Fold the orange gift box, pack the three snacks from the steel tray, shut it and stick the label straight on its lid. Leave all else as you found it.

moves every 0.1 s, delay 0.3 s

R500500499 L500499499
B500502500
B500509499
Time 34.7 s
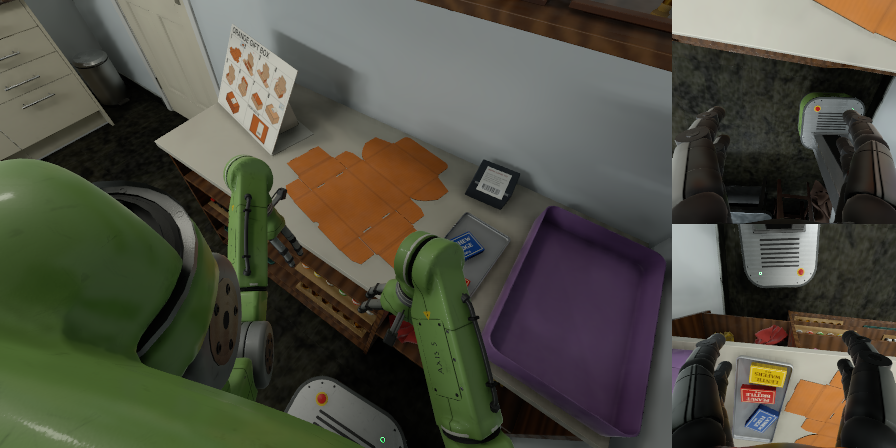C556 R530656296500600500413500550126t518426647i518574647m482574647r482426647e546616224 L457668347500600500587500450126t518574647i518426647m482426647r482574647e461624272 E530556

B501518498
B501526496
B501534495
B501541495
R498499500 B502548494
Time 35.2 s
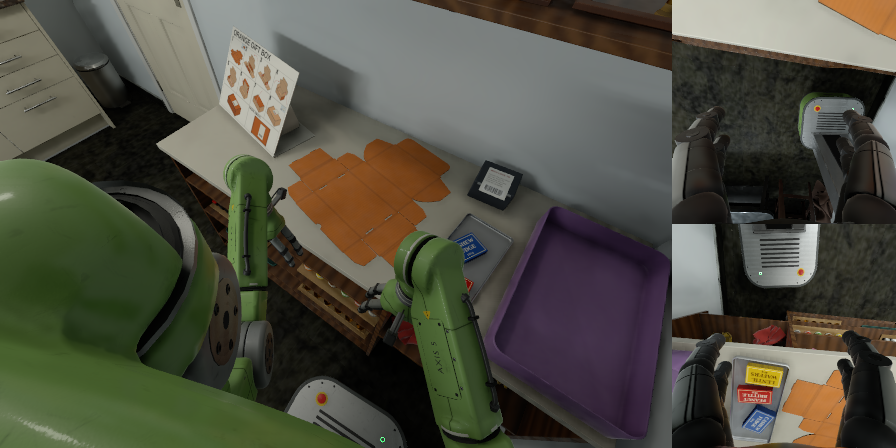C556 R529657296500600500413499550126t518426647i518574647m482574647r482426647e544616225 L456668347500600500587500450126t518574647i518426647m482426647r482574647e460624273 E530556

B502553493
B502557493
B502559493
B502560492
B502561492
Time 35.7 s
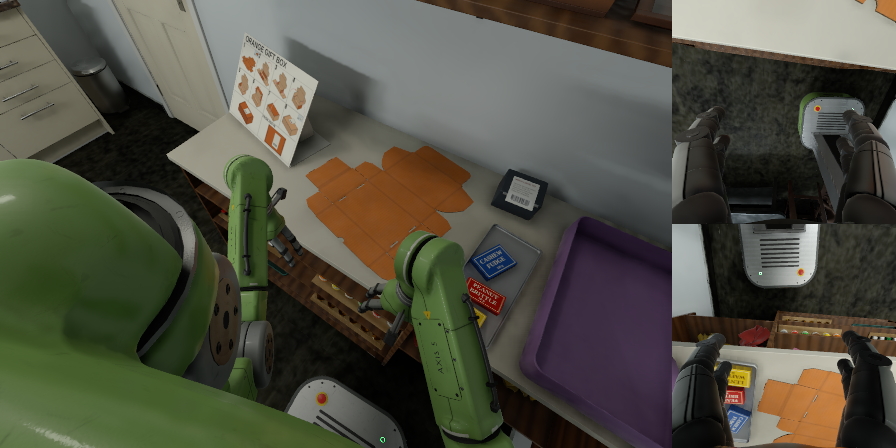C556 R530656296500600500413500550126t518426647i518574647m482574647r482426647e545616224 L457668347500600500587500450126t518574647i518426647m482426647r482574647e461624272 E530556

B502561493
B502558493
B502554493
B502549493
B501544494
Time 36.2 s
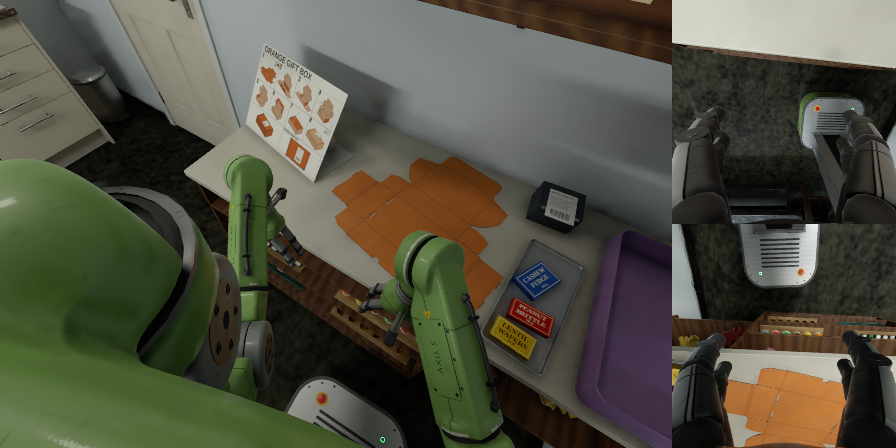C556 R530656296500600500413500550126t518426647i518574647m482574647r482426647e546616223 L457668347500600500587500450126t518574647i518426647m482426647r482574647e462624272 E530556

B501537495
B501529497
B501521498
B500513498
hold
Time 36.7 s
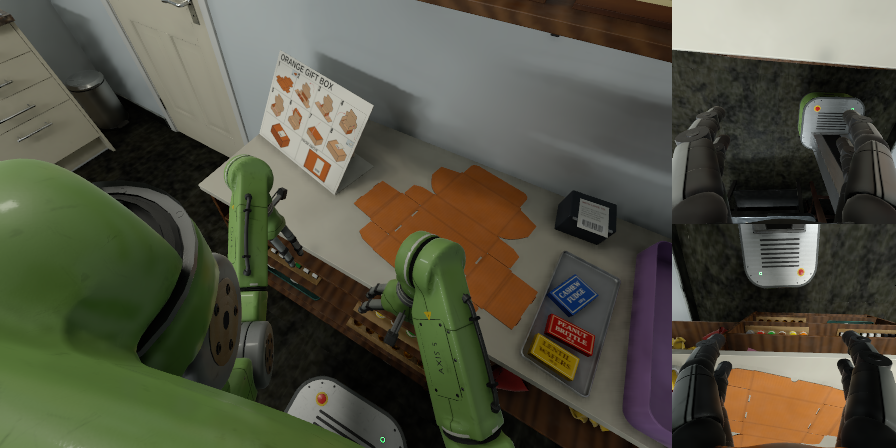C556 R531656295500600500413500550126t518426647i518574647m482574647r482426647e547616223 L458669346500600500587499450126t518574647i518426647m482426647r482574647e462624271 E530556

hold
R523504511503498494500t500501500i500499500m500499500r500501500e499507508 L511505506500507499500t500499500i500501500m500501500r500499500e500499501 B500500500
R547508527505495487500t500507500i500494500m500494500r500506500 L520513517499515498500t500493500i500507500m500507500r500493500
R573508541505491479500t500512500i500488500m500488500r500512500 L531520529499522497500t500488500i500512500m500512500r500488500
R594506548505488472500t500511500i500489500m500489500r500511500 L541522536499528496500t500489500i500511500m500511500r500489500
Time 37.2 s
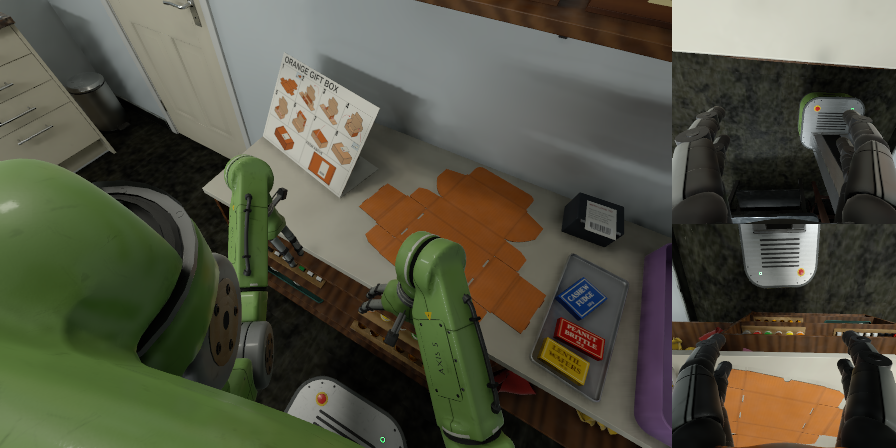C556 R534657298503600502413502549126t518426647i518573647m482573647r482427647e546617225 L459669348501600500585499447126t518574647i518426647m482426647r482574647e461624273 E530556

R604498544503486469500t500509499i500489499m500489499r500510499 L547521535500531495500t500491500i500511500m500511500r500489500
R606489537500484468500t500506500i500489500m500489500r500511500 L549516531501531494500t500494500i500511500m500511500r500489500
R602480529497483467500t500505500i500489500m500489500r500511500 L548511527502530494500t500495500i500511500m500511500r500489500
R596474524494483466500t500505500i500488500m500488500r500512500 L547507524503529495500t500495500i500511500m500511500r500489500
R587468521490482466500t500507500i500489500m500489500r500511500e513498516 L546505521504529495500t500493500i500511500m500511500r500489500
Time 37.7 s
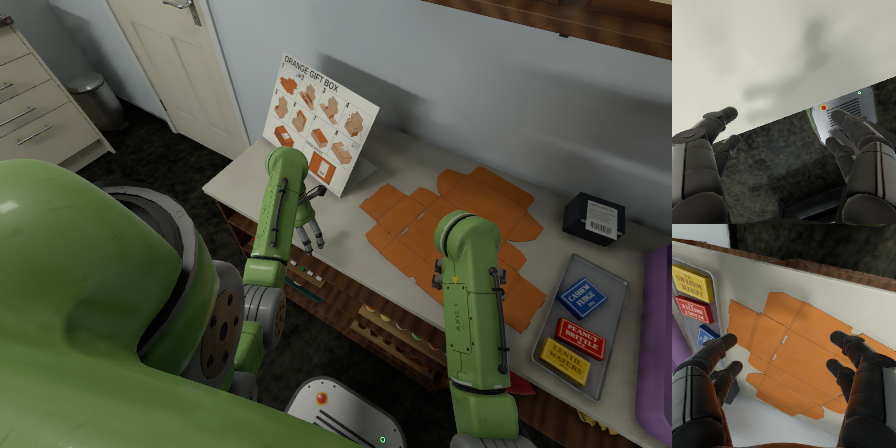C556 R584657319547588511414542529099t518442647i518556647m482556647r482443647e549620237 L481680364507600495548493413099t518558647i518443647m482443647r482557647e465626290 E530556

R580463519487481466500t500508500i500489500m500489500r500511500 L545504519505528494500t500492500i500511500m500511500r500489500
R571459519485481467500t500508500i500488500m500488500r500512500 L543502517505527494500t500492500i500512500m500512500r500489500
R563457519482481467500t500509500i500488500m500488500r500512500 L541500516505527495500t500492500i500512500m500512500r500488500
R553457519479481467500t500509500i500488500m500488500r500512500 L539499514506526495500t500491500i500512500m500512500r500488500
R545457520477481467500t500509500i500488500m500488500r500512500 L537498512507525494500t500491500i500512500m500512500r500488500
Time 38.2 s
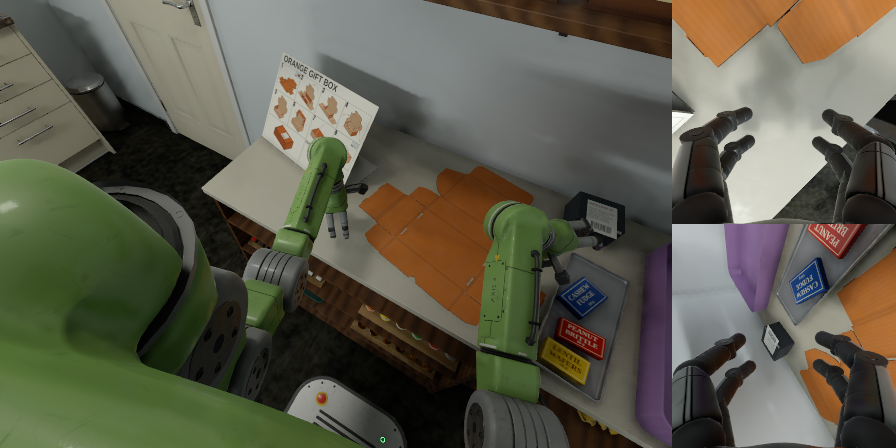C556 R631639332584551519450586490071t518452647i518539647m482539647r482460647e556619247 L505683376513599495496496400072t518548647i518460647m482460647r482540647e474624305 E530556

R535458522474481467500t500512500i500488500m500488500r500512500 L535497511507525494500t500489500i500513500m500513500r500487500
R527461524472481468500t500512500i500487500m500487500r500513500 L533496510508525495500t500488500i500513500m500513500r500487500
R517466526469481468500t500512500i500493500m500493500r500511500 L530496509509524496500t500487500i500511500m500511500r500489500
R509471528467481467500t500512500i500494500m500494500r500506500 L528496509509523496500t500487500i500506500m500506500r500494500
R502476530466481466500t500513500i500496500m500496500r500504500 L526495510509523496500t500487500i500504500m500504500r500496500
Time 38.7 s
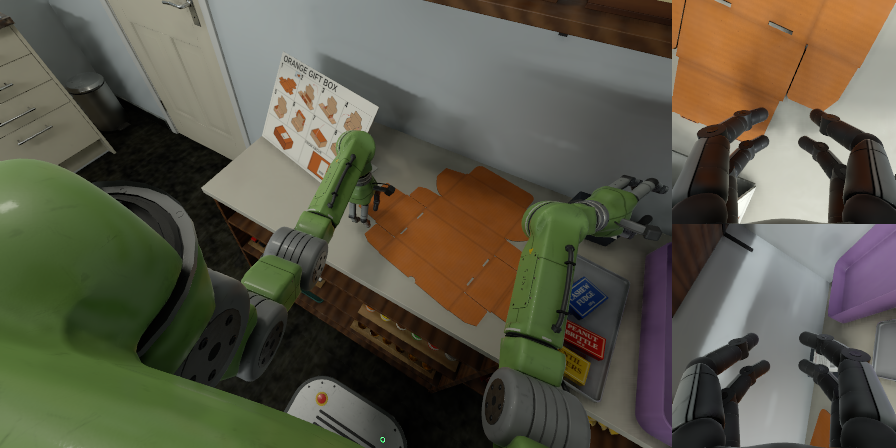C556 R654616344593511536513581442037t518469647i518521647m482521647r482478647e563618252 L525682383520598499450509414038t518532647i518478647m482478647r482522647e481621313 E530556

R495482531466481466500t500503499i500493498m500493498r500506498e510486503 L524494510510522496500t500496499i500507498m500507498r500493498
R488488531466481465500t500509496i500483493m500483493r500516493 L522494510511522496500t500491496i500516493m500516493r500484493
R482494530466481464500t500501500i500499500m500499500r500501500 L520494510512522497500t500498499i500501499m500501499r500498499
R476500529466480463500t500507499i500494498m500494498r500505498 L518495510513521497500t500498501i500495502m500495502r500505502
R471503527467480461500t500510497i500491496m500490495r500511495 L517493511514521497500
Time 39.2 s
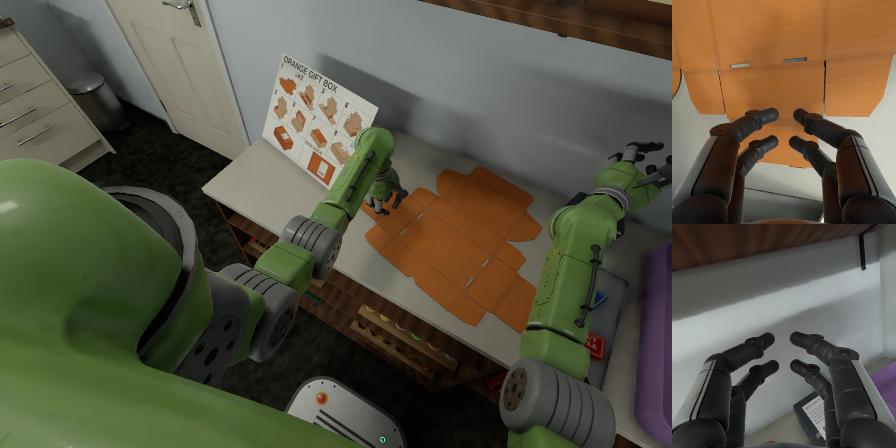C556 R654606362575490566566509426012t518483646i518510645m482510645r482490645e568613253 L539681389527596505421526445010t518517646i518491645m482491645r482509645e487620317 E530556

R467511523469479460500t500498501i500505502m500505502r500495502 L515493510513520498500
R465518520469478460500t500496502i500510503m500508503r500492503 L514493511514520499500
R468529513468479461500i500510504 L512493512515520500500
R471539506466480462500e505490502 L511493512515519500500e503505502
R475547498465479463500 L510492511515519501500
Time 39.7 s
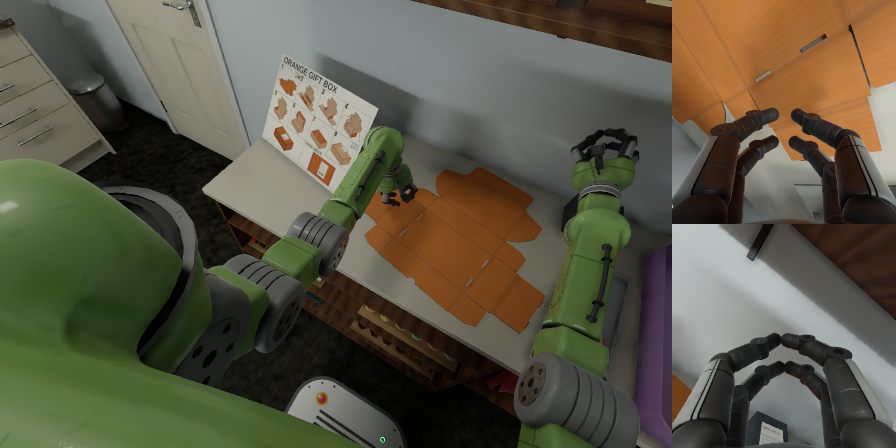C556 R638610377540497592560425471007t518487646i518510645m482510645r482490645e571609254 L549678396535592516408537487013t518515647i518486647m482486647r482514647e489619318 E530556

R479550491465479464500 L508493511515519501500
R486554481463479466500 L507491512516518502500
R492557472461479468500e503501503 L506492512516518503500e501499500
R500554463461480469500 L506490513518518503500
R507551454460480471500 L506488515519517503500
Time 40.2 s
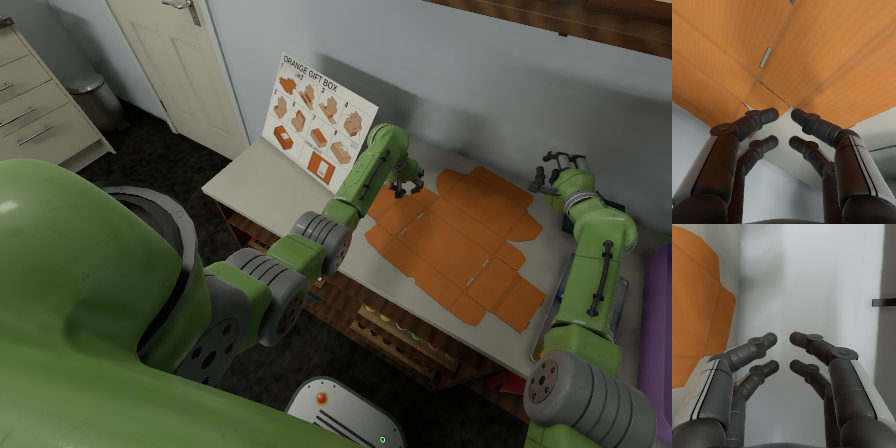C556 R625636375516540590495409541013t518486646i518514647m482514646r482486646e572605254 L554674403541587528410532530013t518515647i518486647m482486647r482514647e490620318 E530556

R514543446459481473500 L505488515519517503500
R519535443459483475500e502501504 L505488514519516504500e500499501
R517523450466487481500 L503490511516512504500
R513512463476491487500 L502492508511508503500
R508505479486496493500 L501495504507505501500
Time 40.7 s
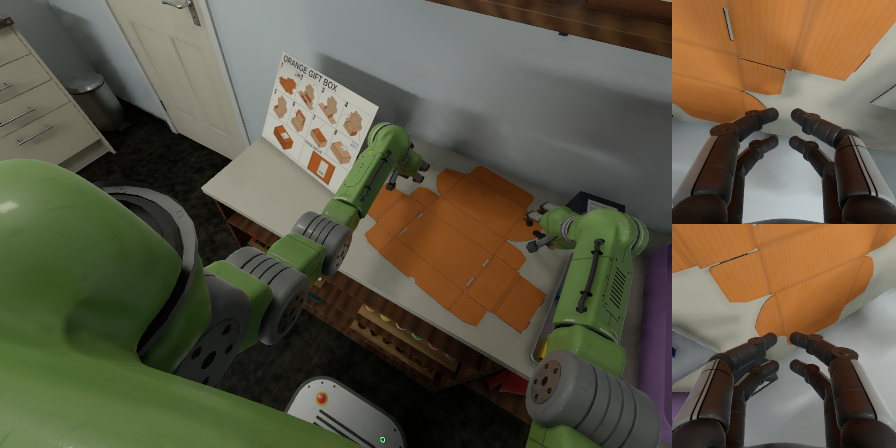C556 R630663349524584549438474574013t518486646i518514647m482514646r482486647e572606254 L558668412547578542425510565013t518515647i518486647m482486647r482514647e490620318 E530556

R503502491494499497500
R500500498498500499500
R499500499499500500500
hold
R499499499
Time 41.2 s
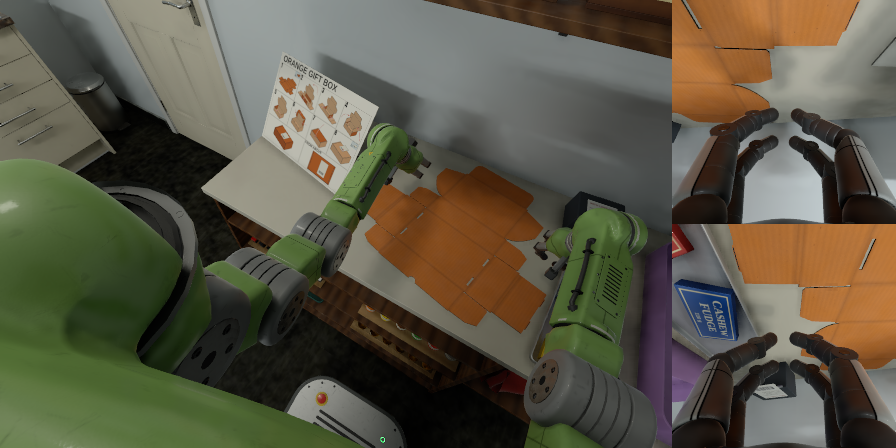C556 R635667338531590531430500572013t518486646i518514647m482514646r482486647e572606254 L558666415548574546431501572013t518515647i518486647m482486647r482514647e490620318 E530556

hold
hold
R498499499 L499498499
R498498499 L499498498
L499498498
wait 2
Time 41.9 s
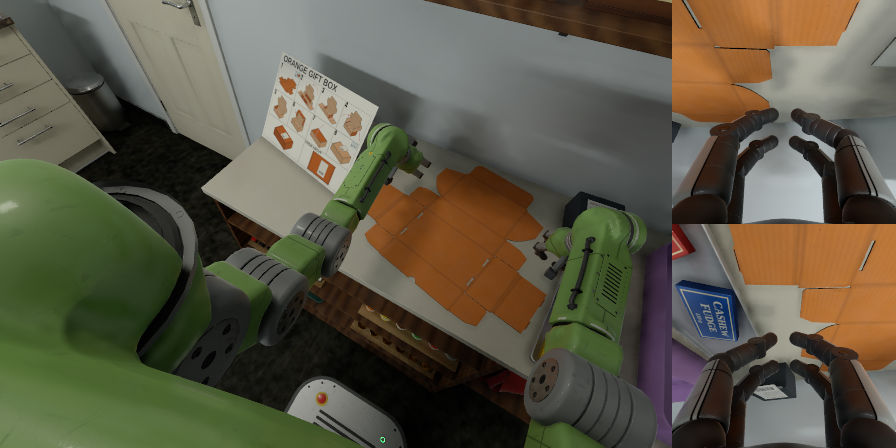C556 R635667338531590530430500572013t518486646i518514647m482514646r482486647e572606254 L558666415548574546430501572013t518515647i518486647m482486647r482514647e490620318 E530556

hold
R499502499 L499501499
R499508499e501509501 L499508499e501507502
R499516498e501517501 L499516499e501515502
R499520498e501520501 L499521499e501519502
R500518500e501519502 L500518499e502518502
R500512500e501514502 L500512499e501514502
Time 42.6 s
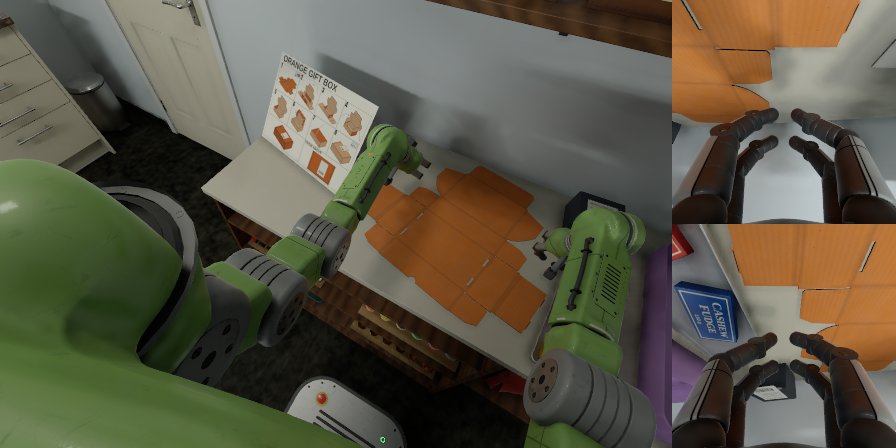C556 R635667338531590530430500572013t518486646i518514647m482514646r482486647e572607254 L558666415548574546430501572013t518515647i518486647m482486647r482514647e490622318 E530556

hold
R499499498 L499498499
hold
hold
hold
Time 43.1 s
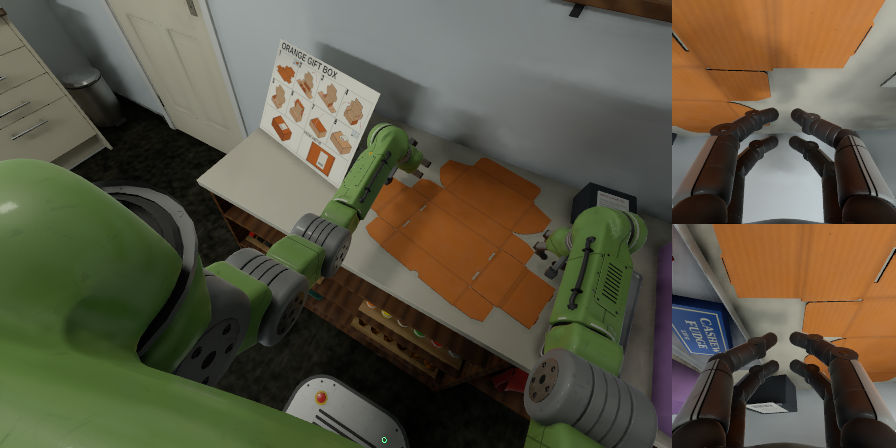C556 R634666337531590530430500572013t518486646i518514647m482514646r482486647e571606254 L558665414548574546430501572013t518515647i518486647m482486647r482514647e490620318 E530556

E494500
E473498
E442497
E412495
E396494
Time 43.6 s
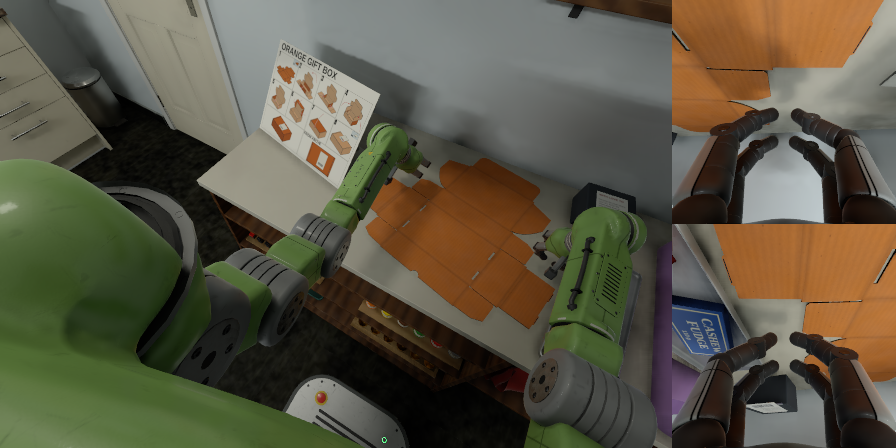C556 R633667339531590531429500571013t518486646i518514647m482514646r482486647e571606255 L556666415548574547429501571013t518515647i518486647m482486647r482514647e489620318 E529556

E401494
E426496
hold
hold
hold
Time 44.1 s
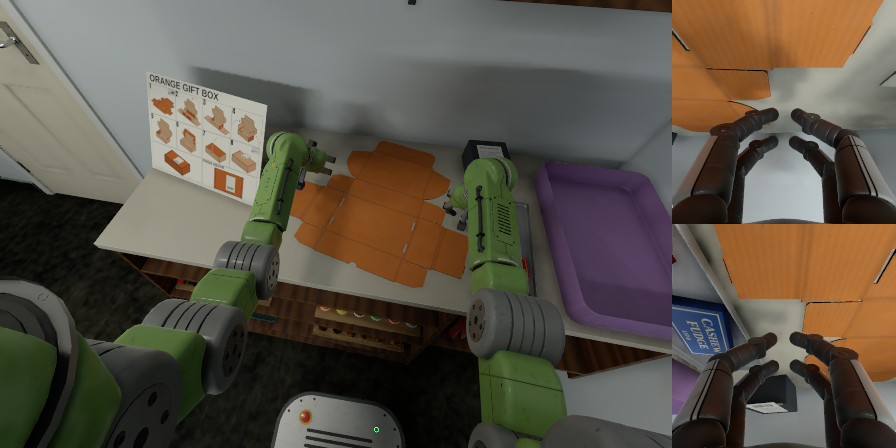C555 R571667388514590541405500532013t518486646i518514647m482514646r482486647e553606285 L468666422522574563405501532013t518515647i518486647m482486647r482514647e452621304 E503554

hold
hold
hold
hold
R499510500 L498510500500500501500
R498520501 L497520501
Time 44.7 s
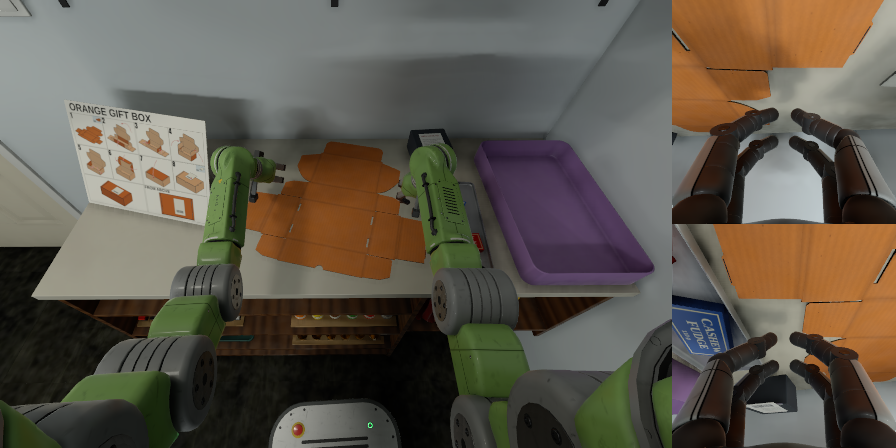C554 R555667394510590542403500522013t518486646i518514647m482514646r482486647e548606290 L450666418516574565403501523013t518515647i518486647m482486647r482514647e445621299 E497554

R497522499 L497522500
R498518498 L498518499
R498514496 L498515496
R499510494 L498511493
R498506490499498500500 L496505484498498501500
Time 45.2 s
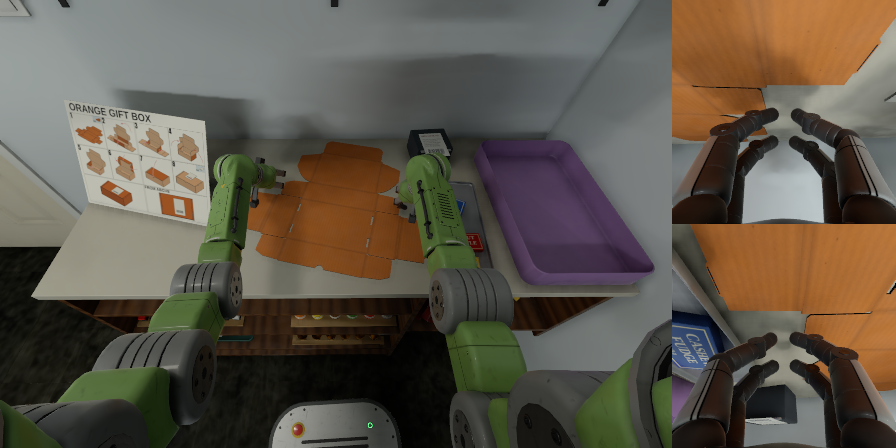C554 R555676394510590542403500522013t518486646i518514647m482514646r482486647e547609290 L449675418515575565403500523013t518515647i518486647m482486647r482514647e444621300 E497554

R498506486497496501500 L494505473494496502500
R497506485495495501500 L494505467492495502500i500499500
R496506485494494501500i500502501 L493505465491494501500
R495506486494493500500i500503501 L492505463490493501500i500498501
R494506487494493500500t501499501 L490505462490493501500i500497501
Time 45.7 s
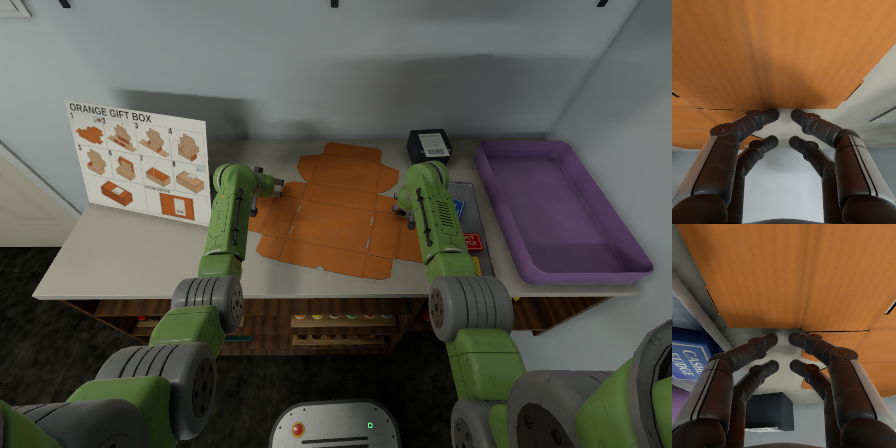C554 R553678391507591541402499518011t518486646i518513646m482514646r482486647e548610289 L446677409511578561402499518012t518515647i518487646m482486647r482514647e445627294 E497554

R490506487494493501500i500504501 L488505462489493501500
R487506487493492501500t501498501 L485506461488493501500
R486506486493493500500i500504501 L485506462488493501500
R486506484494494500500t501499501i500503501e496506497 L485506463489494501500t501500500i500498501
R487506479494497501500e497509493 L487506468489496501500
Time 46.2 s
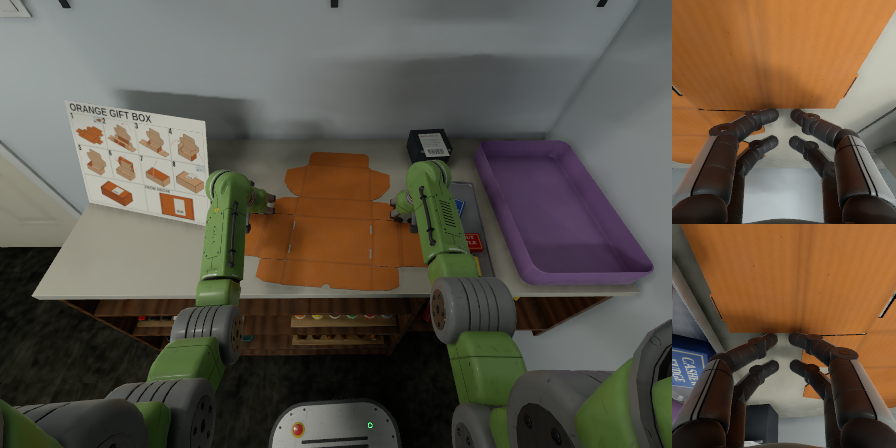C554 R549678385501595532400500505013t518485647i518514646m482514646r482486647e547609289 L440678390503588548400500505013t518514646i518486646m482486647r482514647e445632284 E497554

R489506475493499501500 L489506472489499500500
R491506475494500500500t501500500i500502501 L491506475489500500500t500501501
R492506476494500500500t501500500 L491506477489500500500i500498502
R492506477494500501500 L492506478490500500500t500502501
R492506478495500501500i500502502 L492506479491500500500
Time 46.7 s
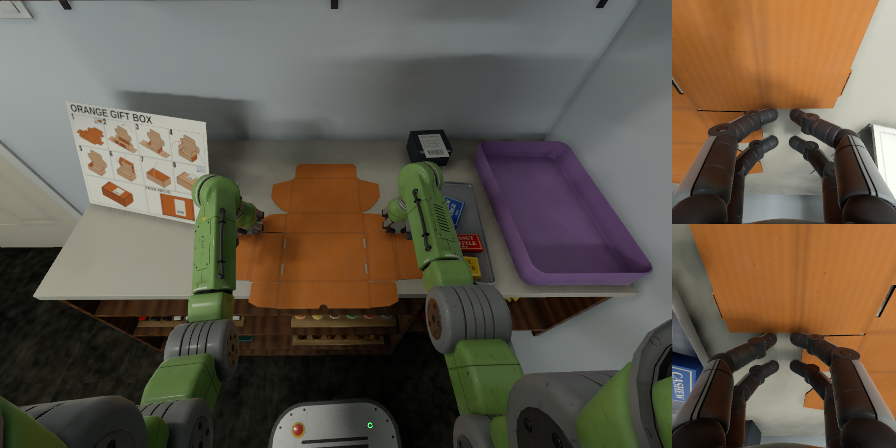C554 R543679376500597523400500500014t518485647i518515646m482514646r482486647e545611284 L434679375500595532400500500012t519513646i518485646m482486647r482514647e443632279 E497554

R493506479495500500500 L493506480492500501500t500503501
R494506481496500500500 L494506482493500501500
R495506483496500500500 L494506484493500500500
R496506485496500500500i500504502 L495506485494500500500
R496506487 L496505488495500500500
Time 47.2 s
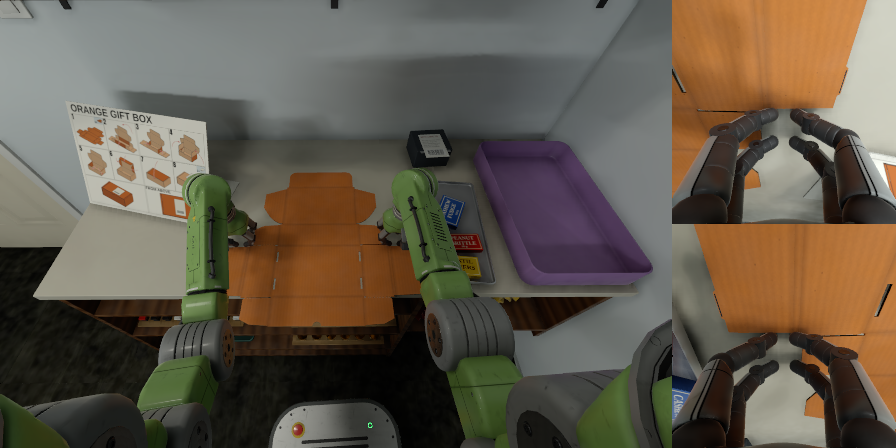C554 R539679366500599515400500500012t519486647i518513646m482514646r482486647e544611279 L431679365500598518400500500013t518514647i518486647m482486647r482514647e442631278 E497554

R497505489498500500500t500499501i500505502 L496505490496500500500
R498505491i500506502e500506497 L497505492t501502500
R499505494498500500500e500507498 L498505493498500501500
R499505495e500505500
Rt500499500i500506501e500502499
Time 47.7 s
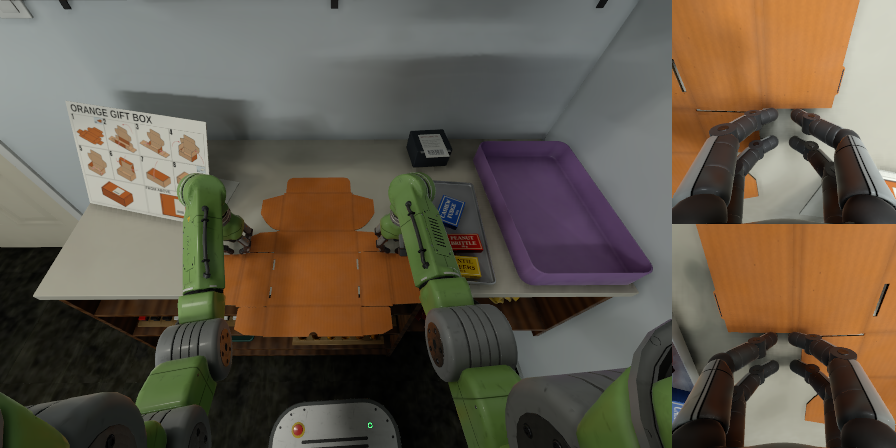C554 R538679361500599512400500500011t519486647i518513647m482514646r482486647e544610277 L429679360500599511400500499013t518515647i518486647m482486647r482514647e442630278 E497554

Lt500500501
hold
R500502498500500501500t500499501i500506502 L500502498
R501488506499502502500 L506488500t500499500
R503473513497504505500 L514474501
R503474515494510512500i500499500 L528476495502500500500i500500499
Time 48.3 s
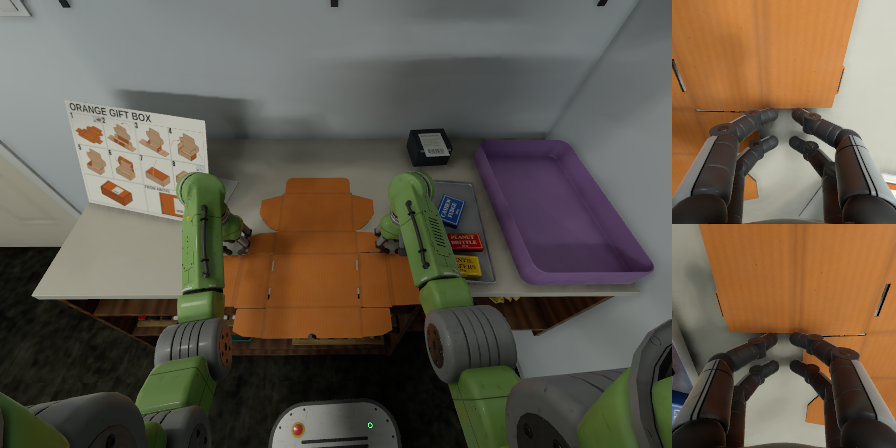C554 R537679360500599511400500500013t518486646i518514646m482514646r482486647e544611277 L428679360499599510400499499014t519515647i518485647m482486647r482514647e442630279 E497554

R502486511491517518500t500500499i500496499e512491527 L541489485502500500500i500501499
R501493508489520521500e515500526 L548496479502501500500e509503489
R501495507489520522500i500497499e517501524 L549498479i500501500e515507480
R501496508489520522500 L548499479502500500500
R500496508489520522500 L548500479502500499500
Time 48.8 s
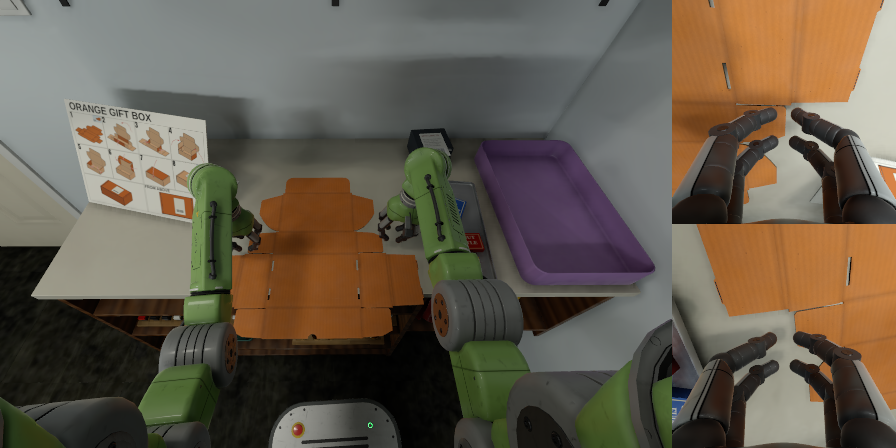C554 R538670366481598502404481519016t518485647i518517647m482514646r482486647e549605288 L442671356499599512400499499014t519515647i518485647m482486647r482514647e448629273 E497554

R500496508489520522500 L548499479502500499500
R500497507489520522500t500501500 L546499477502500499500
R499497506490520522500 L542499473506500499500
R499496506490520522500 L538500467511500500500
R499496506489520521500 L531502459519500500500
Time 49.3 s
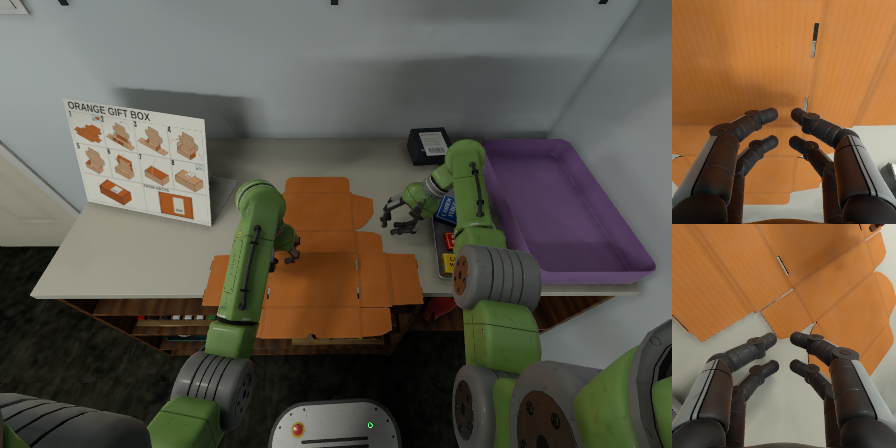C554 R537667370442582496432455558014t518485646i518515647m482514646r482486647e558601299 L468669345499599516400499500013t519515647i518485647m482486647r482514647e453631262 E497554

R498497506489520521500 L524502453525500499500
R498497505489520522500 L519502451528500499500
R498497505490520522500 L516501454527501500500
R497498506490520521500 L510500471518501499500
R498499506490518519500 L503500491507501499500
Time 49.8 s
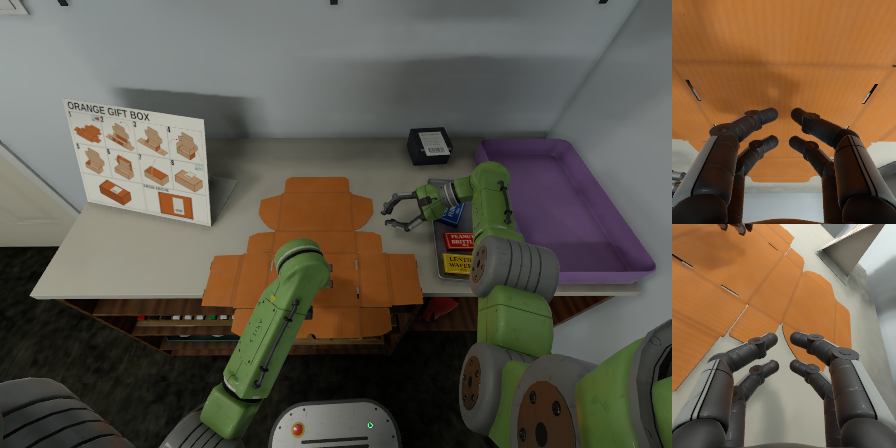C554 R535664375416553509480452585013t518486646i518515647m482514646r482486647e565605300 L485670326498589546400499499013t519515647i518485647m482486647r482514647e442637233 E497554

R499499504494512512500 L500501500
R500499501498505505500
hold
R499499498
R499500498500500500500
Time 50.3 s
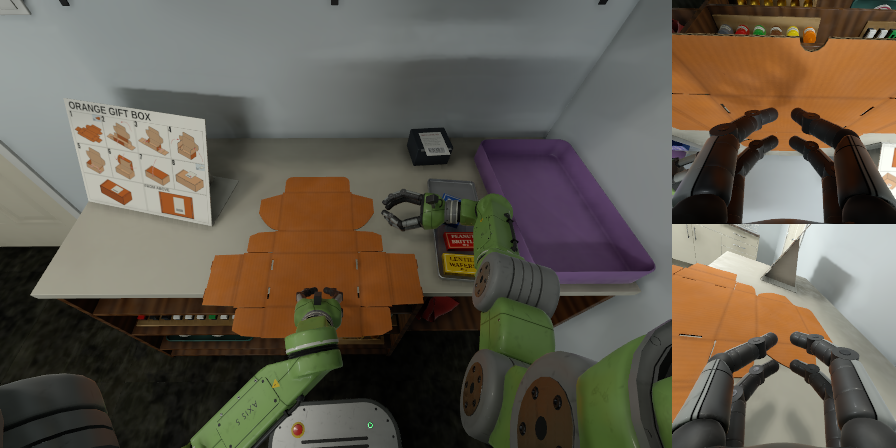C554 R534663379409528529519466592013t518486646i518515647m482514646r482486647e566611296 L489670317499577564400499500013t519515647i518485647m482486647r482514647e432637227 E497554

hold
hold
L500500499
R499499499 L500504499
L499512499
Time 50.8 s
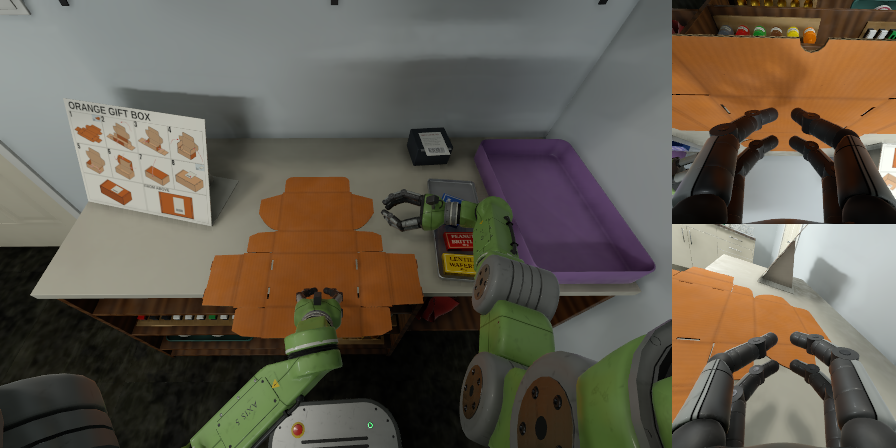C554 R534663378408528529519466592013t518486646i518515647m482514646r482486647e567611296 L489670317499577564400499500013t519515647i518485647m482486647r482514647e432637227 E497554

L499516499
L499515498
L499513498
L499512498
L499511499
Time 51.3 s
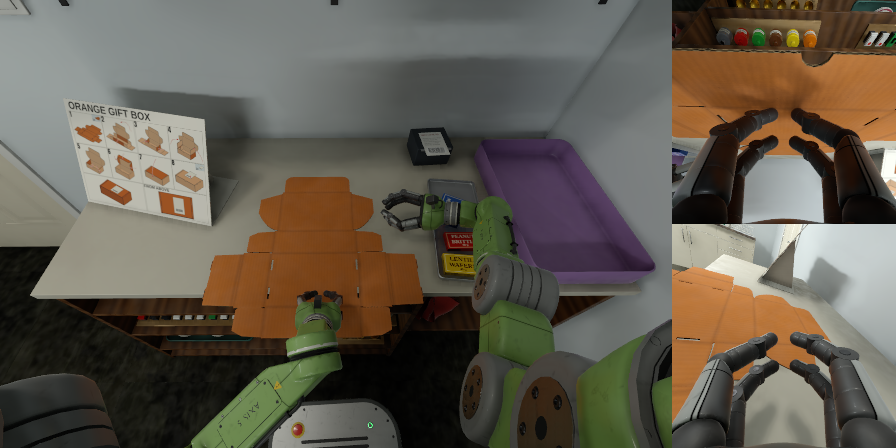C554 R534663378408528529519466592013t518486646i518515647m482514646r482486647e566611296 L489675317499577564400499500013t519515647i518486647m482486647r482514647e432638227 E497554

L499510500
R493501501e496507498 L500508500t499500500e500500500
R482504505e491514498 Le501500500
R474507507 Li500499500
R471507508
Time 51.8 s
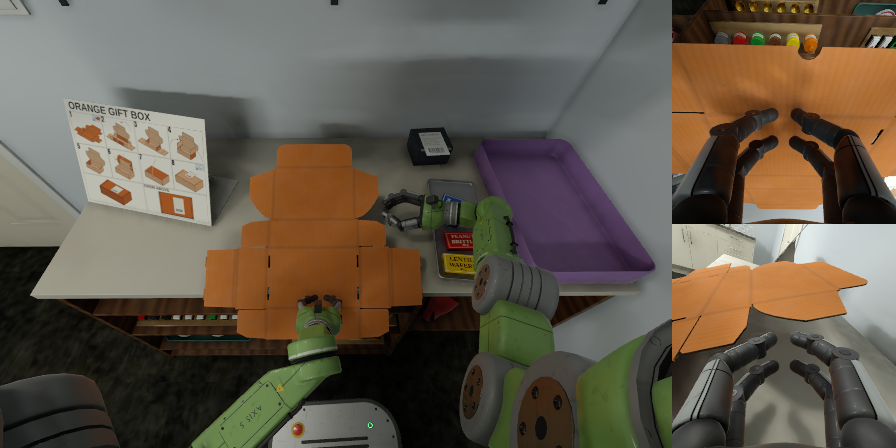C554 R533663379408528529519466592013t518486646i518515647m482514646r482486647e566612296 L489681317499577564400499500013t519515647i518486647m482486647r482514647e431638226 E497554

R471507508
R472508507 L499500500t500500499i500499500
R472507507 L499497504502500500500
R472507508 L500492509506500500500t501500500
R478506506 L500489514509500500500
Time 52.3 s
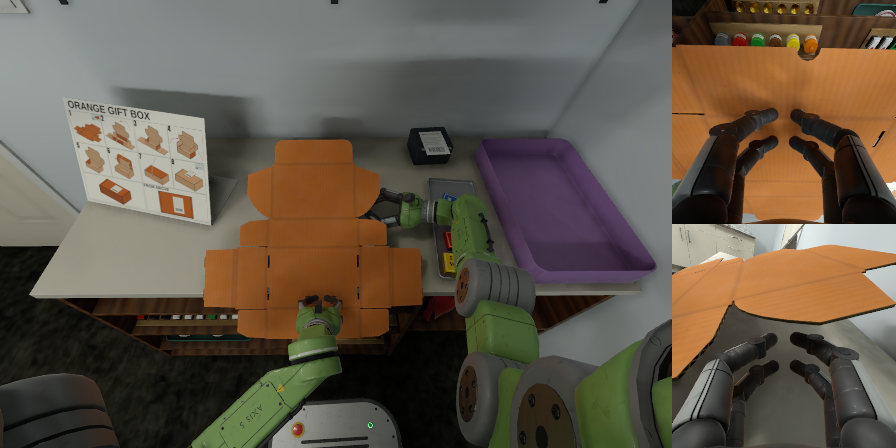C554 R519667383408528529519467592013t518486646i518515647m482514646r482486647e560615298 L489680317499577564400499500013t518514647i518486646m482486647r482514647e431637226 E497554

L500489516510500500500
R498500499 L500491517510500500500
L500492517509500500500t499501501
L499493518508500500500t499502501
L499494519507500500500
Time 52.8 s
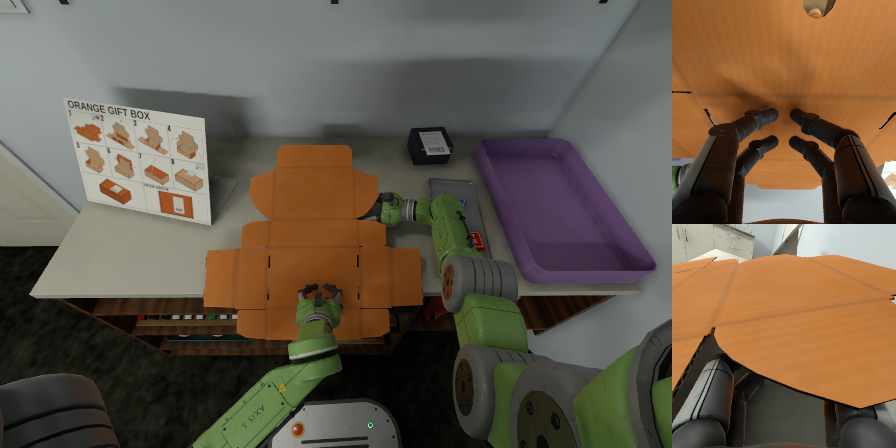C554 R510669386408528529519466592013t518486646i518515647m482514646r482486647e556616300 L489675324499567574400500500012t519513646i518486646m482486647r482514647e432638226 E497554

L499496518506500500500
L499498517506500500500t500502501
L499503513505500500500t500503501
Rt500499500 L499511507i500498502
L499516503t501503501
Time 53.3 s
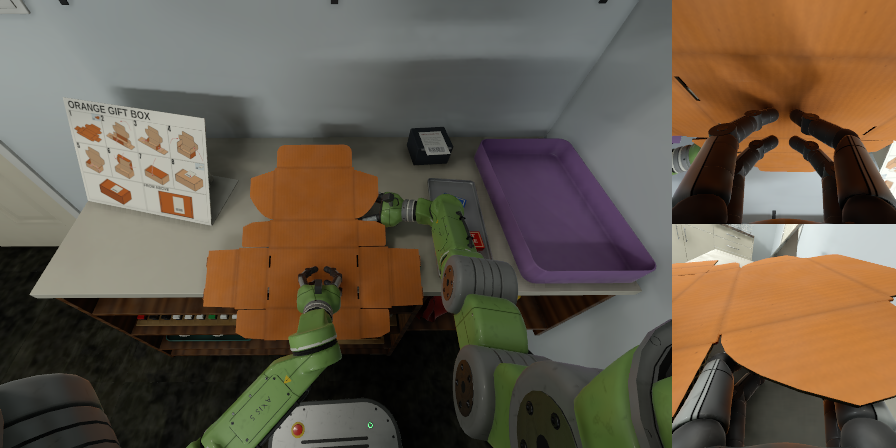C554 R510669386408527529519466592013t518486646i518515647m482514646r482486647e556616301 L489671334499558581400500500011t518513646i518486646m482486647r482514647e435640228 E497554

L499520502t501503501i500496503
Rt500499501 L498522502
Li500494503
Li500493504
Rt500501500 Lt502501501i500492504
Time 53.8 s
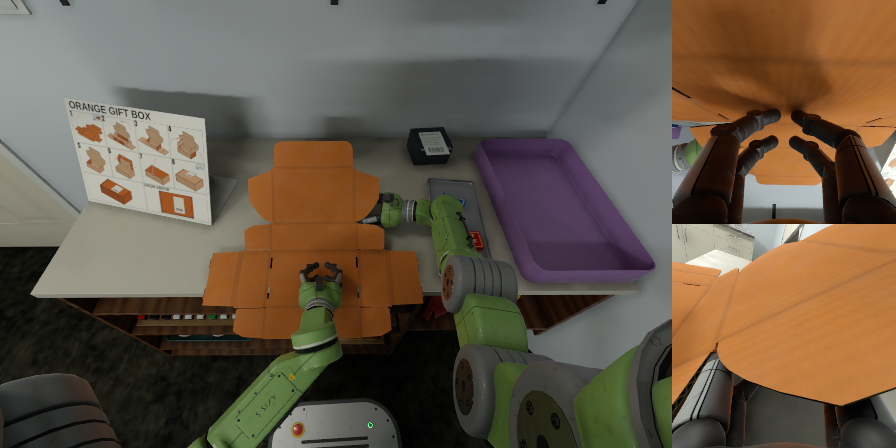C554 R510670386408527529519466592015t518484647i518515647m482514646r482486647e556617301 L489674337500555583400500499010t517515646i518489645m482486647r482514647e436640229 E497554

Li500491504
Li500490504
Li500489505
R498500499503497498500 Lt503500502
R497498495511491495500t500500499e499509498 Li500488505e500500499
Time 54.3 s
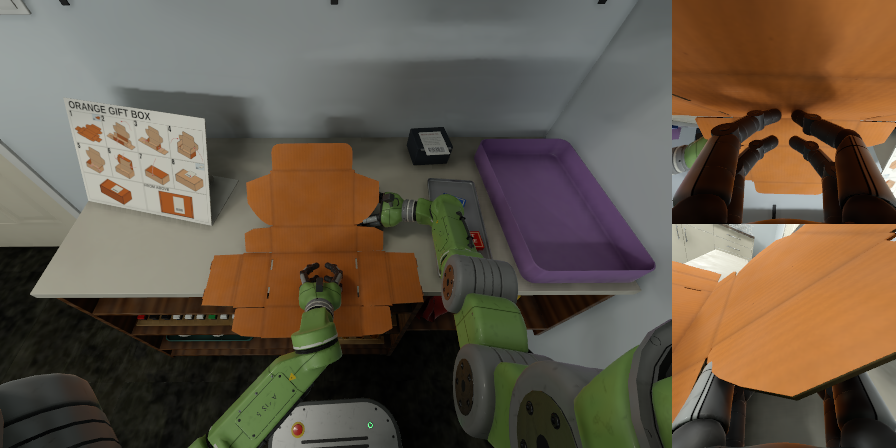C554 R510669387408527529519466592013t518486647i518515647m482514646r482486647e556616301 L489674337500555583400500499010t518515646i518489645m482486647r482514647e436640229 E497554

R495498492516487493500e498514496 Li500487505e500499499
R495498490518486493500e498510498 Lt503501501e500499500
R495497490519485493500 Li500487505
R496498488519485492500t501497501 Lt503502500i500486504
R497496486519486493500t501495501
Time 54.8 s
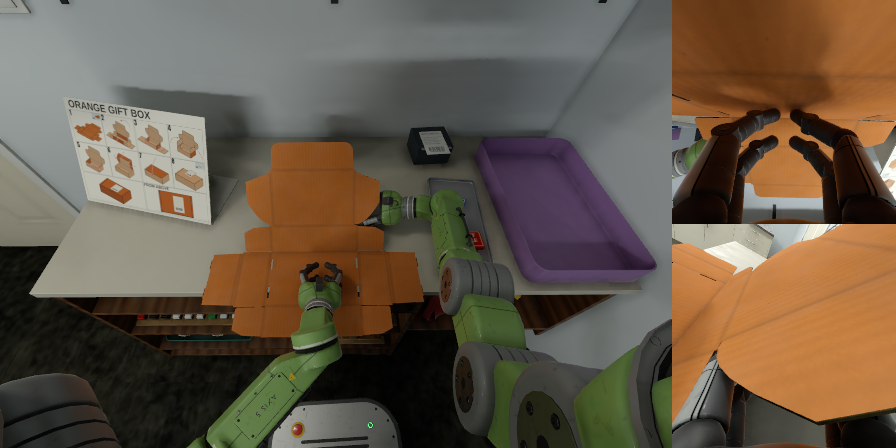C554 R508666384407530520501446584011t518488646i518515647m482514646r482486647e556619302 L489673337500555583400500500010t518514647i518488646m482486647r482514647e436639229 E497554

R498490486521488494500 Lt504502500i500485505
R498488485521488495500t500497501
R498488484521488495500 Li500484505
R499490483521487495500 Lt503502501
R499492482521487495500t499500500 Lt503503501
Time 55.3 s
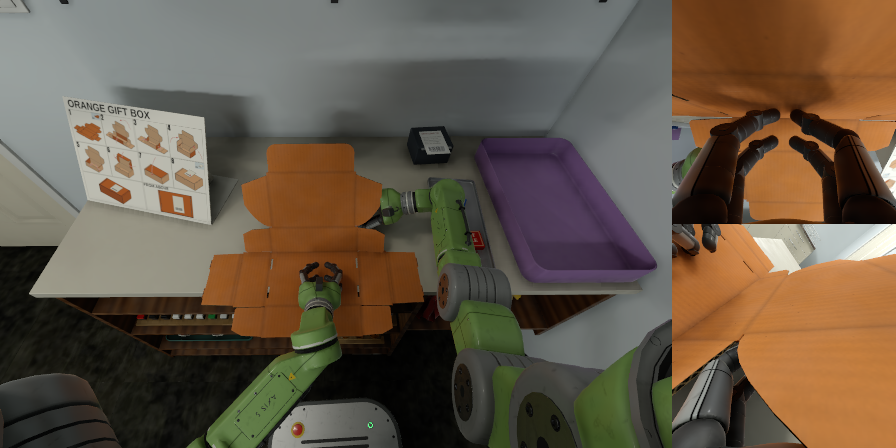C554 R507663376407536509474421555014t519485647i518515647m482514646r482486647e554620298 L489673337500555584400500500011t518514646i518487646m482486647r482514647e436639229 E497554

R498493482520487496500 Li500484505
R498496481520486496500
R498498481520486496500t500501500
R498501481520487496500 Li500483505
R498504481521488497500
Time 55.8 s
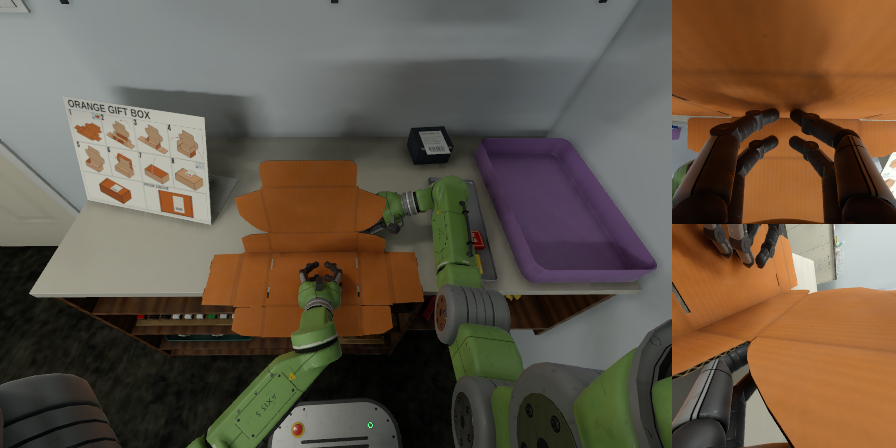C554 R506658366409542502458410513015t518484647i518515647m482514646r482486647e553624290 L489673337500555584400500500011t518514646i518487646m482486647r482514647e436639229 E497554

R498505482521488497500
R498507483521488496500t500499500 Li500482505
R498509485521488496500 Lt503504502
R498511487521487497500
R498512489520487497500i500498500
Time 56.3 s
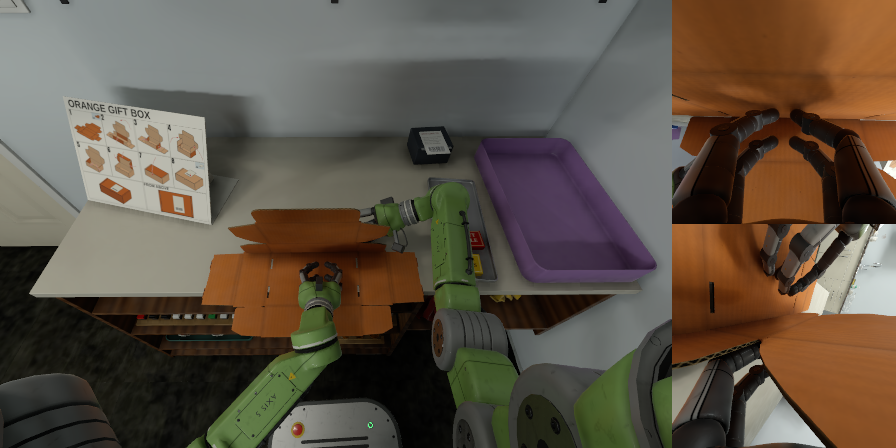C554 R505660357413549499454418467014t518486647i518516647m482514646r482486647e551629281 L489673337500555584400500500011t518514646i518487646m482486647r482514647e436639229 E497554

R498512491517489497500 Li500482505
R499512493512492498500t500501500i500497499 Li500481505
R499513495507496499500
R499513496i500493498 Lt503505502
R499514497i500491498 Lt503505501
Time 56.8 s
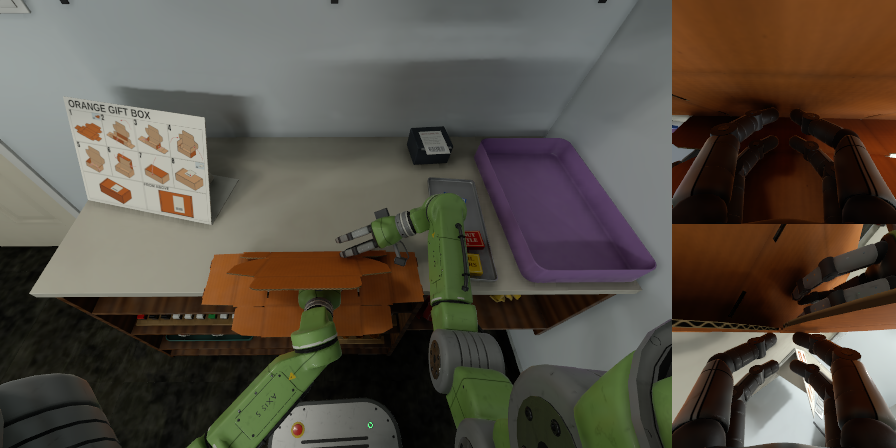C554 R504665351416554499461437433018t518485647i518519648m482514646r482486647e550633275 L489673337499555584400500500012t519514647i518486647m482486647r482514647e436639230 E497554

R499513497499500499500i500489497
Rt501498501i500487497 Li500481504
Rt502497501i500486497 Lm500499500
Ri500484496
Rt502496501i500483496 Lt503505502i500480505
Ri500482495
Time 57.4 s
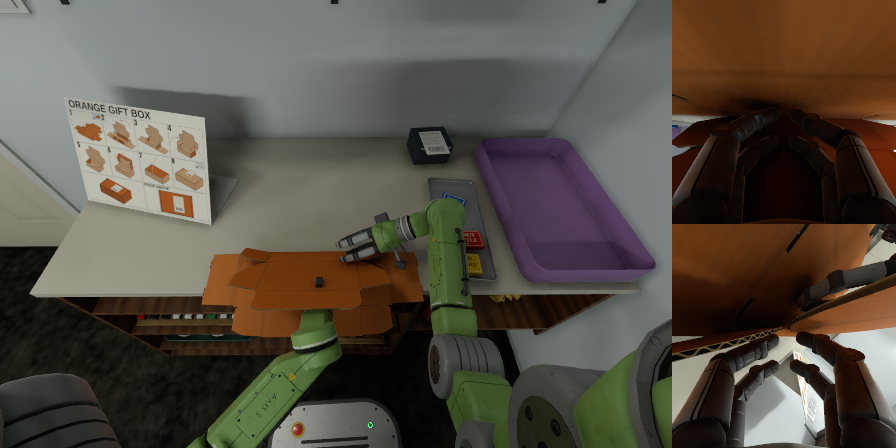C554 R505666350415553500462439431018t518487646i518521648m482514646r482486647e550633275 L489673337500554584400500499012t519514646i518486646m482486647r482514647e436639230 E497554

Rt502496501i500481495
Ri500480494
Rt503496501i500479494 L500501502500500500500r500501500
Rt503496502i500478494 Lt503506502
Ri500477493 Li500484503
Ri500476493 Li500489502
Ri500475492 L500501501i500492501
Ri500474491 Lt501504502i500495501
Rt503495501i500473490 Li500497500r500501499
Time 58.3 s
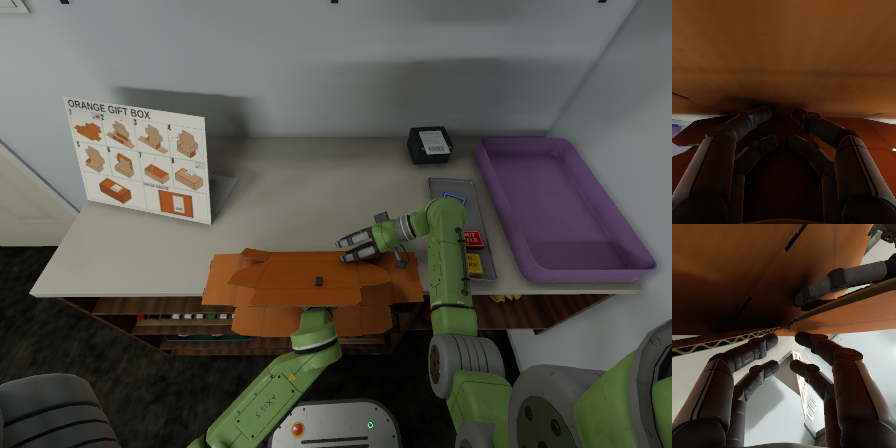C554 R504665350415553499462439431018t518486646i518520648m482514646r482486647e550633274 L489673337500554584400500500024t520515647i518476650m482486647r482515647e436639229 E497554

Lt500504501i500500499
Ri500472489 Li500502499
Rt504495502i500471489 Lt500503501i500504499
Ri500470488 L499500501t500503501i500506499
Ri500470487 Li500508499m500498500
Ri500469487 Lt500502501i500508499r500500501
Ri500468486 Li500506499r500500501
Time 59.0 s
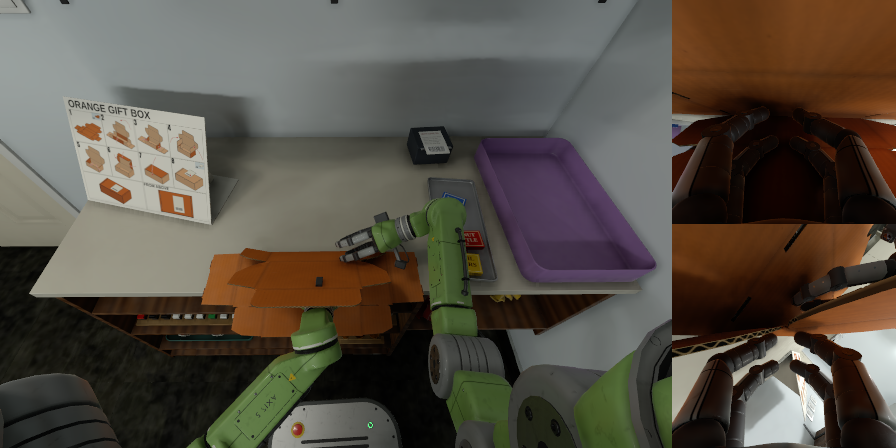C554 R504665350415553499462439431018t518486646i518519648m482514646r482486647e549633274 L489673337500554584400500499024t519516647i518476649m482486647r482515646e436639229 E497554

R499512498t504492501i500471486m500504500r500496500 Lt499504500i500500499m500495500r500504501
R499507501t504485501i500477487m500509500r500491500 Lt499504500i500498499
R499501504497502499500t504478501i500483489m500513500r500487500 Lt499503499m500495499r500505500
R500493508490506501500t503479501i500514503 Lt500499499m500496500
R502487510483511503500t499492500i500527509 Lt500498499m500499500r500501500
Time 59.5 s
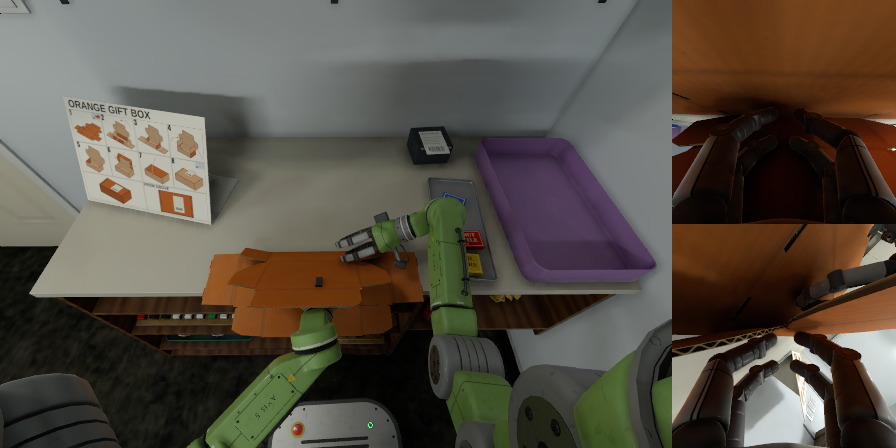C554 R504665350416554499462439431013t518485646i518514646m482516647r482484647e550633274 L489673337499554584400500499019t519519648i518484647m482484646r482515646e436639229 E497554

R502488511480513503500t497504499i500527508 Lm500501501r500499500
R502489512478513504500t497508499i500522504 Lm500502501
R502490515477513504500i500514502 Lt500499500
R502493517477513504500t499503500i500504501
R502495518477513503500i500497500
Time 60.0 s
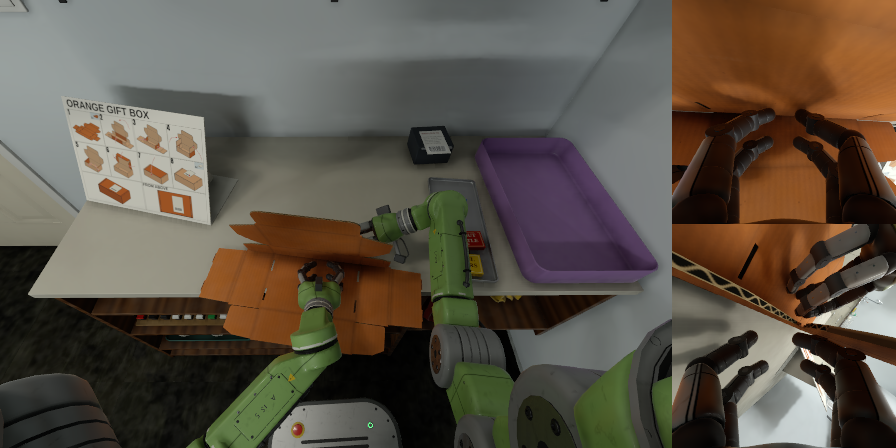C554 R505662354414551498455422455042t520467647i518524646m482528647r482473647e551629279 L489673336500554584400500499021t518519647i518482647m482480647r482519646e436639228 E497554

R502497519477513503500t500501500
R502499519478514504500 L500500499
R502501521479515504500i500498500
R502501526480514504500
R506501529485511502500
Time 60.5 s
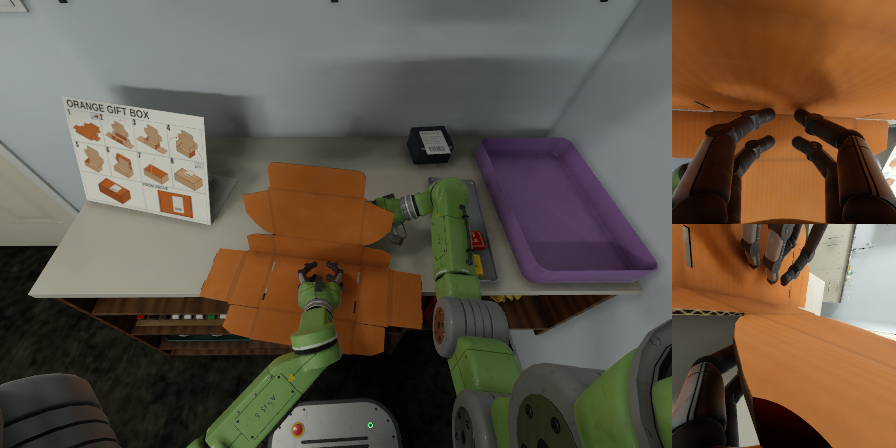C554 R506659364410543499457410504042t518472646i518529647m482528647r482472647e553624289 L489673336500554584400500499020t518518647i518482647m482482647r482518646e436639228 E497554

R522500521500502495500
R538499510514493489500
R545498503521489486500
R545498498520489485500
R544499491514492481500
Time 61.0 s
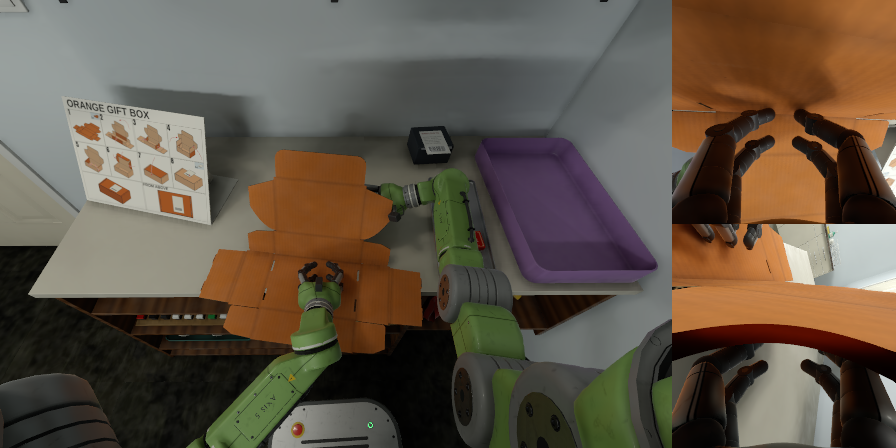C554 R513659376410544504459413527041t519472646i518528647m482528647r482472647e557618299 L489673336500554584400500499020t518518647i518482647m482482647r482518646e436639228 E497554

R542500484508497477500
R536500476504500475500
R528500469501500475500 L499498499499500500500
R514500461498499478500 L499492500496500500500
R500499455496497481500 L498486501494499500500
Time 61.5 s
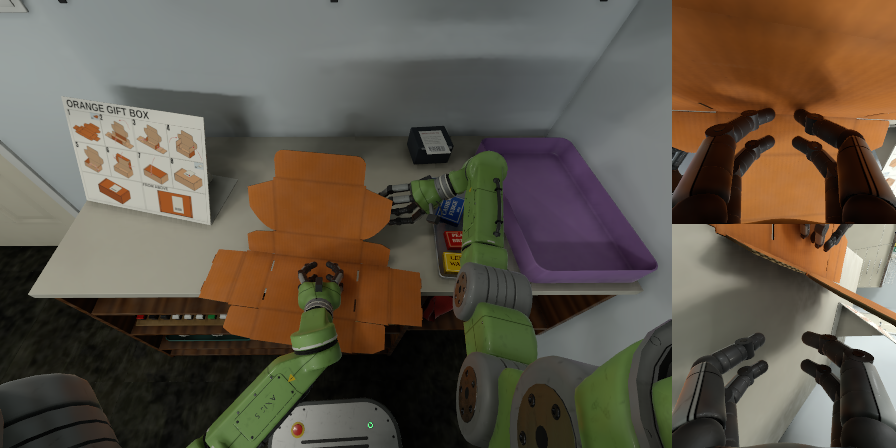C554 R537660372429570507429429499040t519472646i518528647m482528647r482472647e560618292 L489673336500554584400500500020t518518647i518482647m482482647r482518646e436639228 E497554

R492499452495496482500 L498487505491499500500
R491499455495497484500 L499491509488500500500
R494500473496498490500 L500493510486500500500
R498500490 L501494509487500500500
L501496506492500500500
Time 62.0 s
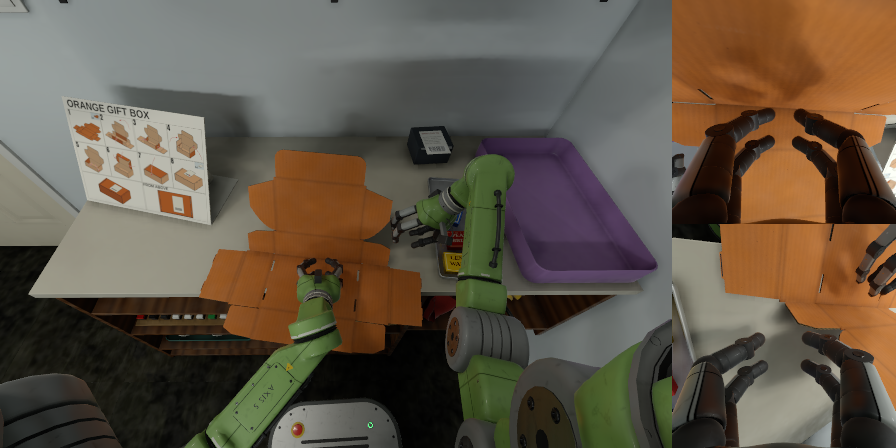C554 R542660351460592503408460499040t519472646i518528647m482528647r482472647e552620273 L489669338499563577400500499020t518518647i518482647m482482647r482518646e441638232 E497554

L500498503496500500500
hold
hold
hold
hold
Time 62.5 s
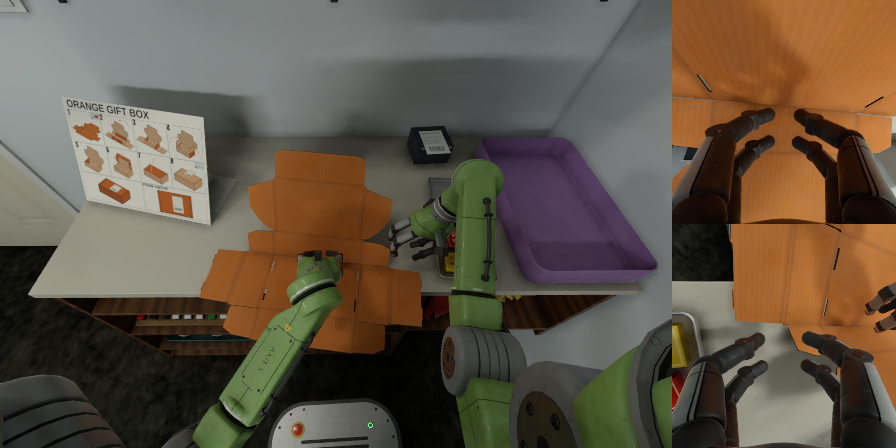C554 R541660346466594500406466499040t519472646i518528647m482528647r482472647e551620272 L489667341499575567400500499020t518518647i518482647m482482647r482518646e446636237 E497554

hold
hold
R499500500 L500501499
R499501499 L499501499
hold
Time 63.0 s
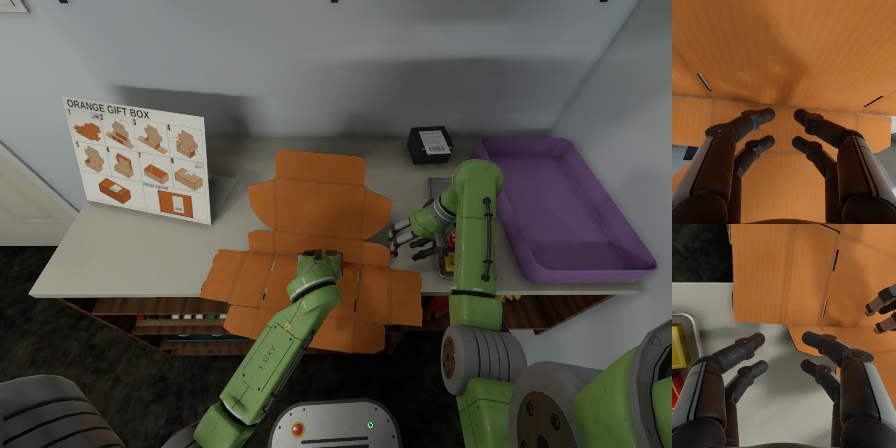C554 R541660346465594500406465499040t519472646i518528647m482528647r482472647e551620272 L489667341499575567400500499020t518518647i518482647m482482647r482518646e446636238 E497554

hold
hold
B496503501
L500499500 B485510503
R499498498 B472519505
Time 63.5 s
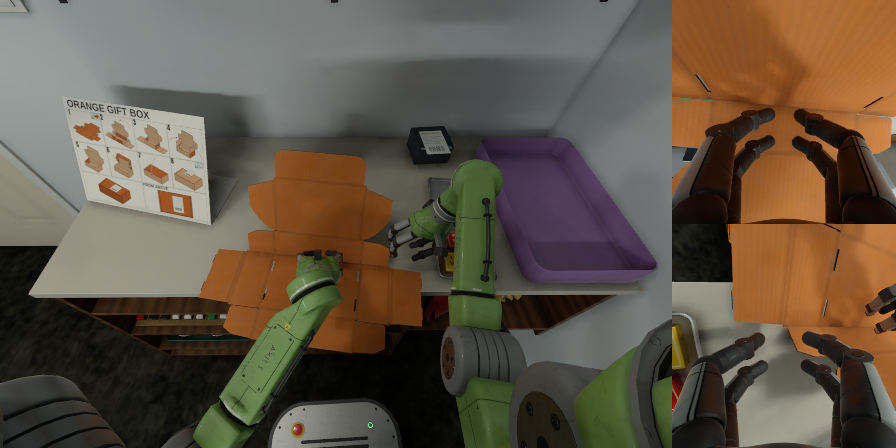C554 R541661346465594500406465499040t519472646i518528647m482528647r482472647e551620272 L489667341499575567400500499020t518518647i518482647m482482647r482518646e446637237 E497554

B463526506
B460528507
B464525507
B474519505
B487509502
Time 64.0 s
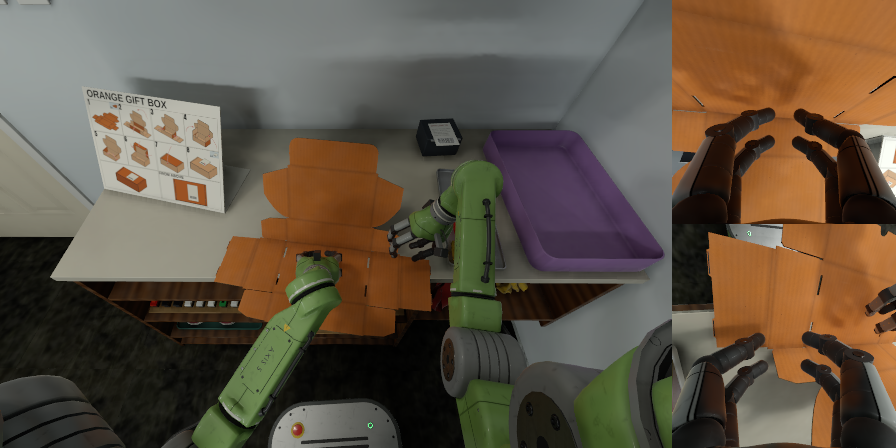C554 R541660345466594500406466499040t519472646i518528647m482528647r482472647e551620272 L488667341499574567400500499020t518518647i518482647m482482647r482518646e445636237 E497554

hold
hold
L502501501
hold
hold
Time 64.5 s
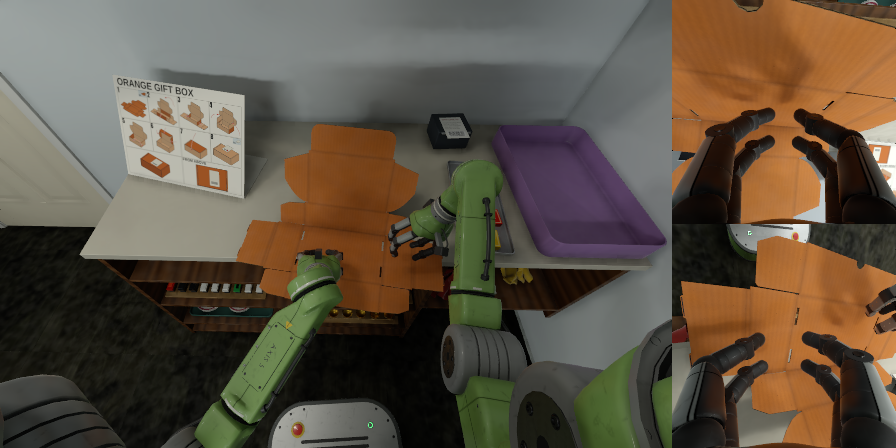C554 R541661346465594499406465499040t519472646i518528647m482528647r482472647e551620272 L489667341499575567400500499020t518518647i518482647m482482647r482518646e446637238 E497554

hold
hold
hold
hold
R477506504504505490500 L500503480492501500500
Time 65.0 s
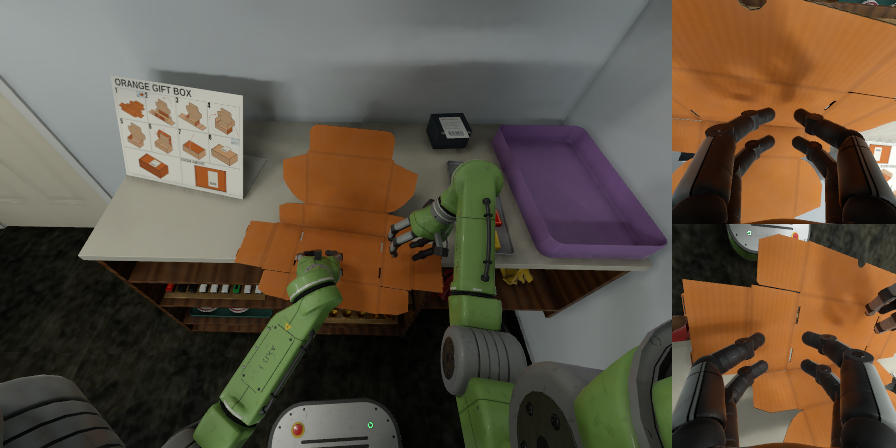C554 R541660346466594500406466499040t519472646i518528647m482528647r482472647e551620273 L489667341499574567400500499020t518518647i518482647m482482647r482518646e446637238 E497554

R453512509509511481500 L499506460484501500500
R443515510512513477500 L497507453480501500500
R446515513512512478500 L498508453479502500500
R460519519509508485500 L499509454479502500500
R477522523505504493500 L500509458480501500500
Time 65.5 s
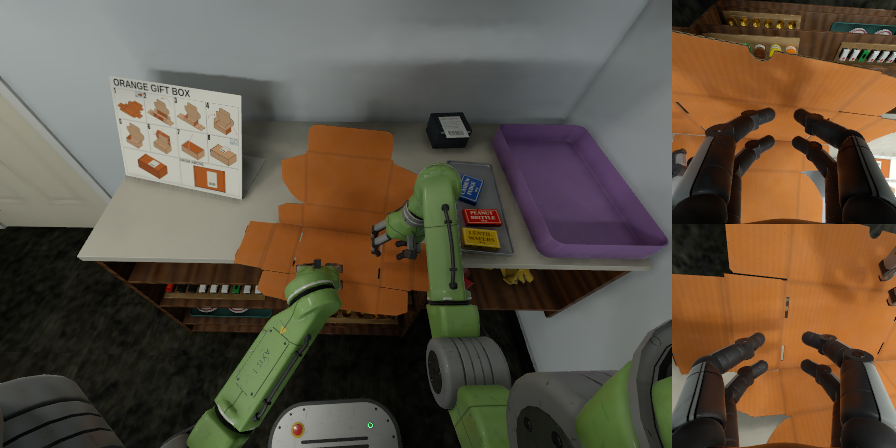C554 R527666350488599512401487509040t519472646i518528647m482528647r482472647e543626270 L488670328500586552400500500020t518518647i518482647m482482647r482518646e444634235 E497554

R491522516 L500505474487501500500
R497518506 L501501490
R499510501502499501500
R500508501501498500500
R500508505500496500500i500502501
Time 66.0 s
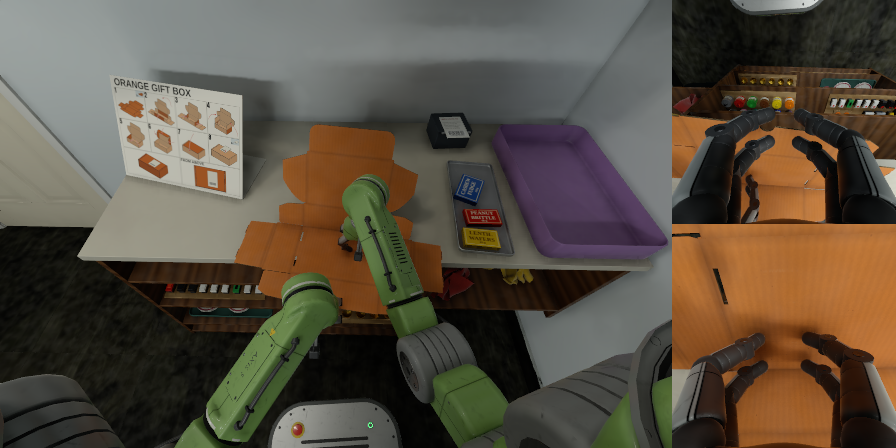C554 R515675359503598520401500516039t519472646i518526646m482528647r482472647e537628274 L488673311501596528400500503020t518518647i518482647m482482647r482518646e442630233 E497554

R500508508500495500500i500503501
R500508511500494500500 L500501502
R500508511501494500500t499500501i500504502
R500507509501495500500i500505502
R500507507501496500500t499499502
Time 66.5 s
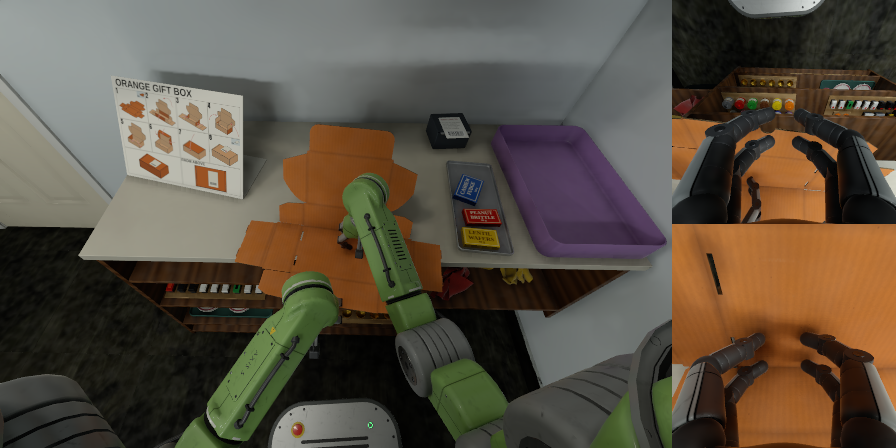C554 R515675363502598520400500508037t519473646i518526645m482528647r482472647e537628278 L488673311501596528400500503020t518518647i518482647m482482647r482518646e443631234 E497554

Ri500506503
hold
R501508500500499501500t499498501
Rt499497501i500506502
hold
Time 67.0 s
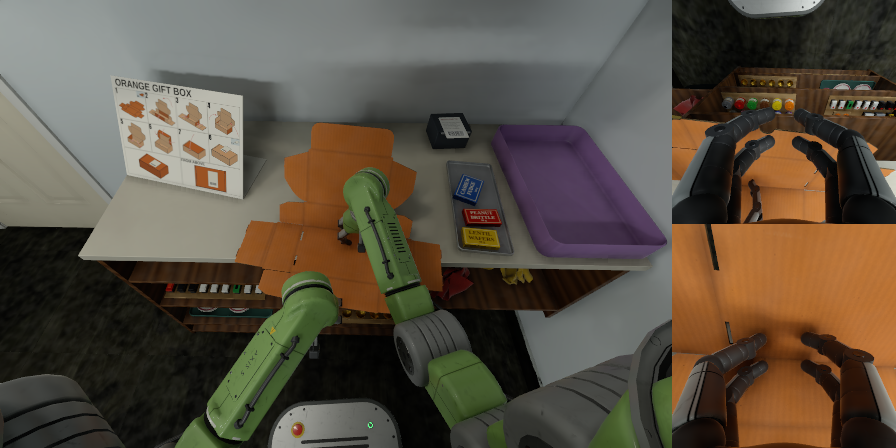C554 R515675366501598521400500503037t518474647i518527646m482528647r482472646e536627281 L488673311501596528400500503020t518518647i518482647m482482647r482518646e443631234 E497554

Ri500506502
Rt500496501r500499500
Ri500507502
Rt500495501
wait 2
R501503497t500495501i500508502
R502499494r500499501
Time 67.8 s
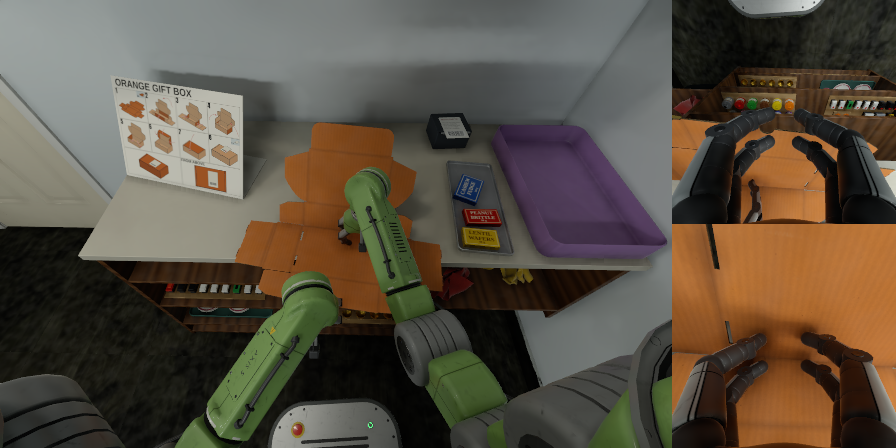C554 R515675366500598520400500502038t518473647i518527646m482528647r482472646e537627281 L488673311501596528400500503020t518518647i518482647m482482647r482518646e443631234 E497554

R508498493497500500500t500496500 L501500501
R515499493494500500500t500501500r500501500
R519500494492500500500t500503499i500500499
R518500495493500500500i500495498
R511499502496500500500
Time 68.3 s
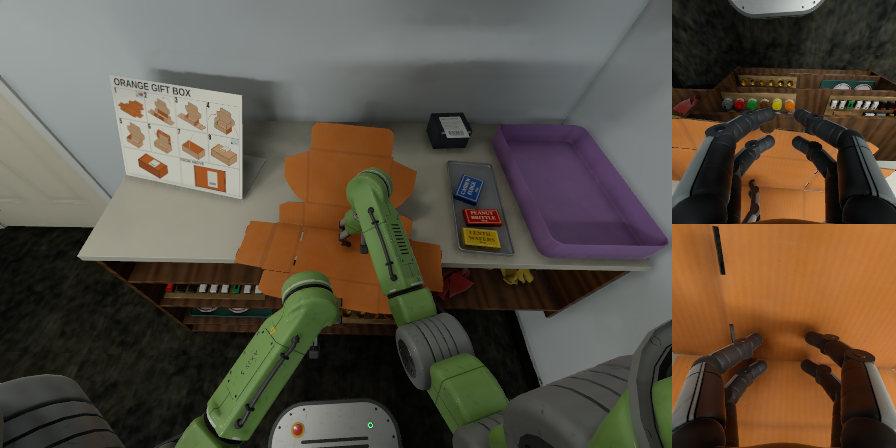C554 R517674363500599517400499502050t518468647i518534648m482528647r482471647e538627279 L488674311501596528400500503020t518518647i518482647m482482647r482518646e443630233 E497554

R503500508i500496499
R499500511
R498499512
R498499512i500499500
R498499512
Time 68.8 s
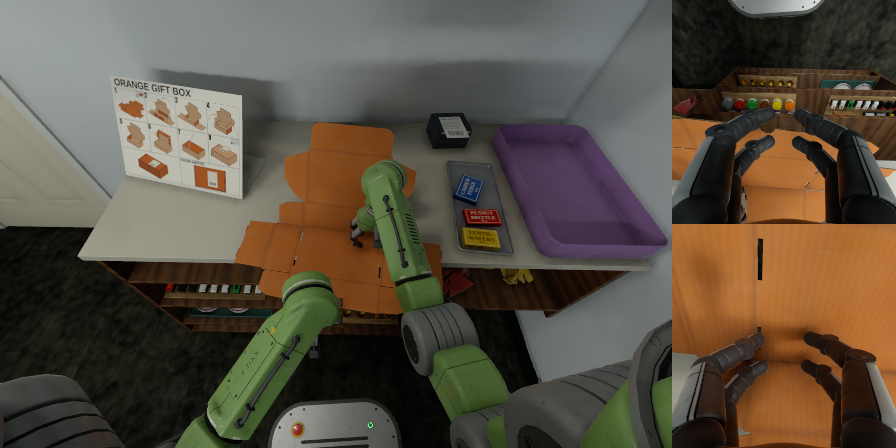C554 R523675364500600509400499502042t518471647i518529647m482528647r482472647e539624284 L488674311501596528400500503020t518518647i518482647m482482647r482518646e443630233 E497554

R498500511
R498500510
R499499506500500500500
hold
hold
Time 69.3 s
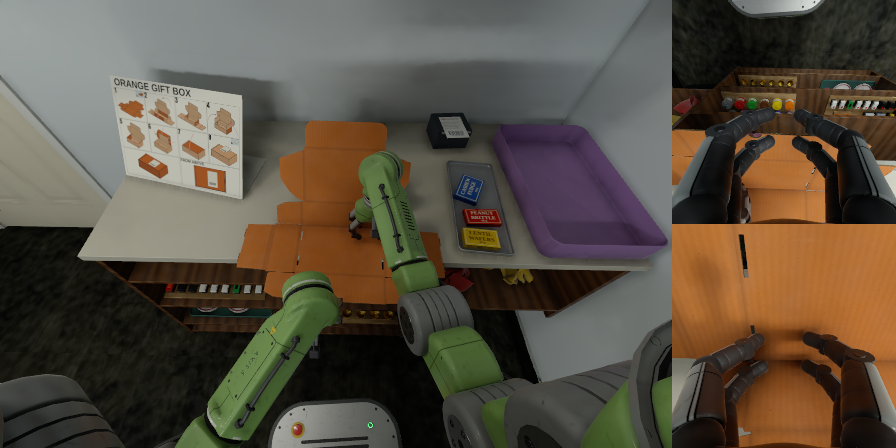C554 R522675371500600509400500502041t518471647i518528646m482528647r482472647e537622291 L489674311501596528400500503020t518518647i518482647m482482647r482518646e443630233 E497554

hold
hold
R491496489506500500500 L503512500501499500500
R484493480511500499500 L506525501503499500500
R487498481509500499500 L504531500504500500500
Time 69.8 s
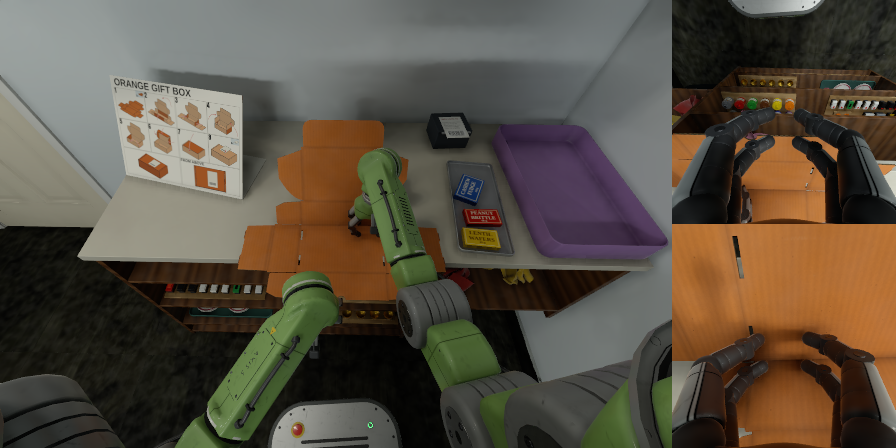C554 R522675372500600509400500502041t518471647i518528646m482528647r482472647e537621291 L489674311501596528400500503020t518518647i518482647m482482647r482518646e443630233 E497554

R493506489505500500500 L501530500505500500500
R497514496 L500519509508500500500
R499516499 L501507518512501500500
R500515499t500501500 L501499521513501500500
Rt500500501i500500501m500499500r500501500 L501495519512500500500
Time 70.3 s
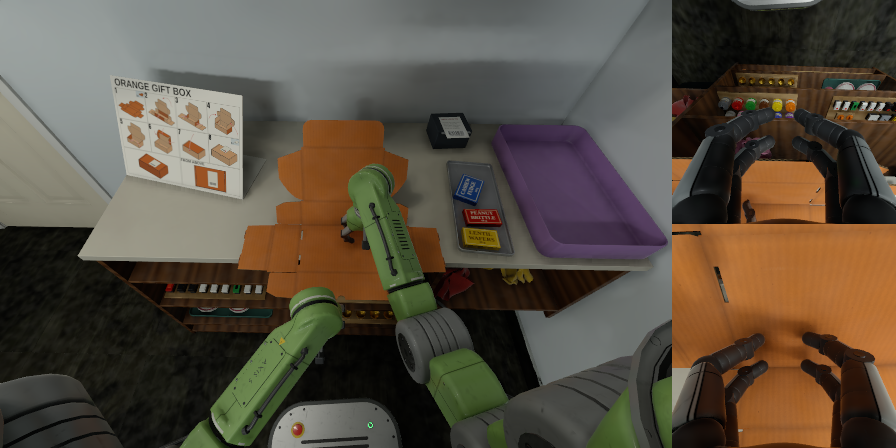C554 R516675366500598521400500502041t518471646i518528646m482528647r482472647e537627280 L490687313500594533400500501020t518518647i518482647m482482647r482518646e441634232 E497554

Rt500504500i500495500m500493499r500507499 L501485512508500499500
Rt500508499i500490499m500488497r500512497 L501474506
Rt500509499i500489498m500488497r500512497 L501469507
Ri500490498m500494498r500505498 L501469511r500498500
Rt501506499i500497500m500502500r500498500 L501471517m500501499r500498500
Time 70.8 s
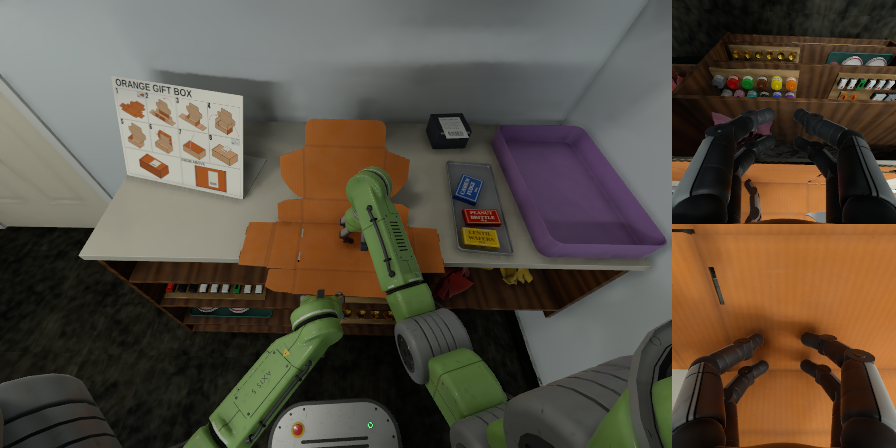C554 R516675367501598521400500502040t518470646i518526645m482524646r482476646e537627282 L490683321501587550400500502020t518518647i518482647m482482647r482520647e440635232 E497554

Rt501501501i500503502m500506502r500494502 L501474522r500497500
Rt501500501i500506502m500507502r500493502 L501479527
Rt501499502m500506502 L501485530r500499500
Rt501498502i500508503r500496501 L501493532r500501500
R500513496m500503501r500497501 L501500533
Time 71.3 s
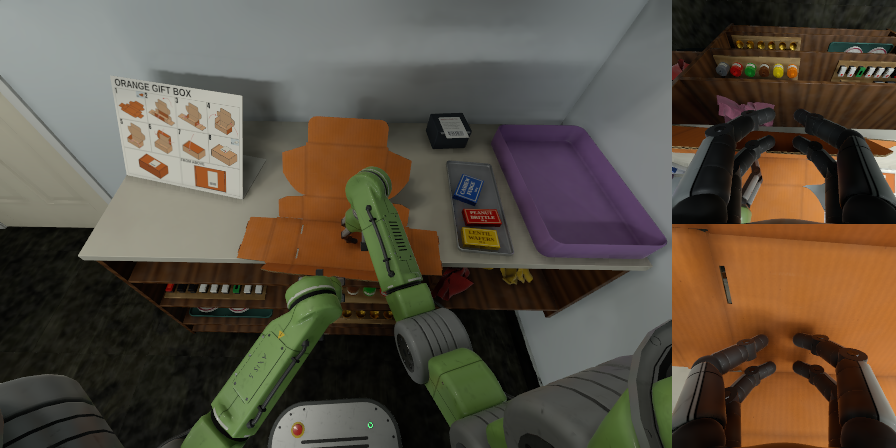C554 R516676367502598521400501502026t518476644i518518644m482520645r482480645e536627281 L490669328502587550400500502020t518518647i518482647m482482646r482518647e446633238 E497554

Rm500502500 L500505528m500499501
Ri500508502m500502500r500498500 L500509522
Rt501497502 L499507514
hold
Rm500501500r500499500 L499501502
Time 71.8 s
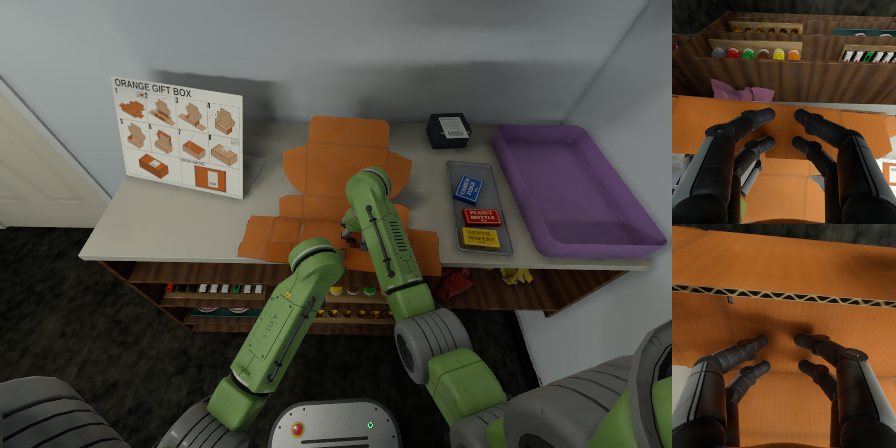C554 R516676367501598522400501502027t518476645i518519644m482525646r482475646e536627281 L491668343502587550400500503020t518518647i518482647m482481646r482518647e452634249 E497554

hold
Lm500501501
hold
L498500500t500503500i500497500m500498501r500503500
L492496495500505501500t500508500i500491500m500491500r500508500
L487491489500509501500t500513500i500486500m500484500r500514500
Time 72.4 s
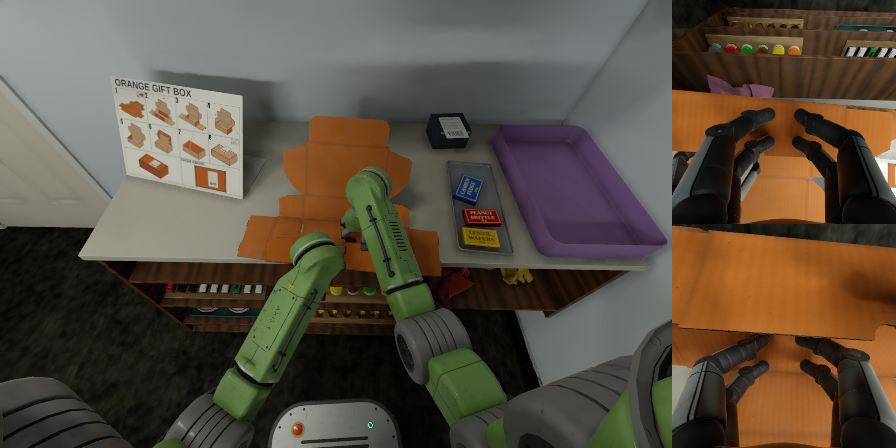C554 R516676367501598521400501502028t518476645i518520644m482527646r482474646e537627281 L491669345502586550400500503020t518518647i518482647m482482647r482518647e453634249 E497554

L489494480499507500500t500516500i500483500m500478499r500517500
L493495475497503500500t500518500i500482500m500473498r500518500
L495484482487504503500t500518500i500482500m500470497r500519500
L496470493477508506500t500516500i500483500m500484499r500522499
L496472503480516508500m500496501r500519498
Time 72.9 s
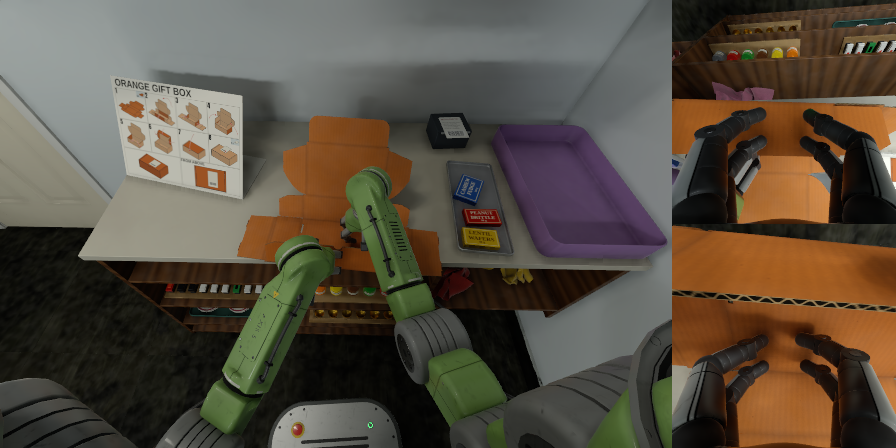C554 R516676367502598521400501502029t518476645i518520644m482527646r482473646e537627281 L487667339506587549401500512051t518534647i518467647m482464647r482533647e448633242 E497554

L496482508487524508500r500514498
L497492509493529507500t500502500m500503501r500502500
L498496510497531507500r500496501
Re502504495 L498499510498532506500m500501500r500494501e505502517
Re502508496 L499499510498532506500e502502510
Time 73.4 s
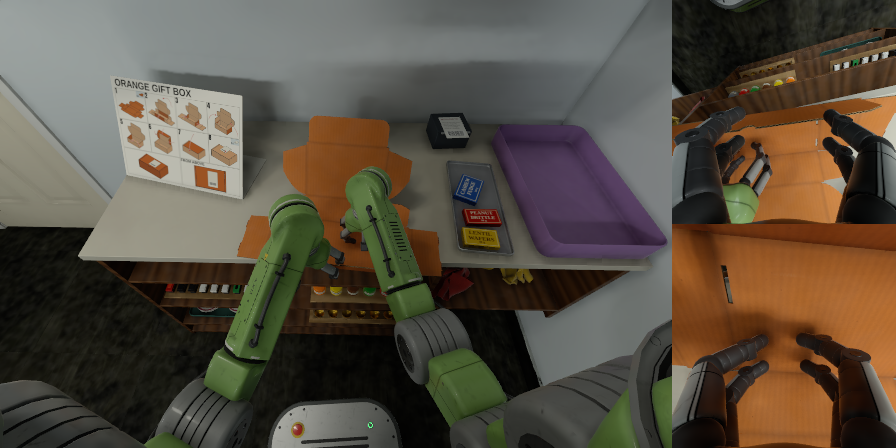C554 R516676367501598521400501502030t517476645i518521644m482527646r482473646e536627281 L485656336504597523408495540089t518552647i518448647m482446646r482559646e455624257 E497554

L499499511498531506500
L498499511498531506500
L499498511498532506500
L499499510498532506500
L499499510499531506500
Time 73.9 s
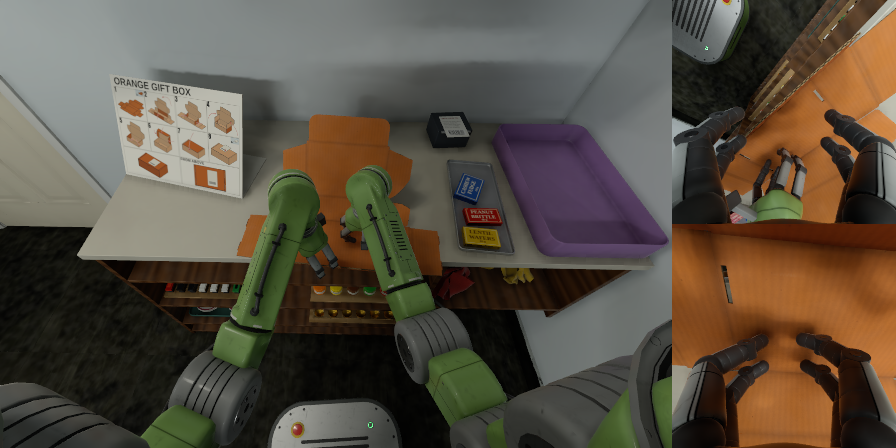C554 R516675367501598521400501502030t517476645i518521644m482527646r482473646e537627281 L484655342505599516448489584089t518553647i518448647m482446647r482554647e457622266 E497554

L499501509499530506500
L499511508497522504500
L500524507495513502500
L500534505494506502500
L500536505495501501500
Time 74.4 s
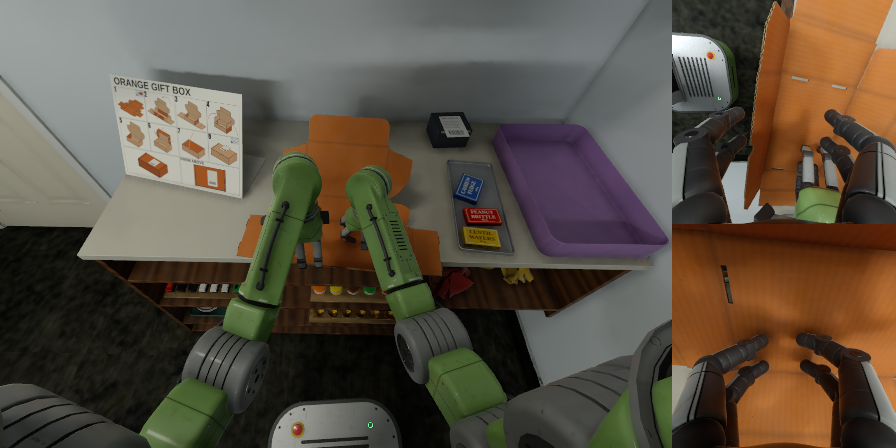C554 R516675367501598521400501502030t517476645i518521644m482527646r482473646e537627281 L483655347502599510504489599090t518553647i518448647m482446647r482553647e459622274 E497554

L501530509496500500500
L502520513498500500500
L501515511
L500516506
L500518503i500501500m500501500
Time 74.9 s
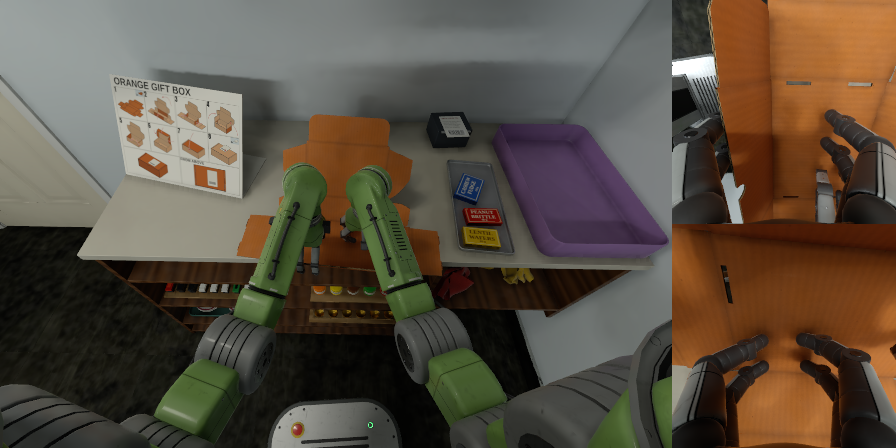C554 R516675367502598521400501502030t517476645i518521644m482527646r482473646e537627281 L483671351500600500512500599091t518553647i518447647m482446647r482553647e461625280 E497554

L500519501
L500518498i500502500
Lm500501500r500504501
hold
Lm500501501r500504502
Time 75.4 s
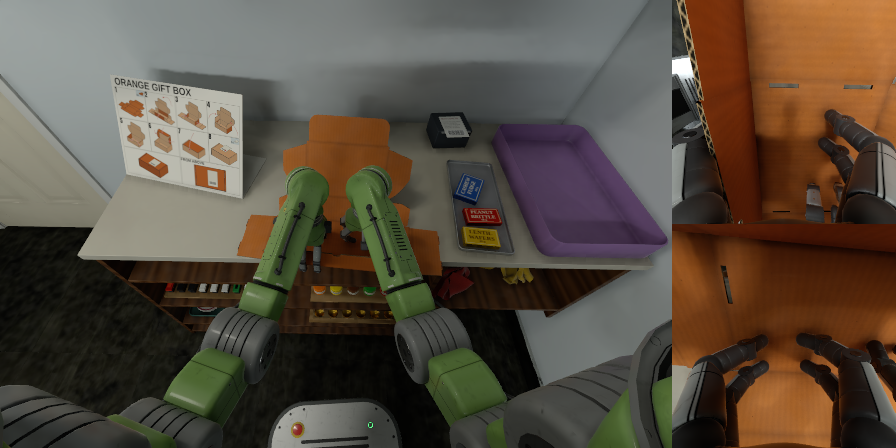C554 R516675368501598522400501502030t517475645i518522644m482527646r482473646e537627282 L484676355501600503512497599090t518553647i518446647m482446646r482550645e461627281 E497554

R503512497t501501501i500500502m500494500r500506500 Lm500501501r500505502
R512501495499501504500t501508499i500490498m500483496r500517496 L500518498
R524489493499503507500t501516495i500478493m500472490r500528490 L500521498r500506502
R538485493501504511500t501521492i500469486m500467485r500533485 L499522497m500501500r500507502
R550489492501505514500t500517493i500476489m500477489r500523489 Lr500508502
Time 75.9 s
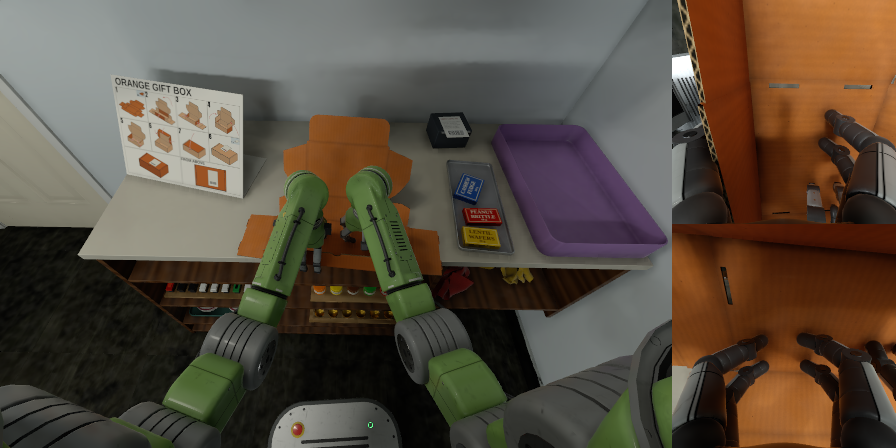C554 R517674367500598522400500502030t517477645i518522645m482524646r482476646e538628281 L484677355501600505512494599090t518553647i518447646m482447647r482550645e461628280 E497554

R554495493500505515500t500490505i500516507m500513506r500486506 Lr500509503
R534498498500503510500i500517508r500486506 Lt501502500
R511501501 Lr500510503
hold
Rt500499501 L499502503500500500500t499500500m500500499r500511502
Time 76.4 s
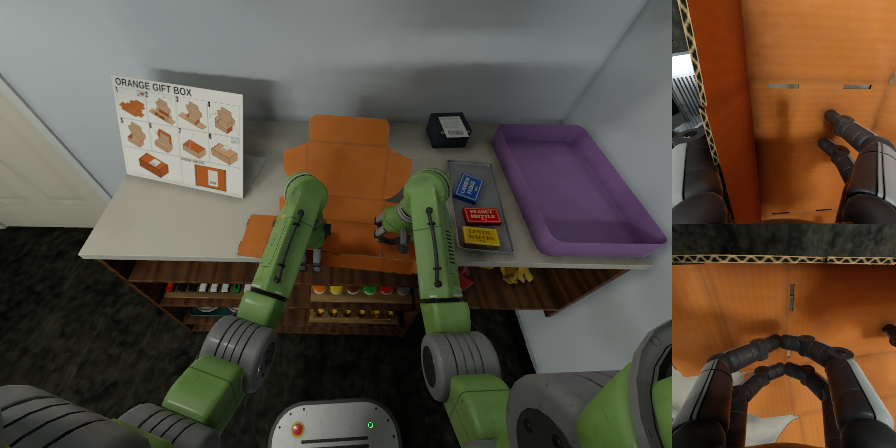C554 R538668362481595524403478509004t518487644i518507642m482509643r482491643e548628274 L484677356502600507512493599089t518553647i518447646m482448647r482550646e460629280 E497554

R500502503 Lt499499500r500512502
L500502503497500501500r500505500
Lr500496499
Lr500492499
L500501497m500502500r500500499
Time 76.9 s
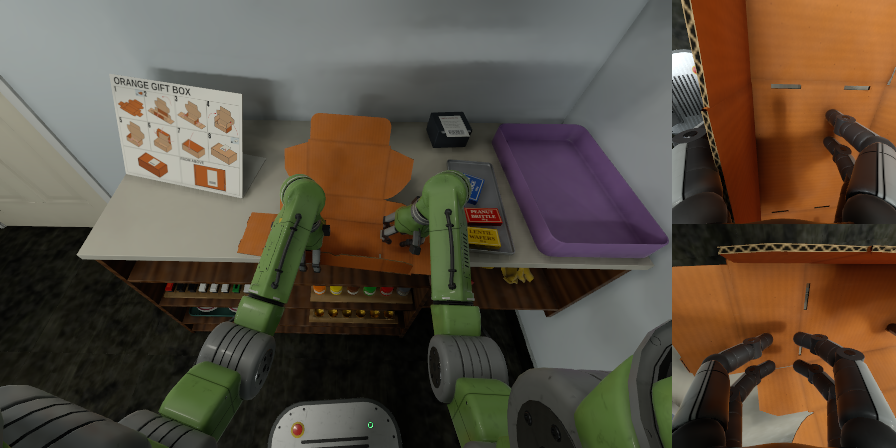C554 R539669361480595523403477509022t518481647i518519646m482518646r482481646e548628272 L484677355503600509512490599090t518553647i518447647m482448646r482561648e459629277 E497554

R506498497500501502500 L499508495495500502500t500495501i500507501m500508501r500498501
R517497495500502505500 L498517491491499503500t500492501i500510501m500511501r500495502
R532497500500501512500 L498521489491499503500t500492500i500509500r500495502
R545497510500500519500 Lt500489500i500506500m500506500r500493502
R545498523500499519500 L498521493492500502500t500489501i500502500m500502500r500492502
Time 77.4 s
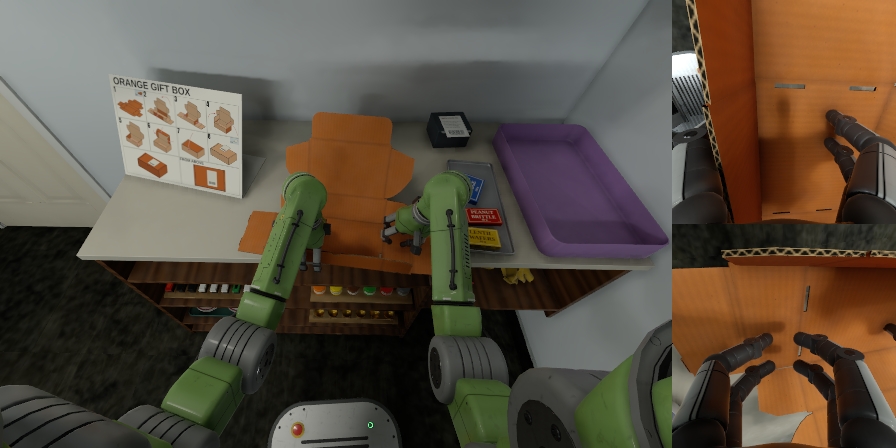C554 R541668361478595524404475510022t518481647i518519646m482518646r482481646e549628271 L484677355502600506512494599089t518555647i518451647m482452646r482559646e460628279 E497554

R534500535500499513500 Lt500489501i500499500m500500499r500492502
R521502544500500507500 Lt500490501m500498500r500493502
R511503551 Lt500491501i500497500r500494502
R504504551500501500500 Lt500492501m500498501r500495502
R499505547 Li500497500m500498500
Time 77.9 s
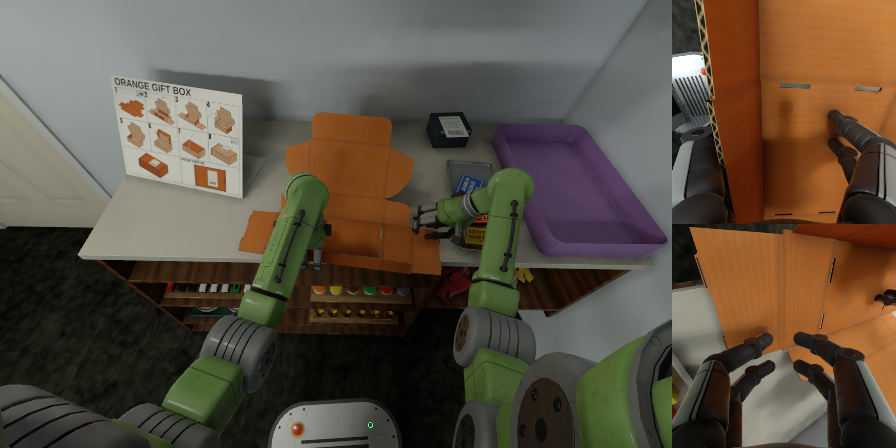C554 R560667371453585523414450509022t518481647i518519646m482518646r482481646e563621289 L483677355501600507511493599083t518556646i518457647m482458646r482562645e460628279 E497554

R488507534501500499500 Lr500496502
R476508519 Lt500493501
R476507498 Lm500499500
R486504481
R493502472
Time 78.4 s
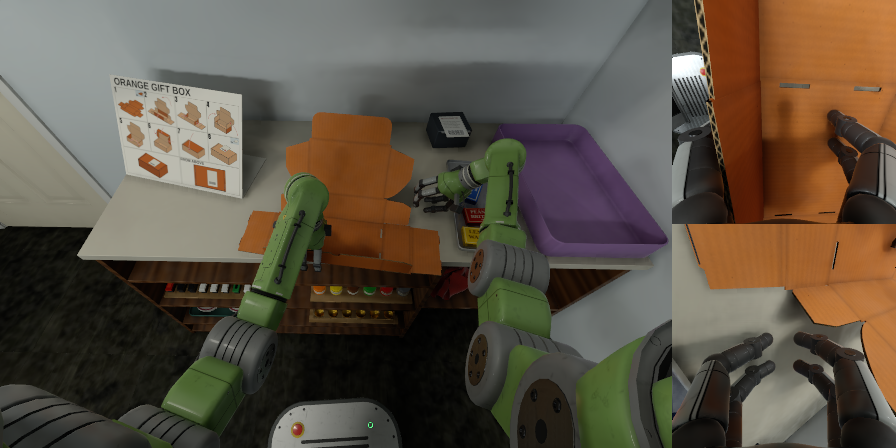C554 R559669393450584523415447509022t518481647i518519646m482518646r482481646e565612306 L483677354501600507511493599086t518556646i518454647m482455647r482562645e460628278 E497554

R494501470500501500500
R490498472502501499500 Li500499500
R486494474504502498500
R482491477506503496500i500501501
R478491480507504494500
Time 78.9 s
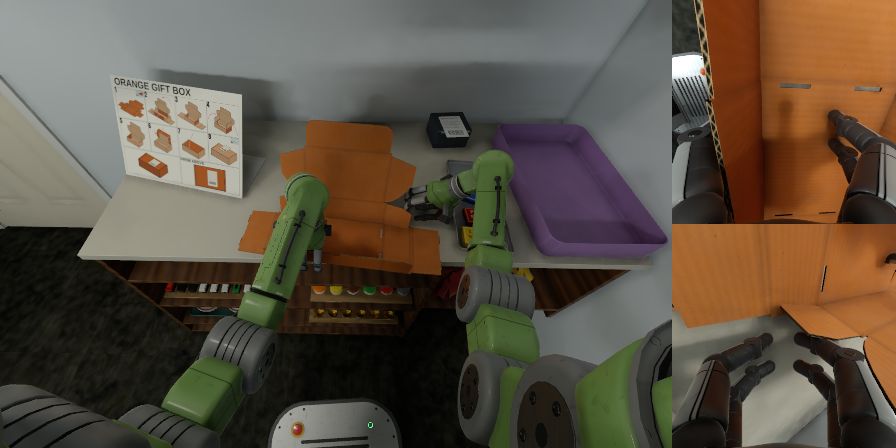C554 R554670382452584525415448510022t518481647i518519646m482518646r482481646e560622292 L484677355501600507511493599087t518556646i518453647m482454647r482563645e460628279 E497554

R474493484506504491500i500502501
R469494489505503488500m500504501
R465499493502501486500i500509502m500504501
R462504498499500483500i500512503
R459509502496498482500i500514503m500508501
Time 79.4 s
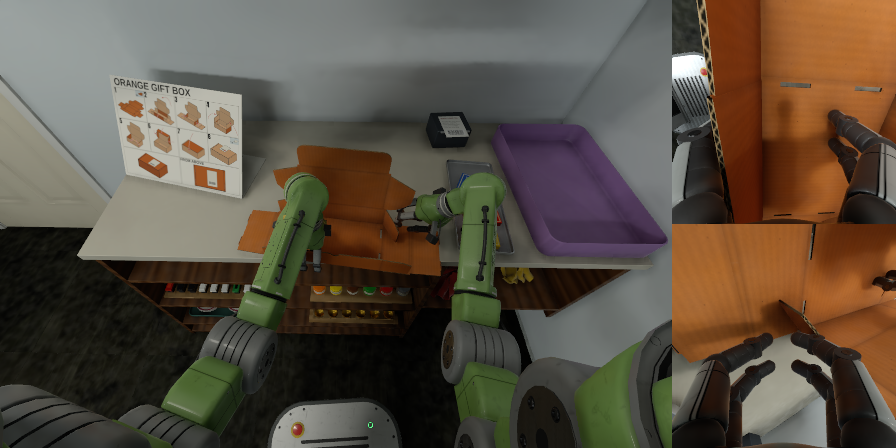C554 R544664372464585538410458511013t518481647i518509644m482516646r482481646e551629274 L483677354500600507511493599087t519556646i518453647m482454647r482562645e459628279 E497554

R458511504494497482500i500512503m500511502
R461514505492497484500i500511503m500512502
R467518506490497486500m500514502
R480517507492498489500i500512503m500512501
Ri500507502m500516503 L500520496
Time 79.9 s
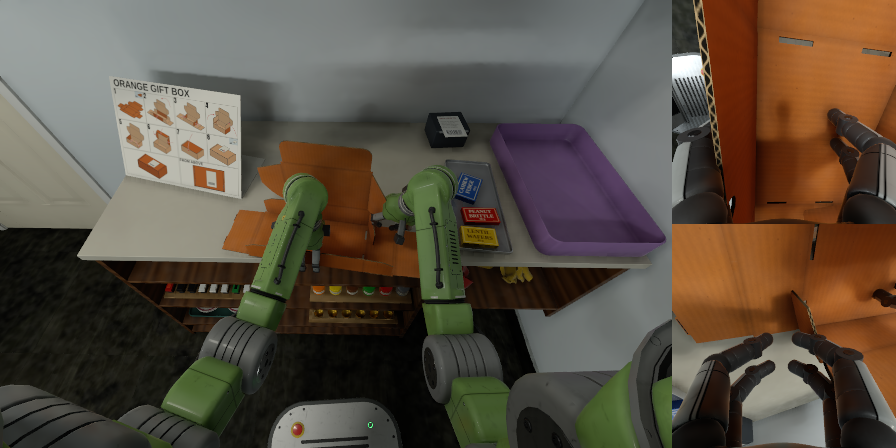C554 R529663372485591537403479512019t518481647i518516645m482513646r482481646e542627277 L482677355499600507509493599087t520556646i518453647m482454647r482566645e458629280 E497554

R504503501499499497500i500497499m500509501
R516501494499500500500i500494498m500504500
R522498491i500494498m500501500e508505490
R522496490m500498500e508505489
R520495490500500500500i500498500m500497500e507503488
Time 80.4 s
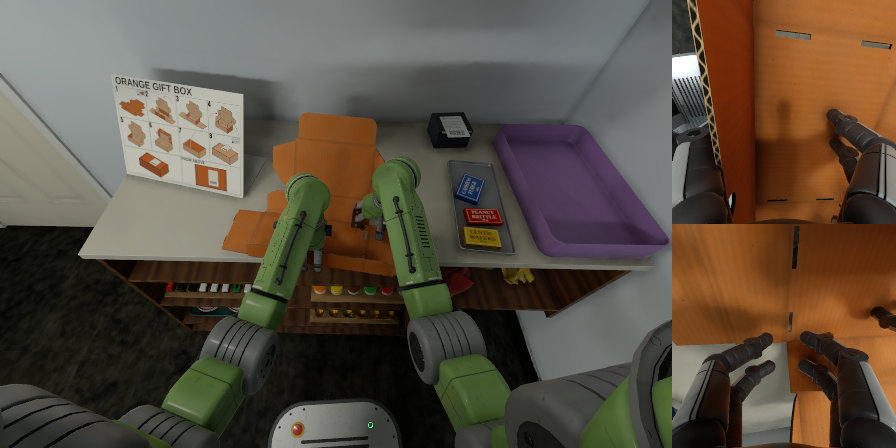C554 R526667371493595529401490511028t518481647i518524648m482526647r482481646e542626279 L484677354500600507511493599086t519555645i518452647m482454647r482565645e460628278 E497554

R518495490m500494499e506501489
R514497493m500494499e504501493
R507499497
hold
hold
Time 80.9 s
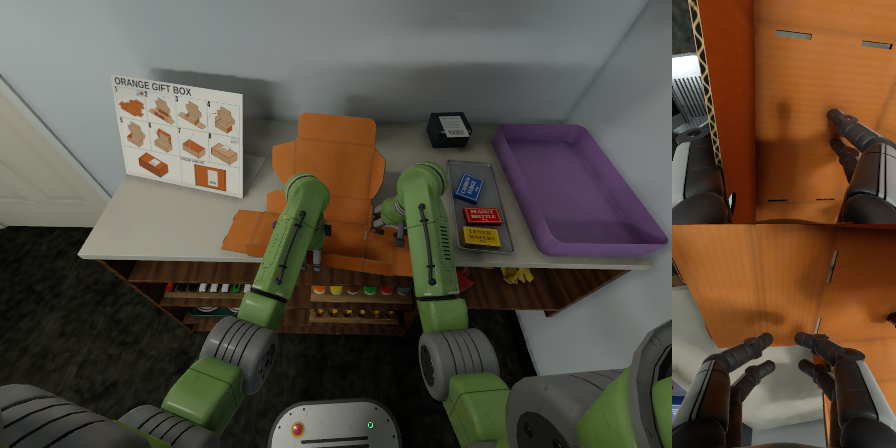C554 R536664365493595530401489511023t518481647i518519647m482523647r482481646e545627274 L483677354500600507510493599087t519555645i518452647m482454647r482565645e460628279 E497554

hold
hold
R500502502
R500503504m500499501
hold
hold
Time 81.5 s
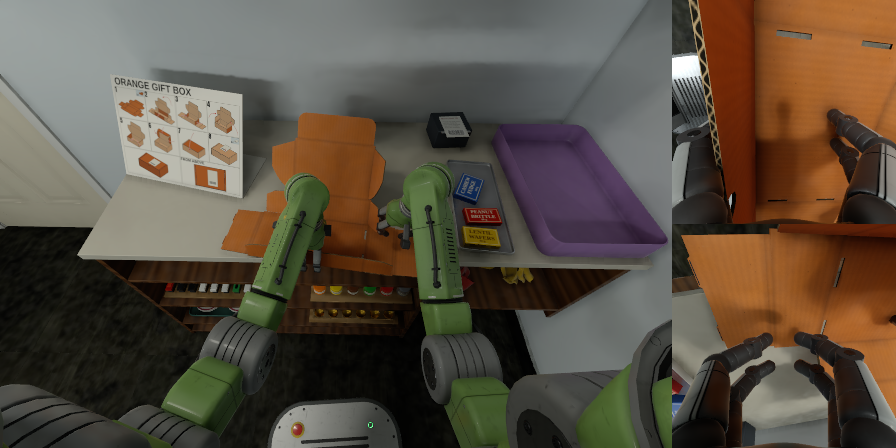C554 R537663365493595530401489511023t518481647i518519647m482519646r482481646e545627274 L483677354500600507510493599087t519555645i518452647m482454647r482565645e460628279 E497554

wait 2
L500520495 B499502498
L500520496490500500500 B498505495
Rm500501499 L499520497490499500500 B498507492
L498520497490499500500 B498509489
L498520497491499500500 B497511486
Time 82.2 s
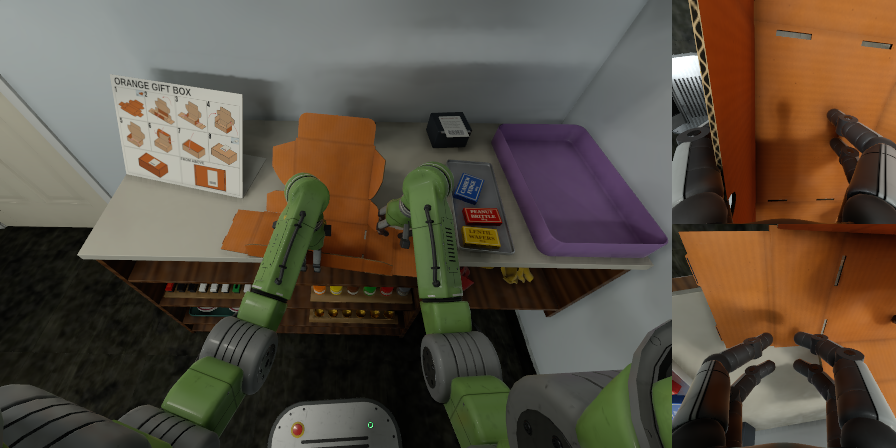C554 R537664365493595529401489511023t518481647i518519647m482519647r482481646e545627273 L483677354499600507510493599087t519555645i518452647m482454647r482565645e460628279 E497554

L497520498491498500500 B496513485
L497520498490498500500 B496514484
L497520498490498500500 B496514483
L496520498490497500500 B496514483
L497520498491497500500 B496514484
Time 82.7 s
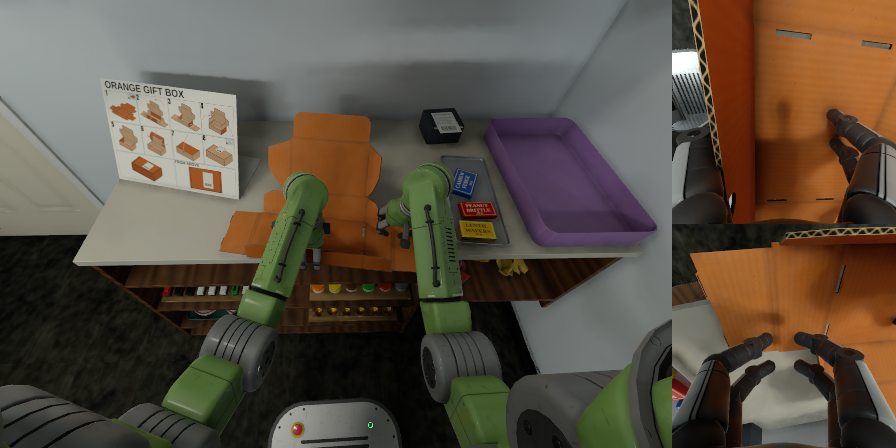C554 R537664365493595529401489511023t518481647i518519647m482519646r482481646e545627273 L482677356500600507505493600086t519555645i518452647m482454647r482565646e460628280 E497554

L497520498491498500500 B496513485
L496520498490498500500 B496511486
B497510489
L497520496491499499500 B498508492
B499505494
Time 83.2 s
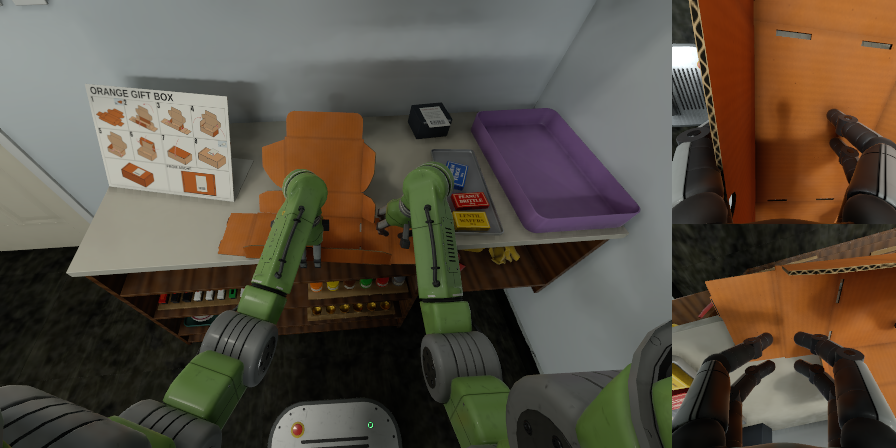C554 R537664365493595529401489511023t518481647i518519647m482519646r482481646e545627273 L482677358499600507499493600086t519555645i518452647m482454647r482565646e460627282 E497554

hold
hold
hold
R507501495491496508500 L501510501496500500500
R513500487483491516500 L502518500493501499500
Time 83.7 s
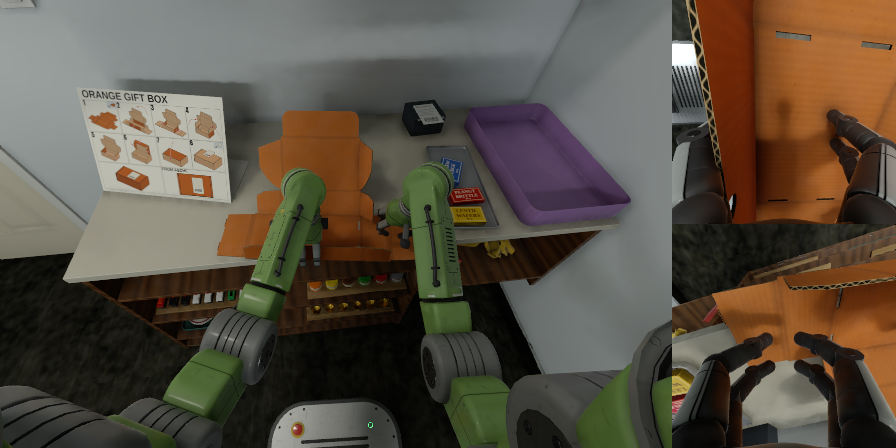C554 R537664365493595529401489511023t518481647i518519647m482519646r482481646e546627274 L481677358499600507497493600087t519555645i518452647m482454647r482565646e460627282 E497554

R516499484481489520500 L502520499490501499500
R516500481481489519500
R512506471485492516500
R506511461490495513500
R500514457493497511500
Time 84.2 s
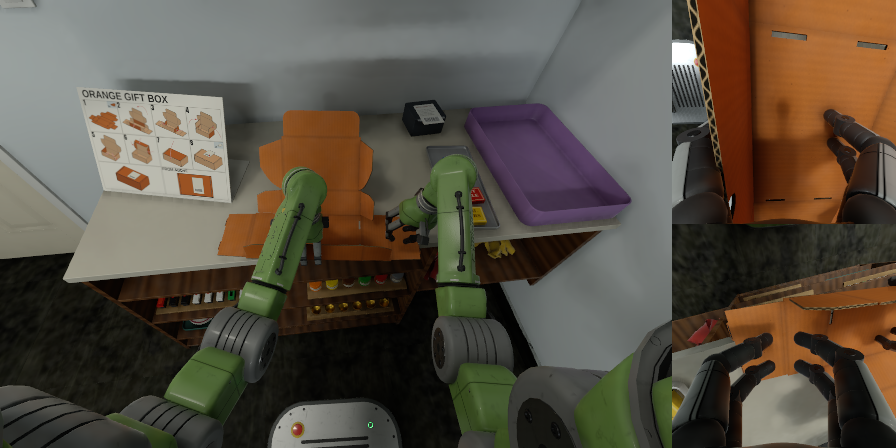C554 R542664359469595506405469504023t518481647i518519647m482519646r482481646e552619282 L482677360499600507497493600084t519552646i518452647m482452647r482562646e461627283 E497554

R495514462495497509500 L501520495491502499500
R485514476496498506500 L501520496
R478514493498499504500
R484509512500500502500
R494505526501501500500
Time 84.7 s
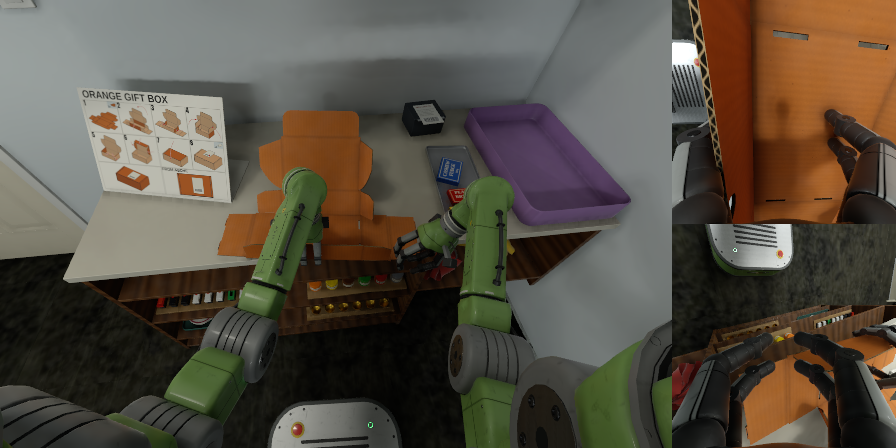C554 R542669338451586490413451502023t518481647i518519647m482519646r482481646e553620270 L481677360499600508497492600085t519553646i518452647m482453647r482563646e460627283 E497554

R496502532502502500500
R493501531502502499500
R489500529502501497500
R485499527502501495500m500500501
R479500523502502492500
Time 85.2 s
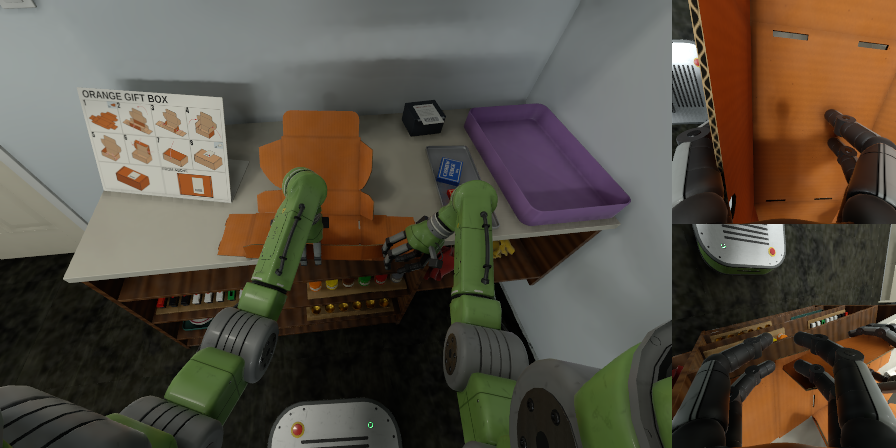C554 R535671347449585492414449503023t518481647i518519647m482519646r482481646e553621278 L481677359499600508496492600084t519552646i518452647m482453647r482562646e460627282 E497554

R475501519502502489500m500500501
R471502512503501485500
R469503506503501483500
R467503502503501484500
R468504501502501485500i500503501
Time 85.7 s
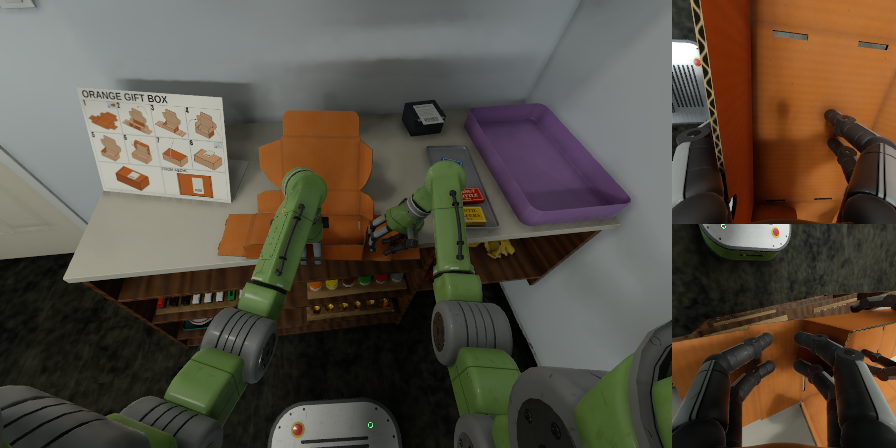C554 R525671358462592496408462503022t518481647i518519647m482518647r482481646e546620285 L481677359499600508496492600084t519552646i518452647m482452647r482562646e460627282 E497554

R473504498501501487500
R480504497501500490500i500503500m500500499
R490503498500500494500
R497503499500500498500
R499503500
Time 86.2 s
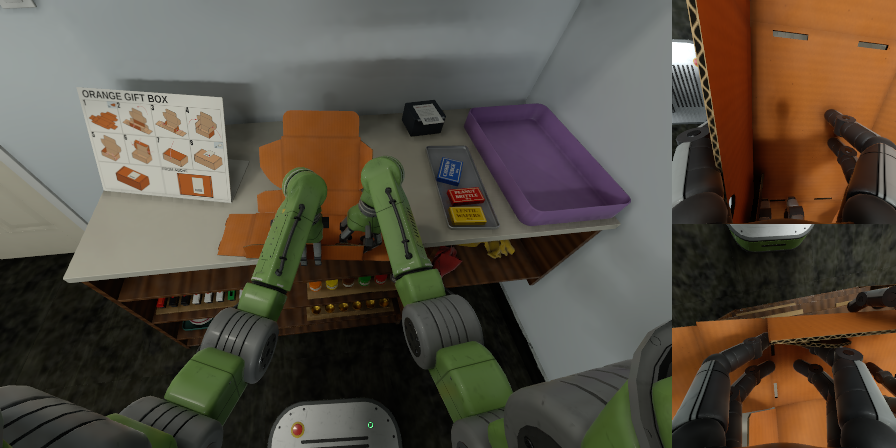C554 R510672358488599500401488503022t518481647i518518647m482519647r482481646e537620285 L482677359499600508497492600084t519552646i518452647m482452647r482562646e461627282 E497554

Ri500505501
R500503501t500498499i500509501m500503500r500497500
R508502505t500492500i500516501m500509500r500491500e502503503
R516501510t500487500i500523500m500514500r500486500e505503506 Le502498511
R521497512t500483500i500527499m500517500r500483500
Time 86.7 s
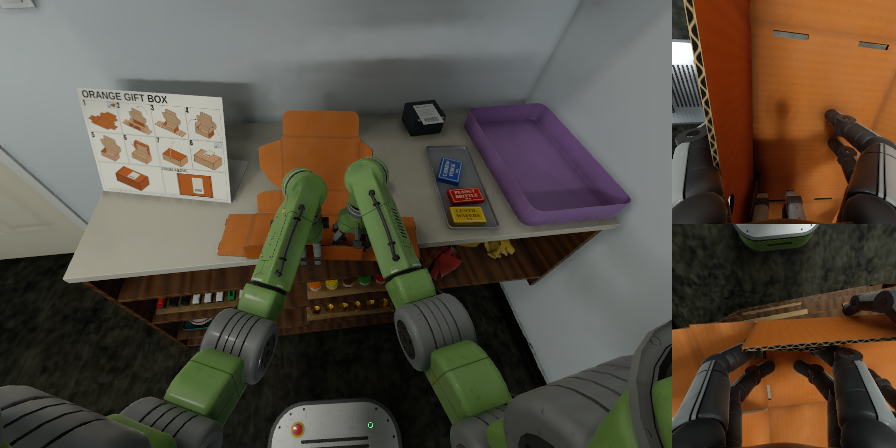C554 R509672358491600500400491503021t518480647i518517646m482519646r482481646e536619285 L481677359499600508496492600085t519552646i518451647m482452647r482563646e460627282 E497554

R523493511t500482500i500528497m500518500r500482500
R523492509t500482500i500528496m500519500r500482500
R522492507500500501500t500485500i500525495m500517500r500484500
R522493504499500502500i500517497m500511500 L501520496
R523494502499500502500i500508499
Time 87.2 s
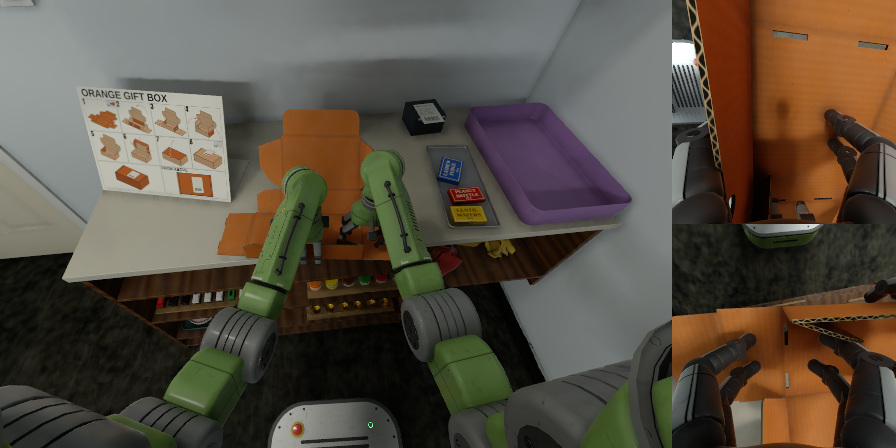C554 R519669362491600500400491503083t518456647i518555645m482542647r482458647e539618288 L482676359499600508497492600085t519552646i518452647m482452647r482562646e460627282 E497554

R524494501500500503500i500495502
R525496499500500504500i500486504
R527502490501500507500i500485504
R528508480502500511500i500489503
R529510476502501513500
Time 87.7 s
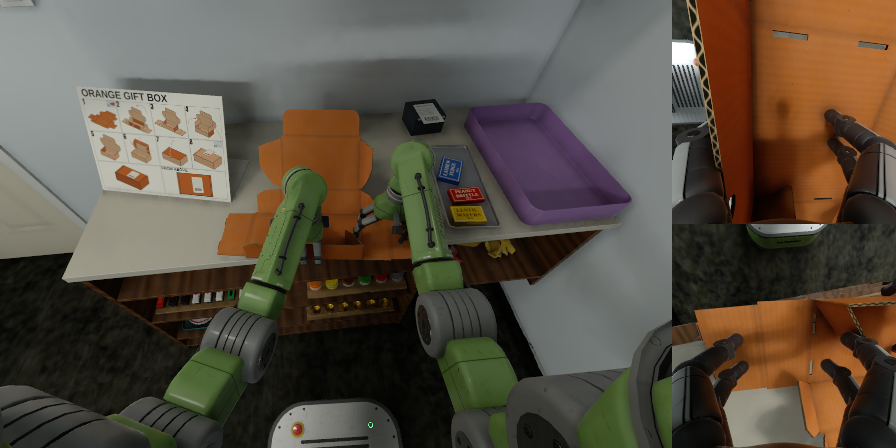C554 R532665362486599501401486503102t518447647i518565644m482553647r482448647e545617287 L482676359499600508497492600085t519552646i518452647m482452647r482562646e460627282 E497554

R529510476502501514500
R529512476502501514500
R529512476502501514500i500499500
R529512476502501513500
R527513477502501513500
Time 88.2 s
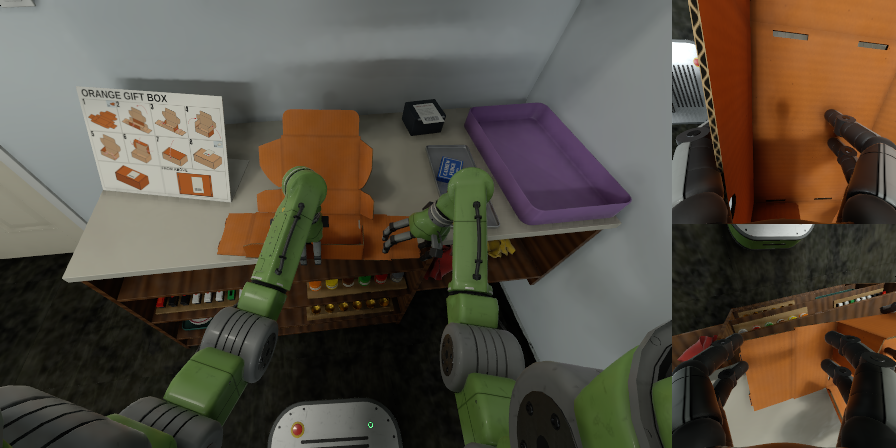C554 R546669349463593506407463503091t518447647i518554647m482553647r482448647e553622272 L481676360499600508497492600084t519552646i518452647m482452647r482562646e460626283 E497554

R520519483503502510500
R513527489504503507500
R505534495505504504500
R501539500507504502500
R499540501507505501500
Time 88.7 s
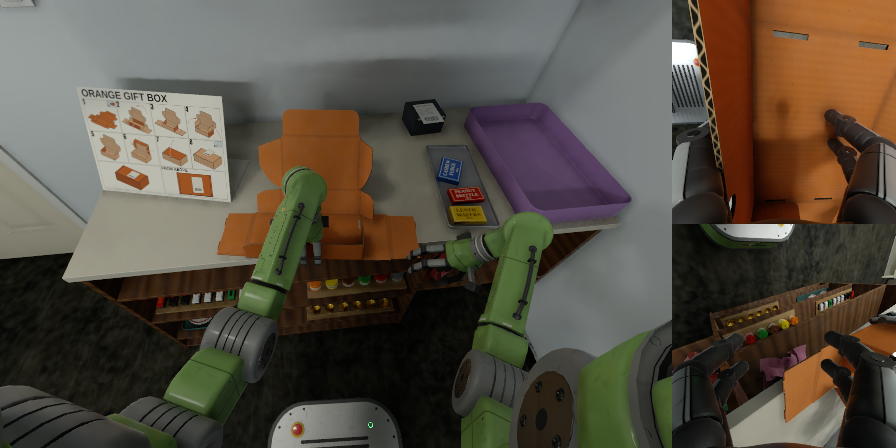C554 R558677338445582514417444502091t518447647i518553647m482553647r482448647e555627263 L481676360499600508496492600084t519552646i518452647m482452647r482562646e460627283 E497554

R498538503507506500500
R498529510510507498500
R499518518512509496500
R499509524513510495500
R499504526513509494500
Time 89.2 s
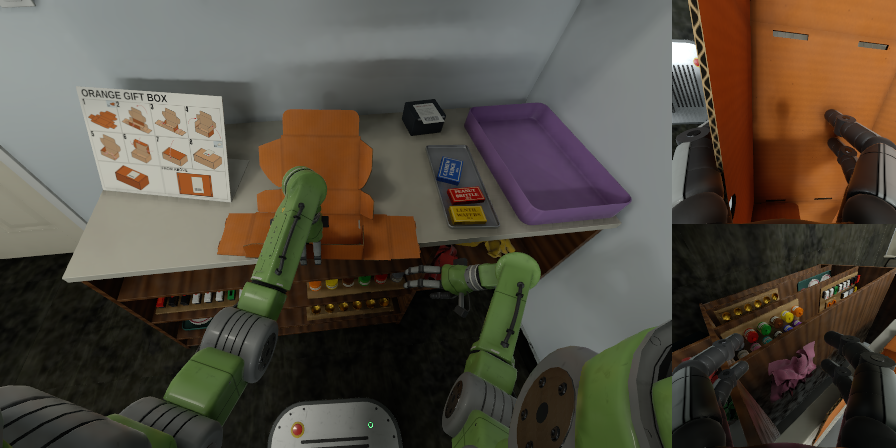C554 R558696339445577530419441502091t518447647i518553647m482553647r482448647e552636256 L481676360499600508497492600084t519552646i518452647m482452647r482562646e460627283 E497554

R500502519509507496500
R500501510505504498500
hold
hold
R499488502500500502500t500503500i500497500m500497500r500503500
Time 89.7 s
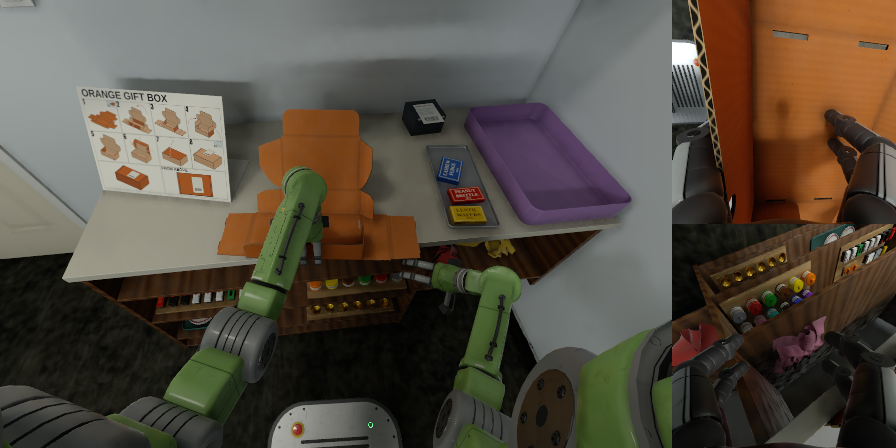C554 R558698349455573551415447502091t518447647i518553647m482553647r482448647e549639252 L481676360499600508497492600084t519552646i518452647m482452647r482562646e460627283 E497554

R498475502500500505500t500508500i500492500m500492500r500509500
R498470502499500506500t500511500i500488500m500488500r500512500
R498470503499499506500t500509500m500495500r500505500
R495471503499498509500i500495500m500495500r500505500
R492472504497498512500t500496500i500496500m500496500r500505500
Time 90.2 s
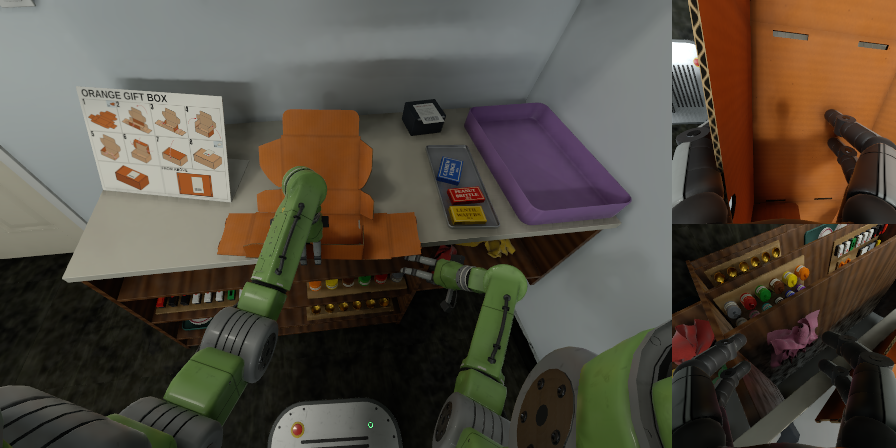C554 R558689349452571551418443502077t518454647i518546647m482546647r482455647e549637251 L481676360499600508497492600085t519552646i518452647m482452647r482563646e460627283 E497554

R489474504495496515500t500507499i500482498m500481498r500519498
R487476505494493516500t500516497i500472494m500472494r500528494
R486480506493491515500t500502500i500503500m500504500r500496500
R487482507492489514500m500517502r500486502
R487484508491487513500m500525503
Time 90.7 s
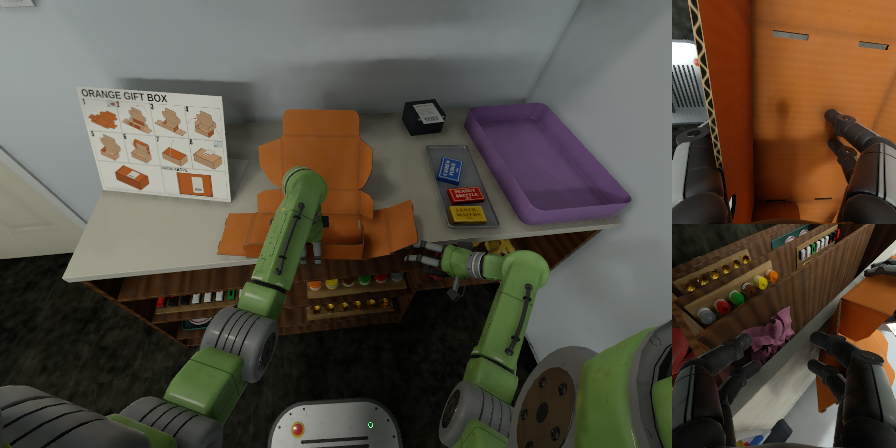C554 R552674349434561544433426502046t518465646i518527645m482526645r482473645e553633257 L481676360499600508497492600085t519552646i518452647m482453647r482563646e460626283 E497554

R487486508491486512500m500517500
R486487508491486511500i500503500m500511499
R485488508492486510500
R485489511492485509500
R485491515493485509500m500501500
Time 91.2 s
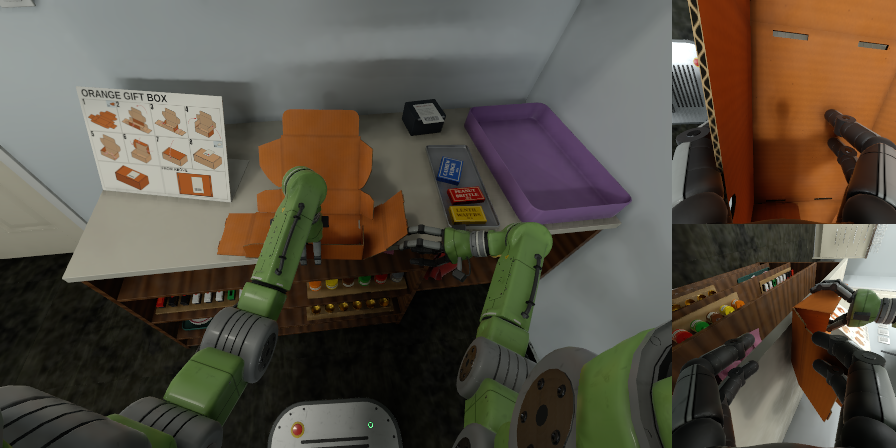C554 R544664351414548518451413501064t518460647i518540646m482546646r482460647e561626273 L481676359499600508496492600084t519552646i518452647m482453647r482562646e460627282 E497554

R484492522495488508500m500499501
R483494526497492507500m500498501
R483495528499499505500m500498501
R483495527501504503500m500497500
R479495519502507501500
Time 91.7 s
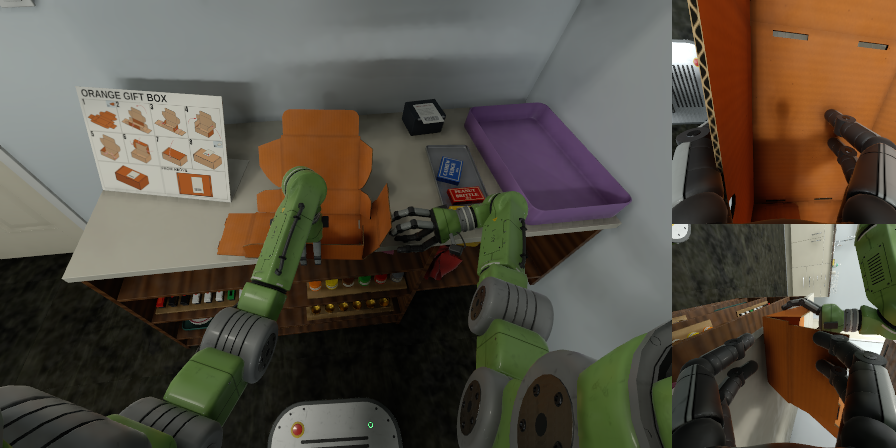C554 R536659359406533493466406500065t518460647i518540646m482545647r482460647e567616295 L481676359499600508496492600084t519552646i518452647m482452647r482562646e460627282 E497554

R474495511502508499500m500498500
R472495505501505498500m500498500
R473494503501502496500
R477497502500501490500
R481500502499500485500
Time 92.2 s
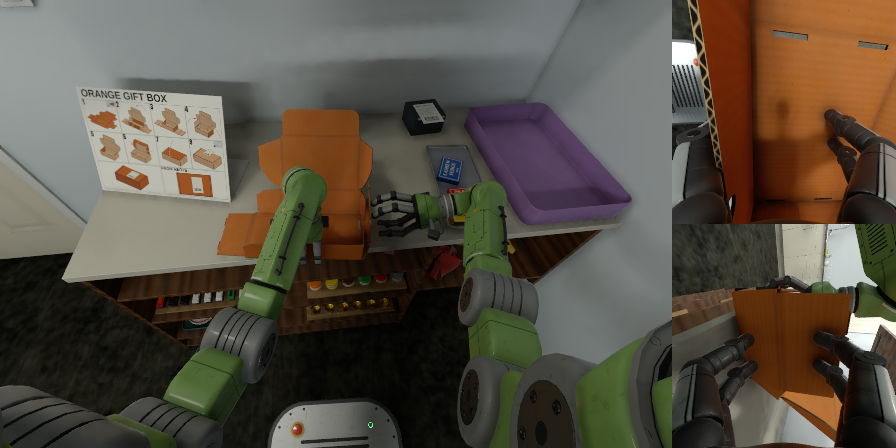C554 R524655367405532501468405501065t518460647i518540646m482541647r482460647e561619295 L481676359499600508496492600084t519552646i518452647m482452647r482562646e460627282 E497554

R484501502499500482500
R486501502500500483500
R491501502500500489500m500502501
R495502503499500495500
hold
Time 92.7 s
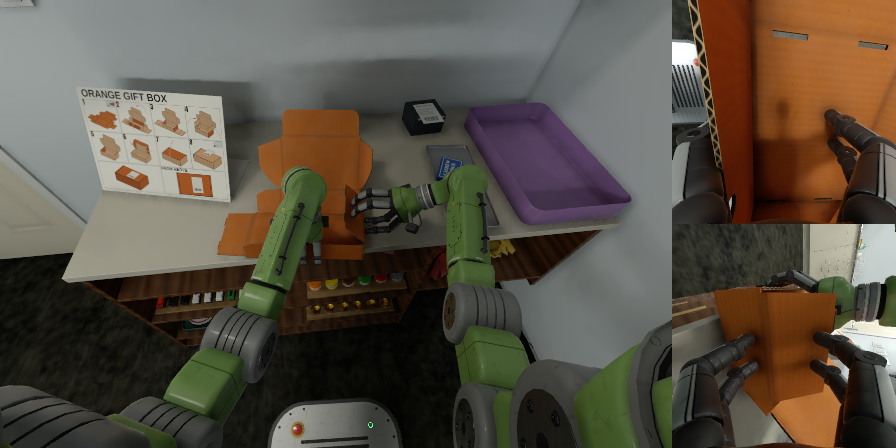C554 R514654367417555502445417501065t518459647i518540646m482539646r482459647e554619290 L481676359499600508496492600084t519552646i518452647m482452647r482562646e460627282 E497554

R498502502m500502500r500502500
hold
Rt500502500
R500502502t500501500i500497500m500498500r500501500
R511501500i500491500m500491500
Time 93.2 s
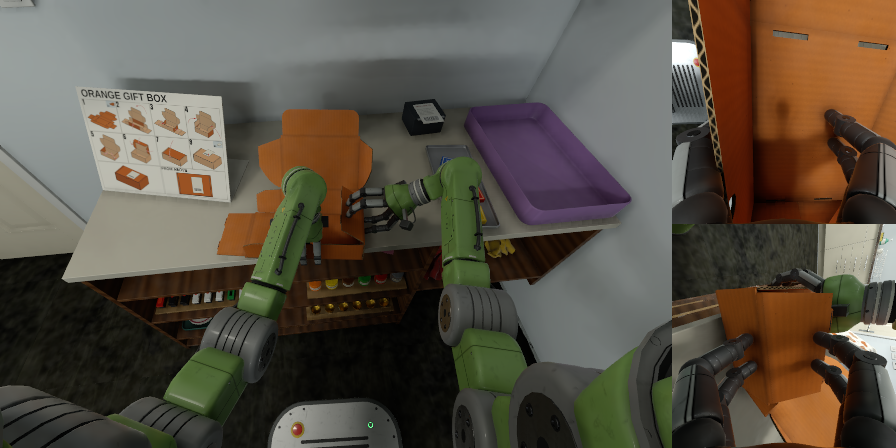C554 R514654367419559502441419502066t518458647i518540646m482541647r482458647e553619290 L481676359499600508496492600084t519552646i518452647m482452647r482562646e460627282 E497554

R523499498t501500500i500488500m500488500r500501500
R530498496t500499500i500488500m500488500r500499500
R532498497t500505499i500495499m500495499r500507499
R535498499500499496500t500517497i500484495m500484495r500522496
R539497501500499491500t500526494i500473490m500473490r500535491 L501519495
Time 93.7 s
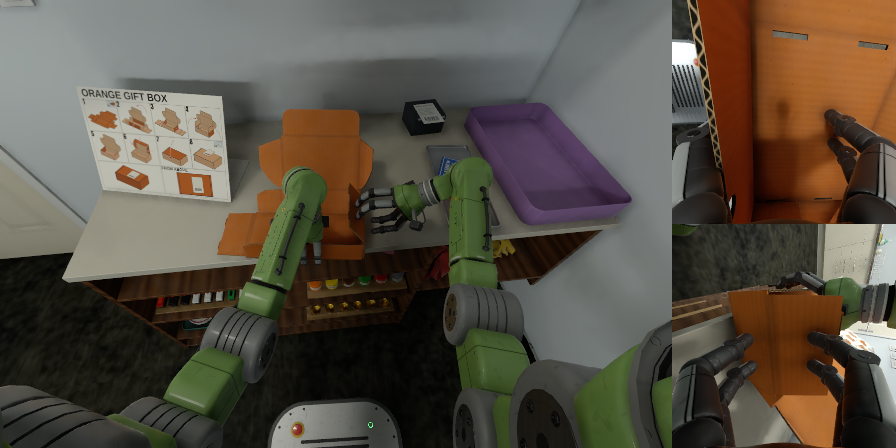C554 R522653365419559502441419502056t519459647i518530647m482531647r482459647e556618289 L482676359499600508497492600084t519552646i518452647m482452647r482562646e460627282 E497554

R541494504499500485500t500527493i500469488m500469488r500535489e510488507 L501516491
R539490507500501479500t500521494i500476490m500475490r500527490e506487509 L501513486
R523480509502501474500t500491505i500520508m500519508r500485507e495487507 L500509483
R505470510504502470500m500522509r500482508e483486504 L500503482e499497501
R490467509505503469500t500487505 L498494483
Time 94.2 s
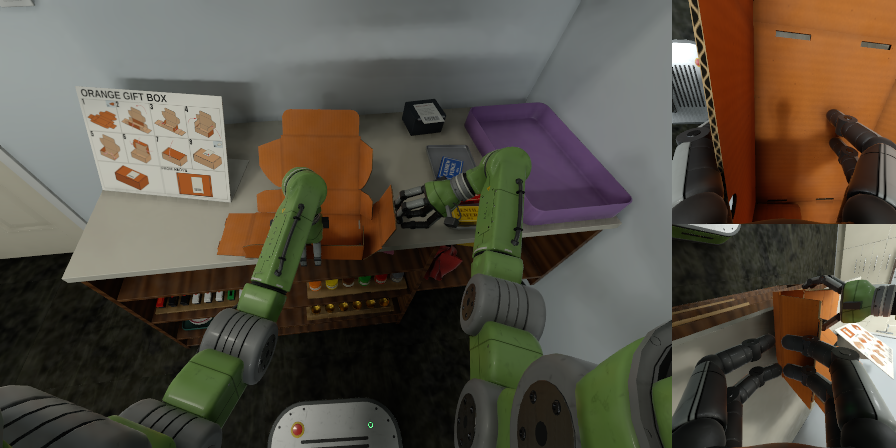C554 R543651365432574503426432502000t519489640i518500636m482504638r482492639e561613291 L481677357499600507497493600090t519558646i518452647m482453647r482566645e460627280 E497554

R480470507505503472500 L494484488t500495501i500496500m500494500r500493501
R464481505503502479500t500499500e471488504 L487474495e499493505
R451491504501500486500 L480470499i500495500m500494500r500493500
R444498503500500489500 L473469502r500494500
R443500502500500489500 L466469504
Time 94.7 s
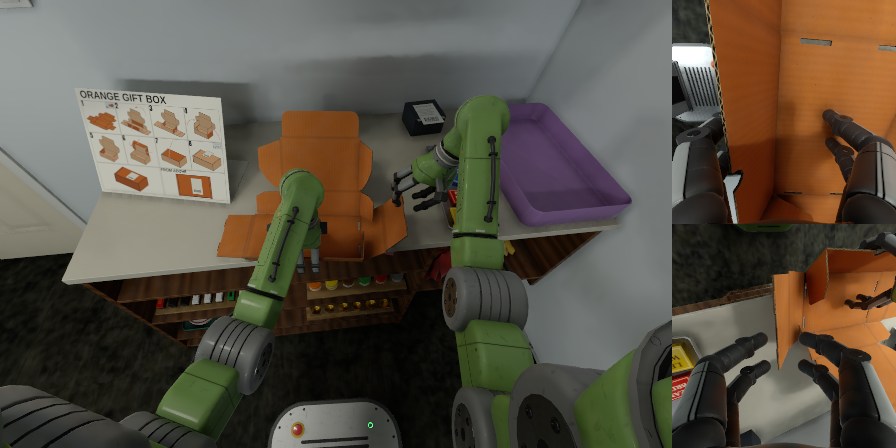C554 R538638370476596511403475503035t519475647i518525646m482525646r482475647e549607291 L479671351500600501498499600086t518552647i518450647m482450647r482559647e459626277 E497554

R442500502500500489500 L463477510499500501500
R444501501500500491500 L463486518499501503500
R455513500499500493500 L463492525500502504500
R470528499498500495500 L463496527500502505500
R484543497497500498500 L464497528500502505500
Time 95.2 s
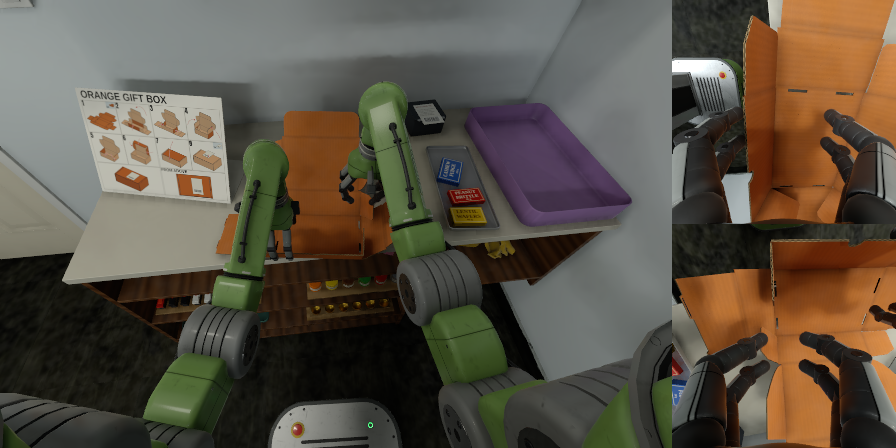C554 R508638371496599510400496503035t519475646i518525646m482525647r482475647e532603296 L462658356499600500499500600089t518552647i518447647m482447647r482553647e454619283 E497554

R493552496496500500500e498526501 L467497527501502505500e490486524
R498555495496500501500 L480497516
R498553495496499501500 L493498504
R499545495497499501500 L500499499m500501500
R500534496499500501500i500500501
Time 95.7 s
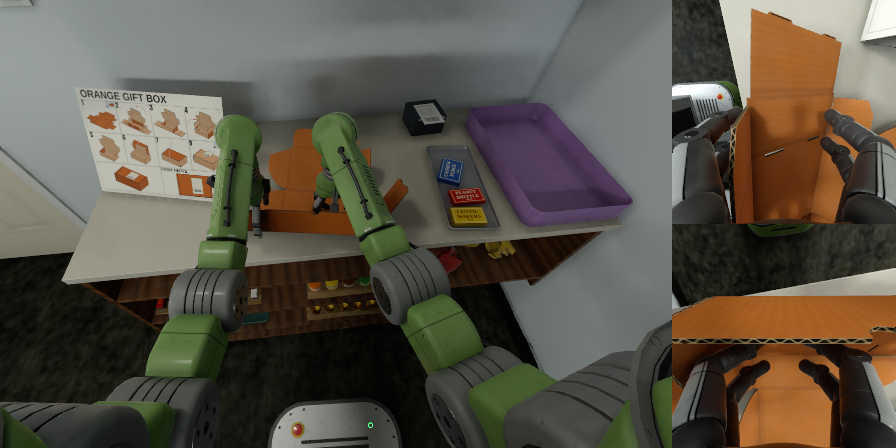C554 R499660370501600503400501503034t519475646i518525646m482525647r482475647e526611297 L444656369492600499502501600090t518552647i518447647m482446647r482553647e449613294 E497554

R501525498
R502519499
R502516498
R503516498i500501501
Rt500500501
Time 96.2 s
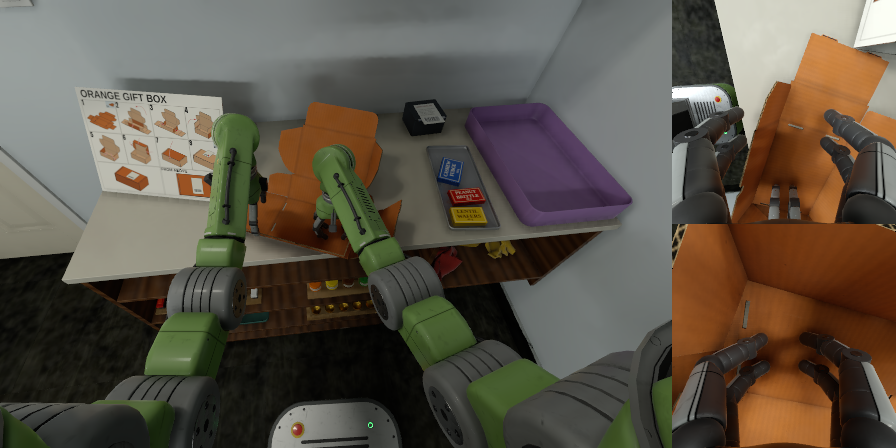C554 R498675370500600501400500502034t519475646i518525646m482524646r482474646e526616298 L444656369491600500502500600090t518552647i518447647m482447647r482553647e449614295 E497554

Ri500502501m500502501
Rt500499501
hold
Ri500502502r500500501
L501501502
Rt499499502m500502502r500500502
Rm500503502
Rt499498502
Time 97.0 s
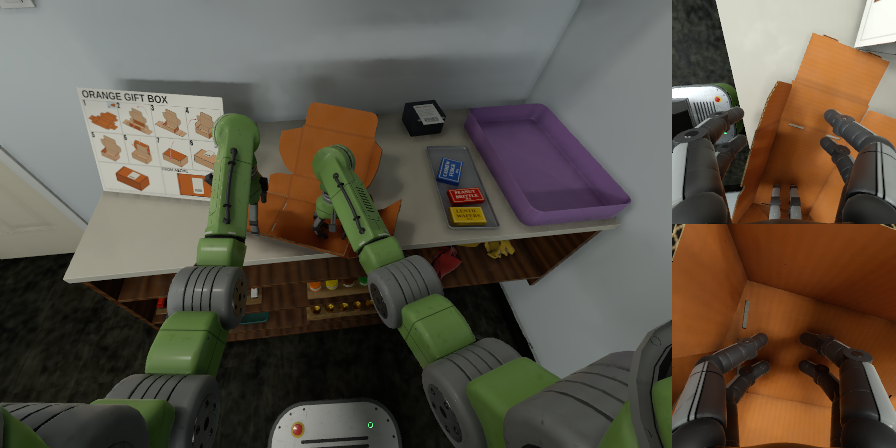C554 R498675371500600501400500502034t519475646i518525646m482525646r482474646e526616300 L444656370491600500502500600090t518552647i518447647m482447647r482553647e449614296 E497554

Ri500503502
Lt500503500i500497500m500497500r500502500
Lt500516498i500484498m500485498r500515498
Rt499497501r500499501 Lt500531492i500467492m500467492r500533492
Lt500540484i500461486m500459485r500538487
Rm500504501 Lt500532483i500466483m500466483r500534483
Lt500518488
Rt499497500i500504502
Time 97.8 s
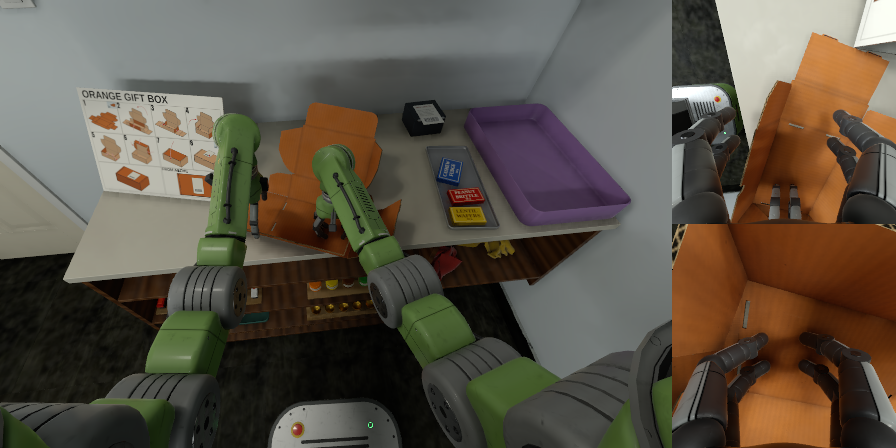C554 R498675371500600501400500503034t519475647i518525646m482525647r482475647e526615300 L444656370491600500502500600126t518576643i518424644m482424643r482576643e449614296 E497554

Lt500503496
Rt499496500r500499501 Lt500501498
Rr500499501 L500502499498502500500
Rt500497501i500505502 L500504492492505501500
Rm500505501 L501506486487508502500
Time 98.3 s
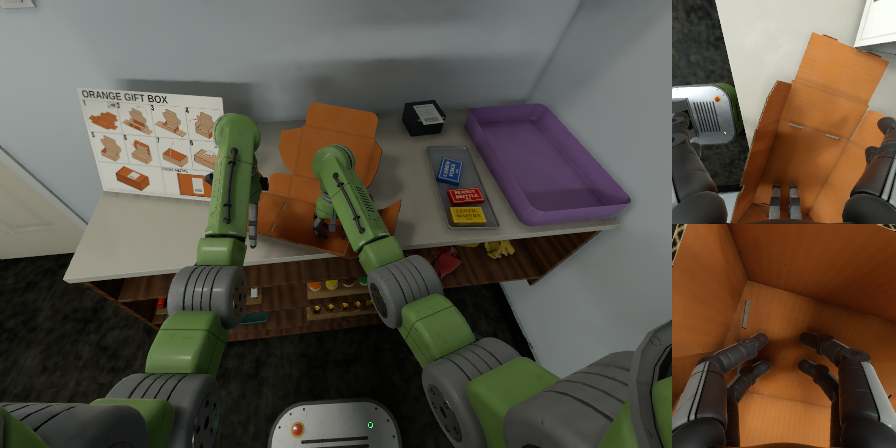C554 R498675371500600501400500502034t518475646i518525646m482525646r482475647e526616300 L444656370491600500502500600126t519600628i518398629m482400630r482600630e449614296 E497554

Rr500499501 L502507484486509502500
Rt501498501 L501507483486510502500
L501507483485510502500
R502514498t501498501 L501508483485509502500
R502507498i500506502m500505501 L501509483487508502500
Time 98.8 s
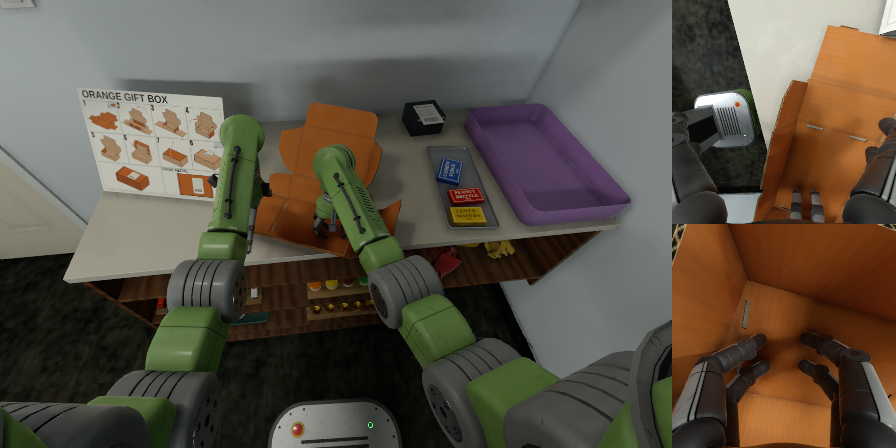C554 R498675371500600501400500502035t518474646i518525646m482525646r482475646e526616300 L444658363488598484514518597126t519601627i518398629m482400630r482600630e450609298 E497554

R501500500499503500500i500506503m500505502e501504498 L501511484490507502500e504485499
R498499506499509500500 L501515484494504501500
R494499512500515500500t500501500 L500517484
R492500514500518500500i500503501e496494509 L499514483e499508487
R493500512501516500500t500502499i500502500m500501500r500500499 L499508483500499500500
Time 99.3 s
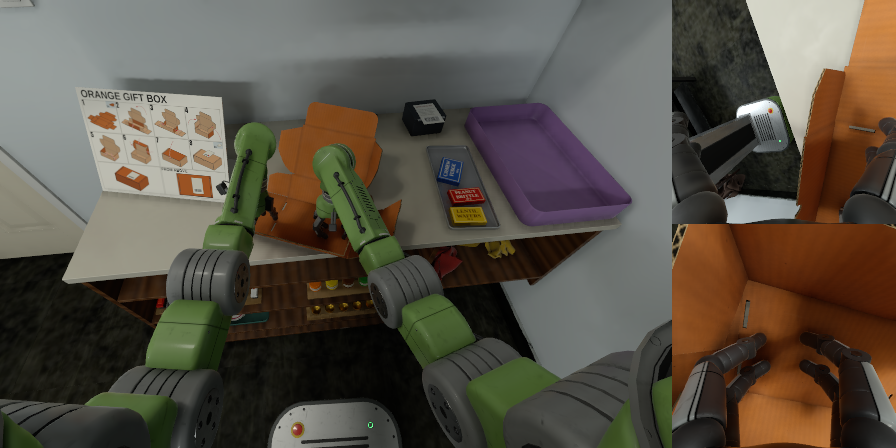C554 R497675370500600500400500506039t519473647i518527648m482528647r482474647e525616299 L445664352481592465527540588126t519601627i518398629m482400630r482600630e452604296 E497554

R497500505500507500500i500501500m500499500 L502503481500496500500
R501500497500498500500m500498499 L506500480500494500500
R503500493501494500500i500499499m500497499 L510500479500493500500
R503500491501492500500i500498499m500497499 L512500478499492500500
R503500491500491500500 L513500478499492500500r500502498
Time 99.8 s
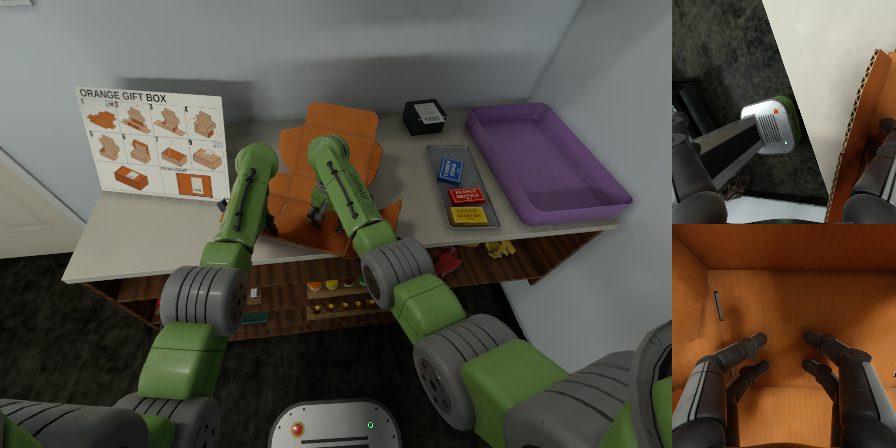C554 R495674376500600499404500527038t519475646i518529648m482529648r482474646e524612304 L445668343482592464524539589126t519601627i518398629m482400630r482601630e452606287 E497554

R502499492500491500500i500498499 L513500479499492500500r500503498
R503500492500492500500 L514500479499491500500e501500486
R503499492500492500500 L514500479499491500500e501502486
R503500492500492500500 L514500480500492500500e501502487
R503500493500492500500 L515500482500492500500r500499501e501502488
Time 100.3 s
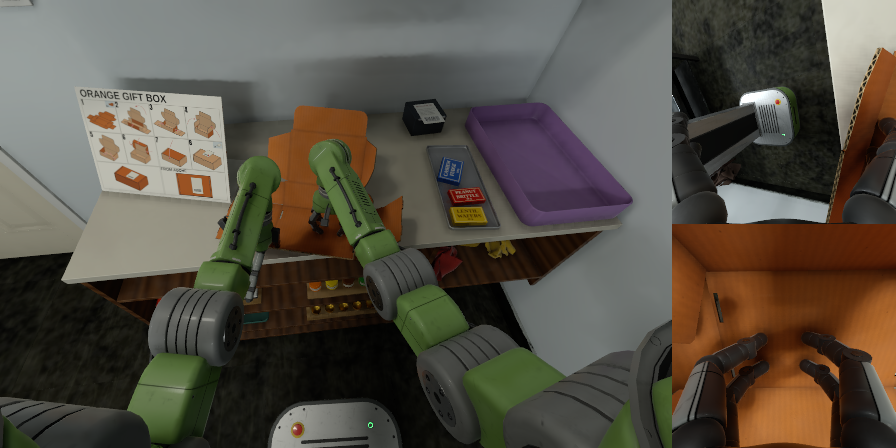C554 R496674372500600500401500512036t519475646i518526647m482526647r482474646e525616300 L452668332487592462511540591126t519601627i518398629m482400630r482603628e452604278 E497554

R504500493500492500500 L515501483499492500500r500498501
R504499494500493500500 L514500485499493499500
R503500495500494500500 L512500487499494499500
R502499496500495500500 L510500489499496500500e501502495
R502500496 L507500492499497500500e501504497
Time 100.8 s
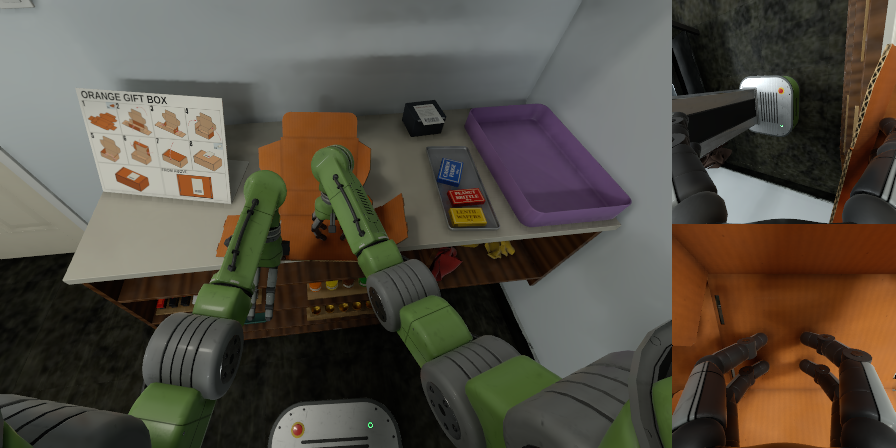C554 R497676369500600500400500497036t519475646i518526647m482526647r482474646e526619297 L460669323493592461497539592126t519601627i518398629m482400630r482603628e453606270 E497554

R501501497500498500500 L505500495
R501504499 L502500497500499500500r500502498
R501509499 Lr500503498
R501513499r500501500
R501516499r500501501
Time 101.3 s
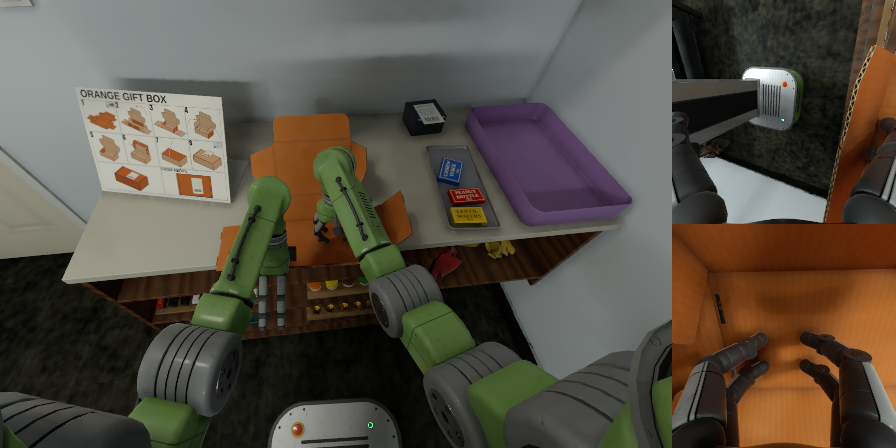C554 R498675367500600500401500490036t519475646i518526647m482526647r482474646e527620296 L464669319495591460491540591126t519601627i518398629m482400630r482601630e453606268 E497554

Lr500499500
Rt499500501i500500501 Lr500499501
hold
hold
L497492512
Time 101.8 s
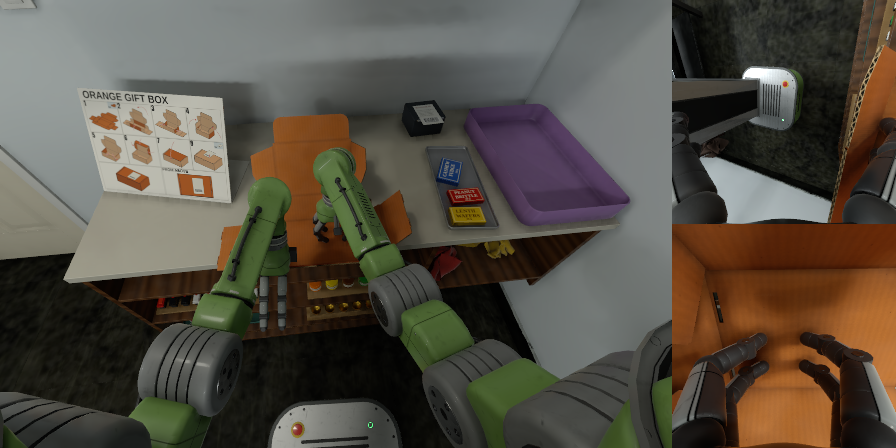C554 R498676369500600501401500490036t519474646i518526646m482525646r482474646e526620298 L464669320496592460491539591126t519601627i518398629m482400630r482603628e453606270 E497554

Rt499500501i500500502 L493484524500500500500
Rm500500501 L486485535503499500500
L480491540507499501500
Rr500502501 L477494542510499502500
L475496543511499502500e494506518
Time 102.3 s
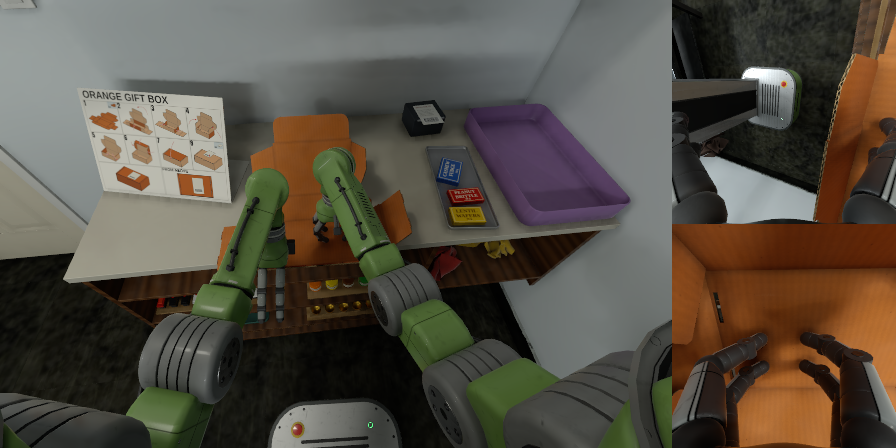C554 R498675369500600501401500490035t519475646i518526646m482525646r482474646e526619298 L461664326496592461491539592126t519601627i518398629m482400630r482603628e453603277 E497554

Re501506498 L475496544511500502500e493504519
Rr500502501e501496497 L475496544512500502500e493507519
L475496544512499502500
L476497543511499502500
L479501540
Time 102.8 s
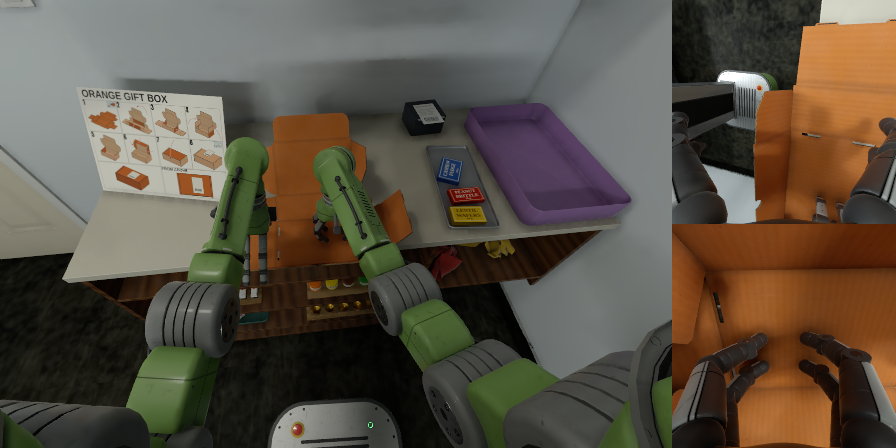C554 R498675369500600501401500490035t518475647i518525646m482525647r482474646e526617298 L449660349494597476489523597126t519601627i518398629m482400630r482603629e449604288 E497554

L485504536503499501500
L494511529498499500500
L502515520493498500500
Rm500501501 L510515510491496500500
L515512500493494501500e506494514
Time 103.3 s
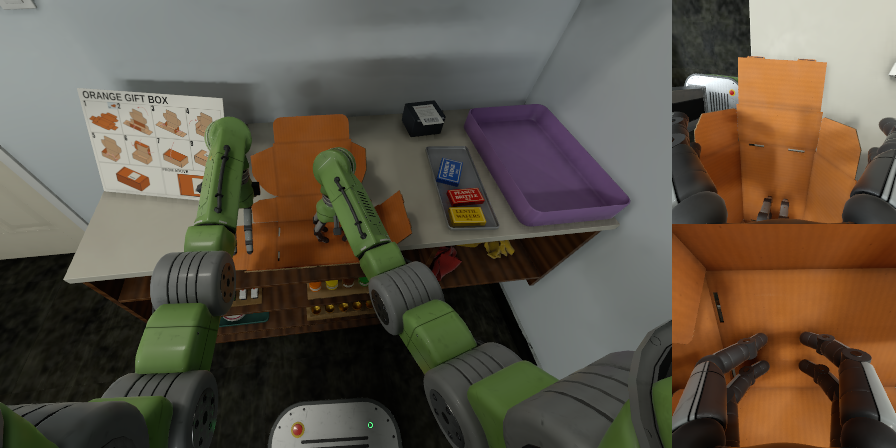C554 R498676369500600501401500490035t518475647i518525646m482525647r482474647e527618298 L438661369493599486486513598126t519601627i518398629m482400630r482603629e446603303 E497554

L516507490498493501500
Rr500503501 L514502483502493502500
L513499480503493502500
L513499479503492502500
Ri500501502 L513500479502492502500r500497503
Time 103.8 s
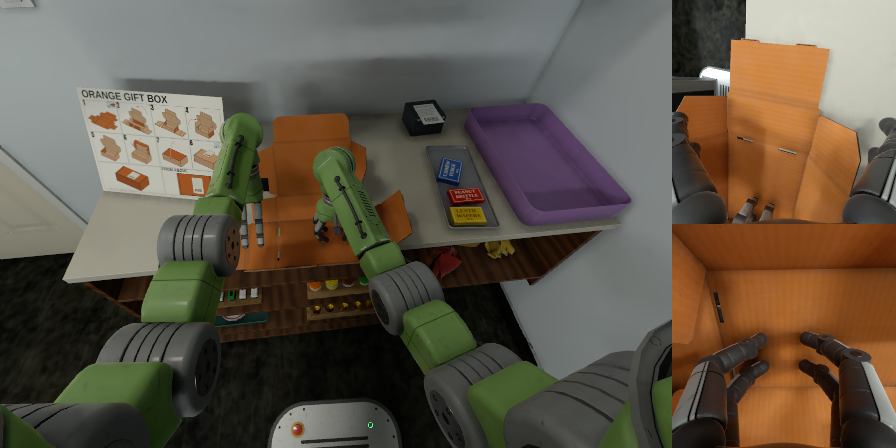C554 R498675369500600501401500490035t518475647i518525646m482525647r482474647e526617298 L444666369494597475477523595126t519601627i518398629m482400630r482603628e448601306 E497554

L512501481502494502500r500496503
L508502488500497501500r500495504
L504503495498499500500r500494504
Lr500496503
hold
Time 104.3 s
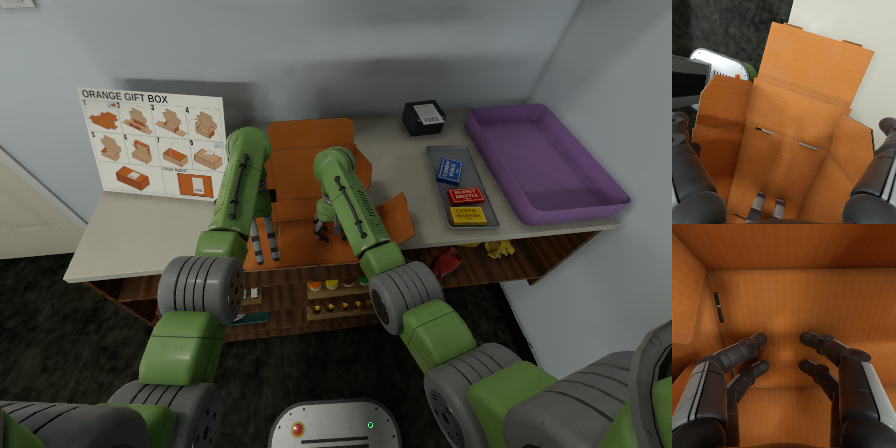C554 R498675369500600501401500490035t518475647i518525647m482525647r482474647e527617298 L450664358493598482463514592126t519601627i518398629m482400630r482604627e451605293 E497554

Rt500499500
Lr500499500
Rm500502500 L502505500r500499500
Ri500502501 L502506495500501500500r500501500
L503507490501501500500r500502499
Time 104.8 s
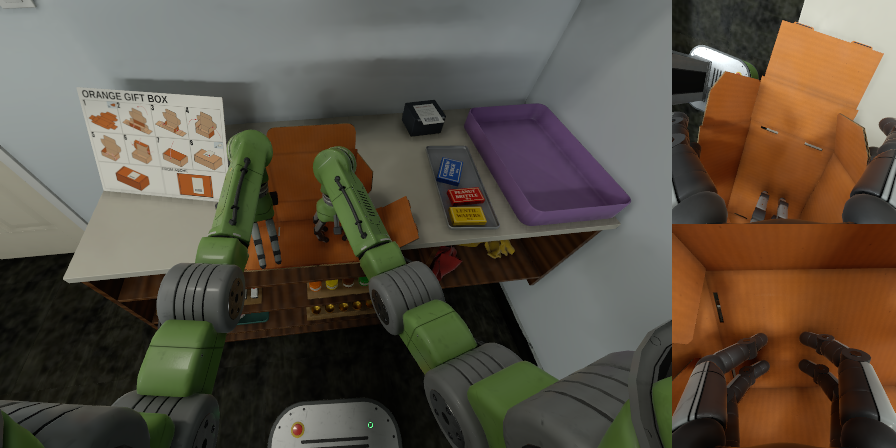C554 R498675369500600501401500490035t518475647i518525647m482525647r482474647e527618298 L450664358493598482462514591126t519601627i518398629m482400630r482600630e451605293 E497554

Rr500503500 L502509490503501500500r500502499
L501511493505501501500
L500512496507502501500r500498502
L499512499507502501500r500496503
Ri500501502r500503501 L499510501505501500500m500499500
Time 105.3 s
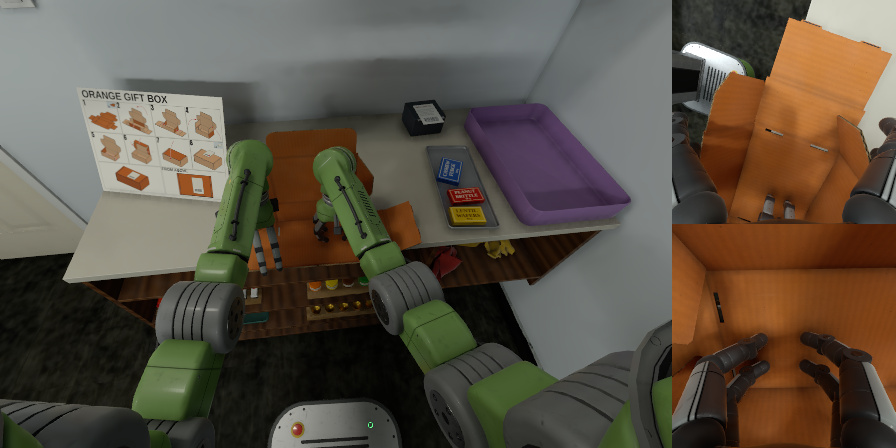C554 R498675369500600501400500490035t518475646i518526646m482526646r482475646e526618298 L451666354492599490462507592126t519601627i518398629m482400630r482605627e451610285 E497554

Rt501499501m500501501 Lr500496503
Lm500504503
Rt501498501 L500506501500500501500m500506505
Lm500508506
Lm500508506
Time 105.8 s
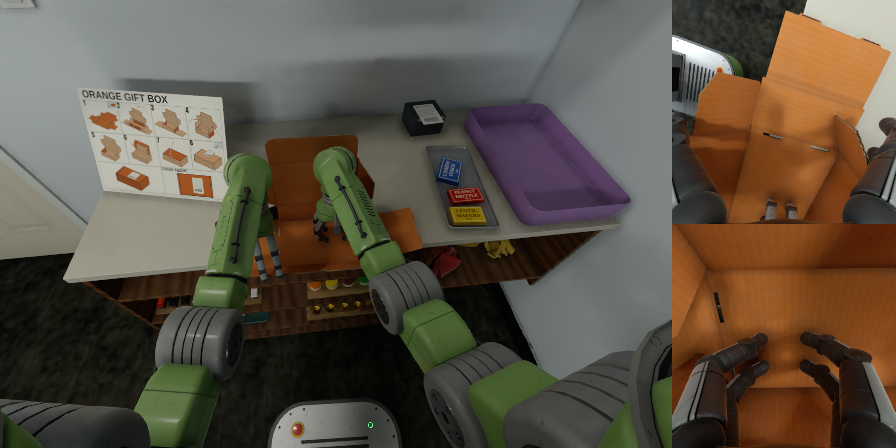C554 R498675369500600501401500490035t519475647i518526646m482526647r482475647e526617298 L450668354492600498464499593126t519601627i518398629m482392624r482602629e451614280 E497554

Lm500508506
Rm500501500 Lm500508506
Rt500498500 L499505503498500501500m500509506
L499501502494500501500
Rr500502500 L498497501491501500500m500509506r500499500
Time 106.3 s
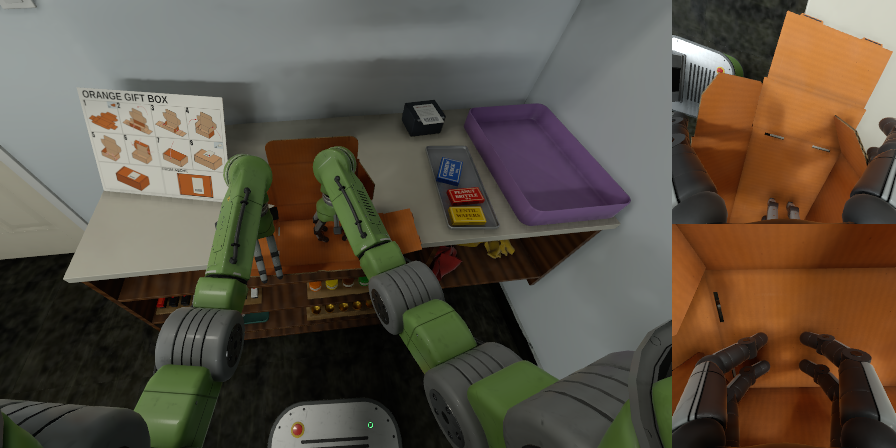C554 R498675369500600501401500490035t519475647i518526647m482526647r482475647e526618298 L451668353493600497464500593126t519601627i518398629m482395626r482601629e450614280 E497554

L495498500492505500500r500501500
L492500499494509500500m500502501r500501499
Rt499499501 L490501497496511499500m500496498
L490501498498511499500m500494496
L494502499498507499500
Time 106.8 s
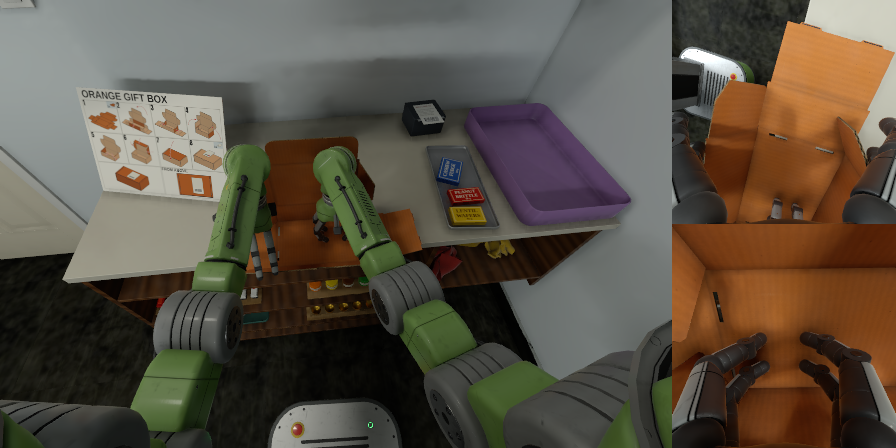C554 R498675369499600501401499490036t519474646i518525646m482526646r482474646e526617298 L449666352493599487470510595126t519601627i518398629m482404633r482604627e450609284 E497554

Ri500502502m500500501 Lm500497498
Rr500503501
L500502501r500501499
Rt499500501
Lr500502499
L500504501501500500500
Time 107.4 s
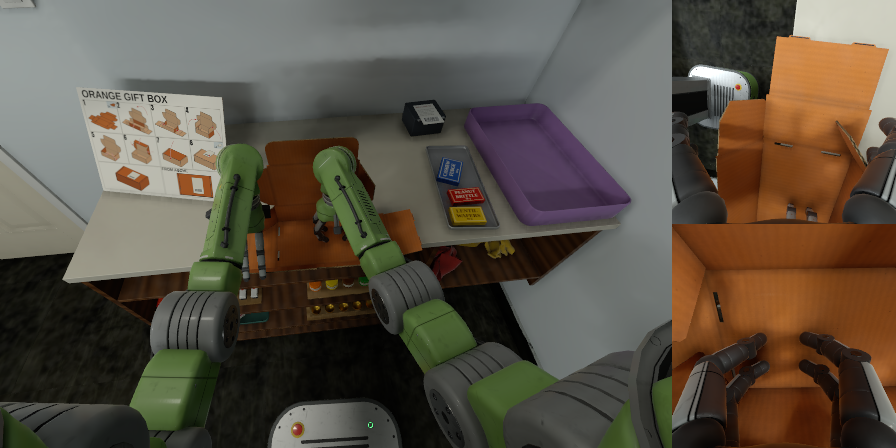C554 R498675369500600501401500490036t518474647i518525647m482525647r482474647e526617298 L446665351493599486481512597126t519601627i518398629m482397628r482601629e449610284 E497554

L502508501507498501500
L505511501510495502500
L509509501508491502500r500497503
Rr500502500 L510506502504490501500r500496503
L507504502501494500500r500495504
Rt499500500 L503503502500498500500r500495504
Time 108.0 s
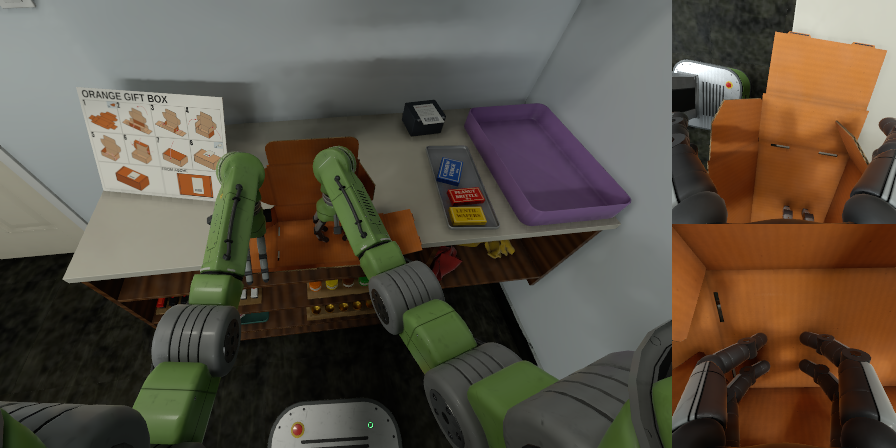C554 R498675369500600501401500490035t518474647i518525647m482526647r482475647e526617298 L447668352491600496475502597126t519601627i518398629m482397629r482606626e450615278 E497554

L502502501499499500500
Lr500497502
Ri500503501m500501500 Lm500501501
hold
Rt500500499 Lm500502501
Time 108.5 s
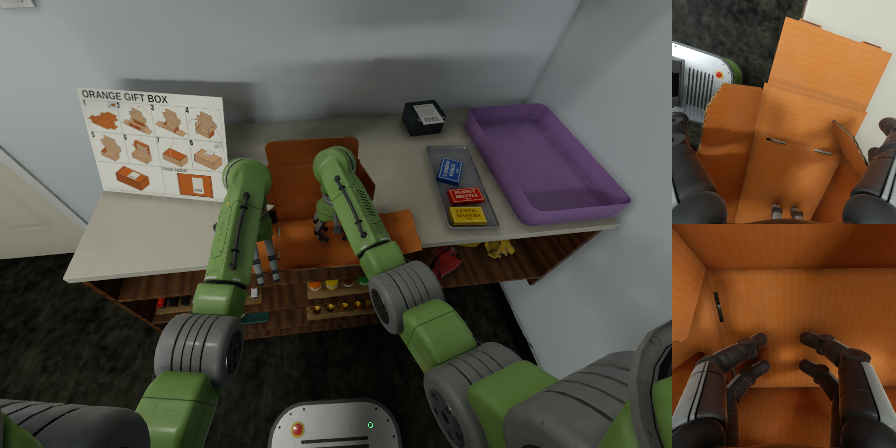C554 R498675369500600501401500490035t518474647i518525647m482525647r482474647e526617298 L450669352491600498466499594126t519601627i518398629m482397628r482602629e451615277 E497554

Rt500499500 L500503502r500501500
L500502504498501500500
L500501506497500500500r500501500
Rt500500501 L500500508496500500500m500499499r500498501
Rm500500501 L500500508
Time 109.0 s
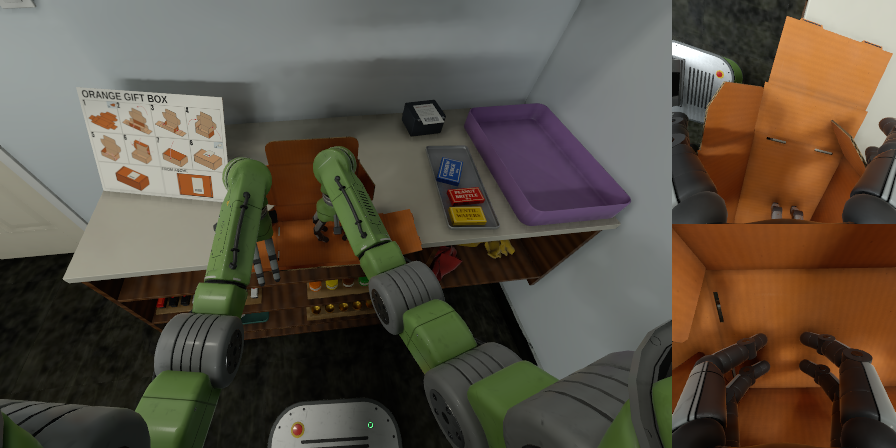C554 R498675369500600501401500490036t518474646i518526646m482526646r482475646e526618298 L450669352491600498466499594126t519601627i518398629m482399629r482602628e450615278 E497554

Ri500502502 L500499509497500500500r500497502
L500500509497500500500m500498499
L500500510498500500500
Rt501500500 L500500509m500499499r500501499
L500500506499500500500
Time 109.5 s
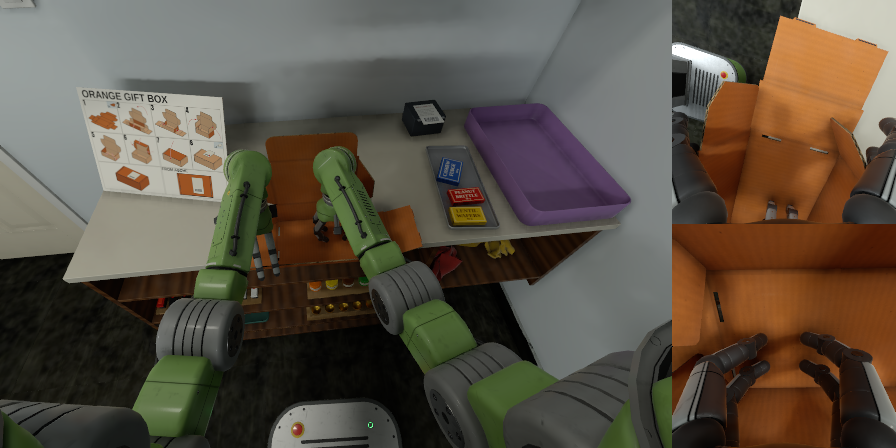C554 R498675369500600501401500490035t518474646i518526646m482526646r482475646e526617298 L449667355492599493466504594126t519601627i518398629m482399629r482601630e451611284 E497554

Lm500502501r500502499
Ri500503502r500501501
Lr500501499
Rt500500501 Lt500498501i500502501m500501500
Lt500493506i500508505m500499500
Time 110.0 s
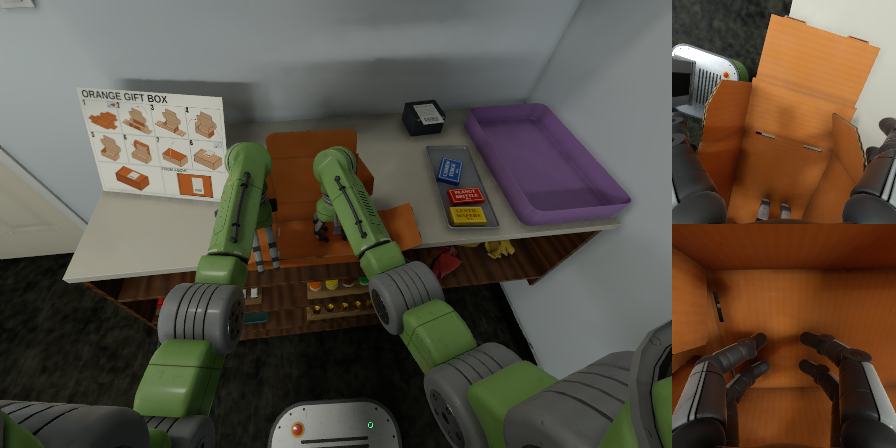C554 R498675369499600501401500490035t519474646i518525646m482525647r482475646e526618298 L449667357492599491466506594126t519601627i518398629m482398629r482602629e451610287 E497554

L501500502t500488510i500513508m500499499
L501499502500499500500t500488510i500513509
Ri500503502 L501499501500498500500t500488509i500512507
L501499501t500494505i500507505
L501499501500499501500t500496503i500506504m500499499
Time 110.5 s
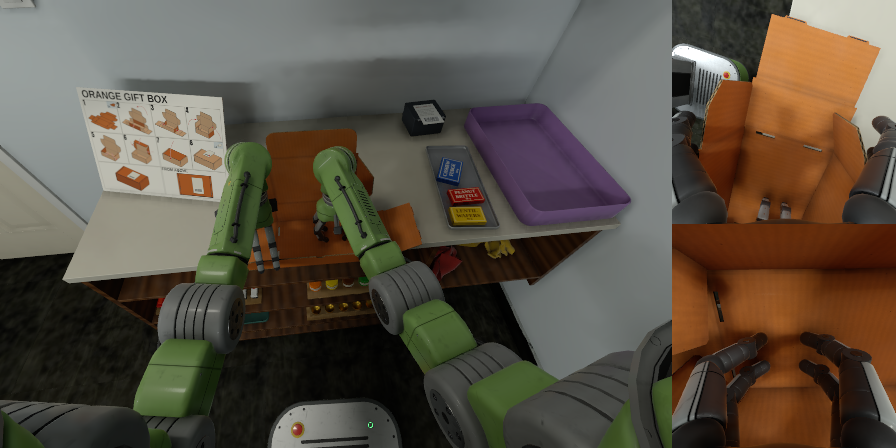C554 R498675369500600501401500490035t519475647i518526646m482526647r482475647e526617298 L450667358492599491466506594126t519592635i518407635m482398629r482601629e451610287 E497554

L501499501t500497502i500499500
Rt499500500 L501499501500499500500t500495502i500510504m500508506r500492506
L501499502500499500500t500486505i500524508m500520513r500480513
L501500501501499500500t500477507i500538510m500532517r500468517
Rr500500501 L501501501501499500500t500480505i500534507m500530514r500470514
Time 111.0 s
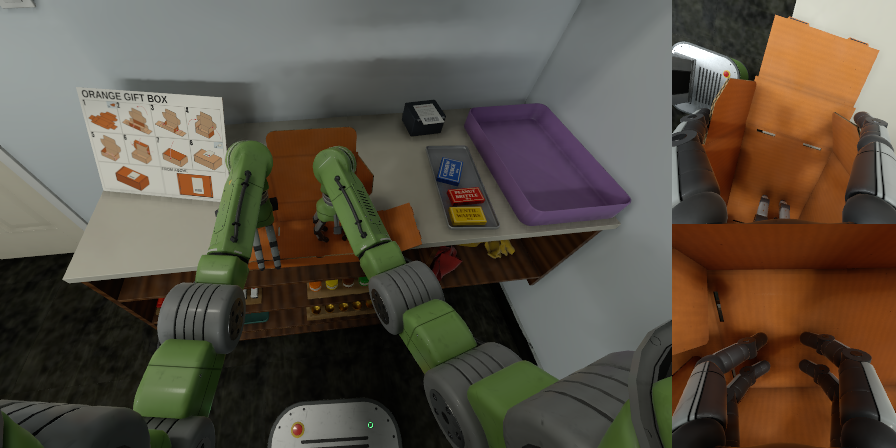C554 R498675369500600501401500490035t519475647i518525647m482526647r482475647e526617298 L450666357492599491464505593126t519583642i518415640m482400630r482601629e451609287 E497554

L500501501500499500500t500480505i500531505m500532508r500468509
Rt500499501 L500501501500499501500t500519495i500472492m500496499r500504499
Li500461488m500490497r500513496
Li500457484m500487496r500519494
Li500487494m500492497r500510496
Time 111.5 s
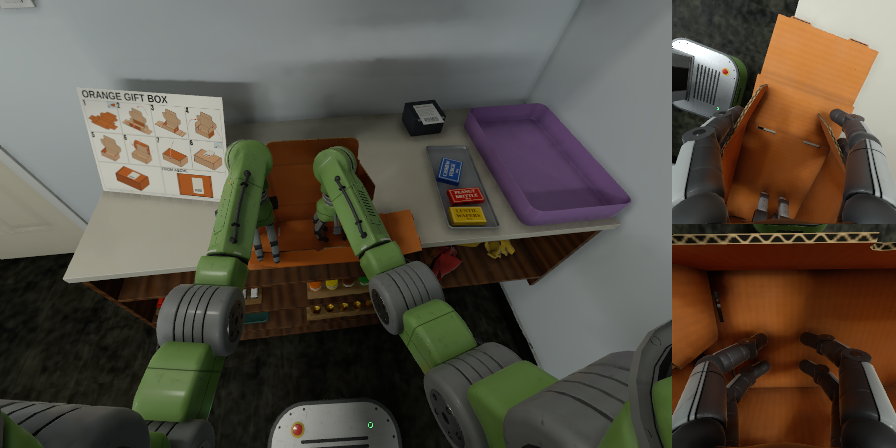C554 R498675370499600501400499490035t518475646i518526647m482525647r482475647e526617298 L450665357492599492462504593087t518555650i518452651m482430645r482566647e451609286 E497554

R500501501500500500500 Lt500501499i500503502r500505498
L501500501i500509504m500499500r500501499
Li500506503m500502501r500499501
Rt500501500i500501501 Lm500504502r500497502
Rt500501499m500500499r500500499 Lm500505502r500496502
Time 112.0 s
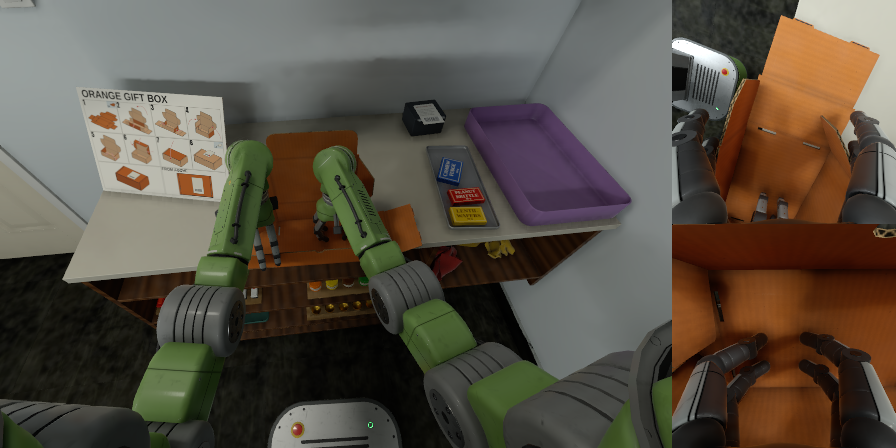C554 R498674369500600500400500490037t518474647i518527648m482526647r482475647e526617297 L450665357492599492462504592126t519581643i518415641m482413640r482587640e451609285 E497554

Ri500501500 L500500498m500505502r500494502
R502506496 L500500498m500505502r500494502
R503514491 L500499496m500504502r500495502
R503517489499500499500i500501500 L500499495501499500500m500504502r500495502
R503517490 L500499497r500496502
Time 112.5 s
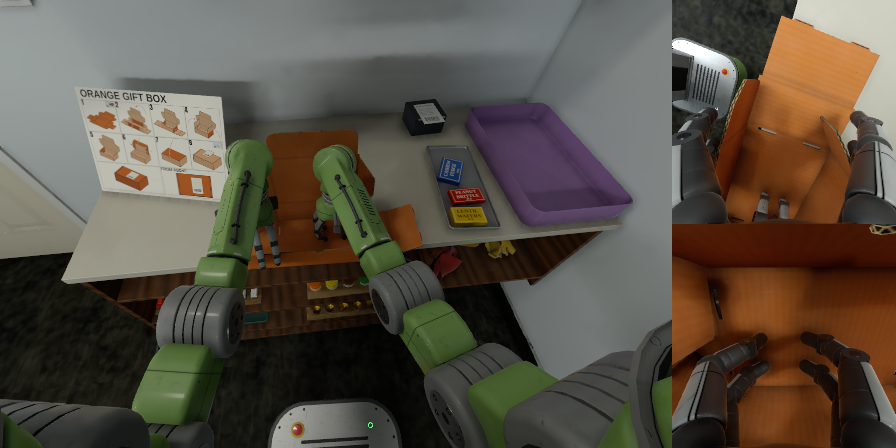C554 R497675369499600501400499490036t518475647i518526647m482526646r482475646e527617296 L450665356492599492462504592126t519580643i518419643m482417642r482584641e451609284 E497554

L500500500500500500500r500496502
Rt501498501 Lr500497502
Rm500500501r500498501
Rt501498502
R503515493i500500502
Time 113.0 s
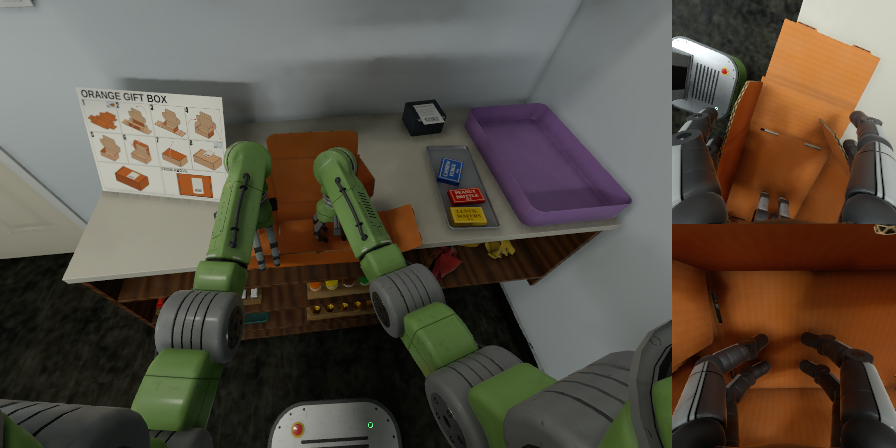C554 R498675368499600501400499490035t518476646i518526646m482526646r482476646e527618296 L450665356492599493461503592126t519580643i518419643m482420643r482580643e451610284 E497554

R503506493
R504495492t501497502r500498501
R508481493503501501500r500498501 Lr500498501
R512468494508501503500t500499500r500500501
R518463491511501505500t500501499i500499500r500501500 Lr500499501
R522463490512502506500i500499499
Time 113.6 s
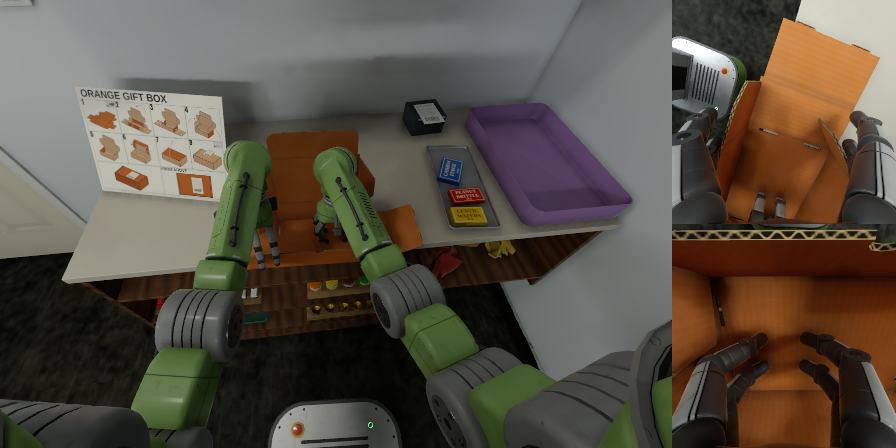C554 R499673366500600500400500490037t519474648i518526647m482526647r482474647e528618293 L450664355492599493461504592126t519580643i518419643m482419643r482580643e451609283 E497554

R529472494511502508500r500501499
R536484499510502510500i500500499
R543494502508502512500
R545501505508501513500
R541508510508502513500
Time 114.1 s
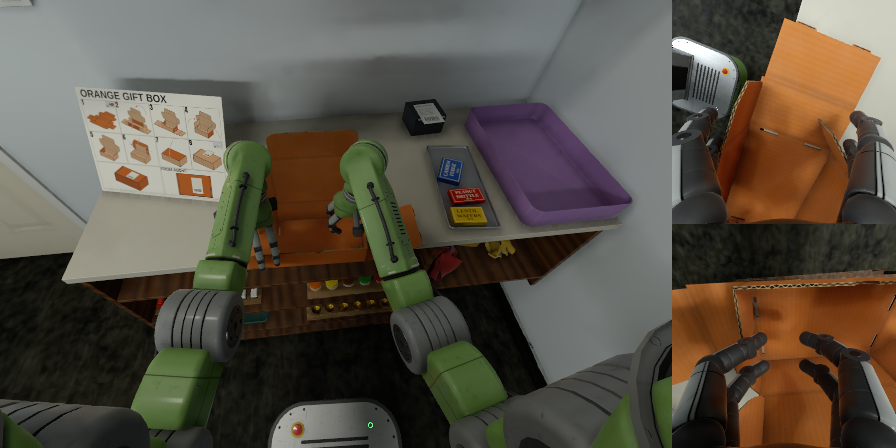C554 R510656364488597521401490492035t519474647i518525647m482526647r482475647e538623279 L450664355492599493461504592126t519580643i518419643m482420643r482581643e451609283 E497554

R535516514509503513500
R528523520510504513500 Lr500498500
R520527522510504511500
R504521515507503505500 L500500499
R489513505503501499500 Lm500501501
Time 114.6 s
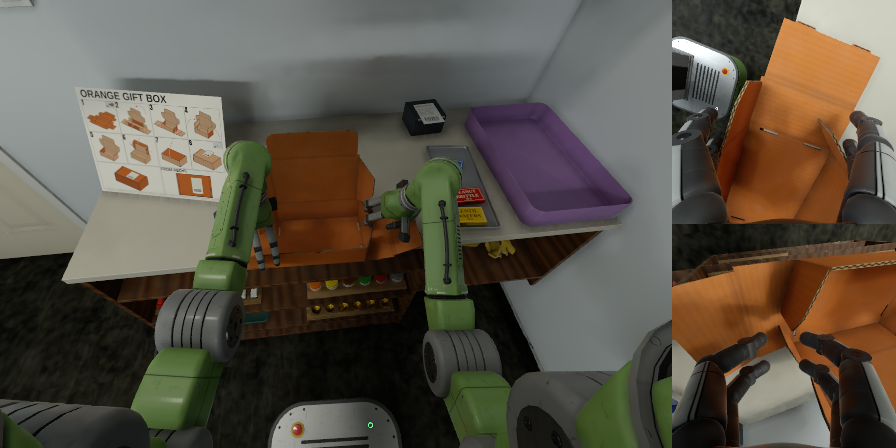C554 R531660369467587537406467493035t519474647i518525646m482526647r482475647e549631273 L450664355492599493461504592126t519580643i518419643m482420643r482581643e451610283 E497554

R479507500501500496500
R477504498501500494500
R477502497501500493500 Lm500502501r500500501
R477501497501501493500
R477500497501500492500
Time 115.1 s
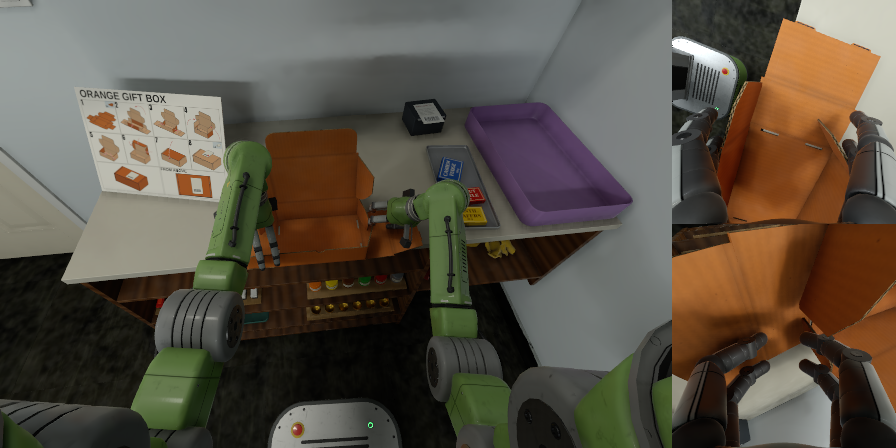C554 R528669375464583544407464492035t519474647i518525646m482526647r482475647e547633272 L450664355492599493461504592126t519580643i518419643m482419643r482580643e451609283 E497554

R478500498501500491500
R478499500501500491500m500501499
R478500501501500490500 Lm500502501r500498501
R479500502501500491500
R485499501501500493500 Lr500497501
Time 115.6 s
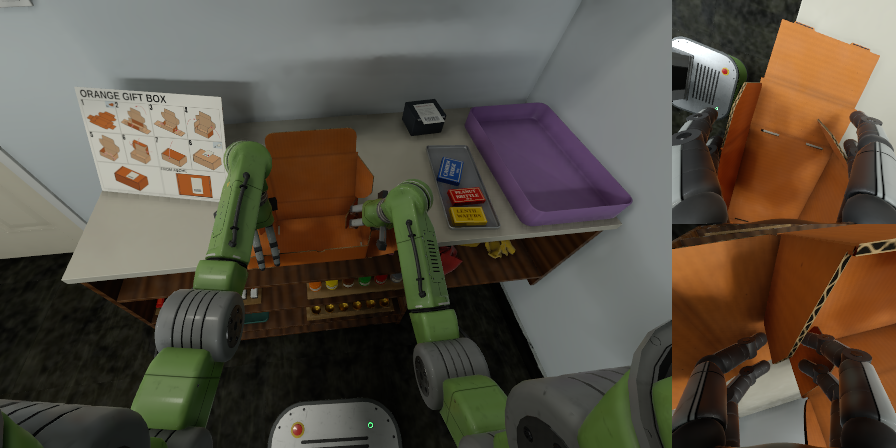C554 R517669374478586545403479492035t519474647i518525646m482525647r482475647e542633272 L450664355492599493461504592126t519580643i518419643m482419643r482581643e451610283 E497554

R501496497 Lm500503501
R517492493500500500500m500502501
R525488493e508502495 Lr500498500
R525486494e507501497
R524485494498500501500e507498500
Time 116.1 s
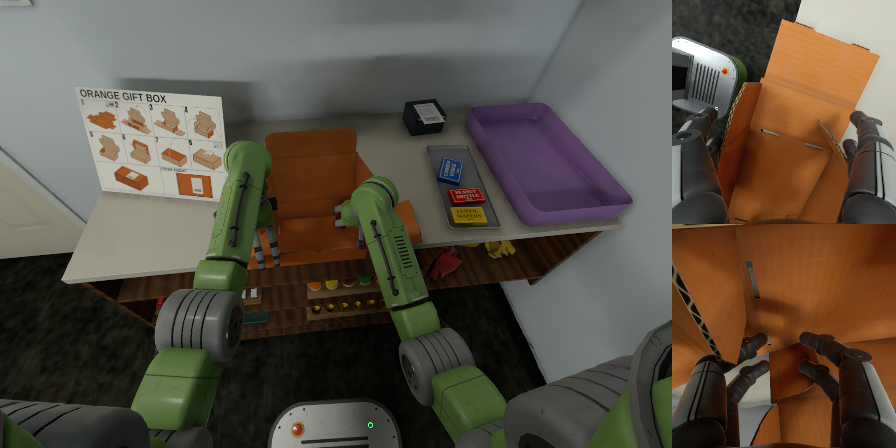C554 R512668374488588546401490492035t519474647i518525646m482525646r482475647e540632272 L450665355492599493461504592126t519580643i518419643m482419643r482580643e451609283 E497554

R523484493497500501500e506496502
R521483490495499502500m500499500 Lr500500501
R519482488493499503500 Lm500501500
R518482487492499503500
R516484488492499502500
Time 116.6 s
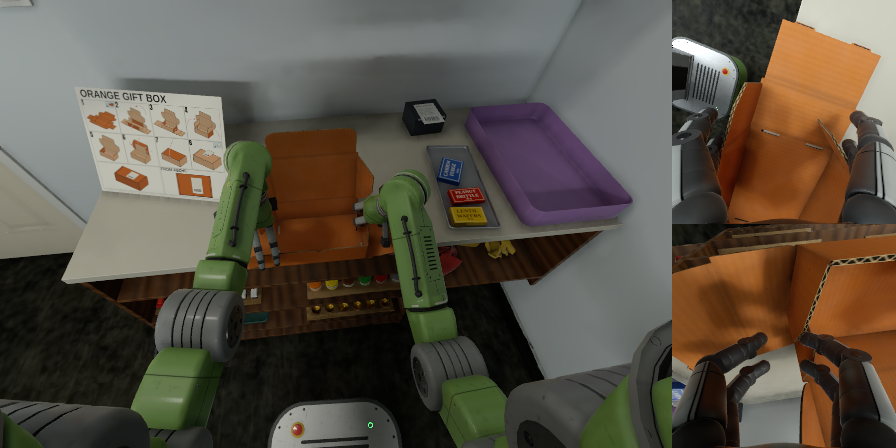C554 R525661371486589544401488492035t519474647i518525646m482526647r482475647e544631271 L450665355492599493461504592126t519580643i518419643m482420643r482579643e451610283 E497554

R510490492494499501500 Lm500500501
R504496496
R501499498
hold
hold
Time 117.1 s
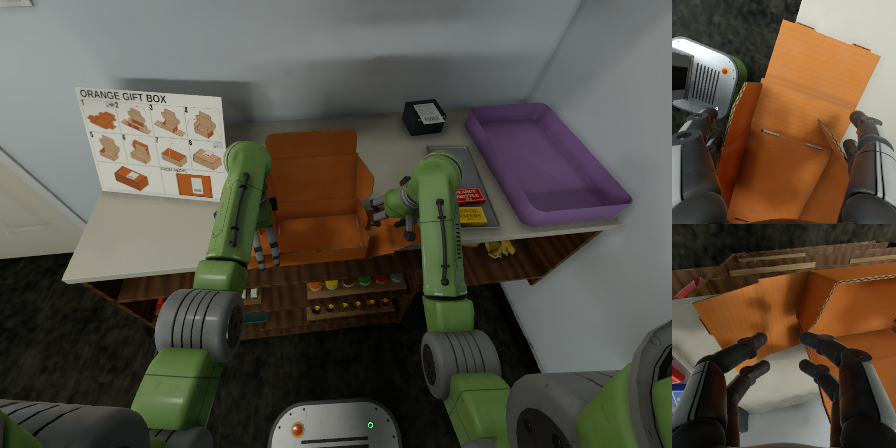C554 R532654365481592533402483492035t519474647i518525646m482526647r482475647e546627274 L450665355492599493461503592126t519580643i518419643m482419643r482581643e451610283 E497554

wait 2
R500498499
R500497497 Lm500503501
hold
Lm500503500
Lr500498500
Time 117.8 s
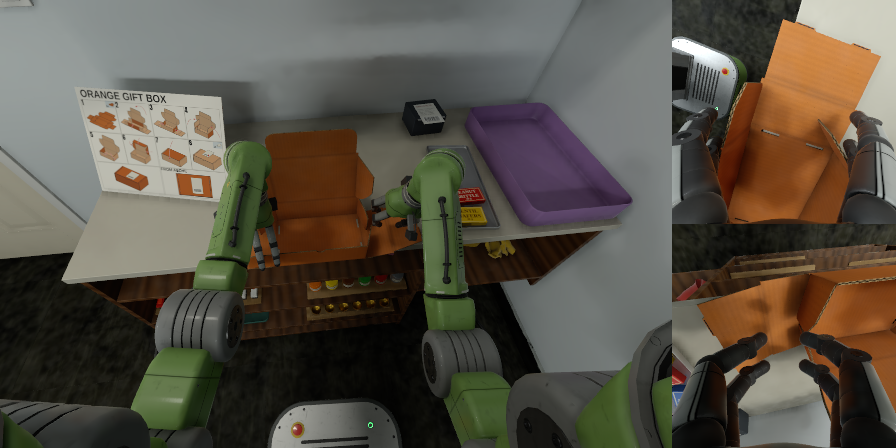C554 R532653365481593533402483492035t519474647i518525646m482526647r482475647e546627273 L450665355492599493461504592126t519580643i518419643m482419643r482581643e451610283 E497554

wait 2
Lm500500501
Rt500501500m500499500 Lr500499501
R500488500499497497500t500502499i500498499m500497499r500502499 Lm500500501
R499470501498492492500t500507498i500491498m500490498r500509498 Lr500499501
R498458502497489488500t500502500i500498500m500497500r500502500
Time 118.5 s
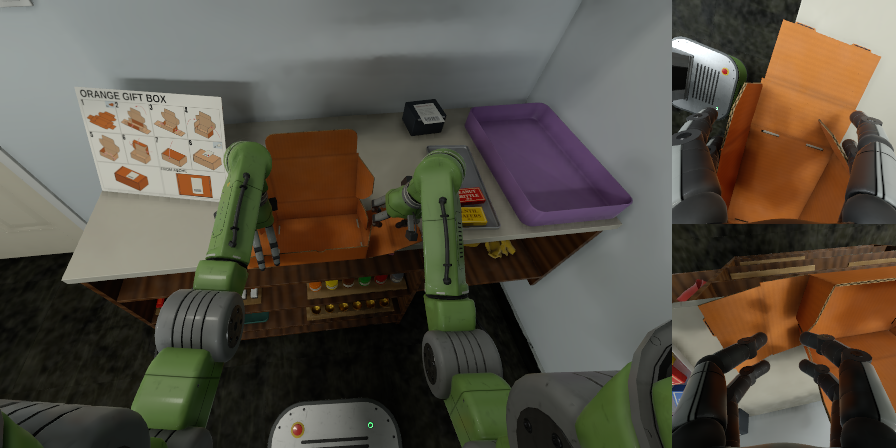C554 R532653364481593533402483492035t519474647i518525646m482526647r482475647e546627273 L450665355492599493461504592126t519580643i518419643m482420643r482580643e451610283 E497554

R498457502497489486500t500506499i500492498m500492498r500508498 Lr500499501
R495460508496488489500t500498501i500503501m500504501r500497501
R489465515495486494500 Lm500502501
R483469522494484498500
R480472526494484500500i500502501
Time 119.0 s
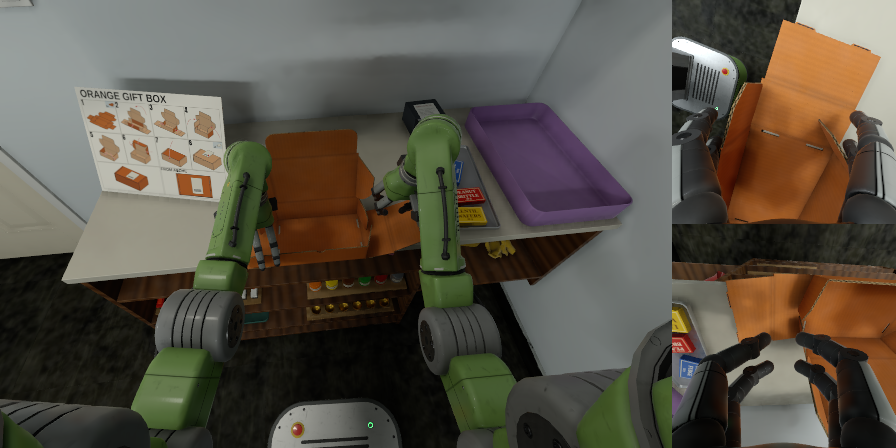C554 R532636366493596527403500477023t519480646i518519645m482518645r482481645e542613284 L450665355492599493461504592126t519580643i518419643m482419643r482581643e451610283 E497554

R478477525495486501500
R476482522496489501500 Lm500503501
R480492515498493501500
R488504507500497501500 Lr500498501
R494514501
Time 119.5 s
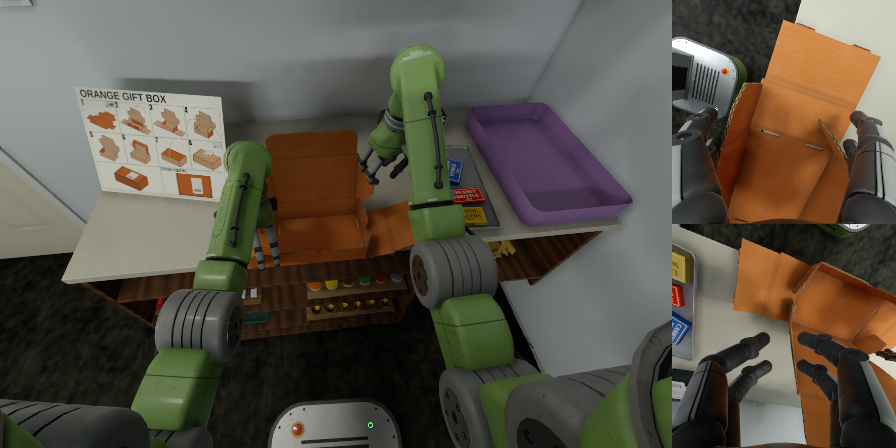C554 R522622378491599514413498451030t519477647i518523647m482523646r482477646e538593302 L450665355492599493461503592126t519580643i518419643m482419643r482581643e451610282 E497554

R498517499
R501519498
R501519498
R500514498 Lm500501501
R500506498
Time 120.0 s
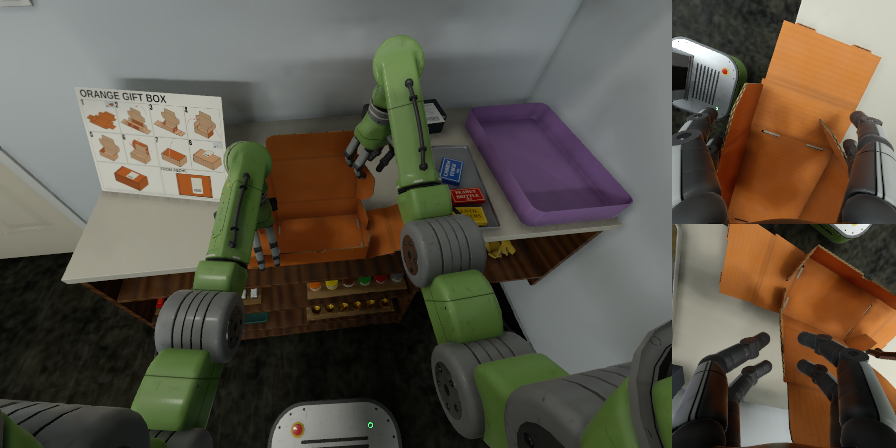C554 R517626381489599512415497447030t519477647i518523647m482523646r482477646e536597304 L450665355492599493461504592126t519580643i518419643m482420643r482581643e451610283 E497554

Lr500498500
hold
hold
R501499498501499500500t500505500i500495500m500495500r500504500
R502499496502498500500
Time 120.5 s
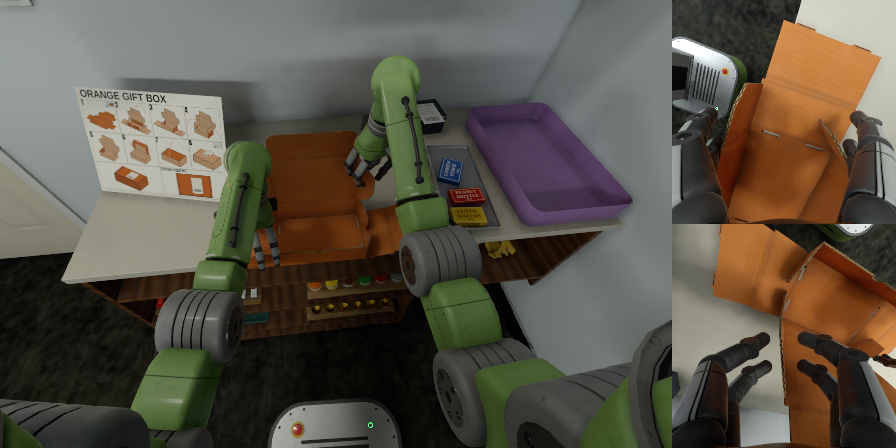C554 R517631381489599512415497447030t519477647i518523647m482523646r482477646e536600303 L450665355492599493461504592126t519580643i518419643m482419643r482579643e451610283 E497554

R502499496502498500500t500505500i500495500r500504500 Lr500500501
Rt500505500i500495500m500495500r500504500e501491493
Rt500505500i500495500m500495500r500504500e502489495
R500500499t500505500i500495500m500495500r500504500 Lm500502501
Rt500505500i500495500m500495500r500504500
Rt500505500i500495500m500495500r500504500
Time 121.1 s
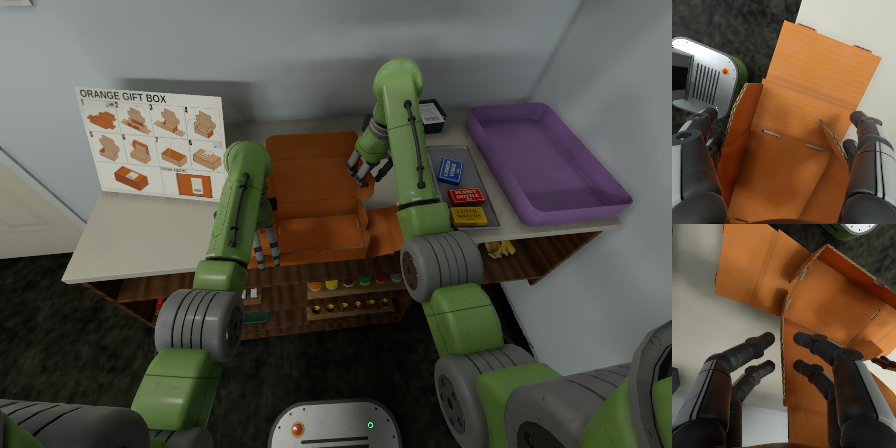C554 R518631380489598514416498445017t519484647i518517647m482517647r482482646e537600301 L450665355492599493461504592126t519580643i518419643m482419643r482581643e451610283 E497554

Rt500505500i500495500m500495500r500504500
Rt499505500i500495500m500495500r500504500
R501499500500495501500t499505500i500495500m500495500r500504500
R503499501500488501500t499500500i500499500m500495500r500504500
R505500502500484500500t500499499m500499500r500505500 Lr500498500
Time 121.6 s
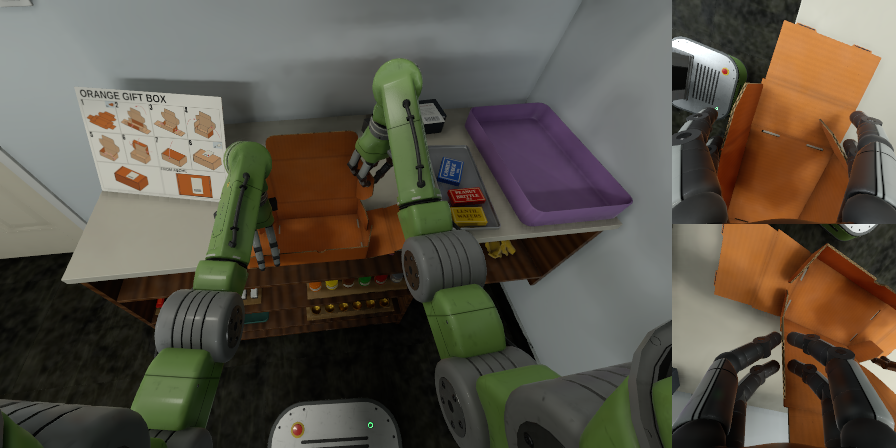C554 R518631380489598514416498445002t519492647i518510647m482510647r482488646e537600301 L450665355492599493461504592126t519580643i518419643m482419643r482581643e451610283 E497554

R506500503501483500500t500503499i500496499m500498499r500501500
R505500504500483501500t500513494i500483492m500485492r500513493
R504500504500483501500t500521490i500471484m500473484r500525485
R504499504500483501500t500524486i500465477m500467478r500531480
R504499504501483500500m500468479
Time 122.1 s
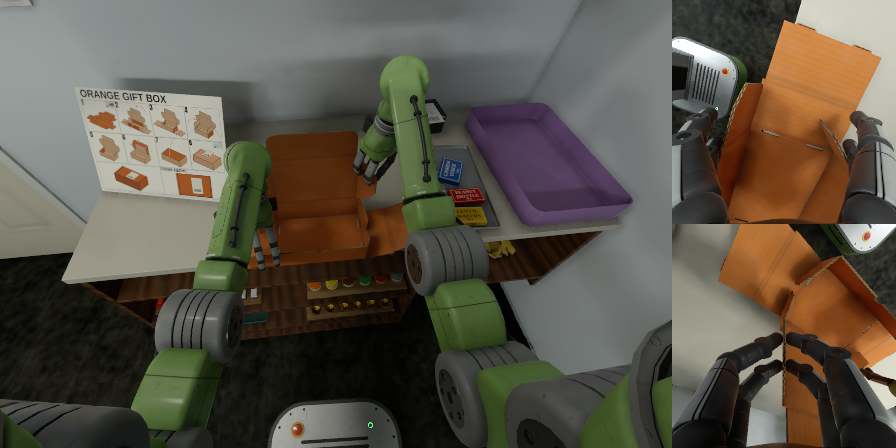C554 R520631382485598511432498426000t518493647i518509647m482507647r482491647e539599304 L450665355492599493461504592126t519580643i518419643m482419643r482580643e451610283 E497554

R503499504501483500500 Lr500500501
R503499504500483501500
R502499505500483501500m500469480
R502499505501483501500
R502499504501483500500 Lr500498501
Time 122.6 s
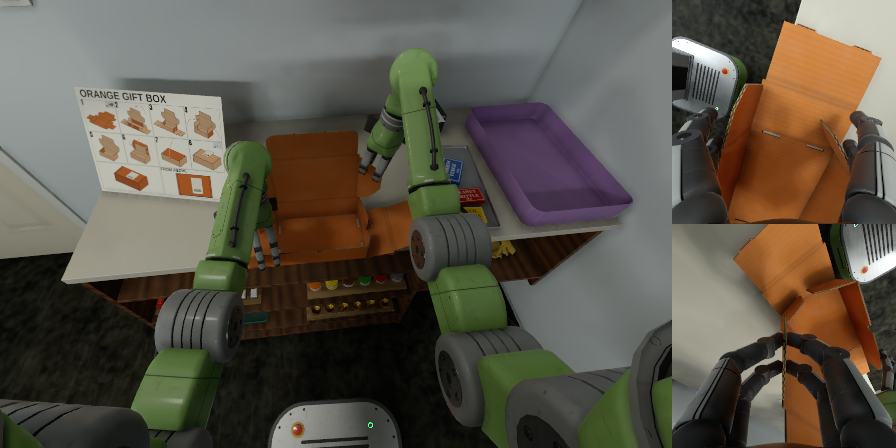C554 R521631384481598505459497409000t518495646i518508647m482505646r482493645e541596309 L450665355492599493461504592126t519580643i518419643m482419643r482581642e451610282 E497554

R501499504500483500500
R500499505500483501500 Lm500502500r500498501
R500499505501483501500 Lr500497501
R500499505501483500500
R500499504500483500500
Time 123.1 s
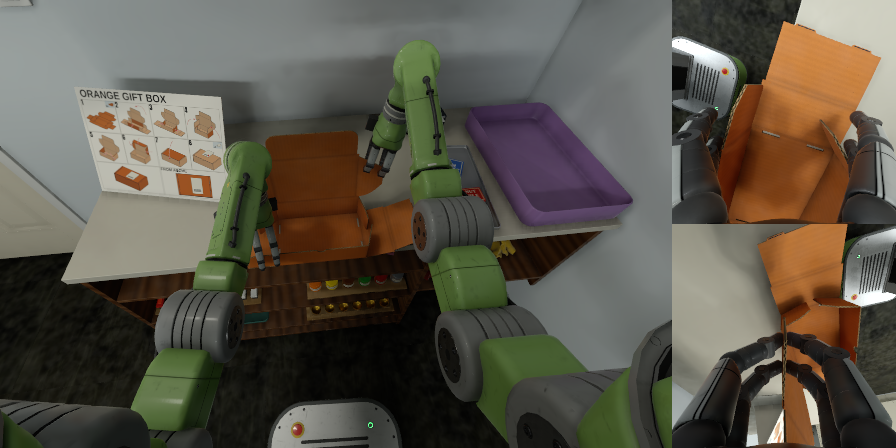C554 R522631387480598498491496401000t518495646i518508647m482505646r482493646e541592315 L450665355492599493461503592126t519580643i518419643m482420643r482581643e451610282 E497554

R499498504500483501500
R498499504501483501500
R499499501501493500500
R500499496500507500500 Lm500500501r500499501
R501499492500515500500
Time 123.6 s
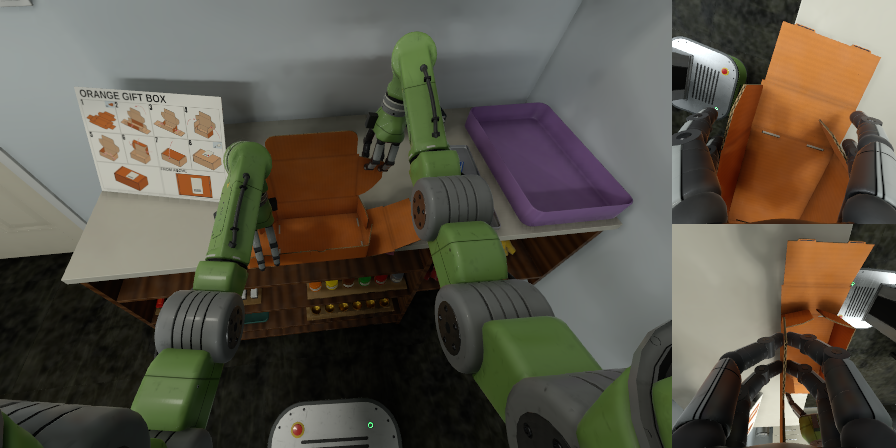C554 R522631391480598492523496403000t518495646i518508647m482505646r482493646e541587321 L450665355492599493461503592126t519580643i518419643m482420643r482580643e451610282 E497554

R501499491500517500500
R501499493500514500500
R500499496500507500500
R500499498500502500500t500523486r500529482 Lr500499500
Lm500502501
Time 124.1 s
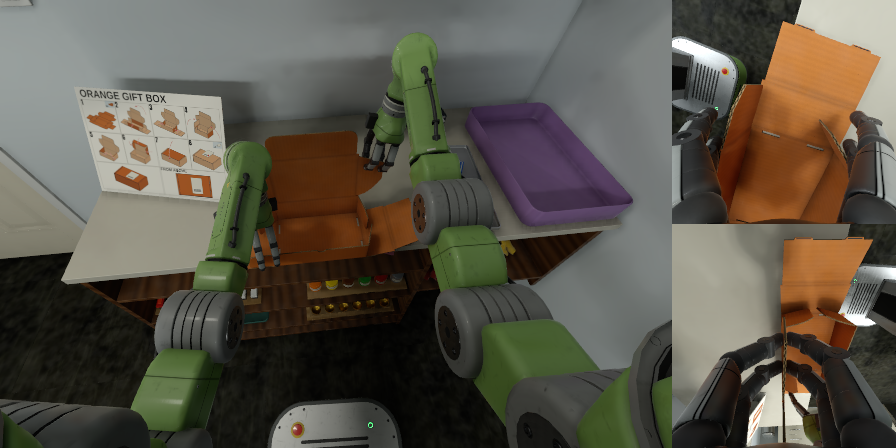C554 R522631389479598495507497400000t518495646i518508647m482505646r482493645e541591317 L450665355492599493461503592126t519580643i518419643m482419643r482581643e451610282 E497554

hold
hold
hold
hold
hold
R500498498
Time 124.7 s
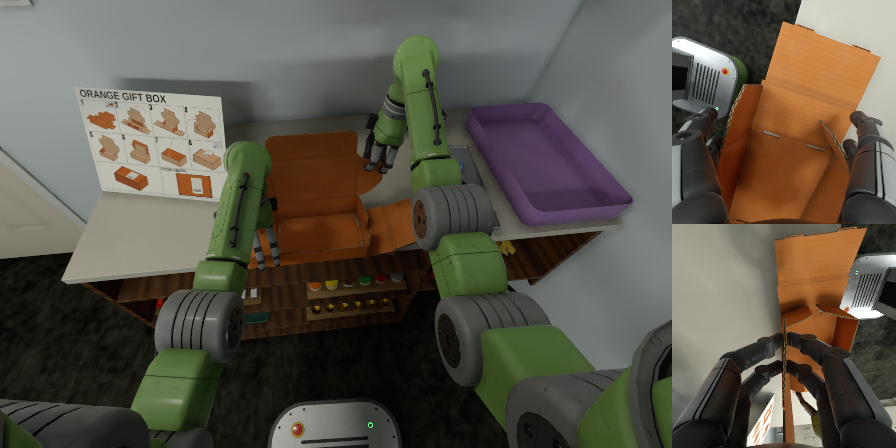C554 R522631389479598496503497400000t518495646i518508647m482505646r482493646e541591316 L450665355492599493461504592126t519580643i518419643m482419643r482581643e451610282 E497554

Lm500503501r500499501
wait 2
Rt500517491i500474486m500478488r500521489 Lt500496502i500504502m500501500
Rt500505498i500492497m500493497r500507497 L499500500i500506503m500504502r500493503
Rt500499500i500501500m500501500r500499500 L499500501t500490504i500516506m500515506r500482507
R502499498t500499500i500501500m500501500r500499500 L499500501t500483505i500527507m500528508r500470508
R513499499t500498499i500501499m500501499r500499499 L499500500t500481505i500529506m500531508r500469507
R525499501t500498499i500501499m500502499r500498499 Lt500507498i500489497m500493499r500510497
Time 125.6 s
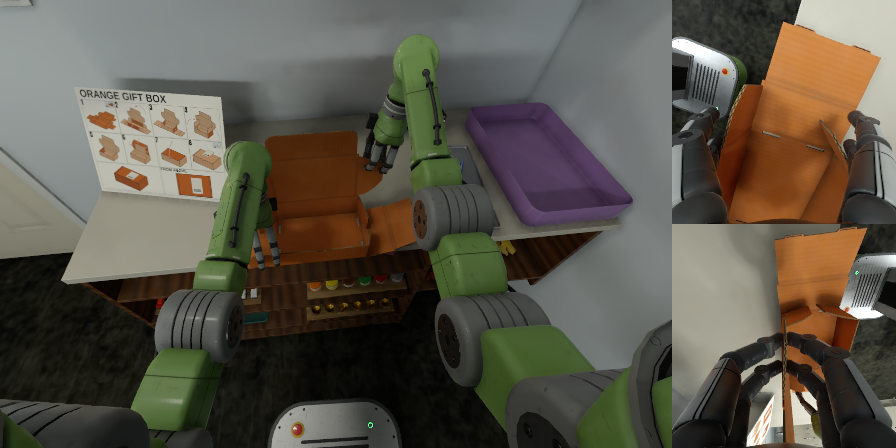C554 R522631389479598496503497400000t518494647i518508647m482506646r482492646e541591316 L450665355492599493461503592126t519577645i518423645m482420643r482579644e451609283 E497554

R531498501t500493500i500505499m500506500r500494500 Lm500480495r500524494
R532498499t500488500i500511499m500512500r500487500 Lr500524493
R533503494503503504500t500487501i500515499m500513501r500483500 Lm500493497r500507497
R534510489507507508500i500509500r500490500 L500499499t500502499m500500499
R537518483510510512500i500503500m500506500r500498500 Lt500500499i500499499r500498500
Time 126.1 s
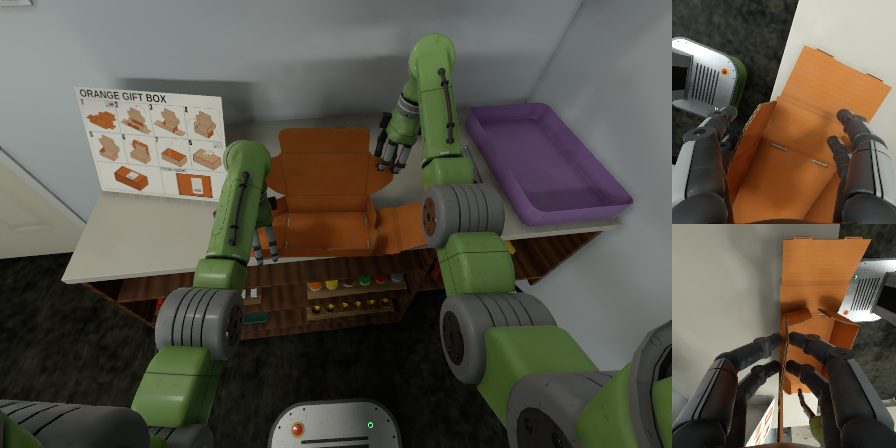C554 R533631389479598496503497400009t518488646i518513647m482511646r482486646e547590317 L450665356492599493461504592126t519574646i518428647m482426647r482575647e451609283 E497554

R538522479512511515500m500503500r500503500 Lr500499500
R538524477513513517500
R537525477513513517500
R534527480512512516500
R529531484510510517500
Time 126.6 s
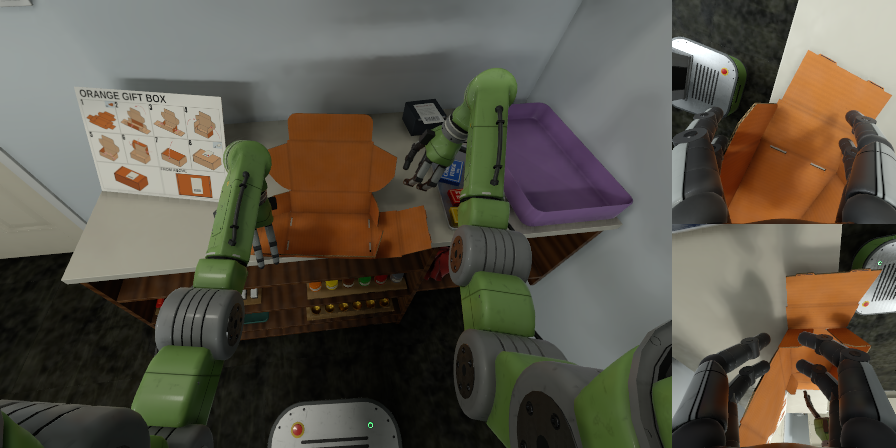C554 R552639383461591517486512402030t518478647i518523646m482523646r482476646e561611299 L450665356492599493461504592126t519576645i518424645m482424645r482576645e450609283 E497554

R519538492505506517500
R510545500501503517500
R504545504499501516500
R499541503498500515500
R491527500499500511500
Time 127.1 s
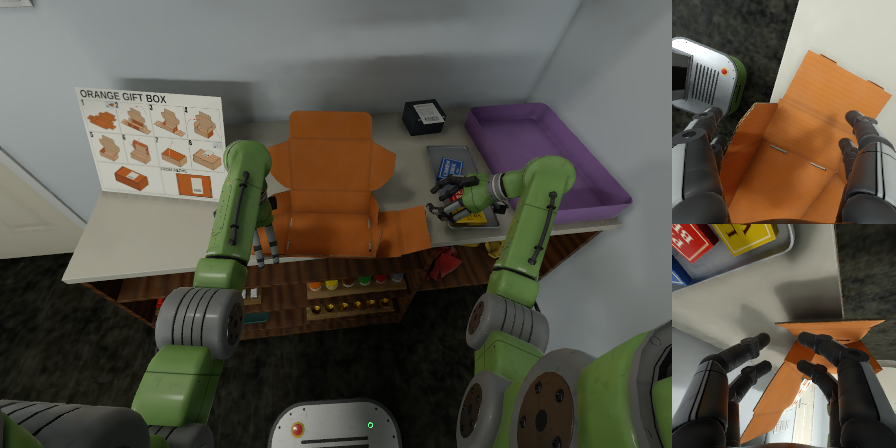C554 R566656376441571539464520409030t518477647i518523646m482523646r482477646e568626285 L449665356492599493461503592126t519576645i518424645m482424645r482576645e450609284 E497554

R484512497499500506500
R486503497
R492500498500500501500
hold
hold
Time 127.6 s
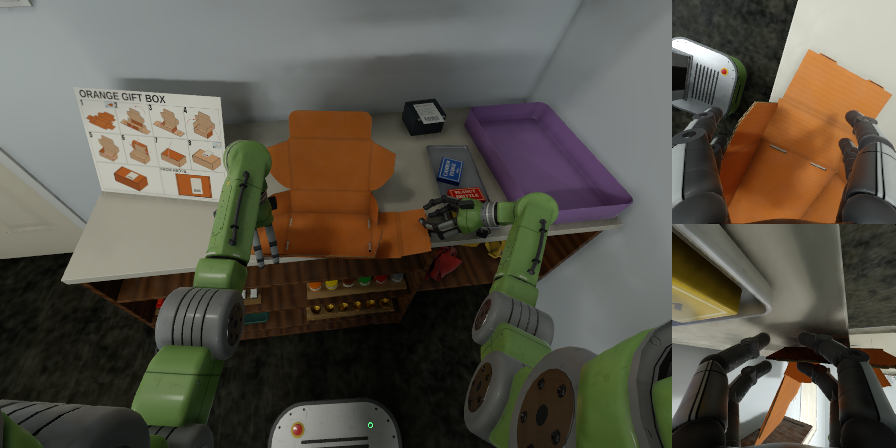C554 R562671377427558537461509408030t518477647i518523646m482523646r482477646e569628286 L449665356492599493461503592126t519576645i518424645m482423645r482576645e450609283 E497554

hold
hold
hold
R498498500 L498499497
L498498496
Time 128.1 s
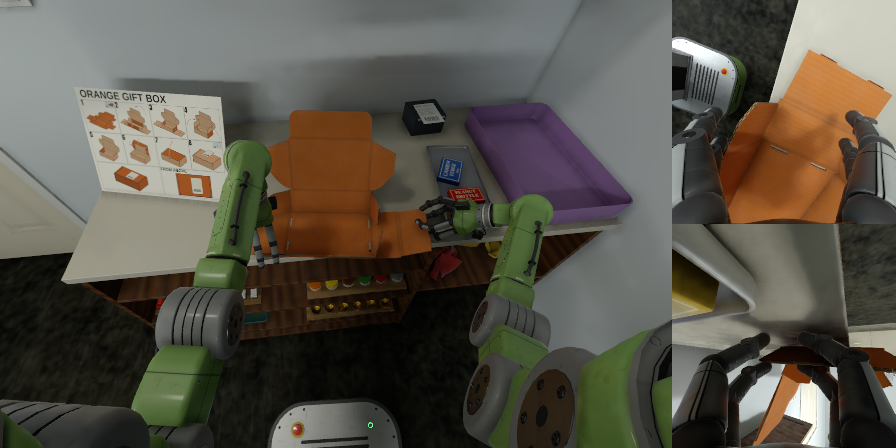C554 R561671377427557537461509408030t518477647i518523646m482523646r482477646e569628286 L449665356492599493461504592126t519576645i518424645m482423645r482576645e450609283 E497554

R499499499
hold
hold
hold
R510494498t500497499i500502500m500503500r500498500 Lt500506497i500495497m500495497r500505497
R519489497500501499500 Lt500511493i500489493m500489493r500511493
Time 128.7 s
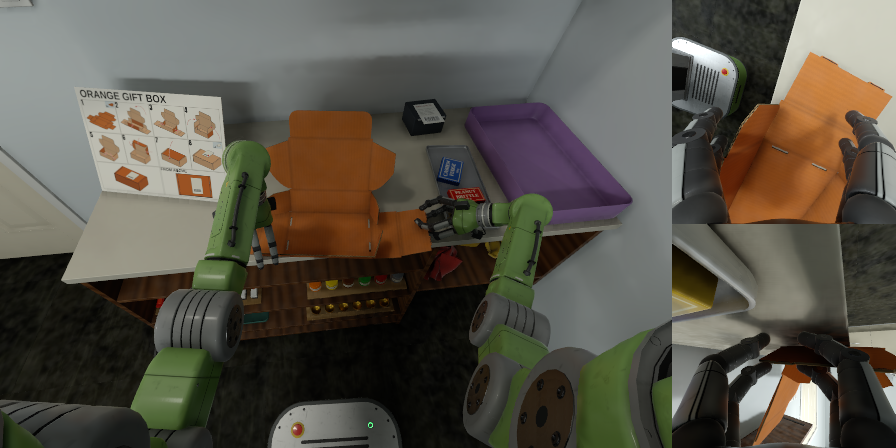C554 R561671377427557537461509408030t518477647i518523646m482523646r482477646e569628286 L449664355492599493461503592126t519576645i518424645m482423645r482576645e450609283 E497554

R519485495497503498500t500498500m500502500r500498501 Lt500516490i500484490m500484490r500516490
R514481494493506497500 Lt500518487i500481488m500481488r500519488
R505476493486511494500 Lt500514488i500483489m500483489r500517489
R498473492480516492500
R494471492477519490500 Lt500503497
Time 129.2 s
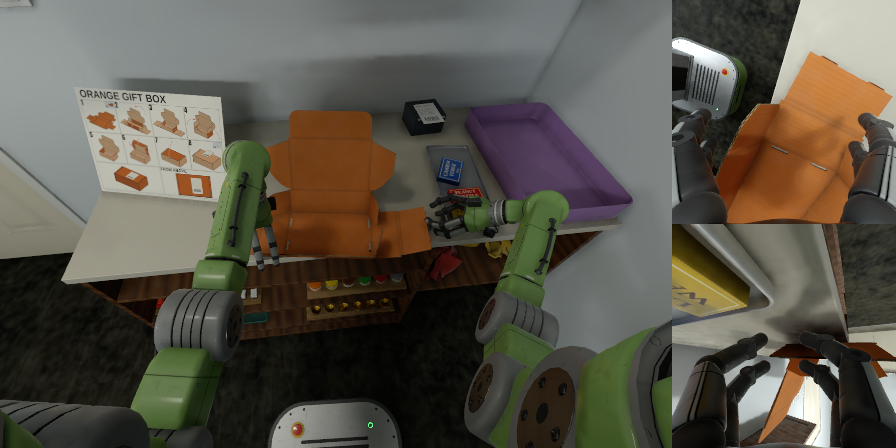C554 R569665375430561538456506410035t518475647i518525646m482525646r482475647e572626286 L449664355492599493461504592126t519593634i518408636m482408636r482592636e450609283 E497554

R491471492477520490500 Lm500499499
R479476493479521490500
R466483494480521490500
R453489494482522489500
R444493495484523489500
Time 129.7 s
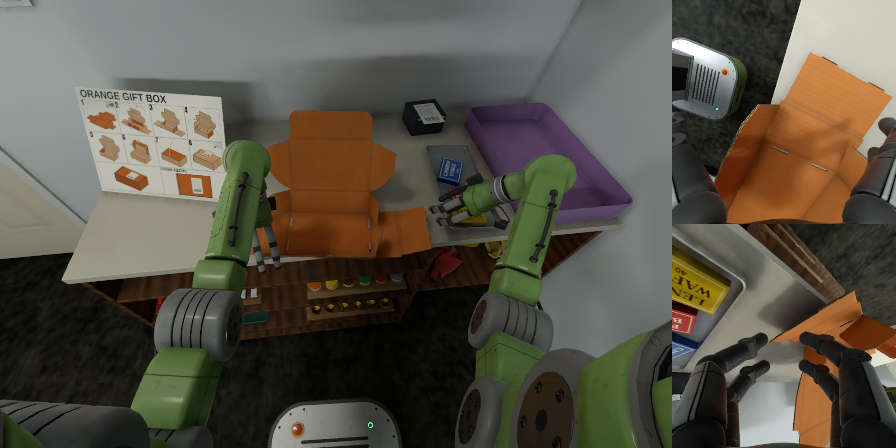C554 R565652371455584530427484434035t518475647i518525646m482525646r482475647e564621284 L449664355492599493461504592126t519601627i518398629m482398629r482602629e450609283 E497554

R440495495485523489500
R441496496485523489500
R442499498488520491500
R443502500491517492500
R443504501493514493500
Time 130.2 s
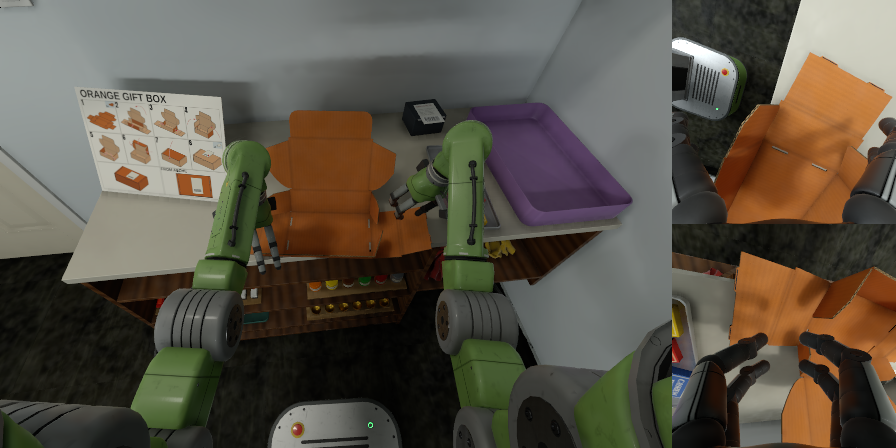C554 R538649369484598515404488475035t518475647i518525646m482525646r482475647e547614287 L449664355492599493461504592126t519601627i518398629m482398629r482602629e451609283 E497554

R445506502494511495500 L499500500500501499500
R456517502496508497500 L494502503502503495500
R469529502497506498500 L488504506504504490500
R483541501497503499500 L486505507504505487500
R494547500498501500500 L487505508504506487500
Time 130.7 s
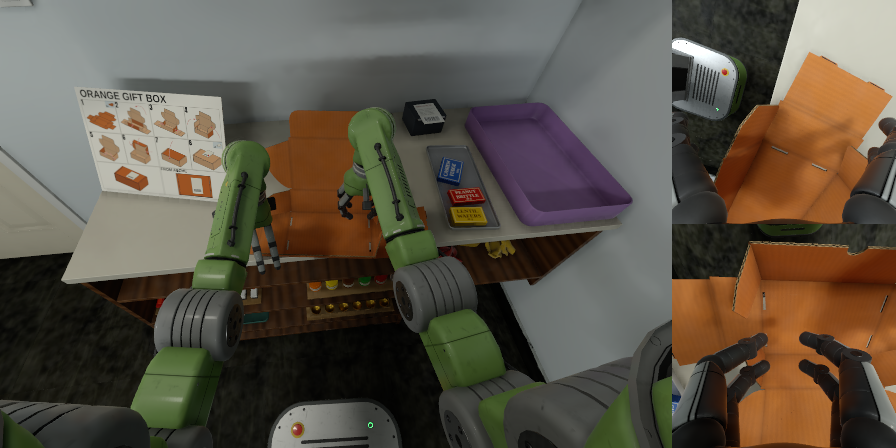C554 R510653370499600504400499501035t518475647i518525646m482525646r482475647e532606294 L448665356494600494463504593126t519601627i518398629m482398629r482602629e450610283 E497554

R500541500499500501500 L491505510504507488500
R502530500 L496504512503507489500
R502522499 L500504513502508489500
R502518498 L503504514502509489500
R502517497 L506503511503510491500
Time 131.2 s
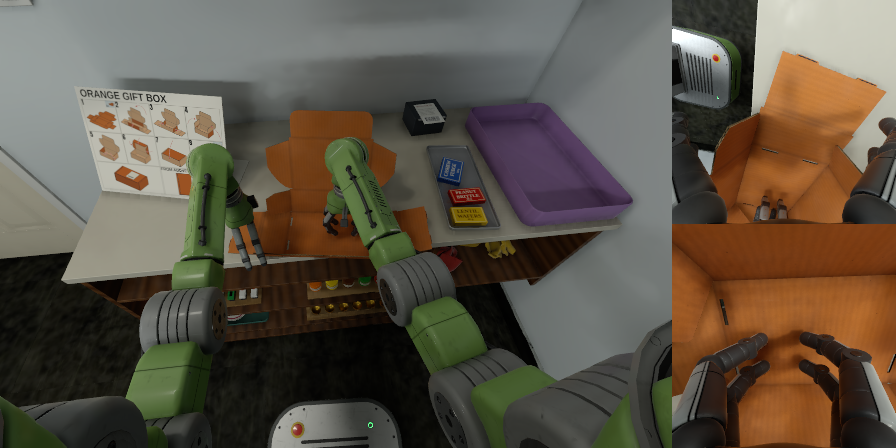C554 R505674370500600499400500504035t518475647i518525646m482525646r482475647e529612297 L443668362517599499476505597126t519601627i518398629m482398629r482602629e443612286 E497554

Ri500501501 L509503508504511493500
L510502507504512495500
Rm500501501r500499501 L510501506504511496500
Rt500500501 L506501503503507497500
Ri500501502 L503501501501503499500
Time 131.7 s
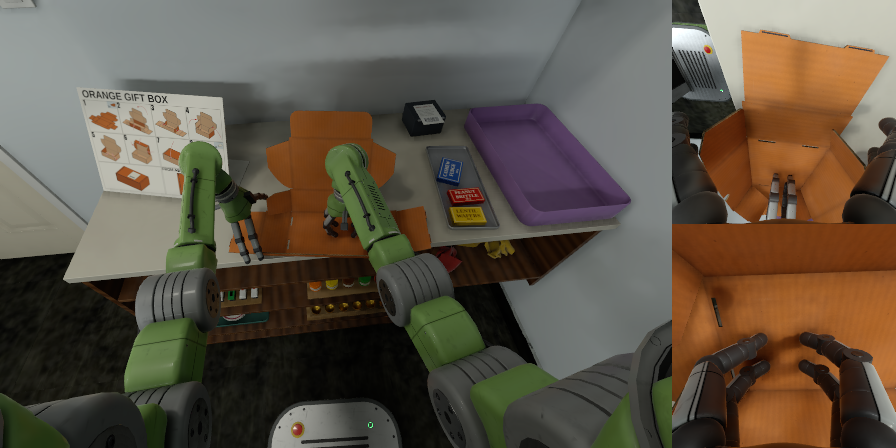C554 R505675372500600501400500504035t519475646i518525646m482525646r482475646e529613299 L447670368532595499496502600126t519601627i518398629m482398629r482602629e440611294 E497554

hold
Ri500502502 L501501501500500500500
Rt500500501m500502501r500499501 Lr500499500
hold
Lt500497503i500503502r500496503
L501501502t500491507i500510505r500499500
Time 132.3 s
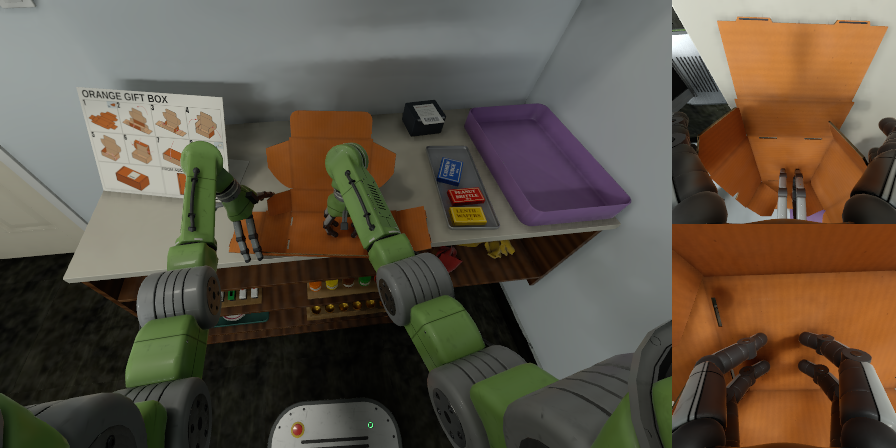C554 R505675372500600501400500503034t519474646i518525646m482525646r482475646e529613299 L449669369535594499503500600126t519601627i518398629m482398628r482603628e440612294 E497554

Ri500503502m500503502r500498501 L502500503t500488510i500513508r500501500
L502500503t500488509i500512508r500501499
L502500503t500489508i500512508
Lt500489507i500513508r500500499
Ri500504502m500504501 L501499502t500490506i500513508r500501499
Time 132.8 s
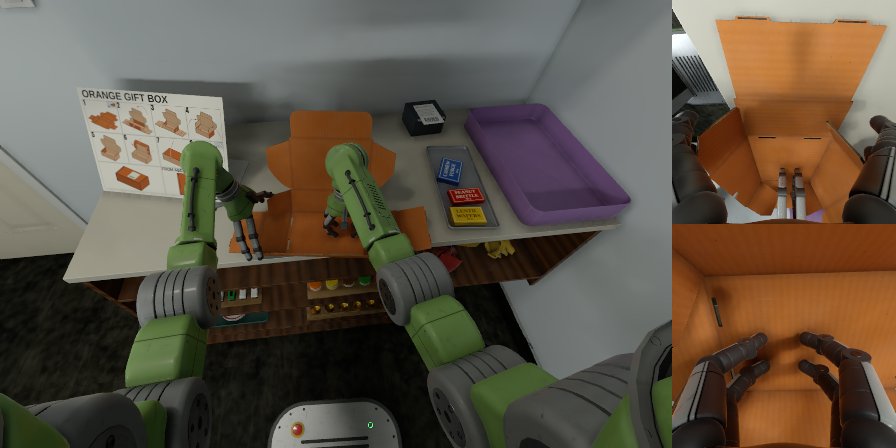C554 R505675372500600501400500503034t519474647i518524646m482524646r482475646e529613300 L449669369535594499503500600126t519591635i518408635m482397628r482601630e440611294 E497554

R502517497 L500499502t500492505i500511505
L500499503t500494503i500511503
Rt499500500i500505502m500505501 L500499502t500495502i500511502
L500499502t500496501i500512501
L500499502i500513500
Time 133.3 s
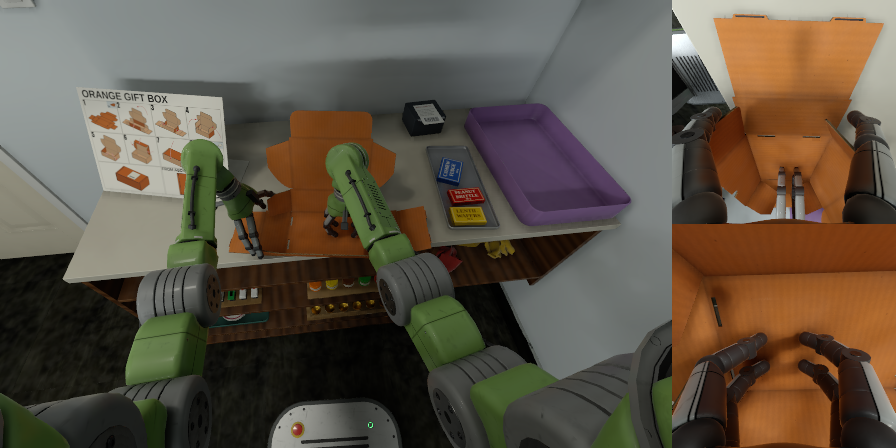C554 R505675372500600501400500503034t519474647i518524646m482524646r482475646e529613299 L449669370535594499503500600126t519576645i518425646m482398628r482600630e440611295 E497554

Rt499500501m500505502 L500498502i500511500
Li500497500
Ri500506503 L500500502i500493500
Rm500506502 L500500502t500499500
L500500503t500508497i500506501m500503503r500497503
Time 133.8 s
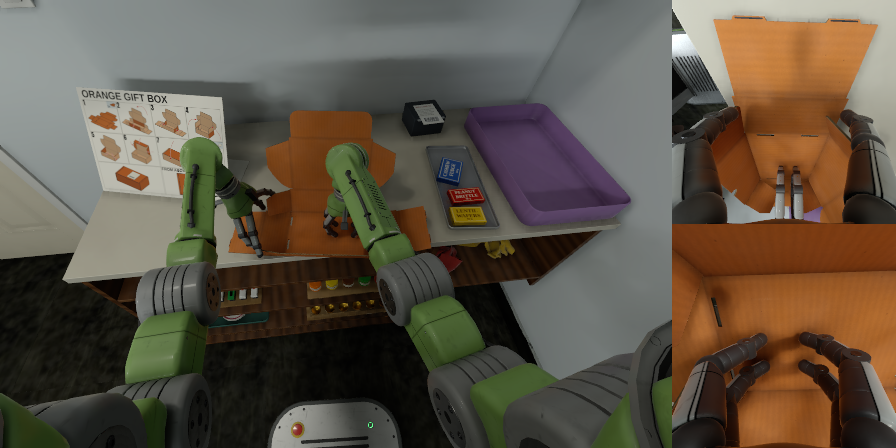C554 R505675372500600501400500503034t518475646i518525646m482525646r482475646e529613299 L449668370534594499503500600112t519571647i518443647m482398629r482600630e440610295 E497554

L501500503t500505498i500514501m500507506r500492506
L501501503
Rr500497502 L502501503
Ri500507503 L502501503t500499500m500507504r500496502
Ri500507502m500507501 L503502503m500507504
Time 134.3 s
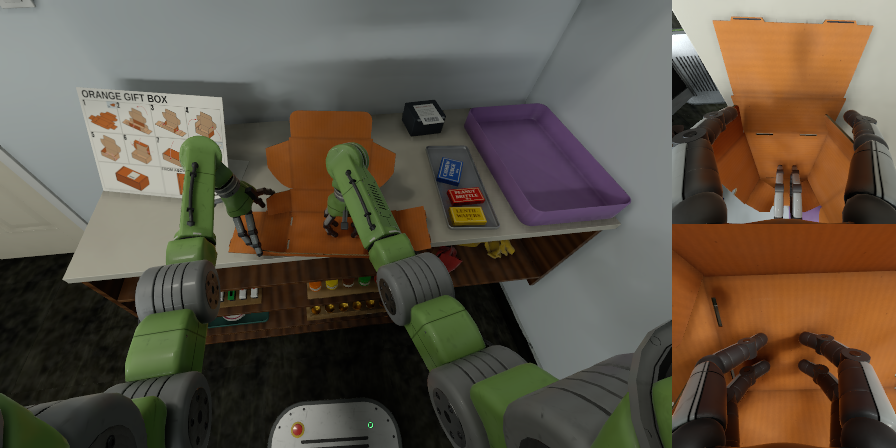C554 R505675372500600501400500503034t518475647i518525647m482525647r482475646e529613299 L449667371534594499503500600115t519576645i518445648m482399630r482596633e440610296 E497554

L504504503t500499500i500501500m500507504r500498501
Rt500499500r500497501 L505504502t500497502i500503500m500508506r500496502
Ri500508502 L505503502t500497502i500504500m500507505r500495502
L507503502t500496502i500505500m500508505r500494503
L508504502t500496501m500508504r500495502
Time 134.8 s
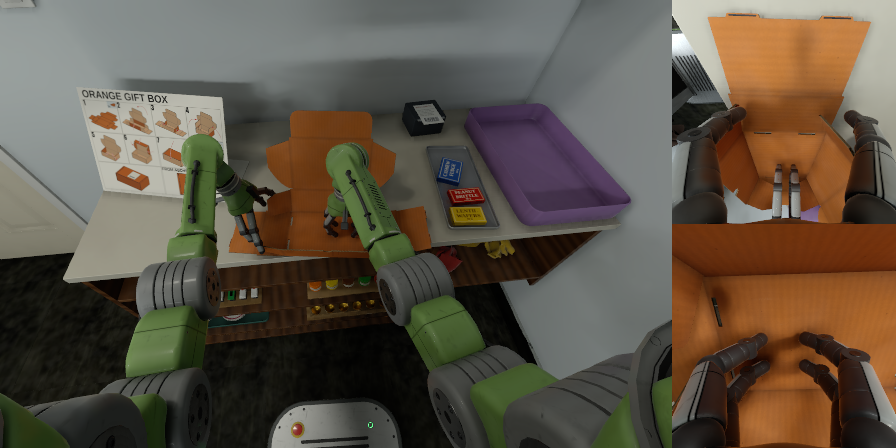C554 R505675372500600501400500503034t518475647i518525647m482526647r482475647e529613299 L450668372535594499503500600108t519574645i518450648m482403632r482591636e440609297 E497554

Rm500505502r500496502 L509504502t500497502i500503500m500507504r500496502
Rt500499501 L510504503t500497501i500503499m500507503r500496502
Ri500509503m500504502 L513504502500500501500t500497501m500506503r500496502
L516503501i500502499m500507503r500496502
L518503501500499502500m500505503
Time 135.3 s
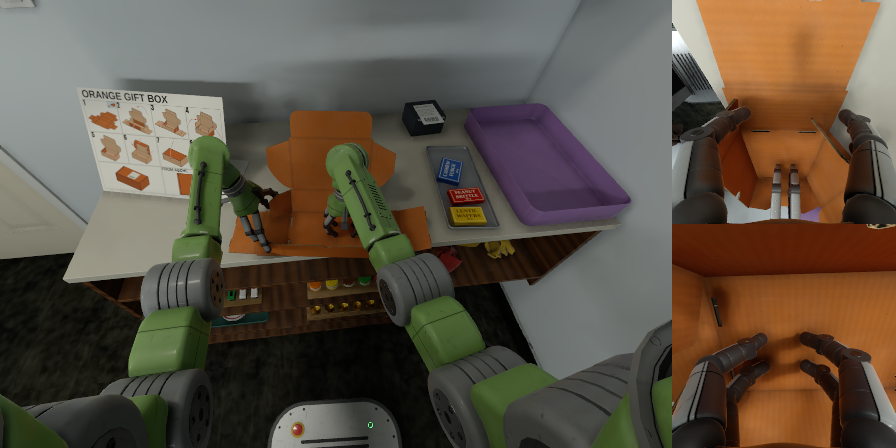C554 R505675372500600501400500503034t518475646i518525646m482526646r482475646e529613299 L453669372535594499503500600097t519569648i518456648m482410636r482585639e442610297 E497554

L518503502500499502500
Ri500510503m500504501 L519503502500500502500
Rr500497501 L520503501500501503500
Ri500511503 L522503500500502504500
L519503501500501504500t500497500i500502500m500508505r500493504
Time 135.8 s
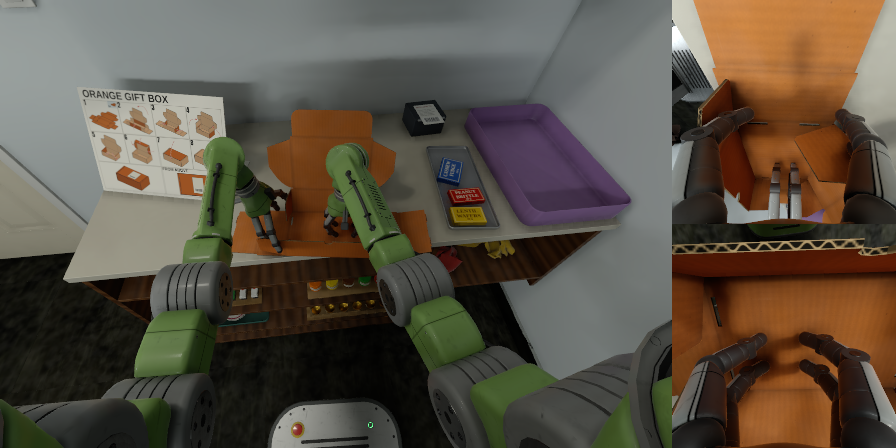C554 R505675373500600501400500504034t519474647i518524646m482525647r482474647e530613299 L460670372532595499502500600091t518566649i518459647m482411636r482585639e446611296 E497554

Ri500511503 L511502502i500503500
Ri500511503r500498501 L505502502
Rt499500500
Rr500498501
Ri500511503
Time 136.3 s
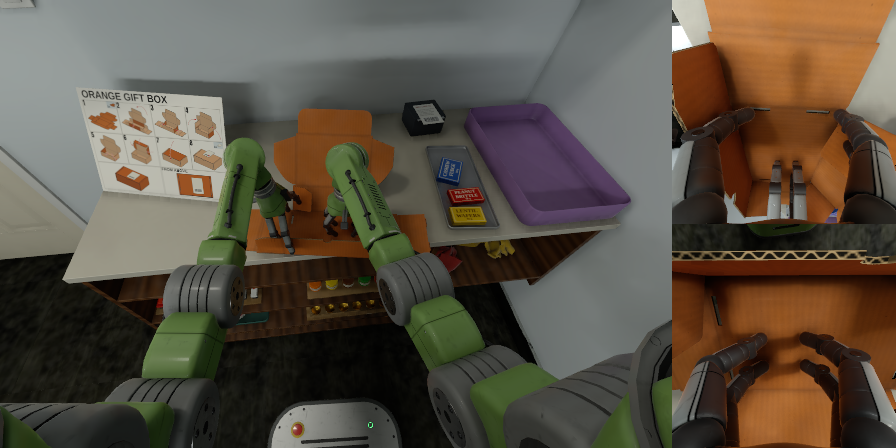C554 R504675373500600501400500504035t519474647i518525646m482526647r482474647e529613300 L467670372528596499503500600087t518563649i518460647m482412637r482579642e449611296 E497554

Rm500503501
Ri500512503r500499501
Rt500500501
hold
Rm500502501
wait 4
Rt500499500i500513502
Rm500501500
hold
Rr500500501
Rm500500501
Ri500512503
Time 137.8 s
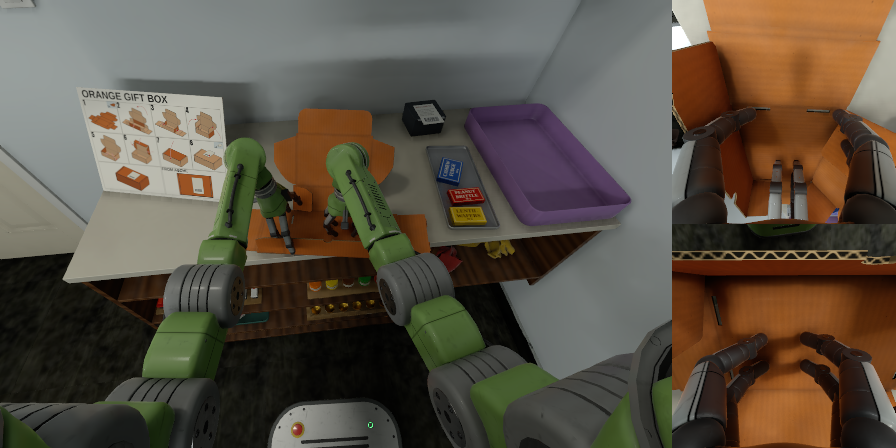C554 R505675373500600501400500504035t518475646i518526646m482527646r482474646e529613299 L467670372528596499504500600086t518563649i518461647m482412637r482578643e449611296 E497554

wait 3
Rm500499501
hold
Rt501499501
hold
Ri500512503
Rm500499500
hold
Rt500499501r500501500
hold
Ri500512504
Rm500498500
hold
hold
Rr500502500
Ri500512503m500501500
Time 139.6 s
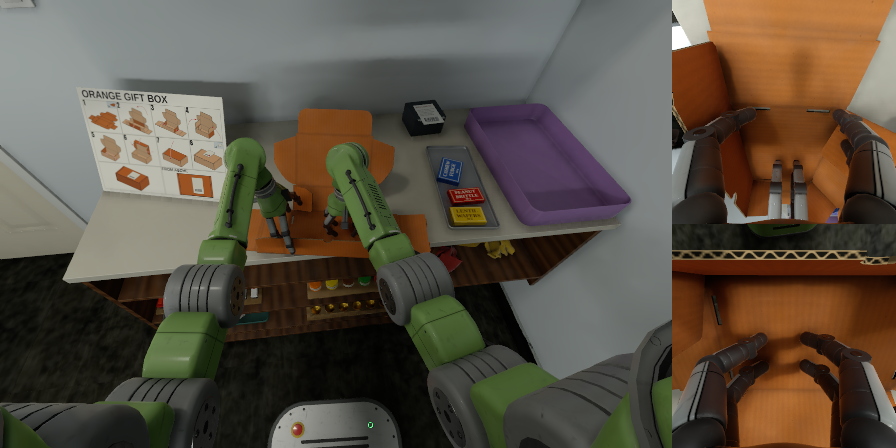C554 R505675373500600501400500503036t519474647i518526647m482525647r482474647e529613300 L467670372528596499504500600086t518563649i518461647m482412637r482578643e449611296 E497554

hold
hold
hold
hold
Rr500503500
Rt500499500
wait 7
Rr500504501
hold
hold
hold
hold
Ri500511503
Rr500504500
hold
Rt499499501
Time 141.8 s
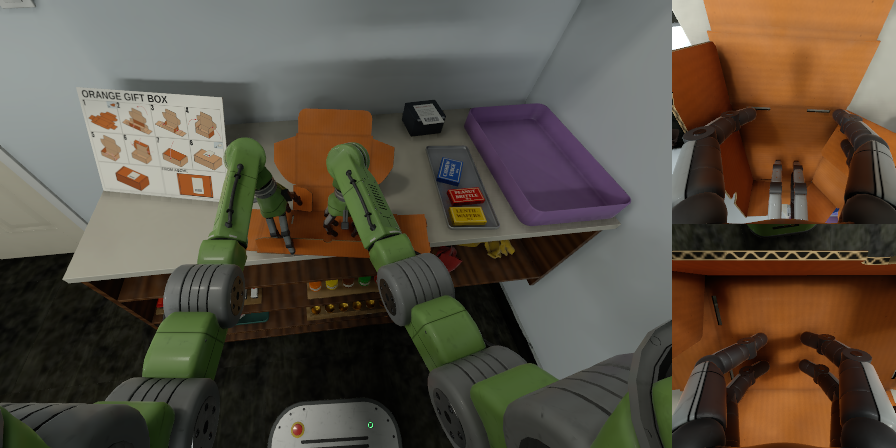C554 R505675373500600501400500504036t518475647i518526647m482525647r482475647e529613299 L467670372528596499504500600086t518563649i518461647m482412637r482578643e449611296 E497554

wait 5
Ri500510503
Rt500498500
hold
Ri500510502
hold
hold
Rr500503500
hold
Ri500509503
Rt500499501
hold
hold
hold
hold
Rt500499501
hold
hold
hold
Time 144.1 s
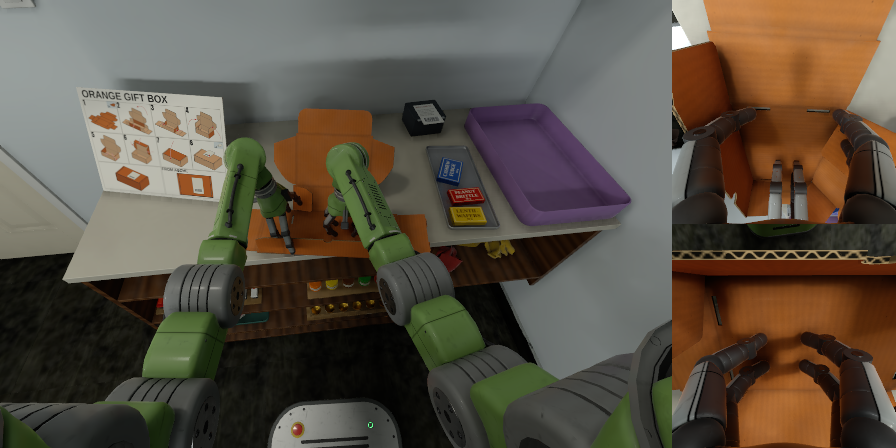C554 R505675373500600501400500504036t518474647i518526646m482525646r482474647e529613300 L467670372528596499504500600086t518563649i518461647m482412637r482578643e449611296 E497554

hold
Ri500508503
hold
Ri500508504
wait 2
L498492502
L494483501
Rt500501501 L492478501t500494499i500506499m500512507r500494503
Rr500500501 L491478501m500510505
L490479500t500494499i500506499m500510505r500493504
Ri500509503r500499500 L489480499499499500500t500495499i500506499m500511505r500492503
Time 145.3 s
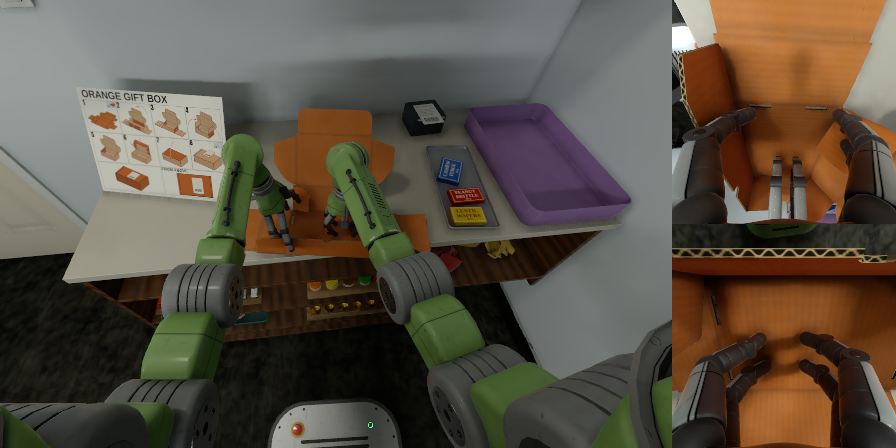C554 R504675373499600500400499503036t518474647i518525647m482526647r482477646e529613300 L465666371528596499503500600085t518563649i518461647m482418641r482577643e448609295 E497554

Rr500498500 L488483497498495500500t500495500i500505500m500510505r500493503
Rr500497500 L486487495497490500500t500495500i500506500m500508504r500494503
Rt500501500i500509502 L484492491495485499500t500494500i500506499m500508503r500493503
Rr500497500 L483495489495482498500t500503499i500502501m500502498r500500498
L483497488495481498500t500500499i500505502m500505498r500496497
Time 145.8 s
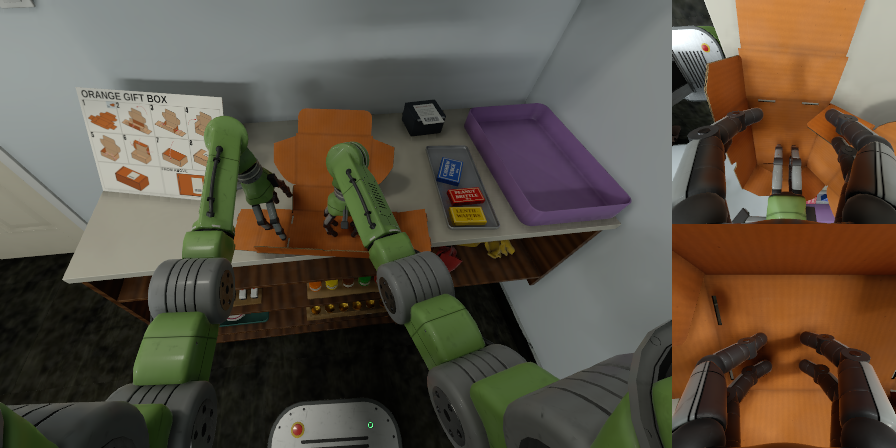C554 R505675372499600500400499503036t518474647i518525647m482526647r482476647e529612300 L460655370528596500498501600066t518553648i518471645m482431648r482566648e446604294 E497554

L483497488494482499500t500494499i500502502m500505498r500497497
L484498487494482499500t500490500i500504501m500509499r500493499
Rt500501500r500498501 L486500486494482498500t500490500i500505500m500510500r500490500
L488503484493482498500t500493500m500510500r500489500
L491505483492483498500t500495500m500511500r500489500
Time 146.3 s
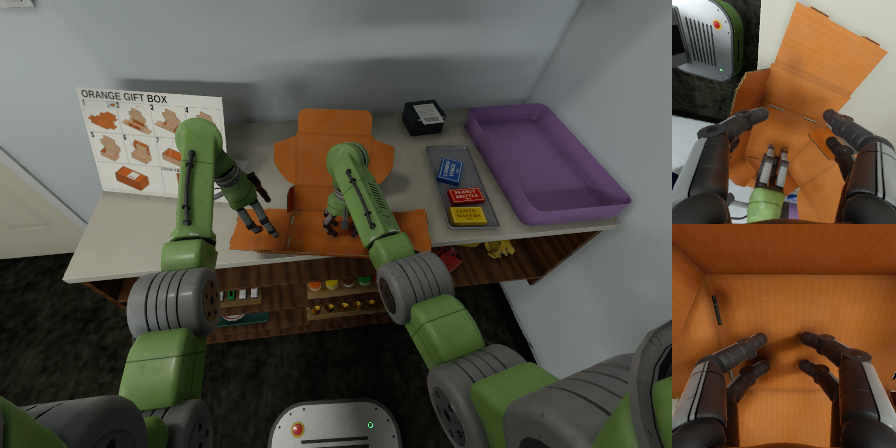C554 R505675373500600500400500503036t519474647i518526647m482526647r482475646e529613300 L451653364530595501465510593055t518547647i518476647m482440647r482559647e442603287 E497554

L493507482492483497500t500493500m500511500r500489500
L494508480492483497500t500489500m500511500r500489500e497504486
L494508480491483497500t500488500m500511500r500489500e498508486
Re501508496 L494507480491483497500t500488500m500512500r500488500e498511486
L494507480492483497500t500494500m500512500r500488500
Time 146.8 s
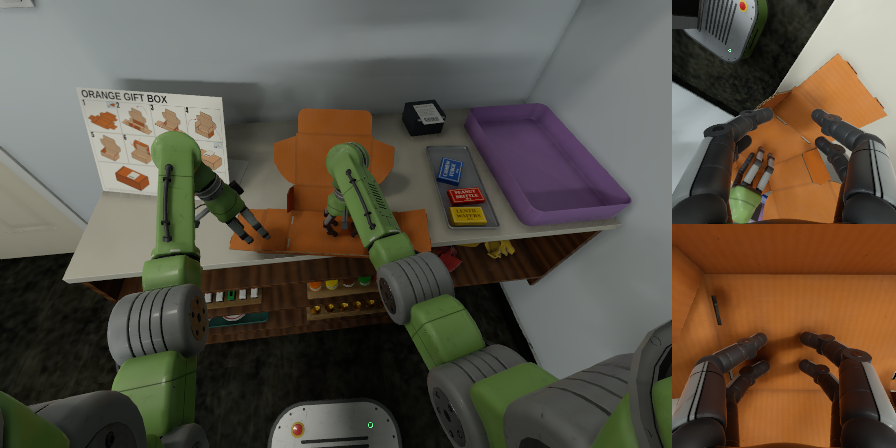C554 R505675373500600501400500503036t519474647i518526646m482525646r482475646e529613299 L445655354535594500437523574039t518535647i518481647m482456647r482544647e440604279 E497554

L495509480492483496500t500494500m500513500r500487500
Rt500502500 L495510483491483496500m500513500r500487500
L496512487491483497500t500491497i500511496m500511497r500489497
L499515493491484497500t500483493i500523490m500521491r500479491
L501517498491484496500t500499500i500501500m500502500r500498500
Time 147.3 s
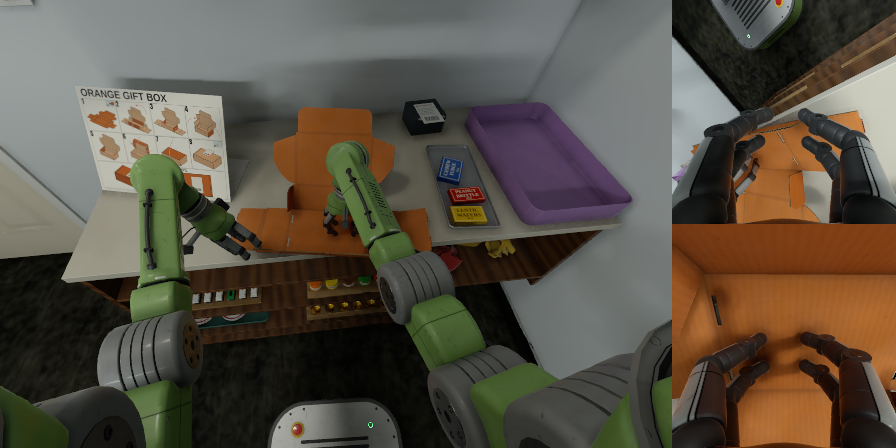C554 R505674373500600501400500503036t519474647i518526646m482525646r482475646e529612300 L442658343541591498419537545024t518521647i518481647m482474647r482526647e439606271 E497554

L501518501491484496500t500507503i500490504r500504503
L501518502492485497500i500486505
Rr500498502 L502512502495490498500t500504501
L501505502r500501500
L501502501500499500500
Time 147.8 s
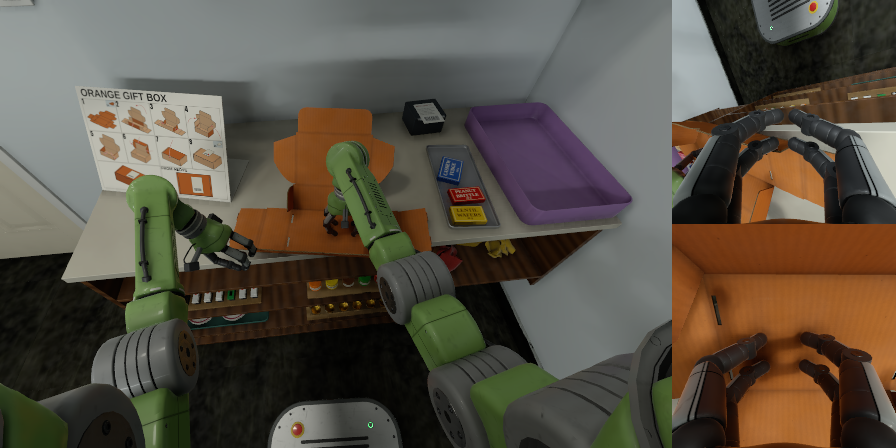C554 R505674373500600501400499503036t519474646i518526646m482525646r482475646e529612299 L442666340548588497413548512016t518517646i518485646m482483646r482517646e438607271 E497554

hold
Rr500497501
L500500501
Ri500508503
hold
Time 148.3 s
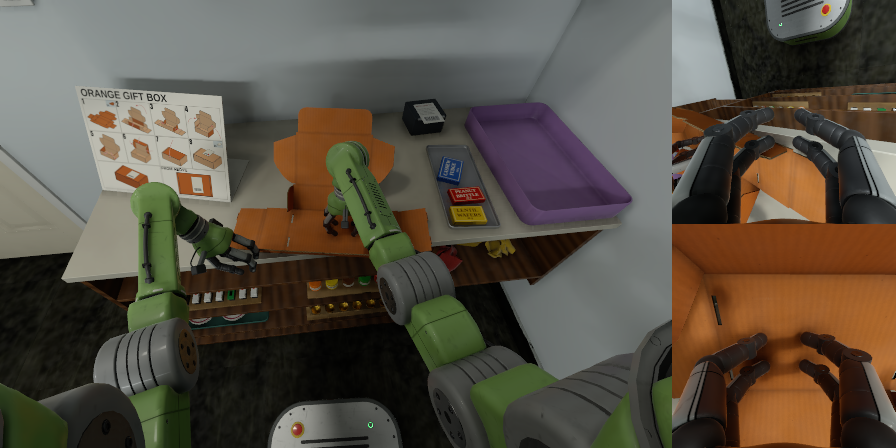C554 R505674373500600501400500503036t519474647i518526646m482526647r482475646e529612299 L442668341549587497413549505022t518519646i518481647m482481646r482519647e438608271 E497554

hold
L501501502
hold
Rt499502500
Rr500497502
hold
Rt499503501 L501501506
Rr500496502 L501501517501499500500
Rt500502500 L502501526502499499500
L503501529503498499500
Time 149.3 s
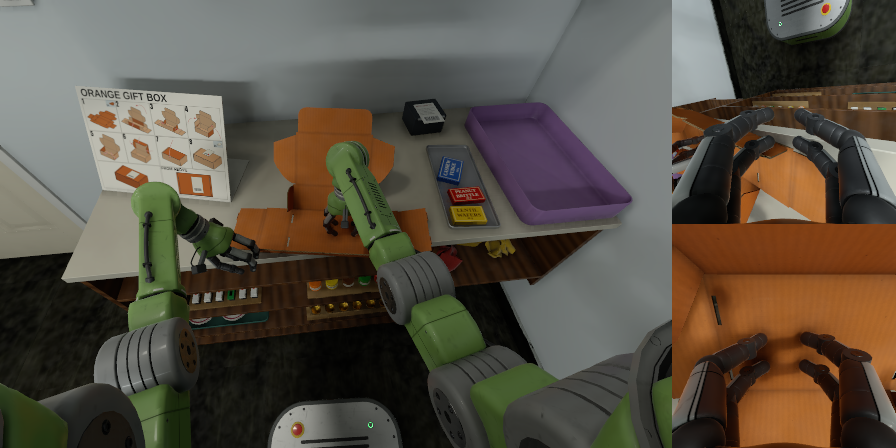C554 R505674373500600501400500503036t518475647i518526646m482526647r482475647e529612299 L442668341549587497413549505022t518519646i518481647m482481646r482519647e438608272 E497554

L506500529504497499500
Rr500496501 L509499527505497500500
Ri500508503 L513498525506496501500
Rr500496501 L519498520507496503500
L525498513507496506500
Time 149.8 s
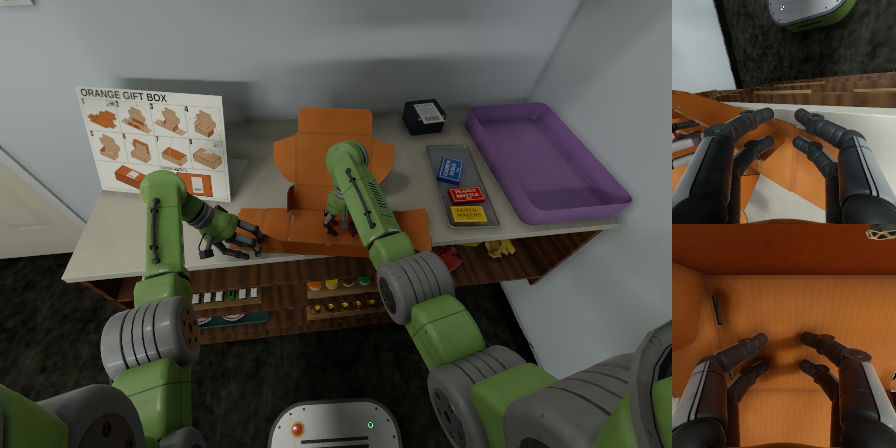C554 R505674373500600501400500503035t518475647i518526647m482526647r482475647e529612299 L444669355551586503414550505022t518519646i518481647m482481647r482519647e436608281 E497554

Rr500496501 L528498507506497508500m500499500
Re501507496 L529498503505498509500e517510486
L528500499504499509500
L527501497503499509500
L523501496501499508500
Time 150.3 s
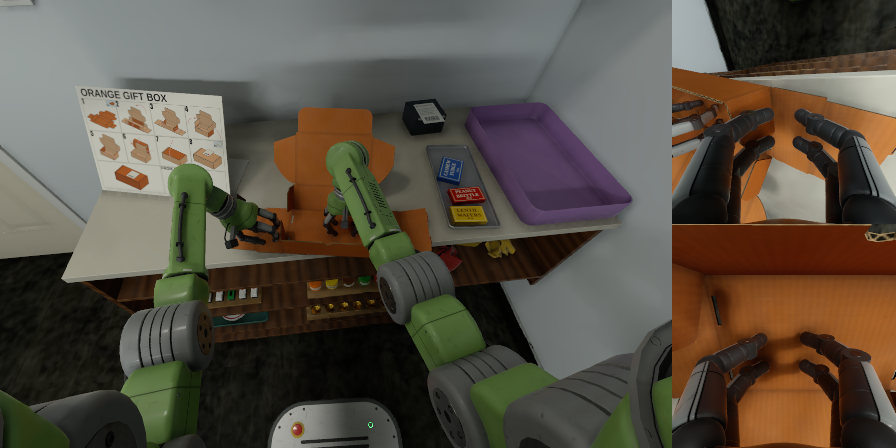C554 R505674373500600501400500503035t518474647i518525647m482525647r482474647e529612300 L456667363542590515409541505020t518519646i518483646m482481646r482519647e443612277 E497554

L518501496500500506500i500497501
Rt501502500 L510501498500500503500
L503501500500500501500
hold
Li500498500
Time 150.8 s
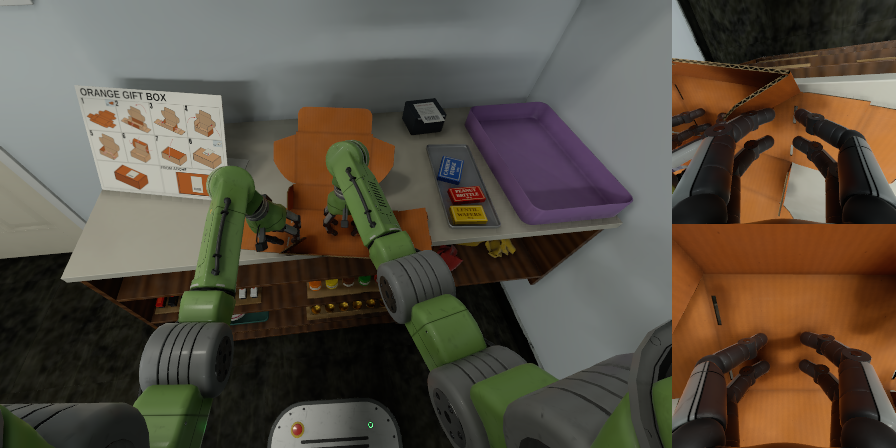C554 R504674373500600501400500503035t518475647i518526647m482525647r482475646e529611300 L467667361528594519404528506021t518519646i518482647m482481647r482519647e449613273 E497554

L498501501t500503500i500495500m500497500r500503500
L490500503t500507500i500490500m500494500r500507500
L480498505i500490500
L474497505
L472497505499500501500i500496500
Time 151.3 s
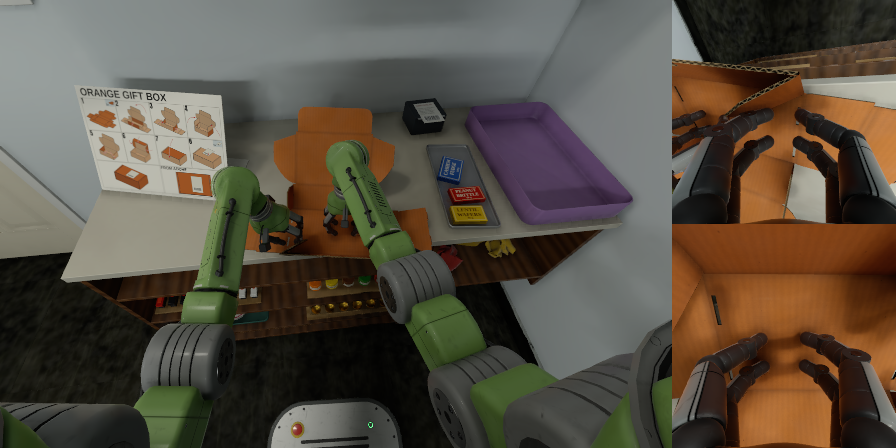C554 R505674373499600501400499503035t518475647i518526647m482525647r482474646e529611299 L466667361528594519404528506026t518520646i518479647m482479647r482520647e448613273 E497554

L472494506
L475491507498500501500i500503500
L485482512498500503500i500504500
L496474518498501506500
L503472521498501508500i500502500
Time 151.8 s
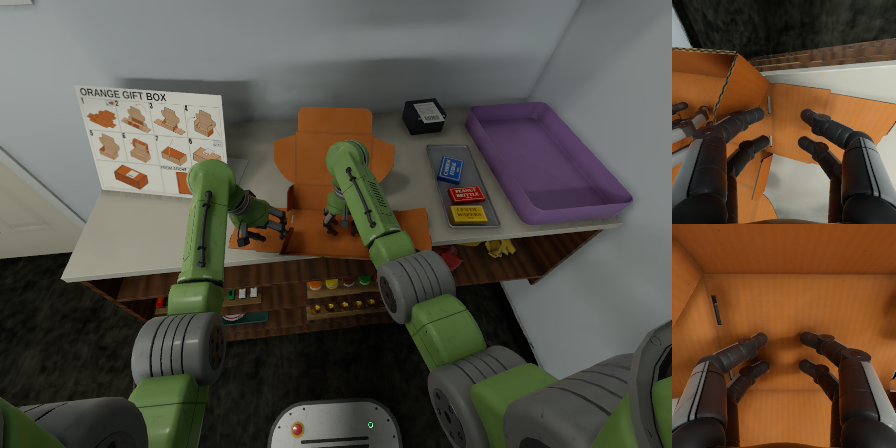C554 R505674373499600501400499503035t519475647i518525647m482525647r482474646e529611299 L452664364528594518404527505040t518526646i518470647m482475647r482526647e444610278 E497554

Rt500502499i500509502 L508474522498500508500
L517483523499500509500
L525492525500500510500
Rt500501500i500509503 L529498525500500510500
Rm500501500 L529501525500500509500
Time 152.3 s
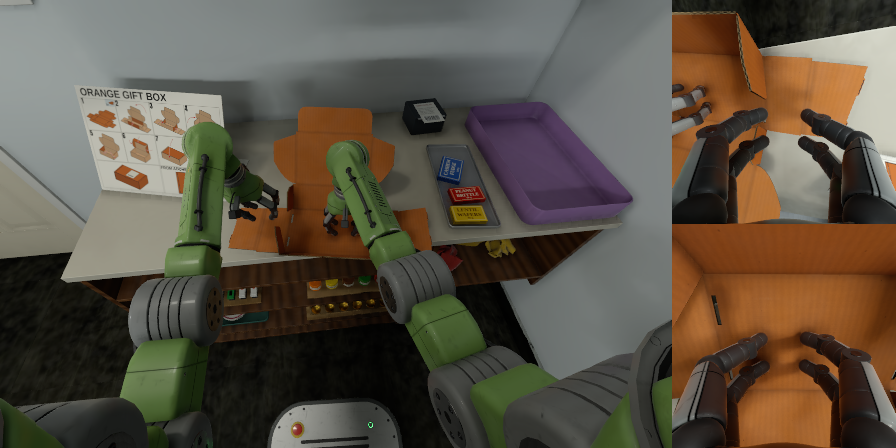C554 R505674372499600501400499503035t519475646i518526646m482525646r482474646e529611299 L452651374517597514402516505036t518526646i518474647m482475647r482526647e447601290 E497554

L523507521500500507500
Rr500497502 L515514515501500504500
L506520510501500502500
Rt500500501m500501501 L501521507
L500515504
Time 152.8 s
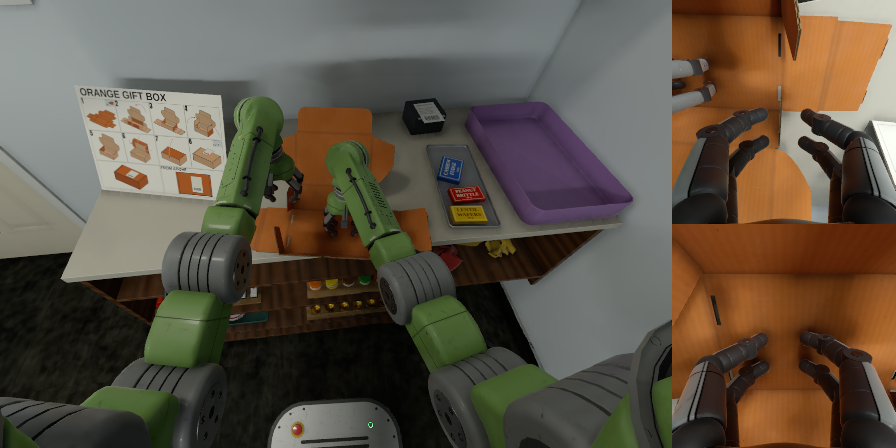C554 R504674372499600501400499503034t519475646i518526646m482525646r482474646e529611299 L464652386502599513400501506036t518526646i518474647m482475647r482526647e455596302 E497554

Rt500499501r500496503 L500507502
hold
hold
L500501501
Rt500498501r500496502
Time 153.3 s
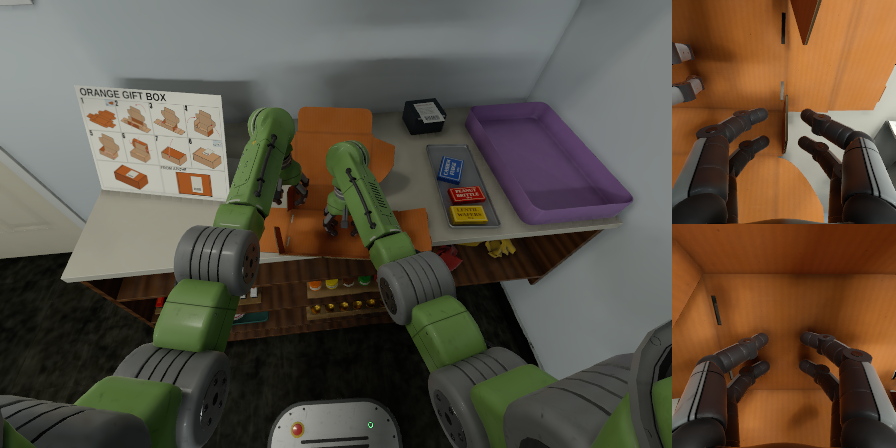C554 R505674372500600501400500503034t519476646i518526646m482526647r482475647e529611299 L466659388501599514400500506036t518526646i518474647m482475647r482526647e456598304 E497554

Lt500498500i500503500m500503500r500497500
Ri500509503 Lt500496500i500505500m500505500r500495500
Rt500497501 Lt500496500i500505500m500505500r500495500
Lt500496500i500505500m500505500r500495500
Lt500496500i500505500m500505500r500495500
Rr500496502 Lt500496500i500505500m500505500r500495500
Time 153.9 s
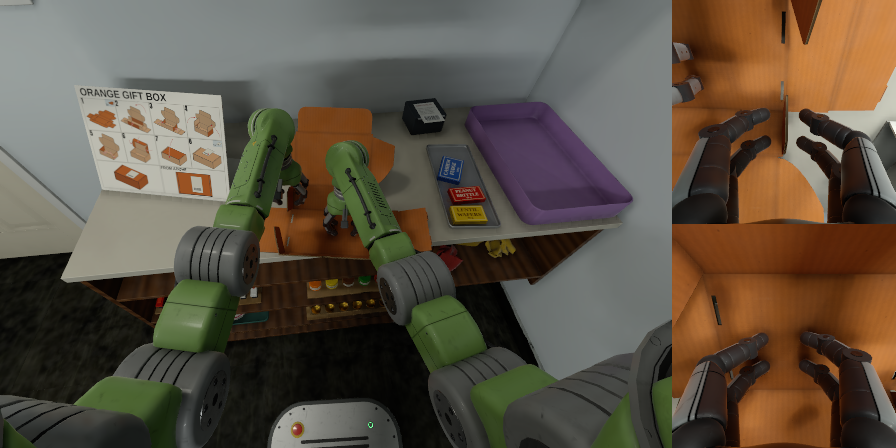C554 R505674372500600501400500503034t519476647i518526646m482526647r482475647e529611299 L465659388501599514400500506028t518522646i518478647m482479647r482522647e456598304 E497554

Rt500497501 Lt500496500i500505500m500505500r500495500
Rt500496501 Lt500496500i500505500m500505500r500495500
Lt500496500i500505500m500505500r500495500
Lt500496500i500505500m500505500r500495500
Ri500509504m500501500 Lt500496500i500505500m500505500r500495500
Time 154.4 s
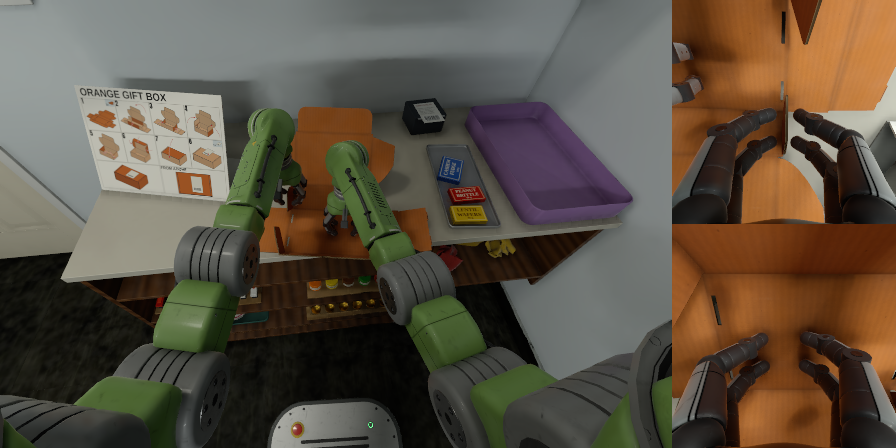C554 R504674372500600501400500503034t519476647i518526646m482525647r482475647e529611299 L466659388501599514400500506015t518516646i518485647m482486647r482515647e456598304 E497554

Lt500496500i500505500m500505500r500495500
Rt500496501 Lt500496500i500505500m500505500r500495500
Ri500510503 Lt500496501i500505500m500505500r500495500
Rm500499500r500497501 Lt500496500m500501499r500500499
Lt500497498i500506497m500507497r500493497
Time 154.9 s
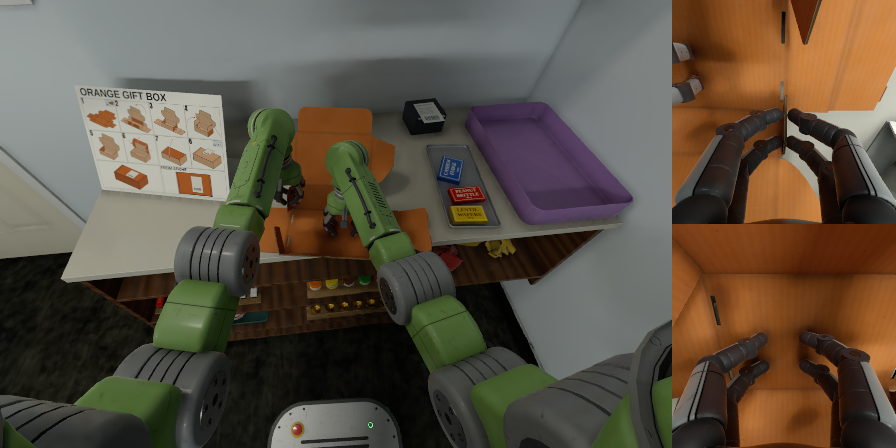C554 R504674372499600501400499503034t519475647i518524647m482526647r482474647e529611299 L466659388501599514400500506002t518510646i518492647m482492647r482509647e456598304 E497554

Ri500511503 Lt500493495i500512493m500514493r500486493
Lt500490494i500517490m500519491r500481491
Li500516492m500517491r500482491
hold
Ri500512503 Li500515493
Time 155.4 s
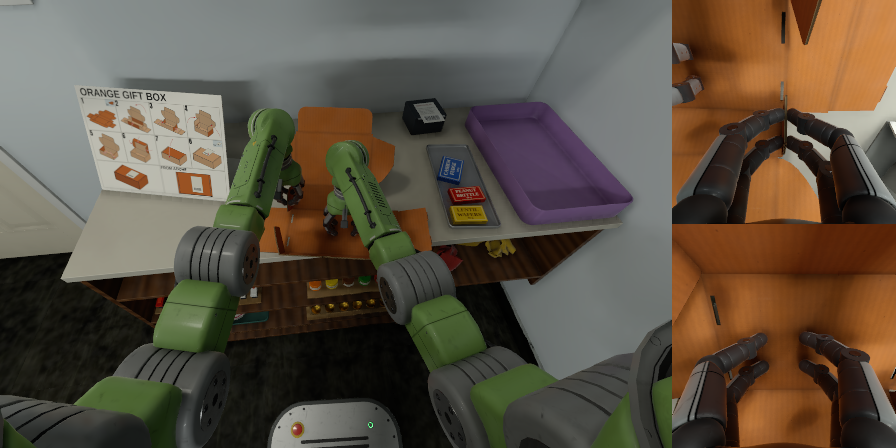C554 R504674372499600501400499503034t519475647i518525647m482525647r482474647e529611299 L466659388501599514400500506000t518509646i518494646m482494647r482507647e456598303 E497554

Rr500498502 Lm500516492
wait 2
Rt499496500r500498501 L501500500
Ri500512502 L500500496501500500500
L500501491502500500500
Rt500498501 L500501489503500500500
Rt500501500i500500501m500496499r500503500 L500502489503500500500
Rt500505499i500492498m500491498r500509498 L500503489502500500500
Rt500509498i500486497m500486496r500514497 L500503489501500500500
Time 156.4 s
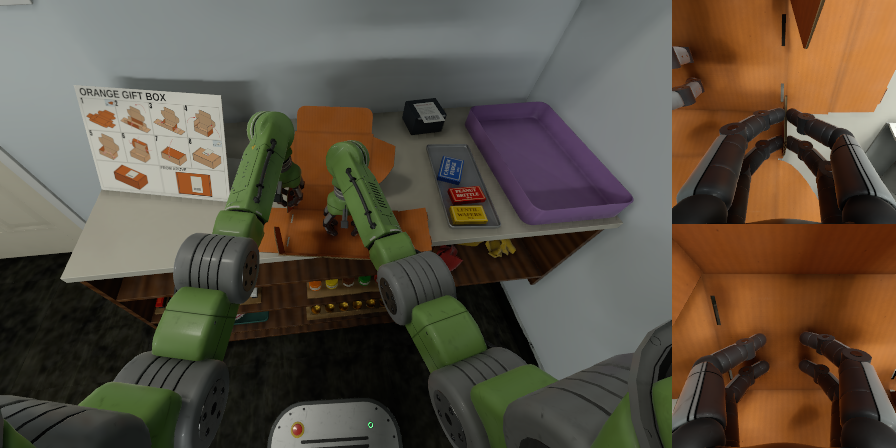C554 R504674372499600501400499503036t518473646i518525646m482525646r482474646e529612298 L466660386501599517400500505000t518508646i518494647m482494646r482507646e456602298 E497554

Rr500513497 L500504489502500500500
Ri500490498m500494498 L500506489502501500500i500516491
Rt500504501i500499501m500502501r500500501 L500507489501501500500
Rt500501502i500505502m500506502r500495502 L500508489501500500500
Rt500500502i500507502m500507502r500493502 L500509489501500500500
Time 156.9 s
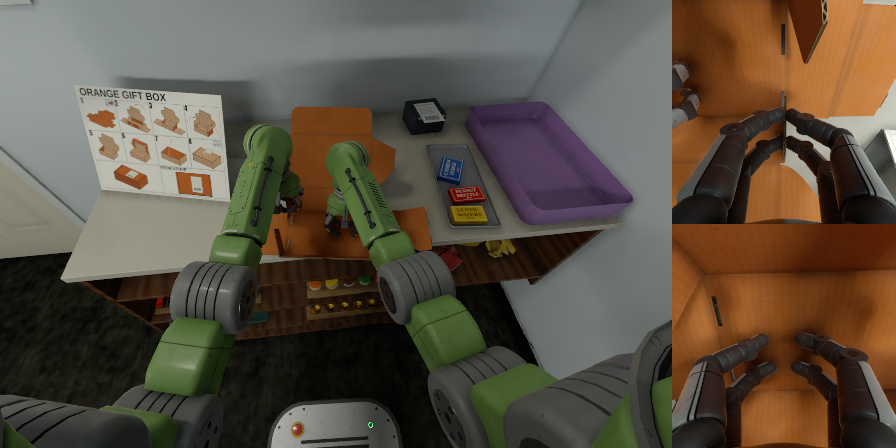C554 R505674372501600500400501503021t518478644i518514643m482513643r482486643e529611299 L465661381501597524400500505000t518508646i518494647m482495646r482508646e455607289 E497554

Rt500499502i500508502m500507502r500492502 L500509490501501500500
Rt500498502i500508502m500507502r500493502 L500508495
Rm500507502r500494502
Rt500498502i500507502m500506502r500494502
Rm500506502 Li500514493
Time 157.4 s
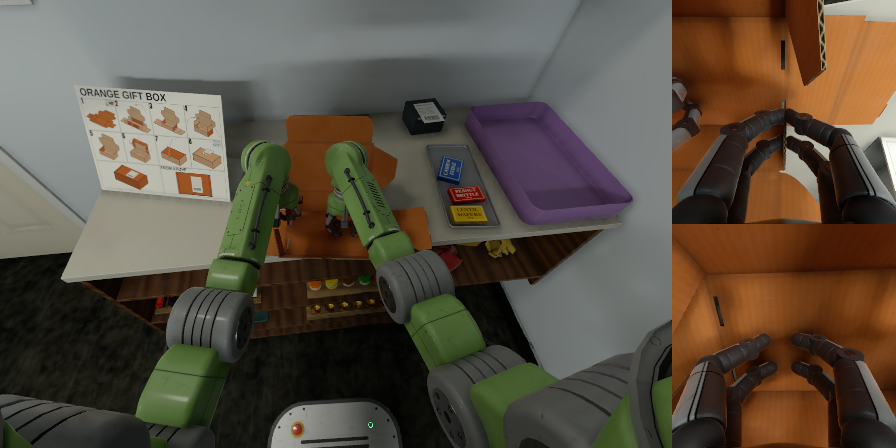C554 R505674372501600500400501503023t518478644i518516644m482517644r482483644e529611299 L465663377501596528400500505000t519505644i518496645m482495646r482508646e454611284 E497554

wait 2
Rt500498502i500506502r500494502 L500507499t500492496i500516491m500518491r500480490
L500509498t500492496i500516491r500479490
L501511498
Rm500505502 L501512499
L500513499t499491496i500517491m500518491
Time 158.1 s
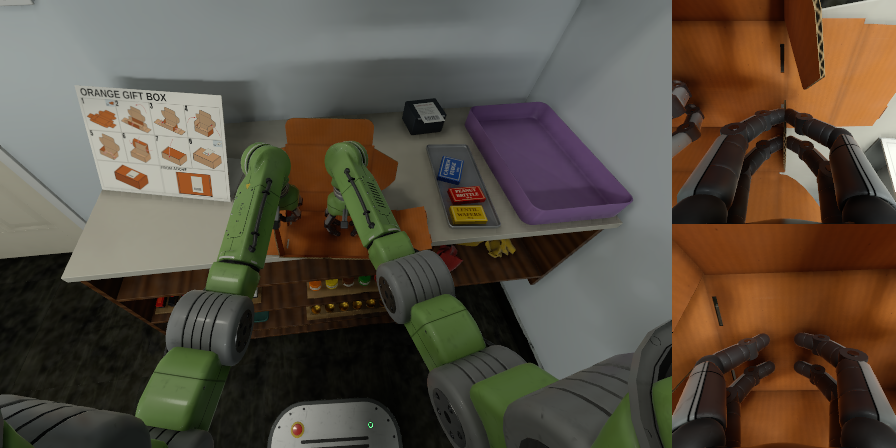C554 R505674372501600501400501503026t518477645i518519644m482519645r482481645e529611300 L465663377501596528400500505000t519505644i518496645m482495646r482508646e454612283 E497554

L500514499
L500513500
hold
hold
L500509503t500493497i500513494m500514494r500484493
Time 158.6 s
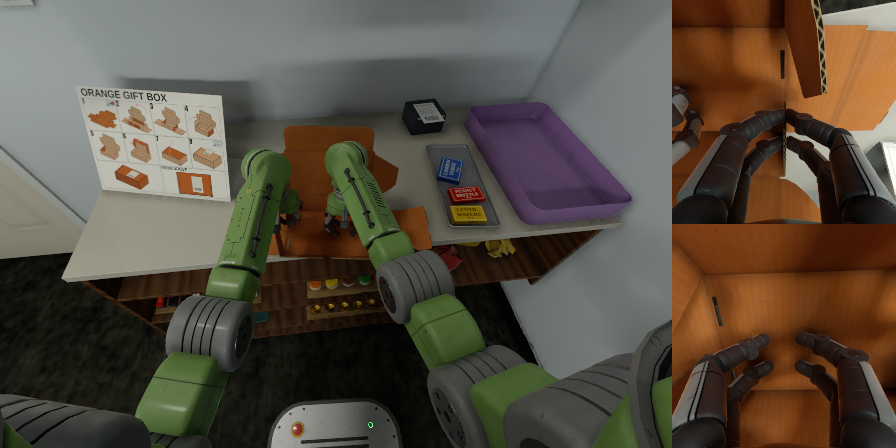C554 R505674373501600501400501503028t518477645i518520645m482520645r482480645e529611300 L465665376501596529400500505000t519506645i518496645m482495645r482508646e454613282 E497554

L500506504t500498499i500504498m500505498r500494498
L500504505t500501500i500499500m500499500r500500501
L500503505t500502500i500498500m500499500r500501500
Lt500503500i500497500m500498500r500501499
Lt500504500i500496500m500498500r500502499
L501504500495499500500t500507501i500491501m500493500r500505500
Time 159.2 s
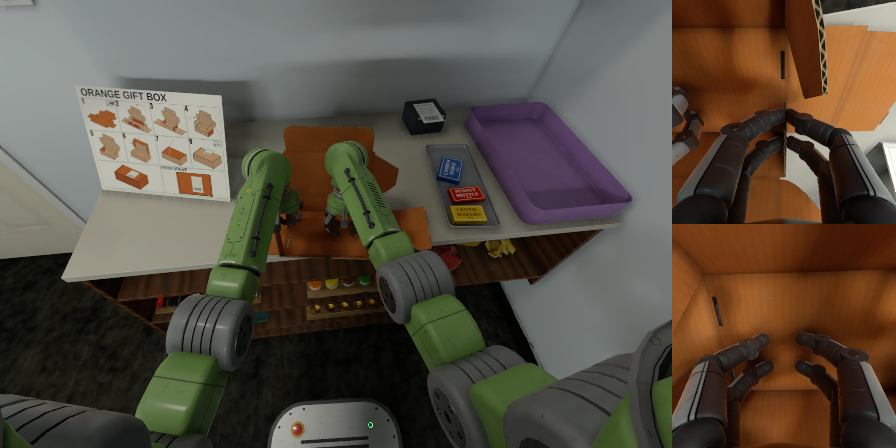C554 R505674373501600501400501503028t518477645i518520645m482520645r482479645e529611300 L465665376501596528400500505000t519506645i518496645m482494645r482510647e454612283 E497554

L502506498490498500500t500514501i500483501m500487501r500512500
L502506498488498500500t500517501i500481501m500482501r500515500
L502505498488498501500t500519501i500481500m500480501r500518500
L502505499491499501500t500511500i500487500
L503506500493500500500t500506500
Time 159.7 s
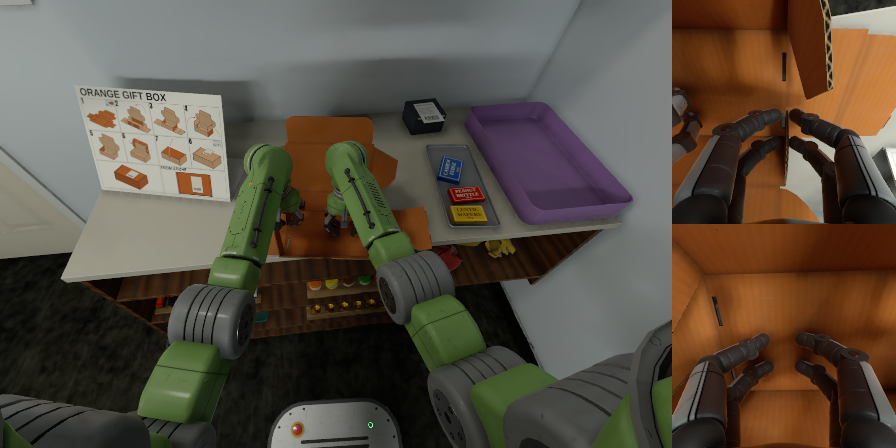C554 R505674372501600501400501503028t518477645i518520645m482520645r482479645e529611299 L465667375501598518400500504019t519518646i518483646m482484646r482518646e455608289 E497554

L503506500495500500500
L504505501496500500500
L504506501496500500500
L503506501496500500500
L502504500
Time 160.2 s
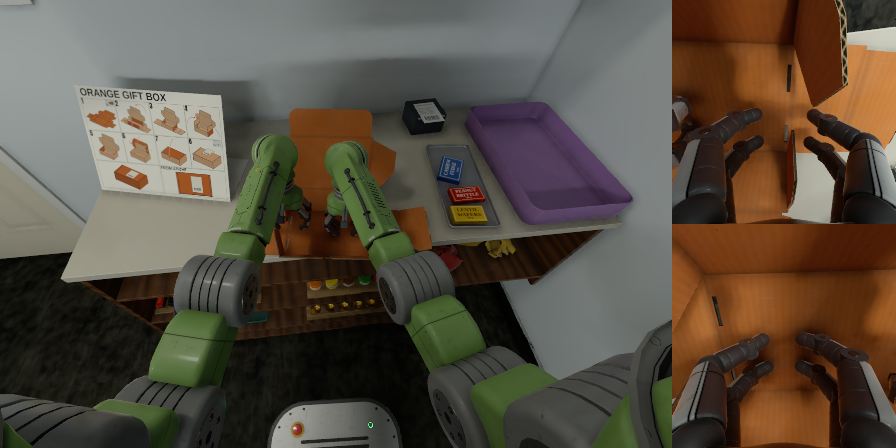C554 R505674372501600501400501503028t518477645i518520645m482520645r482479645e529611299 L467670374500600504400500502049t519533646i518468646m482468647r482533646e456604296 E497554

L501502500
L500507500
L500513501
L500515501
L500515501
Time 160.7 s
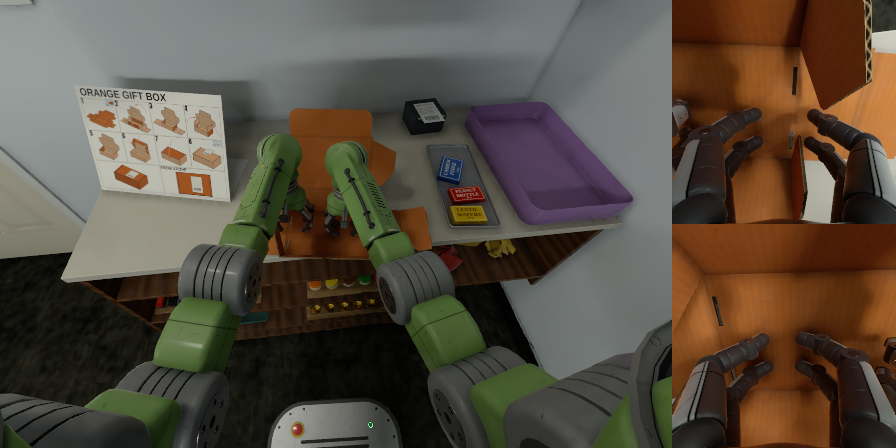C554 R505674372501600501400501503028t518477645i518520645m482520645r482479645e529611299 L468672374500600500400500502050t519533646i518467646m482467647r482533646e457603299 E497554

L499516500i500499501
Lt500500501m500498501
Lr500499501
Li500498502
R500514497t501497501m500504501 L499516499
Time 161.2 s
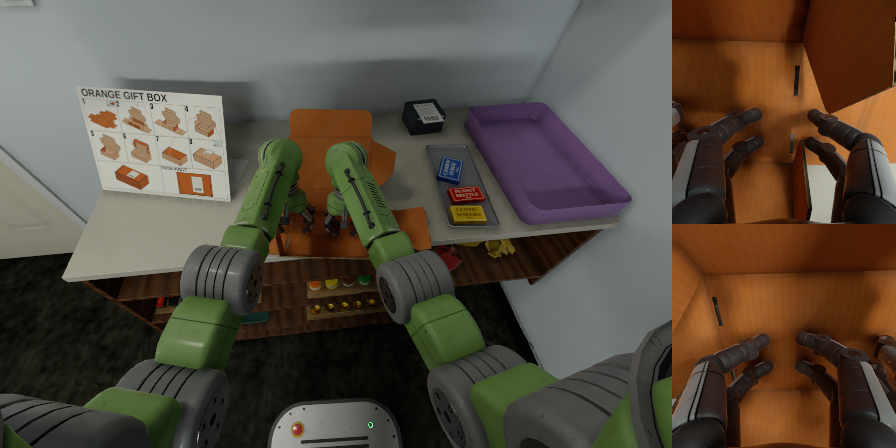C554 R505674373501600501400501503028t518477645i518521645m482521645r482479646e529612301 L468674376500600501400500503049t519533646i518468645m482468646r482534646e457604300 E497554

R501504497t501491502i500511503m500511502r500490502 Lm500498501r500500501
R501491497t501479502i500523503m500523502r500477502 Li500498502
R502476497t500473501i500529501m500529501r500471501 Lt499501501m500497502
R503464496t500479499i500522499m500522499r500477499
R505460495t500489499m500513499 Lr500500502
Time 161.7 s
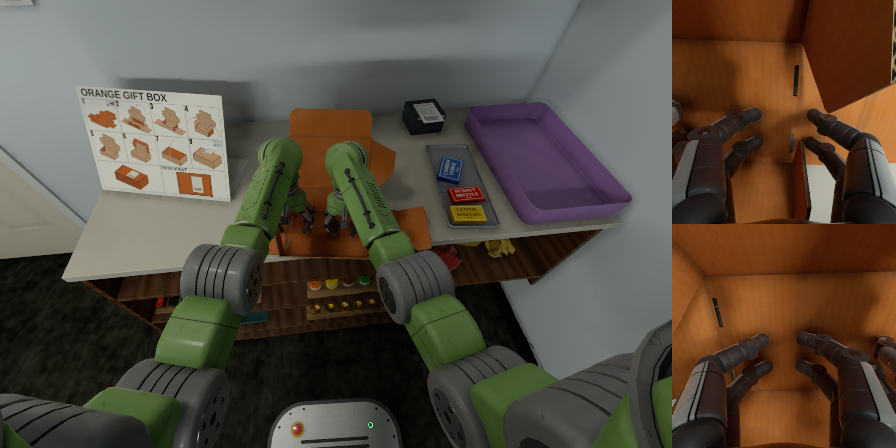C554 R505673372500600500400500503039t518472647i518526647m482526647r482474647e529611299 L468674375500600501400500503049t519532646i518468646m482468646r482533646e457604300 E497554

R508461494 Li500497502
R516469492499500502500
R526480491499500505500
R536490491500500507500 Lt499502500i500497502m500497501
R542496490500500508500 Lr500501501
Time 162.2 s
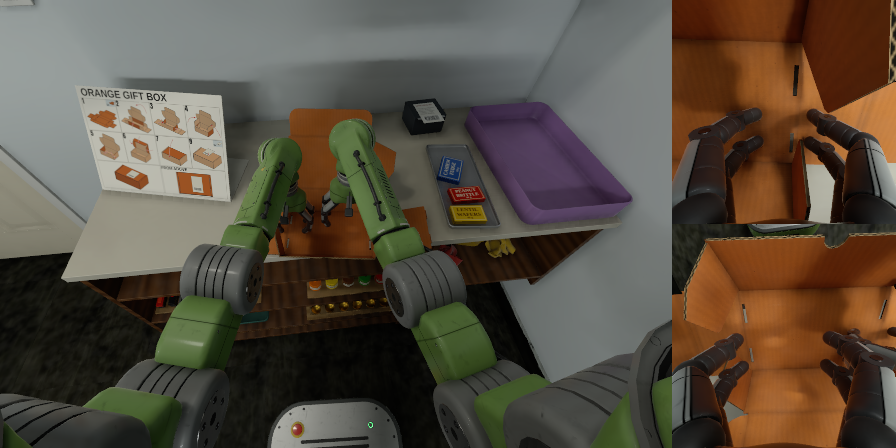C554 R508654368499600501400499503089t519447647i518552647m482553647r482447646e532604295 L468674375500600501400500503049t518532647i518467646m482468647r482533647e457604300 E497554

R544498490500500509500
R544498490501500509500 Lm500496501
R544499490501500509500 Lt500501500
R542501489500500509500 Lt501501500r500501501
R536510485500500509500 Li500496502
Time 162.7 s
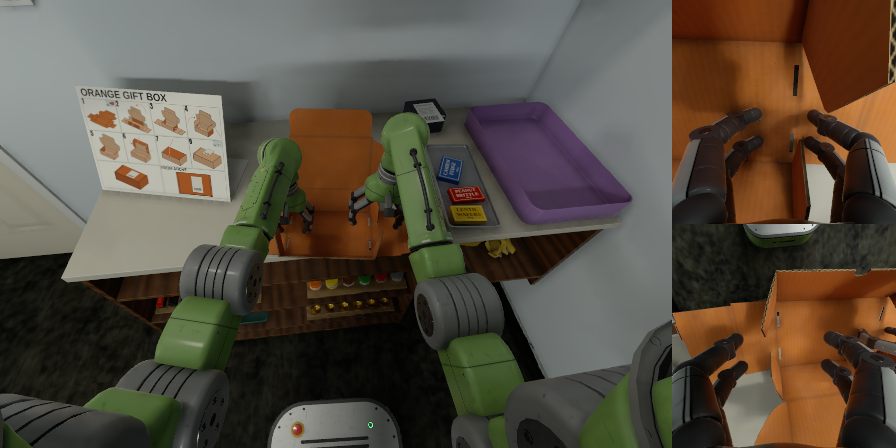C554 R527649362485599503401485503090t519447647i518552647m482553647r482447646e544607285 L468674375500600501400500503050t518533647i518468646m482468647r482533647e456604300 E497554

R529519481501500509500
R526524480501501509500 Lm500495501
R526525480501501509500
R526525479501501509500
R526525479501500509500
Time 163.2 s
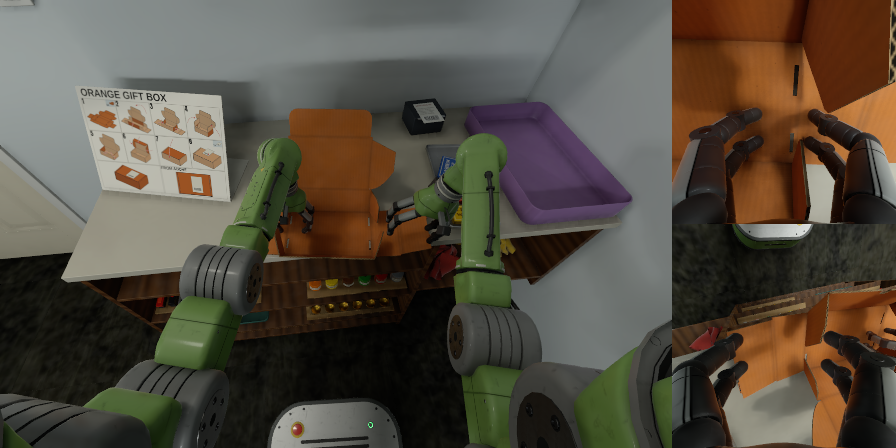C554 R547653353467594506406467503090t519447647i518552647m482553647r482447646e553611274 L468674375500600501400500503050t518534647i518468646m482468647r482533647e456604300 E497554

R526525480501500509500 Li500495502
R525525481502501509500 Lm500494501
R518530487503502507500 Lt500499500
R510536493504503505500 Lr500502501
R503540499505504503500
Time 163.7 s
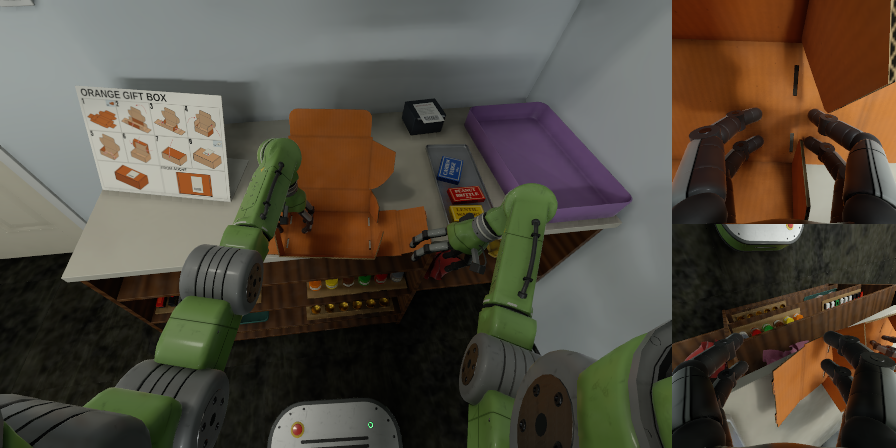C554 R561666341451587510413451503090t519447647i518552647m482553647r482447646e557618266 L468674375500600501400500503050t518534647i518468646m482468647r482533647e456604300 E497554

R500542501506505502500
R499542502507505502500 Li500495502m500494501
R499540504508505502500
R500530512510507500500 Li500494502
R500519520512509497500
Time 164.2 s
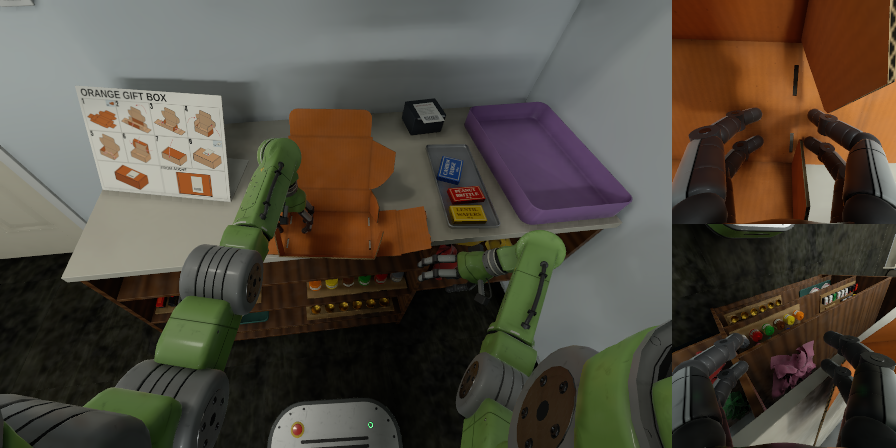C554 R564685338444580521418443503090t519447647i518552647m482553647r482447646e556628261 L468674375500600501400500503050t518533647i518467646m482468647r482533646e456604300 E497554

R499509525513510494500 Lm500493501
R498504526513510494500
R499501519509507496500 Lr500503501
R499500510505503498500
R499500505 Lt500499500
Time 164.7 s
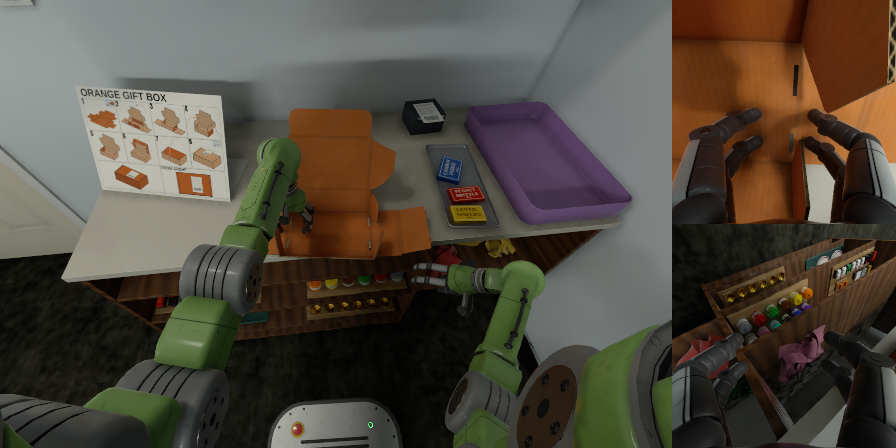C554 R565697346451575544417444502090t519447647i518552647m482553647r482447646e553635256 L468674375500600501400500503050t518533647i518467646m482467647r482532646e456604300 E497554

hold
hold
hold
Li500494503
R500502503 Lr500504502
R500503504
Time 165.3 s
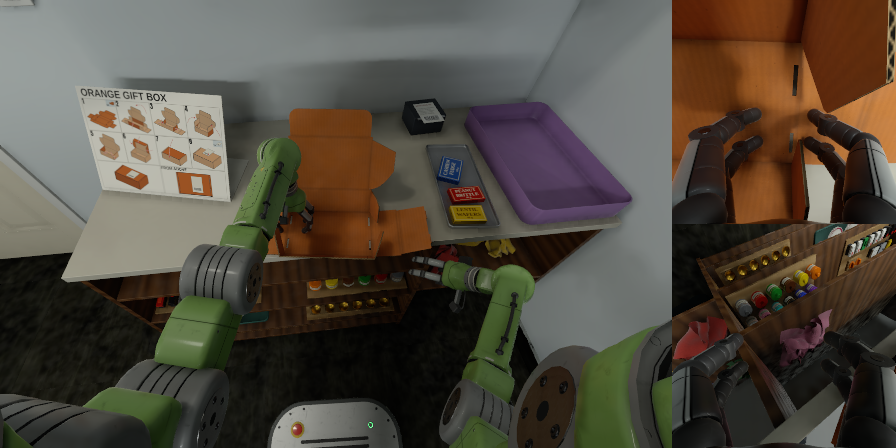C554 R565697350455573551416446502090t519447647i518552647m482553647r482447646e552635255 L468674375501600501400501503050t518533647i518467646m482467647r482532646e456604300 E497554

R499503504
R499502503 Lr500504501
Lt500501500i500493502
Lm500496500
Rt500505500i500499500m500499500r500502500 Li500492502m500497500
R499492502500500501500t500509500i500493500m500493500r500507500
R498479502500500504500t500507500i500488500m500488500r500512500
R498471502500500506500t500508500r500506500 Lm500498500
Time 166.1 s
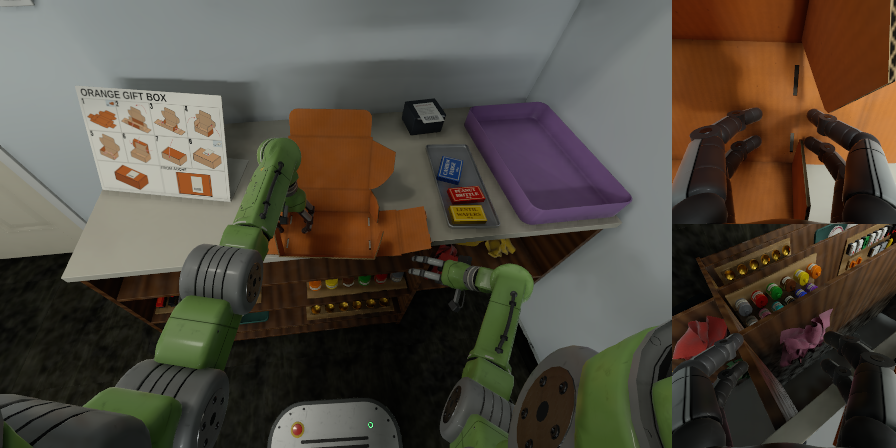C554 R565697351455573551416446502090t519447647i518552647m482553647r482447646e552635256 L468674375501600501400501503049t518533647i518468647m482465647r482533646e456604300 E497554

R498470501499500506500i500495500m500495500r500505500 Li500491502m500499500
R495471502499499508500t500496500i500497500m500498500r500503500
R492472503498498511500t500502500i500487499m500487499r500515499 Lm500500501
R489474503496496513500t500502500i500499500m500499500r500502500
R487476504495494515500t500510499i500490499m500490499r500509499 Li500491503m500501501
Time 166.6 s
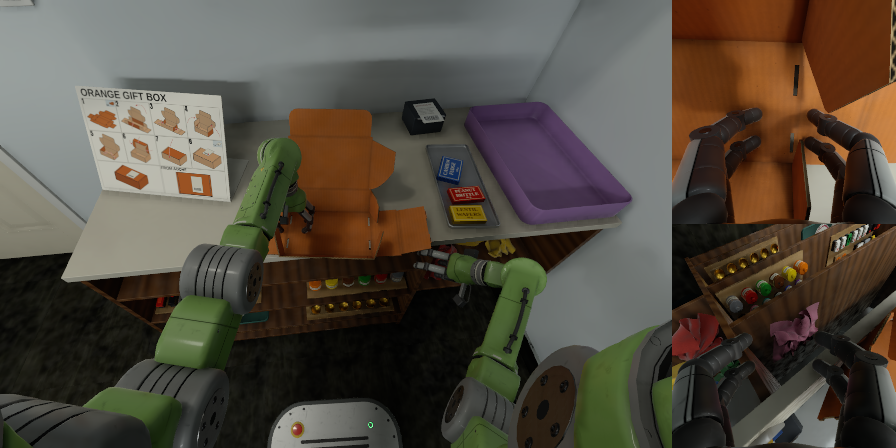C554 R564684351449569552420440502067t519459647i518542647m482542647r482457646e553632256 L468674375500600501400500503049t518533646i518468646m482464646r482533646e456604300 E497554

R486479505493492515500t500501500i500506501m500505501r500495501 Li500490503
R487482506492489514500i500505500m500504500 Lm500502501r500503502
R486484507491487513500
R486485507491487512500m500503500 Lm500502501
R486486508492487511500i500501500m500502500 Li500489502m500503500
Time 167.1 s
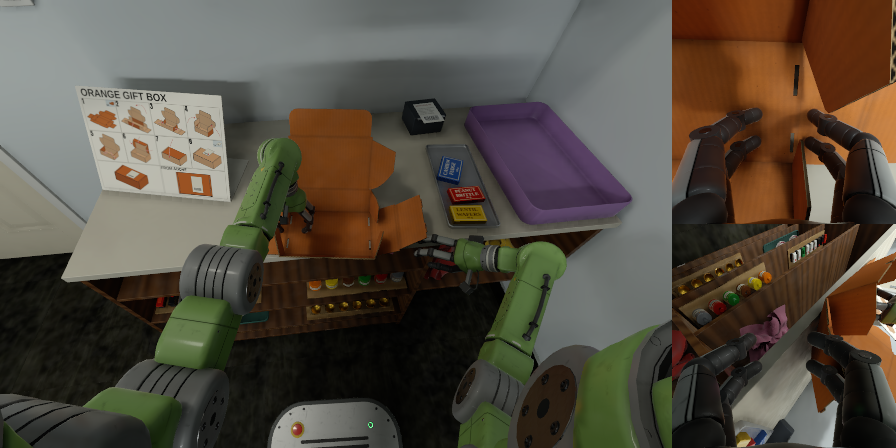C554 R557670351429558540437422502059t519462646i518536647m482536647r482464646e559627265 L468674375501600501400501503049t518533646i518468646m482465647r482533646e456604300 E497554

R485488508492486511500m500502500
R485490510492485510500
R484490514493485509500m500502500 Li500488502m500504500
R483491520494487508500
R483493525496491507500
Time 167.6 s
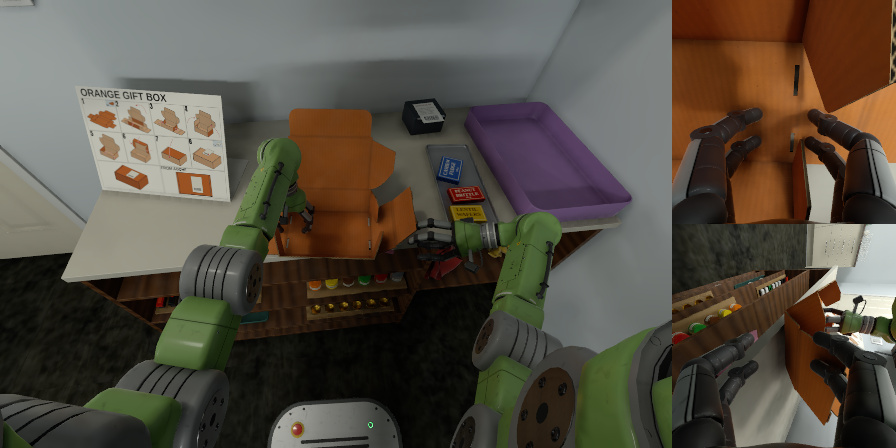C554 R549662353411544512456410501065t519459647i518540646m482540647r482460647e567617284 L468674375501600501400501503049t518533647i518468647m482465647r482533647e456604300 E497554

R483493527498497505500 Lm500505500
R483494527501502503500 Li500487502
R479495522502506502500 Lm500505500
R475494514503508500500 Li500487502m500505500
R472494506502506499500
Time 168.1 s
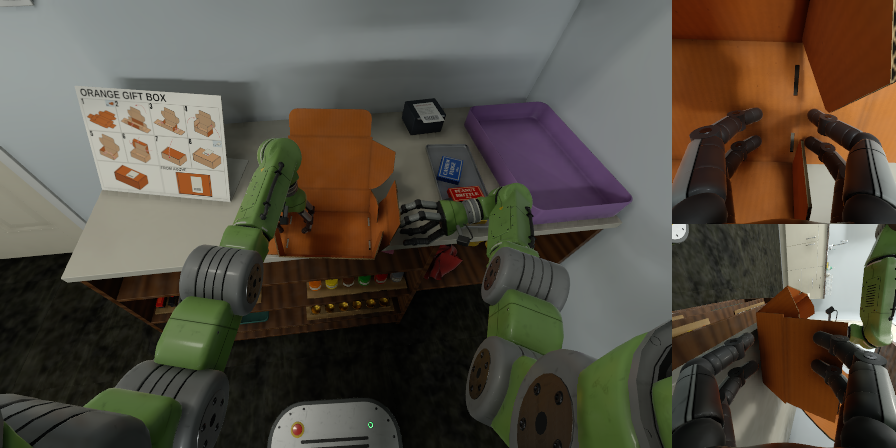C554 R540657363405531494468405502065t519459647i518540646m482540647r482460647e570610303 L468674375500600501400500503049t518533647i518468646m482466647r482534647e456604299 E497554

R471494503501503497500 Lr500502501
R474496503500501492500 Lm500505500
R480499502499500486500 Li500487502
R483500502499500483500
R485501502499500482500 Li500486502
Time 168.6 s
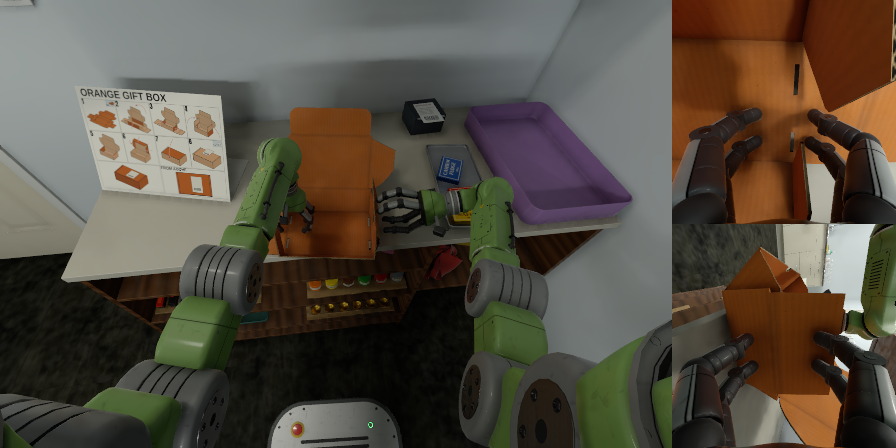C554 R527654368406534503466406501065t519459647i518540647m482541647r482460647e562615296 L468674375500600501400500503050t518533647i518468646m482466647r482533647e456604300 E497554

R489501502500500487500m500501500 Lm500506500
R494500502500500493500
R497501501
Rm500499500
Lr500502501
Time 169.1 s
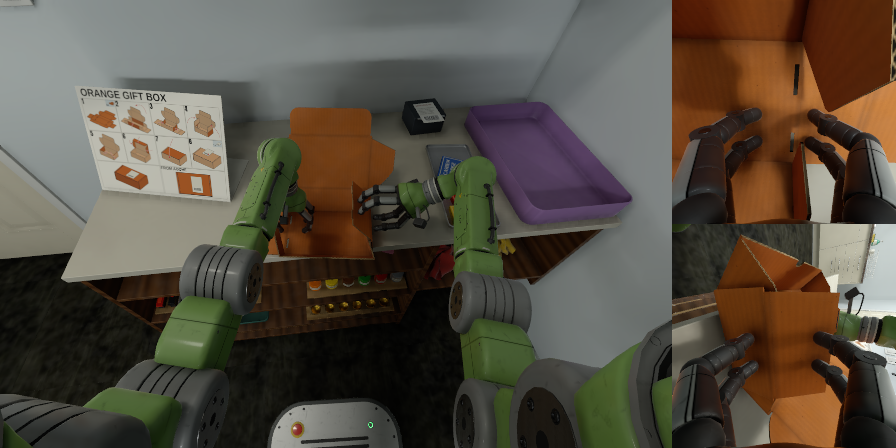C554 R520654369418557503443418502065t519459647i518541646m482541647r482460647e556614292 L468674375501600501400501503050t518533647i518467646m482466647r482533646e456604300 E497554

hold
Rt500499500i500502500m500501500r500498499
R508500500t500493500i500508500m500507500r500493500
R521498498t500488500i500516500m500514500r500488500 Li500485502m500506499r500501501
R529497496i500513500m500515500r500489500
R531497496i500507500m500510500 Lm500506499
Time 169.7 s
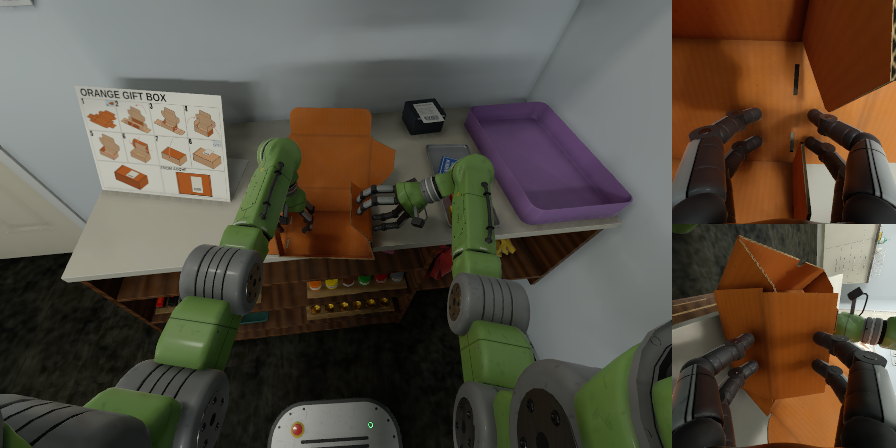C554 R520654368419558503442419502067t519459647i518541646m482542647r482459647e556614292 L468674375501600501400501503050t518533647i518467646m482466647r482533646e456604300 E497554

R533496497500500497500m500501500 Lm500500501r500502502
R538494498500500494500i500499500 Lm500496501
R543492500499500489500m500497500
R545491501499499484500 Lm500495500r500503502
R534485500505499479500i500499500 Li500488503
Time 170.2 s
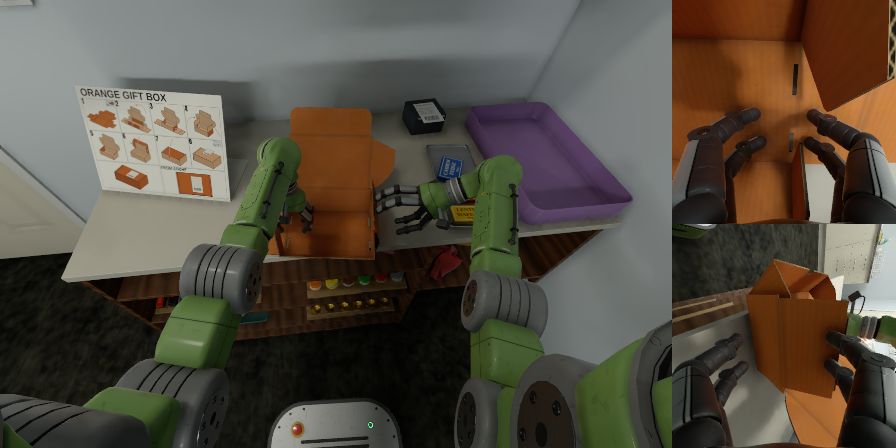C554 R537651366420560503440420502091t519448647i518554647m482555647r482447647e563610292 L468674375500600500400500503051t518532646i518466646m482471646r482532646e456604300 E497554

R517478499512498476500 Lm500495501r500504502
R503473498517497474500 Lm500496501
R496470498518496474500
R491472498518495474500
R487477498517493475500 Lm500497500
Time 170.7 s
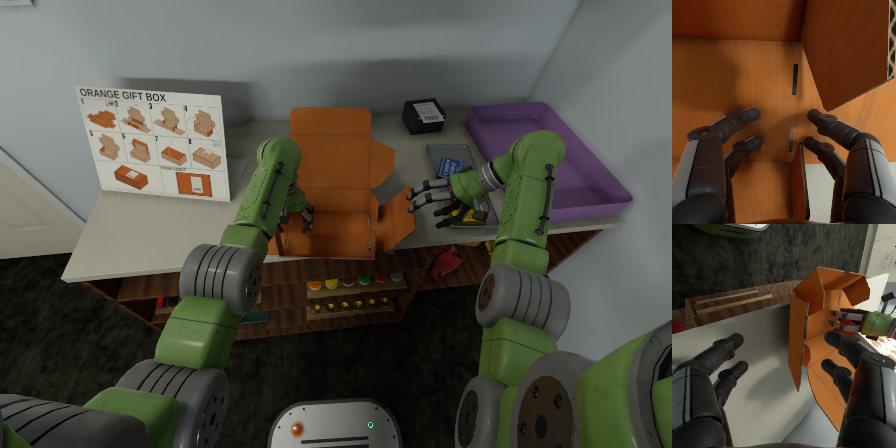C554 R555643365445583511416446493090t519447647i518553647m482553647r482447647e561607287 L467674375500600501400500503051t518533647i518466646m482467646r482532647e456604300 E497554

R480486497513487479500 Li500488503r500505502
R471494496508479482500
R465501495504474483500 Lm500499500
R462504494503473483500 Li500488502m500502500r500505501
R460504494504473483500
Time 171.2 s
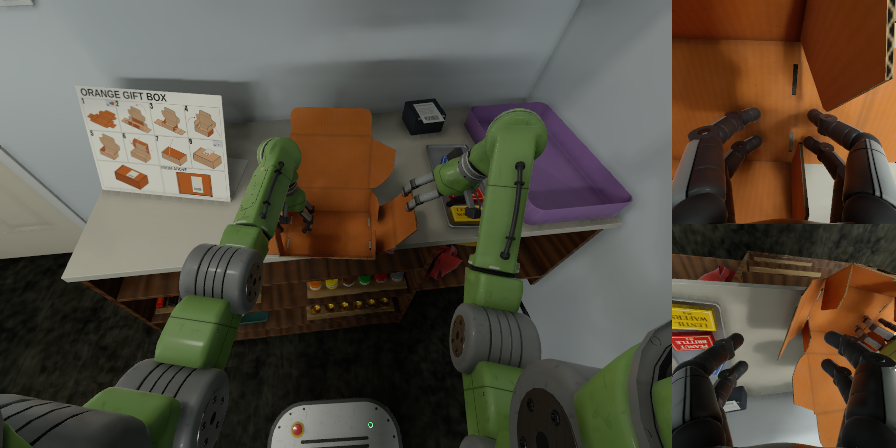C554 R550631363481592533406492468090t519447647i518553647m482553647r482447647e551614278 L468674376500600501400500503051t518533647i518466647m482465647r482532647e457604300 E497554

R460504494504473483500
R461504494503473484500 Lm500502500
R462505493503474484500
R464514492500473486500 Li500488503
R468526490494473489500 Lm500503500
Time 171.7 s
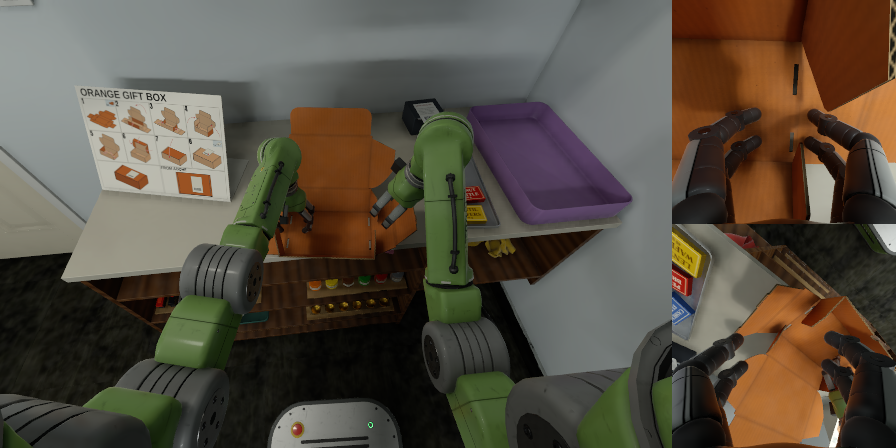C554 R529633359495594534436523427090t519447647i518553647m482553647r482447647e541618276 L468674375501600501400501503051t518533647i518467646m482465647r482533646e457604300 E497554

R473536488489475492500
R477542487486476493500
R484533491489482496500 Lr500505502
R492517497494492498500
R497505500498498500500
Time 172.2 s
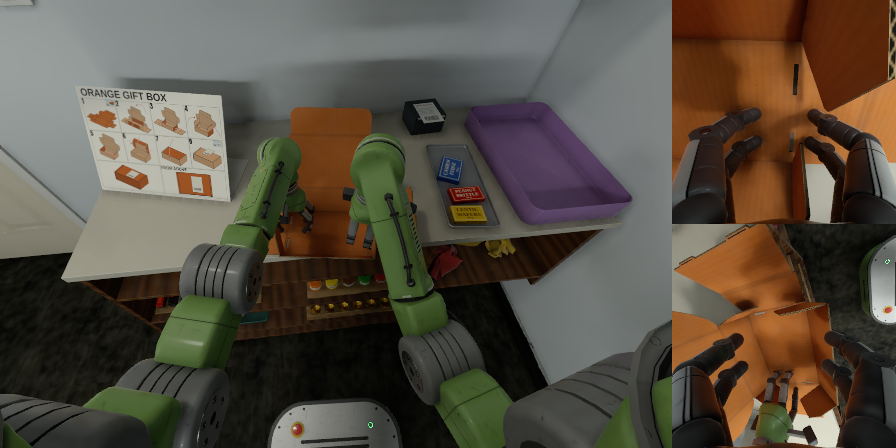C554 R512645352500597525484525404090t519447647i518553647m482553647r482447647e536622275 L468674375501600501400501503051t518533647i518467647m482467647r482533646e457604300 E497554

hold
hold
hold
R500508502498500500500 L500506498m500499500
R500515502496500500500 L499497498r500506501
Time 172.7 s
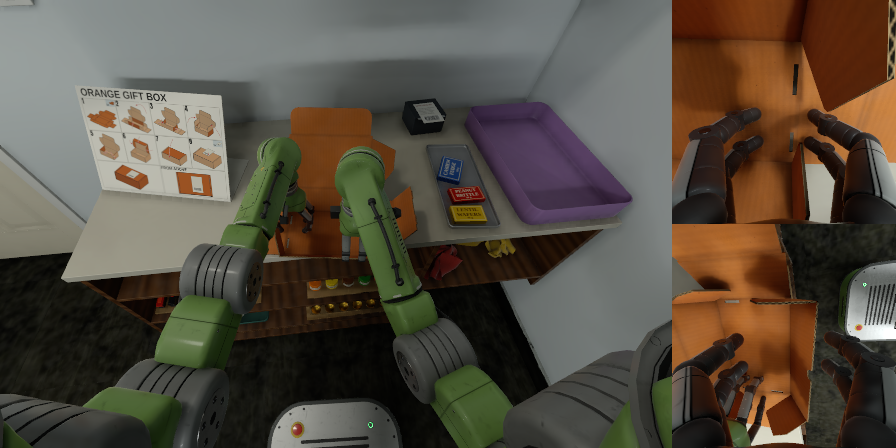C554 R509651350501598517497517402090t519447647i518553647m482553647r482447647e535623275 L468674375501600501400501503051t518533647i518467647m482468647r482533647e457604300 E497554

R501518501496500500500 L496493497
R501516499496500500500 L493492496i500497500r500499499
R500515497496500500500 L491494495i500508498r500496499
R500515498496500501500 L491499495i500510497
R501516500495500501500 L495506497i500508498
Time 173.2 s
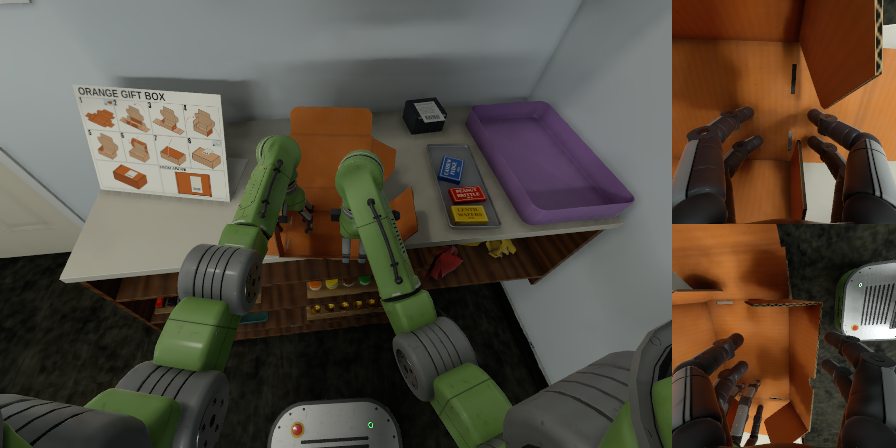C555 R509657349501599512497512401090t519447647i518553647m482553647r482447647e535624274 L467672373500600499400500503061t518533647i518456649m482467647r482538648e456603296 E497554

R500515502494500500500 L498512499i500504499r500498500
R500510502496500500500 L500515500
R500503502 L500515499r500499500
R500501506 L500516498
R500502513 Li500501501
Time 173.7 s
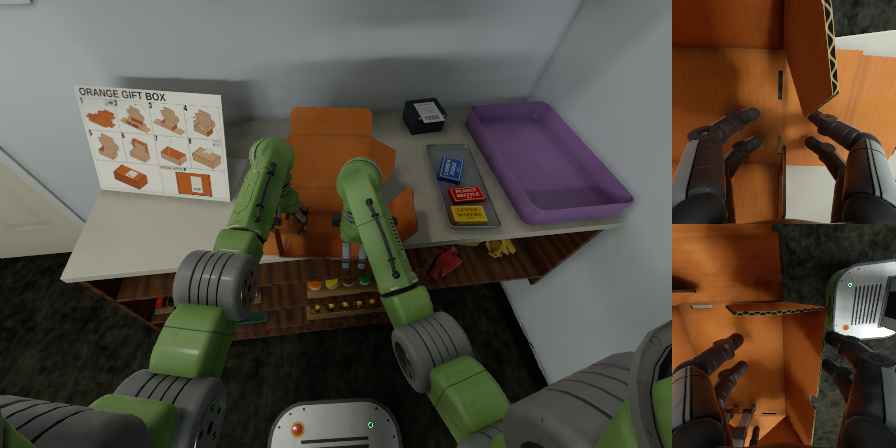C554 R509666350500600502497502400090t519447647i518553647m482553647r482447647e535624279 L464674373500600500400500503051t518533647i518466646m482467646r482534647e455605296 E497554

R500503517 L499516498t500499500
R500504517
R500505515499500500500 Lm500499501r500498501
R500507512m500499500 Li500501502
R500511508499500500500
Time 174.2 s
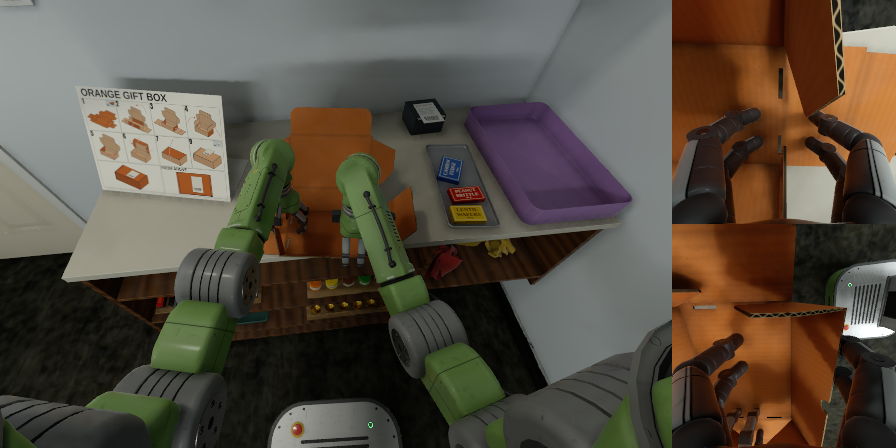C554 R509667356500600502497502400090t519447647i518553647m482554647r482447647e533623285 L464674375500600501400500503051t519533646i518466646m482468646r482534646e455605298 E497554

R500514504499500500500 Lm500499501r500498501
R500516503
R500517502i500499500 Li500502502m500498501r500497501
R500519501
R500517501m500498500 Lt500499501
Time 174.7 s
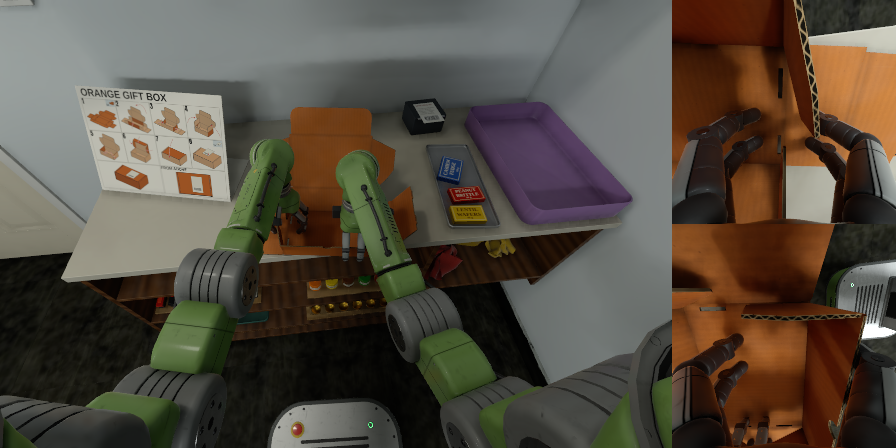C554 R509672360500600500497500400091t519447647i518554646m482554647r482447647e533624289 L464674375500600501400500503051t518533646i518466646m482467646r482534646e455605299 E497554

R500518499 Li500502502m500498501
Rt500499500
Rr500497501 Lt500499500
hold
Rr500497502 L500516498t500496500i500504501m500502500r500495500
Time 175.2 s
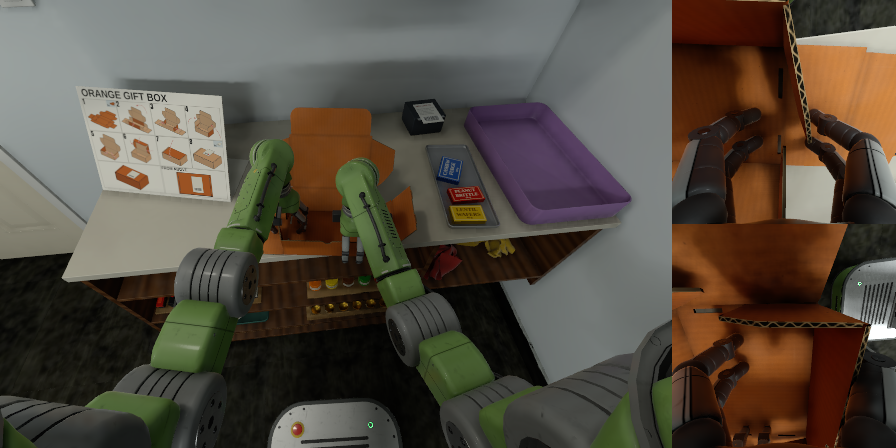C554 R509675361499600504496504400090t519447646i518553646m482553646r482449645e533626288 L464674375500600501400500502051t518533647i518467647m482467647r482534647e455605300 E497554

Ri500499500 L500508498t500491500i500509500m500509500r500491500
Rr500496502 L500500498t500487500i500512500m500512500r500487500
L500493499t500492500i500513500m500512500r500487500
Rt500498500r500494502 L501486501500501500500t500494500i500506500m500506500r500494500
Ri500499501m500500501r500493503 L501483501t500497499i500502499m500502499r500498499
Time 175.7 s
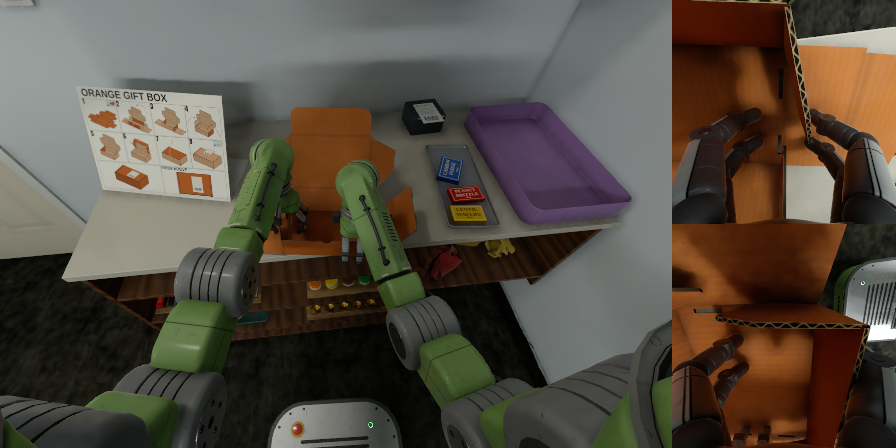C554 R509675361499600505496505400089t519448646i518553646m482553646r482449646e534626287 L464674374500600500400500502041t518527647i518470647m482471647r482530647e455604299 E497554

Rr500492503 L502485501t500489496i500512495m500513495r500487495
Rr500491502 L501491501t500499500i500502500m500501500r500498500
Rr500490502 Lm500499501
Rt500501500
Rr500489501 L500502502
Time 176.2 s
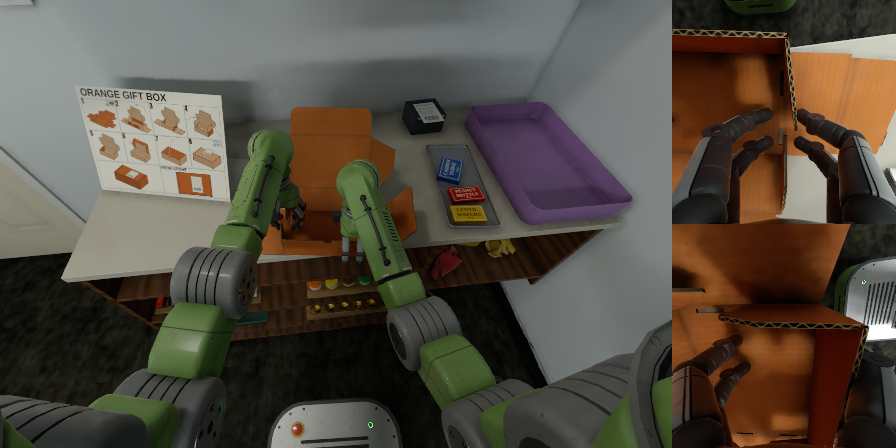C554 R509674361499600505496505400090t519447647i518552647m482553647r482450647e534626286 L465666374500600500400500503015t518515645i518484644m482485645r482515645e455601298 E497554

Rr500488501
Rm500500499
Ri500500499r500487500
Ri500501499r500486500
hold
Rr500485500 L500502503
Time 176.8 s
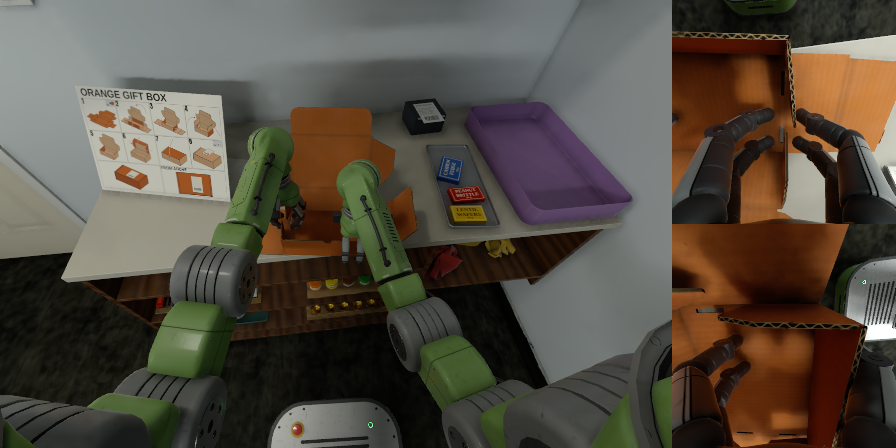C554 R509674361499600506496505400089t519447646i518552647m482553647r482450647e534626286 L464666374500600500400500503022t518519647i518481647m482481647r482518647e455601298 E497554

hold
Rr500484500
hold
Rr500483499
R500516499 L499501501t500494500i500505500m500505500r500495500
Rr500483499
Rr500485499 L499502502t500494500i500505500m500505500r500495500
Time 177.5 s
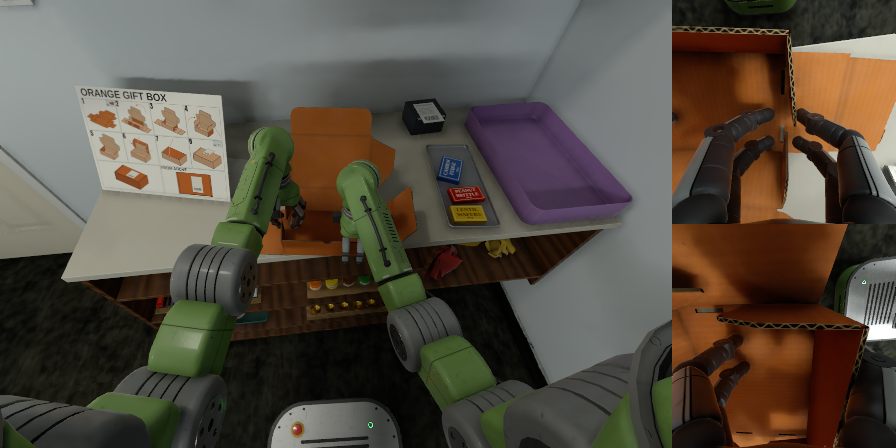C554 R509675361499600506496505400090t519447646i518553646m482553646r482449647e534627286 L464666374500600500400500503022t518519647i518481647m482481647r482518647e455601298 E497554

Ri500500501m500500501r500489500 Lt500494500i500505500m500505500r500495500
Rr500499500 Lt500494500i500505500m500505500r500495500
Rt500501502i500497501m500497501r500501501 Lt500494500i500505500m500505500r500495500
Rt500505501i500490500m500490500r500511502 Lt500494499i500505500m500505500r500494500
Rt500507501i500489500m500489500r500512502 Li500505500m500505500r500494500
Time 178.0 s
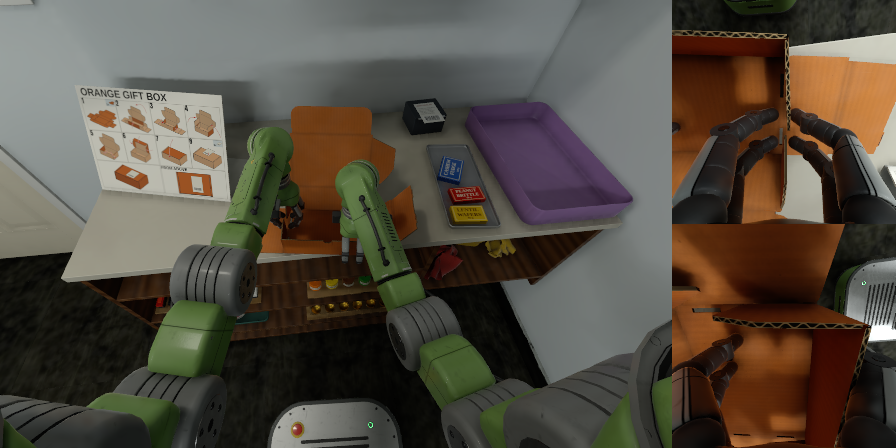C554 R509675361500600505497505400090t519448646i518554647m482554647r482432646e534626286 L464667374500600500400500503007t519511647i518488647m482488647r482512647e455601298 E497554

Lt500497499i500502499m500502499r500498499
Lt500493497i500509495m500508496r500493496
L500500500t500489495i500515492m500513493r500487493
Lt500487494i500518491m500516492r500484492
Lt500488494
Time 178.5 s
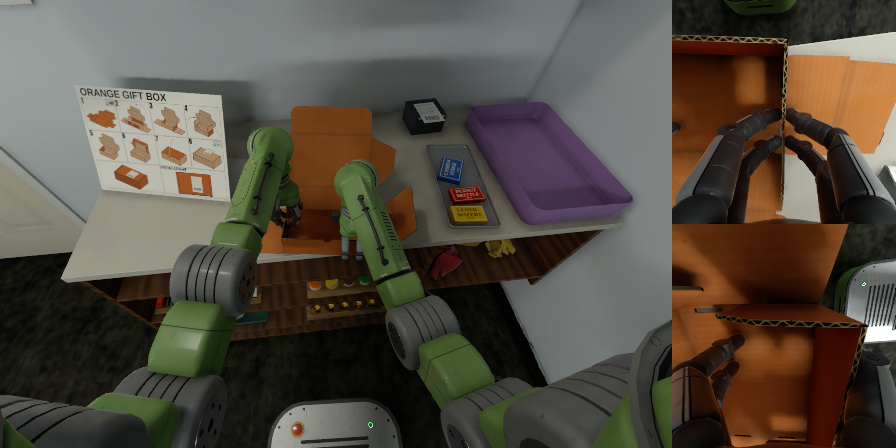C554 R509675361500600505497505400080t519450646i518545647m482545647r482436646e533626286 L464667373500600500400500503000t518507647i518491647m482492647r482508647e455601297 E497554

Rt500504501i500499500m500499500r500508502
Rt500502501i500501500m500501500r500506502
Rt500501501i500503500m500503500r500505501 L501498499
Ri500504500m500503500r500504501 L501497498
Rt500500501m500503500r500503501
Ri500503500m500502500r500502501
Rm500502500
Rt500499501
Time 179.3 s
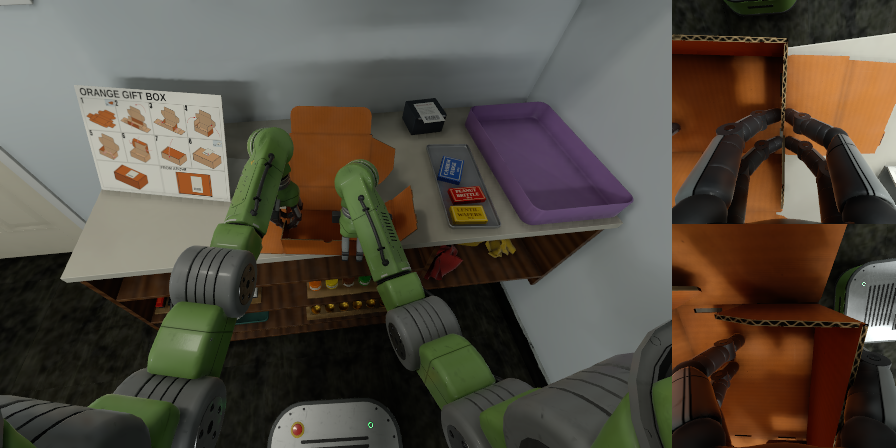C554 R509675361500600505497505400083t519449646i518548647m482548647r482436646e534626286 L464667373500600500400500503000t518505647i518491647m482493646r482507646e455601297 E497554

Ri500501500m500501500r500501501 L501500499
Rt500501501i500498500m500498500r500504501 L501503498
Rt500503501i500495500m500495500r500507501 L500505497
Rt500506501i500492500m500492500r500510502 L500507497
Rr500510502 L500509496
L500511495
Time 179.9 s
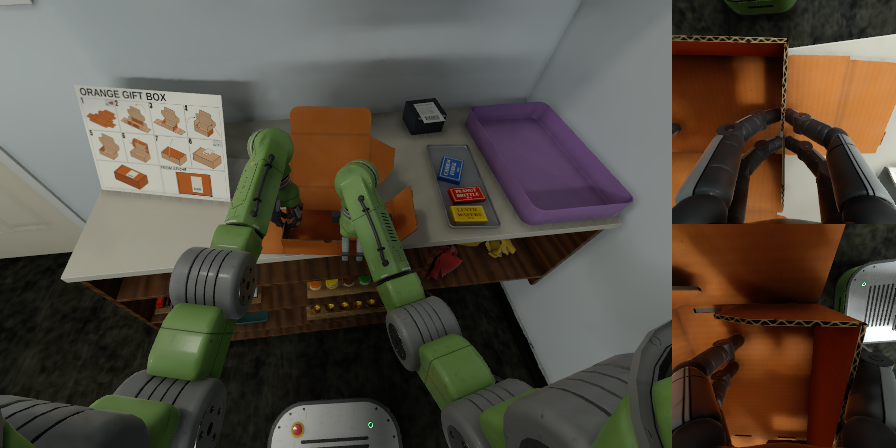C554 R509675361500600505497505400084t519449646i518549647m482549647r482436646e534626286 L464667373500600500400500503000t518505647i518491646m482493646r482507646e455602296 E497554

Rt500504501i500499500m500499500r500507501 L500513495
Rt500503501i500501500m500501500r500506501 L500515495
Ri500502500r500505501 L500517494
Ri500501500r500506501 L500516496
Rt500499501i500505500m500505500r500505501 L500519496
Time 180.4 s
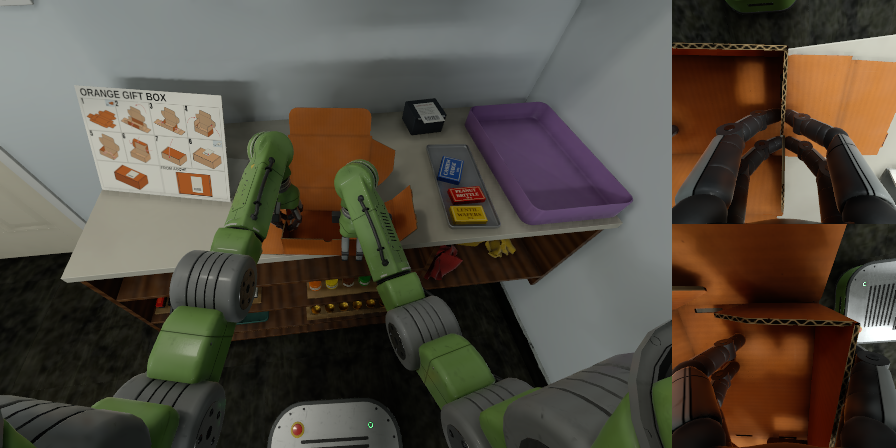C554 R509675361500600505497505400080t519450646i518545647m482545647r482436646e533626286 L464669372500600501400500503000t518505646i518492646m482493646r482507646e455603296 E497554

Ri500505500 L500520496
Rm500505500 L500519498
Rt500500501r500505501 L500520498
Ri500502500 L500518499
Ri500501500 L500516499
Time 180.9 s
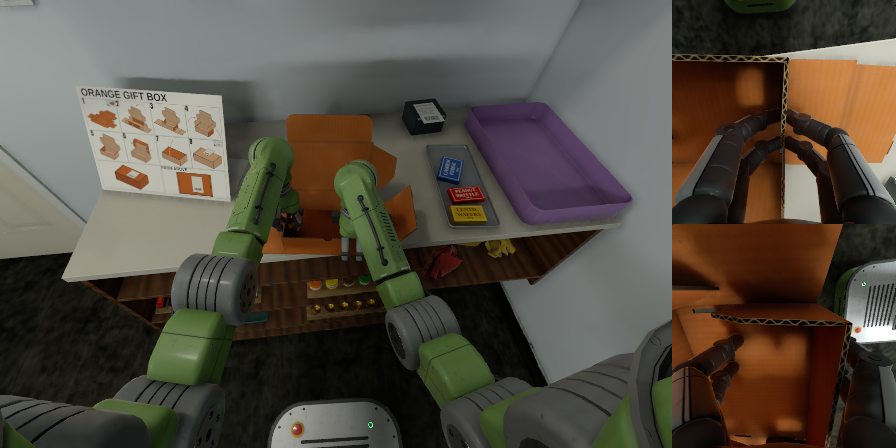C554 R509675361501600505497505400087t518448646i518550647m482550647r482436646e533626287 L464672372500600501400500503000t518505646i518492645m482493646r482507646e455605296 E497554

Rt500503501i500497500m500497500r500508501
Rt500507501i500492500m500492500r500513502
Rt500509501i500489500m500489500r500516502
Rt500508501i500493500m500493500r500514502
Rt500504501i500501500m500501500r500509502
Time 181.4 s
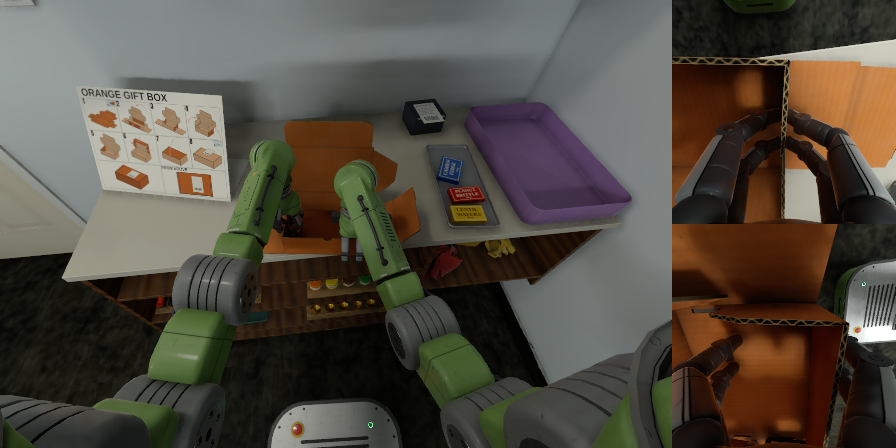C554 R509675361501600505497505400085t518447646i518548647m482548647r482437646e533626287 L464673372500600501400500503000t518505646i518492645m482493646r482507646e455605296 E497554

Rt500508501i500498500m500497500
Rt500514500i500488499m500488499r500518502
Rt500524499i500475496m500474496r500533501 L499516499
R501508496t500530497i500468493m500467493r500542499 L500517499
R501498494t500529496i500468492m500467492r500542498 L500518500
R501483496496500500500i500471492 L500515500
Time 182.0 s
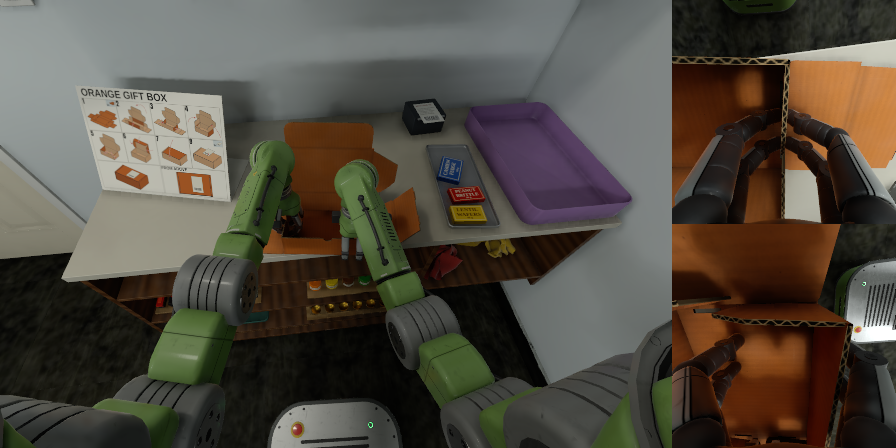C554 R509675361500600506497506400075t518451646i518542647m482542647r482440646e533626287 L464673372500600501400500503000t518505646i518492645m482493646r482507646e455605296 E497554

R500465499501501500500t500521494i500470489m500468488r500535489 L499515498
R500452499507502500500t500519495i500479493m500476491r500521491 L499515496498500500500
R501457499508503500500t500491505i500517507m500514506r500491503 L499515496497500500500
R501477500t500484506i500529510m500523508r500482508 L499516495497500501500
Rt500483505i500529509m500526507r500482507
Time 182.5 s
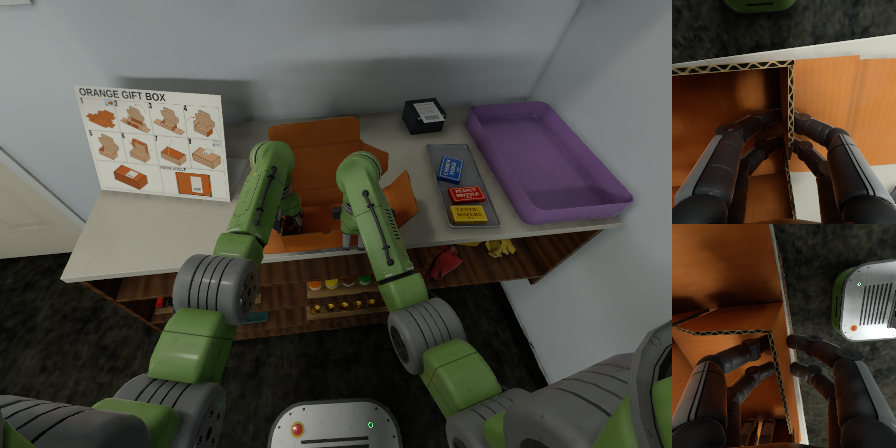C554 R509662358500600509496509401000t518489641i518503638m482508640r482492639e534623283 L464674372500600500400500503000t518505646i518492645m482494645r482507646e455605296 E497554

Rt500494502i500509502m500509502r500493502
R500500500500500500500t500501500i500498499m500499499r500499500 L500500500500500500500
Rm500495499
L500502500
hold
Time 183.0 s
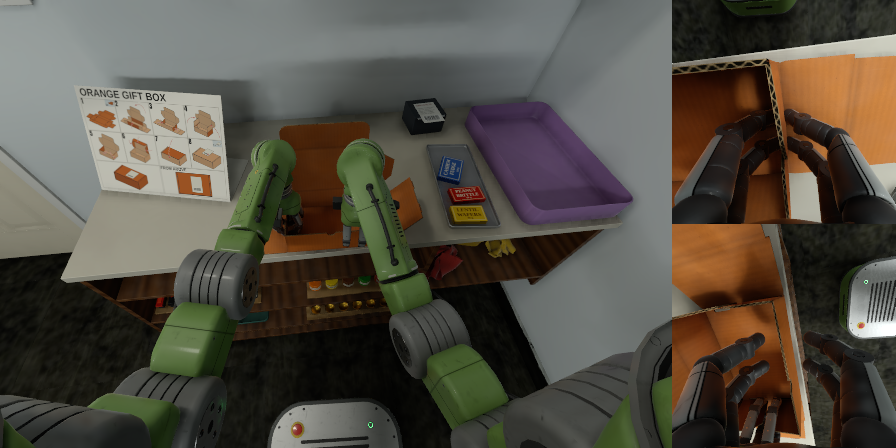C554 R510656358500599513494513401040t518472647i518528647m482529647r482474647e534621282 L464674372499600498400499503000t518506646i518492646m482493645r482507646e455604297 E497554

hold
R500500499
R500497499501500500500 L500505497499500500500
R501487497503501500500 L499512493497500500500
R503478496506505501500 L499518491496500499500
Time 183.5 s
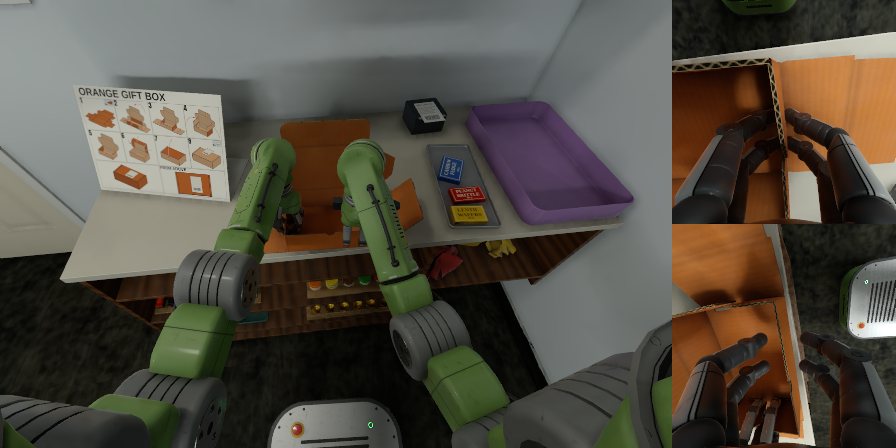C554 R510656357500599513494513401036t518474647i518526646m482526647r482474647e534621281 L464673372499600499400499503000t519506647i518492646m482493645r482507646e455604296 E497554

R506475499508515504500 L499517491494500499500
R508474502508525506500 L499517491493501500500
R510475505508529507500 Le500510506
R513478505508529508500 L499517492496500500500
R521483504504529509500 Le500511500
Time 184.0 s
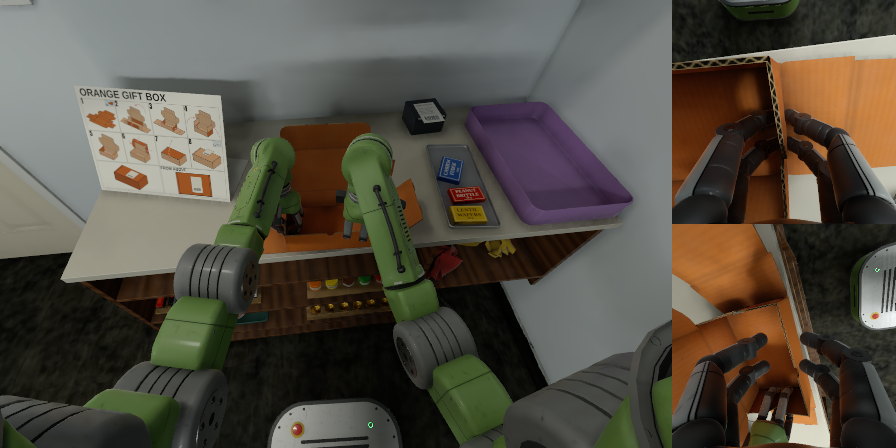C554 R512645358499597524472523407036t518474647i518526646m482526647r482474647e535620278 L464674372500600495400500503000t518505646i518492646m482493645r482507645e455602300 E497554

R530489504499528511500
R540496505495527514500
R547500505493527516500
R550501505493526516500
R549501504493526515500
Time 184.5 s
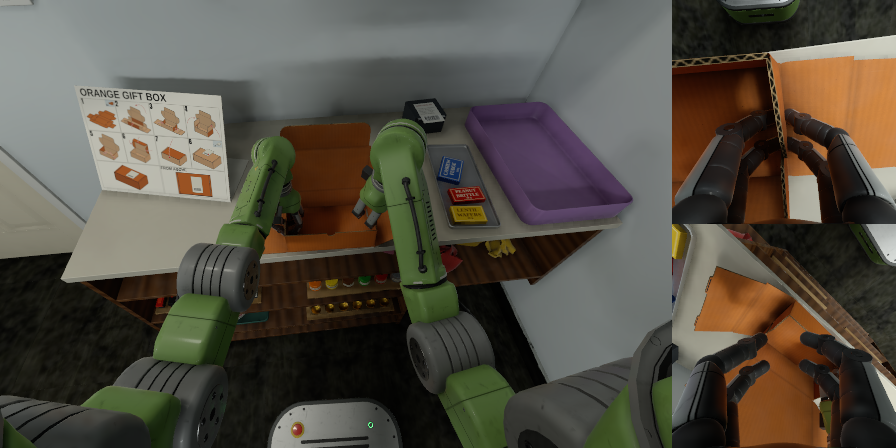C554 R526637360495596529425516436036t518474647i518526646m482526647r482474647e541616277 L464674372500600494400501503000t518506646i518492646m482493645r482507645e455604300 E497554

R548501504492526516500
R548502504492526516500
R546504505493526515500
R539511505492521517500
R525525507489509521500e526496519
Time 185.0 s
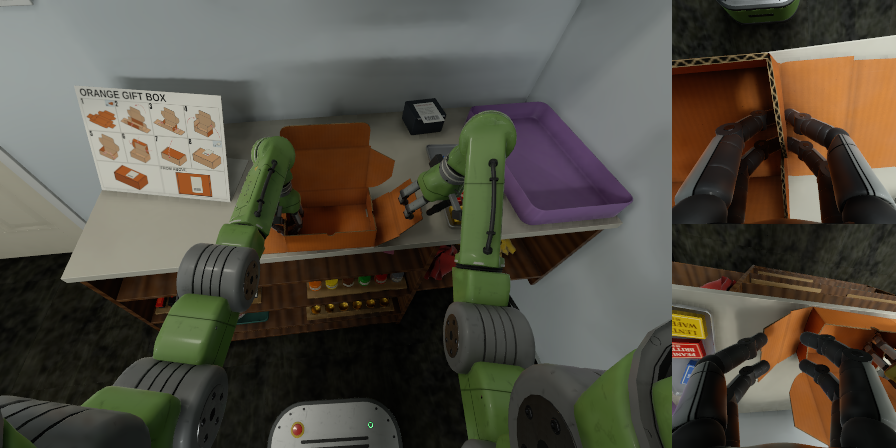C554 R552638362478595522404482480036t518474647i518526646m482526647r482474647e553609279 L464674372500600494400500503000t518506646i518492646m482493645r482507645e455604300 E497554

R511538509488498526500e529499530
R502543510489493528500
R492541509492494528500
R475532507496497528500
R465522505500499524500
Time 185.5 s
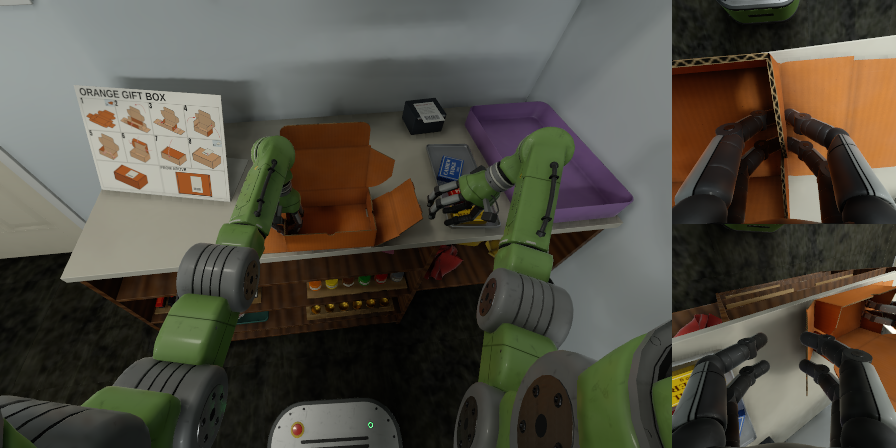C554 R563652366442581506419441501036t518474647i518526646m482526647r482474647e568606292 L464674372500600494400500503000t518506646i518492646m482493645r482507645e455604300 E497554

R474512503502500514500
R487505501501500505500
R495501500501500501500
hold
hold
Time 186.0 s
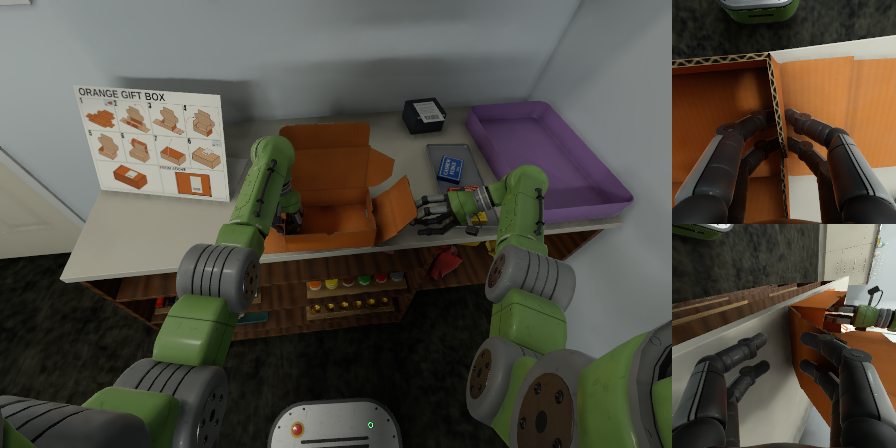C554 R552662368417556502444417502036t518474647i518526646m482526647r482474647e572608299 L464674372500600494400500503000t518506646i518492646m482494645r482507645e455604299 E497554

hold
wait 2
R498499499
hold
R498499499
hold
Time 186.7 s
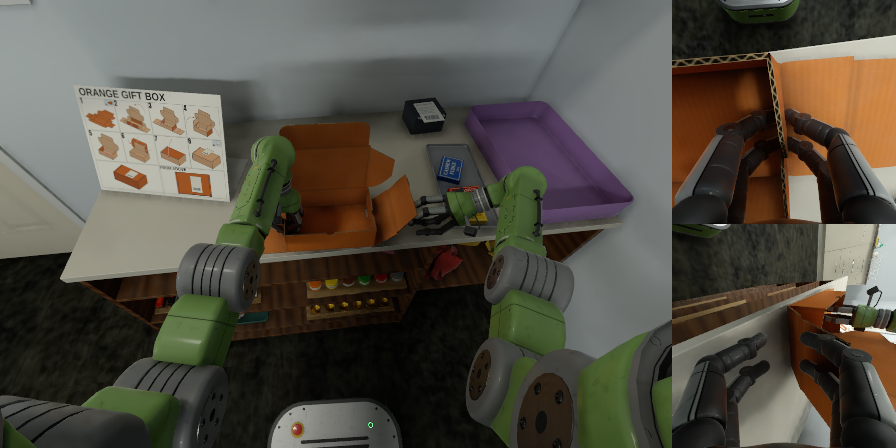C554 R552662368417556502444417501036t518474647i518526646m482526647r482474647e571609299 L464674372500600494400500503000t518506646i518492646m482494645r482507645e455604300 E497554

hold
hold
R515488501t500505500i500496500m500495500r500505500
R529475503501499499500
R524471506508496494500t500503499m500496499r500503499
R510475508515492488500t500508497i500488497m500488496r500512496
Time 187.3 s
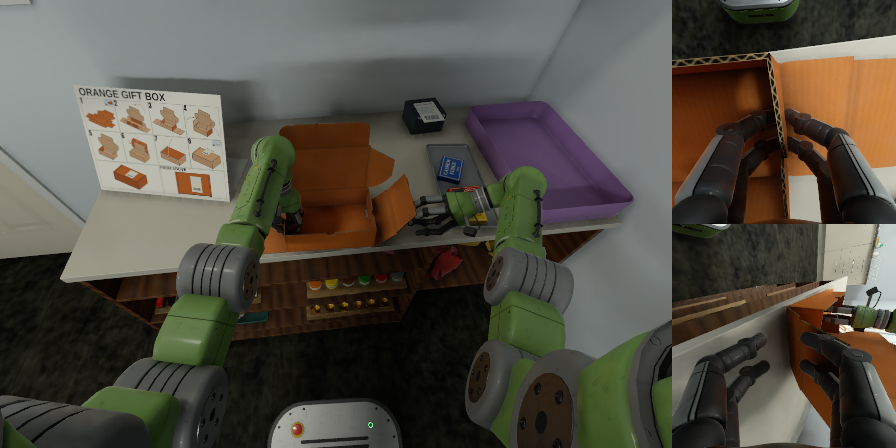C554 R552661367417556502444417501035t518475647i518526646m482526647r482475647e573607299 L464674372500600494400500503000t518506646i518492646m482493645r482507645e455604300 E497554

R500477509519490484500t501500500i500499500m500499500r500501500
R496478509521489483500t500499501m500502501
R495478509522489483500r500495502
R495478509522489483500
R496479509522489482500
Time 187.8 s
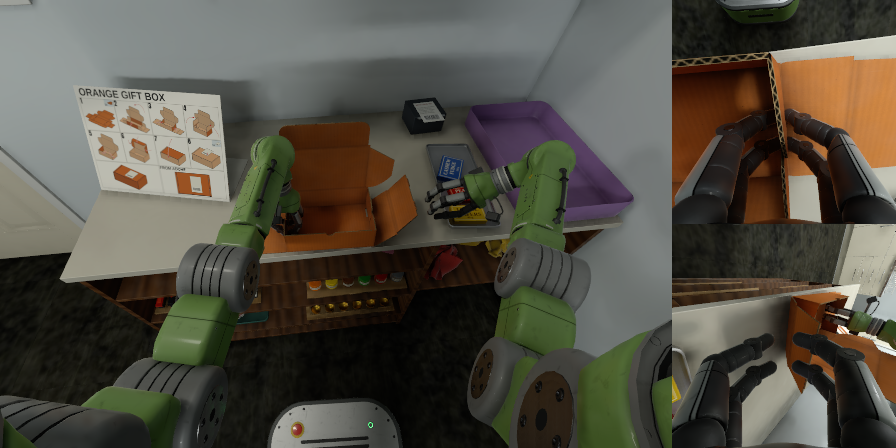C554 R561648371428569508431432476021t519482646i518518645m482517645r482483645e571604297 L464674372500600494400500503000t518506646i518492646m482493645r482507645e455604300 E497554

R495479509521488482500
R490479511519487483500
R483479513517486482500
R471479516513483481500
R461478520509481480500
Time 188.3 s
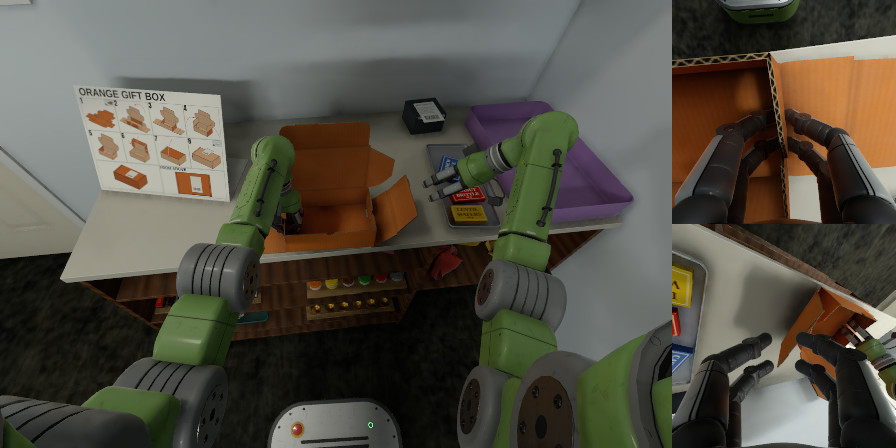C554 R560637377451583526424474440026t518480647i518521646m482521647r482479646e563609292 L464674372500600494400500503000t518506646i518492646m482494645r482507645e455604300 E497554

R457477521507481479500
R458478520507481479500
R462484518507483481500
R468492515506487485500
R478506509503493492500
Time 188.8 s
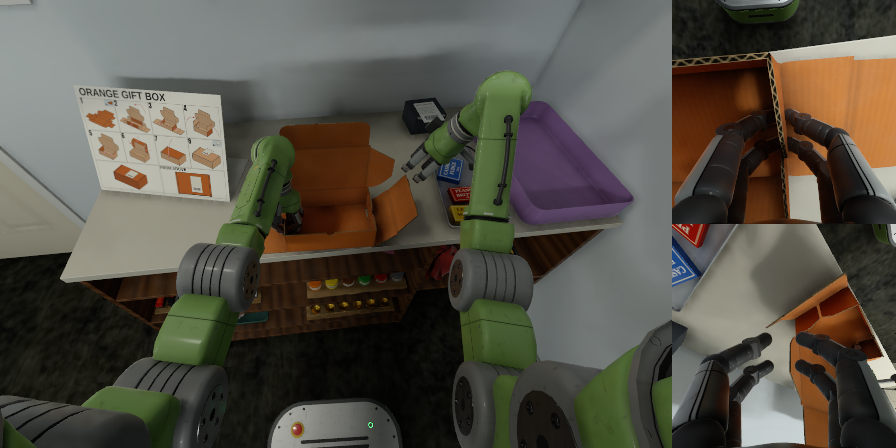C554 R543625387473591531447513416026t518480647i518521646m482521647r482479646e551604302 L464674372500600494400500503000t518506646i518492646m482494645r482507645e455604300 E497554

R486518505
R491522503
R492521502
R494514501
R497506501
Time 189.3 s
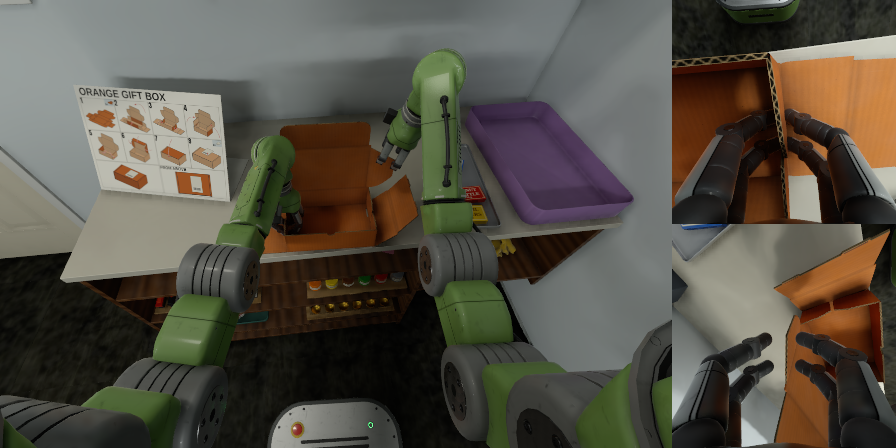C554 R531627393484593533465526410026t518480647i518521646m482521647r482479646e543606304 L464674372500600494400500503000t518506646i518492646m482493645r482507645e455604299 E497554

hold
hold
hold
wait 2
R500501500
hold
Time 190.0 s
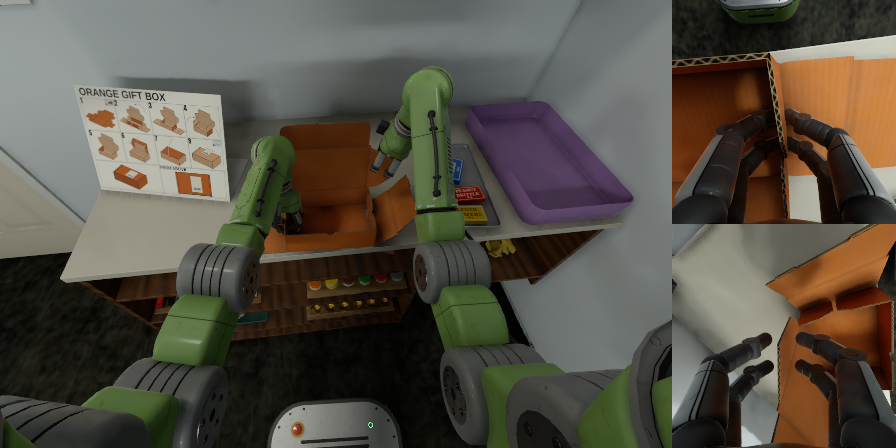C554 R529632393484593533465526410026t518480647i518521646m482521647r482479646e543608304 L464674372500600494400500503000t518506646i518492646m482493645r482507645e455604300 E497554

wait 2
R500500499500501500500t500505500i500496500m500495500r500505500
R500500499500502500500
R500500500500502500500t500505500i500496500m500495500r500505500
Rt500505500i500496500m500495500r500505500
R499500500t500505500i500496500m500495500r500505500
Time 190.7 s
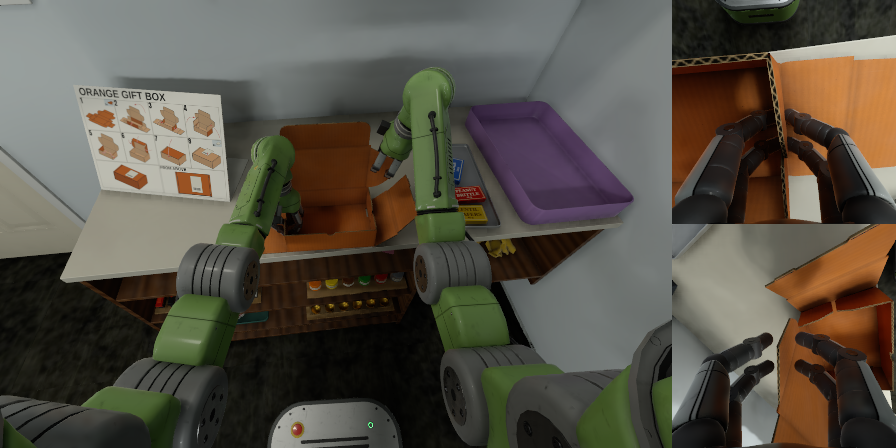C554 R529632393485593534463526411020t518483647i518519646m482518647r482482647e543609303 L464674372500600494400500503000t518506646i518492646m482493645r482507645e455604300 E497554

Rt500505500i500496500m500495500r500505500
Rt500505500i500496500m500495500r500505500
Rt500505500i500496500m500495500r500505500
Rt500505500i500496500m500495500r500505500
R500500501500499500500t500504500i500496500m500499500r500505500
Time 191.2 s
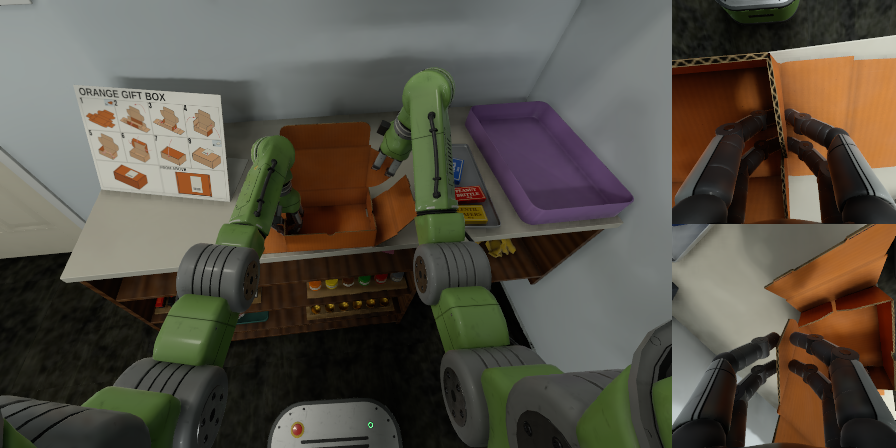C554 R529632393485593534463526411007t518491647i518513646m482511647r482489647e543609303 L464674372500600494400500503000t518506646i518492646m482493645r482507645e455604300 E497554

R500500503500494500500t500499500i500495500
R501500504500488499500t500506497i500491496m500488495r500509496
R501501505500484500500t500513493i500482491m500478489r500518490
R501500506500484500500t500519489i500476486m500472484r500525484
R501499506500484500500t500518490m500474485
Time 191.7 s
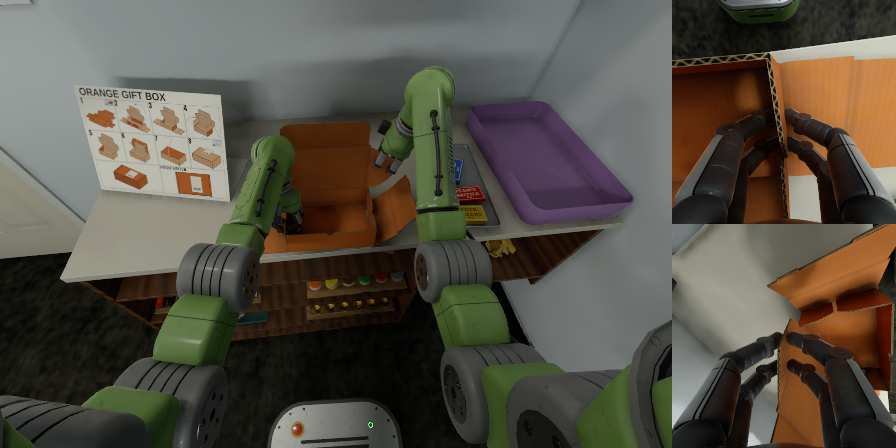C554 R530632394482593532471526408000t518493647i518510647m482509647r482493647e544608305 L464674372500600494400500503000t518506646i518492646m482493645r482507645e455604300 E497554

R501499506500484500500
R500499506501484500500
R500499506501485500500
R500499506501485500500
R499499506501484500500
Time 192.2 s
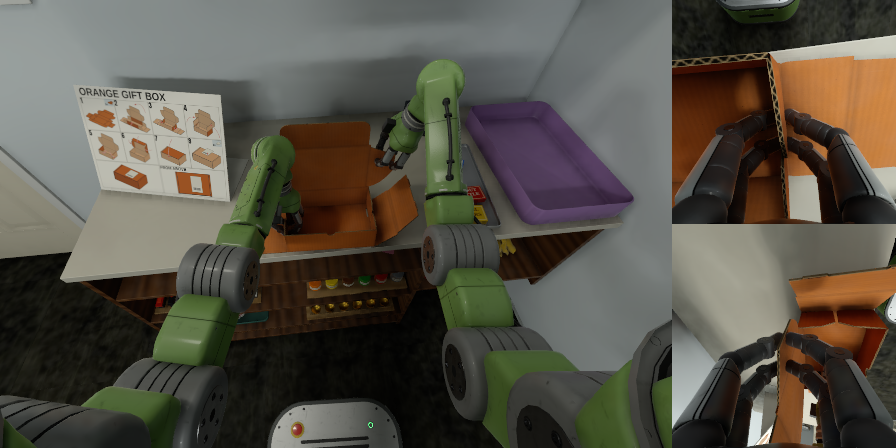C554 R530632397473593525500526403000t518495646i518508646m482507646r482494646e547604310 L464674372500600494400500503000t518506646i518492646m482493645r482507645e455604299 E497554

R499499506500484500500
R499499506500485500500
R498499506501485500500
R498499506501484500500
R498499506501484500500
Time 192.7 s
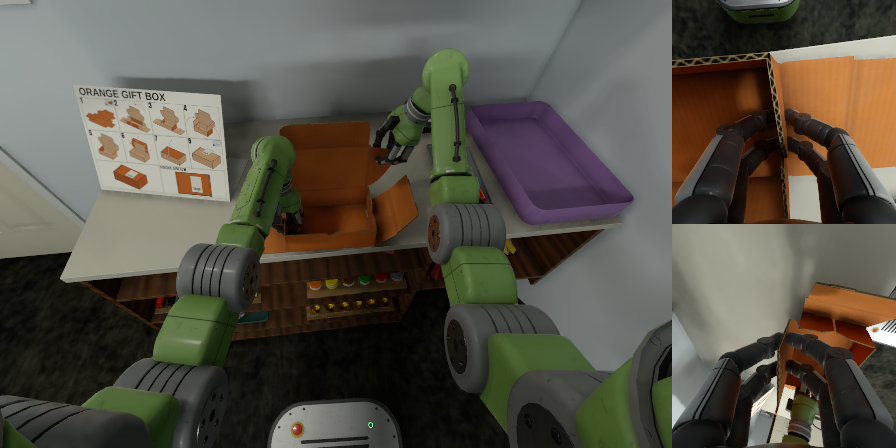C554 R529632400467593516528526408000t518495646i518508646m482507646r482494646e548597316 L464674372500600494400500503000t518506646i518492646m482493645r482507645e455604299 E497554

R497499505501486500500
R498499503500492500500
R499499501500497500500
R500499500
hold
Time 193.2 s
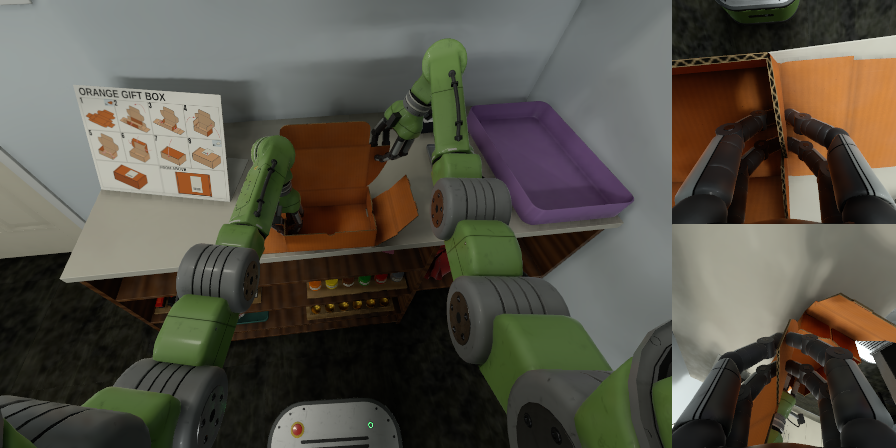C554 R528632402464593507551526418000t518495646i518508646m482507646r482494646e549590322 L464674372500600494400500503000t518506646i518492646m482493645r482507645e455604299 E497554

hold
R501499498501507500500m500476487r500525485
R502499496500513500500
R503499495500516501500
R503500495500517500500
R502500495500517500500
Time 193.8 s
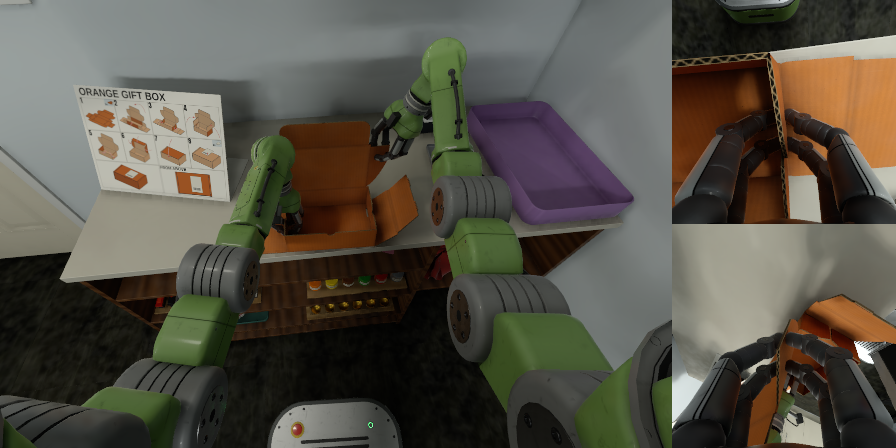C554 R528632401465593510546526415000t518495646i518508646m482507646r482494646e548593320 L464674372500600494400500503000t518506646i518492646m482493645r482507645e455604299 E497554

R501499495500516500500
R501499494500516500500
R501499495500515500500
R501499497500510500500
Re499510500
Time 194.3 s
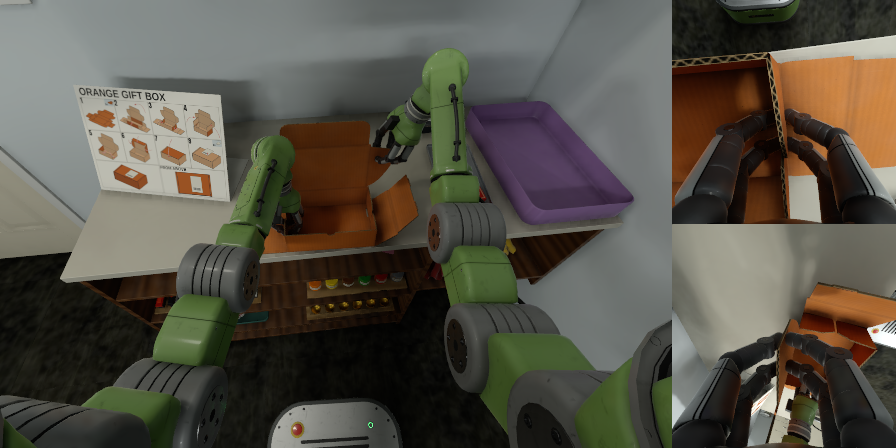C554 R530632399469593520518526405000t518495646i518508646m482507646r482494646e548600313 L464674372500600494400500503000t518505646i518492646m482493645r482507645e455604299 E497554

hold
R500499500
hold
hold
Rt500513493i500482491m500481491r500520489
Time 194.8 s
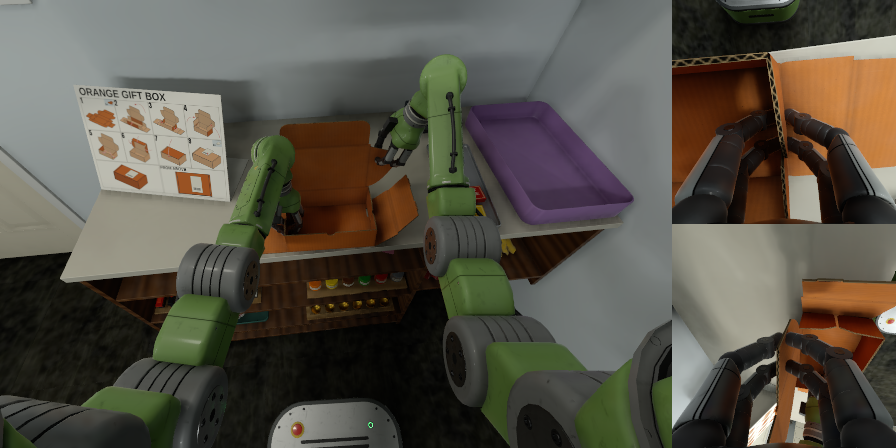C554 R530632398471593523507526404000t518495646i518508646m482507646r482494646e547603312 L464674372500600494400500503000t518506646i518492646m482493645r482507645e455604299 E497554

Rt500504498i500494497m500493497r500507497
Rt500499500i500501500m500501500r500499500
Rt500499500i500501500m500501500r500499500
Rt500498500i500501500m500501500r500498500
R500500500t500498500i500502500m500502500
Rt500494499i500505499m500505499r500494499
Rt500489500i500511500m500511500r500489500
Rt500485500i500515500m500515500r500484500
Ri500511501m500511500
Rt500493500i500505501
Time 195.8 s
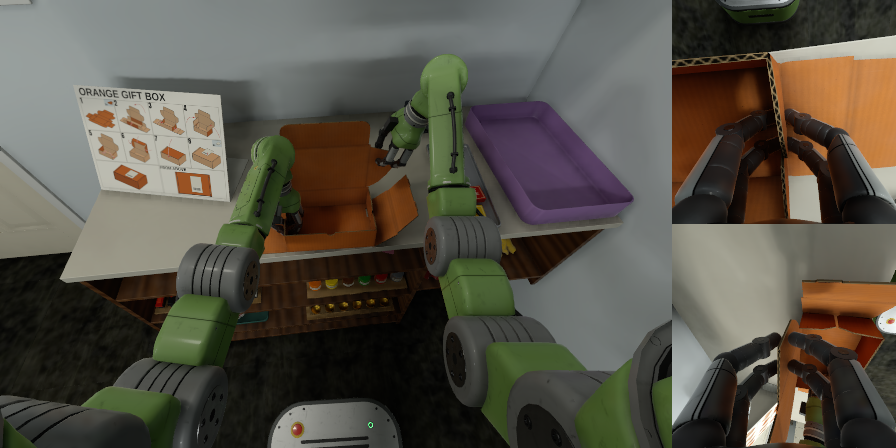C554 R530632398472593523507526404013t518487646i518515646m482514646r482487646e547603312 L464674372500600494400500503000t518506646i518492646m482493645r482507645e455604299 E497554

hold
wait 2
R500499500
R505496501
R510492502
R512489502
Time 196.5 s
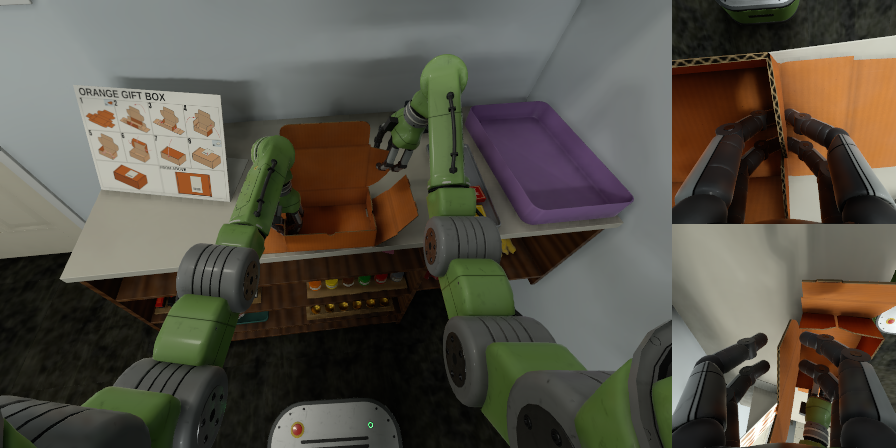C554 R530632398472593523507526404035t518475646i518525647m482525646r482474647e547603312 L464674372500600494400500503000t518506646i518492646m482493645r482507645e455604299 E497554

R514489502
R521491503
R527494504500501500500
R530499502498505502500
R528504498495509505500
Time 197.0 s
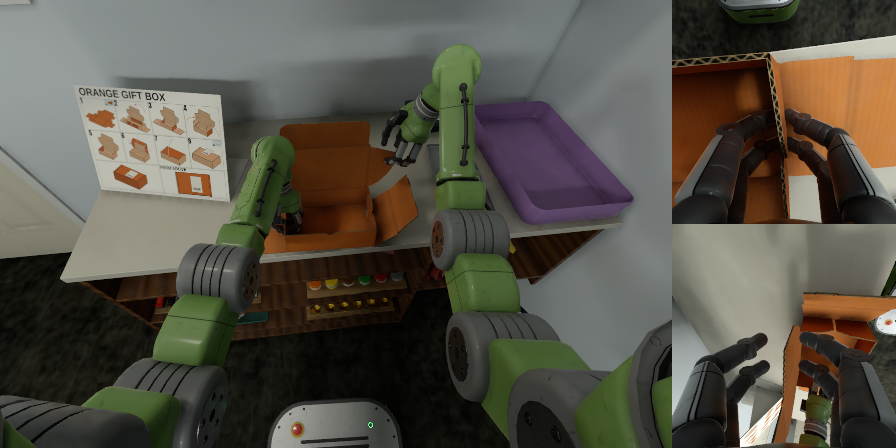C554 R537627399472593523507526404035t518474646i518525647m482525646r482474647e551599314 L464674372500600494400500503000t518506646i518492646m482493645r482507645e455604299 E497554

R523510493492515508500e516501498
R519513489489520510500e515505496
R517516487488522512500
R516517487487523512500
R516517486487523512500
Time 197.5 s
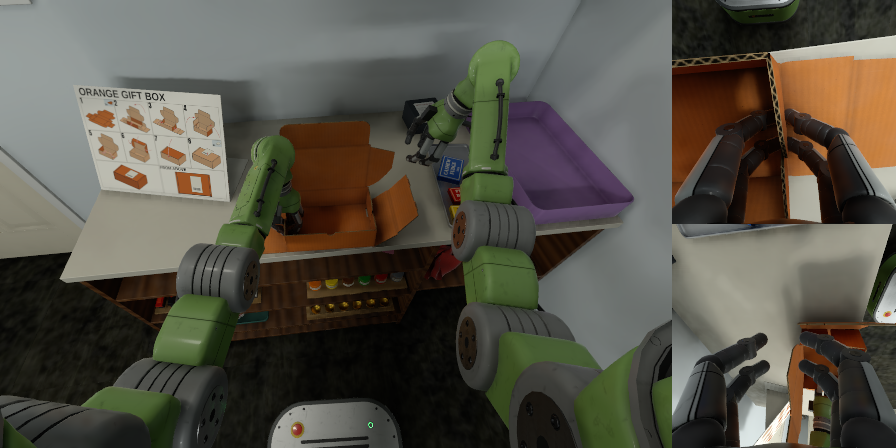C554 R551629397467592521488517402035t518474646i518525647m482525646r482474647e559598313 L464674372500600494400500503000t518506646i518492646m482493645r482507645e455604299 E497554

R516516486488523512500
R515516487488522512500
R512517488486521511500
R506518489483520510500
R501519490480518509500
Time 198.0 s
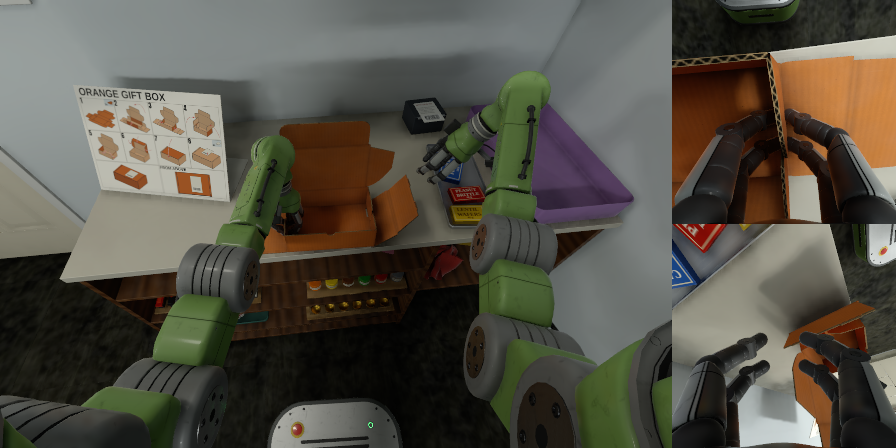C554 R560637390454587517447488416035t518474646i518525647m482525646r482474647e567601307 L464674372500600494400500503000t518506646i518492646m482494645r482507645e455604299 E497554

R498519491479516508500
R497519492479516508500
R496519492479516508500
R496519492479516508500
R495520491479517508500
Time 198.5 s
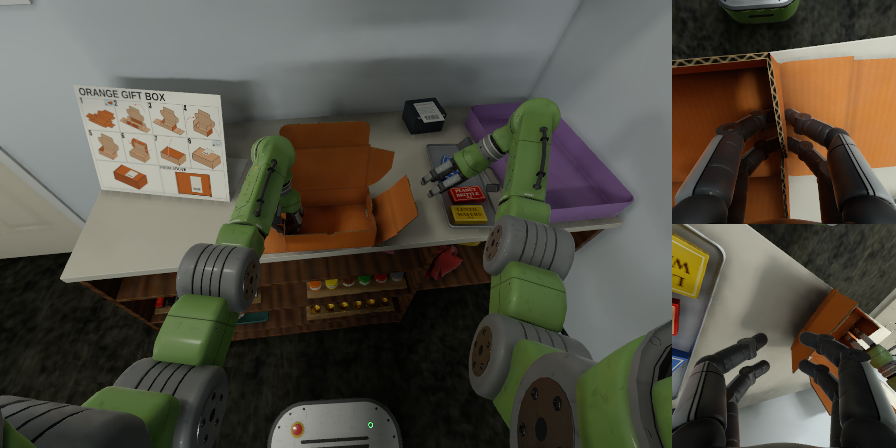C554 R562647384443582506428453449035t518474646i518525647m482525646r482474647e571598309 L464674372500600494400500503000t518506646i518492646m482493645r482507645e455604300 E497554

R492520492480515509500
R482520494486509515500
R474519496494503520500
R479513497499501515500
R489505499501500507500
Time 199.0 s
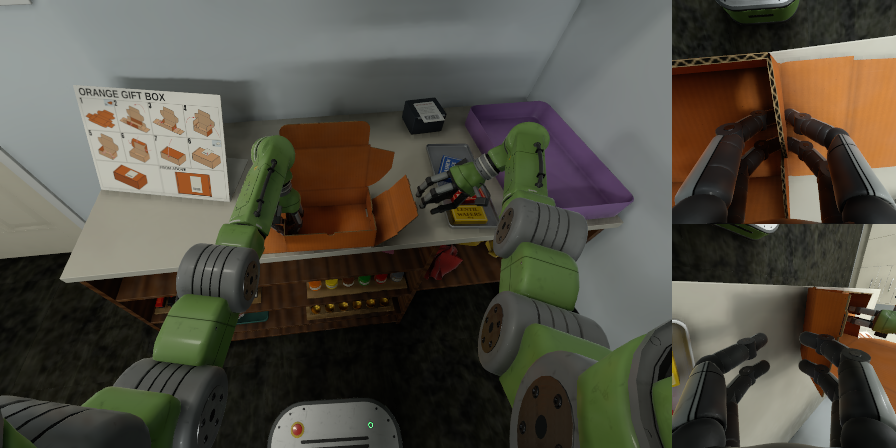C554 R559658379429570494430429493035t518474646i518525647m482525646r482474647e575595315 L464674372500600494400500503000t518506646i518492646m482493645r482507645e455604299 E497554

hold
R498500500500500500500
Re497514494
Re497514494
hold
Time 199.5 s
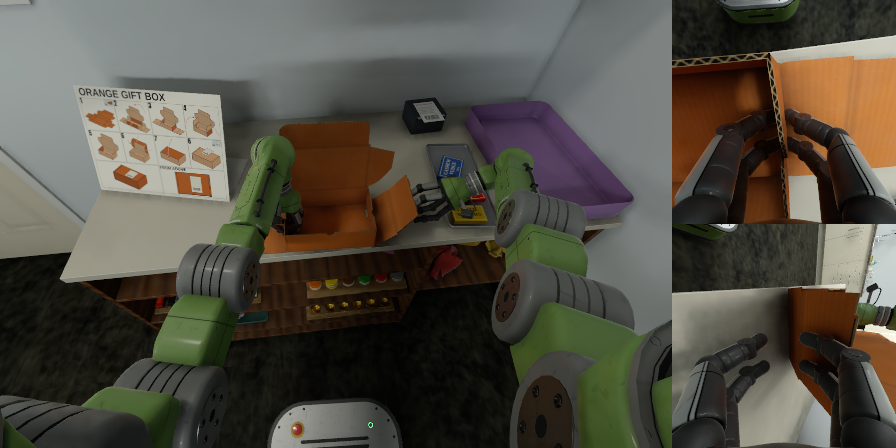C554 R551662378417555494445417496035t518474646i518525647m482525646r482474647e576596317 L464674372500600494400500503000t518506646i518492646m482493645r482507645e455604299 E497554

R498499499
hold
hold
hold
hold
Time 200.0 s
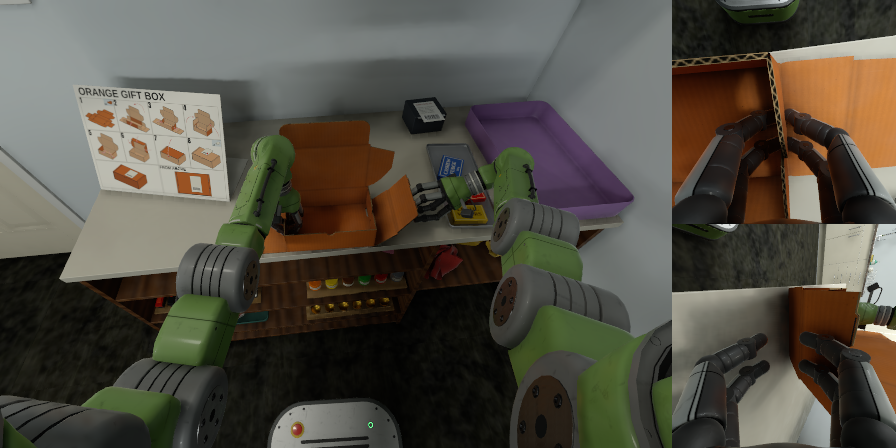C554 R551662379417556494444417496035t518474646i518525647m482525646r482474647e575600316 L464674372500600494400500503000t518506646i518492646m482494645r482507645e455604299 E497554

hold
R498500499
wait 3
R490498498500500502500t500495500i500505500m500505500r500495500
R481496497500500504500t500489500i500511500m500511500r500489500
R477496497499500505500t500486500i500514500m500514500r500486500
R478496498499500505500m500511500
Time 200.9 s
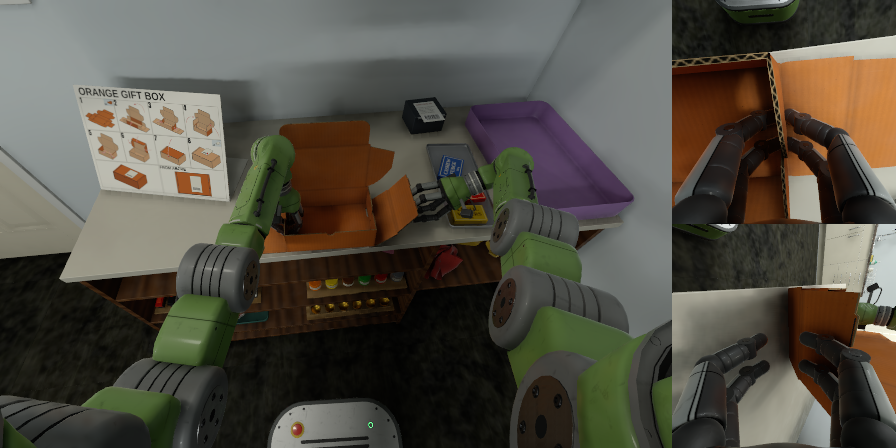C554 R551662378417555494445417496035t518474646i518525647m482525646r482474647e575601315 L464674372500600494400500503000t518506646i518492646m482494645r482507645e455604299 E497554

R478496498500500506500
R478496497500500505500i500504499
R478495497500500504500i500503499
R478494498i500503500
R479493498500500500500i500501500e488509492
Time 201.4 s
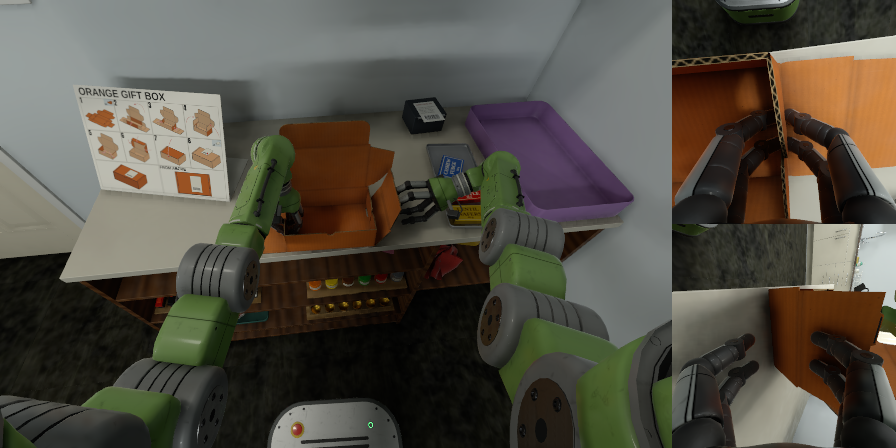C554 R539660377412547493453412496063t518460646i518539647m482539646r482460647e570604313 L464674372500600494400500503000t518506646i518492646m482494645r482507645e455604299 E497554

R479491498500500498500m500501500e487509490
R479490498500500497500 L499516493495500500500
R480491499500500496500 L498515493492500500500e501501512
R482494499500500494500 L498515493491500500500e501501514
R485497499501500490500 L498515493491500499500e500499513
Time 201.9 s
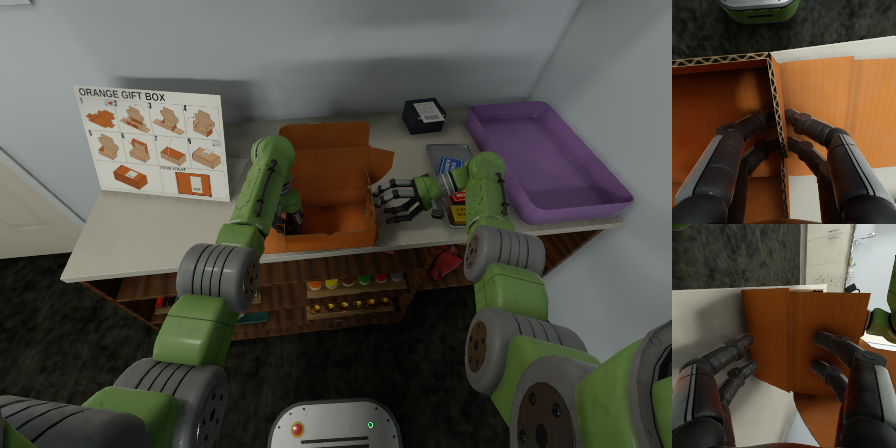C554 R529657376412547493453412496065t518460646i518540646m482540646r482460647e563610308 L464675372500600494400500503000t518506646i518492646m482494645r482507645e455604300 E497554

R487499499501500487500 L498515493
R489501499501500486500
R493501500500500490500
Rm500502501
R499501501500499498500
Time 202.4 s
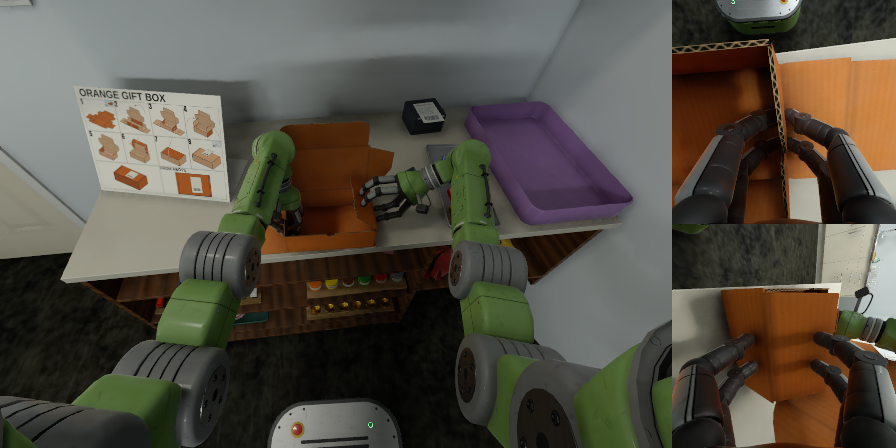C554 R521655376421562495439421496065t518460646i518540646m482540646r482460647e556611303 L464674372501599487400501503000t519506647i518492646m482494644r482507645e455603304 E497554

hold
R498501500500500500500
hold
hold
R497502500500500492500t500503500i500497500m500498500r500503500
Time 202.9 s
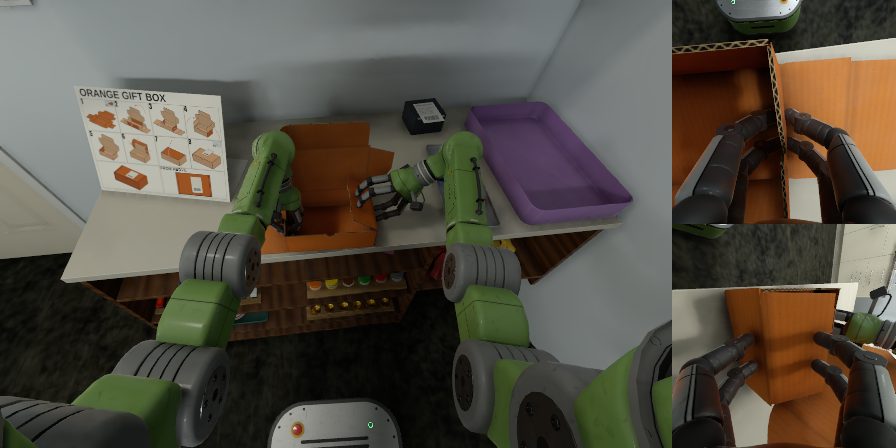C554 R521655376426567494433426495065t518460646i518540646m482541647r482460647e555611304 L464674372501599487400501503000t519506647i518492646m482494644r482507645e455603304 E497554

R496505500501500484500t500505500i500495500m500495500r500505500
R495506499501500481500t500505500m500495499r500505500
R495506499501500480500t500505500i500495500m500495500r500505500
R496507500501500480500t500505500i500495500m500495500r500505500
R497508500501500481500t500505500m500495500r500505500
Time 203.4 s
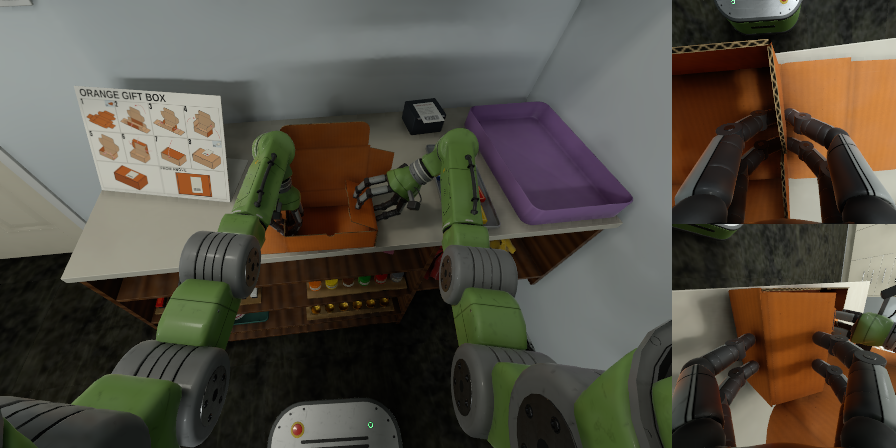C554 R520656376436576495424436495060t518463646i518539646m482540647r482463647e551611302 L464674372501599487400501503000t519506647i518492646m482494644r482507645e455603304 E497554

R497509500502499481500t500505500i500495500m500495500r500505500
R498510500502499481500t500505500i500495500m500495500r500505500
R498512500501500481500t501500500i500495500m500495500r500505500
R498514500501500481500t500498500i500501500m500500499r500505500
R499515500501500481500t500498500i500502500m500501500r500505500
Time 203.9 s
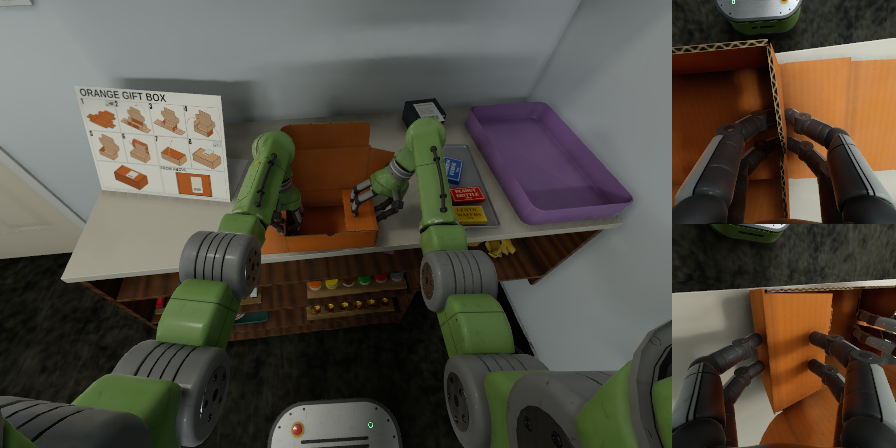C554 R520661376466594497406466493049t518470647i518535647m482535647r482470647e543612301 L464674372501599487400501503000t519506647i518492646m482494644r482507645e455603305 E497554

R499516500502500482500m500502500r500505500
R500514501501500489500r500505500
R502511501r500505500
R503508500t500505499i500493499m500493499r500507498
R502504500500500502500t500506499i500490499m500490499r500507498
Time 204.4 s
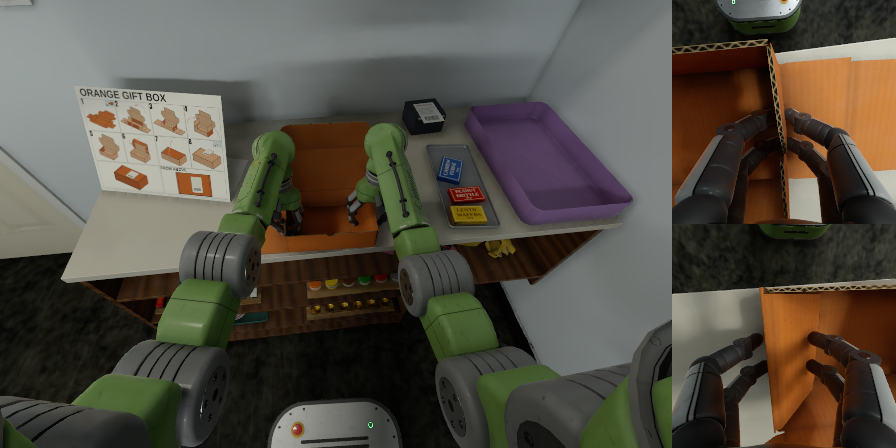C554 R520668376498600500400498493050t518470647i518535646m482535646r482476647e536614301 L464674372501599487400501503000t519506647i518492646m482493644r482507645e455603305 E497554

R502500500500500504500t500506499m500490499r500507498
R502497501500500506500t500506499i500490499m500490499r500508498
R502495501500500508500t500506499i500490498m500490498r500510497
R503493501499500509500t500507499i500489498m500489498r500511497
R503492500499500508500t500507499i500489497m500488497r500513496
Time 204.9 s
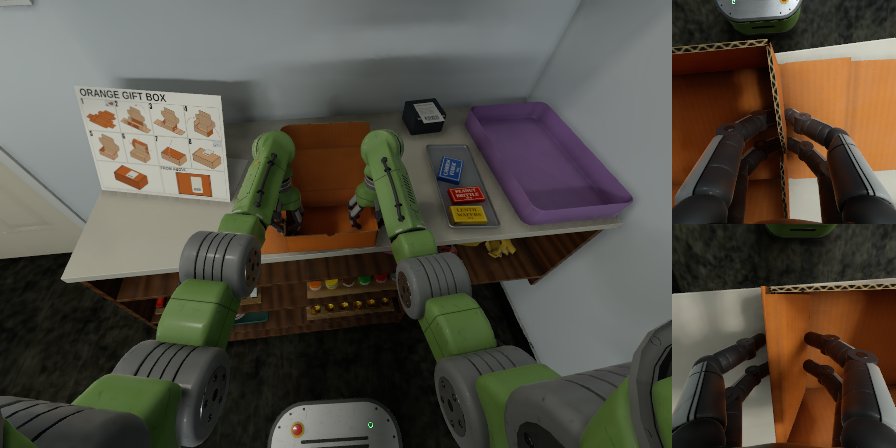C554 R522670376495600499400495493037t519476646i518529646m482529646r482483646e538614301 L464674372501599487400501503000t519506647i518492646m482493644r482507645e455603304 E497554

R502493501500500507500t500507499i500488497m500488497r500514496
R501496501t500506498i500487496m500487496r500514495
Ri500486496m500486496r500515495
Rt500504498i500485495m500484495r500516493
Rt500504498i500483494m500483494r500517492
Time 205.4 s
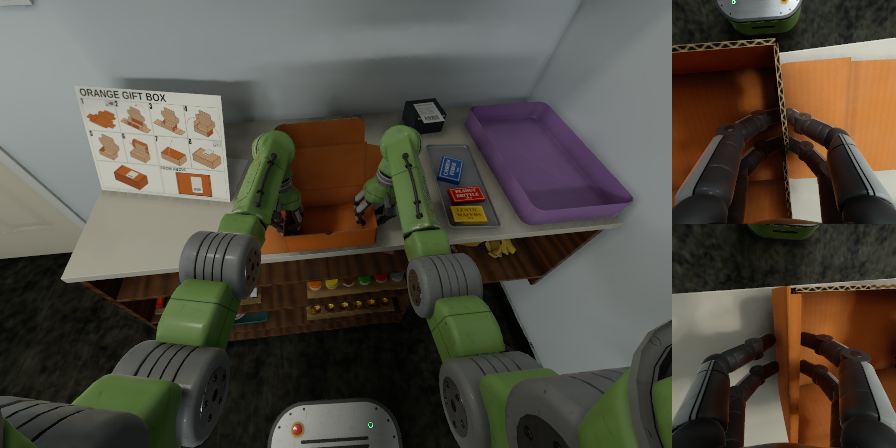C554 R523667376481598499402481493021t518486644i518523646m482523646r482488645e542614300 L464674372501599487400502503000t519506647i518492646m482494644r482507645e455603304 E497554

Rt500505498i500482493m500482493r500518491
R501498500499500502500t500506498i500481493m500480493r500519491
R502497500499499506500i500480492m500479492r500520490
R503496501499499508500t500507497i500478492m500478491r500521490
R503497501499500508500t500507497i500477491m500476491r500522490
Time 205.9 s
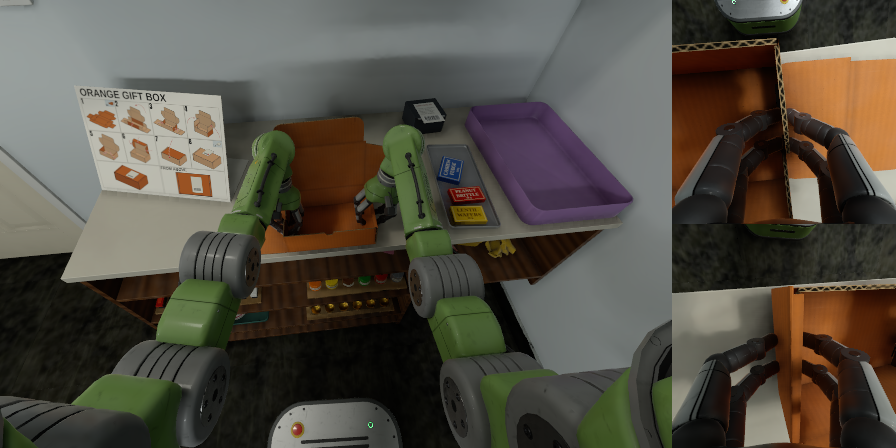C554 R523667376481598499402481493019t518487643i518522645m482522646r482488645e542614301 L464674372501599487400502503000t519506647i518492646m482494644r482507645e455603304 E497554

R502497501500500506500t500507497i500477490m500476490r500522489
R501498500t500507497i500478490m500477490r500522489
Rt500507497r500523488
Rt500506497i500484493r500523488
Rt500507497i500482492m500482491r500524487
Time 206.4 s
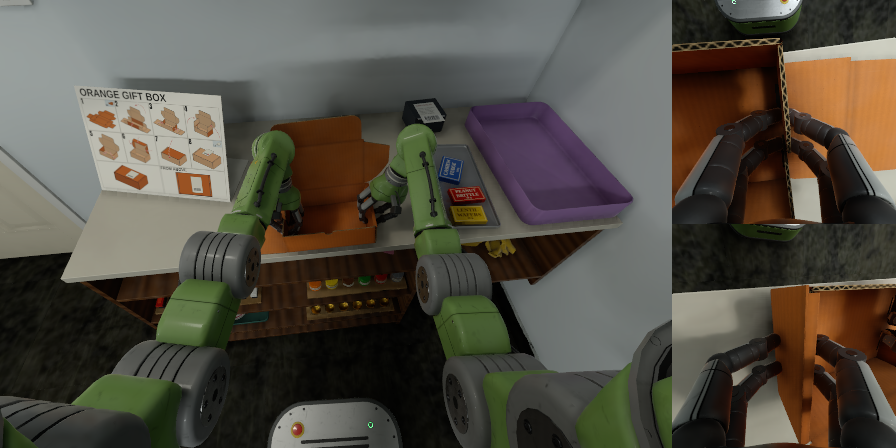C554 R523665376470595498405470494011t518490642i518517644m482517645r482491644e545613301 L464674372501599487400502503000t519506647i518492646m482494644r482507645e455603304 E497554

Rt500505497i500484493m500483492r500521489
R499504500500499491500t500501500i500490496m500489496r500515493
R498508500501499482500t500498501i500494498m500494497r500511495
R497508500501499482500t500496502i500497499m500497499r500508497
R497507500501500487500t500496502i500501500m500500499r500506498
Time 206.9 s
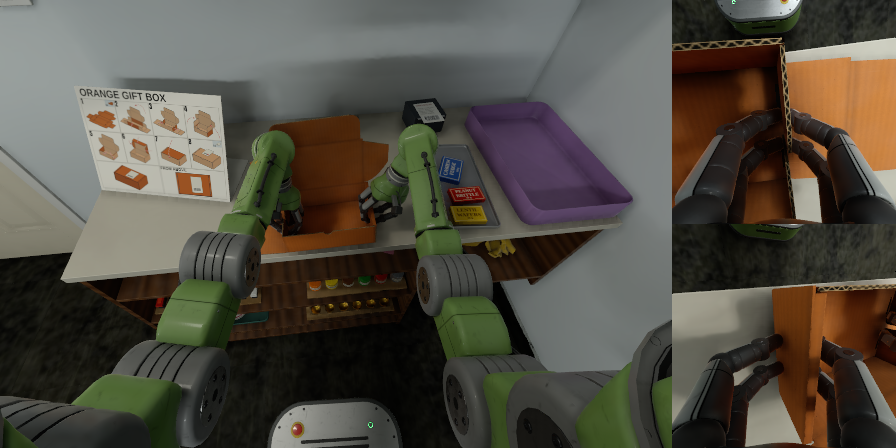C554 R523666376471596498404471494006t518492642i518514643m482514644r482493643e543613301 L464674372501599487400502503000t519506647i518492646m482494644r482507645e455603304 E497554

R497505500501500491500t500496501r500505498
R497504500501500493500t500497500m500501500r500504497
R497504500501500494500t500497500i500502500m500502501r500504498
R497504500500499495500t500502500i500498500m500498501r500508498
R498502500500499498500r500508498
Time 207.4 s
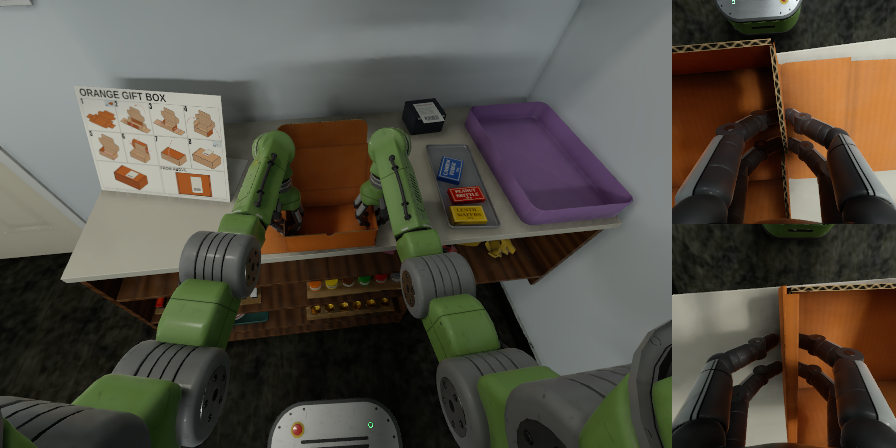C554 R524669376497600500400497493012t518487644i518515643m482514643r482491645e537614301 L464674372501599487400501503000t519506647i518492646m482493644r482507645e455603304 E497554

Rr500507498
R499500500500500500500r500507498 L499500500500500500500
Ri500499500
hold
hold
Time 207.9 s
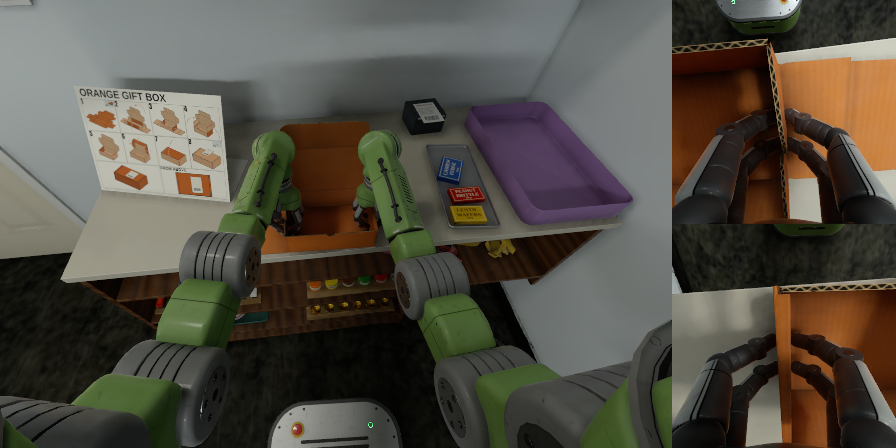C554 R524670376503600500400503493010t519488644i518514644m482514644r482491645e536614301 L464674372501599487400501503000t519506647i518492646m482493644r482507645e455603304 E497554

hold
hold
R500501498m500499500e500498502 L500508493496500500500t500489495i500515493m500514494e500503506
L500514490494500500500t500490495i500513494m500512495r500487494
R499501498500499499500t500499501i500499500 L500515490t500491496i500511495m500510496r500488495
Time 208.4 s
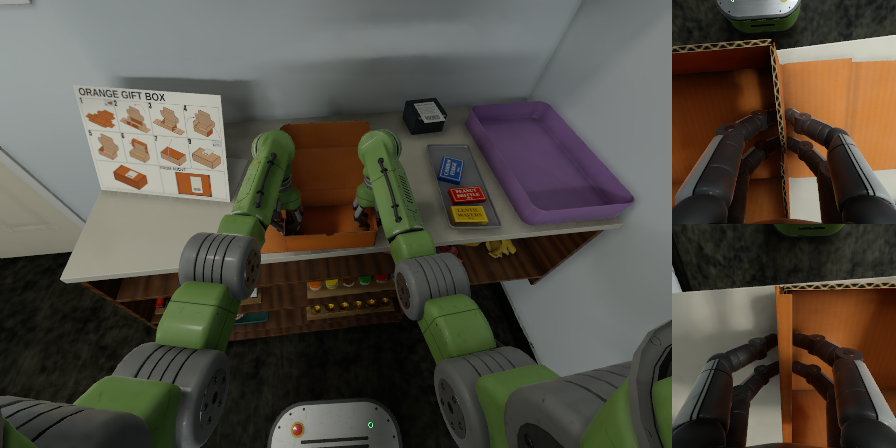C554 R524670375503600500400503493011t519488644i518515644m482514645r482492645e536614299 L464674372501599488400501503000t518506647i518492646m482493645r482507646e455603303 E497554

Lt500492496m500509497r500489496
R499501500500500500500 Li500510496m500508498r500490497
Lt500493497m500507498
Li500509496r500491497
hold
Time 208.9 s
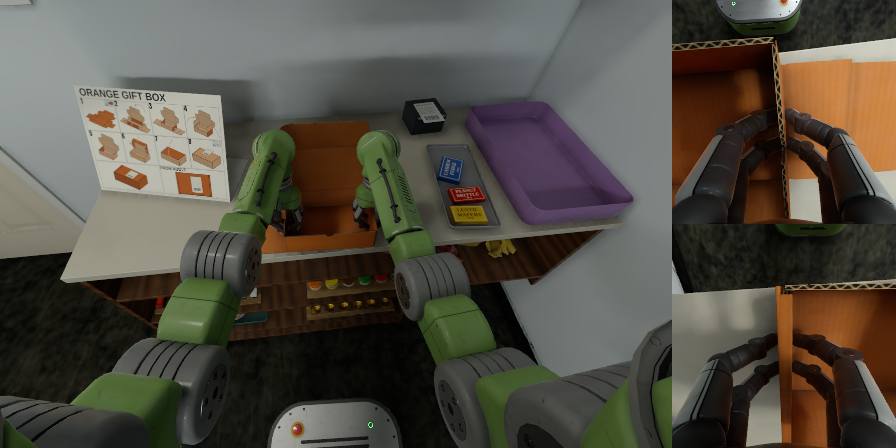C554 R524670376503600500400503493012t519487645i518515644m482515645r482492645e536614300 L464674372501599486400501503000t518506647i518492646m482494644r482508645e455603305 E497554

Rr500505498 L499515491495501500500r500491498
hold
Li500509497m500506499
L499515491496500500500
hold
hold
Lr500492498
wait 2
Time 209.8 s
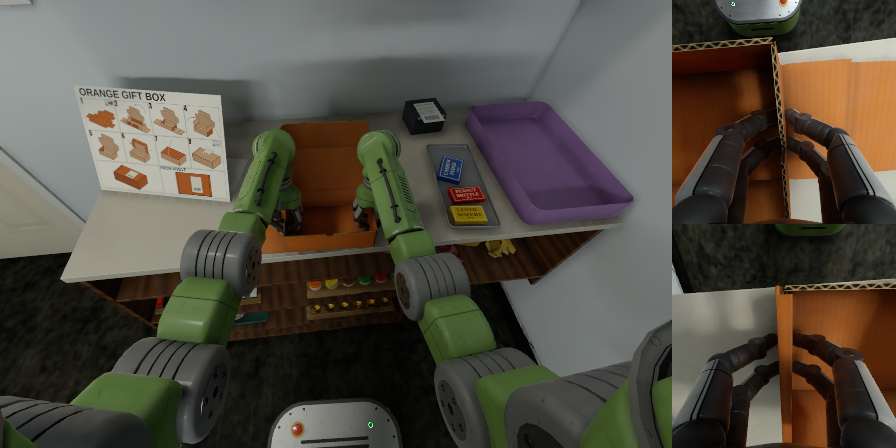C554 R524670376503600500400503493012t519487645i518515644m482515645r482492645e536614300 L464674372500599486400501503000t518506647i518491646m482494644r482508645e455603305 E497554

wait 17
L500510494497500500500t500495497i500507497m500505499r500493498
Rt500506497i500491497m500491496r500513494 L500506496499499500500t500498499i500503499m500502500r500497500
Rt500514493i500480491m500480490r500523487 L500502497501498500500t500501500i500499500m500499500r500501500
Rt500516491i500475487m500475487r500529482 L500497497503498500500t500501500
Rt500513493 L500491496504497500500t500501500i500498500m500499500r500502500
Rt500512494 L500484497505497500500t500502500i500498500m500498500r500502500
L500477497506497500500t500505500i500495500m500496500r500504500
R500500497 L500472497506497501500t500511500i500490500m500488501r500511501
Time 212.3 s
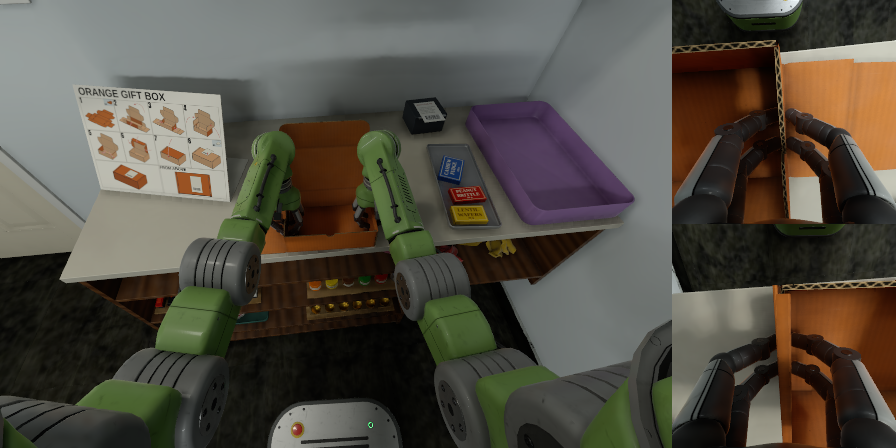C554 R524670375503600500400503493004t518492642i518512643m482513643r482493644e536614299 L464672371501600491400501500002t518508647i518490647m482492645r482510645e455605299 E497554

R499500497 L500469496505497501500t500515499i500486500m500483501r500516501
R499500496 L502469495504497500500t500517499i500483500m500480501r500520501
R498500495500499500500 L507474495502498500500t500518500i500482500m500479501r500520500
R498500494 L514481497501499500500t500518500i500481500m500480500r500520500
R498500495 L523490500t500513500m500486500r500513500
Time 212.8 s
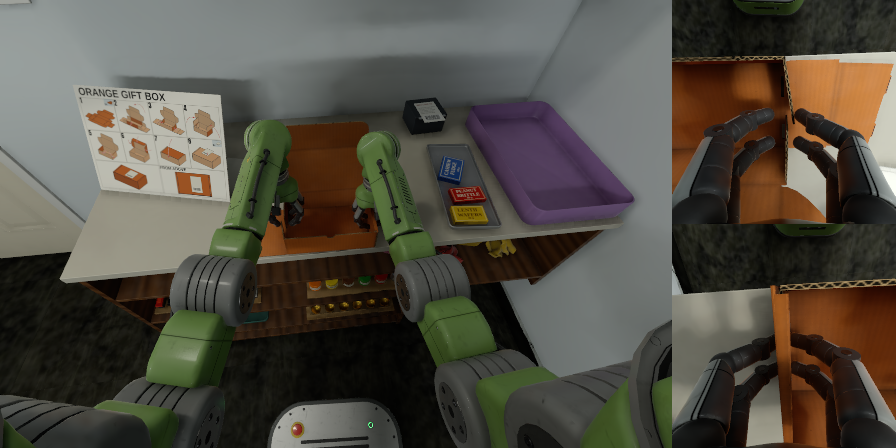C554 R523670374503600500400503493004t518492643i518512643m482513644r482493644e536614298 L465657370500600502400500494033t518524646i518476647m482476646r482525647e455603292 E497554

R499500496 L529498502m500494500r500506500
R499500498 L529506504
L525512504
L516520503
L507526502
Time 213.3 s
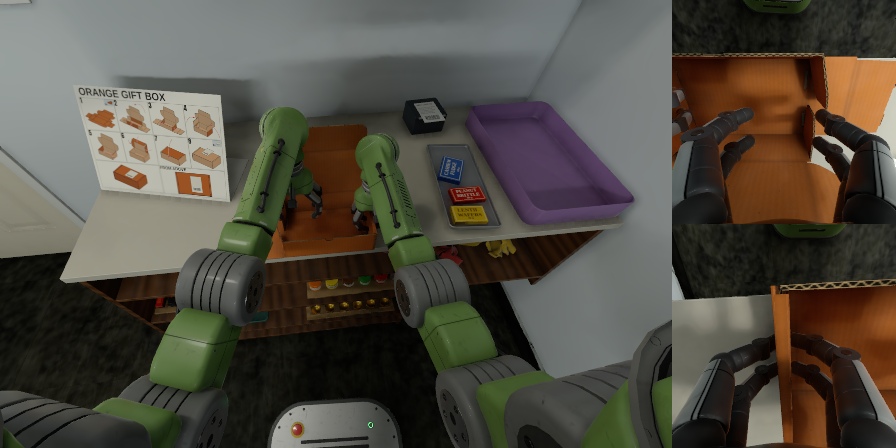C554 R522670373503600500400503492004t518492643i518512643m482513643r482493644e536615297 L477653371500600502400500493069t518543646i518458647m482457647r482543647e460599294 E497554

L502525501
L500521499
L499512499
L500505499
L500501499
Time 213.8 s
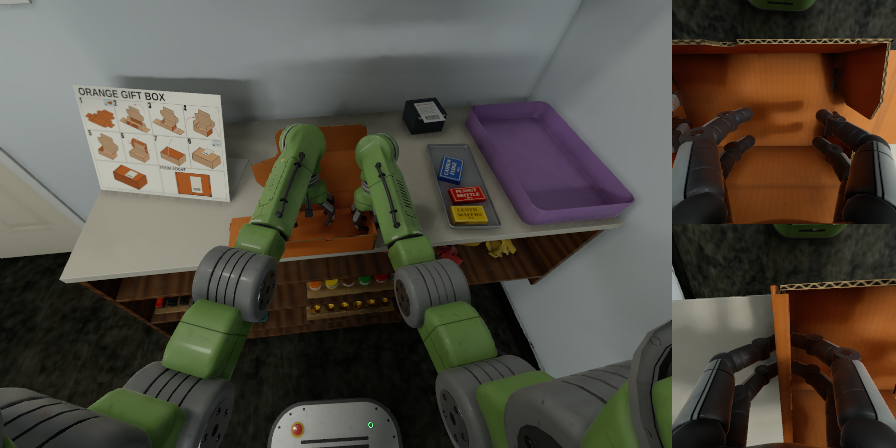C554 R522670373503600500400503492004t518492643i518512643m482513643r482493644e536615297 L481665372500600502400500493070t518543646i518457647m482457647r482543647e462604295 E497554

hold
hold
hold
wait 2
L499499498
hold
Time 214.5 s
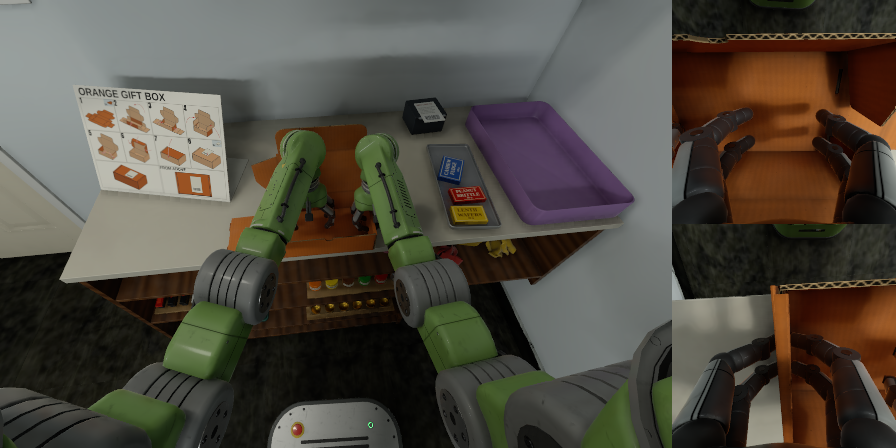C554 R522670373503600500400503492004t518492643i518512643m482513643r482493644e536615297 L481667372500600503400500493070t518543646i518457647m482457647r482543647e462605295 E497554

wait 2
B497497500
B489490502
B480483504
B478481505
B485486503
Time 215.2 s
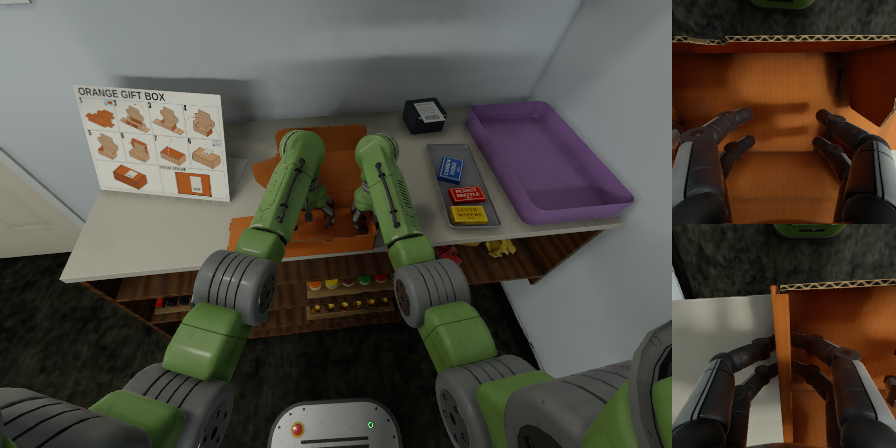C555 R523670372503600500400503492004t518492643i518512643m482513643r482494644e538615295 L481667372500600502400501493070t518543646i518457647m482457647r482543647e464605293 E497554

hold
hold
hold
hold
hold
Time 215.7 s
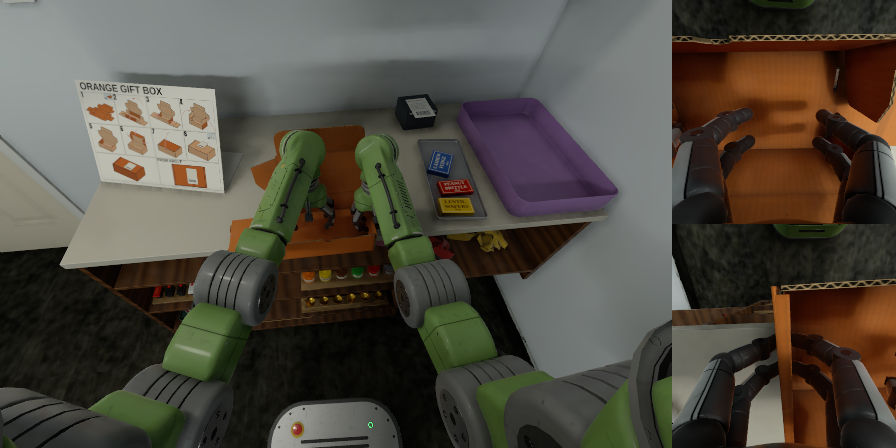C554 R521670374503600500400503492004t518492643i518512643m482513644r482494644e533615300 L480666373499600503400500493070t518543646i518457647m482457647r482543647e460605298 E497554

hold
hold
hold
hold
hold
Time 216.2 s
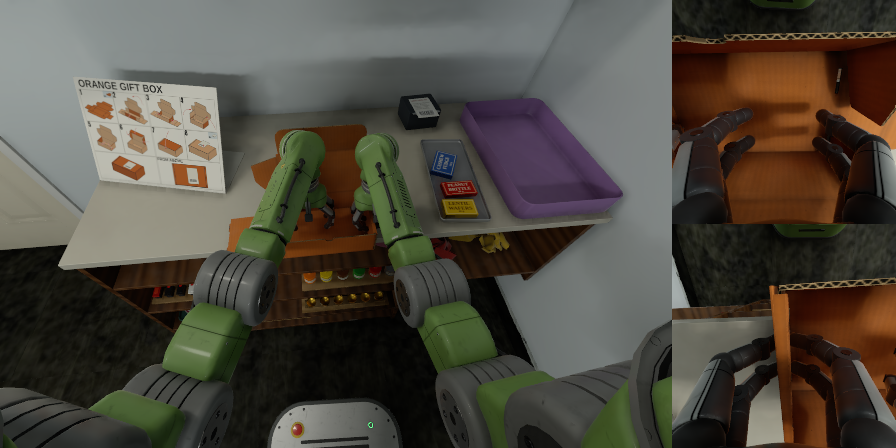C554 R522670373503600500400503492004t518492643i518512643m482513644r482494644e536615297 L481667372500600503400500493070t518543646i518457647m482457647r482543647e462605295 E497554

R499496499t500506497i500488495m500487494r500515493 L499510497499498500500
R500493498t500501500i500499500m500499500r500501500 L499519495497495500500
R500491499t500499500i500501500m500501500r500499500 L500520496
R500490499t500498500i500501500m500501500r500499500 L500515498
R500488499i500501499m500501499r500499499 L500513499
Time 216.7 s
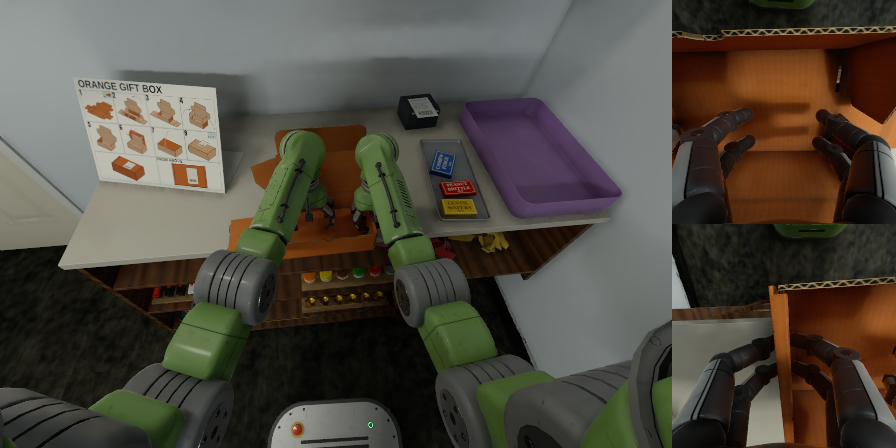C554 R522670373503600500400503492005t518492643i518512644m482513644r482493645e536614297 L481670371500600501400500491070t518543646i518457647m482457647r482543647e462606296 E497554

R500487499t500498499i500502499m500502499r500498499 L499516498
R501482501t500489501i500510501m500511501r500486500 L499517498
R502477503t500484502i500514502m500514502r500480501 Li500498501m500498501r500498501
R508475504499501501500t500486503i500512503m500511503r500483502
R516475506499503503500m500505502r500491501
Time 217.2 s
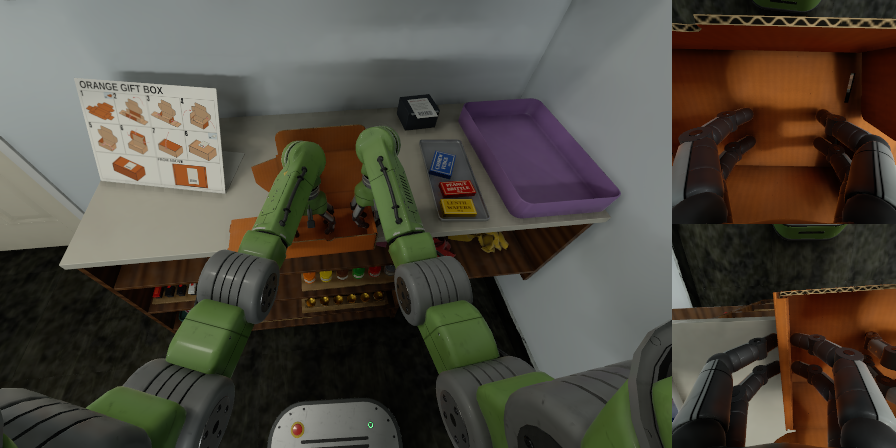C554 R522664374503600501400503492011t518488643i518515643m482516644r482490645e536611299 L481674373500600501401501489069t518543646i518458646m482458646r482544646e462607299 E497554

R531480511498507506500t500497501 Li500497502
R544486516498510509500 Lm500497501r500497502
R551489518498511510500 Lt500500501
R550490520498512510500t500499500
R535490529500513509500 Lr500496502
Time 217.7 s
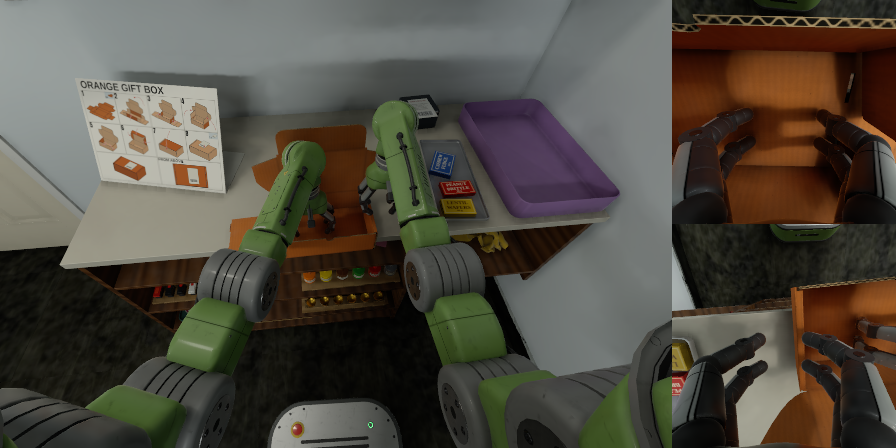C554 R533651377497600499400497499040t518472646i518528646m482529647r482472646e543603304 L481674373501600501401501489069t518543646i518458646m482458646r482544646e462607299 E497554

R518491539503514508500i500501500 Li500496502m500496501
R503491547506514506500
R494492552508515505500
R489492553509515505500 Li500495502
R484492547508514505500 Lm500495500r500496501
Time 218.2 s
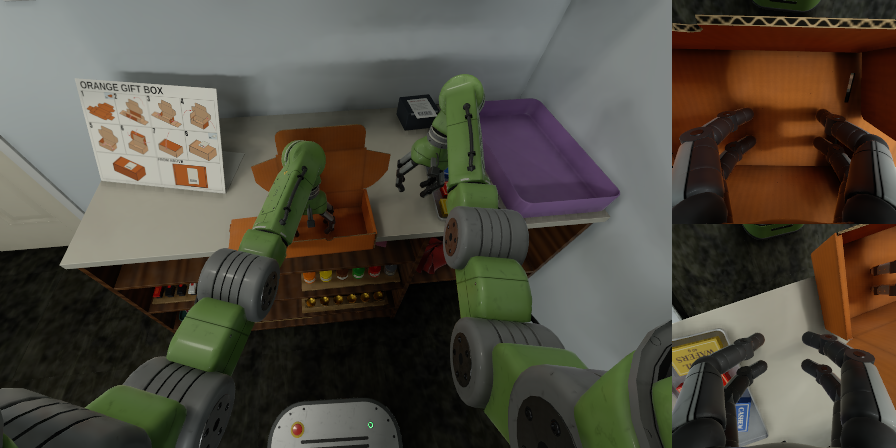C554 R550645392479598503405479522042t518471646i518529646m482529647r482471646e555593316 L481674373500600501401500489069t518543647i518458646m482458647r482544647e462607299 E497554

R470491529503511503500 Lt500500499
R456491511498507501500 Lr500495501
R447490500495505501500 Li500494501
R449490495493504502500
R472495489492506503500 Lm500499500
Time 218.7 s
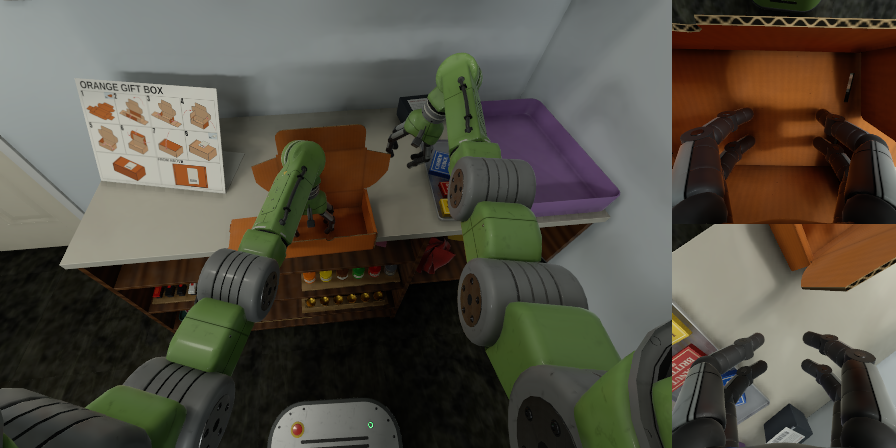C554 R541640412474595516415469542042t518471646i518529646m482529647r482471646e550581326 L481674373500600501401500489068t518543647i518458647m482456647r482544647e462607298 E497554

R498501484491508504500 Lr500495501
R511505481490508506500 Lm500501500
R511504481490509506500 Li500495502m500502501
R507505483490511505500 Lm500503501
R503505486489513505500
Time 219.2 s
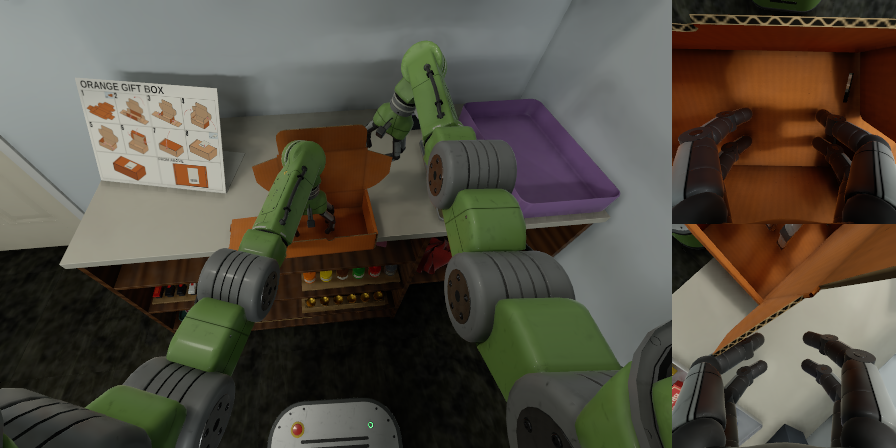C554 R527637406470595506422472556042t518471646i518529646m482529647r482471646e547577326 L481674373500600501401501489070t518543646i518457646m482454647r482543646e463607299 E497554

R501505488488515505500t500500501 Lm500503500
R499504489489516505500 Li500493502
R496504488493516507500 Lm500504500r500494502
R493504488496515510500t500499500
R490503491498514513500
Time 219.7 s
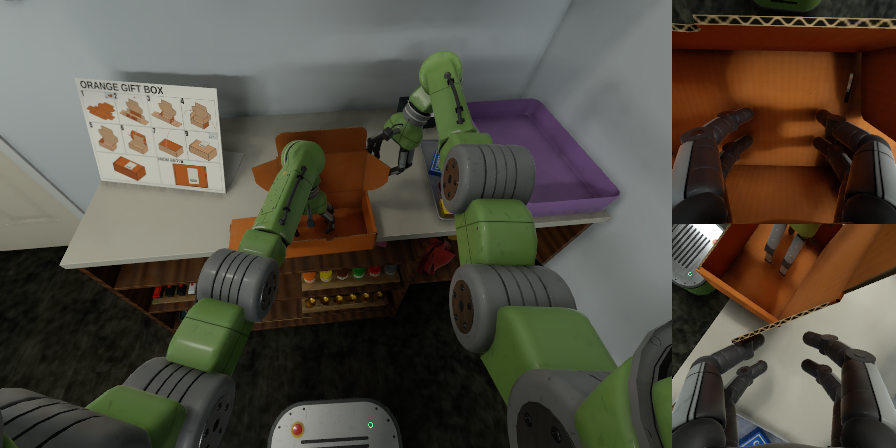C554 R529639397461592497441477577042t518472647i518529646m482529647r482471646e550578322 L481674373501600501401501489069t518543646i518458646m482455647r482544646e462607298 E497554

R488503494499513515500 Lm500503500
R487503496498513515500 Li500492501
R486504498497514514500t501500500 Lr500493501
R486504499496514512500
R488504499496513511500t501501500 Lm500501500
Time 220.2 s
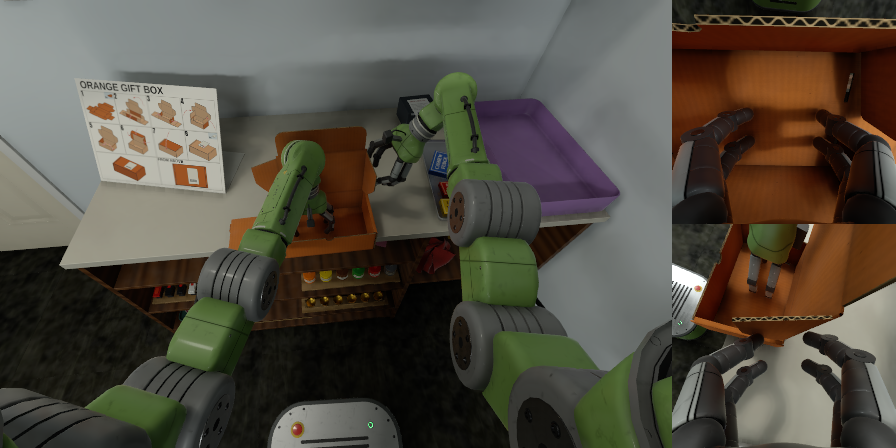C554 R524640392442581505469472591043t518470647i518529646m482529647r482471646e553587312 L481674373500600501401500489069t518543646i518458647m482458647r482544647e462606299 E497554

R492503500497508507500 Li500491501
R496503501498504503500
hold
hold
Lm500501500
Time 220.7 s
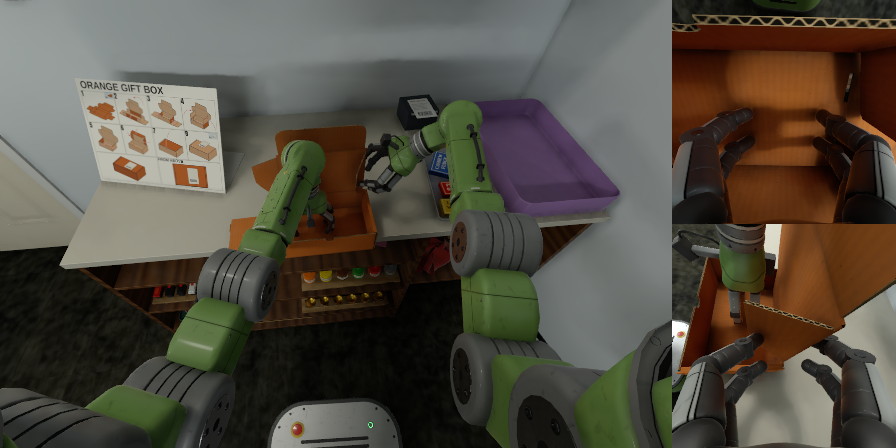C554 R518640391431570514494474596043t519471647i518529646m482529647r482471646e553592306 L481674373500600501401500489069t518543646i518457646m482457647r482543647e462607299 E497554

Lr500493501
Rt500503500i500497500m500497500r500502500
R496503501499501501500t500505500i500495500m500495500r500505500
R493504501499502503500t500505500m500495500
R492504502498503503500t500506500i500501500m500494500r500505500
R492504502498503503500t499500500m500495500r500505500
R492504502498503503500i500502500m500495500 Li500491502
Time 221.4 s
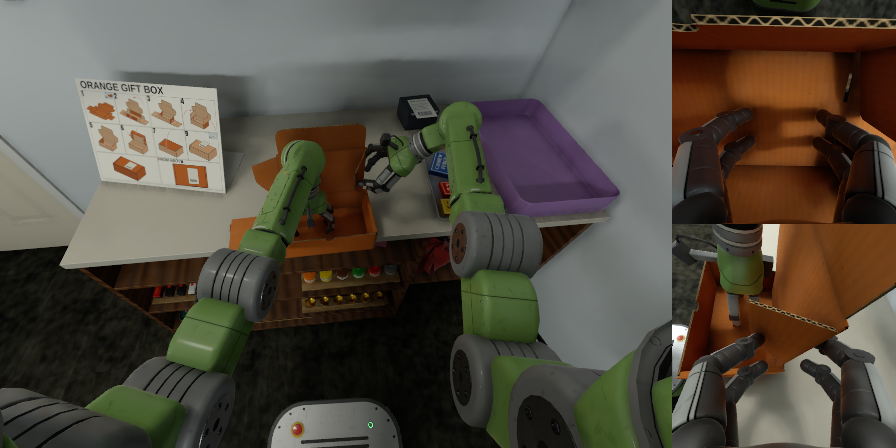C554 R517641391429569515496475597039t519474647i518528647m482525647r482474646e553592306 L481674373500600501401500489070t518543646i518457646m482457647r482543646e462607299 E497554

R492505502498503503500t500497500m500499500r500505500
R492505502498503503500r500504500
R492505501498503503500r500505500
R492504502498503503500r500505500
R492504502499503502500r500505500
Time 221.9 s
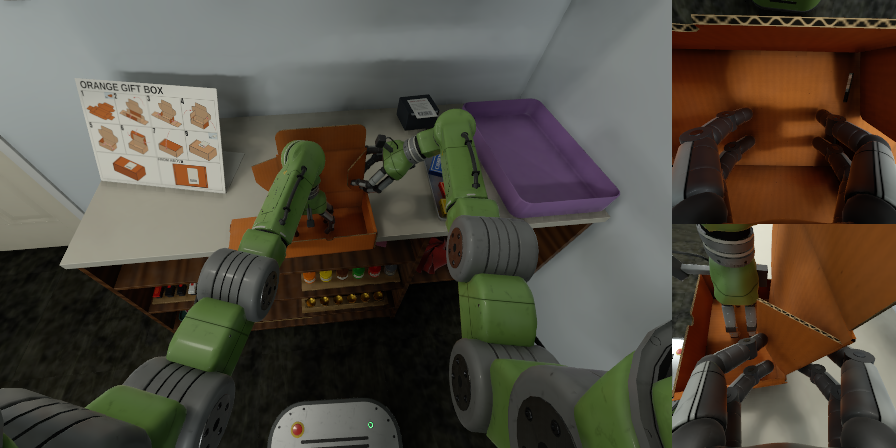C554 R513642391426566516502478598039t518474647i518529647m482522647r482481646e552594305 L481674373500600501401501489070t518543646i518457646m482457647r482543646e462607299 E497554

R492504502499503502500r500505500
R492504502498503503500r500505500
Rt500501500i500499500m500498499r500501500 Lm500499500
R498502502t500507498i500490498m500489497r500508497
hold
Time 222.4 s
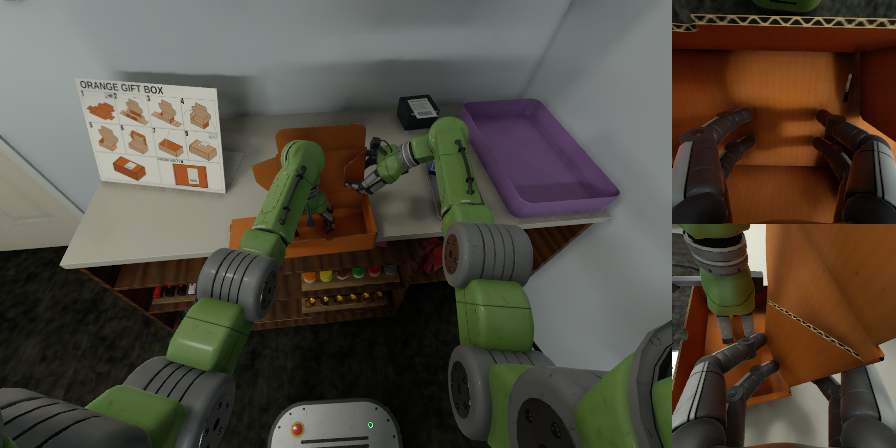C554 R509644391424563518508481598039t518474647i518529647m482522647r482487647e551596304 L481674373501600501401501489070t518543646i518457647m482458647r482543646e462606299 E497554

Rt500507498i500490497m500488496r500509496 Li500491501
Rt500504499i500493498m500489496r500509496e499525496
Rt500504499i500495499m500489496r500510496e499525496
Rt500503499i500495499m500489496r500510496e499525496
Rt500503499i500495499m500488496r500510495e499525496 Lr500494501
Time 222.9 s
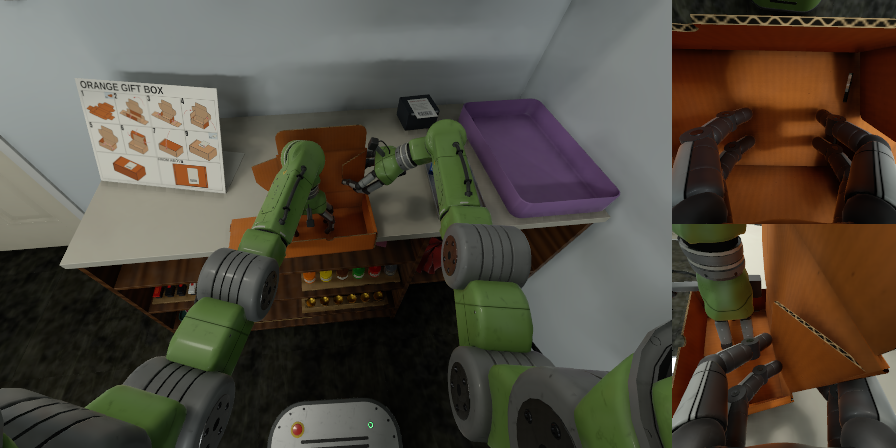C554 R508644391424562519509482598022t518481645i518519644m482517646r482491645e551596304 L481674373501600501401501489070t518543646i518457647m482457647r482543646e462606299 E497554

Rt500506499i500492498m500485495r500513495e499525496
Rt500506499i500492498m500484495r500514494e499525496
Rt500506499i500492497m500483494r500516493 Lr500495502
Rt500505498i500491496m500482492r500517491 L500501501500500500500
Rt500506497i500490495m500481491r500518490
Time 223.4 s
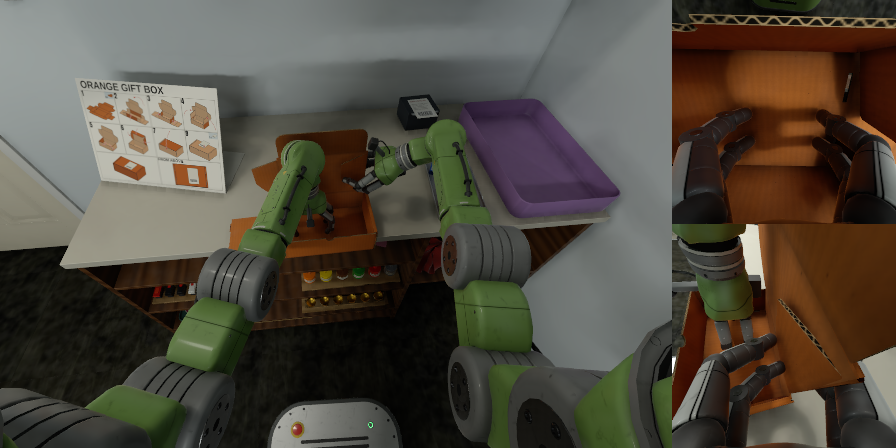C554 R508644391424562519509482598009t518487643i518512643m482513645r482494645e551596304 L481674373501600501401501489070t518543646i518456646m482457647r482542646e462607299 E497554

Rt500506497i500489495m500480490r500520489 Li500498500
Rt500506497i500487494m500479490r500521488 Li500506499r500498500
Rt500507497i500486494m500478490r500522488 Li500508499r500499500
Rt500508496i500485493m500477488r500523487
R500501498t500509496m500475488r500524486 L500508496r500500499
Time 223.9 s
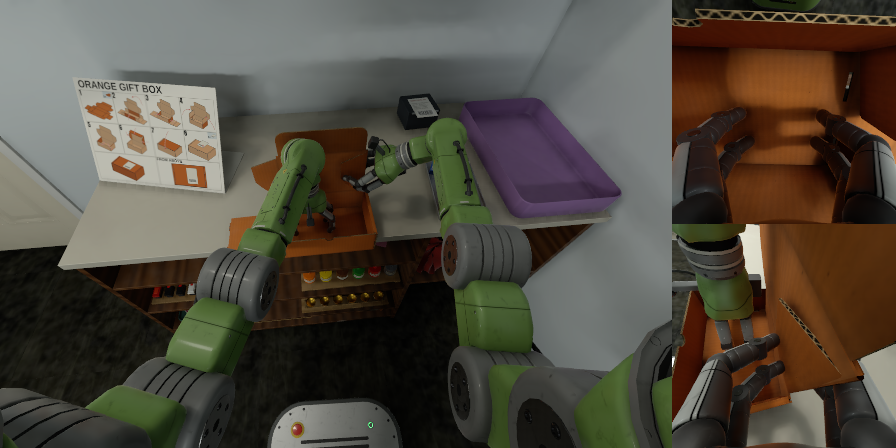C554 R508644390424562518509483598007t519489643i518512643m482513645r482494645e551595302 L481673372500600501401500488077t518543646i518450647m482457647r482541648e462606297 E497554

R500502497i500484492m500474487r500526485 L501517493499500499500
Rt500510495i500483491m500473486r500527484 L501519492498500499500r500501500
R500502499500501500500t500511495i500482491m500472485r500527483 L499519492
Rt500512494i500481490m500471483r500528482 Lt500500501
Ri500480490m500470483
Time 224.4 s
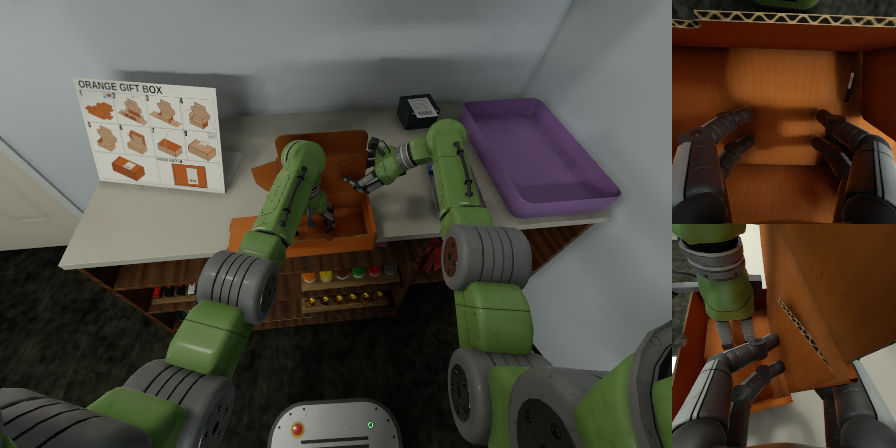C554 R508644390424562518509482598006t518489643i518511643m482513645r482495645e551596302 L481674373501600502401501489069t518543646i518458646m482457646r482542646e462607297 E497554

Ri500482491m500472485r500526484 Li500499502
R502502500t500505498i500492497m500487495r500513494 L499519492
R504501501t500499500i500501500m500500501r500500501
R506501501t500499500m500501500r500499500 Lr500500502
R508500501t500499500i500501500m500502500r500498500 Li500498502
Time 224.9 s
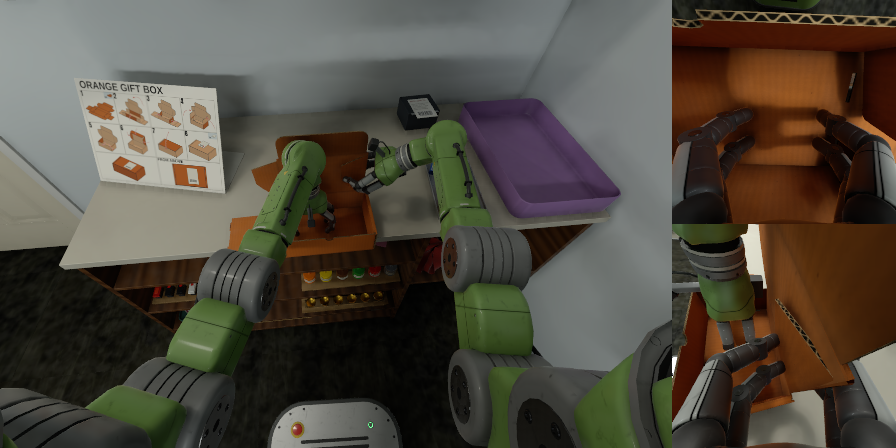C554 R508644390424562519510482598006t518489643i518511643m482513645r482495645e551596302 L481674373500600502401501489069t518543646i518458646m482458646r482543646e462606298 E497554

R509499501t500498500i500501500m500501499r500498499
R509498501500500499500t500496500i500503499m500503499r500496499
R512498501499498495500t500487502i500512501m500511500r500484501
R516497502497497491500t500482502i500518502m500516500r500480502 Li500497502
R518497502496496489500t500481501i500519502r500483501
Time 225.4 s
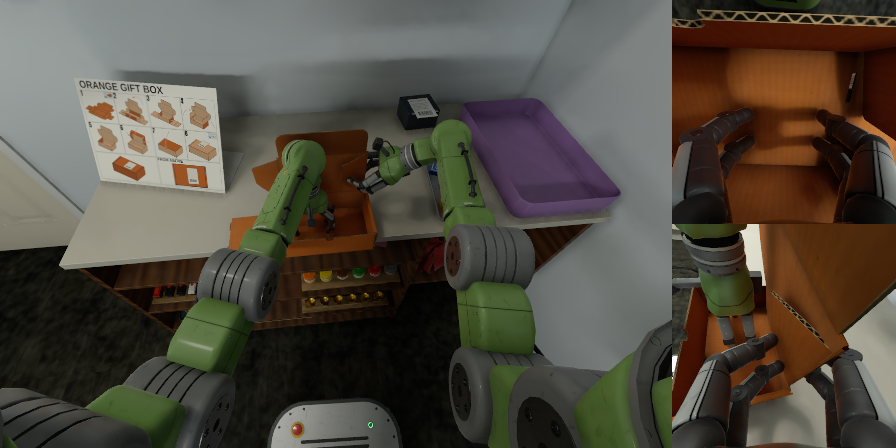C554 R512644390424562519510482598014t518485644i518515644m482516646r482492645e552595303 L481674373500600502401501489069t518543647i518458646m482457647r482543646e462606298 E497554

R519497502496496488500t500486500i500508501m500506500r500490500 Li500496502
R519497502497496488500t500494500i500500501m500500501r500495500
R519497502497496488500t500503501i500496501
R519497502497496488500t500507501m500499500 Li500495502
R518497501497496488500t500507501i500498500
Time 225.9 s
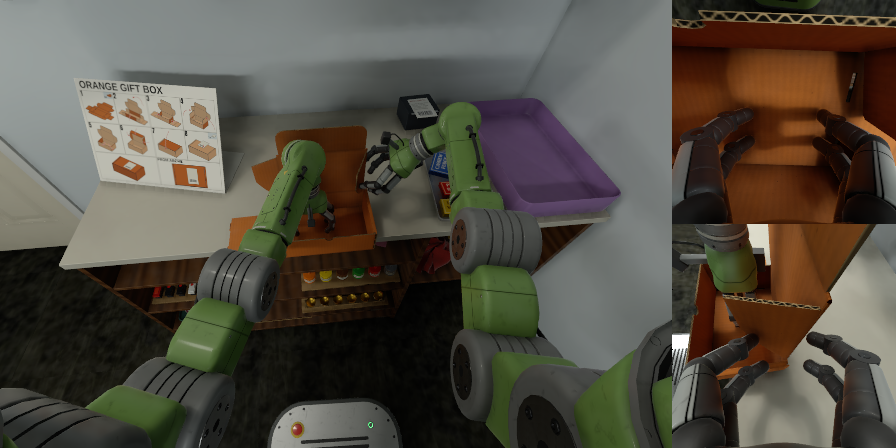C554 R522643391435575511501486599056t518462646i518534646m482531646r482472646e554590308 L481674373501600502401501489069t518543647i518458646m482457647r482543646e462606298 E497554

R512500492500489488500
R505503478504480487500t500502500 Lt500499500
R501504469507475487500 Li500494502
R499505467508473488500
R499505467508472488500
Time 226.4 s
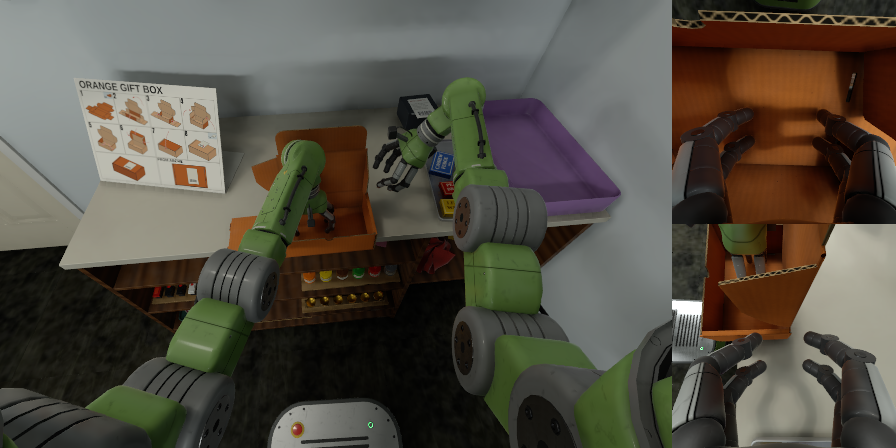C554 R531642388452588501484490598045t518469647i518530647m482530646r482470646e553586310 L481674373501600501401501489069t518543647i518458647m482457647r482543646e462606297 E497554

R500505468508472488500 L499519492i500494501
R496505470507472488500 L499510491
R492506474506472489500 L499496490i500493501r500501502
R482507482505471491500 L498478490499500500500
R471507490504470493500 L497460491502500500500i500499500r500501500
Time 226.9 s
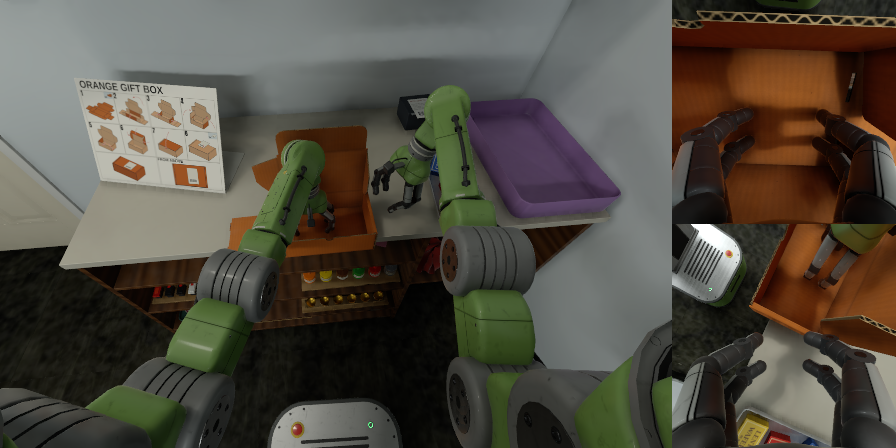C554 R532645371474597498436485576045t518470647i518530647m482530646r482470646e547594295 L481674373501600501401501489069t518543647i518458647m482457647r482542647e462606297 E497554

R465508495503470493500 L494454490t500501500i500504499r500500499
R463509498503470494500 L489455489502500500500i500505499
R463509499504470494500 L477467490502500497500r500500499
R463510500504471494500 L463482490501500493500
R469518505503477496500 L454492489500500490500
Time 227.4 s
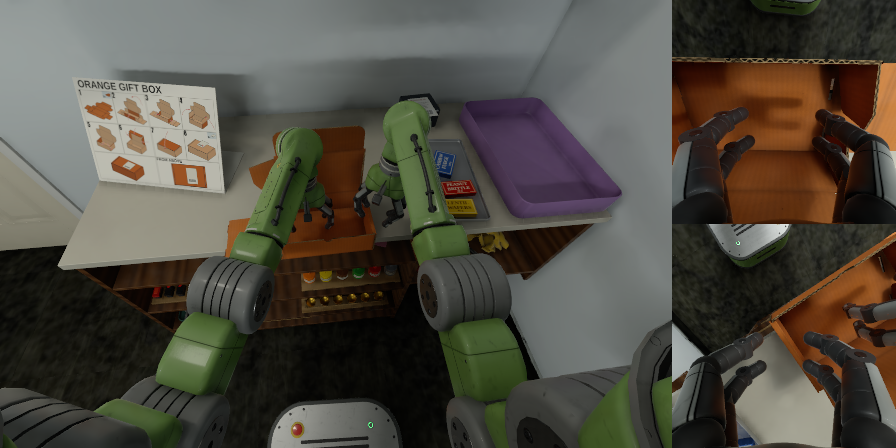C554 R520649364491600497405492530045t518470647i518530647m482530646r482470646e537599291 L479658367500600503401501489073t518543647i518454647m482457647r482543648e460601290 E497554

R479528513502486498500 L450495489500500489500
R488538518501494499500 L449497489500500490500
R494542521501498500500 L450497489501500490500
R498537516 L451497489501500490500
R501527508 L452498488501500491500
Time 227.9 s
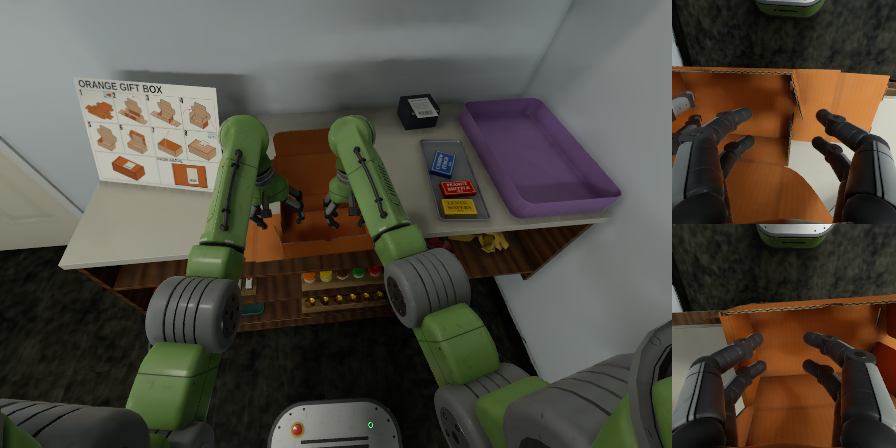C554 R505660368500600499401500489045t518470647i518530647m482530646r482470646e529604297 L459650362516599505402516489071t518543647i518456647m482457647r482543647e447602282 E497554

R501521502 L466498491500500494500
R501518499 L486499495
R502518497
R503519498t500501500i500501501m500501501
Ri500499501m500499501r500502500 L501501503500500500500
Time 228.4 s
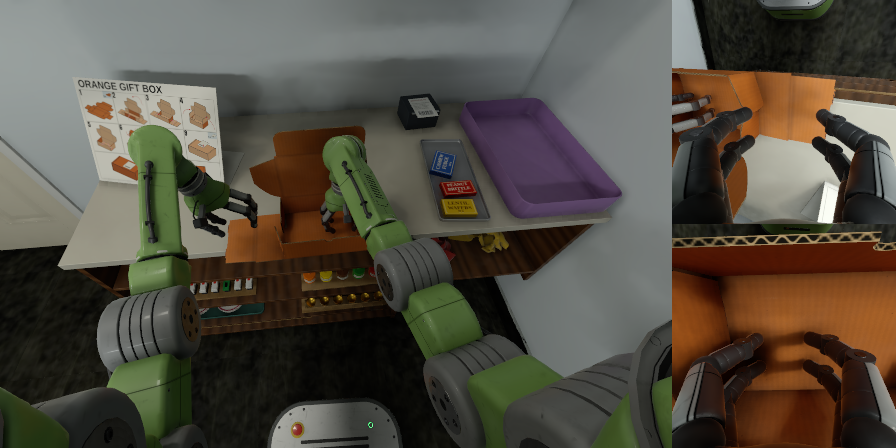C554 R503674375500600500401500488044t518469647i518529646m482529646r482470646e528608302 L436649358531595507406532489071t518543647i518457647m482457647r482543647e438602280 E497554

Rt500505499i500493499m500493499r500507499
Rt500507499i500490499m500490499r500511499
Lt500502501i500498501m500498501r500503501
Rm500492499r500508499 Lt500511502i500489502m500489502r500511502
Rt499508499r500505499 Lt500520502i500479502m500478502r500522502
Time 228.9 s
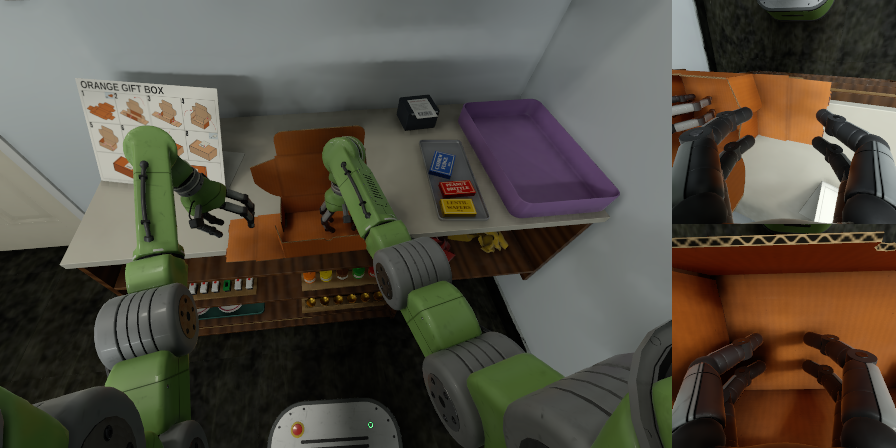C554 R503674377500600501401500487043t519469646i518528645m482529645r482471646e528608304 L436649359531595507406532489071t518543647i518457647m482457647r482543647e437602282 E497554

Lt500526499i500477500m500477500r500523500
Lt500519498i500480498m500480498r500520498
hold
Lt500504499
hold
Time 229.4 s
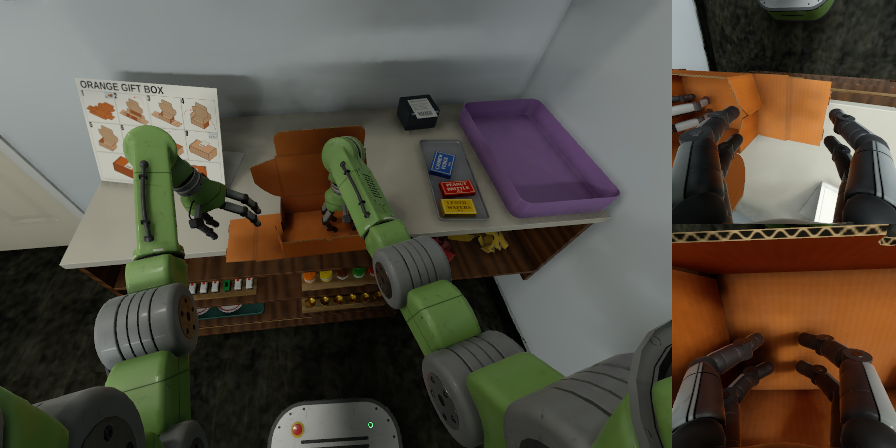C554 R503674377501600500401501488037t519471645i518523644m482521644r482481644e527607304 L436649358531595507406532489118t518568648i518434649m482434649r482566649e437602281 E497554

Rt500506500i500497500m500499500r500499500 Lt500498500i500501500m500501500r500499500
Rt500504500i500500501m500502501r500496501 L496508493500500498500t500488500i500507500m500507500r500493500
Rt500503501i500502502m500504502r500494502 L489518482501499495500t500488500i500512500m500512500r500488500
Rt500502501i500503502m500505502r500494502 L484524475502499493500t500490499i500510499m500510499r500490499
Rt499501501i500504502m500506502r500494502 L483525473502499493500t500494499i500509499m500510499r500491499
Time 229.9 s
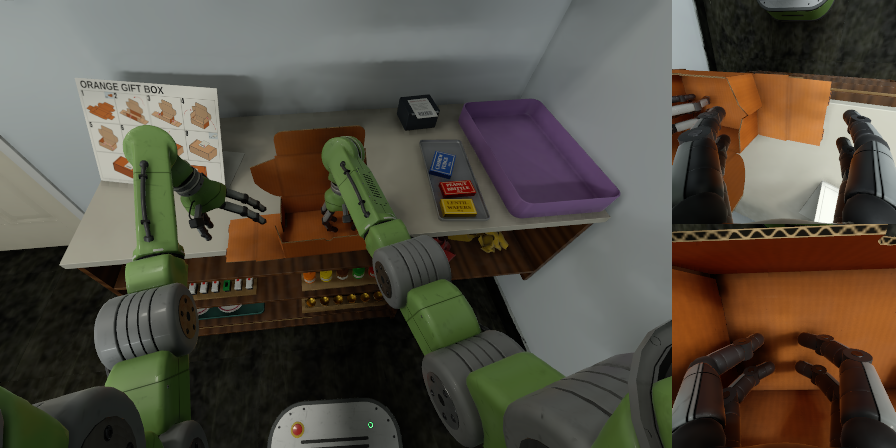C554 R503674377501600500401501488036t519471645i518523644m482520644r482481644e527607304 L436649358531595507406532489126t518572647i518427647m482427647r482573647e437602280 E497554

Rm500507502r500493501 L483525473502499493500t500494500i500510499m500510499r500490499
Ri500505502 L484525473502499493500t500495500i500504500m500505500r500496500
Rt500500501 L484526474502499493500t500495500i500505500m500504500r500496500
Rm500507502r500495502 L484526474502499493500t500500501i500508501m500509501r500492501
Ri500505502r500495502 L488528480503498495500t500505500i500501500m500501500r500499500
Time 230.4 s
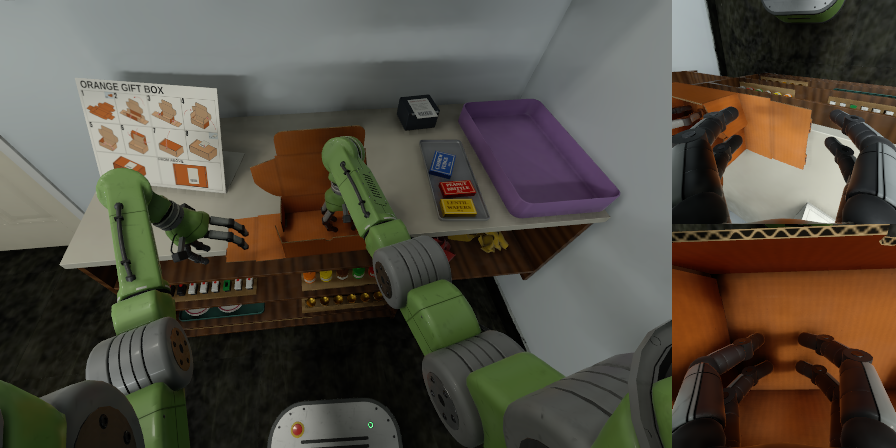C554 R503674377501600501401501488036t519471645i518523644m482521644r482478645e528607304 L427662344543590512411544489097t518557647i518444646m482445646r482556647e435611267 E497554

Rm500507502 L494533487504497496500t500499500i500500499r500500499
Ri500506502 L500537495505496497500t500491500i500510500m500509500r500490500
Rm500507502 L504539500507496498500t500498500i500499500m500499500r500501500
Rt500499501 L505540502508495498500t500499500i500498500r500502500
L505540503507495499500t500502500i500494500
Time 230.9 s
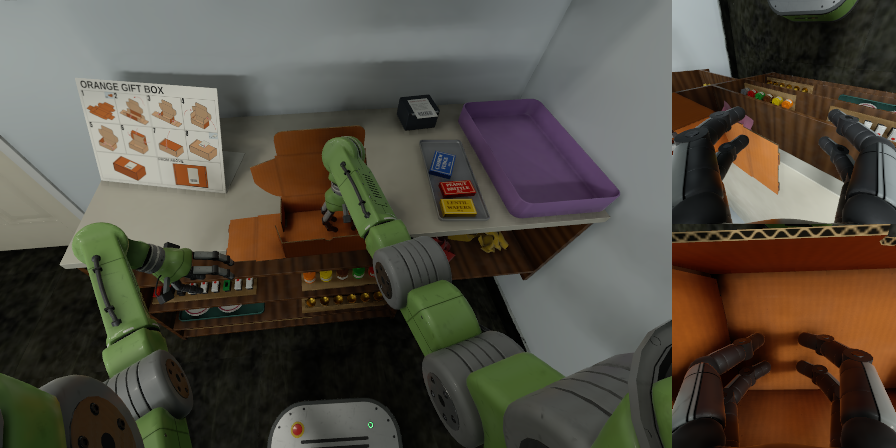C554 R503674377501600501401501488036t519471645i518523644m482522645r482476645e528608304 L422677333552583519417554489092t518555647i518448646m482448647r482552647e435619260 E497554

L504531509509493501500
L501520517512492503500
L499510524513491506500
L498504527513490507500
L499501521510492505500
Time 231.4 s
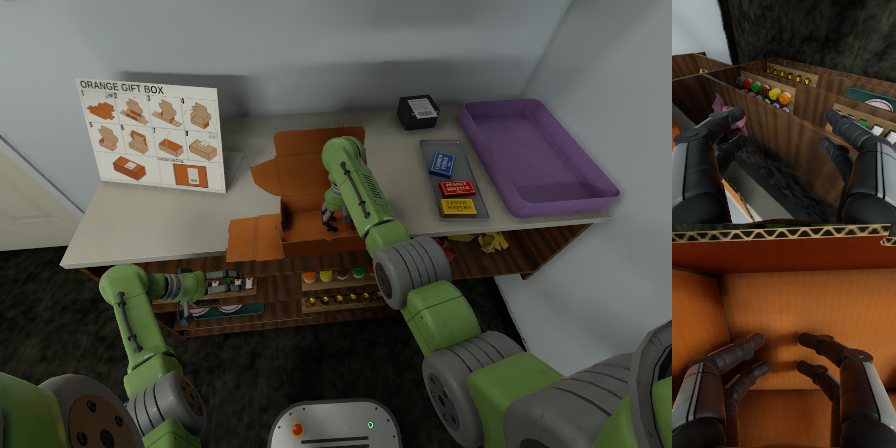C554 R503674377501600501401501488036t519471645i518523644m482522645r482476645e528608304 L424696336551578537419558490090t518553647i518447647m482448647r482552647e438629255 E497554

L500500512506496503500
hold
Le503507496
hold
hold
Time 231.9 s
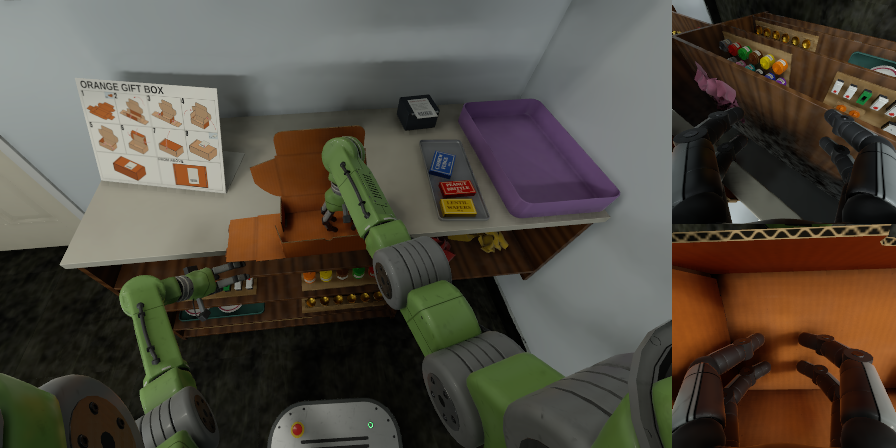C554 R503674377501600501401501488036t519471645i518523644m482522645r482476645e528608304 L422697346540574555416553490090t518553647i518447647m482448647r482552647e441631252 E497554

hold
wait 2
L501501503
L501502504
hold
hold
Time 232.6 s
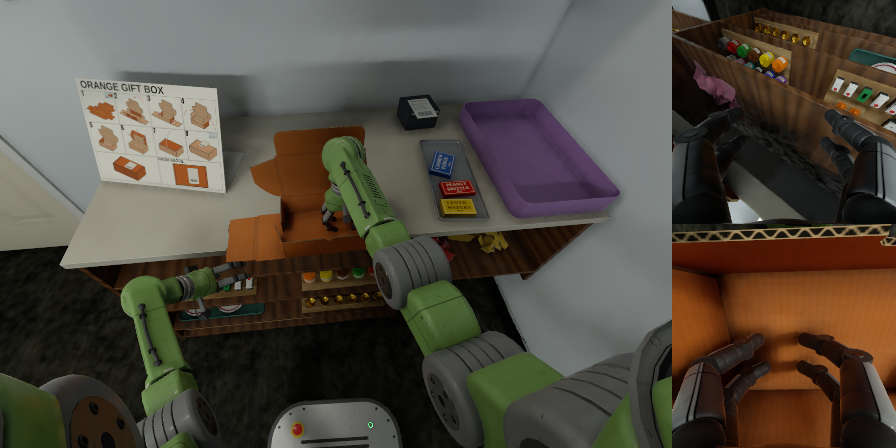C554 R503674377501600501401501488036t519471645i518523644m482522645r482476645e528608304 L423697346539573555416553490090t518553647i518447647m482448647r482552647e441632251 E497554

hold
L500488501499500498500t500494500i500504500m500504500r500495500
L500475501500500496500t500488500i500509500m500510500r500490500
L499469501500501495500i500511500m500512500r500489500
L500469500499501494500t500500499i500504500m500504500r500496500
L503470501499502491500t500493499i500514499m500513499r500486499
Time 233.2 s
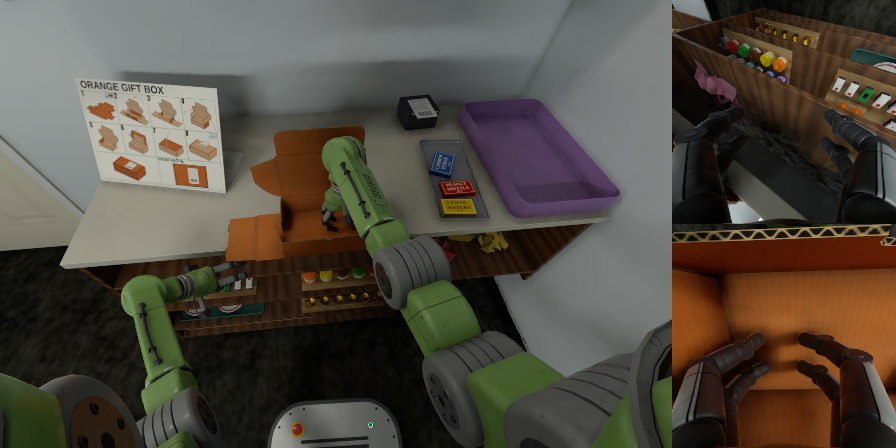C554 R503674377501600501401501488036t519471645i518523644m482522645r482476645e528608304 L423694346541572556417555490085t518550647i518449647m482449647r482550647e441631251 E497554

L506471502499503489500t500483497i500527495m500526495r500473495
L509473503497505486500t500472494i500537490m500536490r500463490
L513475504495506484500t500504501i500492501m500490501r500509501
L514479506494508484500m500474504
L513482507493511486500t500517503m500465505
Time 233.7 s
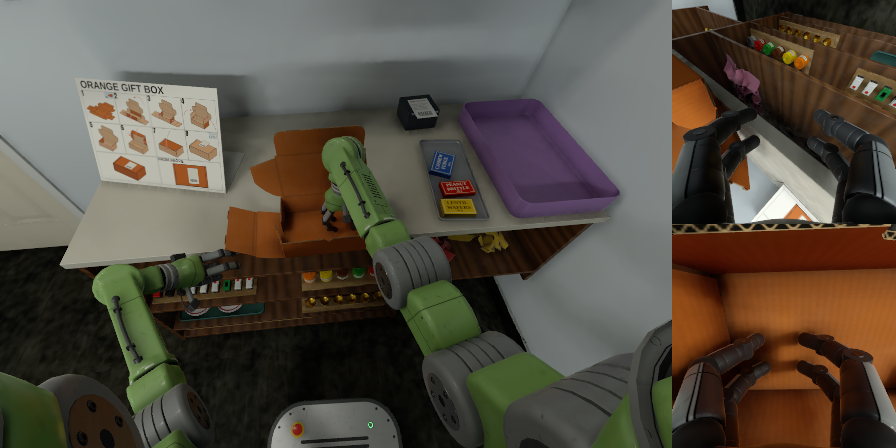C554 R503674377501600501401501488036t519471645i518523644m482522645r482476645e528608304 L425677346553566553426566492042t518531645i518474644m482475644r482526644e438627254 E497554

L512484507492512487500m500476501
L513485507492513487500m500484499
L514486508493514488500m500491499
L514487508493514490500m500497499
L514489510493515490500m500501500
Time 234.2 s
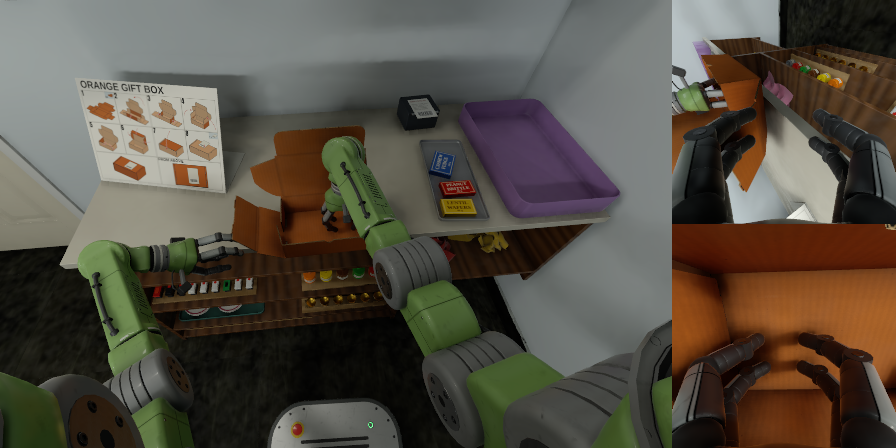C554 R503674377501600501401501488036t519471645i518523644m482522645r482476645e528608304 L432666348577553534445583494064t518540647i518460647m482452647r482540646e429619268 E497554

L514490513494514491500m500503500
L515491520495513492500m500505500
L515492526496510492500m500505500
L514493529499504495500m500505500
L515494528501497498500m500504500
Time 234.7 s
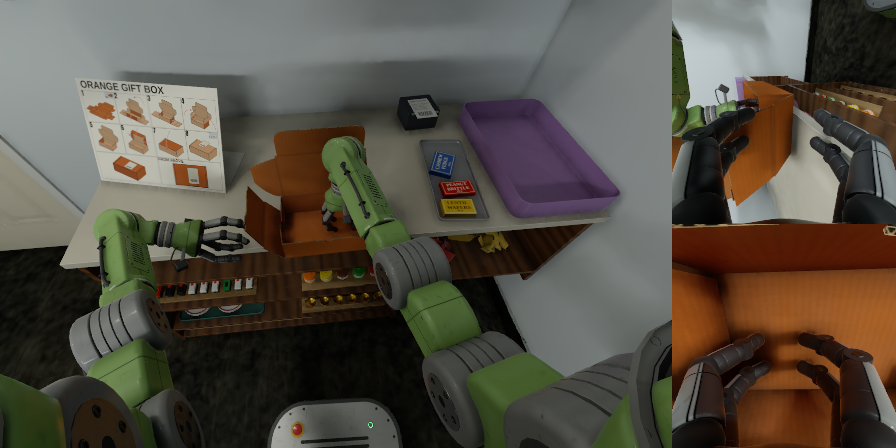C554 R503674377501600501401501488036t519471645i518523644m482522645r482476645e528608304 L440660352592539506461592496065t518541647i518460647m482451646r482540646e420609290 E497554

L519495523502493499500m500503500
L523494516503492499500
L527494509502494500500m500501501
L528494506501497502500
L524496504500499507500
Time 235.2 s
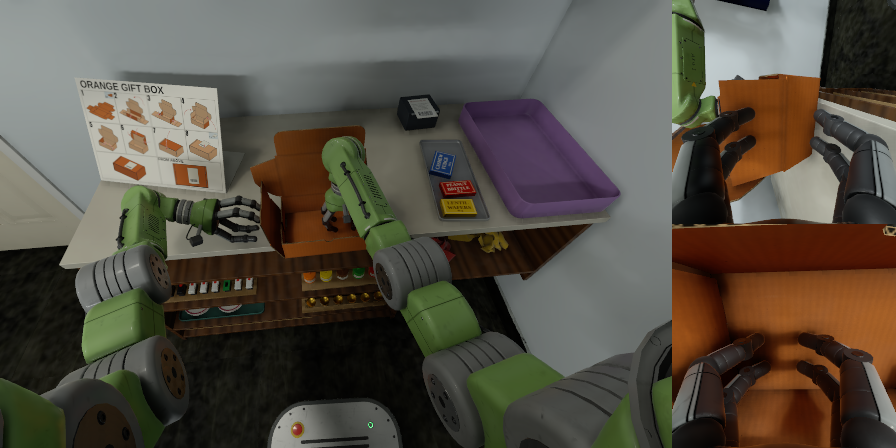C554 R503674377501600501401501488036t519471645i518523644m482522644r482476645e528608304 L449656365595532505469595496065t518541647i518460647m482459646r482540646e422609297 E497554

L519498503499500514500
L515500502498500517500
L513501502498500518500m500498500
L512502502498500518500
L510503502498500517500m500497500
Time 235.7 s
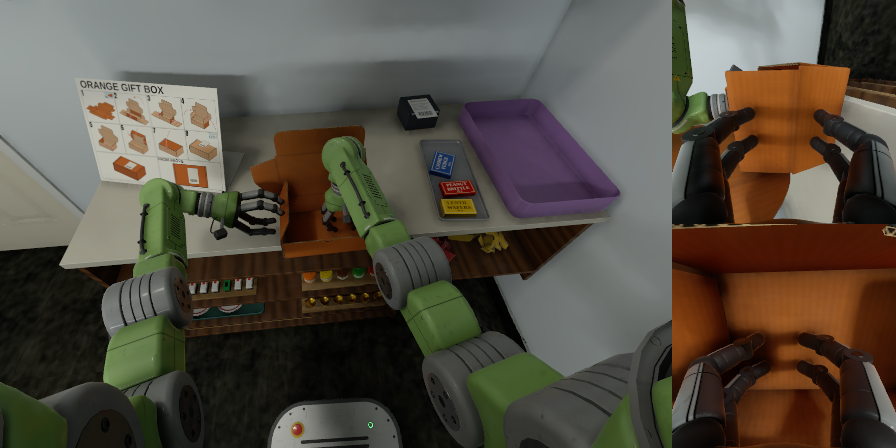C554 R503674377501600501401501488036t519471645i518523644m482522644r482476645e528608304 L461654367589545509455589495065t518541647i518460647m482461647r482540646e432611290 E497554

L506503502498500512500
Lm500497500
hold
hold
hold
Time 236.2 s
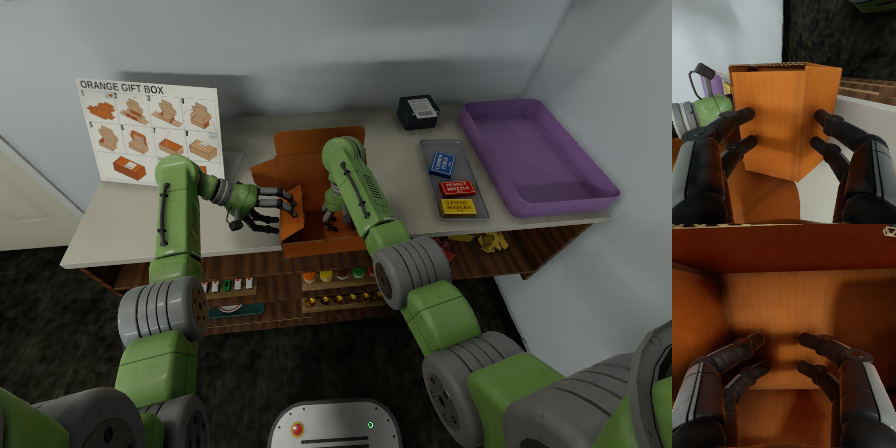C554 R503674377501600501401501488036t519471645i518523644m482522645r482476645e527608304 L464655367574567508434574493065t518541647i518460647m482460646r482540646e437610288 E497554

L503503502499500509500t500495500i500505500m500505500r500495500
L505505503498499516500
L505506503498499519500t500495500m500505500r500495500
L504507503498499519500t500495500i500505500m500505500r500495500
L503507502497500519500t500495500i500505500m500505500r500495500
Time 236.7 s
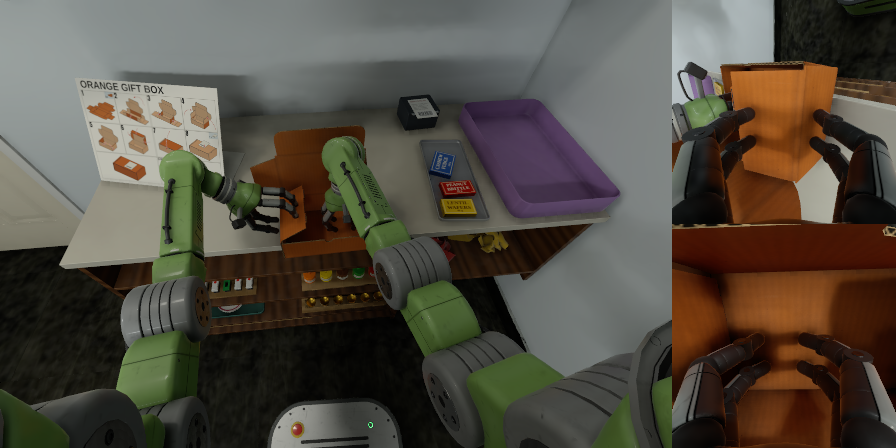C554 R503674377501600501401501488036t519471645i518523644m482522645r482476645e528608304 L465656367566575507426566491060t518537647i518461647m482461646r482537646e439609288 E497554

L503508502497500519500t500495500i500505500m500505500r500495500
L502510502498500519500t500495500i500505500m500505500r500495500
L501511501498500519500t500495500i500505500m500505500r500495500
L501512501498500519500t500495500i500505500m500505500r500495500
L502514501498500519500t500495500i500500499m500499500r500495500
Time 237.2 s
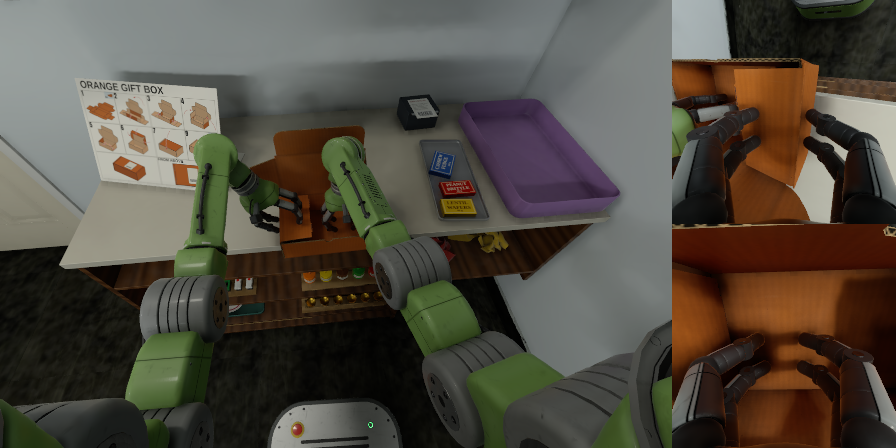C554 R503674377501600501401501488036t519472645i518523644m482522645r482476645e527608304 L465660368537593504408537489049t518530647i518465647m482465647r482531647e446608289 E497554

L501516501498500519500t500501500i500499500m500499500r500495500
L500517501498500518500r500495500
L499515501498500511500r500495500
L498512501499500504500r500495500
L497509500500500500500r500495500
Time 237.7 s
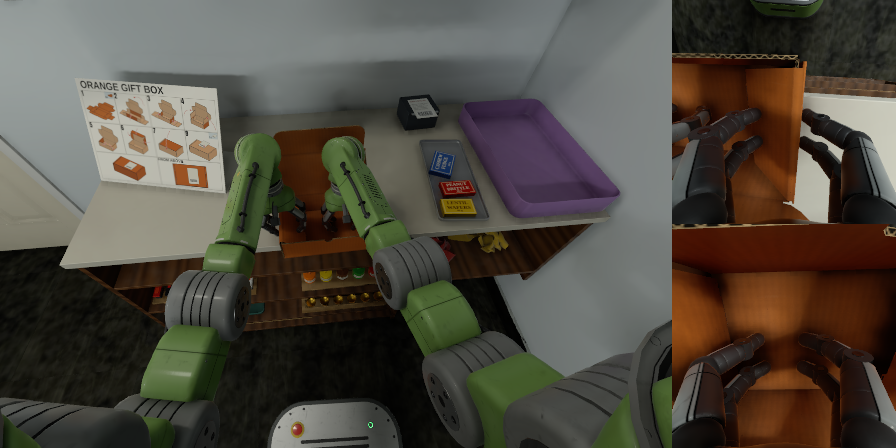C554 R503674377501600501401501488036t519472645i518523644m482522645r482476645e527608304 L464667368503600500401503488045t518527647i518466647m482466647r482523647e454609292 E497554

L497505500500500498500r500495500
L497501501501500496500r500495500
L497498501501500494500r500498500
L497495501501500492500t500491497i500514497m500514497r500488495
L497493501501500492500t500482494i500528492m500528492r500477488
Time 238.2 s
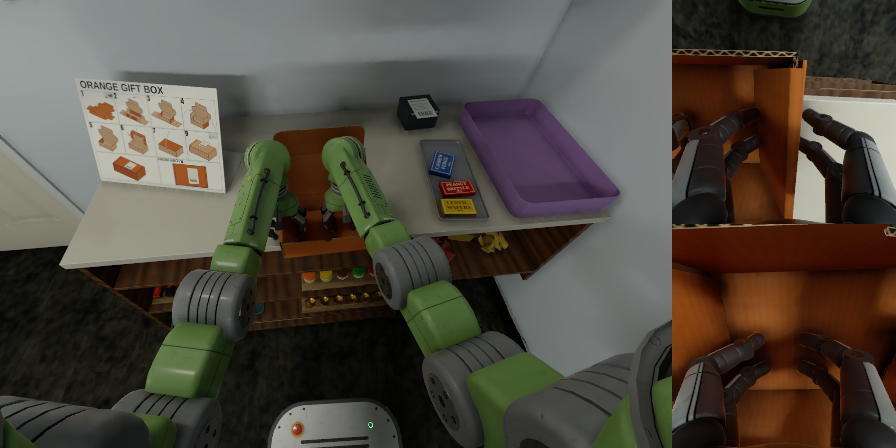C554 R503674377501600501401501488036t519472645i518524644m482523645r482476645e527608304 L463670368503600500401503488047t518528647i518465647m482465647r482517647e453610291 E497554

L496494500500500492500t500476491i500536487m500536487r500468482
L498494501501500493500t500484493m500527489r500472484
L498494502501500496500t500487495i500526489m500525489r500469483
Lt500489496
Li500522490m500523490
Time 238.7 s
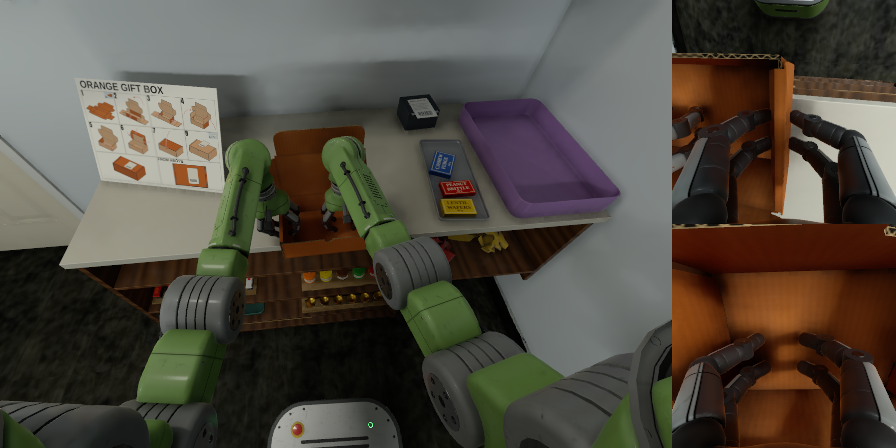C554 R503674376501600501401501488036t519472645i518524644m482523644r482476645e528608303 L462668367517599502402517488015t518511641i518481644m482480643r482511644e450610289 E497554

Lt500488495i500519492m500519492r500469482
L501497501t500490497i500515494m500516494r500473486
L501499501500501503500t500494499i500510497m500510497r500478490
L501502501499500507500t500497500i500506498m500507498r500482492
L502503501499500509500t500499500i500504499m500504499r500484493
L503505501499501509500t500501500i500502499m500503499r500487494
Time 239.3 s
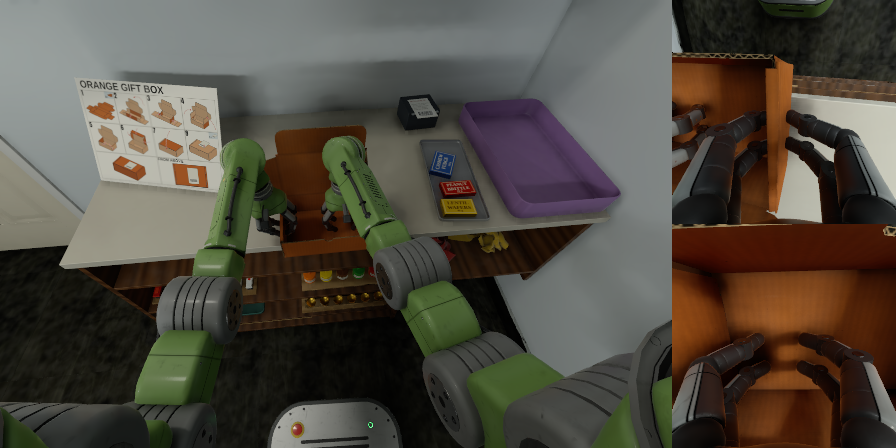C554 R503674377501600501401501488036t519471645i518523644m482522644r482476645e528608303 L462667367517598502402517488005t518507642i518487643m482487643r482507645e450610290 E497554

L502506501499501508500t500501500i500501500m500501500r500488494
L502508500499500508500t500502500i500499500m500500501r500489495
L502509500499500507500m500499500r500490495
L503509500499500505500t500502501m500501500r500493498
Lt500502501m500501499r500494498
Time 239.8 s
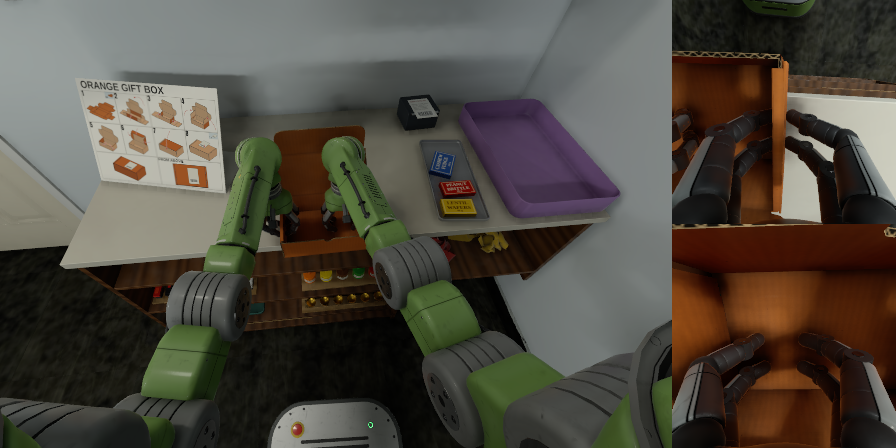C554 R503674377501600501401501488036t519472645i518523644m482523645r482476645e527608304 L462668368502600501401502488008t518509643i518485644m482485644r482507645e453609292 E497554

Lt500502501i500500501r500494498
Li500499500m500500499
Lm500499500
R500501501500500500500 L501501501500500500500
Lm500500501
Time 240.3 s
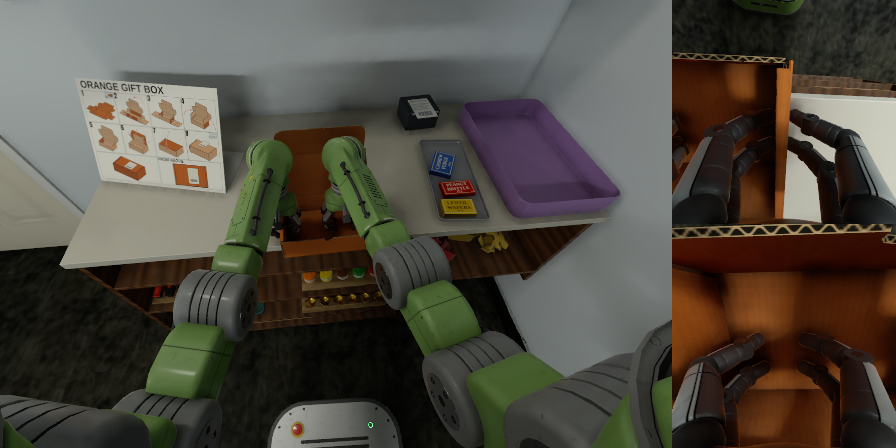C554 R503674377501600501401501488036t519472645i518523644m482523645r482476645e528608304 L462669368496600501401496487012t518512644i518484645m482484644r482507645e455610292 E497554

L501501500i500501500m500501500r500494498
Li500501500
hold
Ri500504501m500504501r500497500
R503509495499501501500m500505501 L501502497499501500500
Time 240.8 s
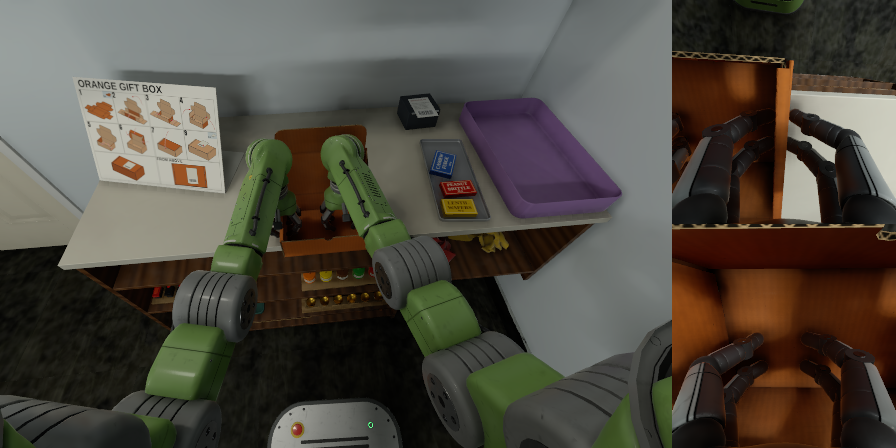C554 R503674376501600501401501487041t519470646i518527645m482526646r482473646e527607302 L462669367496600501401496487013t518512644i518483644m482482645r482505645e455609290 E497554

R504517492499502501500i500505501m500505501r500497500 L502504494
R504519491i500506502m500506501r500497501 L502504494499501500500
R504520492498501500500t500499501r500496501 L501503497499501500500r500495498
Rm500506501r500496501 Lm500501500
Rt500498502i500506503m500506502
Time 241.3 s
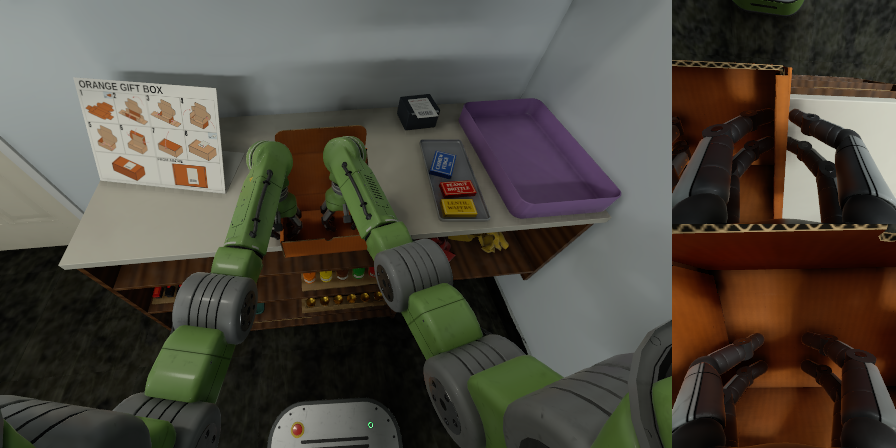C554 R503674377500600502401500488041t518471645i518528645m482528646r482472646e528608302 L462670366496600500401496488013t518512644i518483644m482482644r482506645e455610290 E497554

Ri500507503r500495502 Li500501500
Rt500497502m500506502r500494502
Ri500508503
Rt500496502m500506502r500494502
Rm500507502r500493502
Ri500509504
Rt500495502
Ri500510503r500492501
Rt500495501m500507501
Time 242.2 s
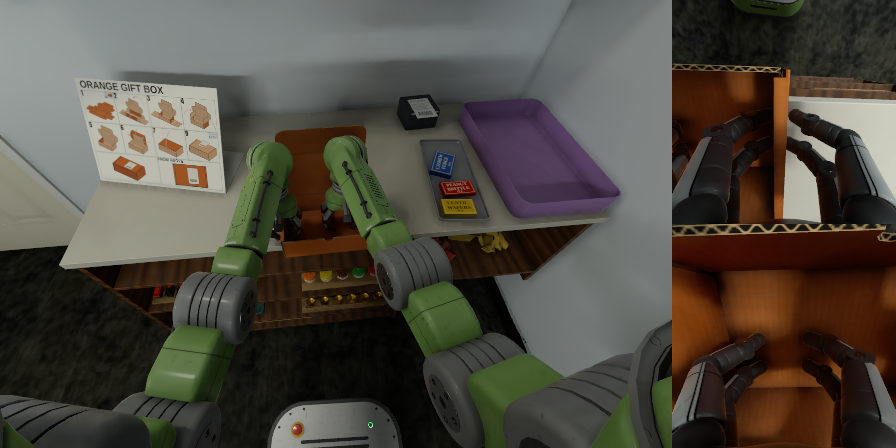C554 R503674377500600502401500488040t518471647i518527646m482530647r482471647e528608303 L462670366496600500401496488014t518512644i518483645m482482645r482506645e455610291 E497554

Ri500511503
Rt500494501i500512503
hold
Ri500513503
Rt500494502i500514503
Rt500493502
Ri500515502
Rr500495501
Ri500516502m500504501
Rt500492502i500516503
hold
Rt500491502i500516503r500496502
Ri500517503m500503501
hold
Rm500502501
Rt500490502i500518503r500497501
hold
Ri500519503m500501501
hold
Rt500489501
Ri500520503m500501501
Rm500500501r500498501
hold
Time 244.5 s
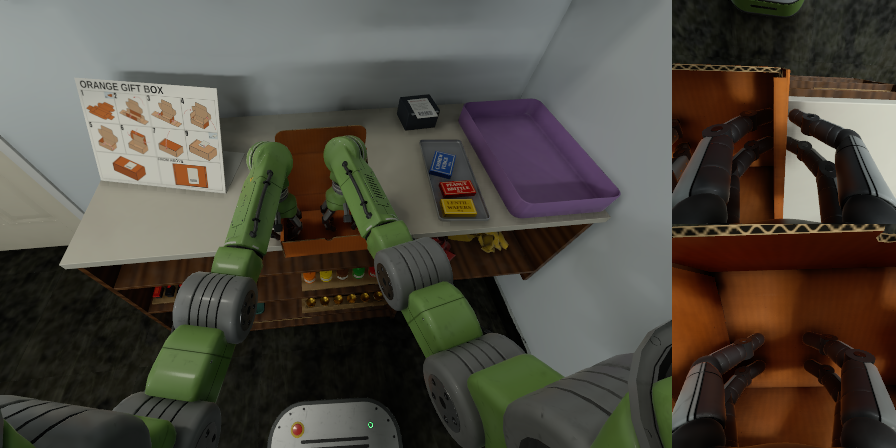C554 R504674377500600502401500488042t518471647i518529646m482531647r482469647e528608303 L462670366496600500401496488014t518512644i518483645m482482645r482506645e455610291 E497554

Rt500494501
Rt500495501i500521502
Rm500499500r500498501
Rt500496501
Rt500497501
Rm500498500r500499501
Rt500498501
Rm500497500
Rt500499501
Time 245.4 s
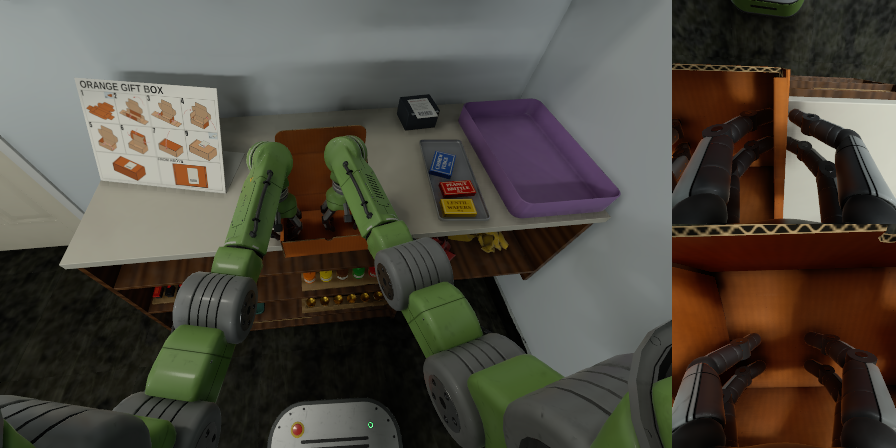C554 R504674377500600502401500488048t518468647i518531646m482532647r482470647e528608303 L462670366496600500401496488014t518512644i518483645m482482645r482506645e455610291 E497554

Rm500496500
Rt500500501i500519503
R502521492498501500500i500518503m500495500
Rt500500501
Rt500501501
R501521492i500517503
Rt500501501m500497500
Ri500516503r500497501
Rt500502501
Rm500500499
R501521492i500515503m500501500
Rt500502500m500503500
hold
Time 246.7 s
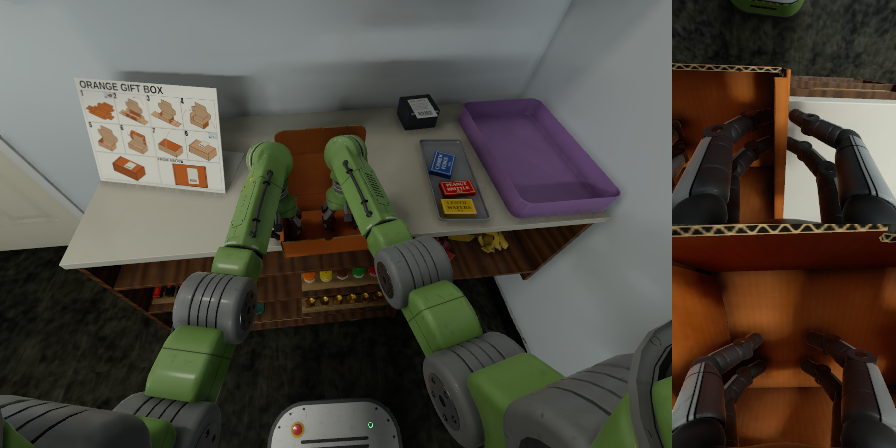C554 R504674377500600501401500488047t518469647i518532647m482528647r482470647e528607304 L462670366496600500401496488014t518512644i518483645m482482645r482506645e454610290 E497554

Rr500497500
Rt500503499i500514502
hold
Ri500513503
Rt500504500i500513503
hold
Rt500505500 L501501500t500502500i500500499r500497498
Ri500512503m500501500 L501497500t500507502i500496501m500496501r500506501
L501494500t500514502i500491502m500491502r500518502
Rt501506499 L500493500t500514502i500489502m500489502r500521501
L500492500
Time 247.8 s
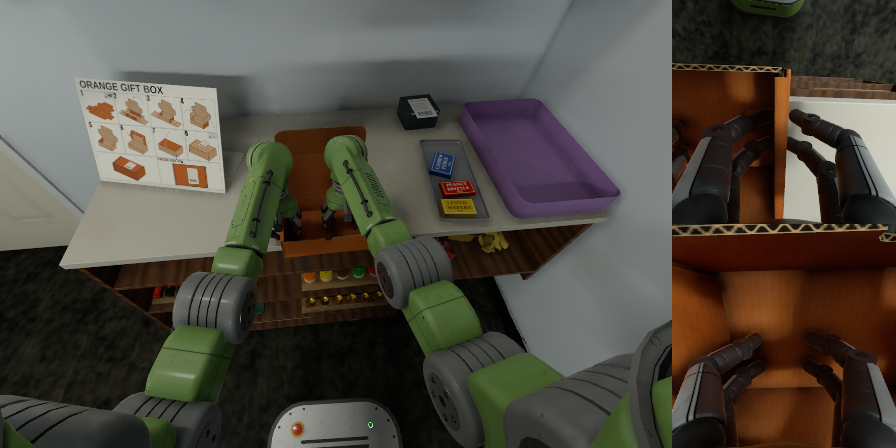C554 R504674377500600501401500488047t518468647i518532646m482529646r482470646e528607303 L462669366496600500401496488017t518515645i518482644m482482645r482507645e455610290 E497554

Ri500511503 L499490500r500509500
Rt500504500r500498501 L499487500r500504500
L498481500
Rt500502500i500510503 L494475501500499499500
L488474501500498498500
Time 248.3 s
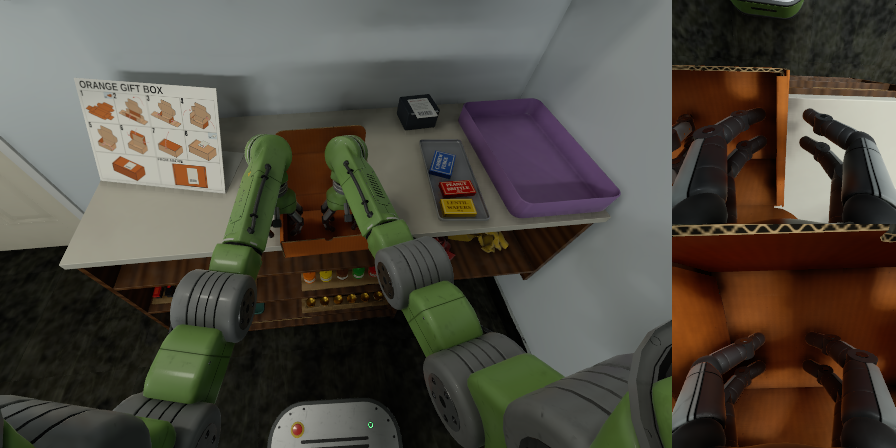C554 R504674377499600501401499489044t519472646i518531646m482530646r482470646e528607303 L462664366496600500401496488041t518528647i518472646m482472647r482528647e454607290 E497554

Rt499501500r500498502 L476478503499495496500
L460483505499491492500
Rt499500501 L449487507500488490500
Ri500509504 L446489508500487489500
L453490514501486490500
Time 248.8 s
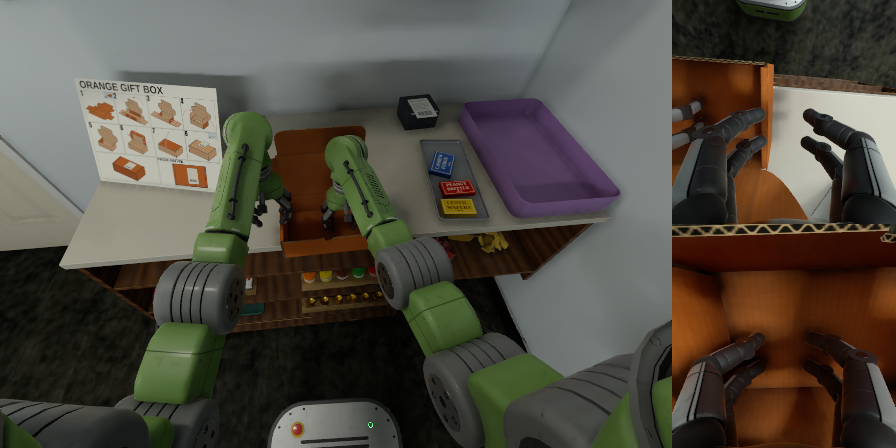C554 R503674377499600501401499489044t519472646i518531646m482530646r482470646e528608303 L451652367503600499402503481041t518528647i518471646m482471647r482529647e448600292 E497554

Rt500499500 L467491527502486492500
Ri500510503r500500501 L481491540504486495500
L491491549505486496500
L497492551506486497500
Rt500499500r500501501 L501491550507486497500
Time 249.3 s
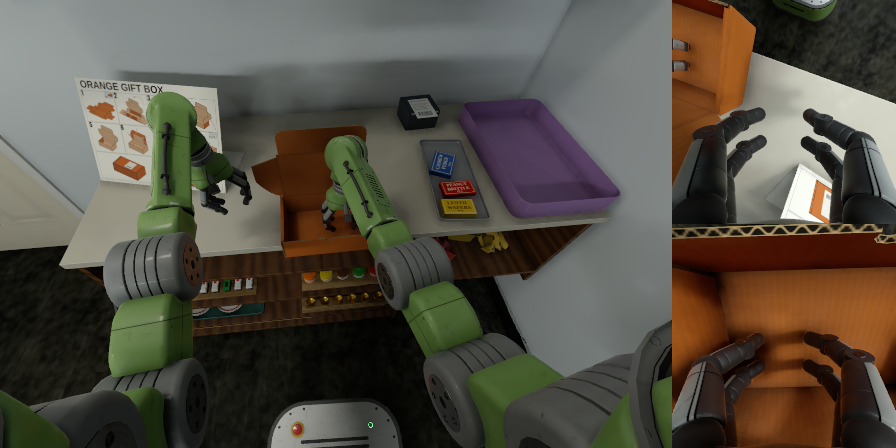C554 R504674377499600501401499489043t518471647i518530647m482530646r482468647e529608303 L431646379520598505412520457041t518528647i518471646m482471647r482529647e436593301 E497554

L512491542505488498500
L531490527500491498500
Rr500502501 L547490513496494498500
L554490507494496498500
Rr500503501 L544492500494495497500
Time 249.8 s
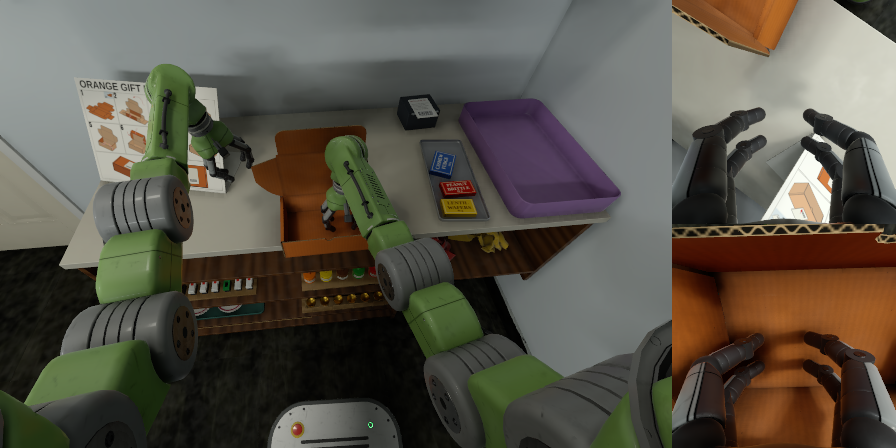C554 R504674377499600501401499489043t518471646i518530647m482530646r482468647e529608303 L435641401524596515425528440041t518528647i518471646m482471647r482529647e435581316 E497554

Rt499498500i500511502 L520497489495493495500
Rt499498501 L500503480495491494500
Rr500502501 L493504478494490493500
L494504480493489492500
Rt500498501i500509503 L498505483493487493500t500501500
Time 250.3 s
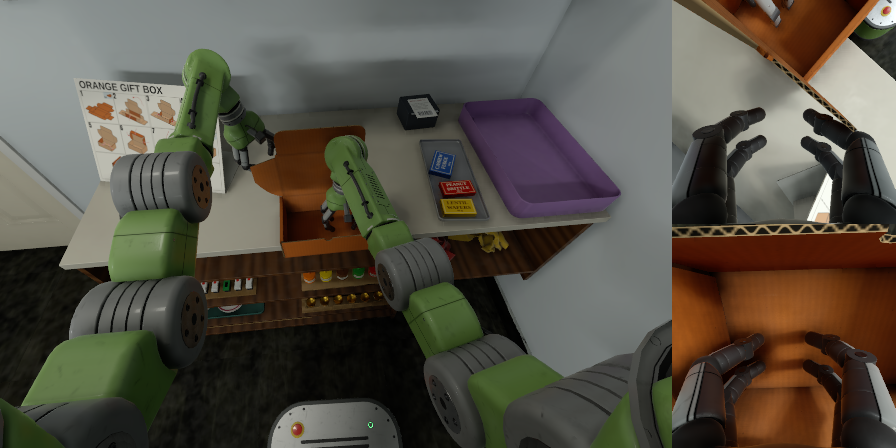C554 R503674377499600501401499489045t518471646i518531647m482530646r482470646e528608303 L451638398529595508435526428041t518528647i518471646m482471647r482529647e440576316 E497554

Rr500503501 L502505485492485494500
Rt500497501i500509503 L504504487492484493500
L506503489494484492500
Ri500508503 L509503490497484490500
L512503491500485488500
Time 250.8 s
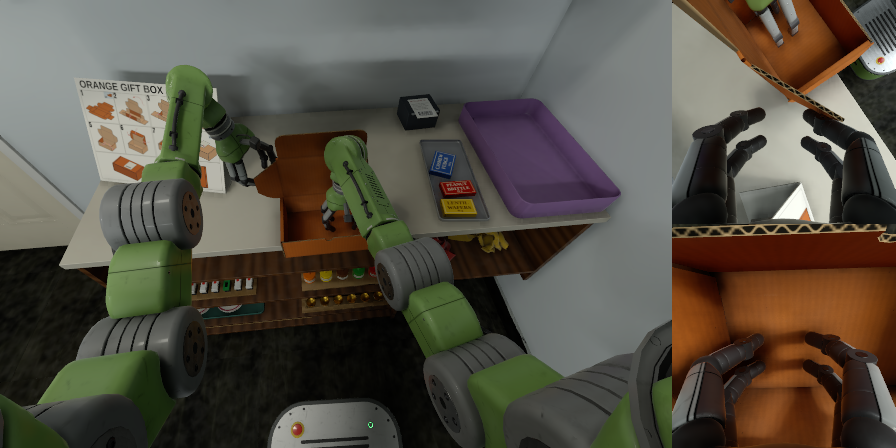C554 R504674377500600501401500489045t518471647i518531646m482530646r482469647e528608303 L451640389539592505459522411041t518528647i518471646m482471647r482529647e438582309 E497554

L513503494502486487500t501501499
Rr500504501 L514503497502487486500
Rt501498500 L515503499501487486500
L514503500500486487500t501499500
Rr500505500 L513503501499486487500
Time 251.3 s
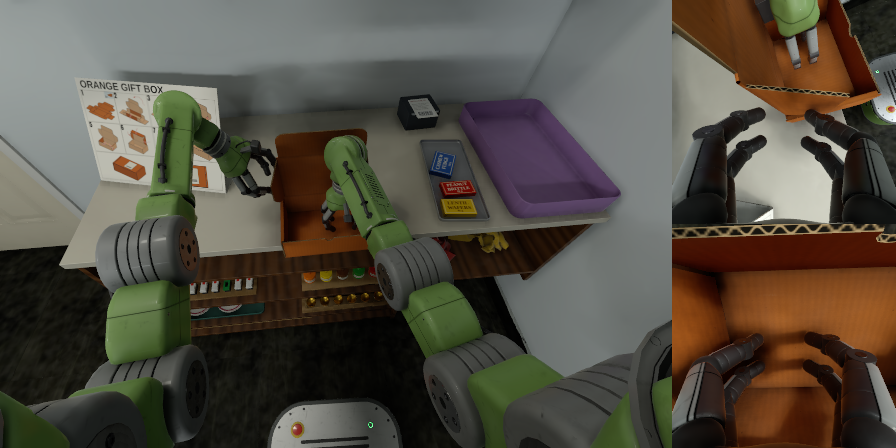C554 R504674377500600502401500489045t518470647i518530646m482530646r482469647e528608303 L457640385555581518490528404043t518530646i518471646m482471647r482529647e437590298 E497554

L511503501499489490500
L506503501499494494500t500499501
L503502501
Rt500499501i500508503 Le500530499
Rr500505500 Le500529499
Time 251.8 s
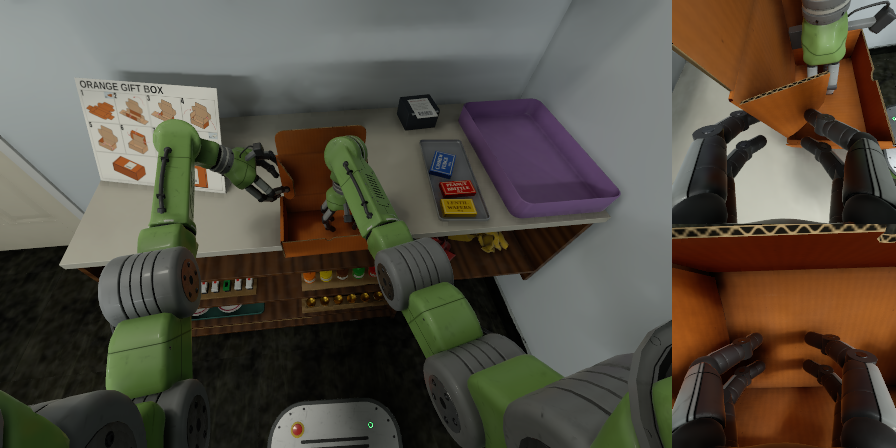C554 R504674377499600502401499489046t519469646i518531646m482530646r482469647e528608303 L463641385565570530515526405042t519529646i518471646m482471647r482529647e438595292 E497554

Le501529499
Ri500507503r500506500 L501501501500499500500
hold
Rt499499500
L503501501i500505500m500505500r500495500
L505503502499498499500
Rt499500501 L507504502499497497500m500505500r500495500
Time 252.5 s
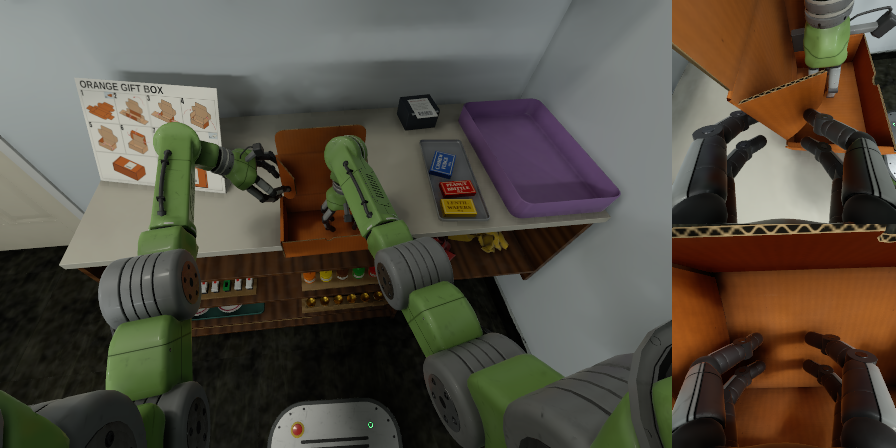C554 R504674377500600501401500489046t519470647i518531646m482530646r482469647e528607303 L463641385565569530516526405041t519529647i518471646m482471647r482529647e438595291 E497554

L508504502499497497500i500505500m500505500r500495500
L508503503499497497500i500504500m500505500r500495500
Ri500506503 L508503503499497497500i500504500m500505500r500495500
L508503503499497497500i500504500m500505500r500495500
L508504503499497497500i500504500m500505500r500495500
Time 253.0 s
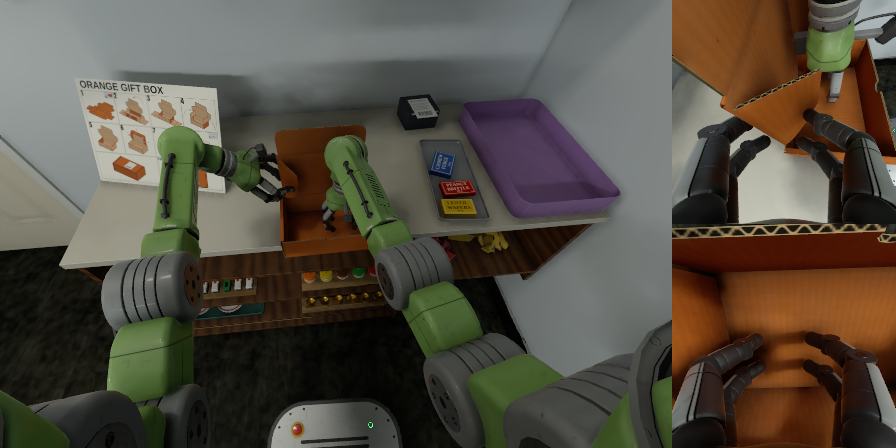C554 R504674377499600501401500489046t518470647i518531646m482530646r482470647e528607303 L465642386567568531521524405035t519528647i518477646m482478647r482522647e439597291 E497554

L508504503499497496500i500505500m500505500r500495500
Rt500500501 L508504502499497496500i500505500m500505500r500495500
L508503502499497497500i500499500m500506500r500495500
Ri500506503 L508503502499497497500t500495499i500506498m500507498r500494498
Rt500501500i500506503 L507503503499497497500t500485496i500518492m500519491r500482492
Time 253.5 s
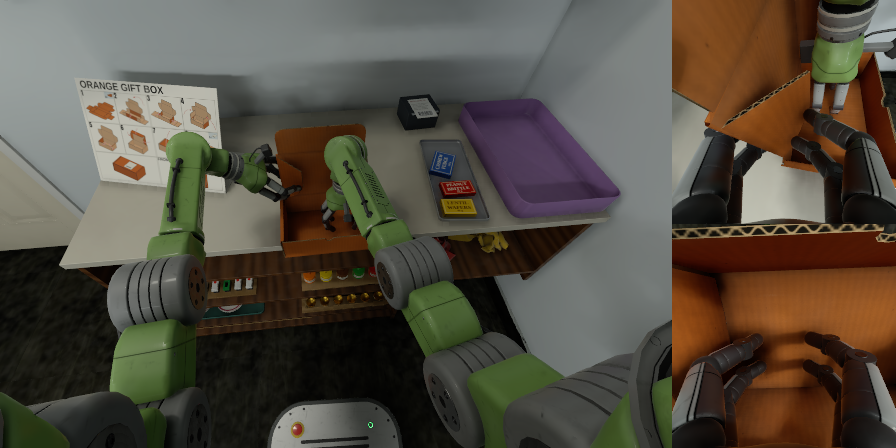C554 R504674377500600501401500489046t518470647i518531647m482530646r482470647e528607303 L469644387569564534527520406030t519529647i518483647m482484647r482515647e440598290 E497554

Rr500502500 L505502502t500478492i500529485m500530483r500472484
Lt500480492i500527485m500530482r500472483
Rr500501500 Lt500488494
Rr500500501 Lt500489495
Rt501502500
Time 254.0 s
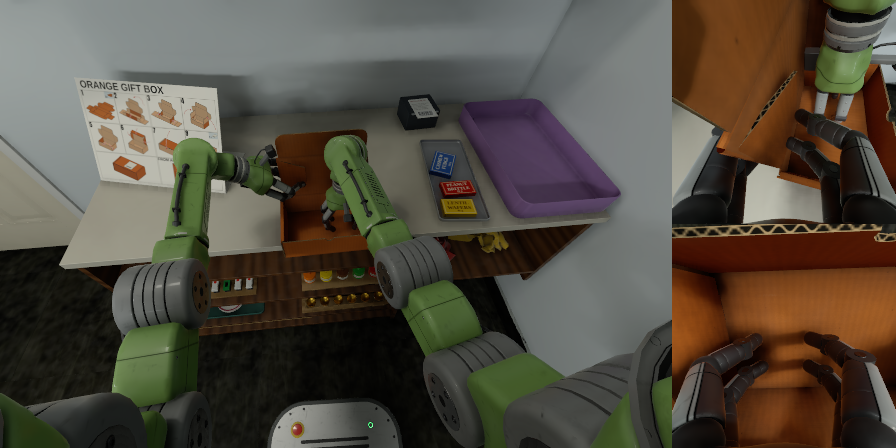C554 R504674377500600501401500489045t518469647i518530647m482530646r482473646e528607303 L472645388570561536532517407006t519515643i518493643m482491645r482509645e441599290 E497554

Rr500499501
hold
Rt500503500r500498501
hold
Rr500497501
R501500500500500500500
Rr500496501
Rr500497500 Lt500490496
Rt500499500i500499499r500499499 L501500498r500472483
R501499498500500500500r500501499
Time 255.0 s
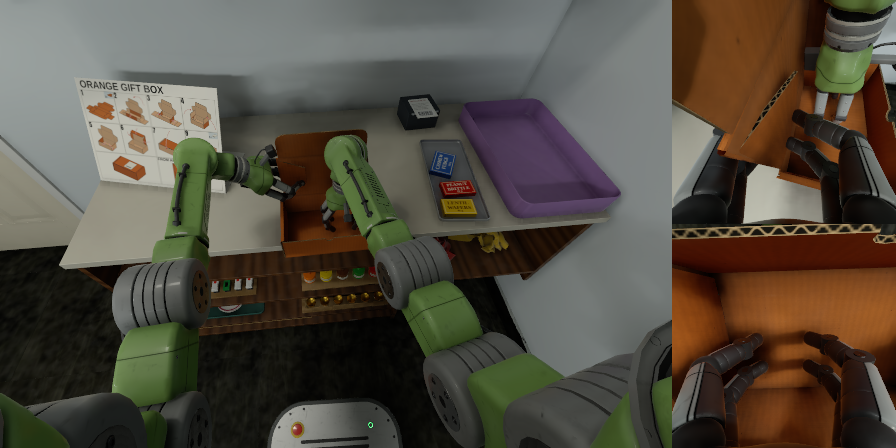C554 R503673376499600500401499489046t518471647i518533649m482530646r482471647e528607303 L472645387570561535532517407006t519515643i518493643m482492644r482510645e441599289 E497554

Ri500498498 Lm500526484
Rt500499500i500498499
Ri500498499
hold
Rt500495500i500504500m500505500r500495500 L499500499t500494498i500512494m500515493r500483492
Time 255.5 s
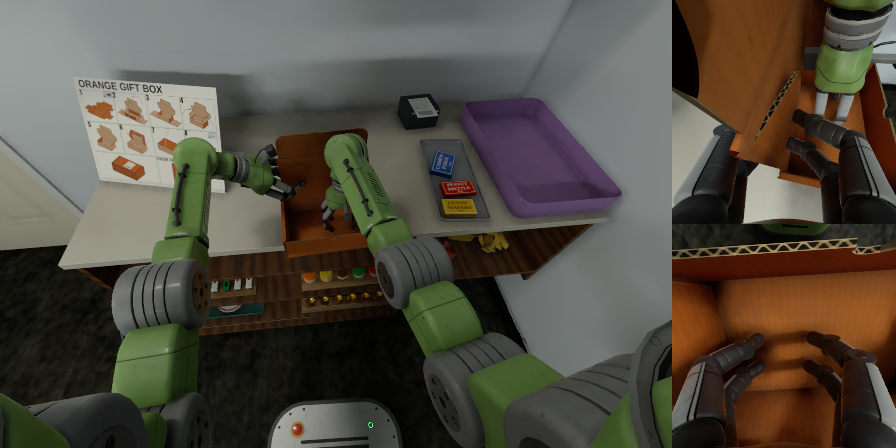C554 R503673376499600500401499488045t518471647i518532647m482530646r482470646e528607302 L472645387570561535532517407006t519515643i518494643m482492644r482510645e441599288 E497554

Rt500489500i500510500m500510500r500490500 L497499498t500499500i500501500m500502500r500498500
Rt500488500i500512500m500512500r500488500 L495499498t500501500i500499500m500499500r500501500
Rr500491500 L494499498t500501500i500499500m500499500r500501500
L493498498t500502499i500499499m500498499r500501499
Rr500496500 L492498498500501501500t500503499i500499499m500498499r500501499
L490497498499501504500t500509501i500488501m500487501r500511500
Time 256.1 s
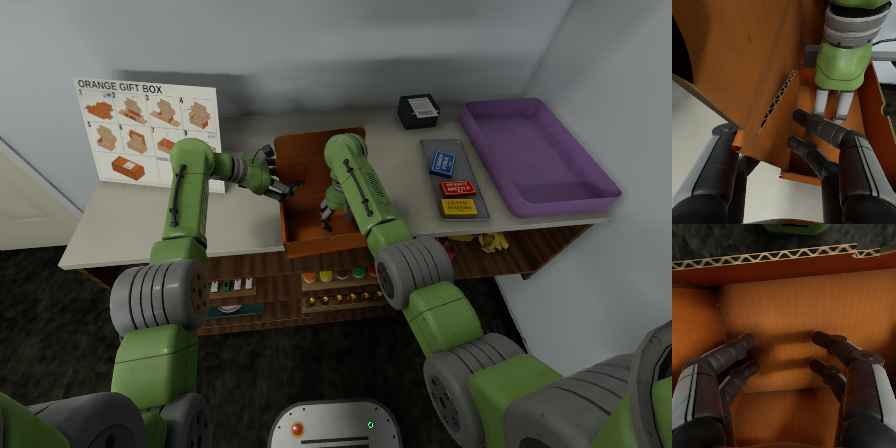C554 R503673376499600500401499488067t518458647i518541647m482541647r482460647e528607302 L470644386570561536532517407010t519517644i518491644m482490645r482512646e440599288 E497554

L485497497496502507500t500512503i500484502m500486502r500514501
L482496496494504510500t500512503i500483502m500488502
L481496496494504511500t500509502i500492502r500505501
R501500498r500501500 L482497496494504511500t500506501i500498501
R502500494500501499500 L481496496494504511500t500499500m500498500
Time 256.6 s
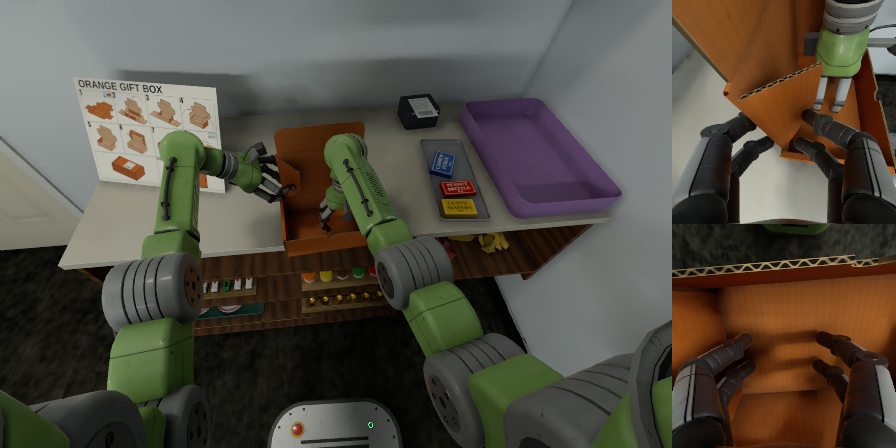C554 R503673376499600500401499488070t518457647i518543647m482542646r482456647e528607302 L463643385566569530527515405039t519530646i518476645m482477646r482525646e438595291 E497554

R500498494501501499500 L481496496494504511500t500495500
R493494498505500501500 L482496495494504511500t500494499
R486491503510500502500 L481498491497508511500t500494500
R481493505513500501500 L480500483502517511500t500495500
R479495507515500501500 L479501477505524511500
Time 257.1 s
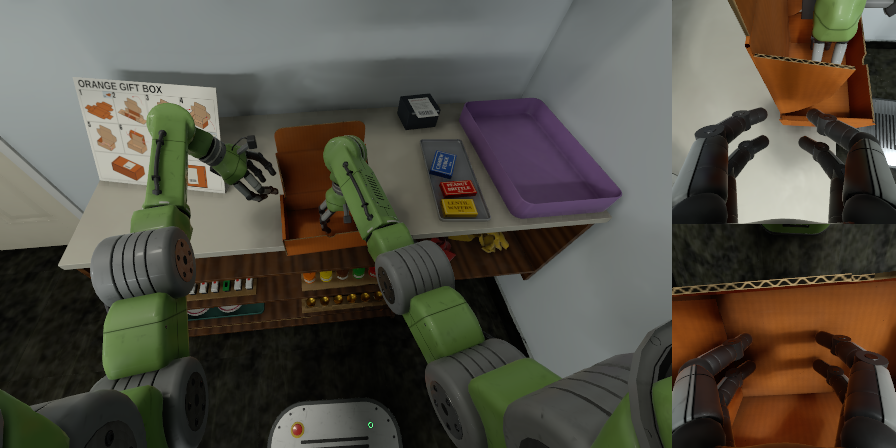C554 R502672375499600504401500489070t518457647i518543647m482542646r482457647e528608299 L452642383552584517517509402041t519531647i518474646m482474646r482526646e436589297 E497554

R478496508516500502500 L479501475506526511500
R482496511514500502500 L479501474506526511500
R490497517 L479501474506527511500
R496499522 L479502475506527510500
R498500524 L479502475506527510500
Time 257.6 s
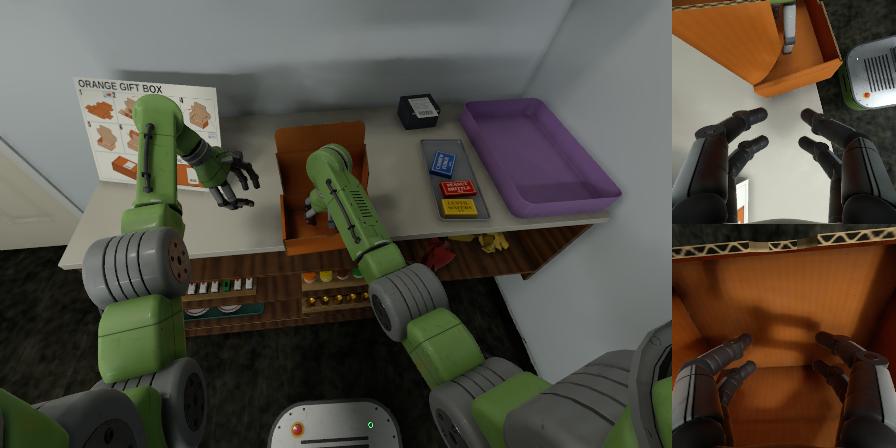C554 R492669381497596529401500489070t518457647i518543647m482542646r482457647e526614292 L440643372539592506475517405036t519526647i518474646m482474646r482526646e435590293 E497554

R498500523 L479502474506526511500
R498498523 L480501474506526511500
R498498523 L480501473506527511500
R498499524 L480502473506527511500
R499499524 L479502473506527510500
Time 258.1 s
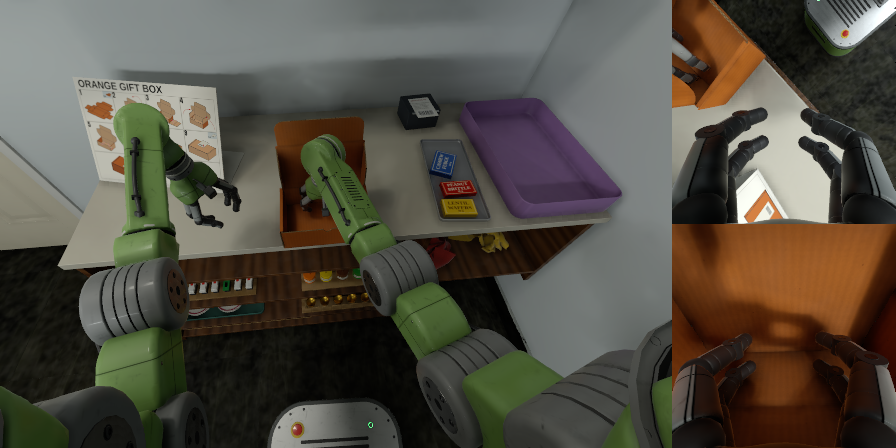C554 R489669393497595530401500489070t518457647i518543647m482543646r482457647e522607303 L427644359522598503430518431036t519526647i518474646m482474646r482526646e436595283 E497554

R498499523 L479502474506527510500
R499499518 L479502474506526511500
R500498508 L479502473506526511500
R503493493499500500500 L484501478505522509500
R507482473494500500500 L493500488
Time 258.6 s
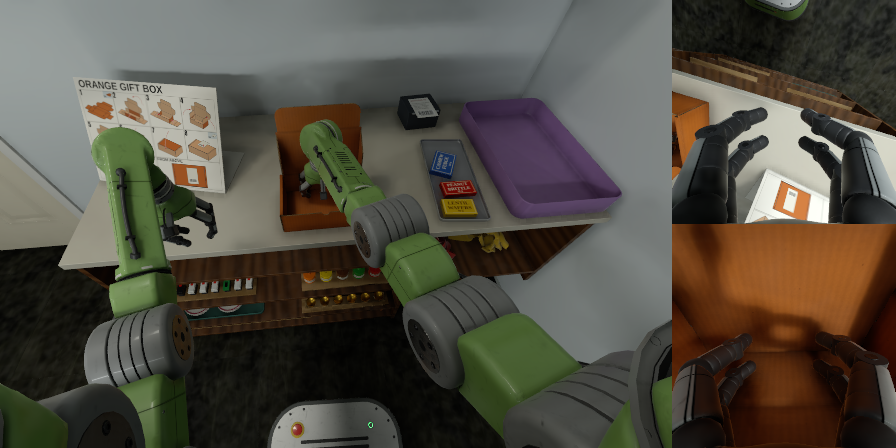C554 R488669406497595530401500489070t518457647i518543647m482543646r482457647e518594317 L415646345505599509403507475036t519526647i518474646m482474646r482526646e438605269 E497554

R513473462491500499500e511518478 L499500496500503501500
R520468461491500499500 Le497519508
R527470468492500499500
R534474476493500499500 Le498519507
R541481485494501499500 Le498520507
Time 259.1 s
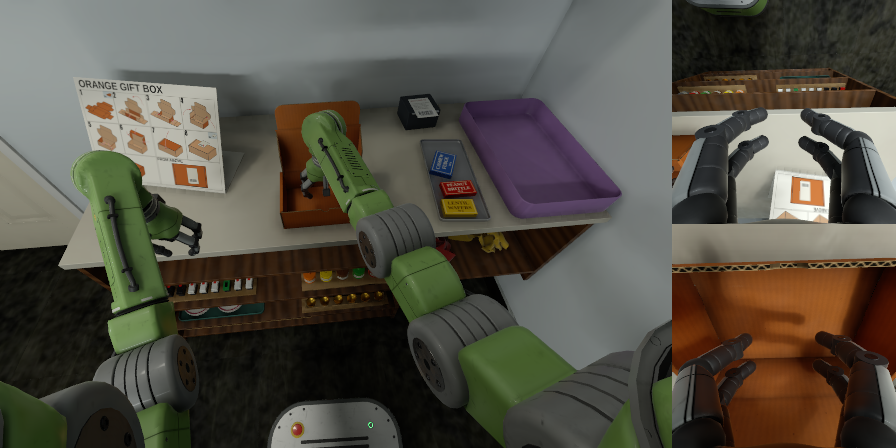C554 R493659394497598521401500489070t518457647i518543647m482543646r482457647e523599308 L410646340500599513400500496036t519526647i518474646m482474646r482526646e439610264 E497554

R549489495 Le498520507
R554494501498501500500
R555496503499501500500
R554496502
R554495502500502500500
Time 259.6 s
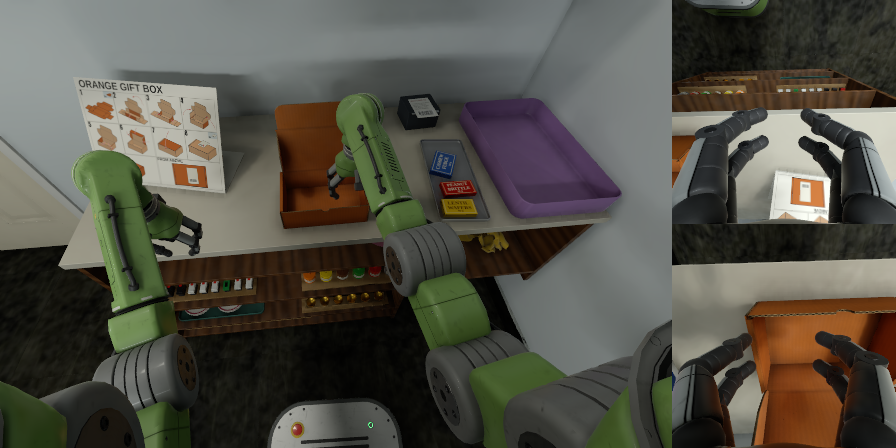C554 R515650388498599514400499490070t518457647i518543647m482543646r482457647e534600304 L410646340500599513400500495036t519526647i518474646m482474646r482526646e439609264 E497554

R554495502
R554495503500501499500 Le498520507
R554496503500501499500 Le498520507
R554496503500502499500 Le498520507
R552495503 Le498520507
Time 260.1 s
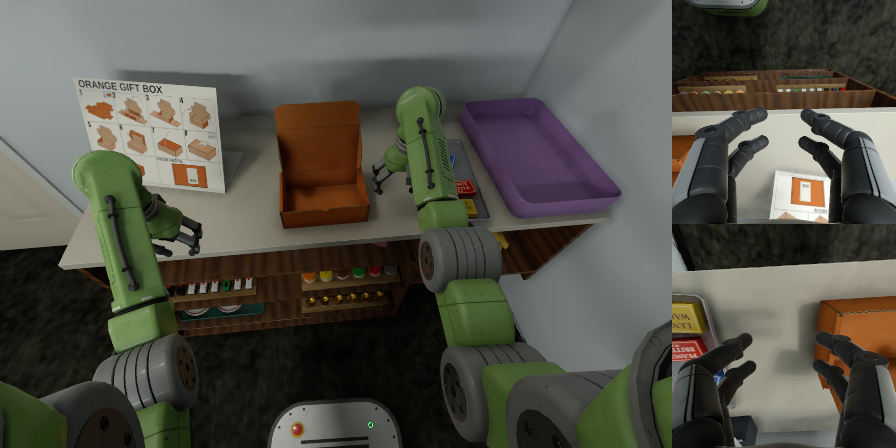C554 R544648389498599514400499493070t518457647i518543647m482543646r482457647e546600305 L410646340500599513400500495036t519526647i518474646m482474646r482526646e438609264 E497554

R550495502500501500500 Le498520507
R541496501500501500500 Le498520507
R523497500 Le498520507
R507498499 Le498520507
R500499499 Le498520507
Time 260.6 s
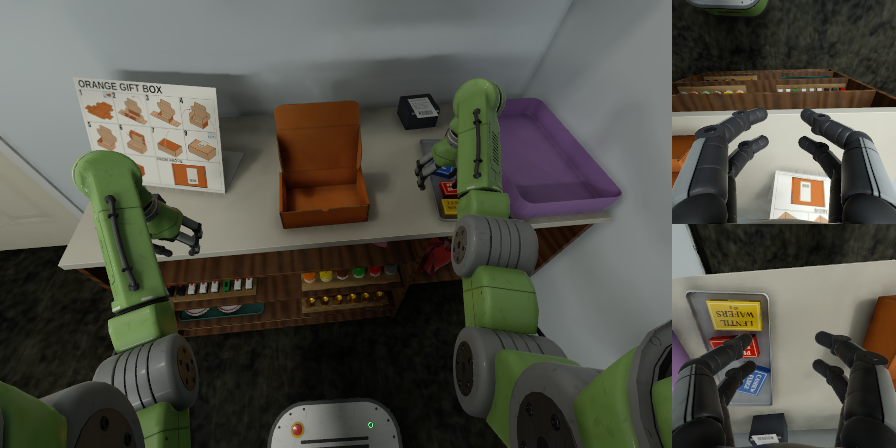C554 R571646391498599513400499495070t518457647i518543647m482543646r482457647e558597308 L410646340500599513400500495036t519526647i518474646m482474646r482526646e438609264 E497554

Le498520507
Le498520507
R500499499 Le498520507
Le498520507
Le498520507
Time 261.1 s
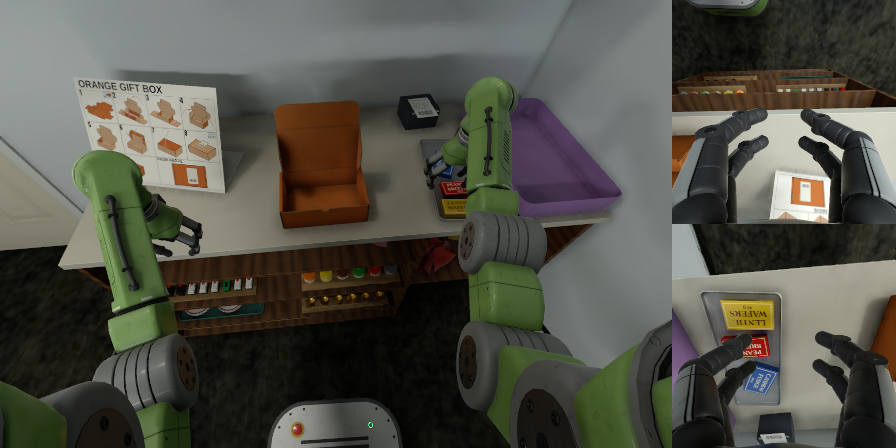C554 R573646391499599514400499495070t518457647i518543647m482543646r482457647e559597308 L410646340499599513400500495036t519526647i518474646m482474646r482526646e438609264 E497554

R501499498 L500499497
L500498497
Le498518506
Le498519507
R500499499 Le498519507
hold
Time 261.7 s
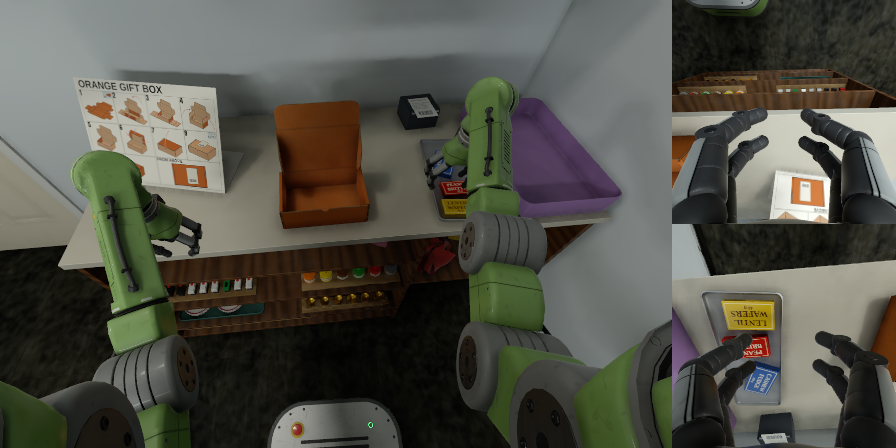C554 R573646391499599514400499495070t518457647i518543647m482543646r482457647e559597308 L410646339499599513400500495036t519526647i518474646m482474646r482526646e438609264 E497554

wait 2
B503498501
B511492502
B523485504
L502501502 B533478507
B541473508
B547469509
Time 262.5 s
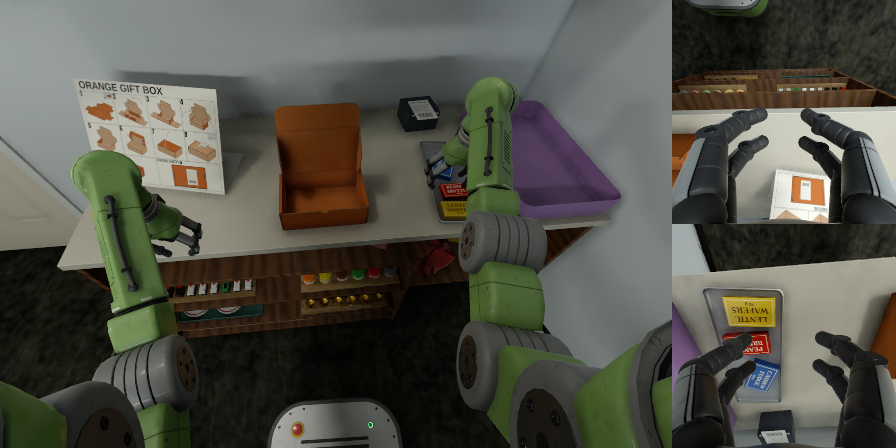C554 R574645393499599514400500495070t518457647i518543647m482543646r482457647e561597311 L411646341500599514400501495036t519526647i518474646m482474646r482526646e440610267 E497554

B549468509
B547469509
B542473508
B534477507
B525483505
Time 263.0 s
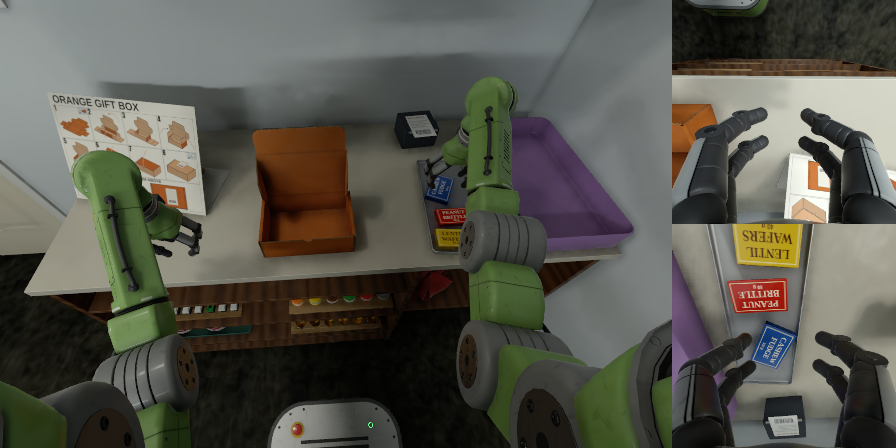C555 R573647391499599513400499495070t518457647i518543647m482543646r482457647e559597307 L410646339499599513400500495036t519526647i518474646m482474646r482526646e438609263 E497554

B515491503
hold
hold
hold
R500499499
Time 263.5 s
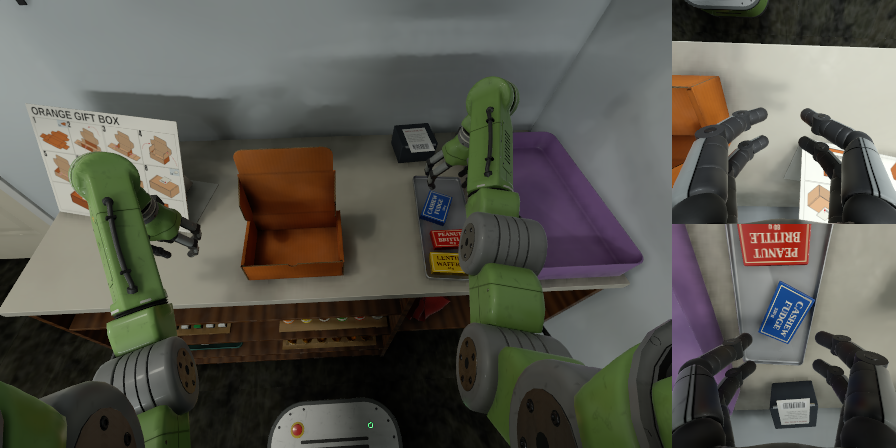C555 R573647390499599513400499495070t518457647i518543647m482543646r482457647e558597306 L409646338499599513400500495036t519526647i518474646m482474646r482526646e437609262 E497554

hold
hold
hold
L500499498
hold
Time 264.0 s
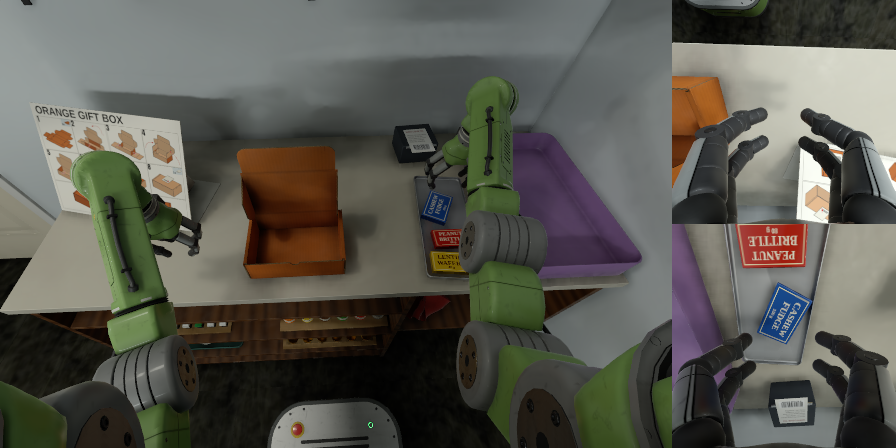C554 R573646391499599513400499495070t518457647i518543647m482543646r482457647e559597308 L410646339499599513400500495036t519526647i518474646m482474646r482526646e438609264 E497554

hold
R500505499499488499500t500495500i500505500m500505500r500495500
R500511499497476498500t500489500i500510500m500511500r500489500
R500514498497472498500t500485500i500515500m500516500r500484500
R500513498497471498500t500484500i500517500m500518500r500483500
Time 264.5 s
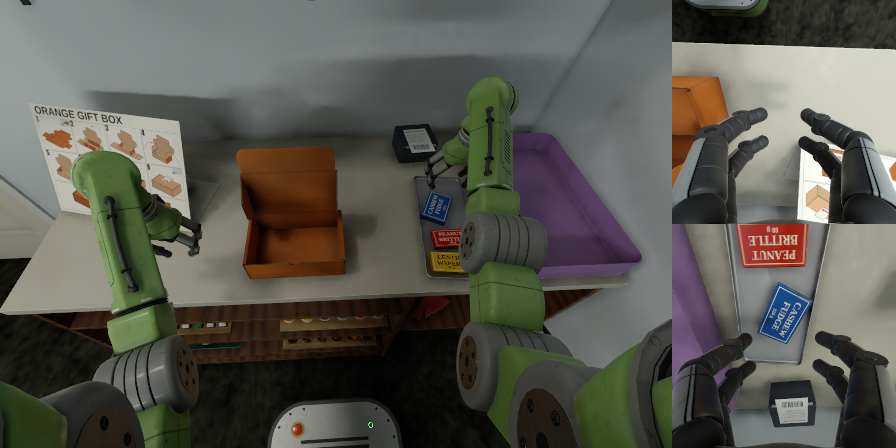C554 R573647391499599513401500488072t518456647i518544647m482543646r482457647e560597308 L410646339500599513400500495036t519526647i518474646m482474646r482526646e438609264 E497554

R500513497497471498500t500486500i500517500m500516500r500484500
R500512498498472498500t500490500
R500513498498472498500t500493500
R500513498498472497500
R500512498497472497500t500499500
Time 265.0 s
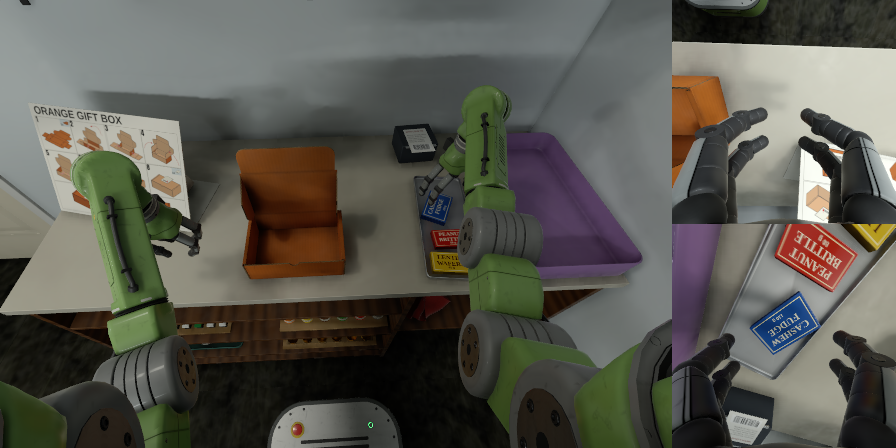C554 R573655390497600505421501439118t518434647i518568647m482567647r482433647e560599311 L410646339499599513400500495036t519526647i518474646m482474646r482526646e438609264 E497554

R500511498497475498500t500501500
R500507498499484499500
R500503498500493499500
hold
hold
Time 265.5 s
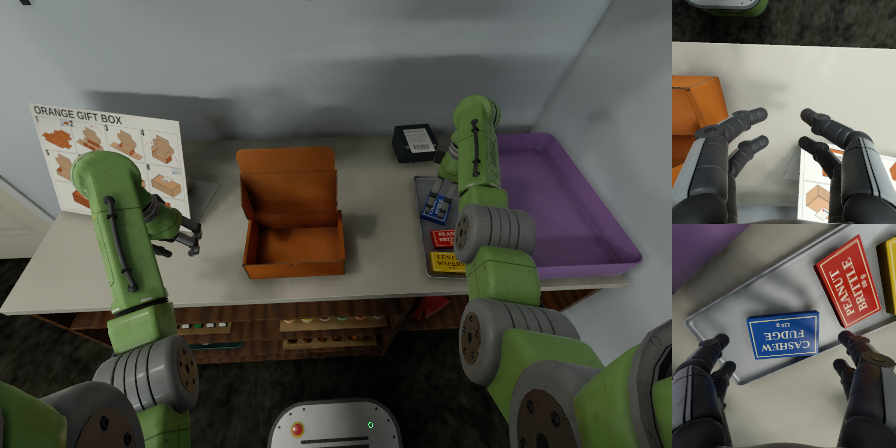C554 R574661390499600500456500410122t518431647i518569647m482568647r482431647e560601314 L410646339499599513400500495036t519526647i518474646m482474646r482526646e438609263 E497554

hold
R499511499t500497500i500503500m500504500r500497500
R499522499t500496500r500496500
R499522498
R500516498
R500514498
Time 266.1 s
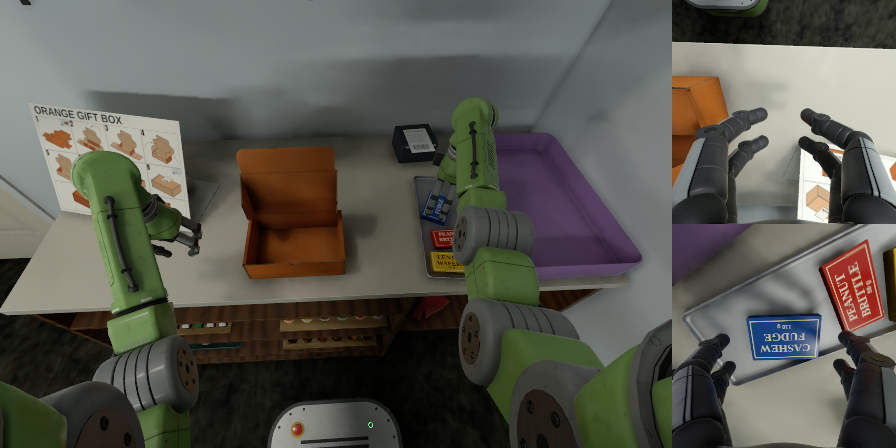C554 R573665390500600500458500409126t518429647i518571647m482571647r482430647e559602314 L410646339499599513400500495036t519526647i518474646m482474646r482526646e438609264 E497554

R500512499
R500507499
hold
hold
Rt500503500i500498500m500497500r500502500
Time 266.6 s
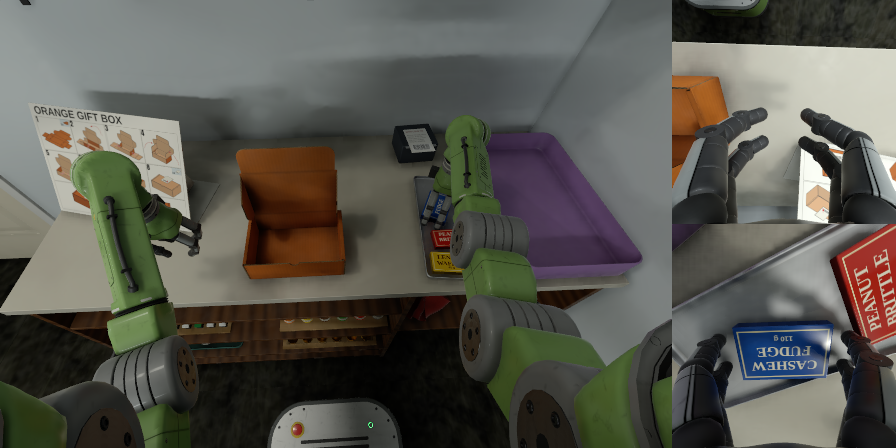C554 R573674390500600500458500409126t518427647i518572647m482572647r482427647e559604314 L410646339499599513400500495036t519526647i518474646m482474646r482526646e438609264 E497554

Rt500508500i500492500m500492500r500508500
R500500498t500512500i500489500m500488500r500512500
Rt500510500i500489500m500488500r500511500
Rt500508500i500489500m500489500r500511500
Rt500506500i500490500m500495500r500504500
Rt499500500i500495500m500501500r500499500
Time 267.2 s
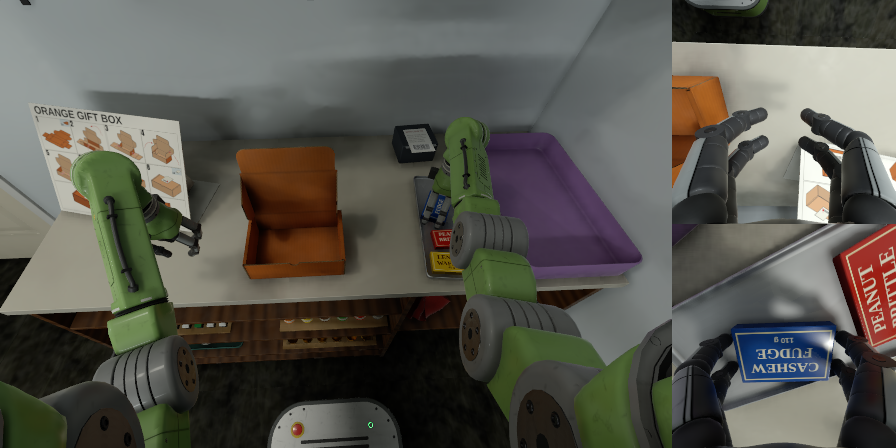C554 R574673390500600500457500409109t518438647i518563647m482561647r482438647e559605314 L410646339499599513400500495036t519526647i518474646m482474646r482526646e438609264 E497554

Rt500497501i500496501m500494501r500505501
Rt500503502i500489502m500487502r500513502
Rt500509501i500481501m500479501r500521501
Rt500510501i500481501
hold
R500501499
hold
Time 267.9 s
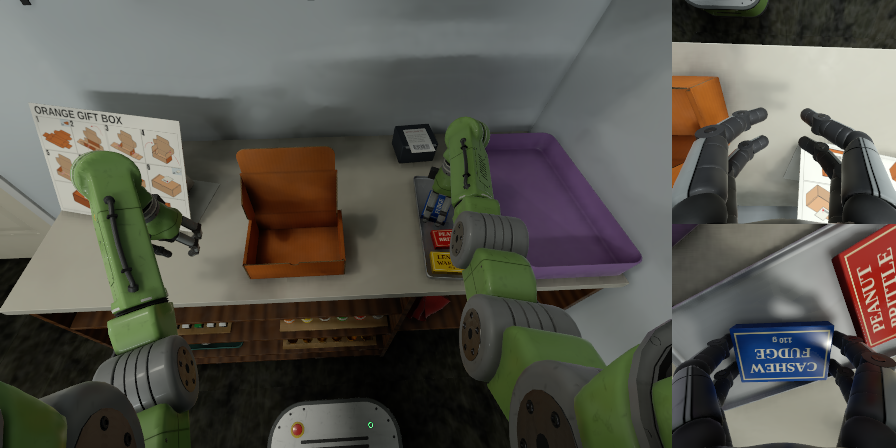C554 R574673390500600500457500409101t518440648i518557647m482557647r482441647e560604314 L410646339500599513400500495036t519526647i518474646m482474646r482526646e438609264 E497554

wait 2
R498488498
R495475495500502500500
R485472487501509500500
R473477476500517500500
R463482468500523500500
R458485464500526501500
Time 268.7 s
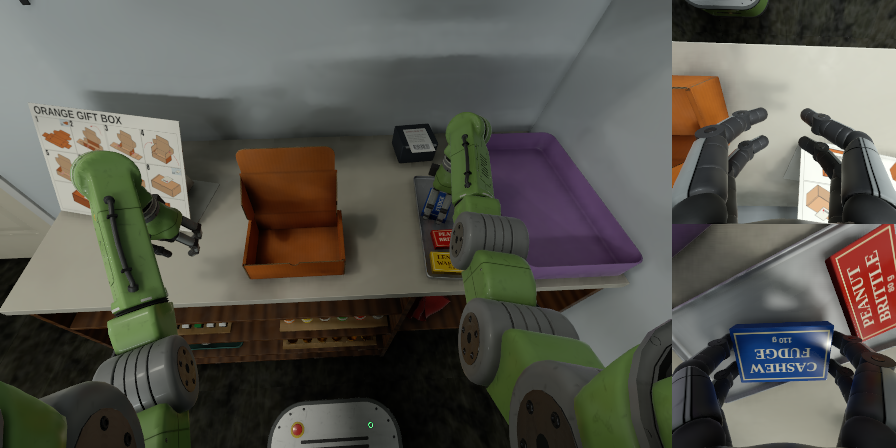C554 R572667388500600500455500411101t518440648i518556647m482557647r482441647e558605310 L410646339499599513400500495036t519526647i518474646m482474646r482526646e438609263 E497554

R456487462499527501500
R456487463498527501500
R456488463498527501500
R456488463499527501500
R456487462499527501500
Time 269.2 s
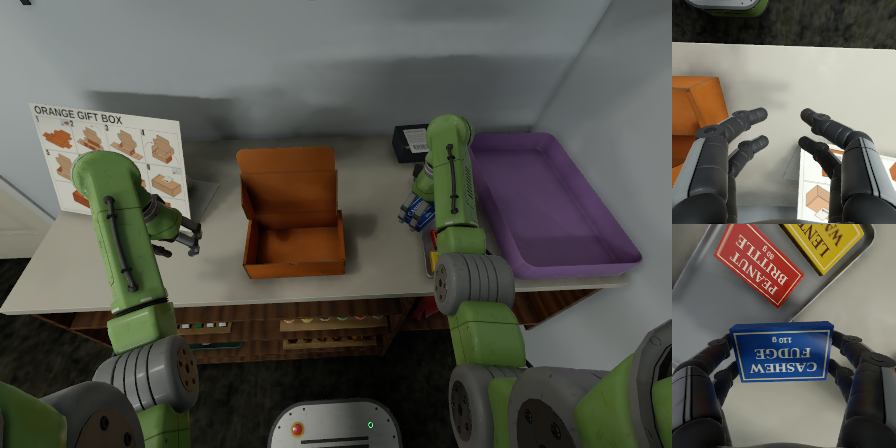C554 R551659371501600502421501439101t518440648i518556647m482557647r482441647e548609292 L410646339500599513400500495036t519526647i518474646m482474646r482526646e438609264 E497554

R456487463499526501500e488495474
R453489468498522501500
R450492475498517501500
R447495485499509501500
R444498492
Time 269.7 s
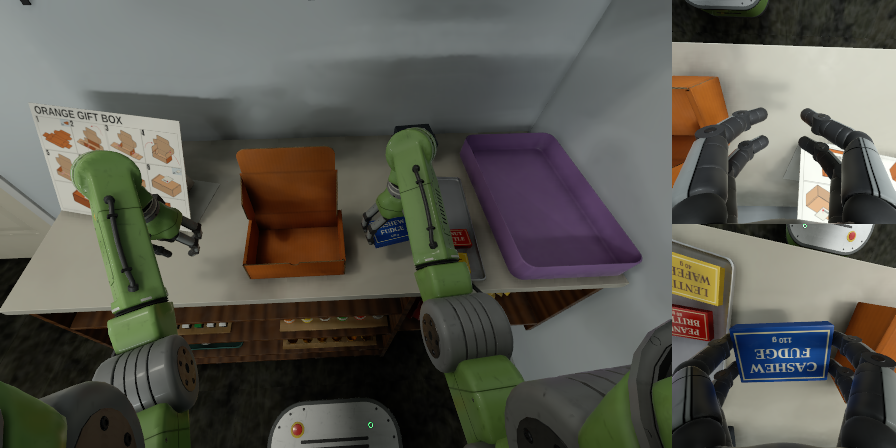C554 R528652352501600502401501484101t518440648i518556647m482557647r482441647e540607276 L410646340500599513400500495036t519526647i518474646m482474646r482526646e438609264 E497554

R442499495
R442499495
R444499497
R447500500500500501500
R457503509
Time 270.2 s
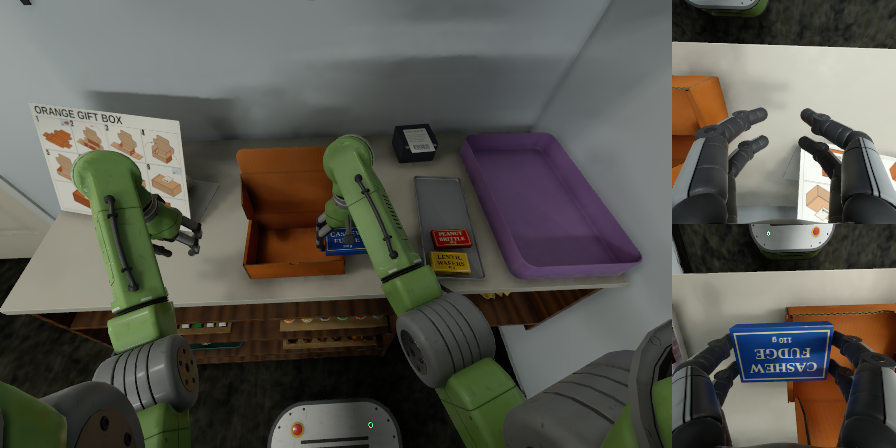C554 R498651346501600501400501495101t518440648i518556647m482557647r482441647e530602278 L410646340499599513400500495036t519526647i518474646m482474646r482526646e439609264 E497554

R468507517
R478513518
R487519513
R495524506
R499527501
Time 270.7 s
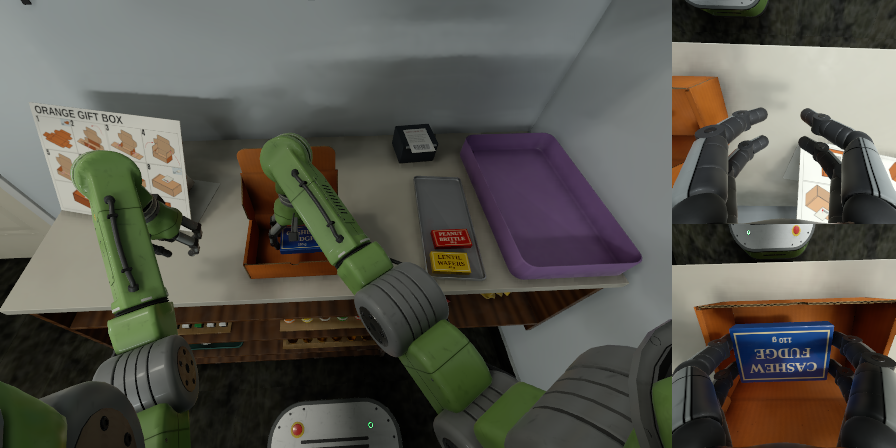C554 R475654351501600500400501495101t518440648i518556647m482557647r482441647e518599289 L410646340499599513400500495036t519526647i518474646m482474646r482526646e439609264 E497554

R501528499
R501527499
R501522499
R501515499
R501507499
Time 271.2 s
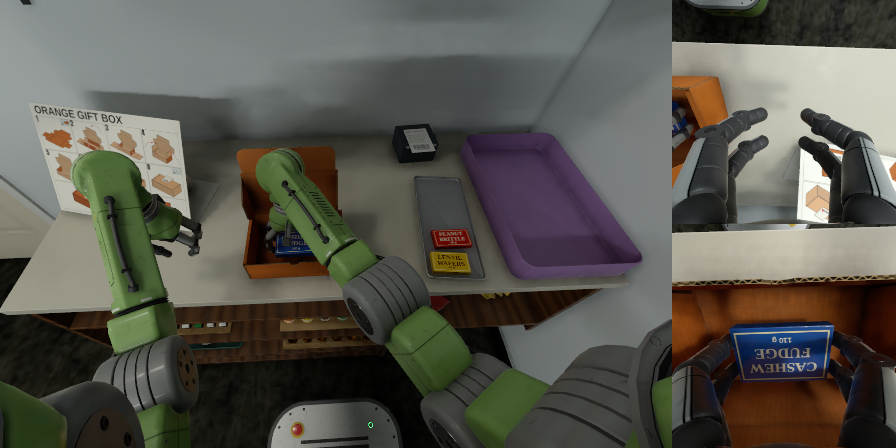C554 R472668354500600500400500495101t518440648i518556647m482557647r482441647e516606290 L410646339500599513400500495036t519526647i518474646m482474646r482526646e439609264 E497554

hold
hold
hold
R501499499500500500500
hold
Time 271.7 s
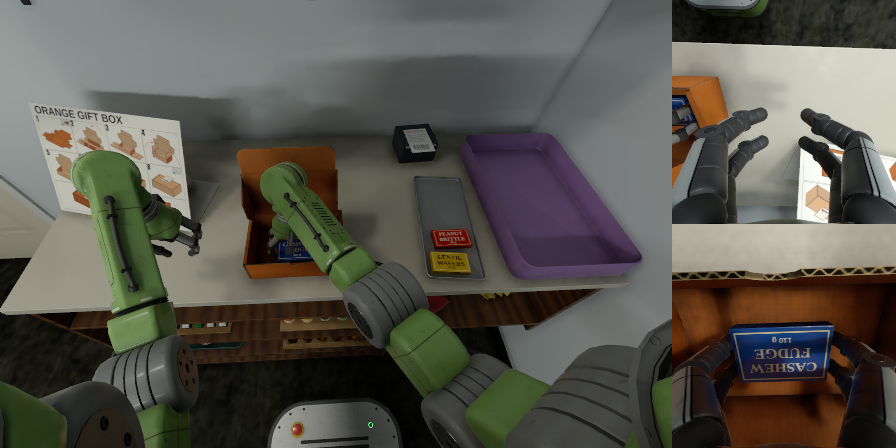C554 R472674354500600500400500495101t518440648i518556647m482556647r482441647e516607290 L410646340500599513400500495036t519526647i518474646m482474646r482526646e439609264 E497554

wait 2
Rt500508501i500486501m500485501r500518501
Rt500503501i500494501m500494501r500507501
Rt500499500i500501500m500501500r500499500
Rt500499500i500501500m500501500r500499500
Rt500498500i500502500m500502500r500498500
Rt500498500i500502500m500502500r500498500
Rt500496500i500505500m500505500r500496500
Rt500493499i500509500m500509500r500493500
Rt500495499r500495500
Rt500498499
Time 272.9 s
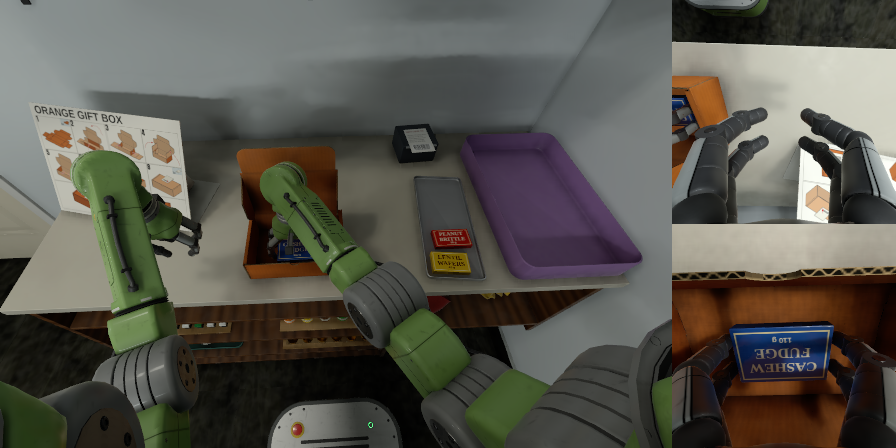C554 R472673354500600500400500495107t518437647i518559647m482560647r482438647e517607290 L410646339500599513400500495036t519526647i518474646m482474646r482526646e439609264 E497554

hold
hold
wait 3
R501487499
R502471499
R507462493500500499500
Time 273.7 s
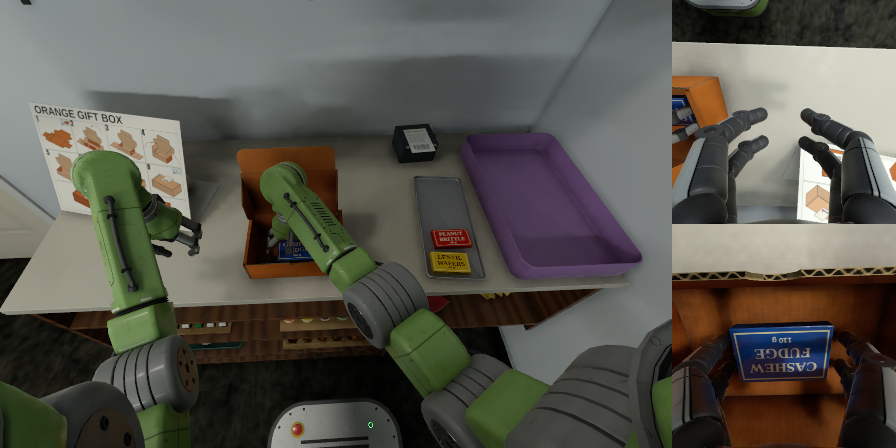C554 R472673354500600500400500495121t518432646i518568647m482568647r482432646e517607290 L410646339500599513400500495036t519526647i518474646m482474646r482526646e439609264 E497554

R514460486
R526465480
R539472478
R551483485499501500500
R559493494
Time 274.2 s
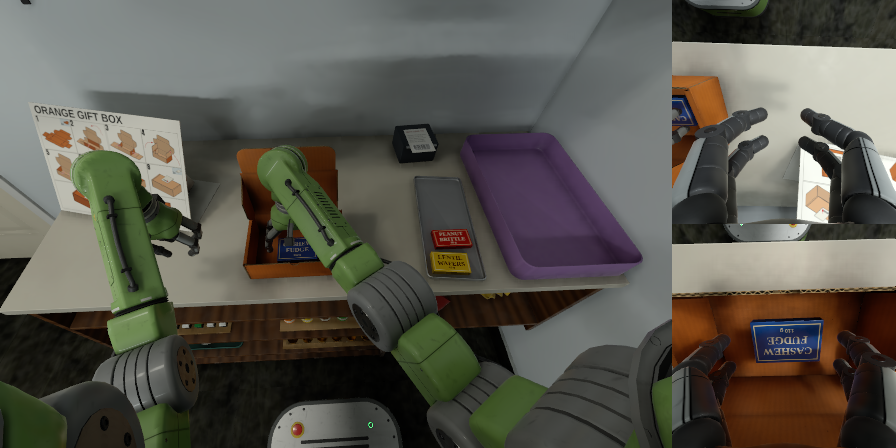C554 R476657350500600501400500495121t518432646i518568647m482568647r482432646e521602284 L410646339500599513400500495036t519526647i518474646m482474646r482526646e439609264 E497554

R563500500
R564502502
R564503504
R563504505
R562506508
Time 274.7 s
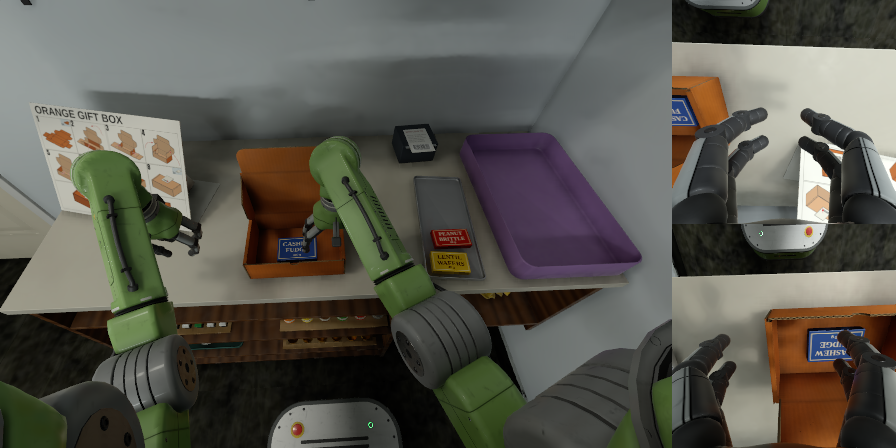C554 R505651346499600501400499496121t518432646i518568647m482568647r482432646e536603275 L410646340500599513400500495036t519526647i518474646m482474646r482526646e438609264 E497554

R561508512
R561510515500499499500
R561511516
R561511517
R560511516
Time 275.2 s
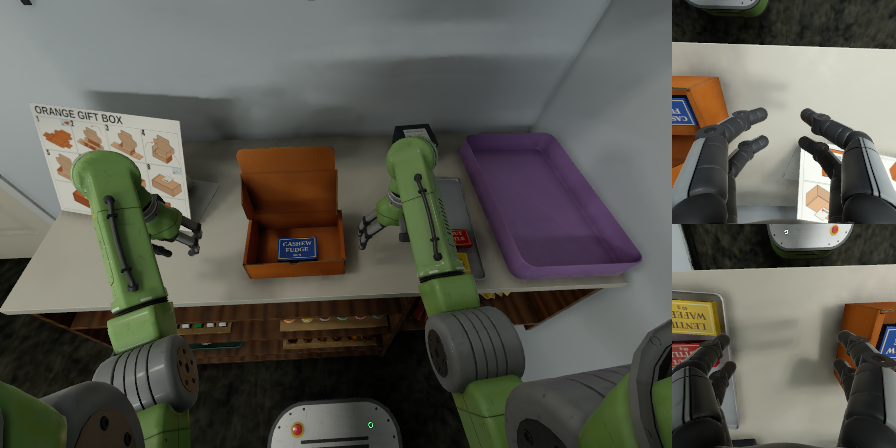C554 R538654351499600500400499496121t518432646i518568647m482568647r482432646e545606276 L410646340500599513400500495036t519526647i518474646m482474646r482526646e438609264 E497554

R558511515
R555509515501499499500
R539506510
R519503504
hold
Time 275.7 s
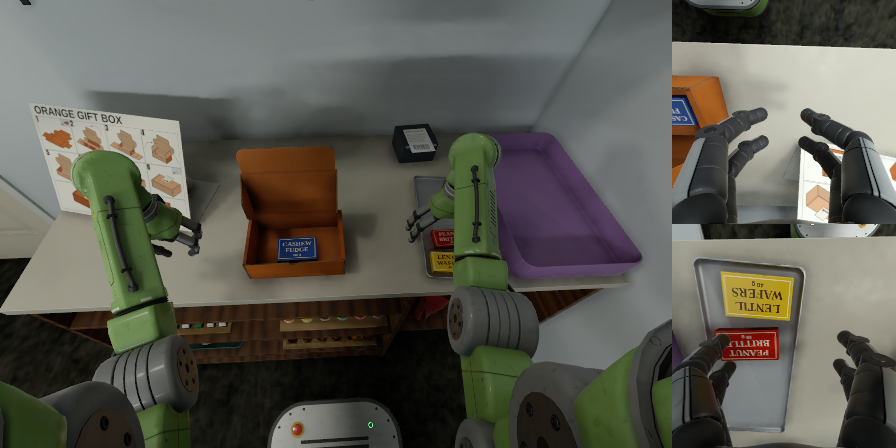C554 R569660360499600500400499495121t518432646i518568647m482568647r482432646e556608286 L410646339500599513400500495036t519526647i518474646m482474646r482526646e438609264 E497554

R501499499
R500499499
hold
hold
hold
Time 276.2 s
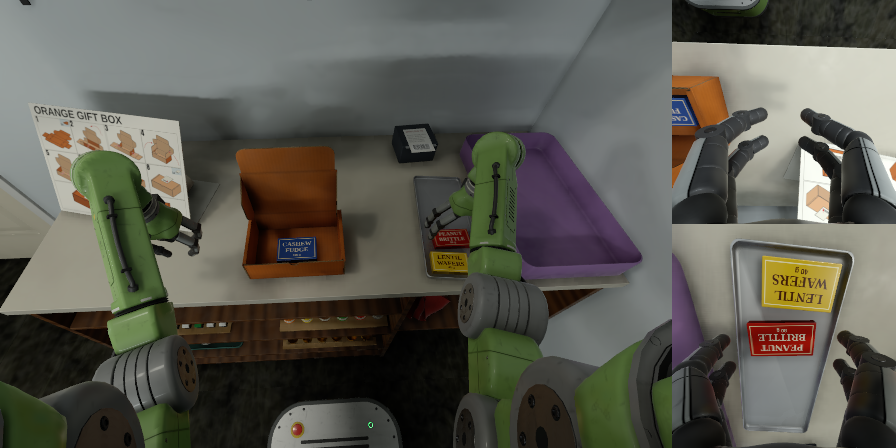C554 R577662362500600500400500494121t518432646i518568647m482568647r482432646e558608287 L410646339500599513400500495036t519526647i518474646m482474646r482526646e438609264 E497554

R499512500500504500500t500503500i500497500m500497500r500503500
R498523501500507500500t500507501i500495501m500494501r500506501
R498521501500505500500t500503500i500499500m500499500r500502500
R500512500t500502501i500497501m500497501r500503501
R500509498t500505501i500491502m500492502r500509502
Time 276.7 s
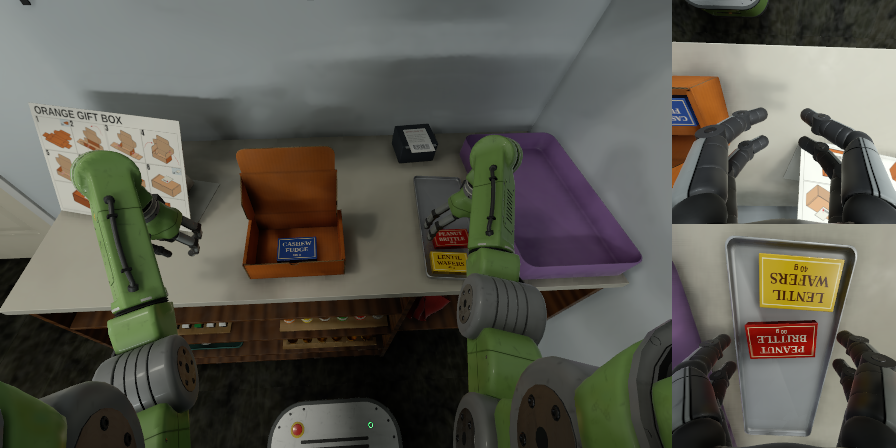C554 R577667362500600500400500499115t518435647i518565647m482566647r482435647e558610288 L410646340499599513400500495036t519526647i518474646m482474646r482526646e438609264 E497554

R500508498t500499500i500499500m500499500r500502500
Ri500503499m500502499r500497499
Ri500505498
hold
hold
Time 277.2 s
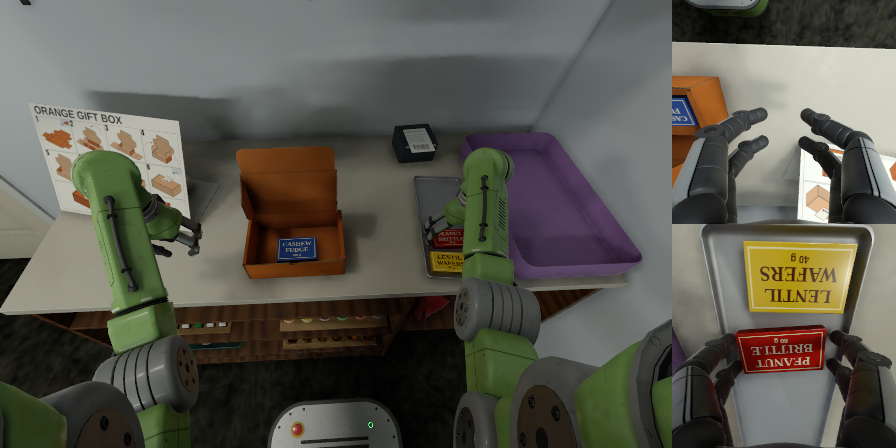C554 R577672362500600500400500500110t518437647i518562648m482562648r482439647e558613287 L410646339499599513400500495036t519526647i518474646m482474646r482526646e438609264 E497554

R500501499t500504500i500498500m500499500r500502500
R500502499t500510500i500492500m500493500r500508500
R500503499t500512500i500488500m500490500r500512500
R500504500t500503500i500488500m500490500r500512500
R500504499t500495500i500499500m500501500r500501500
Rt500500501i500494501m500494501r500505501
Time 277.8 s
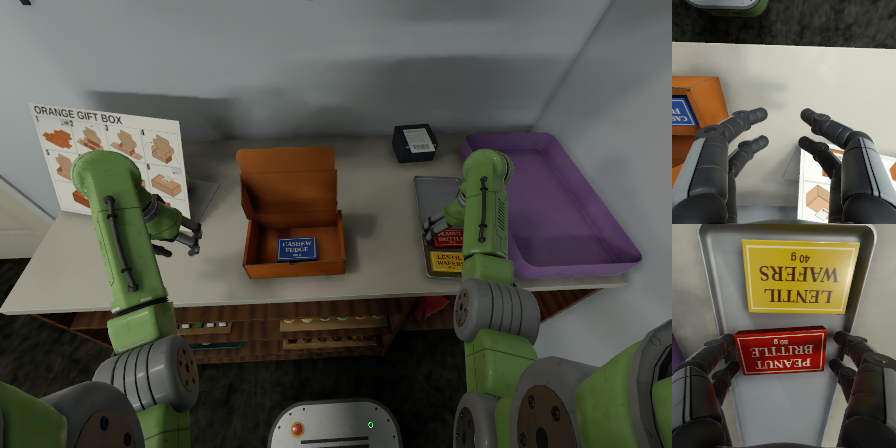C554 R577673362500600500400500500102t518443647i518560647m482560647r482440647e558613287 L410646339499599513400500495036t519526647i518474646m482474646r482526646e438609264 E497554

Rt500507501i500486502m500487502r500513502
Rt500511501i500482501m500482501r500518501
hold
Ri500483501
hold
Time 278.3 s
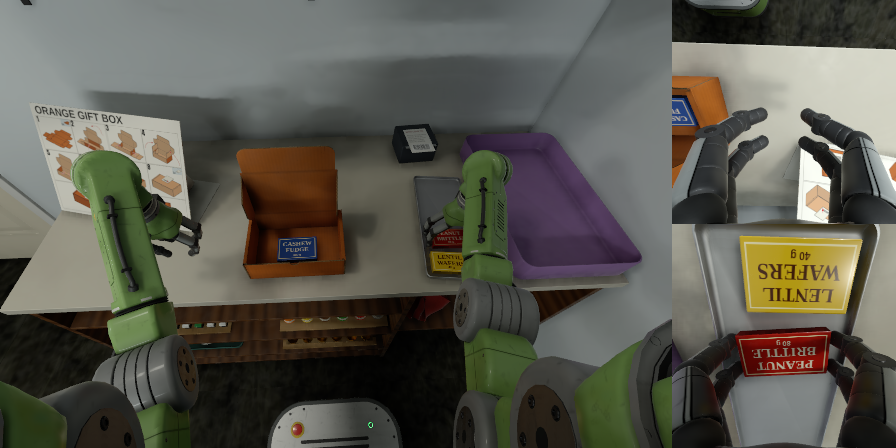C554 R577673363500600501400500501096t518443648i518555647m482556647r482445647e558613288 L410646340500599513400500495036t519526647i518474646m482474646r482526646e439609264 E497554

hold
R499490498
R496478497
R483473495
R469477490500499500500
R457481487
R450483485500499500500
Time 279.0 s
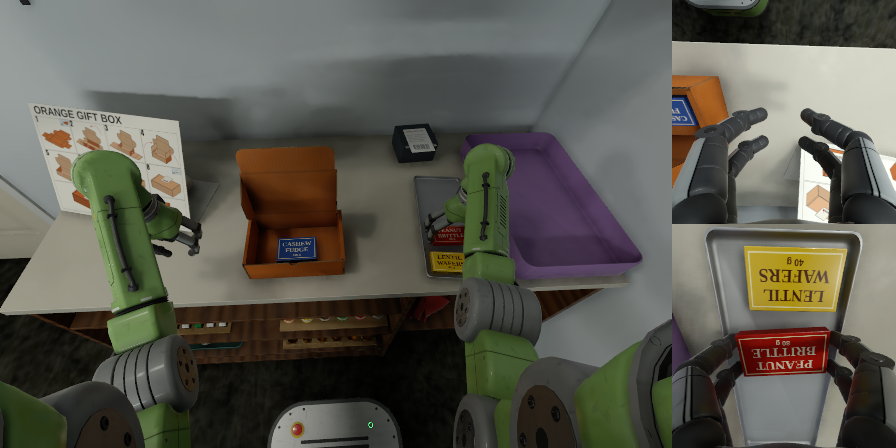C554 R573666361500600501400500501096t518443648i518555647m482556647r482445647e556610286 L410646339499599513400500495036t519526647i518474646m482474646r482526646e438609264 E497554

R447485485499498500500
R447486485
R447487485499498501500
R447487485
R447486485500498501500
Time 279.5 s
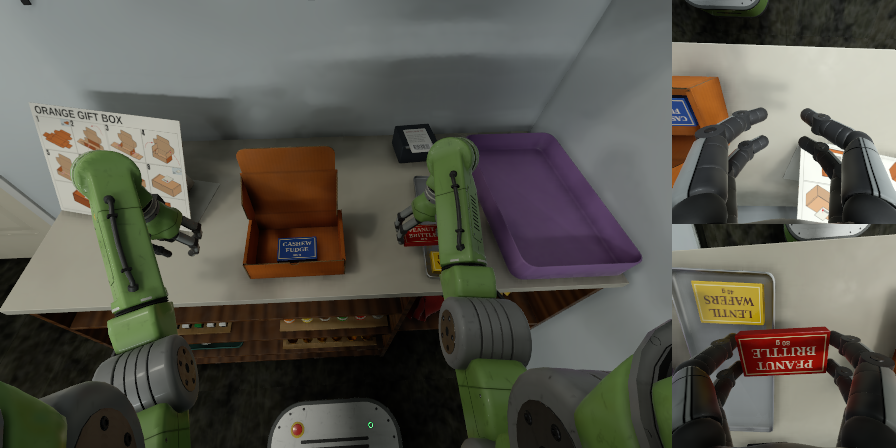C554 R548658355501600501400501498096t518443648i518554647m482556647r482445647e547607278 L410646340499599513400500495036t519526647i518474646m482474646r482526646e438609264 E497554

R446487486
R445492489499499501500
R445496493
R445498495
R444499495
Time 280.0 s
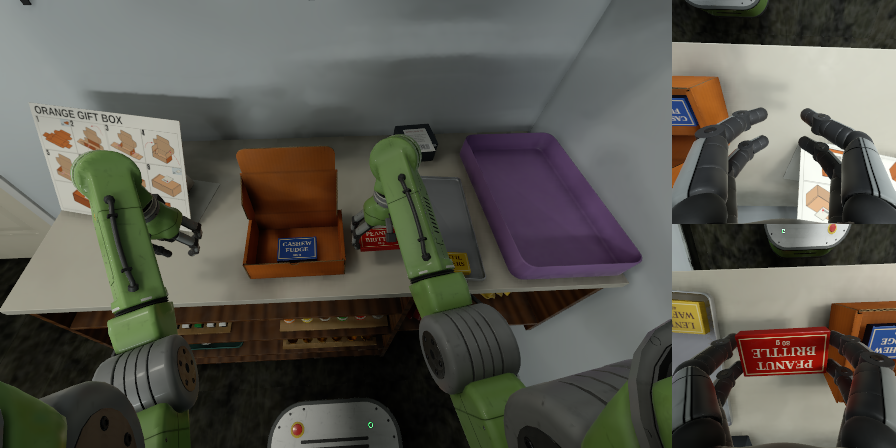C554 R519652348501600501400501496096t518443648i518554647m482556647r482445647e539603274 L410646340499599513400500495036t519526647i518474646m482474646r482526646e438609264 E497554

R444499495
R445499496
R451501502
R458503509
R469507516
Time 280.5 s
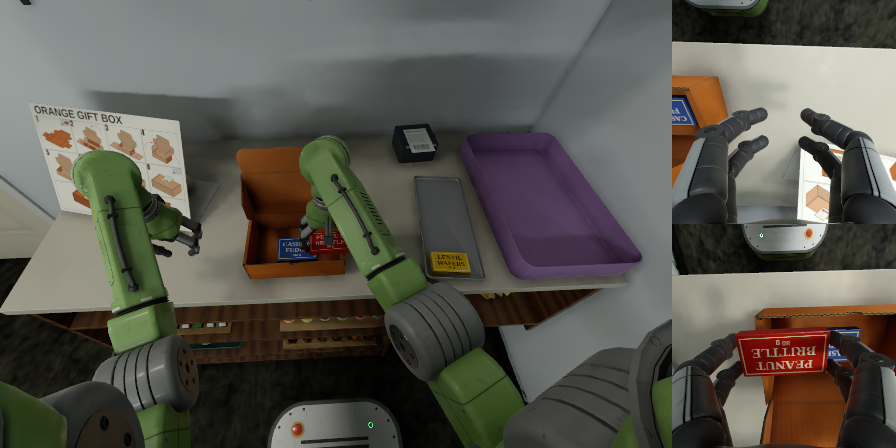C554 R489652346501600500400501495096t518443648i518554647m482556647r482445647e527600280 L410646340499599513400500495036t519526647i518474646m482474646r482526646e439609264 E497554

R478511519
R488518514
R495523507
R499525502
R501525500
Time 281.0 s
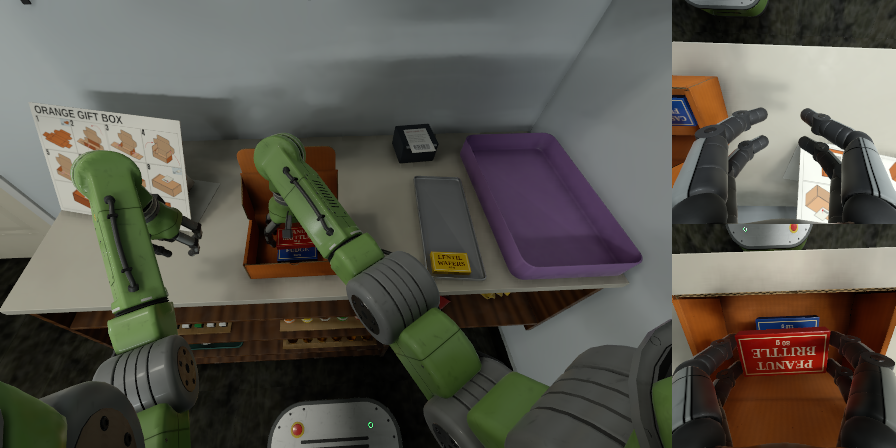C554 R473657353501600499400501495096t518443648i518554647m482556647r482445647e517598290 L410646339499599513400500495036t519526647i518474646m482474646r482526646e439609264 E497554

R501521499
R501514499
R501507499
hold
R502502499
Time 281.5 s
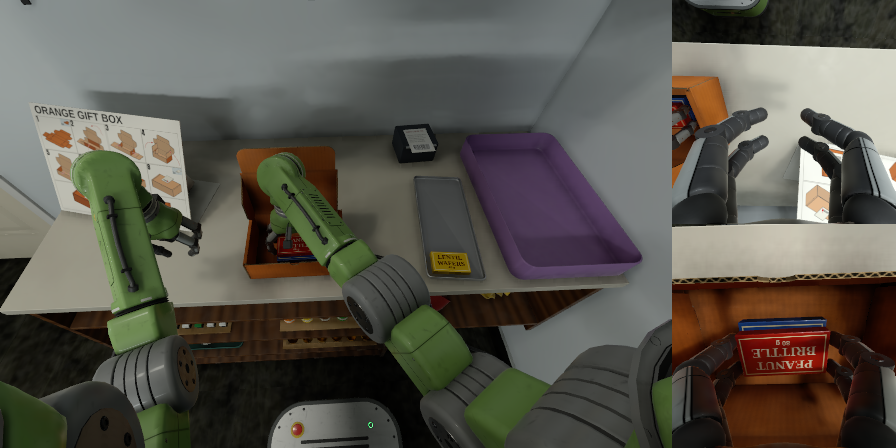C554 R472669354500600500400500495096t518443648i518554647m482556647r482445647e516604290 L410646339500599513400500495036t519526647i518474646m482474646r482526646e439609264 E497554

hold
R501499500500500500500
hold
R501500499
hold
hold
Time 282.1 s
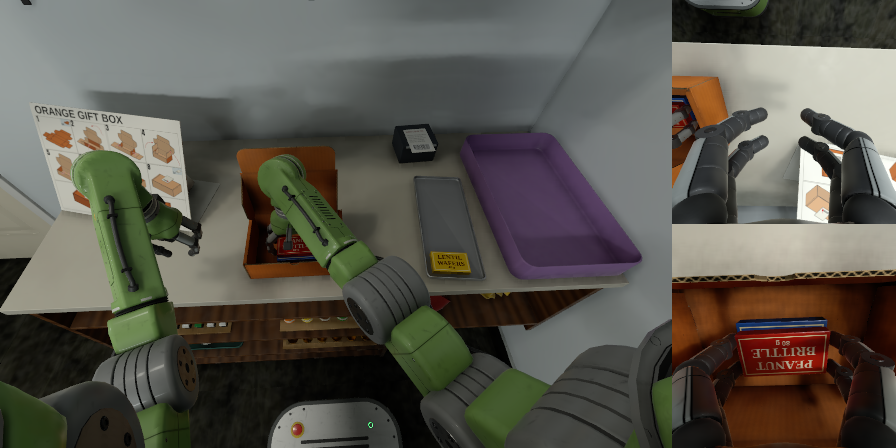C554 R472669354500600500400500495096t518443648i518554647m482555647r482445647e516604290 L410646340500599513400500495036t519526647i518474646m482474646r482526646e439609264 E497554

R501499499
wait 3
Rt500507501i500488501m500489501r500513501
Rt500502500i500496500m500496500r500504500
Rt500499500i500501500m500501500r500499500
Rt500499500i500501500m500501500r500499500
Rt500498500i500502500m500502500r500498500
Rt500498500i500502500m500502500r500498500
Rt500495500i500506500m500506500r500495500
Rt500494500i500508500m500507500r500493500
Rt500495499
hold
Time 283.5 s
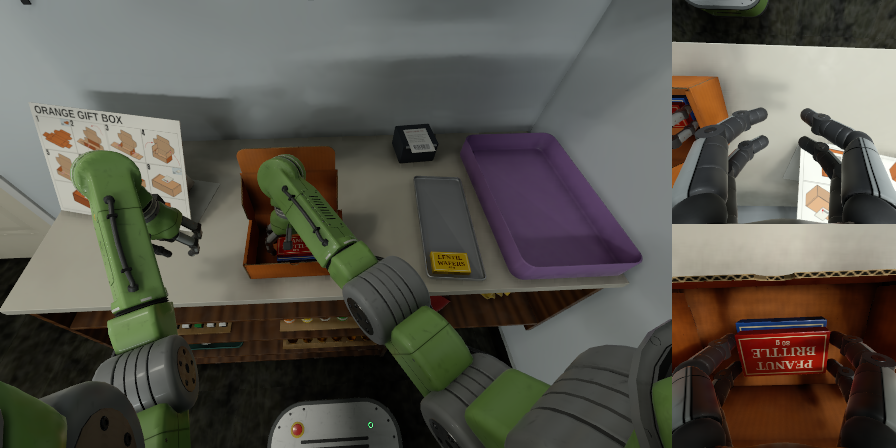C554 R472669354500600500400500495102t518440647i518558647m482559647r482441647e516604290 L410646339500599513400500495036t519526647i518474646m482474646r482526646e439609264 E497554

hold
hold
hold
hold
R501497499
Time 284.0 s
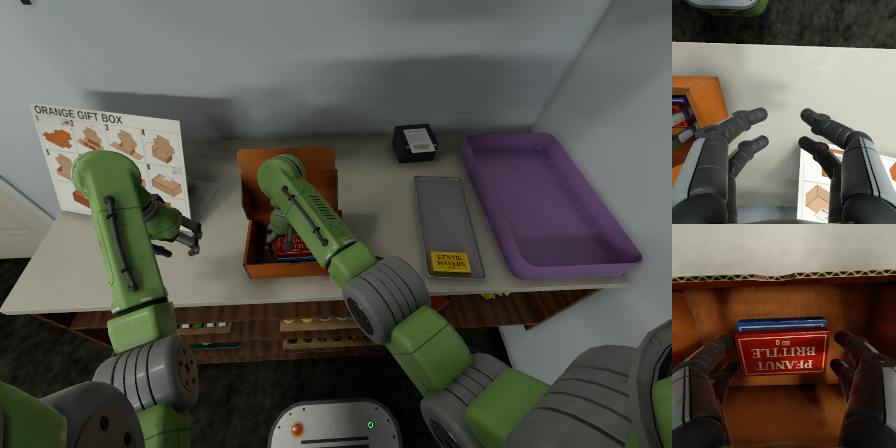C554 R472669354500600500400500495115t518434646i518565647m482565647r482435647e516604290 L410646339500599513400500495036t519526647i518474646m482474646r482526646e439609264 E497554

R503484497
R508470493
R518464483
R530466475
R543475479
R554486488
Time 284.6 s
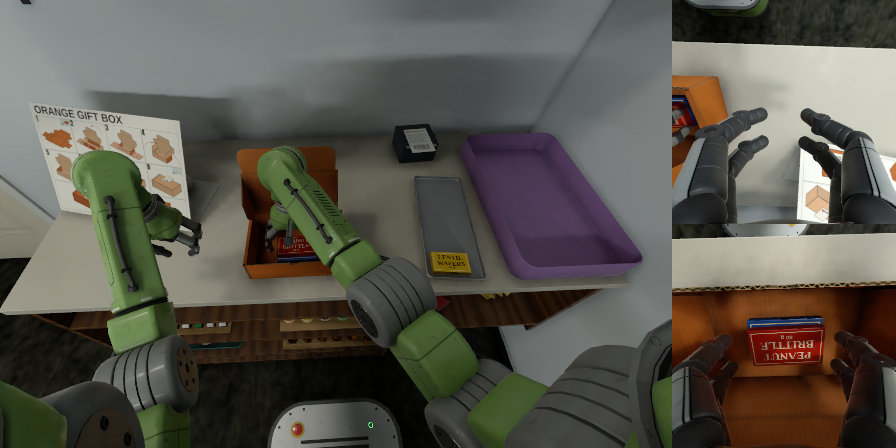C554 R476659351500600501400500495115t518434646i518565647m482565647r482435647e520601286 L410646339500599513400500495036t519526647i518474646m482474646r482526646e439609264 E497554

R561495497498501499500
R565500501
R565501502
R565502503499501499500
R564505501499502499500
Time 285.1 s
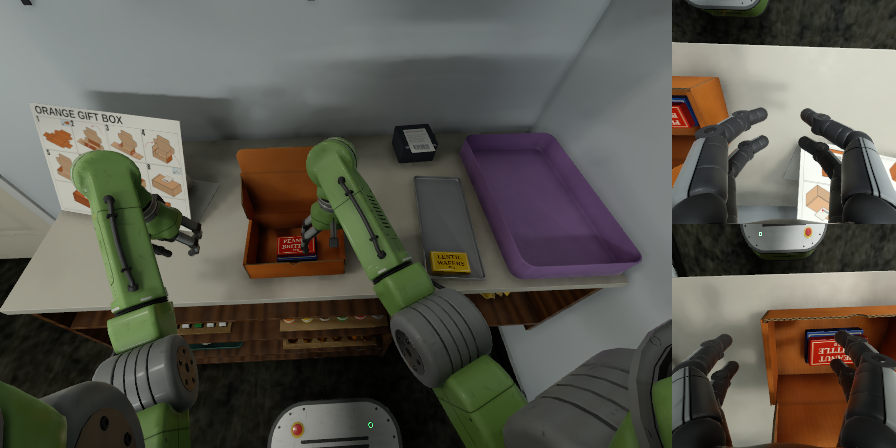C554 R504652346499600500400499496115t518434646i518565647m482565647r482435647e534601275 L410646340500599513400500495036t519526647i518474646m482474646r482526646e438609264 E497554

R564507499500502499500
R564509497500503499500
R564511496500503499500
R564512495500503499500
R563512495500503499500
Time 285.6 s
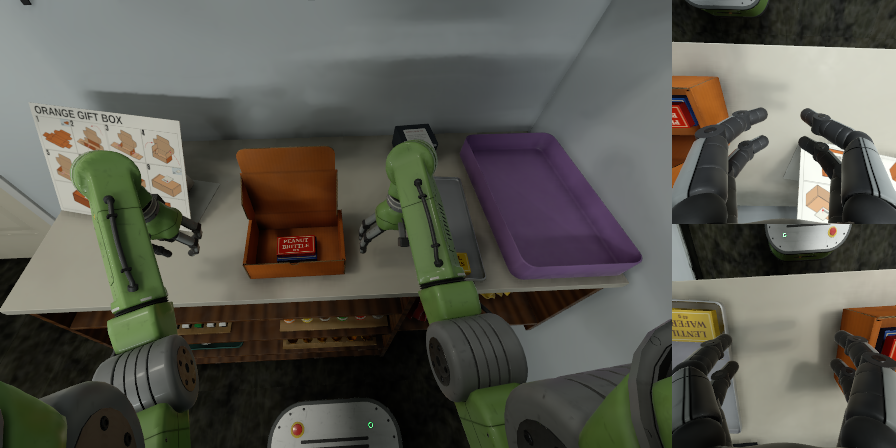C554 R538655346499600500400499499115t518434646i518565647m482565647r482435647e545607271 L410646340500599513400500495036t519526647i518474646m482474646r482526646e438609264 E497554

R561512495500503499500
R556511496
R537507497500502499500
R516503498
R504500499
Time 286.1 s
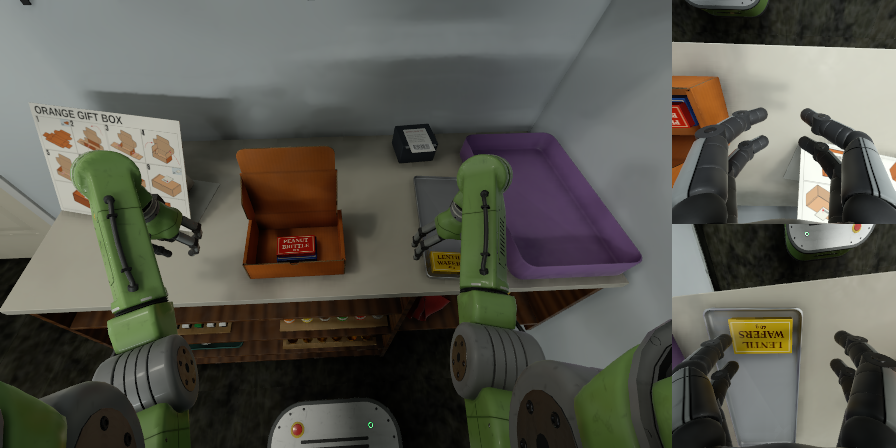C554 R570661344499600499400499504115t518434646i518565647m482565647r482435647e553611270 L410646340500599513400500495036t519526647i518474646m482474646r482526646e438609264 E497554

R500499499501500499500
hold
hold
R502509499
R504518499
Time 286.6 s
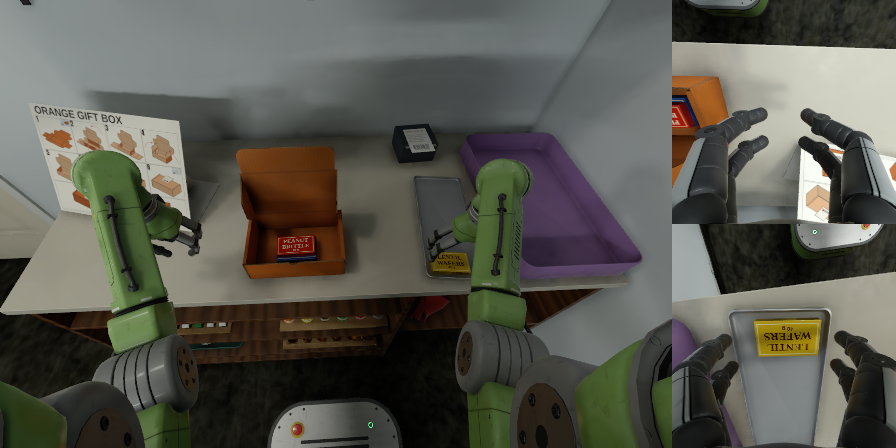C554 R574662344500600500400500505115t518434646i518565647m482565647r482435647e554612270 L410646340500599513400500495036t519526647i518474646m482474646r482526646e438609264 E497554

R503517499
R501511499
R500508498
R500507498
R500504499
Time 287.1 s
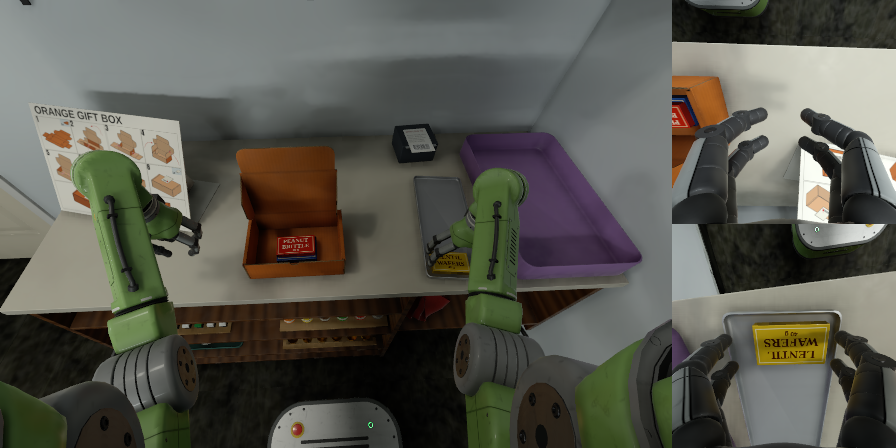C554 R575669344500600500400500505115t518434646i518565647m482565647r482435647e554615270 L410646340499599513400500495036t519526647i518474646m482474646r482526646e438609264 E497554

hold
hold
hold
R501501499t500507500i500495500m500496500r500505500
R502502499t500512500i500490500m500490500r500511500
R502505499t500512500i500489500m500489500r500511500
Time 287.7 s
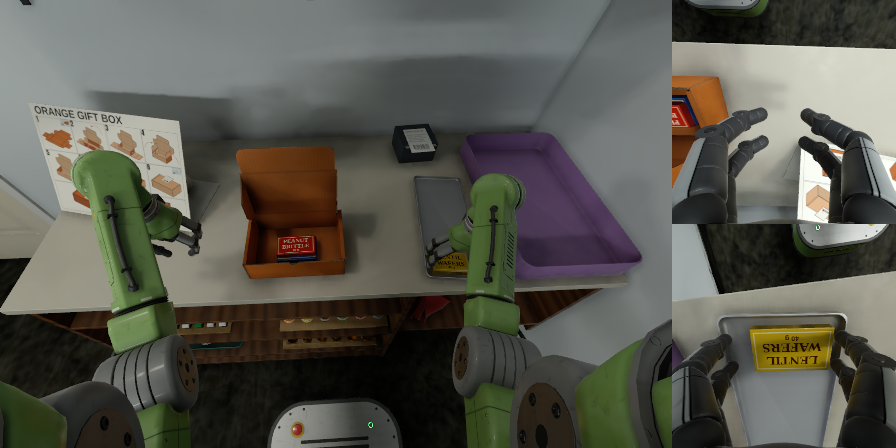C554 R575671344500600500400500505115t518434646i518565647m482565647r482435647e554616270 L410646340499599513400500495036t519526647i518474646m482474646r482526646e438609264 E497554

R502507499t500508500i500489500m500490500r500511500
Rt500505500i500496500m500491500r500504500
R500501499t500493500i500499500m500499500r500501500
Rt500498501i500492501m500493501r500508501
R500501499t500504501i500485500m500486500r500516500
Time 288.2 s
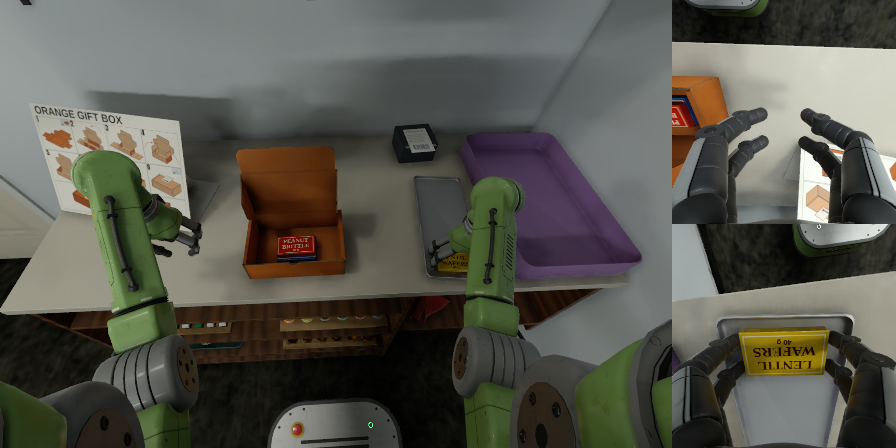C554 R576673344500600500400500505092t518446646i518555647m482554647r482446647e554617270 L410646340500599513400500495036t519526647i518474646m482474646r482526646e438609264 E497554

Rt500510501i500481500m500482500r500520500
hold
hold
R499488499e500499501
R495475499r500520500
R482472501500499499500i500484500
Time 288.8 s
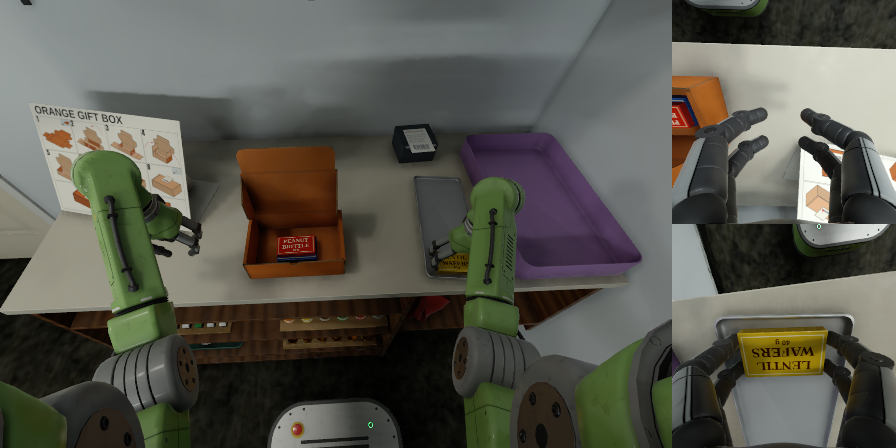C554 R576673344500600500400500505090t518446647i518552647m482552647r482447647e554617270 L410646340500599513400500495036t519526647i518474646m482474646r482526646e438609264 E497554

R468477502500498500500e491492500
R455481503500497500500e489496501
R449483503499497500500
R446484504499497500500
R445485504500497501500
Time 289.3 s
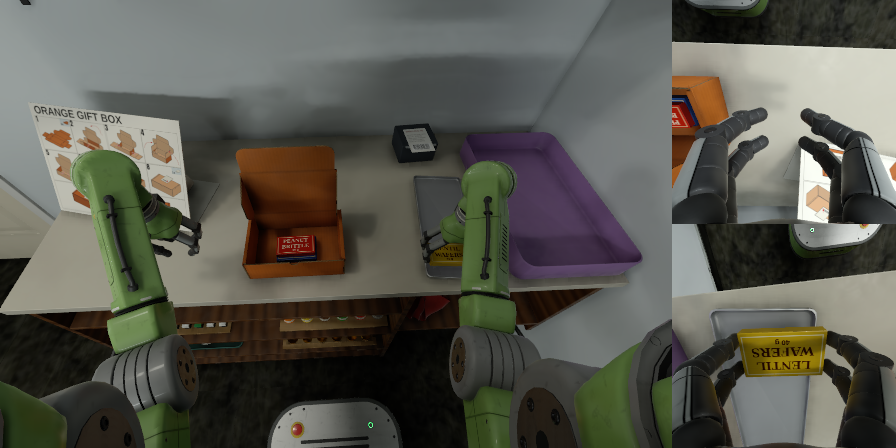C554 R563661345501600501400501503090t518446647i518551647m482552647r482447647e551613270 L410646340499599513400500495036t519526647i518474646m482474646r482526646e438609264 E497554

R445485504500497501500
R446485504500497501500
R446487503500497501500
R445489501
R444493499500499501500
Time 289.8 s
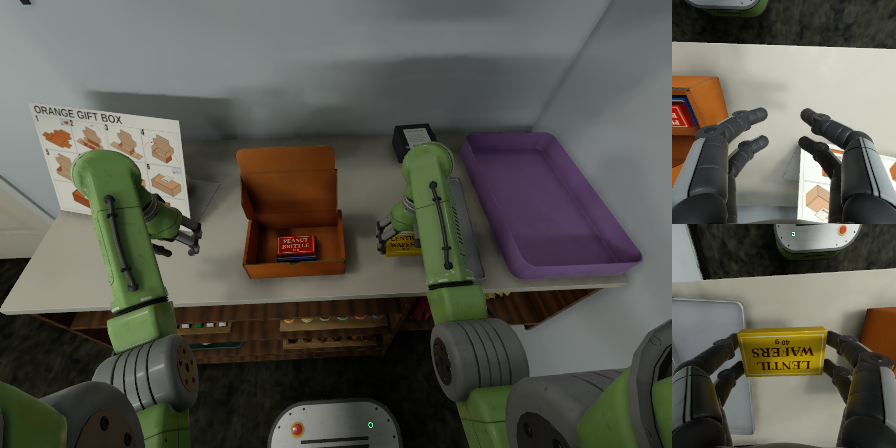C554 R534654347501600500400501497090t518446647i518551647m482552647r482447647e543607272 L410646340499599513400500495036t519526647i518474646m482474646r482526646e438609264 E497554

R444497497
R445499495
R445499495
R445499496
R448500499
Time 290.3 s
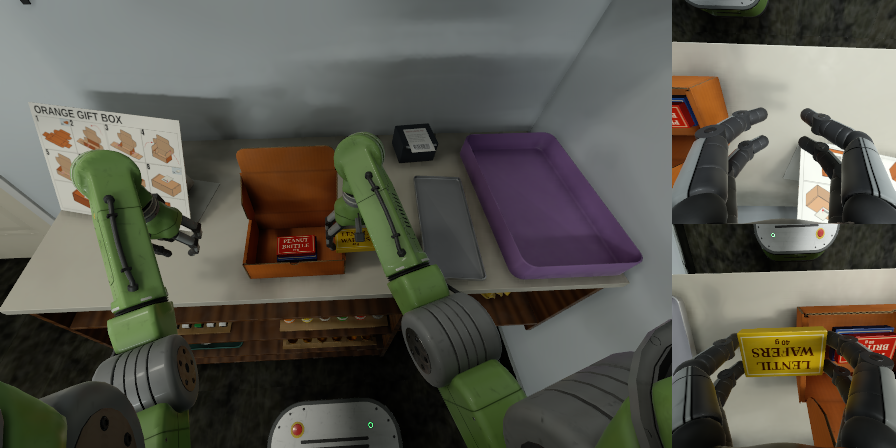C554 R504651347501600500400501495090t518446647i518551647m482552647r482447647e533602277 L410646340499599513400500495036t519526647i518474646m482474646r482526646e439609264 E497554

R455502507
R464505515
R475510518
R484516516
R492521510
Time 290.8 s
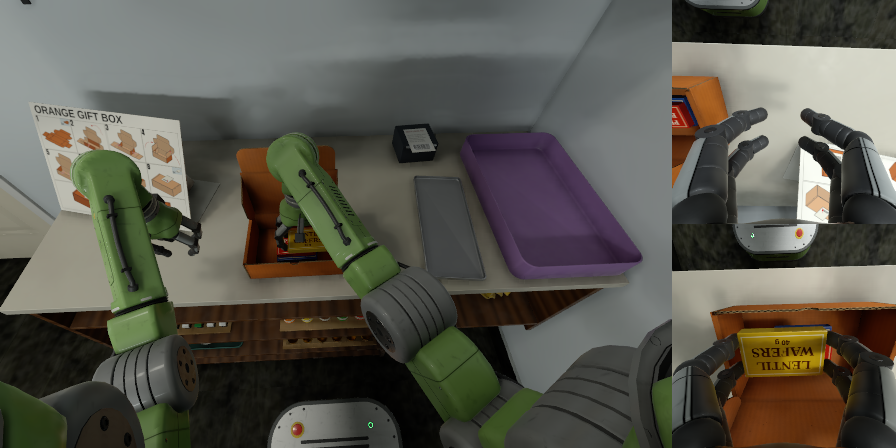C554 R478652349501600499400501495090t518446647i518551647m482552647r482447647e520599286 L410646340499599513400500495036t519526647i518474646m482474646r482526646e439609264 E497554

R498523504
R502519501
R502514500
R502507499
hold
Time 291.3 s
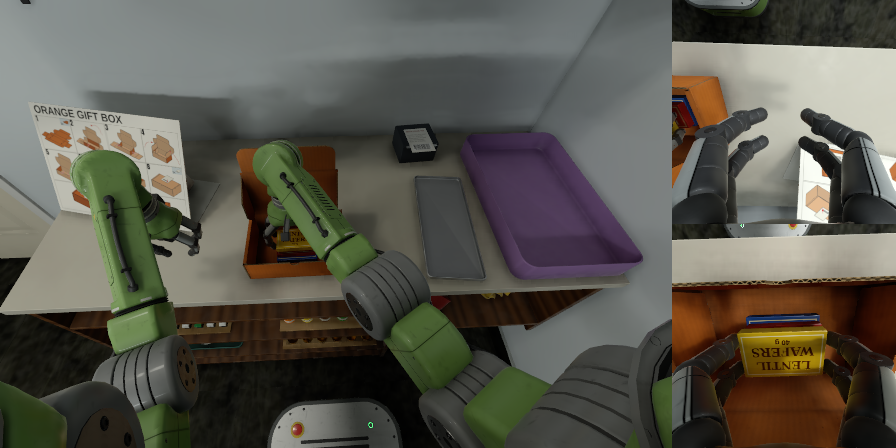C554 R473663354501600499400501495090t518446647i518551647m482552647r482447647e516602291 L410646339500599513400500495036t519526647i518474646m482474646r482526646e439609264 E497554

hold
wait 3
R502500500
hold
hold
hold
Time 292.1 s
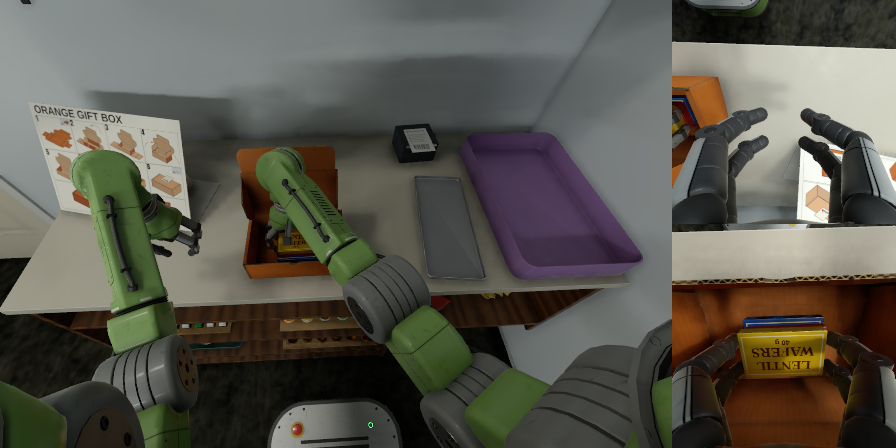C554 R473665354501600500400501495090t518446647i518551647m482552647r482447647e516603290 L410646339500599513400500495036t519526647i518474646m482474646r482526646e439609264 E497554

Rt500503501i500492501m500492501r500510501
Rt500499500i500500501m500500501r500500501
Ri500501500m500501500r500499500
Rt500499500i500501500m500501500r500499500
Rt500498500i500502500m500502500r500498500
Rt500497500i500502500m500502500r500498500
Rt500496500i500506500m500506500r500495500
Rr500497500
Rt500499499
hold
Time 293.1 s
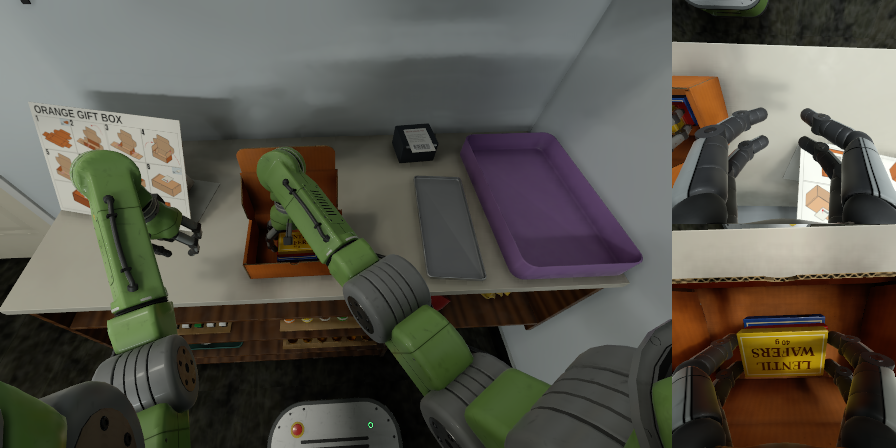C554 R473665354501600500400500495098t518442647i518555647m482555647r482443647e516603290 L410646339500599513400500495036t519526647i518474646m482474646r482526646e439609264 E497554

hold
hold
R503490496
R509475491
R517466485502500500500
R527466479505500500500
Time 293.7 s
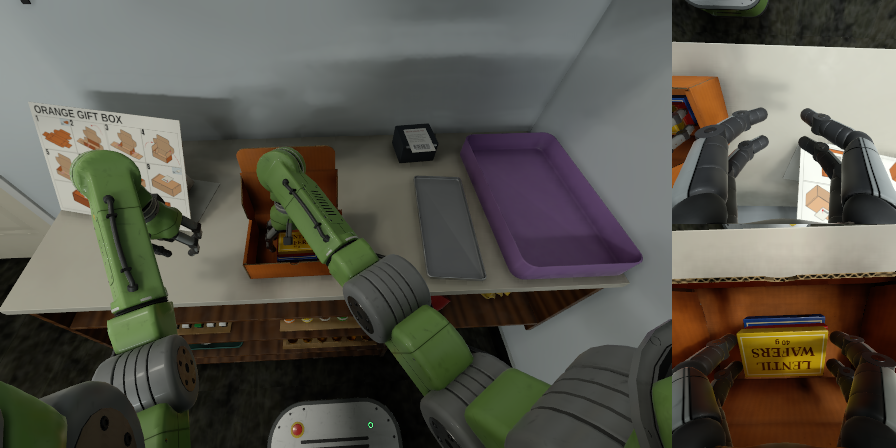C554 R473663354500600500400500495104t518440647i518560647m482560647r482441647e517603290 L410646339500599513400500495036t519526647i518474646m482474646r482526646e439609264 E497554

R533472480510500500500
R535479487517500501500
R535483492522500501500
R537484494526500500500
R536485494526501500500
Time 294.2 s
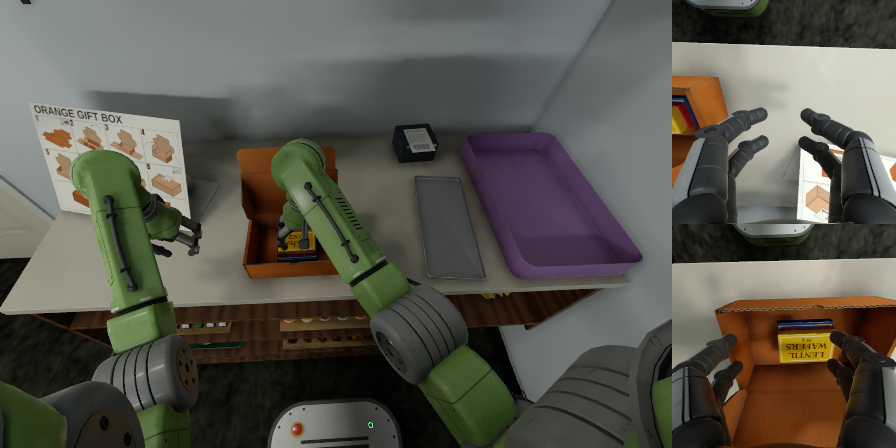C554 R487648346499599517400499495104t518440647i518560647m482560647r482441647e529604273 L410646339500599513400500495036t519526647i518474646m482474646r482526646e439609264 E497554

R525489495518501500500
R512495498508500499500
R504499500
Re497519505
Re497518505
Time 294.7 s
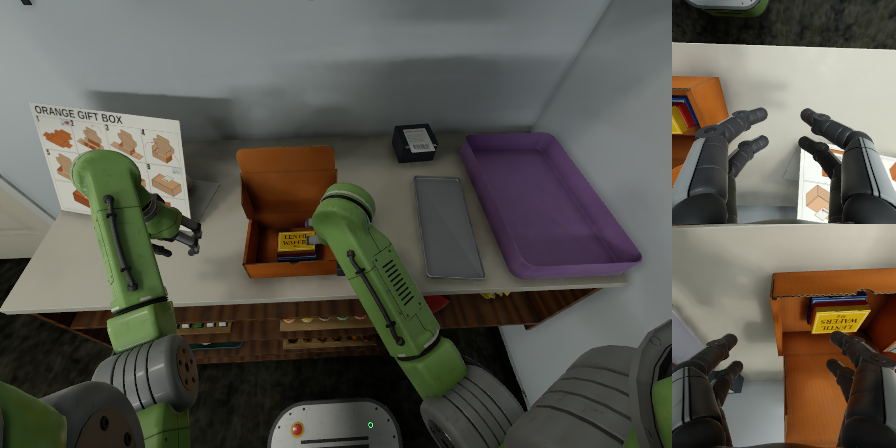C554 R500641346498587550400500496104t518440647i518560647m482560647r482441647e541614254 L410645340500599513400500495036t519526647i518474646m482474646r482526646e438609265 E497554

Re498512503
hold
hold
B499500499
B491496492
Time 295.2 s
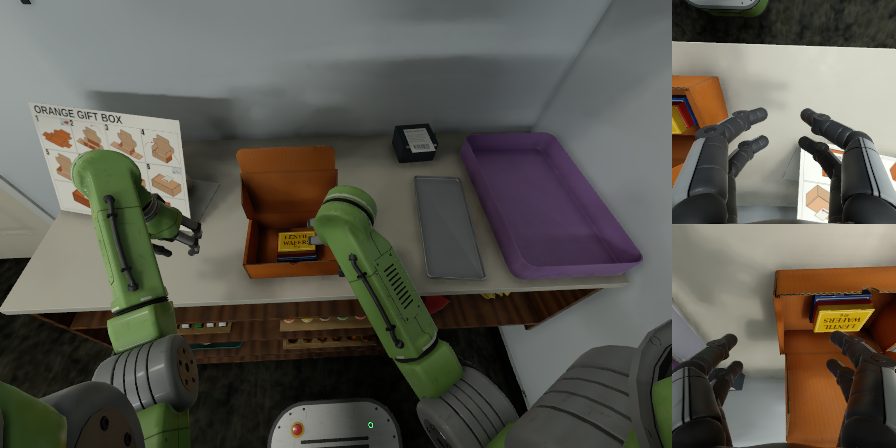C554 R501641345498587550400501495104t518440647i518560647m482560647r482441647e541618255 L410646340500599513400500495036t519526647i518474646m482474646r482526646e439609264 E497554

B478489479
R502498496501500501500 B464483465
B456480457
B455480457
B462483463
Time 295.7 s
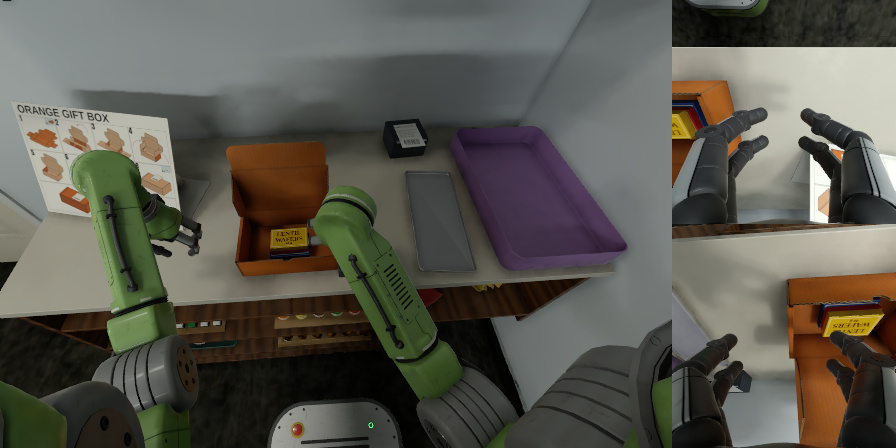C555 R502642344499587549400501496104t518440647i518560647m482560647r482441647e543618251 L411647338500599512400501495036t519526647i518474646m482474646r482526646e441609261 E497554

B475489475
B490495489
hold
hold
hold
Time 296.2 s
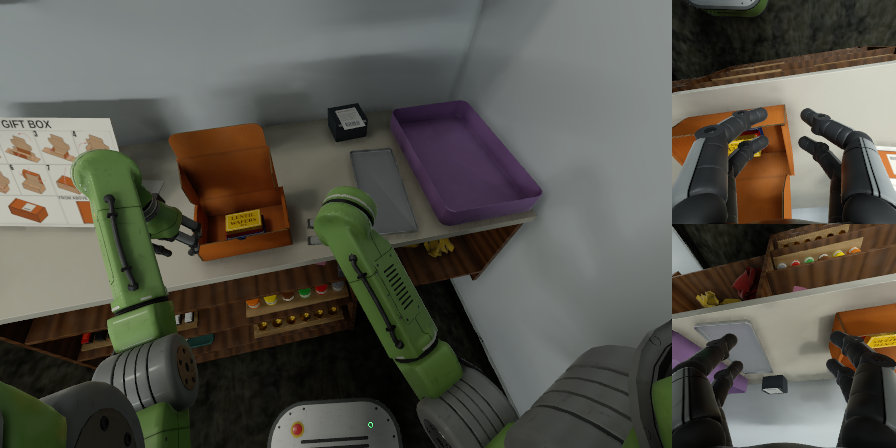C554 R500641347497586551400500495104t518440647i518560647m482560647r482441647e539618258 L409645341499599514400500495036t519526647i518474646m482474646r482526646e437609268 E497554

hold
hold
R502498497
hold
hold
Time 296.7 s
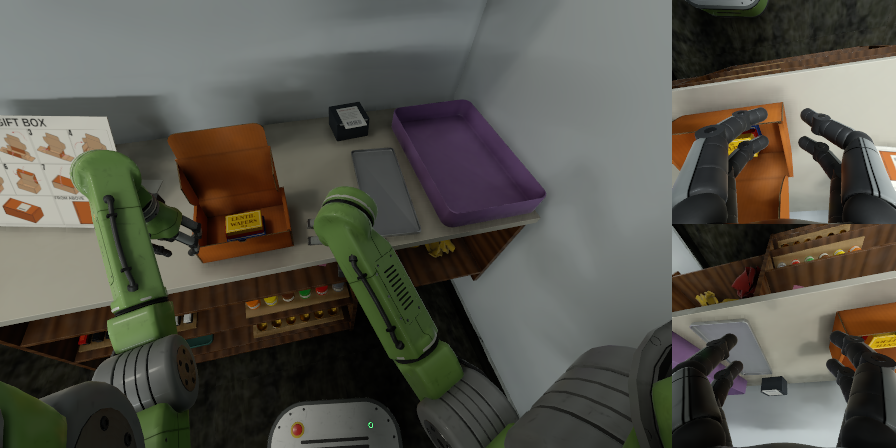C554 R501641345498586550400500496104t518440647i518560647m482560647r482441647e541618255 L410645340499599513400500495036t519526647i518474646m482474646r482526646e438609264 E497554

hold
R485496509507498501500t500506500i500498500m500498500r500503500 L496484506503486498500t500504500i500497500m500497500r500503500
R470493518515496502500t500511500i500493500m500493500r500508500 L492468513506473495500t500508500i500492500m500492500r500508500
R464492522518495502500t500513500i500490500m500489500r500511500 L490461517507468494500
R464493523518495503500t500508500i500490500m500489500r500511500 L490463518507468494500i500495500
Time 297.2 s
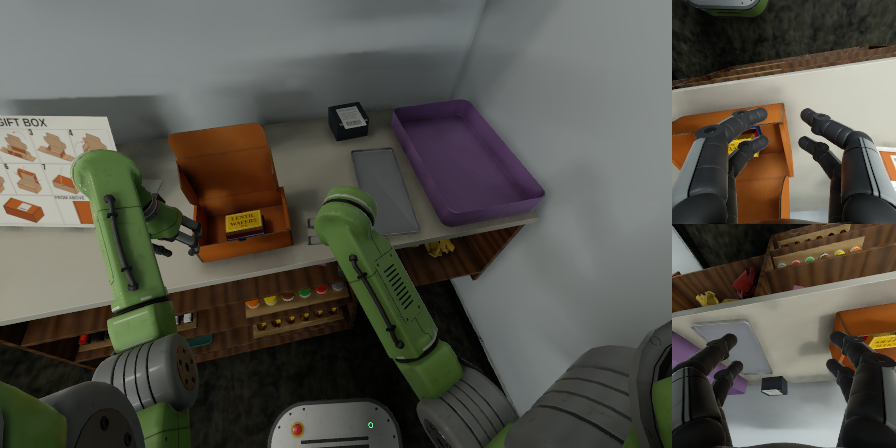C554 R498641347497585553400500494102t518441647i518559647m482560647r482441647e540619255 L410643341500599514401501487037t519526647i518473646m482473646r482526646e438608265 E497554

R463493524518494503500t500504500i500490500m500489500r500511500 L489463518507467494500
R463493523518494503500t500502500i500489500m500489500r500512500 L490463517507467494500
R464492523518495503500t500504500i500489500m500489500r500512500 L491462517508467495500
R465492523518495503500t500506500i500489500m500489500r500512500 L493462517507468495500
R469495522516495503500t500508500i500488500m500488500r500512500 L502466518506471494500
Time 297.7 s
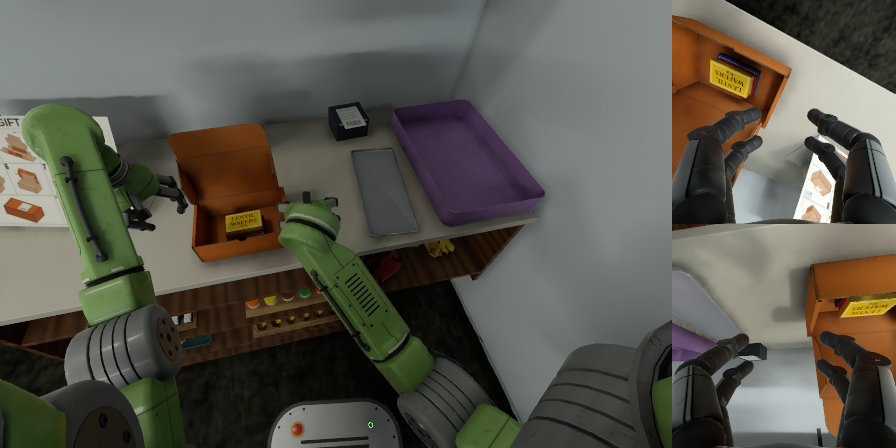C554 R478637361488564576401499485075t518454647i518545647m482544647r482457647e534624259 L404623351498597526427517434051t519533647i518466646m482466646r482534646e434598273 E497554

R474498521514495502500t500510500i500488500m500488500r500512500 L514471520506474494500
R483502520t500512500i500487500m500487500r500511500 L531477521505477494500
R492506518503499501500t500512500i500494500m500494500r500506500 L544480522504480494500
R497508517t500512500i500494500m500494500r500504500 L549482523503482494500
R498508517t500503499i500493498m500493498r500507498 L549483523503483494500
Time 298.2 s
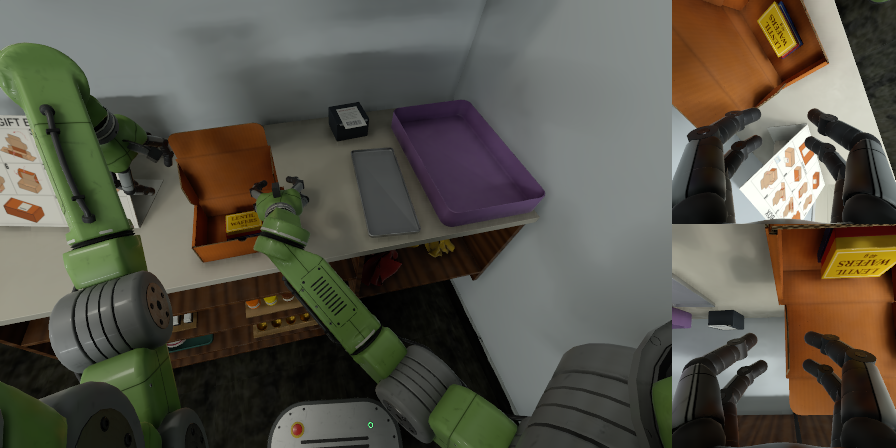C554 R463635373480543588402500478045t518467647i518527647m482527647r482475647e528626265 L408607362493594534472530409051t519534647i518466646m482466646r482534646e435590280 E497554

R497508517t500509497i500481494m500482494r500517494 L549483523503482494500
R497507516t500501500i500498500m500499500r500501500 L548483523503482493500
R499504509t500507499i500494498m500494498r500505498 L543484526503484494500
R500501502t500499502i500509503m500509503r500491503 L536487531503487495500
L522492540502493497500
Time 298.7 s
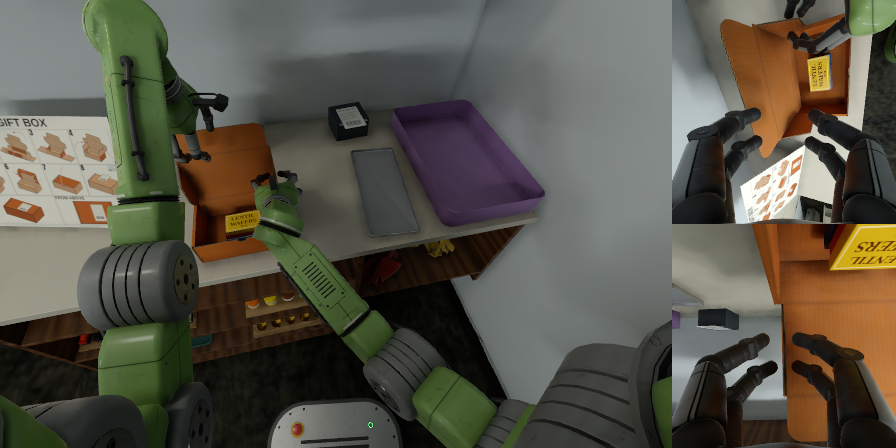C554 R460639383480543588402500478017t518480645i518512644m482512644r482488644e524625271 L434598375492593535508536407051t519534647i518466646m482466646r482534646e445580288 E497554

L508496549
L500499554
Ri500501500m500501500 L498501553
L499507539
L500513524
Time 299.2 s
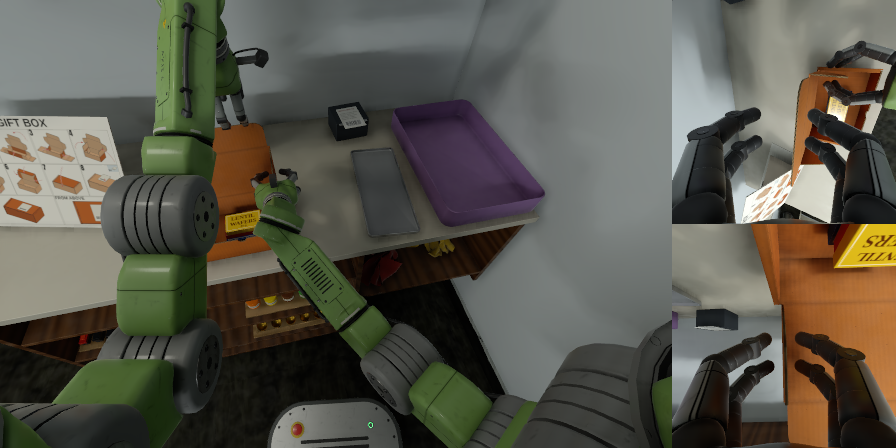C554 R460639384480543588402500478026t518479647i518521647m482521647r482480647e523625272 L444595399492594534521535409052t519534647i518466646m482466646r482534646e449568307 E497554

L500519513
L500521506
L500515502
L500507500
L500501499501500500500
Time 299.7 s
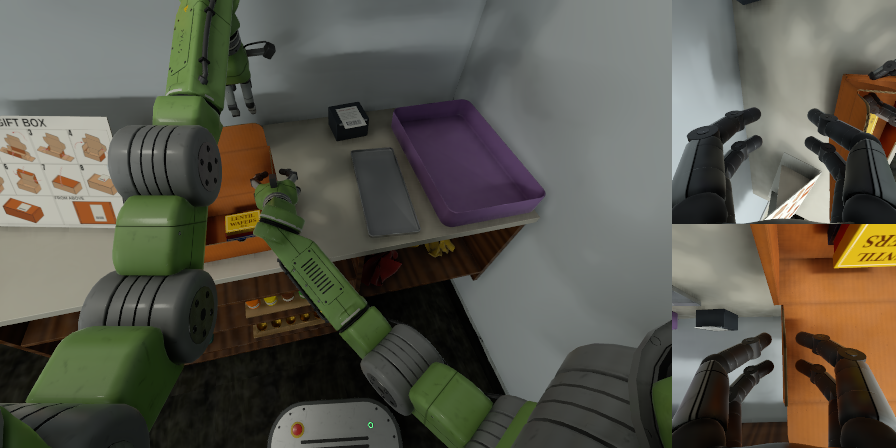C554 R460639384480543588403500478027t518479647i518521647m482521647r482479647e523625271 L444602412492593535521536409052t519534647i518466646m482466646r482534646e449566316 E497554

hold
hold
hold
hold
hold
L501500498
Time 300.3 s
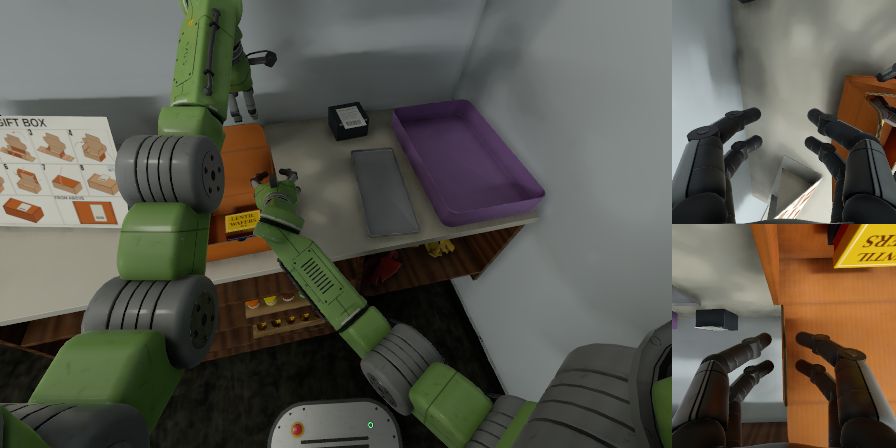C554 R460639384480543588403500478027t518479647i518521647m482521647r482479647e523625271 L444604413492593536521537410052t519534647i518466646m482466646r482534646e449568315 E497554

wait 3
Rt500506500i500494500m500495500r500505500 L502499496
R501500498 L502499493
R501500498501501500500t500506500m500495500r500505500 L502499493500501500500
R500499498t500506500i500494500m500495500r500505500 L502499493
R500499499500500500500t500506500i500494500m500495500r500505500
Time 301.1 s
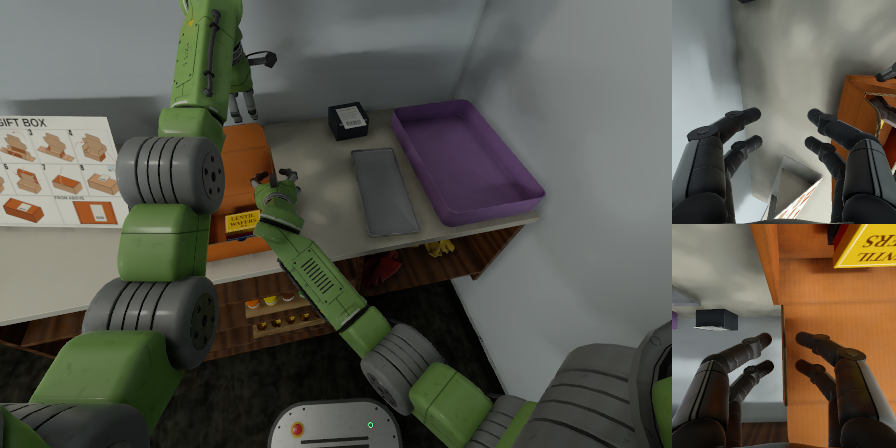C554 R460640384480543588403500478021t518482647i518519647m482519647r482481647e524625271 L444604412492593536521537410052t519534647i518466646m482466646r482534646e449569314 E497554

R501499499t500506500i500494500m500495500r500505500
R501499499t500506500i500494500m500494500r500505500
Rt500506500i500494500m500494500r500505500
Rt500501500i500494500m500494500r500505500
Rt500500499i500499499m500495500r500505500
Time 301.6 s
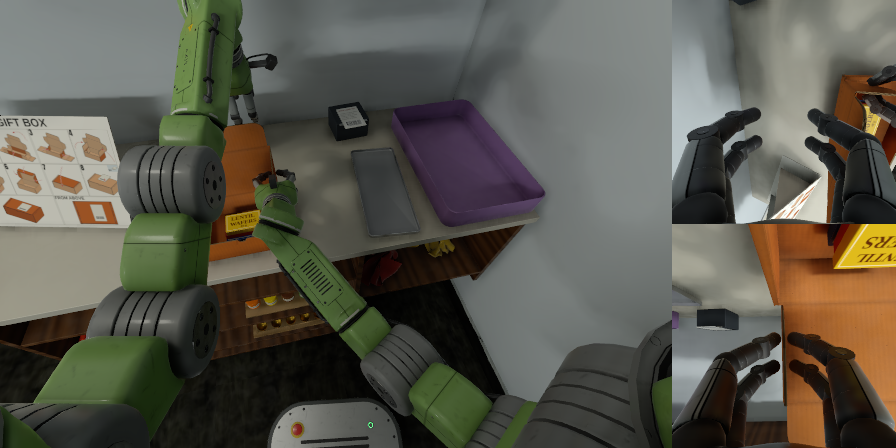C554 R460640383480542588402500478003t518491647i518510647m482512647r482488647e523625271 L444604410492593536520537409052t519534647i518466646m482466646r482534646e449570313 E497554

Rt500511495i500485493m500488494r500512494
Rt500521489i500474485m500477486r500524486 L501499497
Rt500526485i500466478m500469479r500532478 L503498488499500500500
Rr500531480 L505497479497500500500
Rt500523486i500466478 L506498475496500499500
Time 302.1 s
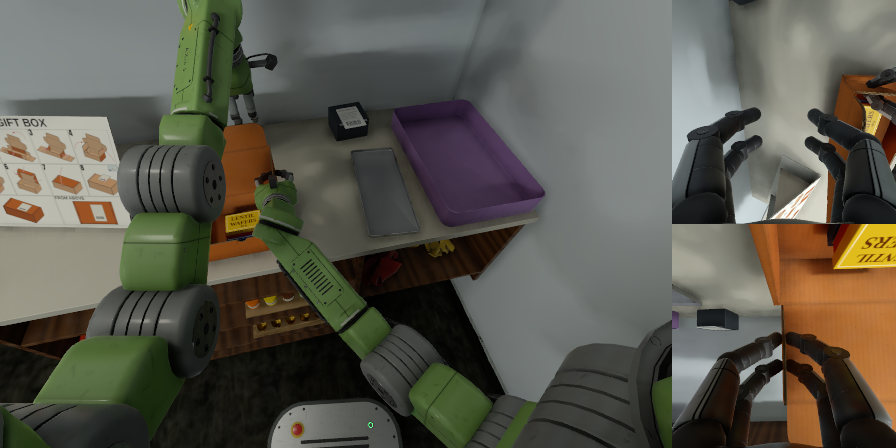C554 R460640383480542588402500478000t518494647i518508647m482507647r482493647e523625271 L444604410492593536520537409052t519534647i518466646m482466646r482534646e449570313 E497554

Rr500530481 L507499474495500499500
L506503474494500499500
L506506476493500499500r500504500
L505509477491500498500
Rr500528482 L505512479491500498500r500507501
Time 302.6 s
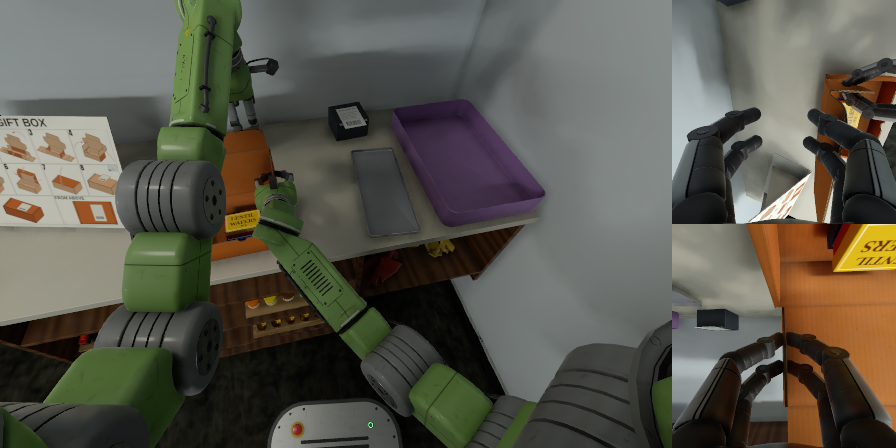C554 R460640383480542589402500478000t518495647i518507647m482506646r482494645e524626271 L447604399493595531520532407052t519534647i518466646m482466646r482530646e450571307 E497554

L504516482489499498500t500501500r500508501
L504520486487499497500r500509501
L502523491485500497500t499505501r500508500
L501526495484501497500t499508501r500508500
L500526497485500497500t499509501
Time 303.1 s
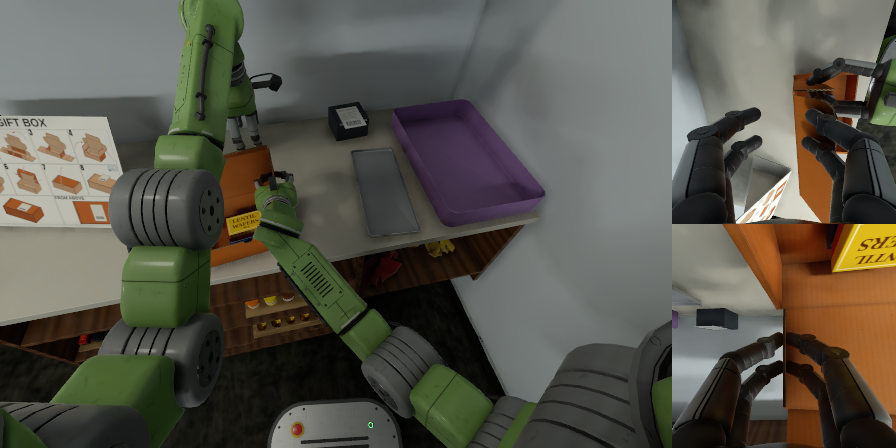C554 R460640383480541589402500478000t518495647i518507647m482506645r482494645e524626271 L449610389497599515522515404047t519529646i518466646m482466646r482532647e450569306 E497554

L500524498488500497500t500508501r500507501
L501516498493500498500t500502500
L501507498t500498500
L501502498500500500500t500497500r500500501
Lt500498500i500502500m500503500
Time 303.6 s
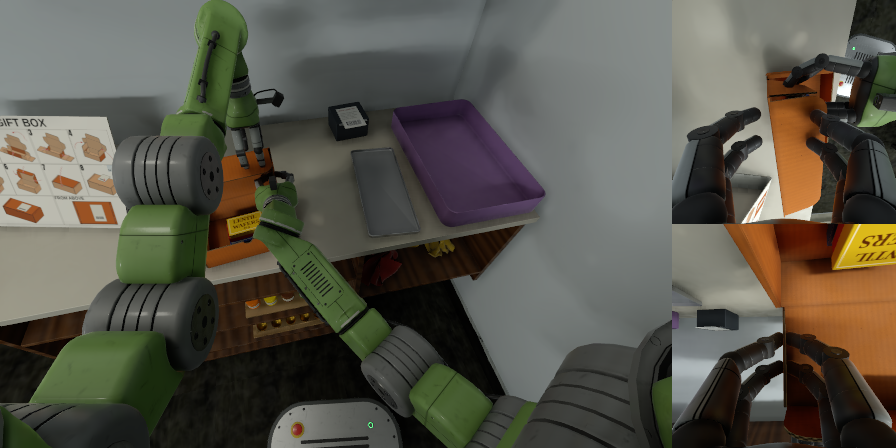C554 R460640383480542589402500478000t518495646i518507647m482506645r482494645e524626271 L450622386502599489521488403055t518537647i518466646m482466646r482538646e449566316 E497554

Lt500493499i500511498m500511498r500488499
Lt500487497i500519496m500519496r500480496
Lt500487497i500516496r500479496
Lt500492499i500513498m500509499r500486498
Lt500501501i500506499m500502500r500495500
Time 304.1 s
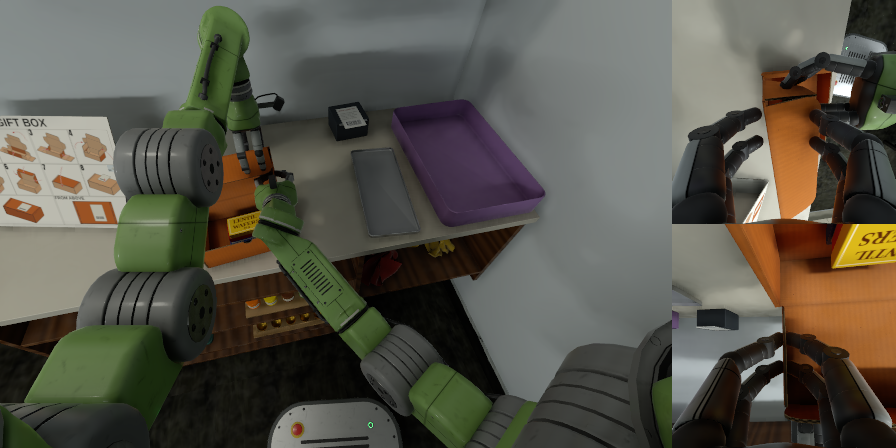C554 R460640383481542588402500478000t518495646i518507647m482506646r482494645e523625271 L450623386502599487521487403046t518532646i518471646m482472645r482537647e449566317 E497554

Rt500519489i500472483m500475486r500523487 Lr500497500
R502499499500498500500t500508497i500488495m500490496r500509496 Li500504499m500500501r500499500
R503499499500495500500t500499500i500501500m500500501r500499500 Lt500503501i500502500m500498501r500501500
R504498497500494501500t500499500m500501500 Lt500503501i500501500m500497501r500502501
R506496493500494500500t500499499i500501499m500502499r500499499 Lt500503501i500500501r500502501
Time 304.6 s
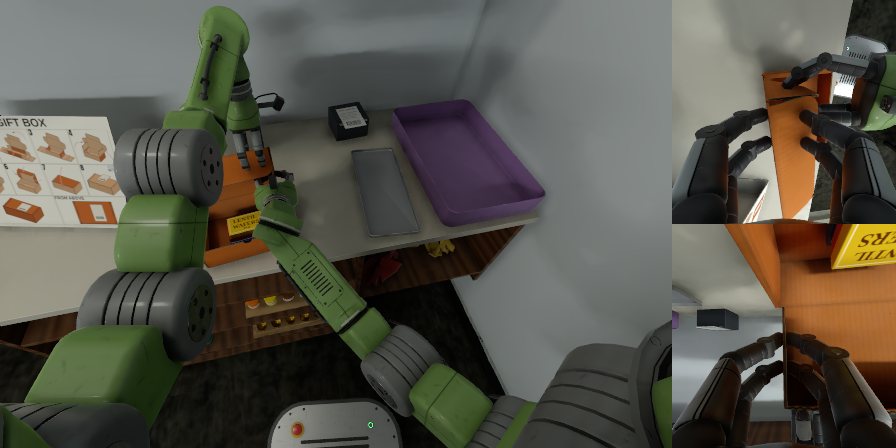C554 R460640383480542588402500478000t518495647i518507647m482506646r482494645e524626270 L450623387502599487522487403034t518525645i518475646m482478645r482528646e449566317 E497554

R507492484500496500500t500498499i500501499m500502499r500499499 Lt500503500i500499500m500497500r500502500
R508489475t500494500i500505500m500505500r500496500 Lr500501500
R509488472t500489500i500511500m500511501r500488501 Lm500498500r500501500
R511488473t500485500i500514500m500515501r500484501 L501501498i500499500
R525490486t500488500i500512500r500486501 L503506491503497500500m500498501
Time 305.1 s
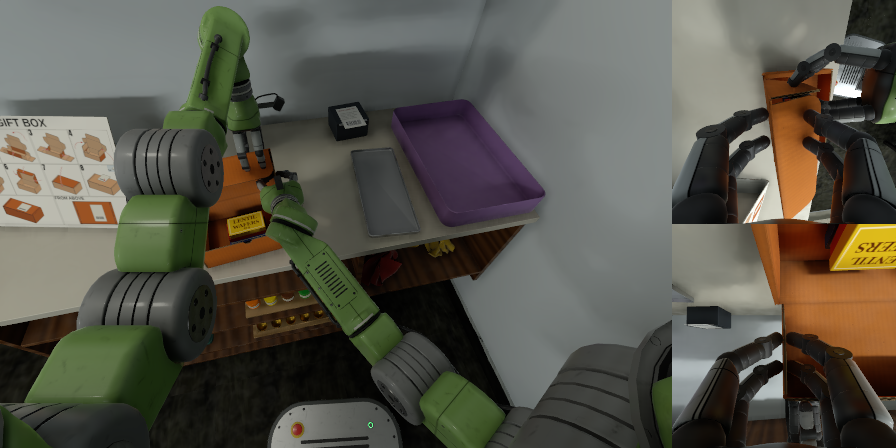C554 R462637379472542586405500469003t518491646i518510647m482510646r482491645e529627265 L450623386502599487521487403039t518529646i518474646m482475646r482532646e448566317 E497554

R541492502m500508500r500493501 L507513481505494501500t500501501r500500501
R549494514r500497500 L509517476507494501500i500499501r500500501
R548494521 L509519476508495502500
R545495528 L508521477509497503500i500499500
R542496533500501501500 L507524479512498504500
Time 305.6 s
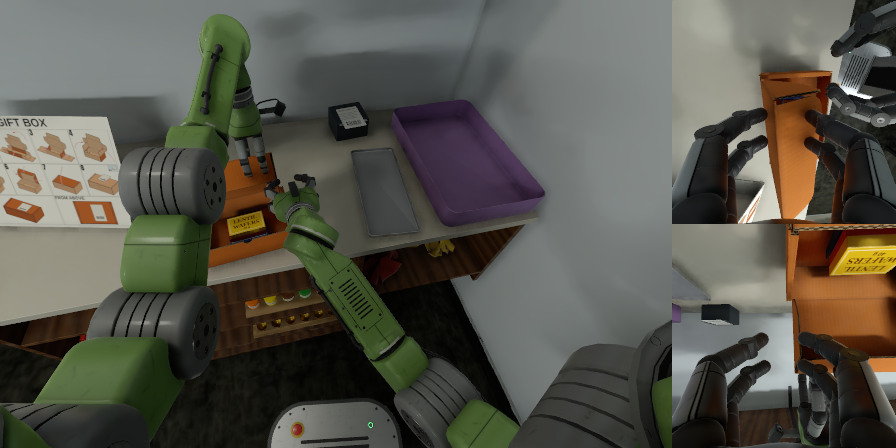C554 R476632372472542586405500469035t518475647i518525647m482525647r482475647e538628258 L452627382502600492527492404041t518531646i518473646m482472647r482533646e450576308 E497554

R536498533498505508500 L506525481515499505500
R530500530497509516500 L506525482517500506500
R528500527497511521500 L506523484518500506500
R529501526496512522500 L504522485518500506500
R531502526496512521500 L504524487517500506500
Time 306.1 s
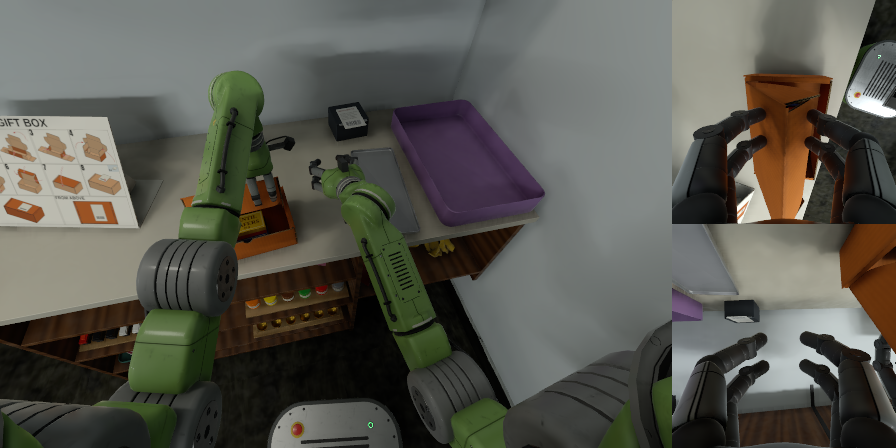C554 R498630389472541587404491473036t518474647i518526647m482526647r482474646e540626265 L455638372495599515530516406045t518532647i518472646m482472647r482534647e452597285 E497554

R534502526496512521500 L503526490515500505500
R537503525496512522500 L501518494509500503500
R538503523496512522500
R540504521496512521500
R542503520497512521500
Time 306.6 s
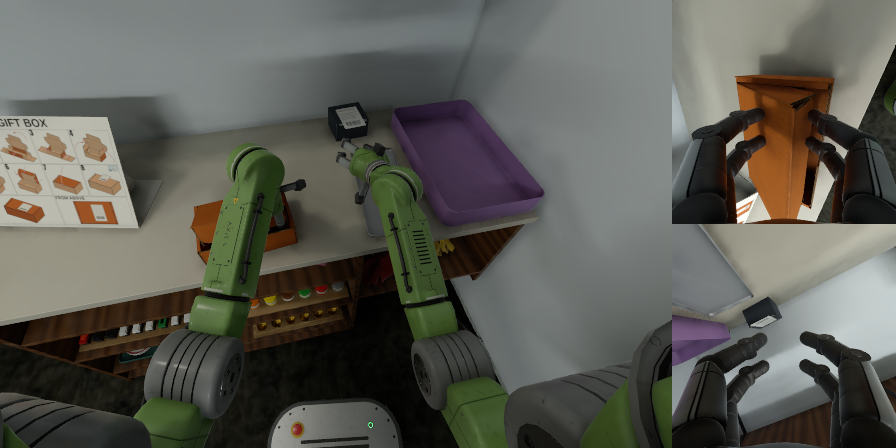C554 R515630404475537590412452495036t518474647i518526647m482526647r482474646e543625274 L457649366486589544527546415048t518534647i518470646m482470647r482535647e452613265 E497554

R543504518497511521500
R544505516497511521500
R546505515496512521500
R546505513496512521500
R546506511496511520500
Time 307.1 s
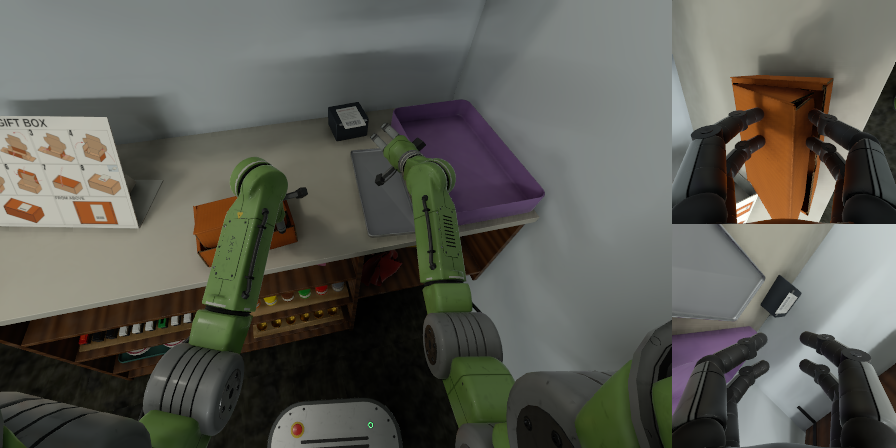C554 R538633415480534592439422516036t518474647i518526647m482526647r482474646e549623282 L457650365486588545527547416048t518534647i518470646m482470647r482535647e452613264 E497554

R546507509497511520500
R545507507497511520500
R542506506497510518500
R528503504498507512500
R512501501499503505500
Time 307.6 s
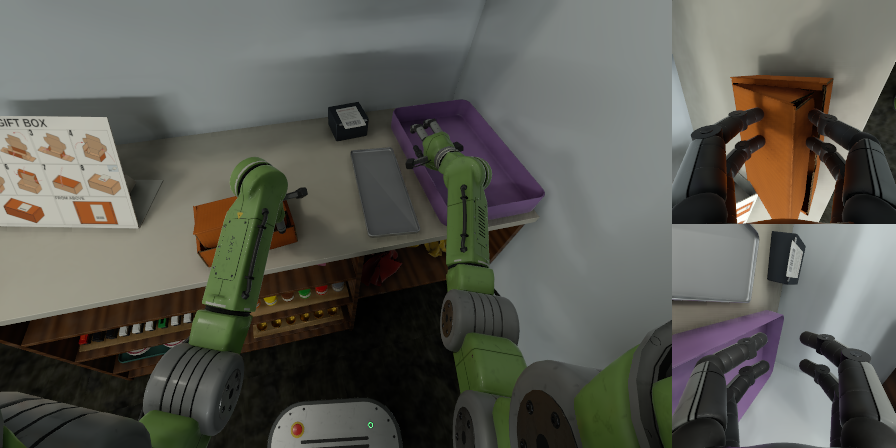C554 R563637422486534593479407530036t518474647i518526647m482526647r482474646e557620288 L457650365486588545527547416048t518534647i518470646m482470647r482535647e452613264 E497554

R502499499499501501500 L499501499
hold
hold
hold
hold
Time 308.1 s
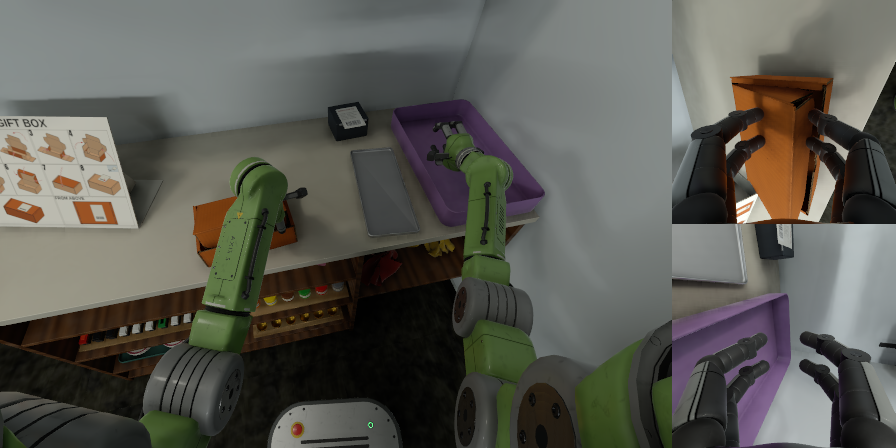C554 R574638423489535593496406534036t518474647i518526647m482526647r482474646e559619290 L457650365486588545527547416049t518534647i518469647m482470647r482535647e452613263 E497554

hold
hold
R498499499
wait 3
L500500500493499497500t500498500i500502500m500501500r500499500e501496515
L500499499485498495500t500499500i500501500m500501500r500499500
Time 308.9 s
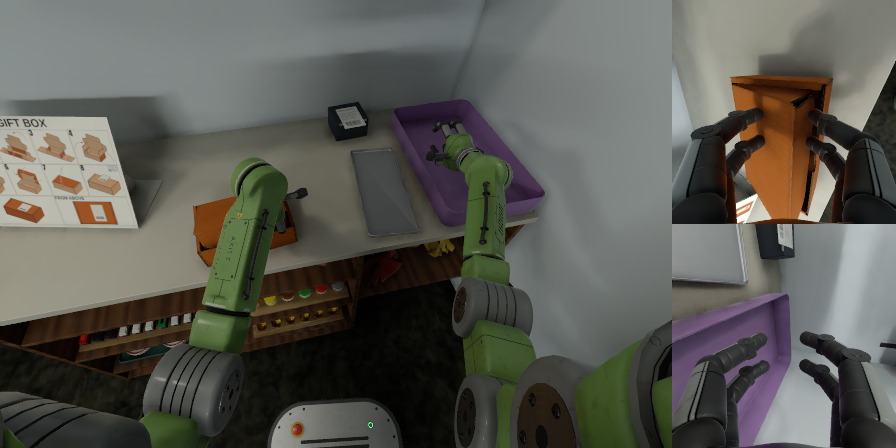C554 R573638423489535593496406535036t518474647i518526647m482526647r482474646e559619290 L457650365486588545527547416049t518534647i518469647m482469647r482535647e452613263 E497554

L500499498482498494500t500501500i500499500m500499500r500501500
R499500500 L501500497482499494500t500501500i500499500m500499500r500502500
L501500496483500494500t500503500i500498500m500498500r500503500
L501501494484500494500t500503500i500497500m500498500r500504500
L500503494486500495500t500507500i500491500m500491500r500508500
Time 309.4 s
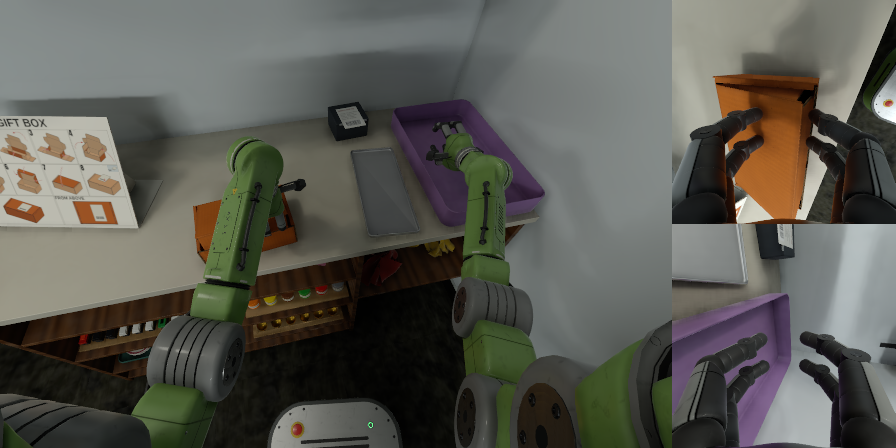C554 R573638423489535593496406535036t518474647i518526647m482526647r482474646e559619290 L457650364492597522532524408051t518535647i518468647m482467647r482536647e453606275 E497554

L500504495489500496500i500489500m500489499
L500506497493500498500t500505499i500490499r500503499
L500507498i500495499m500492498
L500508498i500497500m500499500
L500507498m500502500
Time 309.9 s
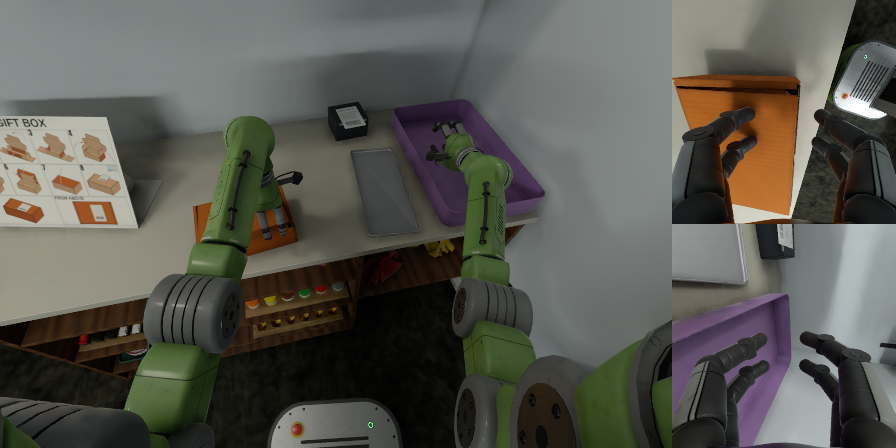C554 R573638423489535593496406535036t518474647i518526647m482526647r482474646e559619290 L458652361499600500533500405069t518542647i518457647m482456647r482544647e452599285 E497554

L499506499m500504501
L499506499
Lt500499500i500499500
Lm500502500
Li500500501e499506501
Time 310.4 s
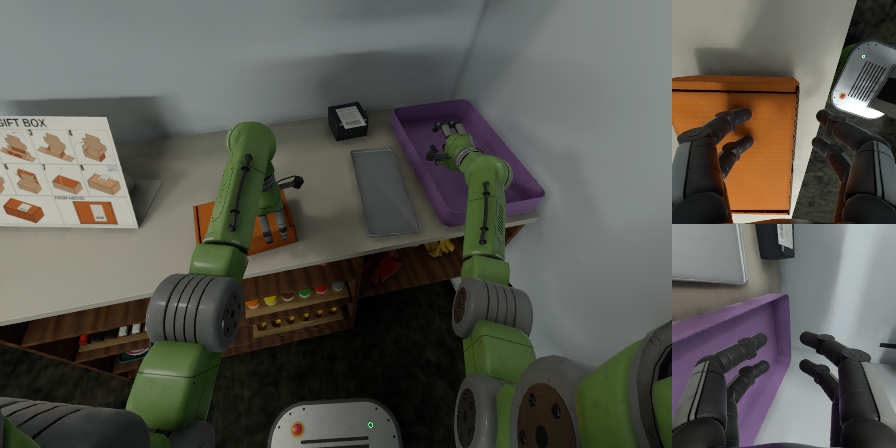C554 R573638423489535593496406535036t518474647i518526647m482526647r482474646e559619290 L458655361499600500533500405072t518544647i518456646m482456647r482543646e452600284 E497554

hold
Li500500501m500502500
L498500499499500499500t500497500i500503500m500503500r500497500
L493487500t500495500i500505500m500505500r500495500
L484473503499499498500t500495500m500505500r500495500
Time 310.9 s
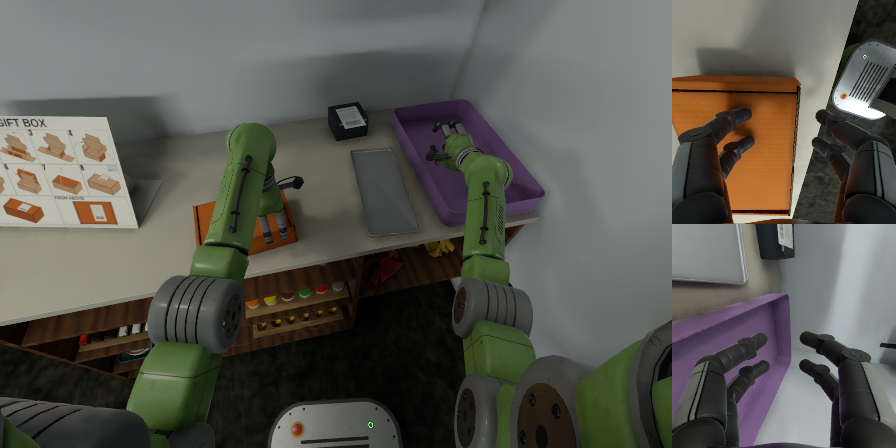C554 R573638423489535593496406535036t518474647i518526647m482526647r482474646e559619290 L458655361499600501533501405071t518543647i518456646m482457646r482543646e452601284 E497554

L469474507500497496500t500495500i500505500m500505500r500495500
L456485510500496495500t500495500i500505500m500505500r500495500
L450491511500496495500t500495500i500505500m500505500r500495500
L449491512500496494500t500495500i500505500m500505500r500495500
L450491512501495494500t500495500i500505500m500505500r500495500
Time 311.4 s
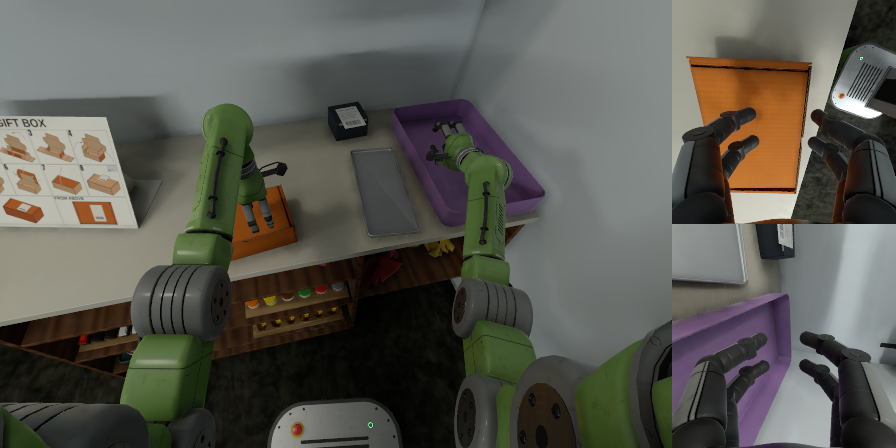C554 R573638423489535593496406535036t518474647i518526647m482526647r482474646e559619290 L446647364505600500536498407058t518536647i518462647m482463647r482536646e446595288 E497554

L450491512501495495500t500495500i500505500m500505500r500495500
L450491511501496495500t500495500i500505500m500505500r500496500
L450490511501496495500t500495500i500505500m500505500r500496500
L452491512501495495500t500495500i500505500m500505500r500496500
L457492510501496496500t500495500i500505500m500505500r500496500
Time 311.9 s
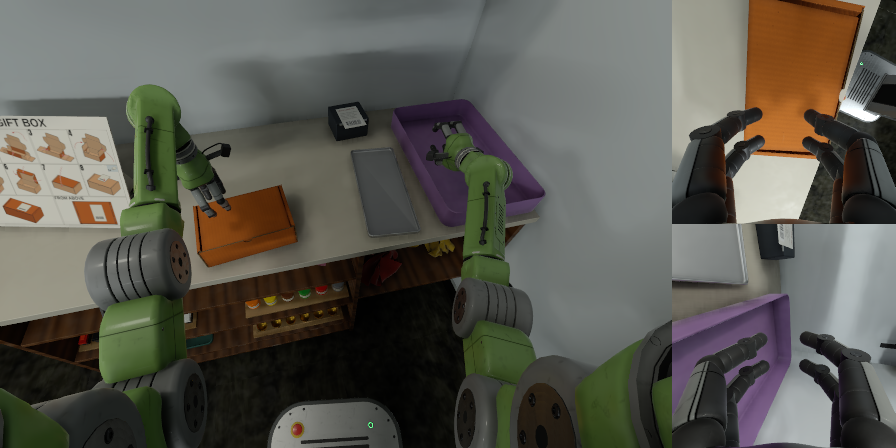C554 R573638423489535593496406535036t518474647i518526647m482526647r482474646e559619290 L419642371516599500543494410043t518528647i518469647m482471647r482530646e431588297 E497554

L472495506501497498500t500495500i500505500m500505500r500496500
L489497502t500495500i500505500m500505500r500496500
Lt500495500i500505500m500505500r500496500
Lt500495500i500505500m500505500r500496500e499519504
L501499499t500495500i500505500m500505500r500496500
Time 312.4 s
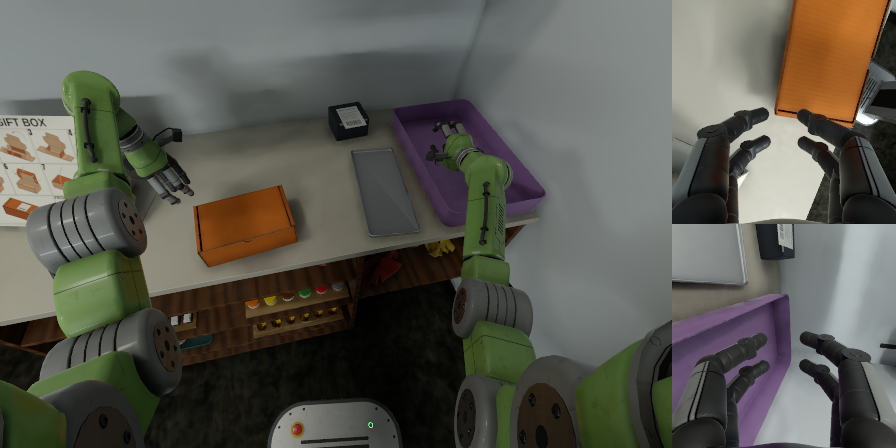C554 R573638423489535593496406535036t518474647i518526647m482526647r482474646e560619289 L402639376523597502548490413028t518520647i518477647m482478647r482524646e420581304 E497554

Lt500495500i500505500m500505500r500496500
L500500499t500495500i500505500m500505500r500496500
Lt500495500i500505500m500505500r500496500 B505504505
Lt500495500i500505500m500505500r500496500 B515513515
Lt500495500i500505500m500505500r500496500 B526524527
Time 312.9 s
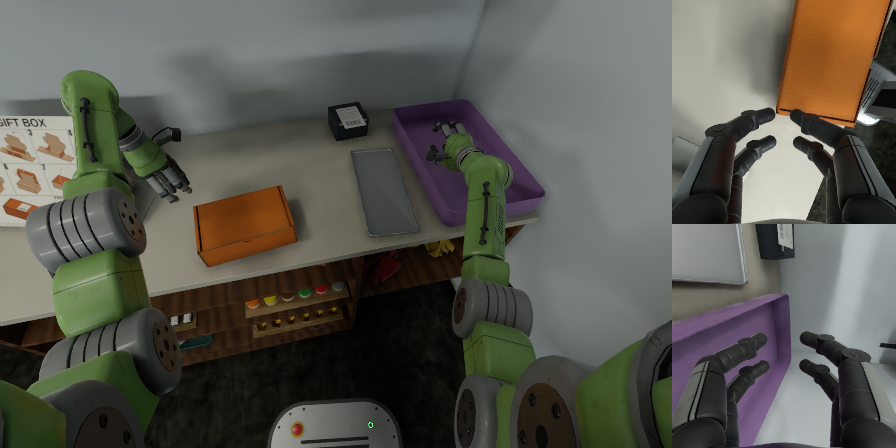C554 R573638423489535593496406535036t518474647i518526647m482526647r482474646e560619290 L401639376522598502548491413012t518512647i518484647m482485647r482518646e420581304 E497554

Lt500495500i500505500m500505500r500496500 B535532535
Li500505500m500505500r500496500 B538535539
Li500505500m500505500r500496500 B536533537
Li500506500m500504500r500496501 B529527530
Lr500496501 B519517519
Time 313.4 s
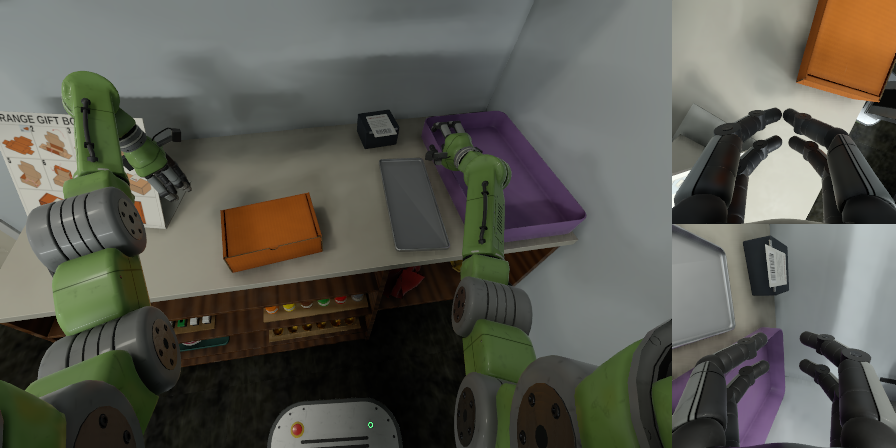C554 R573638423489535593496406535036t518474647i518526647m482526647r482474646e559619290 L401640376522598502548491413000t518505647i518490647m482492647r482512646e419581304 E497554

Li500504499r500495500
R507497495501500501500 Lt501497499i500505498m500503499r500497499
R505499497 Lt501495498i500507497m500505498r500495498
hold
Lt500496498r500496498
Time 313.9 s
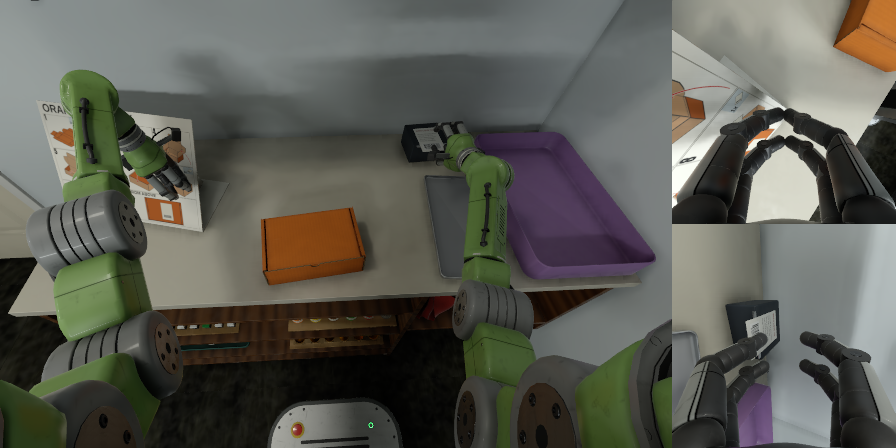C555 R574638422489535593496406534036t518474647i518526647m482526647r482474646e561619289 L402639375522597503548491413000t518506647i518493648m482495647r482508647e421581302 E497554

hold
Lm500505498
Lt500495498i500507497r500495498
R502498497 Lt500496498
hold
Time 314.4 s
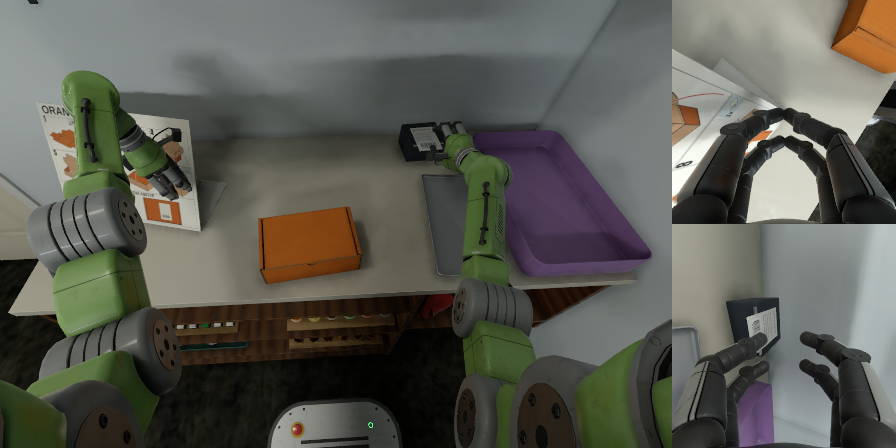C555 R573638423489535593496406535036t518474647i518526647m482526647r482474646e560619289 L402640376522597502548491413000t519505647i518493648m482495647r482508647e420581303 E497554

hold
R502519502
R504537504 Lm500506497
R506543503
R507538502501501500500
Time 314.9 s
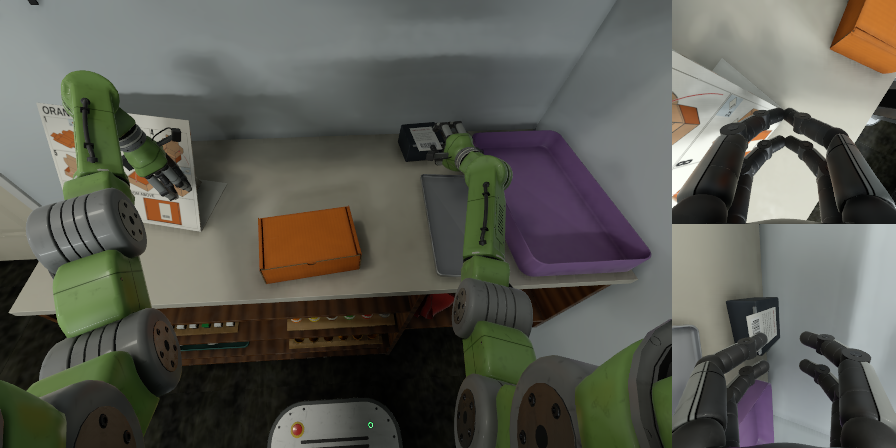C554 R574641423489535593496406534036t518474647i518526647m482526647r482474646e560620290 L402639376522598502548491413000t519506647i518493648m482495647r482508647e420581304 E497554

R505525500 Li500506497m500505498
R502510499 Lt500497498
Lr500496498
hold
hold
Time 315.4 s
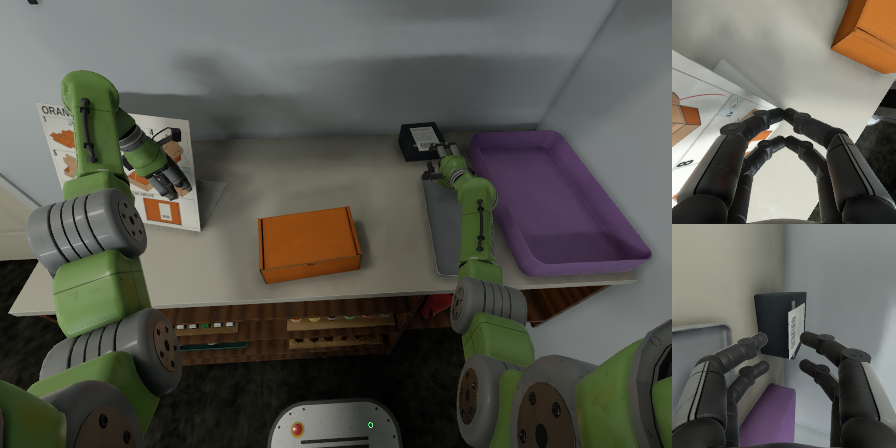C554 R576657425489534593496406534036t518474647i518526647m482526647r482474646e561624292 L401639376522598502548491413000t519506647i518493647m482496647r482508647e419581303 E497554

Lm500504497
R500499500t500503500i500496499m500497500r500502500 Lt500497498i500505498
R499499506t500506500i500494499m500495500r500505500 Lm500504498
R498500513i500494500m500495500 Lr500496498
R497500516t500506500i500495500m500495500r500504500
R497501515t500506500i500495500m500495500r500504500
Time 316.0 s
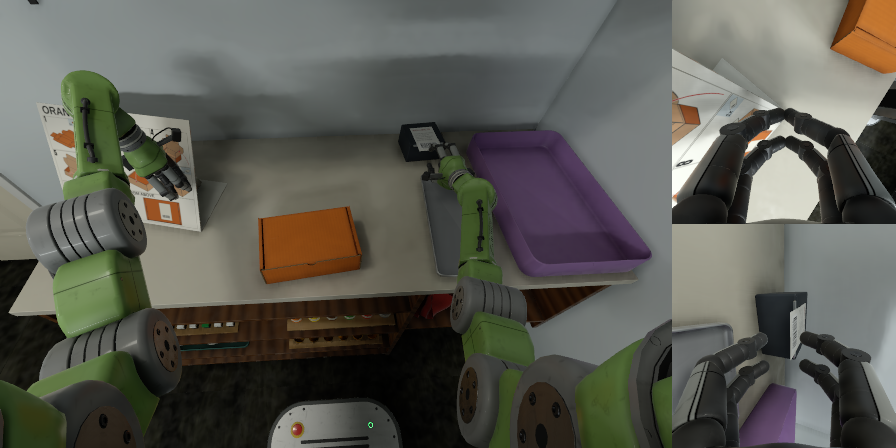C554 R576658425489534593496406534033t518476647i518524647m482525647r482475646e561623294 L401639376522598502548491413000t518506646i518494647m482496646r482508647e420581304 E497554

R498500515500499500500t500506500i500495500m500495500r500504500 Li500504498
R498499514t500506500i500495500m500495500r500504500
R499499508t500506500i500495500m500495500r500504500 Lm500504498
R499499501t500505500i500495500m500495500r500504500 Li500504498
Rt500506500i500495500m500495500r500504500 Lt500497499
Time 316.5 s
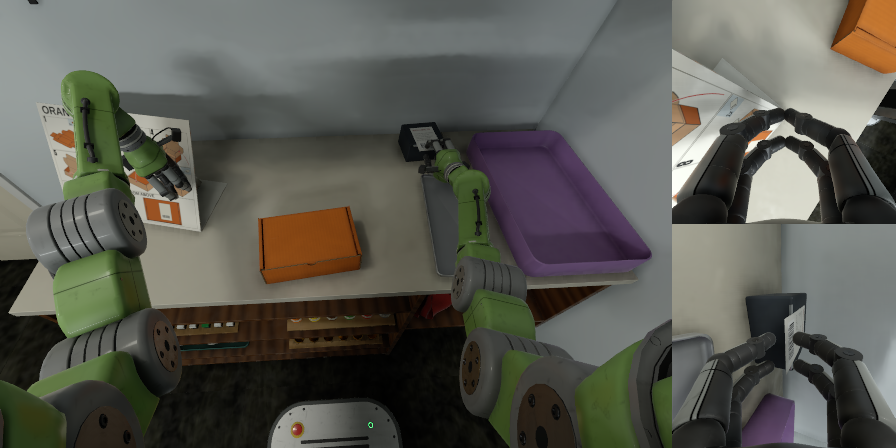C554 R575658434488534593496406534015t518486647i518516647m482517647r482481646e563618303 L402639376522598502548491413000t518506646i518494647m482496646r482508646e420581303 E497554

Rt500506500i500495500m500495500r500505500
Ri500495500m500495500r500505500
Ri500495500m500494500r500505500 Lt500498498
Rt500501499i500500499m500494499r500505500
Rm500499499r500505500
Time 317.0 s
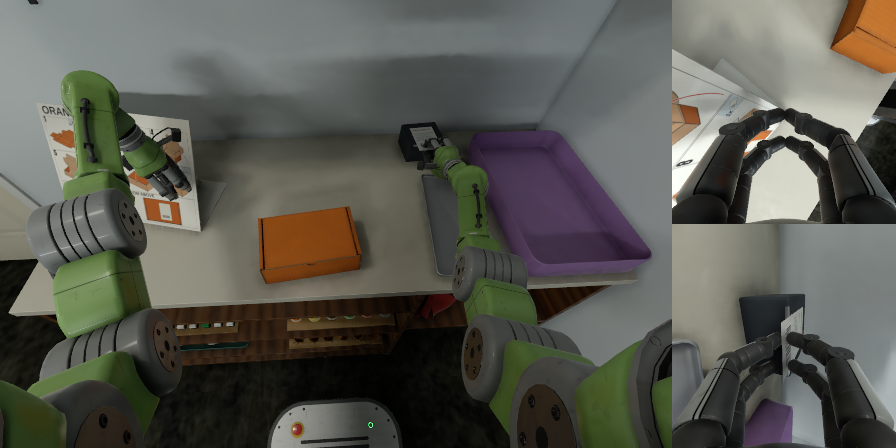C554 R574658436488534593496406534000t518494647i518510647m482510647r482487646e563618304 L402639376522598502548491413000t518506646i518494647m482496646r482508646e420581303 E497554

Ri500501499r500505500 Lr500497498
Rt500505498i500493498m500494497r500504498 Lt500497499
Rt500509496i500486495m500486494r500508495
Rt500512494i500481492m500480491r500513492
R500498498t500513494
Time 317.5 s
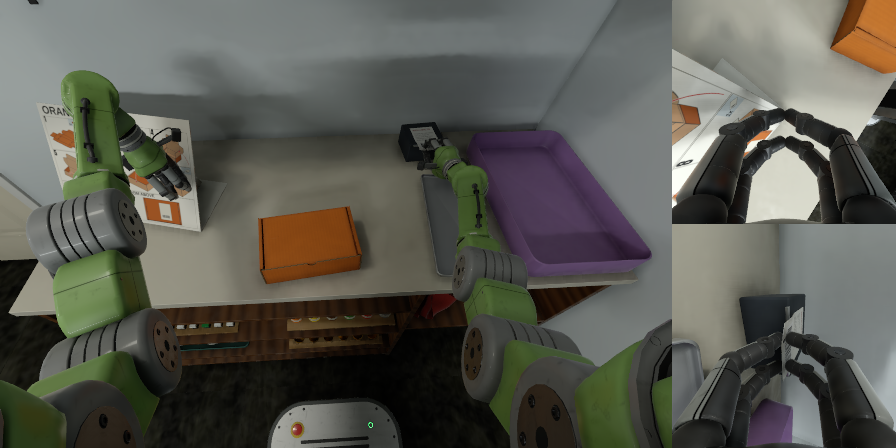C554 R574658436489534593496406534000t518494647i518510646m482509647r482493647e563618304 L402639376522598502548491413000t518507645i518494646m482496646r482509646e420581303 E497554

R500494497
R501489494m500483492
R501484490
R502479488r500513494
R501476489
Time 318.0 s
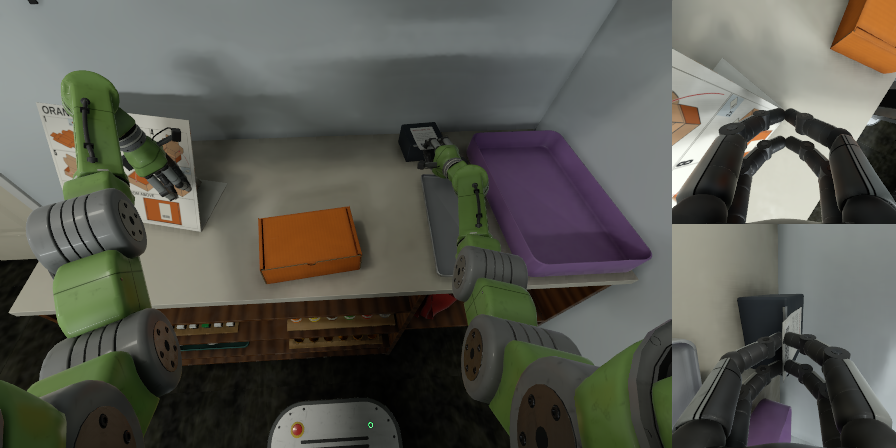C555 R574657436488534593496406534000t518496647i518507646m482506646r482494645e562617303 L401639376522598502548491413000t518507646i518494646m482496646r482509646e420581303 E497554

R501474490
R501468492
R499464493
R493466493 Lt500498499
R483471494500499500500
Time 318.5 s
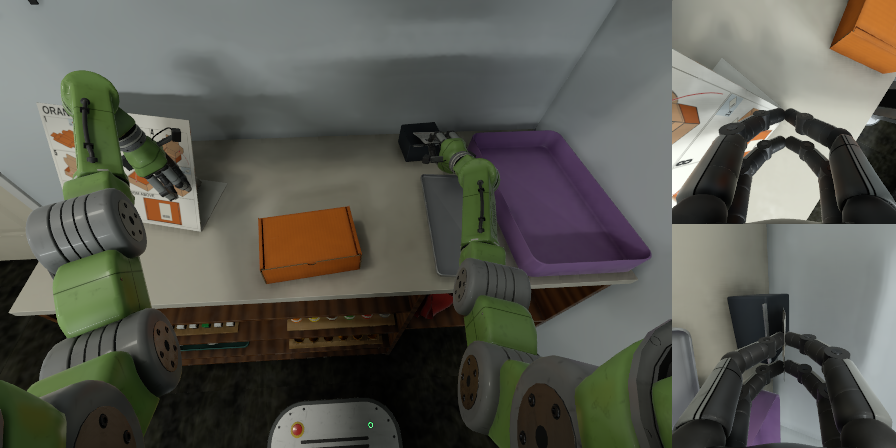C554 R575645431489534593496406534000t518496646i518507646m482505646r482494645e561617297 L401639376522598502548491413000t518507646i518494646m482496646r482509646e420581304 E497554

R468482495500497500500e488493496
R454492495500496500500
R447497495500496500500 L500499499
R447498495500496500500
R448497493500496501500
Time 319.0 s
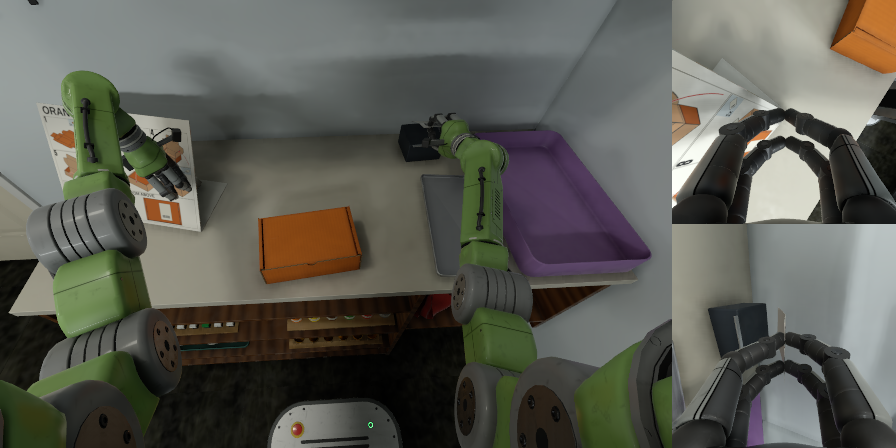C554 R565633428486534593495406534000t518496646i518507646m482505646r482494645e556615293 L401640376522598502548491413000t518507646i518494646m482496646r482509646e419582304 E497554

R448498490500496501500
R448498487501496500500
R448499486501496500500
R449499486500496500500
R449498485500496500500i500482491
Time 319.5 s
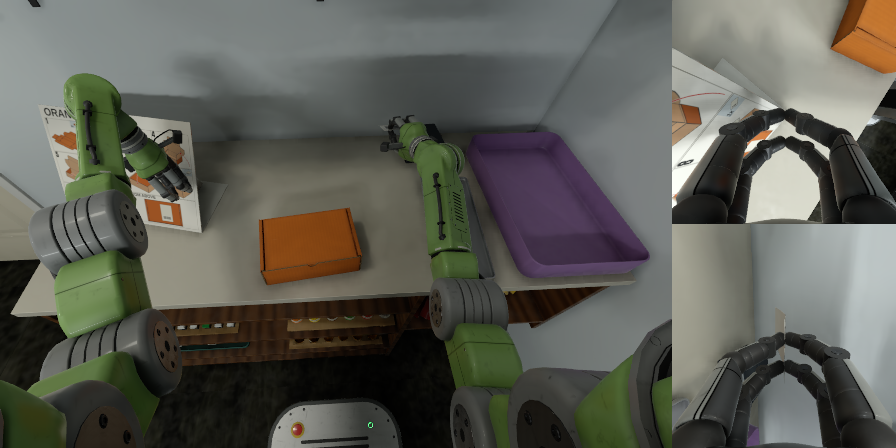C554 R536632424480534592493406534000t518496646i518507646m482505646r482494645e547617288 L402641376522598502548491413000t518507646i518494646m482496646r482509646e420582304 E497554

R450499482500496500500
R452500479500496500500 Lm500503499
R453500476500496501500
R453499475500496501500
R454501475500496500500 Li500503498m500503498
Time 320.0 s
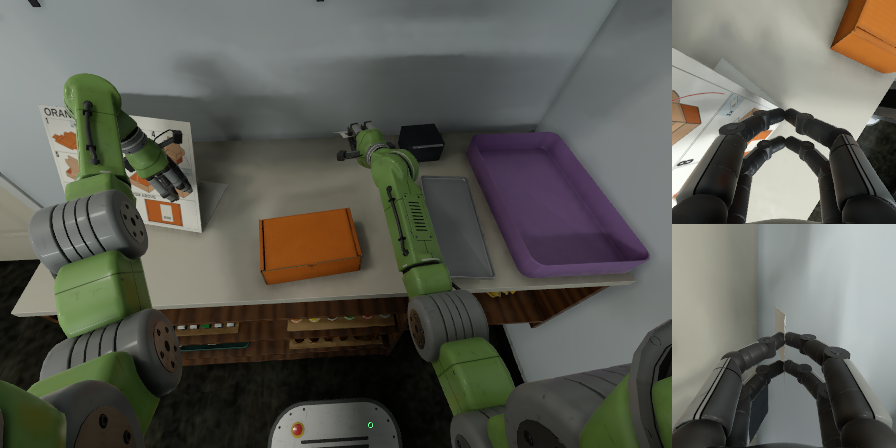C554 R508632416474534590490406533000t518496646i518507646m482505646r482494645e539618283 L402641376522598502548491413000t518507646i518494646m482496646r482509646e420582304 E497554

R454500474500496500500
R456501471500495500500
R458502468500495500500 Li500503499
R460501466500496500500
R461501464500496500500
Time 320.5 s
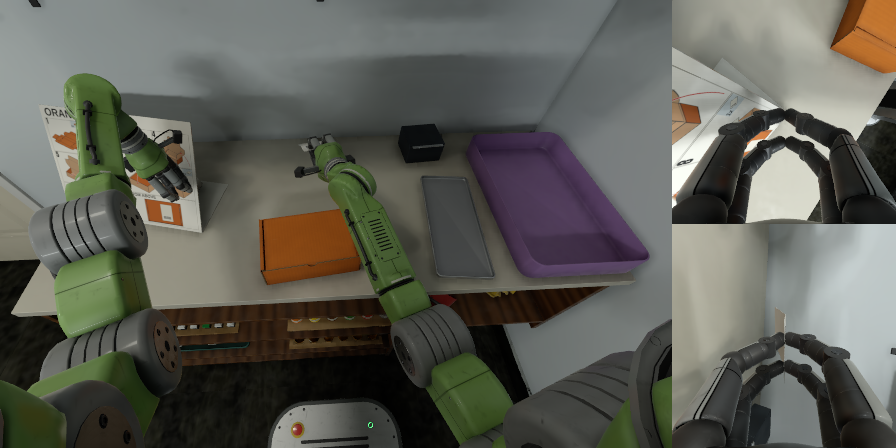C554 R482632403468534588488406532000t518496646i518507646m482505646r482494645e533620276 L402641376522598502548491413000t518507646i518494646m482496646r482509646e420582304 E497554

R461502463500496501500
R463502462500495501500
R466503460500495500500
R468503458500495500500 Lt500497499
R470503458500495500500
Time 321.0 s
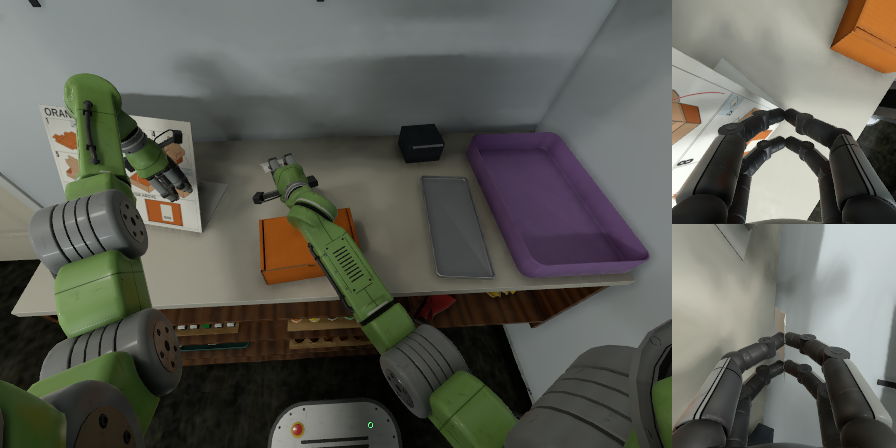C554 R460633384461534585486406531000t518496646i518507646m482505646r482494645e530622268 L402641376522598502548491413000t518507646i518494646m482496645r482509646e420582304 E497554

R474503462500496500500
R484502475500497500500
R493501489
hold
hold
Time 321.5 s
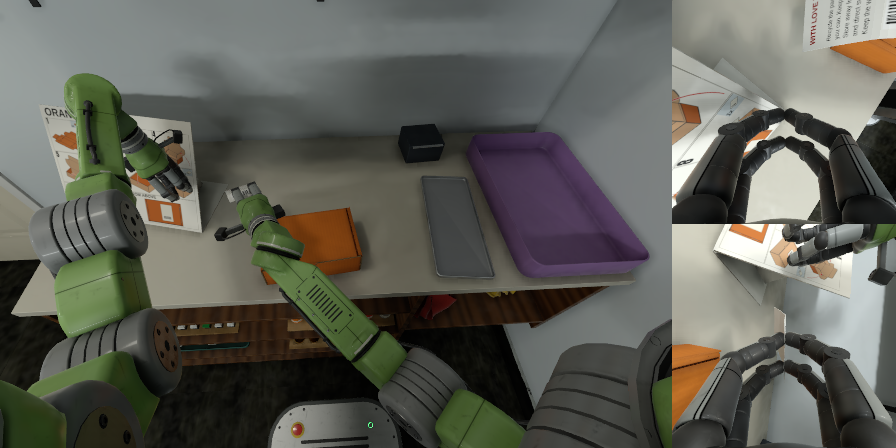C554 R443635363455534582483406530000t518496646i518507646m482505646r482494645e529624261 L402641376522598502548491413000t518506646i518494646m482496645r482509646e420582304 E497554

hold
hold
hold
hold
R502499499
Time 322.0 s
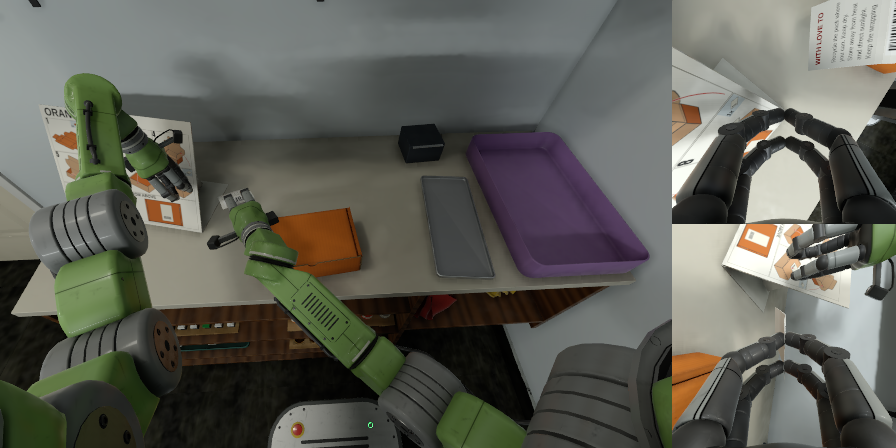C554 R442636362454535582483406530000t518496646i518507646m482505646r482494645e529624260 L402641376522598502548491413000t518506646i518494646m482496645r482509646e420582304 E497554

hold
R502499499 Lt500498499
hold
Ri500482490r500512494
hold
B498500496
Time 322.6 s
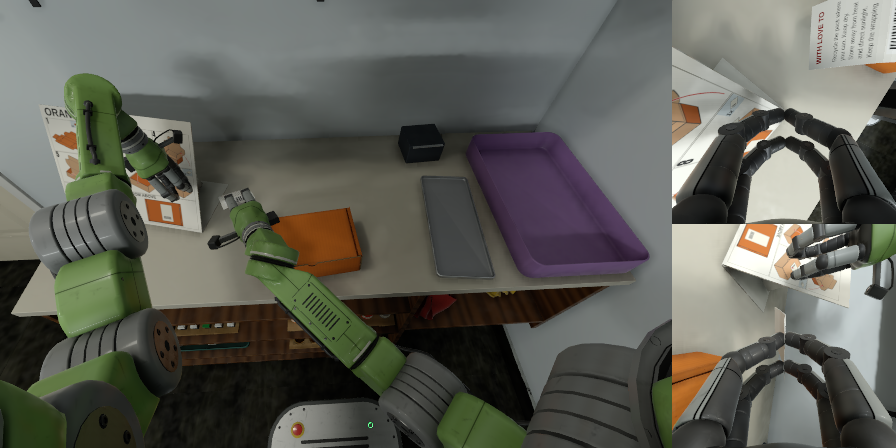C554 R443635362454535582483406530000t518496646i518507646m482505646r482494645e530624260 L402641376522598502548491413000t518507646i518494646m482496645r482509646e420582304 E497554

B491501484
B481502467
B471504451
B464505441
B461505435
B461505434
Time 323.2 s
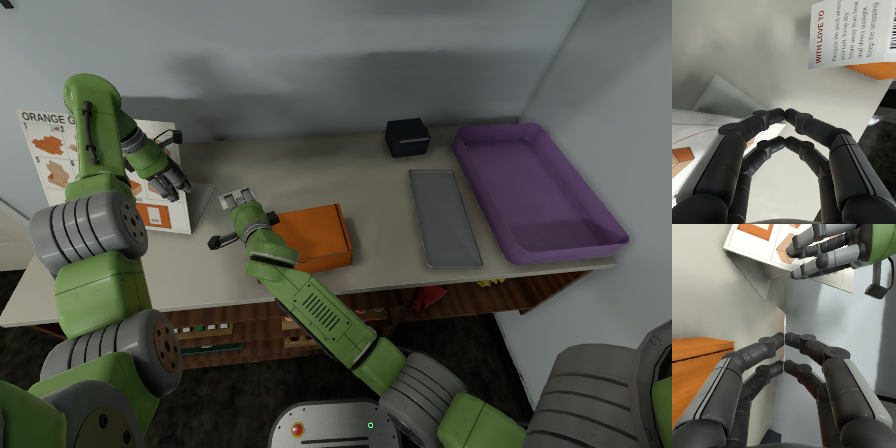C555 R443636361454535582483406530000t518496646i518507646m482505646r482494645e530624258 L402641375522597502548491413000t518507646i518494646m482496645r482509646e421582302 E497554

B464505438
B470504448
B479503462
B488501479
hold
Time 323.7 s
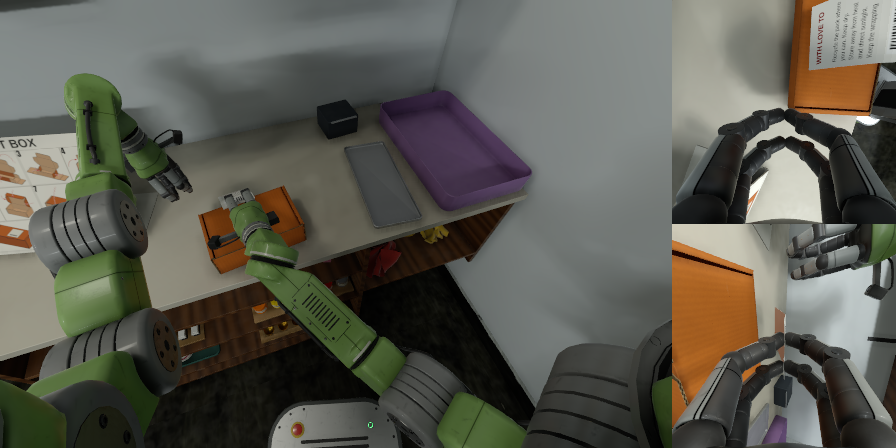C554 R442635363454534582483406530000t518496646i518507646m482505646r482494645e529624262 L401640377522598503548492413000t518507646i518494646m482496645r482509646e419582305 E497554

hold
hold
hold
hold
hold
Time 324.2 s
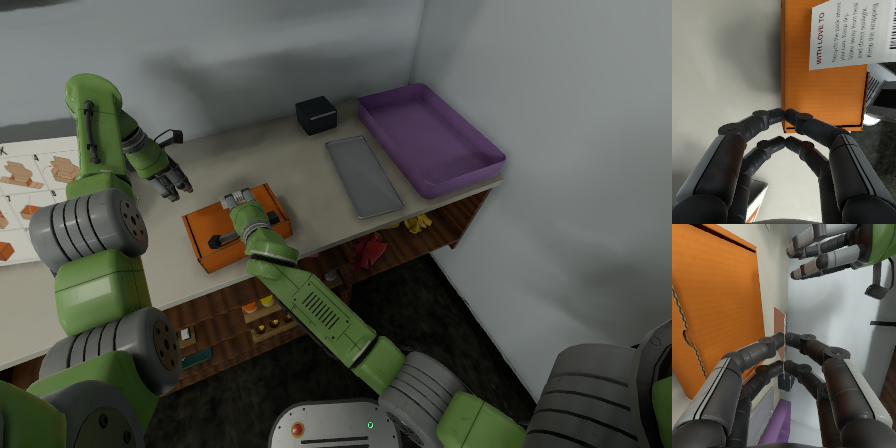C554 R443636362454535582483406530000t518496646i518507646m482505646r482494645e530624260 L402641376522598502548491413000t518507646i518494646m482496645r482509646e420582304 E497554

hold
hold
hold
R500504500
R500509500 Lt500497499
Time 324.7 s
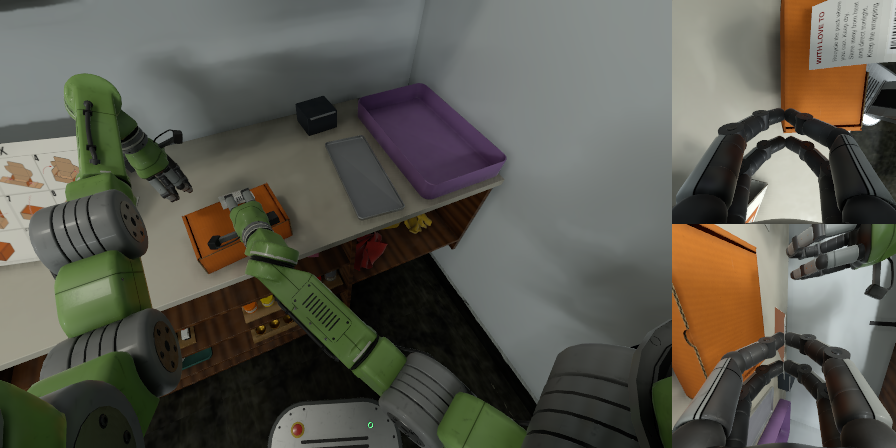C554 R443635362454535582483406530000t518496646i518507646m482505646r482494645e530624261 L402641376522598502548491413000t518507646i518494646m482496645r482509646e420582304 E497554

R500511500
R499510501500500500500
R499511502499499499500
R500511501 L503500499i500504498
R500510501i500481490m500485493r500512495e499500501 L515503502499500503500e509510502
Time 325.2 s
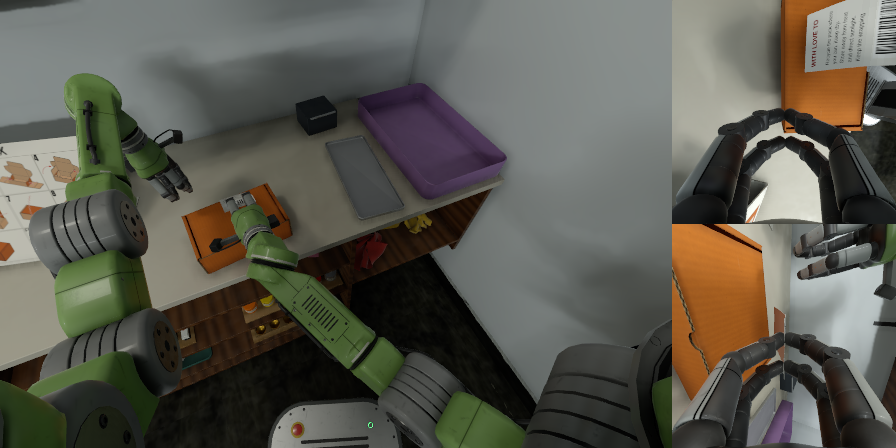C554 R442640363454535582483406530000t518496646i518507646m482505646r482494645e529625261 L402641376522598502548491413000t518506646i518493646m482496645r482509646e420582304 E497554

R500511501499500500500e498501503 L528506504498500506500m500504499
R501510499496500498500 L534507505498500507500t500498499
R503509497492500496500 L535507506498499506500
R503508496490500495500 L535508506498499506500
R502508496490500494500 L534509505498500506500
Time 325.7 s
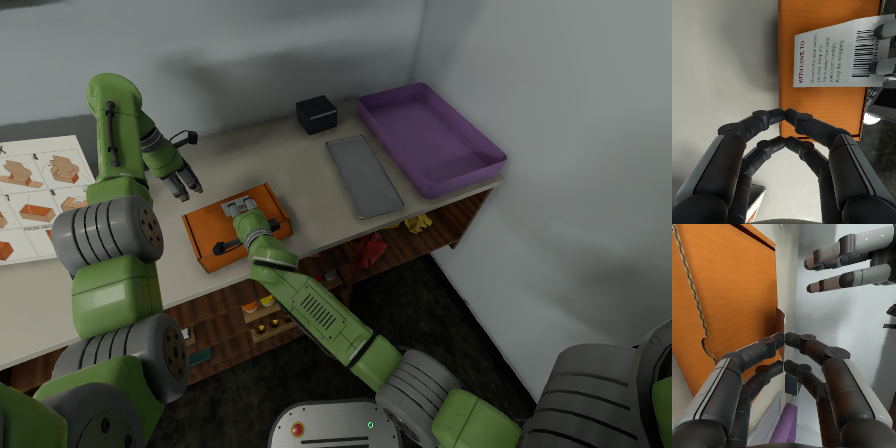C554 R441646363454539580481408533000t518496647i518507646m482505646r482494646e528625262 L411643378515599500548493413000t518506646i518494646m482496646r482509646e427586305 E497554

R501504497494500496500 L533509505498500506500i500504499
L530510504498500506500
L522514501498500504500
L512519497
L505518496
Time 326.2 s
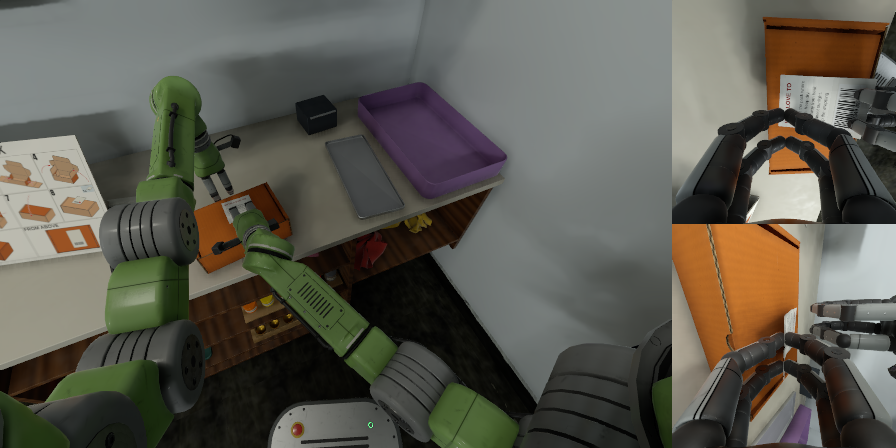C554 R442650362457552574474414545000t518496647i518507646m482505646r482494646e526622264 L428648381504600496550495413000t518507646i518494646m482496646r482509646e438588307 E497554

L501515496
L500512498
L501511498m500502499
L501511498i500502499
Lt500493497i500508497m500507497r500490496e500518499
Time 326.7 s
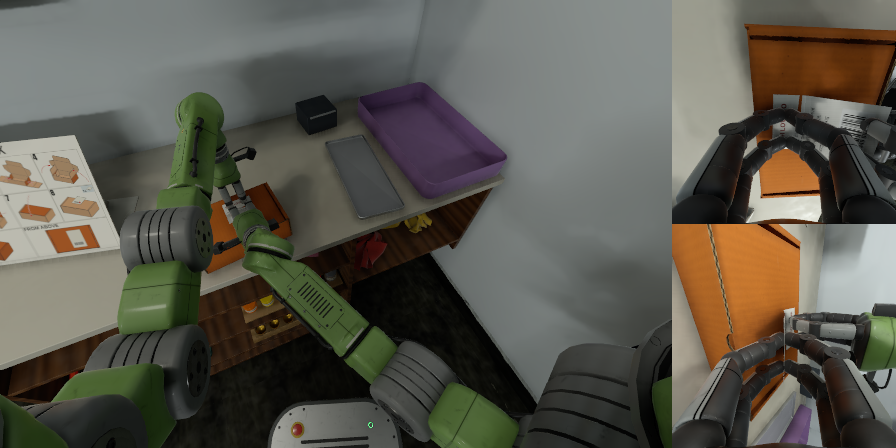C554 R442650362457552574474414545000t518496647i518507646m482505646r482494645e526622264 L431656381503600496550495413000t518507646i518495645m482497645r482510646e440592307 E497554

Lt500484492i500520489m500519489r500477489e501518499
Lt500476486i500530480m500529480r500467480
Lt500476487i500530481r500468481
Rt500509496i500486493m500488495r500509497 L501510497t500500501i500499502m500497502r500499501
Rt500503499i500495498m500496499r500503499 Lr500499502
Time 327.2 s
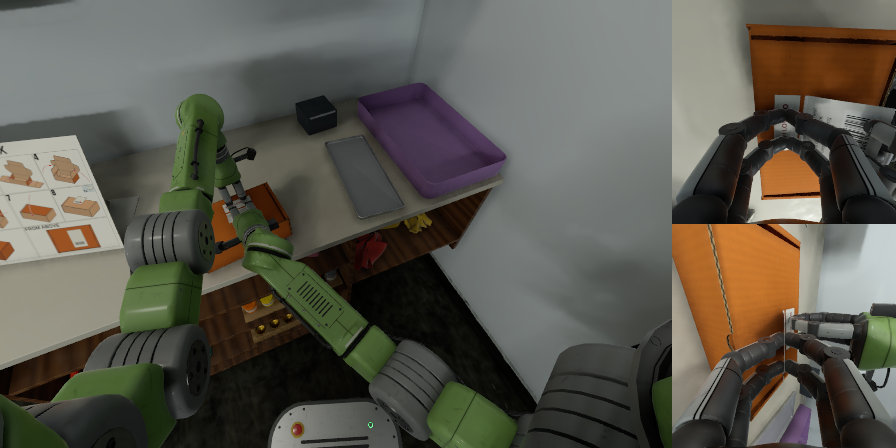C554 R442650363457551574474414544000t518496647i518507646m482505647r482494646e526622265 L430656382503600496550495413000t518506645i518496645m482498644r482508645e439595308 E497554

Rt500499500i500501500m500501500r500499500 Lt500499501
Rt500499500i500501500r500499500 Lr500497501
Rt500498500i500502500m500502500r500498500 Li500500501
Rt500498500i500503500m500502500r500498500 Lt500496498i500505498m500505498r500494498
Rt500493499i500506500m500506500r500494500 Lt500487494i500517491m500517491r500482491
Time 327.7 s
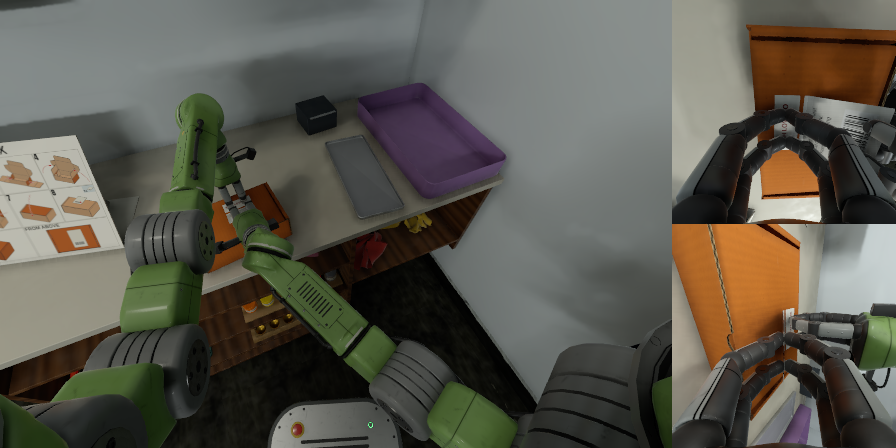C554 R442650363457551574474414544000t518494647i518508647m482507647r482493646e526622265 L430656382503600496550495413000t518507646i518495646m482496646r482508646e439595308 E497554

Rt500487499i500511500m500511500r500486500 Lt500479488i500528482m500528482r500471482
Rt500482498i500514500m500514500r500480500 Lt500477487i500531480m500530480r500468480
Rt500485498i500510500r500481499
Rt500491498i500505500r500485499 Li500530481r500469481
Rt500497498
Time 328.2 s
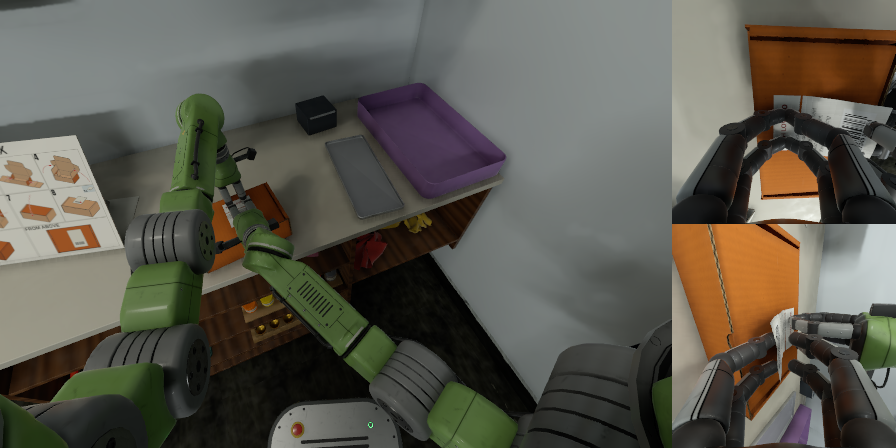C554 R442650363457551574474414544024t518479647i518518646m482517647r482480646e526622265 L430656382503600496550495413000t518505646i518496645m482497645r482507645e439595308 E497554

Rt500504499i500492498m500490497r500505499
Rt500515497i500480493m500478492r500521495
Rt500523493i500470486m500468485r500533489
Rt500520493i500475487m500474487r500529488
Rt500512497i500488496m500488496r500517493
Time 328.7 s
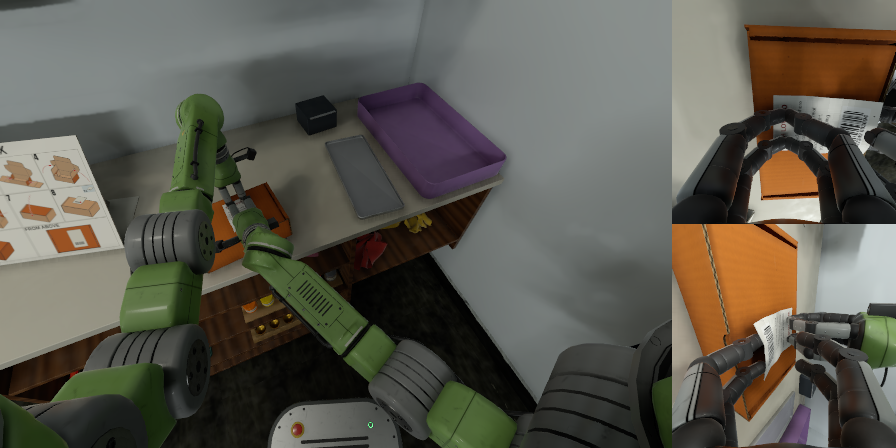C554 R442649363457551575474414544024t518476645i518515644m482513644r482476645e526622265 L430656382503600496550495413000t518505646i518496645m482497645r482507645e439595308 E497554

Rt500504500i500501503m500497501r500508498
Rt500500502i500505505m500501503r500503500
Rt500497501i500507504m500504502r500500501
Rt500495502i500507504m500505503r500497501
Rt500494502i500508503m500506503r500495501
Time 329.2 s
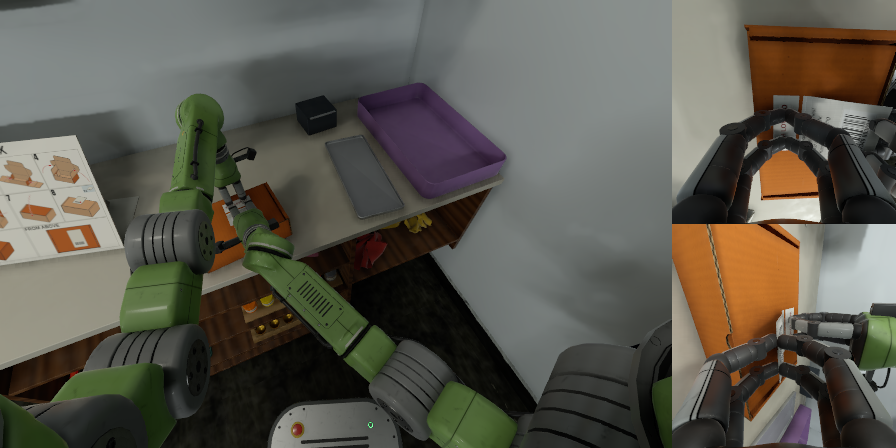C554 R442650363457551574474414544000t518488644i518502641m482501641r482488644e526622265 L430656382503600496550495413000t518505646i518496645m482497645r482507645e439595308 E497554

R502500497i500507502m500507503r500494501
R503500495t500497501m500506502
R504499493t500499500i500504501r500498500
R505498491t500499500m500503501r500499500
R506498490i500502501 L500511497500499501500
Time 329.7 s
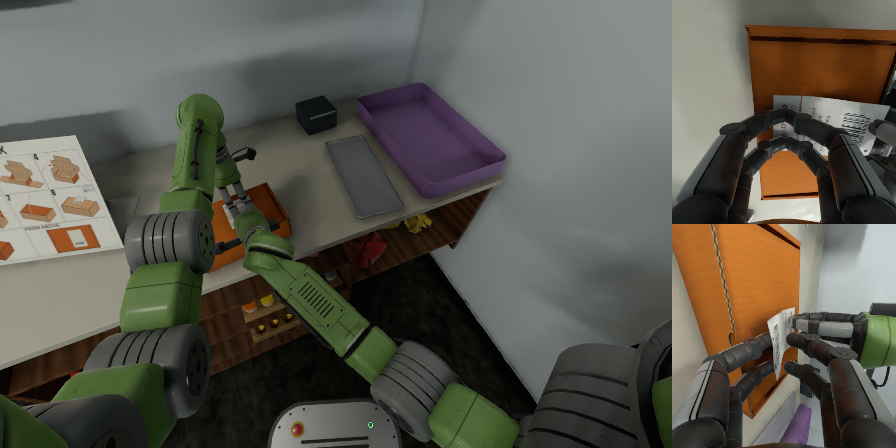C554 R442650362457551574474414544016t518480647i518512645m482509645r482481646e526622264 L430656382503600496550495413000t518506646i518496645m482497645r482507645e439595308 E497554

R507497488m500502501r500500499
R507498488t500500499
R506497489i500501500
R506498489 L500511498
R505498490
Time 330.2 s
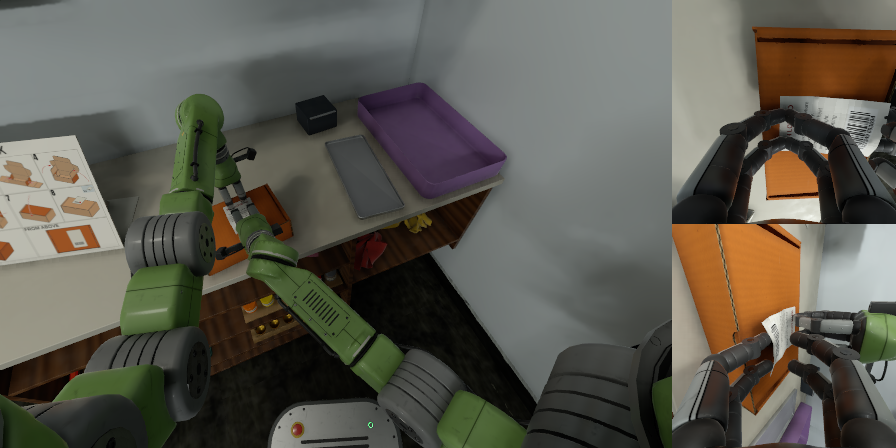C554 R444649359457551575475414544021t518478647i518515646m482512646r482478648e529623261 L431656381503600496550495413000t518506646i518496645m482497645r482507645e439595307 E497554

hold
R503499497t500498500i500508500m500511500r500498499
Rr500498500
hold
R499501501
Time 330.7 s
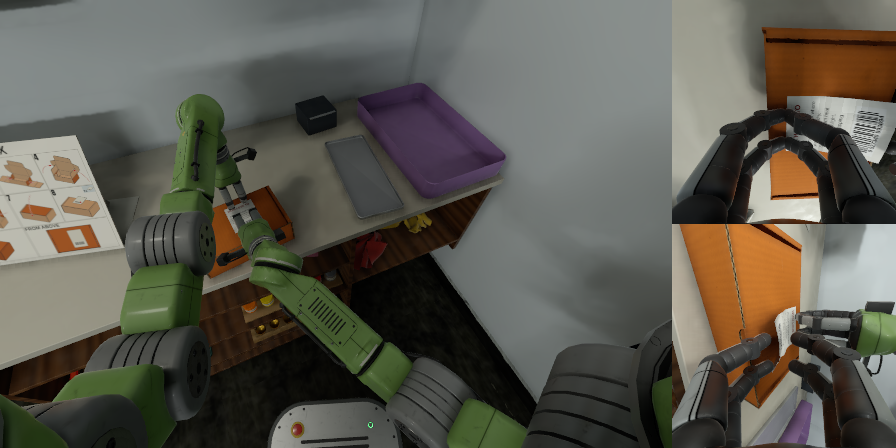C554 R446649356457551574474414544023t518478646i518517646m482514646r482479646e531623259 L430656382503600497550496414000t518505645i518496645m482497645r482506645e439595308 E497554

Rm500501500
hold
L500500500500500500500
hold
hold
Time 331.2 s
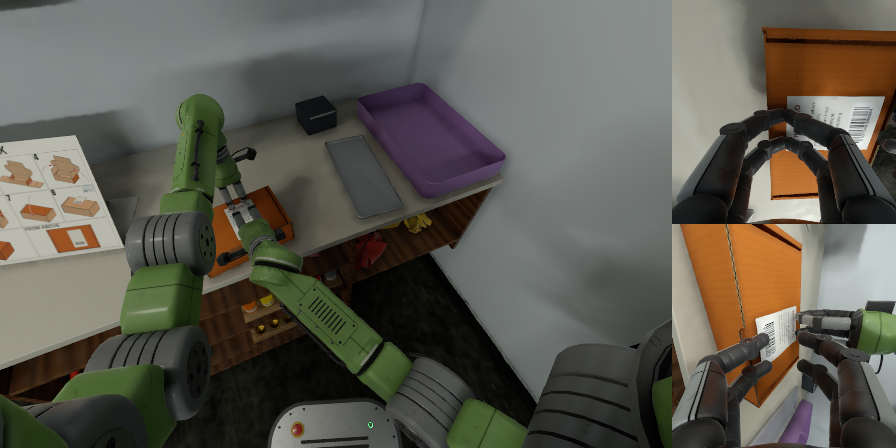C554 R446649356457551574474414544031t518477646i518523646m482523646r482477646e531623260 L430656382503600497550496414000t518505645i518496645m482497645r482507645e439595308 E497554

hold
hold
R501499498 L500507496499500501500t500479487i500529480r500470481
R501499498 L500511495i500530480
R500500498 L500512495
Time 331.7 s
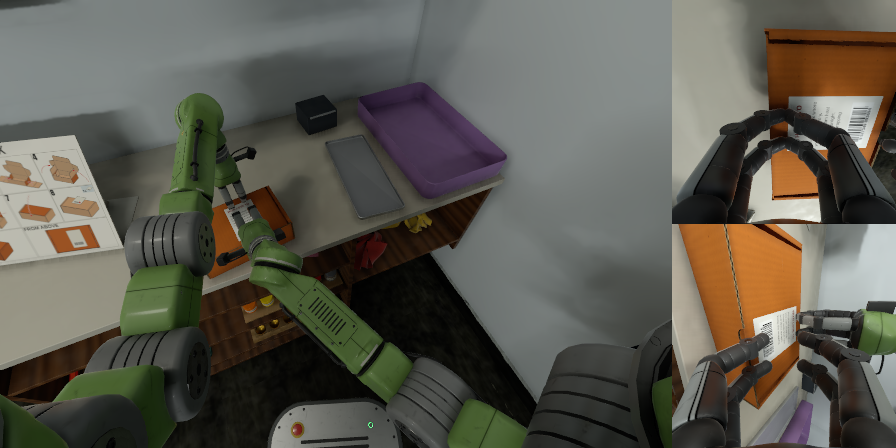C554 R446649355457552574474414545031t518477646i518523646m482523646r482477646e532623258 L431656381503600497550496414000t518505646i518496645m482497645r482507645e439595307 E497554

Lr500470481
L499512496
hold
hold
hold
hold
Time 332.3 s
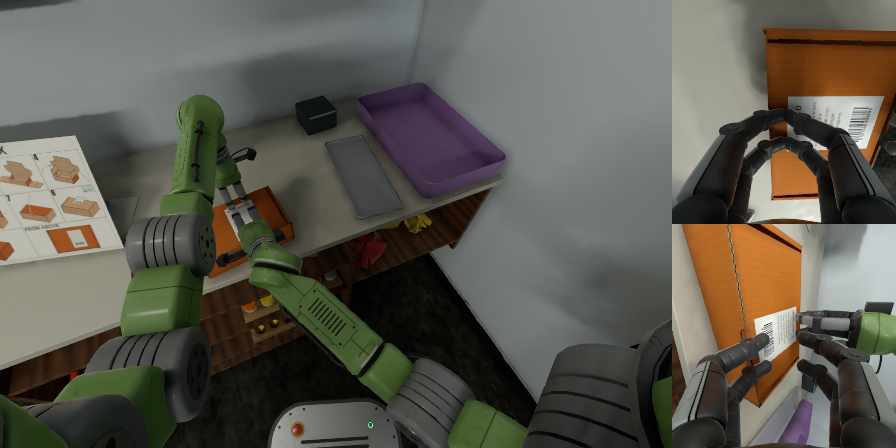C554 R446649355457551574474414544031t518477646i518523646m482523646r482477646e531623259 L430656382503600497550496413000t518505645i518495645m482497645r482506645e439595307 E497554

R499501501
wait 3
R509494501t500495500i500505500m500505500r500495500 L500511494
R519488503 L502509492
R525485512496500498500 L503508491
R528484523493500496500r500498500 L504507491498499500500
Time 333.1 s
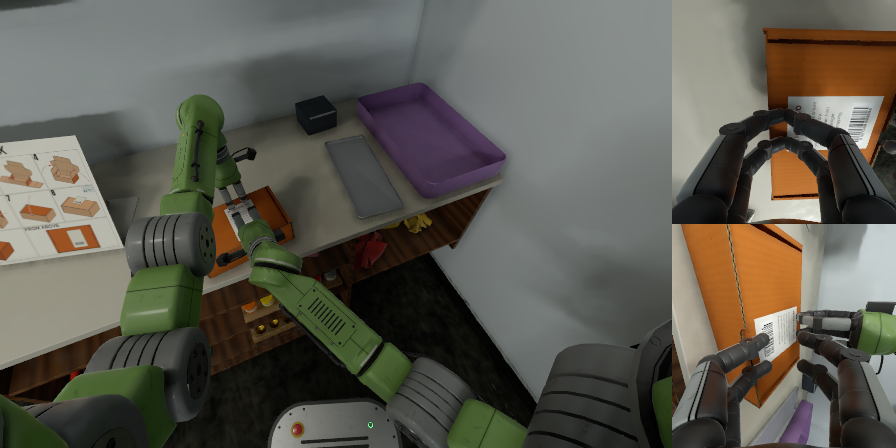C554 R447648355457551574474414544033t518476646i518524646m482524646r482477646e532623259 L430656382503600497550496414000t518505645i518495645m482497645r482506645e439595307 E497554

R530484532491500494500 L504505492
R530485536490500494500 L504504492t500481490i500528483m500527483r500473484
R530485537489500494500 L505504491t500485493i500522488m500522488r500478489
R531485536489500493500 L506504489t500489495i500516492m500516492r500484493
R532484536490500493500 L507504488t500494497i500510496m500510496r500490496
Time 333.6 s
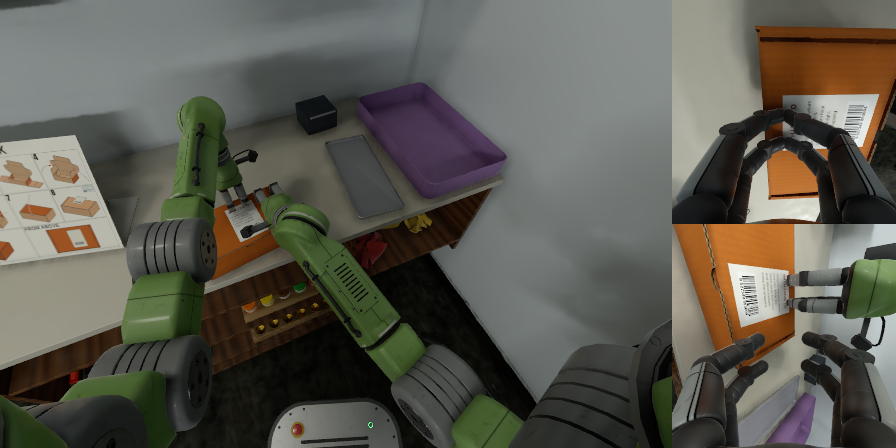C554 R463640368461563567468422555041t518472646i518528646m482528647r482472646e532616265 L432656379503600496551496414000t518505645i518495645m482497645r482506645e440596304 E497554

R530485534490501494500 L507505488t500496498i500507497m500507497r500494497
R519490520494501496500 L507505488
R507496506 L507505487t500494498i500509497m500509497r500492497
R501500499 L507505486t500493497i500510496m500510496r500490496
R500499498500500500500 L507505487t500492497i500512495m500511495r500489495
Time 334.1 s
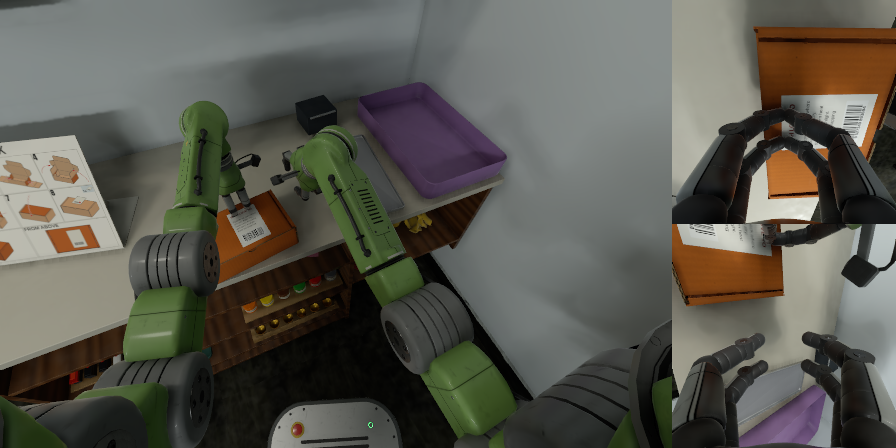C554 R477634385468577555461437567041t518472646i518528646m482528647r482472646e529605283 L435656374502600497551496414000t518506646i518494646m482495646r482507646e442598299 E497554

L506506488t500492496i500513494m500513494r500488494
L506506489t500491496i500514494m500514494r500487494
L504506492t500490495i500516493m500515493r500486493
L503506495t500489495i500517492m500516492r500484493
Lt500488494i500518491m500518491r500483492
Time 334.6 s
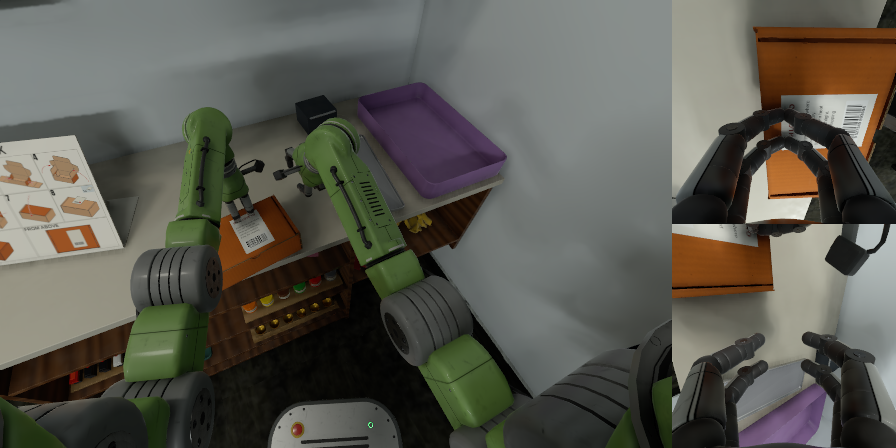C554 R477634385469578554461437567041t518472646i518528646m482528647r482472646e529605283 L437656369502600497551496414000t518506646i518494646m482495646r482507646e443600295 E497554

Lt500487494i500519490m500519490r500482491
Lt500487493i500520489m500520489r500481490
Lt500486492i500522488m500521488r500480489
Lt500485492m500522487r500479488
Li500524487m500523487r500478488
Lt500484491i500525486m500525486r500477487
Lt500483491i500526485m500526485r500476486
Lt500482490i500527484m500527484r500475485
Li500528483m500528483r500474484
L500505499t500481489i500529482m500529482r500473483
L498505505t500480488i500530481m500530481r500472482
R501500499 L495505511t500481489i500528483m500527483r500474484
L494505515t500483490i500525485m500525485r500476486
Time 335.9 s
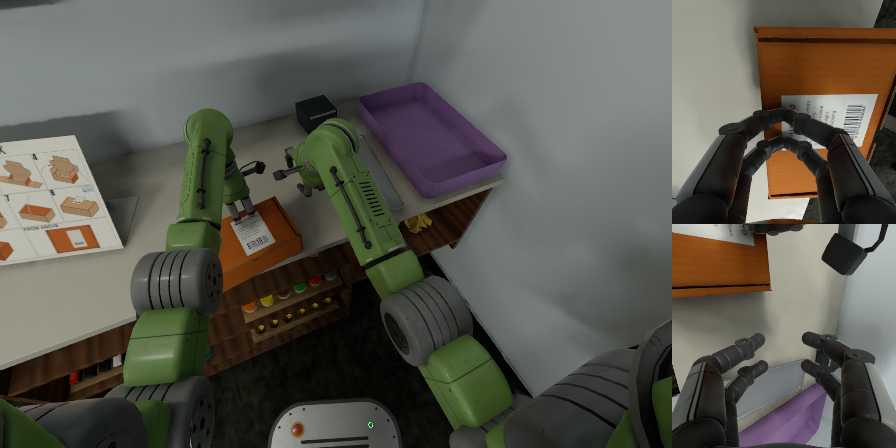C554 R477634385469578555461437567041t518472646i518528646m482528647r482472646e529605283 L438656369503600496551495414000t518505646i518495645m482496645r482506645e443600295 E497554

L493506515t500482490i500526484m500526484r500475485
L492505515t500481489i500527484m500527484r500473484
R500500500 L492506514t500480489i500528483m500528483r500472483
L493506514i500529482m500529482r500471482
L494506514t501479488i500530480m500530480r500470481
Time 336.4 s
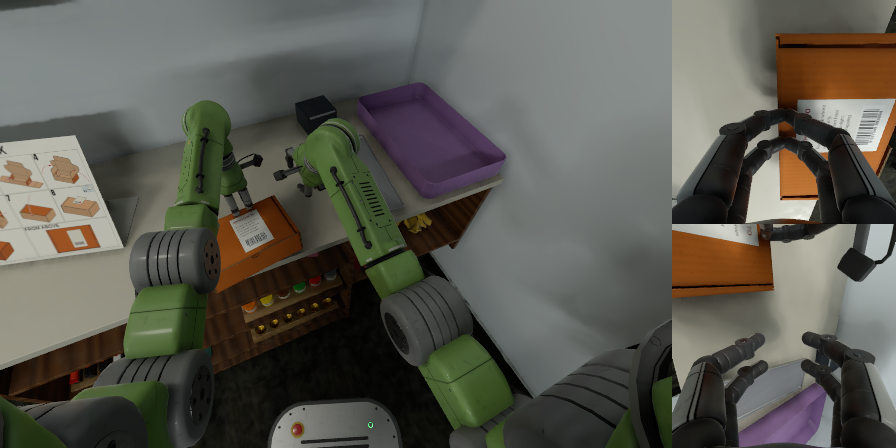C554 R477634385469578555461437567041t518472646i518528646m482528647r482472646e529605284 L434656377503600495551495414000t518505645i518495645m482496645r482506646e441596303 E497554

L495505513
L496502509t500479488
L498497505
hold
hold
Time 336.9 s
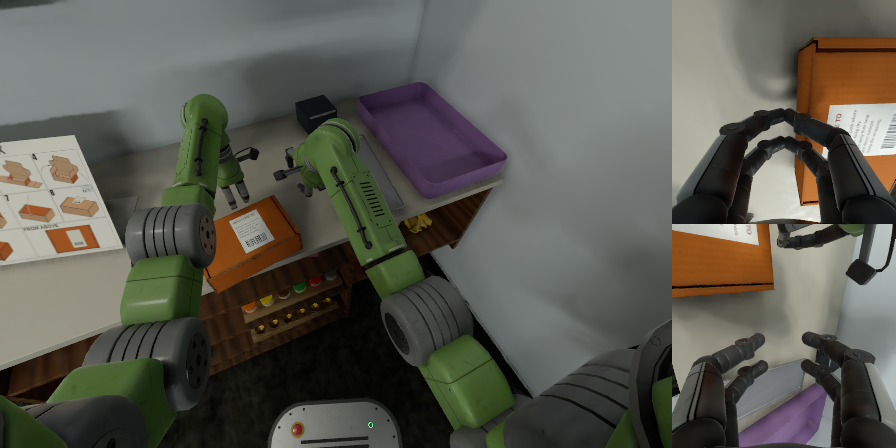C555 R478634385469578554461437567041t518472646i518528646m482528647r482472646e529605282 L431658383503600495551494414000t519505645i518495645m482496645r482506645e440592309 E497554

hold
R496507480499500500500e499499502 L499491499t500482489i500526483m500526483r500474483e499503502
R491515462498499499500 L496484499t500496496i500510493m500509493r500490493
R490518453499498499500 L493482497t500511500i500490500m500489500r500509500
R490517451498498499500 L489484495t500517501i500482502m500481501r500516501
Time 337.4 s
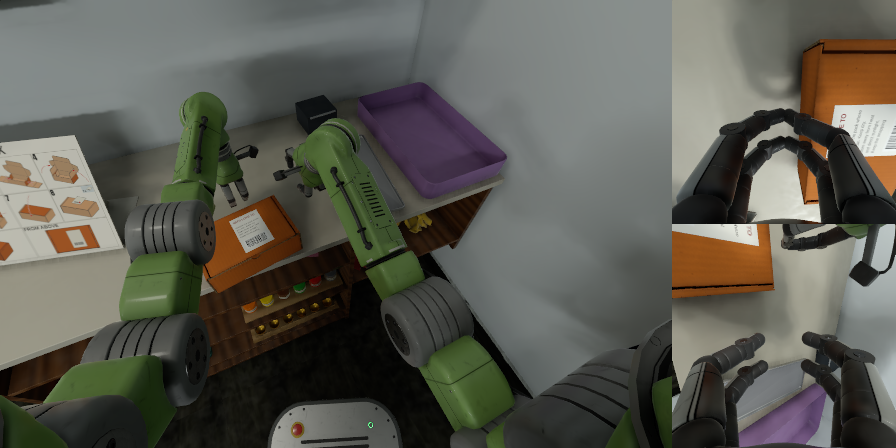C554 R477635381469579554460438568041t518472646i518528646m482528647r482472646e529605280 L431656384503600495551495414000t518505645i518495645m482496645r482506645e439593310 E497554

R489517452497499499500 L485489495r500515502
R488518455497499499500 L483492496t500508501i500489502m500489502
R482519460498498499500 L482493496t500501501m500497501r500503501
R474518464498499499500 L483493495t500499500i500499500
R467518468 L490495496
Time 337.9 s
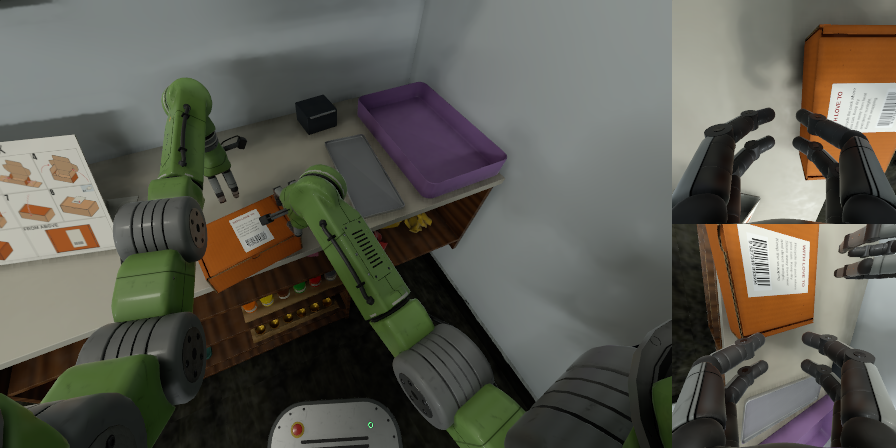C554 R471644357469581550458441569041t518472646i518528646m482528647r482472646e534610264 L424649383503600496551495414027t518522646i518479647m482479646r482521646e436590310 E497554

R464517472 Li500501500m500501500r500499500
R469517481
R477516490 Lt500499500
R484512499 Li500501500m500501500r500499500
R489507506
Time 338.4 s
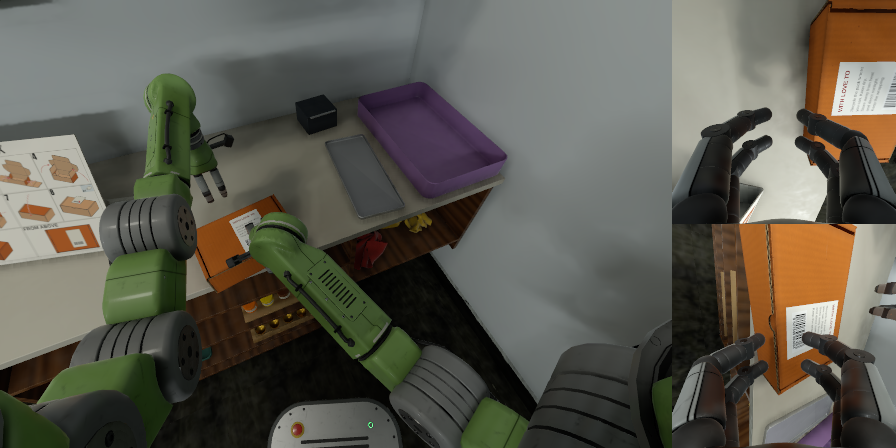C554 R454654342470582549456443569041t518472646i518528646m482528647r482472646e530613260 L419647382503600495551495414026t518521646i518479647m482479647r482521647e434589309 E497554

R491503510
R492500512
R492499513
R492499514
R492499514
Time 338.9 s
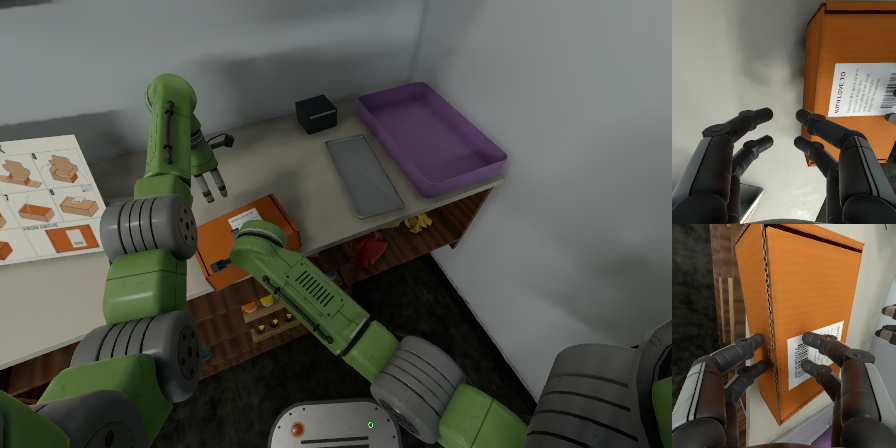C554 R447658345470582548456443570041t518471646i518528646m482528647r482472646e524613265 L419647382503600496551495414025t518520646i518480647m482480647r482520647e434589309 E497554

R492499513t501501500
R492499513
R493499512
R496499507
Rt500501500
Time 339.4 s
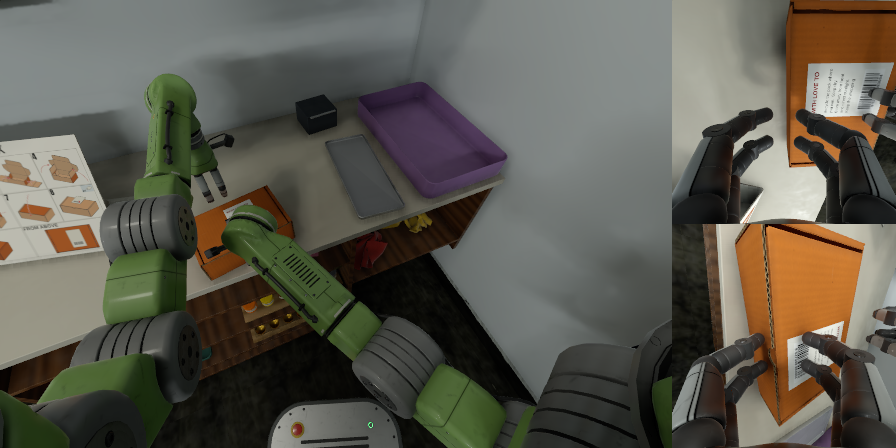C554 R442658353470582548456443570041t519472646i518528646m482528647r482472646e519611271 L419647382503600495551495414025t518520646i518480647m482480647r482520647e434589309 E497554

hold
R501499499t499501500
R503498498
R511492493
R521485489
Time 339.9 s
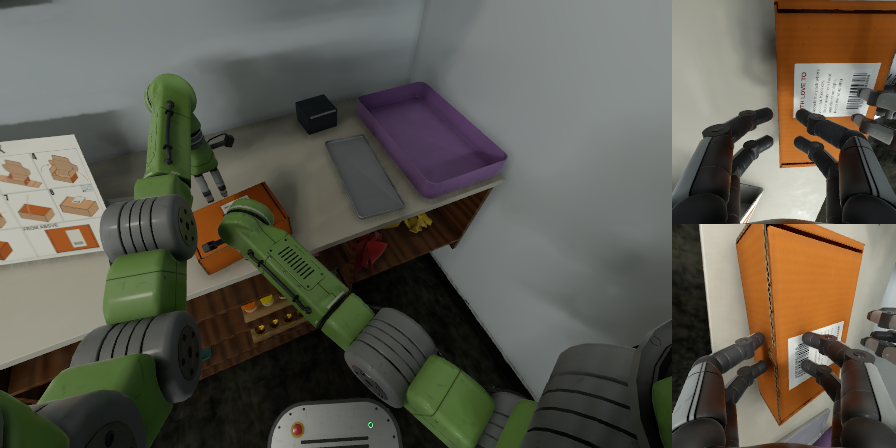C554 R441658355470582549456443569040t519472647i518528646m482528647r482472646e517611272 L419647382503600495551495414025t518520646i518480647m482480647r482520647e434589309 E497554

R533482499t500499500
R543482515 L503499497
R548483525 L512502490501499501500
R549483529 L523504482
R546482532 L528505477502499501500
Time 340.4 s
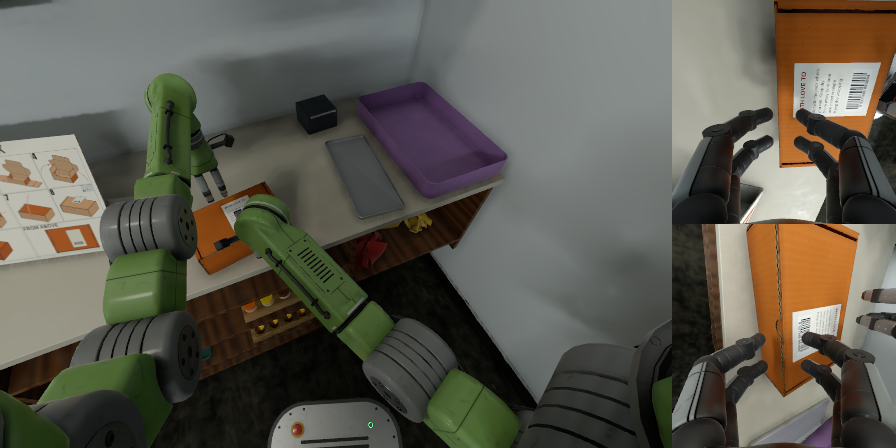C554 R454651356469582549457442569040t518472647i518528646m482528647r482472646e525610269 L420647382503600495551495414024t518520646i518480647m482480647r482520647e434589309 E497554

R541481537 L528504476502499501500
R536481542 L528505476501498501500
R534482544 L527506478501498501500
R533483545 L521508483
R530483542 L515509488
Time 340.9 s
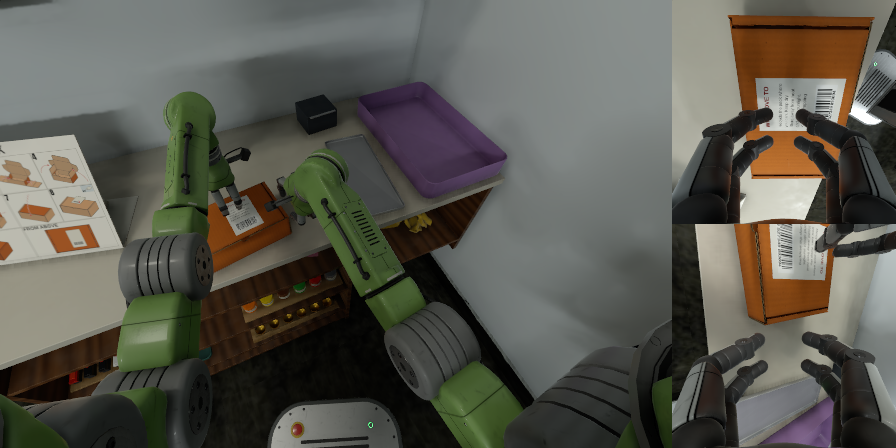C554 R477642375469582548456443569041t518472647i518528646m482528647r482472646e530606278 L433650371500600499553499415024t518520646i518480647m482480647r482520647e442597295 E497554

R519489526501500500500 L508509493500500500500
R507496508 L503510497
L500511498
L500510498
Re498506504
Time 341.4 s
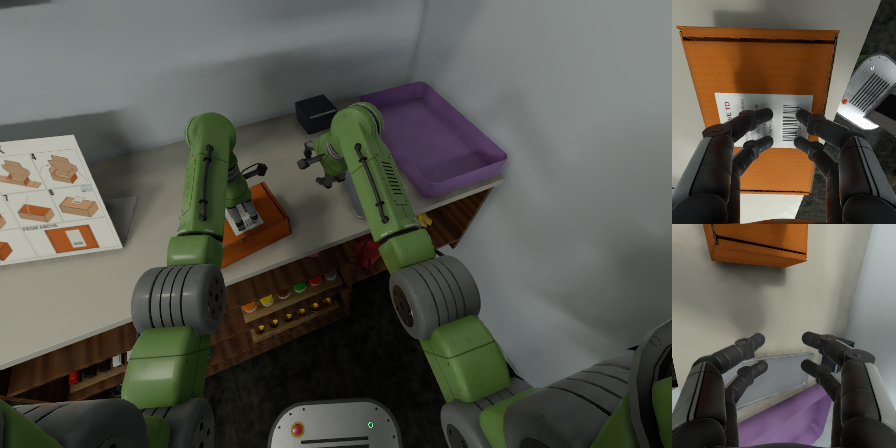C554 R489636392469582548456443569041t518472647i518528646m482528647r482472646e532601289 L439655365500600500554500416024t518520646i518480647m482480647r482520647e445602288 E497554

R500500500 L500508499
L497508503
L494508507m500499501
L492508510m500497501
L491508512i500496501r500495500
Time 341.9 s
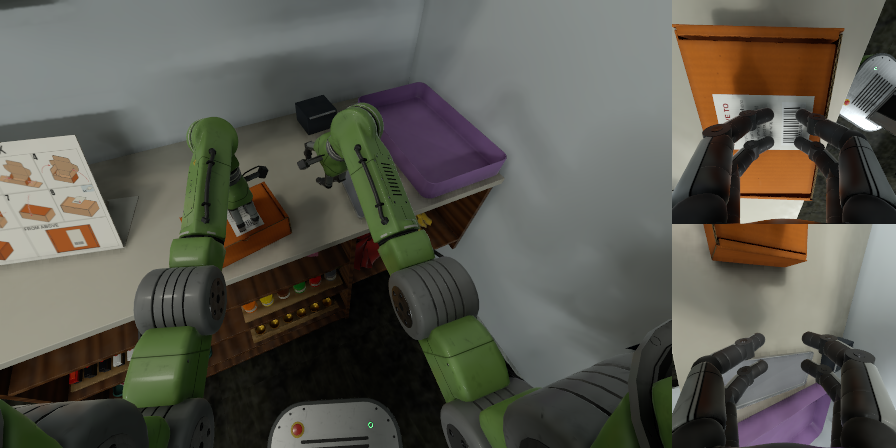C554 R489635392469582549456442569041t518472647i518528646m482528647r482472646e532602291 L439656367499600501554501416022t518520646i518482646m482482646r482522646e445603290 E497554

L490508512i500495502m500495502r500494500
L491508511i500494502r500493500
L494508506m500494502r500492499
Li500493503m500493503r500492500
Li500492503m500492503
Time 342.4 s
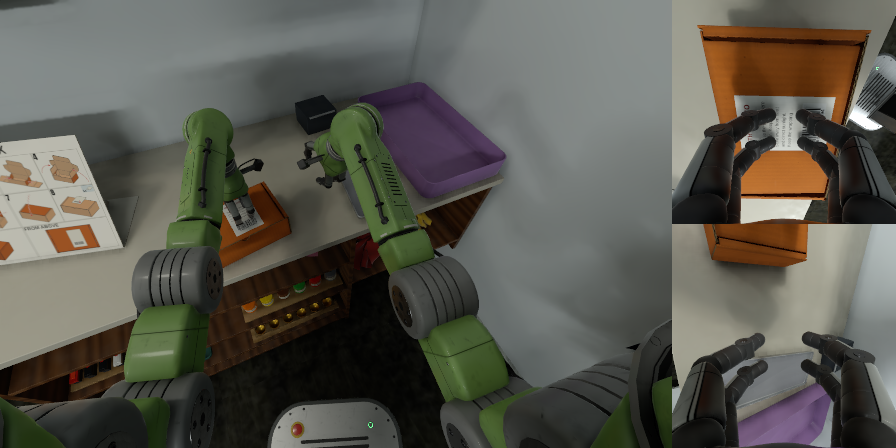C554 R488635392469582549456442569041t518472647i518528646m482528647r482472646e531602291 L435656373500600500554500416021t518520646i518483645m482483645r482523647e442600297 E497554

Li500491503r500494500
Lm500491503
Li500490503m500490503
R498501501 Lr500498500
R497501502 Li500489503m500489503
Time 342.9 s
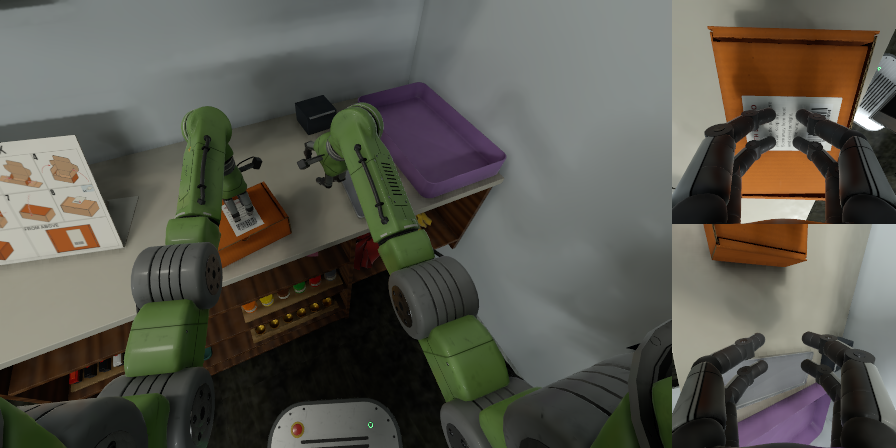C554 R488635393469582549456442569041t518472647i518528646m482528647r482472646e531602291 L434656374500600501554501416021t518520646i518483646m482483646r482518646e442600297 E497554

Lm500488503r500500501
Li500488503r500501500
Lm500488503
Li500488503m500488503r500502500
L498504499t500504500i500483503m500483503r500507501
L498494499t500509500i500478502m500477502r500512500
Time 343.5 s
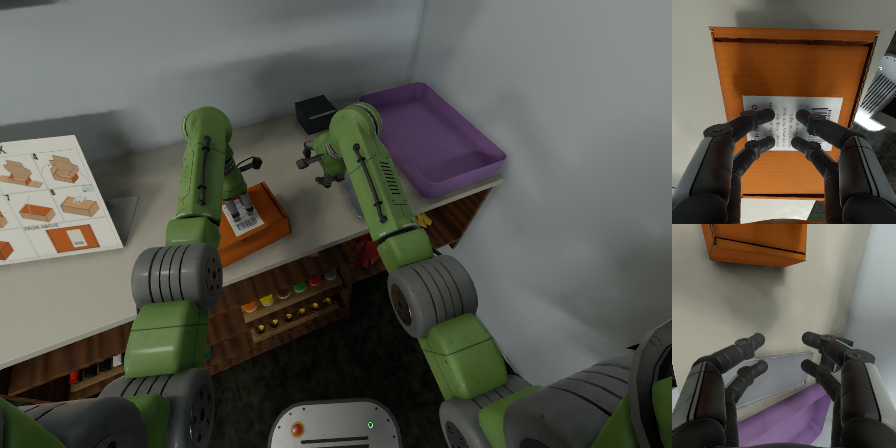C554 R488635393469582549456442569041t518472647i518528646m482528647r482472646e531602291 L434656374499600501554501416023t518520646i518482646m482482646r482517646e442600297 E497554

L496483497t500507500i500479501m500478501r500510500e498493502
L489472492i500493500m500493499r500505500e495490498
Re500504502 L480468486i500506499m500507499
L471474480i500511499m500511499
L465481477
L460485476
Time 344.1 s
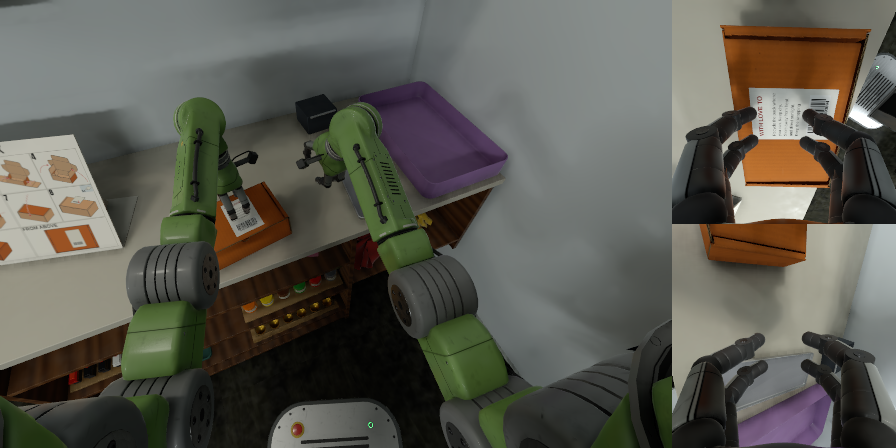C555 R488636392469582549456443569041t518472647i518528646m482528647r482472646e532603289 L431648371500600501554501416051t518528646i518461648m482461647r482528647e441597293 E497554

L458489476m500502500
L459490476
L460489477
L461489477
L468491480
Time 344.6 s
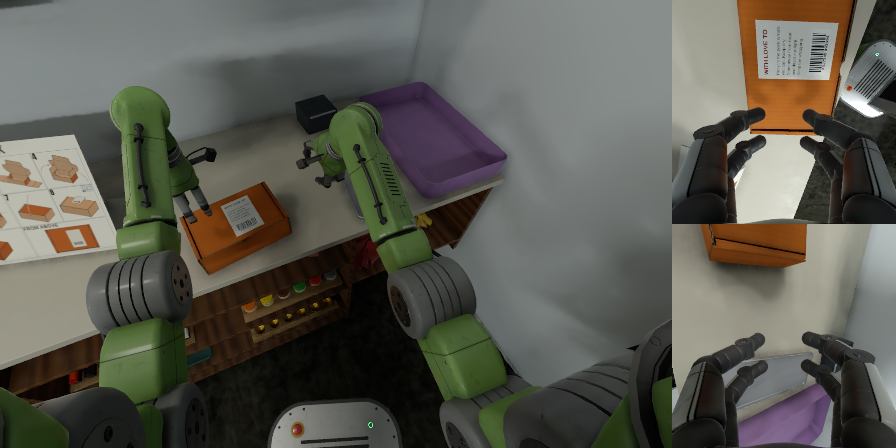C554 R488636392469582549456442569041t518472647i518528646m482528647r482472646e532603290 L411639360500600501554501416041t518528646i518471647m482471647r482528647e433594286 E497554

L482495488
L494498495
hold
L501499499
hold
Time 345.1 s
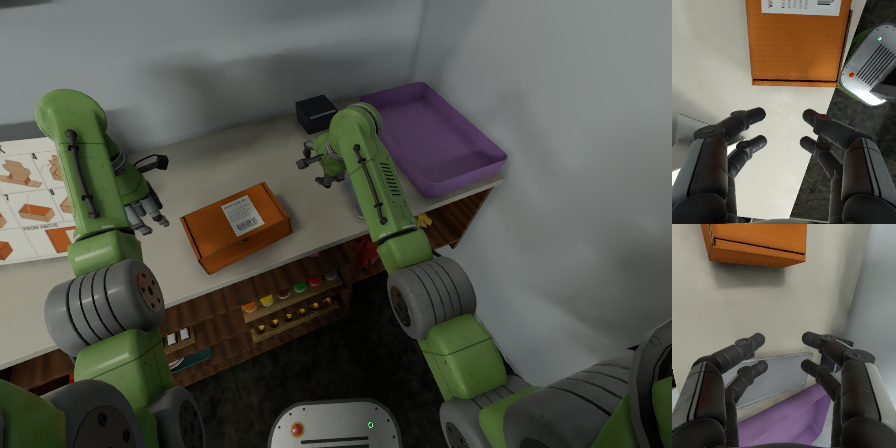C554 R488635392469582549456442569041t518472647i518528646m482528647r482472646e532603291 L395635351500600501554500416041t518528646i518471647m482472647r482528647e428592283 E497554

hold
hold
hold
hold
hold
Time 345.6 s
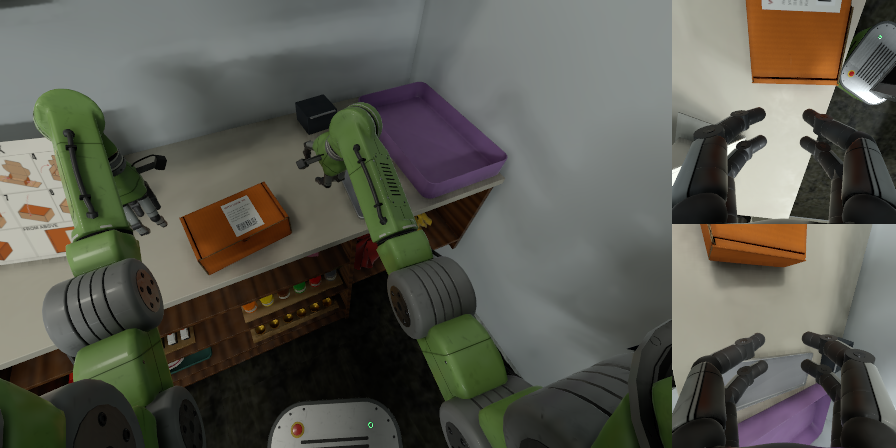C554 R488636392469582549456442569041t518472647i518528646m482528647r482472646e532603290 L395635351500600500554500416041t518528646i518471647m482472647r482528647e428592283 E497554

hold
hold
hold
hold
hold
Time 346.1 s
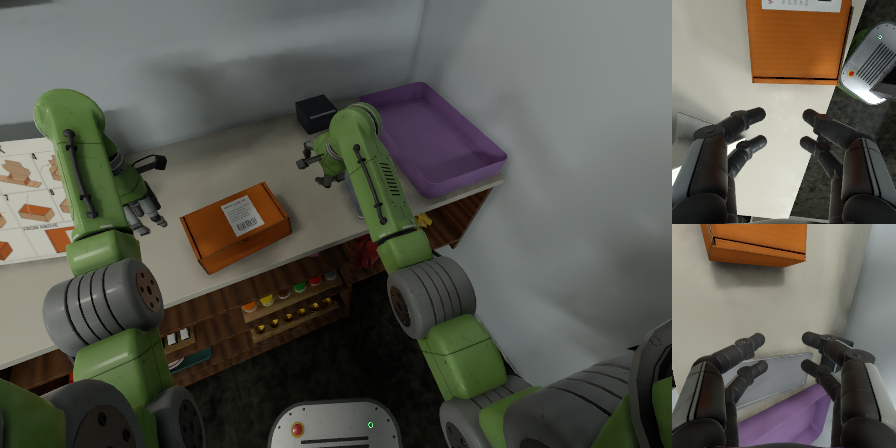C554 R488636392469582549456442569041t518472647i518528646m482528647r482472646e532603290 L395635351500600500554500416041t518528646i518471647m482472647r482528647e428592283 E497554

done
